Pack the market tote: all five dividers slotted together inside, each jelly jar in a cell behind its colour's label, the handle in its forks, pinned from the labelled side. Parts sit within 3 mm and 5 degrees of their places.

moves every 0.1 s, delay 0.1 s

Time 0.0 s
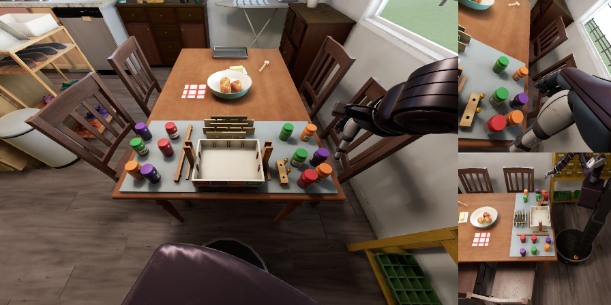C553 R568569312500600500542500591081t513490603i518589604m503590605r489590602l476588586e604511242 E525554

R499500500
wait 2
Re501497502
Re502494503
Re502493504
R498501500e502493504
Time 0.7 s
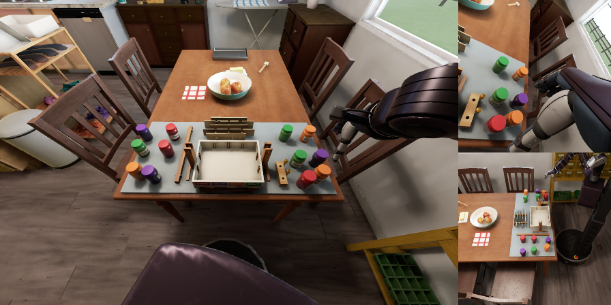C553 R568571312500600500542500591081t513490603i518589604m503590605r489590602l476588586e605512243 E525554

Re502492505
Re502491506
Re503490506
Re503490507
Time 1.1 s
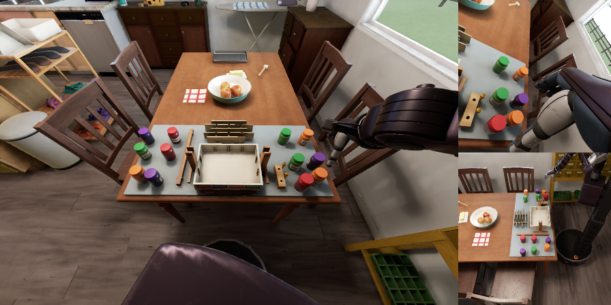C553 R568578312500600500542500591081t513490603i518589604m503590605r489590602l476588586e605516245 E525554

Re503489507
R499501500e503490508
Re503490508
Re503490508
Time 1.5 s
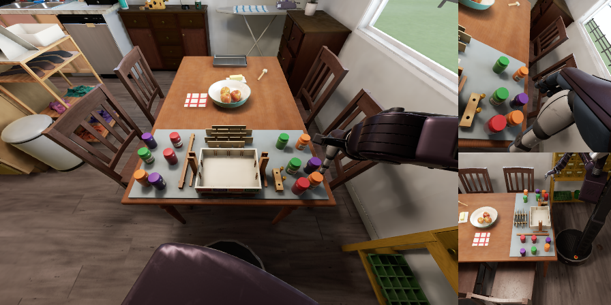C553 R568587312500600500542500591081t513490603i518589604m503590605r489590602l476588586e606520248 E525554

Re502490508
Re502491508
Re502492507
R499499499e502492507
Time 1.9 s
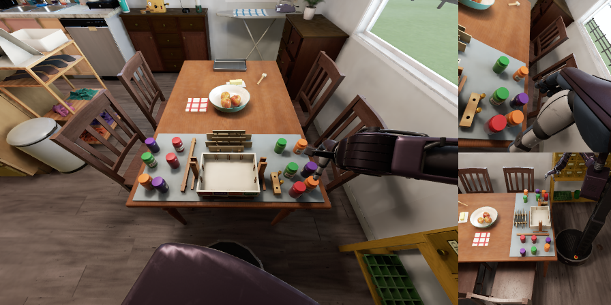C553 R568596312500600500542500591081t513490603i518589604m503590605r489590602l476588586e607525252 E525554

Re502492507
Re501493506
Re501495505
R499499500e501497503
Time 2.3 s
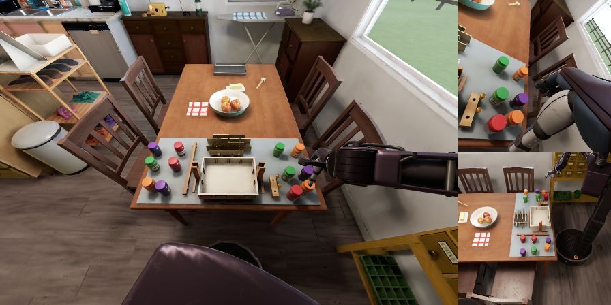C553 R568605312500600500542500591081t513490603i518589604m503590605r489590602l476588586e608530255 E525554

Re500496503
hold
hold
hold
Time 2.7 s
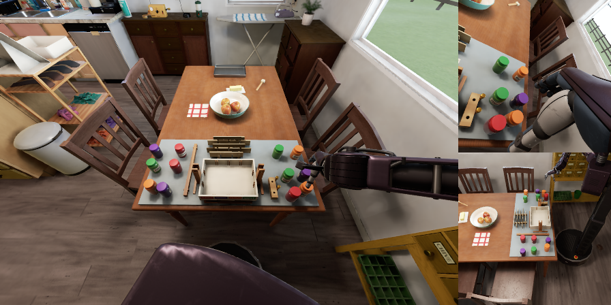C553 R568608312500600500542500591081t513490603i518589604m503590605r489590602l476588586e608533256 E525554

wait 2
B500500503
B501500509
B502501519
B503502529
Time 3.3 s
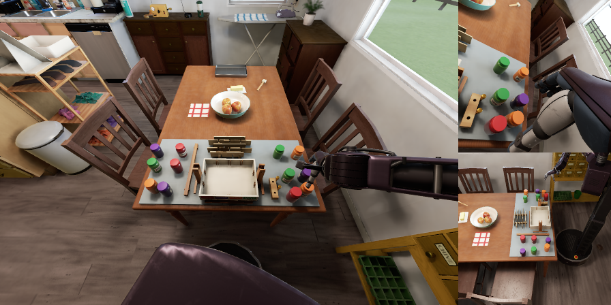C553 R568608312500600500542500591081t513490603i518589604m503590605r489590602l476588586e608532257 E525554

B504502538
B505502545
B505502553
B506503560
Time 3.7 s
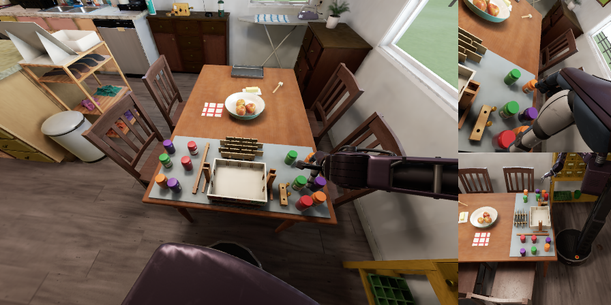C553 R568608312500600500542500591081t513490603i518589604m503590605r489590602l476588586e608532256 E525554

B507504567
B507504571
B507504575
R498499500 B508504578
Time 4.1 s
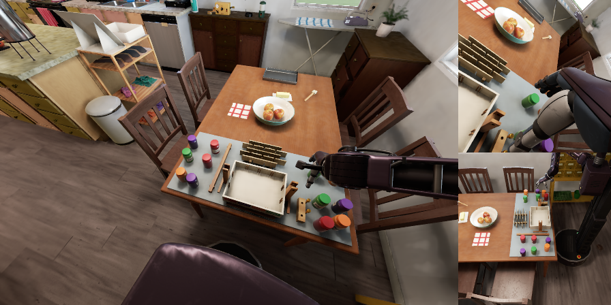C553 R568608312500600500542500591081t513490603i518589604m503590605r489590602l476588586e607532256 E525554

B508504579
B508504579
B508504580
B507504577
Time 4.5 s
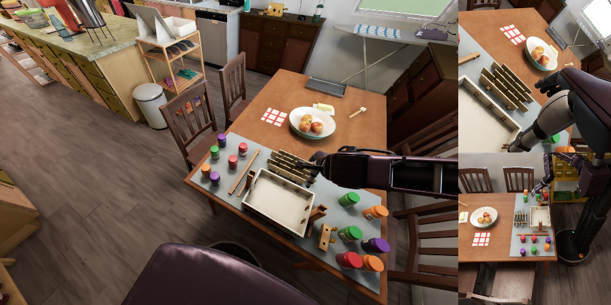C553 R568608312500600500542500591081t513490603i518589604m503590605r489590602l476588586e607532256 E525554

B507504573
B507503569
B507503565
B506503560
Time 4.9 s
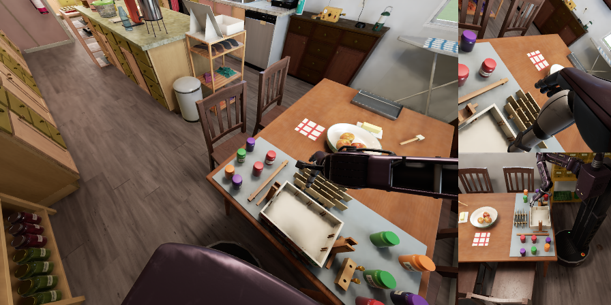C553 R568608312500600500542500591081t513490603i518589604m503590605r489590602l476588586e608532256 E525554

B505503552
B504502544
B504502536
B503501527
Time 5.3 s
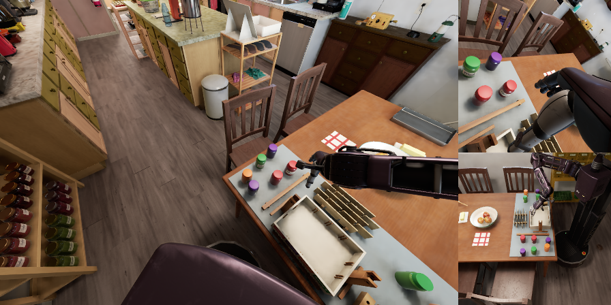C553 R568608312500600500542500591081t513490603i518589604m503590605r489590602l476588586e607532258 E525554

B502501518
B501500509
hold
hold
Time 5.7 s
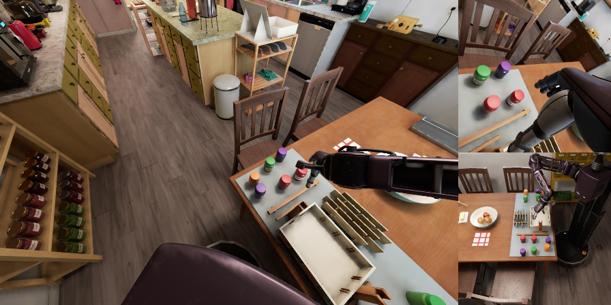C553 R568608312500600500542500591081t513490603i518589604m503590605r489590602l476588586e608532256 E525554

hold
hold
hold
E490500
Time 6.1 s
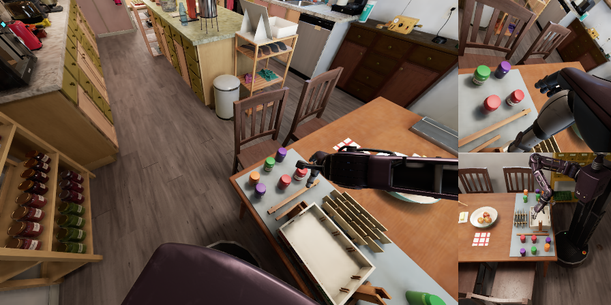C553 R568608312500600500542500591081t513490603i518589604m503590605r489590602l476588586e608532256 E525554

E467500
E434501
E402501
E376502
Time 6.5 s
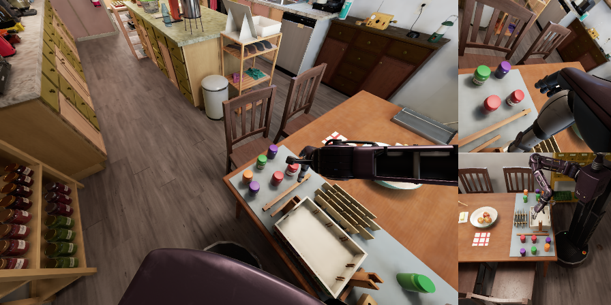C553 R558608319500600500531500595081t513490603i518589604m503590605r489590602l476588586e604532269 E518554

E359502
E355502
E363501
E383501
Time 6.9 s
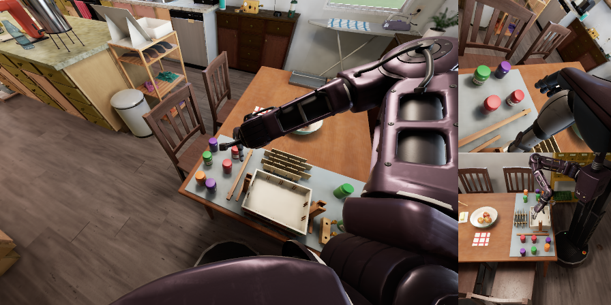C553 R503608336500600500475500597081t513490603i518589604m503590605r489590602l476588586e569532318 E485554

E412501
E447501
hold
hold
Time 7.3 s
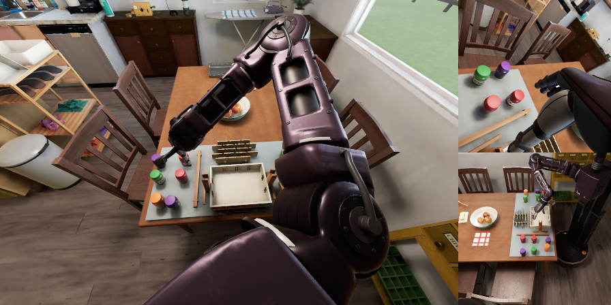C554 R462607327500600500438500579081t513490603i518589604m503590605r489590602l476588586e530532338 E462554

hold
hold
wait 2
R500499499
R500495499e501495500
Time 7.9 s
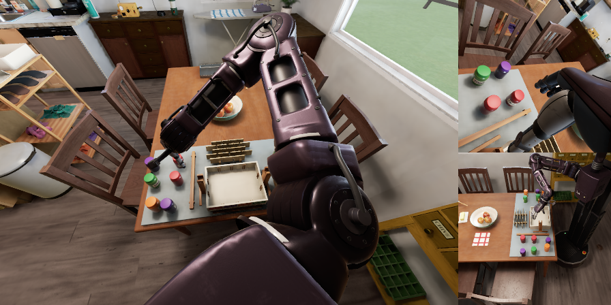C554 R457607325500600500434500575081t513490603i518589604m503590605r489590602l476588586e524532339 E459554

R500488499e501489500
R499484498e500485500
R499486498e500487500
Re499493500
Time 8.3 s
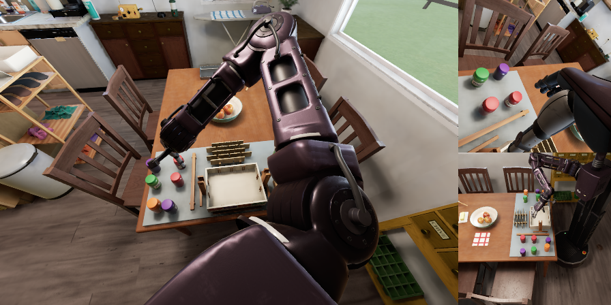C554 R457607325500600500434500575081t513490603i518589604m503590605r489590602l476588586e524532339 E459554

hold
hold
hold
hold
R501492500
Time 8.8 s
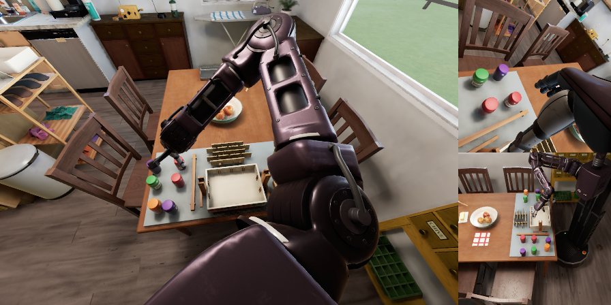C554 R457608325500600500434500575081t513490603i518589604m503590605r489590602l476588586e524532339 E459554

R503486503t500505501i500495501m500494500r500494500l500496502
R511486512500501500500t500512501i500488501m500488500r500488500l500491504
R519491523500502500500i500487501m500488500r500488500e536504500
R527496533501503500500t500512500i500489500m500488500r500489500l500495502e550514501
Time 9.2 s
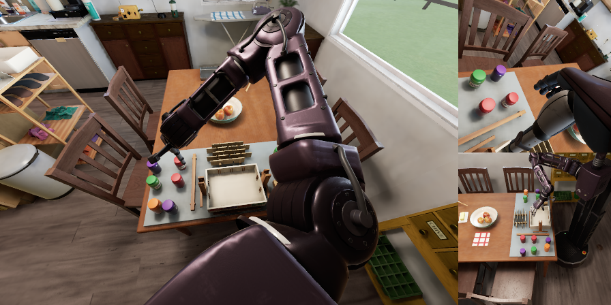C554 R459604327500600500434500575076t513495604i518583606m503584605r490584602l476584588e529530339 E459554

R532498540501504500500t500512500i500489500m500488500r500488500l501487502e554522498
R534499542501505500500t500512500i500489500m500488500r500488500l501482502e553525494
R534501542501505499500t500512500i500489500m500488500r500488500l500484501e547523491
R533504542501505499500t500511500i500488500m500488500r500488500l500487500e540518489
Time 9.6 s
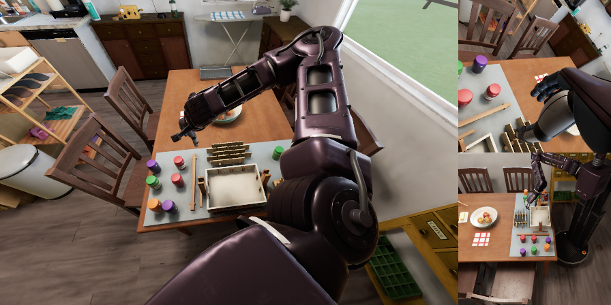C554 R471603342500600500438500579046t513510605i518568606m503568605r490569602l477569591e549537338 E459554

R532509542501505500500t500510500i500487500m500488500r500488500l500495500e533513489
R532514541501506500500t500510500i500494500m500495500r500495500l500495500e526515490
R531518539501506500500t500503500i500495500m500495500r500495500l500497500e522515491
R529525537501507499500t500504500e515515494
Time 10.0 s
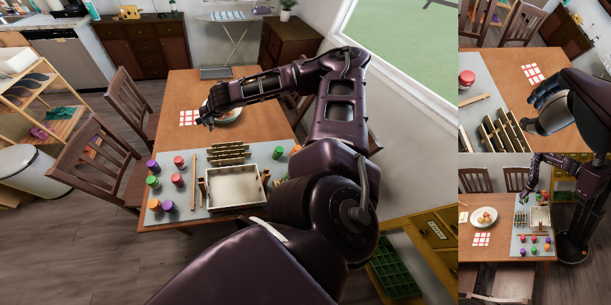C554 R484606360500600501444499583020t513522605i518554606m503555605r490555602l477557592e562544334 E459554

R527530534502507499500t500503499i500496499m500498499e507512497
R522533529502507500500t501510497i500494498m500497499
R518533524501507500500t500501500i500500499m500499500
R515534518501506500500i500502501
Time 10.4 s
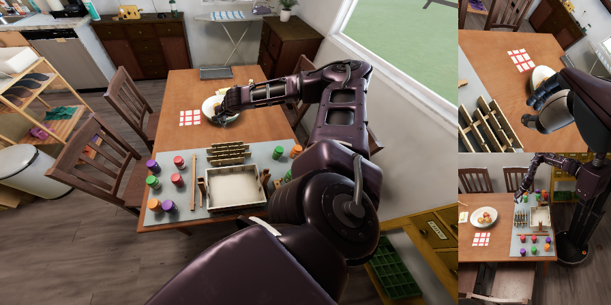C554 R495617374501600502452498588011t513528604i518550605m503552605r490553602l477555592e566549332 E459554

R512535515501506500500i500503501
R510536513501506500500
R509538511501505499500
R507539509501505499500
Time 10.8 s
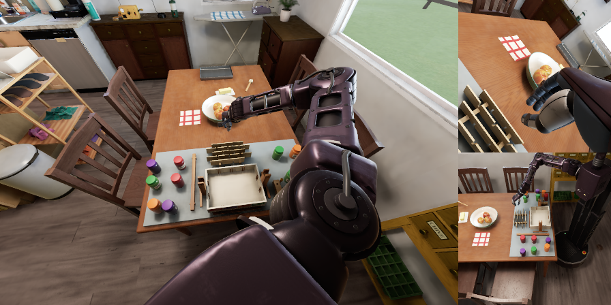C554 R500630381501600503459498591012t513527604i518552605m503552605r490553602l477555592e562554334 E459554

R505539507501504500500
R504539505501504500500
R504539503501504500500
R503540502501503500500
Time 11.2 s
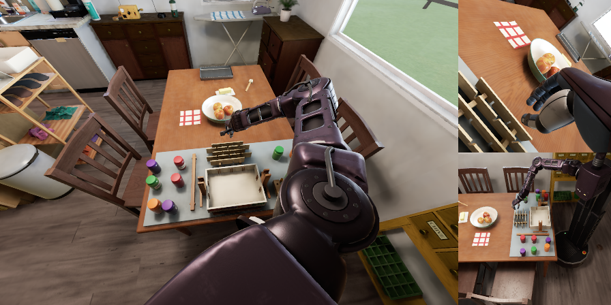C554 R504648385502600503465498594013t513526604i518552605m503552605r490553602l477555592e556561336 E459554

R501539501501503500500
R500532500
R500523499
R500512499501501500500
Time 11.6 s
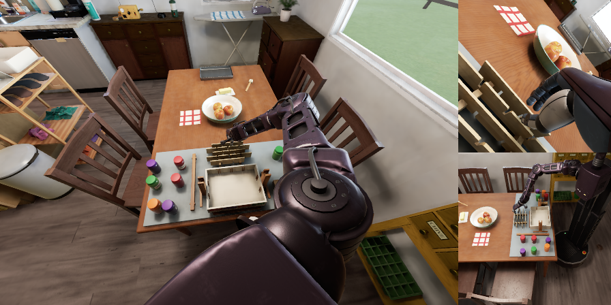C554 R504663386502600504469497595013t513526604i518552605m503552605r490553602l477555592e549572336 E459554

hold
hold
hold
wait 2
R499498499
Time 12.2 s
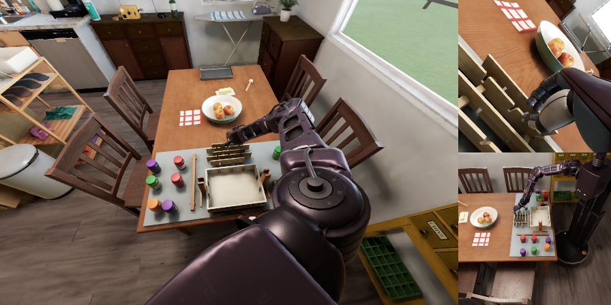C554 R505667386502600504470496595013t513526604i518552605m503552605r490553602l477555592e548575335 E459554

hold
hold
R500499499
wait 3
Re506507496
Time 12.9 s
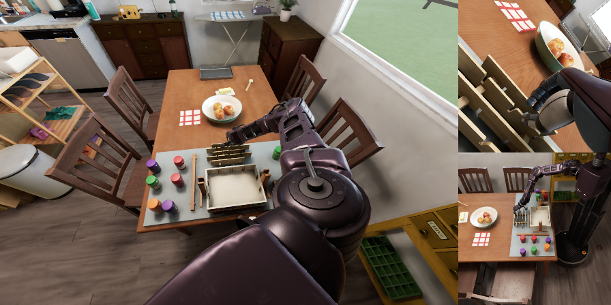C554 R504667386502600504470496595013t513526604i518552605m503552605r490553602l477555592e548574335 E459554

Re511513492
Re512515490
Re511515490
Re510516490
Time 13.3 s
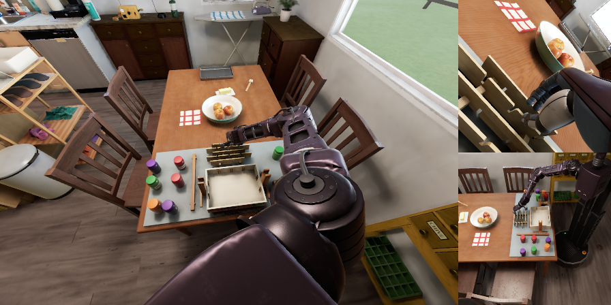C554 R504667386502600504470497595013t513526604i518552605m503552605r490553602l477555592e551579333 E459554

Re509516489
Re508516489
Re507517488
Re505518488
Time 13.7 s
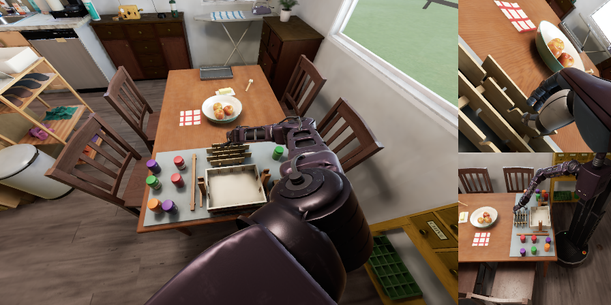C554 R505667386502600504470497595013t513526604i518552605m503552605r490553602l477555592e555585329 E459554

Re504518487
Re503519486
Re501520485
Re499521484
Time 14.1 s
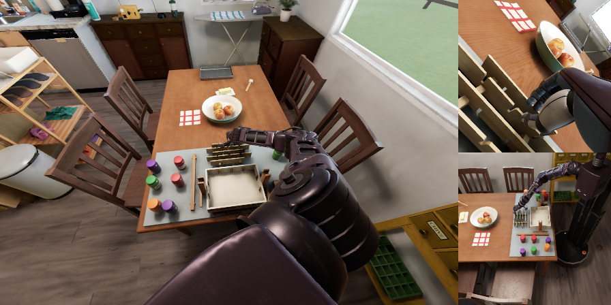C554 R504667386502600504470497595013t513526604i518552605m503552605r490553602l477555592e556592324 E459554

Re497522483
Re495522483
Re493523482
Re490523481
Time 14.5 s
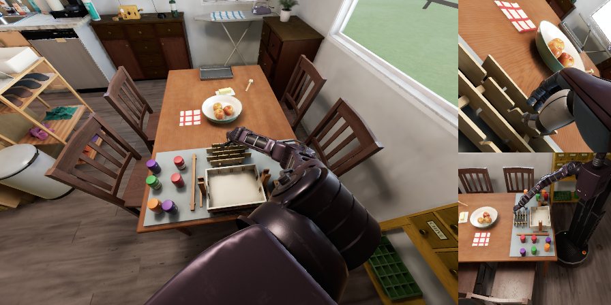C554 R504667386502600504470497595013t513526604i518552605m503552605r490553602l477555592e555601317 E459554

Re487523481
Re483522481
R499499499500500500500e482519483
R500500499e488511490
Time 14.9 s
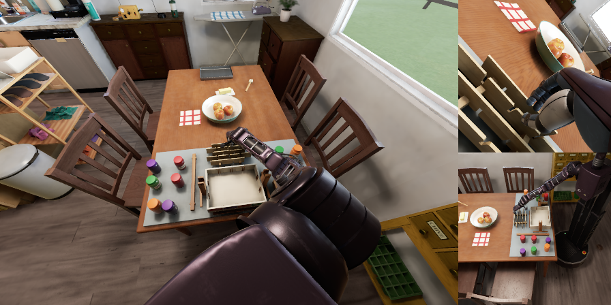C554 R504667386502600504470497595013t513526604i518552605m503552605r490553602l477555592e550610309 E459554

hold
hold
hold
hold
R499505500
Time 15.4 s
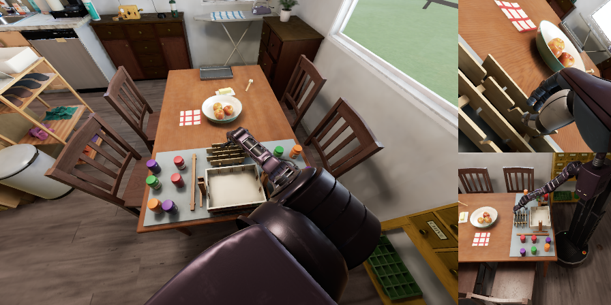C554 R505667386502600504470497595013t513526604i518552605m503552605r490553602l477555592e547613307 E459554

R499512500
R499515500
R499514499t500505500i500495500m500495500r500494500l500495500
R499509499
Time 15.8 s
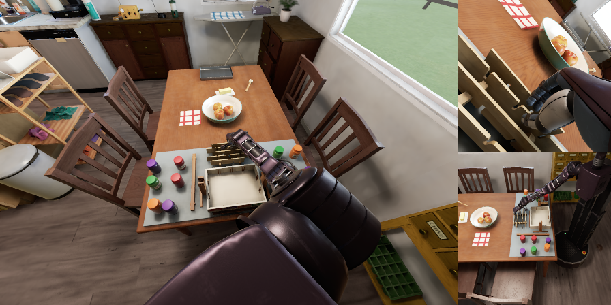C554 R505672387502600504470497595013t513527604i518552605m503552605r490552602l477555592e546613307 E459554

R499505499t500505500i500495500m500495500r500494500l500495500
Rt500505500i500494500m500495500r500494500l500495500
Rt500505500i500494500m500495500l500495500
Rt500502499i500498499m500500499r500495499l500493500
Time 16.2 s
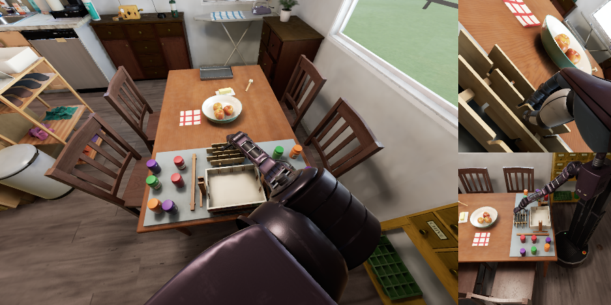C554 R504674386502600504470497595002t513532605i518547606m503545606r489544603l476548592e544614307 E459554

Rt501507497i499496498m500500499
Rt501508497i499496498
R500499499t501511497i500495498m500497500r500497500l501497500
R500491499i500495498
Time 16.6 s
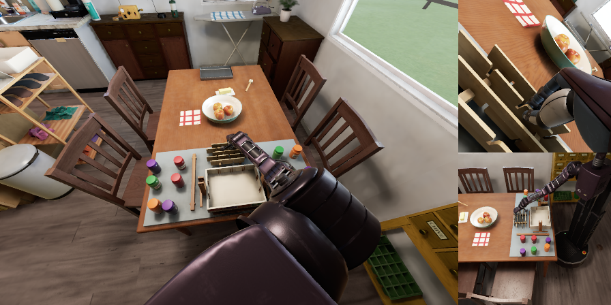C554 R504674386502600504470497595001t513531605i517545606m503545605r489541602l476542592e544614307 E459554

R500481499t500510497
R500469498i500496498
R500461496
R500454492501500499500
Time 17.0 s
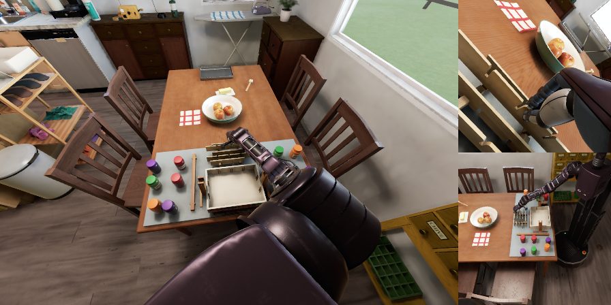C554 R504665386502600504470496595000t513531605i518544606m503543605r489540603l477540592e547613307 E459554

R501452485
R503460473
R504471462
R505484452
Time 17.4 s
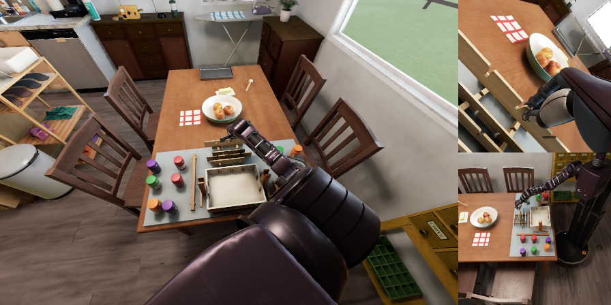C554 R505648378503600505470496595000t513531605i518544606m503543605r489540603l477540592e555611305 E459554

R506495448500500499500
R506503446
R506506446
R506509448500500500500
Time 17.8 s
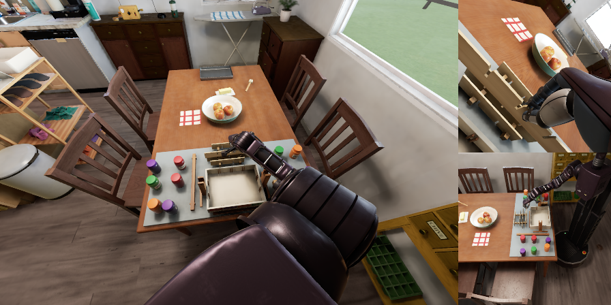C554 R508646358504600506470495595000t513531605i518544606m503543605r489540603l477540592e565613293 E459554

R505512452r501497499
R504517459500500499500
R503521467
R502522479
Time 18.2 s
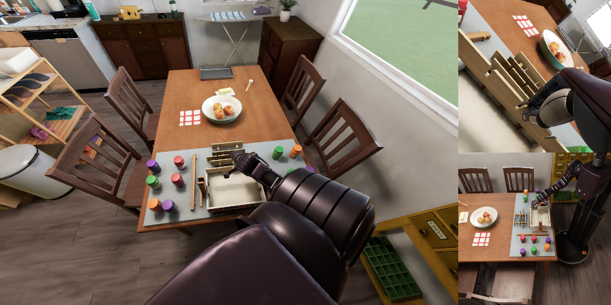C554 R510652340504600507470495595000t513531605i518544606m503543605r489540603l477540592e570615277 E459554

R501519489
R500512496
R499505499
hold
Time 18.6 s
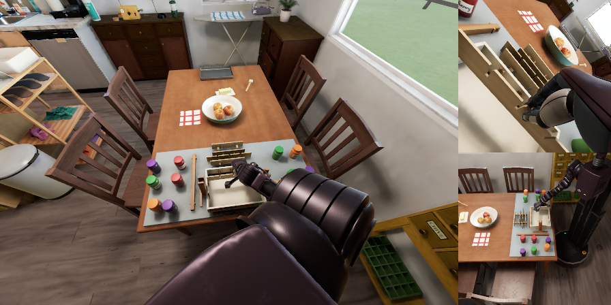C554 R511658336504600506470495595000t513531605i518544606m503543605r489539603l477540592e571616270 E459554

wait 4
R498501500
hold
hold
hold
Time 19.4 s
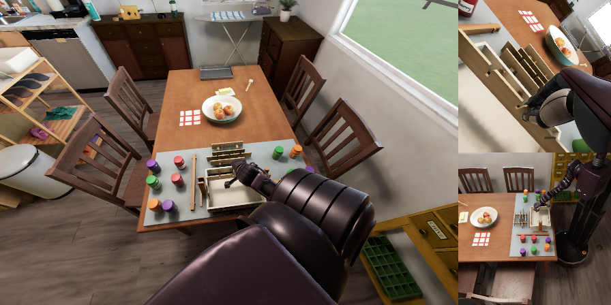C554 R511658336504600506470495595000t513531605i518544606m503543605r489539603l477540592e570616270 E459554

R499501501498500499500
R498502503495501497500
R497503503494501496500
R497504502r501497498
R498504500499500498500
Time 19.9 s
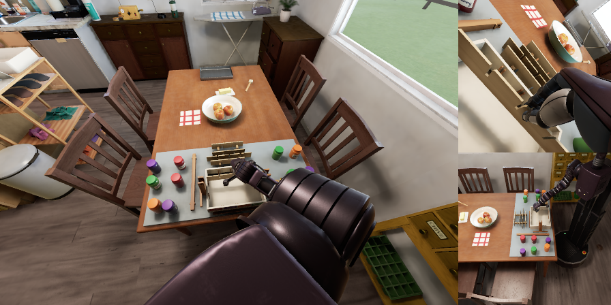C554 R510659337508600501471501596000t513531605i518544606m503543605r489539603l477540592e569617273 E459554

R499503500
R499503500500500499500
R498503500500500499500
R498502500
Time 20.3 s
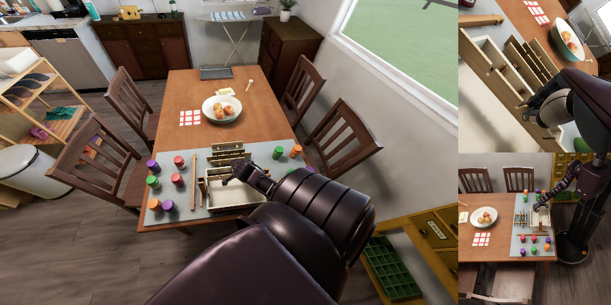C554 R510661337509600500471503596000t513531605i518544606m503543605r490539602l477540592e568617274 E459554

hold
hold
hold
R499498499500499498500
R500496498
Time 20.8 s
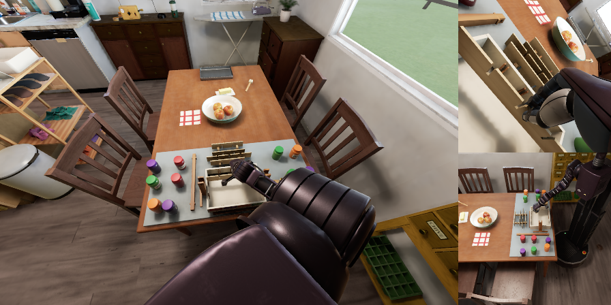C554 R510661337510599500471503596000t513531605i518544606m503543605r490539602l477540592e567618274 E459554

R499497499500499498500
R499500500
R498502500500500498500
R498502500
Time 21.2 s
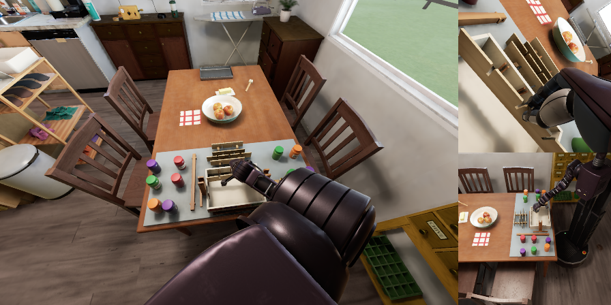C554 R510661337513599500470504595000t513531605i518544606m503543605r490539602l477540592e567618275 E459554

R498502500
hold
hold
hold
R499500499m500501500r500499499
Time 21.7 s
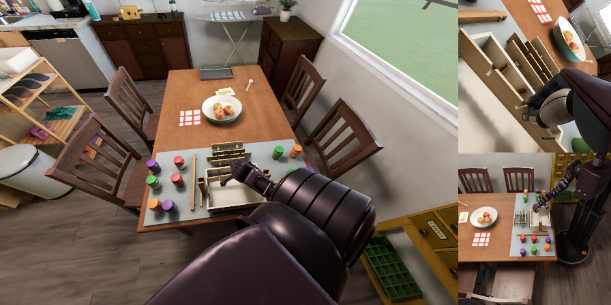C554 R510661337514599500470504595000t513531605i518544606m503543605r490539602l477540592e566618275 E459554

R499501499501500501500
R500503499501499503500
R501503499500499503500i499496498m500498499
R501503500500500503500
R500503500500500503500
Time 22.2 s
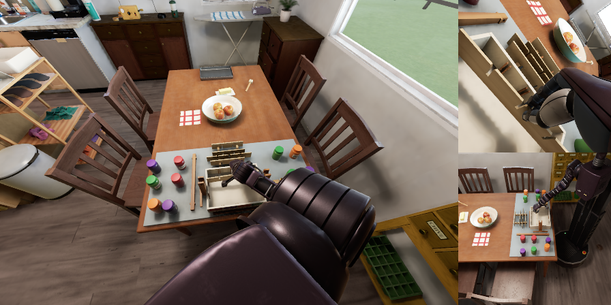C554 R510662337511599501469503595000t513531605i518544606m503543605r489540602l477540592e567618274 E459554

R500503500
R500502500500500502500
hold
hold
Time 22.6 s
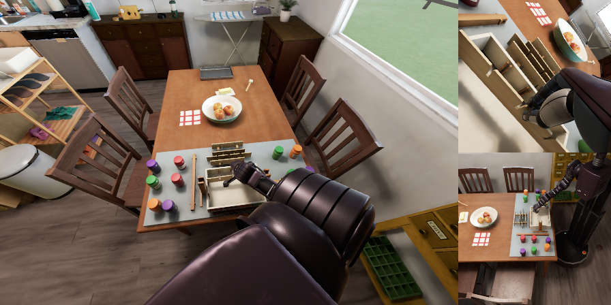C554 R510664337507600501469502595000t513531605i517544606m503543605r489540602l477540592e568617273 E459554

hold
R499499499499500500500
R498498499498501500500
R498498499
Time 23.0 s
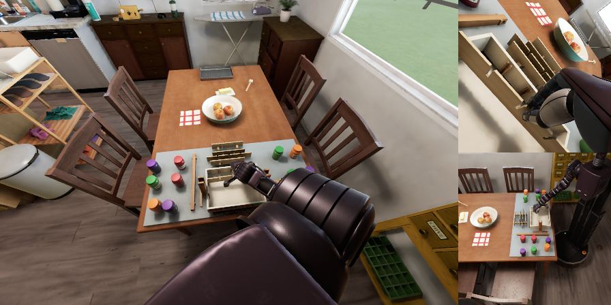C554 R510663337507600500469502595000t513531605i517544606m503543605r489540602l477540592e569617273 E459554

hold
R499501499
R500501500500500501500
R500502500499500502500
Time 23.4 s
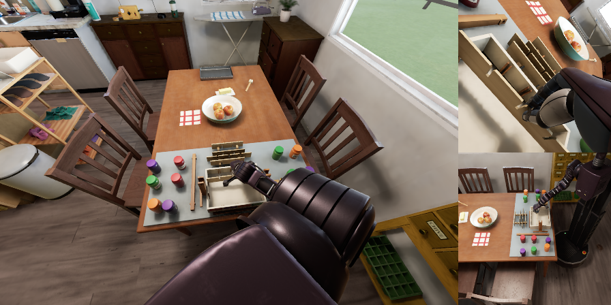C554 R510663336507600499470503595000t513531605i517544606m503543605r489540602l477540592e568617273 E459554

R500502500499500502500
hold
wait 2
R499499500500500501500t499511496i500497498m501500500
R499497501e505497504
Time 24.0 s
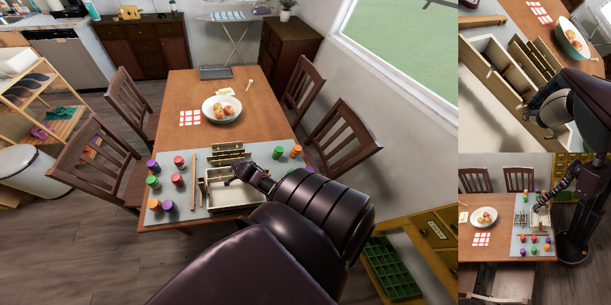C554 R510664336504600498470503595000t513531605i517544606m503543605r489539602l477540592e569617273 E459554

R499497501500500501500e505497504
R499498500500499501500e503498502
R499500500
R500501500500500501500
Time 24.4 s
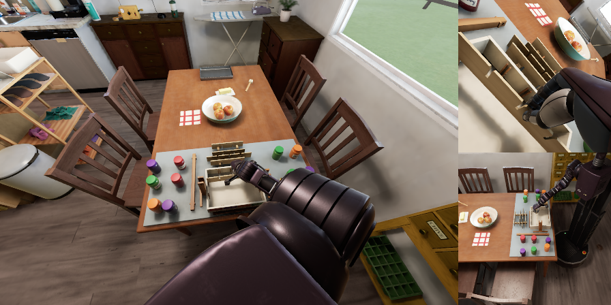C554 R510663337503600498470503595000t513531605i518544606m504543605r489540602l477540592e570616274 E459554

R500502500500500502500
R500502499500500502500
hold
hold
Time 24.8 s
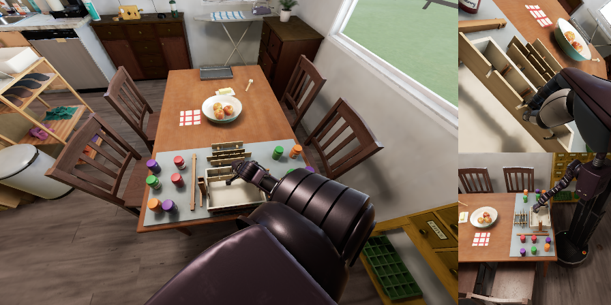C554 R510664337500600498469502595000t513531605i518544606m504543605r489540602l477540592e571616274 E459554

R499500500
hold
hold
R499507500t501514495i500496498m499499500
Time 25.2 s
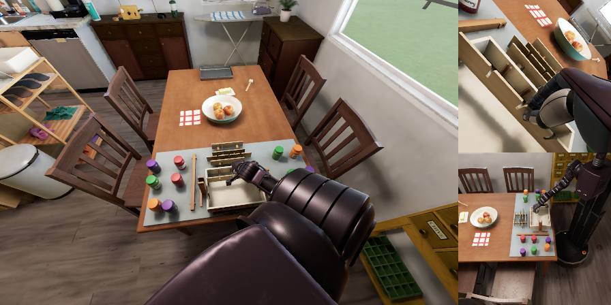C554 R510664337500600498469502595000t513531605i518544606m504543605r489540602l477540592e571616274 E459554

R499514499t501520493i499493497m499498499
R499518499t502522491i499491496m500497499r501498499
R500518499501501500500i499491496
R500515499i500491496
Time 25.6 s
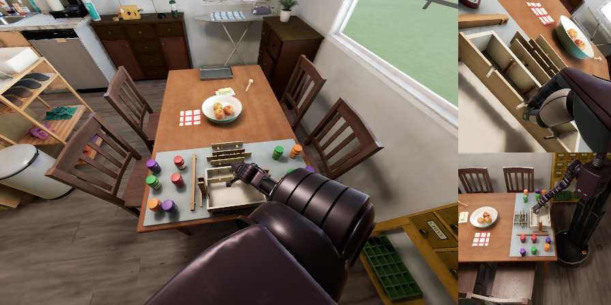C554 R510668337500600498469502595000t513532605i517544606m503543605r489540602l477540592e569617273 E459554

R499512499t501521491i500491496
R499507500
Rt501516494i499493497m500498499r500498499
R499501500t500506498i499498499m500499499r500499500
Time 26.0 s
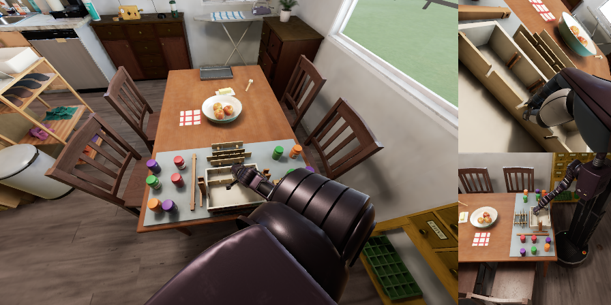C554 R510673337500600499470501595000t513532605i518544606m504543605r490540602l477540592e568618271 E459554

R499499500t500499500i500501500m500501500r500501500l500501500
Rt500497500i500504501m500504500r500504500l500504500
Rt500496500i500508502m500506501r500505500l501504500
Rt500493499i500513499m500509500r500513501l500514500
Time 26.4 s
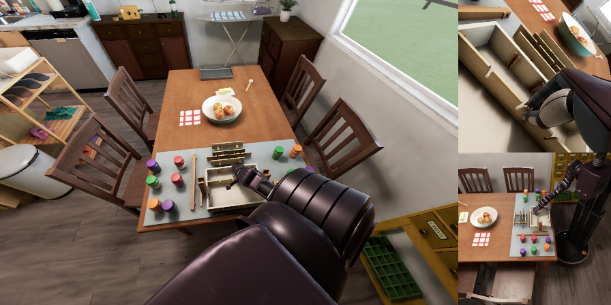C554 R510673337500600498470501595002t513529605i518544606m504544605r490541602l477541592e568618271 E459554

Rt500495499i500512500r500510500
Rt500499499i500504498l499508500
Rl500504500
R499495500t500502500i500497499l500501500
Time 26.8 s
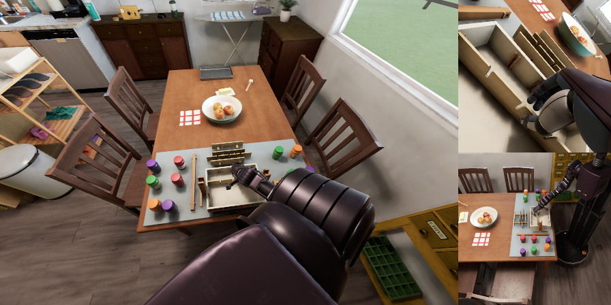C554 R510673337500600498470501595017t513524604i518556606m504552605r490552602l477554592e568618271 E459554

R499487500i500498500
R499480505m500499500
R498475514501500499500i500499500
R496478526502500499500
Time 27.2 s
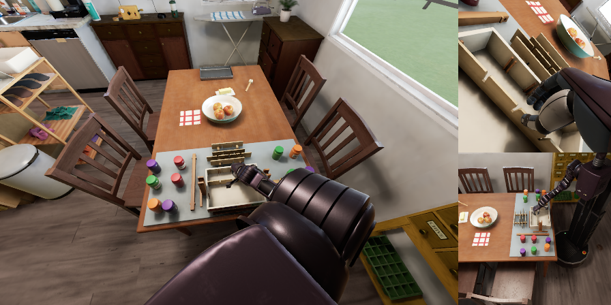C554 R510670337500600498470501595014t513526604i518553605m504553605r490553602l477555592e569617272 E459554

R494487539502500499500
R493496547502500499500
R492500551503500499500
R493503548
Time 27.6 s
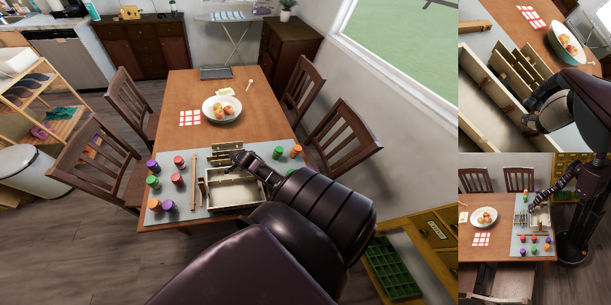C554 R509663352501600501470500595013t513526604i518552605m504552605r490553602l477555592e565616284 E459554

R494505543502500500500
R495508533502500500500
R497510522
R498509511
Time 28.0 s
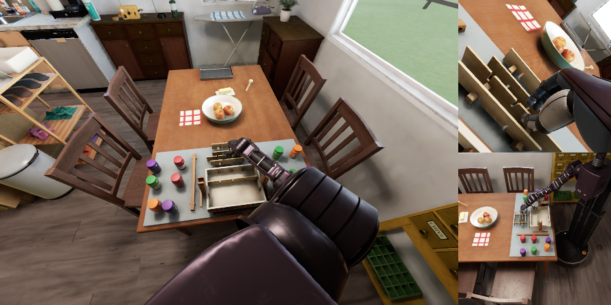C554 R507665369502600504470497595013t513526604i518552605m504552605r490553602l477555592e558616295 E459554

R499504504
hold
hold
hold
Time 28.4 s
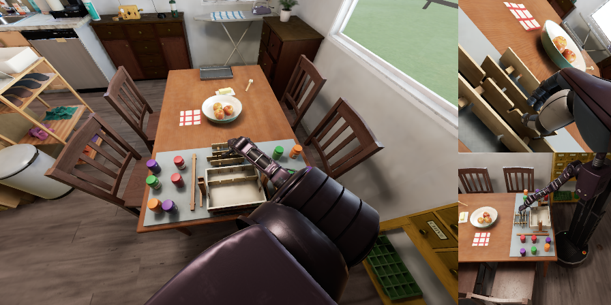C554 R506667373502600504470497595013t513526604i518552605m504552605r490553602l477555592e555616297 E459554

hold
R500500499
R500500498
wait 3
R499506499500500499500
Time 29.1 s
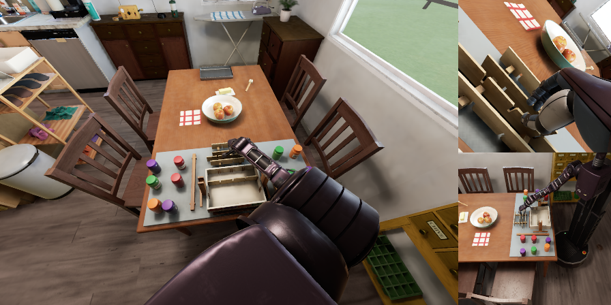C554 R506667372502600504470497595013t513526604i518552605m504552605r490553602l477555592e556616297 E459554

R499512499
R499515499
R499514500t500504500i500495500m500495500r500495500l500495500
R500509500
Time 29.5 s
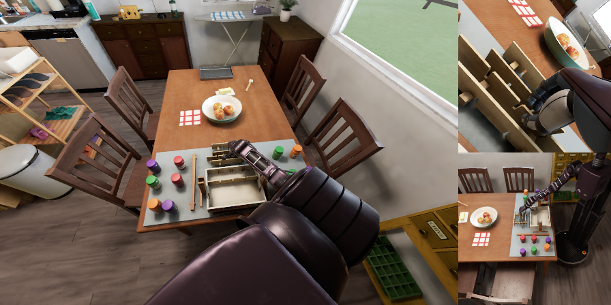C554 R506672372503600504470497595013t513526604i518552605m504552605r490553602l477555592e554617297 E459554

R500504499t500504500i500495500m500495500r500495500l500495500
R500501499t500504500i500495500m500495500r500495500l500495500
Rt499504500i500495500m500495500r500495500l500495500
Rt499504500i500495500r500495500l500495500
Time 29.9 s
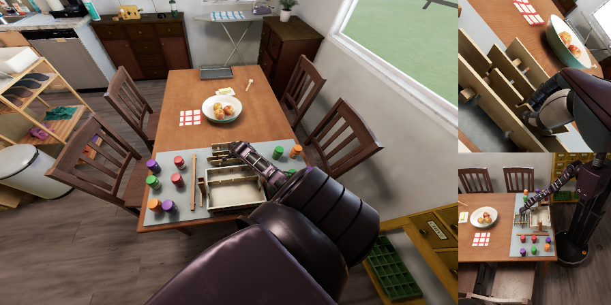C554 R506674372503600504470497595002t513531604i518546606m504545605r490546602l477548592e553617296 E459554

R499500499t500503499i500497499m500500499r500494500l500495500
Rt501507497i499495498m500500499
R499499499
R499491499t501509498i500494498m500497500l501497500
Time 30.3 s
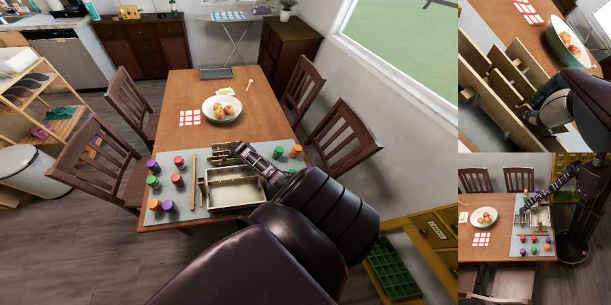C554 R506674372503600504470497595001t513531604i517545606m504544605r489541603l476542592e553617296 E459554

R499482499i500494498r500498499
R500474499e512493504
R500470495t500508497m500498499
R502470483
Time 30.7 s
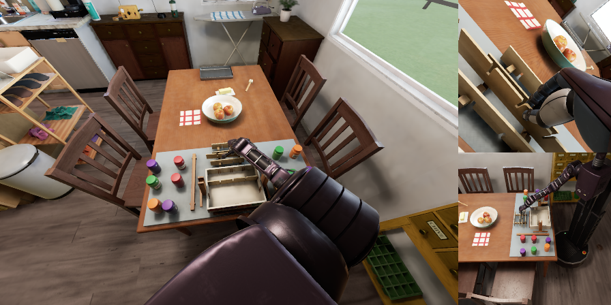C554 R506666372503600504470497595000t513532605i518545606m504543606r489540602l477540592e556616297 E459554

R503473469501500500500
R505480456501499499500
R506487450
R506494447
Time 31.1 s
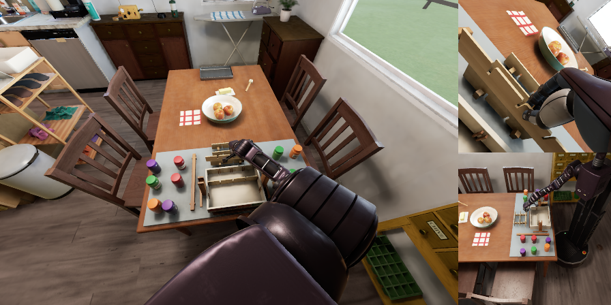C554 R508657359503600506470496595000t513532604i518545606m504543605r489540602l477540592e564615291 E459554

R506498447501500499500
R506500447
R506501447
R505502451
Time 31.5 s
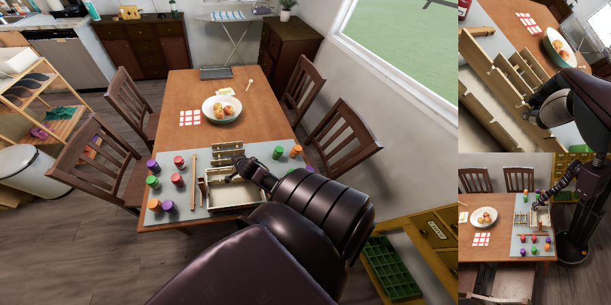C554 R511656337504600507469495595000t513532604i518545606m504543605r489540602l477540592e571615275 E459554

R504504456e510493464
R503506467500500499500e507494472
R502507478e504496480
R500505489e502498490
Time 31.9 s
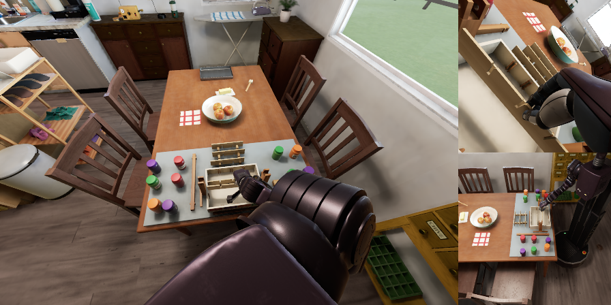C554 R513658322505600507470495595000t513532604i518545606m504543605r489540602l477540592e575613260 E459554

hold
hold
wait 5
R498500501
hold
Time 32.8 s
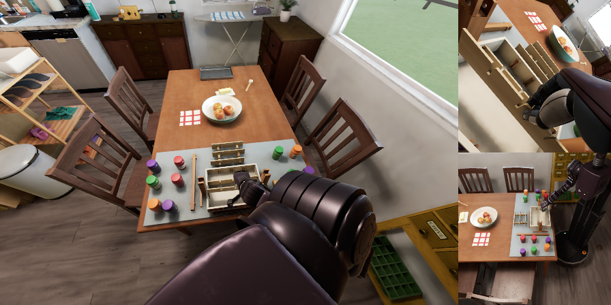C554 R513658320505600507470495595000t513532604i518545606m504543605r489540602l477540592e575613257 E459554

hold
hold
R499501500499499500500
R499503502496498499500
R498504502495497498500
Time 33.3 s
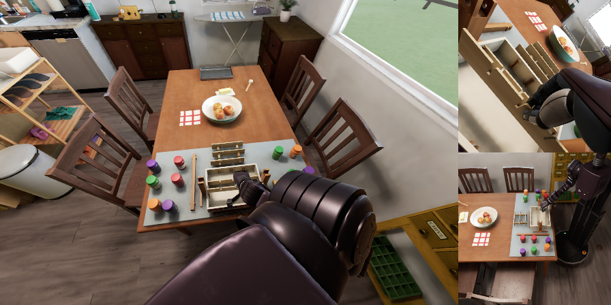C554 R513659320505600506469495595000t513532604i518545606m504543605r489540602l477540592e575613258 E459554

R498505502497498498500
R498504500
R498503500500500499500
R498503500
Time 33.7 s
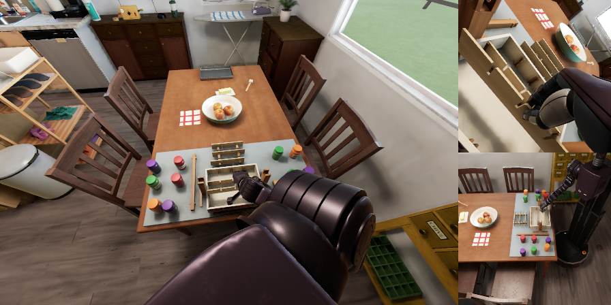C554 R513660321507600502467500594000t513532604i518545606m504543605r489540602l477540592e575613261 E459554

R498503500500500498500
R498502500
hold
hold
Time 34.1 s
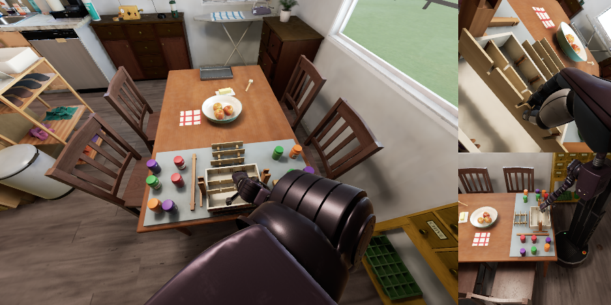C554 R512662321508600502467501594000t513532604i518545606m504543605r489540602l477540592e574614261 E459554

Rt499508497m500498498
hold
hold
R499501499500500501500
R499502499
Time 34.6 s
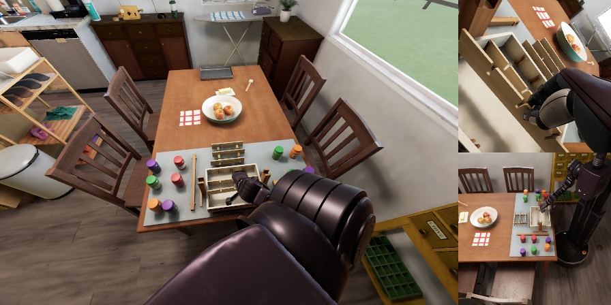C554 R512662321509600502467501594000t513532604i518545606m503543604r489540602l477540592e574614261 E459554

R500503500500500502500
R500503500500500503500
R500503500500500503500
R500502500500500502500
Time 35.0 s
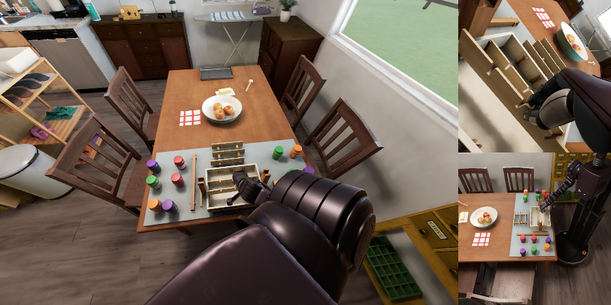C554 R513663321506600502467500594000t513532604i518545606m503543604r489540602l477540592e575614261 E459554

R500502500500500502500
R500502500
hold
hold
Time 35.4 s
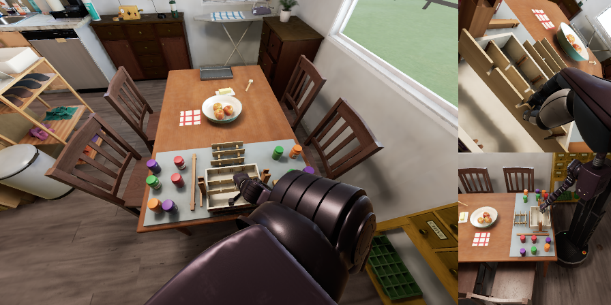C554 R513664321503600502466499594000t513532604i518545606m503543604r489540602l477540592e576613260 E459554

R499500500
hold
Ri499493498
R499503500t500513496i499491496m500497499
R499508500t501518493i499488495m500496498r501498499
R499512500
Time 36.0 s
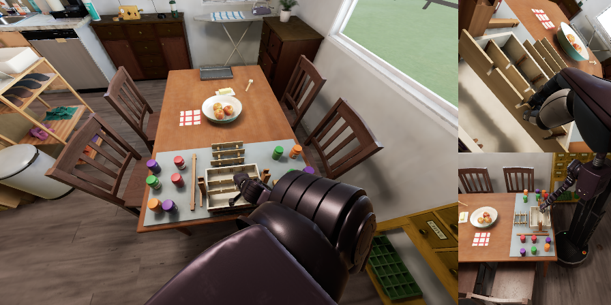C554 R513664321503600502466499594000t513532604i517545606m503543604r489540602l477540592e576613260 E459554

R499514500500500501500t501518493
R499514500i499488495m501496498
R499514500r500499499
R499512500
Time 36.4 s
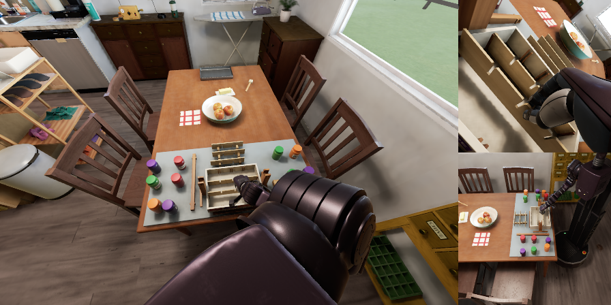C554 R513669321502600502466499594000t513532604i517545606m503543604r490540602l477540592e574614259 E459554

R499510500
R499507500
R499504500
R499502500499501500500t500509497i501494498m500498499r500499500
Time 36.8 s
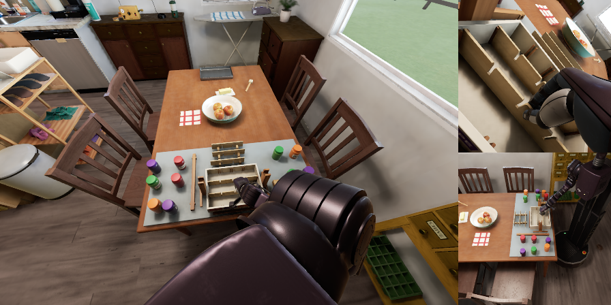C554 R513674321502600502466498594000t513532604i516544606m504543604r489540602l477540592e573615259 E459554

R499500500t501500500i500501500m500500501r500500501
Rt500498500i499502500m500502500r500502500l500502500
R499500500t500496500i499504500m500504500r500503499l500504500
Rt500493499i499510500m500509500r500510500l500512500
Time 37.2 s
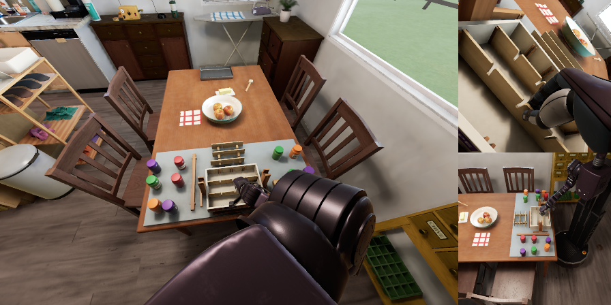C554 R513673321501600501467499594001t513531605i516546606m504544605r489541603l477540592e573615259 E459554

Rt499494500i501507500r500509500l500512500
Rt500497500i502504499r500508500l500510500
Rr500505500l500506500
Rt500501500
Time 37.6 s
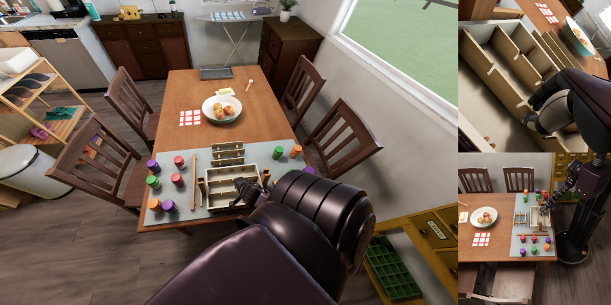C554 R513673321501600501467499594015t513525604i516553606m504552605r489550602l477552592e573615259 E459554

Ri501500500
hold
hold
R499490500t500501500i500501500l500499500
R498479502t500506499i500498500m500498500
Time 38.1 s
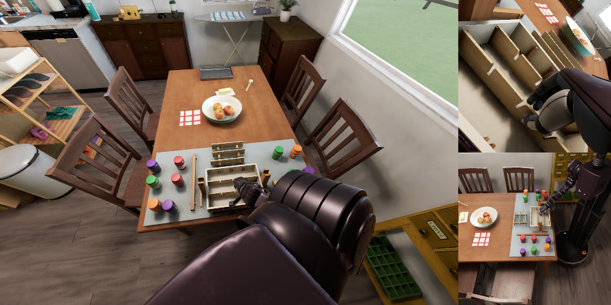C554 R513673321501600501467499594015t513526604i518553605m504552605r489553602l477555592e573615259 E459554

R496470513t499500500i500501500m499500500
R494467526t500504499i500498500m500499500
R491474540t500498500i500499500m500501500e496502541
R488485549501501500500i500499500e489504546
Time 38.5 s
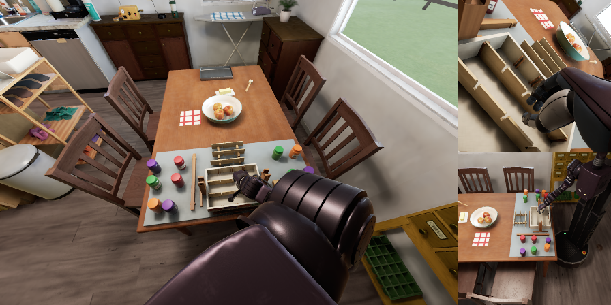C554 R512663326501600501467499594012t513528604i518553605m503552605r489553602l477554592e574614265 E459554

R487493555t500498501
R487497555501501499500
R487500555
R487501555
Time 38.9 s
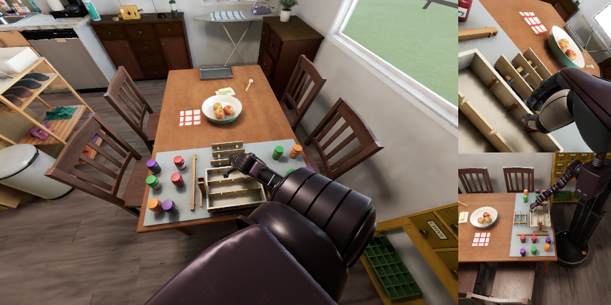C554 R507659347502600502468499595013t513527605i518552605m504552605r489553602l477554592e568615283 E459554

R488502555502501500500
R488503554
R488504552
R488506549
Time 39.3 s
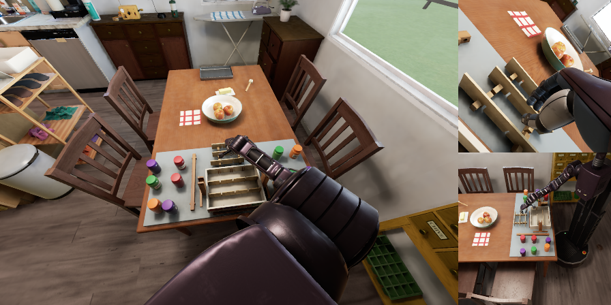C554 R503660369502600503469498595013t513527605i518552605m504552605r489553602l477554592e557615298 E459554

R490509544
R491512538
R493514526501500500500
R495515516
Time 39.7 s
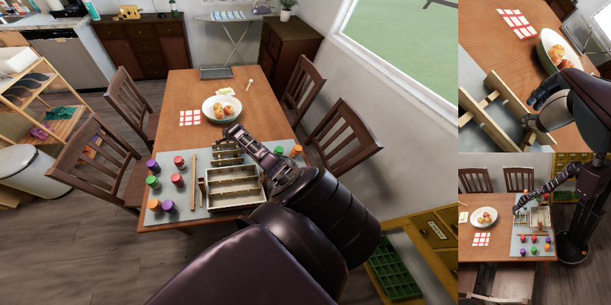C554 R499663388502600503469498595013t513527605i518552605m504552605r489553602l477554592e544611310 E459554

R497510506
R499504501
R500500499501500500500
hold
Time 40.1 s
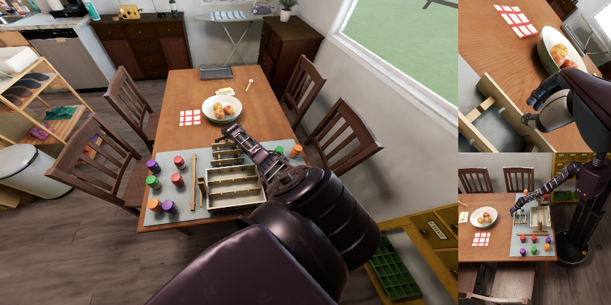C554 R498667393502600504469497595013t513527605i518552605m504552605r489553602l477554592e539610313 E459554

hold
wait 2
R500499498
hold
hold
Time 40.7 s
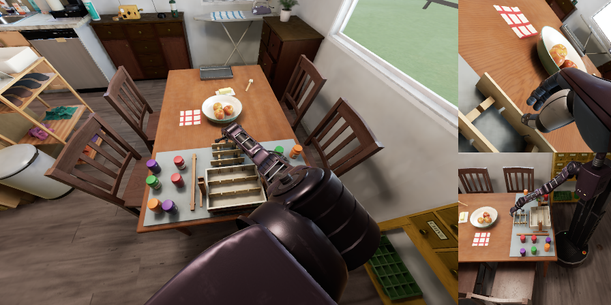C554 R498667393502600504469497595013t513527605i518552605m504552605r489553602l477554592e539610313 E459554

hold
R500506499
R500512500
R500515499
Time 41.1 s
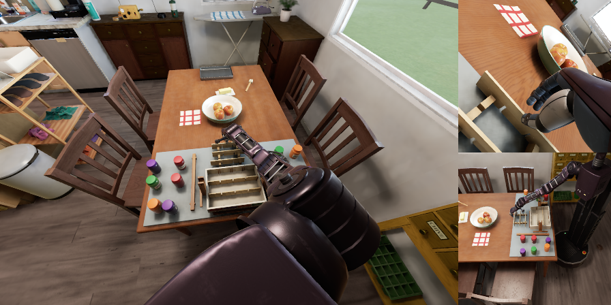C554 R498668393502600504470497595013t513527605i518552605m504552605r489553602l477554592e539610313 E459554

R500513499t500506500i500496500m500495500r500495500l500494500
R500509499
R499504499t500506500i500496500m500495500r500495500l500494500
Rt500506500i500496500m500495500r500495500l500494500
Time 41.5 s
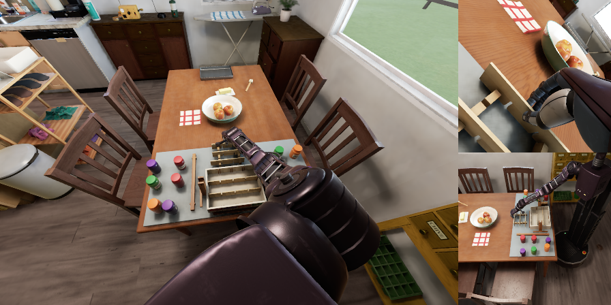C554 R498674393502600504469497595004t513531605i518549605m504548605r489549602l477549592e536610313 E459554

Ri500496500m500495500r500495500
R500500499t500502499i500499500m500499500r500494500
Rt501507497i500498499m500500499
Rt501510496i500496498m500499498
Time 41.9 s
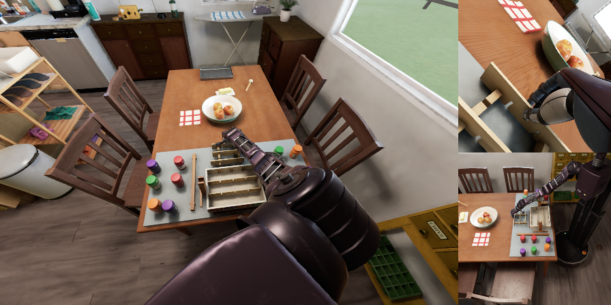C554 R498674393502600504469497595001t513533605i518548606m504545606r489543602l477544592e536610313 E459554

R500498499t500509497
R499490499i499495498m500498499r501497499l500498500
R499479499
R500470498500498500500
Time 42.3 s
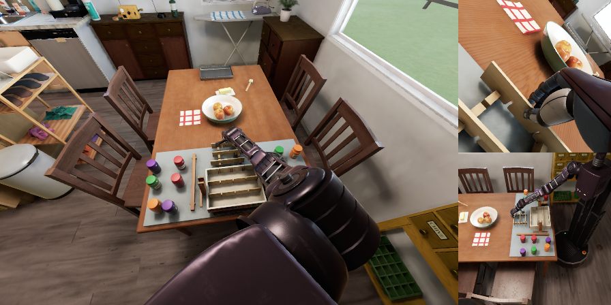C554 R498672393502600504469497595000t513534605i518547605m503546605r489542603l476543592e537610313 E459554

R500465495500495500500
R499461486501489500500
R498462474500485500500
R497469467500483499500
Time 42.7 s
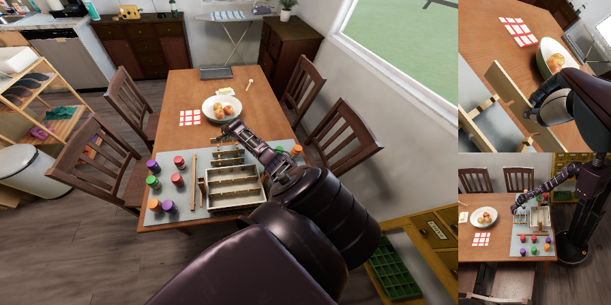C554 R498658389502600505460496592000t513534605i517548605m503545605r490541602l477542592e545609312 E459554

R497478466500483499500
R497486469500482500500
R498491473500481500500
R498494474500480500500
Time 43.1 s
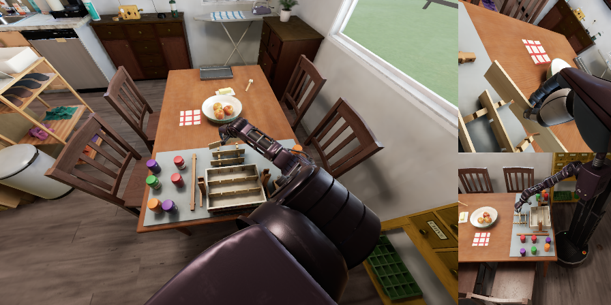C554 R497649377501600506439496579000t513534605i517548605m503545605r490541602l477542592e558607310 E459554

R498495474499480500500
R497495473499480500500
R497495472500480500500
R497497471500480500500
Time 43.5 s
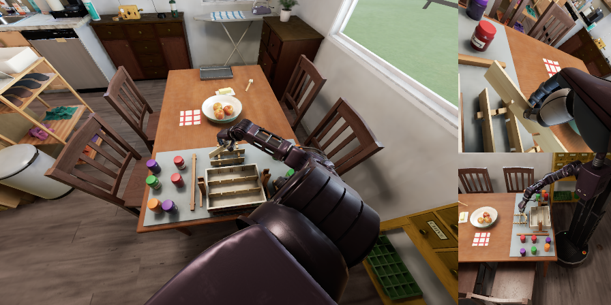C554 R496647366500600506419496559000t513534605i517548605m503545605r490541602l477542592e566602309 E459554

R497497469500480500500
R497498468500480499500
R497498467500481499500
R497499465500481500500
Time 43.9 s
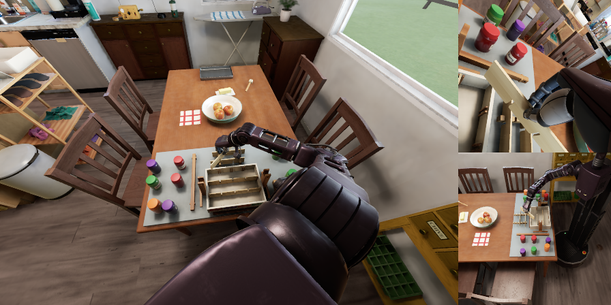C554 R495646354499600507406497534000t513534605i517548605m503545605r490541602l477542592e572597309 E459554

R497499463500480500500
R497500462500480500500
R496502461500480500500t499508497m500499500
R496505464500481500500
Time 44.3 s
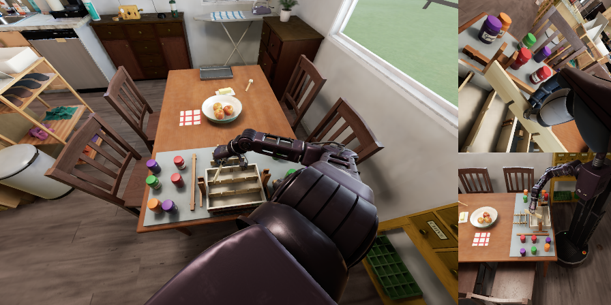C554 R494646339497600507400496507000t513534605i517548605m503545605r490541602l477542592e577592309 E459554

R497509467500481499500
R497516471500481499500
R497523475499482500500
R498525483499487500500
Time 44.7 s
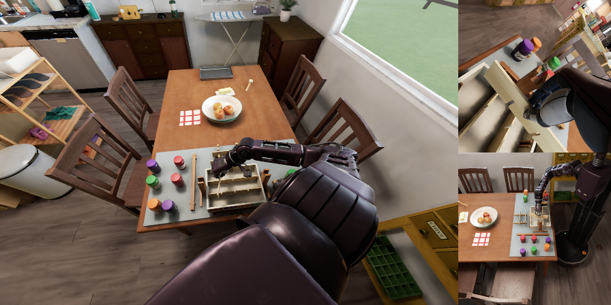C554 R493651326496600506402497480000t513534605i517548605m503545605r490541602l477542592e577592309 E459554

R499521492500492500500
R499513497500496500500
R499505499500498500500
hold
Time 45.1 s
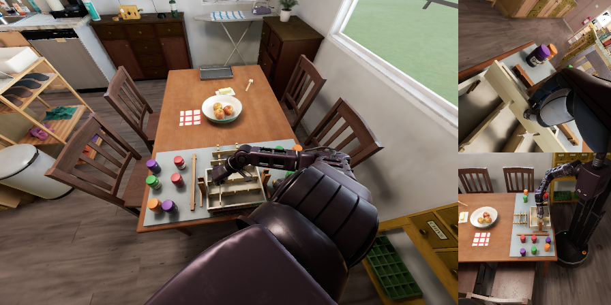C554 R492658323495600505405497470000t513534605i517548605m503545605r490541602l477542592e575596308 E459554

hold
hold
R501501499501497499500
R502503500502493498500
R501505500503493498500
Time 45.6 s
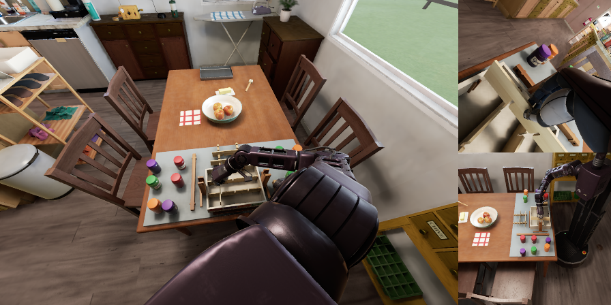C554 R493659323495600506405497468000t513534605i517548605m503545605r490541602l477542592e575596308 E459554

R500504499
R499504498
R499503498501500500500
R498503498
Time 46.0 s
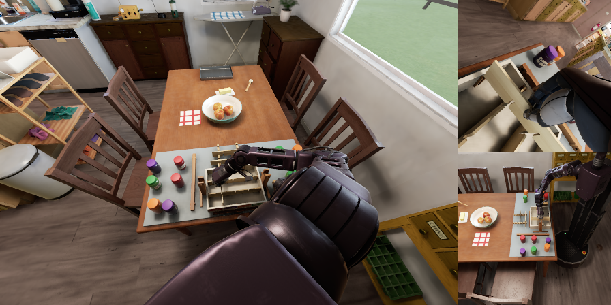C554 R493660323497600508407500462000t513534605i517548605m503545605r490541602l477542592e574596308 E459554

R499503498501500500500
hold
hold
hold
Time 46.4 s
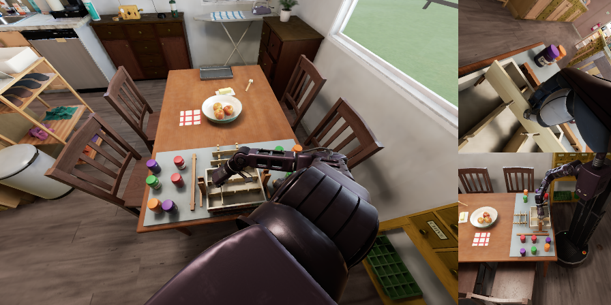C554 R493662323497600509407500462000t513534605i517548605m503545605r490541602l477542592e574597308 E459554

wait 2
R499501500498500499500
R499502501497500499500
R499502501496500499500
R499502501497500500500
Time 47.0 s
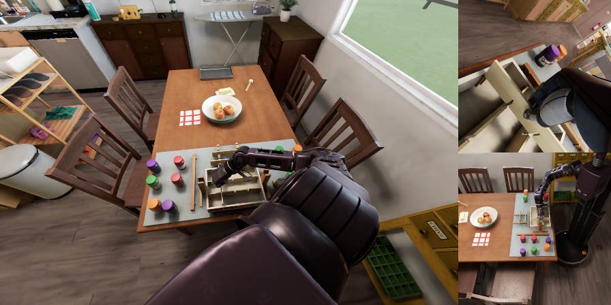C554 R493662323497600507407500462000t513534604i517548605m503545605r490541602l477542592e573597308 E459554

R499502501498500500500
R499502501498500500500
hold
hold
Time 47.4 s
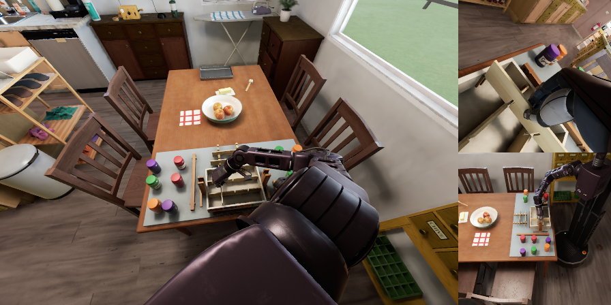C554 R493663323497600503407499462000t513534604i517548605m503545605r490541602l477542592e572598308 E459554

R499506500500500499500
R499513500t499512496i500492498r500498499
R499517499t500517493i500489496m500497499r500497499
R500518499499500499500t500518493
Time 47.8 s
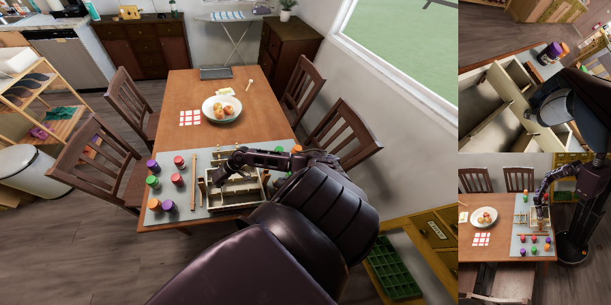C554 R493666324498600502407499462000t513534604i517548606m503545605r489541602l477542592e571599308 E459554

R500517500
R499516500r501499499
R499513500
R500511499
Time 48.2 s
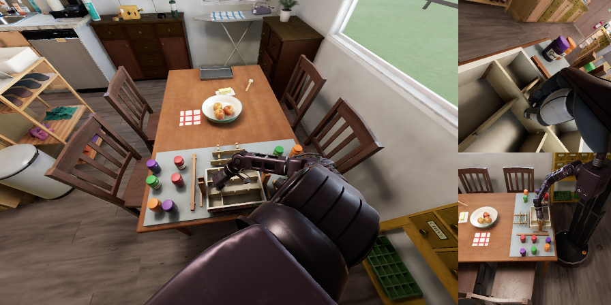C554 R493673324499600501407499462000t513535605i518548606m503545605r489542603l477542592e568603307 E459554

R500507499t499516493r501497498
R500505499t499513495i499492497m500498499r500498499
R500499499t500504499i500497499m500499500r500499500
R500495499t500499500i500501500m500501500r500501500l500501500
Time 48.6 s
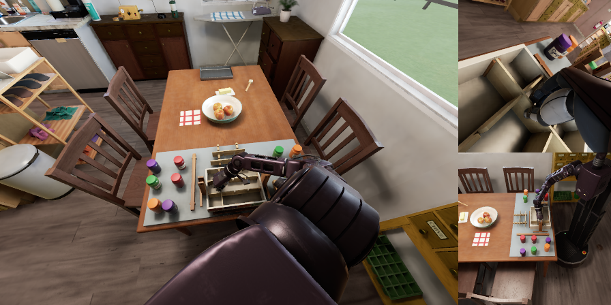C554 R493674324499600502407499462000t513535605i518548606m503545605r490541602l477542592e567604306 E459554

R499495499t500497500i500503500m500503500r500503500l500504500
Rt500495500i500505500m500505500r500504500l499505500
Rt499492500i500507500m500507500r500507500l500513500
Ri500503500r500508500
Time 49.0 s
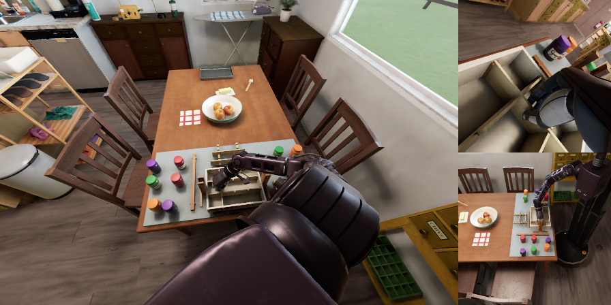C554 R493673323499600501407500462005t513532605i518551606m503548605r490544602l477545592e568603306 E459554

Rt500496500r500508500l500505500
Ri500498500r500505500l500502500
R500494500500501500500t500501500i500498500m500499500r500501500l500499500
R499484500500503500500
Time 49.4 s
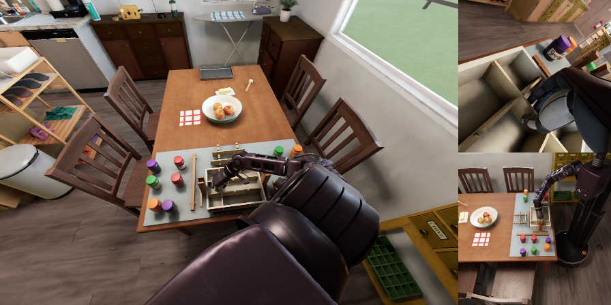C554 R493673323499600501407500462015t513526605i518553606m503553605r490553602l477555592e568603306 E459554

R497475502501507500500
R494470506501513500500
R489473512500518500500
R484480517500520500500
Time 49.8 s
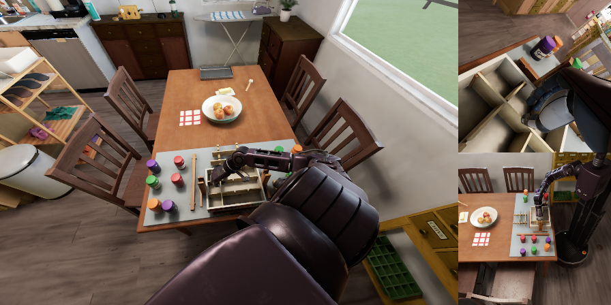C554 R492663325499600502403500475013t513526605i518552606m503552605r490552602l477554592e571599308 E459554

R481488521500520501500
R480494525501520501500
R482498526501520500500
R485500526501521500500
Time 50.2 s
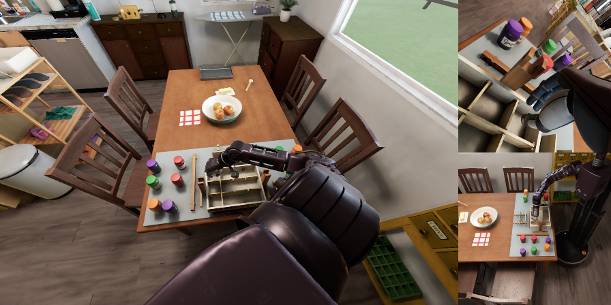C554 R484659334499600503400499503013t513526605i518552606m503552605r490552602l477554592e568602308 E459554

R489500526501521500500
R494500526501520500500
R498500525501520500500
R501500524501520501500
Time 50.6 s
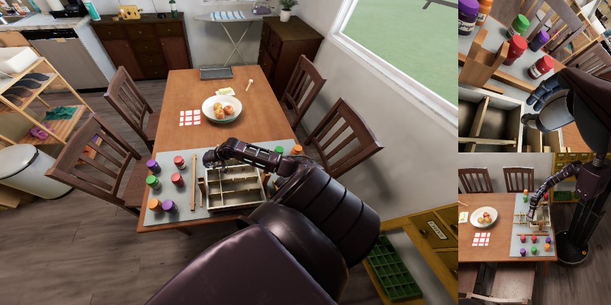C554 R481659345500600503405499531013t513526605i518552606m503552605r490552602l477554592e562607307 E459554

R505499524501520501500
R509499524501520500500
R513500525501520500500
R516500526501520500500
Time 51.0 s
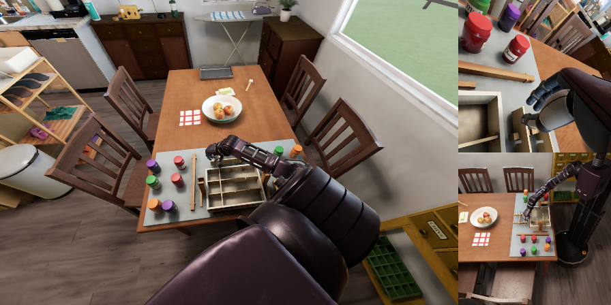C554 R483658354500600504416498554013t513526605i518552606m503552605r490552602l477554592e558610304 E459554

R518500526500520500500
R519500527501521500500
R519500527501521500500
R519502526501520500500
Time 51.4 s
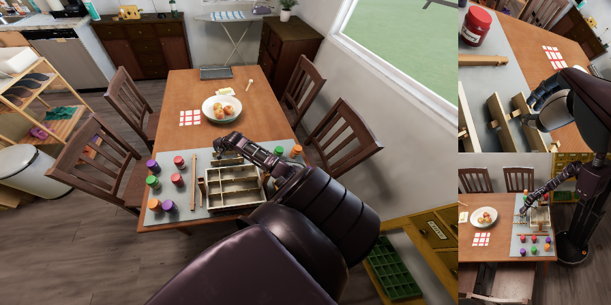C554 R491659367501600504438497578013t513526605i518552606m503552605r490552602l477554592e556612303 E459554

R517506524501519500500
R516512522501519500500
R512516517501517500500
R507519510501513500500
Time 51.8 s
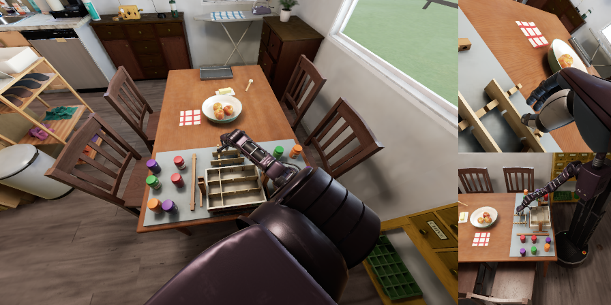C554 R498662377502600504461497592013t513526605i518552606m503552605r490552602l477554592e552614303 E459554

R503515504500508499500
R501508501
hold
hold
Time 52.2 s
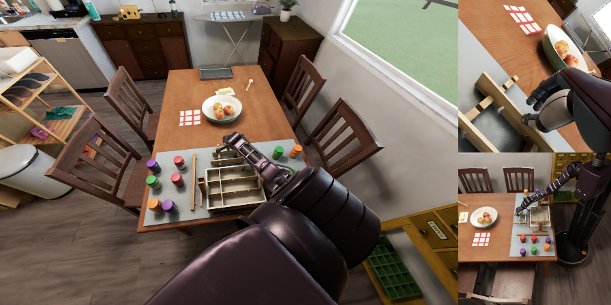C554 R500667379503600504470497595013t513526605i518552606m503552605r490552602l477554592e547616302 E459554

hold
R499506499
R499512499501500500500
R499514499
R500513499t500507500i500494500m500495500r500495500l500494500
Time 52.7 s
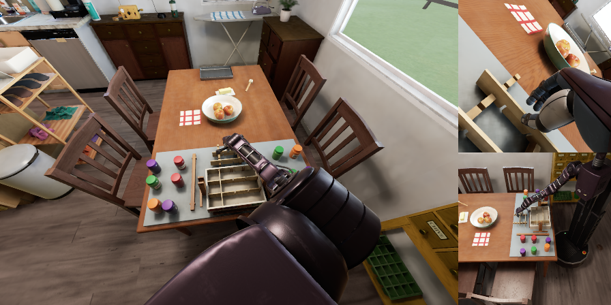C554 R500669379503600504470497595013t513526605i518552606m503552605r490552602l477554592e546616302 E459554

R500509499
R499505499t500507500i500493500m500494500r500495500l500493499
Rt500506499i500493499m500494499r500495500l500494499
Rt500503499i499497499m500498500r500493500l500494500
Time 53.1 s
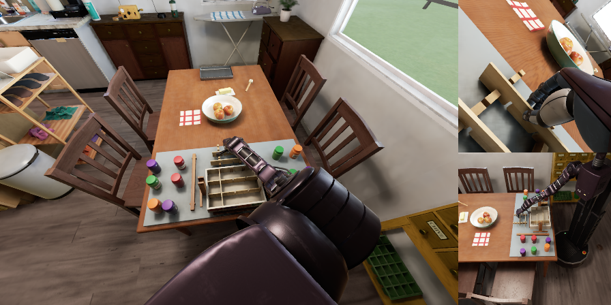C554 R500674379503600505470496595003t513532605i518548606m503547606r490548602l477548592e545617301 E459554

R500500499t501507497i499496498m500500499
Rt501510496i499495498
Rm501499499
R500498499i500494498
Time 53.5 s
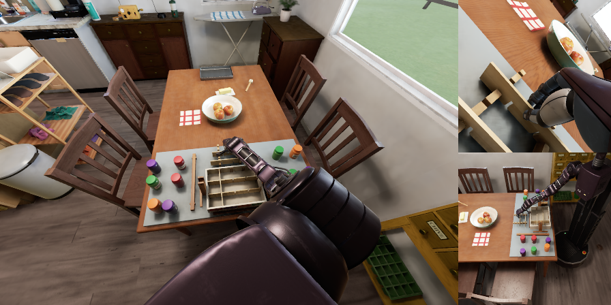C554 R500674379503600505470496595000t513533605i518547606m503545605r489542603l477542592e545617301 E459554

R500490499r500498499
R499480500
R499471499500498500500
R500466498500495500500
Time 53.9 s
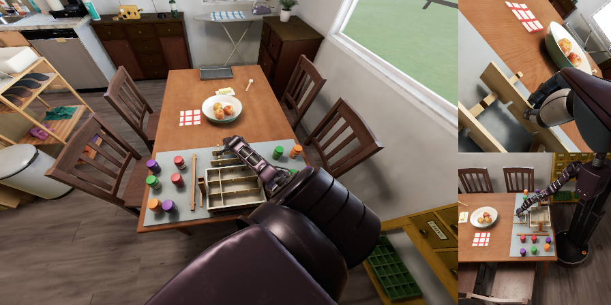C554 R500672379503600505470496595000t513533604i518546606m504545605r489542603l477542592e546617301 E459554

R501461496500489500500
R501458492500484500500
R501462488500482500500
R502468485500481500500
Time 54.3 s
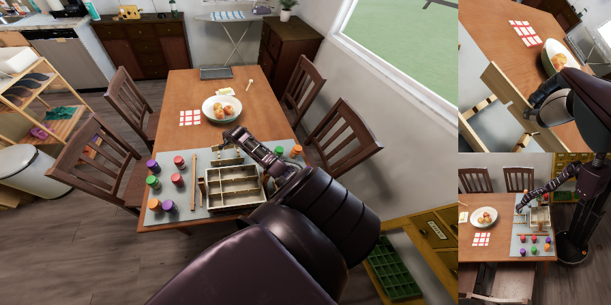C554 R500657378502600505460496592000t513533604i518546606m504545605r489542602l477542592e554612304 E459554

R502474482500480500500
R503478480500480500500
R503482477500480500500
R504485475500480500500
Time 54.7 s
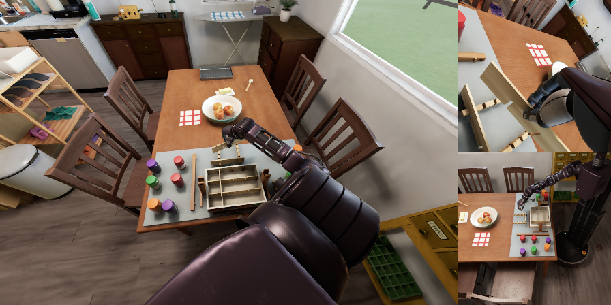C554 R501644371501600506435496576000t513533604i518546606m504545605r489542602l477542592e566605306 E459554

R504489473500481499500t500508498r501497499
R504491471500481499500
R504494469500481500500
R505497467500480500500
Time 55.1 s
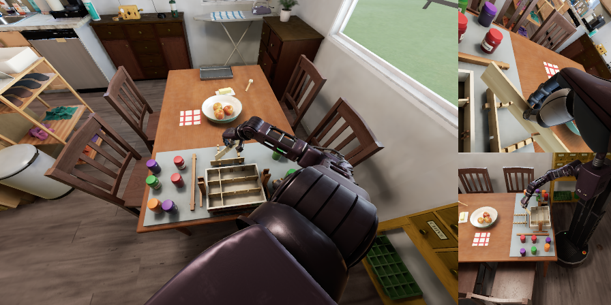C554 R503639360500600507417496555000t513533605i518546606m504545605r489541602l477542592e576597305 E459554

R505499467499481500500
R505501466499481500500e516485493
R505503468500481500500
R505506469500480499500
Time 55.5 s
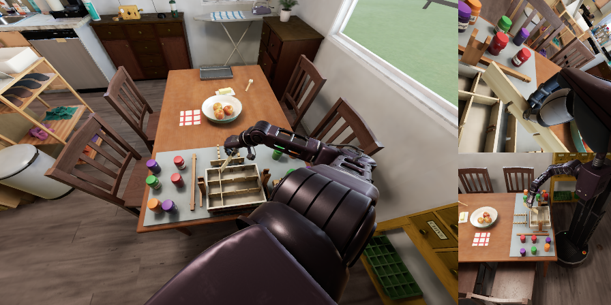C554 R505638347498600507405496530000t513533605i518546606m504545605r489541602l477542592e584589303 E459554

R504508472500481499500
R503510473500481500500
R503515474500481500500
R503520476500481499500
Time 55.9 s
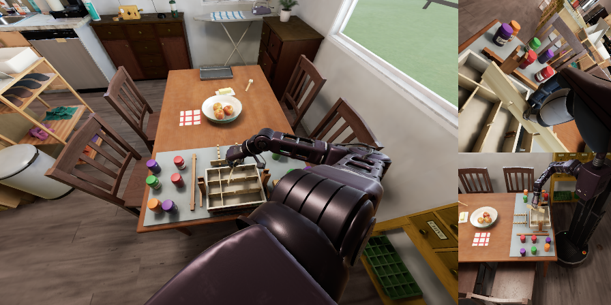C554 R507642335497600506400496503000t513533605i518546606m504545605r489541602l477542592e588585302 E459554

R503527479500481499500
R502532484500483500500
R501530489500487500500
R500523495500491500500
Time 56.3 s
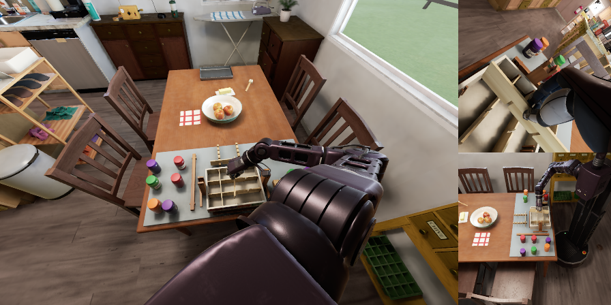C554 R509652327495600506403497477000t513533605i518546606m504545605r489541602l477542592e587587302 E459554

R499512498
hold
R499500499
hold
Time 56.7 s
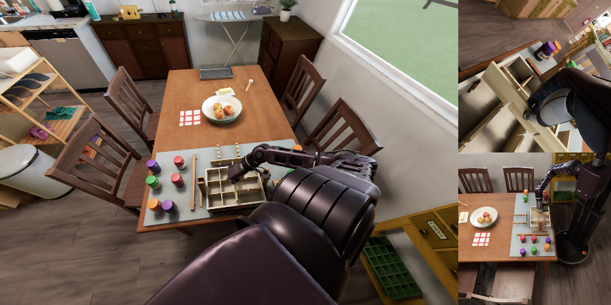C554 R509658325495600505405497470000t513533605i518546606m504545605r489541602l477542592e585591301 E459554

hold
R499501500501499499500
R499503500501497497500
R499505500502497497500
R499505499
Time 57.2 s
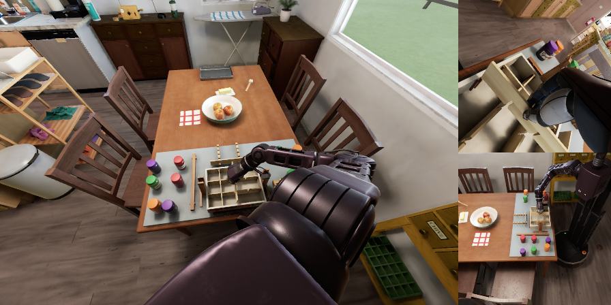C554 R509659326497600506405499467000t513533605i518546606m504545605r489541602l477542592e584591301 E459554

R499504498501499500500
R498503498501499500500
R498503499501500500500
R499502499501500500500
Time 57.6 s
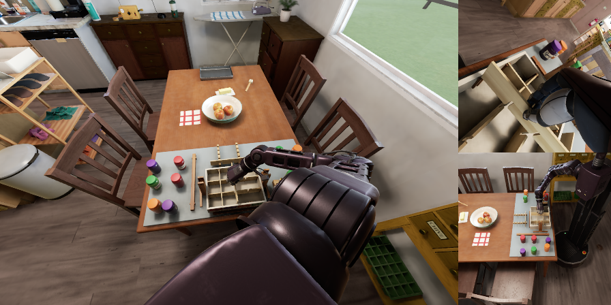C554 R509661325497600508406500466000t513533605i518546606m504545605r489541602l477542592e583592301 E459554

R499502499501500500500
hold
R499500499
hold
hold
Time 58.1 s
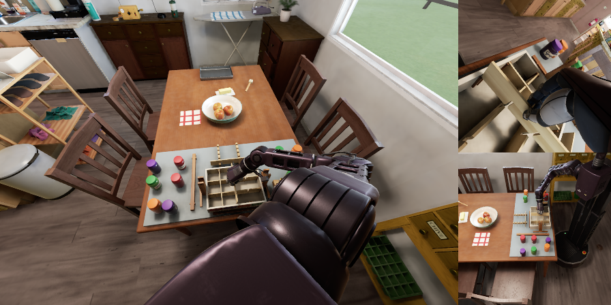C554 R509662325497600509406500466000t513533605i518546606m504545605r489541602l477542592e583593301 E459554

hold
R500500500
R500501500499500500500
R500502500497500500500
R499502501496500499500
R498502501496500499500
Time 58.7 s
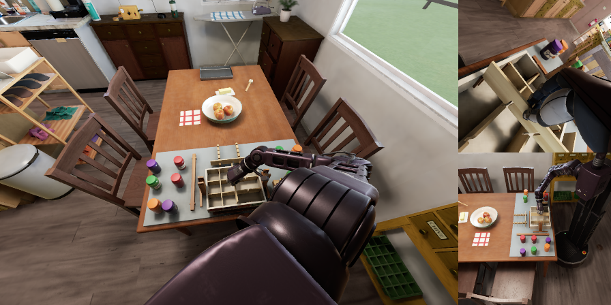C554 R509662325497600506406500466000t513533605i518546606m504545605r489541602l477542592e583593301 E459554

R498502501497500500500
R499502501498500500500
hold
R499500500
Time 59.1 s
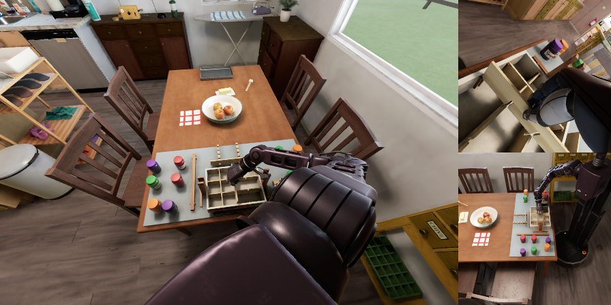C554 R509663326498600502406499466000t513533605i518546606m504545605r489541602l477542592e581594302 E459554

hold
hold
R499507499t499511496
R499513499500500499500t500517494i499490497m500497499r501497498
R499517500t501519492i499489495
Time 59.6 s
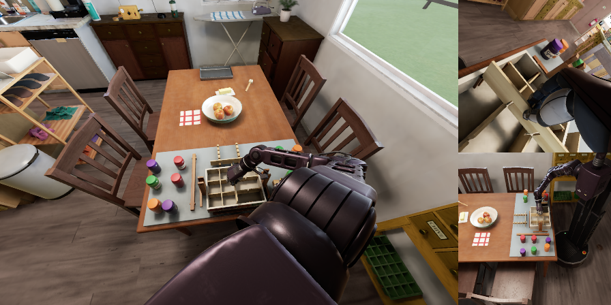C554 R509664326498600502406499466000t513533605i518546606m504545605r489541602l477542592e581595302 E459554

R499518500i499488495m500496498r501496498l500499500
R499517500r500497498
R499515500500500499500
R499513500
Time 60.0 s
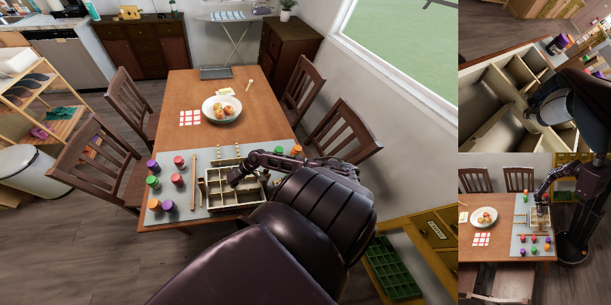C554 R509670326499600502406499466000t514534605i519546606m504544605r490541602l477542592e578599300 E459554

R499511499
R499507499
R500506499t500514495i498492497m500498499r501498499
R500502500t500505499i499497499m500499500r500499500
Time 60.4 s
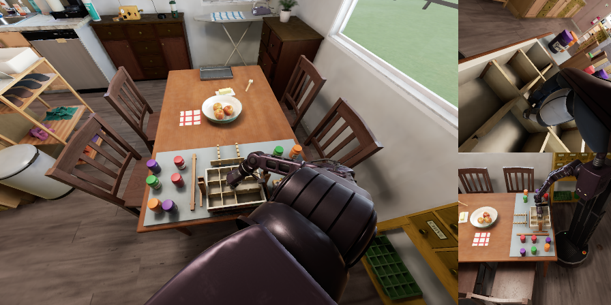C554 R508674326499600503406500466000t514534605i519546606m504544604r489541601l477540592e576601300 E459554

R500498500t500499500i500501500m500501500r500501500l500501500
R500497500t500497500i501503500m500504500r500503500l500503500
Rt500496499i501505500m500506500r499506500l500505500
Rt499493499i500507499m500508500r500511500l500513500
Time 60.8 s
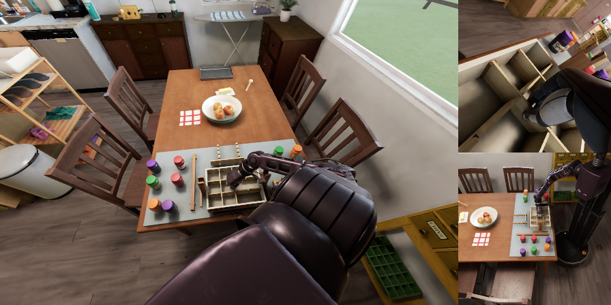C554 R509673326499600502406500466002t514532605i519548606m504545604r489542602l477541592e577600300 E459554

Ri499505500m500505501r500508500l500512500
Rt499497500i499502500r501506501l500508500
R499495500i499499500
R499488501500502500500t500501500
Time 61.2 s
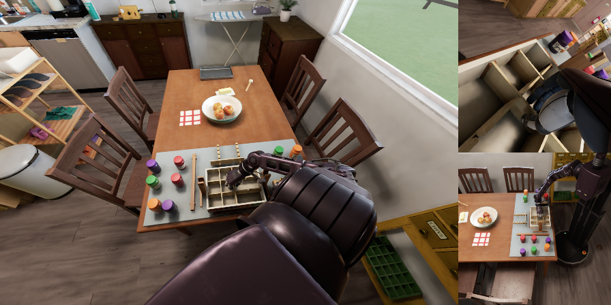C554 R509673326499600502406500466015t513526604i518554606m504552605r489552602l476554592e577600300 E459554

R497484507500506500500
R495484518500510500500
R493488522500513500500
R494493519500516500500
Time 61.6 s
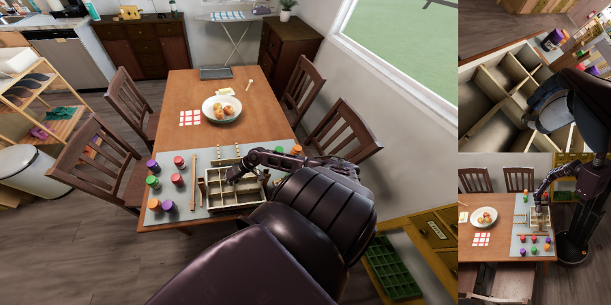C554 R508668329500600502404500473014t513526604i518553605m504552605r490553602l476554592e578598302 E459554

R495496514501519501500
R495498511501520501500
R496499511501520500500
R496499512501520500500
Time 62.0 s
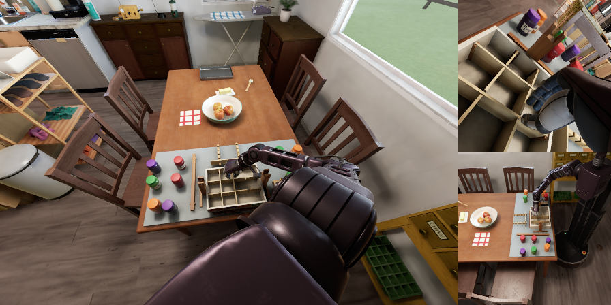C554 R506666336499600503400499498014t513526604i518553605m504552605r490553602l476554592e578598301 E459554

R496499512501521500500
R496499511500521501500e494515485
R496499512500520500500
R496499512501520500500
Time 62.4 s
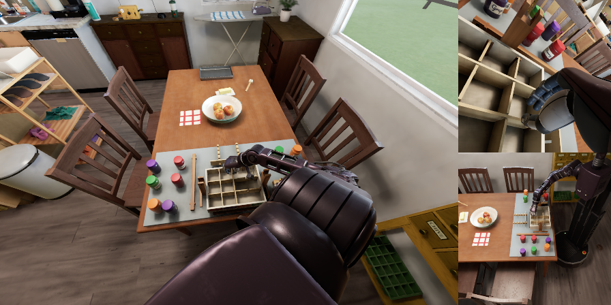C554 R505665340500600503403499523014t513526604i518553605m504552605r490553602l476554592e577602296 E459554

R495499513501520500500
R495499513501520500500
R495499515501520500500
R494499515501520500500
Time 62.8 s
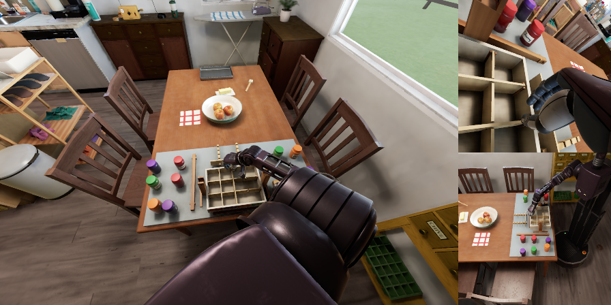C554 R503665346501600504415499552013t513526604i518553605m504552605r490553602l476554592e572610291 E459554

R494500516501520500500
R494500517501521500500
R494500517500520500500
R495500517501520500500
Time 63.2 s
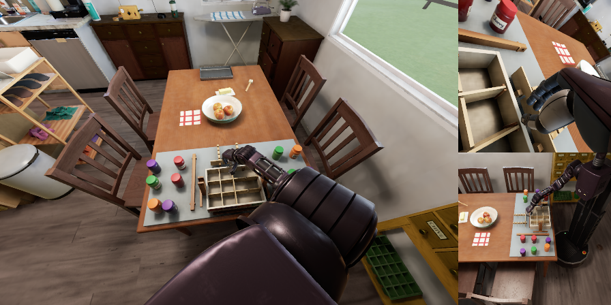C554 R501665353501600504433498575013t513526604i518553605m504552605r490553602l476554592e563617287 E459554

R495501517501520500500
R495501516501520500500
R495503514501518500500
R495506513501514500500
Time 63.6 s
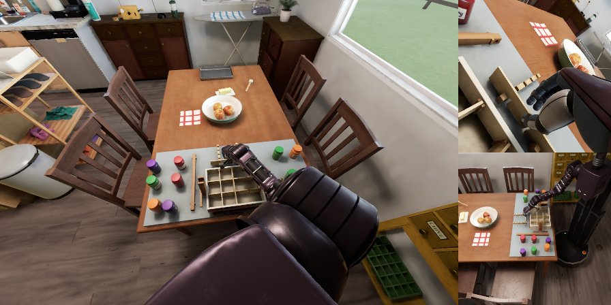C554 R499665360502600504457497590013t513526604i518553605m504552605r490553602l476554592e551622285 E459554

R496507509500508500500
hold
hold
R499499499501500500500
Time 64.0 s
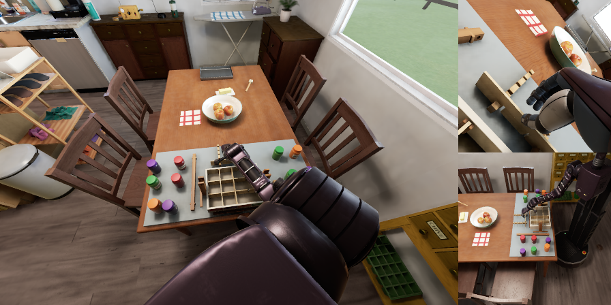C554 R498668364502600504470497595013t513526604i518553605m504552605r490553602l476554592e544624286 E459554

hold
hold
R499506500
R499513500
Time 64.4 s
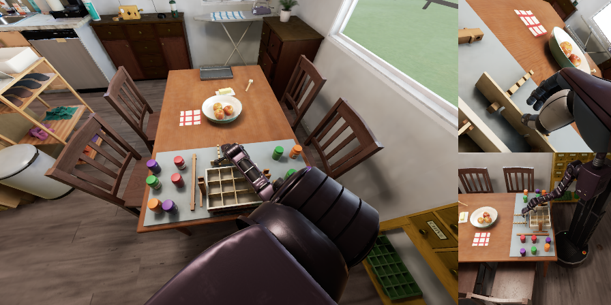C554 R498668364502600505470496595013t513526604i518553605m504552605r490553602l476554592e544624286 E459554

R499515500
R500514499t500504500i500495500m500495500r500494500l500495500
R500509499
R500505499t500504500i500494500m500495500r500494500l501494500
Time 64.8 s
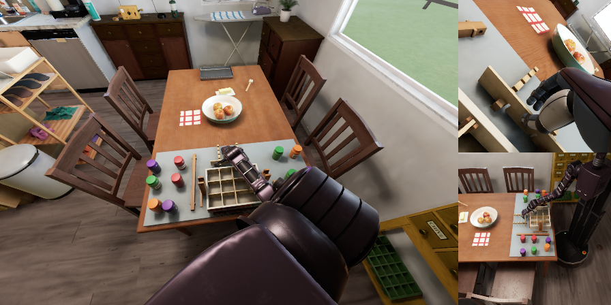C554 R498673365502600505470496595012t513527604i518552605m504552605r490552603l476553592e543624285 E459554

Rt500504500i500494500m500495500r500494499l501494500
Rt500504500i500494500m500495500l500494500
Rt500503500i500497500m500495500l500496500
Rt500504498i500496498m500500499r500496500l500496500
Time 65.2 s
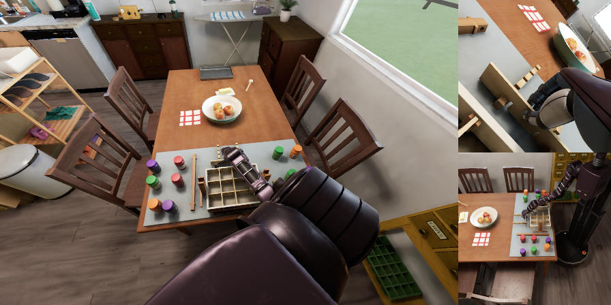C554 R498674365502600505470496595002t513531605i518546606m504545605r490544602l477545592e543624285 E459554

Rt500507497i499495497
R499499499
R499491499t501511497i500495498m500497500r500497500l500498500
R499482499
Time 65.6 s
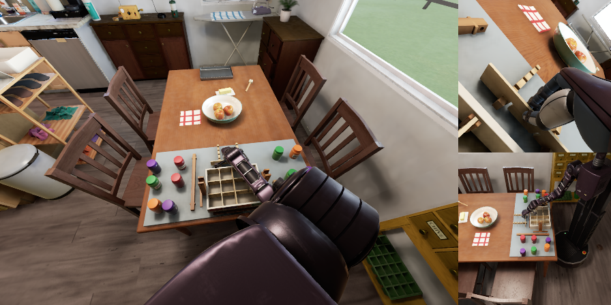C554 R498674364502600505470496595001t513531604i517544606m504544604r490540602l477542592e543624285 E459554

R500475500500498500500t501510498r500499500
R500472499500495500500
R500473499500489500500t500511497m500499499r501498499
R501476497500484500500
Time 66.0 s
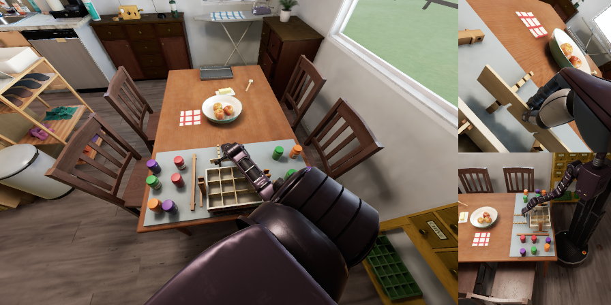C554 R498665364502600505467496594000t513530605i518543606m504542605r489540603l476540592e545623286 E459554

R504480494500482499500
R507483490500482499500
R509490486500482500500
R511496483500482500500
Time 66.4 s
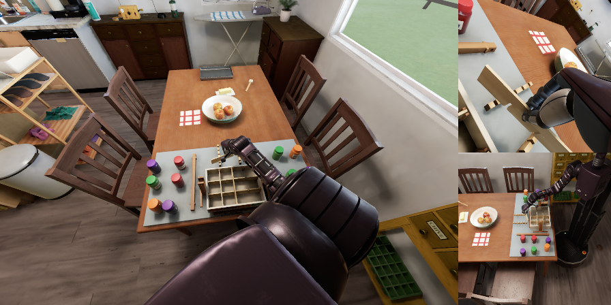C554 R499658363502600505449497586000t513530605i518543606m504542605r490540603l476540592e556619290 E459554

R512499482500481500500
R512499482500481500500
R512500483500481500500
R511500483500481500500
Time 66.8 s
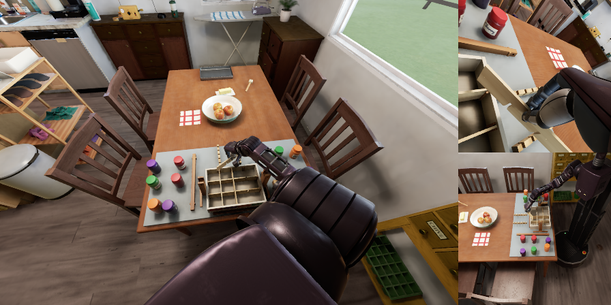C554 R504656356501600506428496569000t513530605i518543606m504542605r490540603l476540592e568612290 E459554

R511500483500481500500
R511500483500482500500
R512500483500482500500
R511500483500481500500e518480505
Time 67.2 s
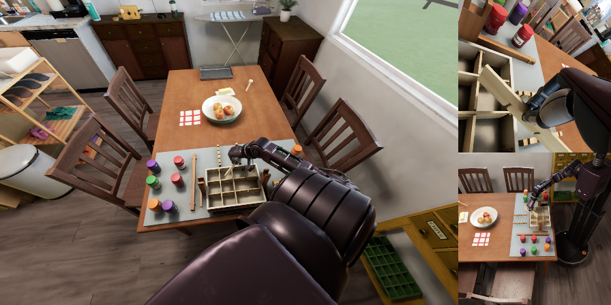C554 R509656349499600506411496545000t513530605i518543606m504542605r490540603l476540592e579604292 E459554

R511499484500481500500i499497499m499500500
R511499484500481500500
R512500482500481499500
R512500481500481499500
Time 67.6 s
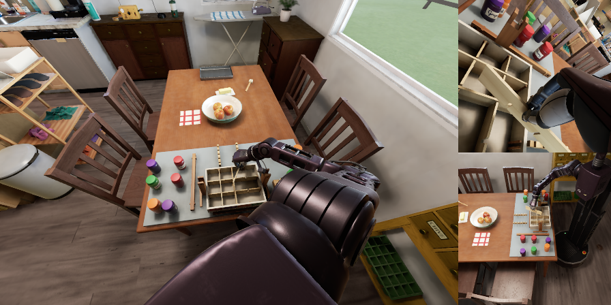C554 R514655342497600506402496520000t513530605i518543606m503543605r490540603l476540592e585595294 E459554

R512500481500481500500
R513500481500481500500
R514501480500481500500
R513502480500482499500
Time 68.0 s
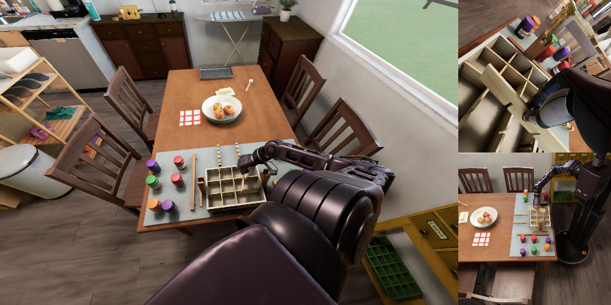C554 R519656335496600506400496496000t513531605i518544606m503543605r490540603l476540592e589589294 E459554

R510505484500485499500
R507507489500488499500
R503506494500493500500
hold
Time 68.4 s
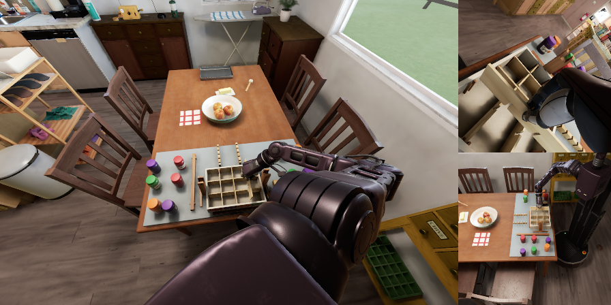C554 R524657328496600505404497472000t513531605i518544606m503543605r490540603l476540592e591587294 E459554

hold
R499500500
hold
R498501500501501498500
R497502499502501494500
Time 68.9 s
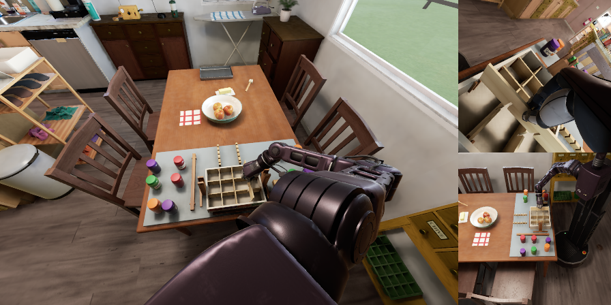C554 R525658327495600505405497469000t513531605i518544606m503543605r490540603l476540592e591588293 E459554

R496503499502501493500
R497504499
R498504499501500499500
R499504498502500500500
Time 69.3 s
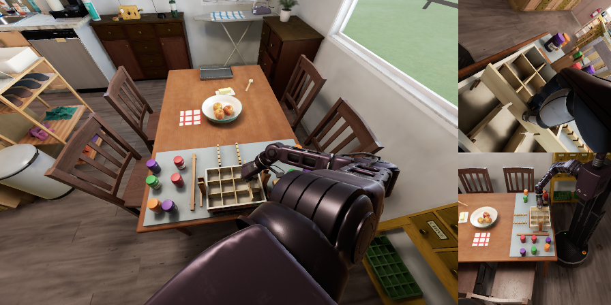C554 R524660327502600507405504470000t513531605i518544606m503543605r490540603l476540592e590587295 E459554

R499503499
R499503498501500500500
hold
hold
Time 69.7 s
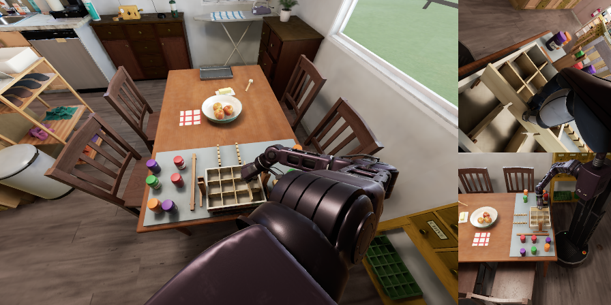C554 R524661327502600509405505471000t513531605i518544606m503543605r490540603l476540592e590588294 E459554

hold
R499499500501500500500
R499496500
R499496500502501500500
R498500499
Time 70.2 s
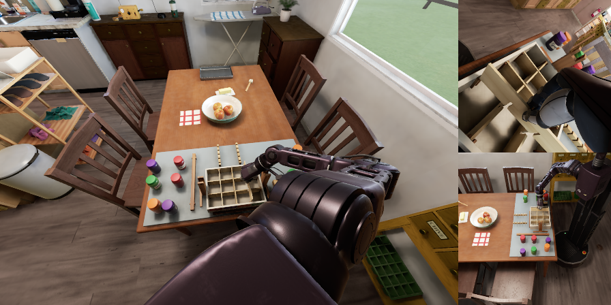C554 R524660327502599510405505471000t513531605i518544606m503543605r490540603l476540592e590588294 E459554

R498502499501500500500
R498503499
R499502499501500500500
hold
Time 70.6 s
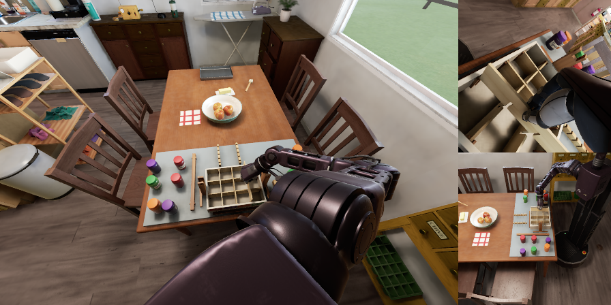C554 R524661327502599512404505471000t513531605i518544606m503543605r490540603l476540592e590588294 E459554

hold
hold
R499500499499500500500
R500501499498500500500
R500502500497500500500
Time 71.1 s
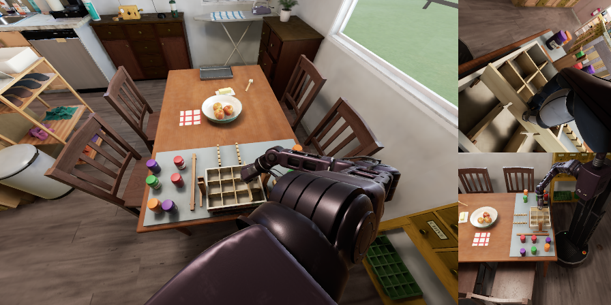C554 R524661327502599512404505471000t513531605i518544606m503543605r490540603l476540592e590588293 E459554

R500502501497500499500
R499502501497500499500
R498502501497500499500
R498502501497500500500
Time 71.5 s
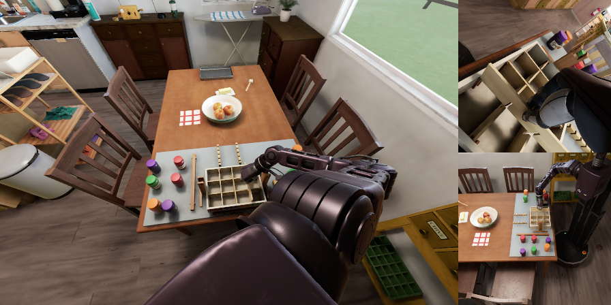C554 R524662327502600508404504471000t513531605i518544606m503543605r490540603l476540592e590589294 E459554

R499501501498500500500
hold
hold
R499507500501500497500t500516494i500494498m501498499r500497498
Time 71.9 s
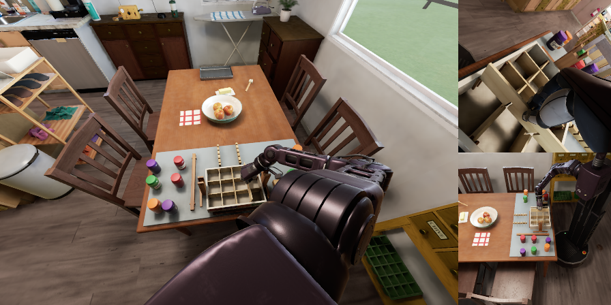C554 R524663327502600505404504471000t513531605i518544606m503543605r490540603l476540592e589589295 E459554

R498513500502500495500t501521491i499491496m501496498
R498517499502500493500i499490496
R498518499502500493500t501521491
R498517499501500494500
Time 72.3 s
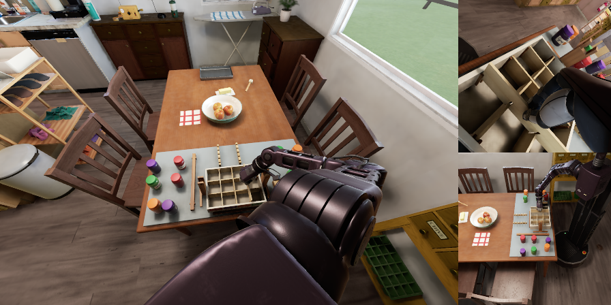C554 R524667327508599506405510471000t513532605i517544606m503542605r489539602l476540592e587592296 E459554

R498514500501500497500m501498499
R499513500
R500511499
R500507499500500499500
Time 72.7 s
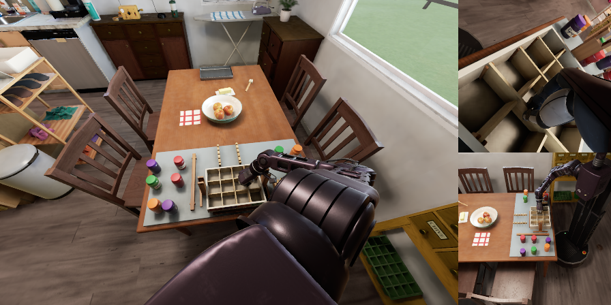C554 R524673327513599508405515471000t513532605i518543606m504542605r489539602l476540592e584595296 E459554

R500505499t500516494i500494498m500499500r501498499
R500501499t500506498i500498499r500499500
R500497499t500499500i500501501m500501500r500501500l500502500
Rt500497500i500504501m500504500r500504500l500503500
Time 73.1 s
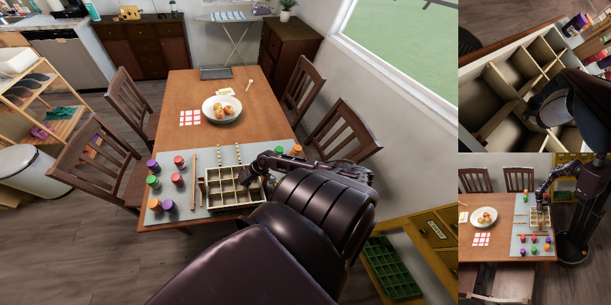C554 R524674328514599508406516471000t513531605i518543606m504542605r489539602l476540592e584596297 E459554

Rt500496500i500506501m500506500r500506501l500505500
R499498499t500493499i500513500m500509500r500512501l500513500
Rt500497500i500510500r500509500l500511500
Ri500504499r500507499l500507500
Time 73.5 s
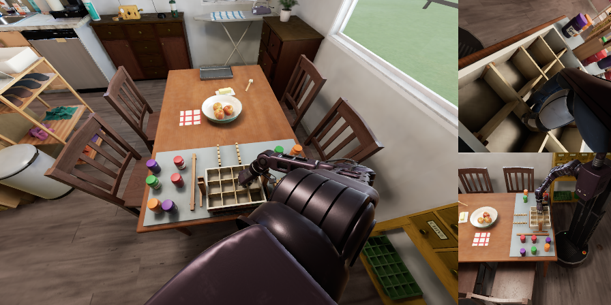C554 R524673327514599508406516471010t513526605i518550607m504548605r489545603l476546592e584595296 E459554

Rt500501500i500499499m499502501r500504500l501504500
hold
R499500501
Ri500499500
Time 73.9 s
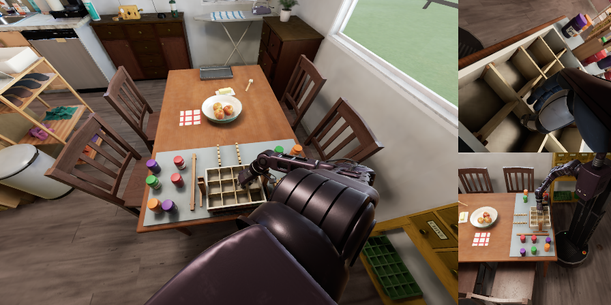C554 R524673327514599508406516471015t513525605i518554606m503553605r489553602l477554592e584595296 E459554

hold
hold
R499497499e500497499
R499490499e500490499
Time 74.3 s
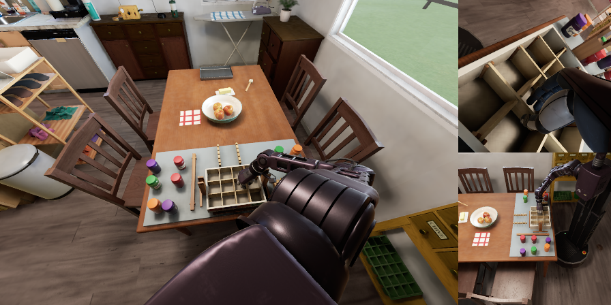C554 R524673327514599508406516471015t513525605i518553606m503553606r489553602l477555592e584595297 E459554

R499483500e500482500
R499478500e500478500
R499478500e500478500
R499484499e500483499
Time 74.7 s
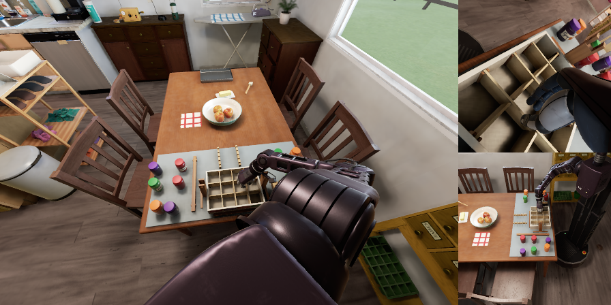C554 R524673328514599508406516471015t513525605i518553606m503553606r489553602l477555592e584596297 E459554

R499492499
hold
hold
hold
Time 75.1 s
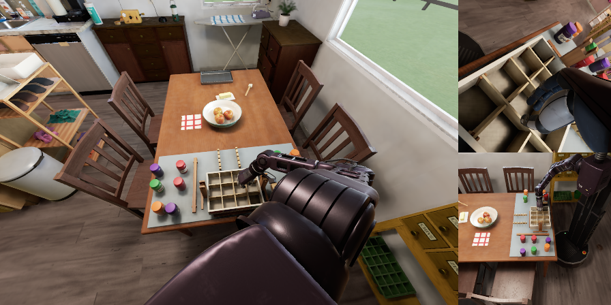C554 R524673327514599508406516471015t513525605i518553606m503553606r489553602l477555592e584595296 E459554

hold
R499500500t499499500i500503500m500501500
Rt499491501i501512502m500507501r501496498l500499499
Rt499478502i501523502m501519502r502484485l503489494
Rt500469499i502530499m502529501r502479467l505480481
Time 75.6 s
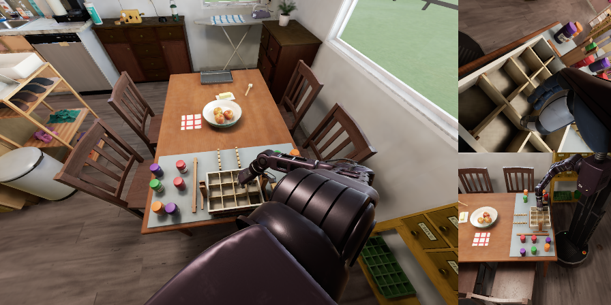C554 R524673328514599508406516471025t512521605i518560607m503557606r490551601l477554591e584595297 E459554

Rt501473497i501523497m502528499r501486463l505480467
Ri501514497m501519498r500497472l502490468
Rm501509498r500502487l500498481
Rr500500495l500500493
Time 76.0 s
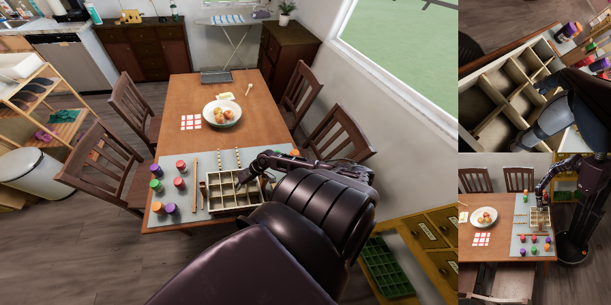C554 R524673328514599508406516471081t513492604i520587605m505586606r491533563l482532560e584595297 E459554

Rr500500498
R499493499500501500500r501500498l501500498
R500483499500502500500t500502501i500499500m500499500r500501497l500501497
R503468501500505501500t500516501i500488500m500488500
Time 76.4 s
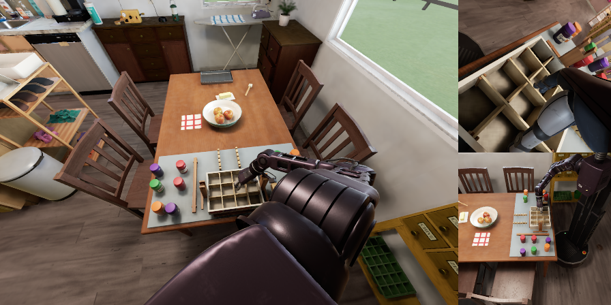C554 R524671327514599508405516472081t513490603i520587605m506589605r492533557l482532552e584595296 E459554

R507456502500509502500t500511501i500489500r500500499
R517453503500513503500t500510500i500492499m500489499e525463492
R529458506499515504500t500504500m500495500e526472476
R542471509499516503500t500499499i500499500m500499500e520494458
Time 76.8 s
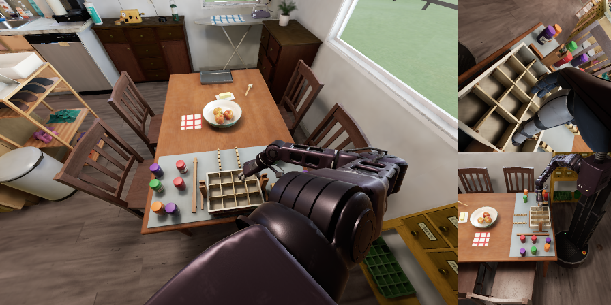C554 R529655328512599506402512485061t513503607i520575605m506577605r492534556l482533550e592583296 E459554

R552485512500516503500t500497500i500495500m500496500r500500499l501500499e511515448
R558497513500517503500t500501499i500498500m500498500r499500500l501500500e502524449
R559504512499518503500t500501499m500498500r500500501e499518462
R556509512499519503500t500499499r500500501
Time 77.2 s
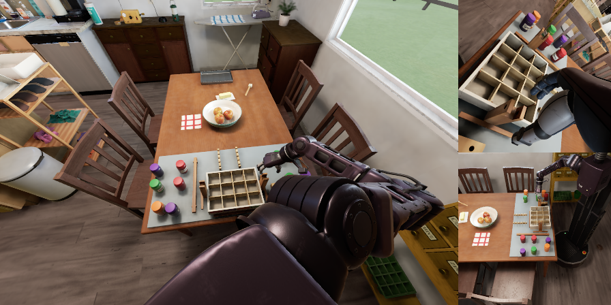C554 R546649333508600503400508505059t513501606i520572605m505574605r492534555l482533550e597585278 E459554

R553513512499519503500t500502499
R548517510500518503500t500506500i500497500m500496500r500500499l500500499
R542522509500515503500t500501500i501500500m500499500l500499500
R533527507500512502500t500501500i500501500m500501500
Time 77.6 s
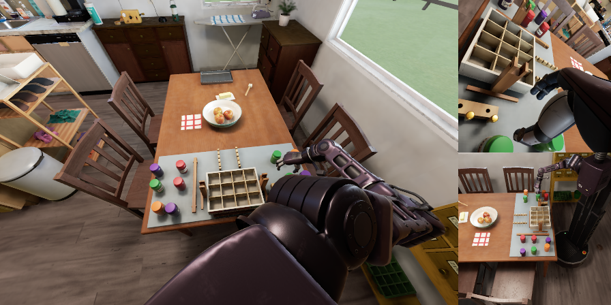C554 R570655338502600501406502533053t513506604i520572605m505572605r492534555l482533550e596589271 E459554

R525533506500510501500m500502500
R516534504500508501500
R508529502500506500500l500501500
R502518500
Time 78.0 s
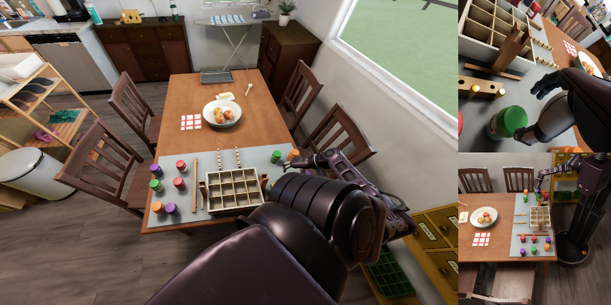C554 R579666340500600500410499544055t513506604i520573605m505573605r492533555l482532550e591596273 E459554

hold
hold
R499500500
R499500500
R499501500
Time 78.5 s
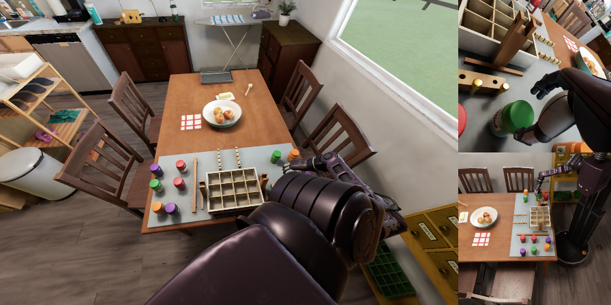C554 R580671340500600500411500546055t513506604i520573605m505573605r492534555l482533550e589598274 E459554

R499506499
R499512499
R499515499
R499514500t500505500i500495500m500495500
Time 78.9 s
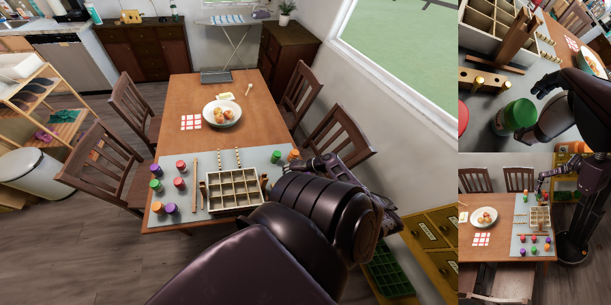C554 R580673340500600500411500546055t513506604i520573605m505573605r492534555l482533550e588600275 E459554

R499509500
R499504500t500505500i500495500m500495500
Rt500505500i500495500m500495500
Ri500495500m500495500
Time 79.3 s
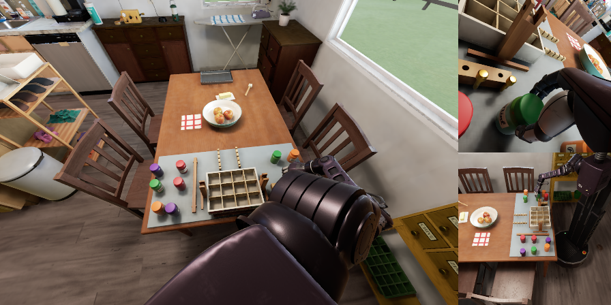C554 R581678340500600500411500546046t513510604i520569605m505569605r492534555l482533550e586602276 E459554

Rt500504500i500495500m500498500
R499500499t500503500i500499500
Rt500510499i500497500m500496499r500500499l500500498
Rt501517497i499493499m500492498r500500497
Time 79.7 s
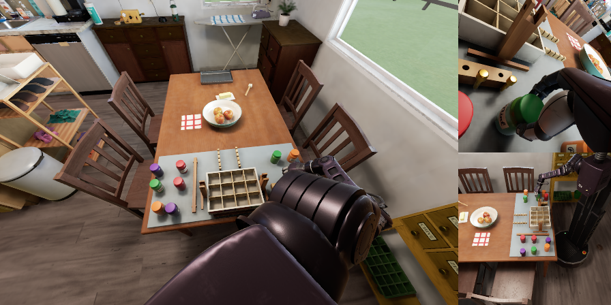C554 R581678340500600500411500546041t513512605i520566605m505566605r492534555l482533550e586602276 E459554

Rt501518497i499491499m500491498l501500498
R498500500t502518496i499490498m500489497l501501498
Rr500500498
R498498500r500500498l500500498
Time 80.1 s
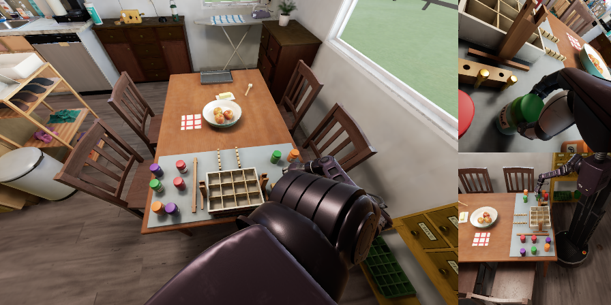C554 R581678340500600500411500546039t512514604i520565605m505565605r492534552l482533548e586602276 E459554

R498490500m499490498r500500498l500500498
R498479499
R494467495t501519496i499491499m500491498r500500498l500500498
R488459489
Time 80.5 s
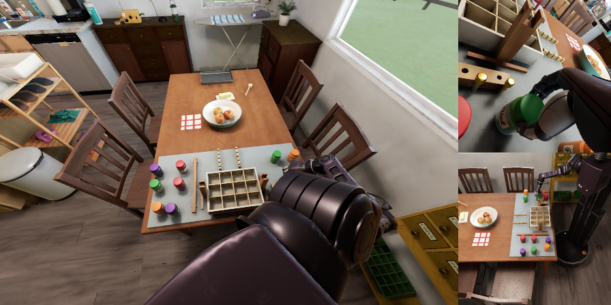C554 R580676340500600500411500546038t513514604i520565605m505565605r492534550l482534546e588600274 E459554

R480461480e518478471
R472468472r500501499l500501499e512483467
R465479466e500497462
R461488464e488511460
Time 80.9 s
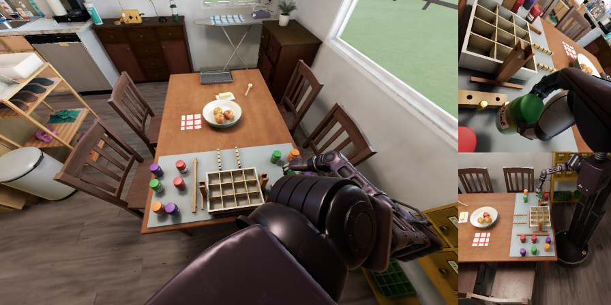C554 R575661334501600500411500546039t513514604i520565605m505565605r492533549l482534544e594592262 E459554

R459495466e483516463
R457498469r500501499l500501499e485512470
R453500476e487511481
R450501484e487513490
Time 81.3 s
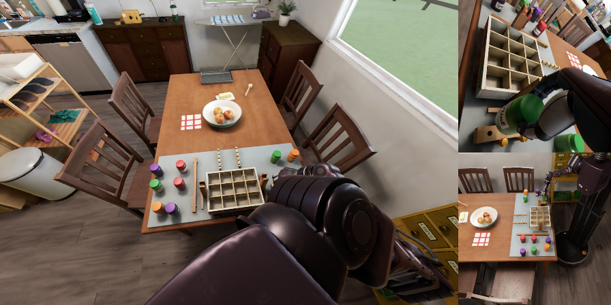C554 R558657319501600501411500546039t513514604i520565605m505565605r492535548l482535543e589596247 E459554

R450503493e484518499
R455506498
R469510500
R482512500
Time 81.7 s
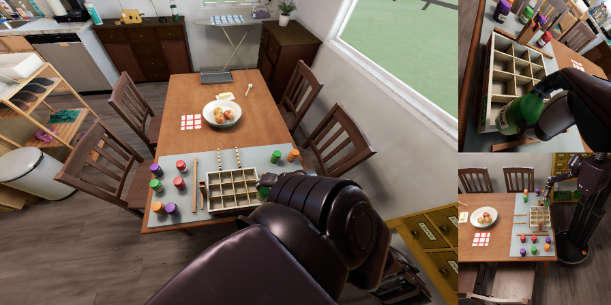C554 R539658315500600500411500546039t513514604i520565605m505565605r492535547l481536543e583603245 E459554

R492508500
hold
R499500499
hold
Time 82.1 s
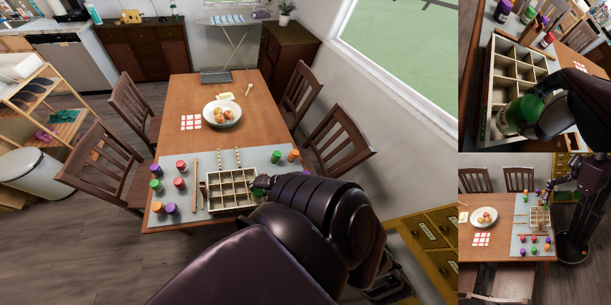C554 R534662315500600500411500546039t513514604i520565605m505565605r492535547l481536543e580606246 E459554

hold
hold
R498507501
R498516502
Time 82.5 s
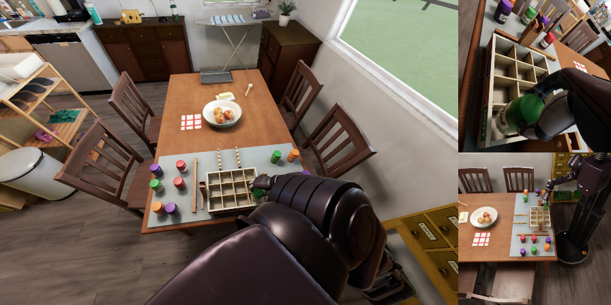C554 R534662314500600500411500546039t513514604i520565605m505565605r492535547l481536543e580606246 E459554

R498524502
R499528501
R499524500
R499517499t502514498i499493499m500493498r500501500
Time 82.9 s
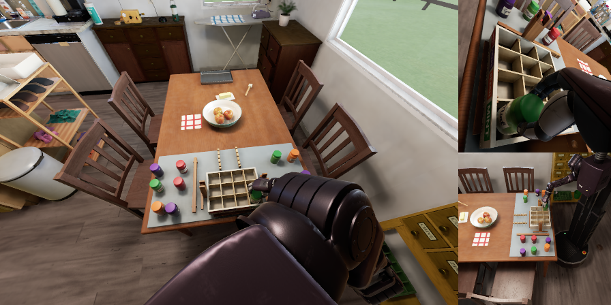C554 R534671315500600500411500546039t513514604i520565605m505565605r492535547l481536543e578608247 E459554

R499509499t500505500i500498500m500498500
R499504500t500499500i500501500m500501500r500499500
Rt500497500i500503500m500503500r500499500
Rt500496500i500505500m500505500
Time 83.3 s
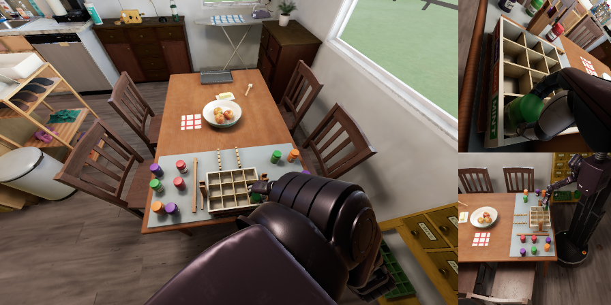C554 R534676315500600500411500546041t513512605i520565606m505566606r492536547l481536543e577610248 E459554

Rt500492500i500508500m500508500r500500503l501498502
Rt500494500i500506500m500506500r500499503l501497503
Rm500503500r500499506l500499503
R499495500t500499500l500499502
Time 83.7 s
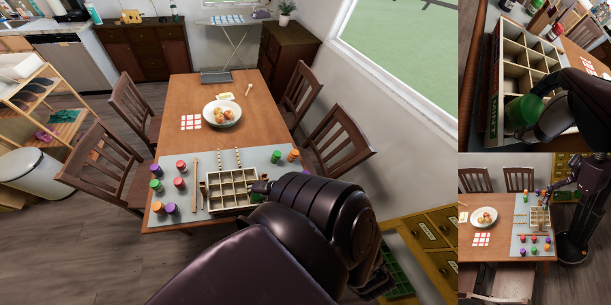C554 R534676315500600500411500546053t513507605i520572606m505572606r492535549l482534544e577610248 E459554

R499485500l500500502
R506475500500501500500t500501500r500500502e508491495
R517468501500502500500e515485494
R531471501500502500500r500500502l500500501e520479494
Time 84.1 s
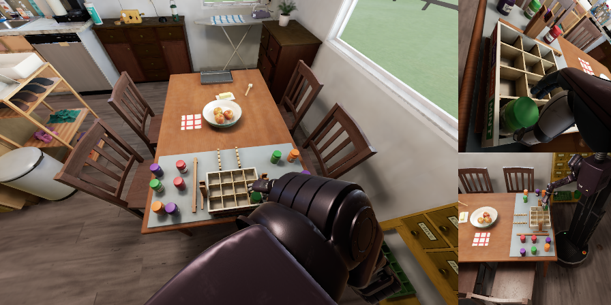C554 R535670315500600500411500547056t513505605i520574605m505574605r492534554l482533547e579608247 E459554

R544482502500502500500l500500501e521477496
R553492502500503500500l500500503
R556499502500503500500
R554503502500503500500
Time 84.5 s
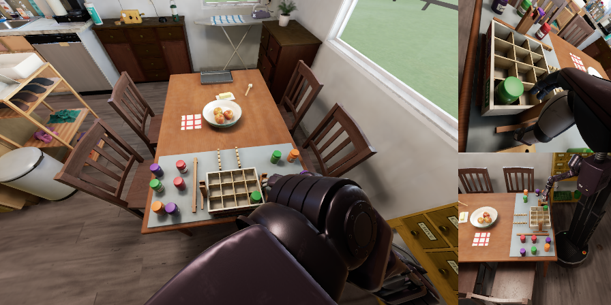C554 R549662316500600500413500549056t513505605i520574605m505574605r492534555l482533548e586599245 E459554

R553505502499503500500
R550508502500503499500
R544511502500502499500
R533514502
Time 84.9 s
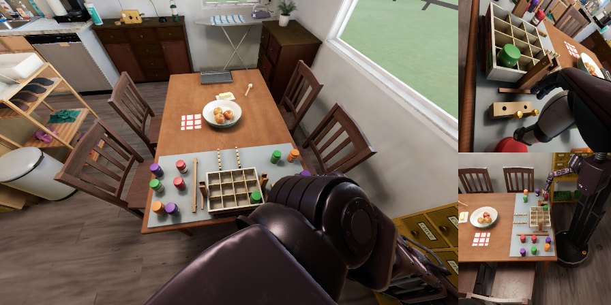C554 R574664317499600500415499553056t513505605i520574605m505574605r492534556l482533550e590595246 E459554

R520517501
R510514500
R502507500
hold
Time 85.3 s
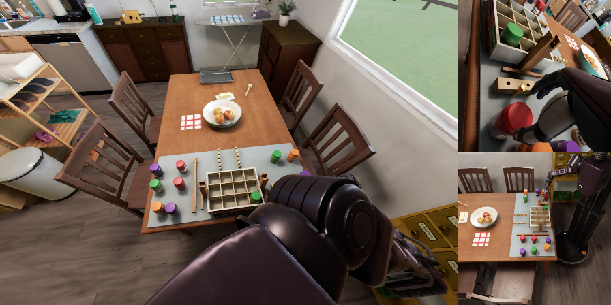C554 R584670317499600500416499554056t513505605i520574605m505574605r492534556l482533550e589597250 E459554

hold
hold
R499506499
R499513498
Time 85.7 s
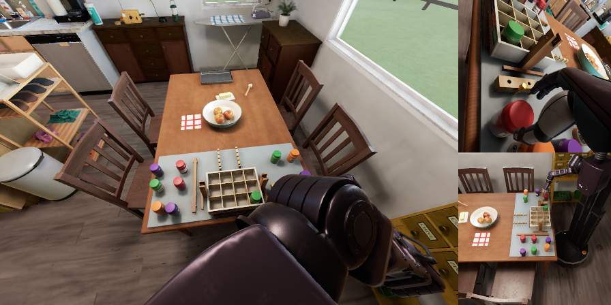C554 R585671317500600500416500554056t513505605i520574605m505574605r492534556l482533550e589597250 E459554

R499516498
R499514499t500505500i500496500m500495500
R499509500
R499505500i500496500m500495500
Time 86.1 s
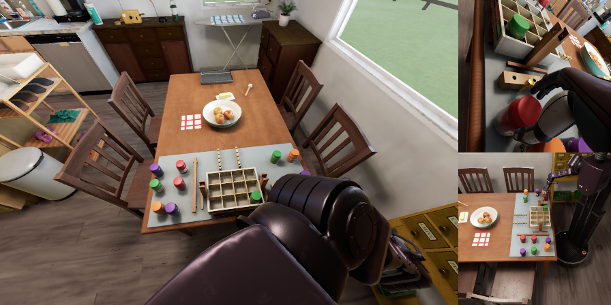C554 R585677316500600500416500554054t513506605i520573605m505573606r492534556l482533550e587600252 E459554

Rt499504500i500495500m500495500
Rt499504500i500495500m500495500
Rt500504500i500495500m500494500
Rt500504500i500495500m500500499
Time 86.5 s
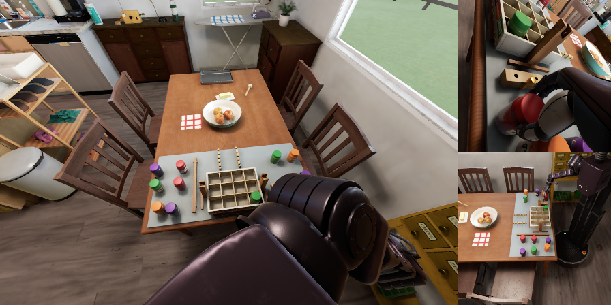C554 R585678317500600500416500554042t512512605i520566606m505566606r492534556l482533550e587601253 E459554

Rt500503500i500499500m500498499
Rt501510498i499496499m500495498r500500498l501500498
R499500500t501517497i499493499m500491498
Rt501518497i499491499m500490498r500500497
Rt501518497i499490499m500489498l500500498
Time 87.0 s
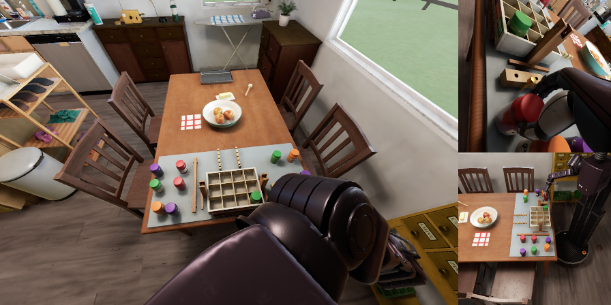C554 R585678316500600500416500554039t513513604i520565605m505565605r492534554l483533549e587601253 E459554

R498498500r500500498
R497490500r499500498l500500498
R495479499t501519496r499500498l500500498
R484468494
R471463488500499500500r500500498l500501498e502488473
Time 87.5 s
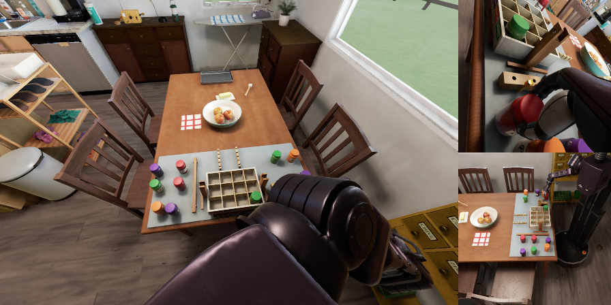C554 R584676316500600500416500554039t513513605i520564606m506564605r492534551l482533547e588599250 E459554

R458468483500498500500e495494470
R451476481500497500500e494495473
R446485480500496500500i499491498r500501498l500501498e493496478
R445490480500496500500
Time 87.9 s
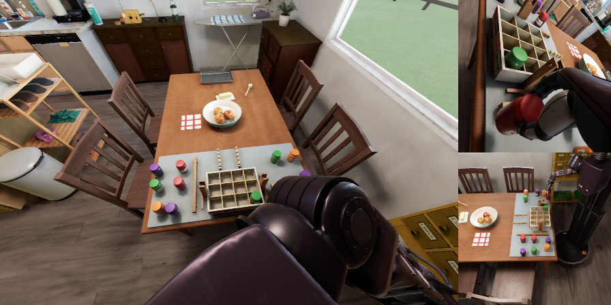C554 R570662310501600500414501552038t513513604i520564606m506564605r492534549l482534545e587595239 E459554

R445494479500497501500
R444497478500497501500
R444499480500497501500r500501499
R443499482500497500500e475518488
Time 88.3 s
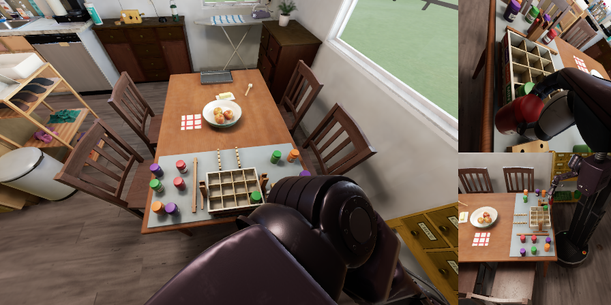C554 R548660302500600500412500548038t513513604i520564605m506564605r492534548l482535543e582596231 E459554

R442499487500497500500e478519495
R441499491500497500500e487517508
R441499499499497501500e494519522
R442499507500497501500e493524534
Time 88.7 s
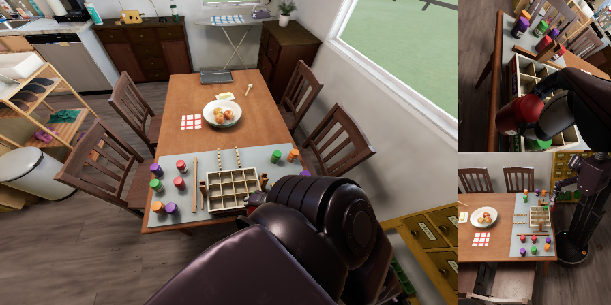C554 R525659296501600500410501544038t513513604i520564605m506564605r492535547l482535543e574603230 E459554

R444499516500497500500e489528544
R446500521500497500500e483529549
R449501523e477527548
R453502522500498500500
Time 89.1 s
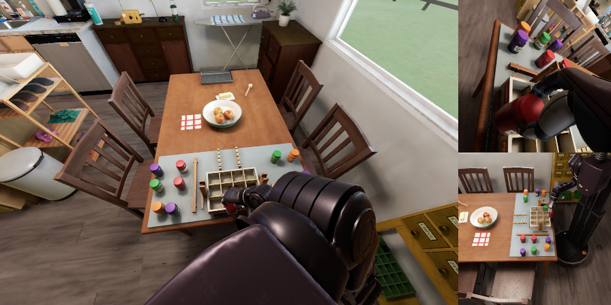C554 R502660301500600500408501540038t513513604i520564605m506564605r492535547l482535543e569614246 E459554

R464504517
R475505511
R487504505
hold
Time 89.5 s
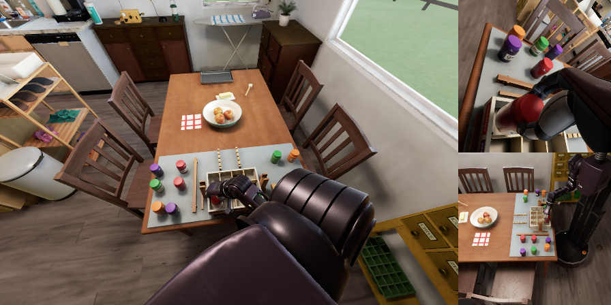C554 R488661308501600500408501539038t513513604i520564605m506564605r492535547l482535543e559622257 E459554

hold
hold
hold
R499507500
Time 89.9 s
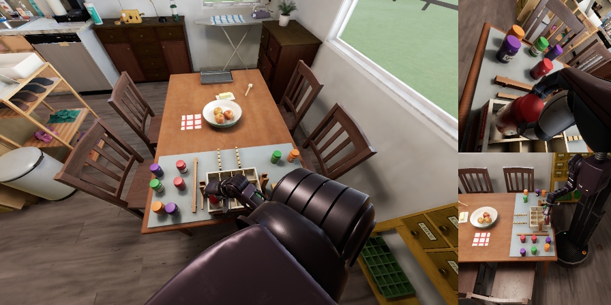C554 R486662309500600500408501539038t513513604i520564605m506564605r492535547l482535543e558623258 E459554

R499516501
R499525501
R499528500
R499524499
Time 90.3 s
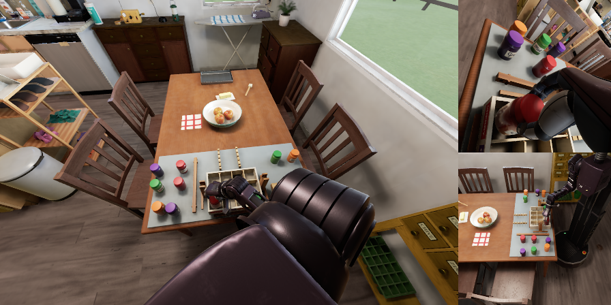C554 R486666309500600500408500539038t513513604i520564605m506564605r492535547l482535543e557623258 E459554

R499517499t500514498i499494499m500493498r500501500
R500509500t500505500i500498500m500498500e502500504
R500504500t500499500i500501500m500501500r500499500e503499504
Rt500497500i500503500m500503500r500499500
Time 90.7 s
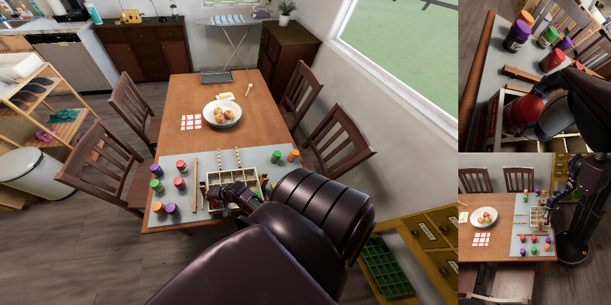C554 R486676309500600500408501539039t513512605i520564605m506565606r492536547l482535543e557623258 E459554

Rt500495500i500505500m500505500
Rt500492500i500509500m500509500r500500503l500499503
Rt500495500i500507500m500506500r500499503
Ri500504500r500499506l501498505
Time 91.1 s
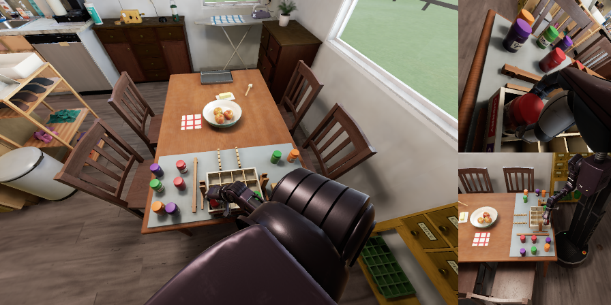C554 R486676309500600500408500539050t513507605i520570606m506570606r492535548l482535543e557623259 E459554

R499494500l500500503
R499485500500501500500i500499500
R505473501500503500500r500500502l500500501
R513462502500505500500r500500502l501499502
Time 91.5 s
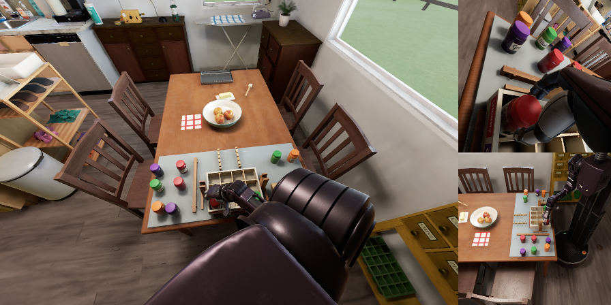C554 R486673309500600500408500539056t513505605i520574606m506573606r492534553l482534548e558623258 E459554

R525459505500507500500
R538466507500510500500
R548476509500511500500e531482488
R554486510500511500500e533478486
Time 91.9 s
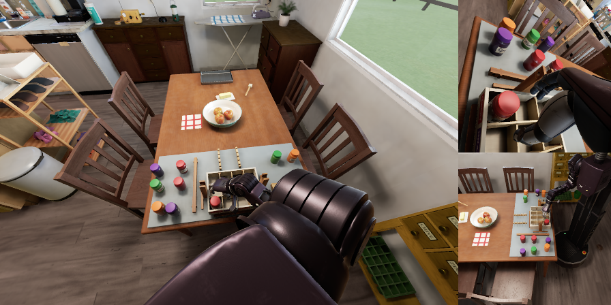C554 R496659311500600500412500548056t513505605i520573606m506573606r492534555l482533550e565619256 E459554

R554494513500510499500e532476489
R553498517500509499500e530475494
R551500524500510500500
R548500530500510500500
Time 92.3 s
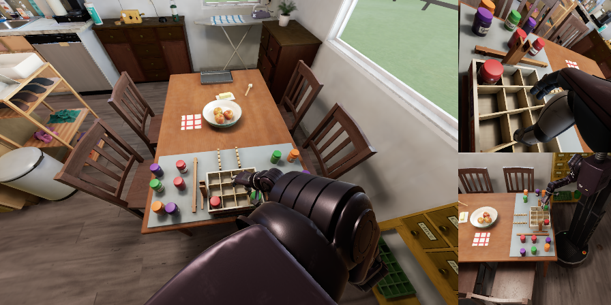C554 R518655317500600500420500560056t513505605i520573606m506573606r492534555l482533550e578610252 E459554

R544500536500511499500
R540500540500512499500
R536500544501512499500
R534500545501511500500e502500526
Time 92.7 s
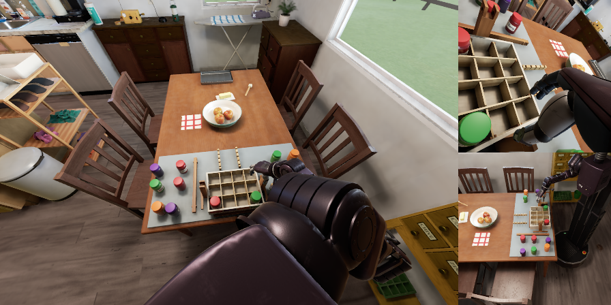C554 R537655330500600499430500571056t513505605i520573606m506573606r492534555l482533550e585604257 E459554

R533501546500511500500e500501529
R532502547500511499500
R532504547500511499500
R532506547501512499500
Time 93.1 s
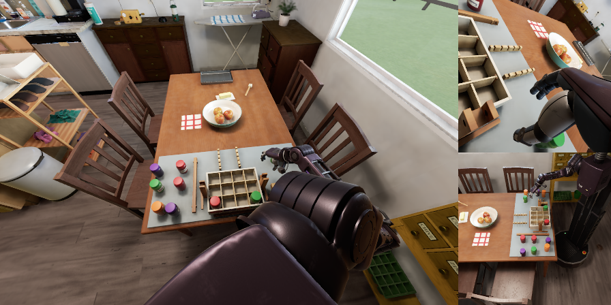C554 R549655347499600499440500580056t513505605i520573606m506573606r492534555l482533550e586604269 E459554

R530509544501512499500
R527513539501510499500
R523518533500507499500
R520524529500505499500
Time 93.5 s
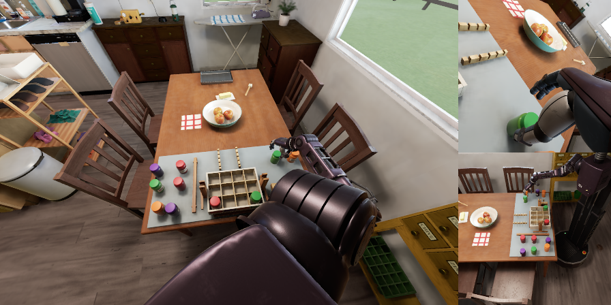C554 R564659367499600500455500589056t513505605i520573606m506573606r492534555l482533550e583603282 E459554

R514526521500504499500
R507525512501504499500
R502518504
hold
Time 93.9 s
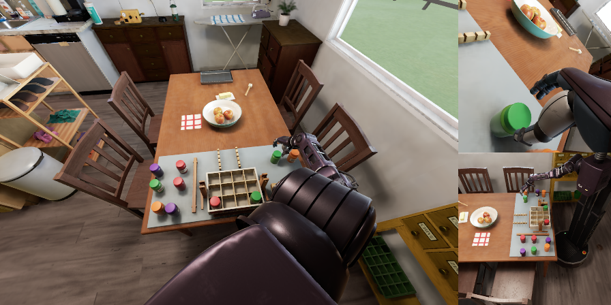C554 R570668376500600499461501592056t513505605i520573606m506573606r492534555l482533550e577605292 E459554

hold
R499500499500500500500
hold
hold
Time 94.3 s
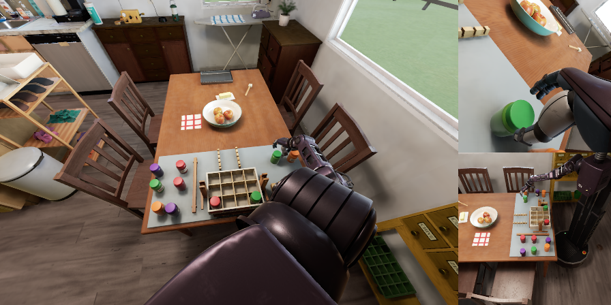C554 R570671376500600500462500592056t513505605i520573606m506573606r492534555l482533550e576605293 E459554

R498506499
R498512498
R499515499
R499513499t500504500i500496500m500495500
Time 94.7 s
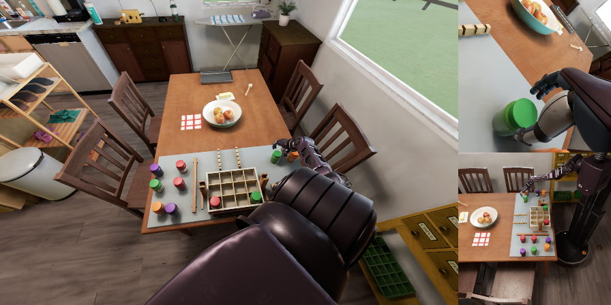C554 R570674376500600500462500592056t513505605i520573606m506573606r492534555l482533550e574606294 E459554

R499509499
R499504499t500504500i500496500m500495500
R499501500t500504500i500495500m500494500
Rt500504500i500495500m500494500
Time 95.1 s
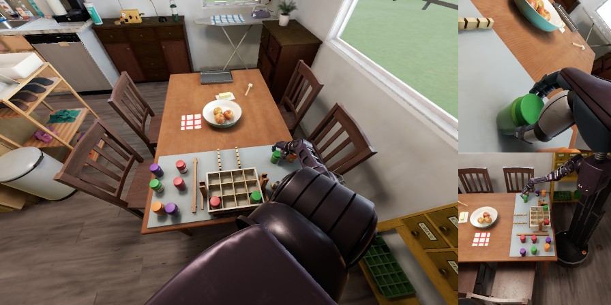C554 R570678376500600500462500592048t513508605i520569606m506569606r492534555l482533550e572607295 E459554

Rt500504500i500495500m500494500
Rt500504500i500495500m500500499
Rt500499500i500494500
Rt500506499i499497499m500495498
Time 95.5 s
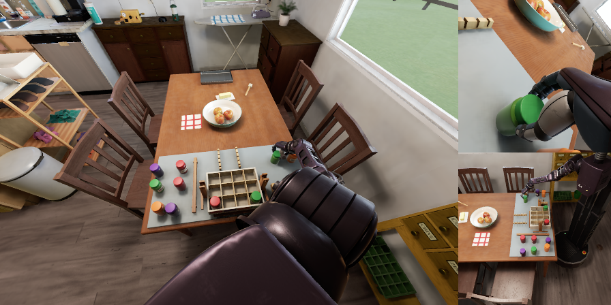C554 R570678376500600500462500592041t513510605i520564606m506565606r492534555l482533550e572607295 E459554

Rt501514498i499494498m499491498r500500498l500500498
Rt501520496i499492498m499490498
Rt501516498i499493499m500492499r500500497
R499498499t500513499i499495500m500494499l501500498
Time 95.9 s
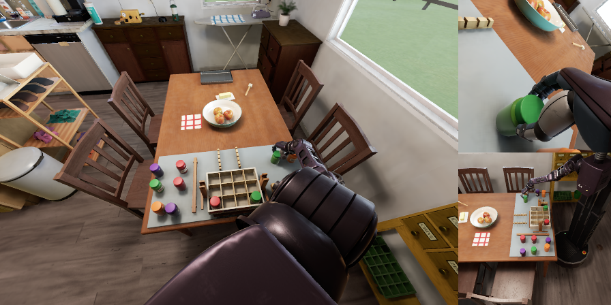C554 R570678376500600500462500592039t513511604i520563605m505563605r492534554l482533549e572607295 E459554

R499489499500499500500r500500498
R497478499500498500500r500500498l501500498
R492463497500496500500t500513498i499494499m500493498r500500498l500500498
R485454493500494500500r500500498
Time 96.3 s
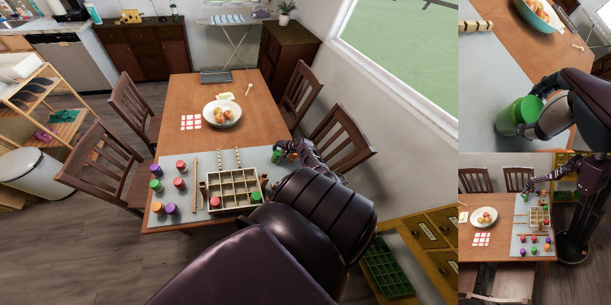C554 R570674376500600500461500592039t513512605i520563606m505564605r492534551l483533546e574606294 E459554

R474455489500491500500t500514498m500492498r500500498l500500498
R462462485500489500500t500516497i500493498
R454474481500488501500t501518496i500492498m500491497r499501498l500501499
R449483478500488501500t501518497
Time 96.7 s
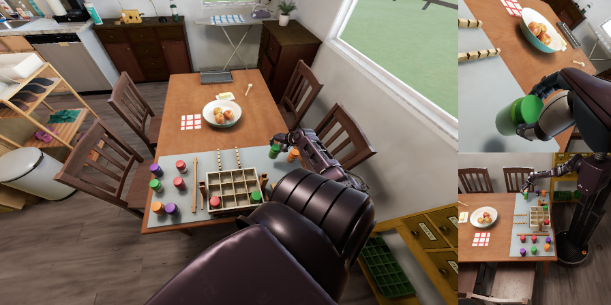C554 R561657372501600500451500587039t513512605i520563605m505564605r492533549l482533544e582602288 E459554

R446492476499489501500i499492499m500490497e494509493
R448497473499489500500r500501499l500501499
R454499466500489500500
R464499458500488500500
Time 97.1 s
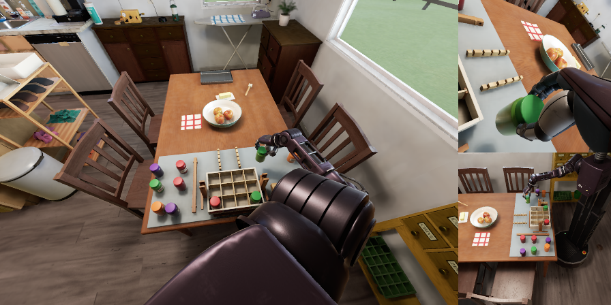C554 R541653363500600500437501578039t513512604i520563605m505563605r491534548l482534543e581604284 E459554

R480500449500489501500
R493502445500490501500
R500509448500491501500
R501515456499492500500
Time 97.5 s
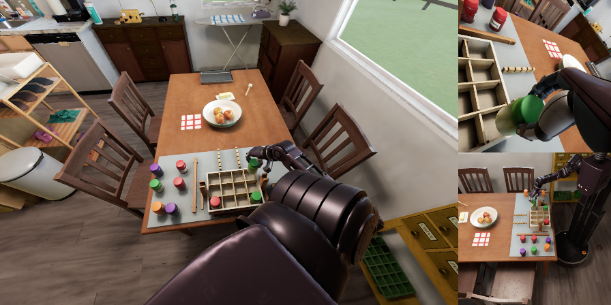C554 R531654343500600500426500568039t513512604i520563605m505563605r492535547l482535543e584605272 E459554

R501519472499495500500
R500519485499497500500
R499512495
hold
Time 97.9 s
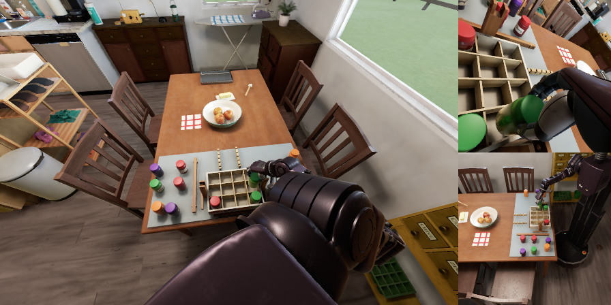C554 R532660331500600500421500562039t513512604i520563605m505563605r492535547l482535543e586604263 E459554

R499500500
hold
hold
R498507501
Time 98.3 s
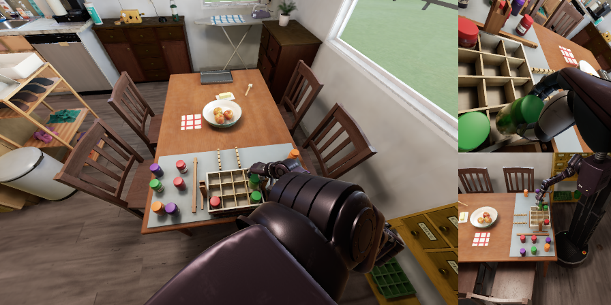C554 R532662330500600500421500561039t513512604i520563605m505563605r492535547l482535543e586604263 E459554

R498516502
R498525502
R498529501e489510502
R499525500e490509501
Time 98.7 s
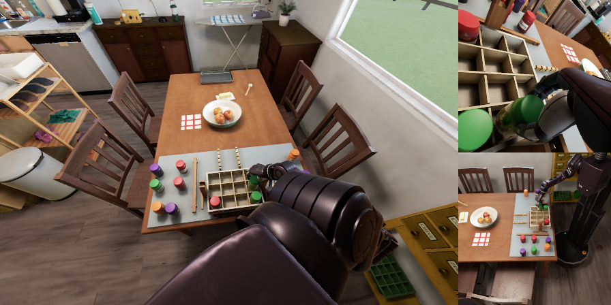C554 R532668331500600499421500561039t513512604i520563605m505563605r492535547l482535543e584606264 E459554

R499517499t501514498i499494499m500493498r500501500
R499510499t500505500i500498500m500498500
R499504500t500499500i500501500m500501500r500499500
Rt500497500i500503500m500503500r500499500
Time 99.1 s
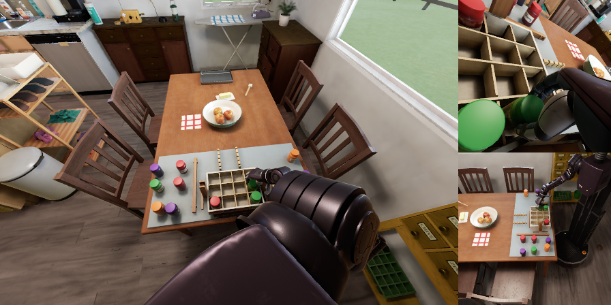C554 R532676331500600499421500561039t513512604i520563605m505564605r492535547l482535543e581609264 E459554

Rt500496500i500505500m500505500
Rt500493500i500510500m500509500r500499503l500500502
Rt500496500i500508500l500499503
Rr500499506l500498505
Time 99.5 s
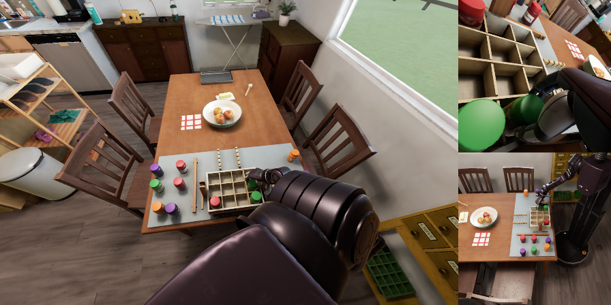C554 R532676331500600500421500561047t513508605i520567605m505568605r492535547l482535543e581609265 E459554

R499494499m500501500l500499503
R499484500t500501500l500500503
R501471499r500500502l500500502
R504458497500501500500
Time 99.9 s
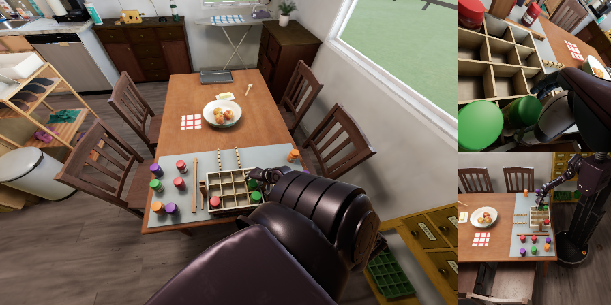C554 R532674331500600500421500561056t513505605i520574605m505573605r492533553l482533548e582608264 E459554

R513452492r500501502l501500502
R523454487500501500500e524471482
R535465482500502500500e522469474
R545480478e512477463
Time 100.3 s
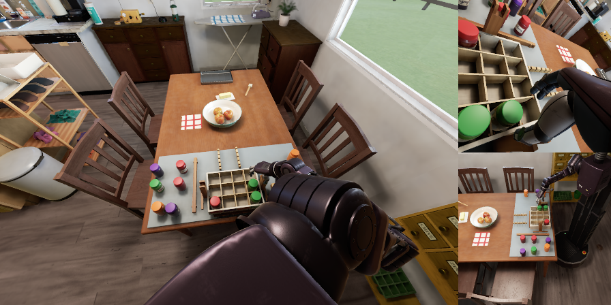C554 R537656328500600500422500562056t513505605i520574605m505573605r492534556l482533550e590599260 E459554

R551492481500501500500e500490461
R555498488500502500500e490502467
R557500496e487510480
R557501502e488514494
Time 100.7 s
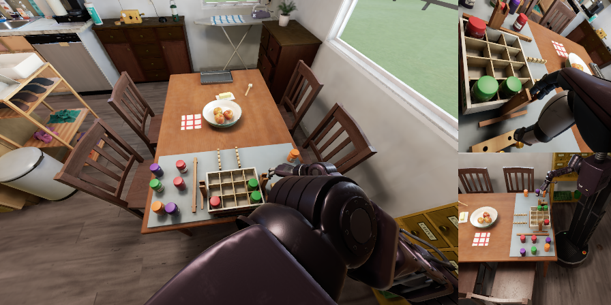C554 R557650322500600500423500564056t513505605i520574605m505573605r492534556l482533550e591594246 E459554

R556504505500501499500e496508505
R556507507500502499500e504500513
R553512508500502499500e507498519
R547519507500502499500
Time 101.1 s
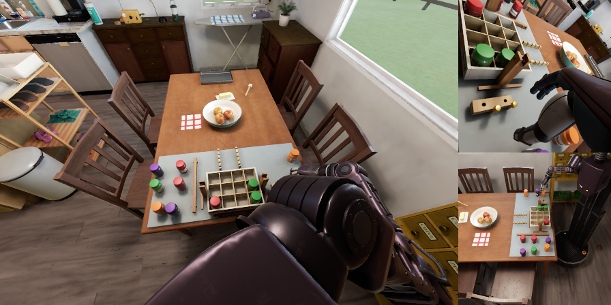C554 R581652323500600500424499565056t513505605i520574605m505573605r492534556l482533550e589596246 E459554

R537527505
R525533504500501499500
R515534502e497508522
R507529501499501499500
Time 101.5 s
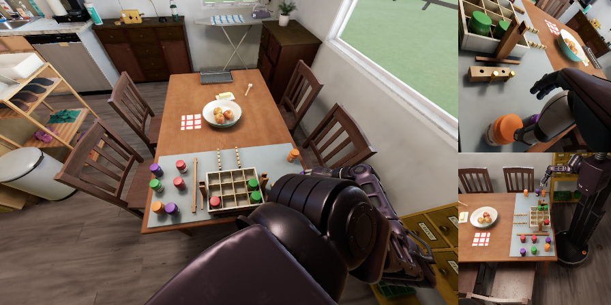C554 R597662325499600500426499567056t513505605i520574605m505573605r492534556l482533550e589599255 E459554

R502519500
hold
hold
hold
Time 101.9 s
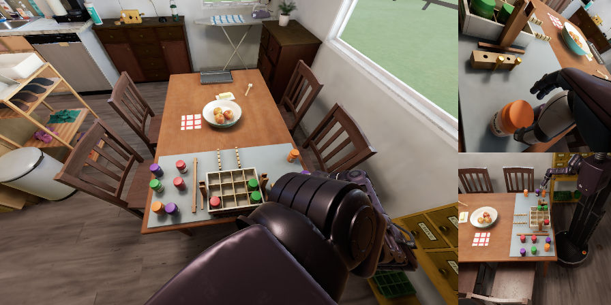C554 R599671325500600500426500567056t513505605i520574605m505573605r492534556l482533550e588601259 E459554

R499500500
hold
hold
R498506500
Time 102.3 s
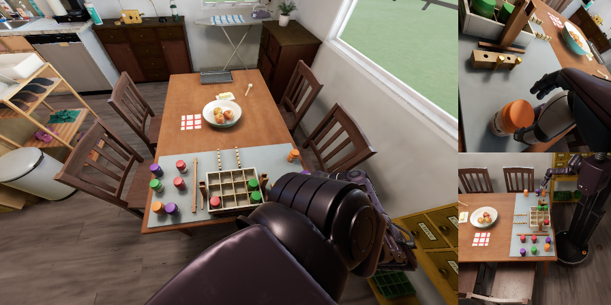C554 R599671325500600500426500567056t513505605i520574605m505573605r492534556l482533550e588601259 E459554

R498512499501500500500
R499515499
R499514499t500504500i499495500m500495500
R499509500
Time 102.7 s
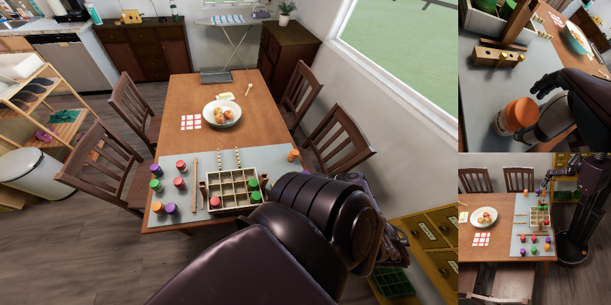C554 R599675325500600500426500567056t513505605i520574605m505573605r492534556l482533550e586603261 E459554

R499504500t500504500m500495500
Rt500504500i500495500m500495500
Rt500504500i500495500m500495500
Rt500504500i500495500m500495500
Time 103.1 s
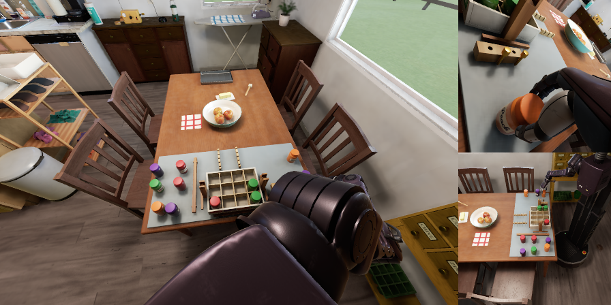C554 R599678325500600500426500567047t513509605i520569605m505568605r492534556l482533550e585604262 E459554

Rt500504500i500495500m500501500
R498500500t500503500i500498500m500498500
Rt500510499i500496499m500495499r500500498l500500498
Rt501517497i499492499m500491498
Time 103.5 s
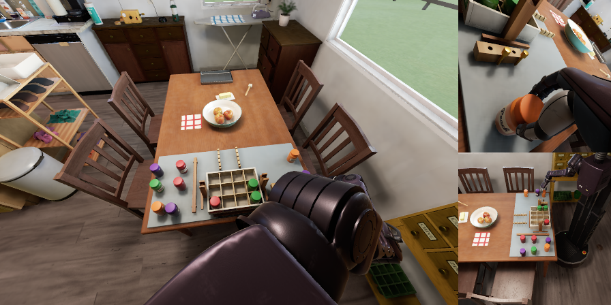C554 R599678325500600500426500567041t513511605i520565606m505565605r492534556l482533550e585604262 E459554

Rt502519496i499491498r500500497l500500498
Rt502519496i499490498m500490497l500500498
R499498500t502519496r500500498
R498490500i499490498r500500498l501500498
R497478500r500500498
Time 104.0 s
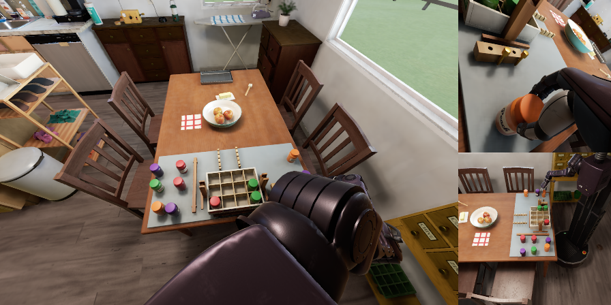C554 R599678325500600500426500567038t513513604i520564605m505564605r492534553l482533547e585604262 E459554

R492465499
R485455497r500500498l500500498
R473454495
R463458494
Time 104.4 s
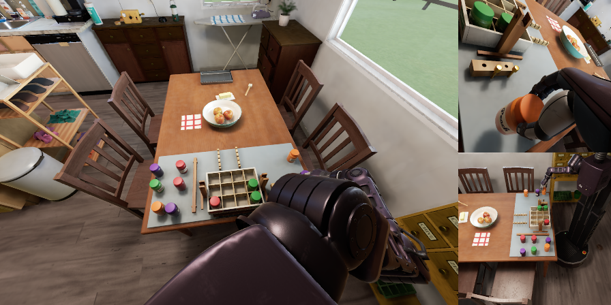C554 R595663324501600500426500567038t513513604i520564605m505564605r492534550l483533545e588599254 E459554

R454466494r499501498l500501499e497496476
R449472494e490505480
R446479493e488508484
R445484492e489507487
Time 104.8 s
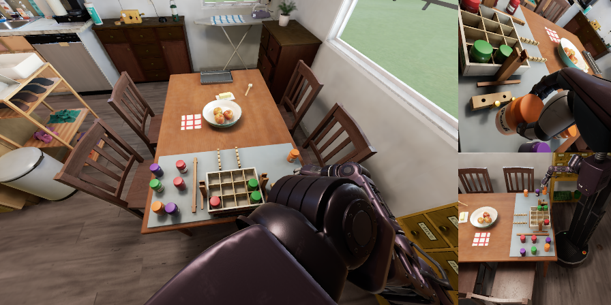C554 R577650322501600500426500568038t513513604i520564605m505564605r491535548l482534544e588597244 E459554

R444489492r500501499l500501499e489509490
R444492492e487512494
R443495492e488511497
R442497492e487512500
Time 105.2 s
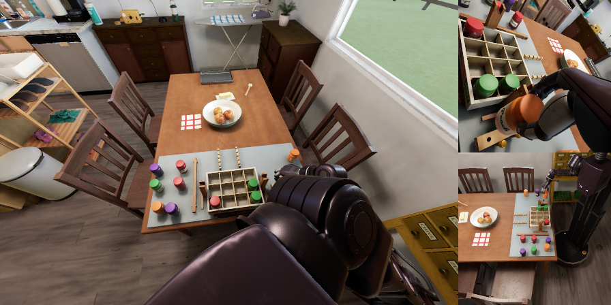C554 R555646318501600500426500568038t513513604i520564605m505564605r491535547l482535543e583600239 E459554

R443499492e489512504
R444502492e492511508
R447508492e488514508
R451515493e486515509
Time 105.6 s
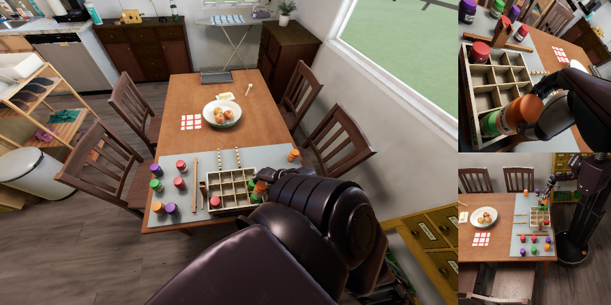C554 R533647315500600501426500568038t513513604i520564605m505564605r491535547l482535543e579605240 E459554

R461525494e488512507
R473531496e494507508
R486529497e497504505
R494523499
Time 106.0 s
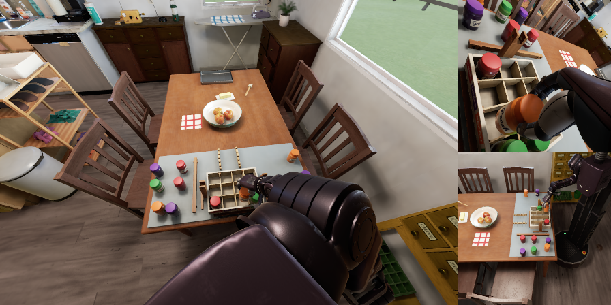C554 R520655313500600500426500568038t513513604i520564605m505564605r491535547l482535543e574611243 E459554

R498513499
hold
hold
hold
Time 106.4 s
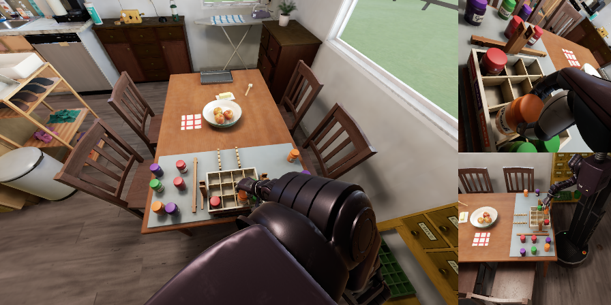C554 R518662312500600500426500567038t513513604i520564605m505564605r491535547l482535543e573611243 E459554

hold
R499507501
R499516502
R499525501
R499529500
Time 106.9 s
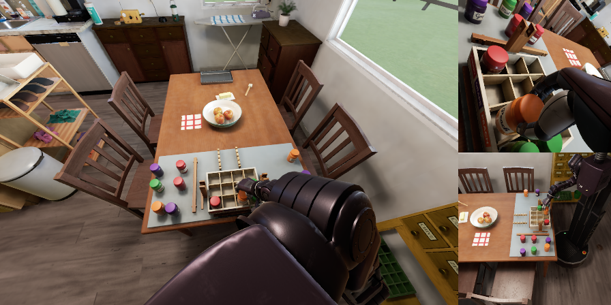C554 R518665313500600500426500567038t513513604i520564605m505564605r491535547l482535543e572612243 E459554

R498525500
R499518500t501515498i499492499m500493499e500501505
R499510500t500505500i500497500m500498500e502499505
R499504500t500499500i500501500m500501500
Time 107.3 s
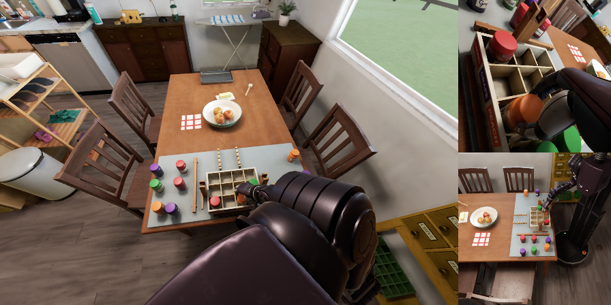C554 R518675313500600500426499567038t513513604i520564605m505564605r491535547l482535543e571613245 E459554

R499501500t500497500i500503500m500503500
Rt500496500i500505500m500505500
Rt500492500i500509500m500509500r500500501l500498502
Rt500495500i500507500m500507500r500499505l500499502
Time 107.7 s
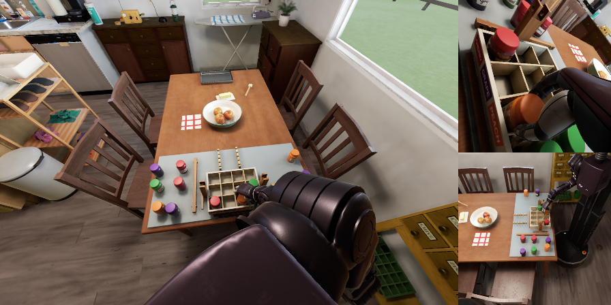C554 R518676313500600501426499567043t513510605i520566605m506566605r491535547l482535543e571613246 E459554

Rm500504500r500500504l500498505
R499494500r500499502l500499503
R499484500r500498503l501498503
R504471500500502500500r500498503l501499502
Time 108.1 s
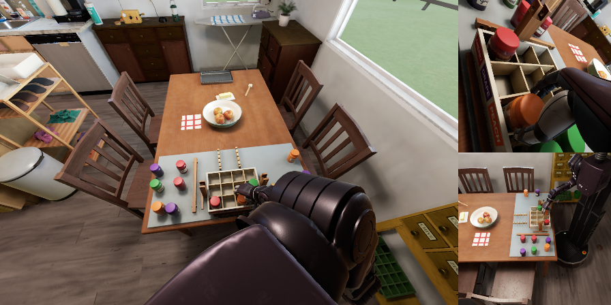C554 R518676313500600500426500567056t513505605i520574605m506574605r492535551l482533546e571613245 E459554

R511459501500503500500l501500501
R523457501500504500500l500500501
R537464502500505500500r500501501
R548477503500506500500l500500501e530468493
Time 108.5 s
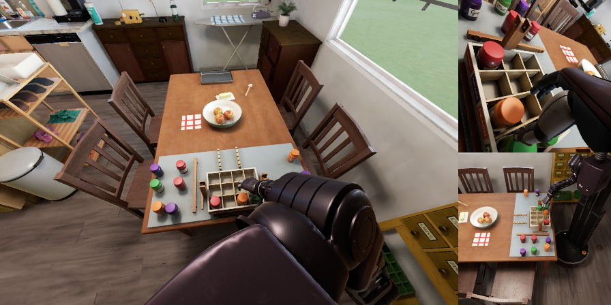C554 R523661313500600501429499570056t513505605i520574605m506574605r492533554l482532549e577608243 E459554

R555488505500506500500r500501501e530465494
R557496509500506500500e523471496
R555499515500505499500e511485498
R554499520500505499500e499500500
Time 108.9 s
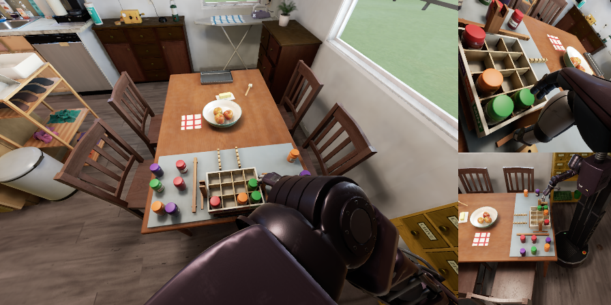C554 R545655315499600500435499576056t513505605i520574605m506574605r492534555l482532550e589595241 E459554

R552500523500506499500e492512504
R551500526500506500500e495513512
R549501528500506500500e503506521
R549502529500506499500e509499527
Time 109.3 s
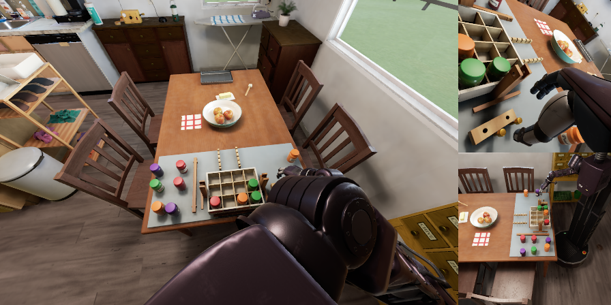C554 R567655325500600500441500580056t513505605i520574605m506574605r492534555l482532550e588597243 E459554

R549505530500507499500e509499531
R547508529500507499500
R543512527500506499500
R537518523500505499500
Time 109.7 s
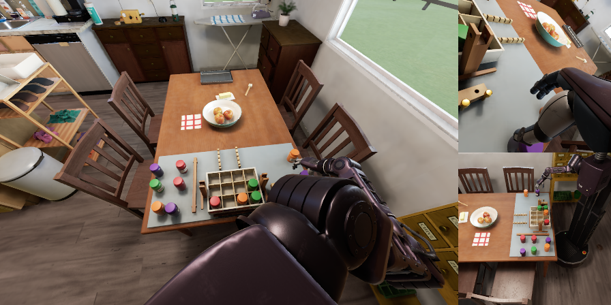C554 R585656335499600500447500585056t513505605i520574605m506574605r492534555l482532550e591597254 E459554

R530525518500504499500
R521528513500503499500
R510527507
R503519503500501499500
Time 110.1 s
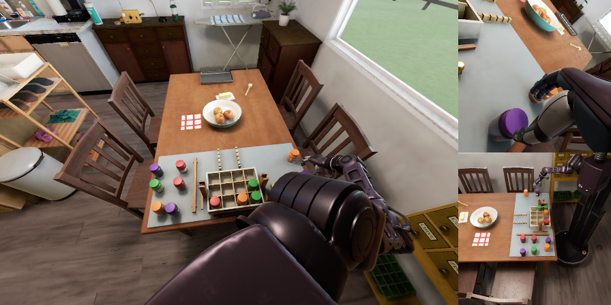C554 R599664344499600500453500588056t513505605i520574605m506574605r492534555l482532550e589600267 E459554

hold
R498502499
R498500499
hold
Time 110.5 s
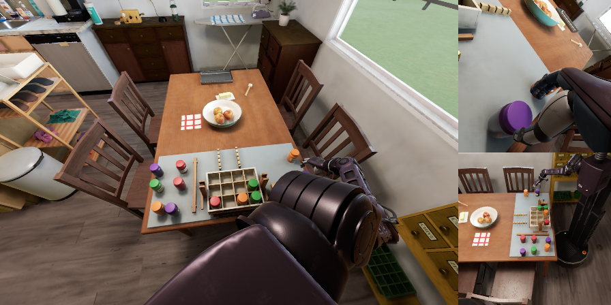C554 R602671345500600500454500589056t513505605i520574605m506574605r492534555l482532550e587602271 E459554

R499500500
R498506498
R498512496
R498515497
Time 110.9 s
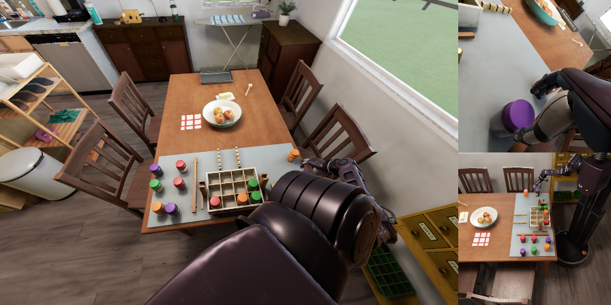C554 R601672344500600500454500589056t513505605i520574605m506574605r492534555l482532550e586602271 E459554

R499514499t500504500i500495500m500495500
R499509500
R499504500t500504500i500495500m500495500
Rt500504500i500495500m500495500
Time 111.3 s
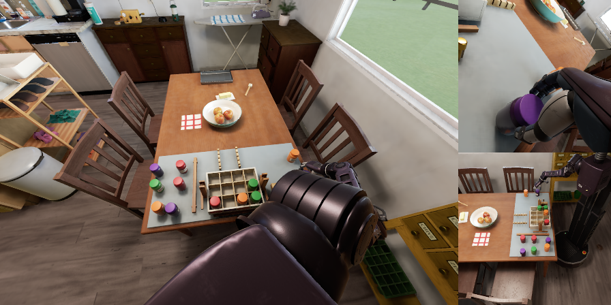C554 R602677344500600500454500589049t513508605i520570605m506570606r492534555l482532550e584604273 E459554

R498500500t500504500i500495500m500495500
Rt500504500i500495500m500494500
Rt500504500i500495500m500500499
Rt500503500i500498500m500498500
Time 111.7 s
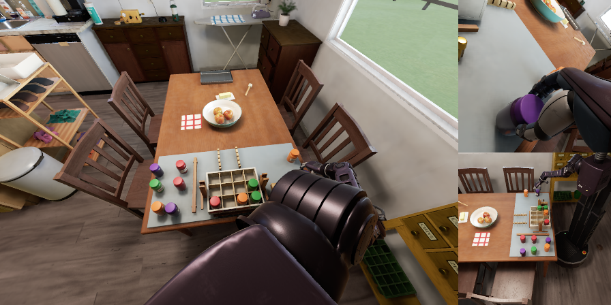C554 R601678344500600500454500589042t513511605i520565605m506565606r492534555l482532550e584605273 E459554

Rt500510499i499496500m500495499r500500499l500501499
Rt501517497i499493499m499491498r500500497l501500498
Rt502518496i499491498m499491497
Rt502519496i499489498m500489497l501500498
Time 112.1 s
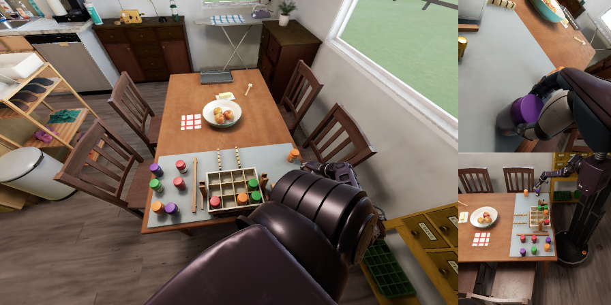C554 R601678344500600500454500589039t512512605i520564606m505565605r492534554l482533549e584605273 E459554

R499498500r500500498l501500498
R498490500t501514498i499493499m500492498r500500498
R498480500r500500498l500500498
R497468499r500500498l500500498
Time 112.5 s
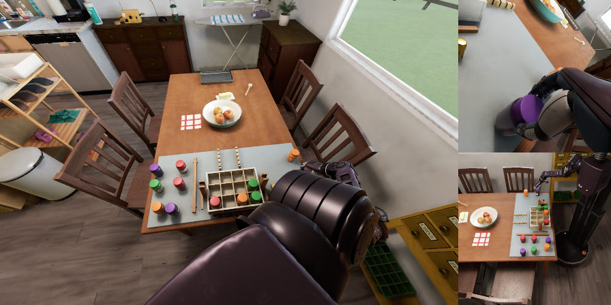C554 R601676344500600500454500589039t513512604i520563605m505564605r492534551l483533546e584604272 E459554

R495457498500499500500t501515498r500500498
R490451494500497500500t501517497i499492498m500491498r500500498l500501498
R484450490500497500500t501519497i499491499r500501498
R474456483500497500500t501520496i499490498m500490497
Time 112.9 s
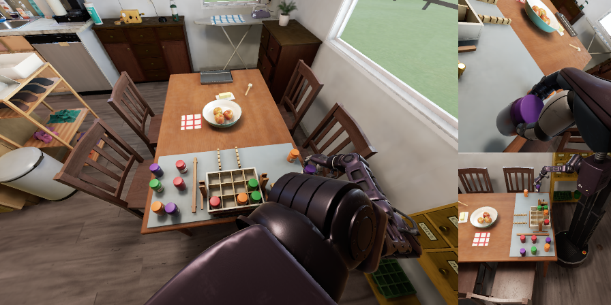C554 R600661343500600500452500588039t513512604i520563605m505564605r492534549l482533544e590598264 E459554

R466464478500496500500l500501499e500495469
R459476474500496501500r499501499e487510468
R455487473500496501500e480517470
R451494473500497500500e481514472
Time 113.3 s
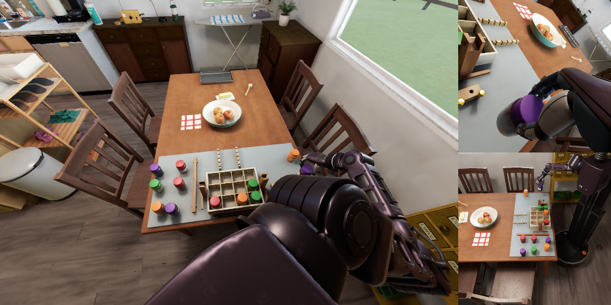C554 R588647335501600500448500586038t513512604i520563605m505564605r492535548l482534543e591595251 E459554

R450498475500497500500
R448500479500497501500
R447500482500496501500
R446499485500496500500e488508491
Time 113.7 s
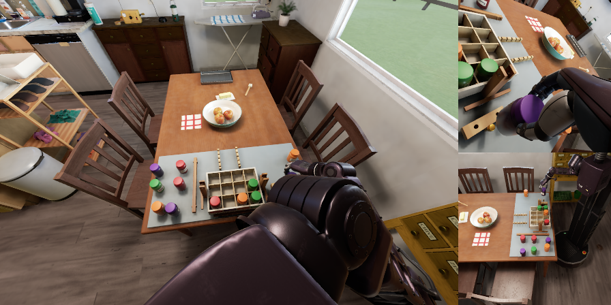C554 R568646324500600500445500583038t513512604i520563605m505564605r491535547l482534543e584600240 E459554

R445499487500496500500
R444499489500496501500
R444500490499497501500e491510505
R444501490499497500500e501504512
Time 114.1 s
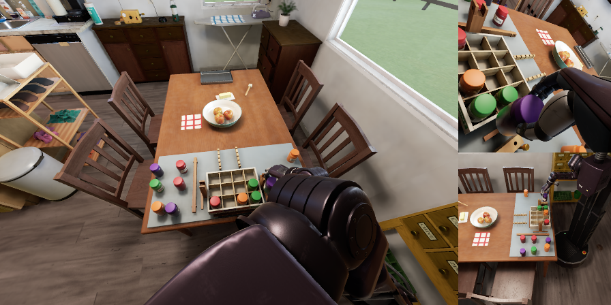C554 R544646318500600500440500580038t513512604i520563605m505564605r491535547l482534543e577605237 E459554

R445503491500496500500e500507515
R446505491500496500500e493513517
R446507490500496501500e484518514
R451511491500496501500e483517513
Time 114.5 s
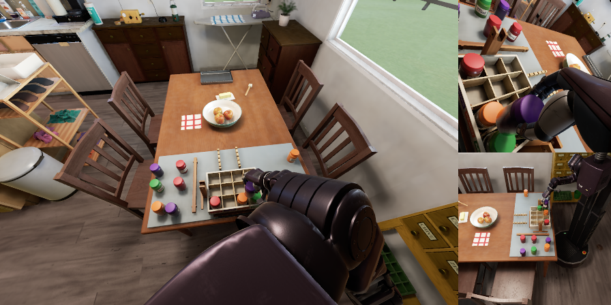C554 R522647314501600500436500577038t513512604i520563605m505564605r491535547l482534543e575609242 E459554

R457515492500497500500e483515511
R464521494500498500500e487511512
R471524495500498500500e489509508
R482524496e491506504
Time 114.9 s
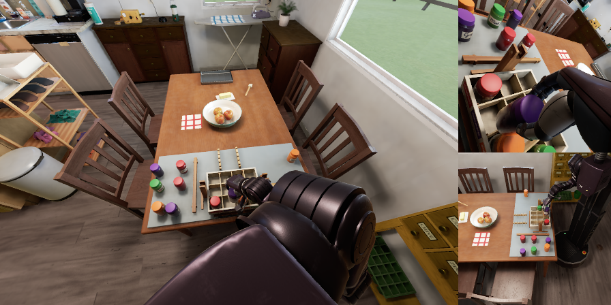C554 R506655311500600500433500575038t513512604i520563605m505564605r491535547l482534543e569615247 E459554

R490520498
R496511499
hold
hold
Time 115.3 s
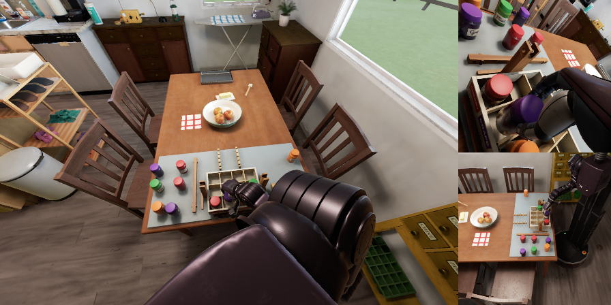C554 R502662311500600500433500574038t513512604i520563605m505564605r491535547l482534543e566617247 E459554

R499500500
hold
hold
R499507500e505499505
R498515501e507498509
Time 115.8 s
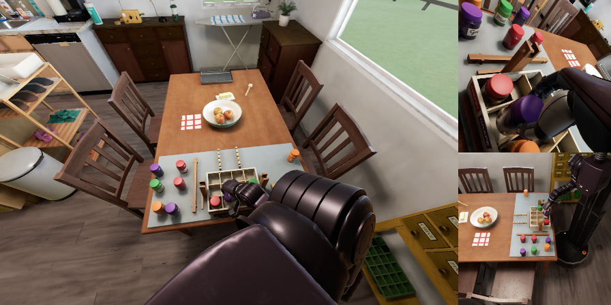C554 R502662311500600500433500574038t513512604i520563605m505564605r491535547l482534543e566617247 E459554

R499524501e503500507
R499528500e498502503
R499525499
R499517499t500515498i499493499m500493499r500501500
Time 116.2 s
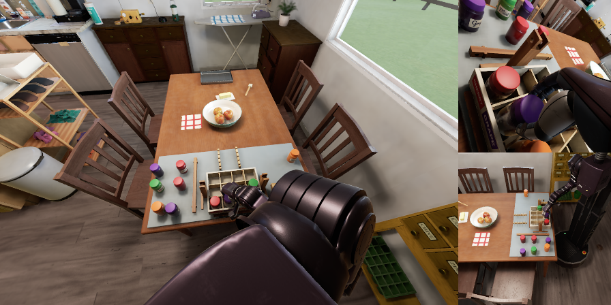C554 R502671311500600500433500574038t513512604i520563605m505564605r491535547l482534543e566617250 E459554

R499510500t500505500i500498500m500498500
R499505500t500499500i500501500m500501500r500499500
Rt500497500i500503500m500503500r500499500
Rt500496500i500505500m500505500
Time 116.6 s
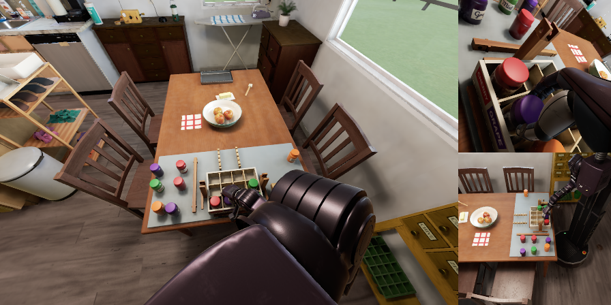C554 R502676311500600500433500574040t512511605i520563606m505564606r491536547l482534543e566618250 E459554

Rt500492500i500510500m500509500r500500503l500499501
Rt500495500i500508500m500507500r500499503l500499504
Rt500498500i500504500r500499506
R499494500
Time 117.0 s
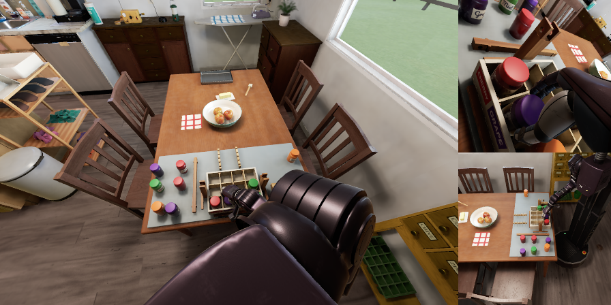C554 R502676311500600500433500574056t512504605i520573606m505573606r491534549l482534544e566618250 E459554

R500484501500501500500l501500504
R506473504500504500500r500500502
R516464509500506500500l501499502
R529463515500509500500r500500501l500500501
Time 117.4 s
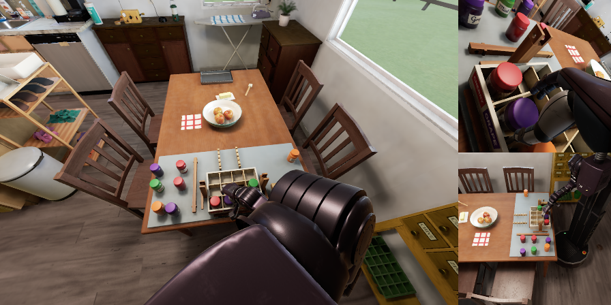C554 R502672311500600500433500575056t512505605i520573606m505574606r491534554l482533548e567617249 E459554

R539470521500512500500r500500501
R545479525500515499500
R548485526500517499500
R549490527500518500500
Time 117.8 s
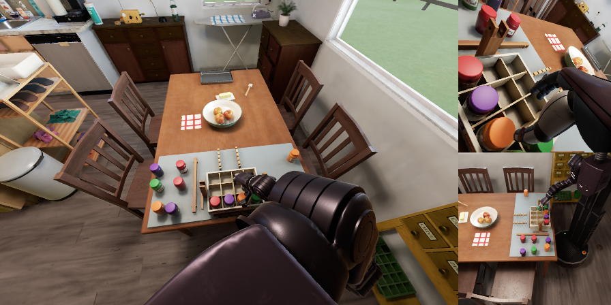C554 R518658319500600500447500585056t512505605i520573606m505574606r492534555l482533550e575612250 E459554

R550494527500517500500
R551496528500516499500
R551498528501516499500
R550499528501516499500
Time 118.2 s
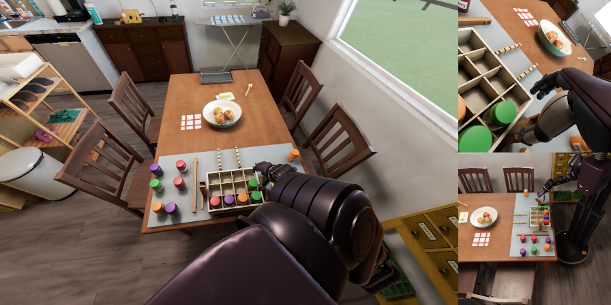C554 R539655331500600499469500595056t512505605i520573606m505574606r492534556l482533550e581607252 E459554

R549500529500517499500
R548500531500516500500
R547500532500516500500
R546500535500515499500
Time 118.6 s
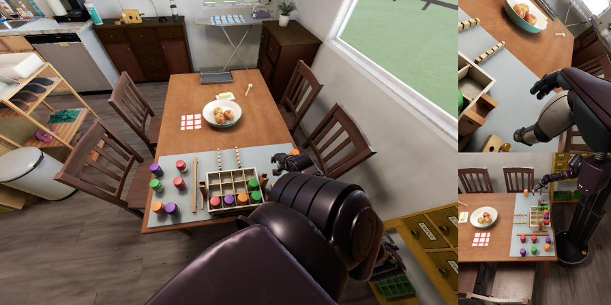C554 R559654343499600499491501600056t512505605i520573606m505574606r492534556l482533550e583605256 E459554

R544500537500514499500
R540500540501513499500
R538501542501513499500
R535506542500514499500
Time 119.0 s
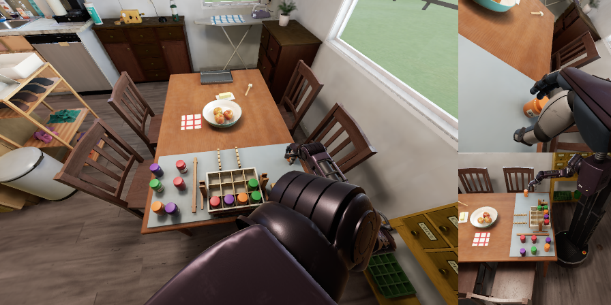C554 R578655357499600500511501599056t512505605i520573606m505574606r492534556l482533550e584605268 E459554

R533512541500514499500
R528520535500513499500
R521527527501511499500
R513530517501508499500
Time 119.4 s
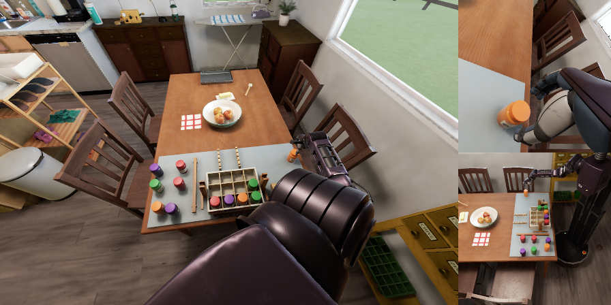C554 R590658372499600500528501596056t512505605i520573606m505574606r492534556l482533550e581604285 E459554

R505528508500505499500
R501519503500503498500
R499509500
hold
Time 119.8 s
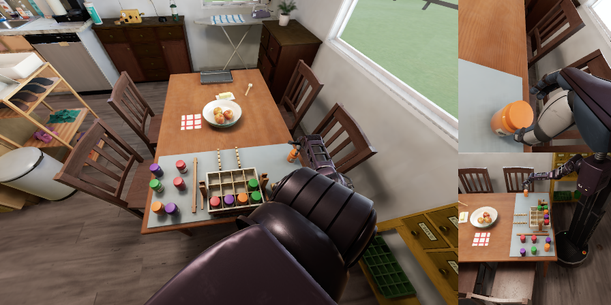C554 R596670378499600500538501592056t512505605i520573606m505574606r492534556l482533550e575606293 E459554

hold
hold
R499506500
R499512500
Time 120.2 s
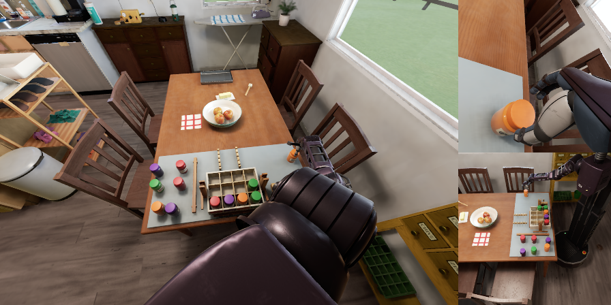C554 R596671378500600500539500592056t512505605i520573606m505574606r492534556l482533550e574606294 E459554

R499515500
R499514500t500504500i500496500m500495500
R499509500
Rt500504500i500496500m500495500
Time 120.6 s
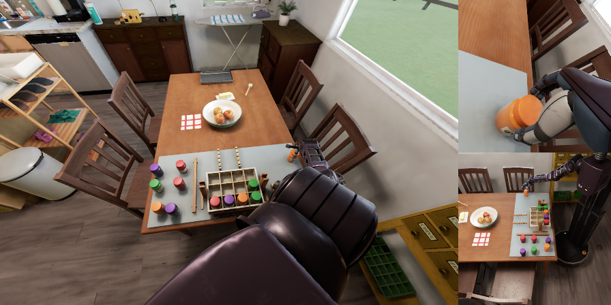C554 R596677379500600500538500592052t512506605i520571606m505571606r492534556l482533550e572607297 E459554

R498500499t500504500i500496500m500495500
Ri500496500m500495500
R499500499t500504500i500495500m500494500
Rt500504500i500495500m500499500
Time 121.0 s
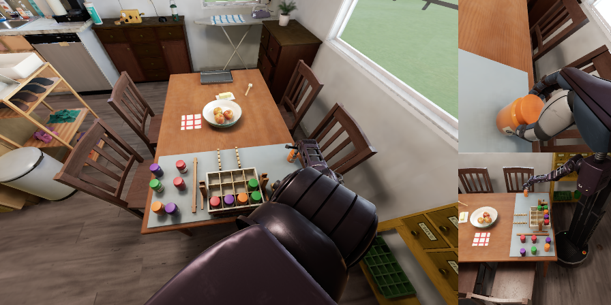C554 R596678379500600500538500592044t513510605i520567606m505566606r492534556l482533550e571607297 E459554

Rt500499500i500494500
Rt500501499i500499499m500498499
Rt500508499i499496499m500494498r500500499l500500499
Rt501517498i499494499m500491498r500500497l500500498
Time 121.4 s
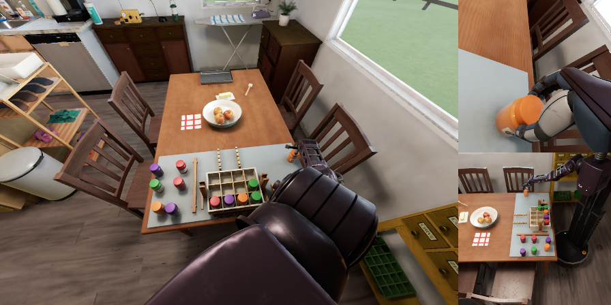C554 R596678379500600500538500592041t513510604i520563605m505564605r492534556l482533550e571607298 E459554

Rt501520497i499492499m500491498l501500498
R498498499i499492499l501500498
R498490499500499500500i499490498m500489497r500500498l501501498
R497478499500497500500r500500498
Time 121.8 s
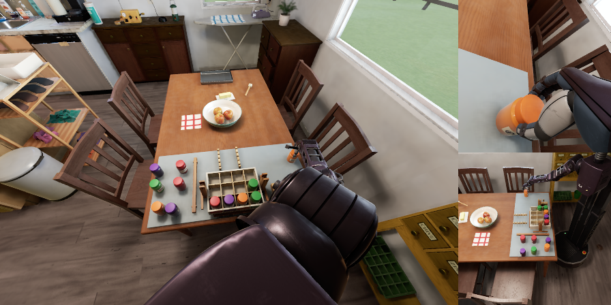C554 R596678379500600500538500592039t513512604i520563605m505564605r492533553l482533547e571607297 E459554

R493464497500494500500r500500498l500500498
R487455494500491501500
R477454489500488501500t501519496m500490497r500500498l500500498
R467459486500485500500
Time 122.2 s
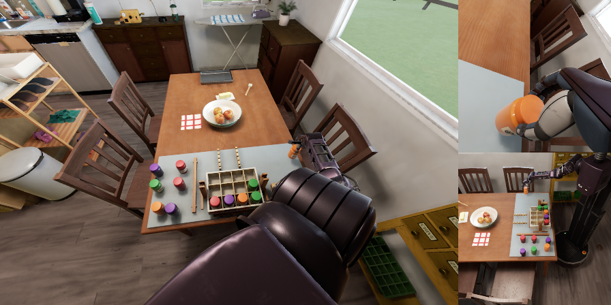C554 R592663377500600500529500596038t513512605i520563605m505563605r492533551l482533545e578605290 E459554

R459468483500483500500
R455476482500481500500r500501498l500501499
R451485480500480500500
R448490479499480501500
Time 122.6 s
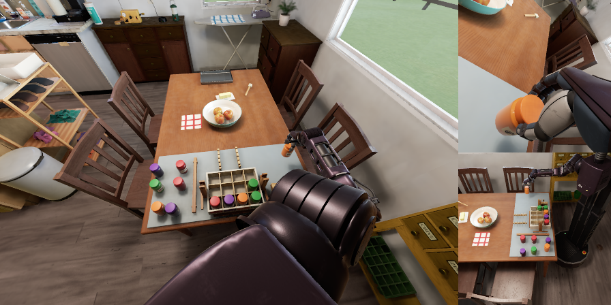C554 R579652371501600500509500600038t513512604i520563605m505563605r492534549l482534544e584603281 E459554

R447494478499481501500
R446497477500482501500
R446499476500482501500
R448500475500482501500
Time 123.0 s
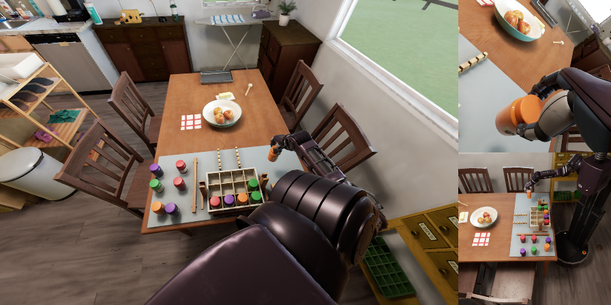C554 R556649361500600500480500598038t513512604i520563605m505563605r492534548l482535544e585603276 E459554

R449500472499483500500
R451500469499485500500
R454500466500486501500
R458501462500486501500
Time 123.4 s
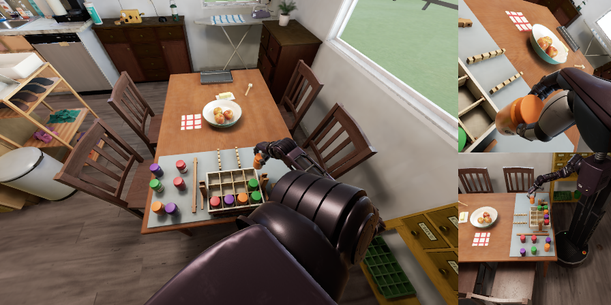C554 R536649350501600500458500591038t513512604i520563605m505563605r492534548l482535544e583605274 E459554

R461505460500485500500
R464509461500484500500
R469517467500486501500
R477523475499489501500
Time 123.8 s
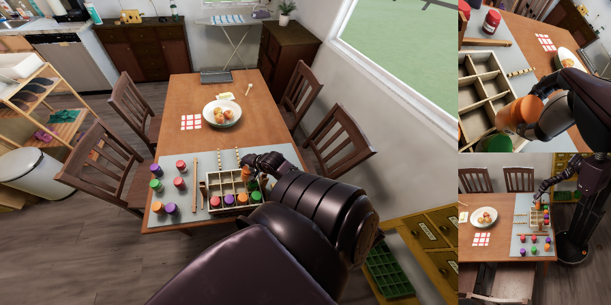C554 R521652334500600501440500580038t513512604i520563605m505563605r492534548l482535544e582607269 E459554

R486525485499493500500
R493521493500495500500
R497512497
hold
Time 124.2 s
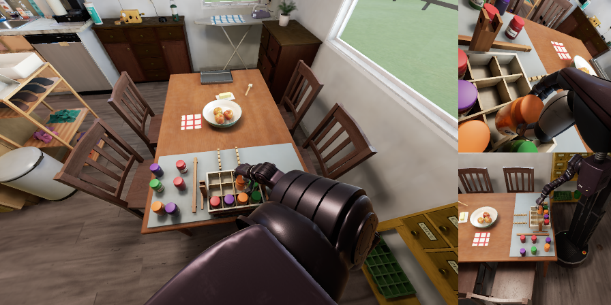C554 R516661329500600500433500574038t513512604i520563605m505563605r492534548l482535544e580610266 E459554

hold
R499500500
hold
R499504501
R499511501
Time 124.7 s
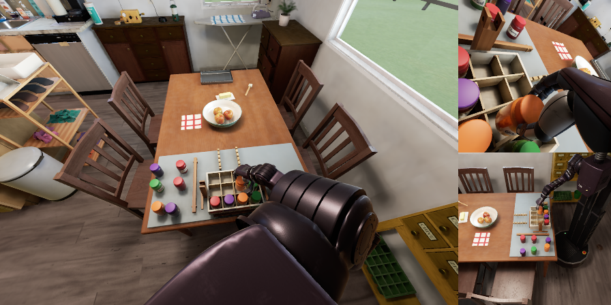C554 R516662328500600500432500574038t513512604i520563605m505563605r492534548l482535544e580610266 E459554

R499519501
R499527501
R499528500
R499522500
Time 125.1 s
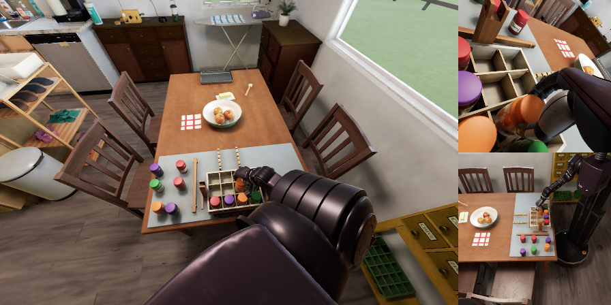C554 R516667329500600500432500574038t513512604i520563605m505563605r492534548l482535544e578611266 E459554

R499514499t501510499i499495499m500495499r500501500
R499507500t499500500i500499500m500499500r500500499
R499503500t500498500i500502500m500502500r500499500
Rt500496500i500504500m500504500r500499500
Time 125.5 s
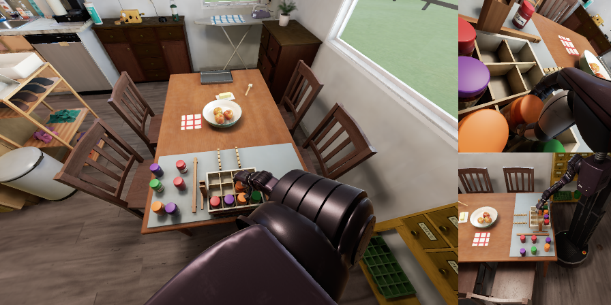C554 R516676329500600500432500574040t513511604i520563605m505563605r492535548l482535544e576613266 E459554

Rt500493500i500511500m500510500r500500502l500500501
Rm500509500r500500503l501498502
Rt500497500i500506500m500506500r500501504l500498505
R499498499t500501500r500500504
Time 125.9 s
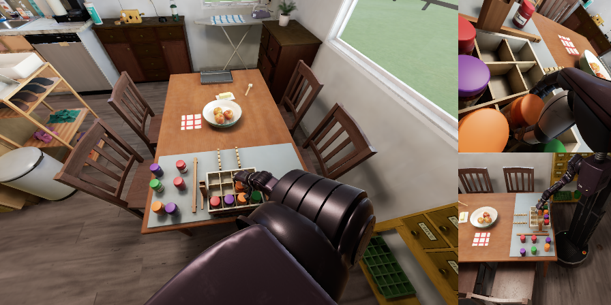C554 R516676329500600500432500574055t513505604i520572605m505572605r492534549l482534544e575613266 E459554

R499491500r500500503l500500503
R499482500t500501500r500499503
R499471500r500500502l501500501
R499464500l500500501
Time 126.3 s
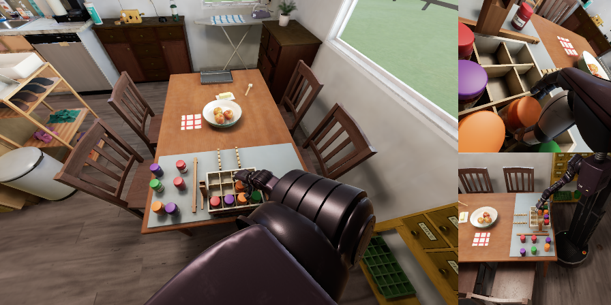C554 R516673329500600500432500574056t513505604i520574605m505574605r492534554l482533549e577612266 E459554

R499459500r500500501l500500501
R499461500
R499468500
R499478500
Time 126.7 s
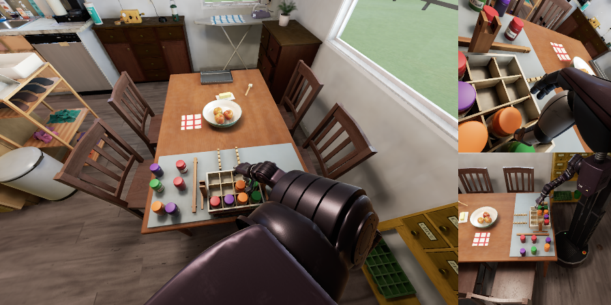C554 R516657329500600500432500574056t513505604i520574605m505574605r492534555l482533550e581608267 E459554

R499488500
hold
hold
hold
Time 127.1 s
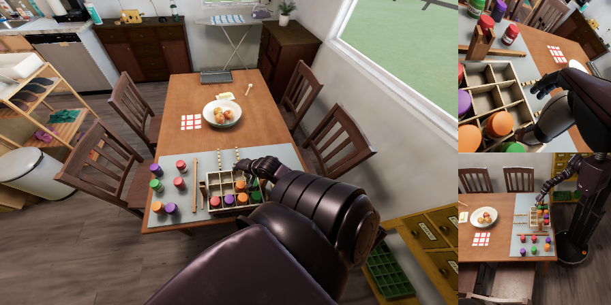C554 R516651329500600500432500574056t513505604i520574605m505574605r492534555l482533550e583607269 E459554

hold
B500501500
B504506500
R498499499 B511516500
B518527500
B524536500
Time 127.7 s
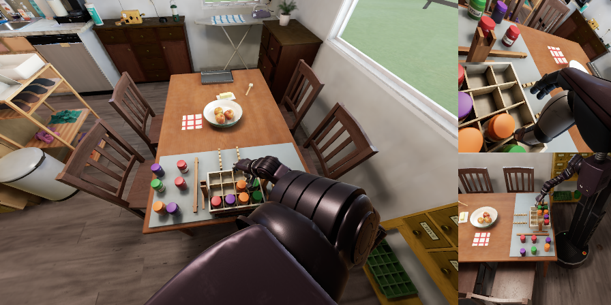C554 R515651329499600500432499574056t513505604i520574605m505574605r492534555l482533550e580607268 E459554

B529544500
B533549500
B534551499
B533549499
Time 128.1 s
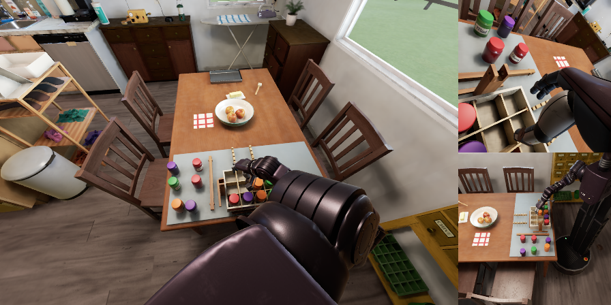C554 R515651329500600500432500574056t513505604i520574605m505574605r492534555l482533550e578607268 E459554

B531545500
B526539500
B521532500
B514522500
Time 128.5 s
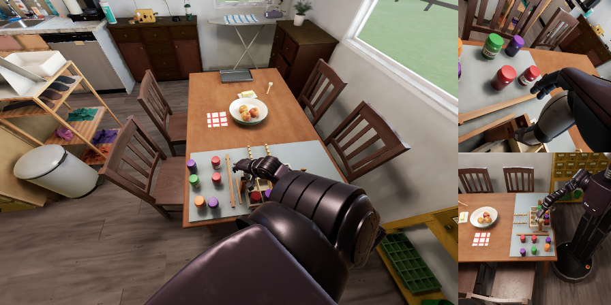C554 R517651329500600500432500574056t513505604i520574605m505574605r492534555l482533550e584607269 E459554

R501500499 B507510500
hold
hold
hold
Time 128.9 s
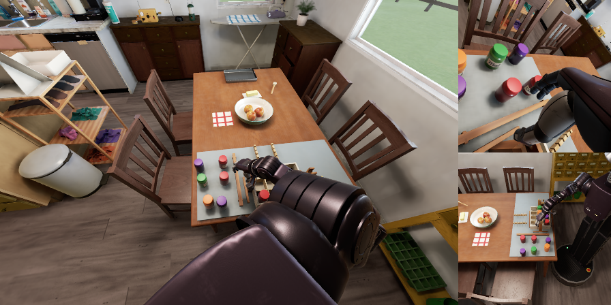C554 R517651329500600500433500574056t513505604i520574605m505574605r492534555l482533550e584607269 E459554

hold
hold
R495494501
R492489505
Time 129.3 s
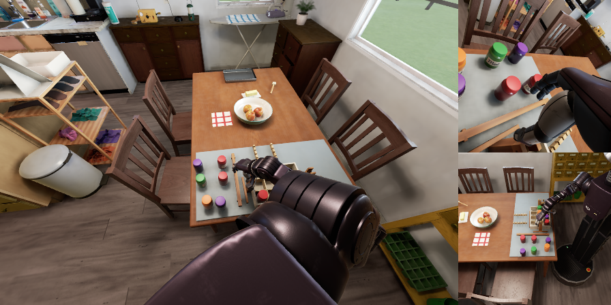C554 R516651329500600500432500574056t513505604i520574605m505574605r492534555l482533550e583607268 E459554

R481489512
R468494518
R459502522
R457511523
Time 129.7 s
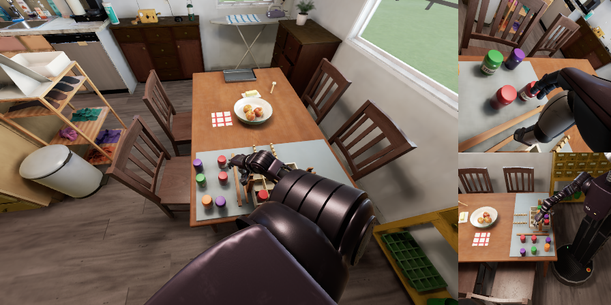C554 R511648332500600500432500574056t513505604i520574605m505574605r492534555l482533550e577610276 E459554

R465523519
R476532513
R487538507
R492539503
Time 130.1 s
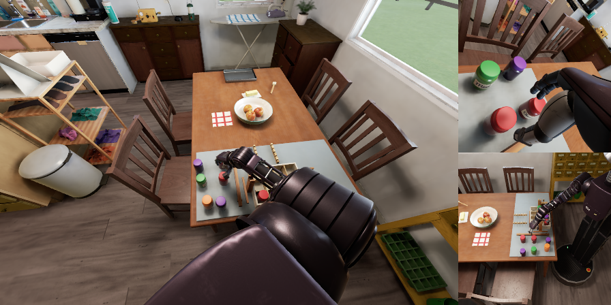C554 R496656341500600500432500574056t513505604i520574605m505574605r492534555l482533550e564617283 E459554

R496533501
R498524500
R499513499
hold
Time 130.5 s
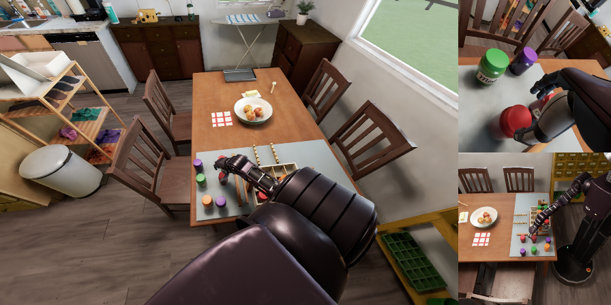C554 R493669342500600500432500574056t513505604i520574605m505574605r492534555l482533550e560620282 E459554

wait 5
R500500500
hold
hold
hold
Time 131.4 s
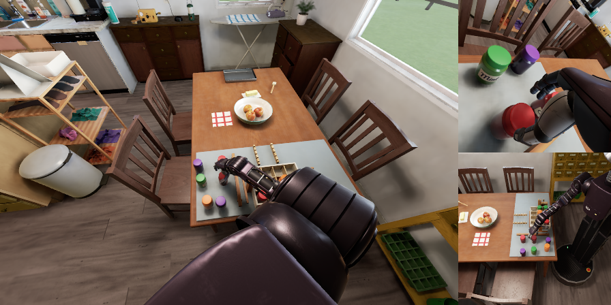C554 R493671342500600500432500574056t513505604i520574605m505574605r492534555l482533550e560620282 E459554

R501506498
R502513497
R502516497
R501514499t500505500i499495500m500495500
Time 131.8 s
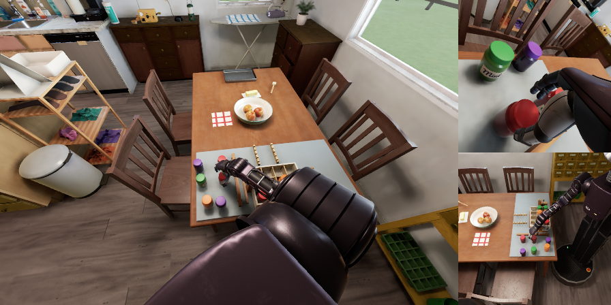C554 R494673342500600500432500574056t513505604i520574605m505574605r492534555l482533550e560620281 E459554

R500510500
R499505500t500505500i500495500m500495500
Rt500505500i500495500m500495500
Rt500504500i500495500m500495500
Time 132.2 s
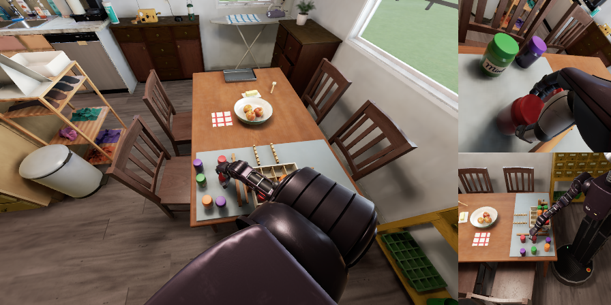C554 R494677342500600500432500574047t513510604i520569605m505569605r492534555l482533550e559621280 E459554

Rt500504500i500495500m500495500
R499500499t500499500i500499500m500499500
Rt500507500i500498500m500497499
Rt501514498i499495499m500494498r500500498l500500498
Rt501520497i499492499m500492498l501500498
Rt501518497m500491498r500500497
Rt501519496i499490498m500489497l501501498
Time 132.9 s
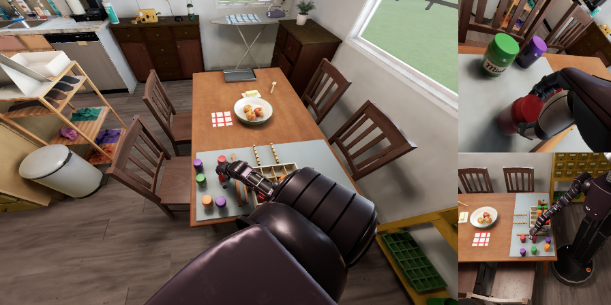C554 R494678341500600500432500574039t513514605i520565605m505566605r492534554l482533548e559621280 E459554

R499499500t501518496r500500498
R499490500r500500498l500500498
R500478500r500500498l500500498
R501463499
R502451499r500500498l500500498
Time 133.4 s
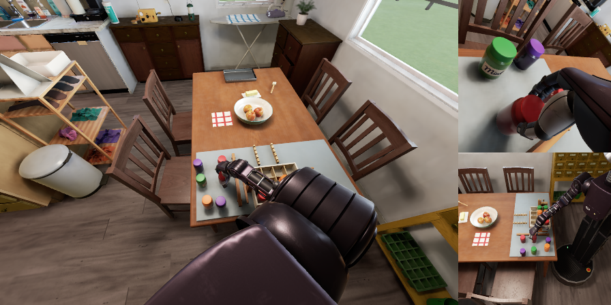C554 R494674341500600500432500574038t513514605i520564605m505565605r492534551l482533546e560620280 E459554

R505445498
R508443498
R513443496m500490498r499501499l500501499
R518445495e530473520
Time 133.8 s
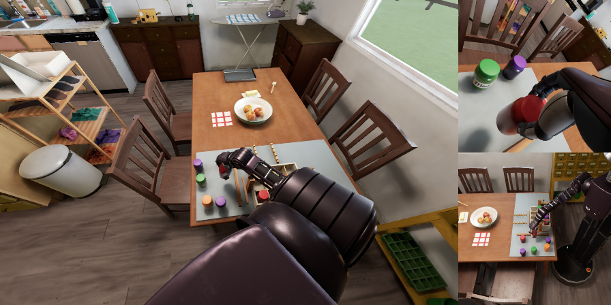C554 R496656341500600500433500574038t513513604i520564605m505565605r492533549l482533544e566616284 E459554

R526449494e544456525
R533454493e551444521
R540462491r500501499l500501499e548448501
R545471489e539462477
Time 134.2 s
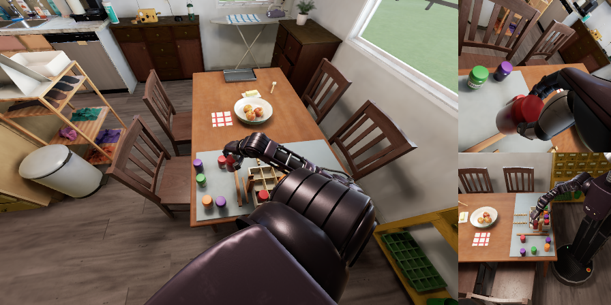C554 R507632339500600500433500574038t513513604i520564605m505565606r491534548l482534543e582601291 E459554

R549482488e531477458
R551493488500500499500e522488448
R546509490e512496448
R539524492e500508452
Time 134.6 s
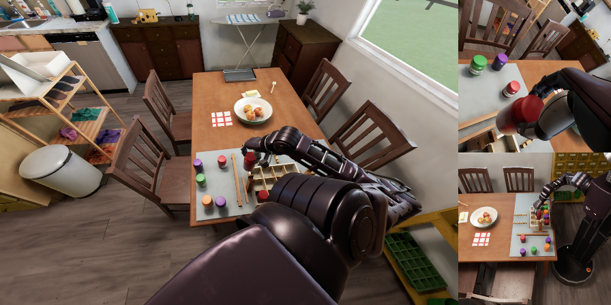C554 R526624334500600500432500573038t513513604i520564605m505565606r492535547l482535543e595590278 E459554

R526536495e493513464
R516541497e492513476
R508543498
R505543498
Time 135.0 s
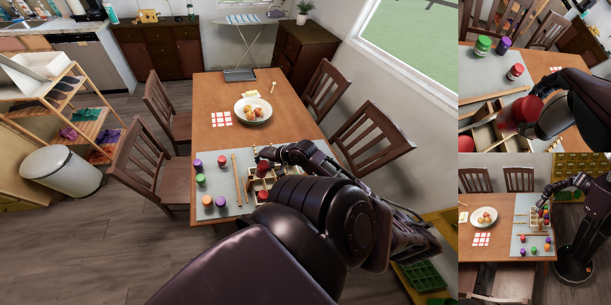C554 R538637332500600500432500574038t513513604i520564605m505565606r492535547l482535542e593594262 E459554

R503542499
R502540499
R500533500
R499524499
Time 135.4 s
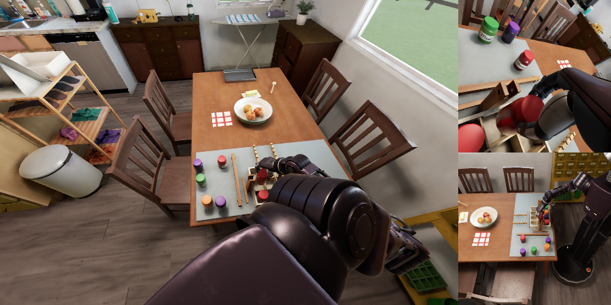C554 R540655332500600500432500574038t513513604i520564605m505565606r492535547l482535542e590599259 E459554

R499513500
R499505500
hold
hold
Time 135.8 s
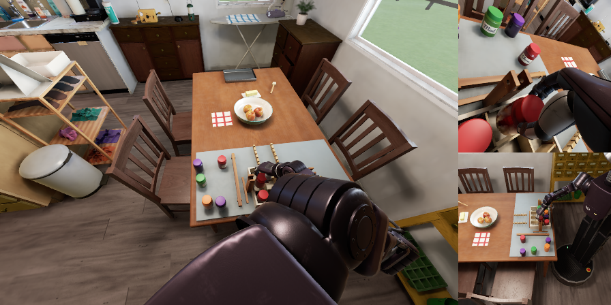C554 R540662332500600500432500574038t513513604i520564605m505565606r492535547l482535542e588601259 E459554

hold
hold
hold
R498498500
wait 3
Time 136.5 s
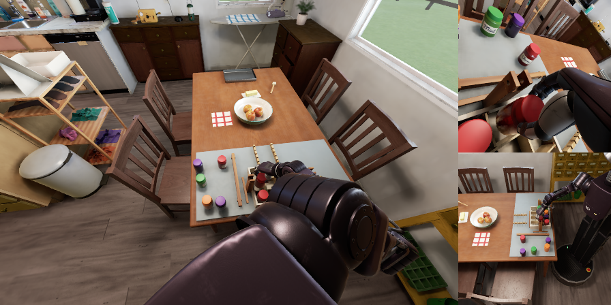C554 R540661332500600500432500574038t513513604i520564605m505565606r492535547l482535542e588601260 E459554

R499507500
R499516501
R499524501
R499528500
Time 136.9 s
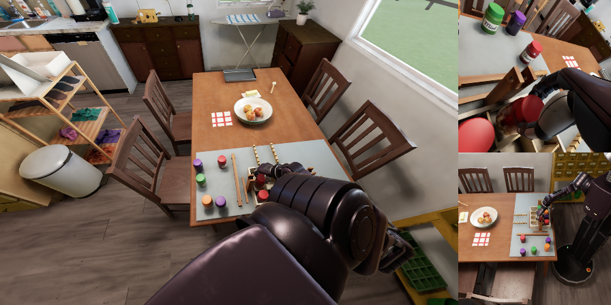C554 R540664332500600500432500574038t513513604i520564605m505565606r492535547l482535542e587602260 E459554

R499525500
R499518499t502515497i500493499m500492498r500501500
R499509500t500505500i500498500m500497500
R499504499t500499500i500501500m500501500r500499500
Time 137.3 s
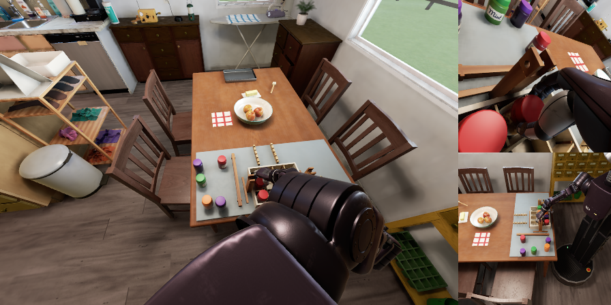C554 R540675332500600500432500574039t513513604i520564605m505565606r492536547l482535542e584605261 E459554

Rt499497500i499503500m500503500r500499500
Rt500496500i499505500m500505500
R499500500t500492500i500508500m500509500r500500503l500499503
Rt500494500m500506500r500499503l500499502
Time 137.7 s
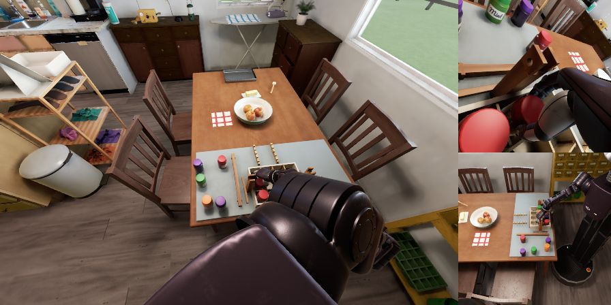C554 R540676332500600500432500574047t513509605i519568605m505569606r492535547l482535542e584605262 E459554

Rt500497500r500499506l501498505
Rl500499502
R499494500l501498503
R498485500r500500502l500499502
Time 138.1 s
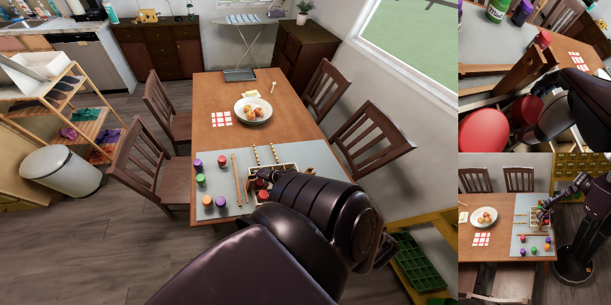C554 R540676332500600500432500574056t513505605i520573605m505574606r492534553l482533547e584605262 E459554

R496473500r500500502e505494496
R493460502l500500501e506493497
R486455505l500500501
R476455509
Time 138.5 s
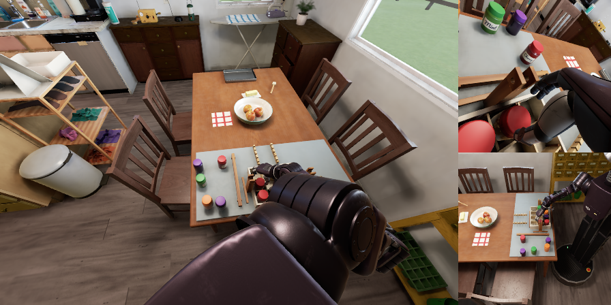C554 R539663333500600500432500574056t513505605i520573605m505574606r492534555l482532549e586603260 E459554

R465465513
R456479517l500501501
R450490511
R448497498
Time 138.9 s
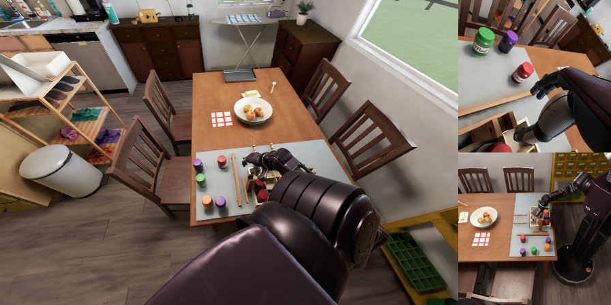C554 R524651338501600500432500574056t513505605i520573605m505574606r492534555l482533550e583607268 E459554

R451499481
R458500466
R463502458
R467507456
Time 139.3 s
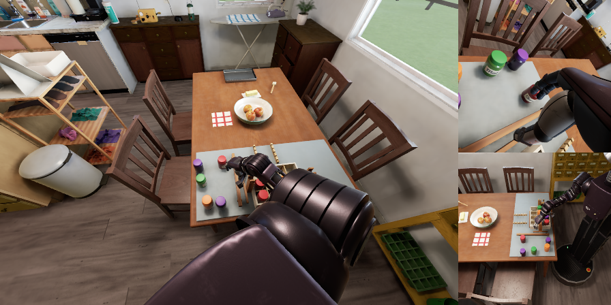C554 R506651329501600500433500574056t513505605i520573605m505574606r492534555l482533550e572615269 E459554

R471514459
R475521465
R481528473
R486534481e496500488
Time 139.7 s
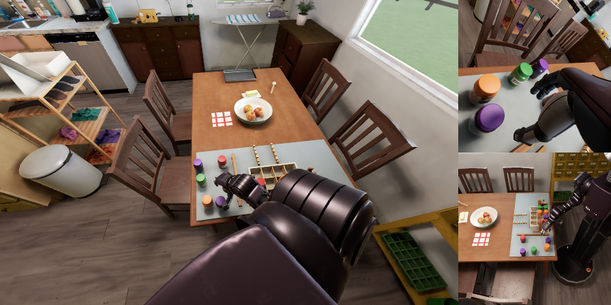C554 R496656315501600500433500574056t513505605i520573605m505574606r492534555l482533550e563620256 E459554

R492533488e500499496
R496528494
R498518498
R498508499
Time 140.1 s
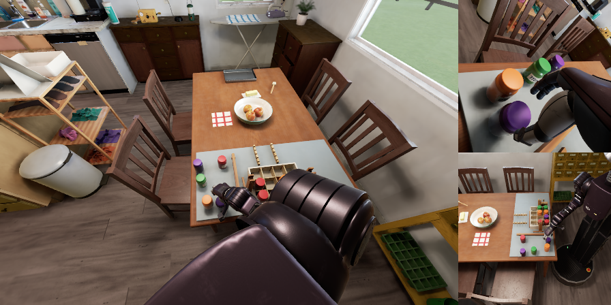C554 R493670309500600500432500574056t513505605i520573605m505574606r492534555l482533550e561620252 E459554

hold
hold
hold
R499506500
R499513500
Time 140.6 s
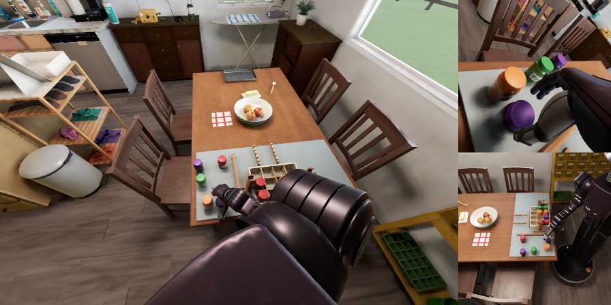C554 R492671309500600500432500574056t513505605i520573605m505574606r492534555l482533550e561620252 E459554

R499516499
R499515499t500504500i500495500m500495499e502500505
R499510500
R500505501t500504500i500495500m500495500
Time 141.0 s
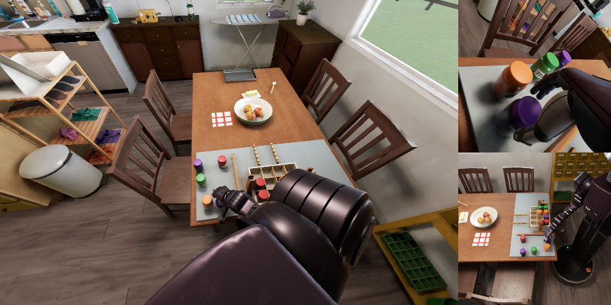C554 R492676309500600500432500574054t513506605i520572605m505573606r492534555l482533550e561621252 E459554

Rt500504500i500495500m500495500
Rt500504500i500495500m500495500
R499500499t500504500i500495500m500495500
Rt500504500i500498500m500495500
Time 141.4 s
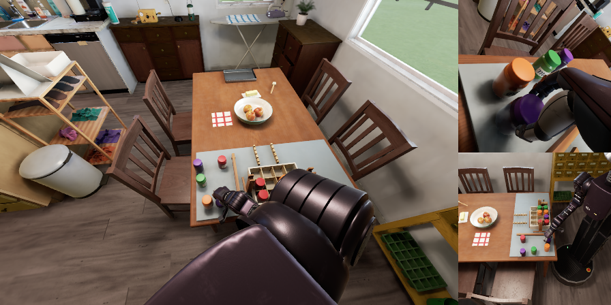C554 R493678309500600500432500574043t513511605i520566605m505566605r492534555l482533550e561621253 E459554

Rm500499500
Rt501512498i499495499m500496498r500500498l501500498
R499501500t501518497i499492499m500493498
Rt501518497m500492498r500500497
Rt501519497i499490499m500490498l500500498
R499499500r500500498
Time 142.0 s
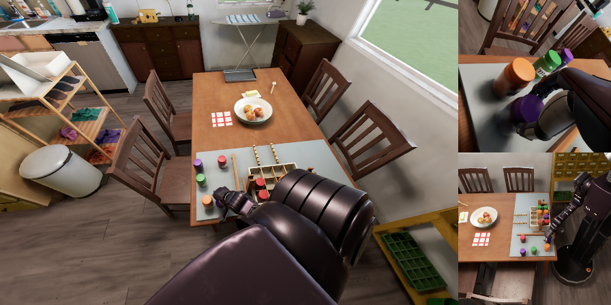C554 R492678309500600500432500574039t513513604i520564605m505565605r492534553l482533548e561621253 E459554

R499491500i499490498r500500498l500500498
R500480500t501519496r500500498l501500498
R503465500
R509455501r500500498l500500498
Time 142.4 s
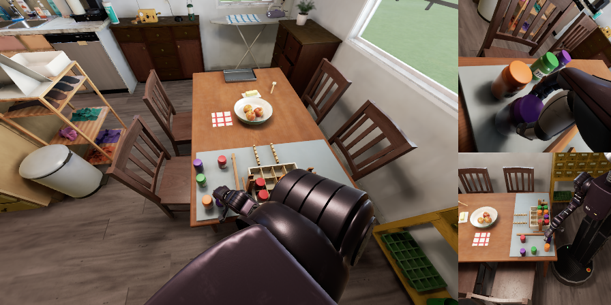C554 R493674309500600500432500574039t513512605i520564605m506564605r492533551l482533546e562620253 E459554

R519453503
R530457505
R540466506r500501498l500501499
R547476507
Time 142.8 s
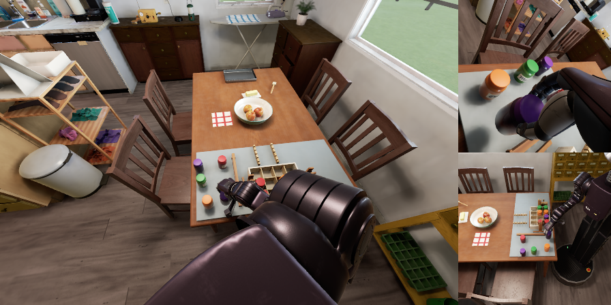C554 R500656311500600500432500574039t513513605i520564605m506564605r492533549l482533544e571616255 E459554

R550486508
R552492509
R553497511r499501499l500501499
R552499513500500500500
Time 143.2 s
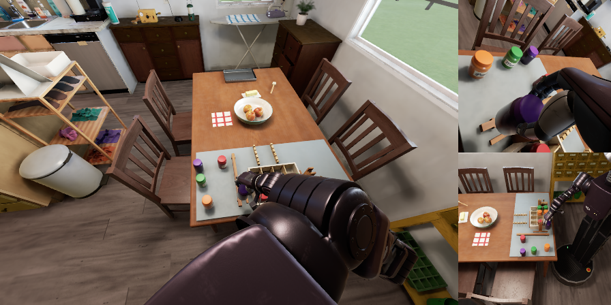C554 R520649314500600500432500574039t513513605i520564605m506564605r492534548l482534544e589599256 E459554

R550500519e522464502
R548501525e512478501
R544503531e504492505
R539508534e499503510
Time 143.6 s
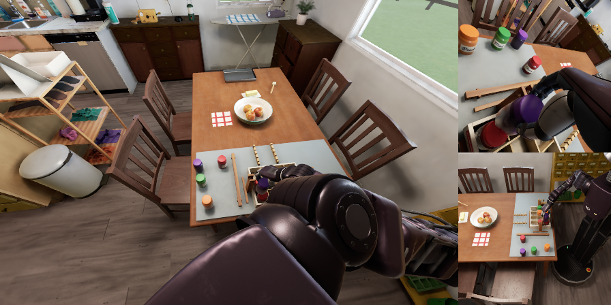C554 R541649321500600500432500573039t513513605i520564605m506564605r491535547l482535543e598584257 E459554

R529517530e493515510
R521525522e488523506
R511526512e486525502
R504521504e489519500
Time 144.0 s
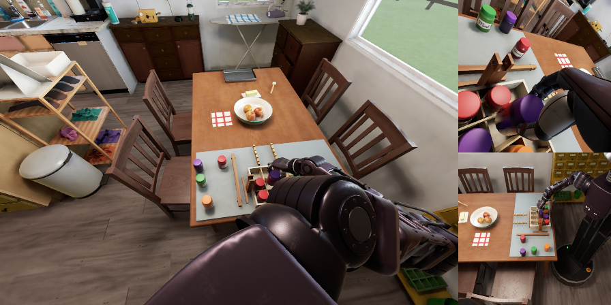C554 R555656333499600500432500574039t513513605i520564605m506564605r491535547l482535543e596589260 E459554

R500512500
hold
hold
hold
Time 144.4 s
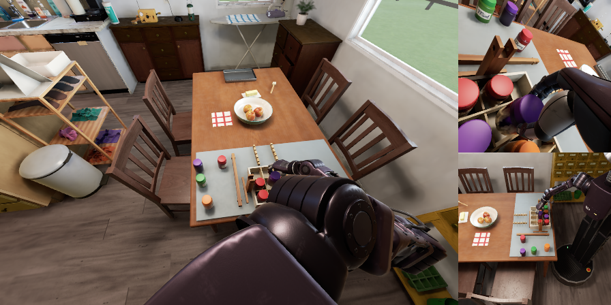C554 R556662334500600500432500574039t513513605i520564605m506564605r491535547l482535543e594594260 E459554

R499507501
R499516501
R499525501
R498528501
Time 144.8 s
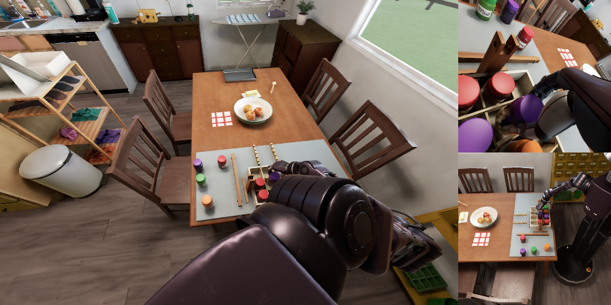C554 R557664334500600500432500574039t513513605i520564605m506564605r491535547l482535543e593595261 E459554

R499524500
R499517499t502514498i500493499m499493498r500501500
R499510499t501505500i500498500m500498500
R498504500t500499500i500501500m500501500r500499500
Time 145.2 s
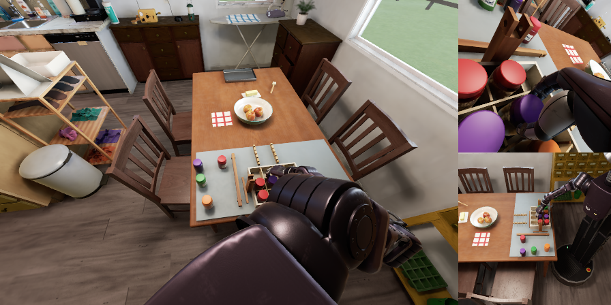C554 R557675334500600500432500574039t513512605i520564605m505564605r491535547l482535543e590599263 E459554

Rt499497500i500503500m500503500r500499500
R499501500t499496500i500505500m500505500
Rt500493500i500509500m500509500r500500502l500499503
Rt500495500i500507500m500507500r500499505
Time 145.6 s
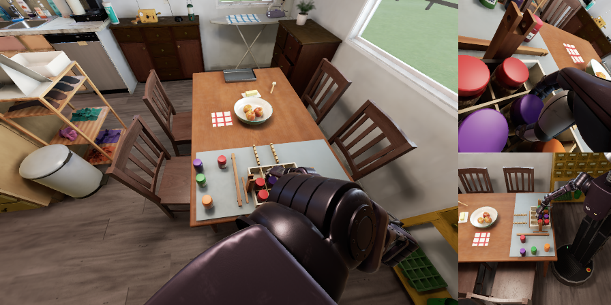C554 R557676335500600500432500574045t513509605i520567605m505567605r491535547l482535543e589600263 E459554

Rt500498500r500499504l501498505
R498493500m500501500l500500503
R498484500r500501503l500500502
R493472503r500500504l500500501
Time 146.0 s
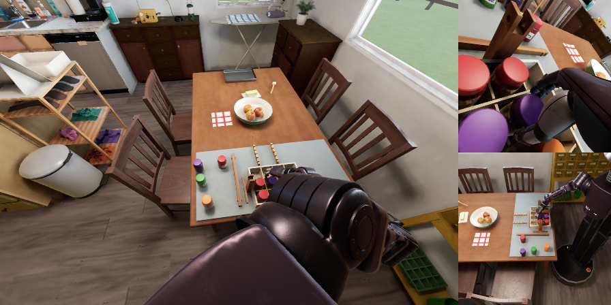C554 R556675335500600500432500574056t512505605i520573605m505574605r492534551l482533547e589600263 E459554

R484462508l500500501
R471462514r500500502
R459472520l500500501
R451484525
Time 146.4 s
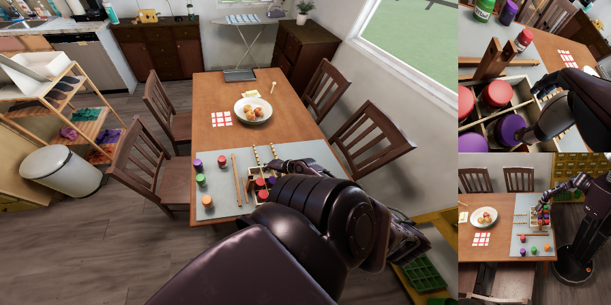C554 R551662338500600500432500573056t512505605i520573605m505574605r492534555l481534548e591597264 E459554

R447494526e474526532
R446499526e468527533
R446501526e465525534
R447503526e462522534
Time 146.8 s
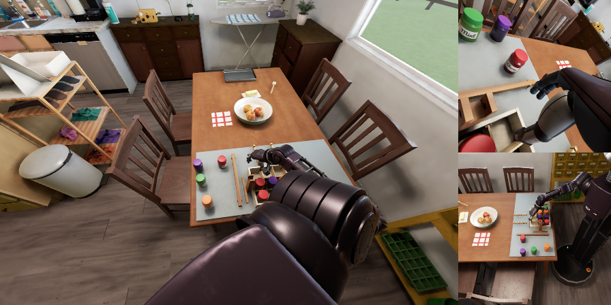C554 R531658348500600500432500574056t512505605i520573605m505574605r492534555l481534549e582606276 E459554

R447504526
R448506525
R452508523
R456512520
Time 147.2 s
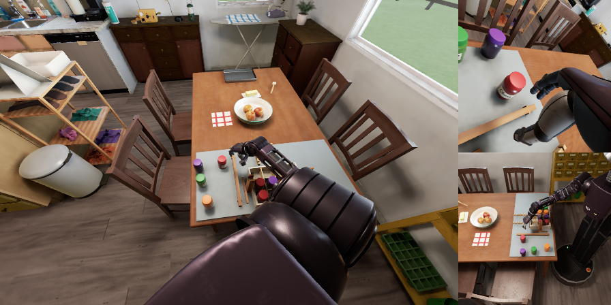C554 R510660358500600500432500574056t512505605i520573605m505574605r492534555l481534549e566614289 E459554

R461516518
R470519514
R481520508
R491516503
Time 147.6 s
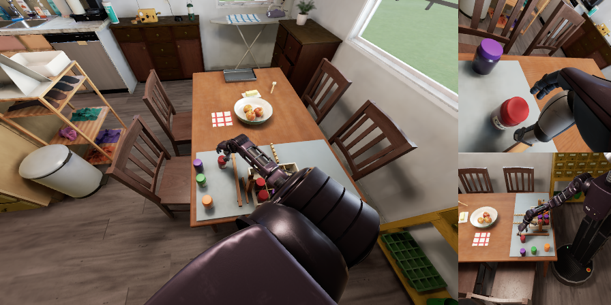C554 R494667366500600499432501574056t512505605i520573605m505574605r492534555l481534549e551618297 E459554

hold
hold
R500500499
hold
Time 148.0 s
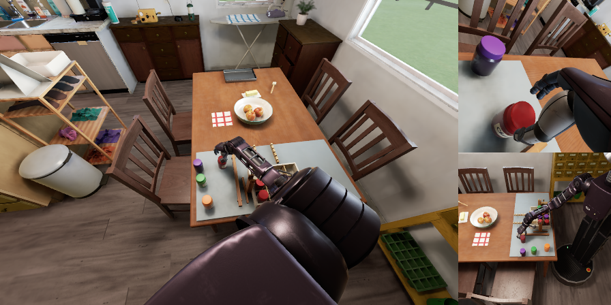C554 R492671367500600500432500574056t512505605i520573605m505574605r492534555l481534549e547618298 E459554

R500501499
R501506500
R501512500
R500515500
R500514499t500504500i500495500m500495500l501499501
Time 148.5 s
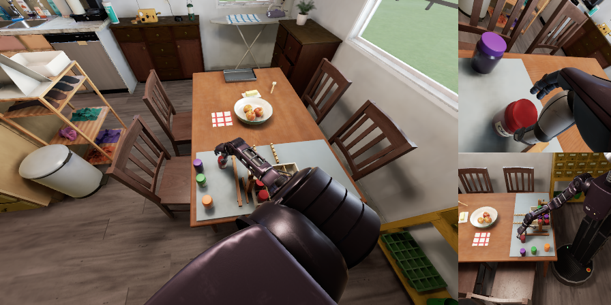C554 R492673367500600500432500574056t512505605i520573605m505574605r492534555l481534549e547618298 E459554

R500509499
R499504499i500495500m500495500
R499501499t500503500i500495500m500495500
Rt500503500i500495500m500495500
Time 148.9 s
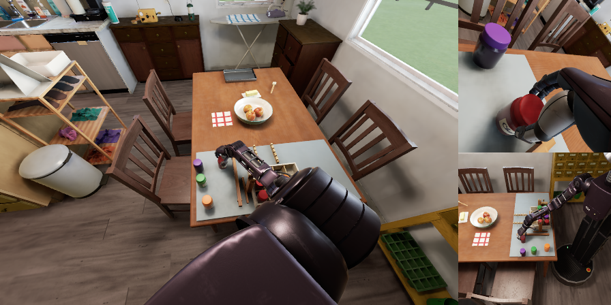C554 R492678367500600500432500573048t513508605i520569605m505569605r492534555l482533550e546619298 E459554

Rt500504500i500495500m500495500
Rt500504500i500495500m500499500
R500500499t500501500i500499500m500499500
Rt500508499i499497499m500496499r500500499l500500499
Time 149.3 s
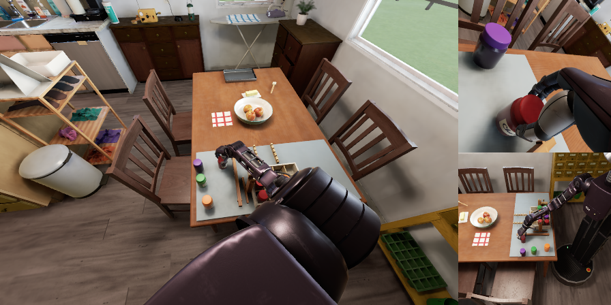C554 R492678367500600500432500574041t513511605i520564605m505565606r492534555l482533550e546619298 E459554

Rt501515498i499494499m500492498r500500497l500500498
Rt501518496i499491498m500490497
Rt501517497l501500498
R500498499t501519496i499489498m499489497r500500498l501501498
R500491499r500500498
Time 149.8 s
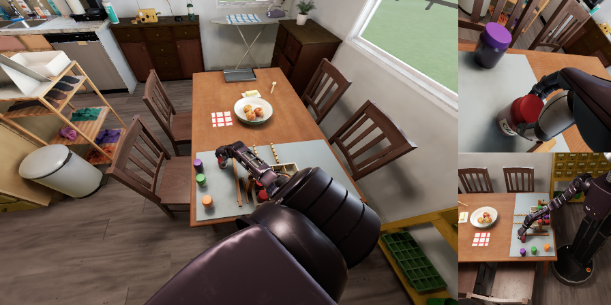C554 R492678367500600500432500574039t513512604i520563605m506564605r492534553l482533548e546619298 E459554

R501480499r500500498l500500498
R508468496
R518462491r500500498l500500498
R530465486
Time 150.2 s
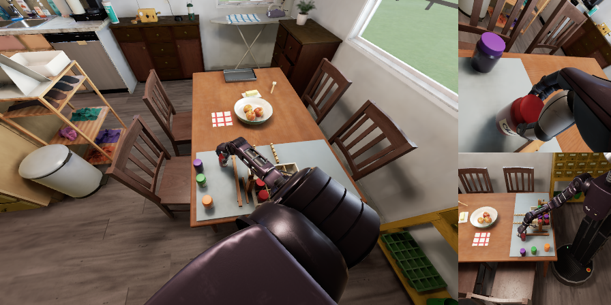C554 R495669366500600500432500574038t513512604i520563605m505563605r492534551l482533546e550618297 E459554

R540473482e540490483
R546483480r500501498l500501499
R548491478
R549497478
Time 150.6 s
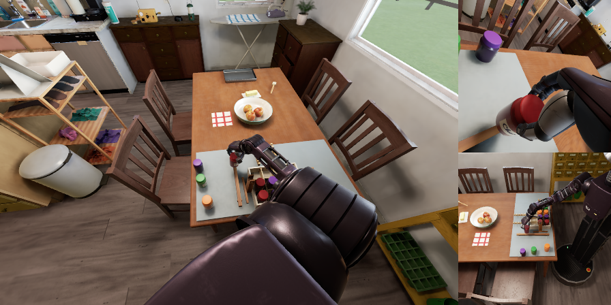C554 R511660359500600500432500574038t513512604i520563605m505563605r492534548l482534544e565614291 E459554

R549500479
R545501480
R541502482
R531505486
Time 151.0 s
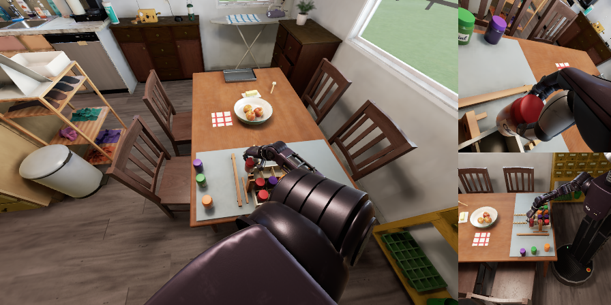C554 R530660351500600500432500574038t513512604i520563605m505563605r492535548l482534544e580607280 E459554

R521506491
R510504496
hold
hold
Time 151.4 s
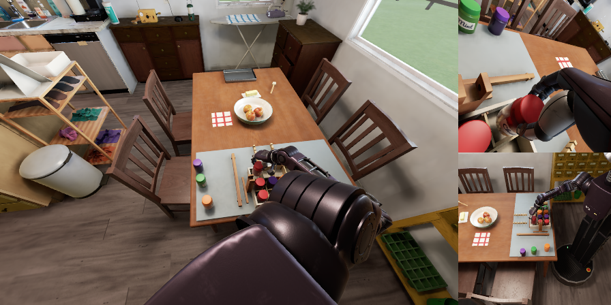C554 R538662348500600500432500574038t513512604i520563605m505563605r492535548l482534544e586603275 E459554

R498500499
hold
R498504499
R498511500
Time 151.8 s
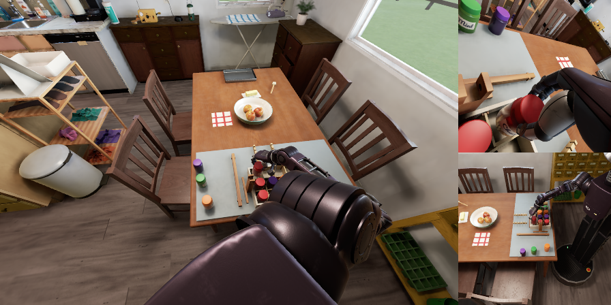C554 R538662348500600500432500574038t513512604i520563605m505563605r492535548l482534544e586603275 E459554

R499520501
R499527501
R499527500
R499521499
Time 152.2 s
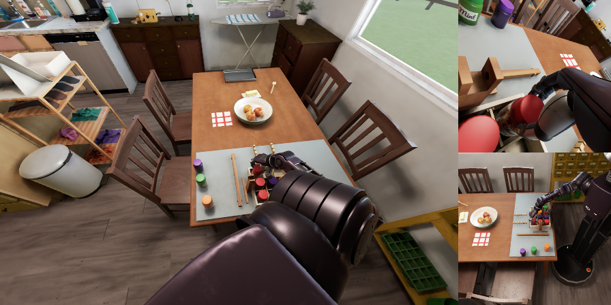C554 R538670348500600500432500574038t513512604i520563605m505563605r492535548l482534544e583605276 E459554

R499514499t500510499i499495499m500495499
R498506500t500501500i500499500m500499500
R499502500t500498500i500502500m500502500
R499501499t500496500i500504500m500504500
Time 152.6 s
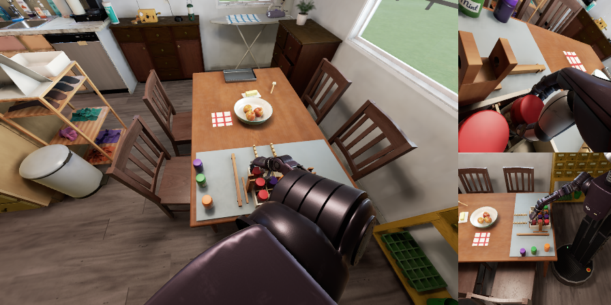C554 R538676348500600500432500574040t512511605i520563605m505564605r492535548l482534544e581607277 E459554

Rt500492500i500510500m500510500r500500502l500500501
Rt500494500r500499503
Rt500497500m500505500l500499504
R499498500r500499505
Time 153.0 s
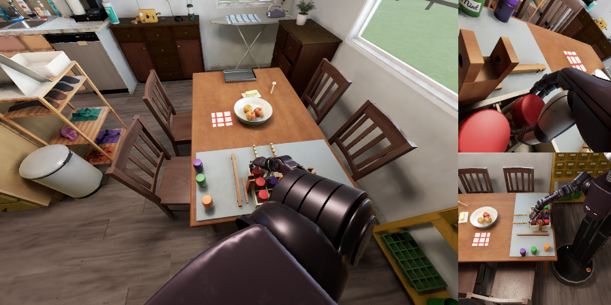C554 R538677348500600500432500574056t512504605i520573605m505573605r492534550l482534545e581607277 E459554

R499489499t500501500m501500500l500500503
R497478499l500500501e505496496
R492465498l500500501
R485457497r500500501l501499502
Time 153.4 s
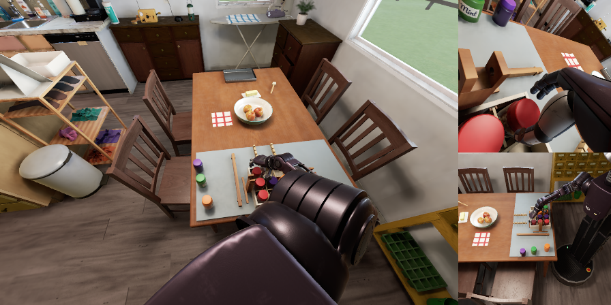C554 R538671348500600500432500574056t512505605i520573605m505574605r492533554l482534548e582606276 E459554

R472459495
R459467494
R450481490
R446492486
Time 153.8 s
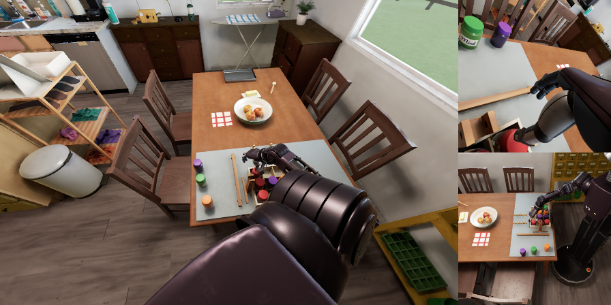C554 R525656346500600500432500574056t512505605i520573605m506574605r492533555l482533550e582606276 E459554

R446498479
R448499473
R452500467
R455501463
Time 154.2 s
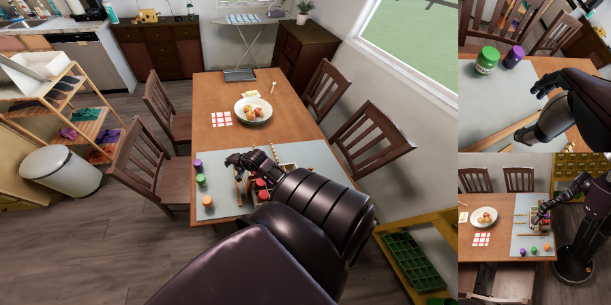C554 R505655337500600500432500574056t512505605i520573605m506574605r492533555l482533550e570616275 E459554

R457503462
R457505462
R460511464
R463516466e477509482
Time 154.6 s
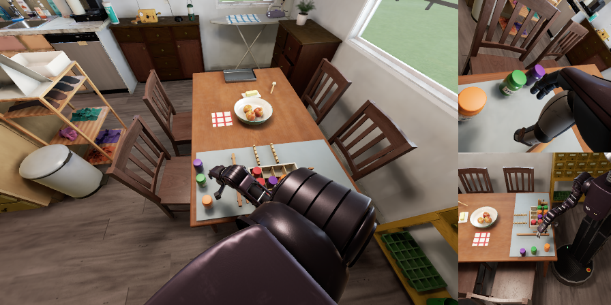C554 R487656322500600500432500574056t512505605i520573605m506574605r492533555l482533550e558623266 E459554

R471524473e488504491
R478529480e495502499
R488528488e498500501
R494523494e499500500
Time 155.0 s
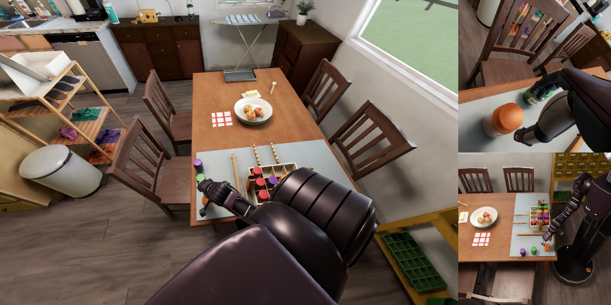C554 R477666312500600500432500574056t512505605i520573605m506574605r492533555l482533550e551625262 E459554

R498514498
hold
hold
hold
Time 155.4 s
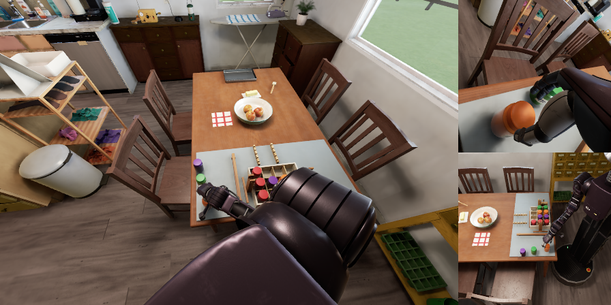C554 R476671311500600500432500574056t512505605i520573605m506574605r492533555l482533550e551625261 E459554

hold
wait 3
R500507499
R500514499
R500516499
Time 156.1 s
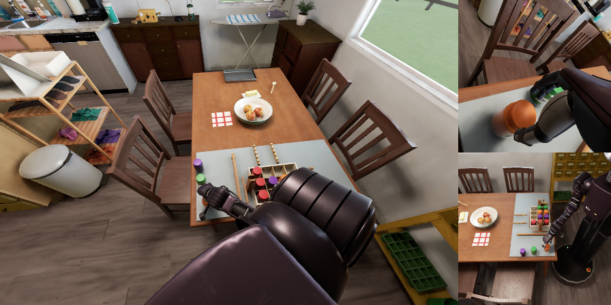C554 R476672311500600500432500574056t512505605i520573605m506574605r492533555l482533550e551625261 E459554

R500514499t500505500i499494500m500495500e502500504
R500510500e502500505
Rm500495500e501500504
R499502500t500504500i500495500m500495500
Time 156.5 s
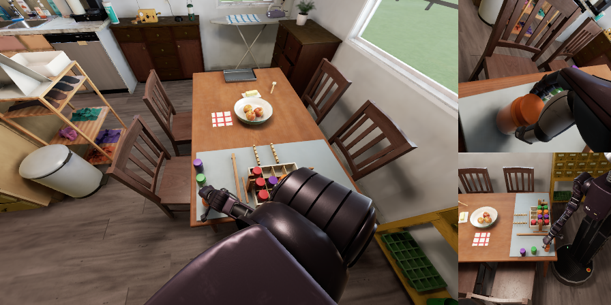C554 R477678311500600500432500574048t512509605i520568605m506569605r492533555l482533550e551625262 E459554

Rt500504500i500495500m500495500
Rt500504500i500495500m500495500
Rt501500500i500501500m500500499
Rt501507499i500498500m500497499
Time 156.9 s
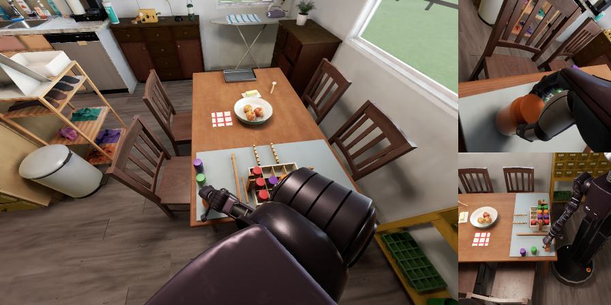C554 R477678311500600500432500574041t512511605i520565605m506565606r492533555l482533550e551625262 E459554

Rt501514498i500494499m500494498r500500498l500500498
Rt501519497i499491499m499491498
Rr500500497
Rt501518497i499490499m500490498l501500498
R499499500i499490498r500500498
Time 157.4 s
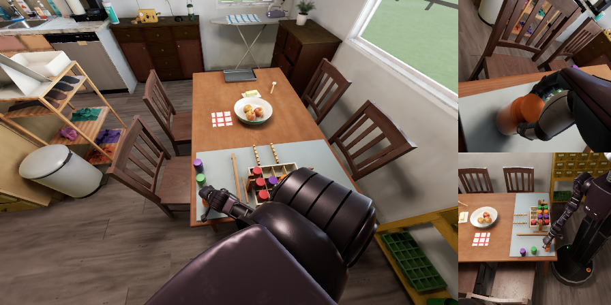C554 R477678311500600500432500574039t512513604i520564605m505565605r492533553l482533548e551625262 E459554

R499490500r500500498l501500498
R501478501t501519496r500500498l500500498
R507465507
R515457513r500500498l500500498
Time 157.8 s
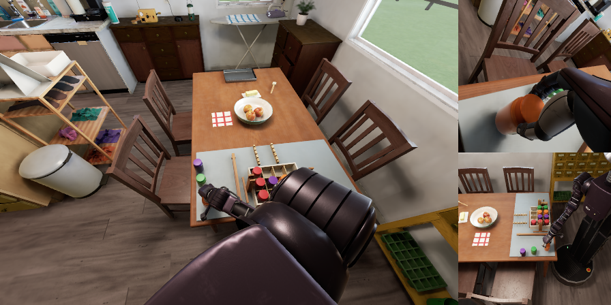C554 R477672311500600500432500574038t512513605i520564605m506564605r492533550l483533545e552625262 E459554

R525459522
R533466529
R539476534
R541483535r499501499l500501499
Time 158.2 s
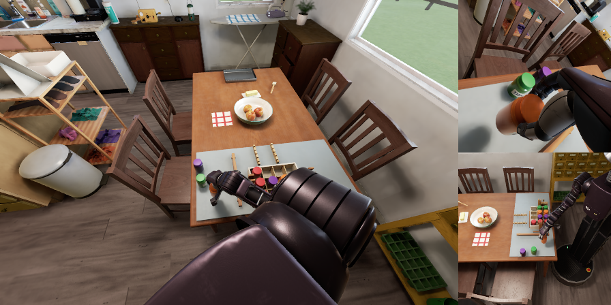C554 R488657321500600500432500574038t512513604i520564605m506564605r492533549l483533544e561621270 E459554

R542489536
R543493537
R544496537
R544498536r500501499l500501500
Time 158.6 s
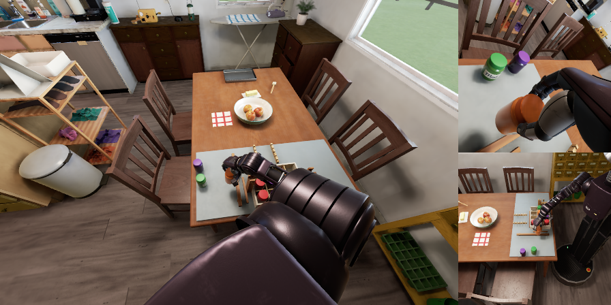C554 R504653334500600500432500573038t512513604i520564605m506564605r491534548l482534543e575611280 E459554

R545499534
R548499531
R551499527501501499500
R552499521
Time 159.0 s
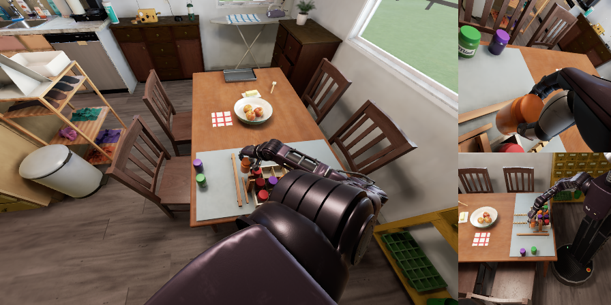C554 R523653348500600500432500573038t512513604i520564605m506564605r492535547l482535543e586598286 E459554

R555499512r500501500
R556499504
R557501498e515480485
R557503496e507500476
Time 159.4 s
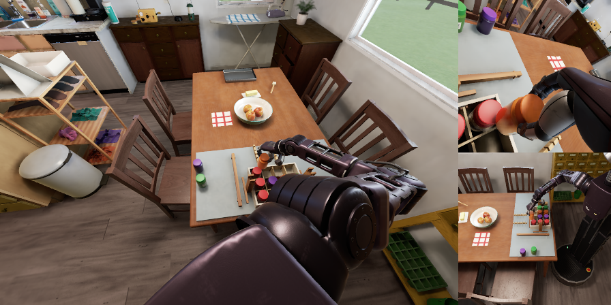C554 R548653354500600500432500574038t512513604i520564605m506564605r492535547l482535543e595585286 E459554

R551509494e499514475
R542514494e496515484
R527517496
R514518498
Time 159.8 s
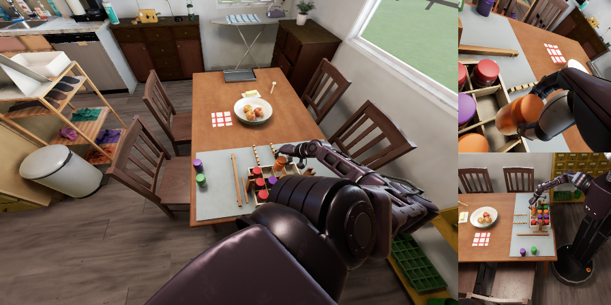C554 R568658352500600500433500574038t512513604i520564605m506564605r492535547l482535543e596587277 E459554

R504512499
hold
hold
hold
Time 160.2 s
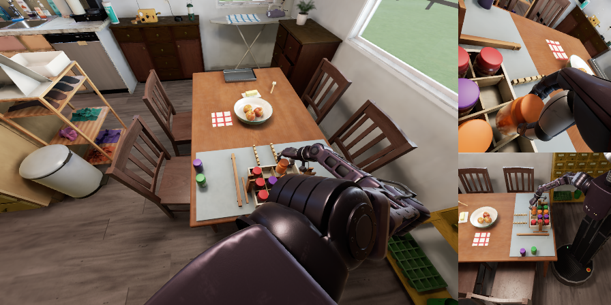C554 R570662352500600500433500574038t512513604i520564605m506564605r492535547l482535543e595590276 E459554

hold
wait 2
R499498500
hold
hold
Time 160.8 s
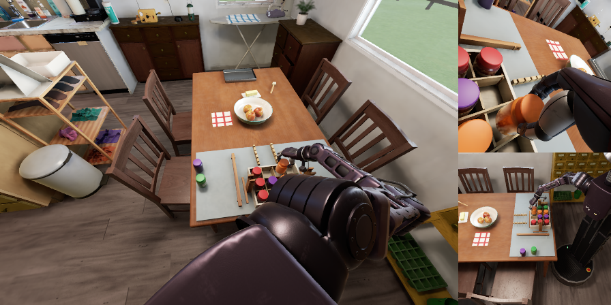C554 R570662352500600500433500574038t512513604i520564605m506564605r492535547l482535543e595590276 E459554

R498499500
hold
R498503500
R499510501
R499520501
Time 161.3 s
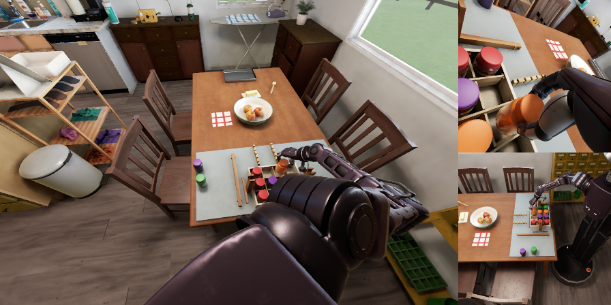C554 R570662352501600500433500574038t512513604i520564605m506564605r492535547l482535543e594590276 E459554

R499528500
R499527500
R499521500
R499513499t501510499i500495499m500495499
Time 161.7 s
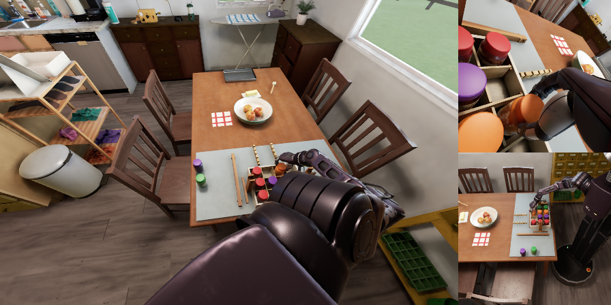C554 R570673352500600500433500574038t512513604i520564605m506564605r492535547l482535543e590597278 E459554

R498507499t500499500i500499500m500499500
Rt500498500i500502500m500502500
Rt500496500i500504500m500505500
Rt500493500i500509500m500509500r500500501l500500501
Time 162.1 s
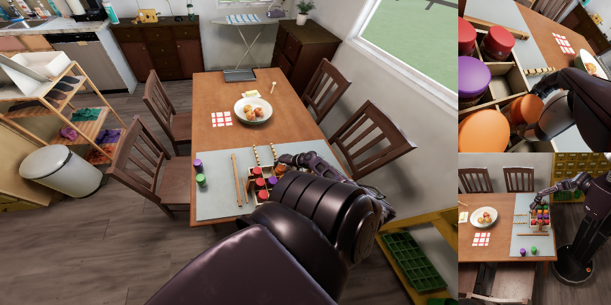C554 R570676352500600501433500574042t512510605i520565605m506566605r492535547l482535543e588600279 E459554

Rr500498503l500499503
Rt500497500r500499505l500499502
R499498500m500501500r500499503l500499504
R498489499r500500502
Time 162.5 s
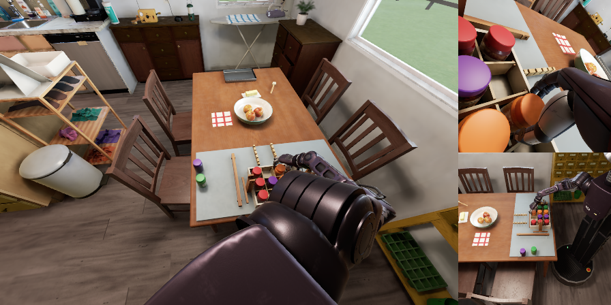C554 R570676352500600500433500574056t512505605i520573605m506574605r492534550l482534545e587599279 E459554

R496478499r500500502
R486467498l500500501
R474463497r500500502l500500501
R460468495r500500502
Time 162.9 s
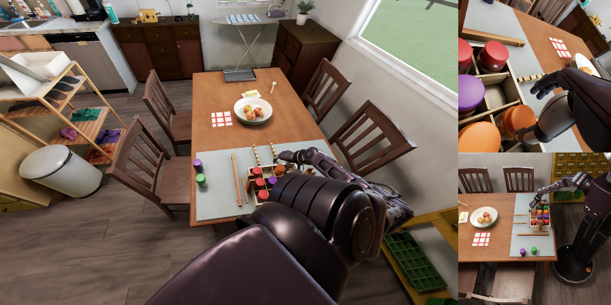C554 R567667352501600501433500574056t512505605i520573605m506574605r492534553l481533548e592594277 E459554

R449477493l501500501
R443487492l501499501
R442494493r500500501l501500501
R442498493l500500501
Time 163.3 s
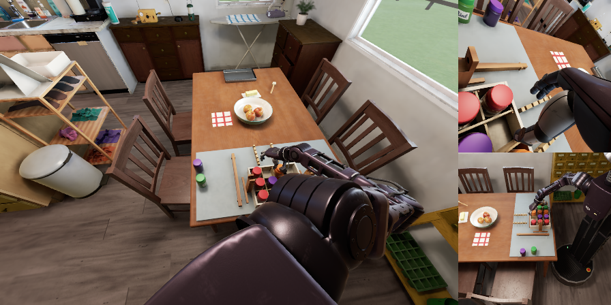C554 R547658349501600501433500574056t512505605i520573605m506574605r492534555l482533550e594591278 E459554

R442500493
R442500492
R442501492
R441501492
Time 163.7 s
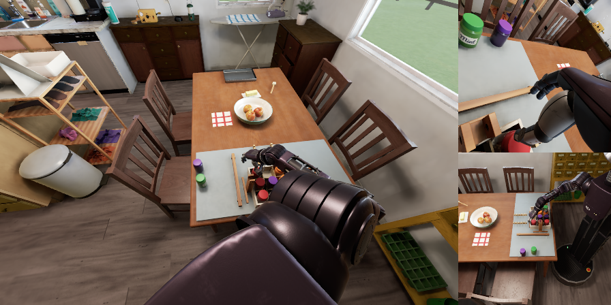C554 R524658346501600500433500574056t512505605i520573605m506574605r492534556l482533550e585603279 E459554

R442502493
R442503492
R442504492499499501500
R444505492
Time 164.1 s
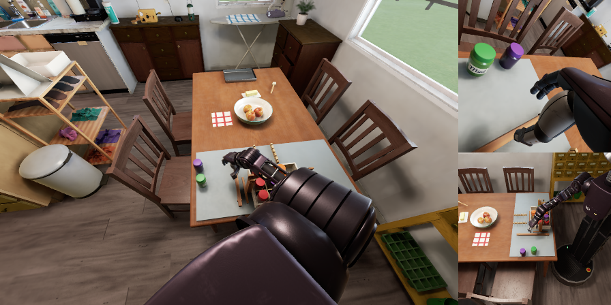C554 R501659343501600500433500574056t512505605i520573605m506574605r492534556l482533550e569615282 E459554

R446506493
R450507493
R455509493
R459512494
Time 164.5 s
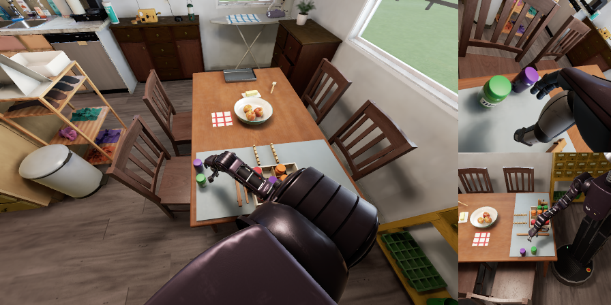C554 R482662341500600499432500574056t512505605i520573605m506574605r492534556l482533550e552622284 E459554

R463516495
R473518496
R483517497
R493511498
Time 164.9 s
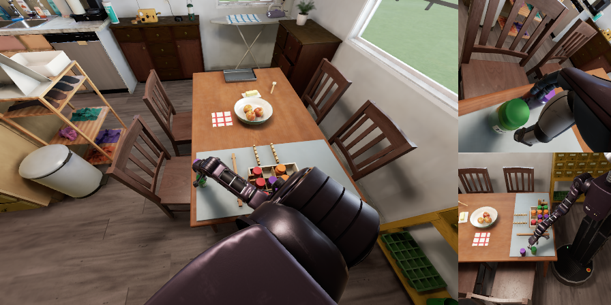C554 R467669339500600499432501574056t512505605i520573605m506574605r492534556l482533550e539625283 E459554

hold
hold
hold
hold
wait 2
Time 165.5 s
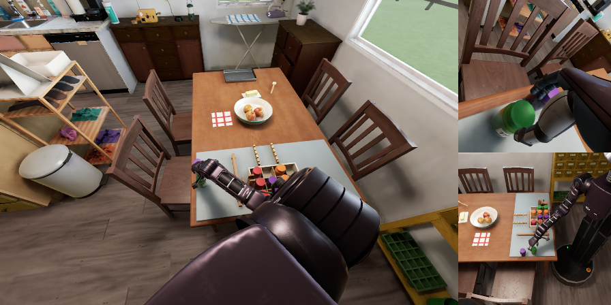C554 R466671338500600500432500574056t512505605i520573605m506574605r492534556l482533550e537626283 E459554

R500500499
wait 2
R500507499
R500513499
R500516499
R499514500t500505500i500495500m500495500
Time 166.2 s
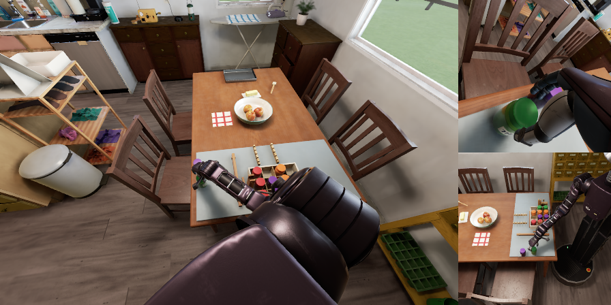C554 R466673338500600499432500574056t512505605i520573605m506574605r492534556l482533550e537626283 E459554

R499509500
R499504500i500495500m500495500
Rt500504500i500495500m500495500
R500500499t500504500i500495500m500495500
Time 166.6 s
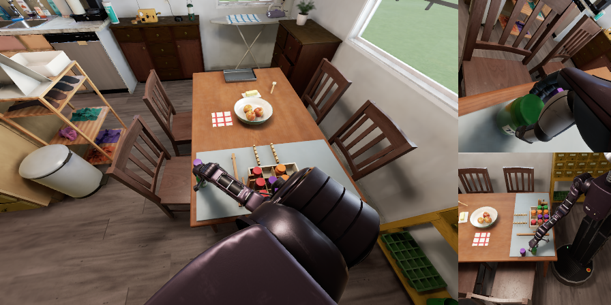C554 R466678338500600499432500574047t512509605i520569605m506569606r492534556l482533550e536626282 E459554

R500500499t500504500i500495500m500495500
Rt501500500i500495500m500500499
Rt501504500i499498500m500498499
Rt501512498i499496499m500495498r500500498l500500498
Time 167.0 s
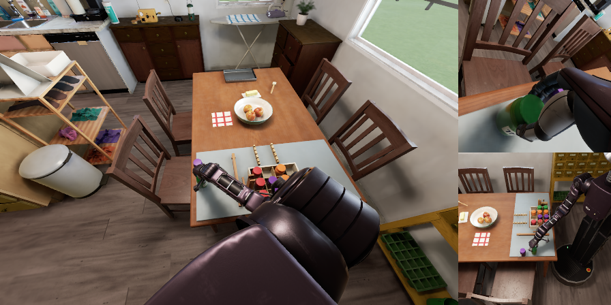C554 R466678338500600500432500574041t512511605i520564605m506565606r492534556l482533550e536626282 E459554

Rt501519497i499493499m499491498
Ri499492499r500500497l501500498
Rt501518497i499490499m500490498l501501498
R499499500r500500498
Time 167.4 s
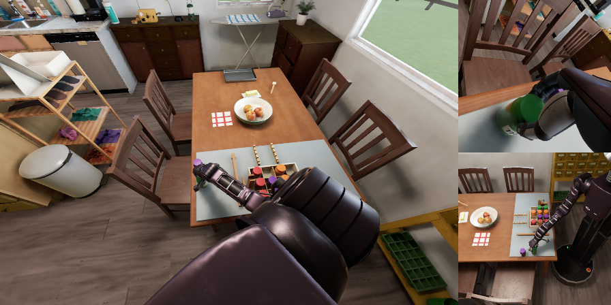C554 R466678338500600499432500574039t513513604i520564605m505564605r492534553l482533548e536626282 E459554

R500490500t501519496r500500498l500500498
R502479500i499491498r500500498l500500498
R509466501
R518458501r500500498l500500498
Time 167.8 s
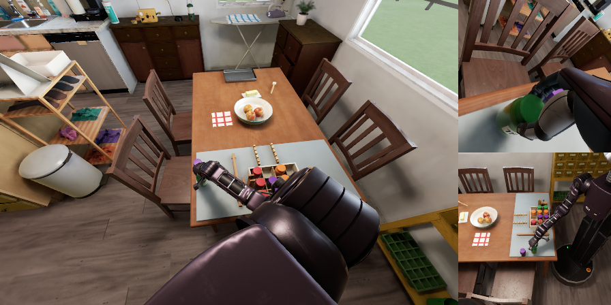C554 R467672339500600500432500574038t513513604i520564606m505564605r492534551l482534546e537626282 E459554

R531457503
R540463504
R547470506r500501498l500501499
R551476506
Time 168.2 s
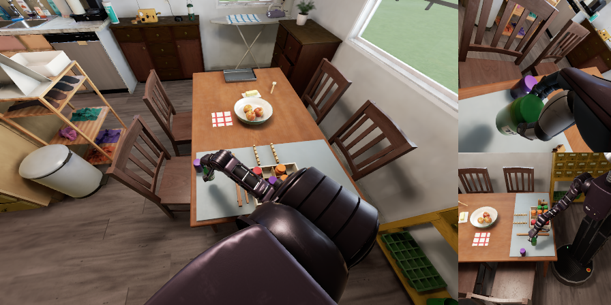C554 R478658340500600500432500574038t513513604i520564605m505564605r492534549l482534544e548623285 E459554

R553481506e545482496
R554484506e544480494
R555488506e544476493
R555490507t500519496r499501499l500500499
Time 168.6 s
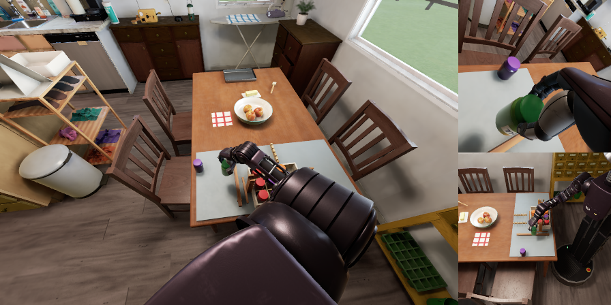C554 R502649343500600500432500573038t513513604i520564605m505564605r492535548l482535543e566616284 E459554

R555492507
R555494507
R556495507
R556496507
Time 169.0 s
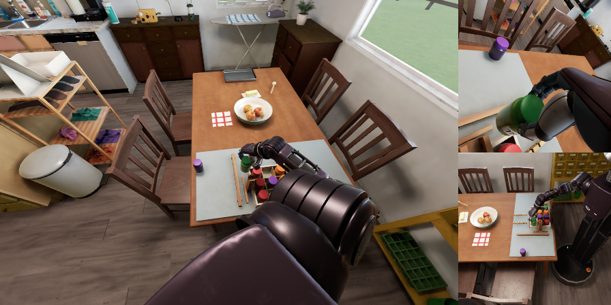C554 R525646346499600500432500573038t512513604i520564605m505564605r491535547l482535543e583605280 E459554

R555497506
R555498507
R555499507
R555500507
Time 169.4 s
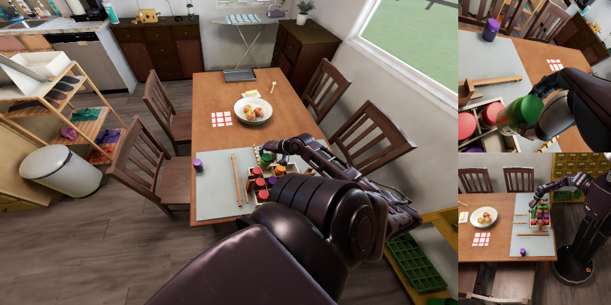C554 R548645349499600500432500573038t511513604i520564605m505564605r491535547l482535543e593593275 E459554

R555502507
R554505507t502518496r500501500
R551511506
R545516505
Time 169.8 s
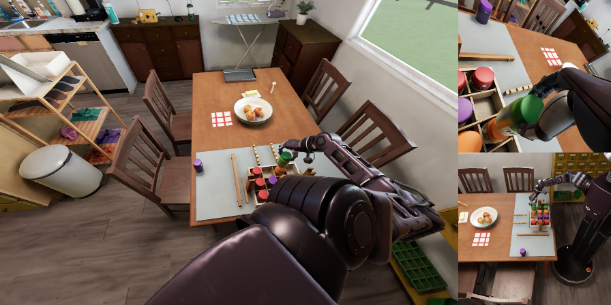C554 R571647352499600499432500574038t512513604i520563605m505564605r491536547l482535543e596588273 E459554

R537523504
R527528503
R516528502
R506522501
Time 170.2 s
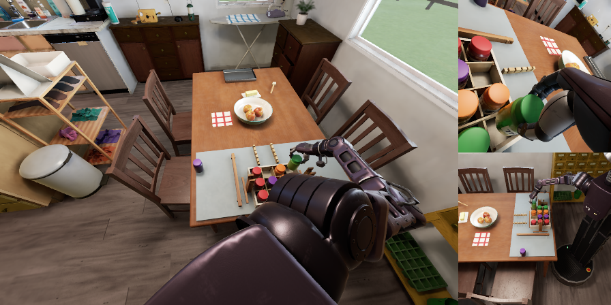C554 R584656353499600499432500574038t512513604i520563605m505564605r491536547l482535543e594592276 E459554

R501512500
hold
hold
hold
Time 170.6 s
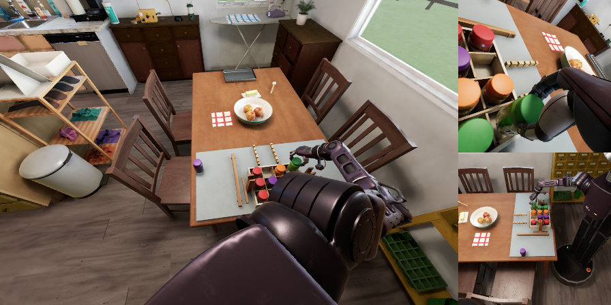C554 R586662354500600499432500573038t512513604i520563605m505564605r491536547l482535543e591595278 E459554

hold
hold
R498498501
hold
hold
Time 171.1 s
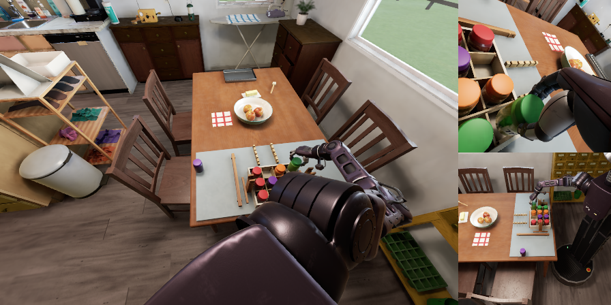C554 R586662354500600499432500574038t512513604i520563605m505564605r491536547l482535543e591595278 E459554

R498499500
hold
hold
R498507500
R498515501
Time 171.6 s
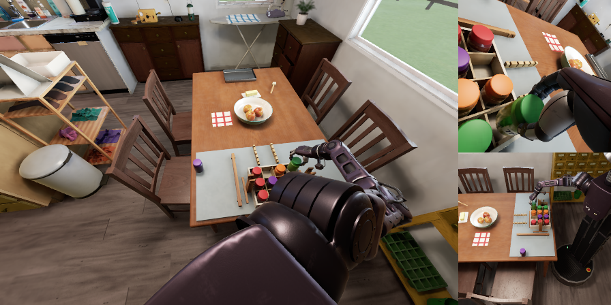C554 R586662354500600500432500573038t512513604i520563605m505564605r491536547l482535543e591595278 E459554

R498524501
R498528500
R498525500
R499518500t502514498i499493499m500492498
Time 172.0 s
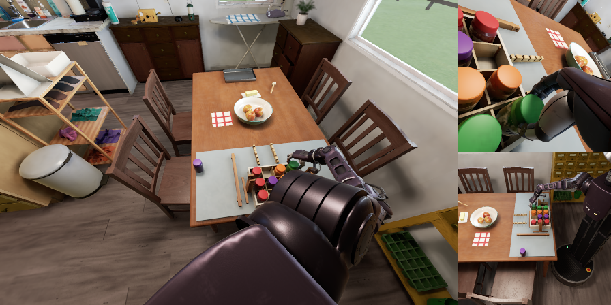C554 R586671354500600499432500573038t512513604i520563605m505564605r491536547l482535543e587599281 E459554

R499510499t501505500i500498500m500497500
R499504499t500499500i500501500m500501500
Rt499497500i500503500m500503500
Rt499496500i500505500m500506500
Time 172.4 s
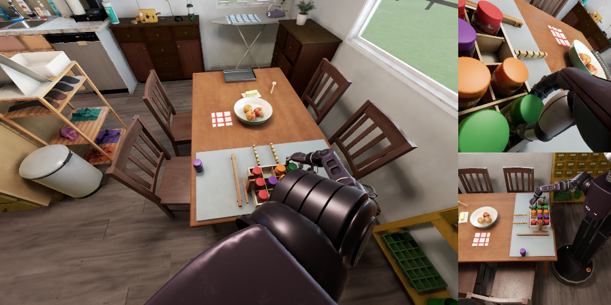C554 R586676355500600500432500573041t513511604i520565605m505565605r491536547l482535543e584602284 E459554

Rt500492500i500509500m500509500r500498502l500499503
Rt500495500i500507500m500506500r500499503
Rr500498506l501499505
Rl501499502
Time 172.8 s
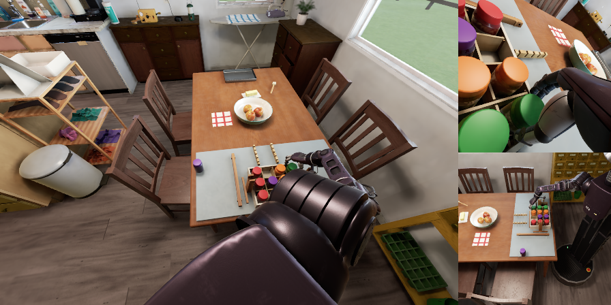C554 R586676354500600500432500573056t512505604i520573605m506573605r491535549l481534545e584602284 E459554

R498494499r500500502l500500501
R498484500r500500502l500500501
R491473500t501501500
R479465501
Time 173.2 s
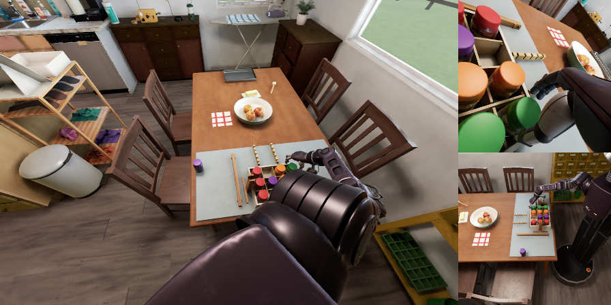C554 R586672355500600500432500574056t512505604i520573605m506573605r491534553l482533547e585601282 E459554

R464466501r500500502l500500501
R453473502l500500501
R445483503
R442490504l501500501
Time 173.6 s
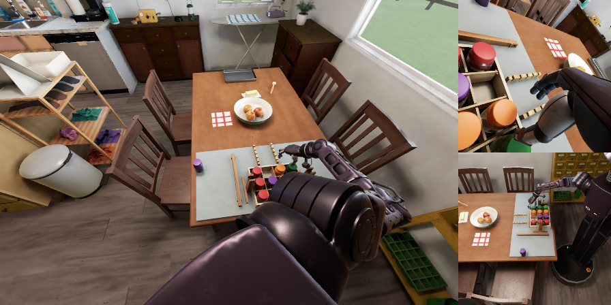C554 R571660355501600500432501573055t513505604i520573605m506573605r491534555l481533549e591595277 E459554

R442495504
R442498503
R442499503
R442499503
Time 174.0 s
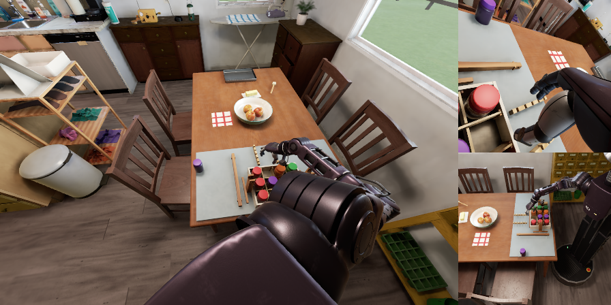C554 R548658357500600500432501573055t513505604i520573605m506573605r491534556l482533549e589597281 E459554

R442500503
R442501503
R442501503
R441501503
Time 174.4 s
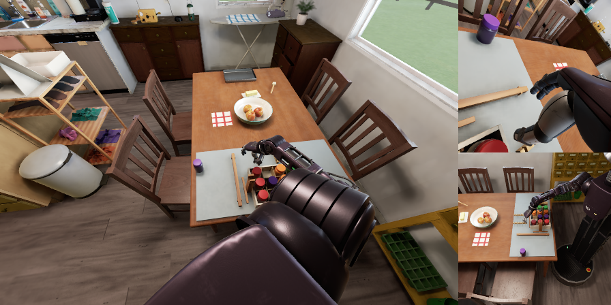C554 R525659358500600499432501574055t513505604i520573605m506573605r491534556l482533549e580605287 E459554

R442501503
R442502503
R442503503
R442504503501500500500
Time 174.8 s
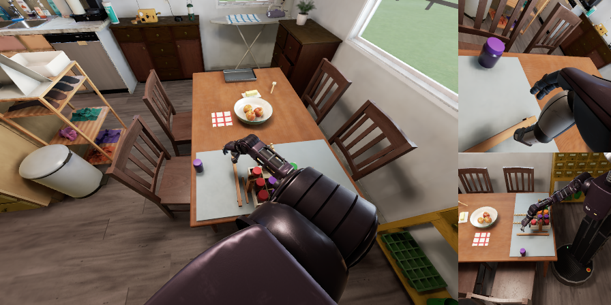C554 R504659359500600499432501574055t513505604i520573605m506573605r491534556l482533549e564614293 E459554

R444505502
R448506502
R453506502
R456507502
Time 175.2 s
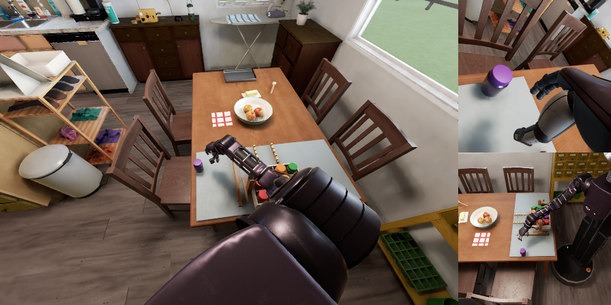C554 R482661361500600500432500574055t513505604i520573605m506573605r491534556l482533549e546619297 E459554

R458509502
R459513501
R467515501
R477517500
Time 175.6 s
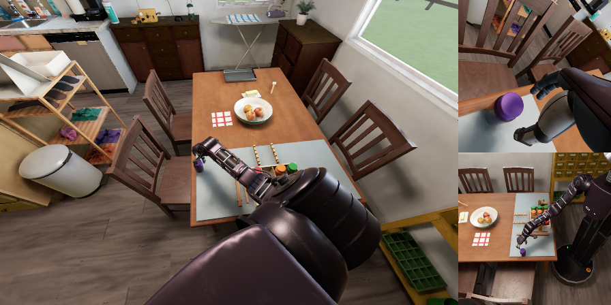C554 R463666362500600500432500574055t513505604i520573605m506573605r491534556l482533549e530619300 E459554

R488513500
R496507499
hold
hold
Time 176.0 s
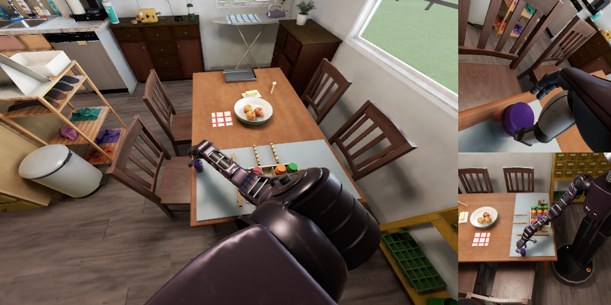C554 R458671362500600500432500574055t513505604i520573605m506573605r491534556l482533549e523619300 E459554

hold
hold
hold
R501500498
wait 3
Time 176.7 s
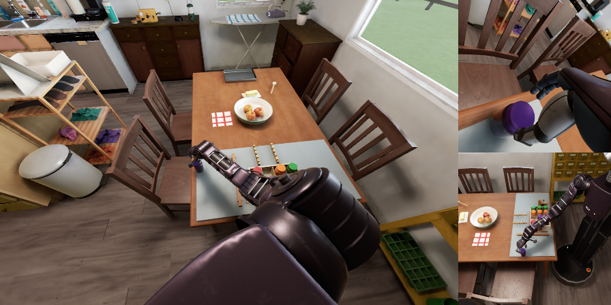C554 R459671362500600500432500574055t513505604i520573605m506573605r491534556l482533549e524619300 E459554

R500506499
R501512498
R501515498
R501514498t500506500i500495500m500495500
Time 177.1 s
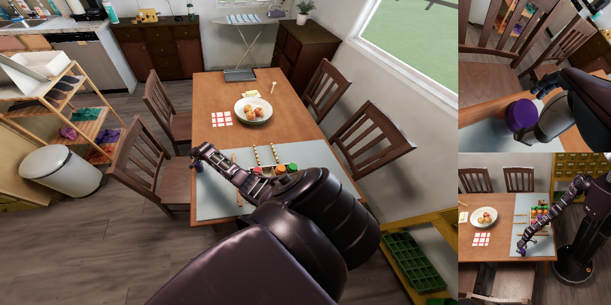C554 R459674362500600500432500574055t513505604i520573605m506573605r491534556l482533549e523619300 E459554

R500510499
Ri500495500m500495500
R499501499t500505500i500495500m500495500
Ri500495500m500495500
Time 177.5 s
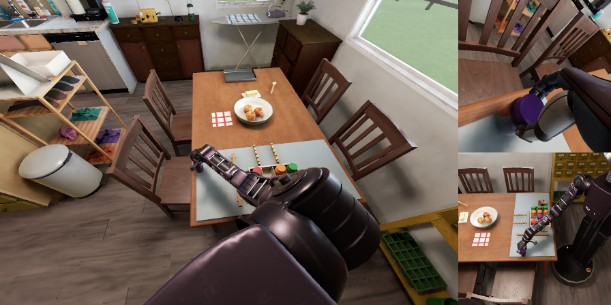C554 R459678362500600500432500574045t513511604i520568605m506568605r491534556l482533549e522619299 E459554

Rt500499500i500495500m500495500
Rt500499500i500499500m500499500
R500500499t500507499i499497499m500497499r500500499
Rt501516498i499495499m500495498r500500497l500500498
Rt501520497i499492499m500492498
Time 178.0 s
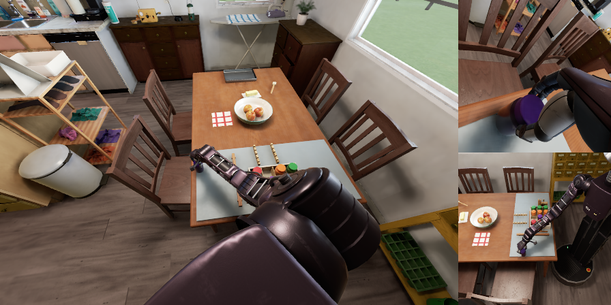C554 R459678362500600500432500574041t513511604i520565605m505565606r491534556l482533549e522619299 E459554

hold
Rt501518497i499490499m500490498r500500498l501500498
R500498499r500500498
R500490499r500500498l501500498
R501479499t501519496r500500498l500500498
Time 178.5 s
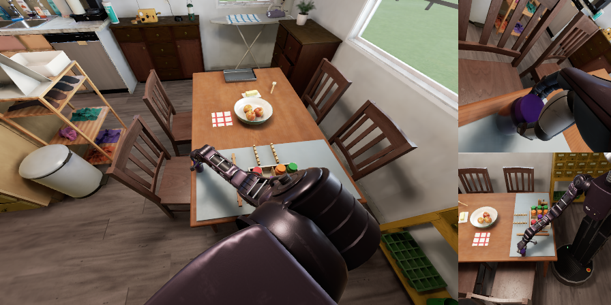C554 R459678362500600500432500574039t513513604i520564605m506565605r492534552l482533547e522619299 E459554

R507464499
R517455497r500500498l500500498
R528454495
R538459494e536500497
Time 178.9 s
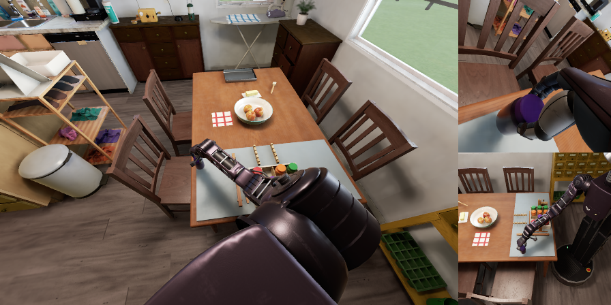C554 R462668361500600500432500574038t513513604i520564606m506565606r492534550l482533545e529620299 E459554

R546467493r500501498l500501499
R551474492
R553480492
R555484493
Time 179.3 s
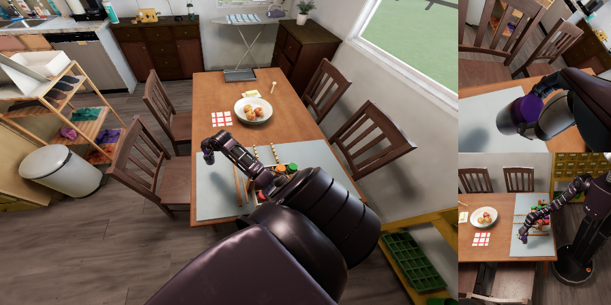C554 R477653359500600501432499574038t513513604i520564606m506565606r492534548l482534543e545619297 E459554

R555488493
R556491492
R556493492
R556495492
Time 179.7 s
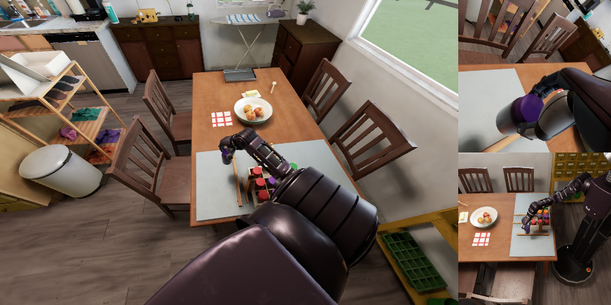C554 R502647356500600501432499574038t513513604i520564606m506565606r492534547l482534543e565614292 E459554

R555497492
R556498492e533481475
R555500493
R555503493
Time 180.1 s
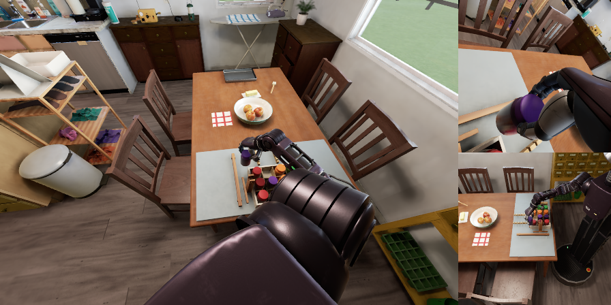C554 R525645353500600500432499573038t512513604i520564606m506565606r492534547l482534543e580606283 E459554

R552509493
R547516494
R537525495
R526530496
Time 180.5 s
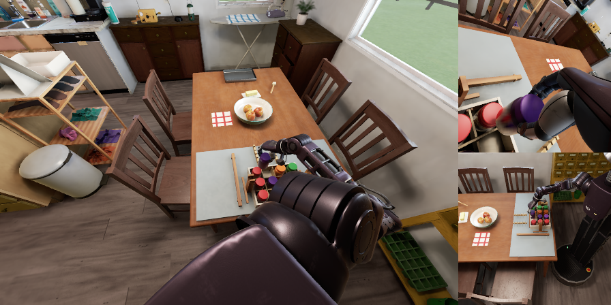C554 R547649351500600500432500573038t512513604i520564606m506565606r492534547l482534543e589599274 E459554

R514529497
R505523499
R500513500
hold
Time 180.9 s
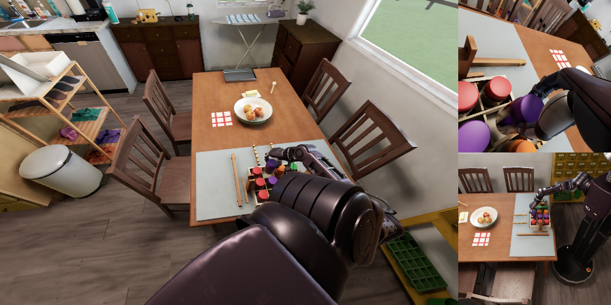C554 R555660350500600500432500574038t512513604i520564606m506565606r492534547l482534543e588601272 E459554

hold
Rt502518496m499490497r500501500l500501500
hold
hold
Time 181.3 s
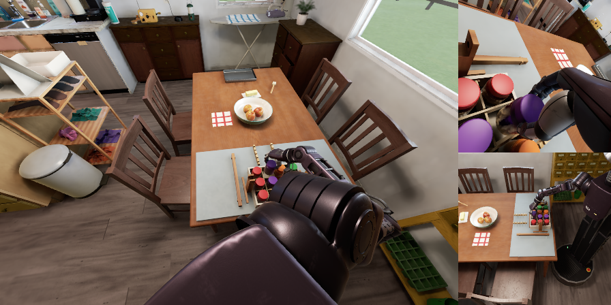C554 R555662350500600500432500574038t513513604i520564606m505565606r492535547l482535543e587601272 E459554

hold
R498499500
hold
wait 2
R499507500
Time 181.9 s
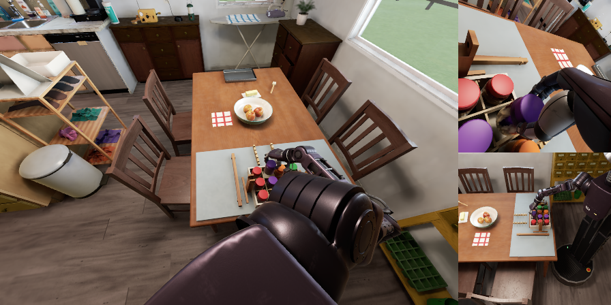C554 R554662350500600500432500574038t513513604i520564606m505564605r492535548l482535543e587601272 E459554

R499516500
R498524500
R498527500
R498524500
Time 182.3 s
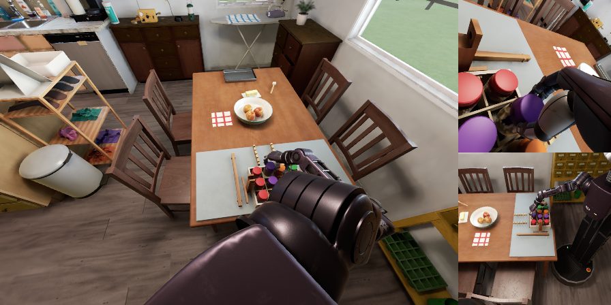C554 R554668350500600500432500574038t513513604i520564606m505564605r492535548l482535543e585603273 E459554

R499517500t500514498i499493499m500493498r500501499
R500509499t500505500i500498500m500498500r500501500
R499503499t500499500i500501500m500501500r500499500
R499500499t500497500i500503500m500503500r500499500
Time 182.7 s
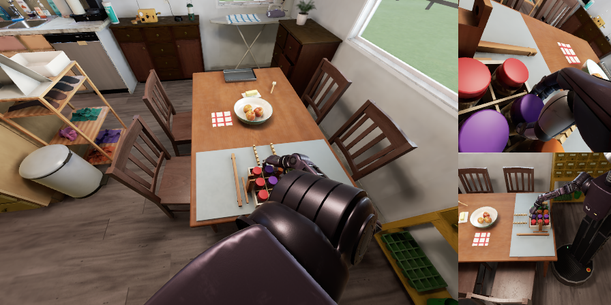C554 R554676350500600500432500574039t513512604i520564606m505565605r492536547l482535543e582606274 E459554

Rt500496500i500505500m500505500
Rt500492500i500509500m500509500r500499503l500498502
Rt500495500i500507500m500506500l500499502
Rr499501504l500498505
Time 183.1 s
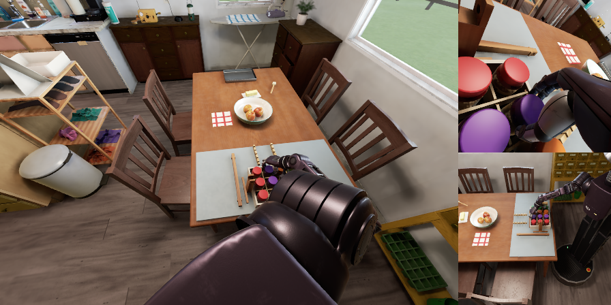C554 R554676350500600500432500574050t513508605i520570606m505570606r492535548l482535543e582607274 E459554

R498495500r500500505l500499503
R498486500500498500500
R493476500499494500500t500512500i500490500m501488500r500499504l501500503
R485470501498488500500
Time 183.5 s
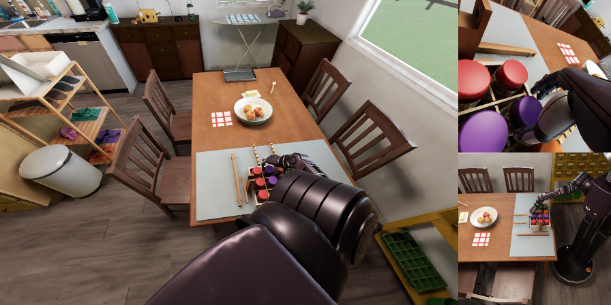C554 R554674350500600500432500573056t513505605i520574606m505573606r492534553l481533547e583606274 E459554

R475473502498484501500t500511500i500490500m500490500r500500501
R465483502498482501500t500503500i500494500
R459492502498482501500t500499500i500498500
R458498503498482501500t500504499i500496499m500496499r500500499
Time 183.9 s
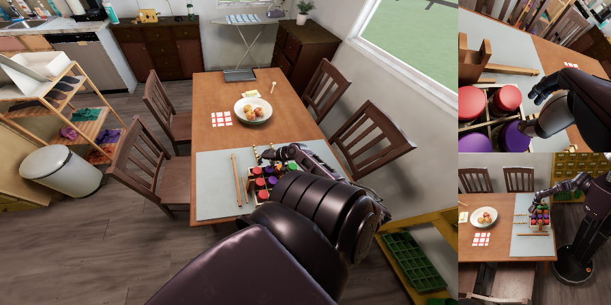C554 R545664350500600498418501558033t513517605i520563606m505561606r492534556l482533550e586601280 E459554

R460502503498482501500t500502500i500499500m500499500r499500500
R463505502498482501500
R466507501498481501500
R469510501498481501500m500501500
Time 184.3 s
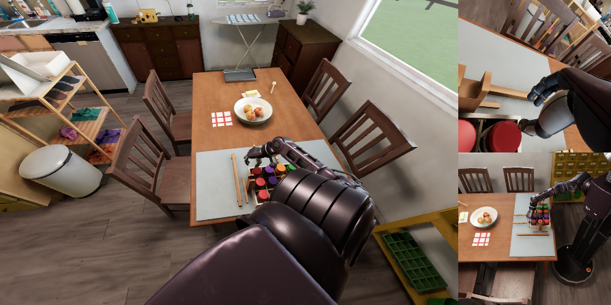C554 R529664351500600495406501535029t513518604i520561606m505560606r491534555l482533550e580603290 E459554

R471513502498481501500r501500500
R471518502498482501500
R475525501498484501500
R479531500498485501500
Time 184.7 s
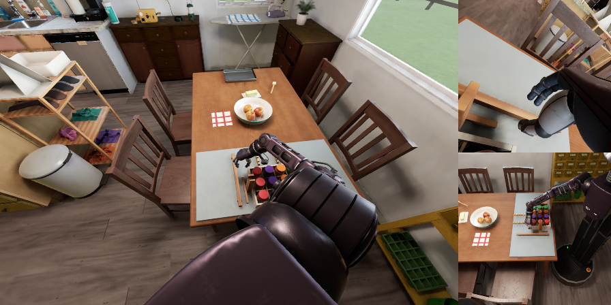C554 R518670352500600492400501509030t513518605i520561606m505561606r492534556l482533550e569606300 E459554

R486531500499487500500
R492526500499491500500
R497517499500495500500
hold
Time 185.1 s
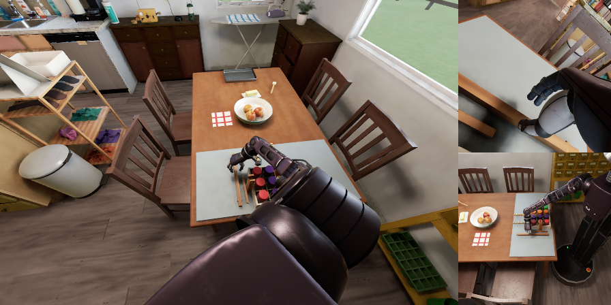C554 R512682352501599489400500491030t513518605i520561606m505561606r492534556l482533550e556610306 E459554

hold
hold
R499500499500500500500
R499501499
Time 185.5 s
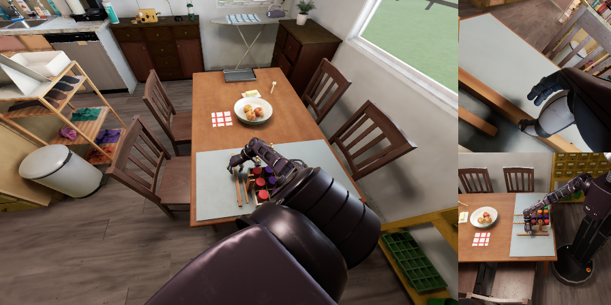C554 R512684352501599490401500489030t513518605i520561606m505561606r492534556l482533550e554611306 E459554

R500508498
R501515496
R501518496
R500516497t500506500i500493500m500494500
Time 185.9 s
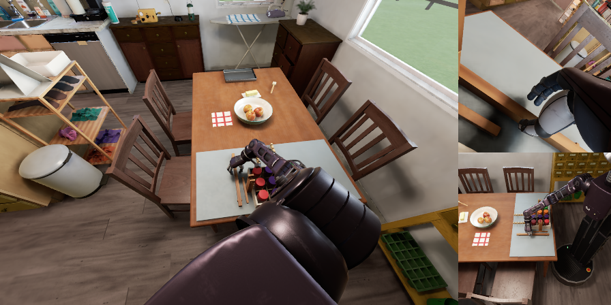C554 R512686352501599489401500489030t513518605i520561606m505561606r492534556l482533550e552611307 E459554

R499511498
R500505499t500506500i500493500m500494500
R500501500t500505500i500493500m500494500
Rt499504500i500493500m500494500
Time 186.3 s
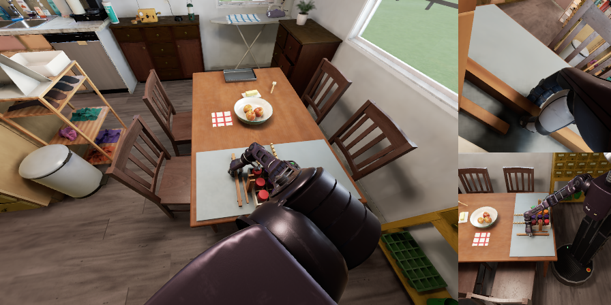C554 R512692351501599489401500489019t513523605i520554606m505555606r492534556l482533550e548612307 E459554

Rt499505499i500498499m500494499
Rt500505499i499496499m500498499
R500500499t501513496i499493497m500496497r500500498l500500499
Rt502519493i498490496m500493496l500500498
R499500499t502519493i498489496m500492496r500500497
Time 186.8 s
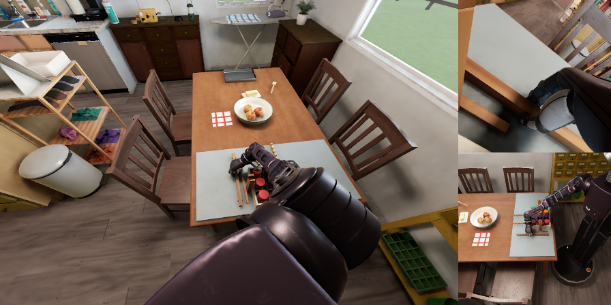C554 R512692351501599489401500489013t513525605i520551606m505551606r492534555l482533550e548612308 E459554

R499498499l501500498
R499490499r500500498l501500498
R500479499500502500500r500500498
R502466499501508501500r500500498l500500498
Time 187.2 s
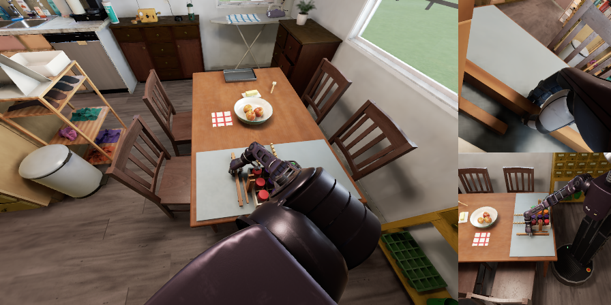C554 R512690351501599489401500490012t513526604i520551606m506551605r492534552l483533547e549612307 E459554

R505456498502514502500
R508454497503517503500r499500498l500500498
R509458496503518503500
R511463496502519503500r500500498l500501498
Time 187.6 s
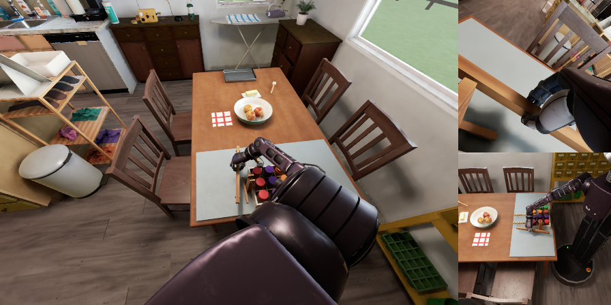C554 R514673350497600493400497509012t513526604i520551606m506551605r492534550l482533545e565609300 E459554

R512468495502520503500
R515473495502520503500e524493472
R516476494503520504500t503518494r500501499l500501499
R518478494503520503500
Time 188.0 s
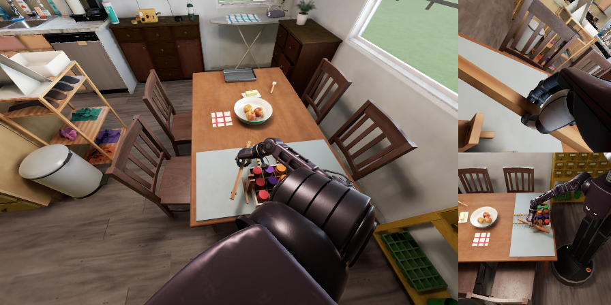C554 R520661349491600498407492536012t513526604i520551606m506551605r492534548l482534543e578605290 E459554

R519481493502519503500
R521484493502519503500
R522486493503519503500m499492497r499501499
R524487493503519502500
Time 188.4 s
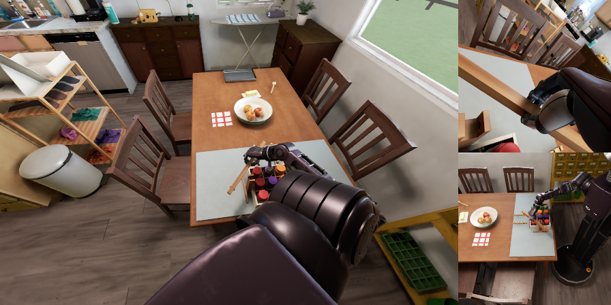C554 R528653347487599505421487559012t513526604i520551606m506551605r492535548l482535543e584604277 E459554

R525488492502520503500
R528491491502520503500
R530493491503519503500
R533495490503519502500
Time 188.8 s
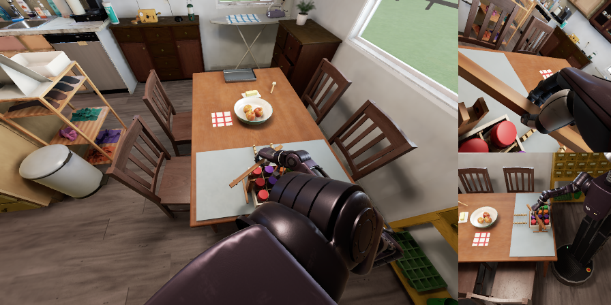C554 R537649344485598511438482576012t513526604i520551606m506551605r491535547l482535543e585604262 E459554

R535496489502519502500
R538499488502519502500
R540500488503519503500
R539503489503519503500e488502472
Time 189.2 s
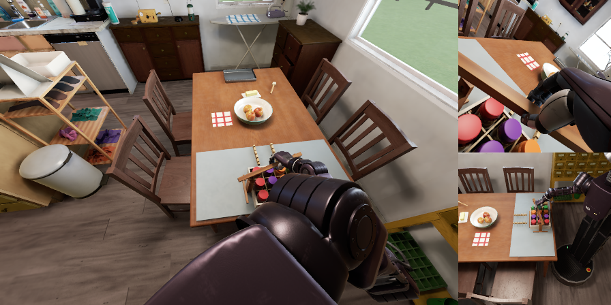C554 R552647340485597519461477589012t513526604i520551606m506551605r491535547l482535543e583604247 E459554

R535507490502517502500e486504478
R525512492501513501500e488505486
R515513495501508501500
R506509498501504500500
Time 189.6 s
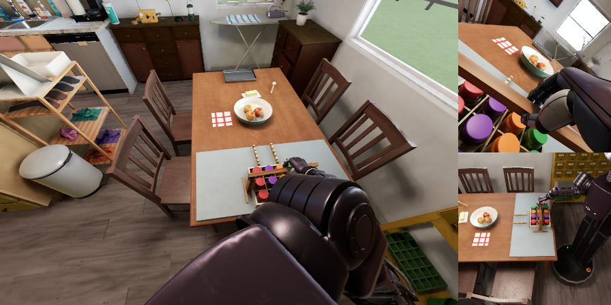C554 R568651336487596525485473595012t513526604i520551606m506551605r491535547l482535543e578605238 E459554

hold
R499500500
hold
hold
R498501501500500501500
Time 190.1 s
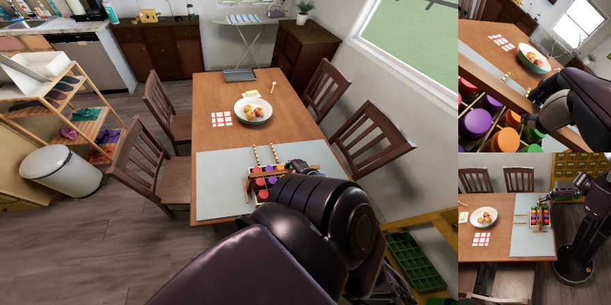C554 R569652336488596526487472595012t513526604i520551606m506551605r491535547l482535543e577605237 E459554

R499503501500499502500
R499505501501499503500
R500506501501499502500
R499505500
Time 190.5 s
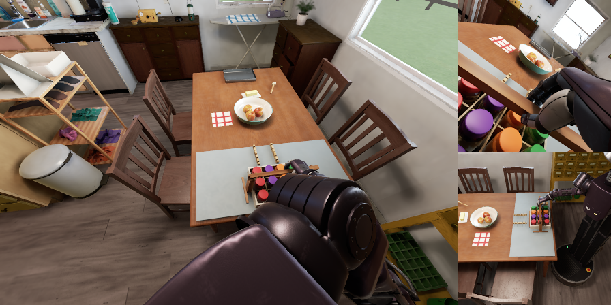C554 R569654336485595527487471595012t513526604i520551606m506551605r491535547l482535543e578604238 E459554

R498503499500499500500
R496502498500498500500
R497502498
R498503499500500501500
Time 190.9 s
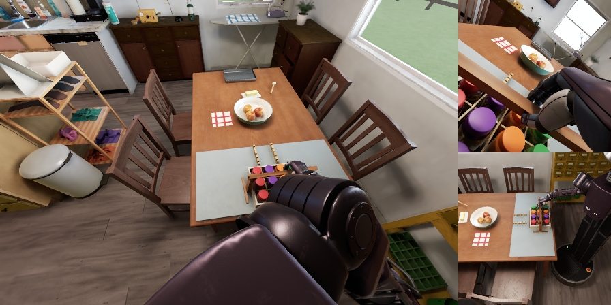C554 R569655336484595527486471595012t513526604i520551606m506551605r491535547l482535543e579604238 E459554

R499502499498501502500
R499502499496501501500
R499501501491501499500
R498501503485500498500
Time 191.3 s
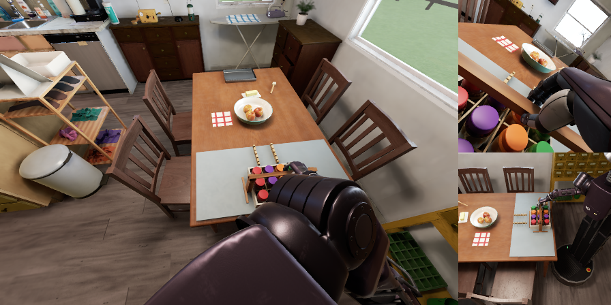C554 R569656335482595525487473595012t513526604i520551606m506551605r491535547l482535543e580604239 E459554

R499502504482500497500
R499504504484500498500
R499505502490501498500
R499505501
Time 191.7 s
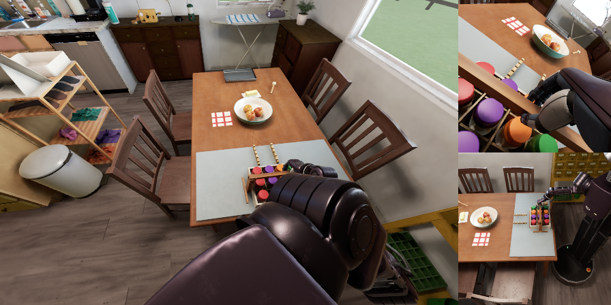C554 R569658336485599504486494599012t514526605i520551606m506551605r491535547l482535543e582605246 E459554

R499505500499500500500
R499505500
R499506500
R499506500
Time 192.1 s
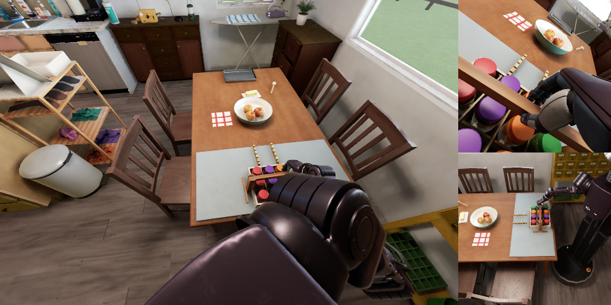C554 R569660336486599500487498599012t514526605i520551606m506551605r491535547l482535543e582605248 E459554

R499506500
R499504500
hold
hold
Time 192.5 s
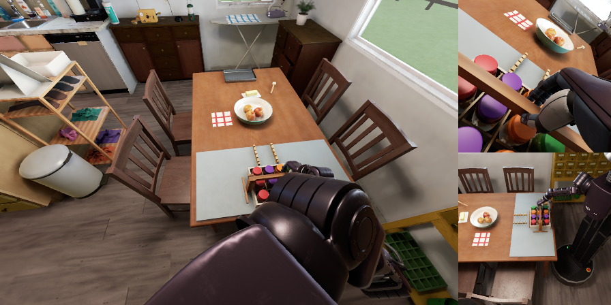C554 R569662336486599500487498599012t514526605i520551606m506551605r491535547l482535543e581606248 E459554

Ri498490497m499493497r500501500
Rt501509498i499495499m499497499
Rt500499500i500501500m500501500r500499500
Rt500498500i500502500m501502500r500499500
Rt500496500i500504500m501504500
Rt500491499i500510499m500509499r500500501l500500501
Rt499493500m500508500r500499503l500499503
Rt499496500i500505499r500499506l501498504
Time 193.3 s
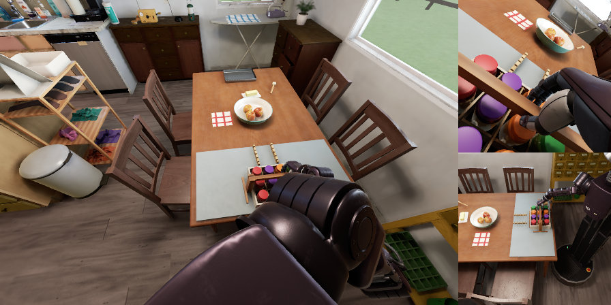C554 R569663336485599500487498599019t513523605i520554606m506554605r491535547l482535543e581606248 E459554

Rm500501500l501499504
Rt500501500l500500503
R499496500r500500502l500500502
R499490500r500500502
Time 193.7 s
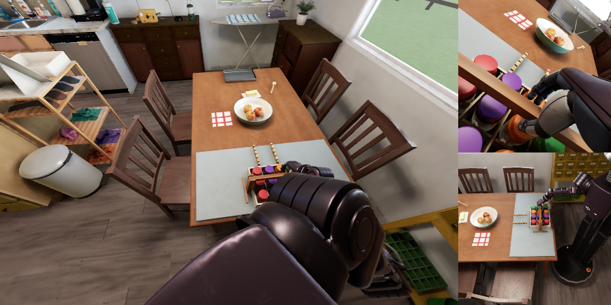C554 R569663336485599500487498599031t513517605i520561605m506561605r492534553l482533548e581606248 E459554

R499482500t500488500i500512500m499512500l500500501
R499475500t500477500i500523500m499524500r500500502l500500501
R498475500t500474499i500526499m500527500r500500501
R498479500t500482498
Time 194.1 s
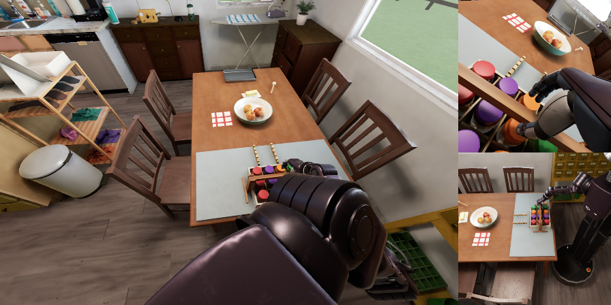C554 R569656336486599500487498599052t513508605i520572606m505572606r492534555l482533549e583604247 E459554

R498486500
Rt500497499
hold
R499500500
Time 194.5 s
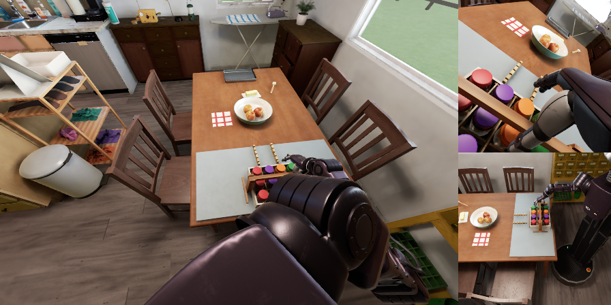C554 R568650336486599500487498599081t513490603i520589604m506590605r492534555l482533549e585602247 E459554

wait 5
Ri498500500m499493500
Ri496500500m498474495
Ri494500500m499455478
Ri494500500m500457461
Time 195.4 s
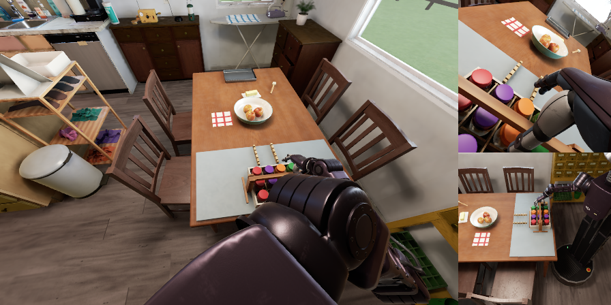C554 R569650336485599500487498599081t513489603i518589604m505580605r492534555l482533549e585602247 E459554

Rm500474464
Rm500492482
Rm501498493
Rm501500497
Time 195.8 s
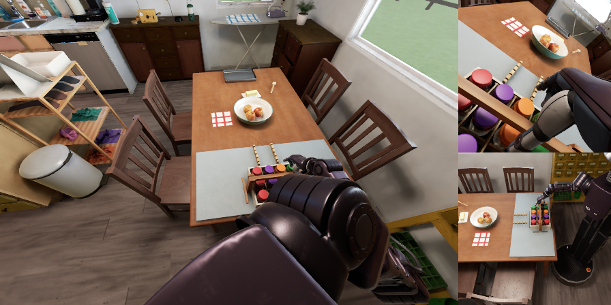C554 R569650336485599500487498599060t513489603i513588604m505537566r492534555l482533549e585602247 E459554

hold
hold
hold
B499499500
B495495500
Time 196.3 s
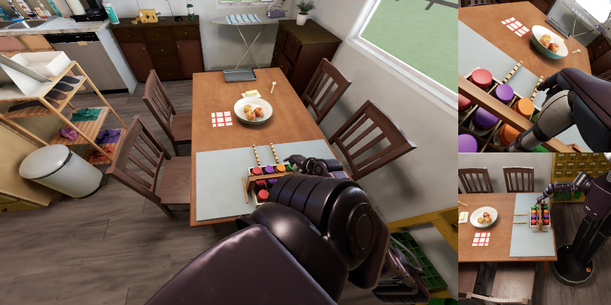C554 R569650336485599500487498599060t513489603i513588604m505537563r492534555l482533549e585602247 E459554

B487489500
B477482500
B469475500
B463469499
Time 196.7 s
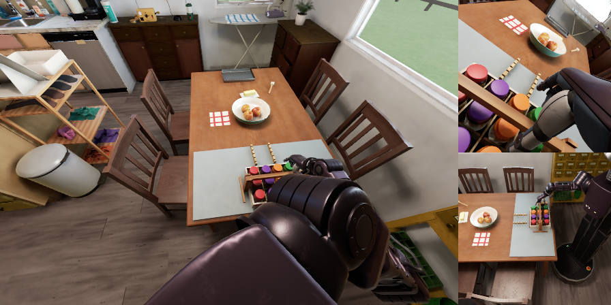C554 R570650336486599500487498599060t513489603i513588604m505537563r492534555l482533549e587602247 E459554

B457464499
B454461500
B452459500
B451459499
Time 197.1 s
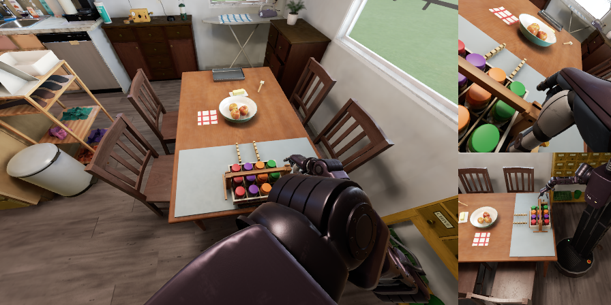C554 R569650336485599500487498599060t513489603i513588604m505537563r492534555l482533549e585602247 E459554

B451460499
B454463500
B459466500
B464470499
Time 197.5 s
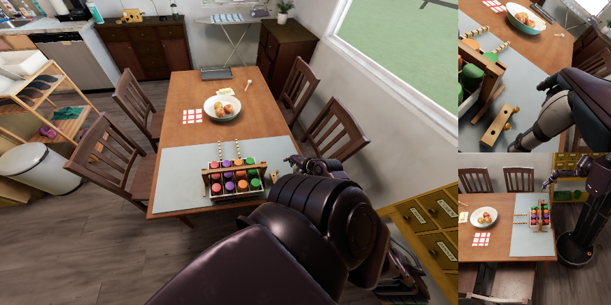C554 R568650336485599500487498599060t513489603i513588604m505537563r492534555l482533549e587602246 E459554

B472476499
B480482500
B488489500
hold
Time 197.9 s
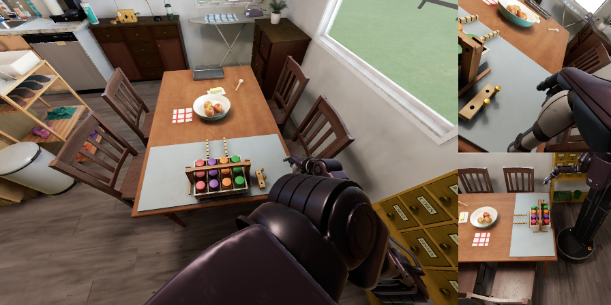C554 R568650336485599500487498599060t513489603i513588604m505537563r492534555l482533549e583602247 E459554

hold
B500500500
hold
hold
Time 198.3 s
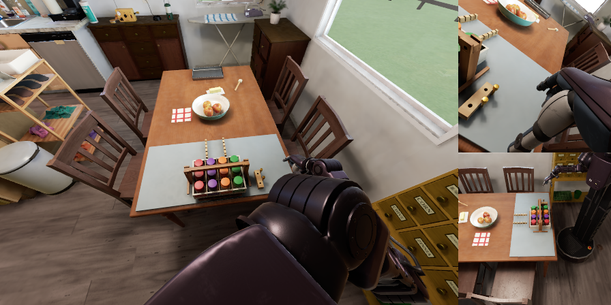C554 R568650336486599500487498599060t513489603i513588604m505537563r492534555l482533549e586602247 E459554

hold
hold
hold
hold
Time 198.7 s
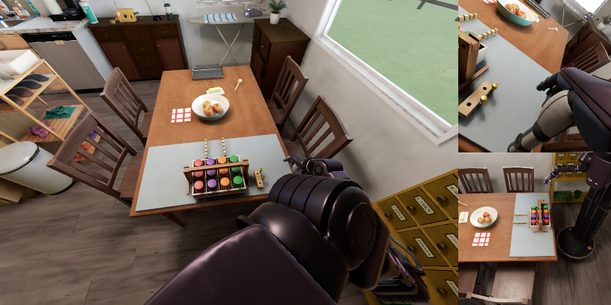C554 R569650336485599500487498599060t513489603i513588604m505537563r492534555l482533549e585602247 E459554

hold
hold
R496493501500499500500
R492487502500496499500
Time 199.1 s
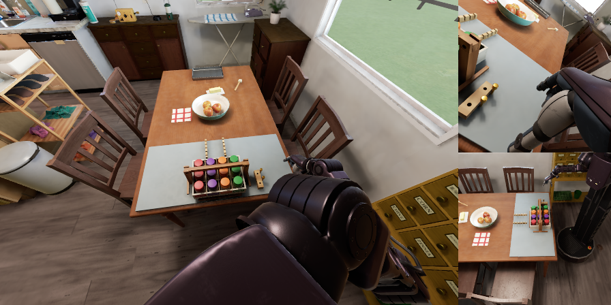C554 R569650336485599500487498599060t513489603i513588604m505537563r492534555l482533549e585602247 E459554

R483488505501491499500
R474494508501486498500t500509501i500495501
R470501509501482498500t500517501i500488501
R470507509501481497500i500488501
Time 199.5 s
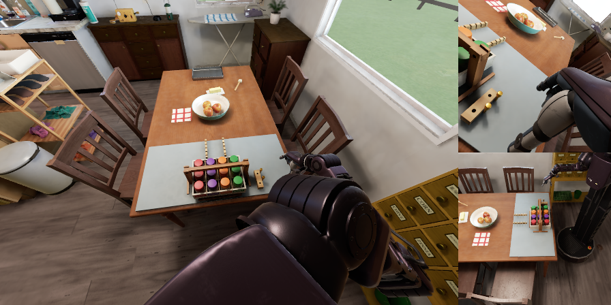C554 R563646338487599500475497597058t513491604i513586605m505537563r492534555l482533549e587600251 E459554

R474513508502481497500t500513500i500492499
R477516507502480498500t500514500i500492499
R483518504501480498500t500513500i500490499
R487518503501481498500t500505500i500488500
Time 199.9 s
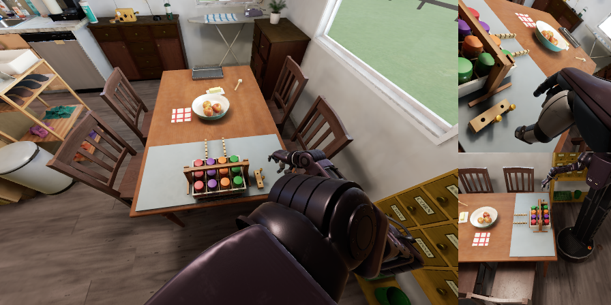C554 R553650341491600499453497588035t513508604i513574605m505537563r492534555l482533549e589600260 E459554

R490518503502481497500t500502500i500495500
R492518502502480497500t500502500i500496500
R493520501501480497500i500496500
R494523501501480498500t500501500i500497500
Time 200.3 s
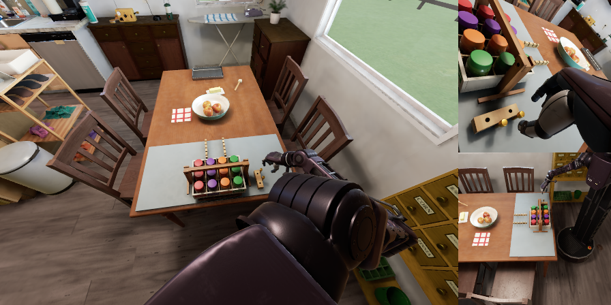C554 R549657342495600499431497572021t513517604i513563605m506537563r492534555l482533549e590598268 E459554

R495527501501480498500t500507499i501492499m500500498r500500499
R496529501502481497500t500503500i500498500m500500499r501500500
R497527501502485498500t501509498i501492498m500500498r500500499l501500499
R497522500501489498500t500498501i500503501m500500501r500500501l501500501
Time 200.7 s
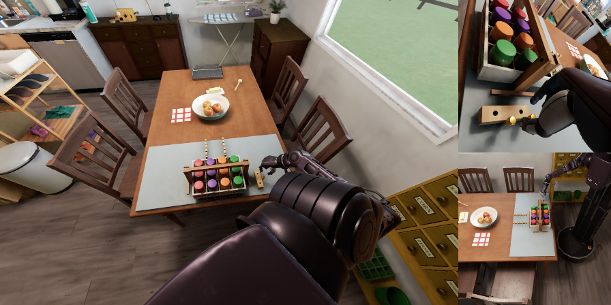C554 R547669343499600499412499547012t513522604i513556605m506537561r492534555l482533549e588600276 E459554

R498513499500494499500i499503501
Rt499495501
hold
hold
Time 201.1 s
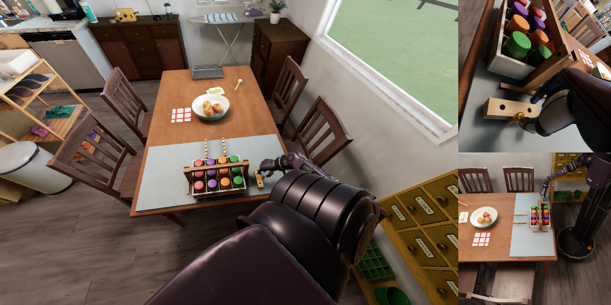C554 R547675343500600500407500538015t513520605i513559606m506537562r492534556l483533550e585603279 E459554

R500506500
R502512500
R501514500
R500513500
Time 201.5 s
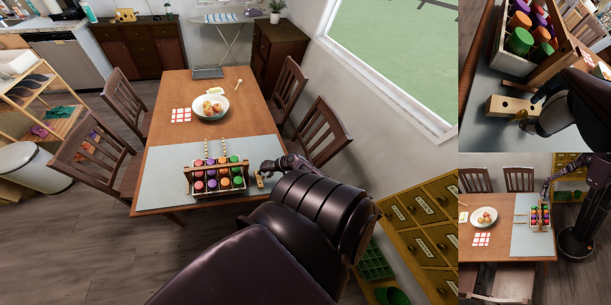C554 R548679343500600500407500538016t512520605i512559606m506537562r492534556l483533550e584604279 E459554

Re502496508
R499502500e511483515
Re515476520
Re513476522
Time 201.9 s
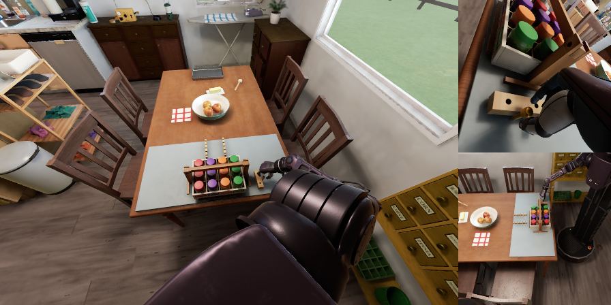C554 R547681343500600500407500538016t512520605i512559606m506537562r492534556l483533550e584602282 E459554

R499500500e509478522
Rt500506500i500494500e505485516
R499501500
R499501499t500506500i500493500
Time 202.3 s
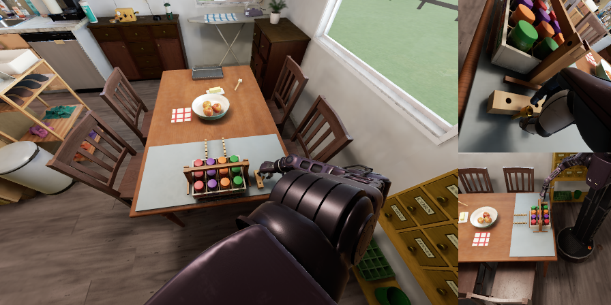C554 R548681343500600500407500538014t512521605i512558606m506537562r492534556l483533550e588593290 E459554

Rt500505500i501493500
Rt500504500i501493500
R499500500t500501500i501495500
Rt501509497i502490496m500500499r500500499l500500499
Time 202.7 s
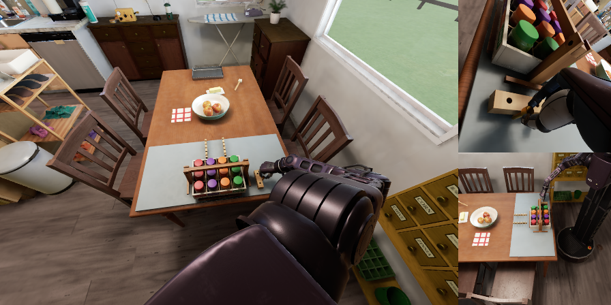C554 R548682343500600500407500538005t512526605i513550606m506537562r492534556l483533550e588593291 E459554

Rt502519493i503482492m500500497r500500497l500500498
Rt503525489i504478488
Rm500500497l500500498
R499494500t503524490i504477489m500500497r500500498l500500498
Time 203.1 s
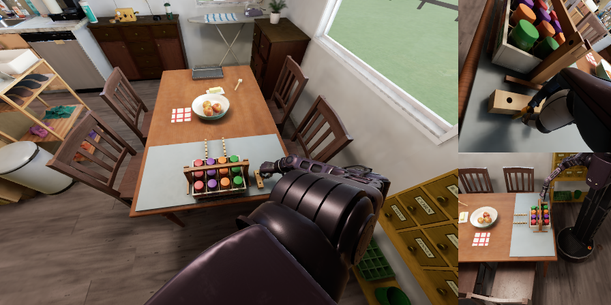C554 R548682343500600500407500538002t513528604i513549605m506537560r492534553l482533548e588594290 E459554

R499485500r500500498
R499476500i504476489m500500497r500500498l501500498
R499470499501500500500
R495465498504499499500m500500498r500500498l500500498
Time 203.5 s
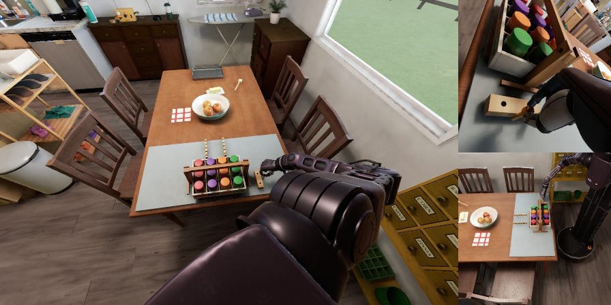C554 R548675343500600500407500538002t511528604i514549606m506537556r492534551l483533546e591589291 E459554

R488462495510498499500t505523491m500500498r500500498
R480467493514497499500e508452521
R473477491515496500500m500500498r500501498l500501498e493450543
R469486490515496500500e486466541
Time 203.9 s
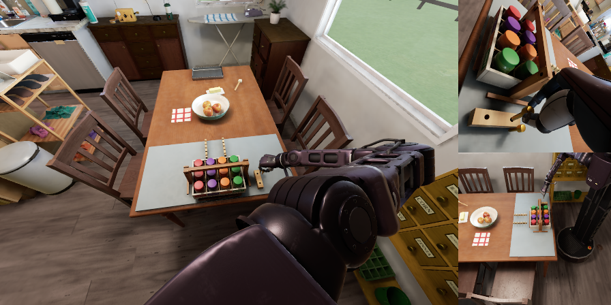C554 R542662342501599515406496535002t512528604i513549606m506537554r492533549l482533545e596572296 E459554

R466493489516496499500e485490527
R465495489519496498500e490510511
R462497487520496498500t504524490m500501499r499501499l500501500e496528495
R460500486519496499500
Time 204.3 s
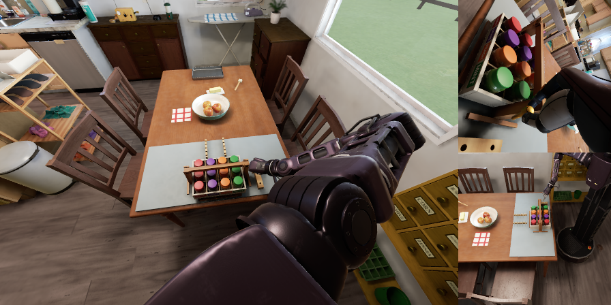C554 R531659338501594535405491528003t512528604i513549606m506537553r492534548l482534543e591564309 E459554

R458502485519495499500
R458501487519495499500
R459501488520495498500
R460502488520495498500
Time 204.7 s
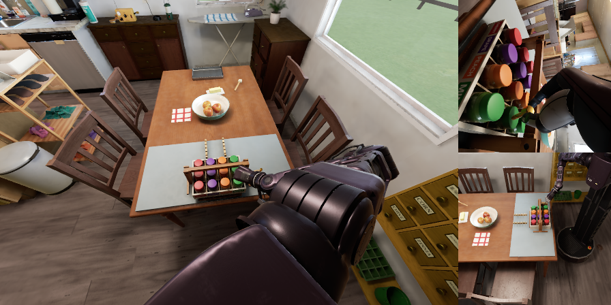C554 R515659334500581558403486520003t512528604i513549606m506538552r491535547l482535543e589583301 E459554

R460502487520495499500
R461502487519495499500
R460502487519495499500e475539475
R460502488519495499500e473536476
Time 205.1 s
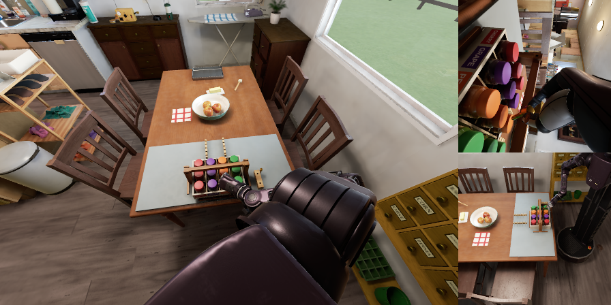C554 R497659329496559580402484507003t512528604i513549606m506538552r491535547l482535543e582601292 E459554

R459502488519495499500
R459502488519495498500
R458503488519495498500
R458503487519495499500
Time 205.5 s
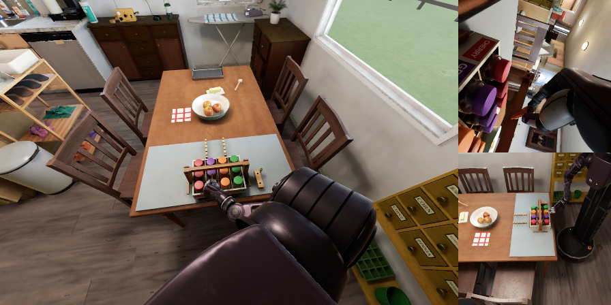C554 R483658325492539592401485498003t512528604i513549606m506538552r491535547l482535543e570614283 E459554

R459503488519495499500
R461504489519496499500
R462505489516496499500
R464506490512496499500
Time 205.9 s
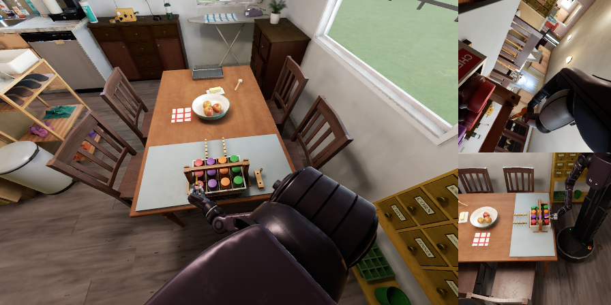C554 R464659320486510599401489487003t512528604i513549606m506538552r491535547l482535543e554623279 E459554

R473510494509497499500
R484513500506499499500
R491511508
R495505514
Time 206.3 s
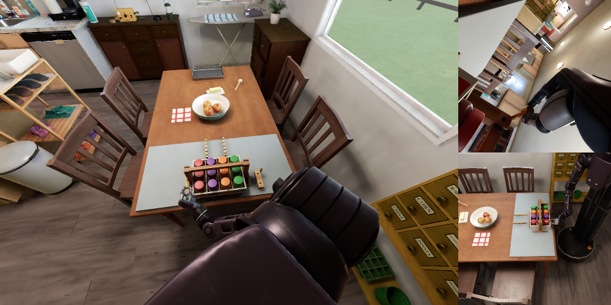C554 R455663318483498599402492483003t512528604i513549606m506538552r491535547l482535543e542626279 E459554

R497501511
R499501505
hold
Rt505524490i504477489r500501499
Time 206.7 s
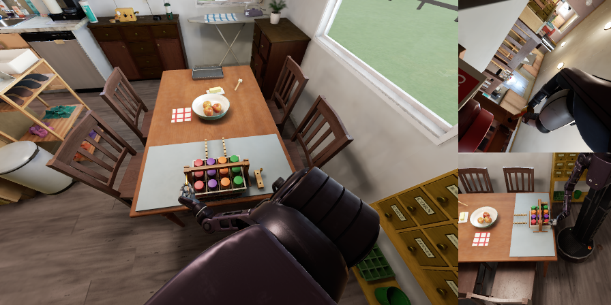C554 R454664322483498599402492483003t512528604i513549606m506538552r491535547l482535543e539626280 E459554

hold
hold
hold
hold
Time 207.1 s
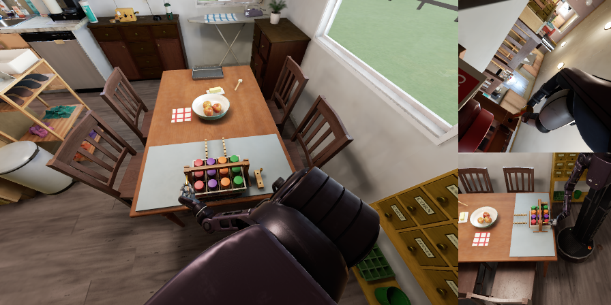C554 R454664322483498599402492483003t513528604i515549606m506538552r491536547l482535543e539626281 E459554

hold
R499500499500501500500
R498500500498505500500e495501497
R498499501497506499500
R497499502
R498500503500501500500
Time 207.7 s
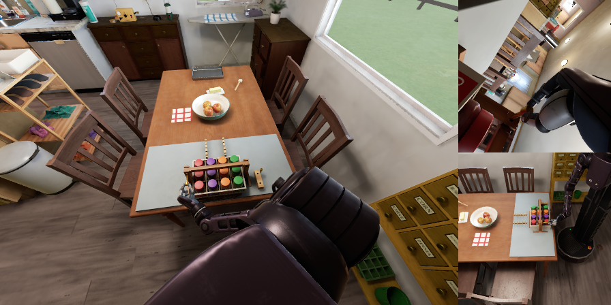C554 R454664323488501599401492488003t513528604i515549606m506538552r491536547l482535543e538626280 E459554

R499500503
R499500503
R499500502
R499500502
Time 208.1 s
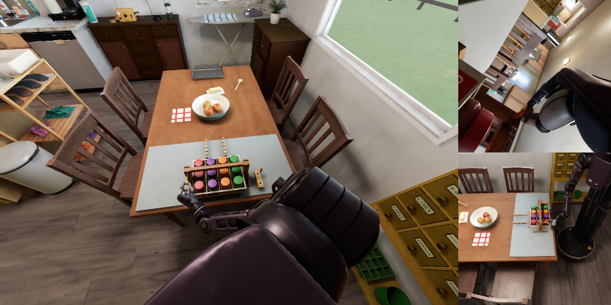C554 R454664324489501599401491489003t513528604i515549606m506538552r491536547l482535543e537626280 E459554

R499500502
R499500504
R498500505t505524490i503477489
R498500507
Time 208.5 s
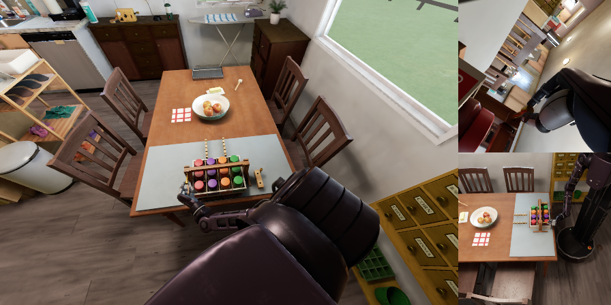C554 R453664325489501599401491489003t513528604i515549606m506538552r491536547l482535543e537626281 E459554

R498500509
R500501500
hold
hold
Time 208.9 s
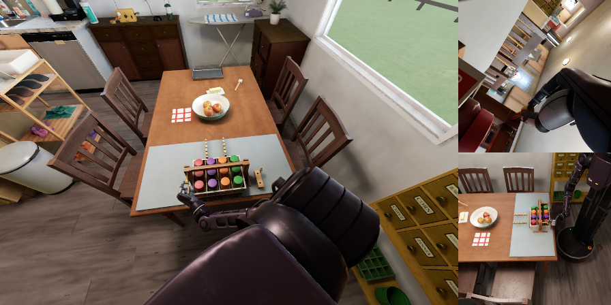C554 R453664325489501599401492489003t516528604i513549606m506538552r491536547l482535543e537626281 E459554

R499500500
Rt500523490
hold
R500500500
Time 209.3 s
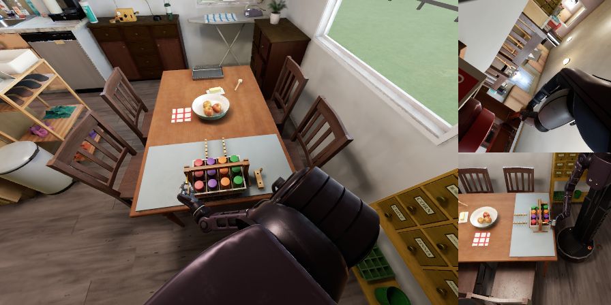C554 R453664325489501599401492489003t517528604i513549606m506538552r491536547l482535543e537626280 E459554

R500500498
R500499496502499500500t499523490
R501499496507495501500
R502499498509493501500
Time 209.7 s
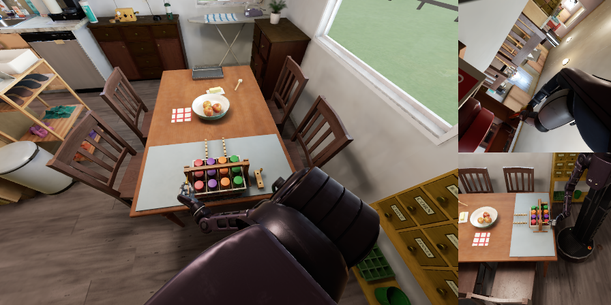C554 R454664323488499599401491488003t517528604i513549606m506538552r491536547l482535543e537626280 E459554

R501500500506495500500t498523490
R499500501503498500500
R498499502
R498499502
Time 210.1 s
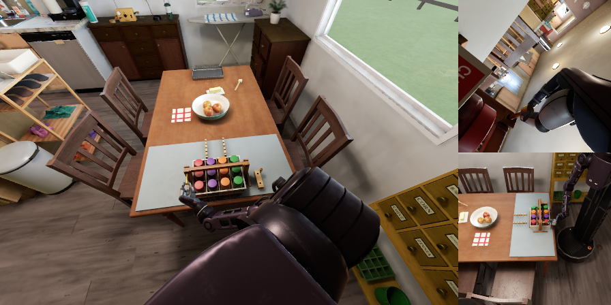C554 R454663324482491598402492481003t516528604i513549606m506538552r491536547l482535543e537626282 E459554

R499500502
R500500502
R499500503i505476488
R499500504
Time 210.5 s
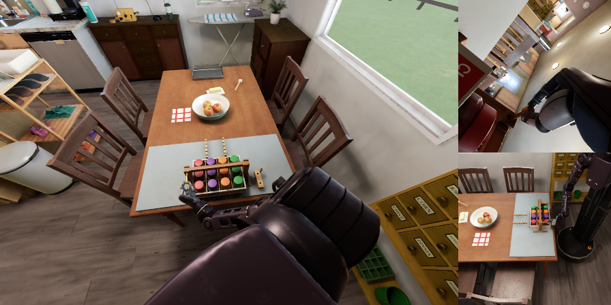C554 R454663324482491598402492481003t514528604i513549606m506538552r491536547l482535543e537626283 E459554

R499500505
R499500507
R498500509
R499500501500500500500
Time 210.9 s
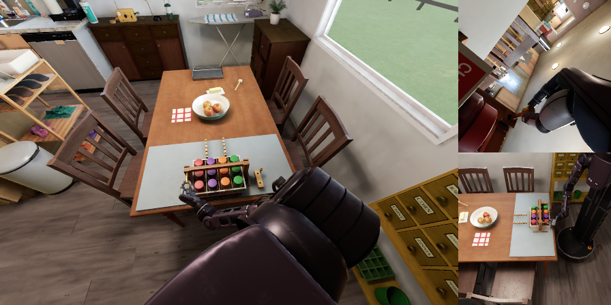C554 R454663326482491598402492481003t513528604i513549605m506538552r491536547l482535543e537626284 E459554

hold
hold
hold
hold
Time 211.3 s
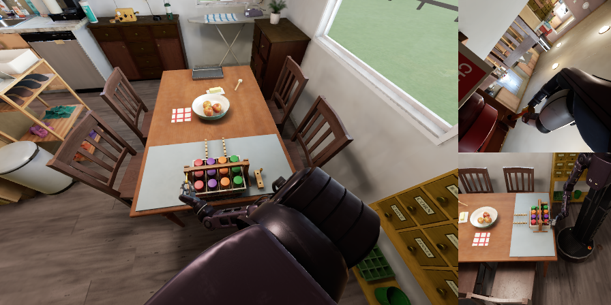C554 R454663325482491598402492481003t512528604i513549605m506538552r491536547l482535543e537626283 E459554

R499500501
Rt503524490i505475488
R499500503t503525489i505474487
R499500505t503526489
R499500507
R498500508
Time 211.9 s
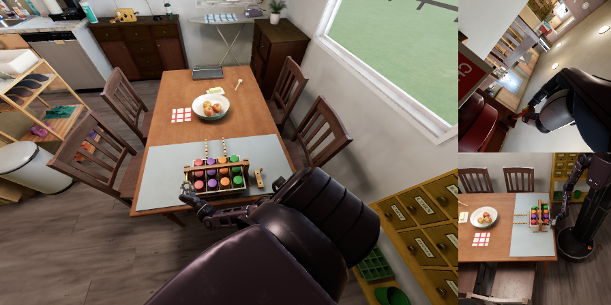C554 R454663325481491598402492481003t513528604i513549606m506538552r491536547l482535543e537626284 E459554

R498500510
R498500512
R498499512
hold
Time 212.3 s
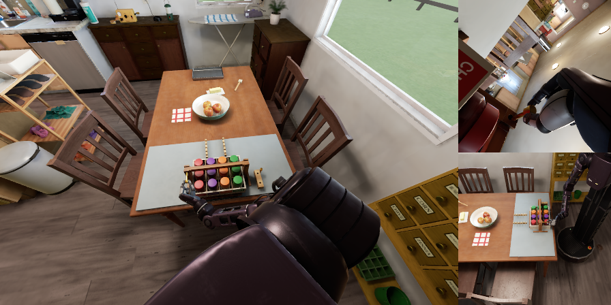C554 R453663327481491598402492481002t510528604i514549606m506538552r491536547l482535543e536625285 E459554

Rt508525489
Rt508526488
hold
hold
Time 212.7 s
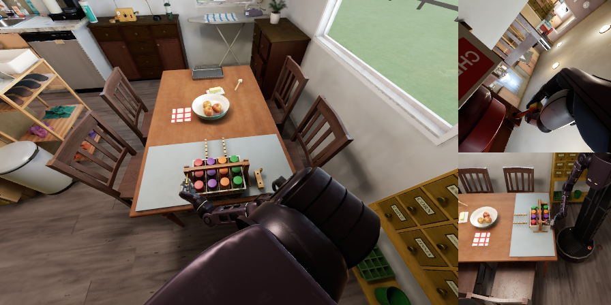C554 R453663328482491598402492481000t509531603i515544604m506538552r491536547l482535543e536625285 E459554

Rt509523489i504479489
hold
R499500498
hold
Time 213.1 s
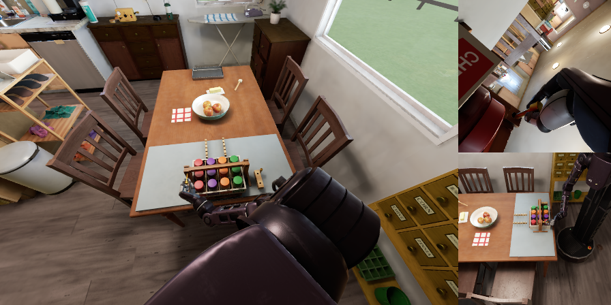C554 R453663328482491598402492481000t510531603i514545604m506538552r491536547l482535543e536625285 E459554

hold
Rt506522490i504480490
Rt501517492i504482490
Rt498497503i500502502m499498508r500498506l501498505
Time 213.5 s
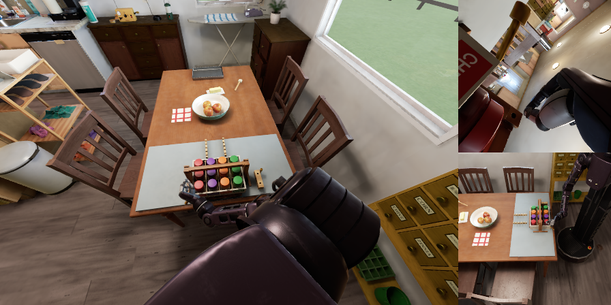C554 R453663328482491598402492481000t515535602i514542604m506538552r491536547l482535543e536625285 E459554

Rt498499502i500500501m499498510r500498509l501497507
Rt499501502
R499500500t500503499i500496499l500500503
R499500502499500500500t501514494i502486494m500501499r500500499l500501499
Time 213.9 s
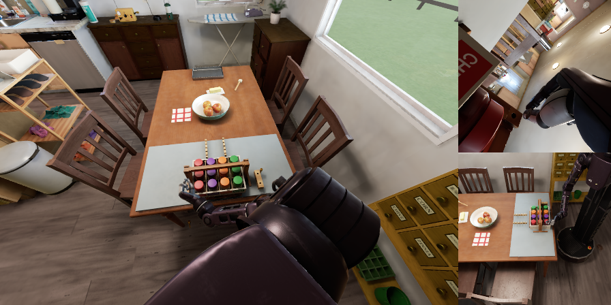C554 R453663328482491598402492481000t513533604i514544605m505536560r491534553l482533548e536625285 E459554

R499500502t502514494i503485494m501500497r500500497l501500498
Rt500504499i499495498l501500498
R500500500t501502500i498497499m500500497r500500498l501500498
R499500499t501502499m500500497r500500498l500500498
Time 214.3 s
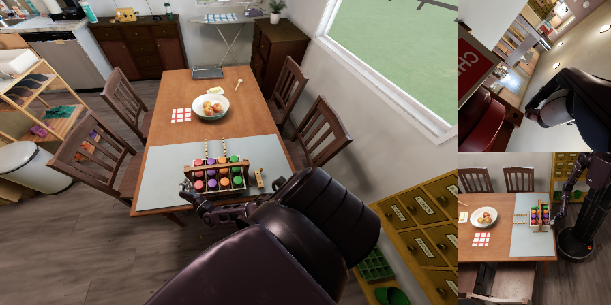C554 R453663329482492598402492481000t511535604i514543605m506536559r492534553l483533548e536625285 E459554

R499500499
Rt501504498m500500499r500501499l500501499
Rt501504499r500501499
hold
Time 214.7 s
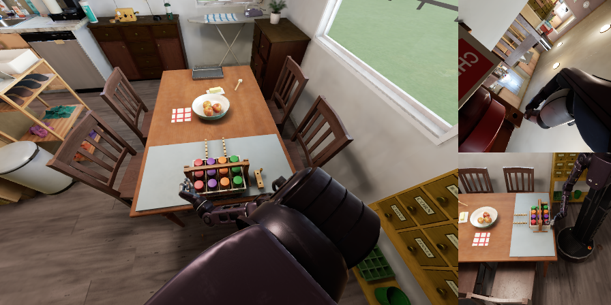C554 R453663329482492598402492481000t512534604i514542605m505536557r492534551l482533546e536625285 E459554

R501500494t501502499i500499499m500500501r500500501
R502501485t501494500i499507501m500500503l500500501
R502495482498500500500t501487500i499515500m500500505r500500502l500499503
R502484486496501500500t501486500i499516500m500500505l500499503
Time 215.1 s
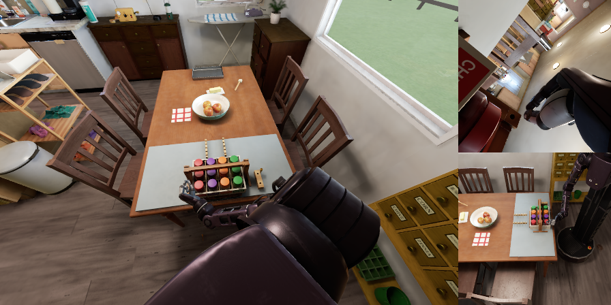C554 R454663325482492598402492481000t512531604i514546606m505536558r492534552l482534546e537625283 E459554

R509475495493502500500m500500502r500500502
R519472504490503501500t500495500i499506500m500500501
R529476510486503501500i499502500r500500502l500500501e541490501
R536483512483504501500e542486503
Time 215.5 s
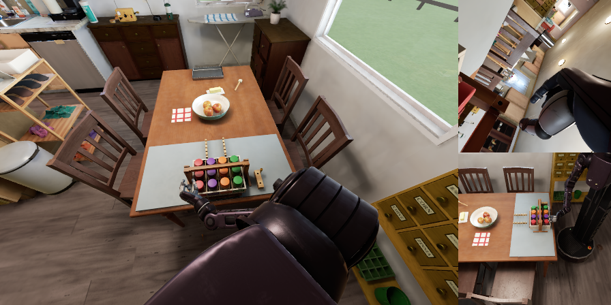C554 R459654324485504599402489485016t513519604i513560605m505536562r492534554l482533549e547625280 E459554

R540489513482504501500t500501501i500499500
R544494515481504502500r500499501
R546496516481504502500t500501500
R545497516481505501500
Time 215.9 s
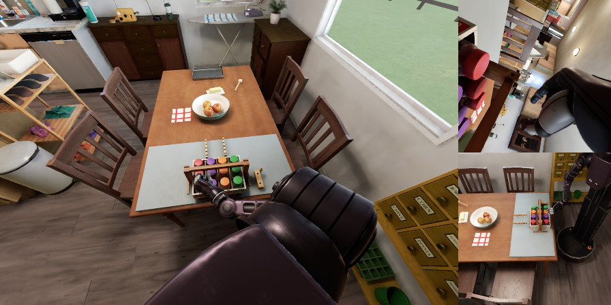C554 R477651330489530595401484494016t513519605i513559605m505536562r492534555l482533550e564618282 E459554

R544498516481505501500
R543498516481505501500
R543498516481505501500
R543498517481505501500
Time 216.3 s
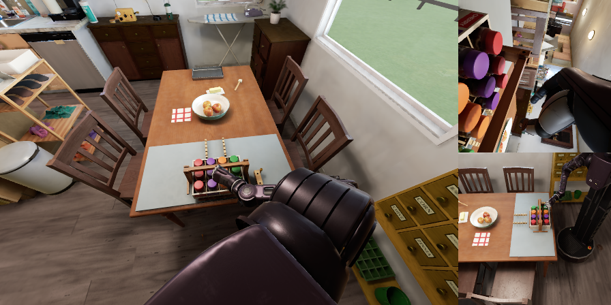C554 R495651336494554584402483505015t513520604i513559605m505536562r492533556l482533550e579604290 E459554

R542498517481505501500
R542498516480505501500
R542498516480505501500e516448521
R543498517481505501500e512448518
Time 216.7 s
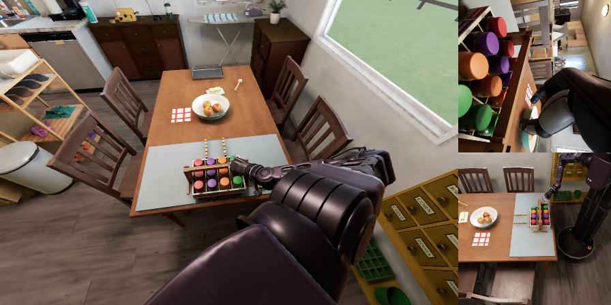C554 R513651342498575566403484516015t513520604i513559605m505536562r492533556l482533550e589584300 E459554

R542500517481504501500e508456513
R540502516481504500500e506467506
R537507515480505500500
R535512514481505501500
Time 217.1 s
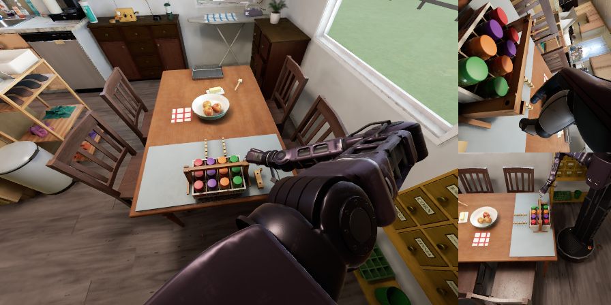C554 R528652348500589546404487524015t513520604i513559605m505536562r492533556l482533550e593567305 E459554

R531519513481505501500
R527526512481505501500e495517501
R521532510482504501500e491529501
R515538507484504500500
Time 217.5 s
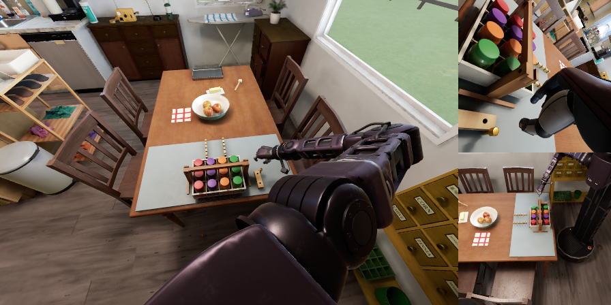C554 R542661353500599517406494534015t513520604i513559605m505536562r492533556l482533550e592568305 E459554

R508536503488503500500
R502528501492502500500
R499517500495501500500
R498507500
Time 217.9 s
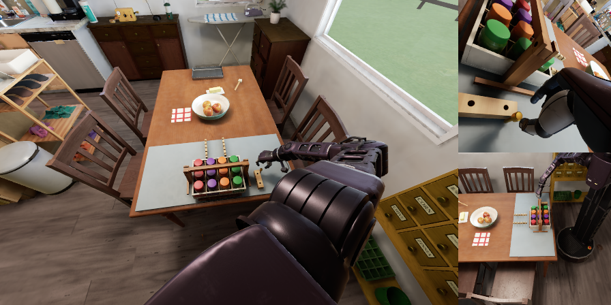C554 R546674354500600501407499538015t513520604i513559605m505536562r492533556l482533550e587582305 E459554

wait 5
R499499500
hold
hold
R500500500
R500505500
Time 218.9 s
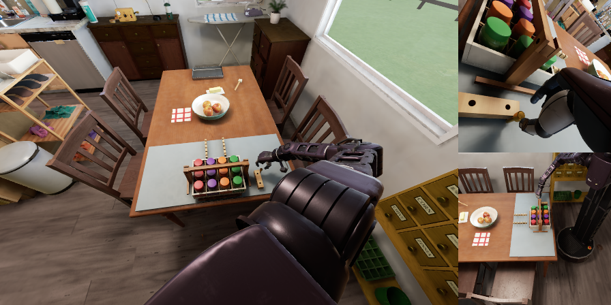C554 R546675354500600500408500538015t513520604i513559605m505536562r492533556l482533550e586584305 E459554

R500511500
R500514500
R500513499t500504500i500495500
R500509500
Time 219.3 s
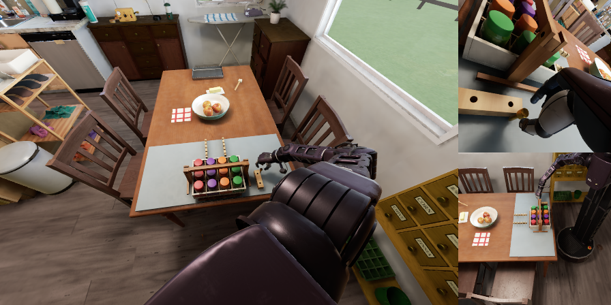C554 R546679354500600500407500538015t513520604i513559605m505536562r492533556l482533550e584588304 E459554

R499504500t500504500i500494500
R499501499t500504500i500494500
R499500499i501494500
Rt500503500i501494500
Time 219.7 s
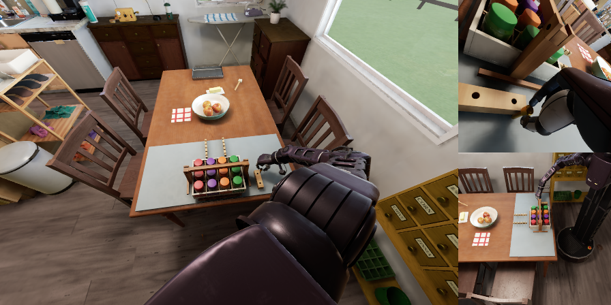C554 R546681354500600500407500538008t513524604i513553606m505536562r492533556l482533550e582590304 E459554

hold
Rt500508498i501491497m500500499r500500499
Rt502517494i503483492m500500498r500500498l501500498
Rt503524490i504478488m500500497r500500497
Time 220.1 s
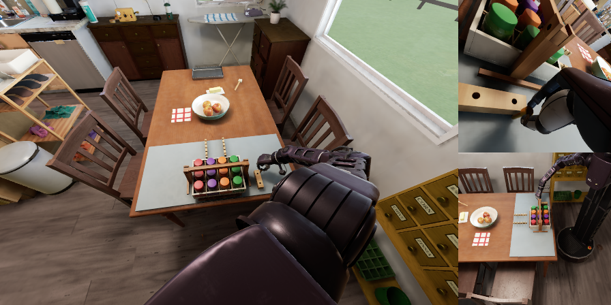C554 R546681354500600500408500538005t513525605i514549606m505536562r492533555l482533550e583590304 E459554

R499499500i504479489m500500497
R499490500i503478489m500500497r500500498l501500498
R499480500m500500497r500500498
R500473499r500500498l500500498
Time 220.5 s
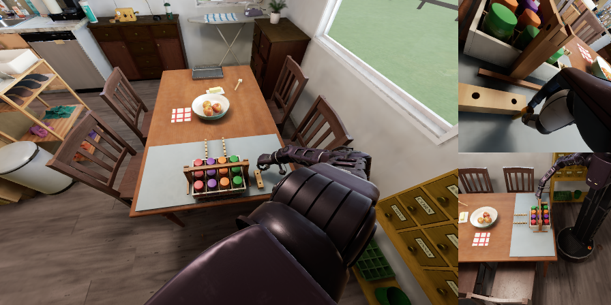C554 R546681354500600500408500538002t513527604i513548605m505536559r492533553l482533548e583589304 E459554

R499471498501499500500m500500497r500500498l500500498
R497473496507497499500
R495477493513495497500m500500498r500500498l500500498
R493482489516494497500
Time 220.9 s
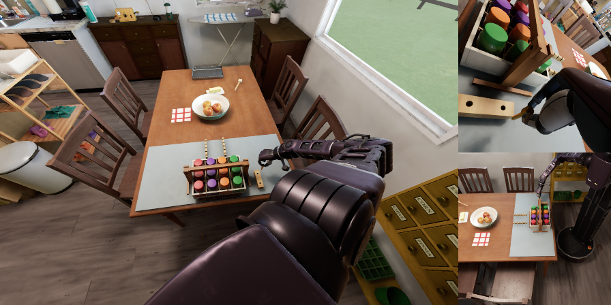C554 R546669354501600504407499536002t513527604i513548605m506537555r492533550l482533545e589578305 E459554

R491486487518493497500m500501498r500501498l500501499
R491490486518493497500
R492493486518493496500
R493496488518494496500
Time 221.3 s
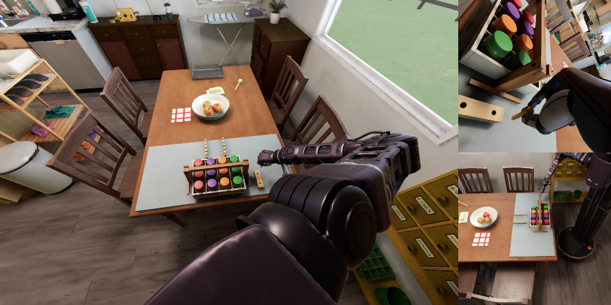C554 R544664351503597525404496528003t513527604i513548605m506537554r492534548l482534544e594572301 E459554

R493497489518494497500e507512478
R493498490518493497500r499501499l500501499e507518471
R493499489518493496500e505521469
R492499489518494496500
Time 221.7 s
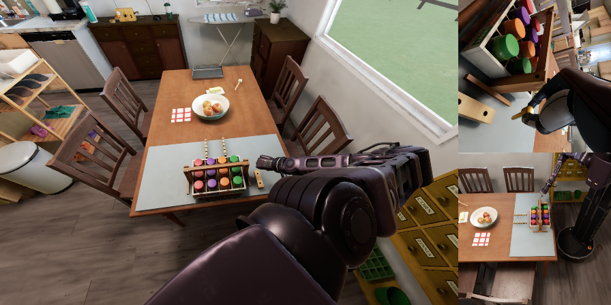C554 R541662347504587549402495518003t513527604i513548605m506538553r492534548l482534544e597575293 E459554

R492499489518494497500
R492499489518493497500
R493500489517493496500t504522491r500501500e494530455
R493501488517494496500e495516477
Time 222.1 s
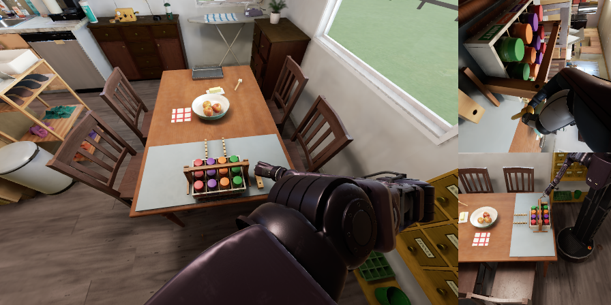C554 R539661343503572569400496508003t513527604i513548605m506538553r491535547l482535543e597586278 E459554

R491501489518494497500
R490501488518493497500
R490501487518493496500
R490501486518493496500
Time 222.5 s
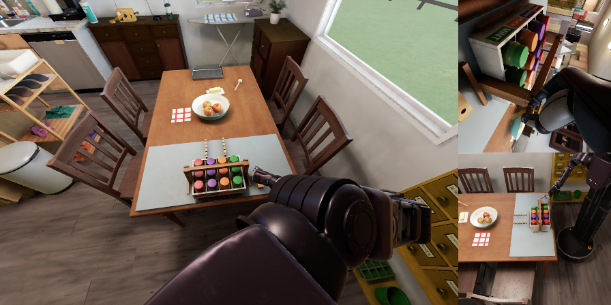C554 R536661339499550587400501498003t514527604i513548605m506538553r491536547l482535543e595590272 E459554

R490501485518493496500
R490502486518493496500
R490503487518493497500
R491503488518493497500
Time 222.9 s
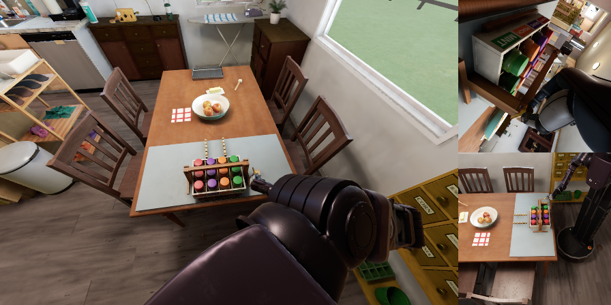C554 R532661334493530595401507490003t514527604i513548605m506538553r491536547l482535543e593594269 E459554

R491503488517494496500
R492506491514495497500
R492508495511496498500
R493507504506498498500
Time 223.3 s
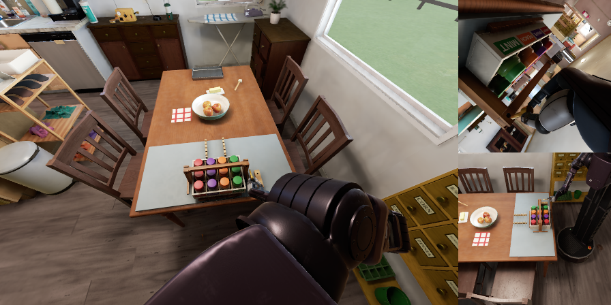C554 R528662329484504599403515484003t514527604i513548605m506538553r491536547l482535543e589599268 E459554

R495504513502499499500
R497501512
hold
Rt501523491
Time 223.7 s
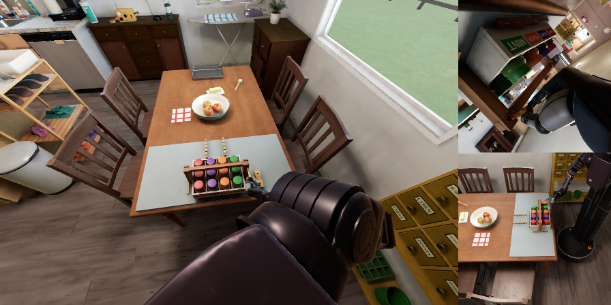C554 R527663332482499598403517482003t514527604i513548605m506538553r491536547l482535543e587602270 E459554

hold
R499500500
hold
hold
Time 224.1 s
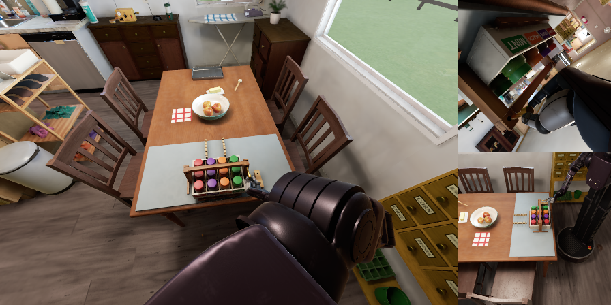C554 R527663332482499598403517482003t513527604i513548605m506538553r491536547l482535543e587602270 E459554

R499500501
hold
hold
R498500500
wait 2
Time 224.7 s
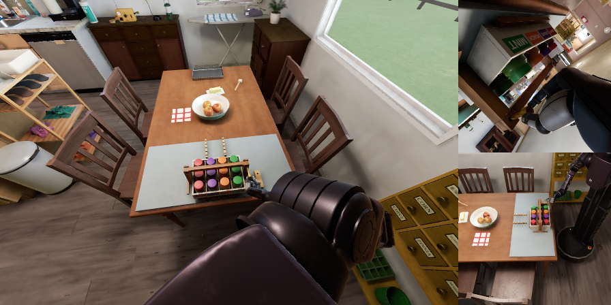C554 R526664332482499598403517482003t513527604i513548605m506538553r491536547l482535543e587602270 E459554

R498500500500501500500
R497500502500502500500
R496500503500503500500
R497499504
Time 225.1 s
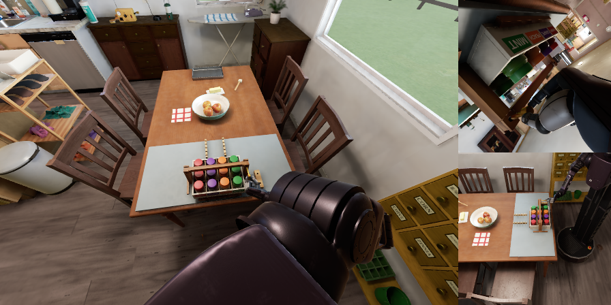C554 R526664333484499599403517484003t513527604i513548605m506538553r491536547l482535543e586603270 E459554

R498499503
R498500503
R498500502
hold
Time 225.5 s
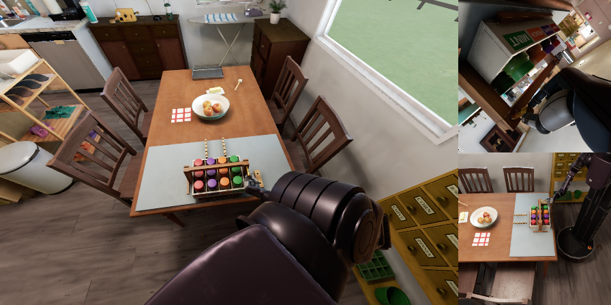C554 R526664334485499599403517485003t513527604i513548605m506538553r491536547l482535543e585604270 E459554

hold
R499500501
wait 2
R498500502
R498500503
R498500504
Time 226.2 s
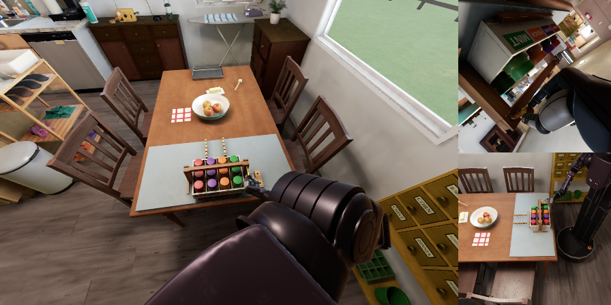C554 R526664334485499599403517485003t513527604i513548605m506538553r491536547l482535543e585604270 E459554

R498500504
R498499506
R498499507
R498499509t503523491i504478490
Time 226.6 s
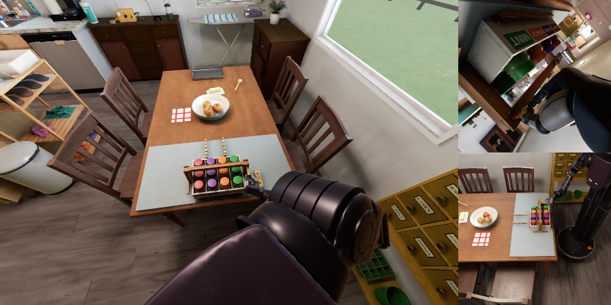C554 R525664335485499599403517485003t512527604i513548605m506538553r491536547l482535543e585604271 E459554

R497500510
R499500500
hold
hold
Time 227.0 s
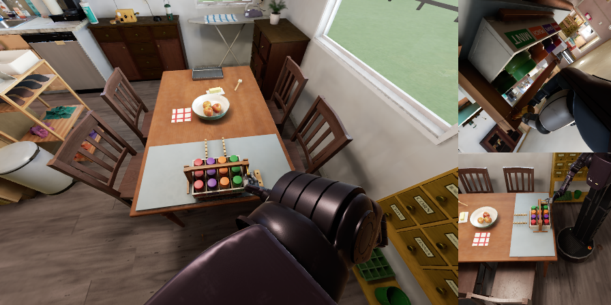C554 R525664336485499599403517485003t513528604i514549605m506538553r491536547l482535543e585604271 E459554

hold
hold
hold
R498500501t504523490i504476488
R498499502t504524489i504475487
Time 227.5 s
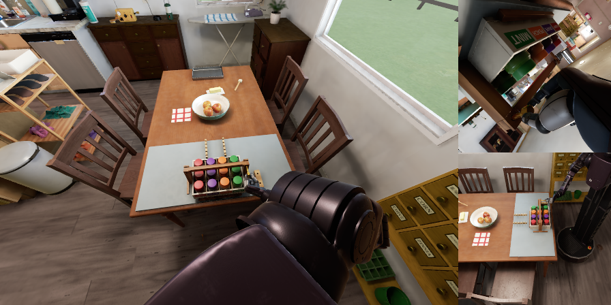C554 R526664335485499599403517485003t513528604i514549606m506538553r491536547l482535543e585604270 E459554

R498499504t504525489
R498499506
R498499507
R498499509
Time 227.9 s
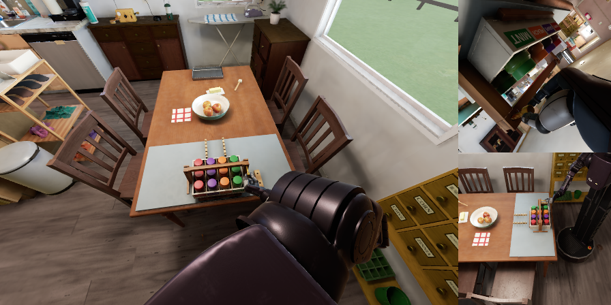C554 R525664336485499599403517485003t513528604i514548605m506538553r491536547l482535543e585604271 E459554

R498500510
R497500511
R497499512
R497499513
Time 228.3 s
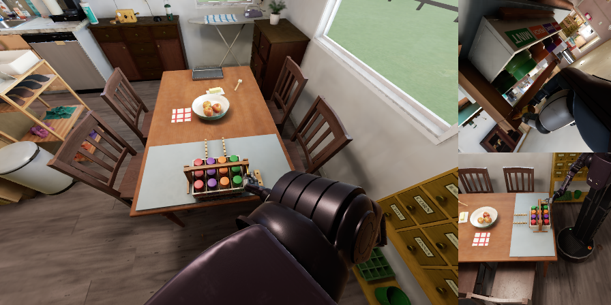C554 R525664338485499599403517485003t513528604i514548605m506538553r491536547l482535543e585604272 E459554

R498499511
R498498509
R497498511
R498500505
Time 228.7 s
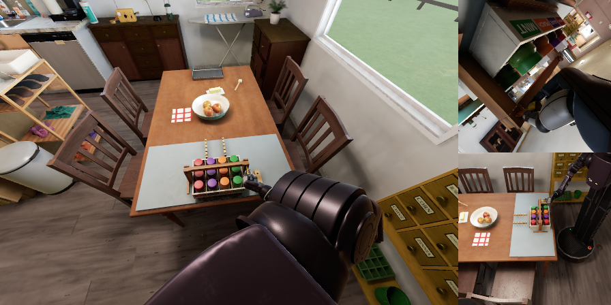C554 R525663340485499599403517485000t514531603i514545604m506538553r491536547l482535543e584605273 E459554

R498499506
R498500508
R498500509
R498499509
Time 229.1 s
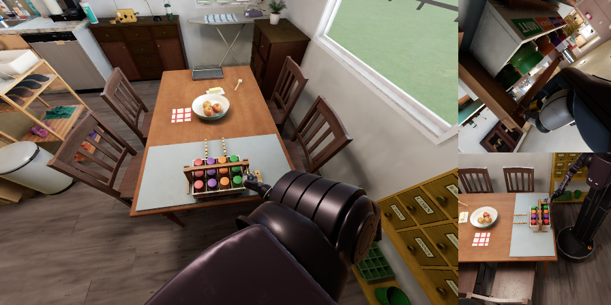C554 R524664341485499599403517485000t514532603i514545604m506538553r491536547l482535543e584605274 E459554

R498499509
R498499509
R497499510
R497499511
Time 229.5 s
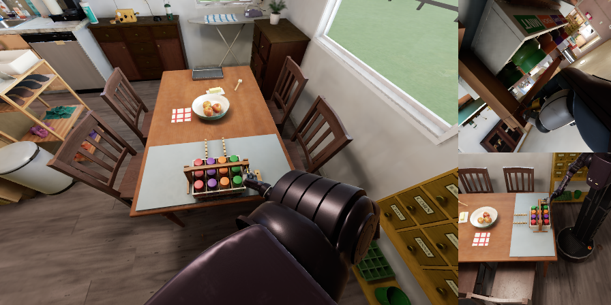C554 R524664343485499599403517485000t514532603i514545604m506538552r491536547l482535543e583605276 E459554

R498501509t502517492i504481490
hold
Rt500498503i499503503m500499510r500498508l501498507
Rt501499503i500501502
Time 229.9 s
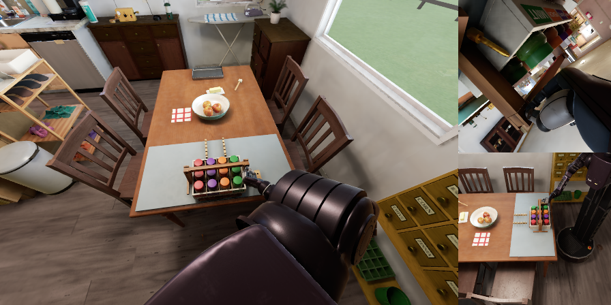C554 R524663345485499599403517485000t512535602i514541604m506537553r491535547l482535543e583605276 E459554

Rt501501502
Rt501503500i501496499l500500502
Rt502514495i502485494m500500499r500500499l500500499
Rt503523489i504476488m500500497r500500497l500500498
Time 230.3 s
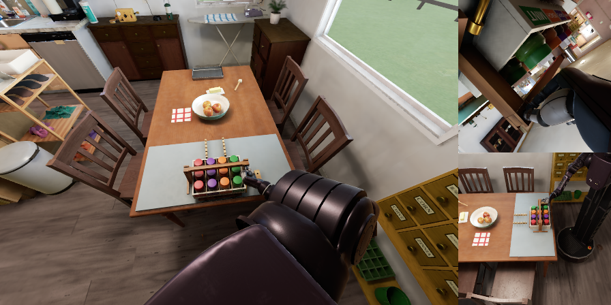C554 R524663345485499599403517485000t512533605i514543606m506536562r491534555l482533550e583605276 E459554

Rt504525488i504477487
Rt503511497i500492497m500500497r500500498l500500498
Rt506503500i499500500r500501498l500501498
Rt505500501r500501499l500501499
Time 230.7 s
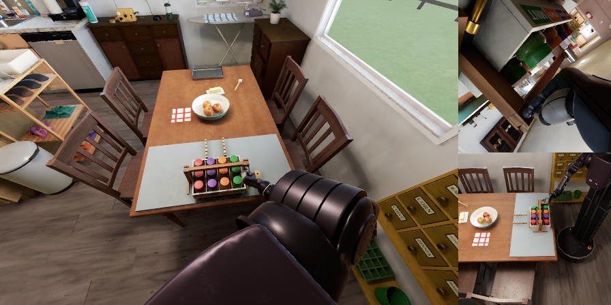C554 R524663345485499599403517485000t508543601i516532601m506537559r492534552l482533548e583605276 E459554

Rt505495503i498508503m500500501r500500501l500500501
Rt505495503i500508503m500500502r500500502l500499502
Rm500500502r500500503l501499503
Rm500500502
Rt505497501r500500502
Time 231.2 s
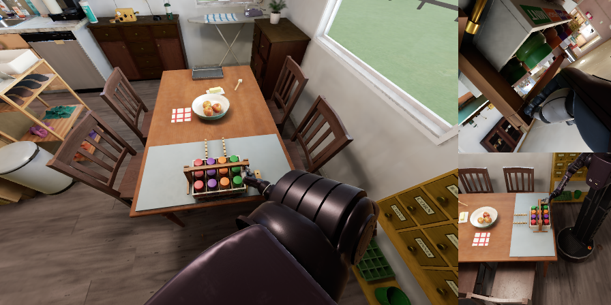C554 R524663345485499599403517485000t507540603i516538604m506537560r492534554l482533549e583605276 E459554

Rt504497501l500500501
Rm500500501
hold
Ri500505501
hold
Rt503496501
Ri500505502
Ri501505502
hold
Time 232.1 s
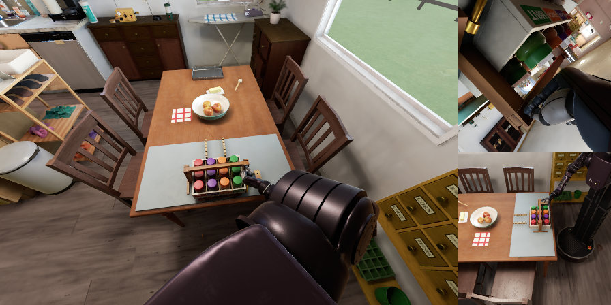C554 R524663345485499599403517485000t507539603i516538604m506537562r492534555l482533550e583605276 E459554

hold
Rt503498501
Rt502499501i500503501
Rl500500499
Rm500500499r500500499
Rt503501500i501500500
Rm500500498r500500498l500501498
Rm500500497r500500498
Rr500500498
R500500495t502499500i501501500
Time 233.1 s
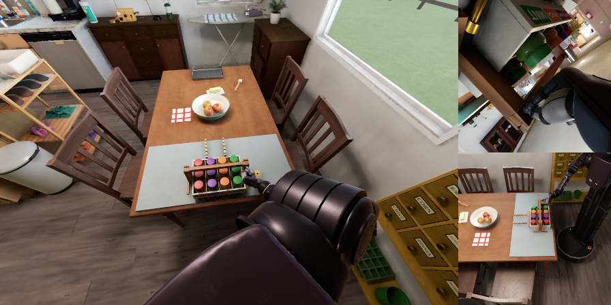C554 R524663345485499599403517485000t508540603i518538604m506537559r492534553l482534548e583605276 E459554

R501500486t502493501i500506502m500500501r500500501l501500501
R502500482498501502500t501486501i499513502m500500503r500500502l501499502
R502502485494504506500t501485501i499515502m500500504
R502503492490506509500t502489501i499511500r500500502l500500501
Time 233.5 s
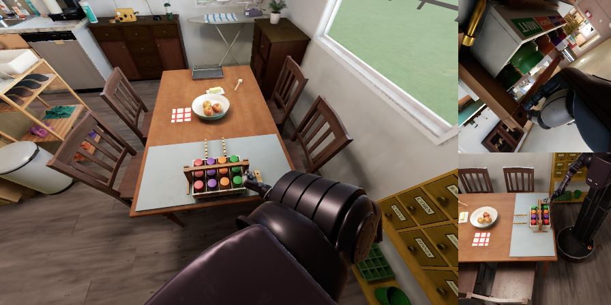C554 R525664340485500599402516485000t509535603i518543605m506537560r492534554l482533549e584605273 E459554

R501504496488507511500t502495501i499506500l500500501
R500504498487508512500i499502500
R500504498486508513500t501500500i498500500
R500504498487508512500
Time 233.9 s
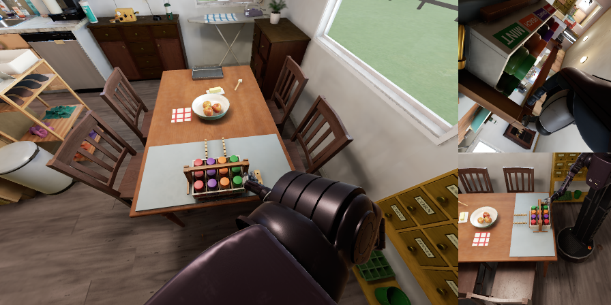C554 R526666338495517598400497495008t511524604i516554606m506537563r492534555l482533550e584605270 E459554

R500504499487508512500t501501500
R500504499487508512500i498500500
R500504499486508512500e501499499
R500504499487508512500t501500500
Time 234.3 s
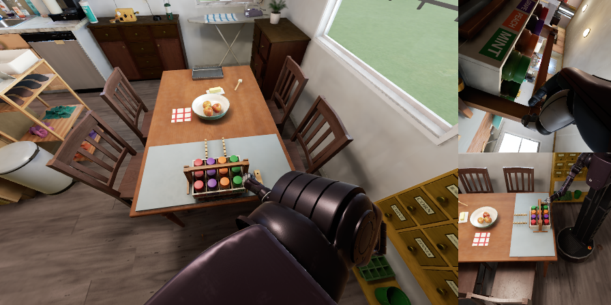C554 R527668338501534594402480509007t512525604i514554606m506537563r492534555l482533550e584606267 E459554

R501504500487508512500
R501503500487508513500
R500503500487508512500
R500503500487508512500
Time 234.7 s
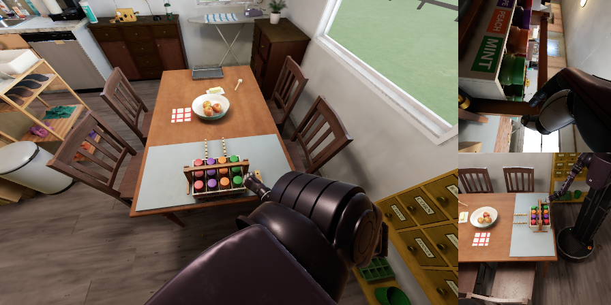C554 R528670337504552585409466524007t512525604i513554606m506537563r492534555l482533550e584606266 E459554

R500503500487508512500
R501503500487507512500
R501504500487507512500
R501504500487508512500
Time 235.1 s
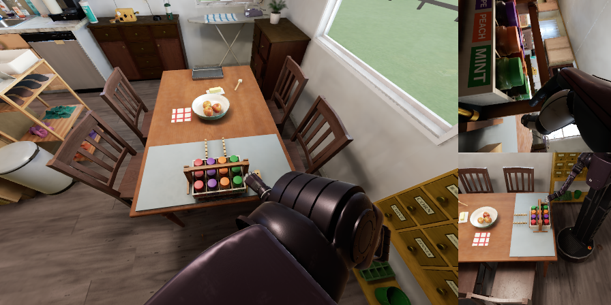C554 R528672337502568574419458541007t512525604i513554606m506537563r492534555l482533550e584606265 E459554

R501504500487508512500
R501504500487508512500e502498501
R502504500487508512500
R502504500486508512500
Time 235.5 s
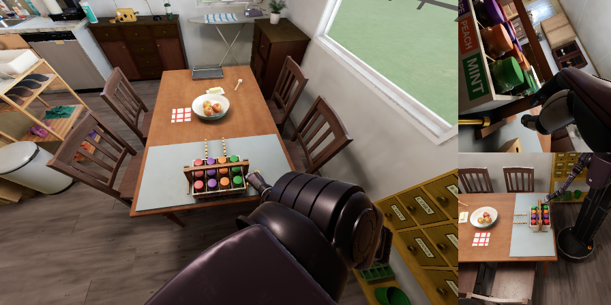C554 R529674337497580560432454557007t512525604i513554606m506537563r492534555l482533550e584606264 E459554

R501504500486508512500
R501504501487508512500
R502505501487508512500
R502505501487508512500
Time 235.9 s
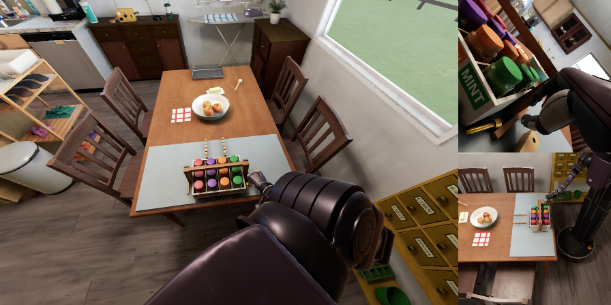C554 R530677336488589545448456573007t512525604i513554606m506537563r492534555l482533550e584605264 E459554

R502506500487508512500
R502507500488507512500
R503507500489507511500
R502505499491505508500
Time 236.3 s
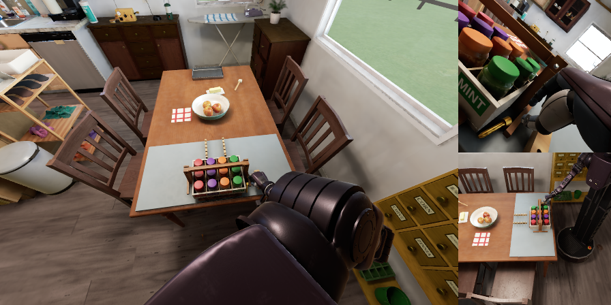C554 R531679336476592530463463585007t512525604i513554606m506537563r492534555l482533550e584605264 E459554

hold
hold
hold
hold
Rt512504500i499509501m499500502r500500501
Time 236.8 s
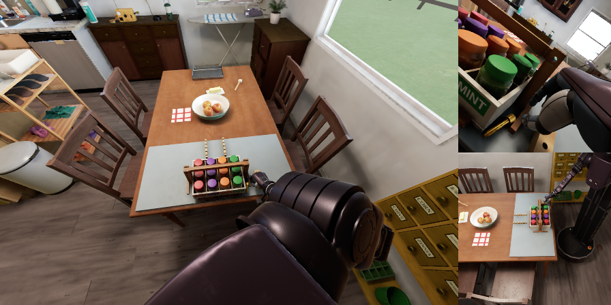C554 R531680335472593525468466588007t512525604i513554606m506537563r492534555l482533550e584605265 E459554

Rt532519493i500532498m498509527r500500514l500500504
Rt541535480i504553487m496546543r497522541l497506524
Rt530546468i506552479m497583524r493566539l489534537
Rt504547462i507533481m500582495r494582514l483565519
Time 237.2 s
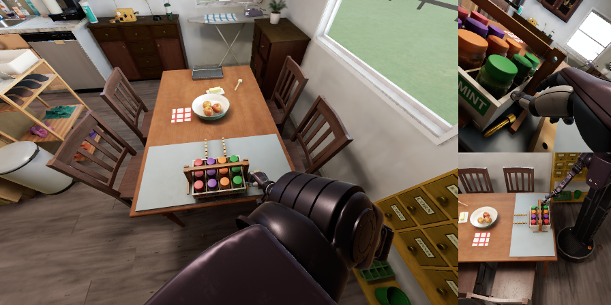C554 R531680335472593525468466588015t550548594i514592602m502560602r490541586l484535566e584605265 E459554

Rt495530474i504524482r497563489l485560501
Rt491514488i503515490m502511493r500527485l493531491
Rt495502500i499504498m501497503r500508493l498509493
Rt496489508i496485508m500463517r501484509l500496502
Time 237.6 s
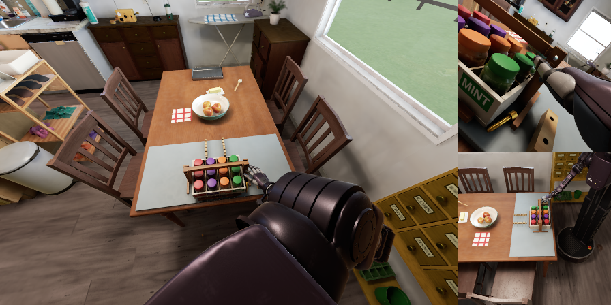C554 R531681335472593525467466588015t550585563i519601597m503625590r486616587l464595579e584605265 E459554

R497499505500501500500t491476511i495459510m501426502r503444512l507469509
R498501503t482466507i496445505m503421471r505421485l515441493
Rt475463498i499456500m503450461r505439462l515445472
Rt480473496i501477497r503472458l516471467
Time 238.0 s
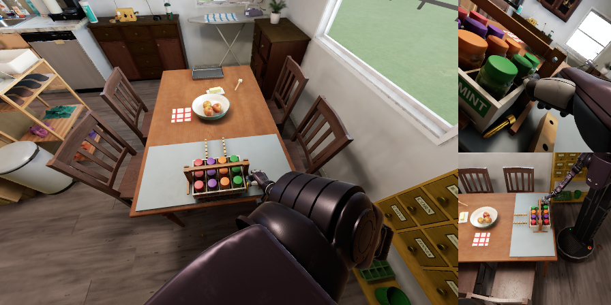C554 R531680335472593526468466589000t535559574i513555608m504543583r490547588l468545581e585605265 E459554

Rt488487496l506495478
Rt494496497i500498499m500499495
Rt497498498i500497499m500500496l500500496
R497501502
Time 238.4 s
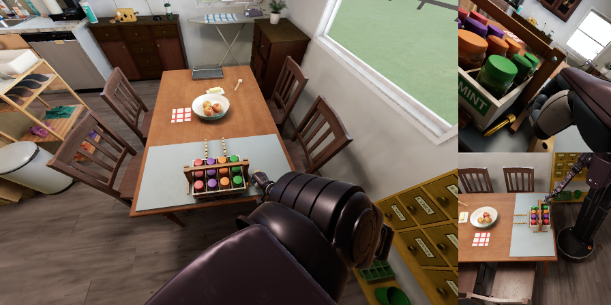C554 R531680335472593526468466589000t519539569i514542605m505536565r492534556l481533551e585605265 E459554

R496503503i500499500
R496504504t499499499
R496504503
R496503504500501501500
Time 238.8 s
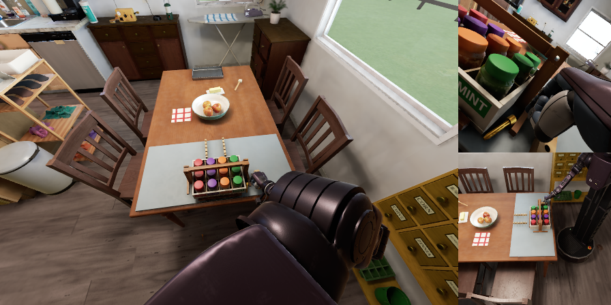C554 R530682337472593526468466589000t518537568i514540605m505537563r492534556l481532550e583606266 E459554

R495503503
R496504503
R496504504501500500500
R496503504
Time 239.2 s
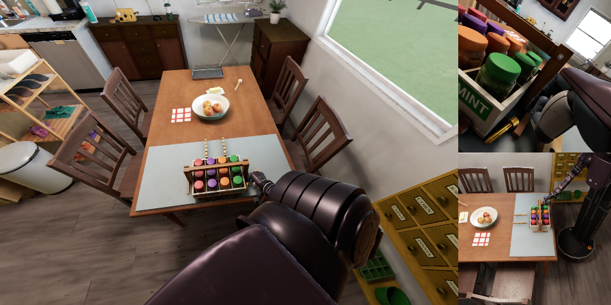C554 R529683338472592526469466589000t518537567i514541605m505537563r492534556l481532550e581608266 E459554

R496503503500501500500
R496503504
R496504504
R496504503501500501500
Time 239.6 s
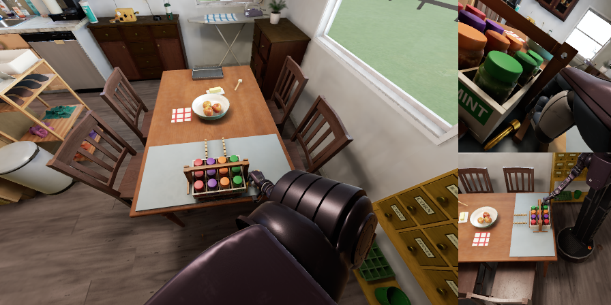C554 R528684340472592527470465589000t518537567i514541605m505537563r492534556l481532550e579610266 E459554

R496504503e490508496
R497505502500501500500
R497505503
R496505502
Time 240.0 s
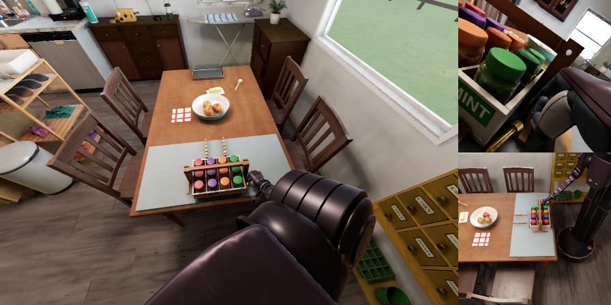C554 R527687341471592528471464589000t518537567i514541605m505537563r492534556l481532550e575613265 E459554

R497505501
R498505500
R498505501
R498506501
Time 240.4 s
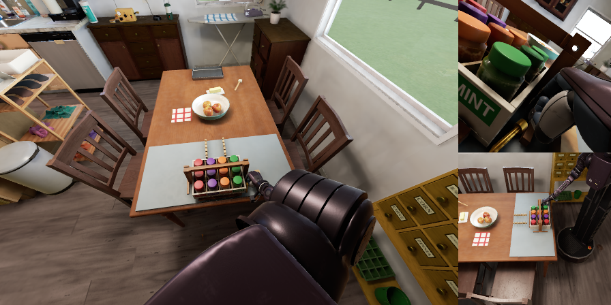C554 R526689341471592527471464589000t518537567i514541605m505537563r492534556l481532550e574614267 E459554

R498506500
R498506500
R498506500
R499504498
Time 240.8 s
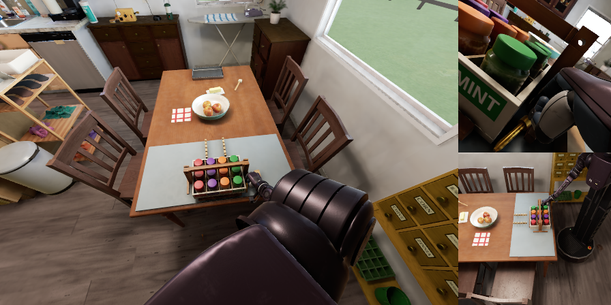C554 R526691341471592527471464589000t518537567i514541605m505536563r492534556l481532550e574614270 E459554

R500502496
R500501494
R499500494
R499500494
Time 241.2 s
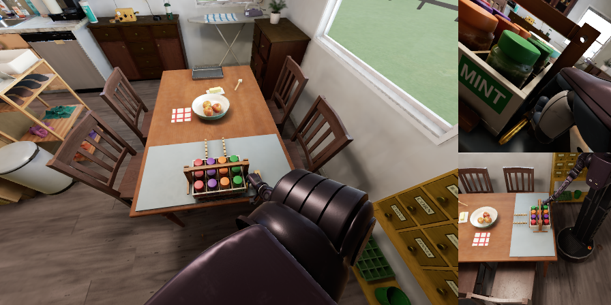C554 R526692340471592527471464589000t518537567i514541605m505537563r492534556l481532550e574613271 E459554

R500500494
R500500493
R500500493
R500499494
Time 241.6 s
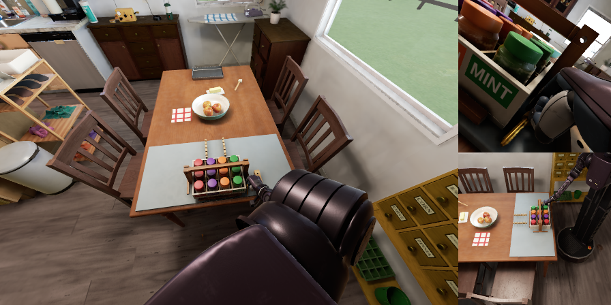C554 R526692337471592527471464589000t518537567i514541605m505537563r492534556l481532550e575613269 E459554

R500499494
R500500494
R500500494
R501500495
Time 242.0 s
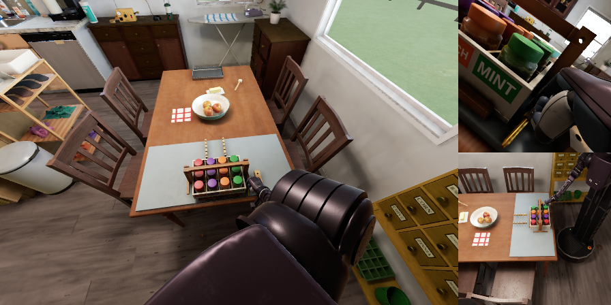C554 R527692335471592527471464589000t518537567i514541605m505537563r492534556l481532550e576613267 E459554

R502500497
R502500498
R502500498
R502500498
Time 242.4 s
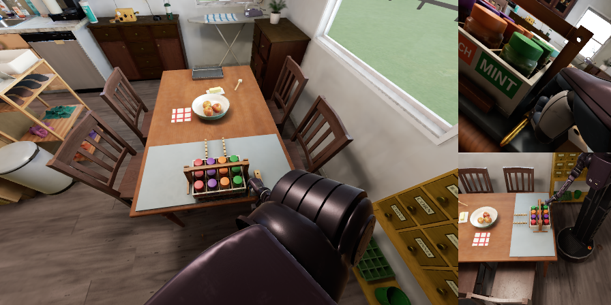C554 R528692334471592527471464589000t518537567i514541605m505537563r492534556l481532550e577612267 E459554

R502500498
R502500498i500499500
R502500498
R501500498
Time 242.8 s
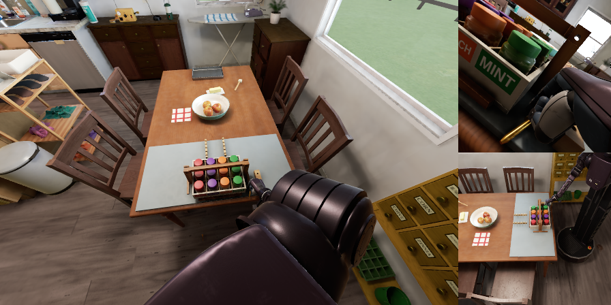C554 R529692333471592527471464589000t518537567i514540605m505537563r492534556l481532550e577611267 E459554

hold
hold
hold
hold
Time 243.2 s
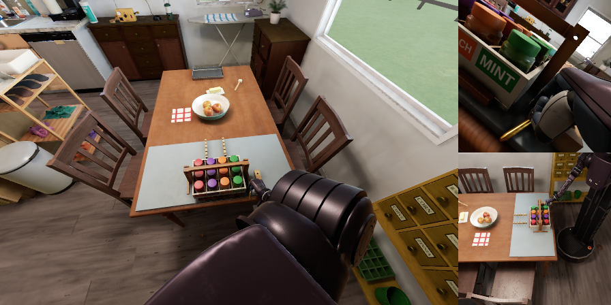C554 R529693333471592527471464589000t518537567i515539604m505537563r492534556l481532550e578611267 E459554

hold
hold
hold
R498495500
R498490500
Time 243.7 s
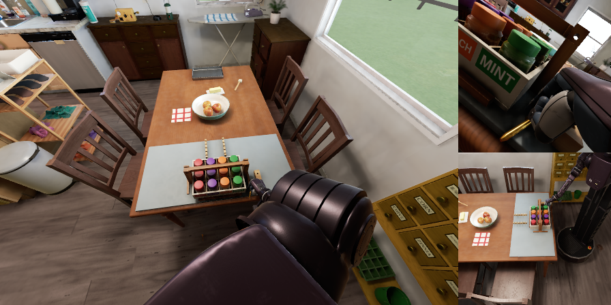C554 R529693333471592527471464589000t518537567i515539604m505537563r492534556l481532550e578611267 E459554

R501485499499499500500
R504483498498499500500
R507480497496498500500e509491485
R508476496495497500500e521480500
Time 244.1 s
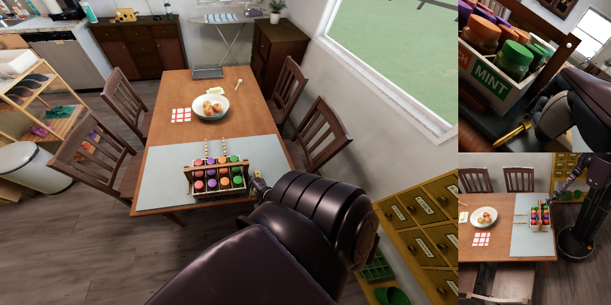C554 R530687332471592526470466589000t518537567i515539604m505537563r492534556l481532550e580610263 E459554

R509472495494496500500e535464524
R510471493492496500500e538455536
R510471492491496500500e531454533
R509472491491496500500e524457527
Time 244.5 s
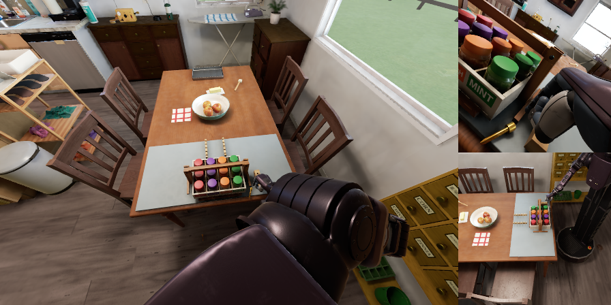C554 R534677330470594517466473590000t518537567i515539604m505537563r492534555l481532550e591597269 E459554

R506476492494497500500
R504482494496498500500
R502490498
hold
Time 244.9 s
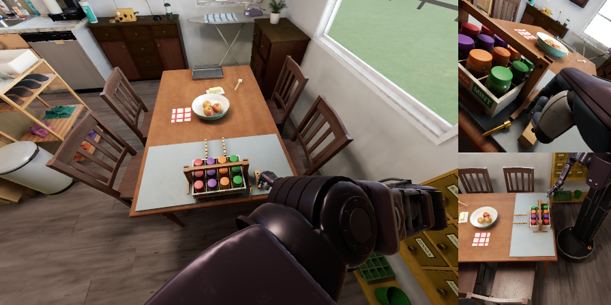C554 R538667326470595506462482591000t518537567i515539604m505537563r492534555l481532550e599582277 E459554

hold
hold
R498502500
R498509500e500509500
R499517500e500518500
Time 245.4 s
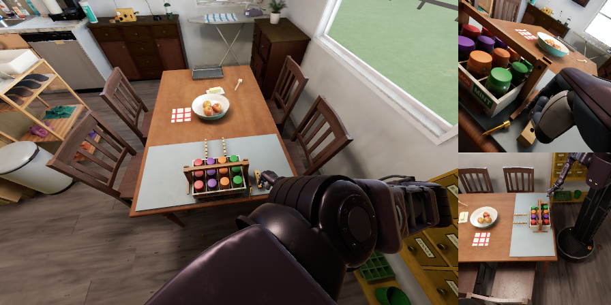C554 R538666326469595506462482591000t518537567i515539604m505537563r492534555l481532550e599581277 E459554

R499523500e500524500
R499524500e500524500
R499521500e500521500
R499513500e501514500
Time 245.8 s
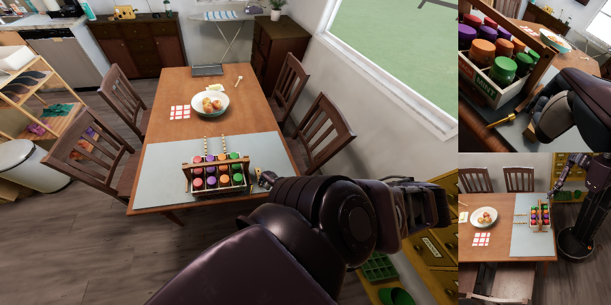C554 R538667326469595506462482591000t518537567i515539604m505537563r492534555l481532550e599583277 E459554

hold
hold
hold
hold
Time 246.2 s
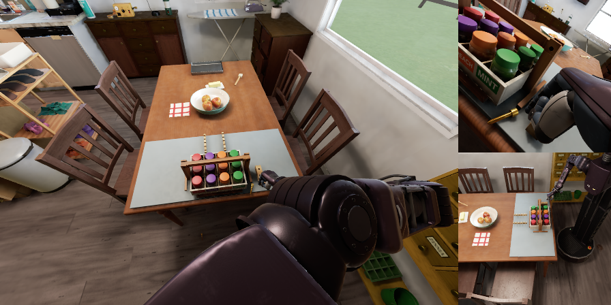C554 R538666326469595506462482591000t518537567i515539604m505537563r492534555l481532550e599581278 E459554

hold
Rt500500501i500503501
Rt499499513i498514503
Rt498486531i498530504
Rt496463535i498539501
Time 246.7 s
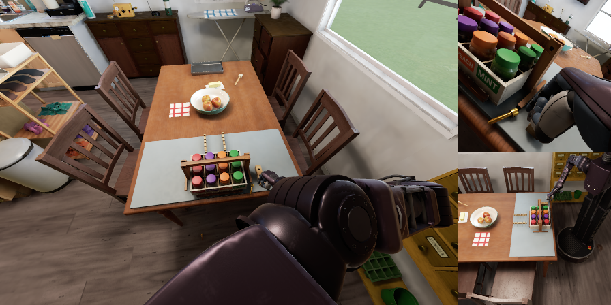C554 R538666326469595506462482591000t517537575i514546606m505537563r492534555l481532550e599581277 E459554

Rt496458523i499537497l501500500
Rt497467507i500523496
Rt499483498i500512497
Rt500492498
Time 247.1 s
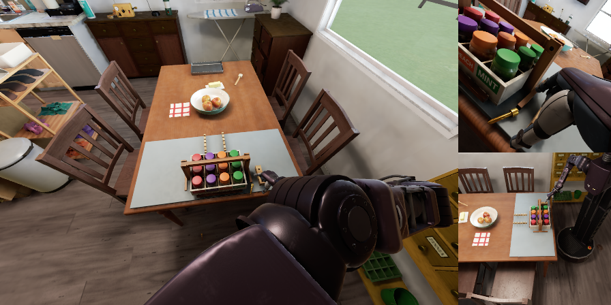C554 R538666326469595506462482591054t513495605i512586605m505537563r492534555l482532550e599581277 E459554

hold
hold
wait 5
R498501501499495499500t500517501i500488501
R498501502497491499500
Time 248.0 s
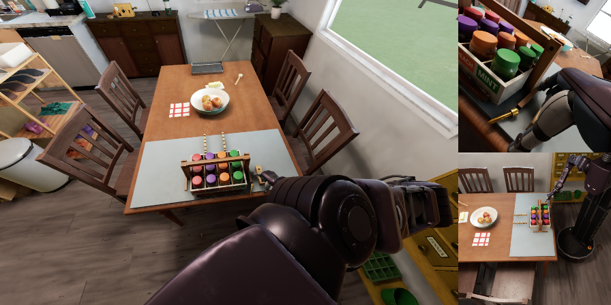C554 R538666326469595506462482591060t513489603i512588604m505537563r492534555l482532550e599581277 E459554

R498501504496488499500i500487500
R498501504496486499500t500512500i500490500
R498501504496484498500t500514500i500488500
R497501503496484498500t500514500i500488500
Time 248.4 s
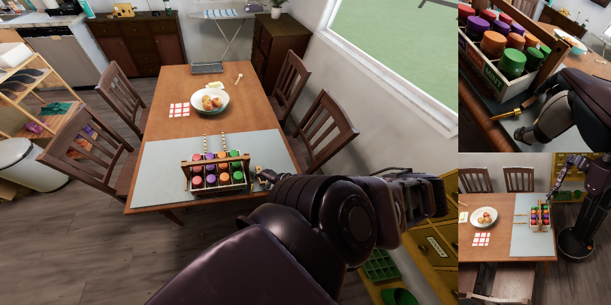C554 R538667327470595498451486586037t513506604i512574605m505537563r492534555l482532550e599579282 E459554

R497501503495483498500t500510500i500488500
R497502503495483499500t500499500i501497500
R497501504495483499500t500508498i501489498m500500498r500500499l500501498
R497501504496483499500t500503500i500496500m500500499r499500500l500500499
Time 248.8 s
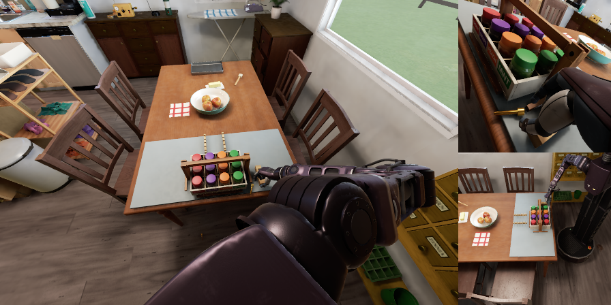C554 R537668328475595484429493570015t513520605i513559606m505537563r492534555l482532550e597580287 E459554

R497501503496483498500t501508498i501491498m500500499r500500499l500500499e492502518
R497501502496485498500t500500501i500501501m500500501r500500501l500500501
R497501503496488499500t500505499i500494499m499500500r501500500l501500500
R497502503497490499500t499496501i499503501m500500501r500500501l500500501
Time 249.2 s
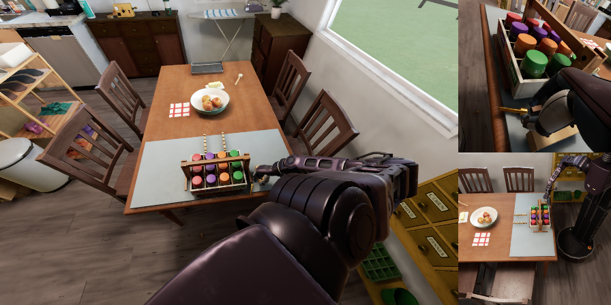C554 R537668329482595473415498553006t513525603i514552604m505537562r492534555l482533549e594581293 E459554

R496503502t499498501
R495504502t500497501
R494505501i500502500
R495505501500500500500
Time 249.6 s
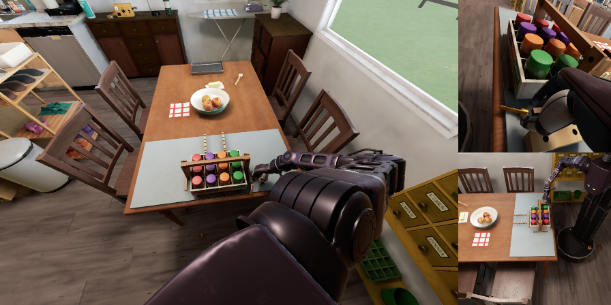C554 R536669330485594469411500545009t512523604i513554605m505537562r492534556l482533550e592583296 E459554

R495505502
R495505502
R494505502
R495504501
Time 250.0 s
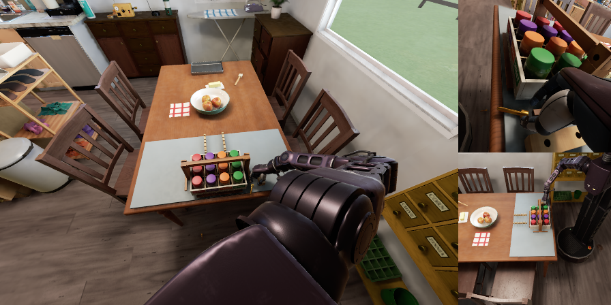C554 R534672330485594469411500545010t513523605i513555605m505537563r492534556l482533550e590586297 E459554

R496503500
R498501500
hold
hold
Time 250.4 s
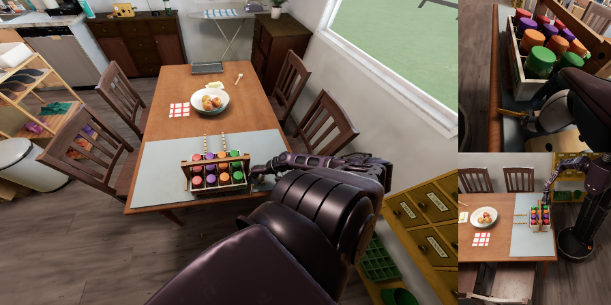C554 R533673331485594469411500545010t513523605i513555605m505537563r492534556l482533550e589587297 E459554

hold
hold
R499499499
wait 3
R498506500498496501500
R497512501497492501500
R496513501497493501500
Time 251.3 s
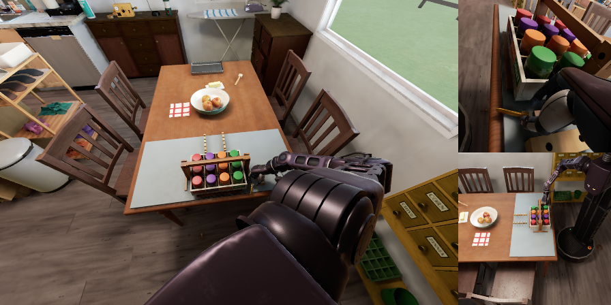C554 R533673331485594469410500544010t513523605i513555605m505537563r492534556l482533550e588588297 E459554

R497511500499496500500
R498510499
R499508499t500506500i500496500
R499505500
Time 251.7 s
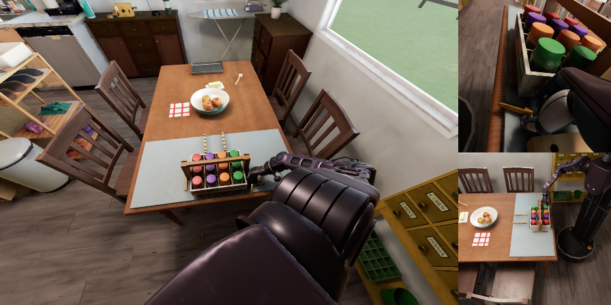C554 R532679331487593465407500537010t513523605i513555605m505537563r492534556l482533550e584594297 E459554

R499503500i500496500
R499501500500500500500t500501500i501496500
Rt500505499i500496499r500500499l501500499
Rt501510497i501492497m500500498r500500498l501500498
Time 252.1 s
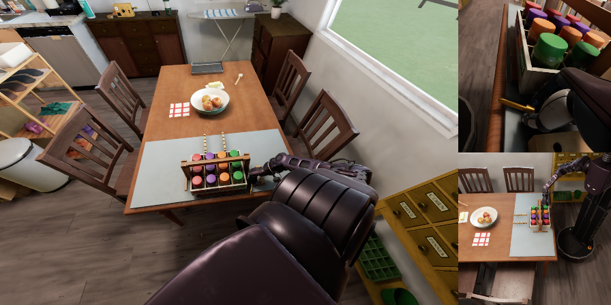C554 R532680331487593465407500537005t513527605i513552606m505537563r492534556l482533550e583596297 E459554

Rt501515494i502488495m500500497r500500497
Rt501514495l501500498
R499500500i502487496m500500497r500500498l501500498
Rm500500497r500500498
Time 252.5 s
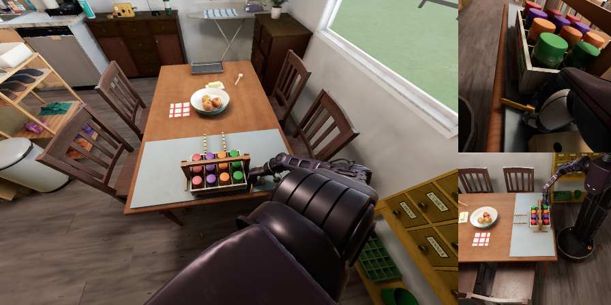C554 R532680331487593465407500537002t513529604i513551605m505537560r492534553l482533548e583596297 E459554

Rr500500498l500500498
Rm500500497r500500498l500500498
hold
R500497500m500500497r500500498l500500498
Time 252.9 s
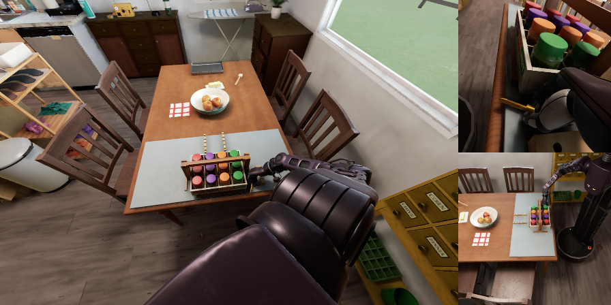C554 R532680331486593465407500537002t513529604i513551605m506537557r492533551l483533546e583596297 E459554

R500494500
R500493499
R500493499m500501498r500501498l500501499
R501493499
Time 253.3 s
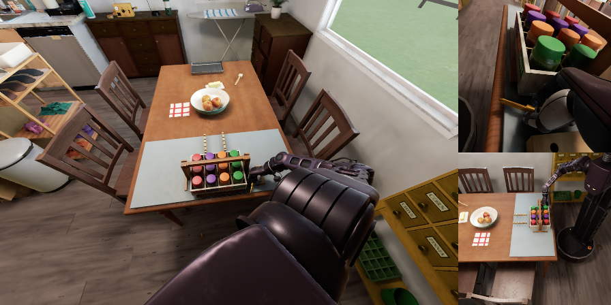C554 R532679331487593465407500537002t513529604i513551605m506537554r492533549l482533544e584594297 E459554

R500493500
hold
hold
Rr499501499l500501499
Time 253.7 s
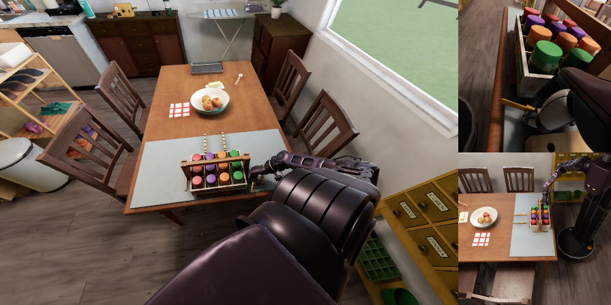C554 R532676331487593465407500537003t513529604i513551605m506538553r492534548l482534543e585592298 E459554

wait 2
R501493499501500499500e504492503
R503487499504500498500e510483503
R505486498510500496500e515476501
R504488497515500495500e516474498
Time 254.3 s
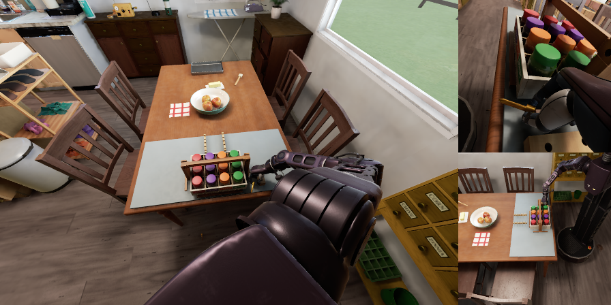C554 R533674331488594467407501537003t513529604i513551605m506538553r491535547l482535542e587589298 E459554

R503489497517500494500e513472502
R502489497518500494500e509470509
R500490497518499494500
R498491497518499495500e489463537
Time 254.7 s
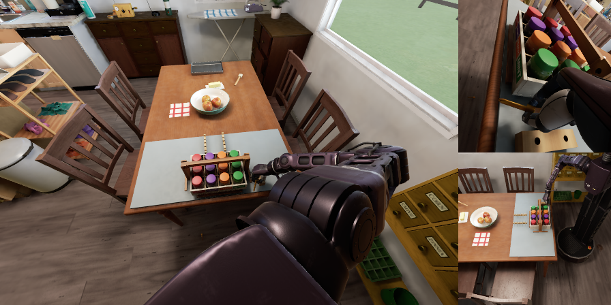C554 R535670331494599486407500537003t513529604i513551605m506538553r491535547l482535542e592577300 E459554

R499491497519500495500e486470533
R503492499519501494500e491483518
R503493498519501493500
R503493498519500493500
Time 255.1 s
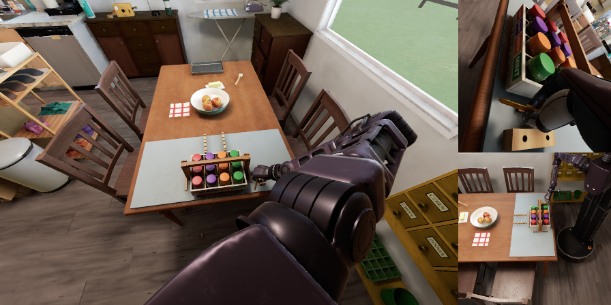C554 R536666330503599515407497536003t513529604i513551605m506538553r491535547l482535542e589565311 E459554

R502494498518500493500
R502495499518500494500
R502496499518500494500
R503496499519500493500
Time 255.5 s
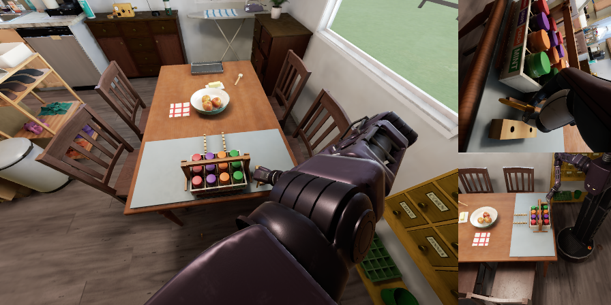C554 R538664331512591540407497536003t513529604i513551605m506538553r491535547l482535542e589566310 E459554

R503496500519500493500
R503497501519500494500
R503498502518500494500
R504498503518500494500
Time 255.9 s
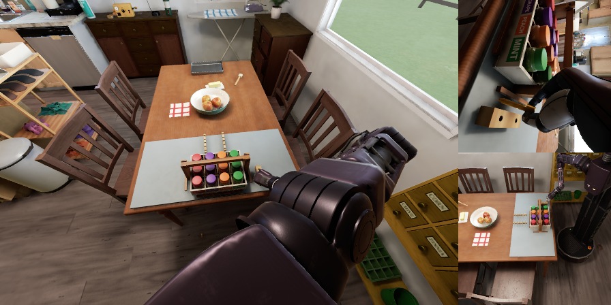C554 R539662331519578559406496535003t513529604i513551605m506538553r491535547l482535542e591573305 E459554

R505499505519500494500
R505500506518500494500
R504503505514500495500
R503505504509500497500
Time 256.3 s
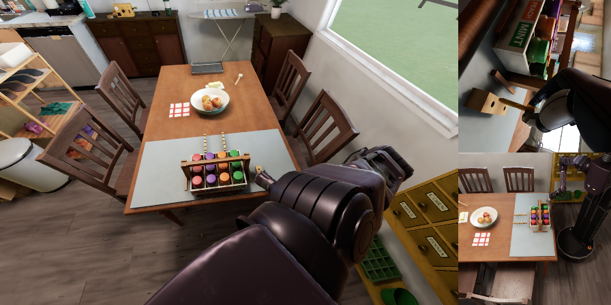C554 R542661334525556579406495533003t513529604i513551605m506538553r491535547l482535542e592581298 E459554

hold
R500501501501500499500
R499500500
hold
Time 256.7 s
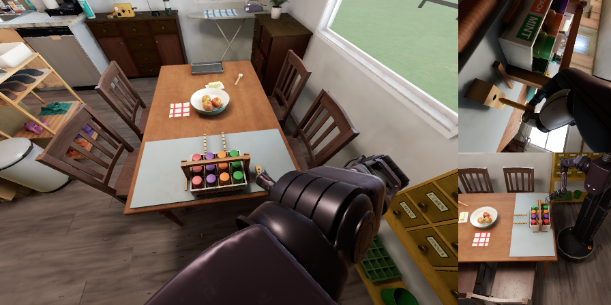C554 R543662335526549583406495533003t513529604i513551605m506538553r491535547l482535542e592585295 E459554

hold
R499500500
R499502500
R499504500
R499504500
R499503500
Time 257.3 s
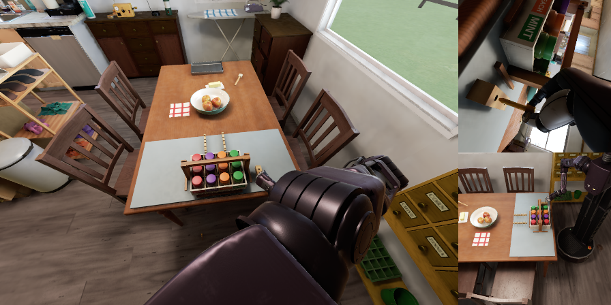C554 R543663335526549583406495533003t513529604i513551605m506538553r491535547l482535542e592585295 E459554

R499503500
hold
R499502499
R499502499
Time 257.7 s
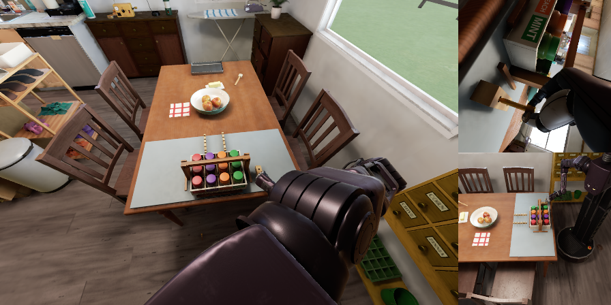C554 R543664336526549583406495533003t513529604i513551605m506538553r491535547l482535542e591586294 E459554

R499503500
R499499500
Rt503512497i502486495r500501500
hold
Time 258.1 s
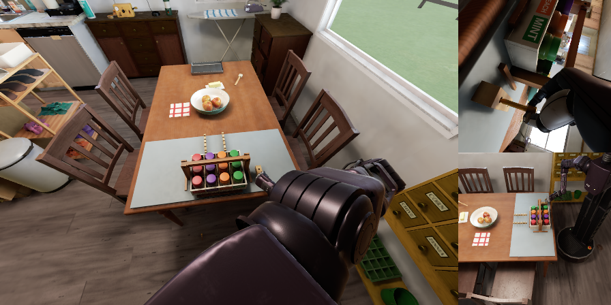C554 R543664336526549583406495533003t512529604i513551605m506538553r491535547l482535542e591587294 E459554

hold
R499500500
hold
R499499500
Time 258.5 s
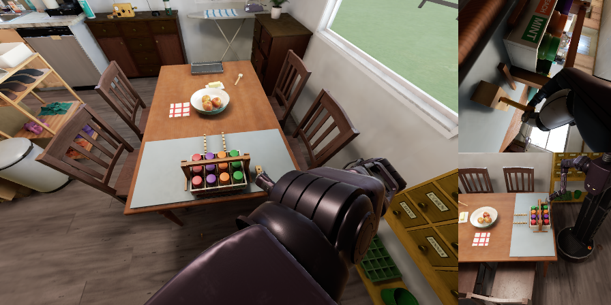C554 R543664335526549583406495533003t513528605i513551605m506538553r491536547l482535542e591586294 E459554

R499498500
R499497499
R500498498501500500500
R501499497
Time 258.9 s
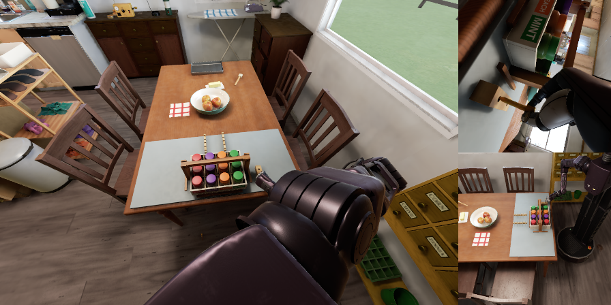C554 R543664336526549583406495533003t513528605i513551605m506538553r491536547l482535542e591586294 E459554

hold
R499501499
R499502500
R499503500
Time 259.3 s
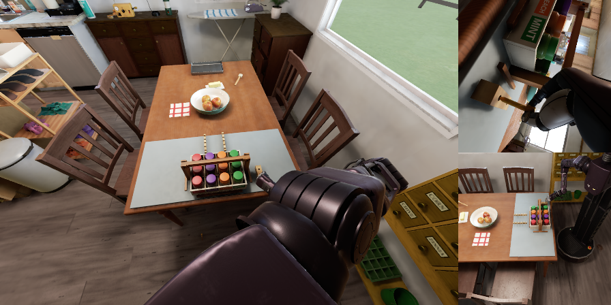C554 R544663335526548584406495533003t513528605i513551605m506538553r491536547l482535542e591586294 E459554

R499503500
R499503500
R499499500
hold
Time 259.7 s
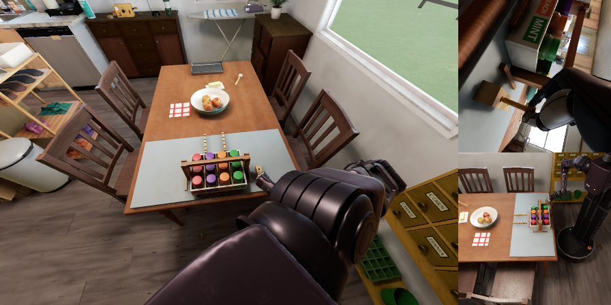C554 R544664335526548584406494533003t512529605i513551605m506538553r491536547l482535542e591587293 E459554

hold
hold
hold
hold
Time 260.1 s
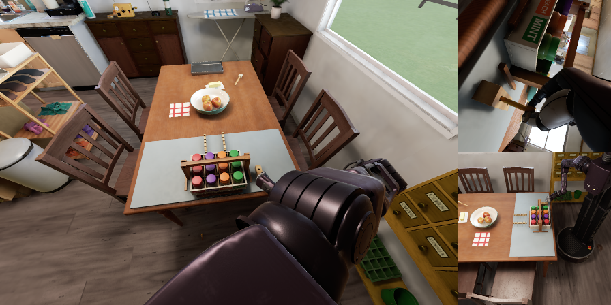C554 R544664335526548584406495533003t513528605i513551605m506538553r491536547l482535542e591587293 E459554

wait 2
R499501500
R499501501
hold
R499501501
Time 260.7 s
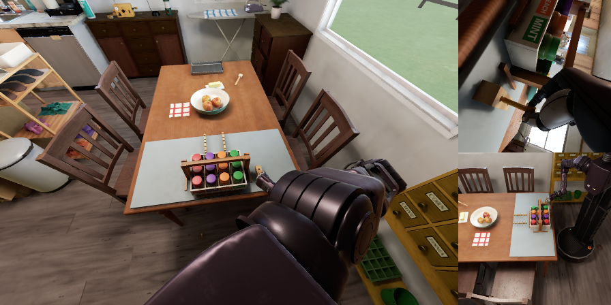C554 R544664335526548584406495533003t512528605i513551605m506538553r491536547l482535542e591587293 E459554

R499501501
R499501501
R499501501t503513495
R498501501
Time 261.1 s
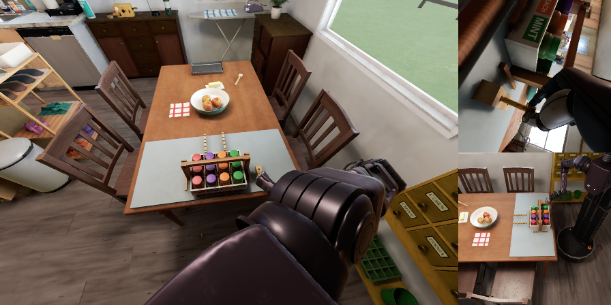C554 R544664336526548584406494533003t512529605i513551605m506538553r491536547l482535542e591587294 E459554

R499500500
R499500500
hold
hold
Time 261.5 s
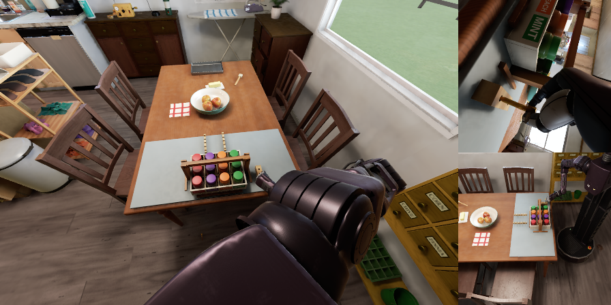C554 R544664336526548584406495533003t512529604i513551605m506538553r491536547l482535542e591587294 E459554

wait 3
R499499501
R499498501
R499497501
R498497501
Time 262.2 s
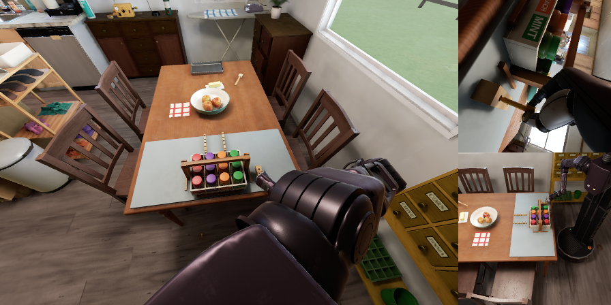C554 R544664336526548584406495533003t513529604i513551605m506538553r491536547l482535542e591586294 E459554

R498498502
hold
R499500502
R499501501
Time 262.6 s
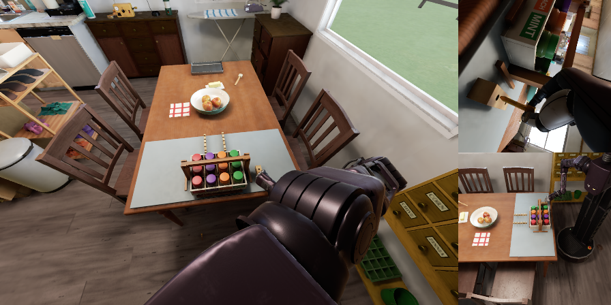C554 R543663336526548584406495533003t514529604i513551605m506538553r491536547l482535542e591586294 E459554

R499502500
R499503499
R499503499
R499503500
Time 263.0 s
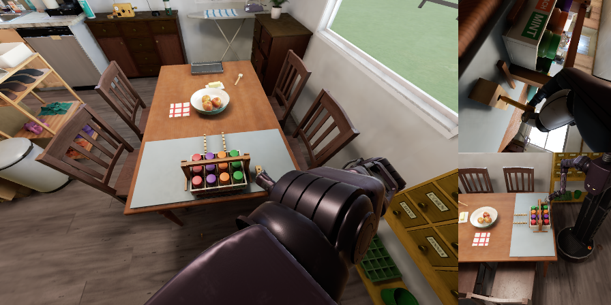C554 R543664337526548584406495533003t514529604i513551605m506538553r491536547l482535542e591586294 E459554

R499504500
R499500500
hold
hold
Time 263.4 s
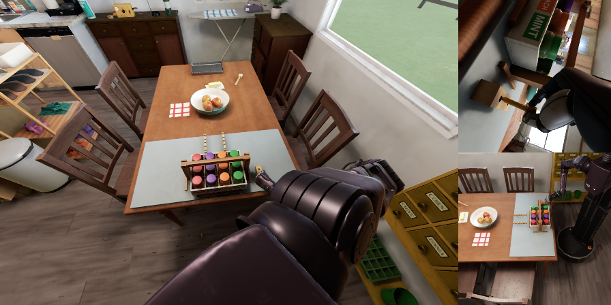C554 R543665337526548584406494533003t512529604i513551605m506538553r491536547l482535542e591587294 E459554

hold
hold
hold
hold
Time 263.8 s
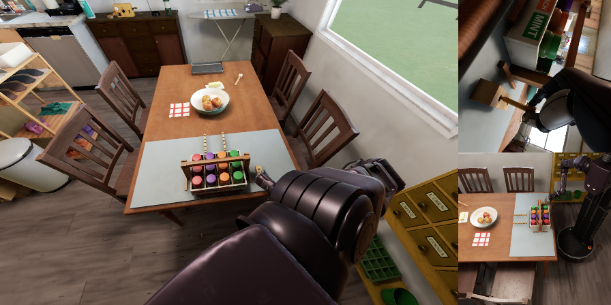C554 R543664337526548584406495533003t513529604i513551605m506538553r491536547l482535542e591587294 E459554

R499499500
R499498500
R499497500
R500498498
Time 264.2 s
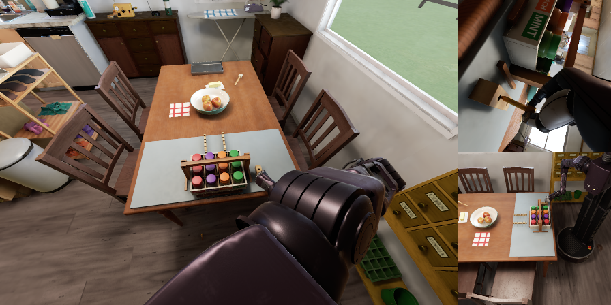C554 R543664337526548584406495533003t513529604i513551605m506538553r491536547l482535542e591586294 E459554

hold
R500500498
R500500499
R500501499
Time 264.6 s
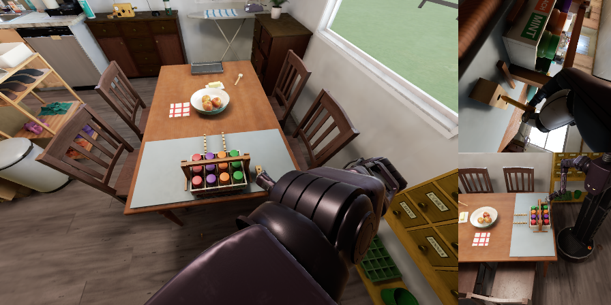C554 R544663336526548584406495533003t513529604i513551605m506538553r491536547l482535542e591586294 E459554

R499502499
hold
R499501500
R499501500
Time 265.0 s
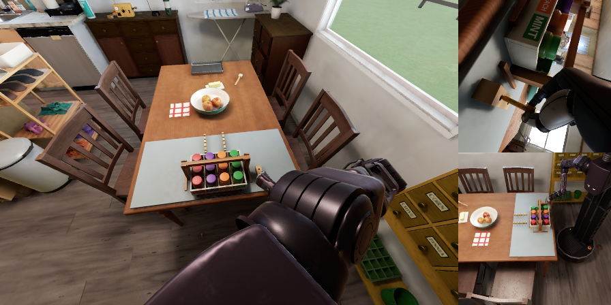C554 R544664336526548584406495533003t513529604i513551605m506538553r491536547l482535542e591586294 E459554

R499502500
R499502500
R499503500
R499503500
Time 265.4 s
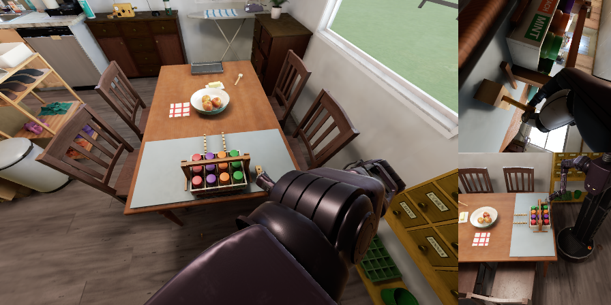C554 R544665336526548584406495533003t513529604i513551605m506538553r491536547l482535542e591587293 E459554

hold
Rt501512496
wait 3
R498501499
R498502499
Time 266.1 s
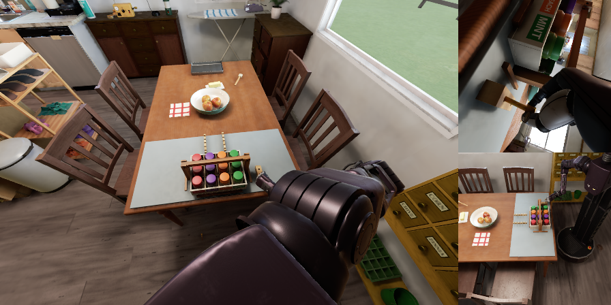C554 R544666336526548584406495533003t513528604i513551605m506538553r491536547l482535542e591588293 E459554

R497503499
R497503499
R498504499
R499505499
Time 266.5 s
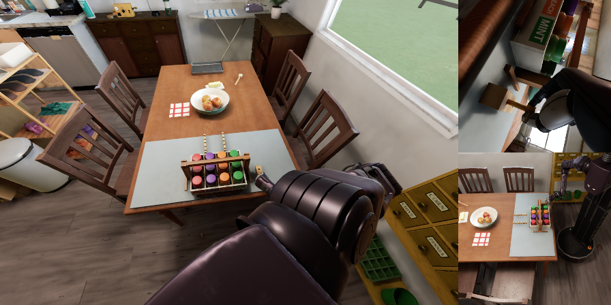C554 R543667336526548584406495533003t513528604i513551605m506538553r491536547l482535542e590589292 E459554

R499505499
R498504500
R499504500
R499504500
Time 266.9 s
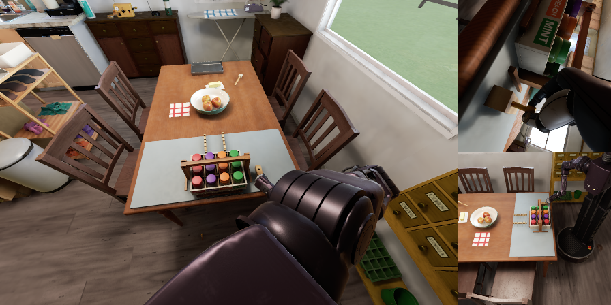C554 R543669336526548584406495533003t513528604i513551605m506538553r491536547l482535542e590591291 E459554

R499503500
R498503500
hold
R499502499
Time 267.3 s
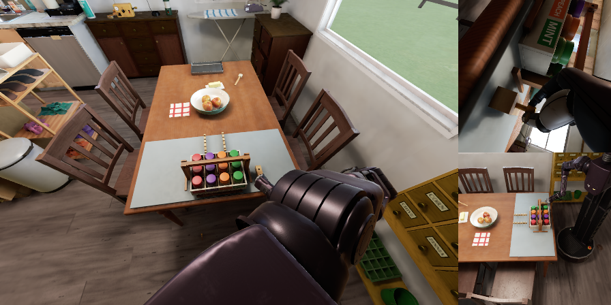C554 R543671336526548584406495533003t513528604i513551605m506538553r491536547l482535542e589592291 E459554

hold
hold
hold
R499500500
R499501500t502509498i502489496
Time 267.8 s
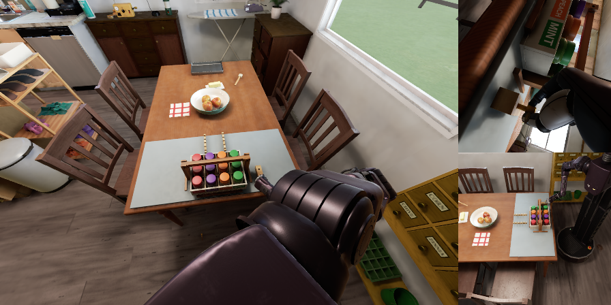C554 R543671335526548584406495533003t513528604i513551605m506538553r491536547l482535542e589592290 E459554

Rt501503499i501496499
Rt500499500i500501500
Rt500497500i499504500
Rt500496500i499505500
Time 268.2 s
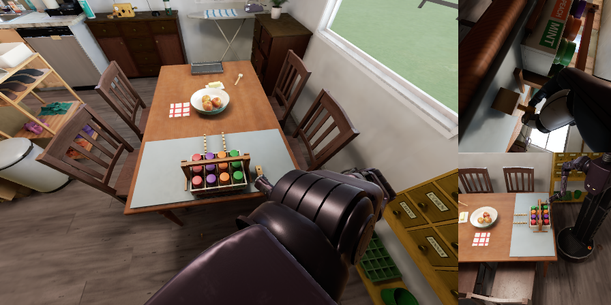C554 R543671335526548584406495533006t512526605i513552605m506538553r491536547l482535542e589593290 E459554

Rt500492500i499508500m500499504r500500503l501498502
Rt500494500i500505500m500499503r500499503l500499504
Rm500499507r500498506l500499503
Rt500499500m500499506r500499503l500499505
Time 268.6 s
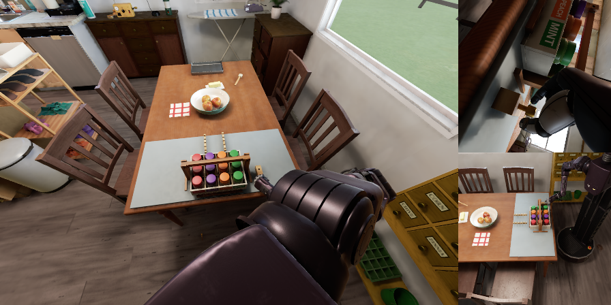C554 R543671335526548584406495533015t512520605i512559605m506537556r491535550l482533545e589593290 E459554

Rm500500505r500500503
Rr500500502
Rm500500502
Rr500500502l500500501
hold
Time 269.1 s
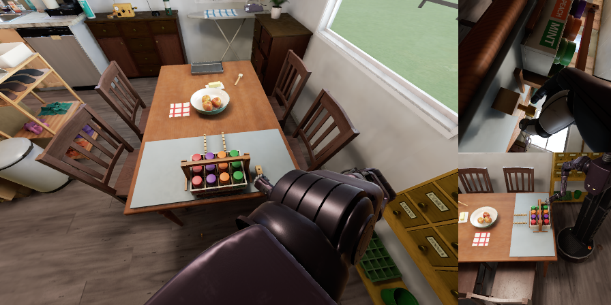C554 R543671335526548584406495533016t512519605i513559605m506536561r492534554l482532549e589593290 E459554

R498499499r500500501
R498495496
R497491493
R497489492
R496490493
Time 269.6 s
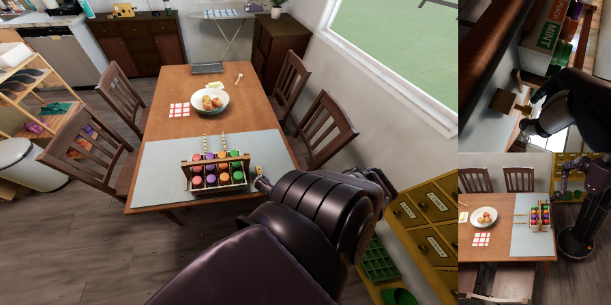C554 R543669334526548584406495533016t512519605i513559605m506536562r492534555l482532550e590591290 E459554

R497494496
hold
hold
R499499500
R499495499e500494501
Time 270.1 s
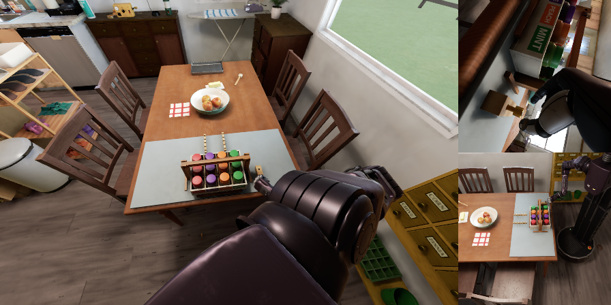C554 R542667332526548584406495533016t512519605i513559605m506536562r492534555l482532550e591590290 E459554

R499487499e500486501
R499479500e500479501
R499474500e501474501
R499473500e501473501
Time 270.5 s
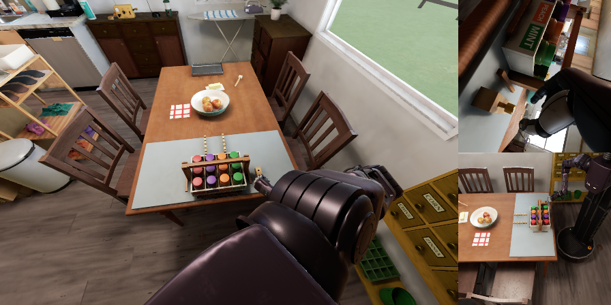C554 R542666332526548584406495533016t512519605i513559605m506536562r492534555l482532550e591590291 E459554

R499476500e500476500
R499483500e499482498
R499492500
hold
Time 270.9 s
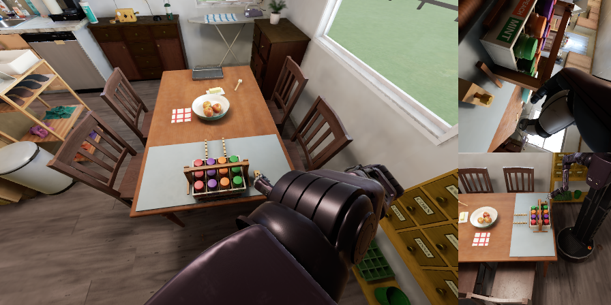C554 R542666332526548584406495533016t512519605i513559605m506536562r492534555l482532550e591590291 E459554

hold
R499499500
hold
hold
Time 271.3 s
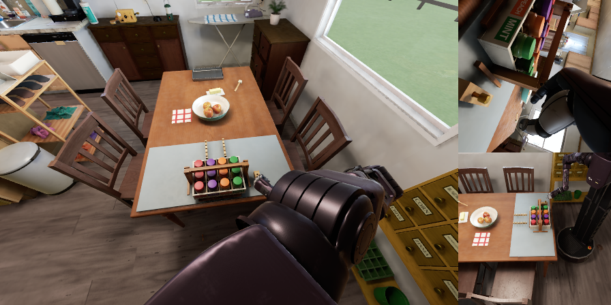C554 R542667332526548584406495533016t512519605i513559605m506536562r492534555l482532550e591590291 E459554

R499498503495501501500
R500497507490501503500
R501497510486501505500
R501500510485501506500
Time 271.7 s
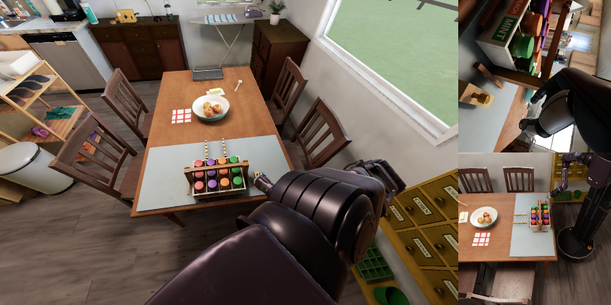C554 R542666333526554580406495534016t512519605i513559605m506536562r492534555l482532550e591587293 E459554

R501505507485502506500
R500508504485502506500
R500507503484502506500
R500505503484502506500
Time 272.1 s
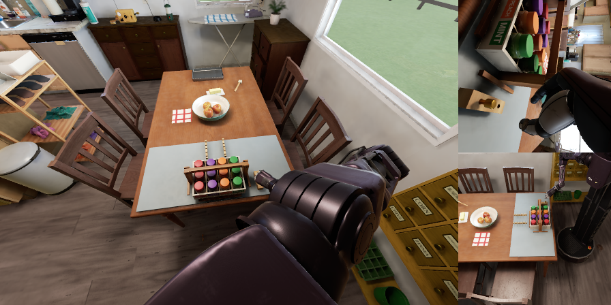C554 R543669336522571566407495537016t512519605i513559605m506536562r492534555l482532550e591581299 E459554

R500504502483502506500
R499503502482501506500
R499503502483501506500
R499504502483502507500
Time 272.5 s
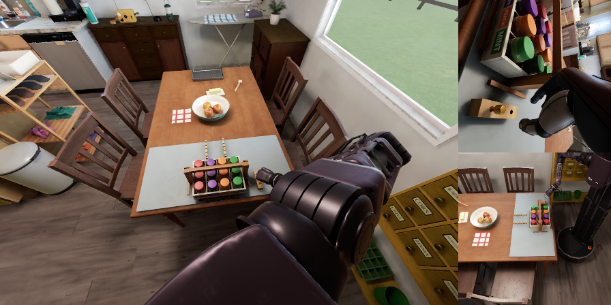C554 R543671336516588544409496540016t512519605i513559605m506536562r492534555l482532550e590575305 E459554

R500505502483502507500
R499505502483501507500
R498506502483501507500
R498508502483501506500e506516481
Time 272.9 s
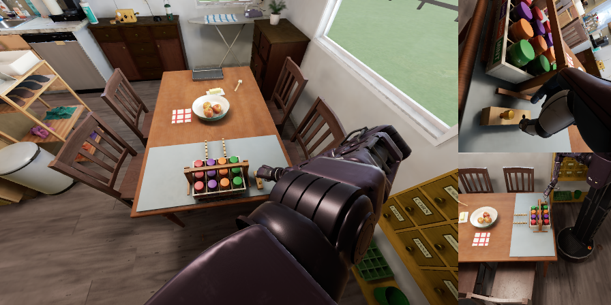C554 R543674336507597522410497543016t512519605i513559605m506536562r492534555l482532550e590572307 E459554

R500509502484502505500e510533460
R503508501486502503500e508537455
R502504499492501503500e502525471
Re500511489
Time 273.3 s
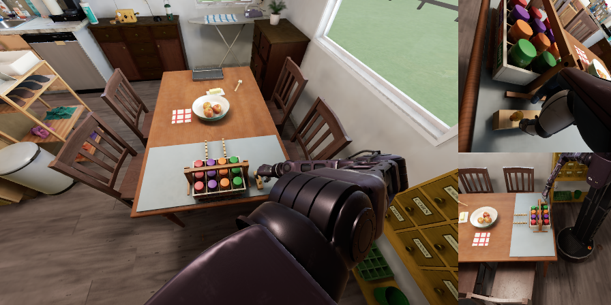C554 R543678337501600501411500545016t512519605i513559605m506536562r492534555l482532550e592582296 E459554

hold
hold
hold
hold
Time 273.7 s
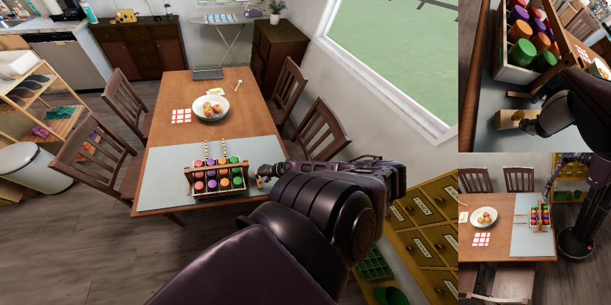C554 R543678337500600500411500545016t512519605i513559605m506536562r492534555l482532550e592585293 E459554

hold
R498499499
hold
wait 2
R498506500
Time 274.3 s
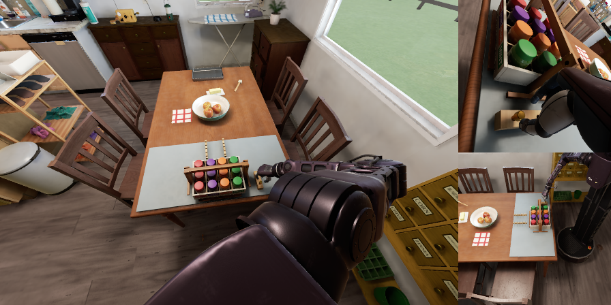C554 R543678336500600500411500545016t512519605i513559605m506536562r492534555l482532550e592584293 E459554

R499512500
R499514500
R499513500t500506500i500495500
R499509500
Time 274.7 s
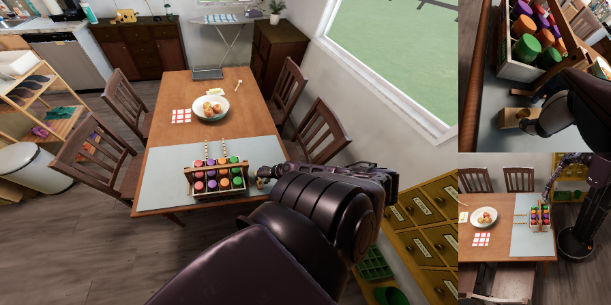C554 R543682337500600500411500545016t512519605i513559605m506536562r492534555l482532550e591589291 E459554

R499505499i500495500
Rt500505500i500495500
Rt500505500i500495500
Rt500505500i500495500
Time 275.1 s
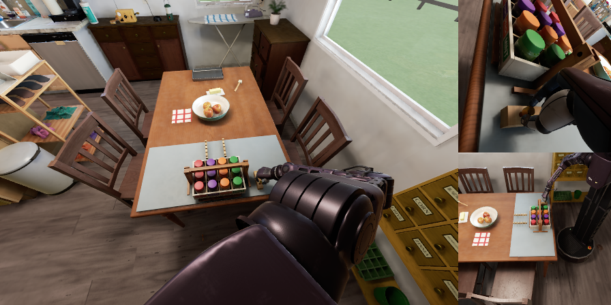C554 R543684336500600500411500545006t512526605i513553605m506536562r492534555l482532550e589592290 E459554

Rt500501500i500498500
Rt502515494i503485494m500501499r500500499l501501499
Rt504528486i506472485m500500497r500500498l501501498
Rt506537478i508465477
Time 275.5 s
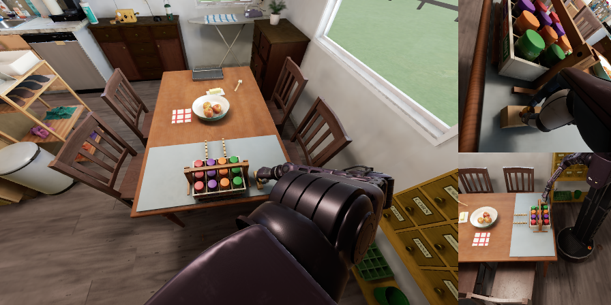C554 R543684336500600500411500545002t513528604i514550605m506536562r492534555l482533549e589592290 E459554

Rt505535479i507467478m500500497r500500498l501500498
R499500500t505535480i507466478m500500497r500500498l500500498
Ri508466478r500500498
Rm500500497r500500498l500500498
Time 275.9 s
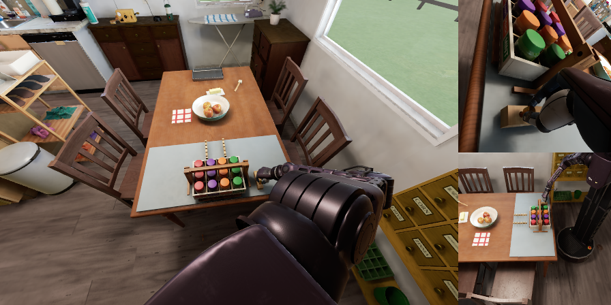C554 R543684336500600500411500545001t512530604i514549605m506537559r492534552l482533547e589592289 E459554

hold
Rt507535480m500500497r500500498l501501498
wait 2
R498501500m500501498r500501498l500500498
R498502500
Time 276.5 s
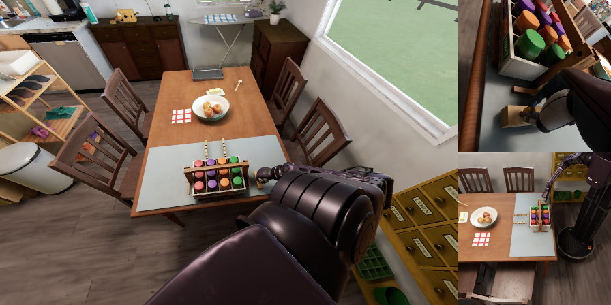C554 R543684337500600500411500545001t512530604i513549605m506537554r492534549l483534544e589592289 E459554

R499503499
R499504499
R499505499r500501499l500501500
R499506500
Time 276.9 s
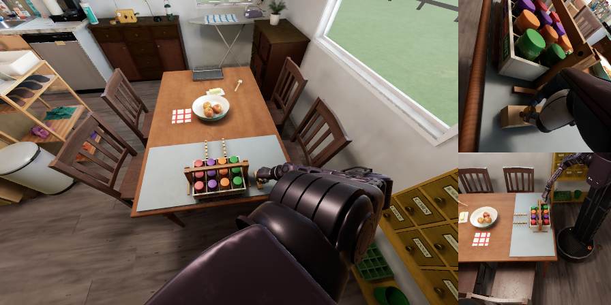C554 R543685337500600500411500546001t511530604i513549605m506538553r492535548l482534543e589593290 E459554

hold
hold
hold
R500506499
R501507498
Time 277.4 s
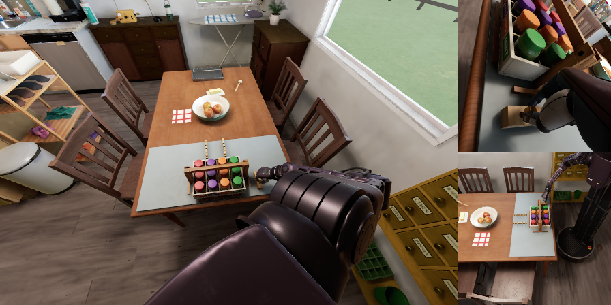C554 R543685337500600501411500545001t512530604i513549605m506538553r492536547l482535543e589594290 E459554

R501508498
R501507501t506533480i507470480
R501503504t502528482i506472481
R501503504t496498503i499503503m499499510r500498508l500498507
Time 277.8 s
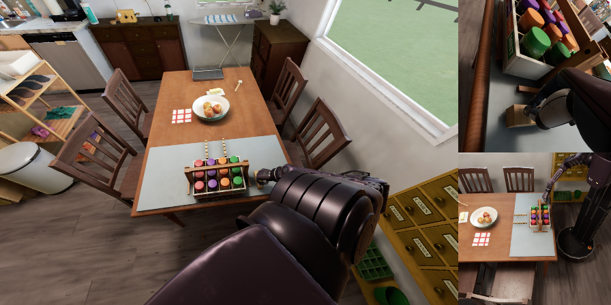C554 R544687336500600500411500545000t516537602i514543603m506538553r492536547l482535543e588595289 E459554

Rt496498503i499502503
R500501503t497499502i500499501
Rt499509496i502489495m500501502
Rt501523488i505475486m500500498r500500498l501500499
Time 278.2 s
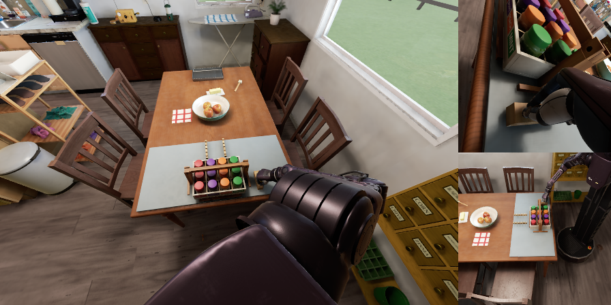C554 R544688336500600500411500545000t515535605i514547606m505536562r492534555l482533549e588596288 E459554

R500499502t503534478i507466476l501500498
Rt500517492i503482492m500500499r500500499l500500499
R499500500500500500500t497497502i500501501m500500502r500500502l500500501
Rt495484502i499511500r500500502
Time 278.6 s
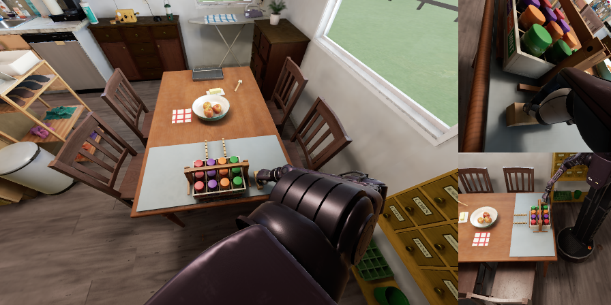C554 R544688336500600500411500545000t518540603i514545605m505537560r492534553l482533548e588596288 E459554

Rt495485501
Ri499510499l500500501
Ri499505500
Ri499501500
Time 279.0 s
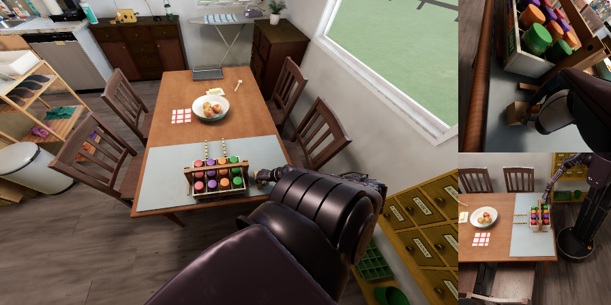C554 R544688336500600500411500545008t513525604i513555605m505537563r492534555l482533550e587596287 E459554

hold
hold
R497499500
R497500500
hold
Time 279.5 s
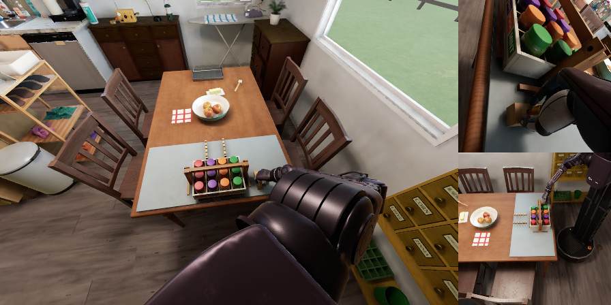C554 R543688336500600500411500545009t513524604i513555605m505537563r492534555l482533550e587596288 E459554

R498501499
R498501499
R499502499
R499503499
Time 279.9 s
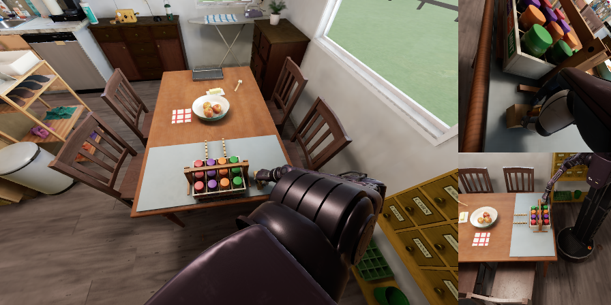C554 R543688336500600500411500545010t512523604i513555605m505537563r492534555l482533550e587597288 E459554

R499500500
hold
Rt501500501
Rt500500501
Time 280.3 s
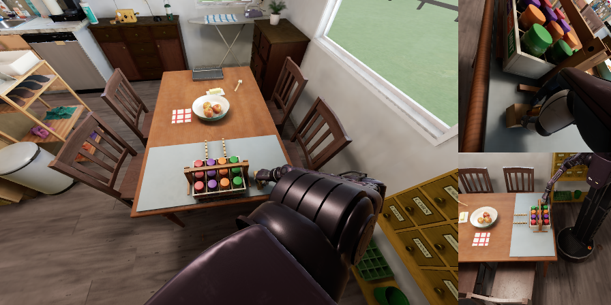C554 R543688336500600500411500545010t513524604i513555605m505537563r492534555l482533550e587596288 E459554

hold
R499500499
R499499499502500499500t500491500i500508500
R500495500505501498500t500489500
R500492501507501496500t500488499
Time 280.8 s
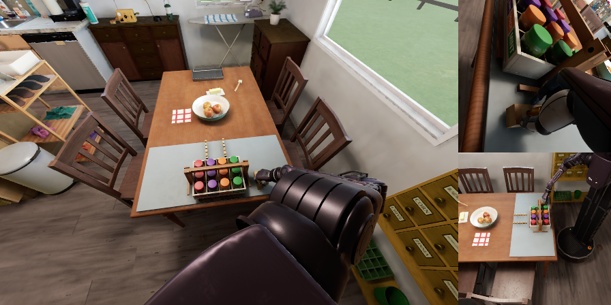C554 R543688336501600502411500545015t513520605i513559605m505537563r492534555l482533550e587596288 E459554

R498492500509500495500t500496499e507486507
R496493499511499496500t500501499e504504482
R498494500511500495500t500503500e500519461
R501494500511501494500
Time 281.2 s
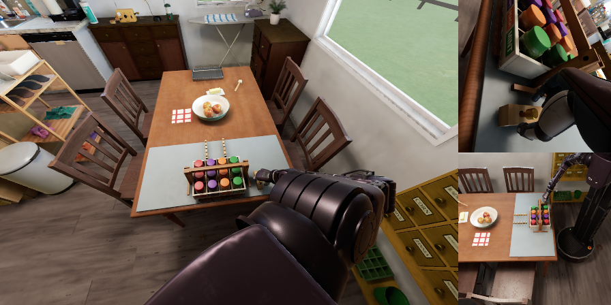C554 R543685336506599513411499545024t513513604i513563605m505537563r492534555l482533550e590593287 E459554

R502496501508501495500
R501498501504500497500
R499500501
hold
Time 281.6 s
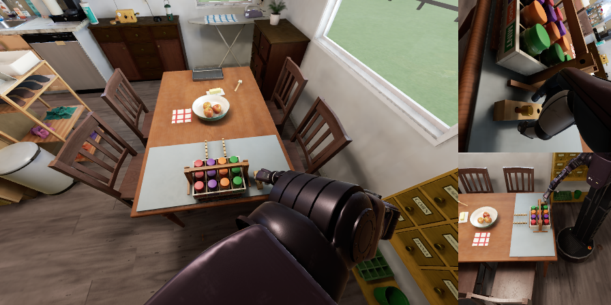C554 R544683337512597523411500546022t513515604i513563605m505537563r492534555l482533550e589599276 E459554

hold
Ri500501500
Rt500495501i500506501
Rt500487501i500515501
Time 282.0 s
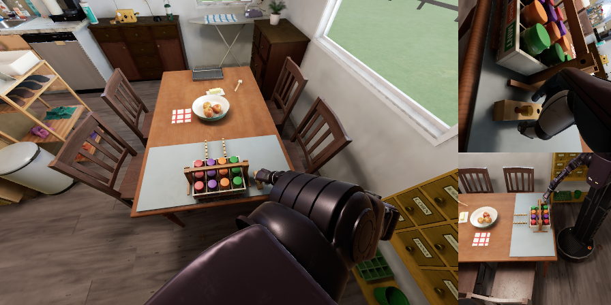C554 R544684337512596523411500546022t513515604i513564605m505537563r492534555l482533550e589599275 E459554

Rt500479500i500520500
Rt500479498i500519498
hold
hold
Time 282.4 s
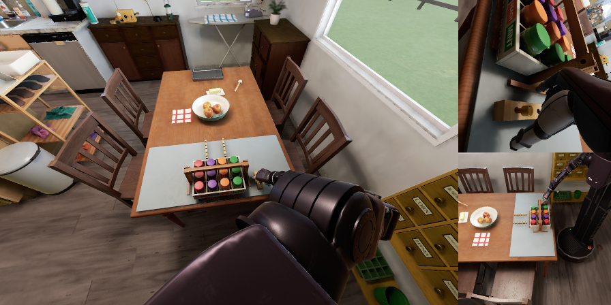C554 R544684337512596523411500546052t512496605i512584605m505537563r492534555l482533550e589599275 E459554

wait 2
Rt500507500i500493501
R499499501t500512497i500488496
Rt500515490i500488493
Rt500513487i500488486
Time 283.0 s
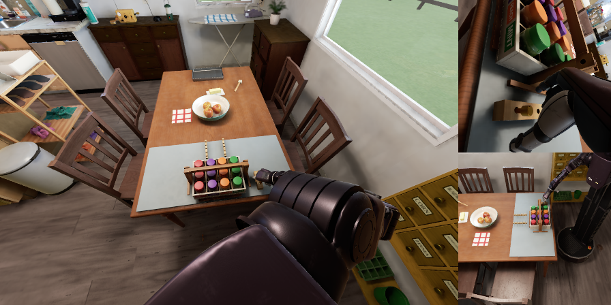C554 R544684337512596523411500546049t513497603i512581605m505537563r492534555l482533550e589599275 E459554

Rt501511490i501490490
R498500500t501511495i501490494
Rt501510498i501490499
Rt500505499i500495500
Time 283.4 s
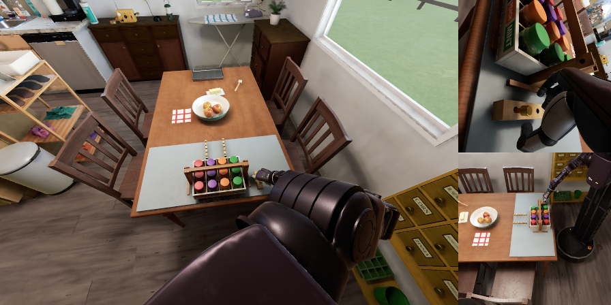C554 R544683338512596523411500546026t513513591i513566591m505537563r492534555l482533550e589599275 E459554

R499500499i501495500
Ri500497500
hold
Rt501503500
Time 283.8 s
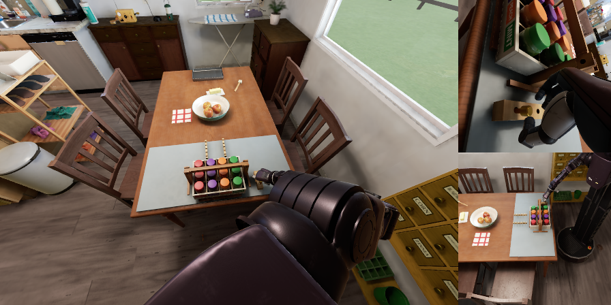C554 R544684337512596523411500546018t513518590i514559592m505537563r492534555l482533550e588599275 E459554

Rt501500500i500499500
R499501500499499500500t501503500i501496499m500500498r500500499l500500499
R499503500t500504500i500497500m501500500r500500501l501500500
R499505500t500504500m500500501
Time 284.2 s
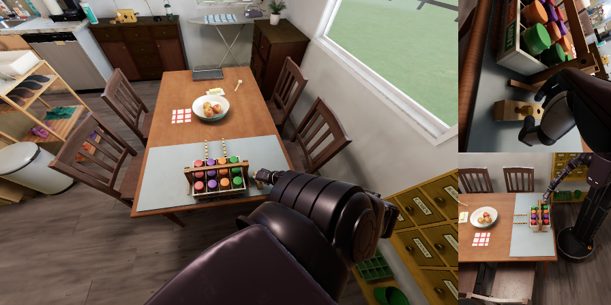C554 R544684337512597523411500545014t514520590i515556591m505536562r492534555l482533550e589599276 E459554

R499506500t500504500m500500501l500500501
R499506500t500500499i500498499r500500499l499500500
R499505500t500501500i500499500r499500500
R499505499i500498500l500500499
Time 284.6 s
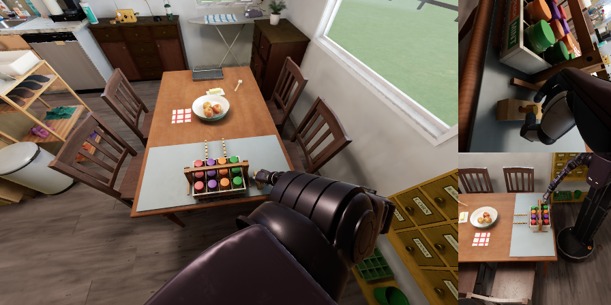C554 R544686337512597523411500545009t514524590i515555591m505536563r492534556l482533550e588599278 E459554

R498504499t500501501i500500501l501500500
R498502500
R499502500i500501500
R499502500
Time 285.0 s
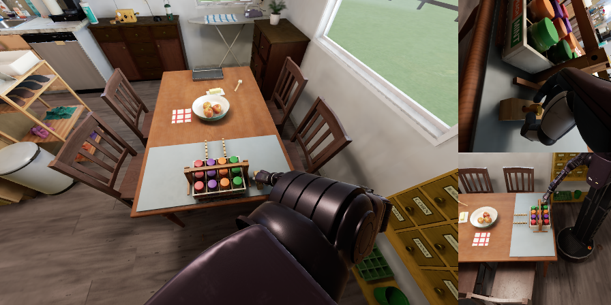C554 R544688337512597523411500545009t514524591i515554592m505536562r491534556l482533550e587600279 E459554

hold
R499501500
R499501500
R498502500
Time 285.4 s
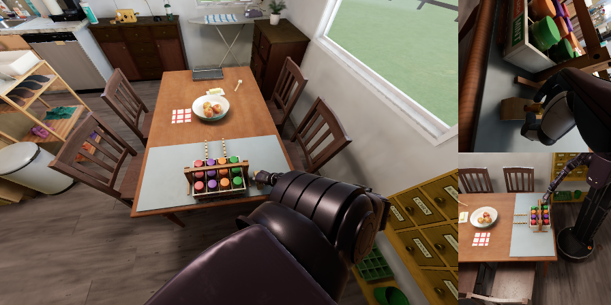C554 R544689337512597523411500545009t514524591i515555592m505536562r491534556l482533550e587600279 E459554

hold
R499501499
R499502499
R499502499500500500500
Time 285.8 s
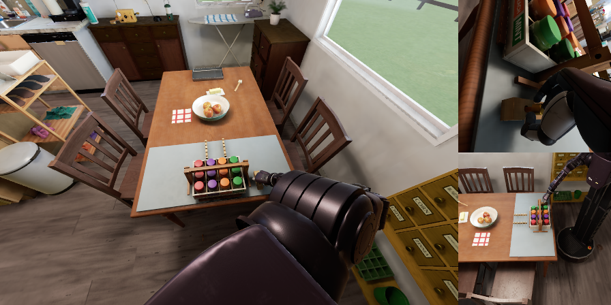C554 R544689338512597523411500545009t514524591i515555592m505536562r491534556l482533550e587600280 E459554

R499499500
R499499499
hold
R499500499
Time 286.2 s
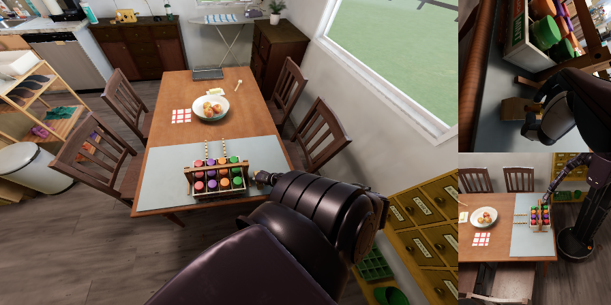C554 R544689338512597523411500545009t514524591i515555592m505536562r491534556l482533550e587600280 E459554

Rm500500501
hold
R498500499501500500500t500505500i500495500
R498500499505500498500
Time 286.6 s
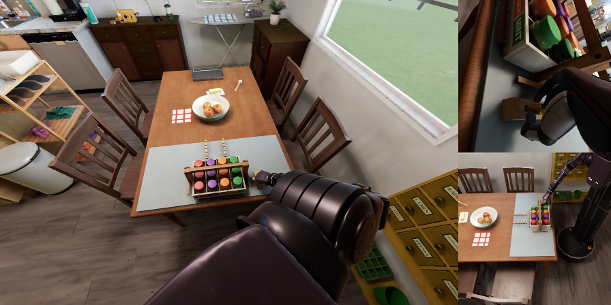C554 R544689338512597523411500545009t514524591i515555592m505536562r491534556l482533550e587600280 E459554

R499500499508501496500i500495500
R499500499506501496500t500497499i500498499
Rt501500498i501497498m500500499r501500499
R499501501t501503497i501495497m500500497r501500497l500500498
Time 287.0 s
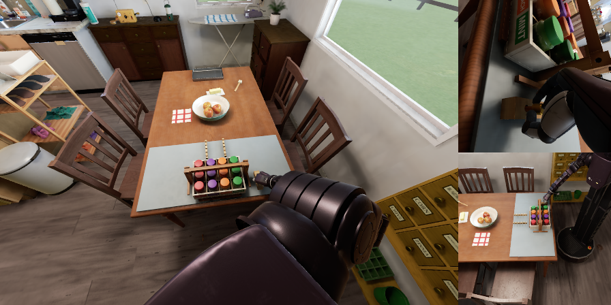C554 R544689338515594530411500546005t514526591i515551592m505536562r491534556l482533550e585604272 E459554

Rl501500498
Rt500503499m500500497l501500498
Rt500501500i500498500m500500497r500500498l501500498
R499500499r500500498l500500498
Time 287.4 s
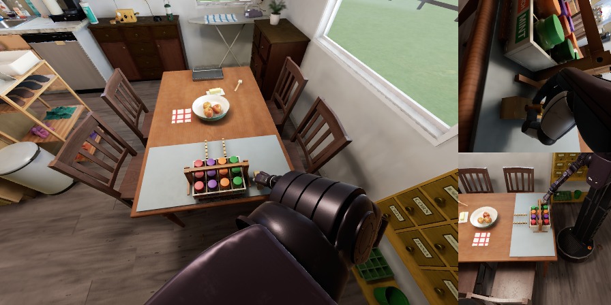C554 R544689338516594530411500546003t515527589i515549591m505536559r492534553l483533548e584605272 E459554

hold
Rr499501499l500501499
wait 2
R499501501
hold
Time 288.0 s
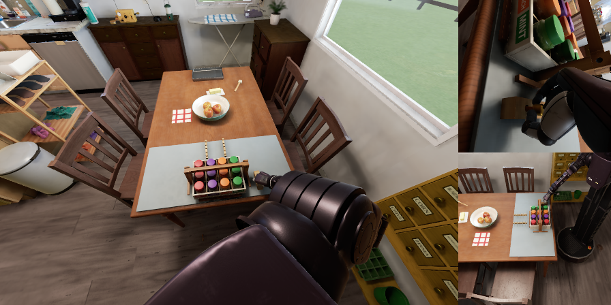C554 R544689337516594530411500546003t515527590i515549591m505536557r491534551l482534546e584605272 E459554

R499502501
R499502501
R499502501
R499503500
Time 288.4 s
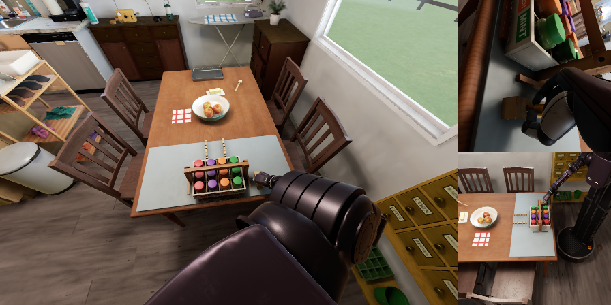C554 R544690338516594530411500546003t515527590i515549591m505536556r491534551l482534546e584605273 E459554

R500504500
Rt500503500i501497499m500500501
R500504499m500500501r500501499
Rt500504499i501497499m500501500l500500499
Rt499505499i500497499r500501498
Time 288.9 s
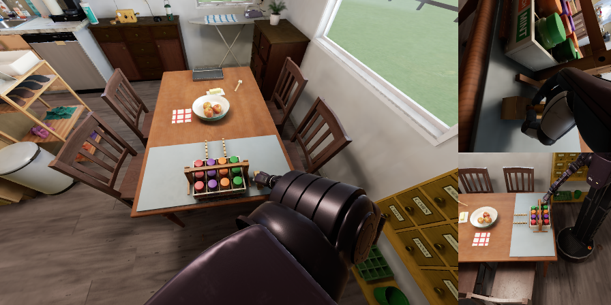C554 R544690338515594531411500546003t515527590i516547591m505537555r491535550l482534546e584605273 E459554

Rt499505498i500497499l500501499
Rt500505498i500497499m500499500l500501499
Rr500500499
R500504499
R500505499
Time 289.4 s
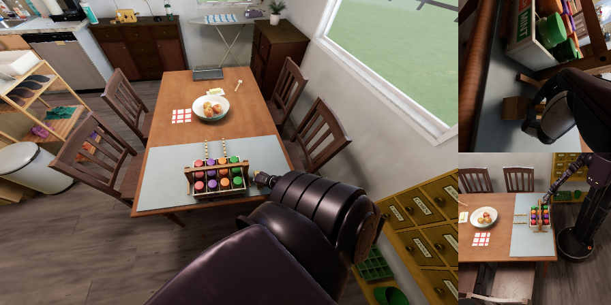C554 R544691338516594530411500546001t516528590i516546591m505539553r492536549l482535544e584605273 E459554

R500505499t499505498i500497499
R500506499
R501507498
R501507498t499505498
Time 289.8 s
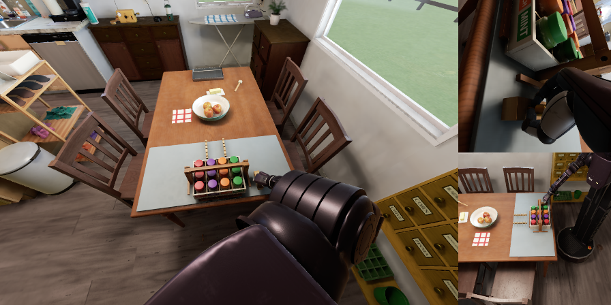C554 R544691339515594531411500546000t516528590i516545590m505539552r492535548l482535544e584605274 E459554

R501508498
R501509498
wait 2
R501506498t500507498i501497499
R500504498t500508497i501496498r500501499l500500499
R500502499500500500500m500499502
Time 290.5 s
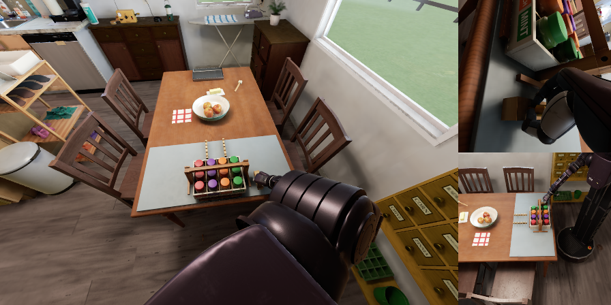C554 R544691339516594531411500546000t516528591i516544591m505539551r492535548l482535544e584605275 E459554

R500501499
R500499499m500499501r500500499
R500498499i501495497
R500496499t500508496i501494496
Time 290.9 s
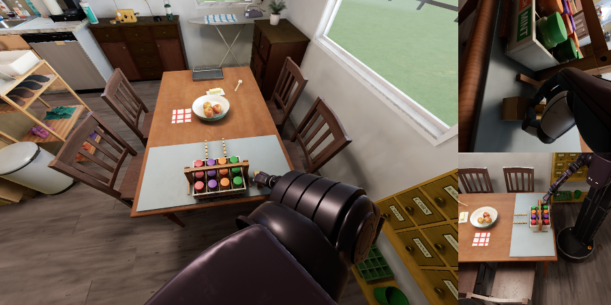C554 R544691338516594531411500546000t516529591i516545591m505539552r492536547l482535543e584605273 E459554

R499494499
R499486499
R499478499t499507497i500494497
R499470499502499499500t499506497i500495497
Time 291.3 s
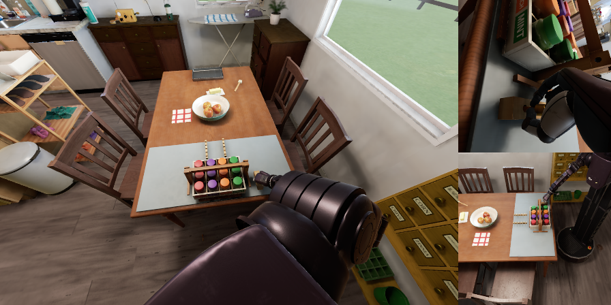C554 R544688338516594531411500546000t516530591i517545591m505538552r492536547l482535543e585604271 E459554

R498465499504497498500
R498459499508494495500
R498456498512492493500i501494497
R498457498515491492500t500508496i501494496
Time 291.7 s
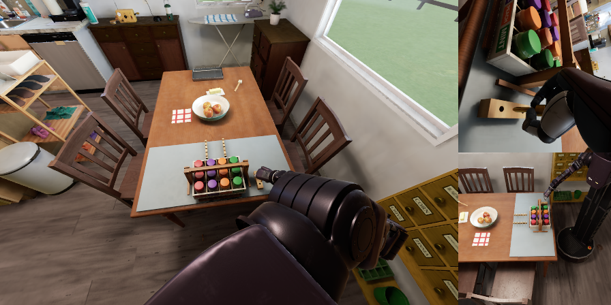C554 R544676338516592535410500543000t515529591i516545592m505538552r492536547l482535543e589601265 E459554

R498462499516490492500i501493496
R498467499516490492500
R498471499515490492500
R498475499515490492500
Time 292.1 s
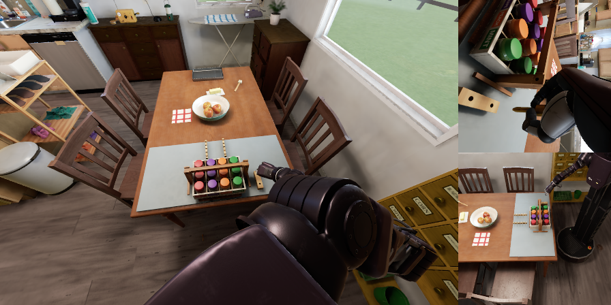C554 R544658338520579557405503530000t515529591i516545592m505538552r492536547l482535543e592596257 E459554

R498476500515490492500
R498477501514491493500
R498475502512493495500
R497470504509495496500e505490497
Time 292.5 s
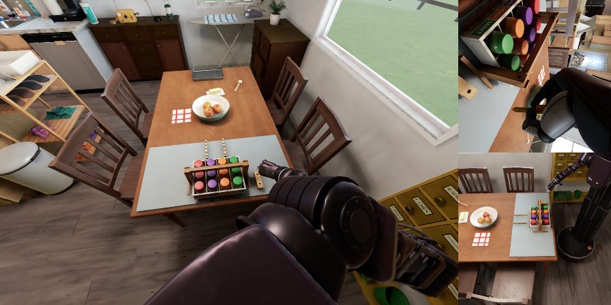C554 R543647338519564575402508518000t515529591i516545592m505538552r492536547l482535543e593592252 E459554

R496468507507496496500e506490502
R493477515508495495500e504497511
R491490522510493494500e500505518
R488499526513491493500
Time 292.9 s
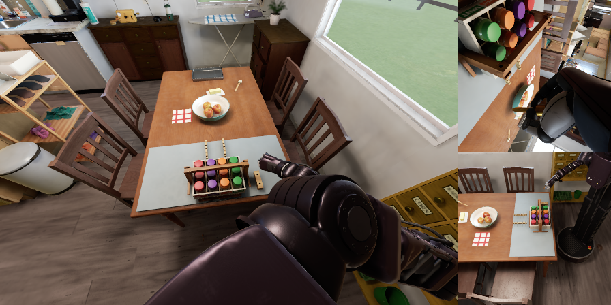C554 R542636342517553583401512512000t515529591i516545592m505538553r492536547l482535543e595589253 E459554

R486501524515490493500
R485502516515490493500
R484502507515490492500
R483502495515490492500
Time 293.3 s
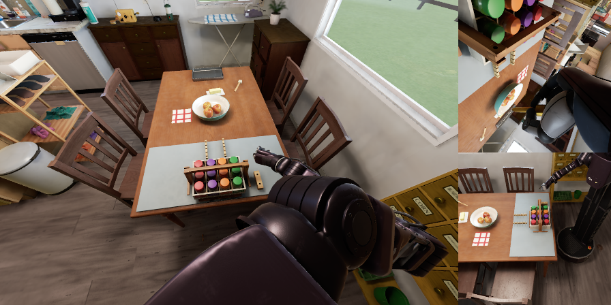C554 R537635351509534593402520502000t515529591i516545592m505538553r492536547l482535543e593594260 E459554

R482502485516490492500
R481502476515490492500
R481503472514491493500
R484511475512492494500
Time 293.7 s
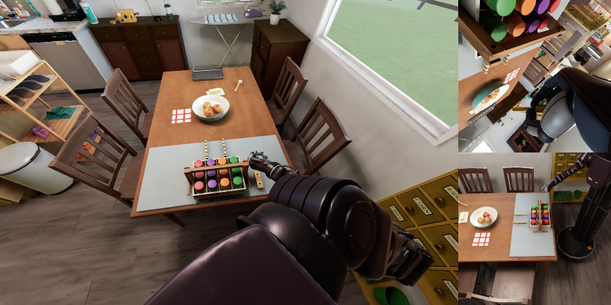C554 R530635347498513599405532494000t515529591i516545592m505538553r492536547l482535543e589598255 E459554

R488519481511493495500
R493526489510493494500
R496529494510493494500
R498531497512492493500
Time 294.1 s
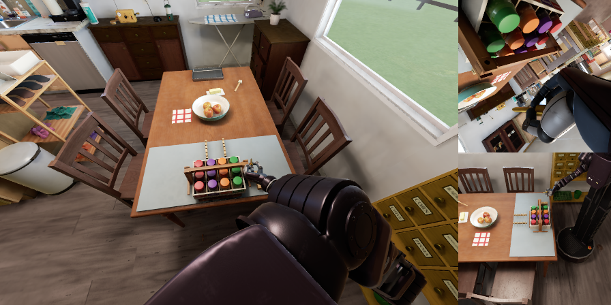C554 R525641339488497599409541491000t515529591i516545592m505538553r492536547l482535543e584603247 E459554

R498534498514491493500
R499538499515491492500
R499539500513491493500
R499535500510493494500
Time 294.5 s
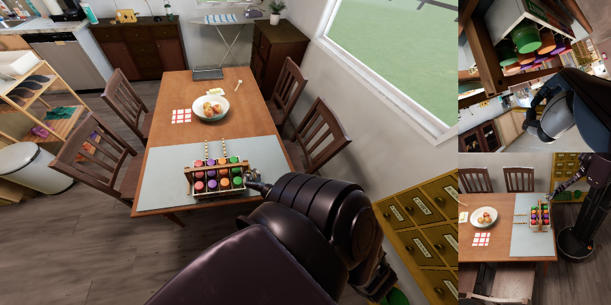C554 R524654337476480595415551489000t515529591i516545592m505538553r492536547l482535543e576610249 E459554

R499526500506496496500
R499514500503498498500
hold
hold
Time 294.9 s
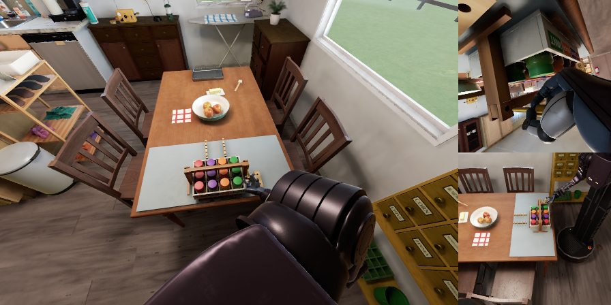C554 R524665337468472590419557489000t515529591i516545592m505538553r492536547l482535543e570616253 E459554

hold
R499500500
Ri502492495
R500501501503497500500e502500508
R500502502506494501500
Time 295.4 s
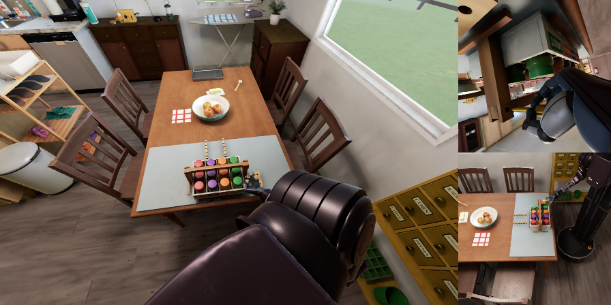C554 R524665337467471590419557488000t515529591i516545592m505538552r492536547l482535543e570616253 E459554

R501503503507492501500
R500503504507493501500
R499501505504495500500
R498500505502498500500
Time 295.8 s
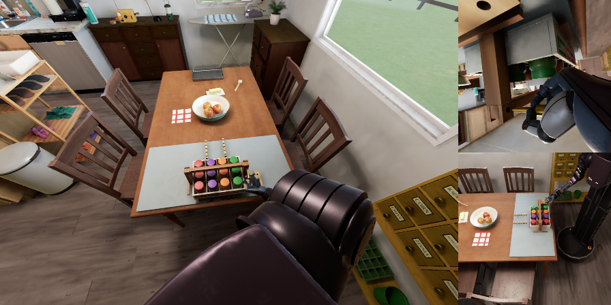C554 R525666338459463583419557486000t515529591i516545592m505538552r492536547l482535543e569617260 E459554

R498500503
R499500501
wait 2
R499500500
hold
R499501501
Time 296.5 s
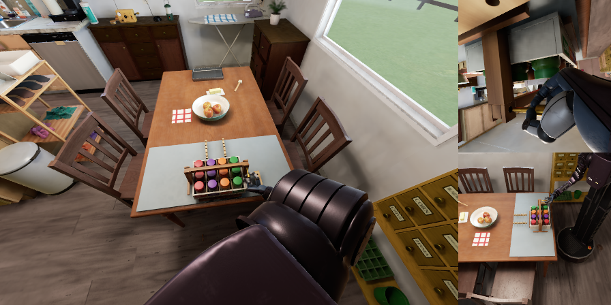C554 R524666339458462583419557486000t515529591i516545592m505538552r492536547l482535543e569617262 E459554

hold
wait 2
R499499500
R499498500
hold
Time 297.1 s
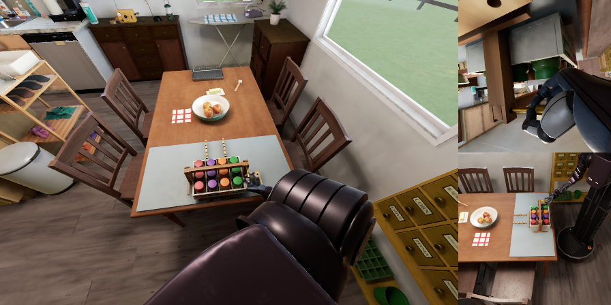C554 R524666340458462583419557486000t515529591i516545592m505538552r492536547l482535543e569618262 E459554

R499499501
hold
R498500502
R498500502
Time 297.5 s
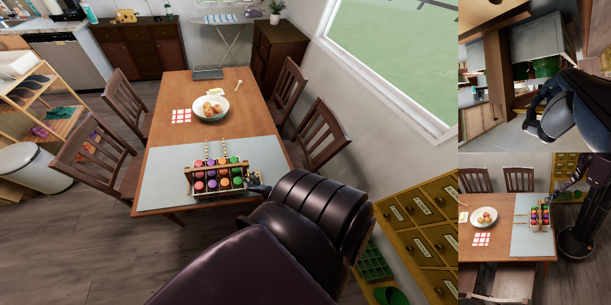C554 R524666340458462583419557486000t515529591i516545592m505538552r492536547l482535543e569617262 E459554

R498500502
R499500502
R499500503
R498499503
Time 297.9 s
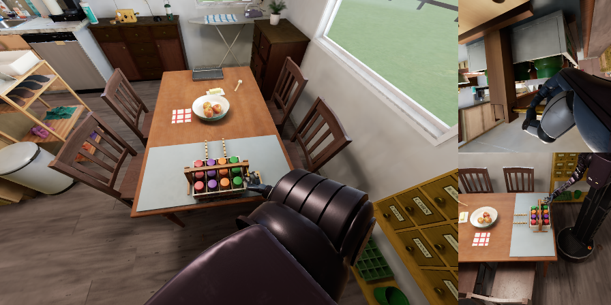C554 R524666341458462583419557486000t515529591i516545592m505538552r492536547l482535543e569618263 E459554

R498499504
R499500500
R499500500
hold
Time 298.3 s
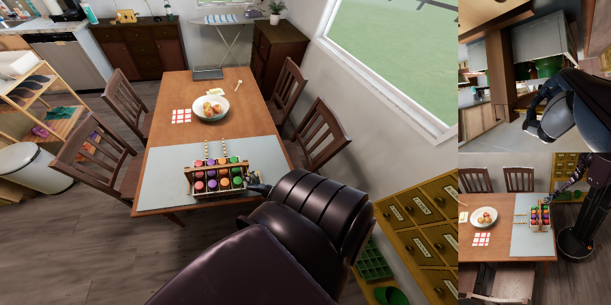C554 R524666341458462583419557486000t515529591i516545592m505538552r492536547l482535543e568618264 E459554

hold
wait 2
R498499501
R497498501
R497498502
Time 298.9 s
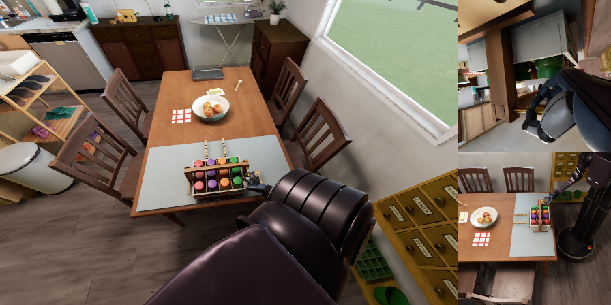C554 R524666341458462583419557486000t515529591i516545592m505538552r492536547l482535543e568618263 E459554

R498499504
hold
R498500505
R498500507
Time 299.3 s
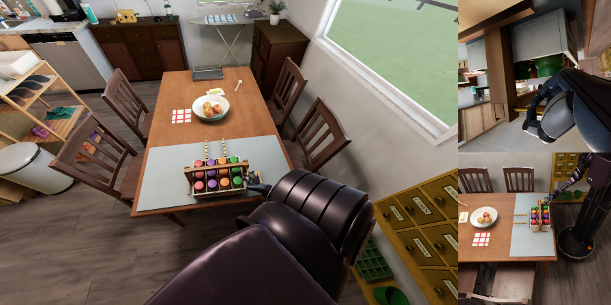C554 R524666342458462582419557486000t515529591i516545592m505538552r492536547l482535543e568618264 E459554

R498500507
hold
hold
R498500507
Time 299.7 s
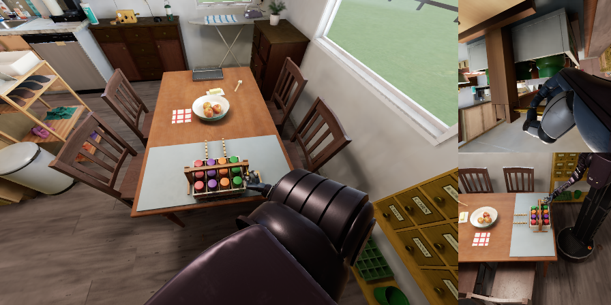C554 R524666342458462582419557486000t514529591i516545592m505538552r492536547l482535543e568618265 E459554

hold
R498500508t502508497i502492494
R498500508
R498500509
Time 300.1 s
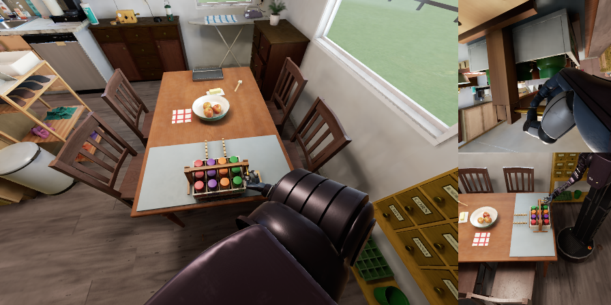C554 R524666343458462583419557486000t514529591i516544591m505538551r492536547l482535543e568618266 E459554

R497499509
R497498509
R497498509
hold
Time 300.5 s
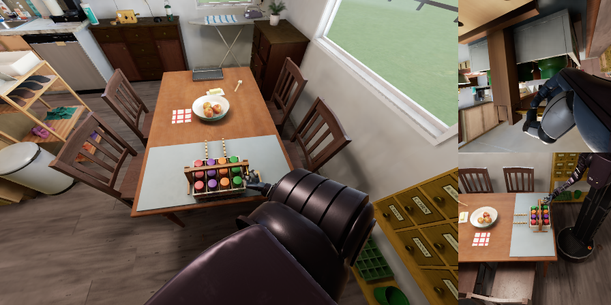C554 R524666344458462583419557486000t514528592i516543590m505538551r492536547l482535543e567618266 E459554

Rt501509495i500498500
hold
Rt501509496
R498500502i501497499
Rt501509496
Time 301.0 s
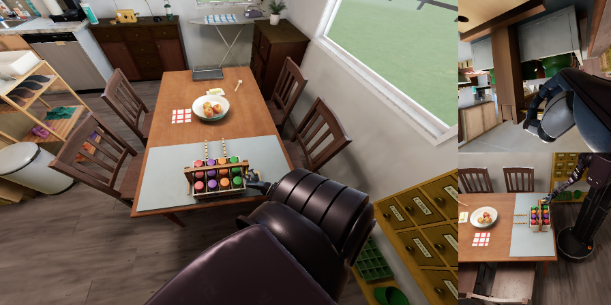C554 R524666345458462583419557486000t515531591i517540589m505538552r492536547l482535543e567618266 E459554

Ri501496499
Rt501510496
R499501502
R500501502t501510495
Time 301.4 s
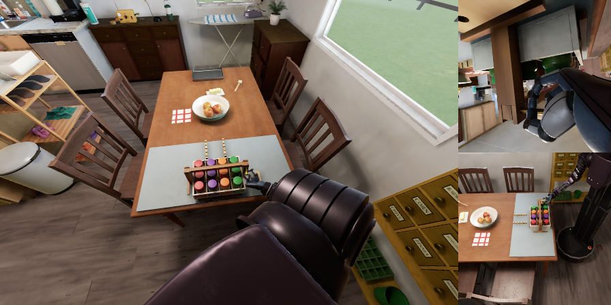C554 R524666345458462583419557486000t515531591i519539590m505538553r492536547l482535543e567618267 E459554

R500502502t501510495i498497498
R501502502
R501502503t501510495
R501502503t501504498i498500500l500501499
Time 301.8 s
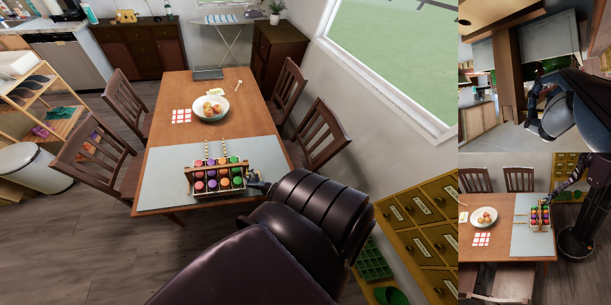C554 R524667345458462583419557486000t514533591i519539590m505538553r492536547l482535543e567618267 E459554

R501501503i498501500m500499502r500499501l501500501
R502501503t501502499i498501500m500499503r500499503l501499502
R502501503t501503498i499499499m500499504l501499503
R501501503l500499502
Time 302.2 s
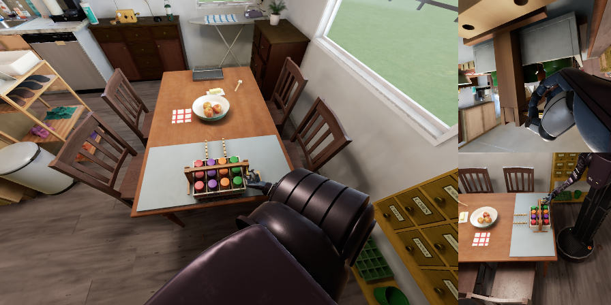C554 R525667345458462582419557486000t514534591i518542591m505537554r492536548l482535544e567618268 E459554

Rr500499502
R500500503
Ri500499499
hold
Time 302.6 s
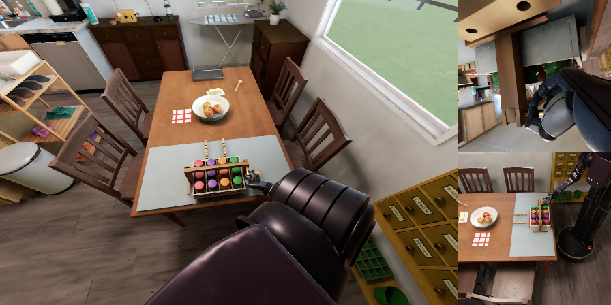C554 R526668345458462582419557485000t514533591i517542591m505537557r492535550l482534546e567618268 E459554

R499500503t501502498
hold
hold
R499499504
R499499505
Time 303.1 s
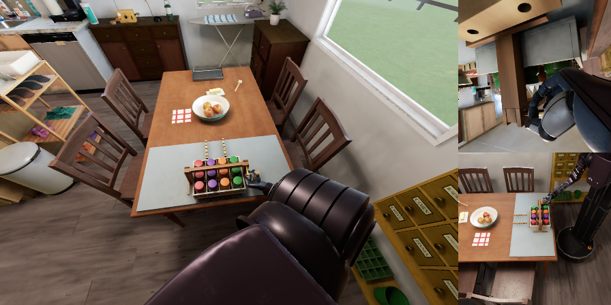C554 R526668345458462582419557485000t514533590i517542590m505537557r492535551l482534546e567618268 E459554

R499499506
R498499507
R498499507
R499499508
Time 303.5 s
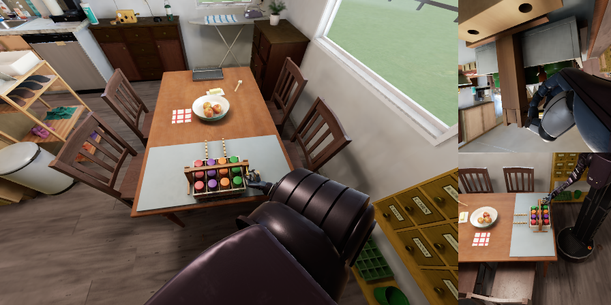C554 R526668346458462582420557485000t514533590i517542590m505537557r492535551l482534546e566619269 E459554

R499499509
R499498509
hold
hold
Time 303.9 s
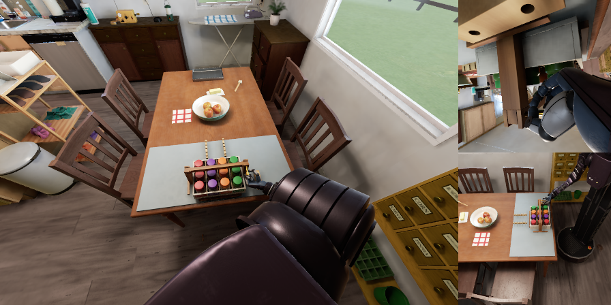C554 R526668346458462582420558485000t514533590i517542590m505537557r492535551l482534546e566619270 E459554

R499498508
hold
hold
hold
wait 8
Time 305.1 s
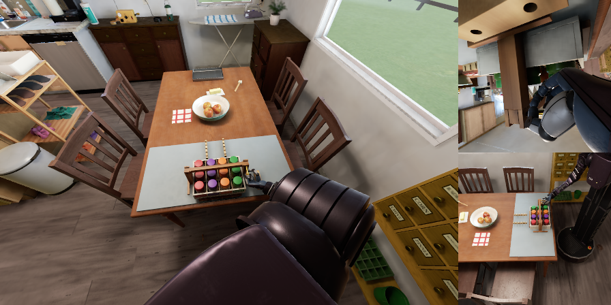C554 R526668346458462582420558485000t514533590i517542590m505537557r492535551l482534546e566619270 E459554

hold
hold
R499497506t500503499
R500496507
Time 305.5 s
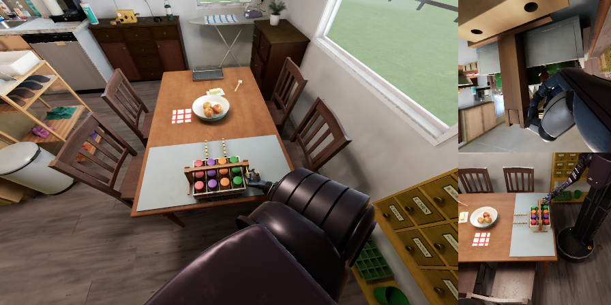C554 R526668346458462582420558485000t514533590i517542590m505537557r492535551l482534546e566619270 E459554

R500496507t501503499i500498500
R500496507
R500496508
hold
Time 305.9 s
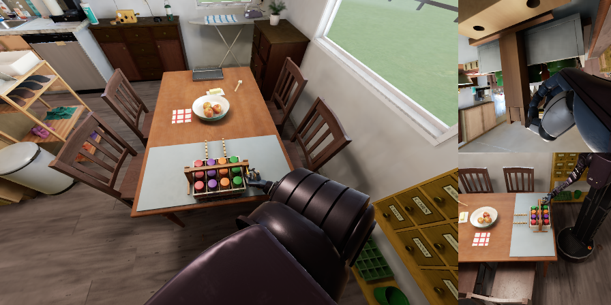C554 R526667347458462582420557485000t514533591i517542591m505537557r492535551l482534546e567618270 E459554

R499498509
hold
R498498509
R498498509i500499499
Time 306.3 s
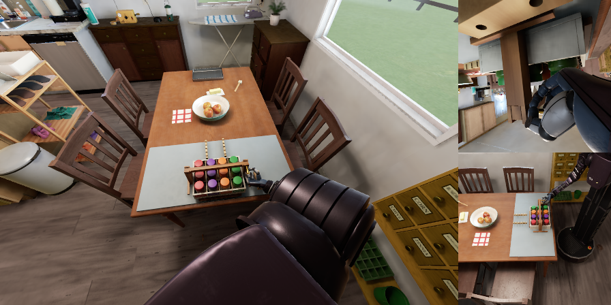C554 R526667348458462582420558485000t514533591i517542591m505537557r492535550l482534546e567618271 E459554

hold
hold
hold
R499498508498502500500
R499499508496503499500
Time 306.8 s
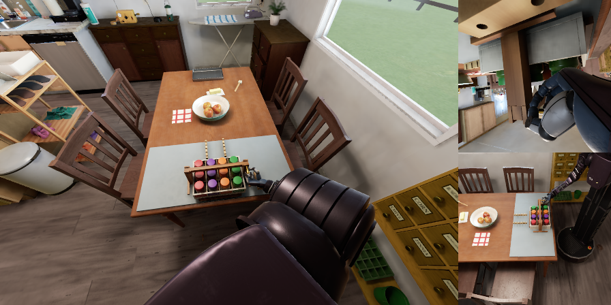C554 R526667348458462582420557485000t514533591i517543591m505537557r492535550l482534546e567618271 E459554

R499499508495505499500
R499499508495505499500
R499499508495505499500
R500500508494505499500
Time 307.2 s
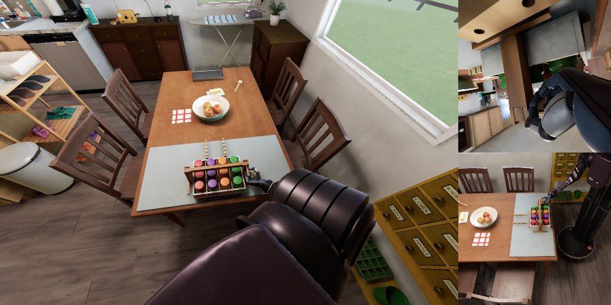C554 R527668348461468586420558485000t514533591i517543591m505537557r492535550l482534546e568618269 E459554

R500500509494505499500
R499499508494505499500
R499499508495505499500
R499499508495504499500
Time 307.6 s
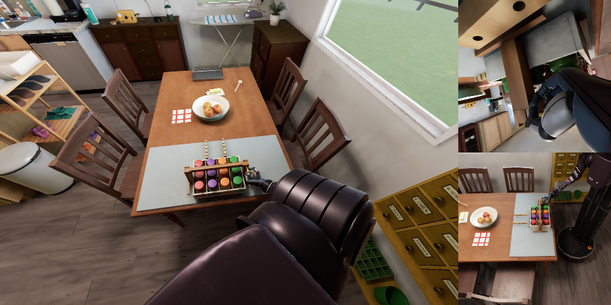C554 R527668349466476591420558485000t514533591i517543591m505537557r492535550l482534546e570617267 E459554

R499499509496504500500
R499499509497503500500
hold
hold
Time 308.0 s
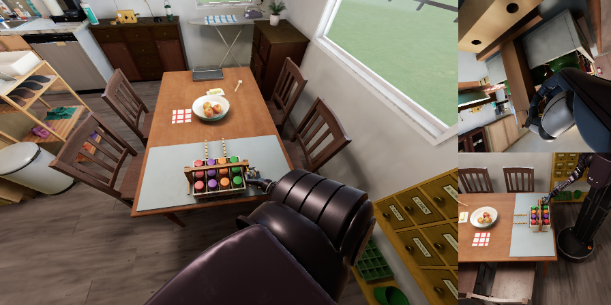C554 R527669349468480593419557485000t514533591i517543591m505537557r492535550l482534546e571616266 E459554

R499499506499502500500
R499499504
R499499501
R500499499
R501499492497502502500t501502498
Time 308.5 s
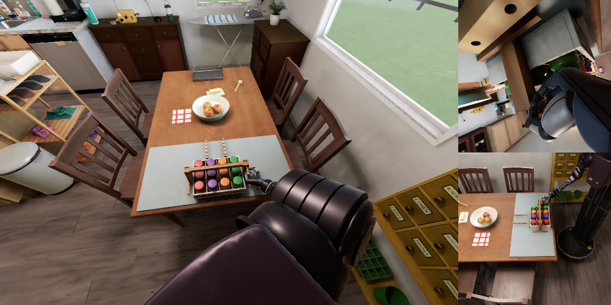C554 R527669349470481593419557486000t514533591i517543591m505537557r492535550l482534546e571616264 E459554

R502498485495503504500
R501496479492505507500
R499494477489506510500
R495492476488507511500
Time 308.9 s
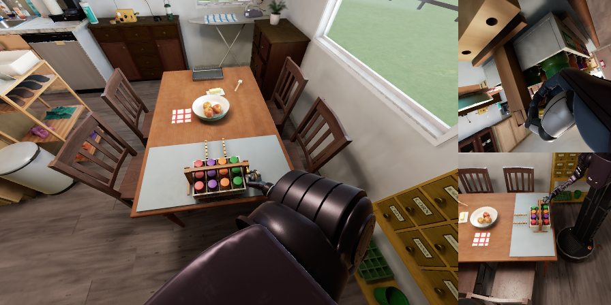C554 R528668343474485596416552485000t514533590i517542590m505537557r492534551l482534546e573614258 E459554

R492491477489507510500
R492491480491506508500
R493492484494504506500
R496495491
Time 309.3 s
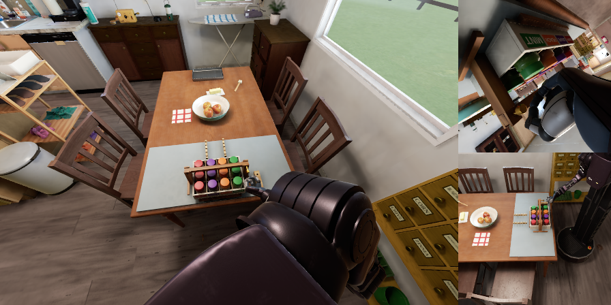C554 R527665335484497599409539486000t514533590i517542590m505537557r492534551l482534546e575611248 E459554

R498499497499500501500
hold
hold
hold
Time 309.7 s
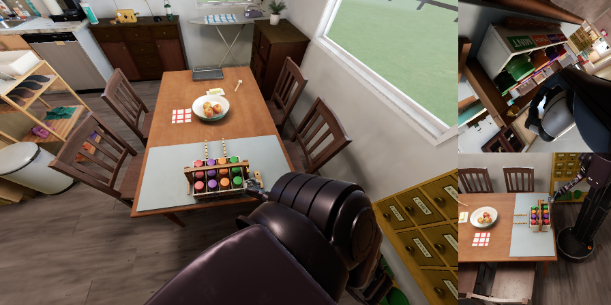C554 R526664332486500599407534487000t514533590i517542590m505537557r492534551l482534546e575610246 E459554

Rt500502500i500501502
Rt500494507i498510510m500500501
Rt499479514i497529516m500500503r500500501l500500501
Rt497463513i497541511m500500504r500499502l501499502
Rt499463506i499536502m500500504r500499504l501499502
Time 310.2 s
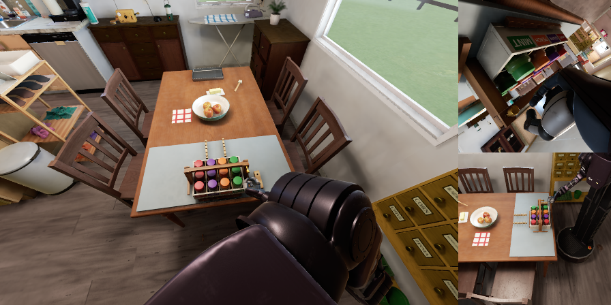C554 R526664332486500599407534487006t514527597i515554602m505536558r492534551l482534546e575610246 E459554

Rt500477500i499520497m500500503l501499502
Rt501489498
Rl500500501
Ri500499500l500500501
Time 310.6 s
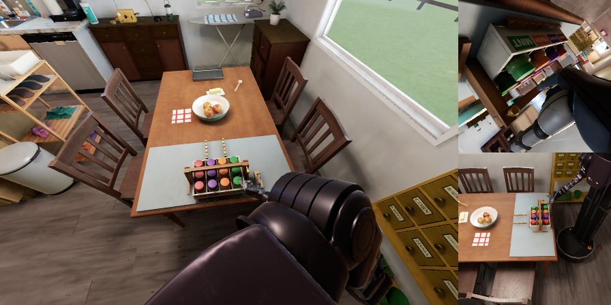C554 R526664332486500599407534487059t513491604i513589604m505536562r492533555l483532548e575610246 E459554

Rt500506501i500495502l500500501
R499501501i500495501
R499502502i500491501
R498502502
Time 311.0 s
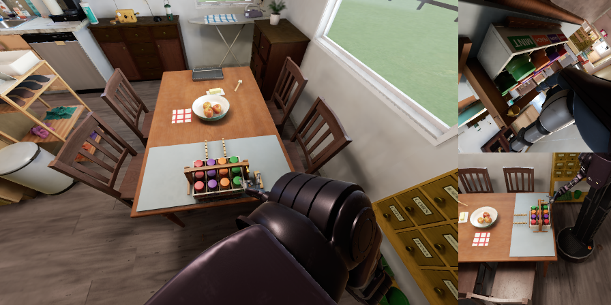C554 R526664332486500599407534487055t513493604i513586605m505536562r492533555l482532549e575611246 E459554

R498502502t500502500i500494500
Rt500502500i500494500
R499502501t500502500i500494500
R499502502t500501500i500494500
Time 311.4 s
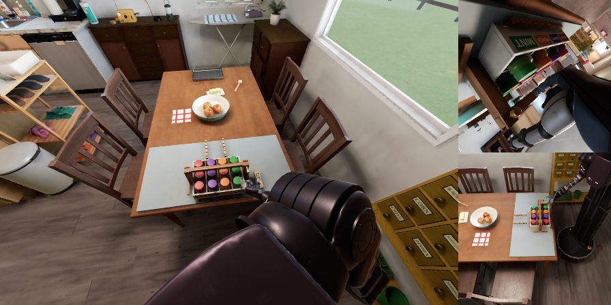C554 R526665333486500599407534487045t513498605i513575605m505536562r492533555l482532550e575611247 E459554

Rt500503500i500494500
R499501502t500504500i500494500
R499502502i500495500
R498502502t500503500i500495500
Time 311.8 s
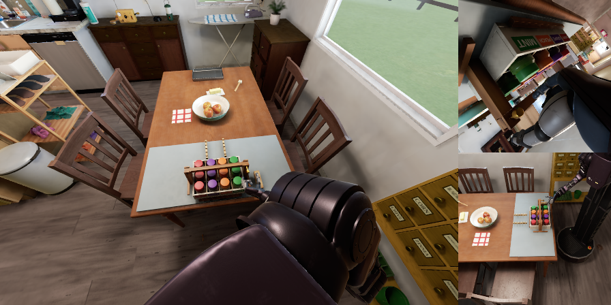C554 R526665334486500599407534487038t513501605i513568605m505536562r492533555l482532550e574612248 E459554

Rt500503500i500495500
R499501501t500503500i500495500
R499502502t500503500i500495500
R499502502t500503500i500496500
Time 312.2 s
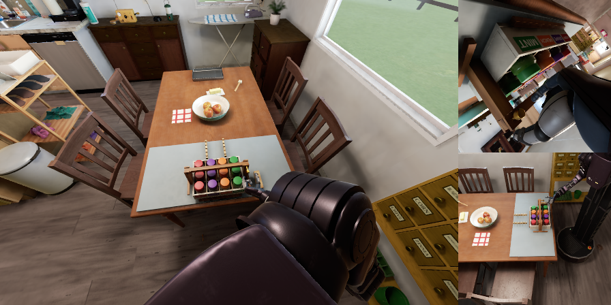C554 R526666335486500599407534487032t513505605i513562605m505536562r492533555l482532550e574612248 E459554

Rt500504500i500496500
Rt500504500i500496500
R499500501t500504500i500496500
Rt500504500i500496500
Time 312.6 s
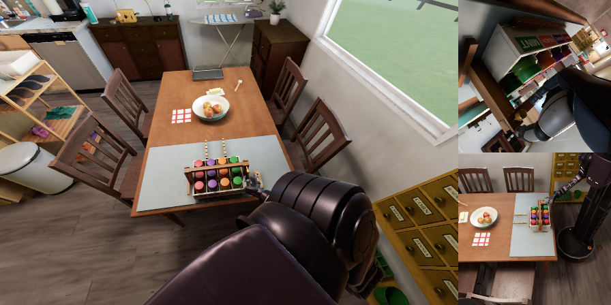C554 R526667335486500599407534487025t513509605i513557605m505536562r492533555l482532550e574612249 E459554

Rt500505500i500495500
Rt500506500i500495500
Rt500506500i500495500
Rt500506500i500495500
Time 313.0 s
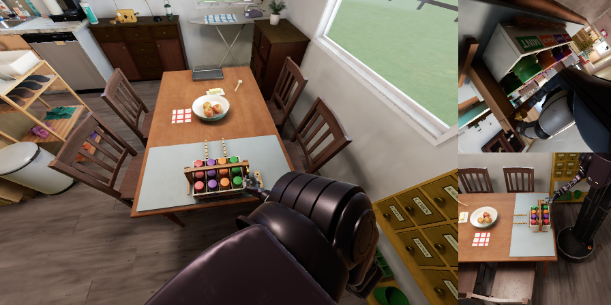C554 R526667335486500599407534487017t513515605i513552605m505536562r492533555l482532550e574612249 E459554

Rt500506500i501495500
Rt500506500i501495500
Rt500506500i501495500
Rt499506500i500495500
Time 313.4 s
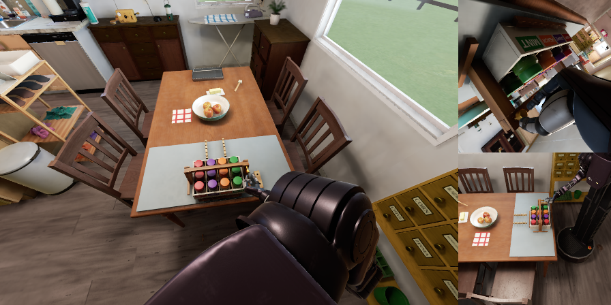C554 R526667335486500599407534487007t513522605i514546606m505536562r492533555l482532550e574612249 E459554

Rt500506499
Rt500506499
Rt500506500
hold
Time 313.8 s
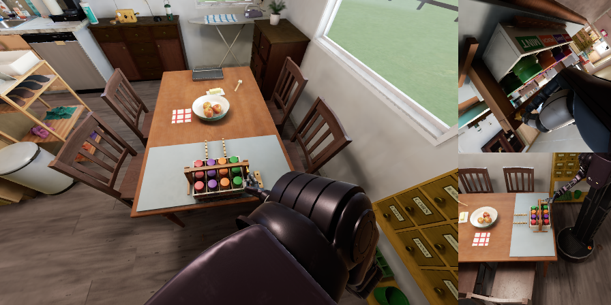C554 R526667335486500599407534487000t513529604i514541605m505536562r492533555l482532550e574612249 E459554

Rt500504500
Rt500506499
R498500501t500504498i500497499
Rt501505498i501495498m500500498r500501499l500501499
Rm500500497r500500498l500501498
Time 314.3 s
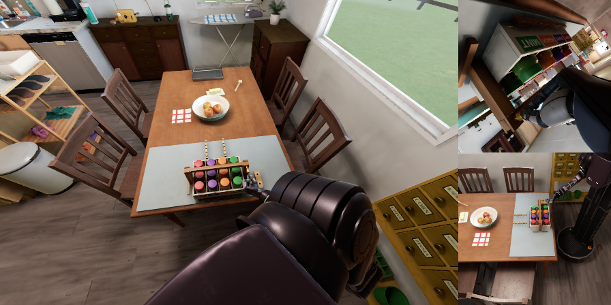C554 R526667335486500599407534487000t512532605i514542605m505536562r492533555l482532550e574612249 E459554

R499500500t501505499r500500498
Ri500498500m500500498r500500498l500500498
Rm500500498l500500499
Rt500505499i500499500m500500499
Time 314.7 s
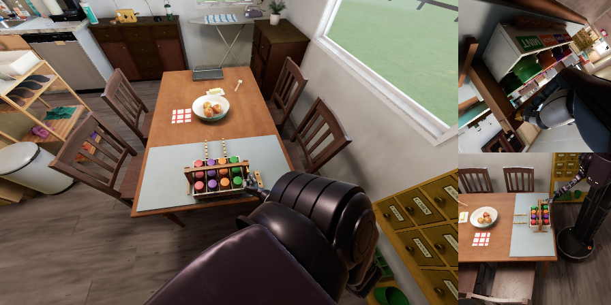C554 R526667335486500599407534487000t512531605i515539604m505536560r492534553l482533548e574613249 E459554

Rt500505499i501497499m500500499r500501499
Rt500505498
R499500501l500500499
Rt501504498i500498499
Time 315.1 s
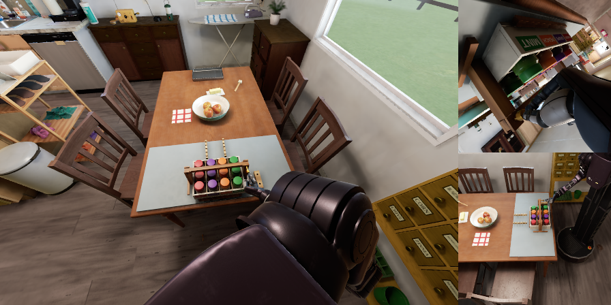C554 R526667335486500599407534487000t512532605i515541605m505536558r492534552l482533547e574613249 E459554

R499500502i500497499
hold
R498500502
R498500503i501498499
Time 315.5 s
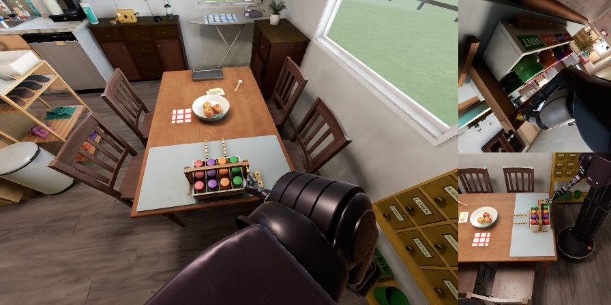C554 R526667336486500599407534487000t512532604i515541605m505537558r492535552l482533546e574613250 E459554

R498500504m500500499r500500499
R498500504
R498500504
R498499505
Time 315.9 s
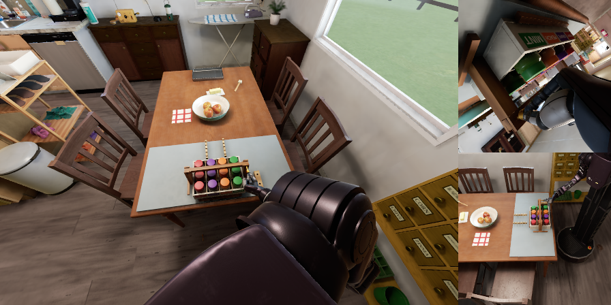C554 R526667337486500599407534487000t512531604i515540604m505537557r492535551l482533546e573613251 E459554

R498499506t501510497i501494497
R498499507t502517494i502488494m500500499l500501499
R498499508t502519492i502486492m500500498r500501498
R497498510t503519493i502486493l501501498
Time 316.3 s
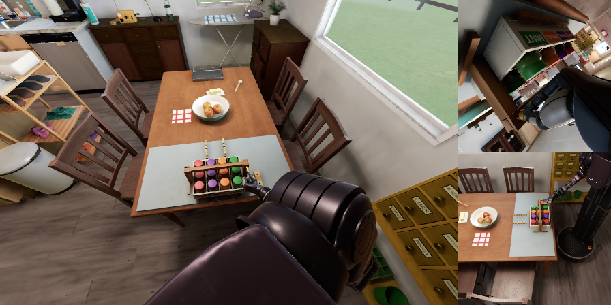C554 R525667339486500599407534487000t512531604i516539604m505537557r492535551l482533546e573613253 E459554

R497497512i504484492m500500498
R497498513i503484492m500501498r499501498l500501498
R496498513t505519493
R496498513
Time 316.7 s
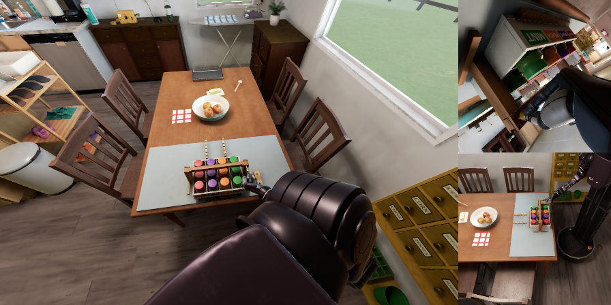C554 R525667340486501599407534487000t509533604i515535603m505537554r492536549l482535544e573613254 E459554

R496498513m500501499r500500499
R496499512
R495499513t507512495i501494496m500500499
R494499513
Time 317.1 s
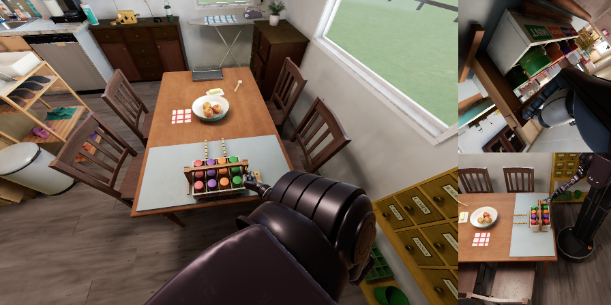C554 R525666342486500599407534487000t507539602i517528599m505538553r491536547l482535543e572614256 E459554

R493499514
Ri501495497
hold
Rt506505499i500501500m500501499r500501498l500501499
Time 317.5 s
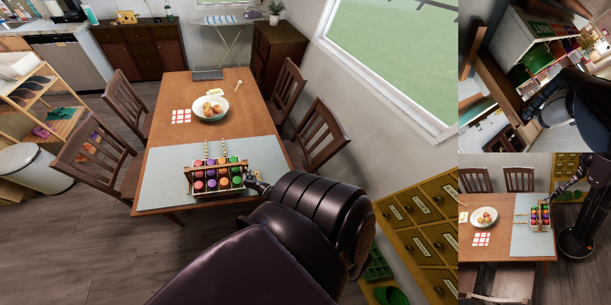C554 R525666344486500599407534487000t508540601i517528599m505538552r491536547l482535543e572614257 E459554

Rt505498502i499507504m500500499r500501499l500500499
Rm500500502r500499501l501499501
R494499509t505500501i500505503m500499504r500498503l501498503
Rt506508498i502497499
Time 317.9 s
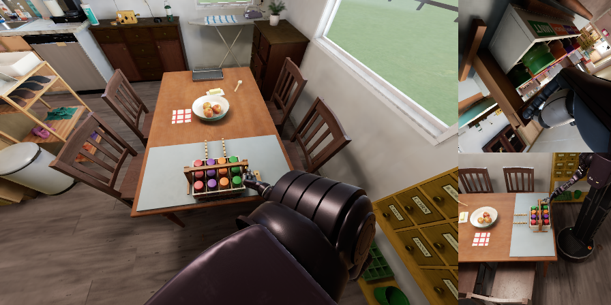C554 R525666344486500599407534487000t507538602i516530600m505538552r492537546l481535542e572614257 E459554

Rt506513495i503492495m500500501r500500501l500500501
Rm500500499r500501499l500501499
Rt505510497i502496498m500500498r500501498
Rt504500501i500507504m500500498l500501498
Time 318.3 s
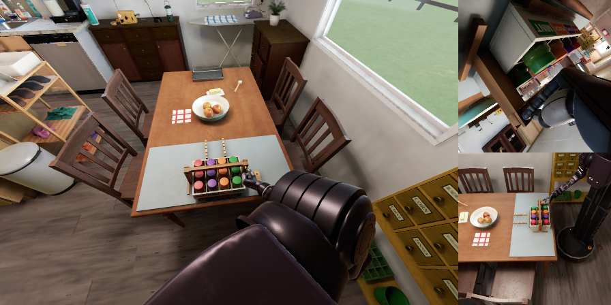C554 R525666344486500599407534487000t507539602i517527598m505538555r492536548l482535544e572614258 E459554

Rt504498501i500508504m500500499l500500499
Rm500500501r500500501l500499501
Rt505502499i502501500m500499503r500499503l501499503
Rt505509497i502495497m500500502r500499502l501499502
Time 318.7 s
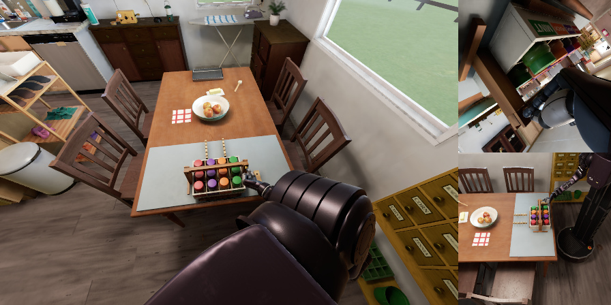C554 R525666344486500599407534487000t507538602i516532601m505537553r492536547l482535543e573614257 E459554

Rt505512495i503492495m500501500r499500500l501500500
Ri503494496m500501498r500501498l500501499
hold
Rt504502500i501505503m500500498r500501498l500500498
Rt504497502i501509505l500500499
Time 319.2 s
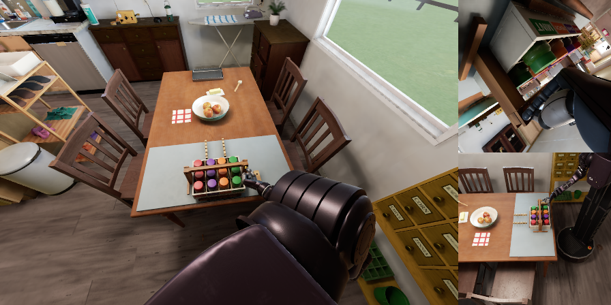C554 R525666344486500599407534487000t507539601i517527598m505538554r492536548l482535544e572614257 E459554

Rm500499501r500500501l500500501
R495499504t504504499i502501500m500499503r500499502
R497499501t504511496i502491495m500500502
R497500498t505512495m500501500r500500499l501500500
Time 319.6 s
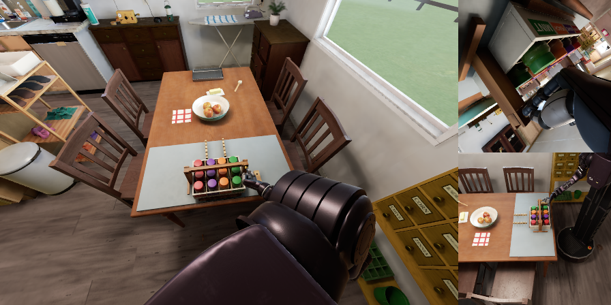C554 R525666344486500599407534487000t508538602i518533602m505537554r492536548l482535544e573614257 E459554

R497500495t504512495m500501498l500500499
R498499492i504493496
R499499489t505511495i504494496
R502499487501500499500t503501500i502503501m500499502r500500501l501500501
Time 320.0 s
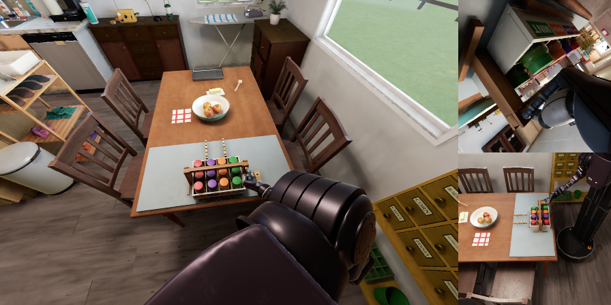C554 R525666341486500599407534487000t508541600i517529600m505538554r492536548l481535543e573614254 E459554

R504500486503499499500t502487503i500519505m500500505r500497503l501499503
R506501488508496497500t502478505i500529506m500498507r500499504l501498506
R507501493513493494500t501478504m500499507
R506500497516492493500t501486502i497516501r500500502
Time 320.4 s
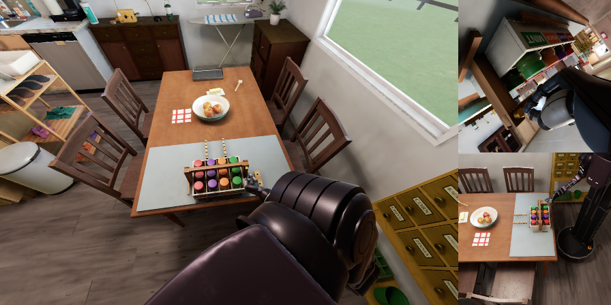C554 R527666336484495599408537487000t509533603i518543604m505537558r492534550l482533546e573613250 E459554

R506500499517492493500t501494500r500500502
R507501499517492493500t502498500i498503500l500500501
R507500500517492493500i498501500r500500502
R507500500515493493500t501500500
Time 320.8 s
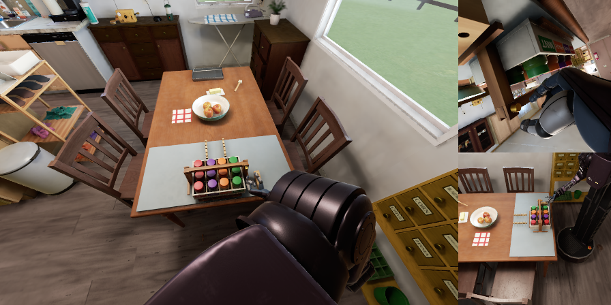C554 R530665335471475593414549486016t510519604i515559605m505536562r492534553l482533550e572614252 E459554

R506499500513494494500r500500502
R504500500508496496500t501501500
R501500500i499499500
hold
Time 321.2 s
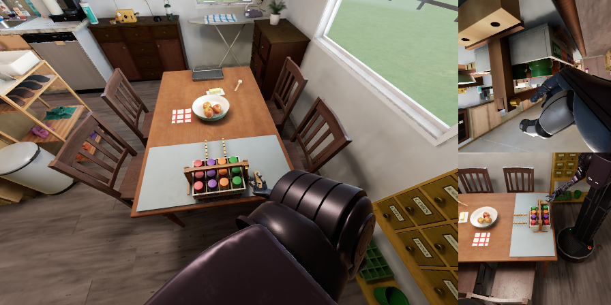C554 R532665335462463585419557489016t511519604i514560605m505536562r492534555l482533550e571616256 E459554

Rt501500500
hold
Rt504502500i500503500m500500501
Rt524513498i500519500m499500512r500499506l500500501
Rt540530487i501541492m498525538r499506527l500500512
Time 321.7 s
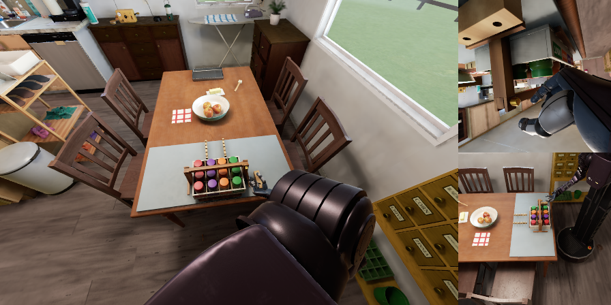C554 R532665335461462584419558489016t515520605i513561605m505536563r492534555l482533550e571616256 E459554

Rt539545473i506549483m497569537r495539545l494519534
Rt518551464i508538481m499586512r495577528l484555531
Rt495543467i508523483m500565489r495577502l482565511
Rt487525481i505510491l489549491
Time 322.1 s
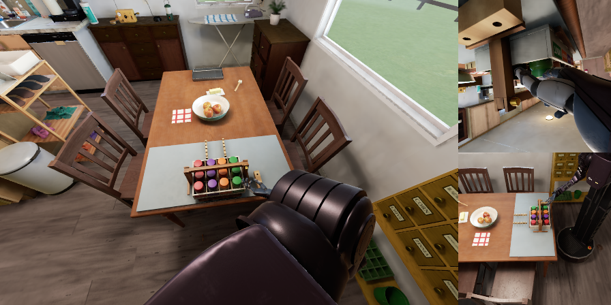C554 R532665335461462584419558489028t560570575i519613589m503609601r487587602l472566589e571616256 E459554

Rt492509494i501501499m501506495l497519489
Rt497495505i495481515m501488506r500496502
Rt496483510i492454524m501444509r502464514l502484509
Rt487471510i493433518m502420483r504428498l510450506
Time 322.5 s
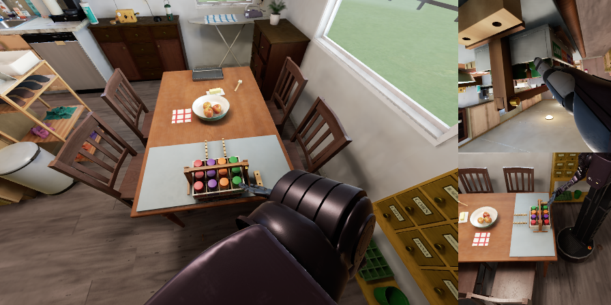C554 R532665335461462584419557489015t548583566i519608593m503614598r486612590l465598577e571616256 E459554

Rt477463502i498441506m502436465r505429468l514439485
Rt475467495i501464498m502470461r505456459l512454465
Rt484478496i501489498m501493480r502487472l508482468
Rt491489497i500495499
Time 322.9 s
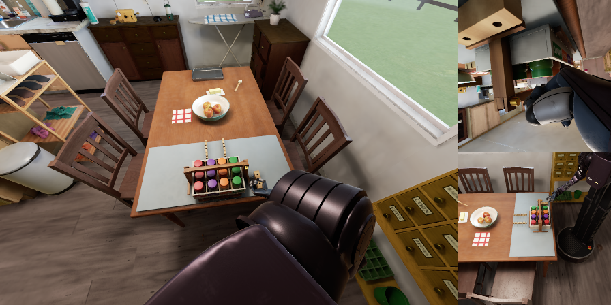C554 R532665335461462584419558489000t528549571i514545606m505539570r491535568l478535567e571616256 E459554

Rr500499494l501500495
R498499501497500500500t498498498i500497499r500500496
R495499502490500500500
R493499502485500500500
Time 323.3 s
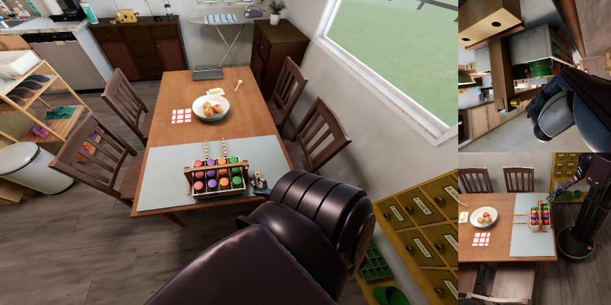C554 R532665335461464585419557487000t518538568i514540604m505536563r492533556l482532550e571615256 E459554

R493499502482500500500
R493498502481500500500
R493498503480500500500
R493498503480500500500
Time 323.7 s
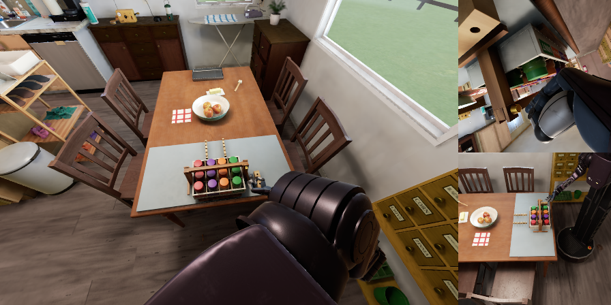C554 R529665336461487591419552473000t518537567i515540604m505536563r492534556l482533550e578610257 E459554

R493498503480500500500
R492498503481500500500
R492499504481499500500
R493499506485500500500
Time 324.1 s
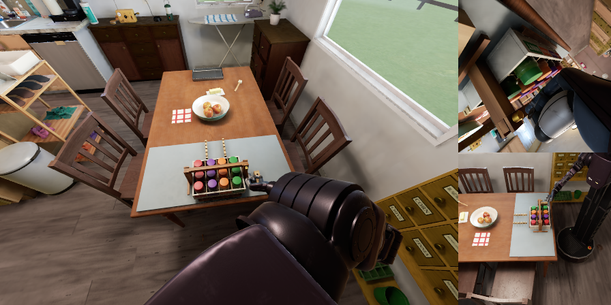C554 R527665337462512592419542460000t518537567i514540604m505536563r492534556l482533550e586603264 E459554

R494499509492500499500
R496500509
hold
hold
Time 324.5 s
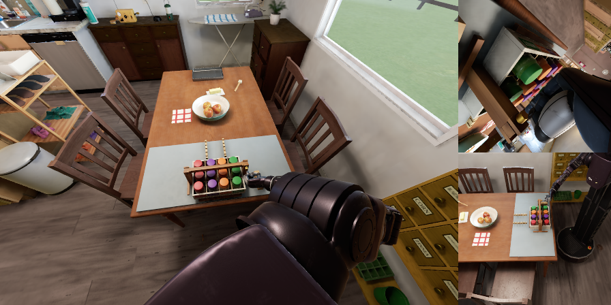C554 R525666340462522590419538456000t518537567i514540604m505536563r492534556l482533550e589599272 E459554

hold
R499500500
R498500501
R497500502
R497500503
R498500503
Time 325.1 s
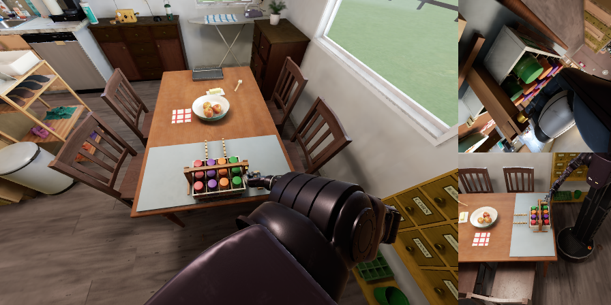C554 R525666341462522590419539456000t518537567i514540604m505536563r492534556l482533550e589600273 E459554

R498500503
R498500503
R498500504
R498500504i500499500
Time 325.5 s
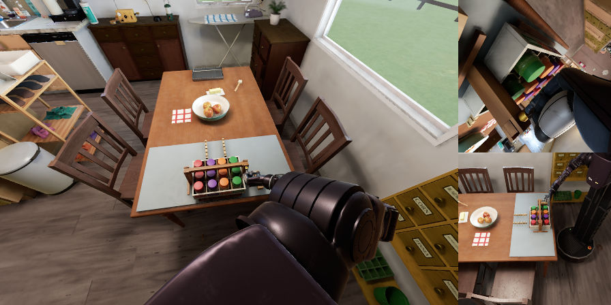C554 R525666342461522590419539456000t518537567i515540604m505536563r492534556l482533550e588600274 E459554

R498500505
R498500507
R498500508500500500500i500501500
R498500508
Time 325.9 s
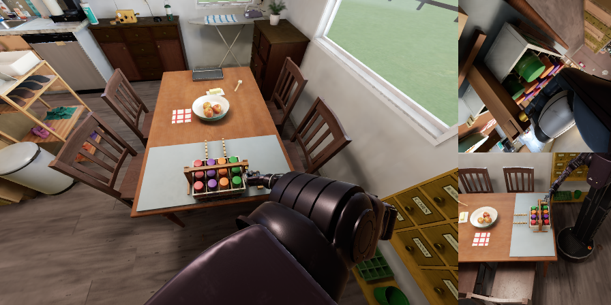C554 R524666343461522590419539456000t518537567i515539604m505536563r492534556l482533550e588600276 E459554

R497499509500500500500i500502501
R497499509i500501500
hold
Ri499502501
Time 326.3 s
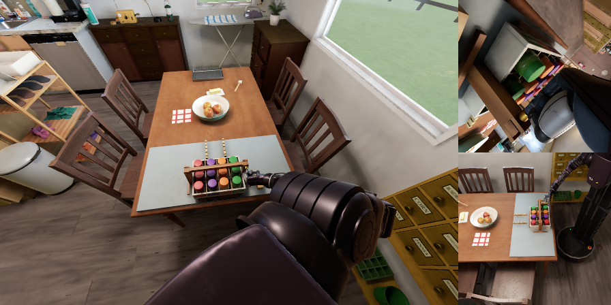C554 R524666344461522589419538455000t518537567i515539604m505536563r492534556l482533550e588600277 E459554

hold
R498499509
Ri499503501
R497499509
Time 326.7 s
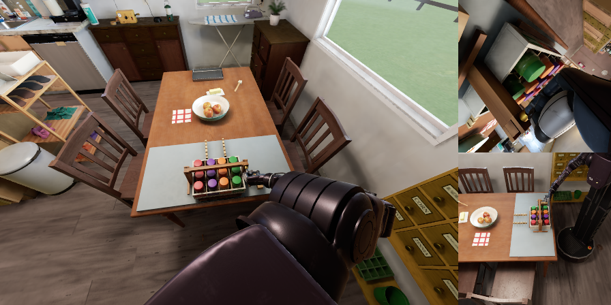C554 R524666344461523589419538455000t518537567i515540604m505536563r492534556l482533550e588600277 E459554

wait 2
R496499509
R496499510
R496499511
hold
R496499511
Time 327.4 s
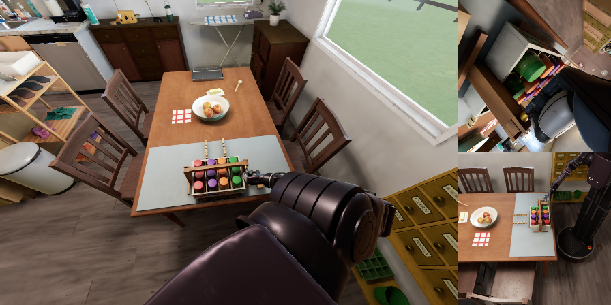C554 R524666344461523589419538455000t518537567i514540605m505536563r492534556l482533550e588600278 E459554

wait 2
R496499508
R497499505
R497499501
R498499496
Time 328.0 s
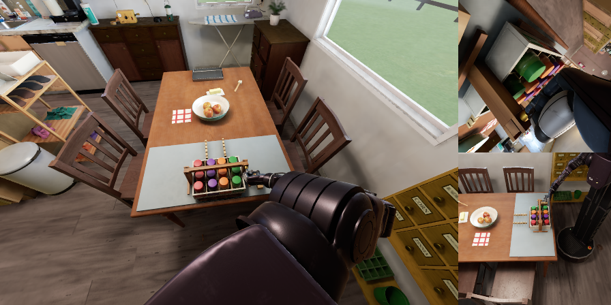C554 R524666344461522589419538455000t518537567i514540605m505536563r492534556l482533550e588600277 E459554

R500499487
R501499477
R498495471498501500500i500499500
R494491472495502499500
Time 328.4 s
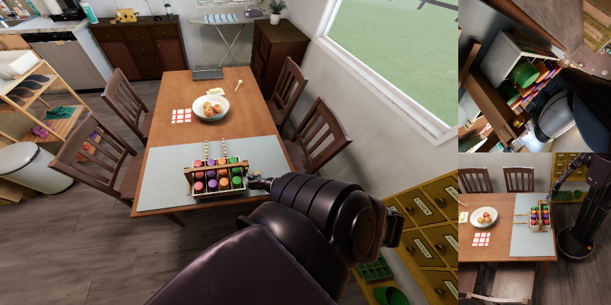C554 R525666336461522589419538455000t518537567i514542605m505536563r492534556l482533550e589599271 E459554

R491489478489504498500i500498500
R489488484484505498500
R487488487482506498500
R487488488481506497500
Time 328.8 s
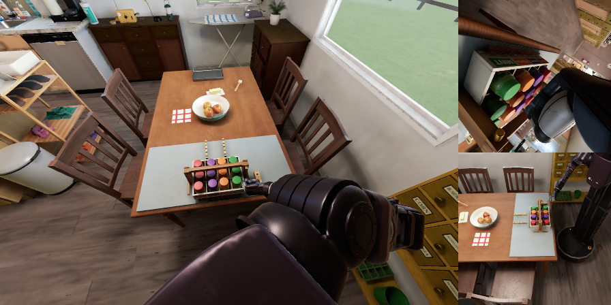C554 R523662329466535587418534455000t518537567i515540604m505536563r492534556l482533550e594593270 E459554

R487488489481507497500
R487488489481507497500
R488488490481506497500e501484529
R488488491481506497500e499485529
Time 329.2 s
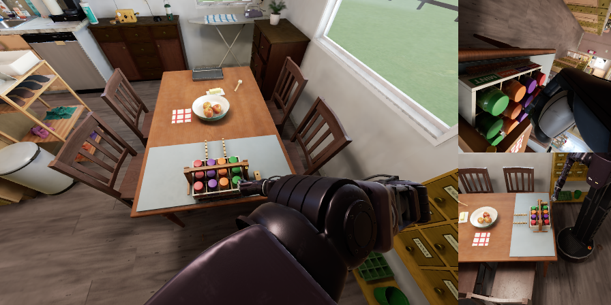C554 R518657323477561576414524455000t518537567i515539604m505536563r492534556l482533550e596586280 E459554

R488489492481506497500e496486531
R488489492481507498500e495486531
R488489492481507498500e493486530
R488489492481506497500
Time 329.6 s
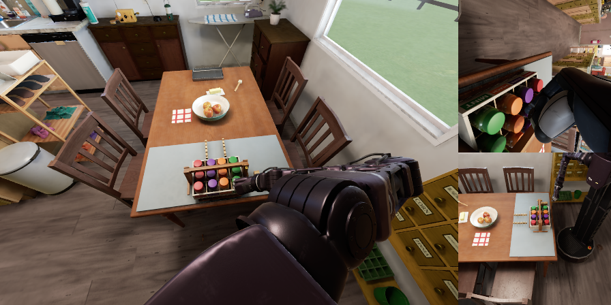C554 R514653319486580558411515458000t518537567i515539604m505536563r492534556l482533550e595580292 E459554

R489490492482506497500
R489490492482506497500
R489490492481507497500
R489490493481507498500
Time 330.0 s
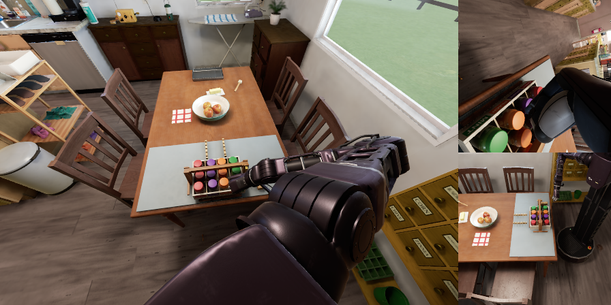C554 R510650315494593537408509463000t518537567i515539604m505536563r492534556l482533550e591576303 E459554

R489490492481507498500
R489491492481506497500
R489490491481506497500
R488490491481506497500
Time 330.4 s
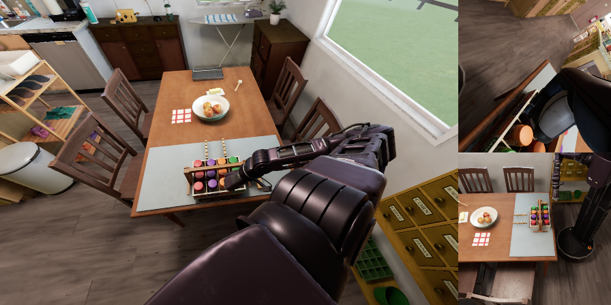C554 R507647311500599514405504469000t518537567i515539604m505536563r492534556l482533550e587573310 E459554

R488490491481507498500
R487490490481507498500
R487489489481506497500
R487488488482506497500
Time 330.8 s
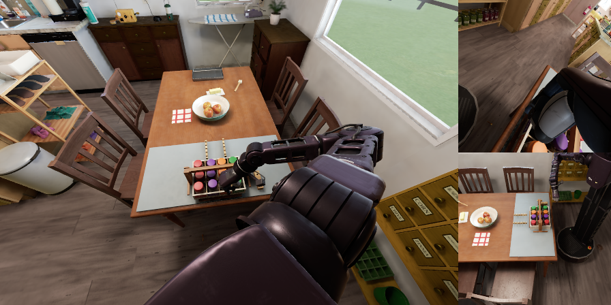C554 R502642306504599484402500479000t518537567i515539604m505536563r492534556l482533550e584577312 E459554

R487489489484506498500
R489491490487505498500
R493495494
hold
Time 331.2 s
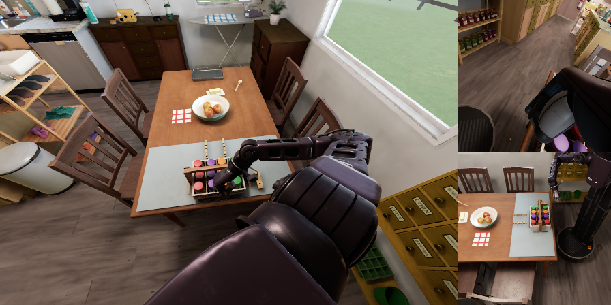C554 R497638302505593464401500486000t518537567i515539604m505536563r492534556l482533550e581582312 E459554

R498499499499500500500
hold
R499500499
hold
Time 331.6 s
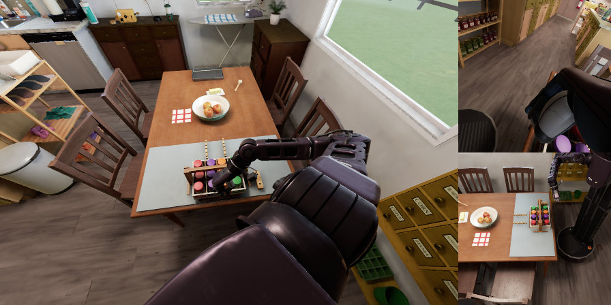C554 R497638301505593462401500486000t518537567i515539604m505536563r492534556l482533550e581583312 E459554

Rt499500502i499504501
Rt499499513i498516504
Rt497486531i497533504
Rt496462535i498540501
Rt496455522i500536496
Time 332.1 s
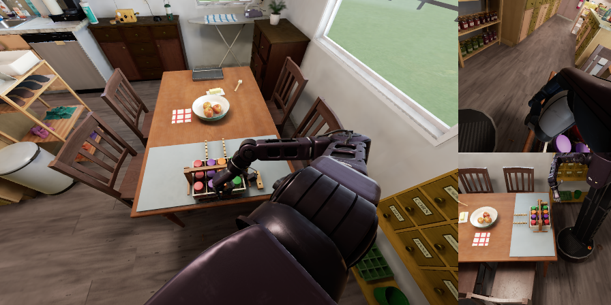C554 R497638301505593463401500486004t516532589i512561608m505536563r492534556l482533550e581583312 E459554

Rt498466506
Rt499483498
Rl501500500
hold
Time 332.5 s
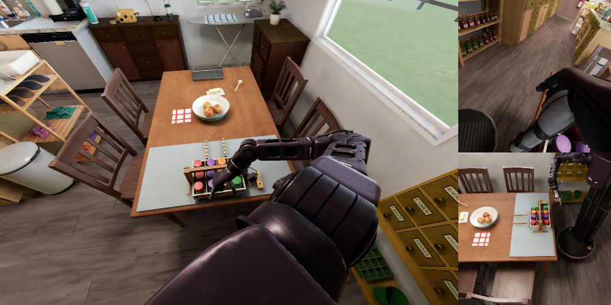C554 R497638301505593463401500486057t513492604i513586605m505536563r492534556l482532550e581583312 E459554

hold
B500503500
B501512500
B502524500
B502536500
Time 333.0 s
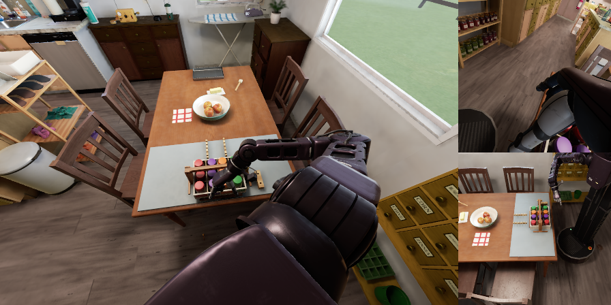C554 R496638301505593462401499486059t513489603i513587605m505536563r492534556l482533550e580583312 E459554

B503547500
B503556500
B504560500
B504562500
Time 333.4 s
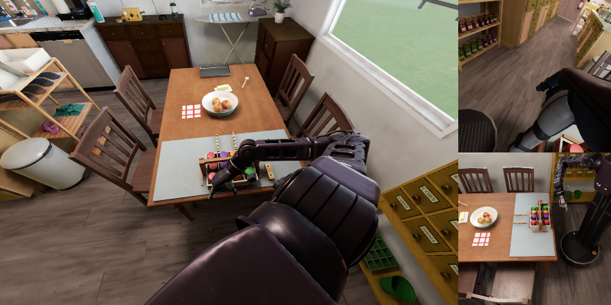C554 R497638301505593463401500486060t513489603i513587605m505536563r492534556l482533550e583583314 E459554

B504562500
B503558500
B503551500
B503543500
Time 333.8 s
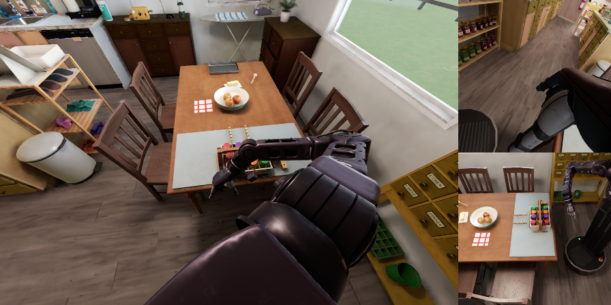C554 R498638302505593463401500486060t513489603i513587605m505536563r492534556l482533550e584583315 E459554

B502534500
B501522500
B501509500
hold
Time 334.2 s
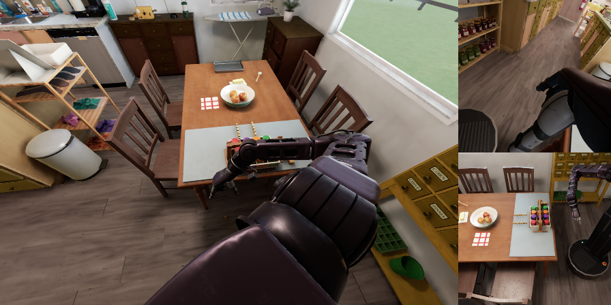C554 R498638302505593463401500486060t513489603i513587605m505536563r492534556l482533550e583582314 E459554

hold
hold
hold
hold
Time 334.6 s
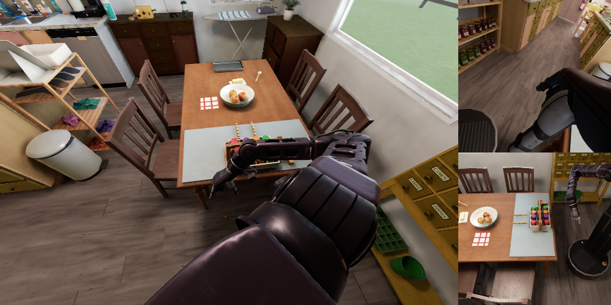C554 R497638301505593462401500486060t513489603i513587605m505536563r492534556l482533550e580582312 E459554

R498500499
R500503500e501502500
R500507500e501506500
R500511500e501510500
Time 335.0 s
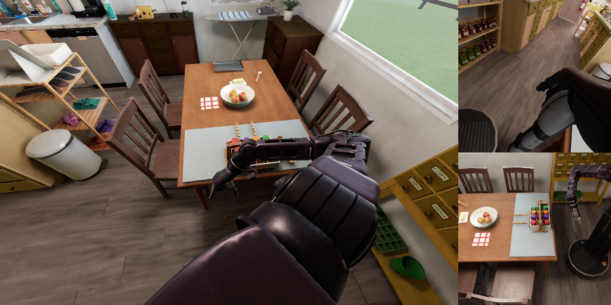C554 R497638302505593463401500486060t513489603i513587605m505536563r492534556l482533550e581582312 E459554

R499514500e500514500
R499519499e500518500
R499522499e500521500
R499525499e500524500
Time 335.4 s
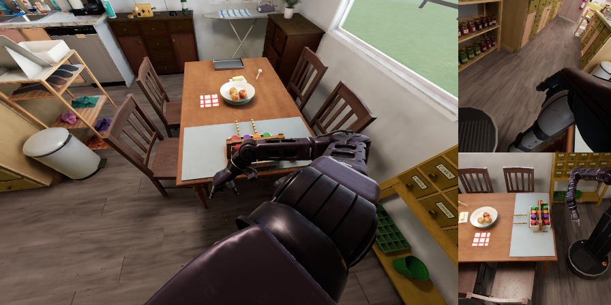C554 R497638302505593463401500486060t513489603i513587605m505536563r492534556l482533550e581583312 E459554

R499528500e499526499
R499527500e499525499
R499523499e500522500
R499521499e501521501
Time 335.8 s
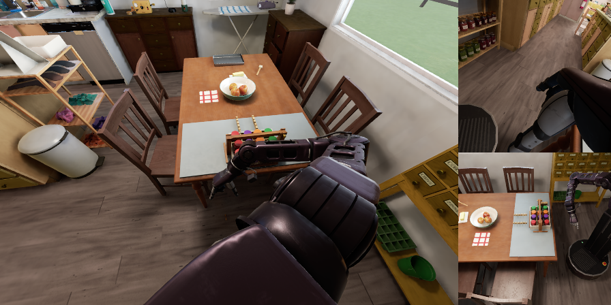C554 R497640302505593463401500486060t513489603i513587605m505536563r492534556l482533550e581583312 E459554

R499523499e500522500
R499522500e500521500
R499520500e500520500
R499520499e501520500
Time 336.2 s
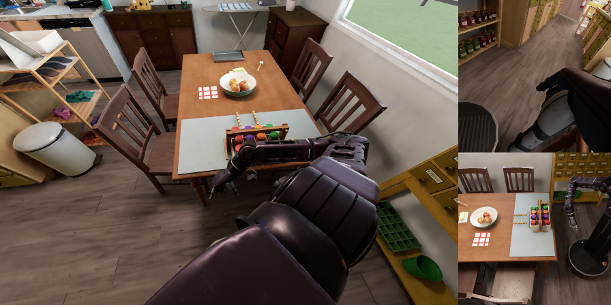C554 R497640302505593463401500486060t513489603i513587605m505536563r492534556l482533550e581584312 E459554

R499521499e501521500
R499522499e500522500
R499522500e500521500
R499519500e501519500
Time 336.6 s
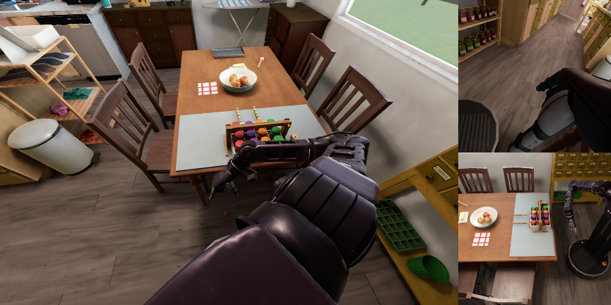C554 R497640302505593463401500486060t513489603i513587605m505536563r492534556l482533550e581583312 E459554

R499519499e501519500
R499520499e501519500
R499520499e500519500
R499519500e501519500
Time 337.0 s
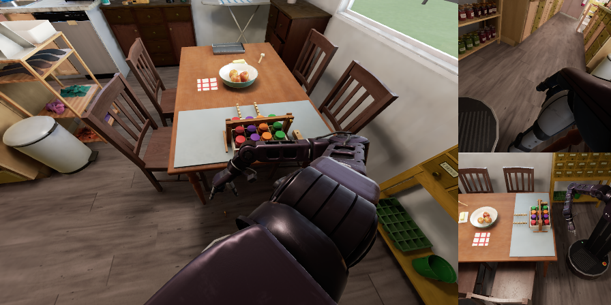C554 R497640301505593463401500486060t513489603i513587605m505536563r492534556l482533550e581584312 E459554

R500521500e501520500
R500521499e501521500
R499522499e500522500
R499521500e500521500
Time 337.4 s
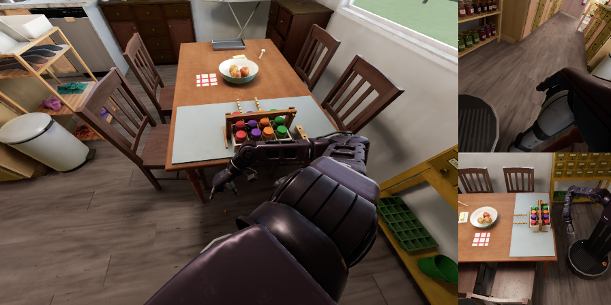C554 R497639302505593463401500486060t513489603i513587605m505536563r492534556l482533550e581584312 E459554

R499520500e500520501
R499522499e500521500
R499522499e500521500
R499521500e500521500
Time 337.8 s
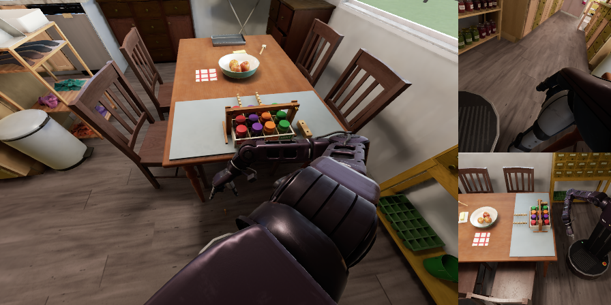C554 R497639302505593463401500486060t513489603i513587605m505536563r492534556l482533550e581584312 E459554

R499520500e501520500
R500520499e501520500
R500522499e501521500
R499522500e500522500
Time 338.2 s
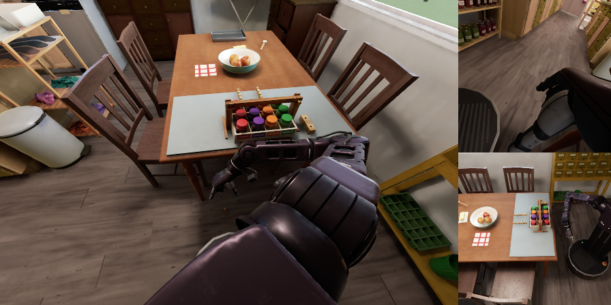C554 R497639302505593463401500486060t513489603i513587605m505536563r492534556l482533550e581582312 E459554

R499522500e500521500
R499521499e500520500
R499520499e501520500
R499517500e501519501
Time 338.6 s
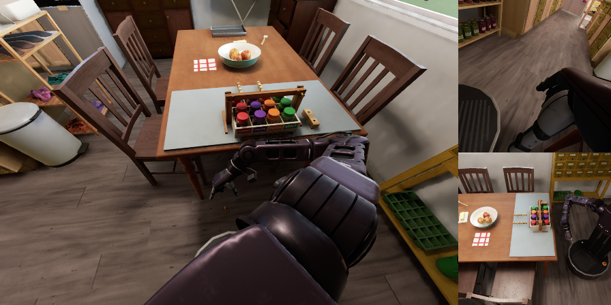C554 R497640301505593463401500486060t513489603i513587605m505536563r492534556l482533550e581583312 E459554

R500514500e501516502
R500510500e501511502
R499507499
hold
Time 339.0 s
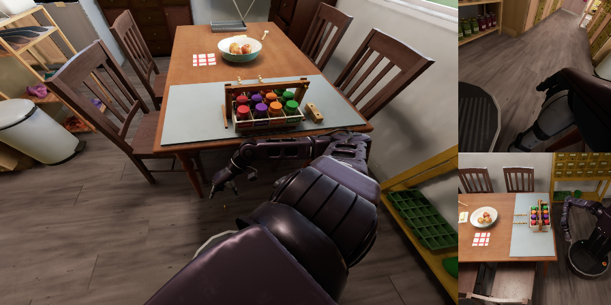C554 R497637302505593463401500486060t513489603i513587605m505536563r492534556l482533550e581582313 E459554

hold
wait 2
R500501500
R499504500e500503500
R499507500e500507500
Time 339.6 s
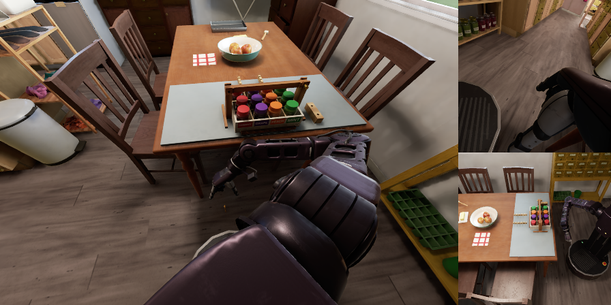C554 R497638302505593463401500486060t513489603i513587605m505536563r492534556l482533550e581583312 E459554

R499511499e501512500
R500514499e501514500
R500517499e501517500
R499520500e500520500
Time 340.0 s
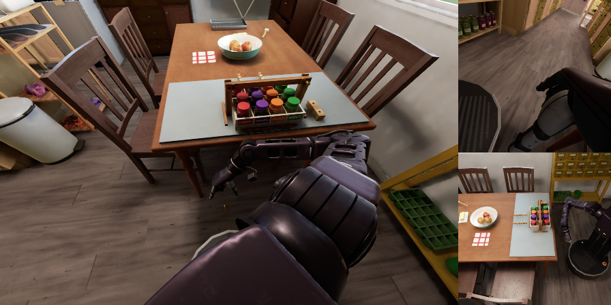C554 R497638302505593463401500486060t513489603i513587605m505536563r492534556l482533550e581583312 E459554

R499524500e500523500
R499527500e500525499
R499527499e500525499
R499526499e500524499
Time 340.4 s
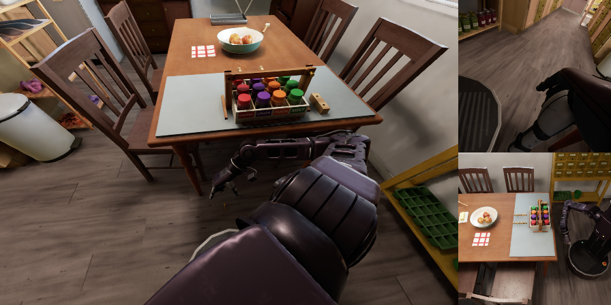C554 R497639302505593463401500486060t513489603i513587605m505536563r492534556l482533550e581583312 E459554

R500523500e500522500
R500521500e501521500
R500521500e501521500
R499522499e500522500
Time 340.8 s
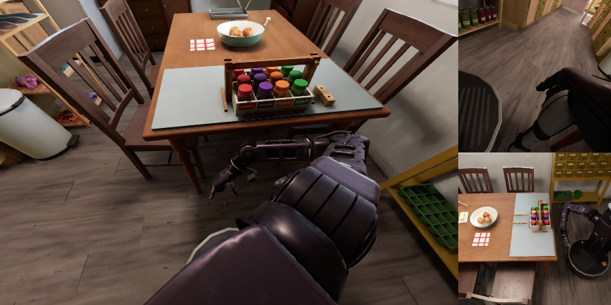C554 R497639302505593463401500486060t513489603i513587605m505536563r492534556l482533550e581583312 E459554

R499523500e500522500
R499522500e500522500
R500522500e500522500
R500521499e501522500
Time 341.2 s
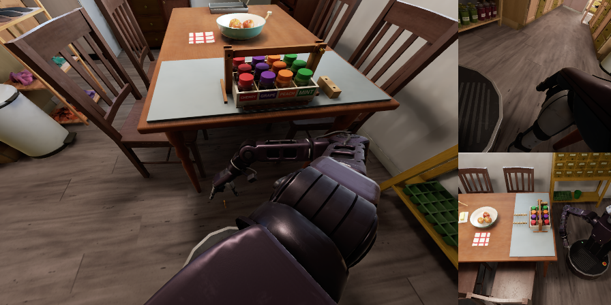C554 R497640302505593463401500486060t513489603i513587605m505536563r492534556l482533550e581584312 E459554

R500522499e500522500
R499522500e500522500
R499522500e500522500
R499523500e500523500
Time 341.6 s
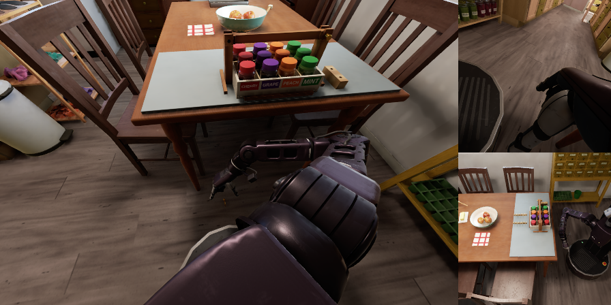C554 R497639302505593463401500486060t513489603i513587605m505536563r492534556l482533550e581583312 E459554

R500523499e500522500
R500521499e500521500
R500521500e500521500
R499523500e500523500
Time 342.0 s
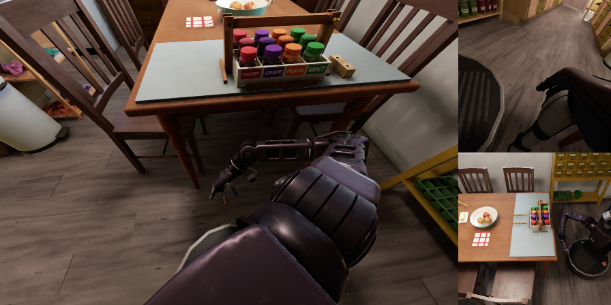C554 R497639302505593463401500486060t513489603i513587605m505536563r492534556l482533550e581583312 E459554

R499522500e500522500
R499521500e500521500
R500520500e500520500
R500521499e500521500
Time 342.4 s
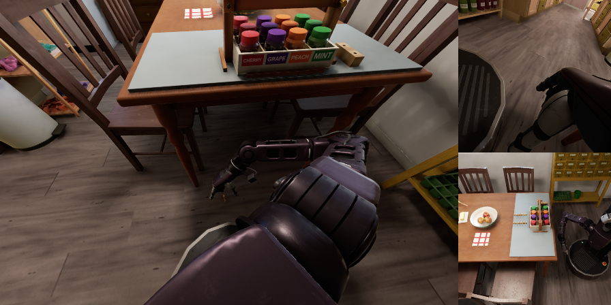C554 R497639302505593463401500486060t513489603i513587605m505536563r492534556l482533550e581584312 E459554

R500522499e500522500
R499523500e500523500
R499522500e500522500
R500521500e500521500
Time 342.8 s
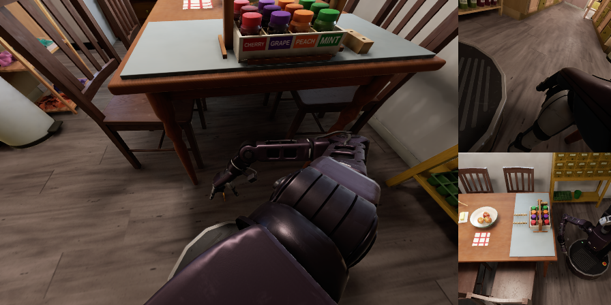C554 R497639302505593463401500486060t513489603i513587605m505536563r492534556l482533550e581585312 E459554

R500521500e501521500
R500523500e500523500
R499522499e500522500
R499521499e500521500
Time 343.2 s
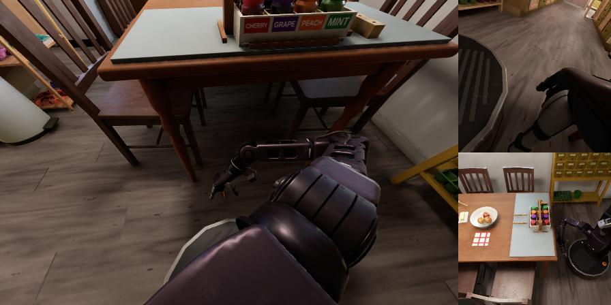C554 R497639302505593463401500486060t513489603i513587605m505536563r492534556l482533550e581583312 E459554

R500520500e500520500
R500521500e500521500
R500521500e500521500
R500521500e500521500
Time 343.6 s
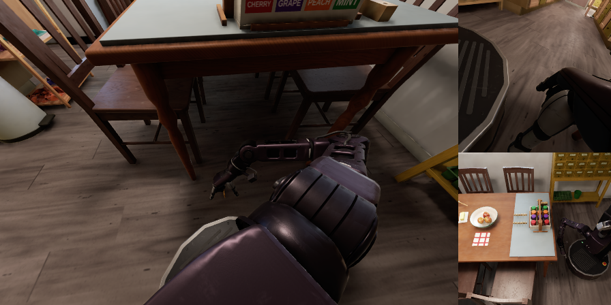C554 R497639302505593463401500486060t513489603i513587605m505536563r492534556l482533550e581583312 E459554

R500522500e500522500
R500521500e500521501
R499517499e501519502
R499514499e501516502
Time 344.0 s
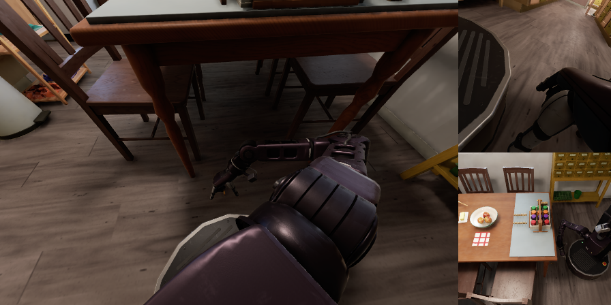C554 R497639302505593463401500486060t513489603i513587605m505536563r492534556l482533550e581583312 E459554

R499510500e500513500
R500507500e500507500
R500504500
hold
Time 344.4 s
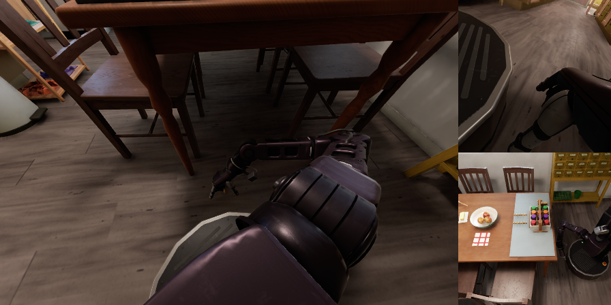C554 R497637302505593463401500486060t513489603i513587605m505536563r492534556l482533550e581582313 E459554

hold
hold
R500502500
R500507500e500507499
R500515499e500515499
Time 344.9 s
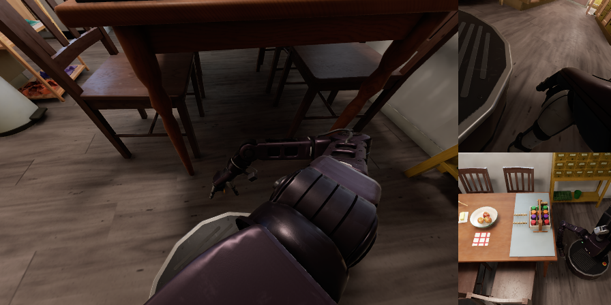C554 R497638302505593463401500486060t513489603i513587605m505536563r492534556l482533550e581582313 E459554

R499522499e500522499
R499526500e499525499
R500526500e499524499
R500522500e500521500
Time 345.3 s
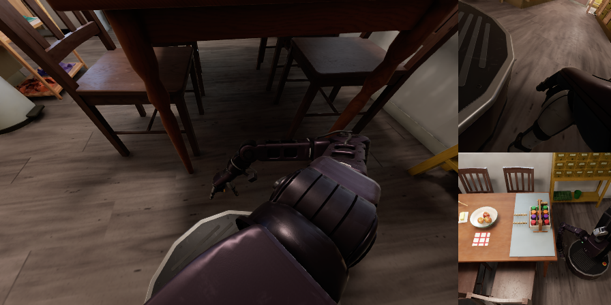C554 R497639302505593463401500486060t513489603i513587605m505536563r492534556l482533550e581584312 E459554

R500519500e500520500
R500520500e500521500
R500520500e500521500
R500515500e501517502
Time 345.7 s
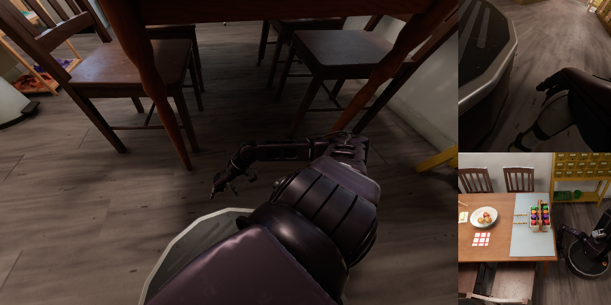C554 R497639302505593463401500486060t513489603i513587605m505536563r492534556l482533550e581583312 E459554

hold
hold
R499500500
hold
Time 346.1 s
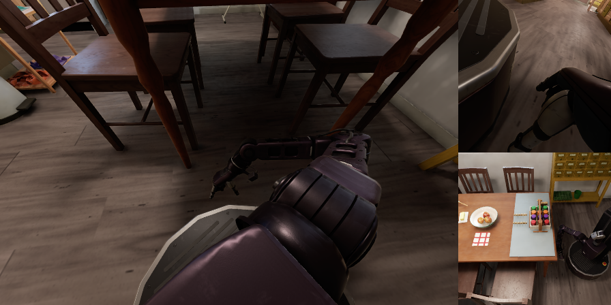C554 R497637302505593463401500486060t513489603i513587605m505536563r492534556l482533550e581582313 E459554

hold
hold
R499505506t500511501i500488500
R499511515t500512501
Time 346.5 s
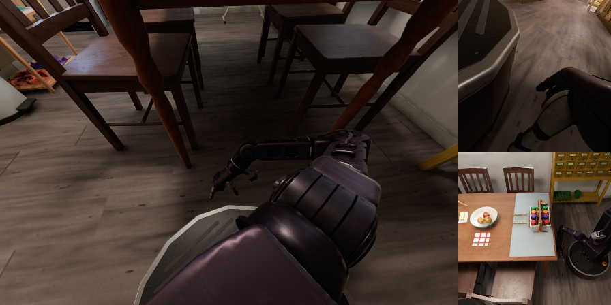C554 R497638302505593463401500486060t513489603i513587605m505536563r492534556l482533550e581582313 E459554

R498518525t500515501i500488500
R498523532t500512500i500488500
R497527538t500513500i500488500
R497529540t500511500i500495500
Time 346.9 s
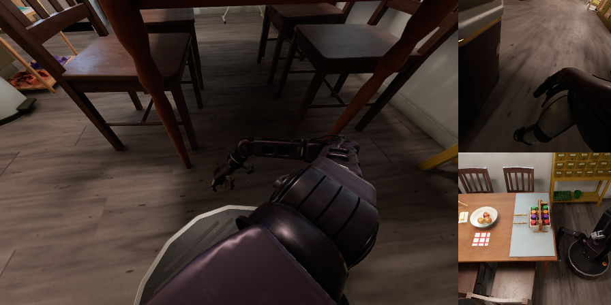C554 R497646313505592462401500486033t513507605i513569605m505536563r492534556l482533550e578588312 E459554

R497530540t500503500i500496500
R497529538t500501500
R497527532t500502500
R498524525t500504499i500495499m500500499r500500499l500500499
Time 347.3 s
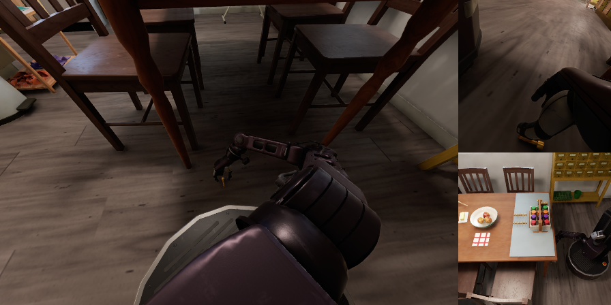C554 R495657329505592462401499486024t513513605i513563605m505536563r492534556l482533550e568597313 E459554

R498523520t500502500i500499500
R498522518
R498520514
R499516511i500501500m500500501l500500501
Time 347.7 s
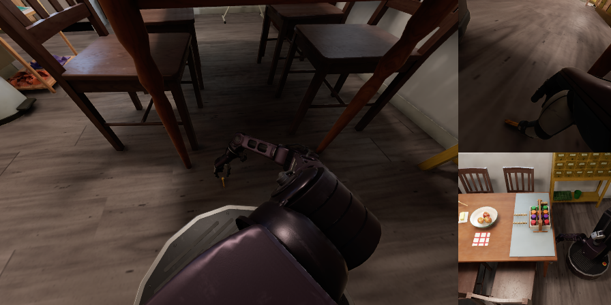C554 R494667337505592462401499486021t513516605i513562605m505536562r492533555l482533550e558602315 E459554

R499510506
hold
R500500500
hold
hold
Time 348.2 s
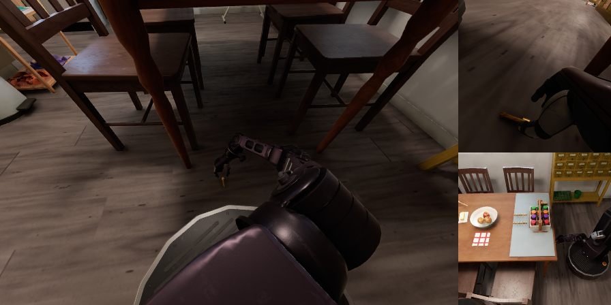C554 R494670339505593462401500486021t513516605i513563605m505536563r492533555l482533550e553604315 E459554

hold
hold
R501499500
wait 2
R501500500
hold
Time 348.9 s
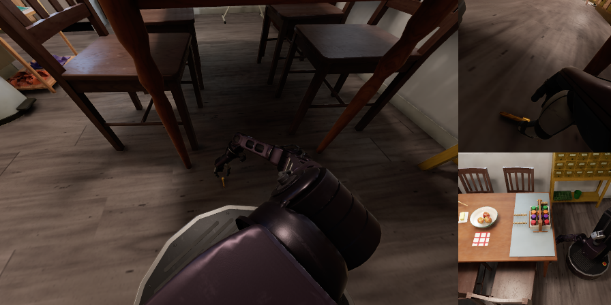C554 R494670339505593463401500486021t513516605i513563605m505536563r492533555l482533550e554604315 E459554

hold
R499507501500498500500
R498514502500496500500
R497520502500496500500
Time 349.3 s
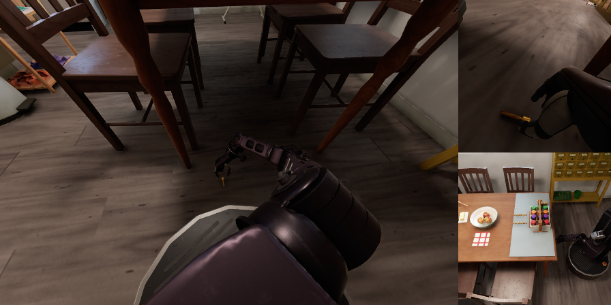C554 R495670339505593463401500486021t513516605i513563605m505536563r492533555l482533550e553604315 E459554

R497520502501496500500
R497518502501497500500
R499515501t500506500i500495500
R500510500
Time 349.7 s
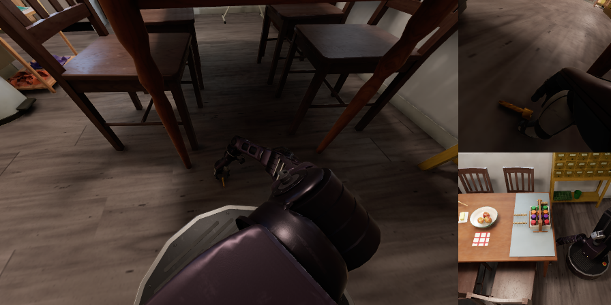C554 R494679340507593463402499480021t513516605i513563605m505536563r492533555l482533550e544607316 E459554

hold
R500504499t499506500i500495500
hold
Rt498507499i500495500
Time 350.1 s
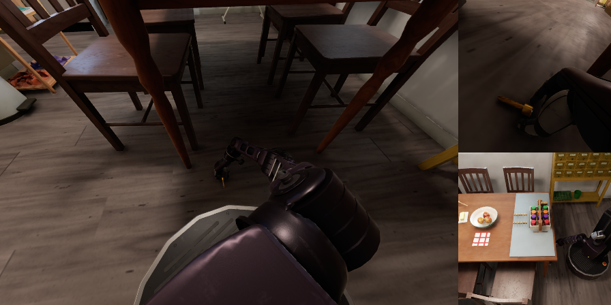C554 R494681341508593464402500480017t515518605i513558605m505536563r492533555l482533550e542607316 E459554

Rt498508499i500494500
Rt498509499i500494500
Ri500493499
R502505498500500499500t498506499i500492499
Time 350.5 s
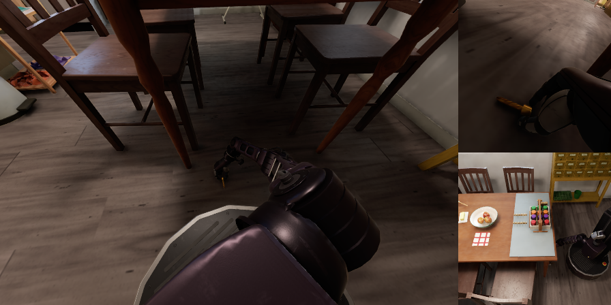C554 R493681341507593464402499480011t514522605i513555606m505536563r492533555l482533550e541607316 E459554

Rt499505499i501492499
Rt499506499i501492499
Ri501491499
Rt500501500i501493498
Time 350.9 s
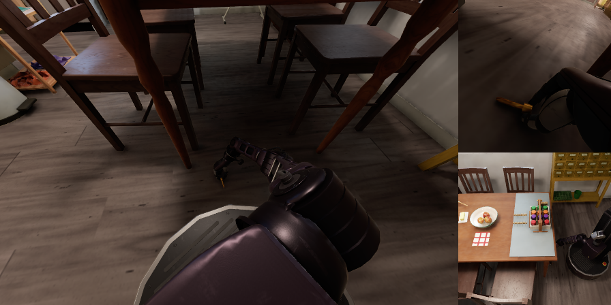C554 R493681341507593464402499480005t513527604i513552607m505536563r492533555l482533550e541607316 E459554

Rt500506498i501488496m500500498r500500499l500500498
Rt501511496i503483493m500500497r500500497l501500498
Rt501512496
Ri503482493m500500497l501501498
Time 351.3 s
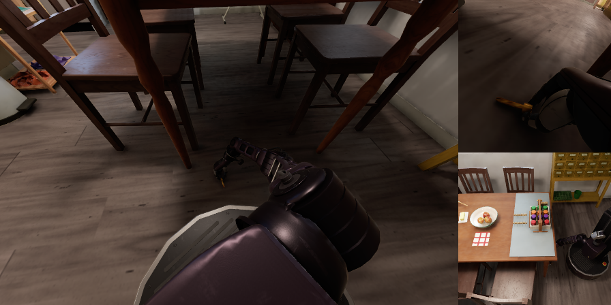C554 R492681341506593464402499480003t513529604i514552607m505537561r492533554l482533549e541607316 E459554

R502503498i501483494m500500497r500500498
R500501499r500500498l501500498
R500498500m500500497r500500498l500500498
R500496501
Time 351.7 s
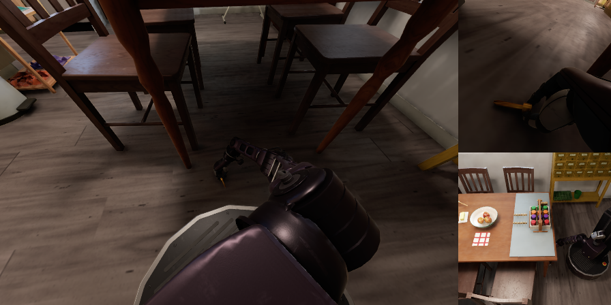C554 R493681341507593463402500480002t513529604i515550606m505537558r492534551l483533547e541607316 E459554

R500493500t502511497i500486495m500500497r500500498l500500498
R500491500t503507498i500491497r500501498
R500488500i500493498m500501499l500501499
R500486500t502507498
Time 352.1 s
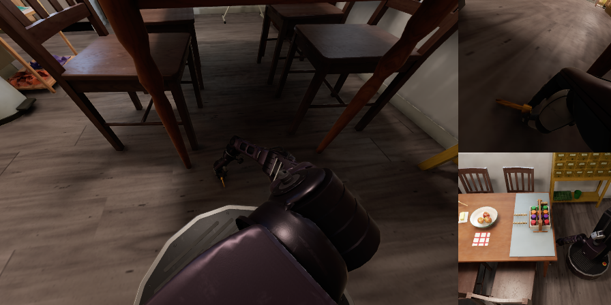C554 R493679341508593464402500480003t513527604i513549606m505537554r492534549l482533545e543607316 E459554

R500484500t500507498r500501500
R500483500m500500501e513490506
R500486500e511489507
R500492500
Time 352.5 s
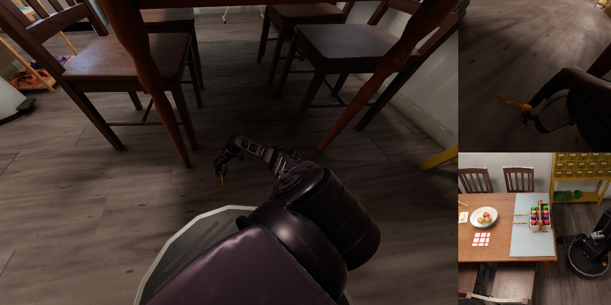C554 R493673341508593464402500480004t514527604i513550606m505537554r492535549l482534544e548604317 E459554

hold
hold
hold
R500492499
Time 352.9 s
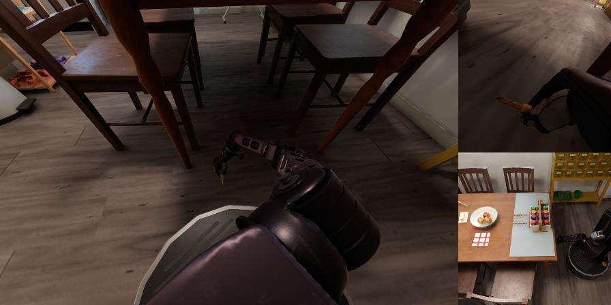C554 R493671341508593464402500480004t514527604i513550606m505537555r492535549l482534544e549603318 E459554

R501483497502501500500
R502475493503502500500
R502472487504502501500
R503471478504502501500
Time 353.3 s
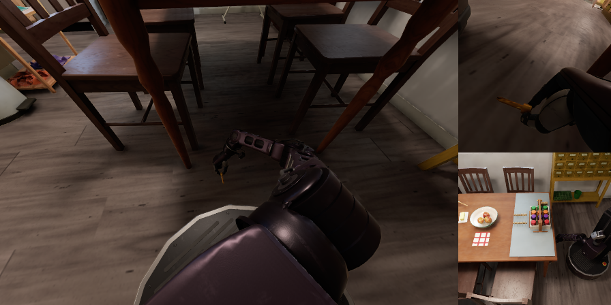C554 R493664339507594466402501481004t514527604i513550606m505537555r492535549l482534544e555600318 E459554

R503470471505502501500t499508498i501491497r500500501l500500501
R503471467505503501500i502490497r499500500
R504471466505503501500t500510497i502489496m500500499r499501499l500500499
R504471467505503501500t501512497i502488496m500500498l500501498
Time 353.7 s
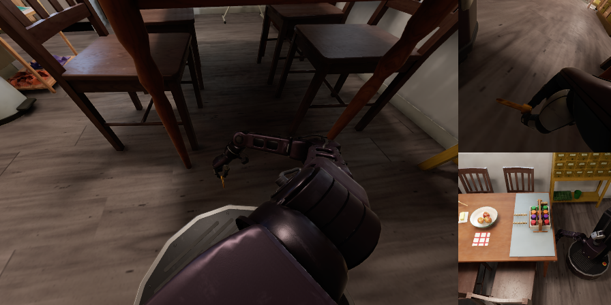C554 R494652328505596473401501485004t513527604i513549606m505537555r492535549l482534545e569592316 E459554

R503472467505502501500t501513496i502487495
R503472467505502501500t501514496r500501499
R503474469504502501500t501513496
R502479474502501501500
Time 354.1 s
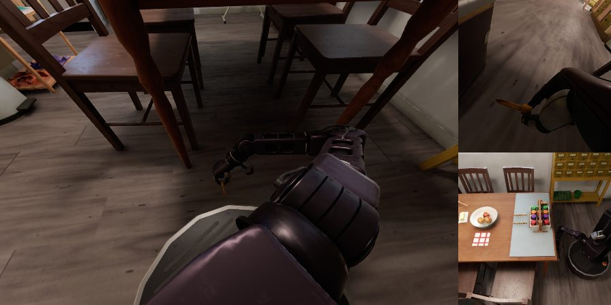C554 R496641315503598481401501489004t513527604i513549606m505537553r491536548l482535543e579581316 E459554

R501485482501501501500
R501492491
Rt501509497i501491497
Rt501506498i501494498
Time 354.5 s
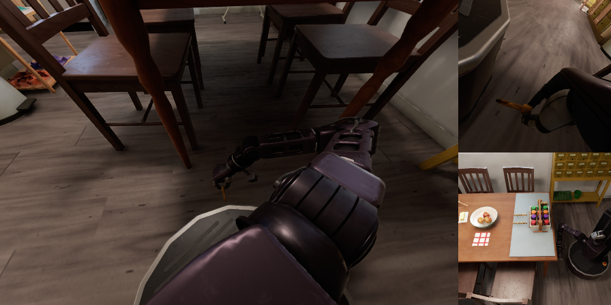C554 R497635309502598483401500490004t513527604i513549606m505537553r491536547l482535543e582574316 E459554

Rt501507498m500500501r500499501l501499501
Rm500500502r500499502
R499499500l501499502
R499497499
R500493499e500492501
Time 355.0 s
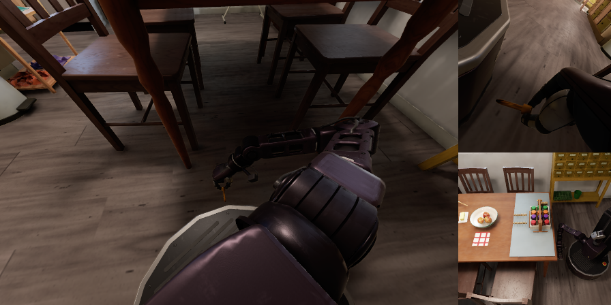C554 R497636309502598483401500490004t513526604i513549606m505537555r491535549l482534544e582574316 E459554

R500490500e500487501
R500487500e499484500
R500484500e500483500
R500480500e500480500
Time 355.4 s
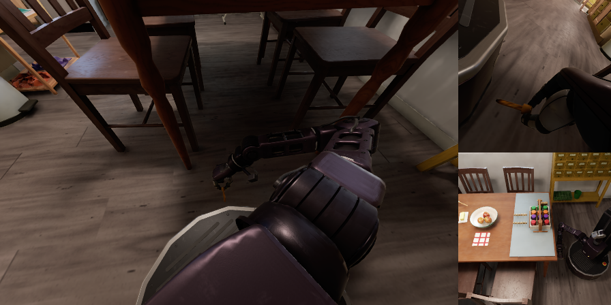C554 R496635308502598482401500490004t513527604i513549606m505537555r491535550l482534545e582574316 E459554

R500477500e500478500
R500473500e500474501
R500472500e500474502
R499477500e500478501
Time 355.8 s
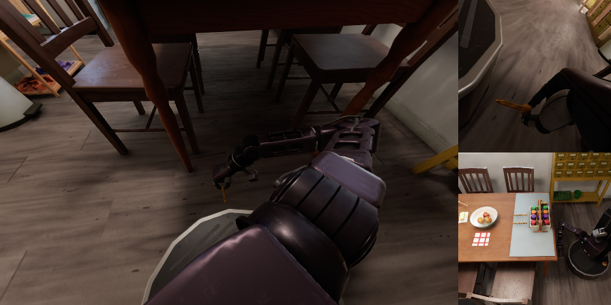C554 R497635308502598483401500490004t513527604i513549606m505537555r491535550l482534545e582573317 E459554

R499479500e500479500
R500478499e500477500
R500478500e500478500
R500479500e500479500
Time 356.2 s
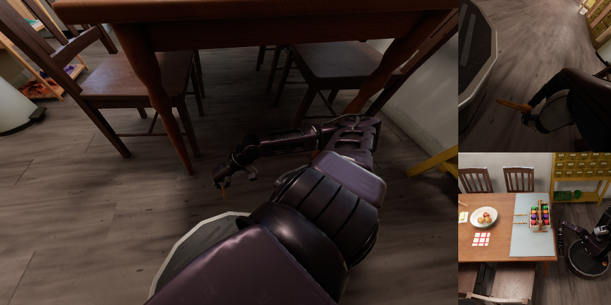C554 R496634309502598482401500490004t513527604i513549606m505537555r491535550l482534545e582571317 E459554

R499480500e500480500
R500478499e500478500
R500479500e500479500
R500479500e500479500
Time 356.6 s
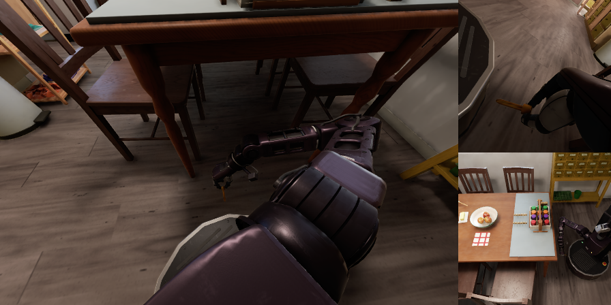C554 R496633308502598482401500490004t513527604i513549606m505537555r491535550l482534545e582572317 E459554

R499480500e500480500
R499479499e500479500
R500479499e500479500
R500481500e500480500
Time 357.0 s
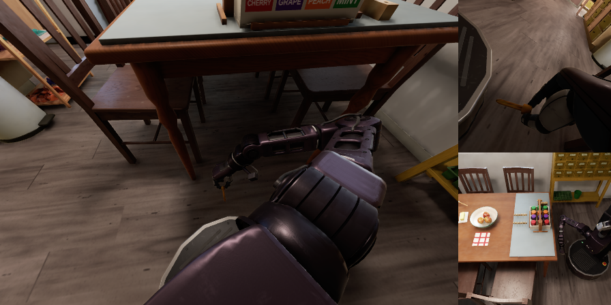C554 R496633308502598482401500490004t513527604i513549606m505537555r491535550l482534545e582572317 E459554

R500481500e500481500
R499481500e500481500
R499480499e500480500
R499480500e500479500
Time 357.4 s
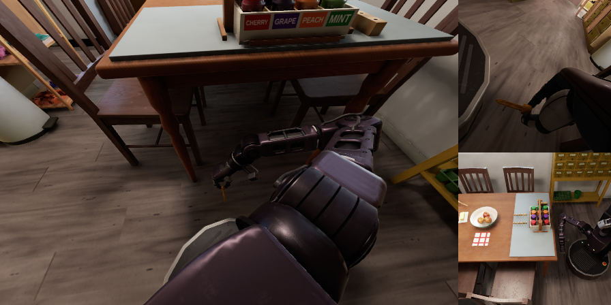C554 R497633309502598483401500490004t513527604i513549606m505537555r491535550l482534545e582572317 E459554

R500479500e500478500
R500479500e500478500
R500479499e500479500
R499479500e500479500
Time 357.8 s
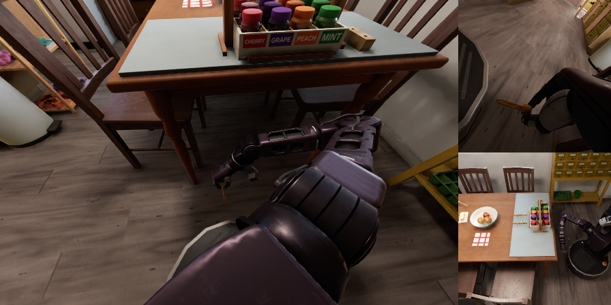C554 R497634308502598482401500490004t513527604i513549606m505537555r491535550l482534545e582572317 E459554

R499477500e500478500
R500477500e500477500
R500479499e500479500
R500480499e500480500
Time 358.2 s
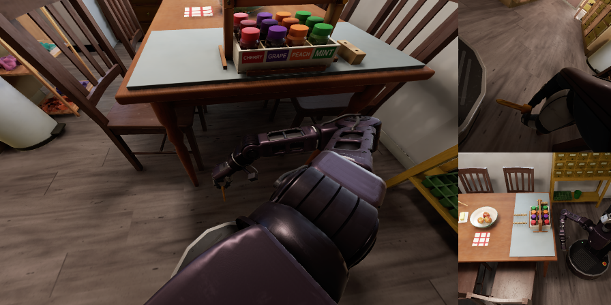C554 R496634309502598483401500490004t513527604i513549606m505537555r491535550l482534545e582572317 E459554

R499481500e500481500
R499481500e500480500
R499480499e500479500
R500478500e500478500
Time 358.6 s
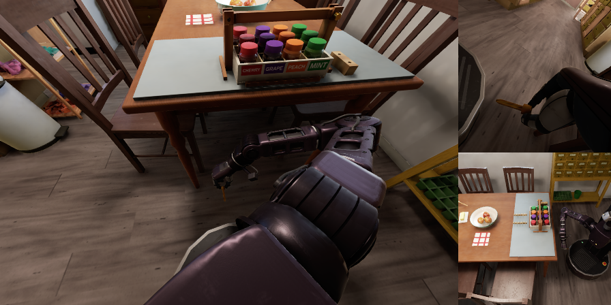C554 R496634308502598482401500490004t513527604i513549606m505537555r491535550l482534545e582573317 E459554

R500478500e500478500
R500478500e500478500
R499480499e500479500
R499479499e500478500
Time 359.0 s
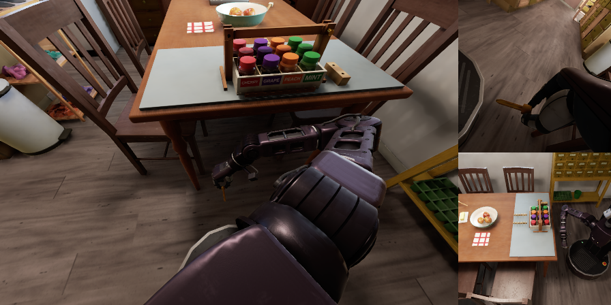C554 R497633309502598483401500490004t513527604i513549606m505537555r491535550l482534545e582572317 E459554

R499477500e500477500
R500476500e500476500
R500477500e500477500
R499479499e500479500
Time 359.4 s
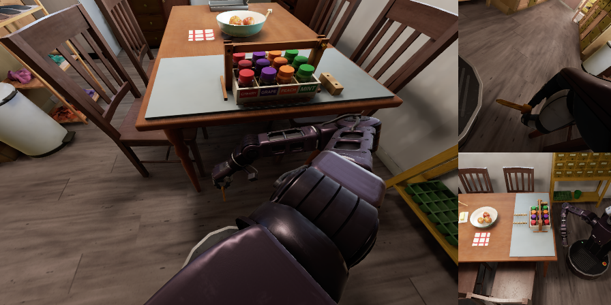C554 R496634309502598483401500490004t513527604i513549606m505537555r491535550l482534545e582573317 E459554

R499483499e500482499
R499486499e500484499
R500489500e500487499
R499492500e500491500
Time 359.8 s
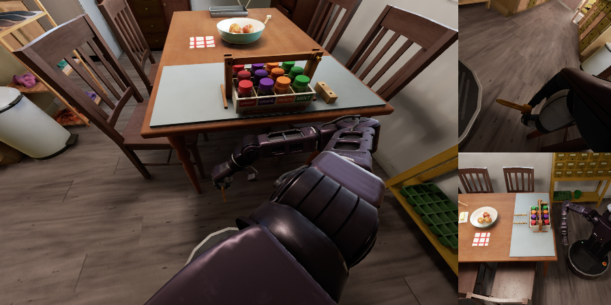C554 R496635308502598482401500490004t513527604i513549606m505537555r491535550l482534545e582573316 E459554

Re500496500
hold
hold
hold
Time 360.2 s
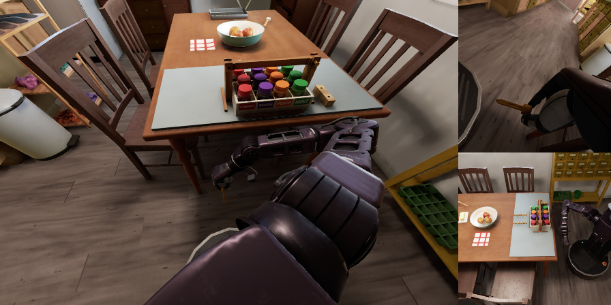C554 R496636308502598482401500490004t513527604i513549606m505537555r491535550l482534545e582574316 E459554

R500497500
R500493500e500493500
R499490499e500489500
R499487499e500486500
R499484500e500483500
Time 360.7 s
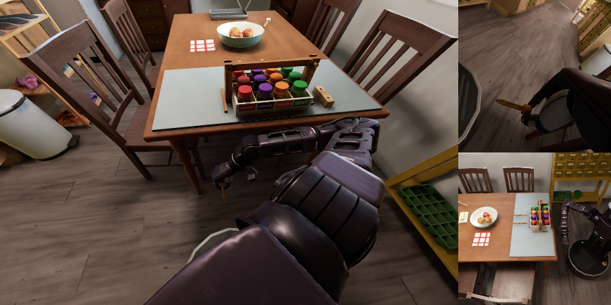C554 R496635308502598482401500490004t513527604i513549606m505537555r491535550l482534545e582574316 E459554

R500480500e500480500
R500477499e501477500
R499475499e501475501
R499471500e500472502
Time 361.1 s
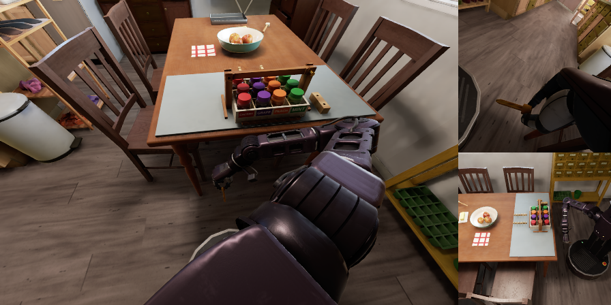C554 R496635308502598482401500490004t513527604i513549606m505537555r491535550l482534545e582574316 E459554

R499474500e500475501
R500477499e501477500
R500480499e500479500
R499480500e500479500
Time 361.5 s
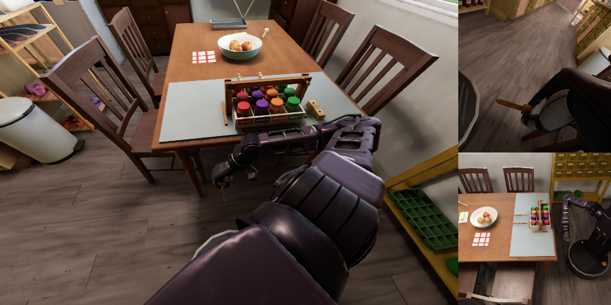C554 R496633308502598483401500490004t513527604i513549606m505537555r491535550l482534545e582572317 E459554

R499479500e500478500
R499477499e500477500
R499478499e500478500
R499478499e500478500
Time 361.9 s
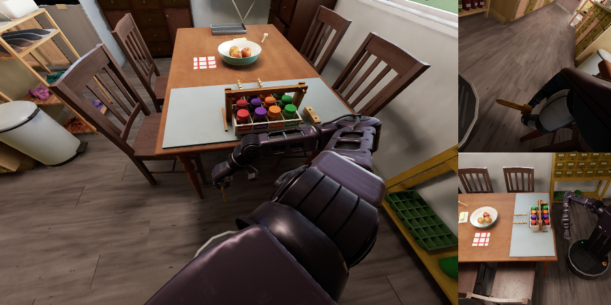C554 R496634308502598482401500490004t513527604i513549606m505537555r491535550l482534545e582573317 E459554

R499479500e500478500
R500477500e500476500
R500477500e500477500
R499478499e500477500
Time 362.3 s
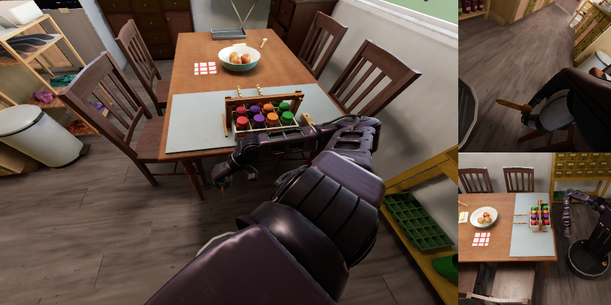C554 R496634308502598482401500490004t513527604i513549606m505537555r491535550l482534545e582573317 E459554

R499478499e500477500
R499477499e500476500
R499476499e500476500
R499477499e500477500
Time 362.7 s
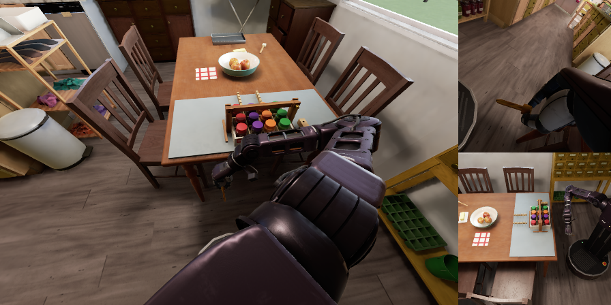C554 R496634308502598483401500490004t513527604i513549606m505537555r491535550l482534545e582573317 E459554

R499478500e500477500
R499478500e500476500
R499476500e500475500
R499474499e501474500
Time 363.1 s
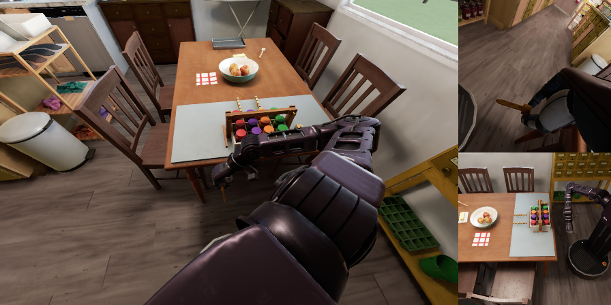C554 R496634308502598482401500490004t513527604i513549606m505537555r491535550l482534545e582573317 E459554

R500475499e501474500
R500477499e500476500
R499478500e500477500
R499477500e500476500
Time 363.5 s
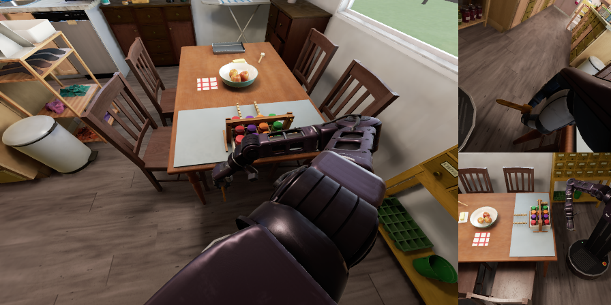C554 R496634308502598483401500490004t513527604i513549606m505537555r491535550l482534545e582573317 E459554

R499477499e500476500
R499476499e500475500
R499475499e500475501
R499478500e500477500
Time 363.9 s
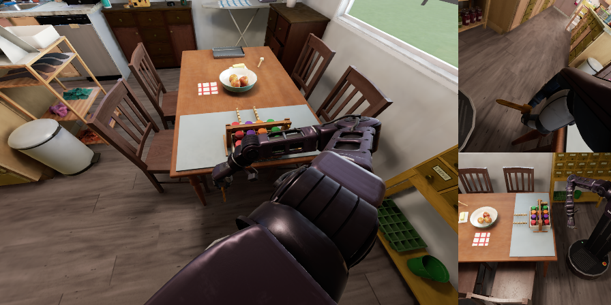C554 R496634308502598482401500490004t513527604i513549606m505537555r491535550l482534545e582572317 E459554

R499478499e500477500
R499478499e500477500
R499476499e500476500
R499477500e500476500
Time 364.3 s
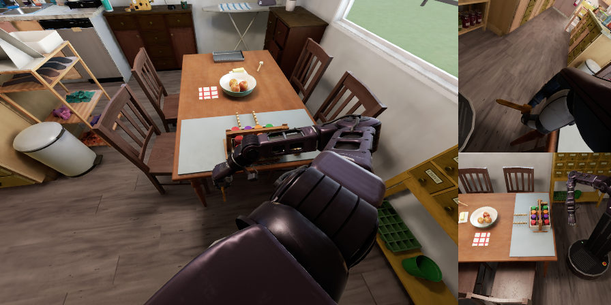C554 R496634308502598482401500490004t513527604i513549606m505537555r491535550l482534545e582573317 E459554

R499477499e500476500
R499478499e500477500
R499480499e500479499
R499484500e500482499
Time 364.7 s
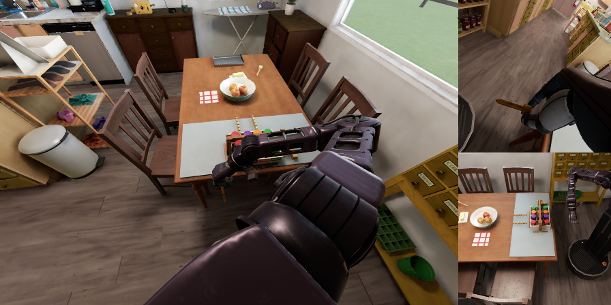C554 R496634308502598482401500490004t513527604i513549606m505537555r491535550l482534545e582573316 E459554

R499488500e500486499
R499491499e500490500
R499494499
hold
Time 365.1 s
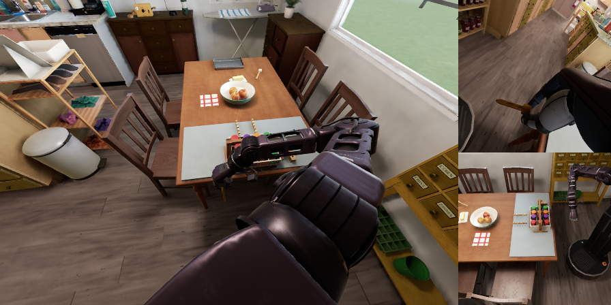C554 R496636308502598483401500490004t513527604i513549606m505537555r491535550l482534545e582574316 E459554

hold
hold
B500498500
B499492500
B497483500
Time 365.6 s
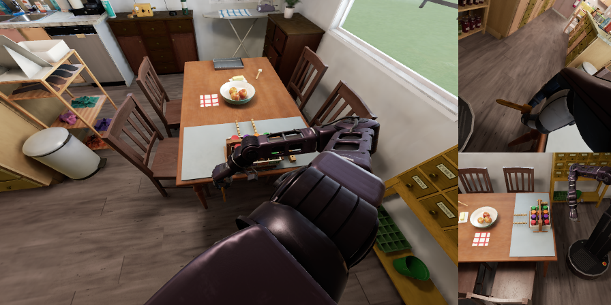C554 R496635308502598483401500490004t513527604i513549606m505537555r491535550l482534545e582574316 E459554

B495473500
B493465500
B492458500
B491452500
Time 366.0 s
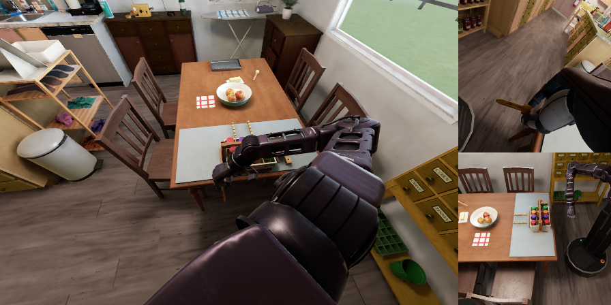C554 R497635309502598483401500490004t513527604i513549606m505537555r491535550l482534545e583574317 E459554

B491449500
B490446500
B490447500
B490448500
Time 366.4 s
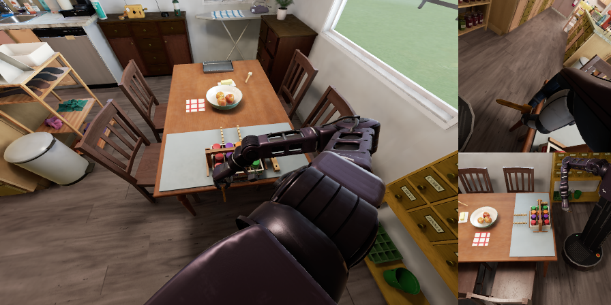C554 R497635309502598482401500490004t513527604i513549606m505537555r491535550l482534545e582574316 E459554

B491453500
B492458501
B494465501
B495473500
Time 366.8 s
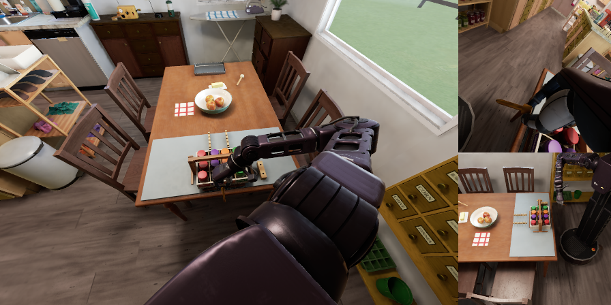C554 R496635308501598482401500490004t513527604i513549606m505537555r491535550l482534545e581574316 E459554

B497482499
B498492500
hold
hold
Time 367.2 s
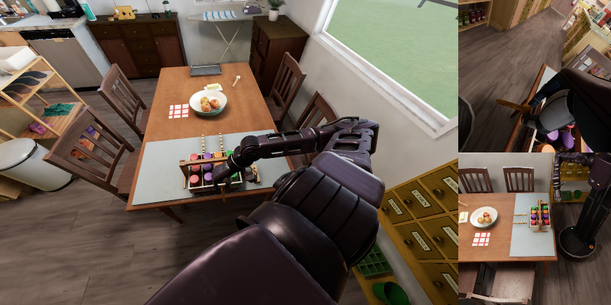C554 R496635308501598482401500490004t513527604i513549606m505537555r491535550l482534545e580574315 E459554

hold
hold
hold
hold
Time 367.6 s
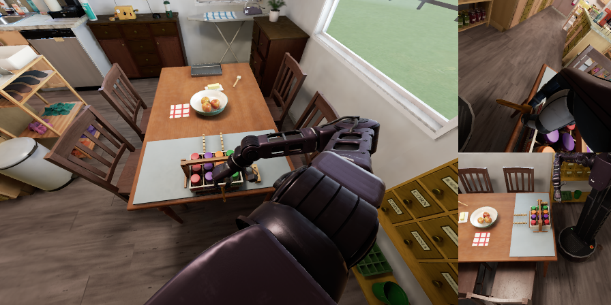C554 R496635308502598483401500490004t513527604i513549606m505537555r491535550l482534545e582574316 E459554

hold
hold
hold
hold
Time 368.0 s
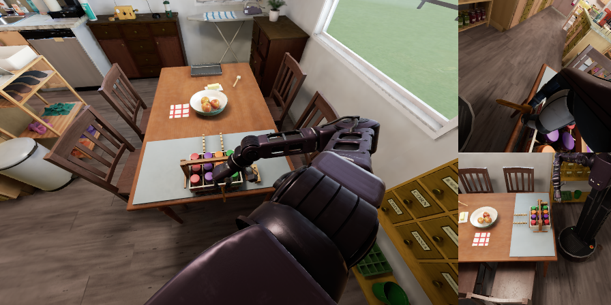C554 R496635308502598483401500490004t513527604i513549606m505537555r491535550l482534545e582574316 E459554

R507503505504501500500t502509498i501492498m500500501
R515506510509502500500t502511497i501491497m500500499l500500499
R522509515514502500500r500500499l500501499
R525510517517503500500i502490497m500500498r500500498
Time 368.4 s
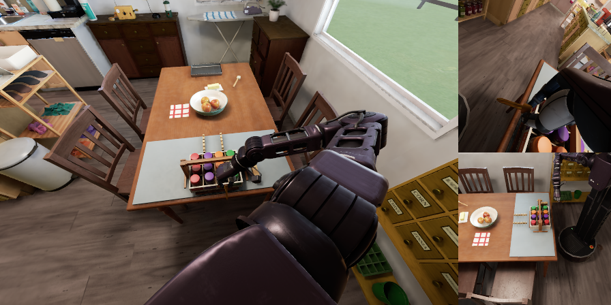C554 R500637312501600490400500492003t514527604i513550606m505537555r491535549l482534545e583569316 E459554

R523510516518503500500r500501498l500501499
R519508512517502501500
R518508512517502501500l500500499
R519508512518502500500
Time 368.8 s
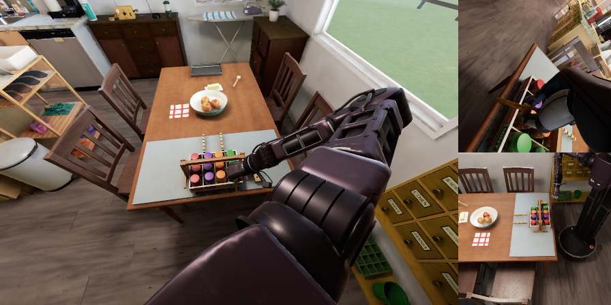C554 R510641319500599514400501496003t514527604i514550606m505537554r491536548l482535543e584556319 E459554

R520509514520503500500t500510497
R520508515521503501500
R519509514520503501500t501512496i502488496m500501499
R518509513520503501500t501510497i501490497
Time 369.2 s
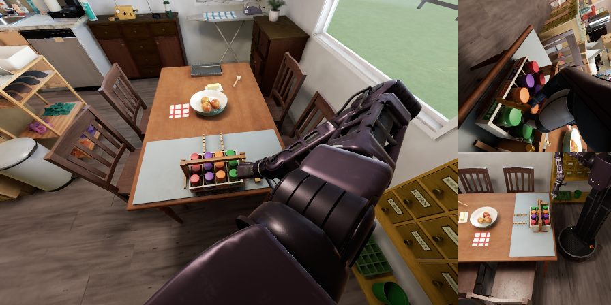C554 R518644325501592540400501500003t513527604i514550606m505537554r491536547l482535543e584553319 E459554

R517510512520503501500
R517510512521503501500
R517511512521503500500
R517512512521503500500
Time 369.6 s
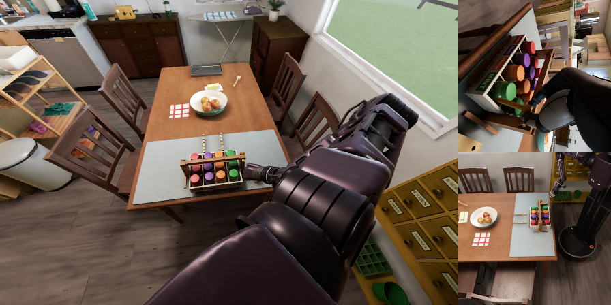C554 R526648331502577564400499504004t513528604i513550606m505538553r491536547l482535543e586558316 E459554

R517513512519503500500
R517515512517503500500
R517516512513502500500
R517518512507501500500
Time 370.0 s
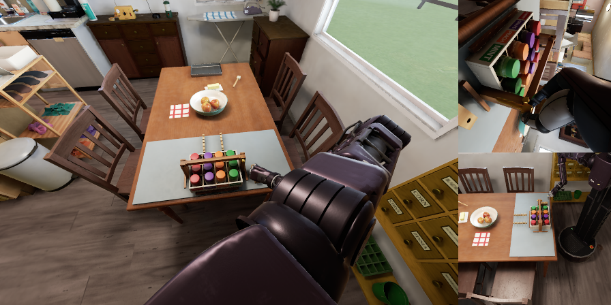C554 R533653337504558581400497508004t513528604i513550606m505538553r491536547l482535543e588569311 E459554

R514520511
R510524509
R506525505
R502524502t501510497i502489496
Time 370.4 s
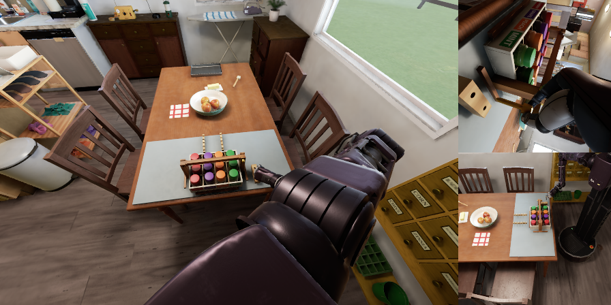C554 R539662341504555583400496508004t513528604i513550606m505538553r491536547l482535543e589575307 E459554

R500518500t501509497
R499509499i501490497
Rt501510497
hold
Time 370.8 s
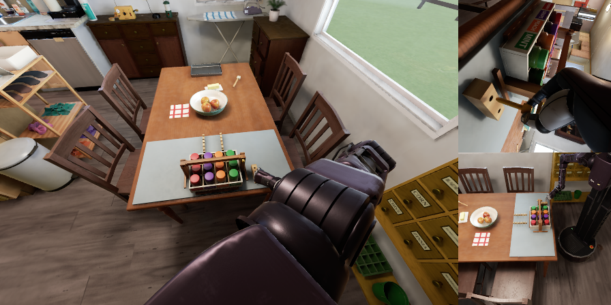C554 R539668342505555583400496508004t514528604i513550606m505538553r491536547l482535543e588582304 E459554

hold
hold
hold
R498499500
hold
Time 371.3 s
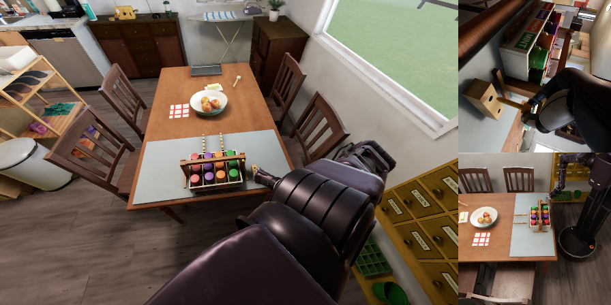C554 R539668342505555583400496508004t514528604i513550606m505538553r491536547l482535543e588582304 E459554

hold
R498500499
hold
hold
hold
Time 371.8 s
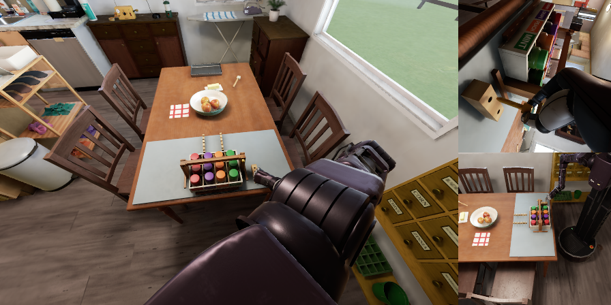C554 R539668341505555583400496508004t514528604i513550606m505538553r491536547l482535543e588582304 E459554

R500500502
R500502503
R500503503
R500503502
R500503501
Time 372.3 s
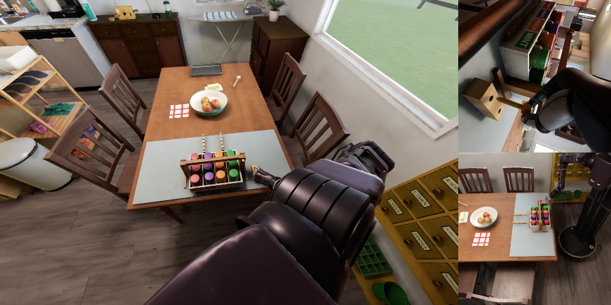C554 R539669342505555583400496508004t514528604i513550606m505538553r491536547l482535543e587583304 E459554

R500503500
R499503500t500509497
R499502500
R499502500
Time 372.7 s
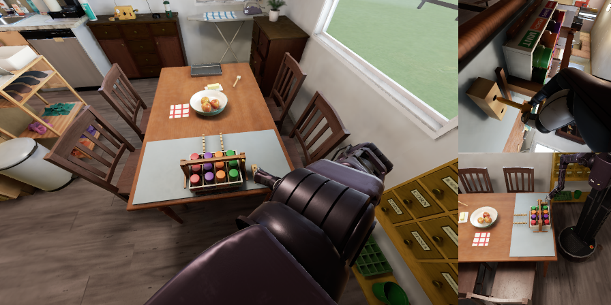C554 R540670343505555583400496508004t514528604i513550606m505538553r491536547l482535543e587584303 E459554

R499502499
R499502499
R499502500
R499502500
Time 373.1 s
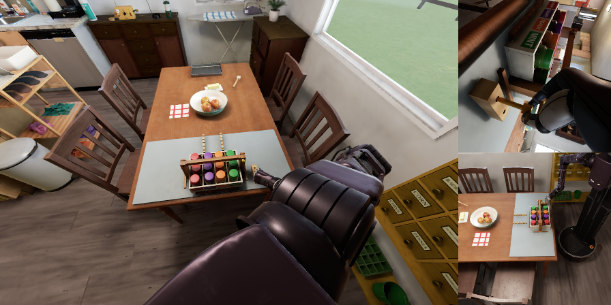C554 R540671343505555583400496508004t513528604i513550606m505538553r491536547l482535543e587585303 E459554

R499502500
R499503500
R499504500
R499504499
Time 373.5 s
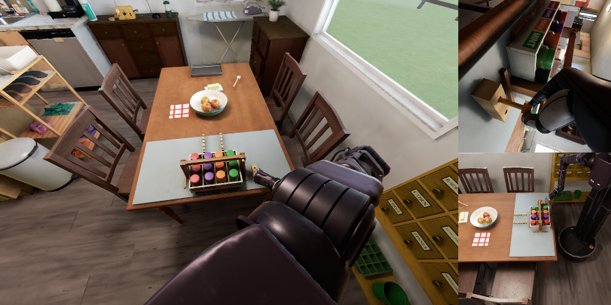C554 R540672343505555583400496508004t513528604i513550606m505538553r491536547l482535543e587586302 E459554

R499505499
R499505499
R499505500
R499505500
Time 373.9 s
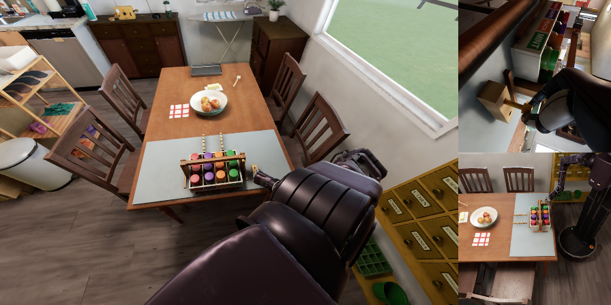C554 R540674343505555583400496508004t513528604i513550606m505538553r491536547l482535543e586588302 E459554

R499505500
R499505499
R499504499
hold
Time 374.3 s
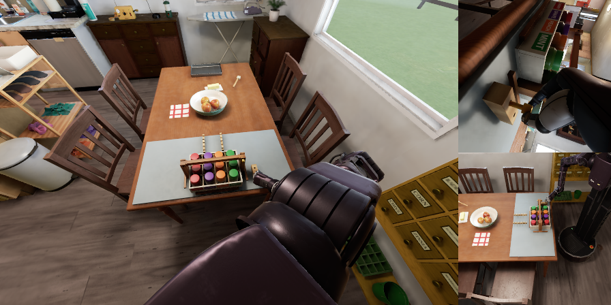C554 R539677343505555583400496508004t513528604i513550606m505538553r491536547l482535543e585590301 E459554

hold
R499500500
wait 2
Rt499505498i501494498
R499500499t500501500i500499500
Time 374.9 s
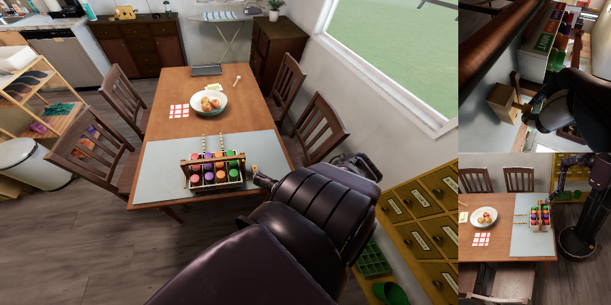C554 R540677343505555583400496508004t513528604i513550606m505538553r491536547l482535543e585590300 E459554

Rt500498500i500502500
Rt500496500i499504500
R499500500t500494500i499507499m500500502r500500501l500500501
Ri500506499m500499503r500499504
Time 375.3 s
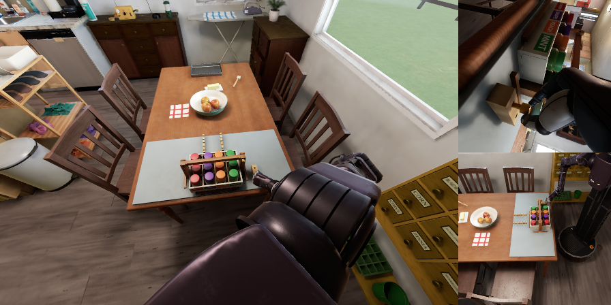C554 R540677343505555583400496508008t513525604i513553606m505538553r491536547l482535543e585590300 E459554

Rt500499500i500503499m500499506l501498504
Ri500500499m500499503r500498505l500499503
Ri500499500m500498504r500500503l501499504
Ri500499500m500500502r500500502l500500501
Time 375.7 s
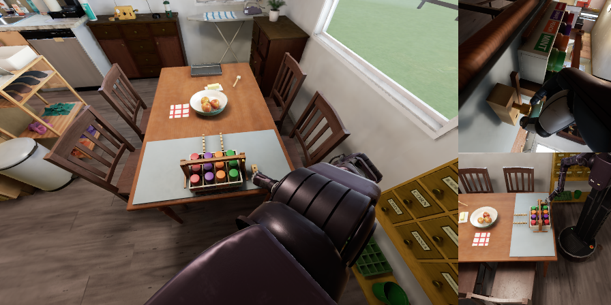C554 R540678343505555583400496508012t513522604i513557605m506537558r492534552l482534546e585590300 E459554

Rt500499501i500501501r500499501
Rt499492502i499510502r500499501
Rt499480502i499522501m500500502l500500501
Rt500472499i500527498r500500501
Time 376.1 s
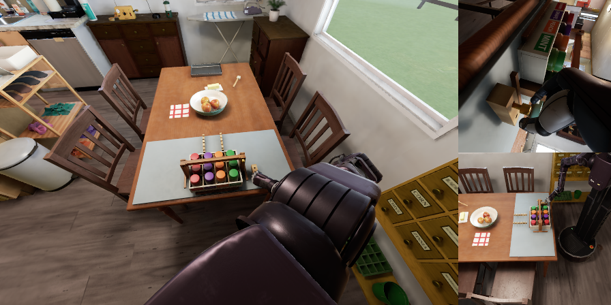C554 R540678343505555583400496508019t512518606i512563607m506537559r492534554l482533547e585590300 E459554

Rt500475497i501522496r500500501
Ri501512497m500500502r500500501l500500501
Rt500493498
hold
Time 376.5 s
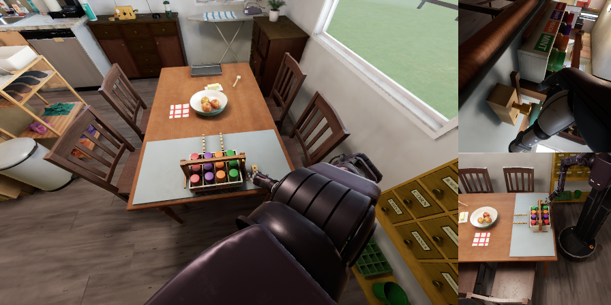C554 R540678343505555583400496508059t512491604i513589604m506536562r492534555l481533549e585590300 E459554

Rl501500501
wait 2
R499499500t500502501i500498501
R499496500495503502500t501509500i500489498
R499492501490506503500t501514495i500484491
R498490501486508503500t500512494i500486488
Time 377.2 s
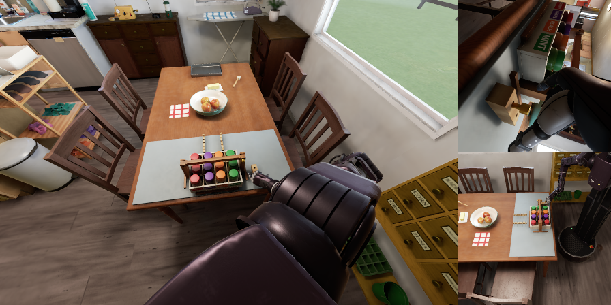C554 R540677343505555583400496508060t512490603i513588604m506537563r492534555l482533550e585590301 E459554

R498490502485509503500i500490489
R499492502484509503500i501490495
R499495502484509504500i501489498
R499497502485509504500t499495490i502488500
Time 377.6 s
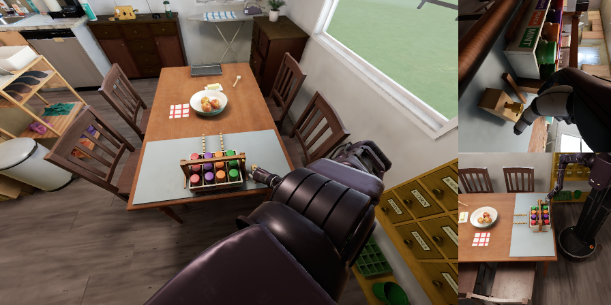C554 R540674343511573567403495522029t514510605i513567592m506537563r492534555l482533550e587582305 E459554

R499499502484509503500t500501487i501495500
R499501503484509503500t500509491i500495500
R499503504485509503500t500510495i500497500
R500505504486509503500t500510498
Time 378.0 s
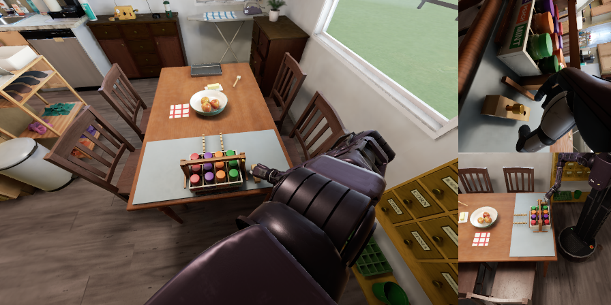C554 R540674343515587548407496536025t513510593i514557592m506537563r492534555l482533550e587577309 E459554

R500506503488508503500t501510499i500499500
R499504502492504502500t500501499i500496499m500500499
Rt501501500i500499500
Rt501502500
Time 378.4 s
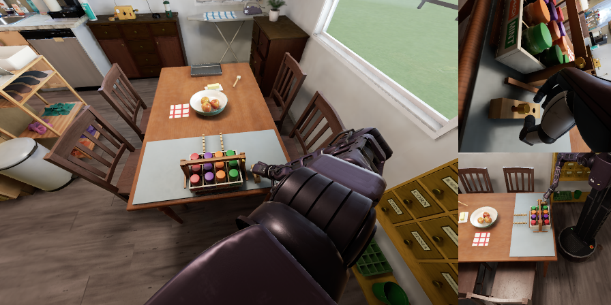C554 R540677344515594531411499545012t514521591i515554592m506537563r492534555l482533550e586577310 E459554

Ri500502500
Rt500504500i500501500m500500501
R499501500t500503498i501497498m499500500r500500499
R498503500t500501499i500499499r500499500
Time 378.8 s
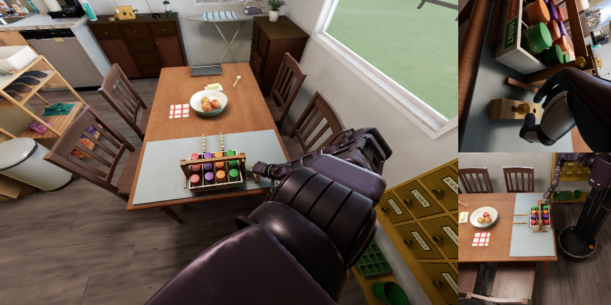C554 R540677344515594531411500545010t514523591i515554592m506536562r492534555l482533550e586577310 E459554

R498505500500501500500t500501500i500501500r500500501
R499506499r500500501
R499506499m500500501
R499505499
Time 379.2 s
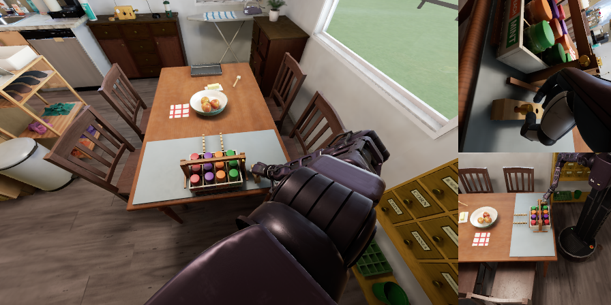C554 R540678344515594530411500546008t514524590i515554591m505536562r492533556l482533550e585579309 E459554

R499505500
R499504500
R499504500
R500503499
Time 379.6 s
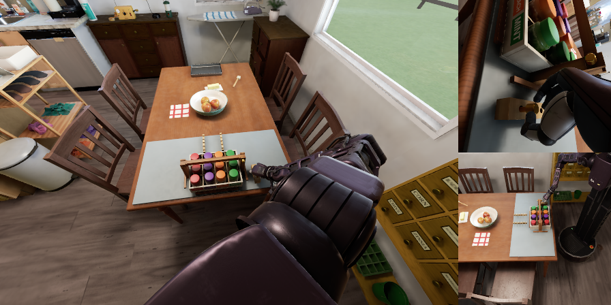C554 R540681344515594530411500546008t514525590i515555591m505536563r492534556l482533550e585581308 E459554

R500503499e498502501
hold
R499501500
R499502499
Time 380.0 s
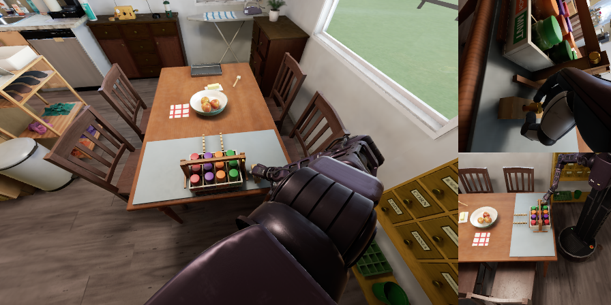C554 R540682344515594531411500546008t514525590i515555591m505536563r492534556l482533550e584582309 E459554

R499502499
hold
R499501500
R499502500
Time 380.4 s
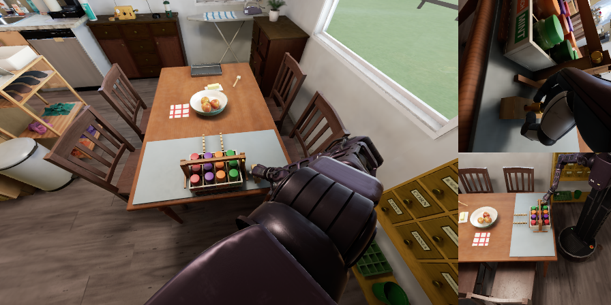C554 R540683344515594530411500546008t514525590i515555591m505536563r492534556l482533550e584583308 E459554

Rm501500500
R499499499
hold
hold
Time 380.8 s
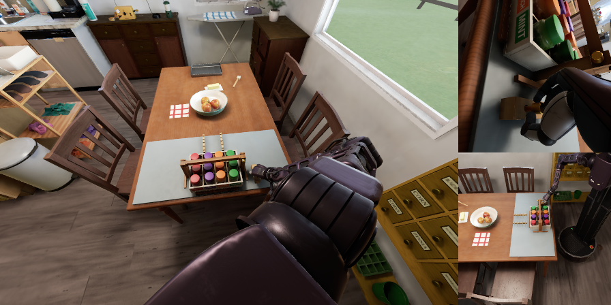C554 R540683344515594530411500546008t514524590i515555591m506536562r492534556l482533550e584583308 E459554

R499500500
hold
Rm499500501
R499499500502500499500t500505500i500496500m499500500
R499499499504500497500
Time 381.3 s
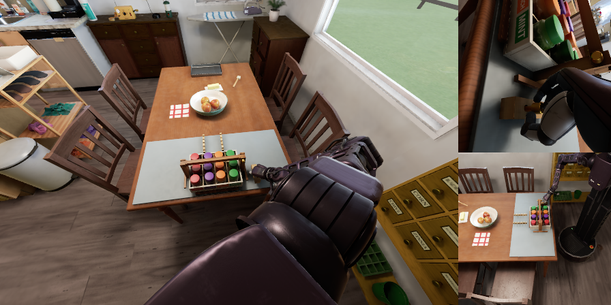C554 R540683344515594531411500546008t514525590i515554591m505536562r492534556l482533550e584583308 E459554

R499499499504500497500i500496500
R499500499t500498500i500499500
Rt501500498i501497498m500500499r500500499l500500499
Rt501504497i501495497m500500497r500500497l500500498
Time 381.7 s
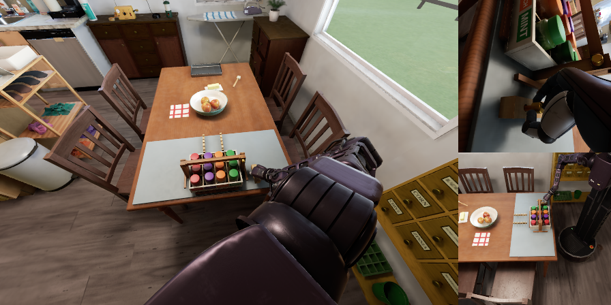C554 R540683344518592535411500546005t514527591i515552592m505536562r492534556l482533550e584583308 E459554

R499500499
R499501499t500505498i500495498m500500497l501500498
Rm500500497r500500498l501500498
Rr500500498
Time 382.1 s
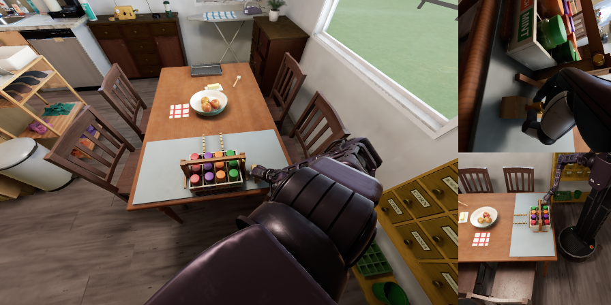C554 R540683344518592535411500546003t515528589i515550590m505536558r492533553l482533547e584584308 E459554

Rm500500497r500500498l500500498
Ri501495499r500500498l500500498
hold
Rm500501498r500500498l500500498
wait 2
R499502500m500501499r500501499l500501499
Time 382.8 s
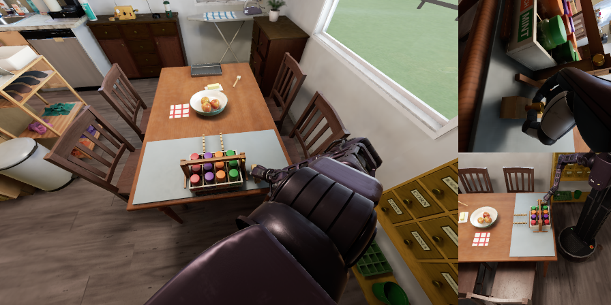C554 R540683344518592535411500546003t515528589i515550591m505537554r492533549l482533544e584584308 E459554

R499503501
R499503500
R499503500
R499503500501500500500t500503500r499501499l500501500
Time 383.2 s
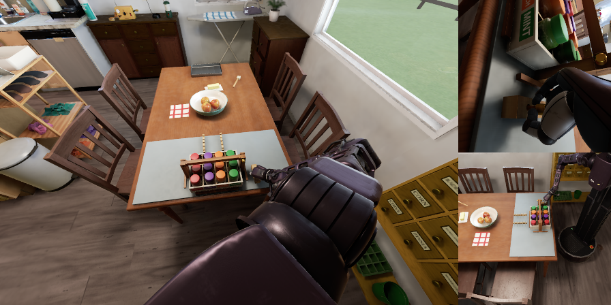C554 R540684344518592534411500546001t515529589i516548591m505538553r492534548l482534543e584584308 E459554

hold
R500503500
Rt500503499r500501500
R500503500m500499502
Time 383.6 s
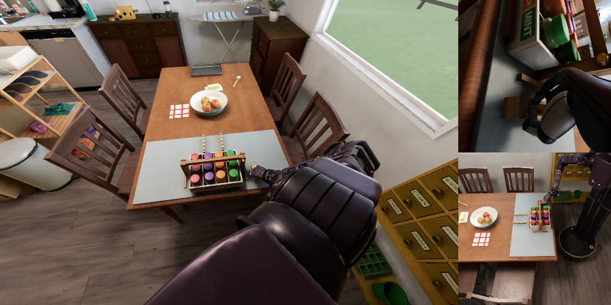C554 R540684344518592535411499546001t515530590i516547590m505538552r491535548l482535543e584585307 E459554

Rt500502500i500499500m500499503l500499501
Rm500499504r500500502l501499502
Rt500501500i500500501m500499505
Rm500499505r500499503l501499502
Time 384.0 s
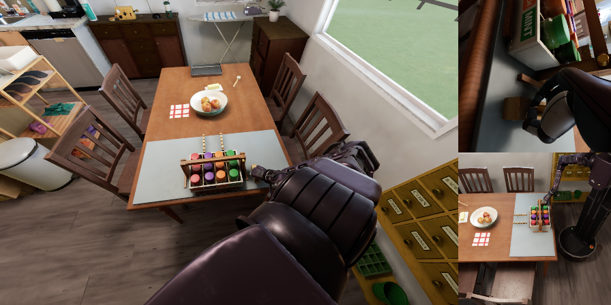C554 R540684344518592535411500546000t515530590i516547590m505538552r491536548l482535543e584585307 E459554

R501502501m500499506r500499503l500499502
R501500501m500499506r500499503l500499503
R501499502m500499506
R502499502t499500500m500500505r500500502
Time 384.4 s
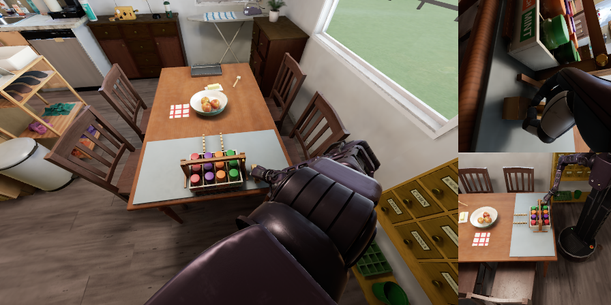C554 R540684344518592535411499546000t516530590i516547591m505537555r492534552l482533547e584585308 E459554

Rm500500505l500500501
R502501502
R502503502
R502504502
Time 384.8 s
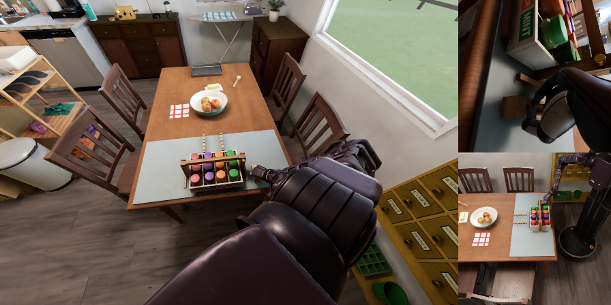C554 R541683344518592535411500546000t516529591i516548592m505536558r492534554l482533548e584584308 E459554

R502505501
R502507501m500500504
Rr500500501l501500501
hold
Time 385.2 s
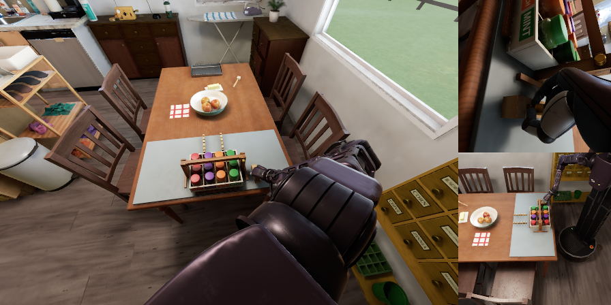C554 R541684345518592536411499546000t516529591i516548592m505537556r492534554l482533549e584585308 E459554

hold
R502507500
R501507500
R500508499
R500508498
R500508498
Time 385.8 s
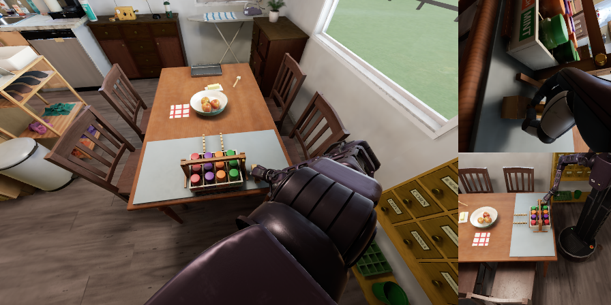C554 R540684345518592536411499546000t516529591i516547592m505537556r492534555l482533549e584585308 E459554

R499508498
hold
hold
Rt499500500i499503501m500500504r500499501l500500501
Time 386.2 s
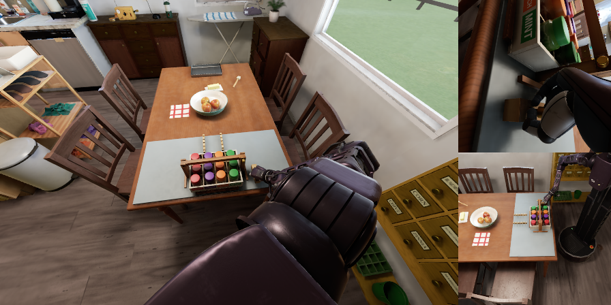C554 R540684344518592536411499546000t515530591i516547591m505537555r492534555l482533549e584586308 E459554

Ri499503500m500500505
Ri499503501m500500505
Rt500499500m500500506
R500501501500500500500m500500507
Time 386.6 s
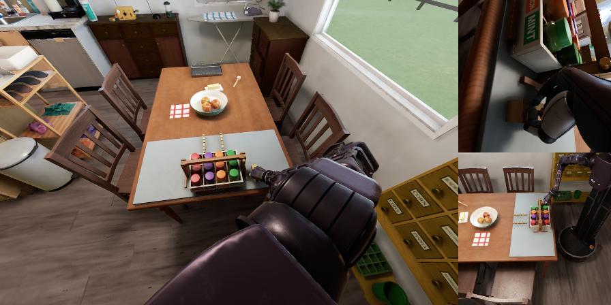C554 R540685344518592536411500546000t514530590i515548591m506537556r492533556l482533550e584586308 E459554

Ri500502502m499500507
Rm499501508
Ri499502501m499501508
Ri499502501m500501508
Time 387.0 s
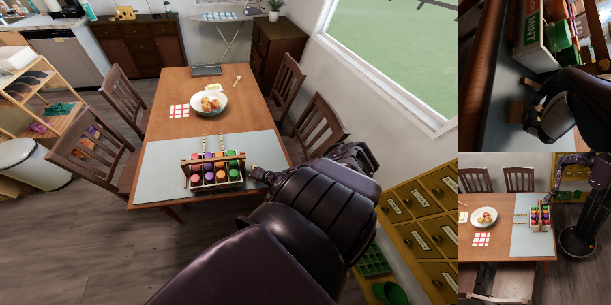C554 R539685343518592536411499546001t514529590i516549592m505537562r492533556l482533550e584586307 E459554

Rm500500506
Rt500498500i499504500
R501500503t500495500i498508500m500501503
R501497503i498509500m500501502
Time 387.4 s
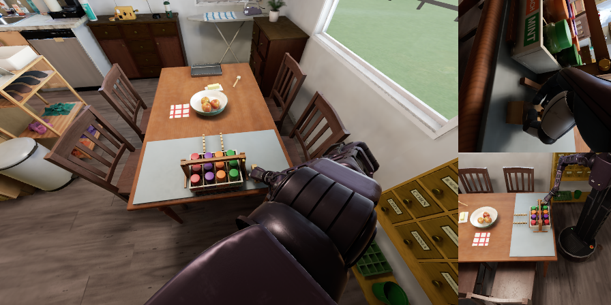C554 R539685343518592536411500545003t514528590i515551592m505537567r492533556l482533550e584586307 E459554

R501495502i499503500
R501493501i500499500m500499500
R501493501i500497500m499498499
R501495502m499498498
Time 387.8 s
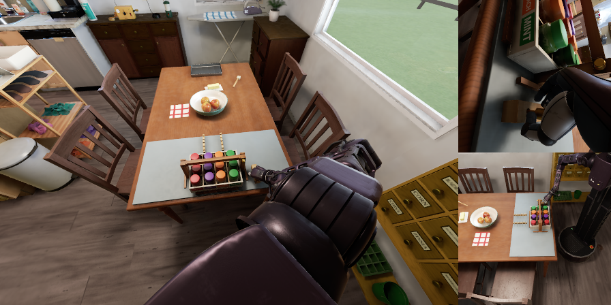C554 R539683343518592536411500546011t514525590i514557592m505539569r492533556l482533550e584584307 E459554

R501498502504498503500i500499500
R501499503509495507500m500499498
R502499503512492510500m500499498
R503500503513491511500
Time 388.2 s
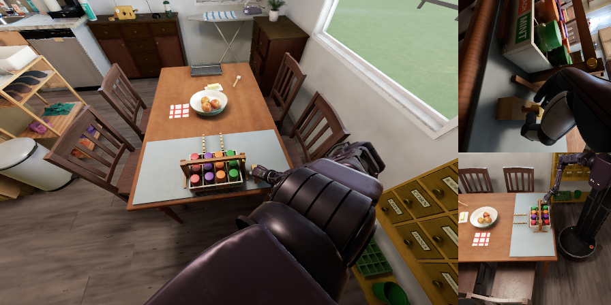C554 R540682344511589543409491541009t514524590i515555592m505536566r492533556l482533550e585585305 E459554

R501501502510493508500m501500498
R499502501
R498503500501499501500
R498503500m500500499
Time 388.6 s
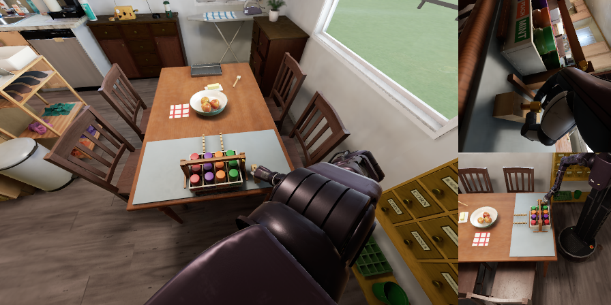C554 R540682346499585553408478533009t514524590i514555592m505536564r492533556l482533550e586588301 E459554

R499502499m500500499
R499503499m500500499
hold
hold
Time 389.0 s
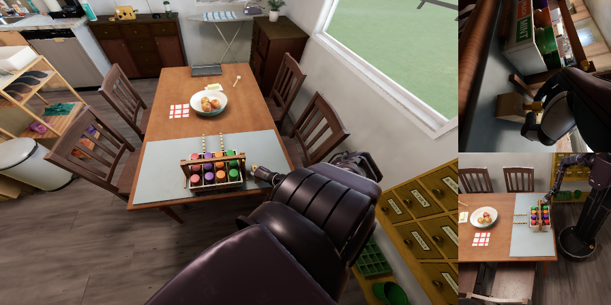C554 R540683346499585553408478533009t514524590i514555592m505536562r492533556l482533550e585589301 E459554

R499500499496500499500
R498498498493500499500t501505500i501495500
R498498498494500499500
R498498498t500499500i500495500
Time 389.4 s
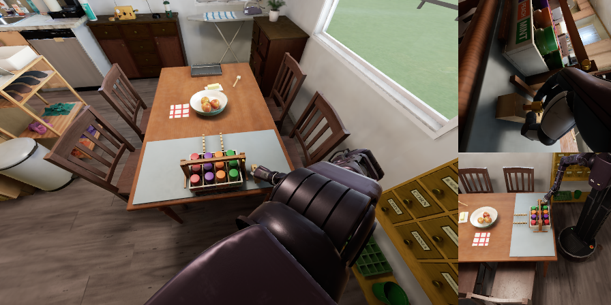C554 R540683345499587549408480533008t514525590i515554592m505536562r492533556l482533550e585588302 E459554

R498499499t500498500i500499499
Rt500502499i500497498m500500499r500501498l500500498
R499501499t500504498m500500497r500500497
R499501499i500497499
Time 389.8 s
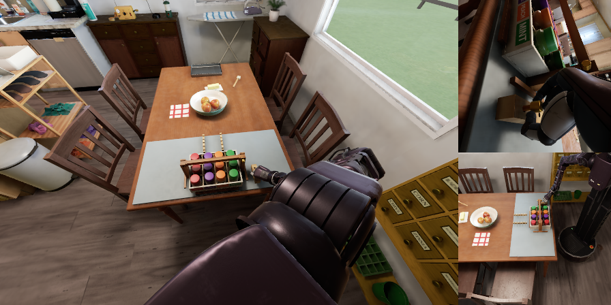C554 R540683345500588547408481534005t514526590i515551591m506536562r492534555l482533549e586587303 E459554

R499501500t500503499m500500497r500500498l500500498
R499501500m500500497r500500498
Ri501497499r500500498l501500498
R499502499i501496499r500501498l501501498
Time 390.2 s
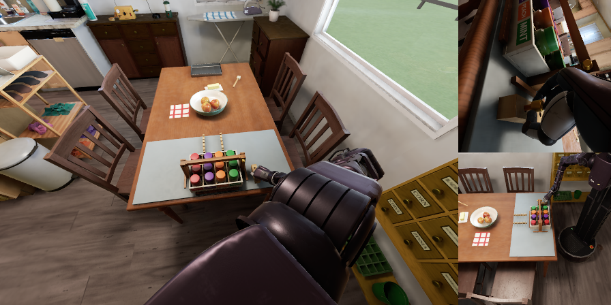C554 R540683345500588547408481534004t514527590i515550591m506536558r492534552l482533547e585588303 E459554

Rm500501499
R499503499
R499503499
R499503499t501503499r500501499l500500499
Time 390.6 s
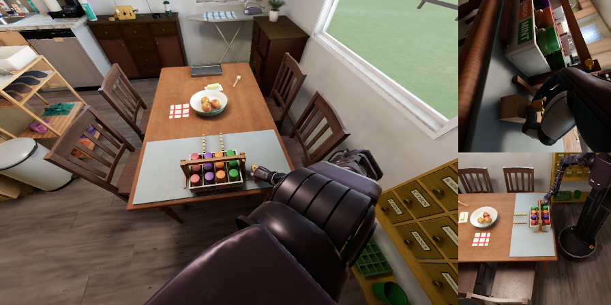C554 R540684345499588547408481534004t514527590i516549592m506537555r492534550l483534546e585588302 E459554

hold
hold
R500501499502500502500i500497499
R500500498503500504500
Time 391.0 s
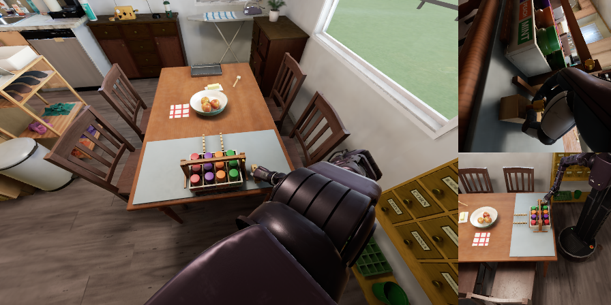C554 R540684345499588548408481534003t515528590i516548591m506538555r492535549l482534545e585589302 E459554

R500499497l500500501
R499499497501500501500
R499500497r500500501
R499501498
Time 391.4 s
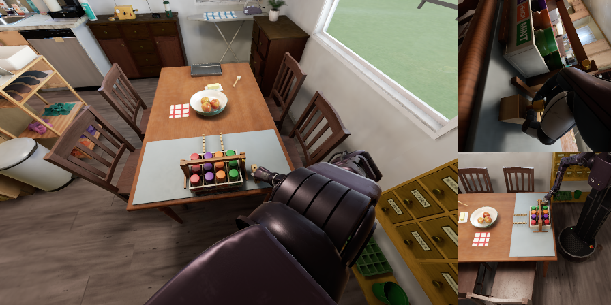C554 R539684345496587550409477533003t515528590i515549592m506537556r492535549l482534545e585589301 E459554

R499502498
R499503498t500502500m500499502
R500505498
hold
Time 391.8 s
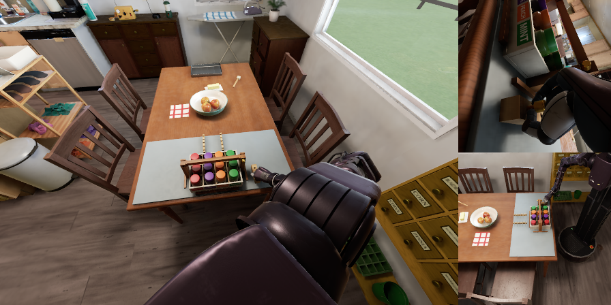C554 R539684345496586550409476533002t515528590i515548592m506537555r492535550l482534546e585590302 E459554

R500506498
hold
hold
R500504499t501502499
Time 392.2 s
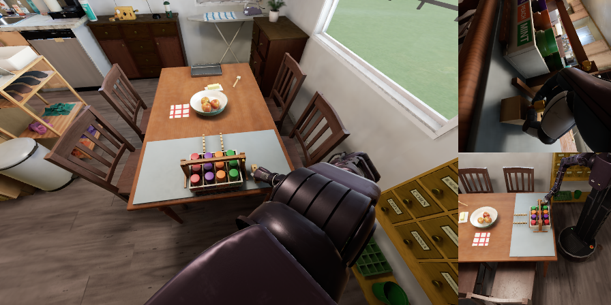C554 R539684345496586551409476533002t514528590i515548592m506537555r492535550l482534546e585590302 E459554

R500502499i501496497m500500502
R500500499t501503499m500500501r500500499l500500499
R500499499
R500497499
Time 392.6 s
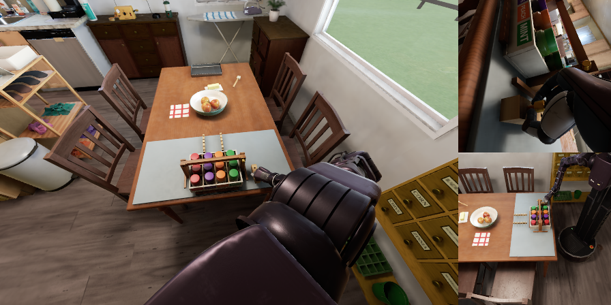C554 R540684345496587550409477534002t515529590i515548592m506537555r492535550l482534545e585590301 E459554

R500494500
R500486501
R499478501t500501499i501497498
R498471500501500500500
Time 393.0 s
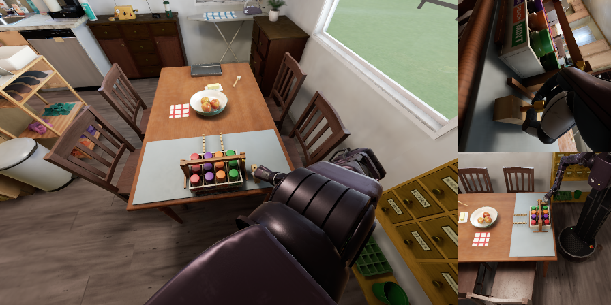C554 R540681345496587550409477533001t515529590i516548592m506537555r492535549l482534545e586587302 E459554

R496467499502499499500i500497498r500500501l500500501
R485466498506496496500m500499502
R472469496509493494500
R466476495511491493500
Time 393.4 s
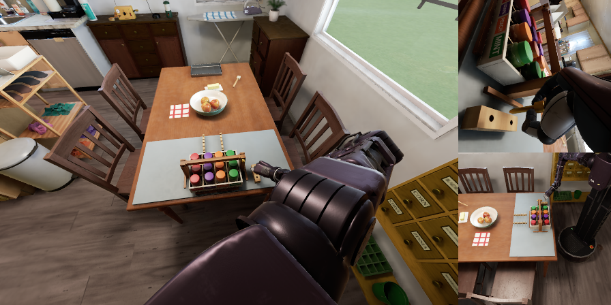C554 R536667344497584554407478529002t515528590i515548591m506537555r492535550l482534546e588576307 E459554

R468485495511491493500
R471492495512491492500
R475496495513490491500
R476497495515489490500t500503499
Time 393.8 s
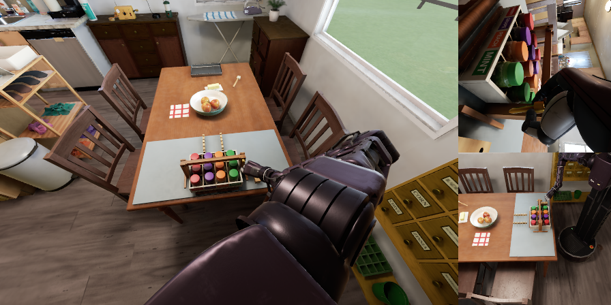C554 R525662343498576565403484516002t515528590i515548591m506537555r492535550l482534546e588577308 E459554

R476498496515489491500
R475498495514489491500m500500501
R475499495514489490500
R475499496515489490500
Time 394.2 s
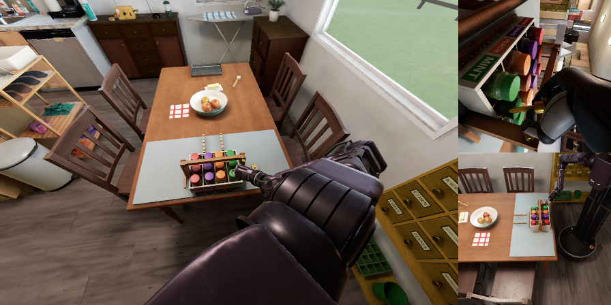C554 R515660342496560580400497497002t515528591i515548592m506537555r492535550l482534546e586584306 E459554

R474500496515489490500
R474500496514489491500
R473500495514489491500
R472500495514489490500
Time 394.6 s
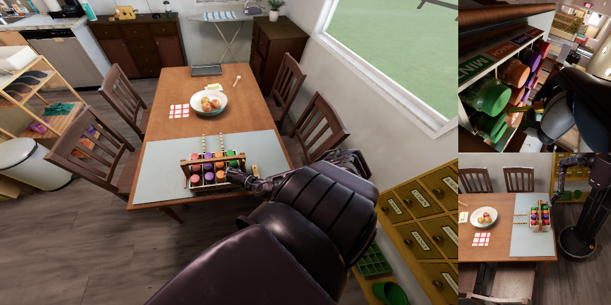C554 R504660340490543590402512483002t515528591i515548592m506537555r492535550l482534546e582591304 E459554

R472500496514489490500
R471501496514489490500
R470502496514489491500
R469501495514489491500
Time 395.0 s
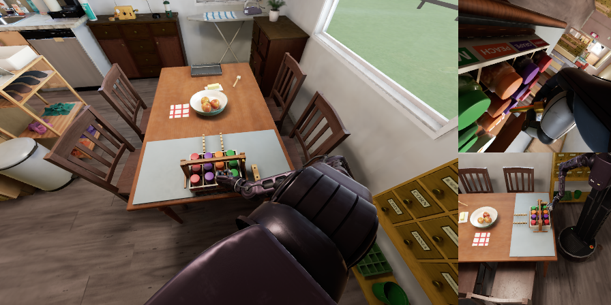C554 R493659339480526594409530473002t515528591i515548591m506537555r492535550l482534546e576598304 E459554

R468501495514489490500e479514505
R468501495514490490500e478513506
R467501496515489490500t499503499m500500501r499500499l501500499
R467501496514489491500i501497498m500501500
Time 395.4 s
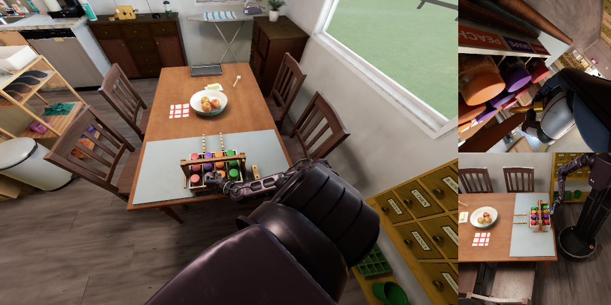C554 R481659337470512595417546468002t515528591i515548591m506537555r492535550l482534546e568604305 E459554

R466501496514489491500
R463501495514489491500r500500499
R461501495514489490500
R460501495513490490500
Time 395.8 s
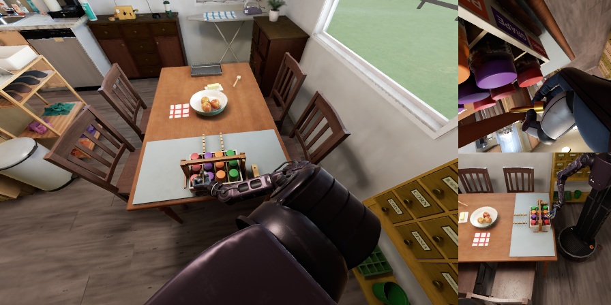C554 R465659335455497589431564467002t515528591i516548591m506538554r491535549l482534545e558609306 E459554

R460500495513490491500t500503498
R465500496510492493500
R475500497507495495500
R487500498
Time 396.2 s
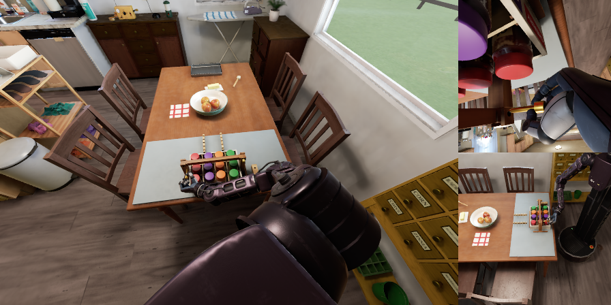C554 R450659334443488582442577471002t515528590i516548591m506538554r491535549l482534545e545613308 E459554

Rt500502499i500498499m500499501
Rm500499502r500500501l500500501
hold
R499500499
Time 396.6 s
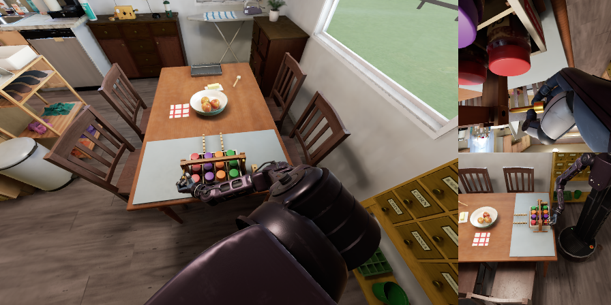C554 R448659333442488581444578472002t515528590i516548592m506537555r492535549l482534545e542613308 E459554

R499500500501499500500
R499499502502499500500
R499499504
R499499504501500500500
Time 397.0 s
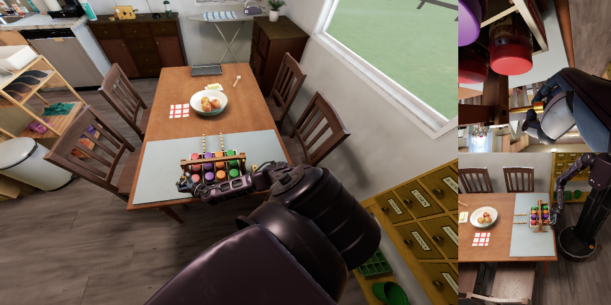C554 R448659334442487580444578472002t515528590i516548592m506537555r492535550l482534546e542613308 E459554

R499500503
R499500503
R499500502
R499499502
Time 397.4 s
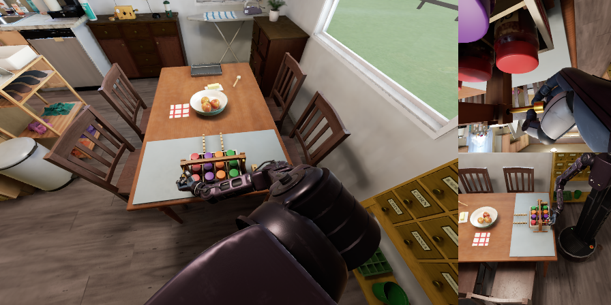C554 R447659336442486580444578473002t515528590i516548592m506537555r492535550l482534546e542613309 E459554

R499499502
R499500502
R499500501
R499500501
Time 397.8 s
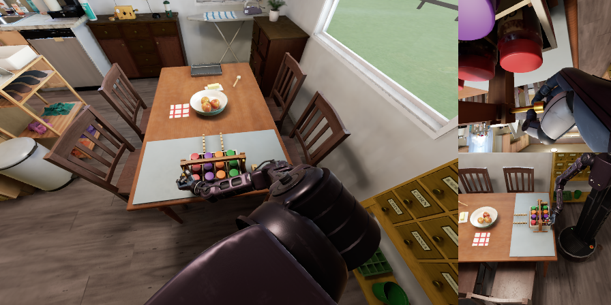C554 R447659337442486580444578473002t515528590i516548592m506537555r492535550l482534546e542613309 E459554

R499499501
R499499502
hold
R499500500t500503499i500497498
Rt500504499i501496498m500500501l500500499
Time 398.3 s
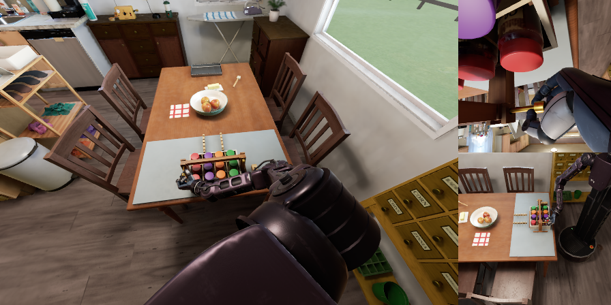C554 R447659337442486580444578473002t515528590i516548592m506537555r492535550l482534546e542613309 E459554

Rr500500499
hold
Rt500505498m499500500
hold
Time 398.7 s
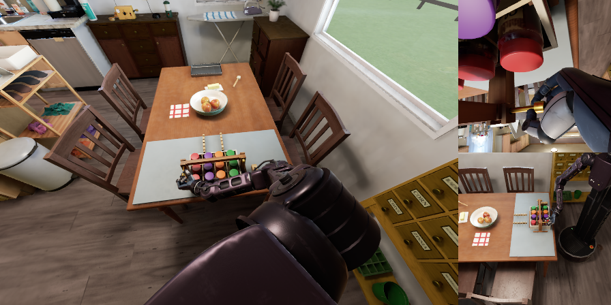C554 R447659337442486580444578473001t515528591i516547592m506537555r492535549l482534545e542613309 E459554

hold
R500500500
R501500501t500504498m501500501
R500500501501501501500
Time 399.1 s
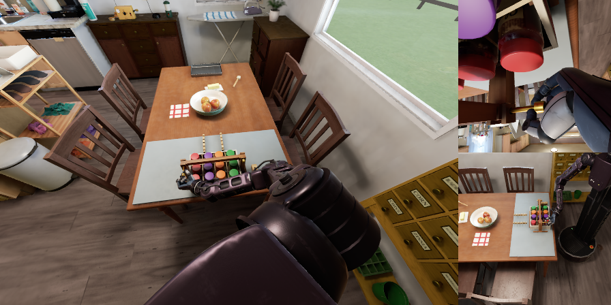C554 R447659337442486580444578473001t515529591i516547592m505538555r492535549l482534545e542613309 E459554

R500500502i500497499r500500501
R499500503500500500500m500499502l501500501
hold
R499499503
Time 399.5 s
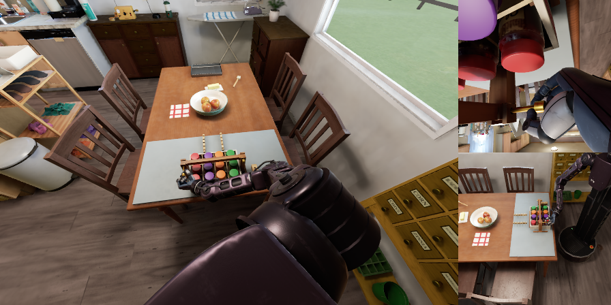C554 R447659338442485580443578474001t515529591i516547592m506538554r492535550l482534545e542613309 E459554

hold
R499500503m500499502
hold
hold
R499500504
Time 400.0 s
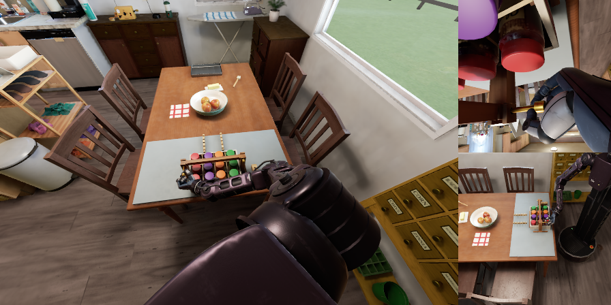C554 R447659338442485580443578473001t515529591i516547592m506537555r492535550l482534545e542613309 E459554

R499500505
R499499506
R499499506
R499500507
R499500508
hold
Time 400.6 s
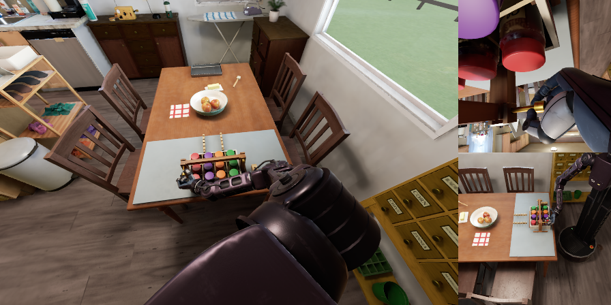C554 R447659338442485580443578473000t515529591i516546592m506537555r492535550l482534545e542613310 E459554

R499499508
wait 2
R499500509
R498500510
R498499510
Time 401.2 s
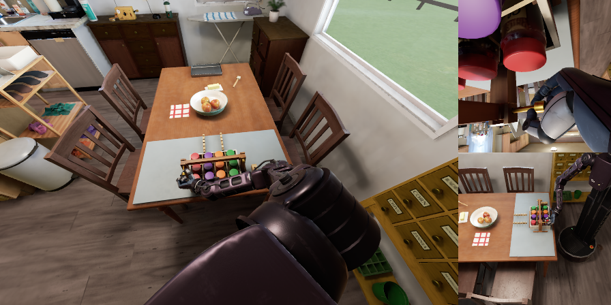C554 R447659339442485580443578473000t515529591i516546592m506538554r492535550l482534545e542613310 E459554

R498499511
hold
R498499512
R498499512
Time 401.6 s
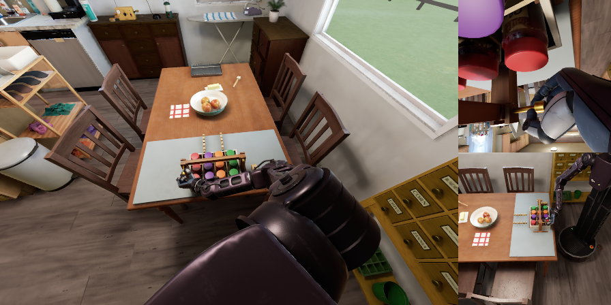C554 R447659340442486580444578473001t515529591i516546592m506538554r492535550l482534545e541613310 E459554

R499499512
hold
hold
R498499510
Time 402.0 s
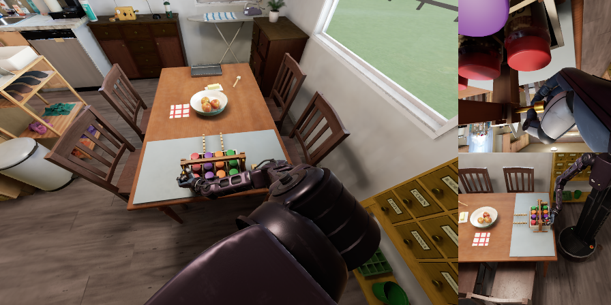C554 R447659340442486580443578473000t515529590i516546592m506538554r492535550l482534545e541612311 E459554

hold
hold
R499499510
R499499512
R498499513
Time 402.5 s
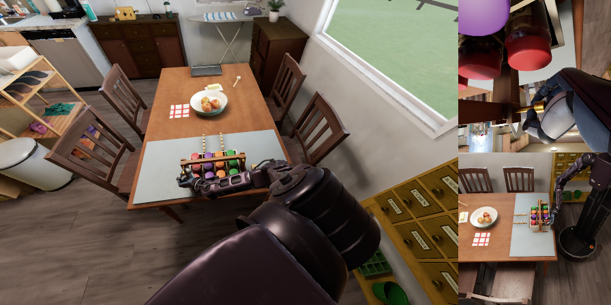C554 R447659340442486580443578473000t515529590i516546592m506538554r492535550l482534545e541612311 E459554

R498499513
R498499513
R498499513
R498499514
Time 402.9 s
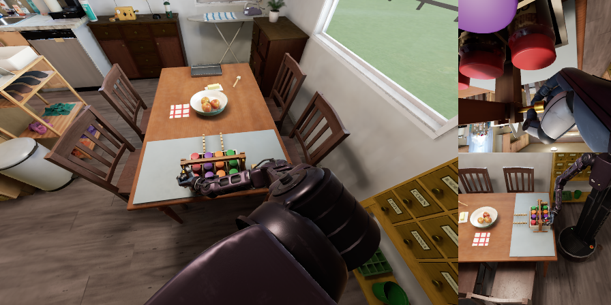C554 R447659341442486580444578473001t515529590i516546592m506538554r492535550l482534545e541612311 E459554

R499499513
R499499512
hold
hold
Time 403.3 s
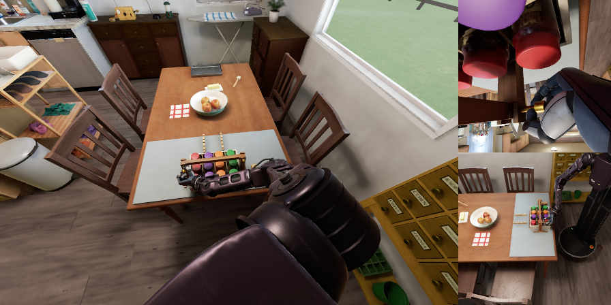C554 R447659343442486580444578473001t515529590i516546592m506538554r492535550l482534545e541612311 E459554

R499499510
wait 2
R499499507
R500499505t500503499i500498499m500500502
R500500502t500501500i500499500m500500501
R500500500t500499500i500501500
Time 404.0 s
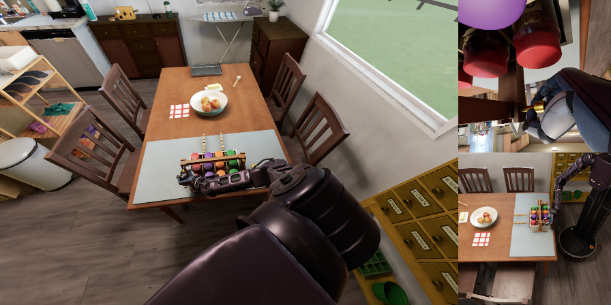C554 R447659342442485580443578473001t515529591i516547592m506538554r492535550l482534545e541612311 E459554

R500500499500500501500t500497500i500503500
R500499497500500502500t500495500i500505499
R500499497500500502500t499484499i498519498m500500502r500500502l500500501
R500500496500500502500t498479505i497532503m500499506r500499504l500499503
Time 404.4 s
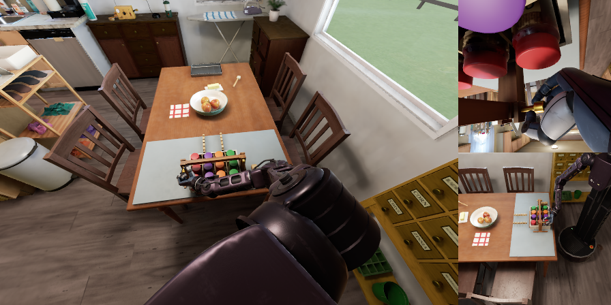C554 R447659341442485580442577473005t515526591i515550593m506538555r492535550l482534545e541612309 E459554

R500500497500500502500t499481511i498529511l500499503
R500500498500500503500t500485511i499514510
R499500499t499491507i500501506m500500502r500500502l500500501
R499500499500500502500i500498502l500500501
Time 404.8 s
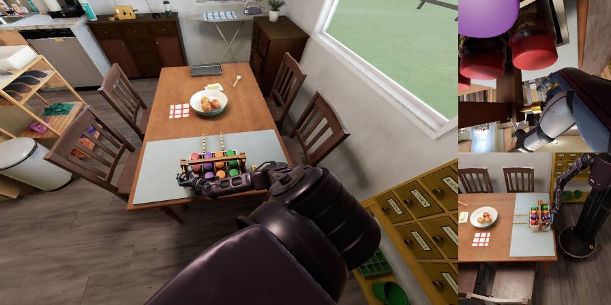C554 R447659341443482580439575473045t514502602i513582603m506537561r492534554l482533549e542613308 E459554

R499500500500500502500t499498501i500500501m499500502
R499500501500500503500
R499500502t500499500
R499499503m500500502
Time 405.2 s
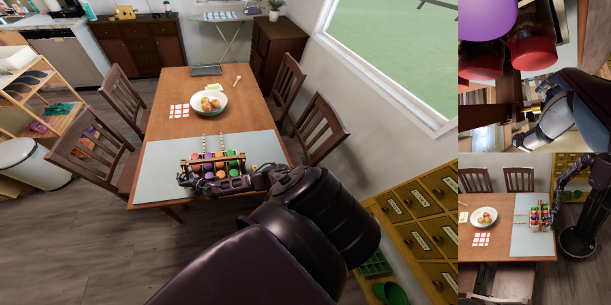C554 R447659341444481580437573473048t512499604i513581604m505537561r492534555l482533549e542614307 E459554

R499499505
R498499506m500500503
hold
hold
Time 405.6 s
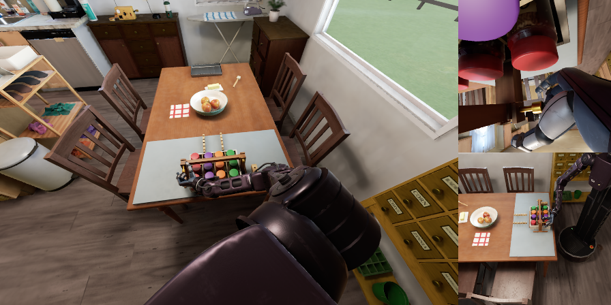C554 R447659342443481580437573473048t513498604i513581604m505537561r492534555l482533549e541614308 E459554

Rm501500504
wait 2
R499500507
R498500508
R498499510
R498499512m499500504
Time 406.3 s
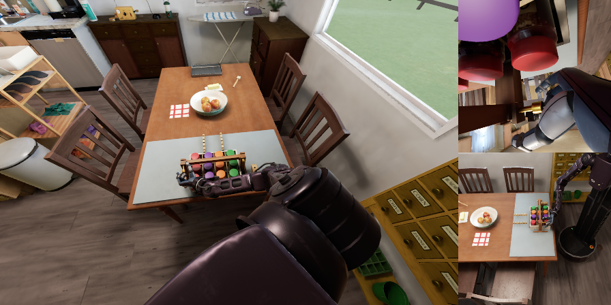C554 R447659342443481580437573473048t513498604i513581604m506536561r492534555l482533549e541614308 E459554

R498499513
R498499514m499499505
R498499515
R499499515
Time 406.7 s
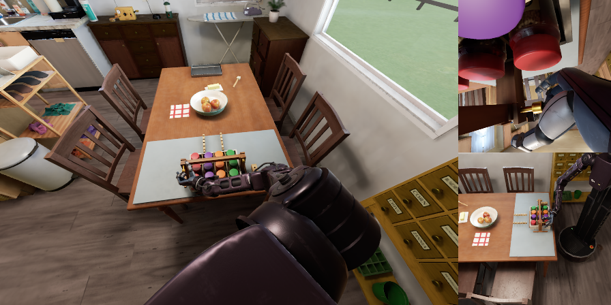C554 R446659343443481580437573472048t513498604i513581604m505536561r492534555l482533549e541614309 E459554

R499498515m500500506
R499498515
R498499515
R498499514
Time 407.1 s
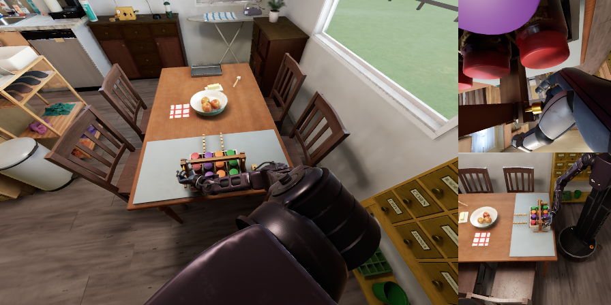C554 R446659345443481580437572472048t513498604i513581604m505536561r492534555l482533549e540614309 E459554

R499499514
R499499514m501500505
R499499513
R499499513
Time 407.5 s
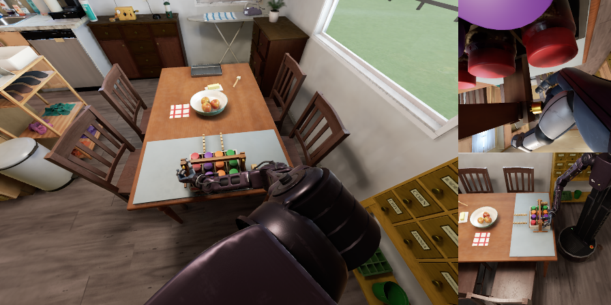C554 R446659347443481580437572473048t513498604i513581604m505536562r492534555l482533549e540614309 E459554

R499499513
hold
R499499512
hold
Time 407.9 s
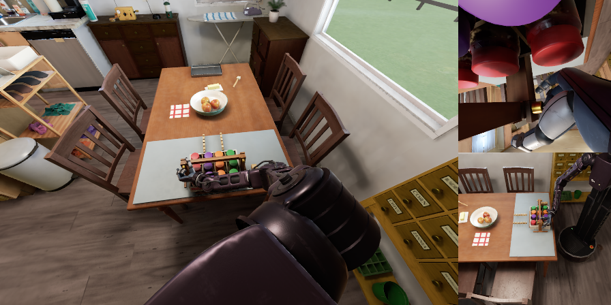C554 R446659347443481580437573472048t513498604i513581604m506536562r492534555l482533549e539614310 E459554

hold
R499499509
R500499507m499500506
R500499504
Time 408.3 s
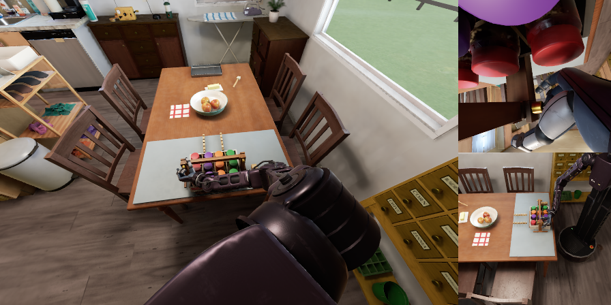C554 R446659347443481580437573473048t513498604i513581604m506536562r492534555l482533549e539614310 E459554

R500499502
R500499499
R500499495
R501499488
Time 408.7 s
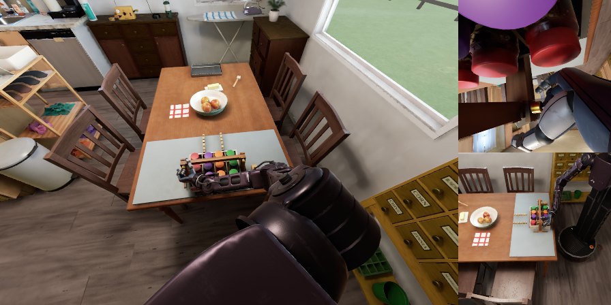C554 R446659346444481580437573473047t513498604i513581604m505535565r492534555l482533549e540614309 E459554

R501500480m500501499
R503499474m500501496
R504499470m500500496
R506497468m500500497
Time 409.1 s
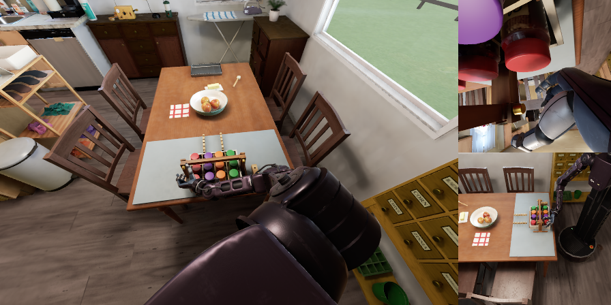C554 R448659338444481580437573473048t513498604i513581604m505537565r492534555l482533549e542615306 E459554

R507495465e510502493
R509491463
R509489462500500500500
R508491467
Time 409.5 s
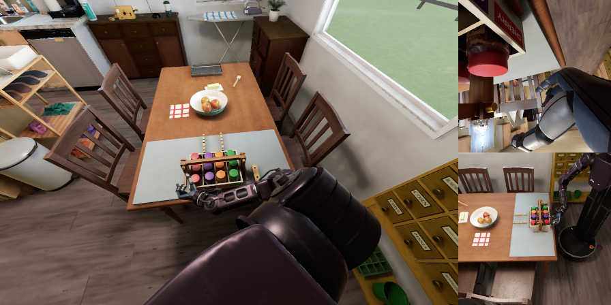C554 R451656323444481580437573473048t513498604i513581604m505537563r492534555l482533549e546616303 E459554

R506494477
R502497488
R500499496
hold
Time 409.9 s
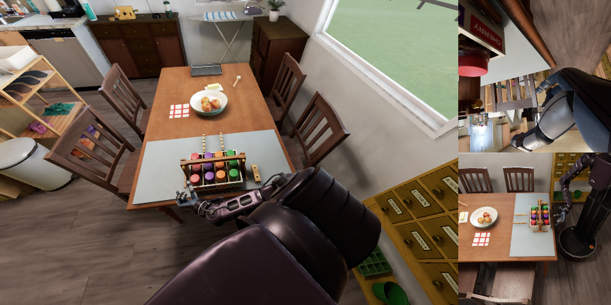C554 R453654316444481580437573473048t513498604i513581604m505537563r492534555l482533549e550617300 E459554

hold
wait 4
Rt504502501i500502500
Rt527517500i502513496m500500512r500499506l500500501
Rt545539491i505525490m498524538r499506527l500499512
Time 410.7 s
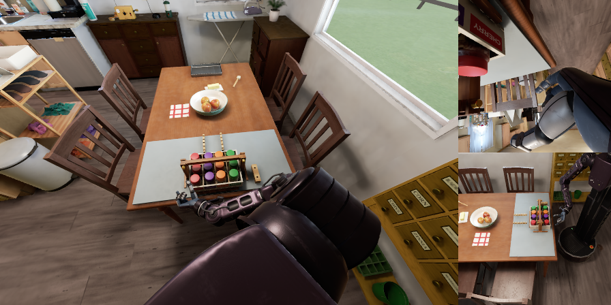C554 R453654316444481580437573473048t515499604i513582604m505536563r492534556l482533549e550617299 E459554

Rt544559475i507532482m498569537r495539544l494518534
Rt518567462i508525483m499586512r495577528l486555531
Rt490556466m501565489r495577502l483566511
Rt482534478i503506494
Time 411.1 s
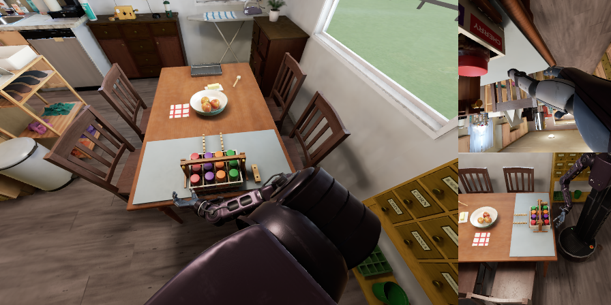C554 R453654316444481580437573473035t565565576i521616586m503610601r487588602l473565588e550617299 E459554

Rt488513492i500500501m500506495
Rt496496504i494482515m499484509r500496502l500504497
Rt495483511i491454524m499444512r502464514l503483509
Rt487471512i494433519m501420485r504428499l509451507
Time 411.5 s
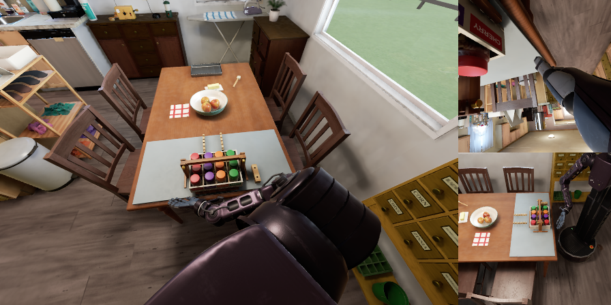C554 R453654316444481580437573473015t549584565i519609593m503613598r486612590l466598577e550617299 E459554

Rt477463504i498441506m502435464r505428468l514438483
Rt476468496i500463498m502469464r505455459l511454465
Ri501484497l508482468
Rt490488496i500496499m501498494
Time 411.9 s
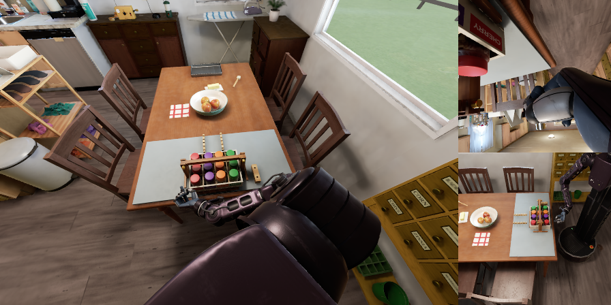C554 R453654316444481580437573473000t525545571i514544606m505538568r491534564l480533559e550617299 E459554

Rt496497498i501497499m500499495r500500495
R500500501498501501500t499498499r500500496
R500499505495503503500t499499499m500500498r500501497l501500499
R500498506492505506500
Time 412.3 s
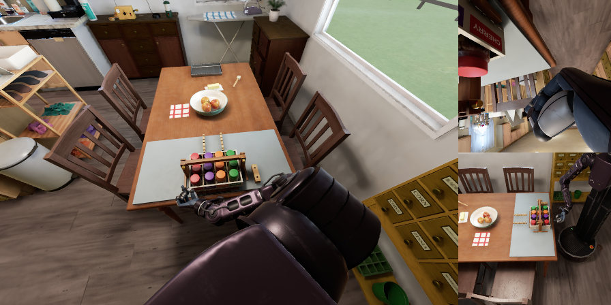C554 R453654316445482581436571472000t519537568i515540604m505536563r492533557l481532551e550617299 E459554

R499498505489508509500
R499499504487509510500
R499499503487509510500
R499499503487509510500
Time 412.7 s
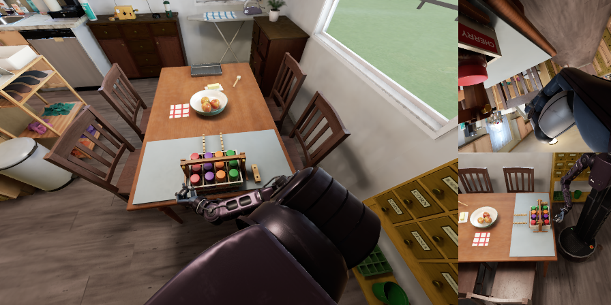C554 R454654319456489589425558469000t518537567i515539604m505536563r492534556l482532550e550618297 E459554

R498498503486510511500
R498499503486510511500
R499499503486509511500
R499498504487509510500
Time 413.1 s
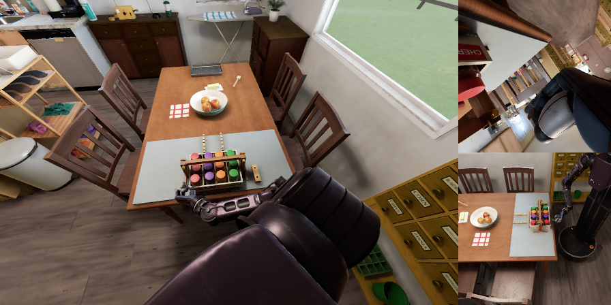C554 R454654320469502595413540471000t518537567i515539604m505536563r492534556l482532550e549620294 E459554

R499498504487509510500e498502496
R499499504486509510500e497502497
R499499504486509511500
R499499504487510511500
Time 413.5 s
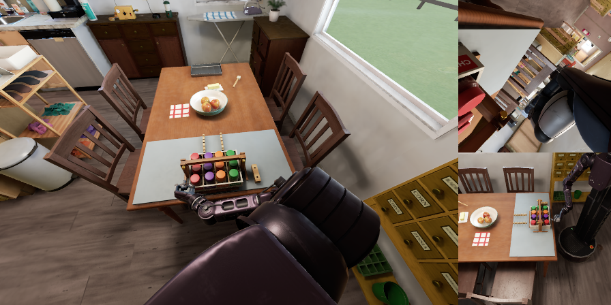C554 R454654322479515597406524476000t518537567i515539604m505536563r492534556l482532550e548621292 E459554

R499498504487510510500
R499498504486509510500
R500499504486509510500
R500500504487509511500
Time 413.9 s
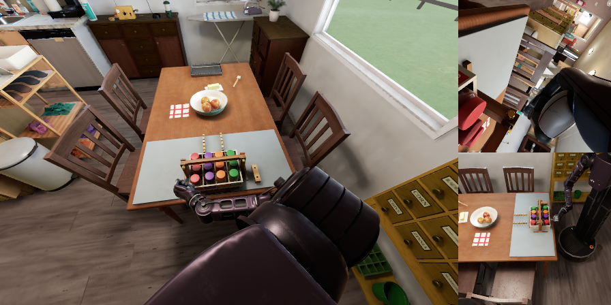C554 R454654324489533594401503487000t518537567i515539604m505536563r492534556l482532550e547622289 E459554

R499500504487509511500
R499499503487509510500
R499499503486510510500
R500500503486510510500
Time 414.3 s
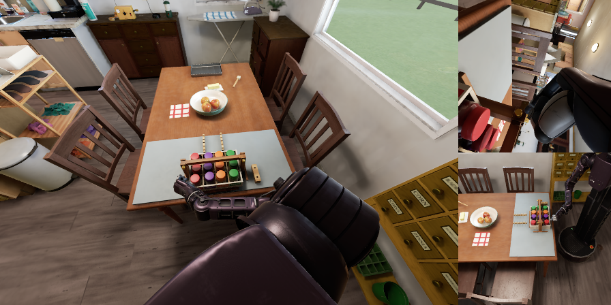C554 R455654326495549587401487501000t518537567i515539604m505536563r492534556l482532550e546623286 E459554

R500501503487509511500e498501497
R500501504487509511500
R500501504487509510500
R499501503486509510500
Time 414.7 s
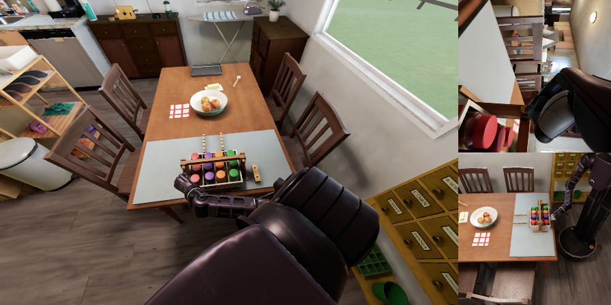C554 R455655327497565576405474518000t518537567i515539604m505536563r492534556l482532550e545624284 E459554

R499501503486509510500
R500501503486510511500
R500501503487510510500
R500502502487509510500
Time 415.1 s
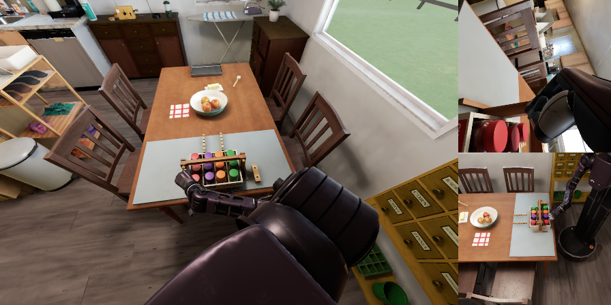C554 R455656328496578562413466536000t518537567i515539604m505536563r492534556l482532550e544625282 E459554

R500503502487509510500
R500503502486509511500
R500503503486509511500
R500504503487509511500
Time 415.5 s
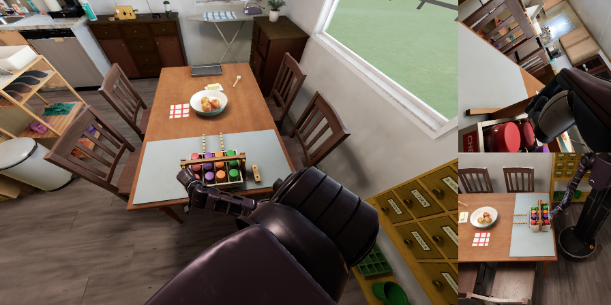C554 R455657329490588547424463554000t518537567i515539604m505536563r492534556l482532550e543626279 E459554

R501505502487510510500
R501505501487509510500
R500506501488508509500
R500505501491506507500
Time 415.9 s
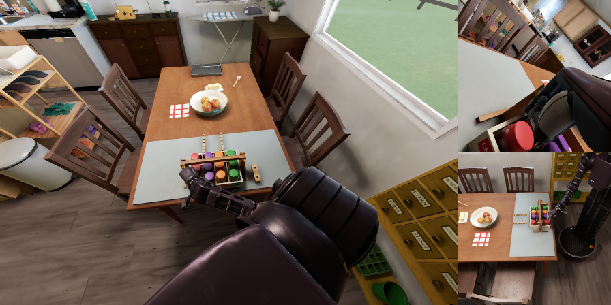C554 R455659329482593532438464569000t518537567i515539604m505536563r492534556l482532550e542626276 E459554

hold
hold
hold
R498506501
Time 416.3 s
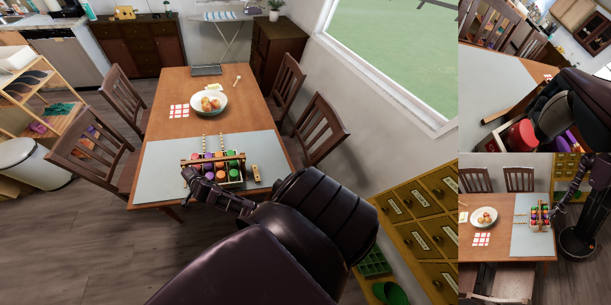C554 R455660329479594527442466574000t518537567i515539604m505536563r492534556l482532550e541627275 E459554

R498513502e498500503
R497516503
R497517504
R497516503
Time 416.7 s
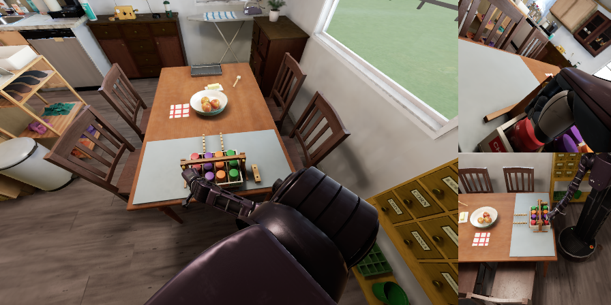C554 R455665330479594527442466574000t518537567i515539604m505536563r492534556l482532550e540627276 E459554

R498514502
R499509501
R500503501
R501500501
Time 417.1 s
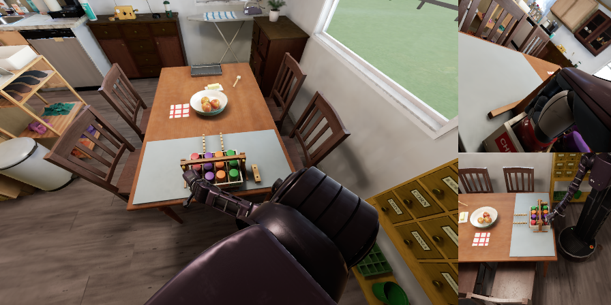C554 R454670332479594527442466574000t518537567i515539604m505536563r492534556l482532550e538627276 E459554

R503500501
R504500500
R503500500
R502500500
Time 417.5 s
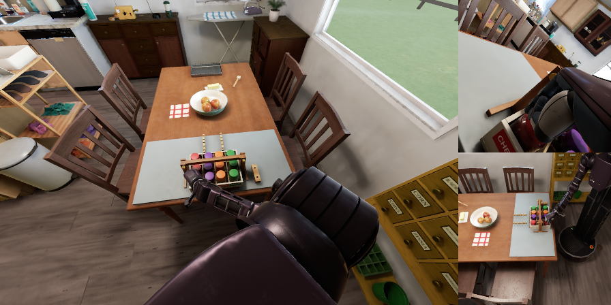C554 R455670332479594527442466574000t518537567i515539604m505536563r492534556l482532550e539627276 E459554

R501500500500501500500
Ri499502501
R499500499
R495498498i499502501
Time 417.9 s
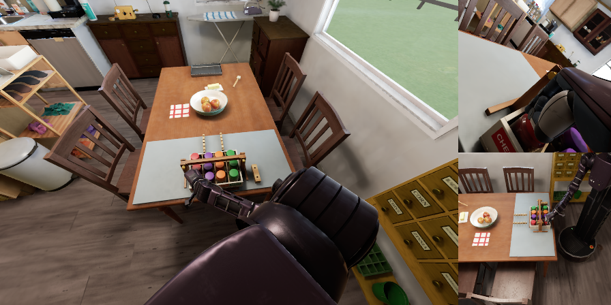C554 R456670332479594527443466574000t518537567i515539604m505536563r492534556l482532550e540627276 E459554

R493496497
R495488494
R499480493
R501477493i500501500
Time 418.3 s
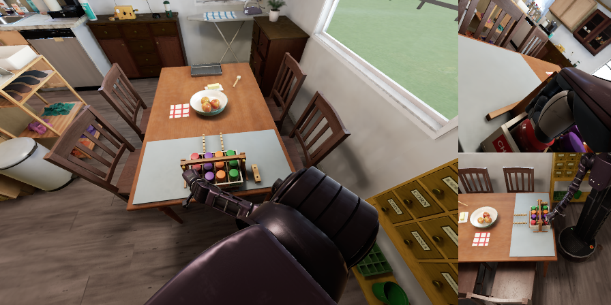C554 R454667331479594527443466574000t518537567i514540605m505536563r492534556l482532550e539627275 E459554

R503480495
R510487500500501500500
R519494507500502500500i500501501
R532498514500506500500e525494504
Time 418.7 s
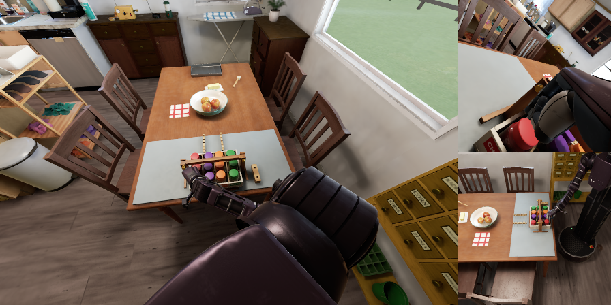C554 R456660330479594527443466575000t518537567i515539604m505536563r492534556l482532550e542627275 E459554

R543499520500509500500e530493502
R548500521500510499500
R547500520500510499500
R537501516500507500500
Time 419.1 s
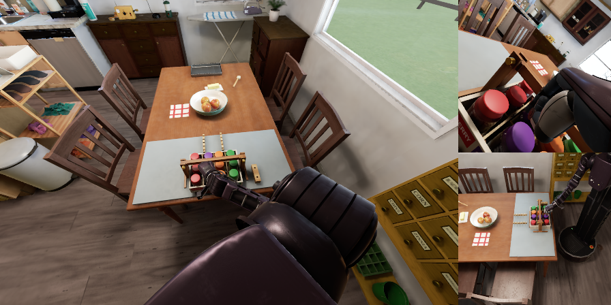C554 R475660338483594529452466581000t518537567i515540604m505536563r492534556l482532550e553624276 E459554

R525501511
R512501506
hold
hold
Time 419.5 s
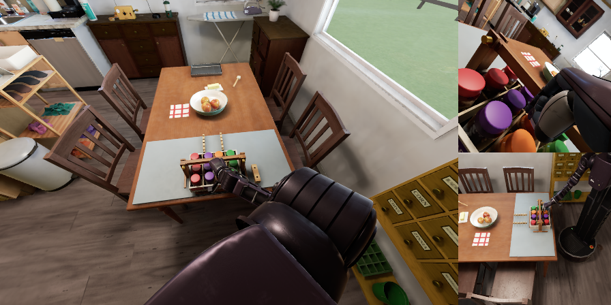C554 R484660342484594530456466583000t518537567i515540604m505536563r492534556l482532550e560621276 E459554

R499499500
hold
R499503500
R499510501
R498515501
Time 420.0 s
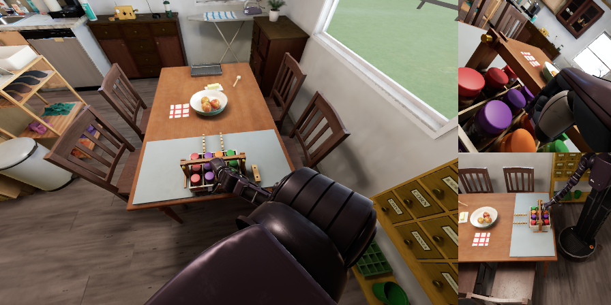C554 R484661342484594530456466583000t518537567i515540604m505536563r492534556l482532550e560621276 E459554

R498517502
R498517502
R499516502
R499512501
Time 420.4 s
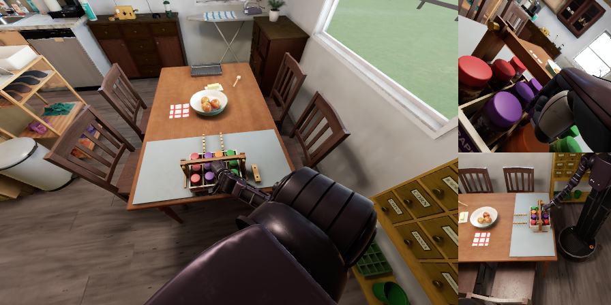C554 R484668343484594530456466583000t518537567i515540604m505536563r492534556l482532550e557622275 E459554

R498506500
R497501498
R496500496
R496500495
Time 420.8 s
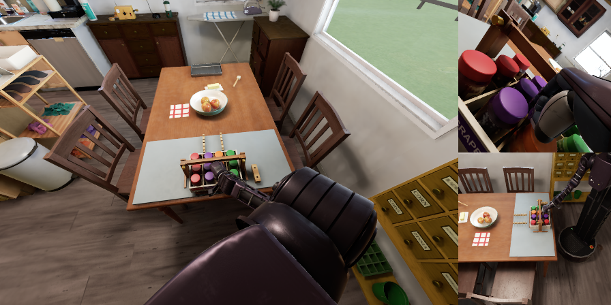C554 R483670343484594530456466583000t518537567i515540604m505536563r492534556l482532550e556623274 E459554

R496500495i500499500
hold
hold
Ri500499500
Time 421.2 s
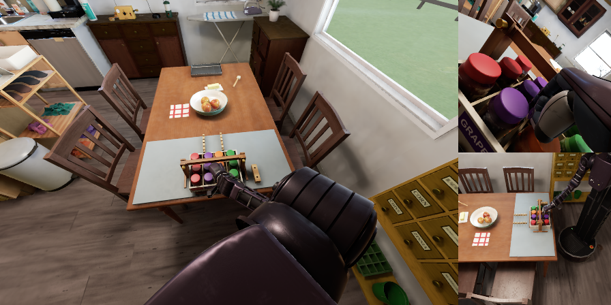C554 R482670342484594530456466583000t518537567i515540605m505536563r492534556l482532550e555623273 E459554

hold
R500500501
R502500503
R504497504
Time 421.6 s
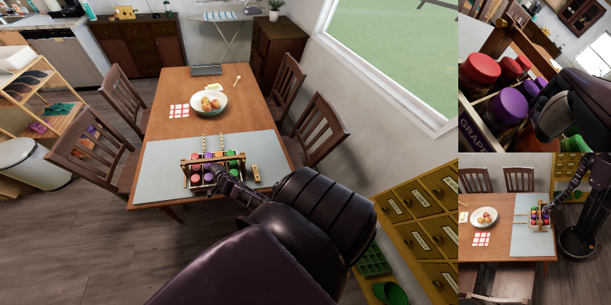C554 R482670342484594530456466583000t518537567i515539604m505536563r492534556l482532550e555623273 E459554

R505491502i500501500e508496506
R504486499e510495505
R503482496e510495503
R503481496e510496502
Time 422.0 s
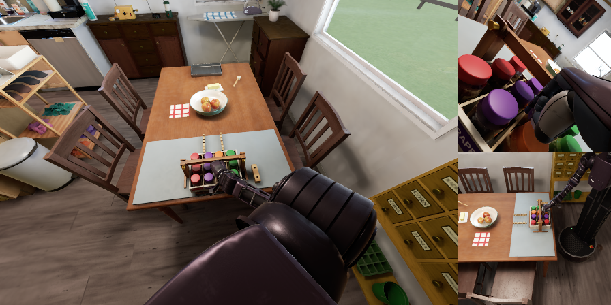C554 R484666343484594530456466583000t518537567i515538604m505536563r492534556l482532550e558622274 E459554

R502483496i500501500e508496502
R502488497500503500500e502499498
R502493499500508500500i500501500e494504491
R501497499500511500500i500501500e486508486
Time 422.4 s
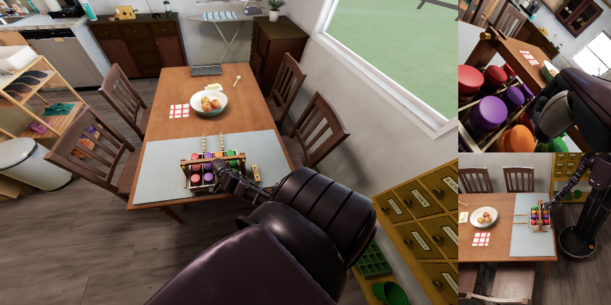C554 R486660341485594530458466584000t518537567i515538604m505536563r492534556l482532550e561621275 E459554

R500500499500512499500
R500501500501510499500i500501500
hold
R499501500
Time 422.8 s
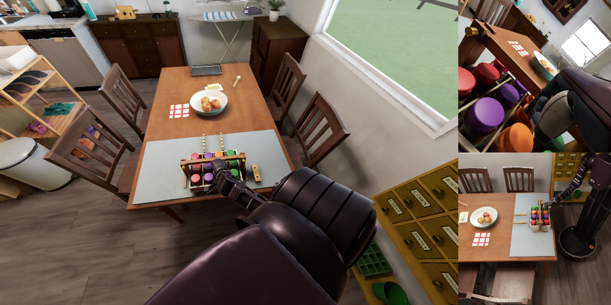C554 R487660342490594533471466589000t518537568i515537604m505536563r492534556l482532550e555624269 E459554

R499500500500500500500i500501500
R499500499
hold
hold
R499506501
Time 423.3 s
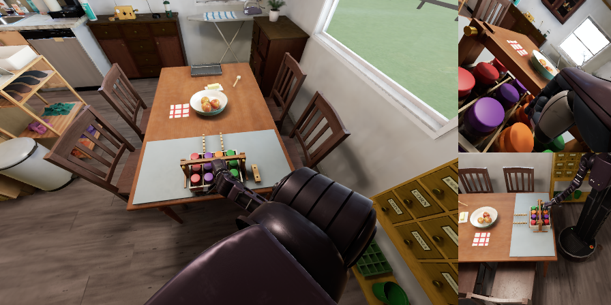C554 R486660342490594533471466589000t518537568i515537604m505536563r492534556l482532550e554624268 E459554

R499513503
R499517505
R498517505
R498516504
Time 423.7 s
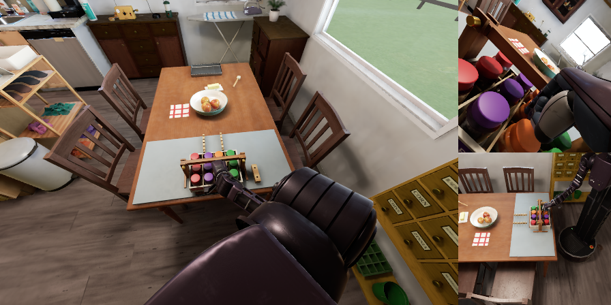C554 R486665343490594533471466589000t518537568i515537603m505536563r492534556l482532550e553625268 E459554

R499514503
R500509502
R500503500
R502500498
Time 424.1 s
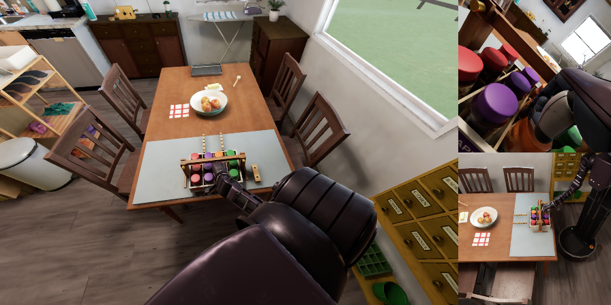C554 R486670344490594533471466589000t518537568i515537603m505536563r492534556l482532550e551625268 E459554

R504500496
R505500496
R504500496
hold
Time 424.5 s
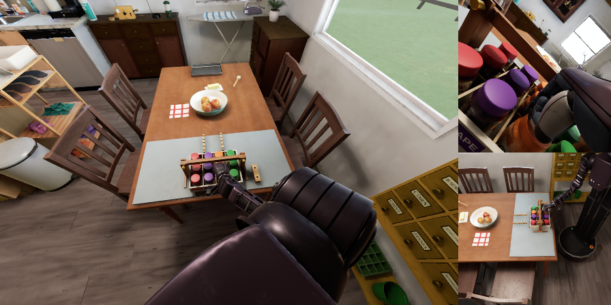C554 R488670343490594533471466589000t518537568i515537604m505536563r492534556l482532550e552625267 E459554

hold
Ri499502501
hold
R496500502i499503501
R494499503
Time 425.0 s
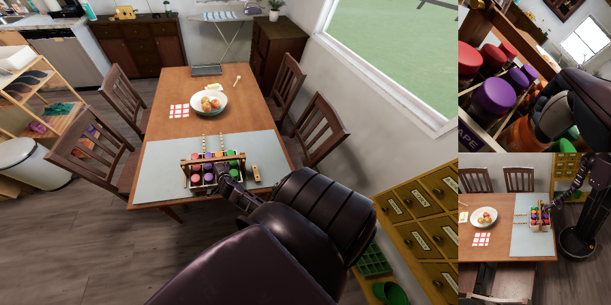C554 R488670343490594533471466589000t518537568i515538604m505536563r492534556l482532550e552625267 E459554

R493495502
R495490500e502499506
R497484497
R500481496
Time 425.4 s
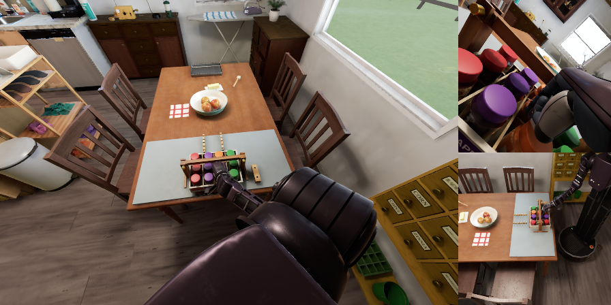C554 R486668344490594533471466589000t518537567i515539604m505536563r492534556l482532550e552625268 E459554

R500481495
R501484496
R507490498500502500500
R515495501500504500500
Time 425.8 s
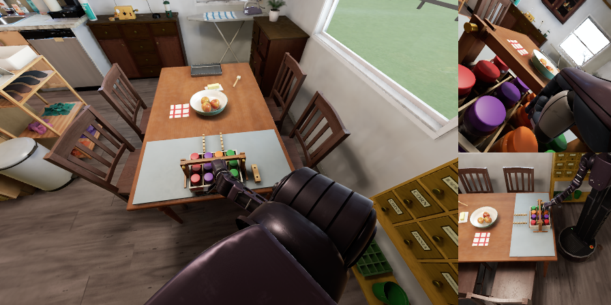C554 R486662342490594533471466589000t518537567i515539604m505536563r492534556l482532550e554624269 E459554

R526498503500509500500
R532499504500513500500
R528501503500511500500
R520501503500507500500
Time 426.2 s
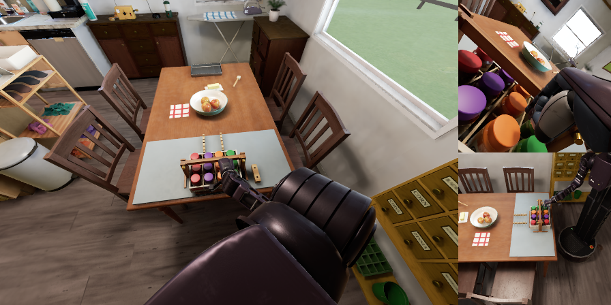C554 R496660343493594533482466592000t518537567i515539604m505536563r492534556l482532550e557623265 E459554

R511502502
hold
hold
hold
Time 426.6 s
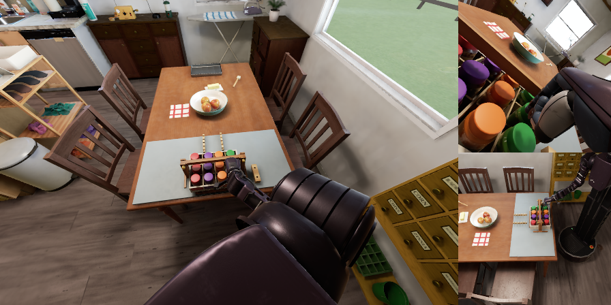C554 R502660344495594534487466593000t518537567i515539604m505536563r492534556l482532550e559623263 E459554

R499506500
R499512502e498501503
R499516503e497501503
R498517504e495502503
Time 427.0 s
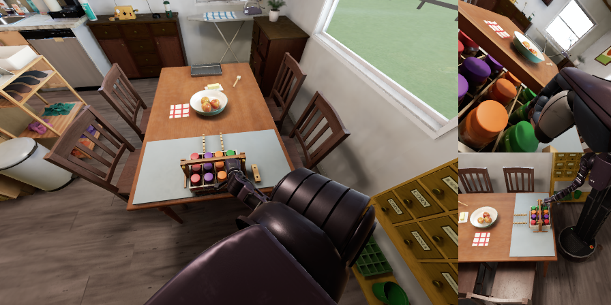C554 R502663345495594534487466593000t518537567i515539604m505536563r492534556l482532550e558623263 E459554

R498517503e493502501
R498515502500500499500e494502501
R500509501
hold
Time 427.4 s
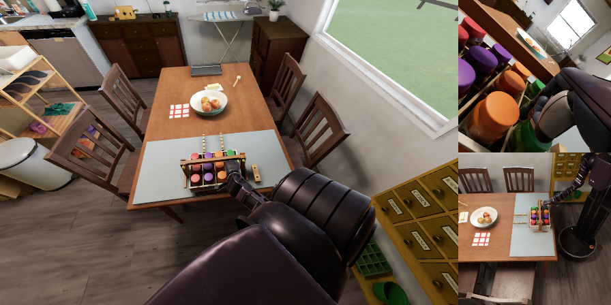C554 R502669346495594534487466593000t518537567i515539604m505536563r492534556l482532550e556624264 E459554

R502500498
R504500496
R504499496
R503499497
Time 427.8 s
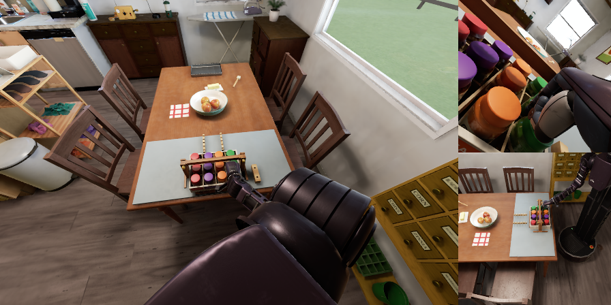C554 R502670346496594534487466593000t518537567i515539604m505536563r492534556l482532550e556623263 E459554

hold
R500500500
hold
hold
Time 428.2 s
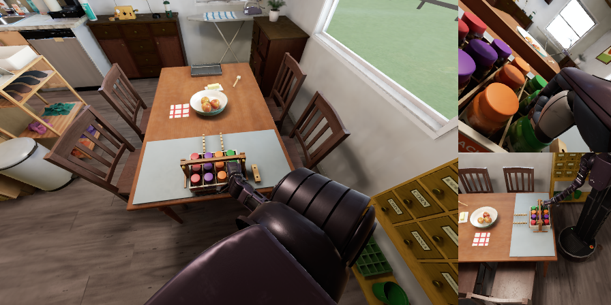C554 R504670345496594534487466593000t518537567i515540604m505536563r492534556l482532550e557623263 E459554

R495499502
R492496503
R493488500
R496481496
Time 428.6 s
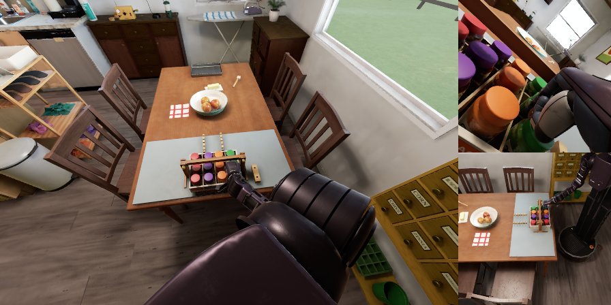C554 R502670346496594534487466593000t518537567i515539604m505536563r492534556l482532550e556624264 E459554

R498477494
R497479494500501501500
R491486495501504502500e493503496
R483494495501509504500e482506497
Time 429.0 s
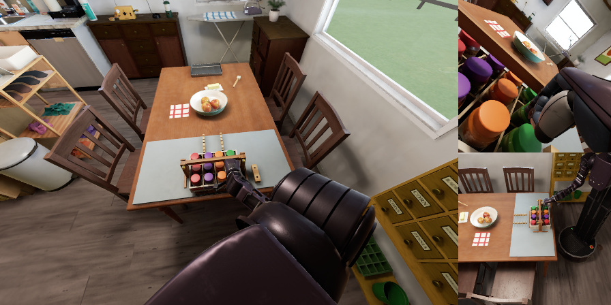C554 R501661344496594534488466593000t518537567i515539604m505536563r492534556l482532550e557623263 E459554

R476498496502513506500e475508499
R473500496502516508500e472508502
R473500496503518509500e471507505
R475500495503518509500e468507502
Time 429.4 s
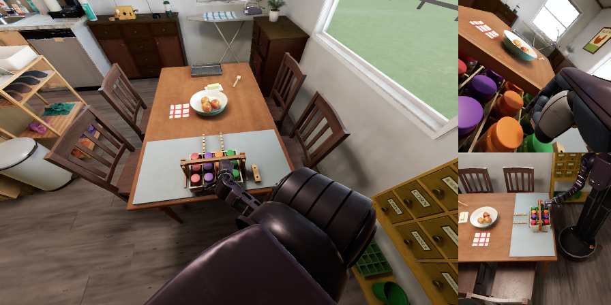C554 R493660342494593537506464593000t518537567i515539604m505536563r492534556l482532550e549626262 E459554

R476500495503518508500e463506496
R475500495502518508500
R473500495502518509500e459502496
R473501495502517509500e466500505
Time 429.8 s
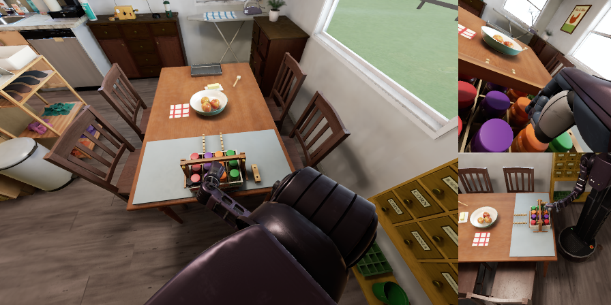C554 R483660341493591542534463586000t518537567i515539604m505536563r492534556l482532550e534628261 E459554

R476502496502515507500e473499511
R481502497502511505500e479498511
R489502498501506503500e488499507
hold
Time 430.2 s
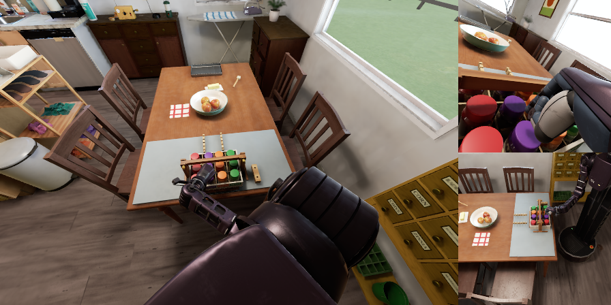C554 R474660339492588546555465576000t518537567i515539604m505536563r492534556l482532550e522628264 E459554

R499500499
hold
hold
R500506503
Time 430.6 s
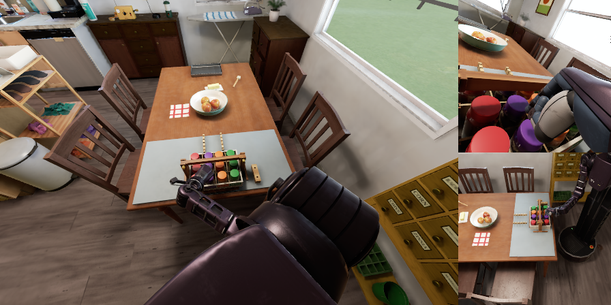C554 R473660339492588546557465575000t518537567i515539604m505536563r492534556l482532550e521628265 E459554

R500512506e500500509
R500516508e499499511
R499517508e498499510
R499515508
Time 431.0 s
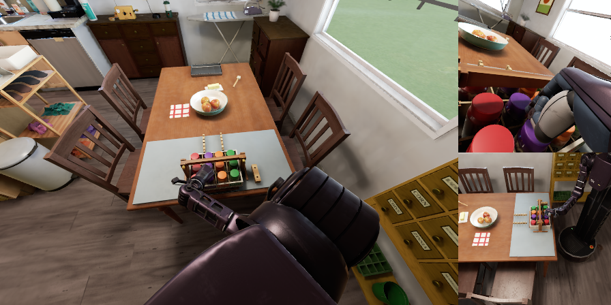C554 R473665341493588547556465575000t518537567i515539604m505536563r492534556l482532550e521628268 E459554

R500513507
R500508504
R500503502500501500500
R500500502
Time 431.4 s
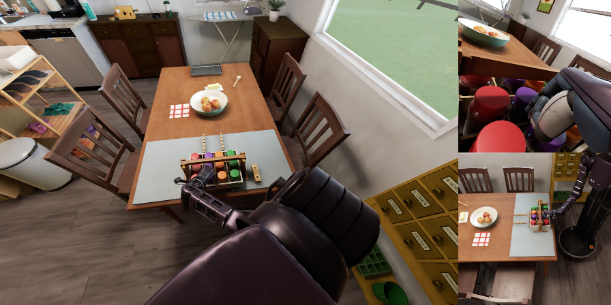C554 R473670344492588546556465575000t518537567i515539604m505536563r492534556l482532550e520627270 E459554

R501499504
R501499504
R501500503
R500500501
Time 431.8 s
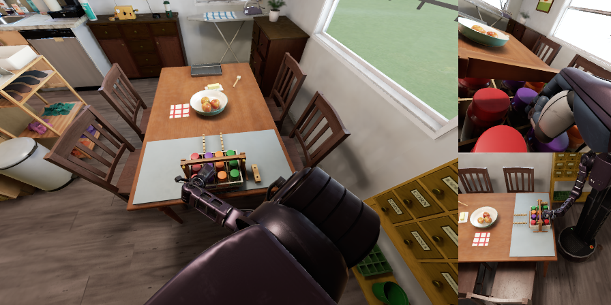C554 R474670346493588546557466574000t518537567i515539604m505536563r492534556l482532550e520627271 E459554

hold
hold
hold
R499500496
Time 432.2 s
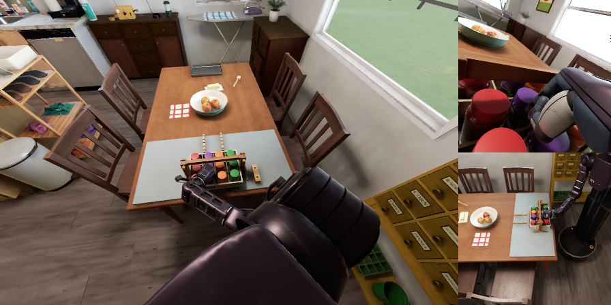C554 R474670346493588546557466575000t518537567i515539604m505536563r492534556l482532550e520627271 E459554

R498499493
R497494491
R498489490
R499484490
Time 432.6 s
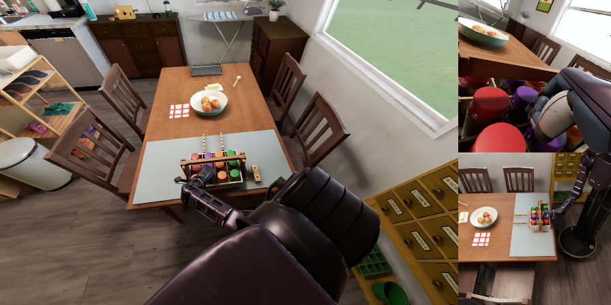C554 R473669344493588546557466575000t518537567i515539604m505536563r492534556l482532550e520627270 E459554

R500482490
R500483491
R499486492
R496491495503502503500
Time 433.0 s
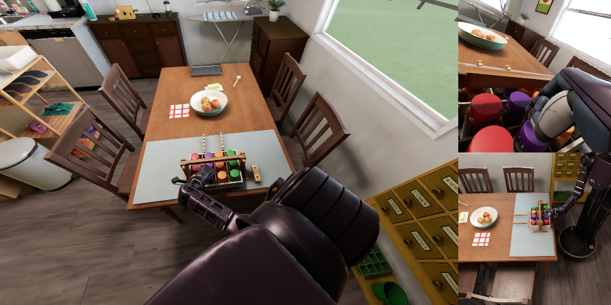C554 R473663340493588546557466575000t518537567i515539604m505536563r492534556l482532550e521628267 E459554

R493496499506504507500
R492501501508505509500e495500502
R492503501507505508500e496500504
R495503500505504505500e497500503
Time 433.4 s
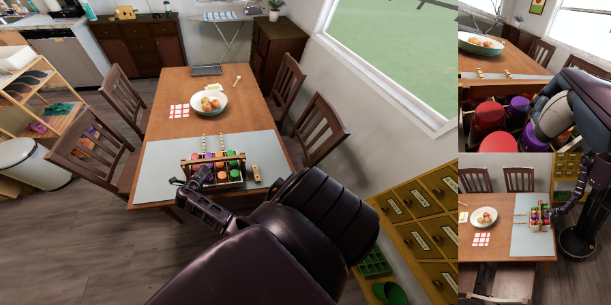C554 R472660340489585551562466571000t518537567i515539604m505536563r492534556l482532550e520628265 E459554

hold
hold
hold
R498505503
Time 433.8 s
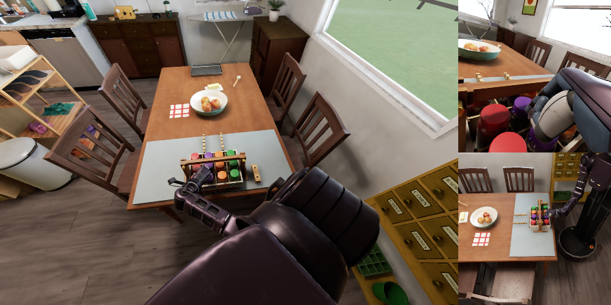C554 R470661340486581556567466566000t518537567i515539604m505536563r492534556l482532550e519628266 E459554

R497511506e498499511
R497515509e497498514
R497516509
R496514508
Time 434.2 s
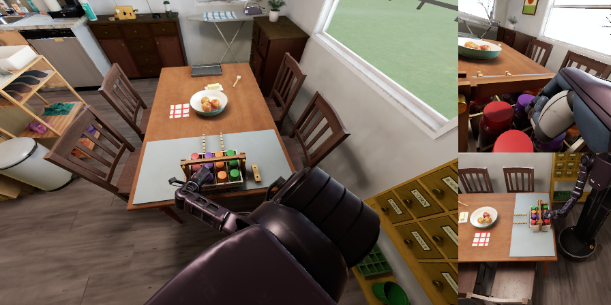C554 R469664342486581557567465566000t518537567i515539604m505536563r492534556l482532550e518627270 E459554

R497512506
R497507504
hold
R496500501
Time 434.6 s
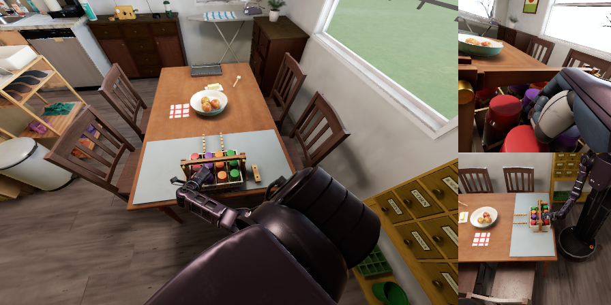C554 R468670345486581556567465566000t518537567i515539604m505536563r492534556l482532550e516627272 E459554

R495500502e498499507
R494500502e498499508
R496500502
R497499501
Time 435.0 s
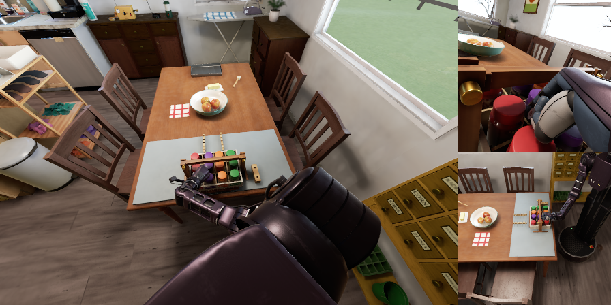C554 R467670346486581556567466566000t518537567i515539604m505536563r492534556l482532550e515626275 E459554

hold
hold
R500500499
R503500497i500502501
R506499495
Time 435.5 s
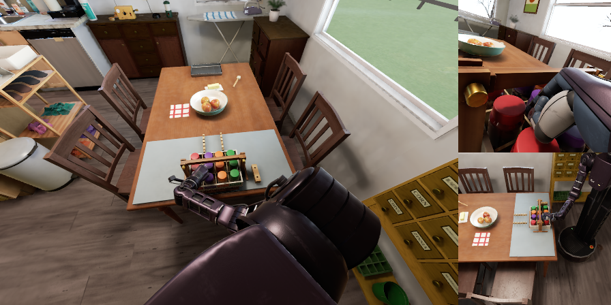C554 R466670347486581556567466566000t518537567i515539604m505536563r492534556l482532550e514626275 E459554

R506495493i500501500
R506491492e507502488
R504486490
R503483489
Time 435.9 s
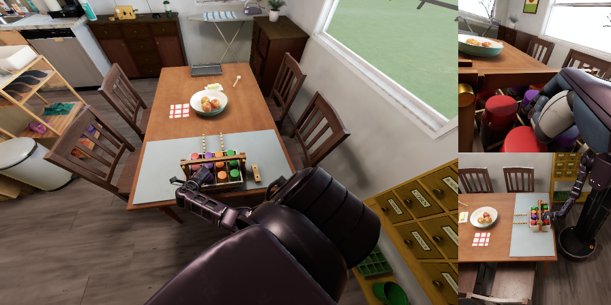C554 R468668344486581556567466566000t518537567i515540604m505536563r492534556l482532550e517627272 E459554

R502483489
R502485492500499500500e504501488
R500483497499496498500
R497481502498492496500
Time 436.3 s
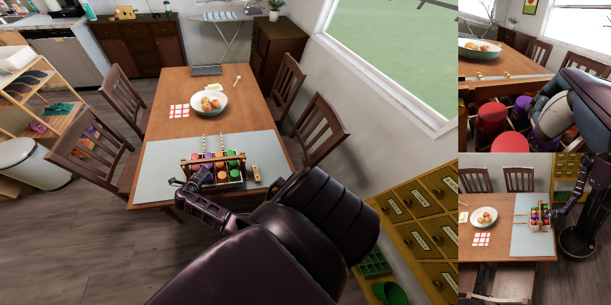C554 R470661340486582556566466566000t518537567i515541604m505536563r492534556l482532550e519628267 E459554

R493480509498488494500e504501504
R490483514497485493500e501500505
R489487516496483493500e502500510
R488491516496482493500
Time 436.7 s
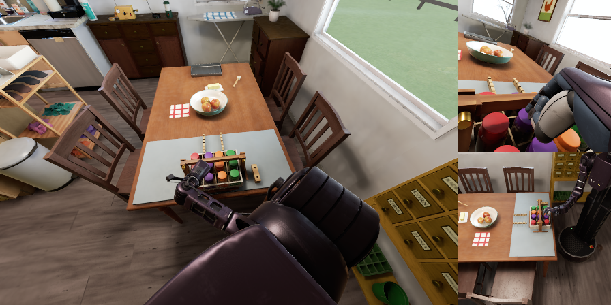C554 R467654343484585551553464577000t518537567i515541604m505536563r492534556l482532550e521628268 E459554

R489494516496483492500
R488496517496483492500
R487497518496482492500e508495531
R486498518496482492500e508494534
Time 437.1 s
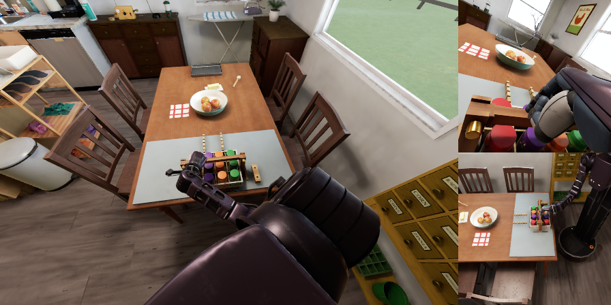C554 R463651350482589541529465589000t518537567i515541604m505536563r492534556l482532550e522627275 E459554

R486499519496482492500
R486500518496483493500
R487501517496483493500
R487502517496482492500
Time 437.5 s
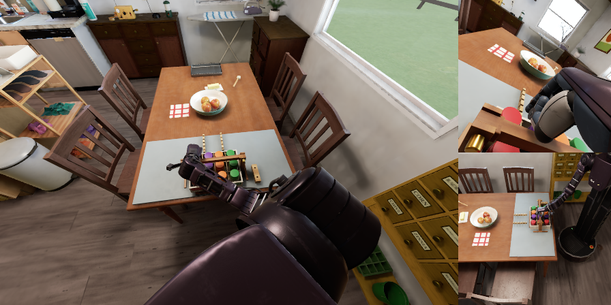C554 R458651356483593533505467594000t518537567i515541604m505536563r492534556l482532550e524624288 E459554

R488502516496482492500e498489524
R488504515496482493500
R487508515496483493500
R488512516496484493500
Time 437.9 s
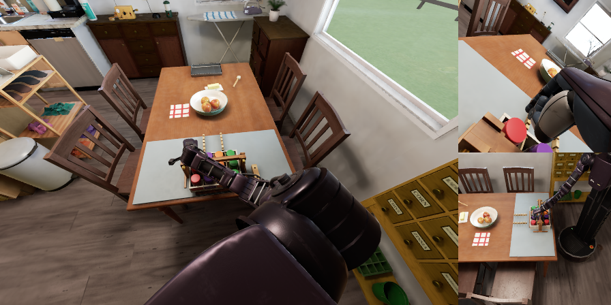C554 R453653363486596524478474594000t518537567i515541604m505536563r492534556l482532550e523620298 E459554

R491515512497487494500
R495515507498490496500
R498510502498495498500
hold
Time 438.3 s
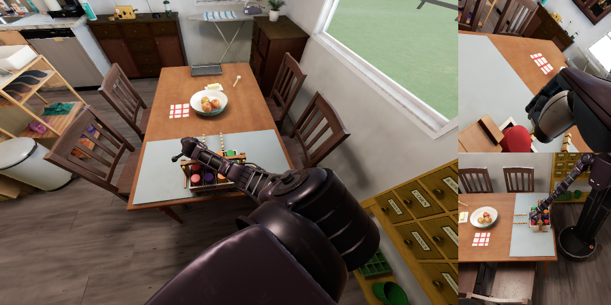C554 R449658369492598517457481588000t518537567i515541604m505536563r492534556l482532550e521615305 E459554

R500500498500500500500
hold
hold
R499506499
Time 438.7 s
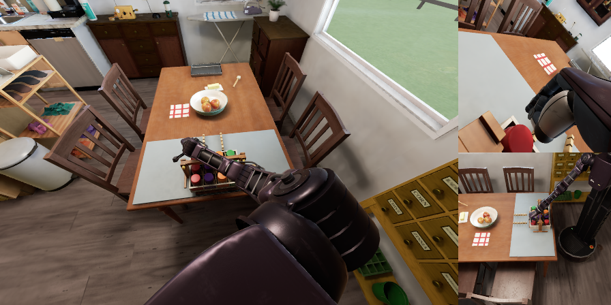C554 R449660369492599515454483587000t518537567i515541604m505536563r492534556l482532550e521615306 E459554

R499513499
R499517499
R500518499
R500517499
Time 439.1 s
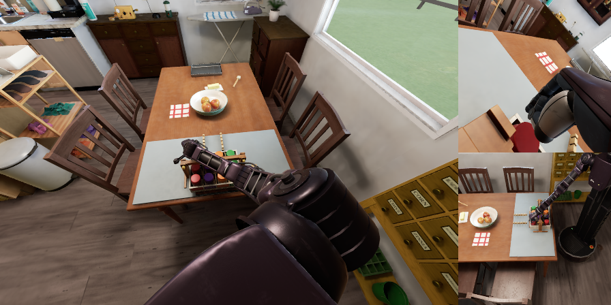C554 R449664369492599515454483587000t518537567i515541604m505536563r492534556l482532550e519615305 E459554

R500515498
R500508498
R501503499
R503500499
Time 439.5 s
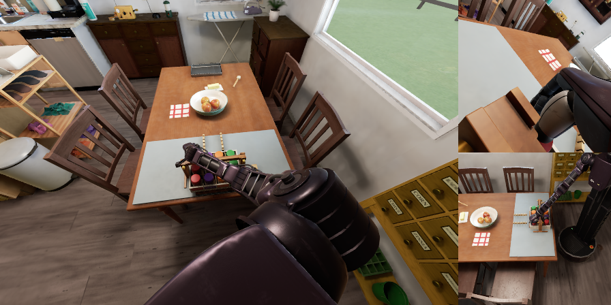C554 R449670369492599515454483587000t518537567i515541604m505536563r492534556l482532550e517616304 E459554

R505499498
R505499498
R504499498
Ri499502501
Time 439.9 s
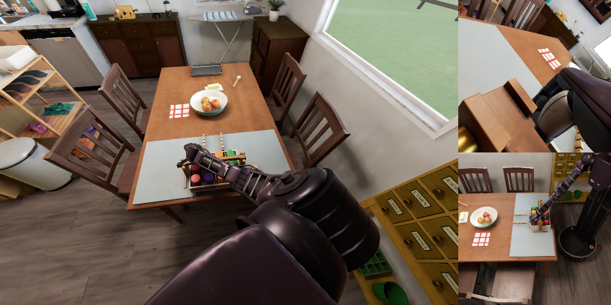C554 R450670369492599515454483587000t518537567i515541604m505536563r492534556l482532550e519616304 E459554

hold
Ri500501500
Ri500497499
R496499500
R493498500i500499500
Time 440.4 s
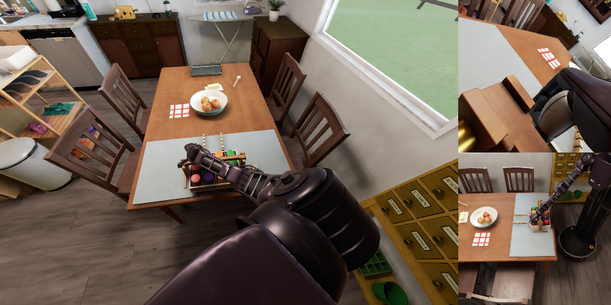C554 R451670368492599515454483587000t518537567i514542605m505536563r492534556l482532550e520616304 E459554

R493494499i500499500
R496488498
R498482498
R500480497
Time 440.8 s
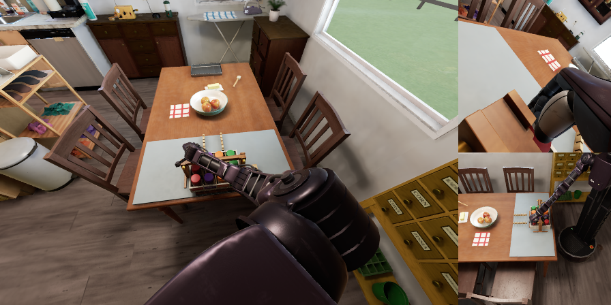C554 R449668369492599515454483587000t518537567i514541605m505536563r492534556l482532550e518616304 E459554

R500481497
R500484497
R499490498
hold
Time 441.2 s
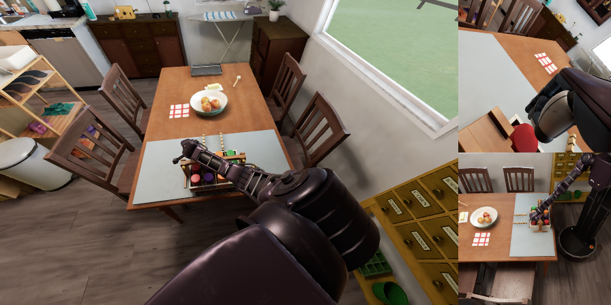C554 R449661368492599515454483587000t518537567i514540605m505536563r492534556l482532550e520616305 E459554

hold
hold
B502496500
B508486500
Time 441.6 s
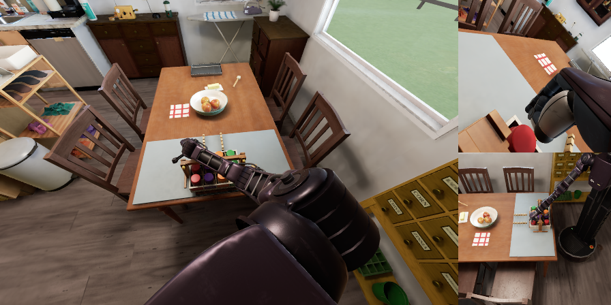C554 R449660368492599515454483587000t518537567i514540605m505536563r492534556l482532550e521616305 E459554

R501500501 B515473500
B521461500
B524456500
B524457500
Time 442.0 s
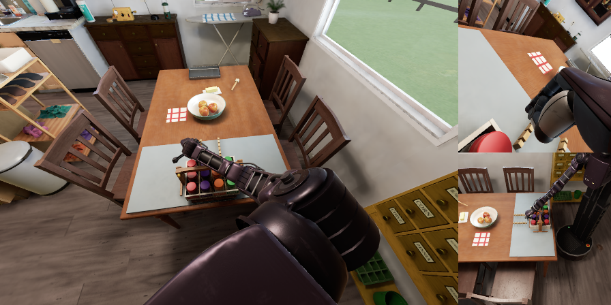C554 R449660368492598515454483587000t518537567i514540605m505536563r492534556l482532550e520616303 E459554

B520465499
B513478499
hold
hold
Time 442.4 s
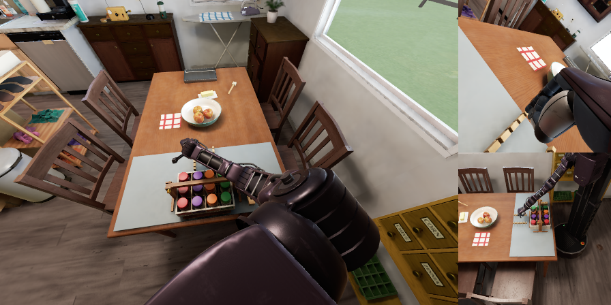C554 R448660367492599515454483587000t518537567i514540605m505536563r492534556l482532550e520616303 E459554

hold
hold
hold
hold
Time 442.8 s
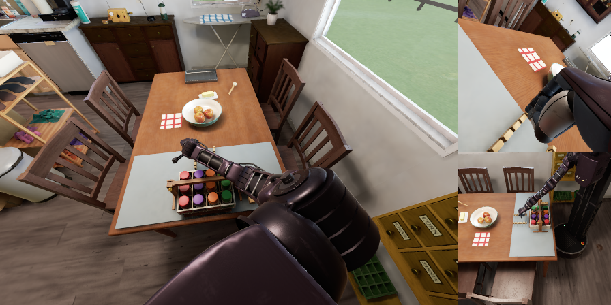C554 R449660368492598515454483587000t518537567i514540605m505536563r492534556l482532550e521616306 E459554

hold
hold
hold
hold
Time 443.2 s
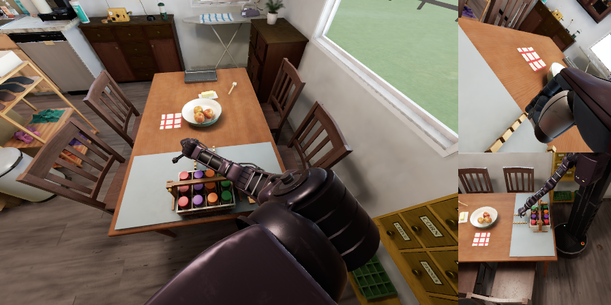C554 R449660368492599515454483587000t518537567i514540605m505536563r492534556l482532550e521616305 E459554

hold
R503494495500497500500
R508490489500493500500
R513490483500487500500
R517494479500483500500
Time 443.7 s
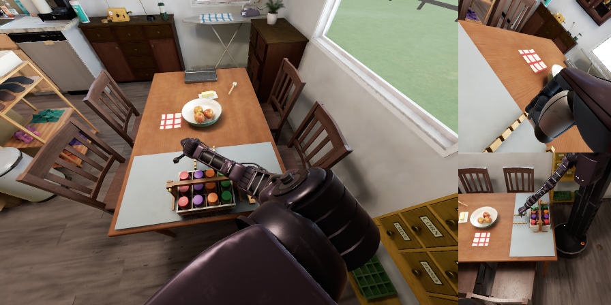C554 R450659367491599515452483586000t518537567i514540605m505536563r492534556l482532550e524616305 E459554

R518497477500481500500
R519500476500480500500
R518500477500480500500
R517500478500480500500
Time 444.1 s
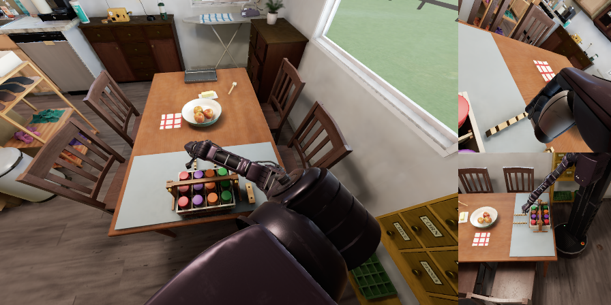C554 R457656357488598513431483570000t518537567i514540605m505536563r492534556l482532550e539615307 E459554

R516500480500480500500
R516501480499479500500
R514501482499479500500
R514501482499480500500
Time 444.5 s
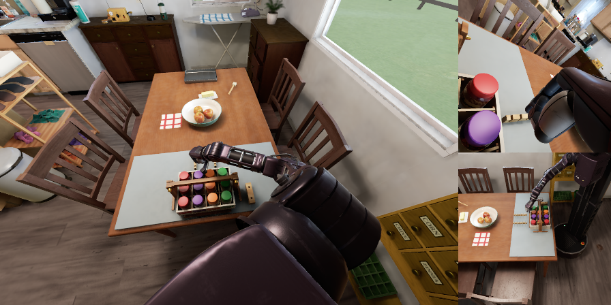C554 R464657349485598509414482548000t518537567i514540605m505536563r492534556l482532550e552608311 E459554

R515501481500483500500
R516502480500486500500
R514504480500491500500
R512505484500495500500
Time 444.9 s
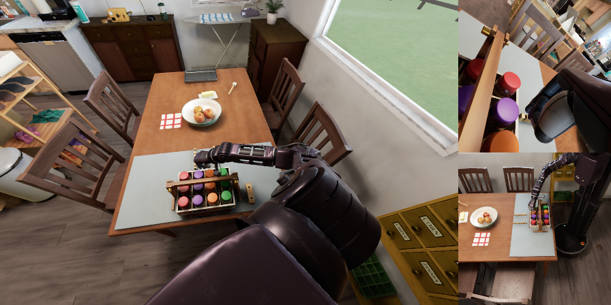C554 R470657341483598505405483525000t518537567i514540605m505536563r492534556l482532550e561600315 E459554

R507504490
hold
hold
R499500499
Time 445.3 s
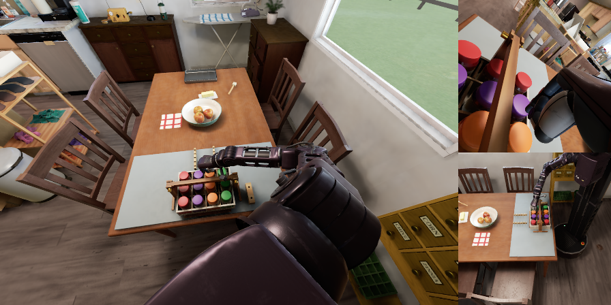C554 R473659337483598504404482521000t518537567i514540605m505536563r492534556l482532550e564599314 E459554

hold
R499503499
R498510500
R497515501
R496518501
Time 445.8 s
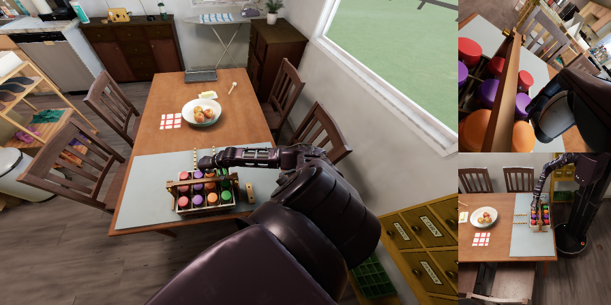C554 R473662337483598504404483521000t518537567i514540605m505536563r492534556l482532550e563599314 E459554

R496517500
R497516500500499500500
R498512500
R498506500
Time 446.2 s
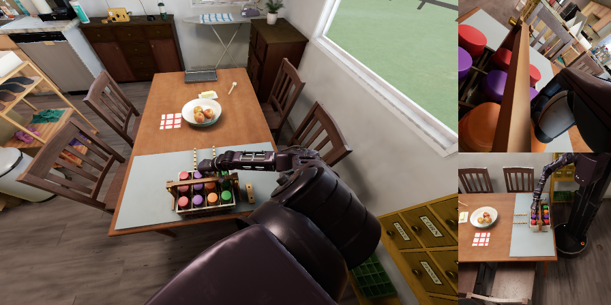C554 R472669338483598504404483520000t518537567i514540605m505536563r492534556l482532550e560602314 E459554

R497501500
R495500500
R495500501
R495500501
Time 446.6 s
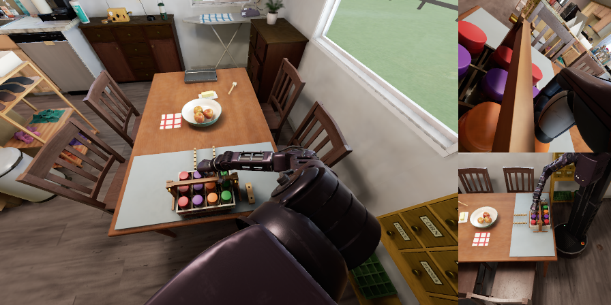C554 R471670338483598504404482520000t518537567i514540604m505536563r492534556l482532550e558602314 E459554

R496499500
hold
hold
hold
R501500499
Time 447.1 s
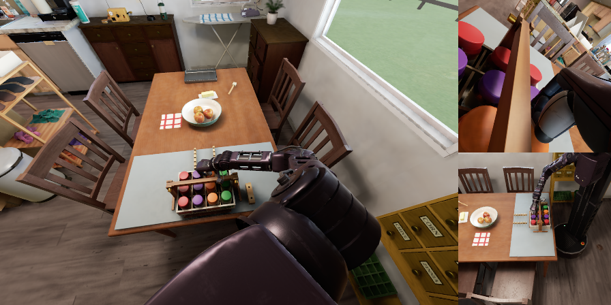C554 R470669339483598504404483520000t518537567i514540604m505536563r492534556l482532550e557603314 E459554

R504500498i500501500
R507497497
R506491497
R505485497i500499500
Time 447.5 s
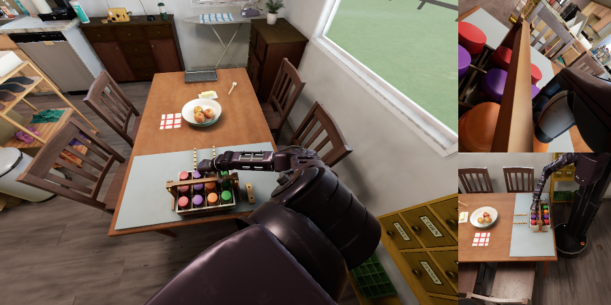C554 R472669338483598504404483520000t518537567i515540604m505536563r492534556l482532550e559602314 E459554

R504481498i500498500
R504480498i500499500
R504482498
R498487499i500501500
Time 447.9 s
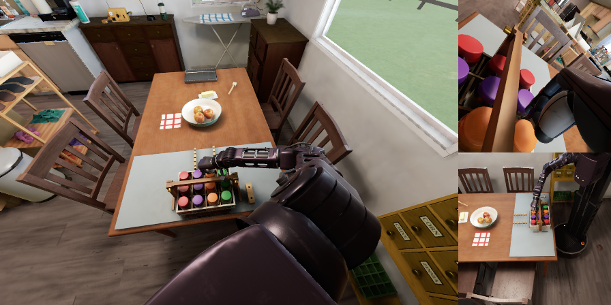C554 R474661337483598504404483520000t518537567i515540604m505536563r492534556l482532550e563599315 E459554

R489493500
R477497501
R466499502
R457499504i500501501
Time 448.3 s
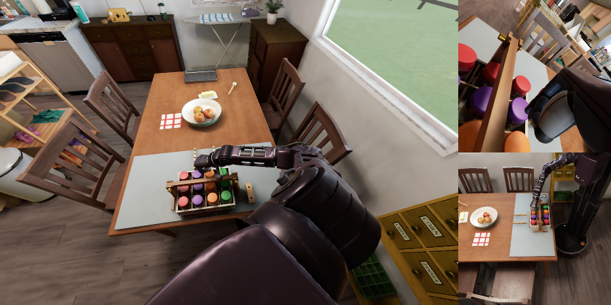C554 R470659338483598504404483520000t518537567i515538604m505536563r492534556l482532550e560600315 E459554

R452500504
R452500504
R456500503i499501500
R464501503
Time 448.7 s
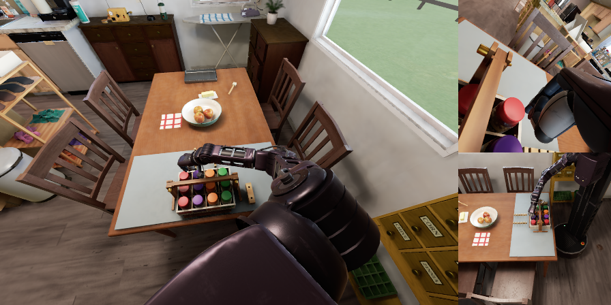C554 R450659340483598503404483520000t518537567i515539604m505536563r492534556l482532550e544606316 E459554

R474503502
R485503500
hold
R499500499
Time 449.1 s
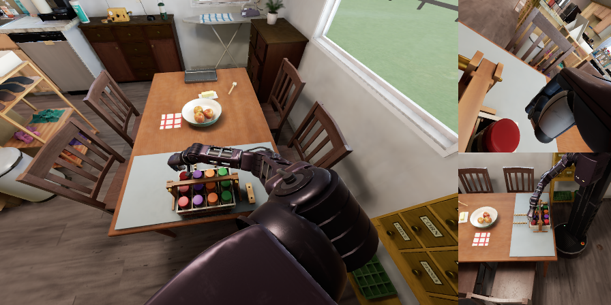C554 R440660341483599504404483520000t518537567i515540604m505536563r492534556l482532550e533608316 E459554

hold
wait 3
R500499498
hold
hold
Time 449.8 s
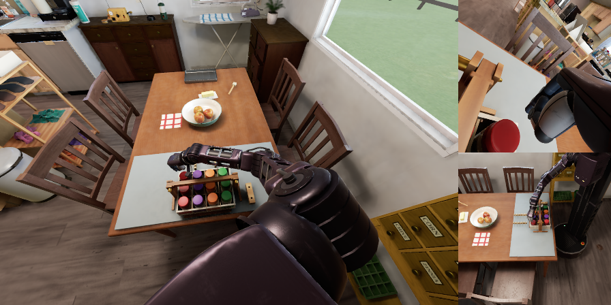C554 R440660341483598504404483520000t518537567i515540604m505536563r492534556l482532550e532608316 E459554

hold
R499506498
R498513497
R498517497
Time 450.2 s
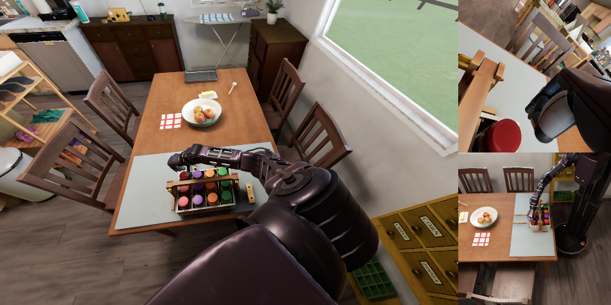C554 R440661340483598504404482520000t518537567i515540604m505536563r492534556l482532550e532608316 E459554

R498518498
R498517498
R498514498
R500509498500501500500
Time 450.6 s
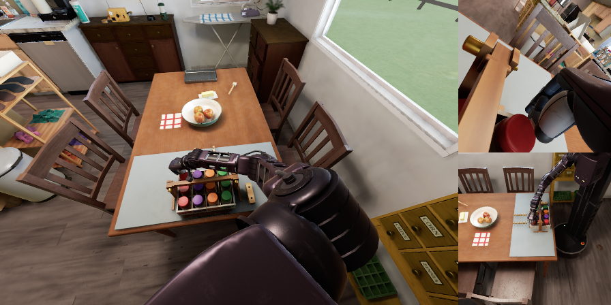C554 R439669340483598504404483520000t518537567i515540604m505536563r492534556l482532550e529610314 E459554

hold
R502500498
R504499498
R504499499
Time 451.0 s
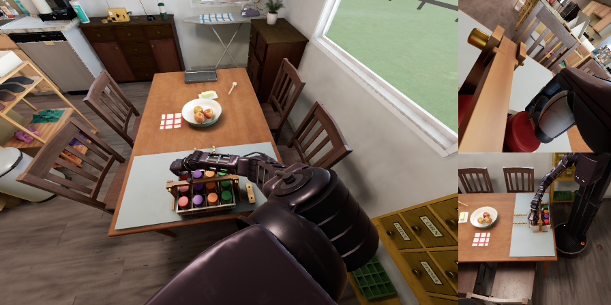C554 R440670339483598504404483521000t518537567i515540604m505536563r492534556l482532550e529611313 E459554

R503499499i500502501
Ri500502501
hold
Ri500498499
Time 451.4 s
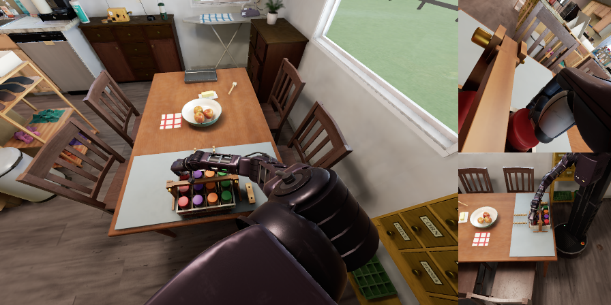C554 R441670339483598504404483521000t518537567i514542605m505536563r492534556l482532550e531611313 E459554

hold
R496498500
R494494500i500498499
R495486499i500498499
R499478499i500498500
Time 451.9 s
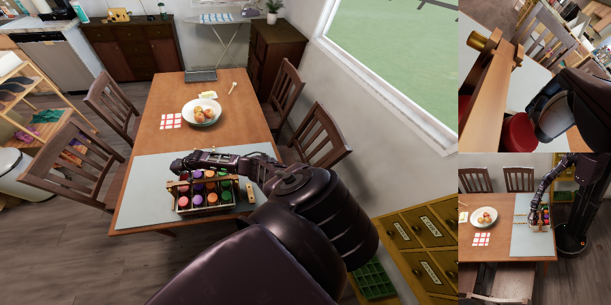C554 R440669339483598504404483521000t518537567i515540604m505536563r492534556l482532550e530610313 E459554

R501477499
R502480498
R508486497i500501501
R516493497500499500500
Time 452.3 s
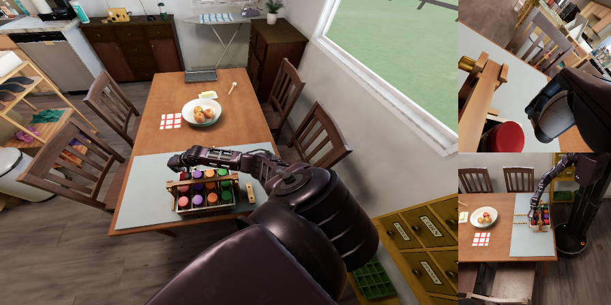C554 R440661339483598504404483521000t518537567i515538604m505536563r492534556l482532550e532609315 E459554

R528498495500498500500
R539500494500497500500
R546499494500496500500
R547499493499495500500
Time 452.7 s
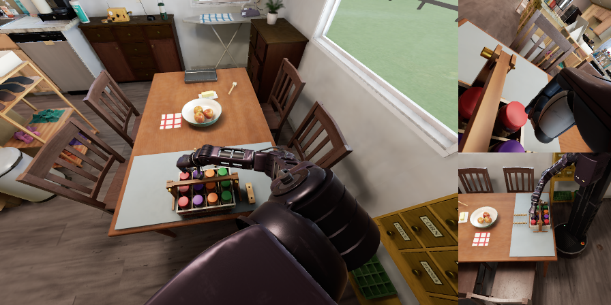C554 R453659338483598503403482518000t518537567i515539604m505536563r492534556l482532550e543607316 E459554

R545500493499496500500
R541501494500496500500
R532501495
R521501496
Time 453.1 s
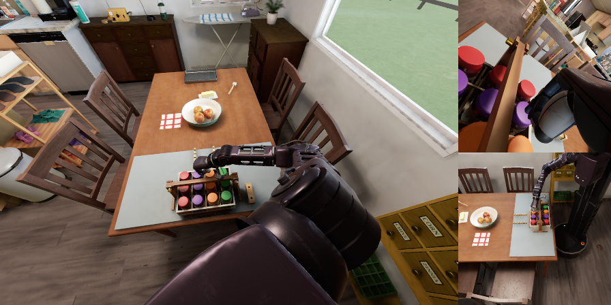C554 R471659336482598502402482513000t518537567i515539604m505536563r492534556l482532550e560599317 E459554

R510501497
hold
hold
hold
hold
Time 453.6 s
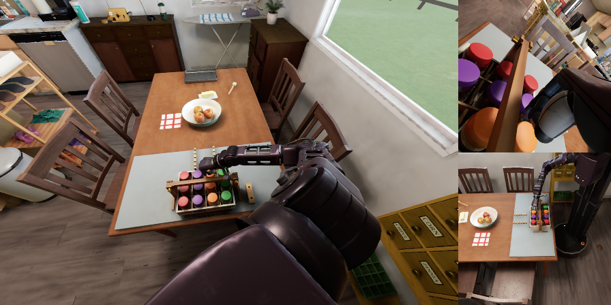C554 R475660335482598502402482512000t518537567i515539604m505536563r492534556l482532550e564596316 E459554

R499506500
R498513500
R497517500
R497518501
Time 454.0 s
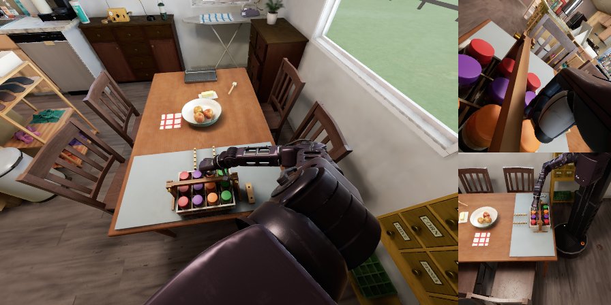C554 R474663335482598502402482512000t518537567i515539604m505536563r492534556l482532550e563597316 E459554

R498518501
R498515501
R499509501
hold
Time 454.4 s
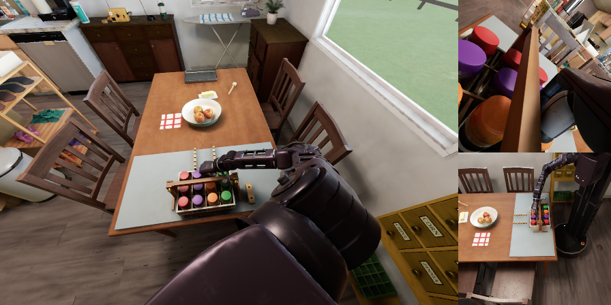C554 R474669336483598502402482512000t518537567i515539604m505536563r492534556l482532550e560599316 E459554

R501500501
R503499503
R503499503
R502499503
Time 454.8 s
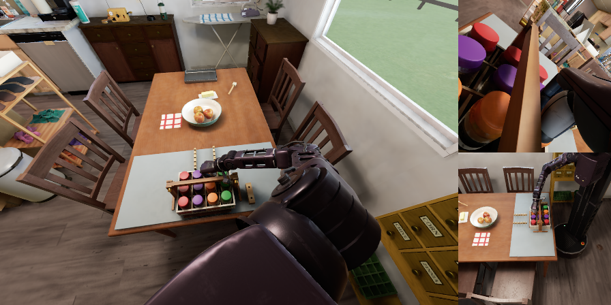C554 R475670337483598502402482512000t518537567i515539604m505536563r492534556l482532550e560599316 E459554

hold
hold
Ri499502501
R499500498
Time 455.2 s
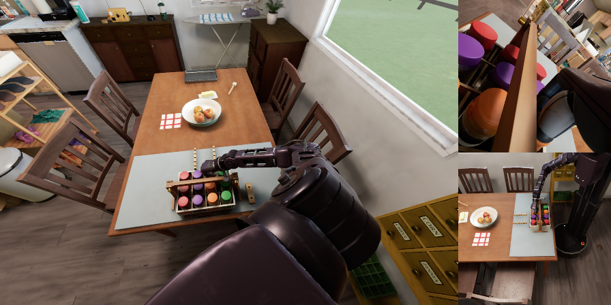C554 R475670338483598502402482512000t518537567i515539604m505536563r492534556l482532550e560598317 E459554

R497499495i499502501
R495496492
R497487493i500499500
R500479495
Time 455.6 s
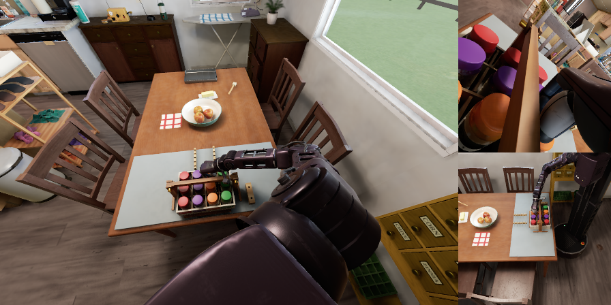C554 R474669336483598502402482512000t518537567i514540605m505536563r492534556l482532550e560599316 E459554

R502476497
R501479497499499500500
R500486497495497500500
R499494497490495501500
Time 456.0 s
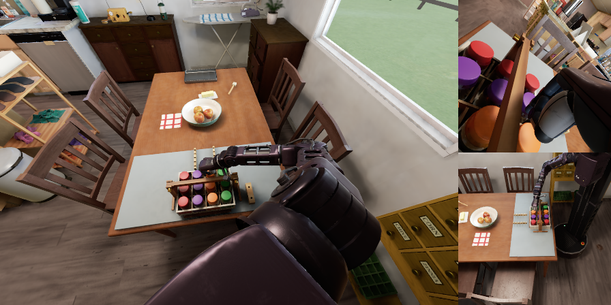C554 R475660335482598501402483512000t518537567i514540604m505536563r492534556l482532550e564596317 E459554

R499499499487494502500
R499502499485494502500
R499502499484493502500
R498502499484493503500
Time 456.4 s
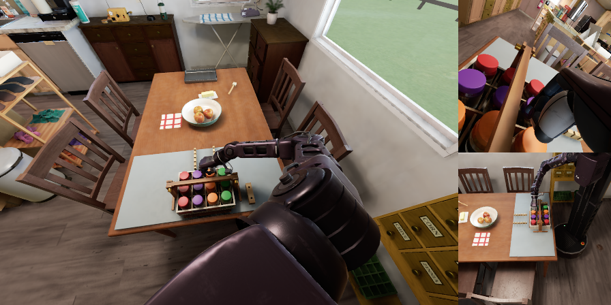C554 R475660334482596481402483507000t518537567i514540604m505536563r492534556l482532550e561593321 E459554

R498503500484493503500
R499504500484493503500
R499504500485493503500
R499504500488494502500
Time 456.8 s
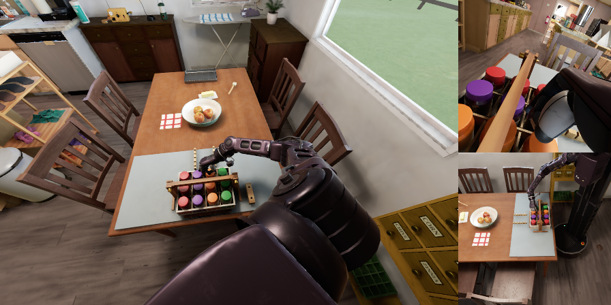C554 R474662333481589458402479501000t518537567i514540604m505536563r492534556l482532550e555598320 E459554

R499502500493496501500
hold
hold
hold
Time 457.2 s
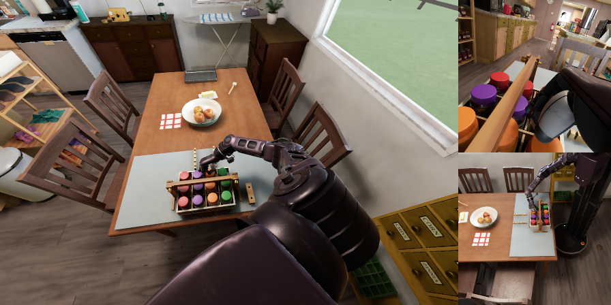C554 R474662333481584450403477498000t518537567i514540604m505536563r492534556l482532550e549601320 E459554

R499505496
R498509493
R497512491e495504498
R496513492e494504498
R497512493
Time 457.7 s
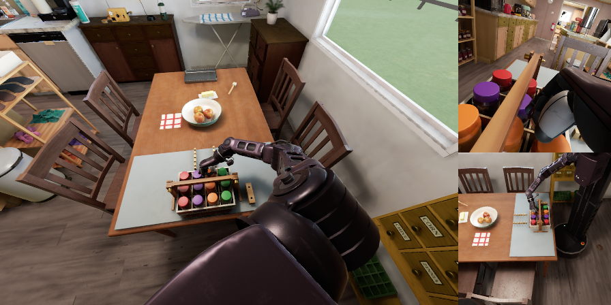C554 R474665331482584450403478498000t518537567i514540604m505536563r492534556l482532550e548602319 E459554

R497510493
R499506495
hold
R503500499
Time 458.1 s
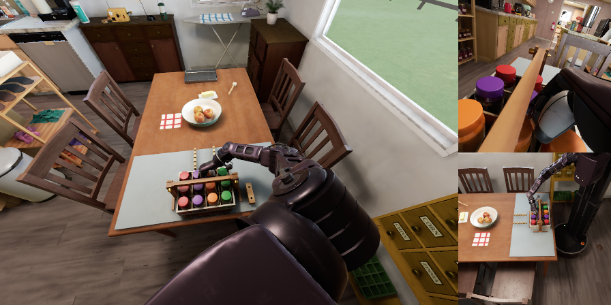C554 R473670329481584450403478498000t518537567i514540604m505536563r492534556l482532550e546604318 E459554

R504500500
R504500501
R503499501
R502499500
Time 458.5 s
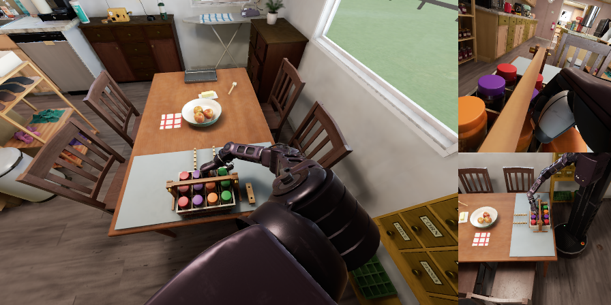C554 R474670329481584450403478498000t518537567i514540605m505536563r492534556l482532550e547604317 E459554

hold
hold
hold
R496499498
R493497499
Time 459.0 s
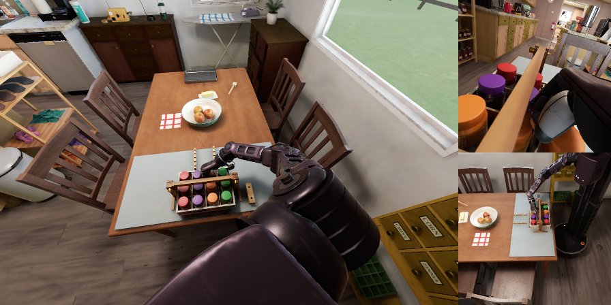C554 R475670330481584450403478498000t518537567i514540605m505536563r492534556l482532550e547604317 E459554

R495491503
R500485507
R503482509
R505484509
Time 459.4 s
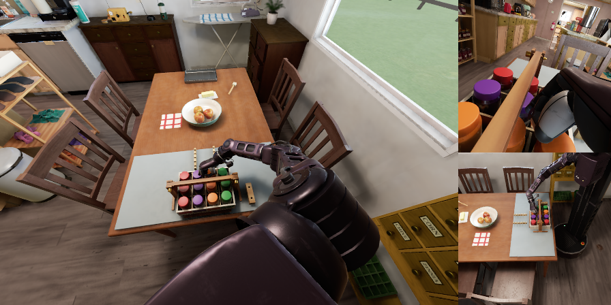C554 R474667331482585450403478498000t518537567i514540605m505536563r492534556l482532550e547603319 E459554

R509487508501500500500
R514491506503501500500
R518494505508502501500
R520496505514502502500
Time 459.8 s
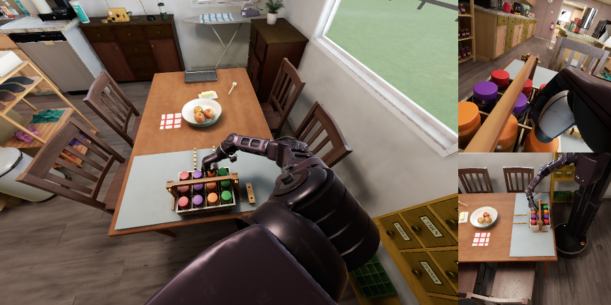C554 R478661335481586453403478499000t518537567i514540605m505536563r492534556l482532550e552599320 E459554

R522497505518502503500
R523498506518502503500
R522499506515502502500
R518499505510502501500
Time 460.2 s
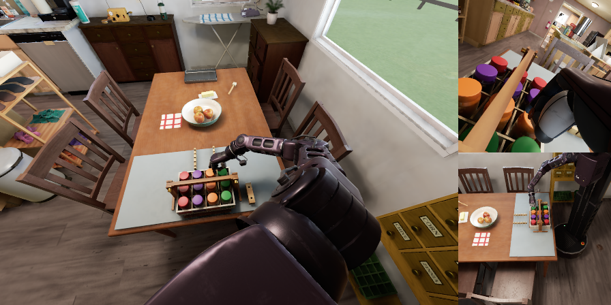C554 R487660338477594474403475496000t518537567i514540605m505536563r492534556l482532550e563595318 E459554

R511499503505501500500
R503500501502500500500
hold
hold
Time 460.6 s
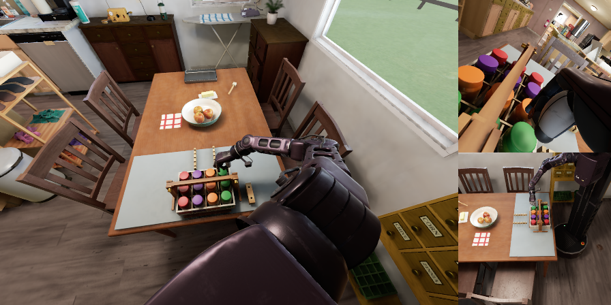C554 R491660340476595481403474495000t518537567i514540605m505536563r492534556l482532550e569592316 E459554

hold
R498506499e497502501
R497512498
R496517498
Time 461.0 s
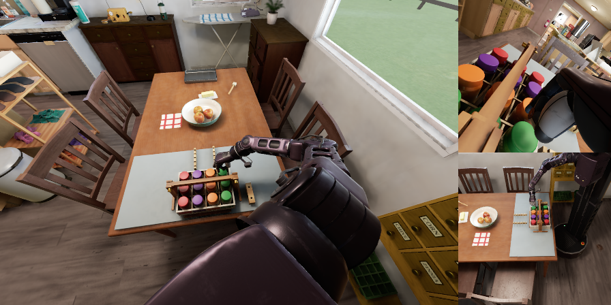C554 R491661340476595481403474495000t518537567i514540605m505536563r492534556l482532550e568593316 E459554

R495517498
R495517498
R496514498
R498509499
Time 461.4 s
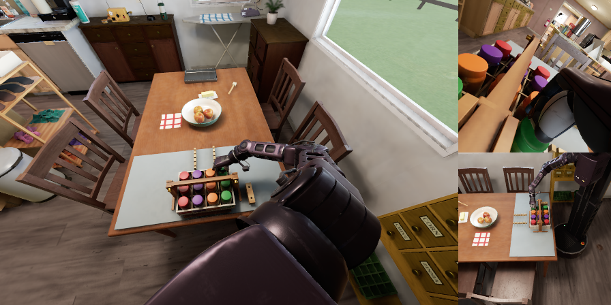C554 R489668339476595481404474495000t518537567i514540605m505536563r492534556l482532550e564597315 E459554

hold
R502500501
R503499503
R503499503
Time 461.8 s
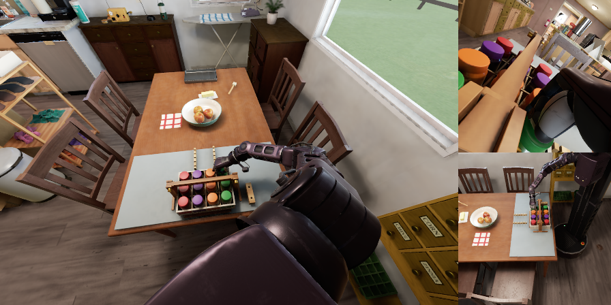C554 R489670339476595481404474495000t518537567i514540605m505536563r492534556l482532550e563599314 E459554

R502499502
R501499501
hold
hold
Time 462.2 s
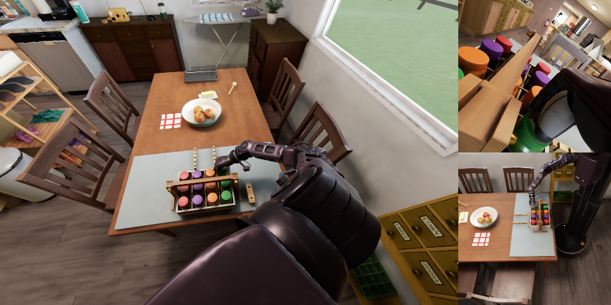C554 R490670341476595481403474495000t518537567i514540605m505536563r492534556l482532550e563599315 E459554

hold
R497499496
R495496494
R497488496
R500480500
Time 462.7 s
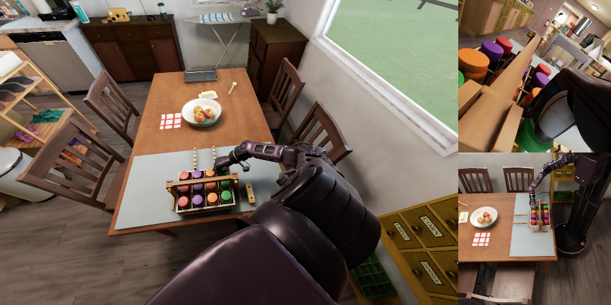C554 R489670340476595481403474495000t518537567i514540605m505536563r492534556l482532550e563599314 E459554

R502477501
R504479501
R507486501498498499500
R510493500495496497500
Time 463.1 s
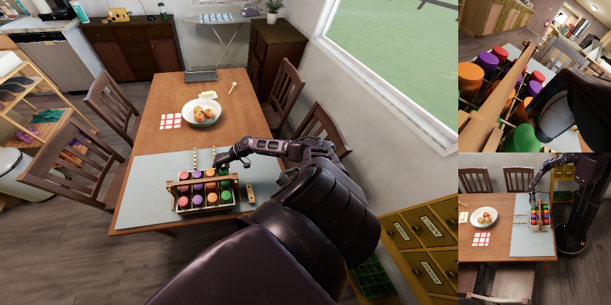C554 R490661340476595481403474495000t518537567i514540605m505536563r492534556l482532550e567593316 E459554

R511498500491492494500
R511499500489490493500
R511500500488489492500
R511501500488489491500
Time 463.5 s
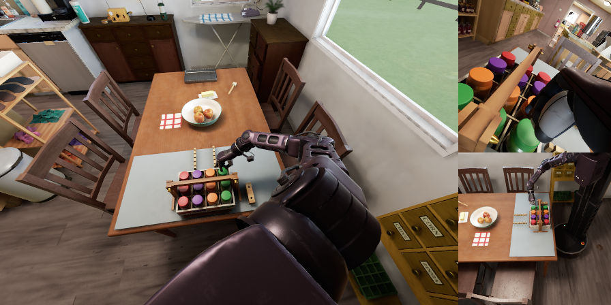C554 R495660340484594470403480488000t518537567i514540605m505536563r492534556l482532550e565592319 E459554

R511502500488488491500e474501513
R509502500489489492500e473500513
R508505500490490493500e472501511
R507507500492492494500e473502509
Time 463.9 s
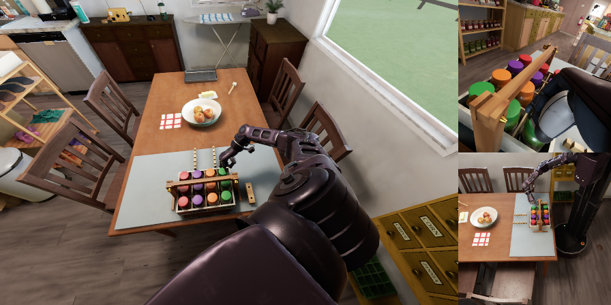C554 R500660340499589455403487477000t518537567i514540605m505536563r492534556l482532550e556593323 E459554

hold
R501501499
hold
hold
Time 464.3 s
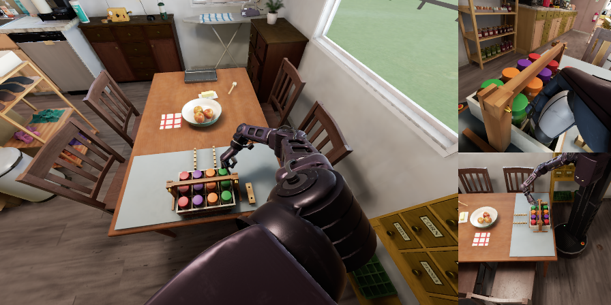C554 R502662340509584447405491470000t518537567i514540605m505536563r492534556l482532550e549593326 E459554

hold
R500505496
R501509493
R501512491e498502499
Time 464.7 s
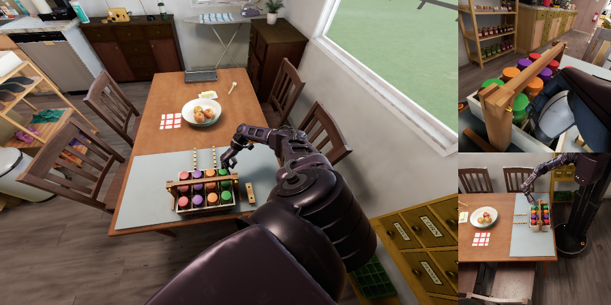C554 R502662340509584447405491470000t518537567i514540605m505536563r492534556l482532550e549593325 E459554

R501512491e496502500
R500512492e496504498
R500510493e497506497
R500506495e499504499
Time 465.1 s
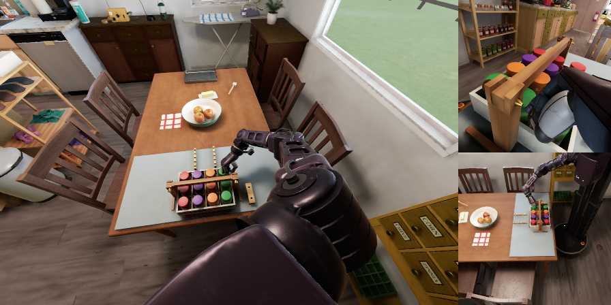C554 R503668336509584447405491470000t518537567i514540605m505536563r492534556l482532550e548595325 E459554

R499502497
R497500498
R496499498
R495499499i500501500
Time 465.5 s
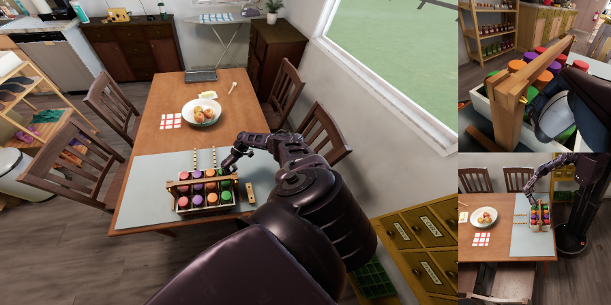C554 R503670335509584447405491470000t518537567i515540604m505536563r492534556l482532550e548596324 E459554

hold
R498500499i500501500
hold
R499499499
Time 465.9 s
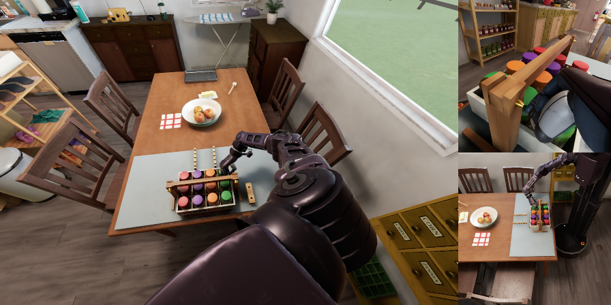C554 R502670335509584447405491470000t518537567i515539604m505536563r492534556l482532550e547596324 E459554

hold
R503498500
R505496502
R504490505i500498500
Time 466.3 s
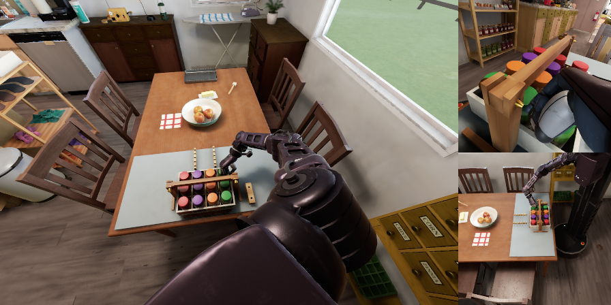C554 R501670335509584447405491470000t518537567i515540604m505536563r492534556l482532550e548596324 E459554

R500485509
R498483510i500499500
R498485508i500501500
R499491504
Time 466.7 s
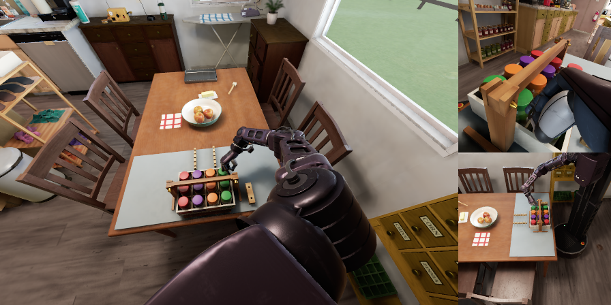C554 R502665339509585447405491470000t518537567i515539604m505536563r492534556l482532550e549593326 E459554

R499496501
hold
hold
R500491499502502500500
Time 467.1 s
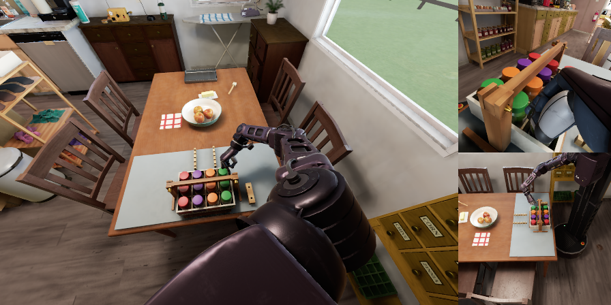C554 R502662340509584447405491470000t518537567i515538604m505536563r492534556l482532550e549592326 E459554

R500482499505506500500e526482502
R501474499508510499500e537473501
R501471497510513499500i500501501e541468498
R501471496511514500500
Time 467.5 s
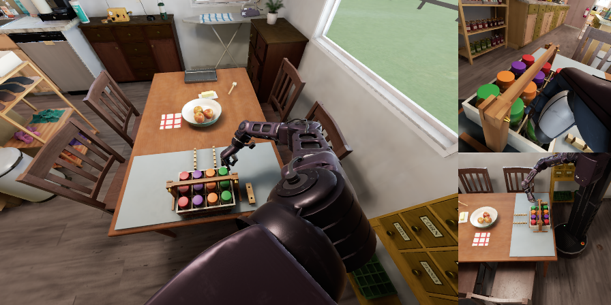C554 R502655340505588454403494478000t518537567i515538604m505536563r492534556l482532550e558586327 E459554

R501474496511514500500
R500476497512514500500i499502501
R499478497512514500500
R499479497512514500500
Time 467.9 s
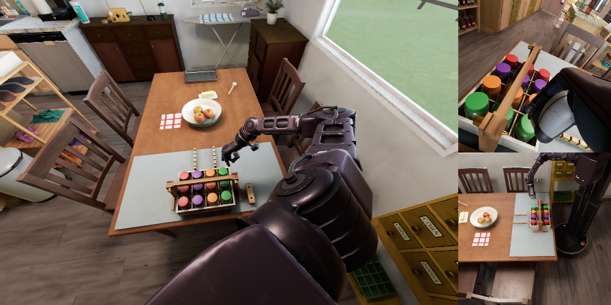C554 R502645340498595469400497497000t518537567i514540605m505536563r492534556l482532550e572573325 E459554

R500481497512514500500
R500481497512515500500
R499481497511515500500
R498481496511514500500
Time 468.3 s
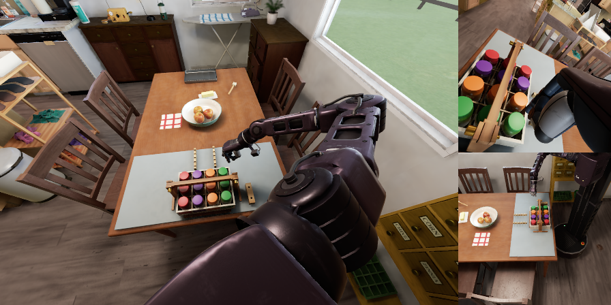C554 R503637340494599486402496517000t518537567i514540604m505536563r492534556l482532550e580562322 E459554

R498482496510513500500
R498477496508510501500
R498471496505506501500
R498472494503503500500
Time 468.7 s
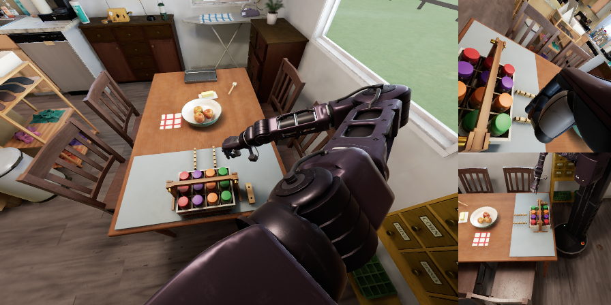C554 R502629339492600500405492531000t518537567i514540604m505536563r492534556l482532550e583554319 E459554

R498478493502502500500
R499488494501502500500
hold
hold
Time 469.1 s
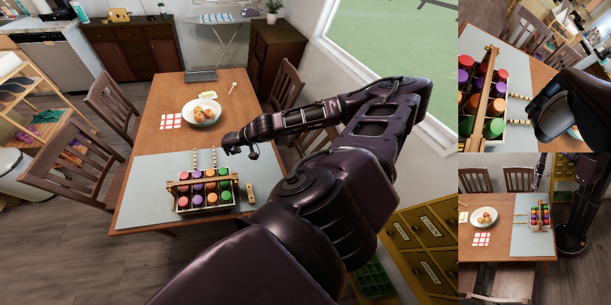C554 R502621337491600503406491534000t518537567i514540604m505536563r492534556l482532550e586549317 E459554

R499500500
hold
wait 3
Rt499500505i499506502m500500502
Rt498496521i499520504m499502514r500498508l500499503
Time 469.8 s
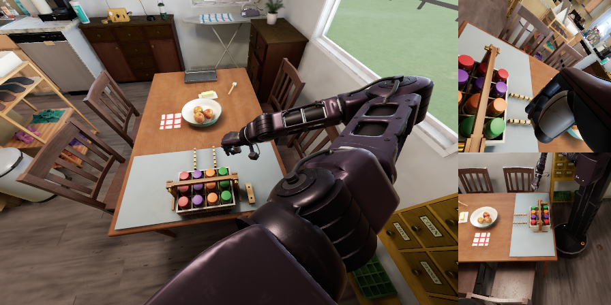C554 R502621337492600503407491534000t518537567i514540604m505536563r492534556l482532550e586549317 E459554

Rt496477534i500537502m498518533r499502526l500499517
Rt496457530i503541499m498538539r497529544l497516537
Rt497459516i504528497m499546527r496552537l495546535
Rt499472503i503518496m500537510r498548519l493553518
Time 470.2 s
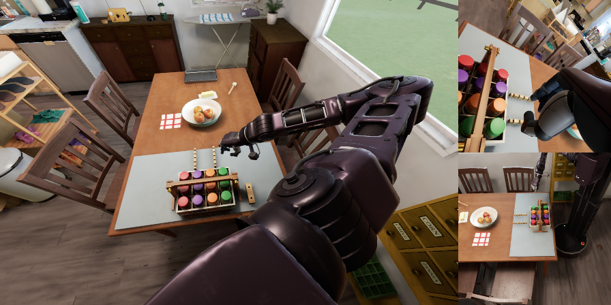C554 R502621337492600503406491534031t514518601i514571608m504551595r491537584l482531569e586549317 E459554

Rm500521501r501528502l497536501
Rt500495499r501512498l500516495
Rr501507499
hold
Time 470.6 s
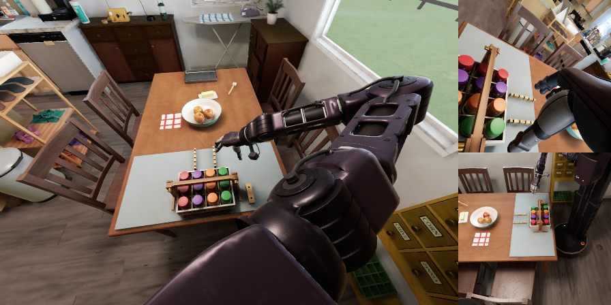C554 R502621337492600503406491534081t513490604i517588605m503589606r490585603l476583588e586549317 E459554

hold
Rr500501500
hold
hold
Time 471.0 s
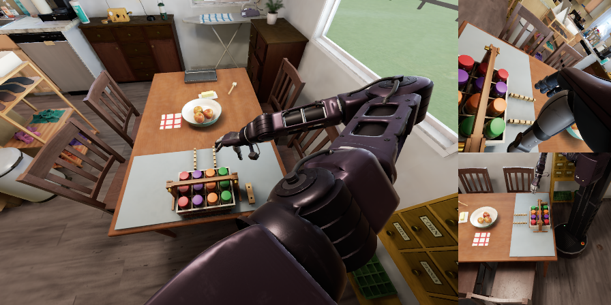C554 R502621337492600503406491534081t513489603i517588605m503590606r490590602l477585587e586549317 E459554

hold
hold
hold
hold
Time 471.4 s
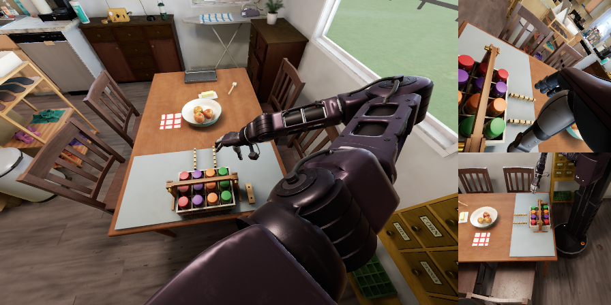C554 R502621337492600503406491534081t513489603i517588605m503590606r490590602l477585587e586549317 E459554

done
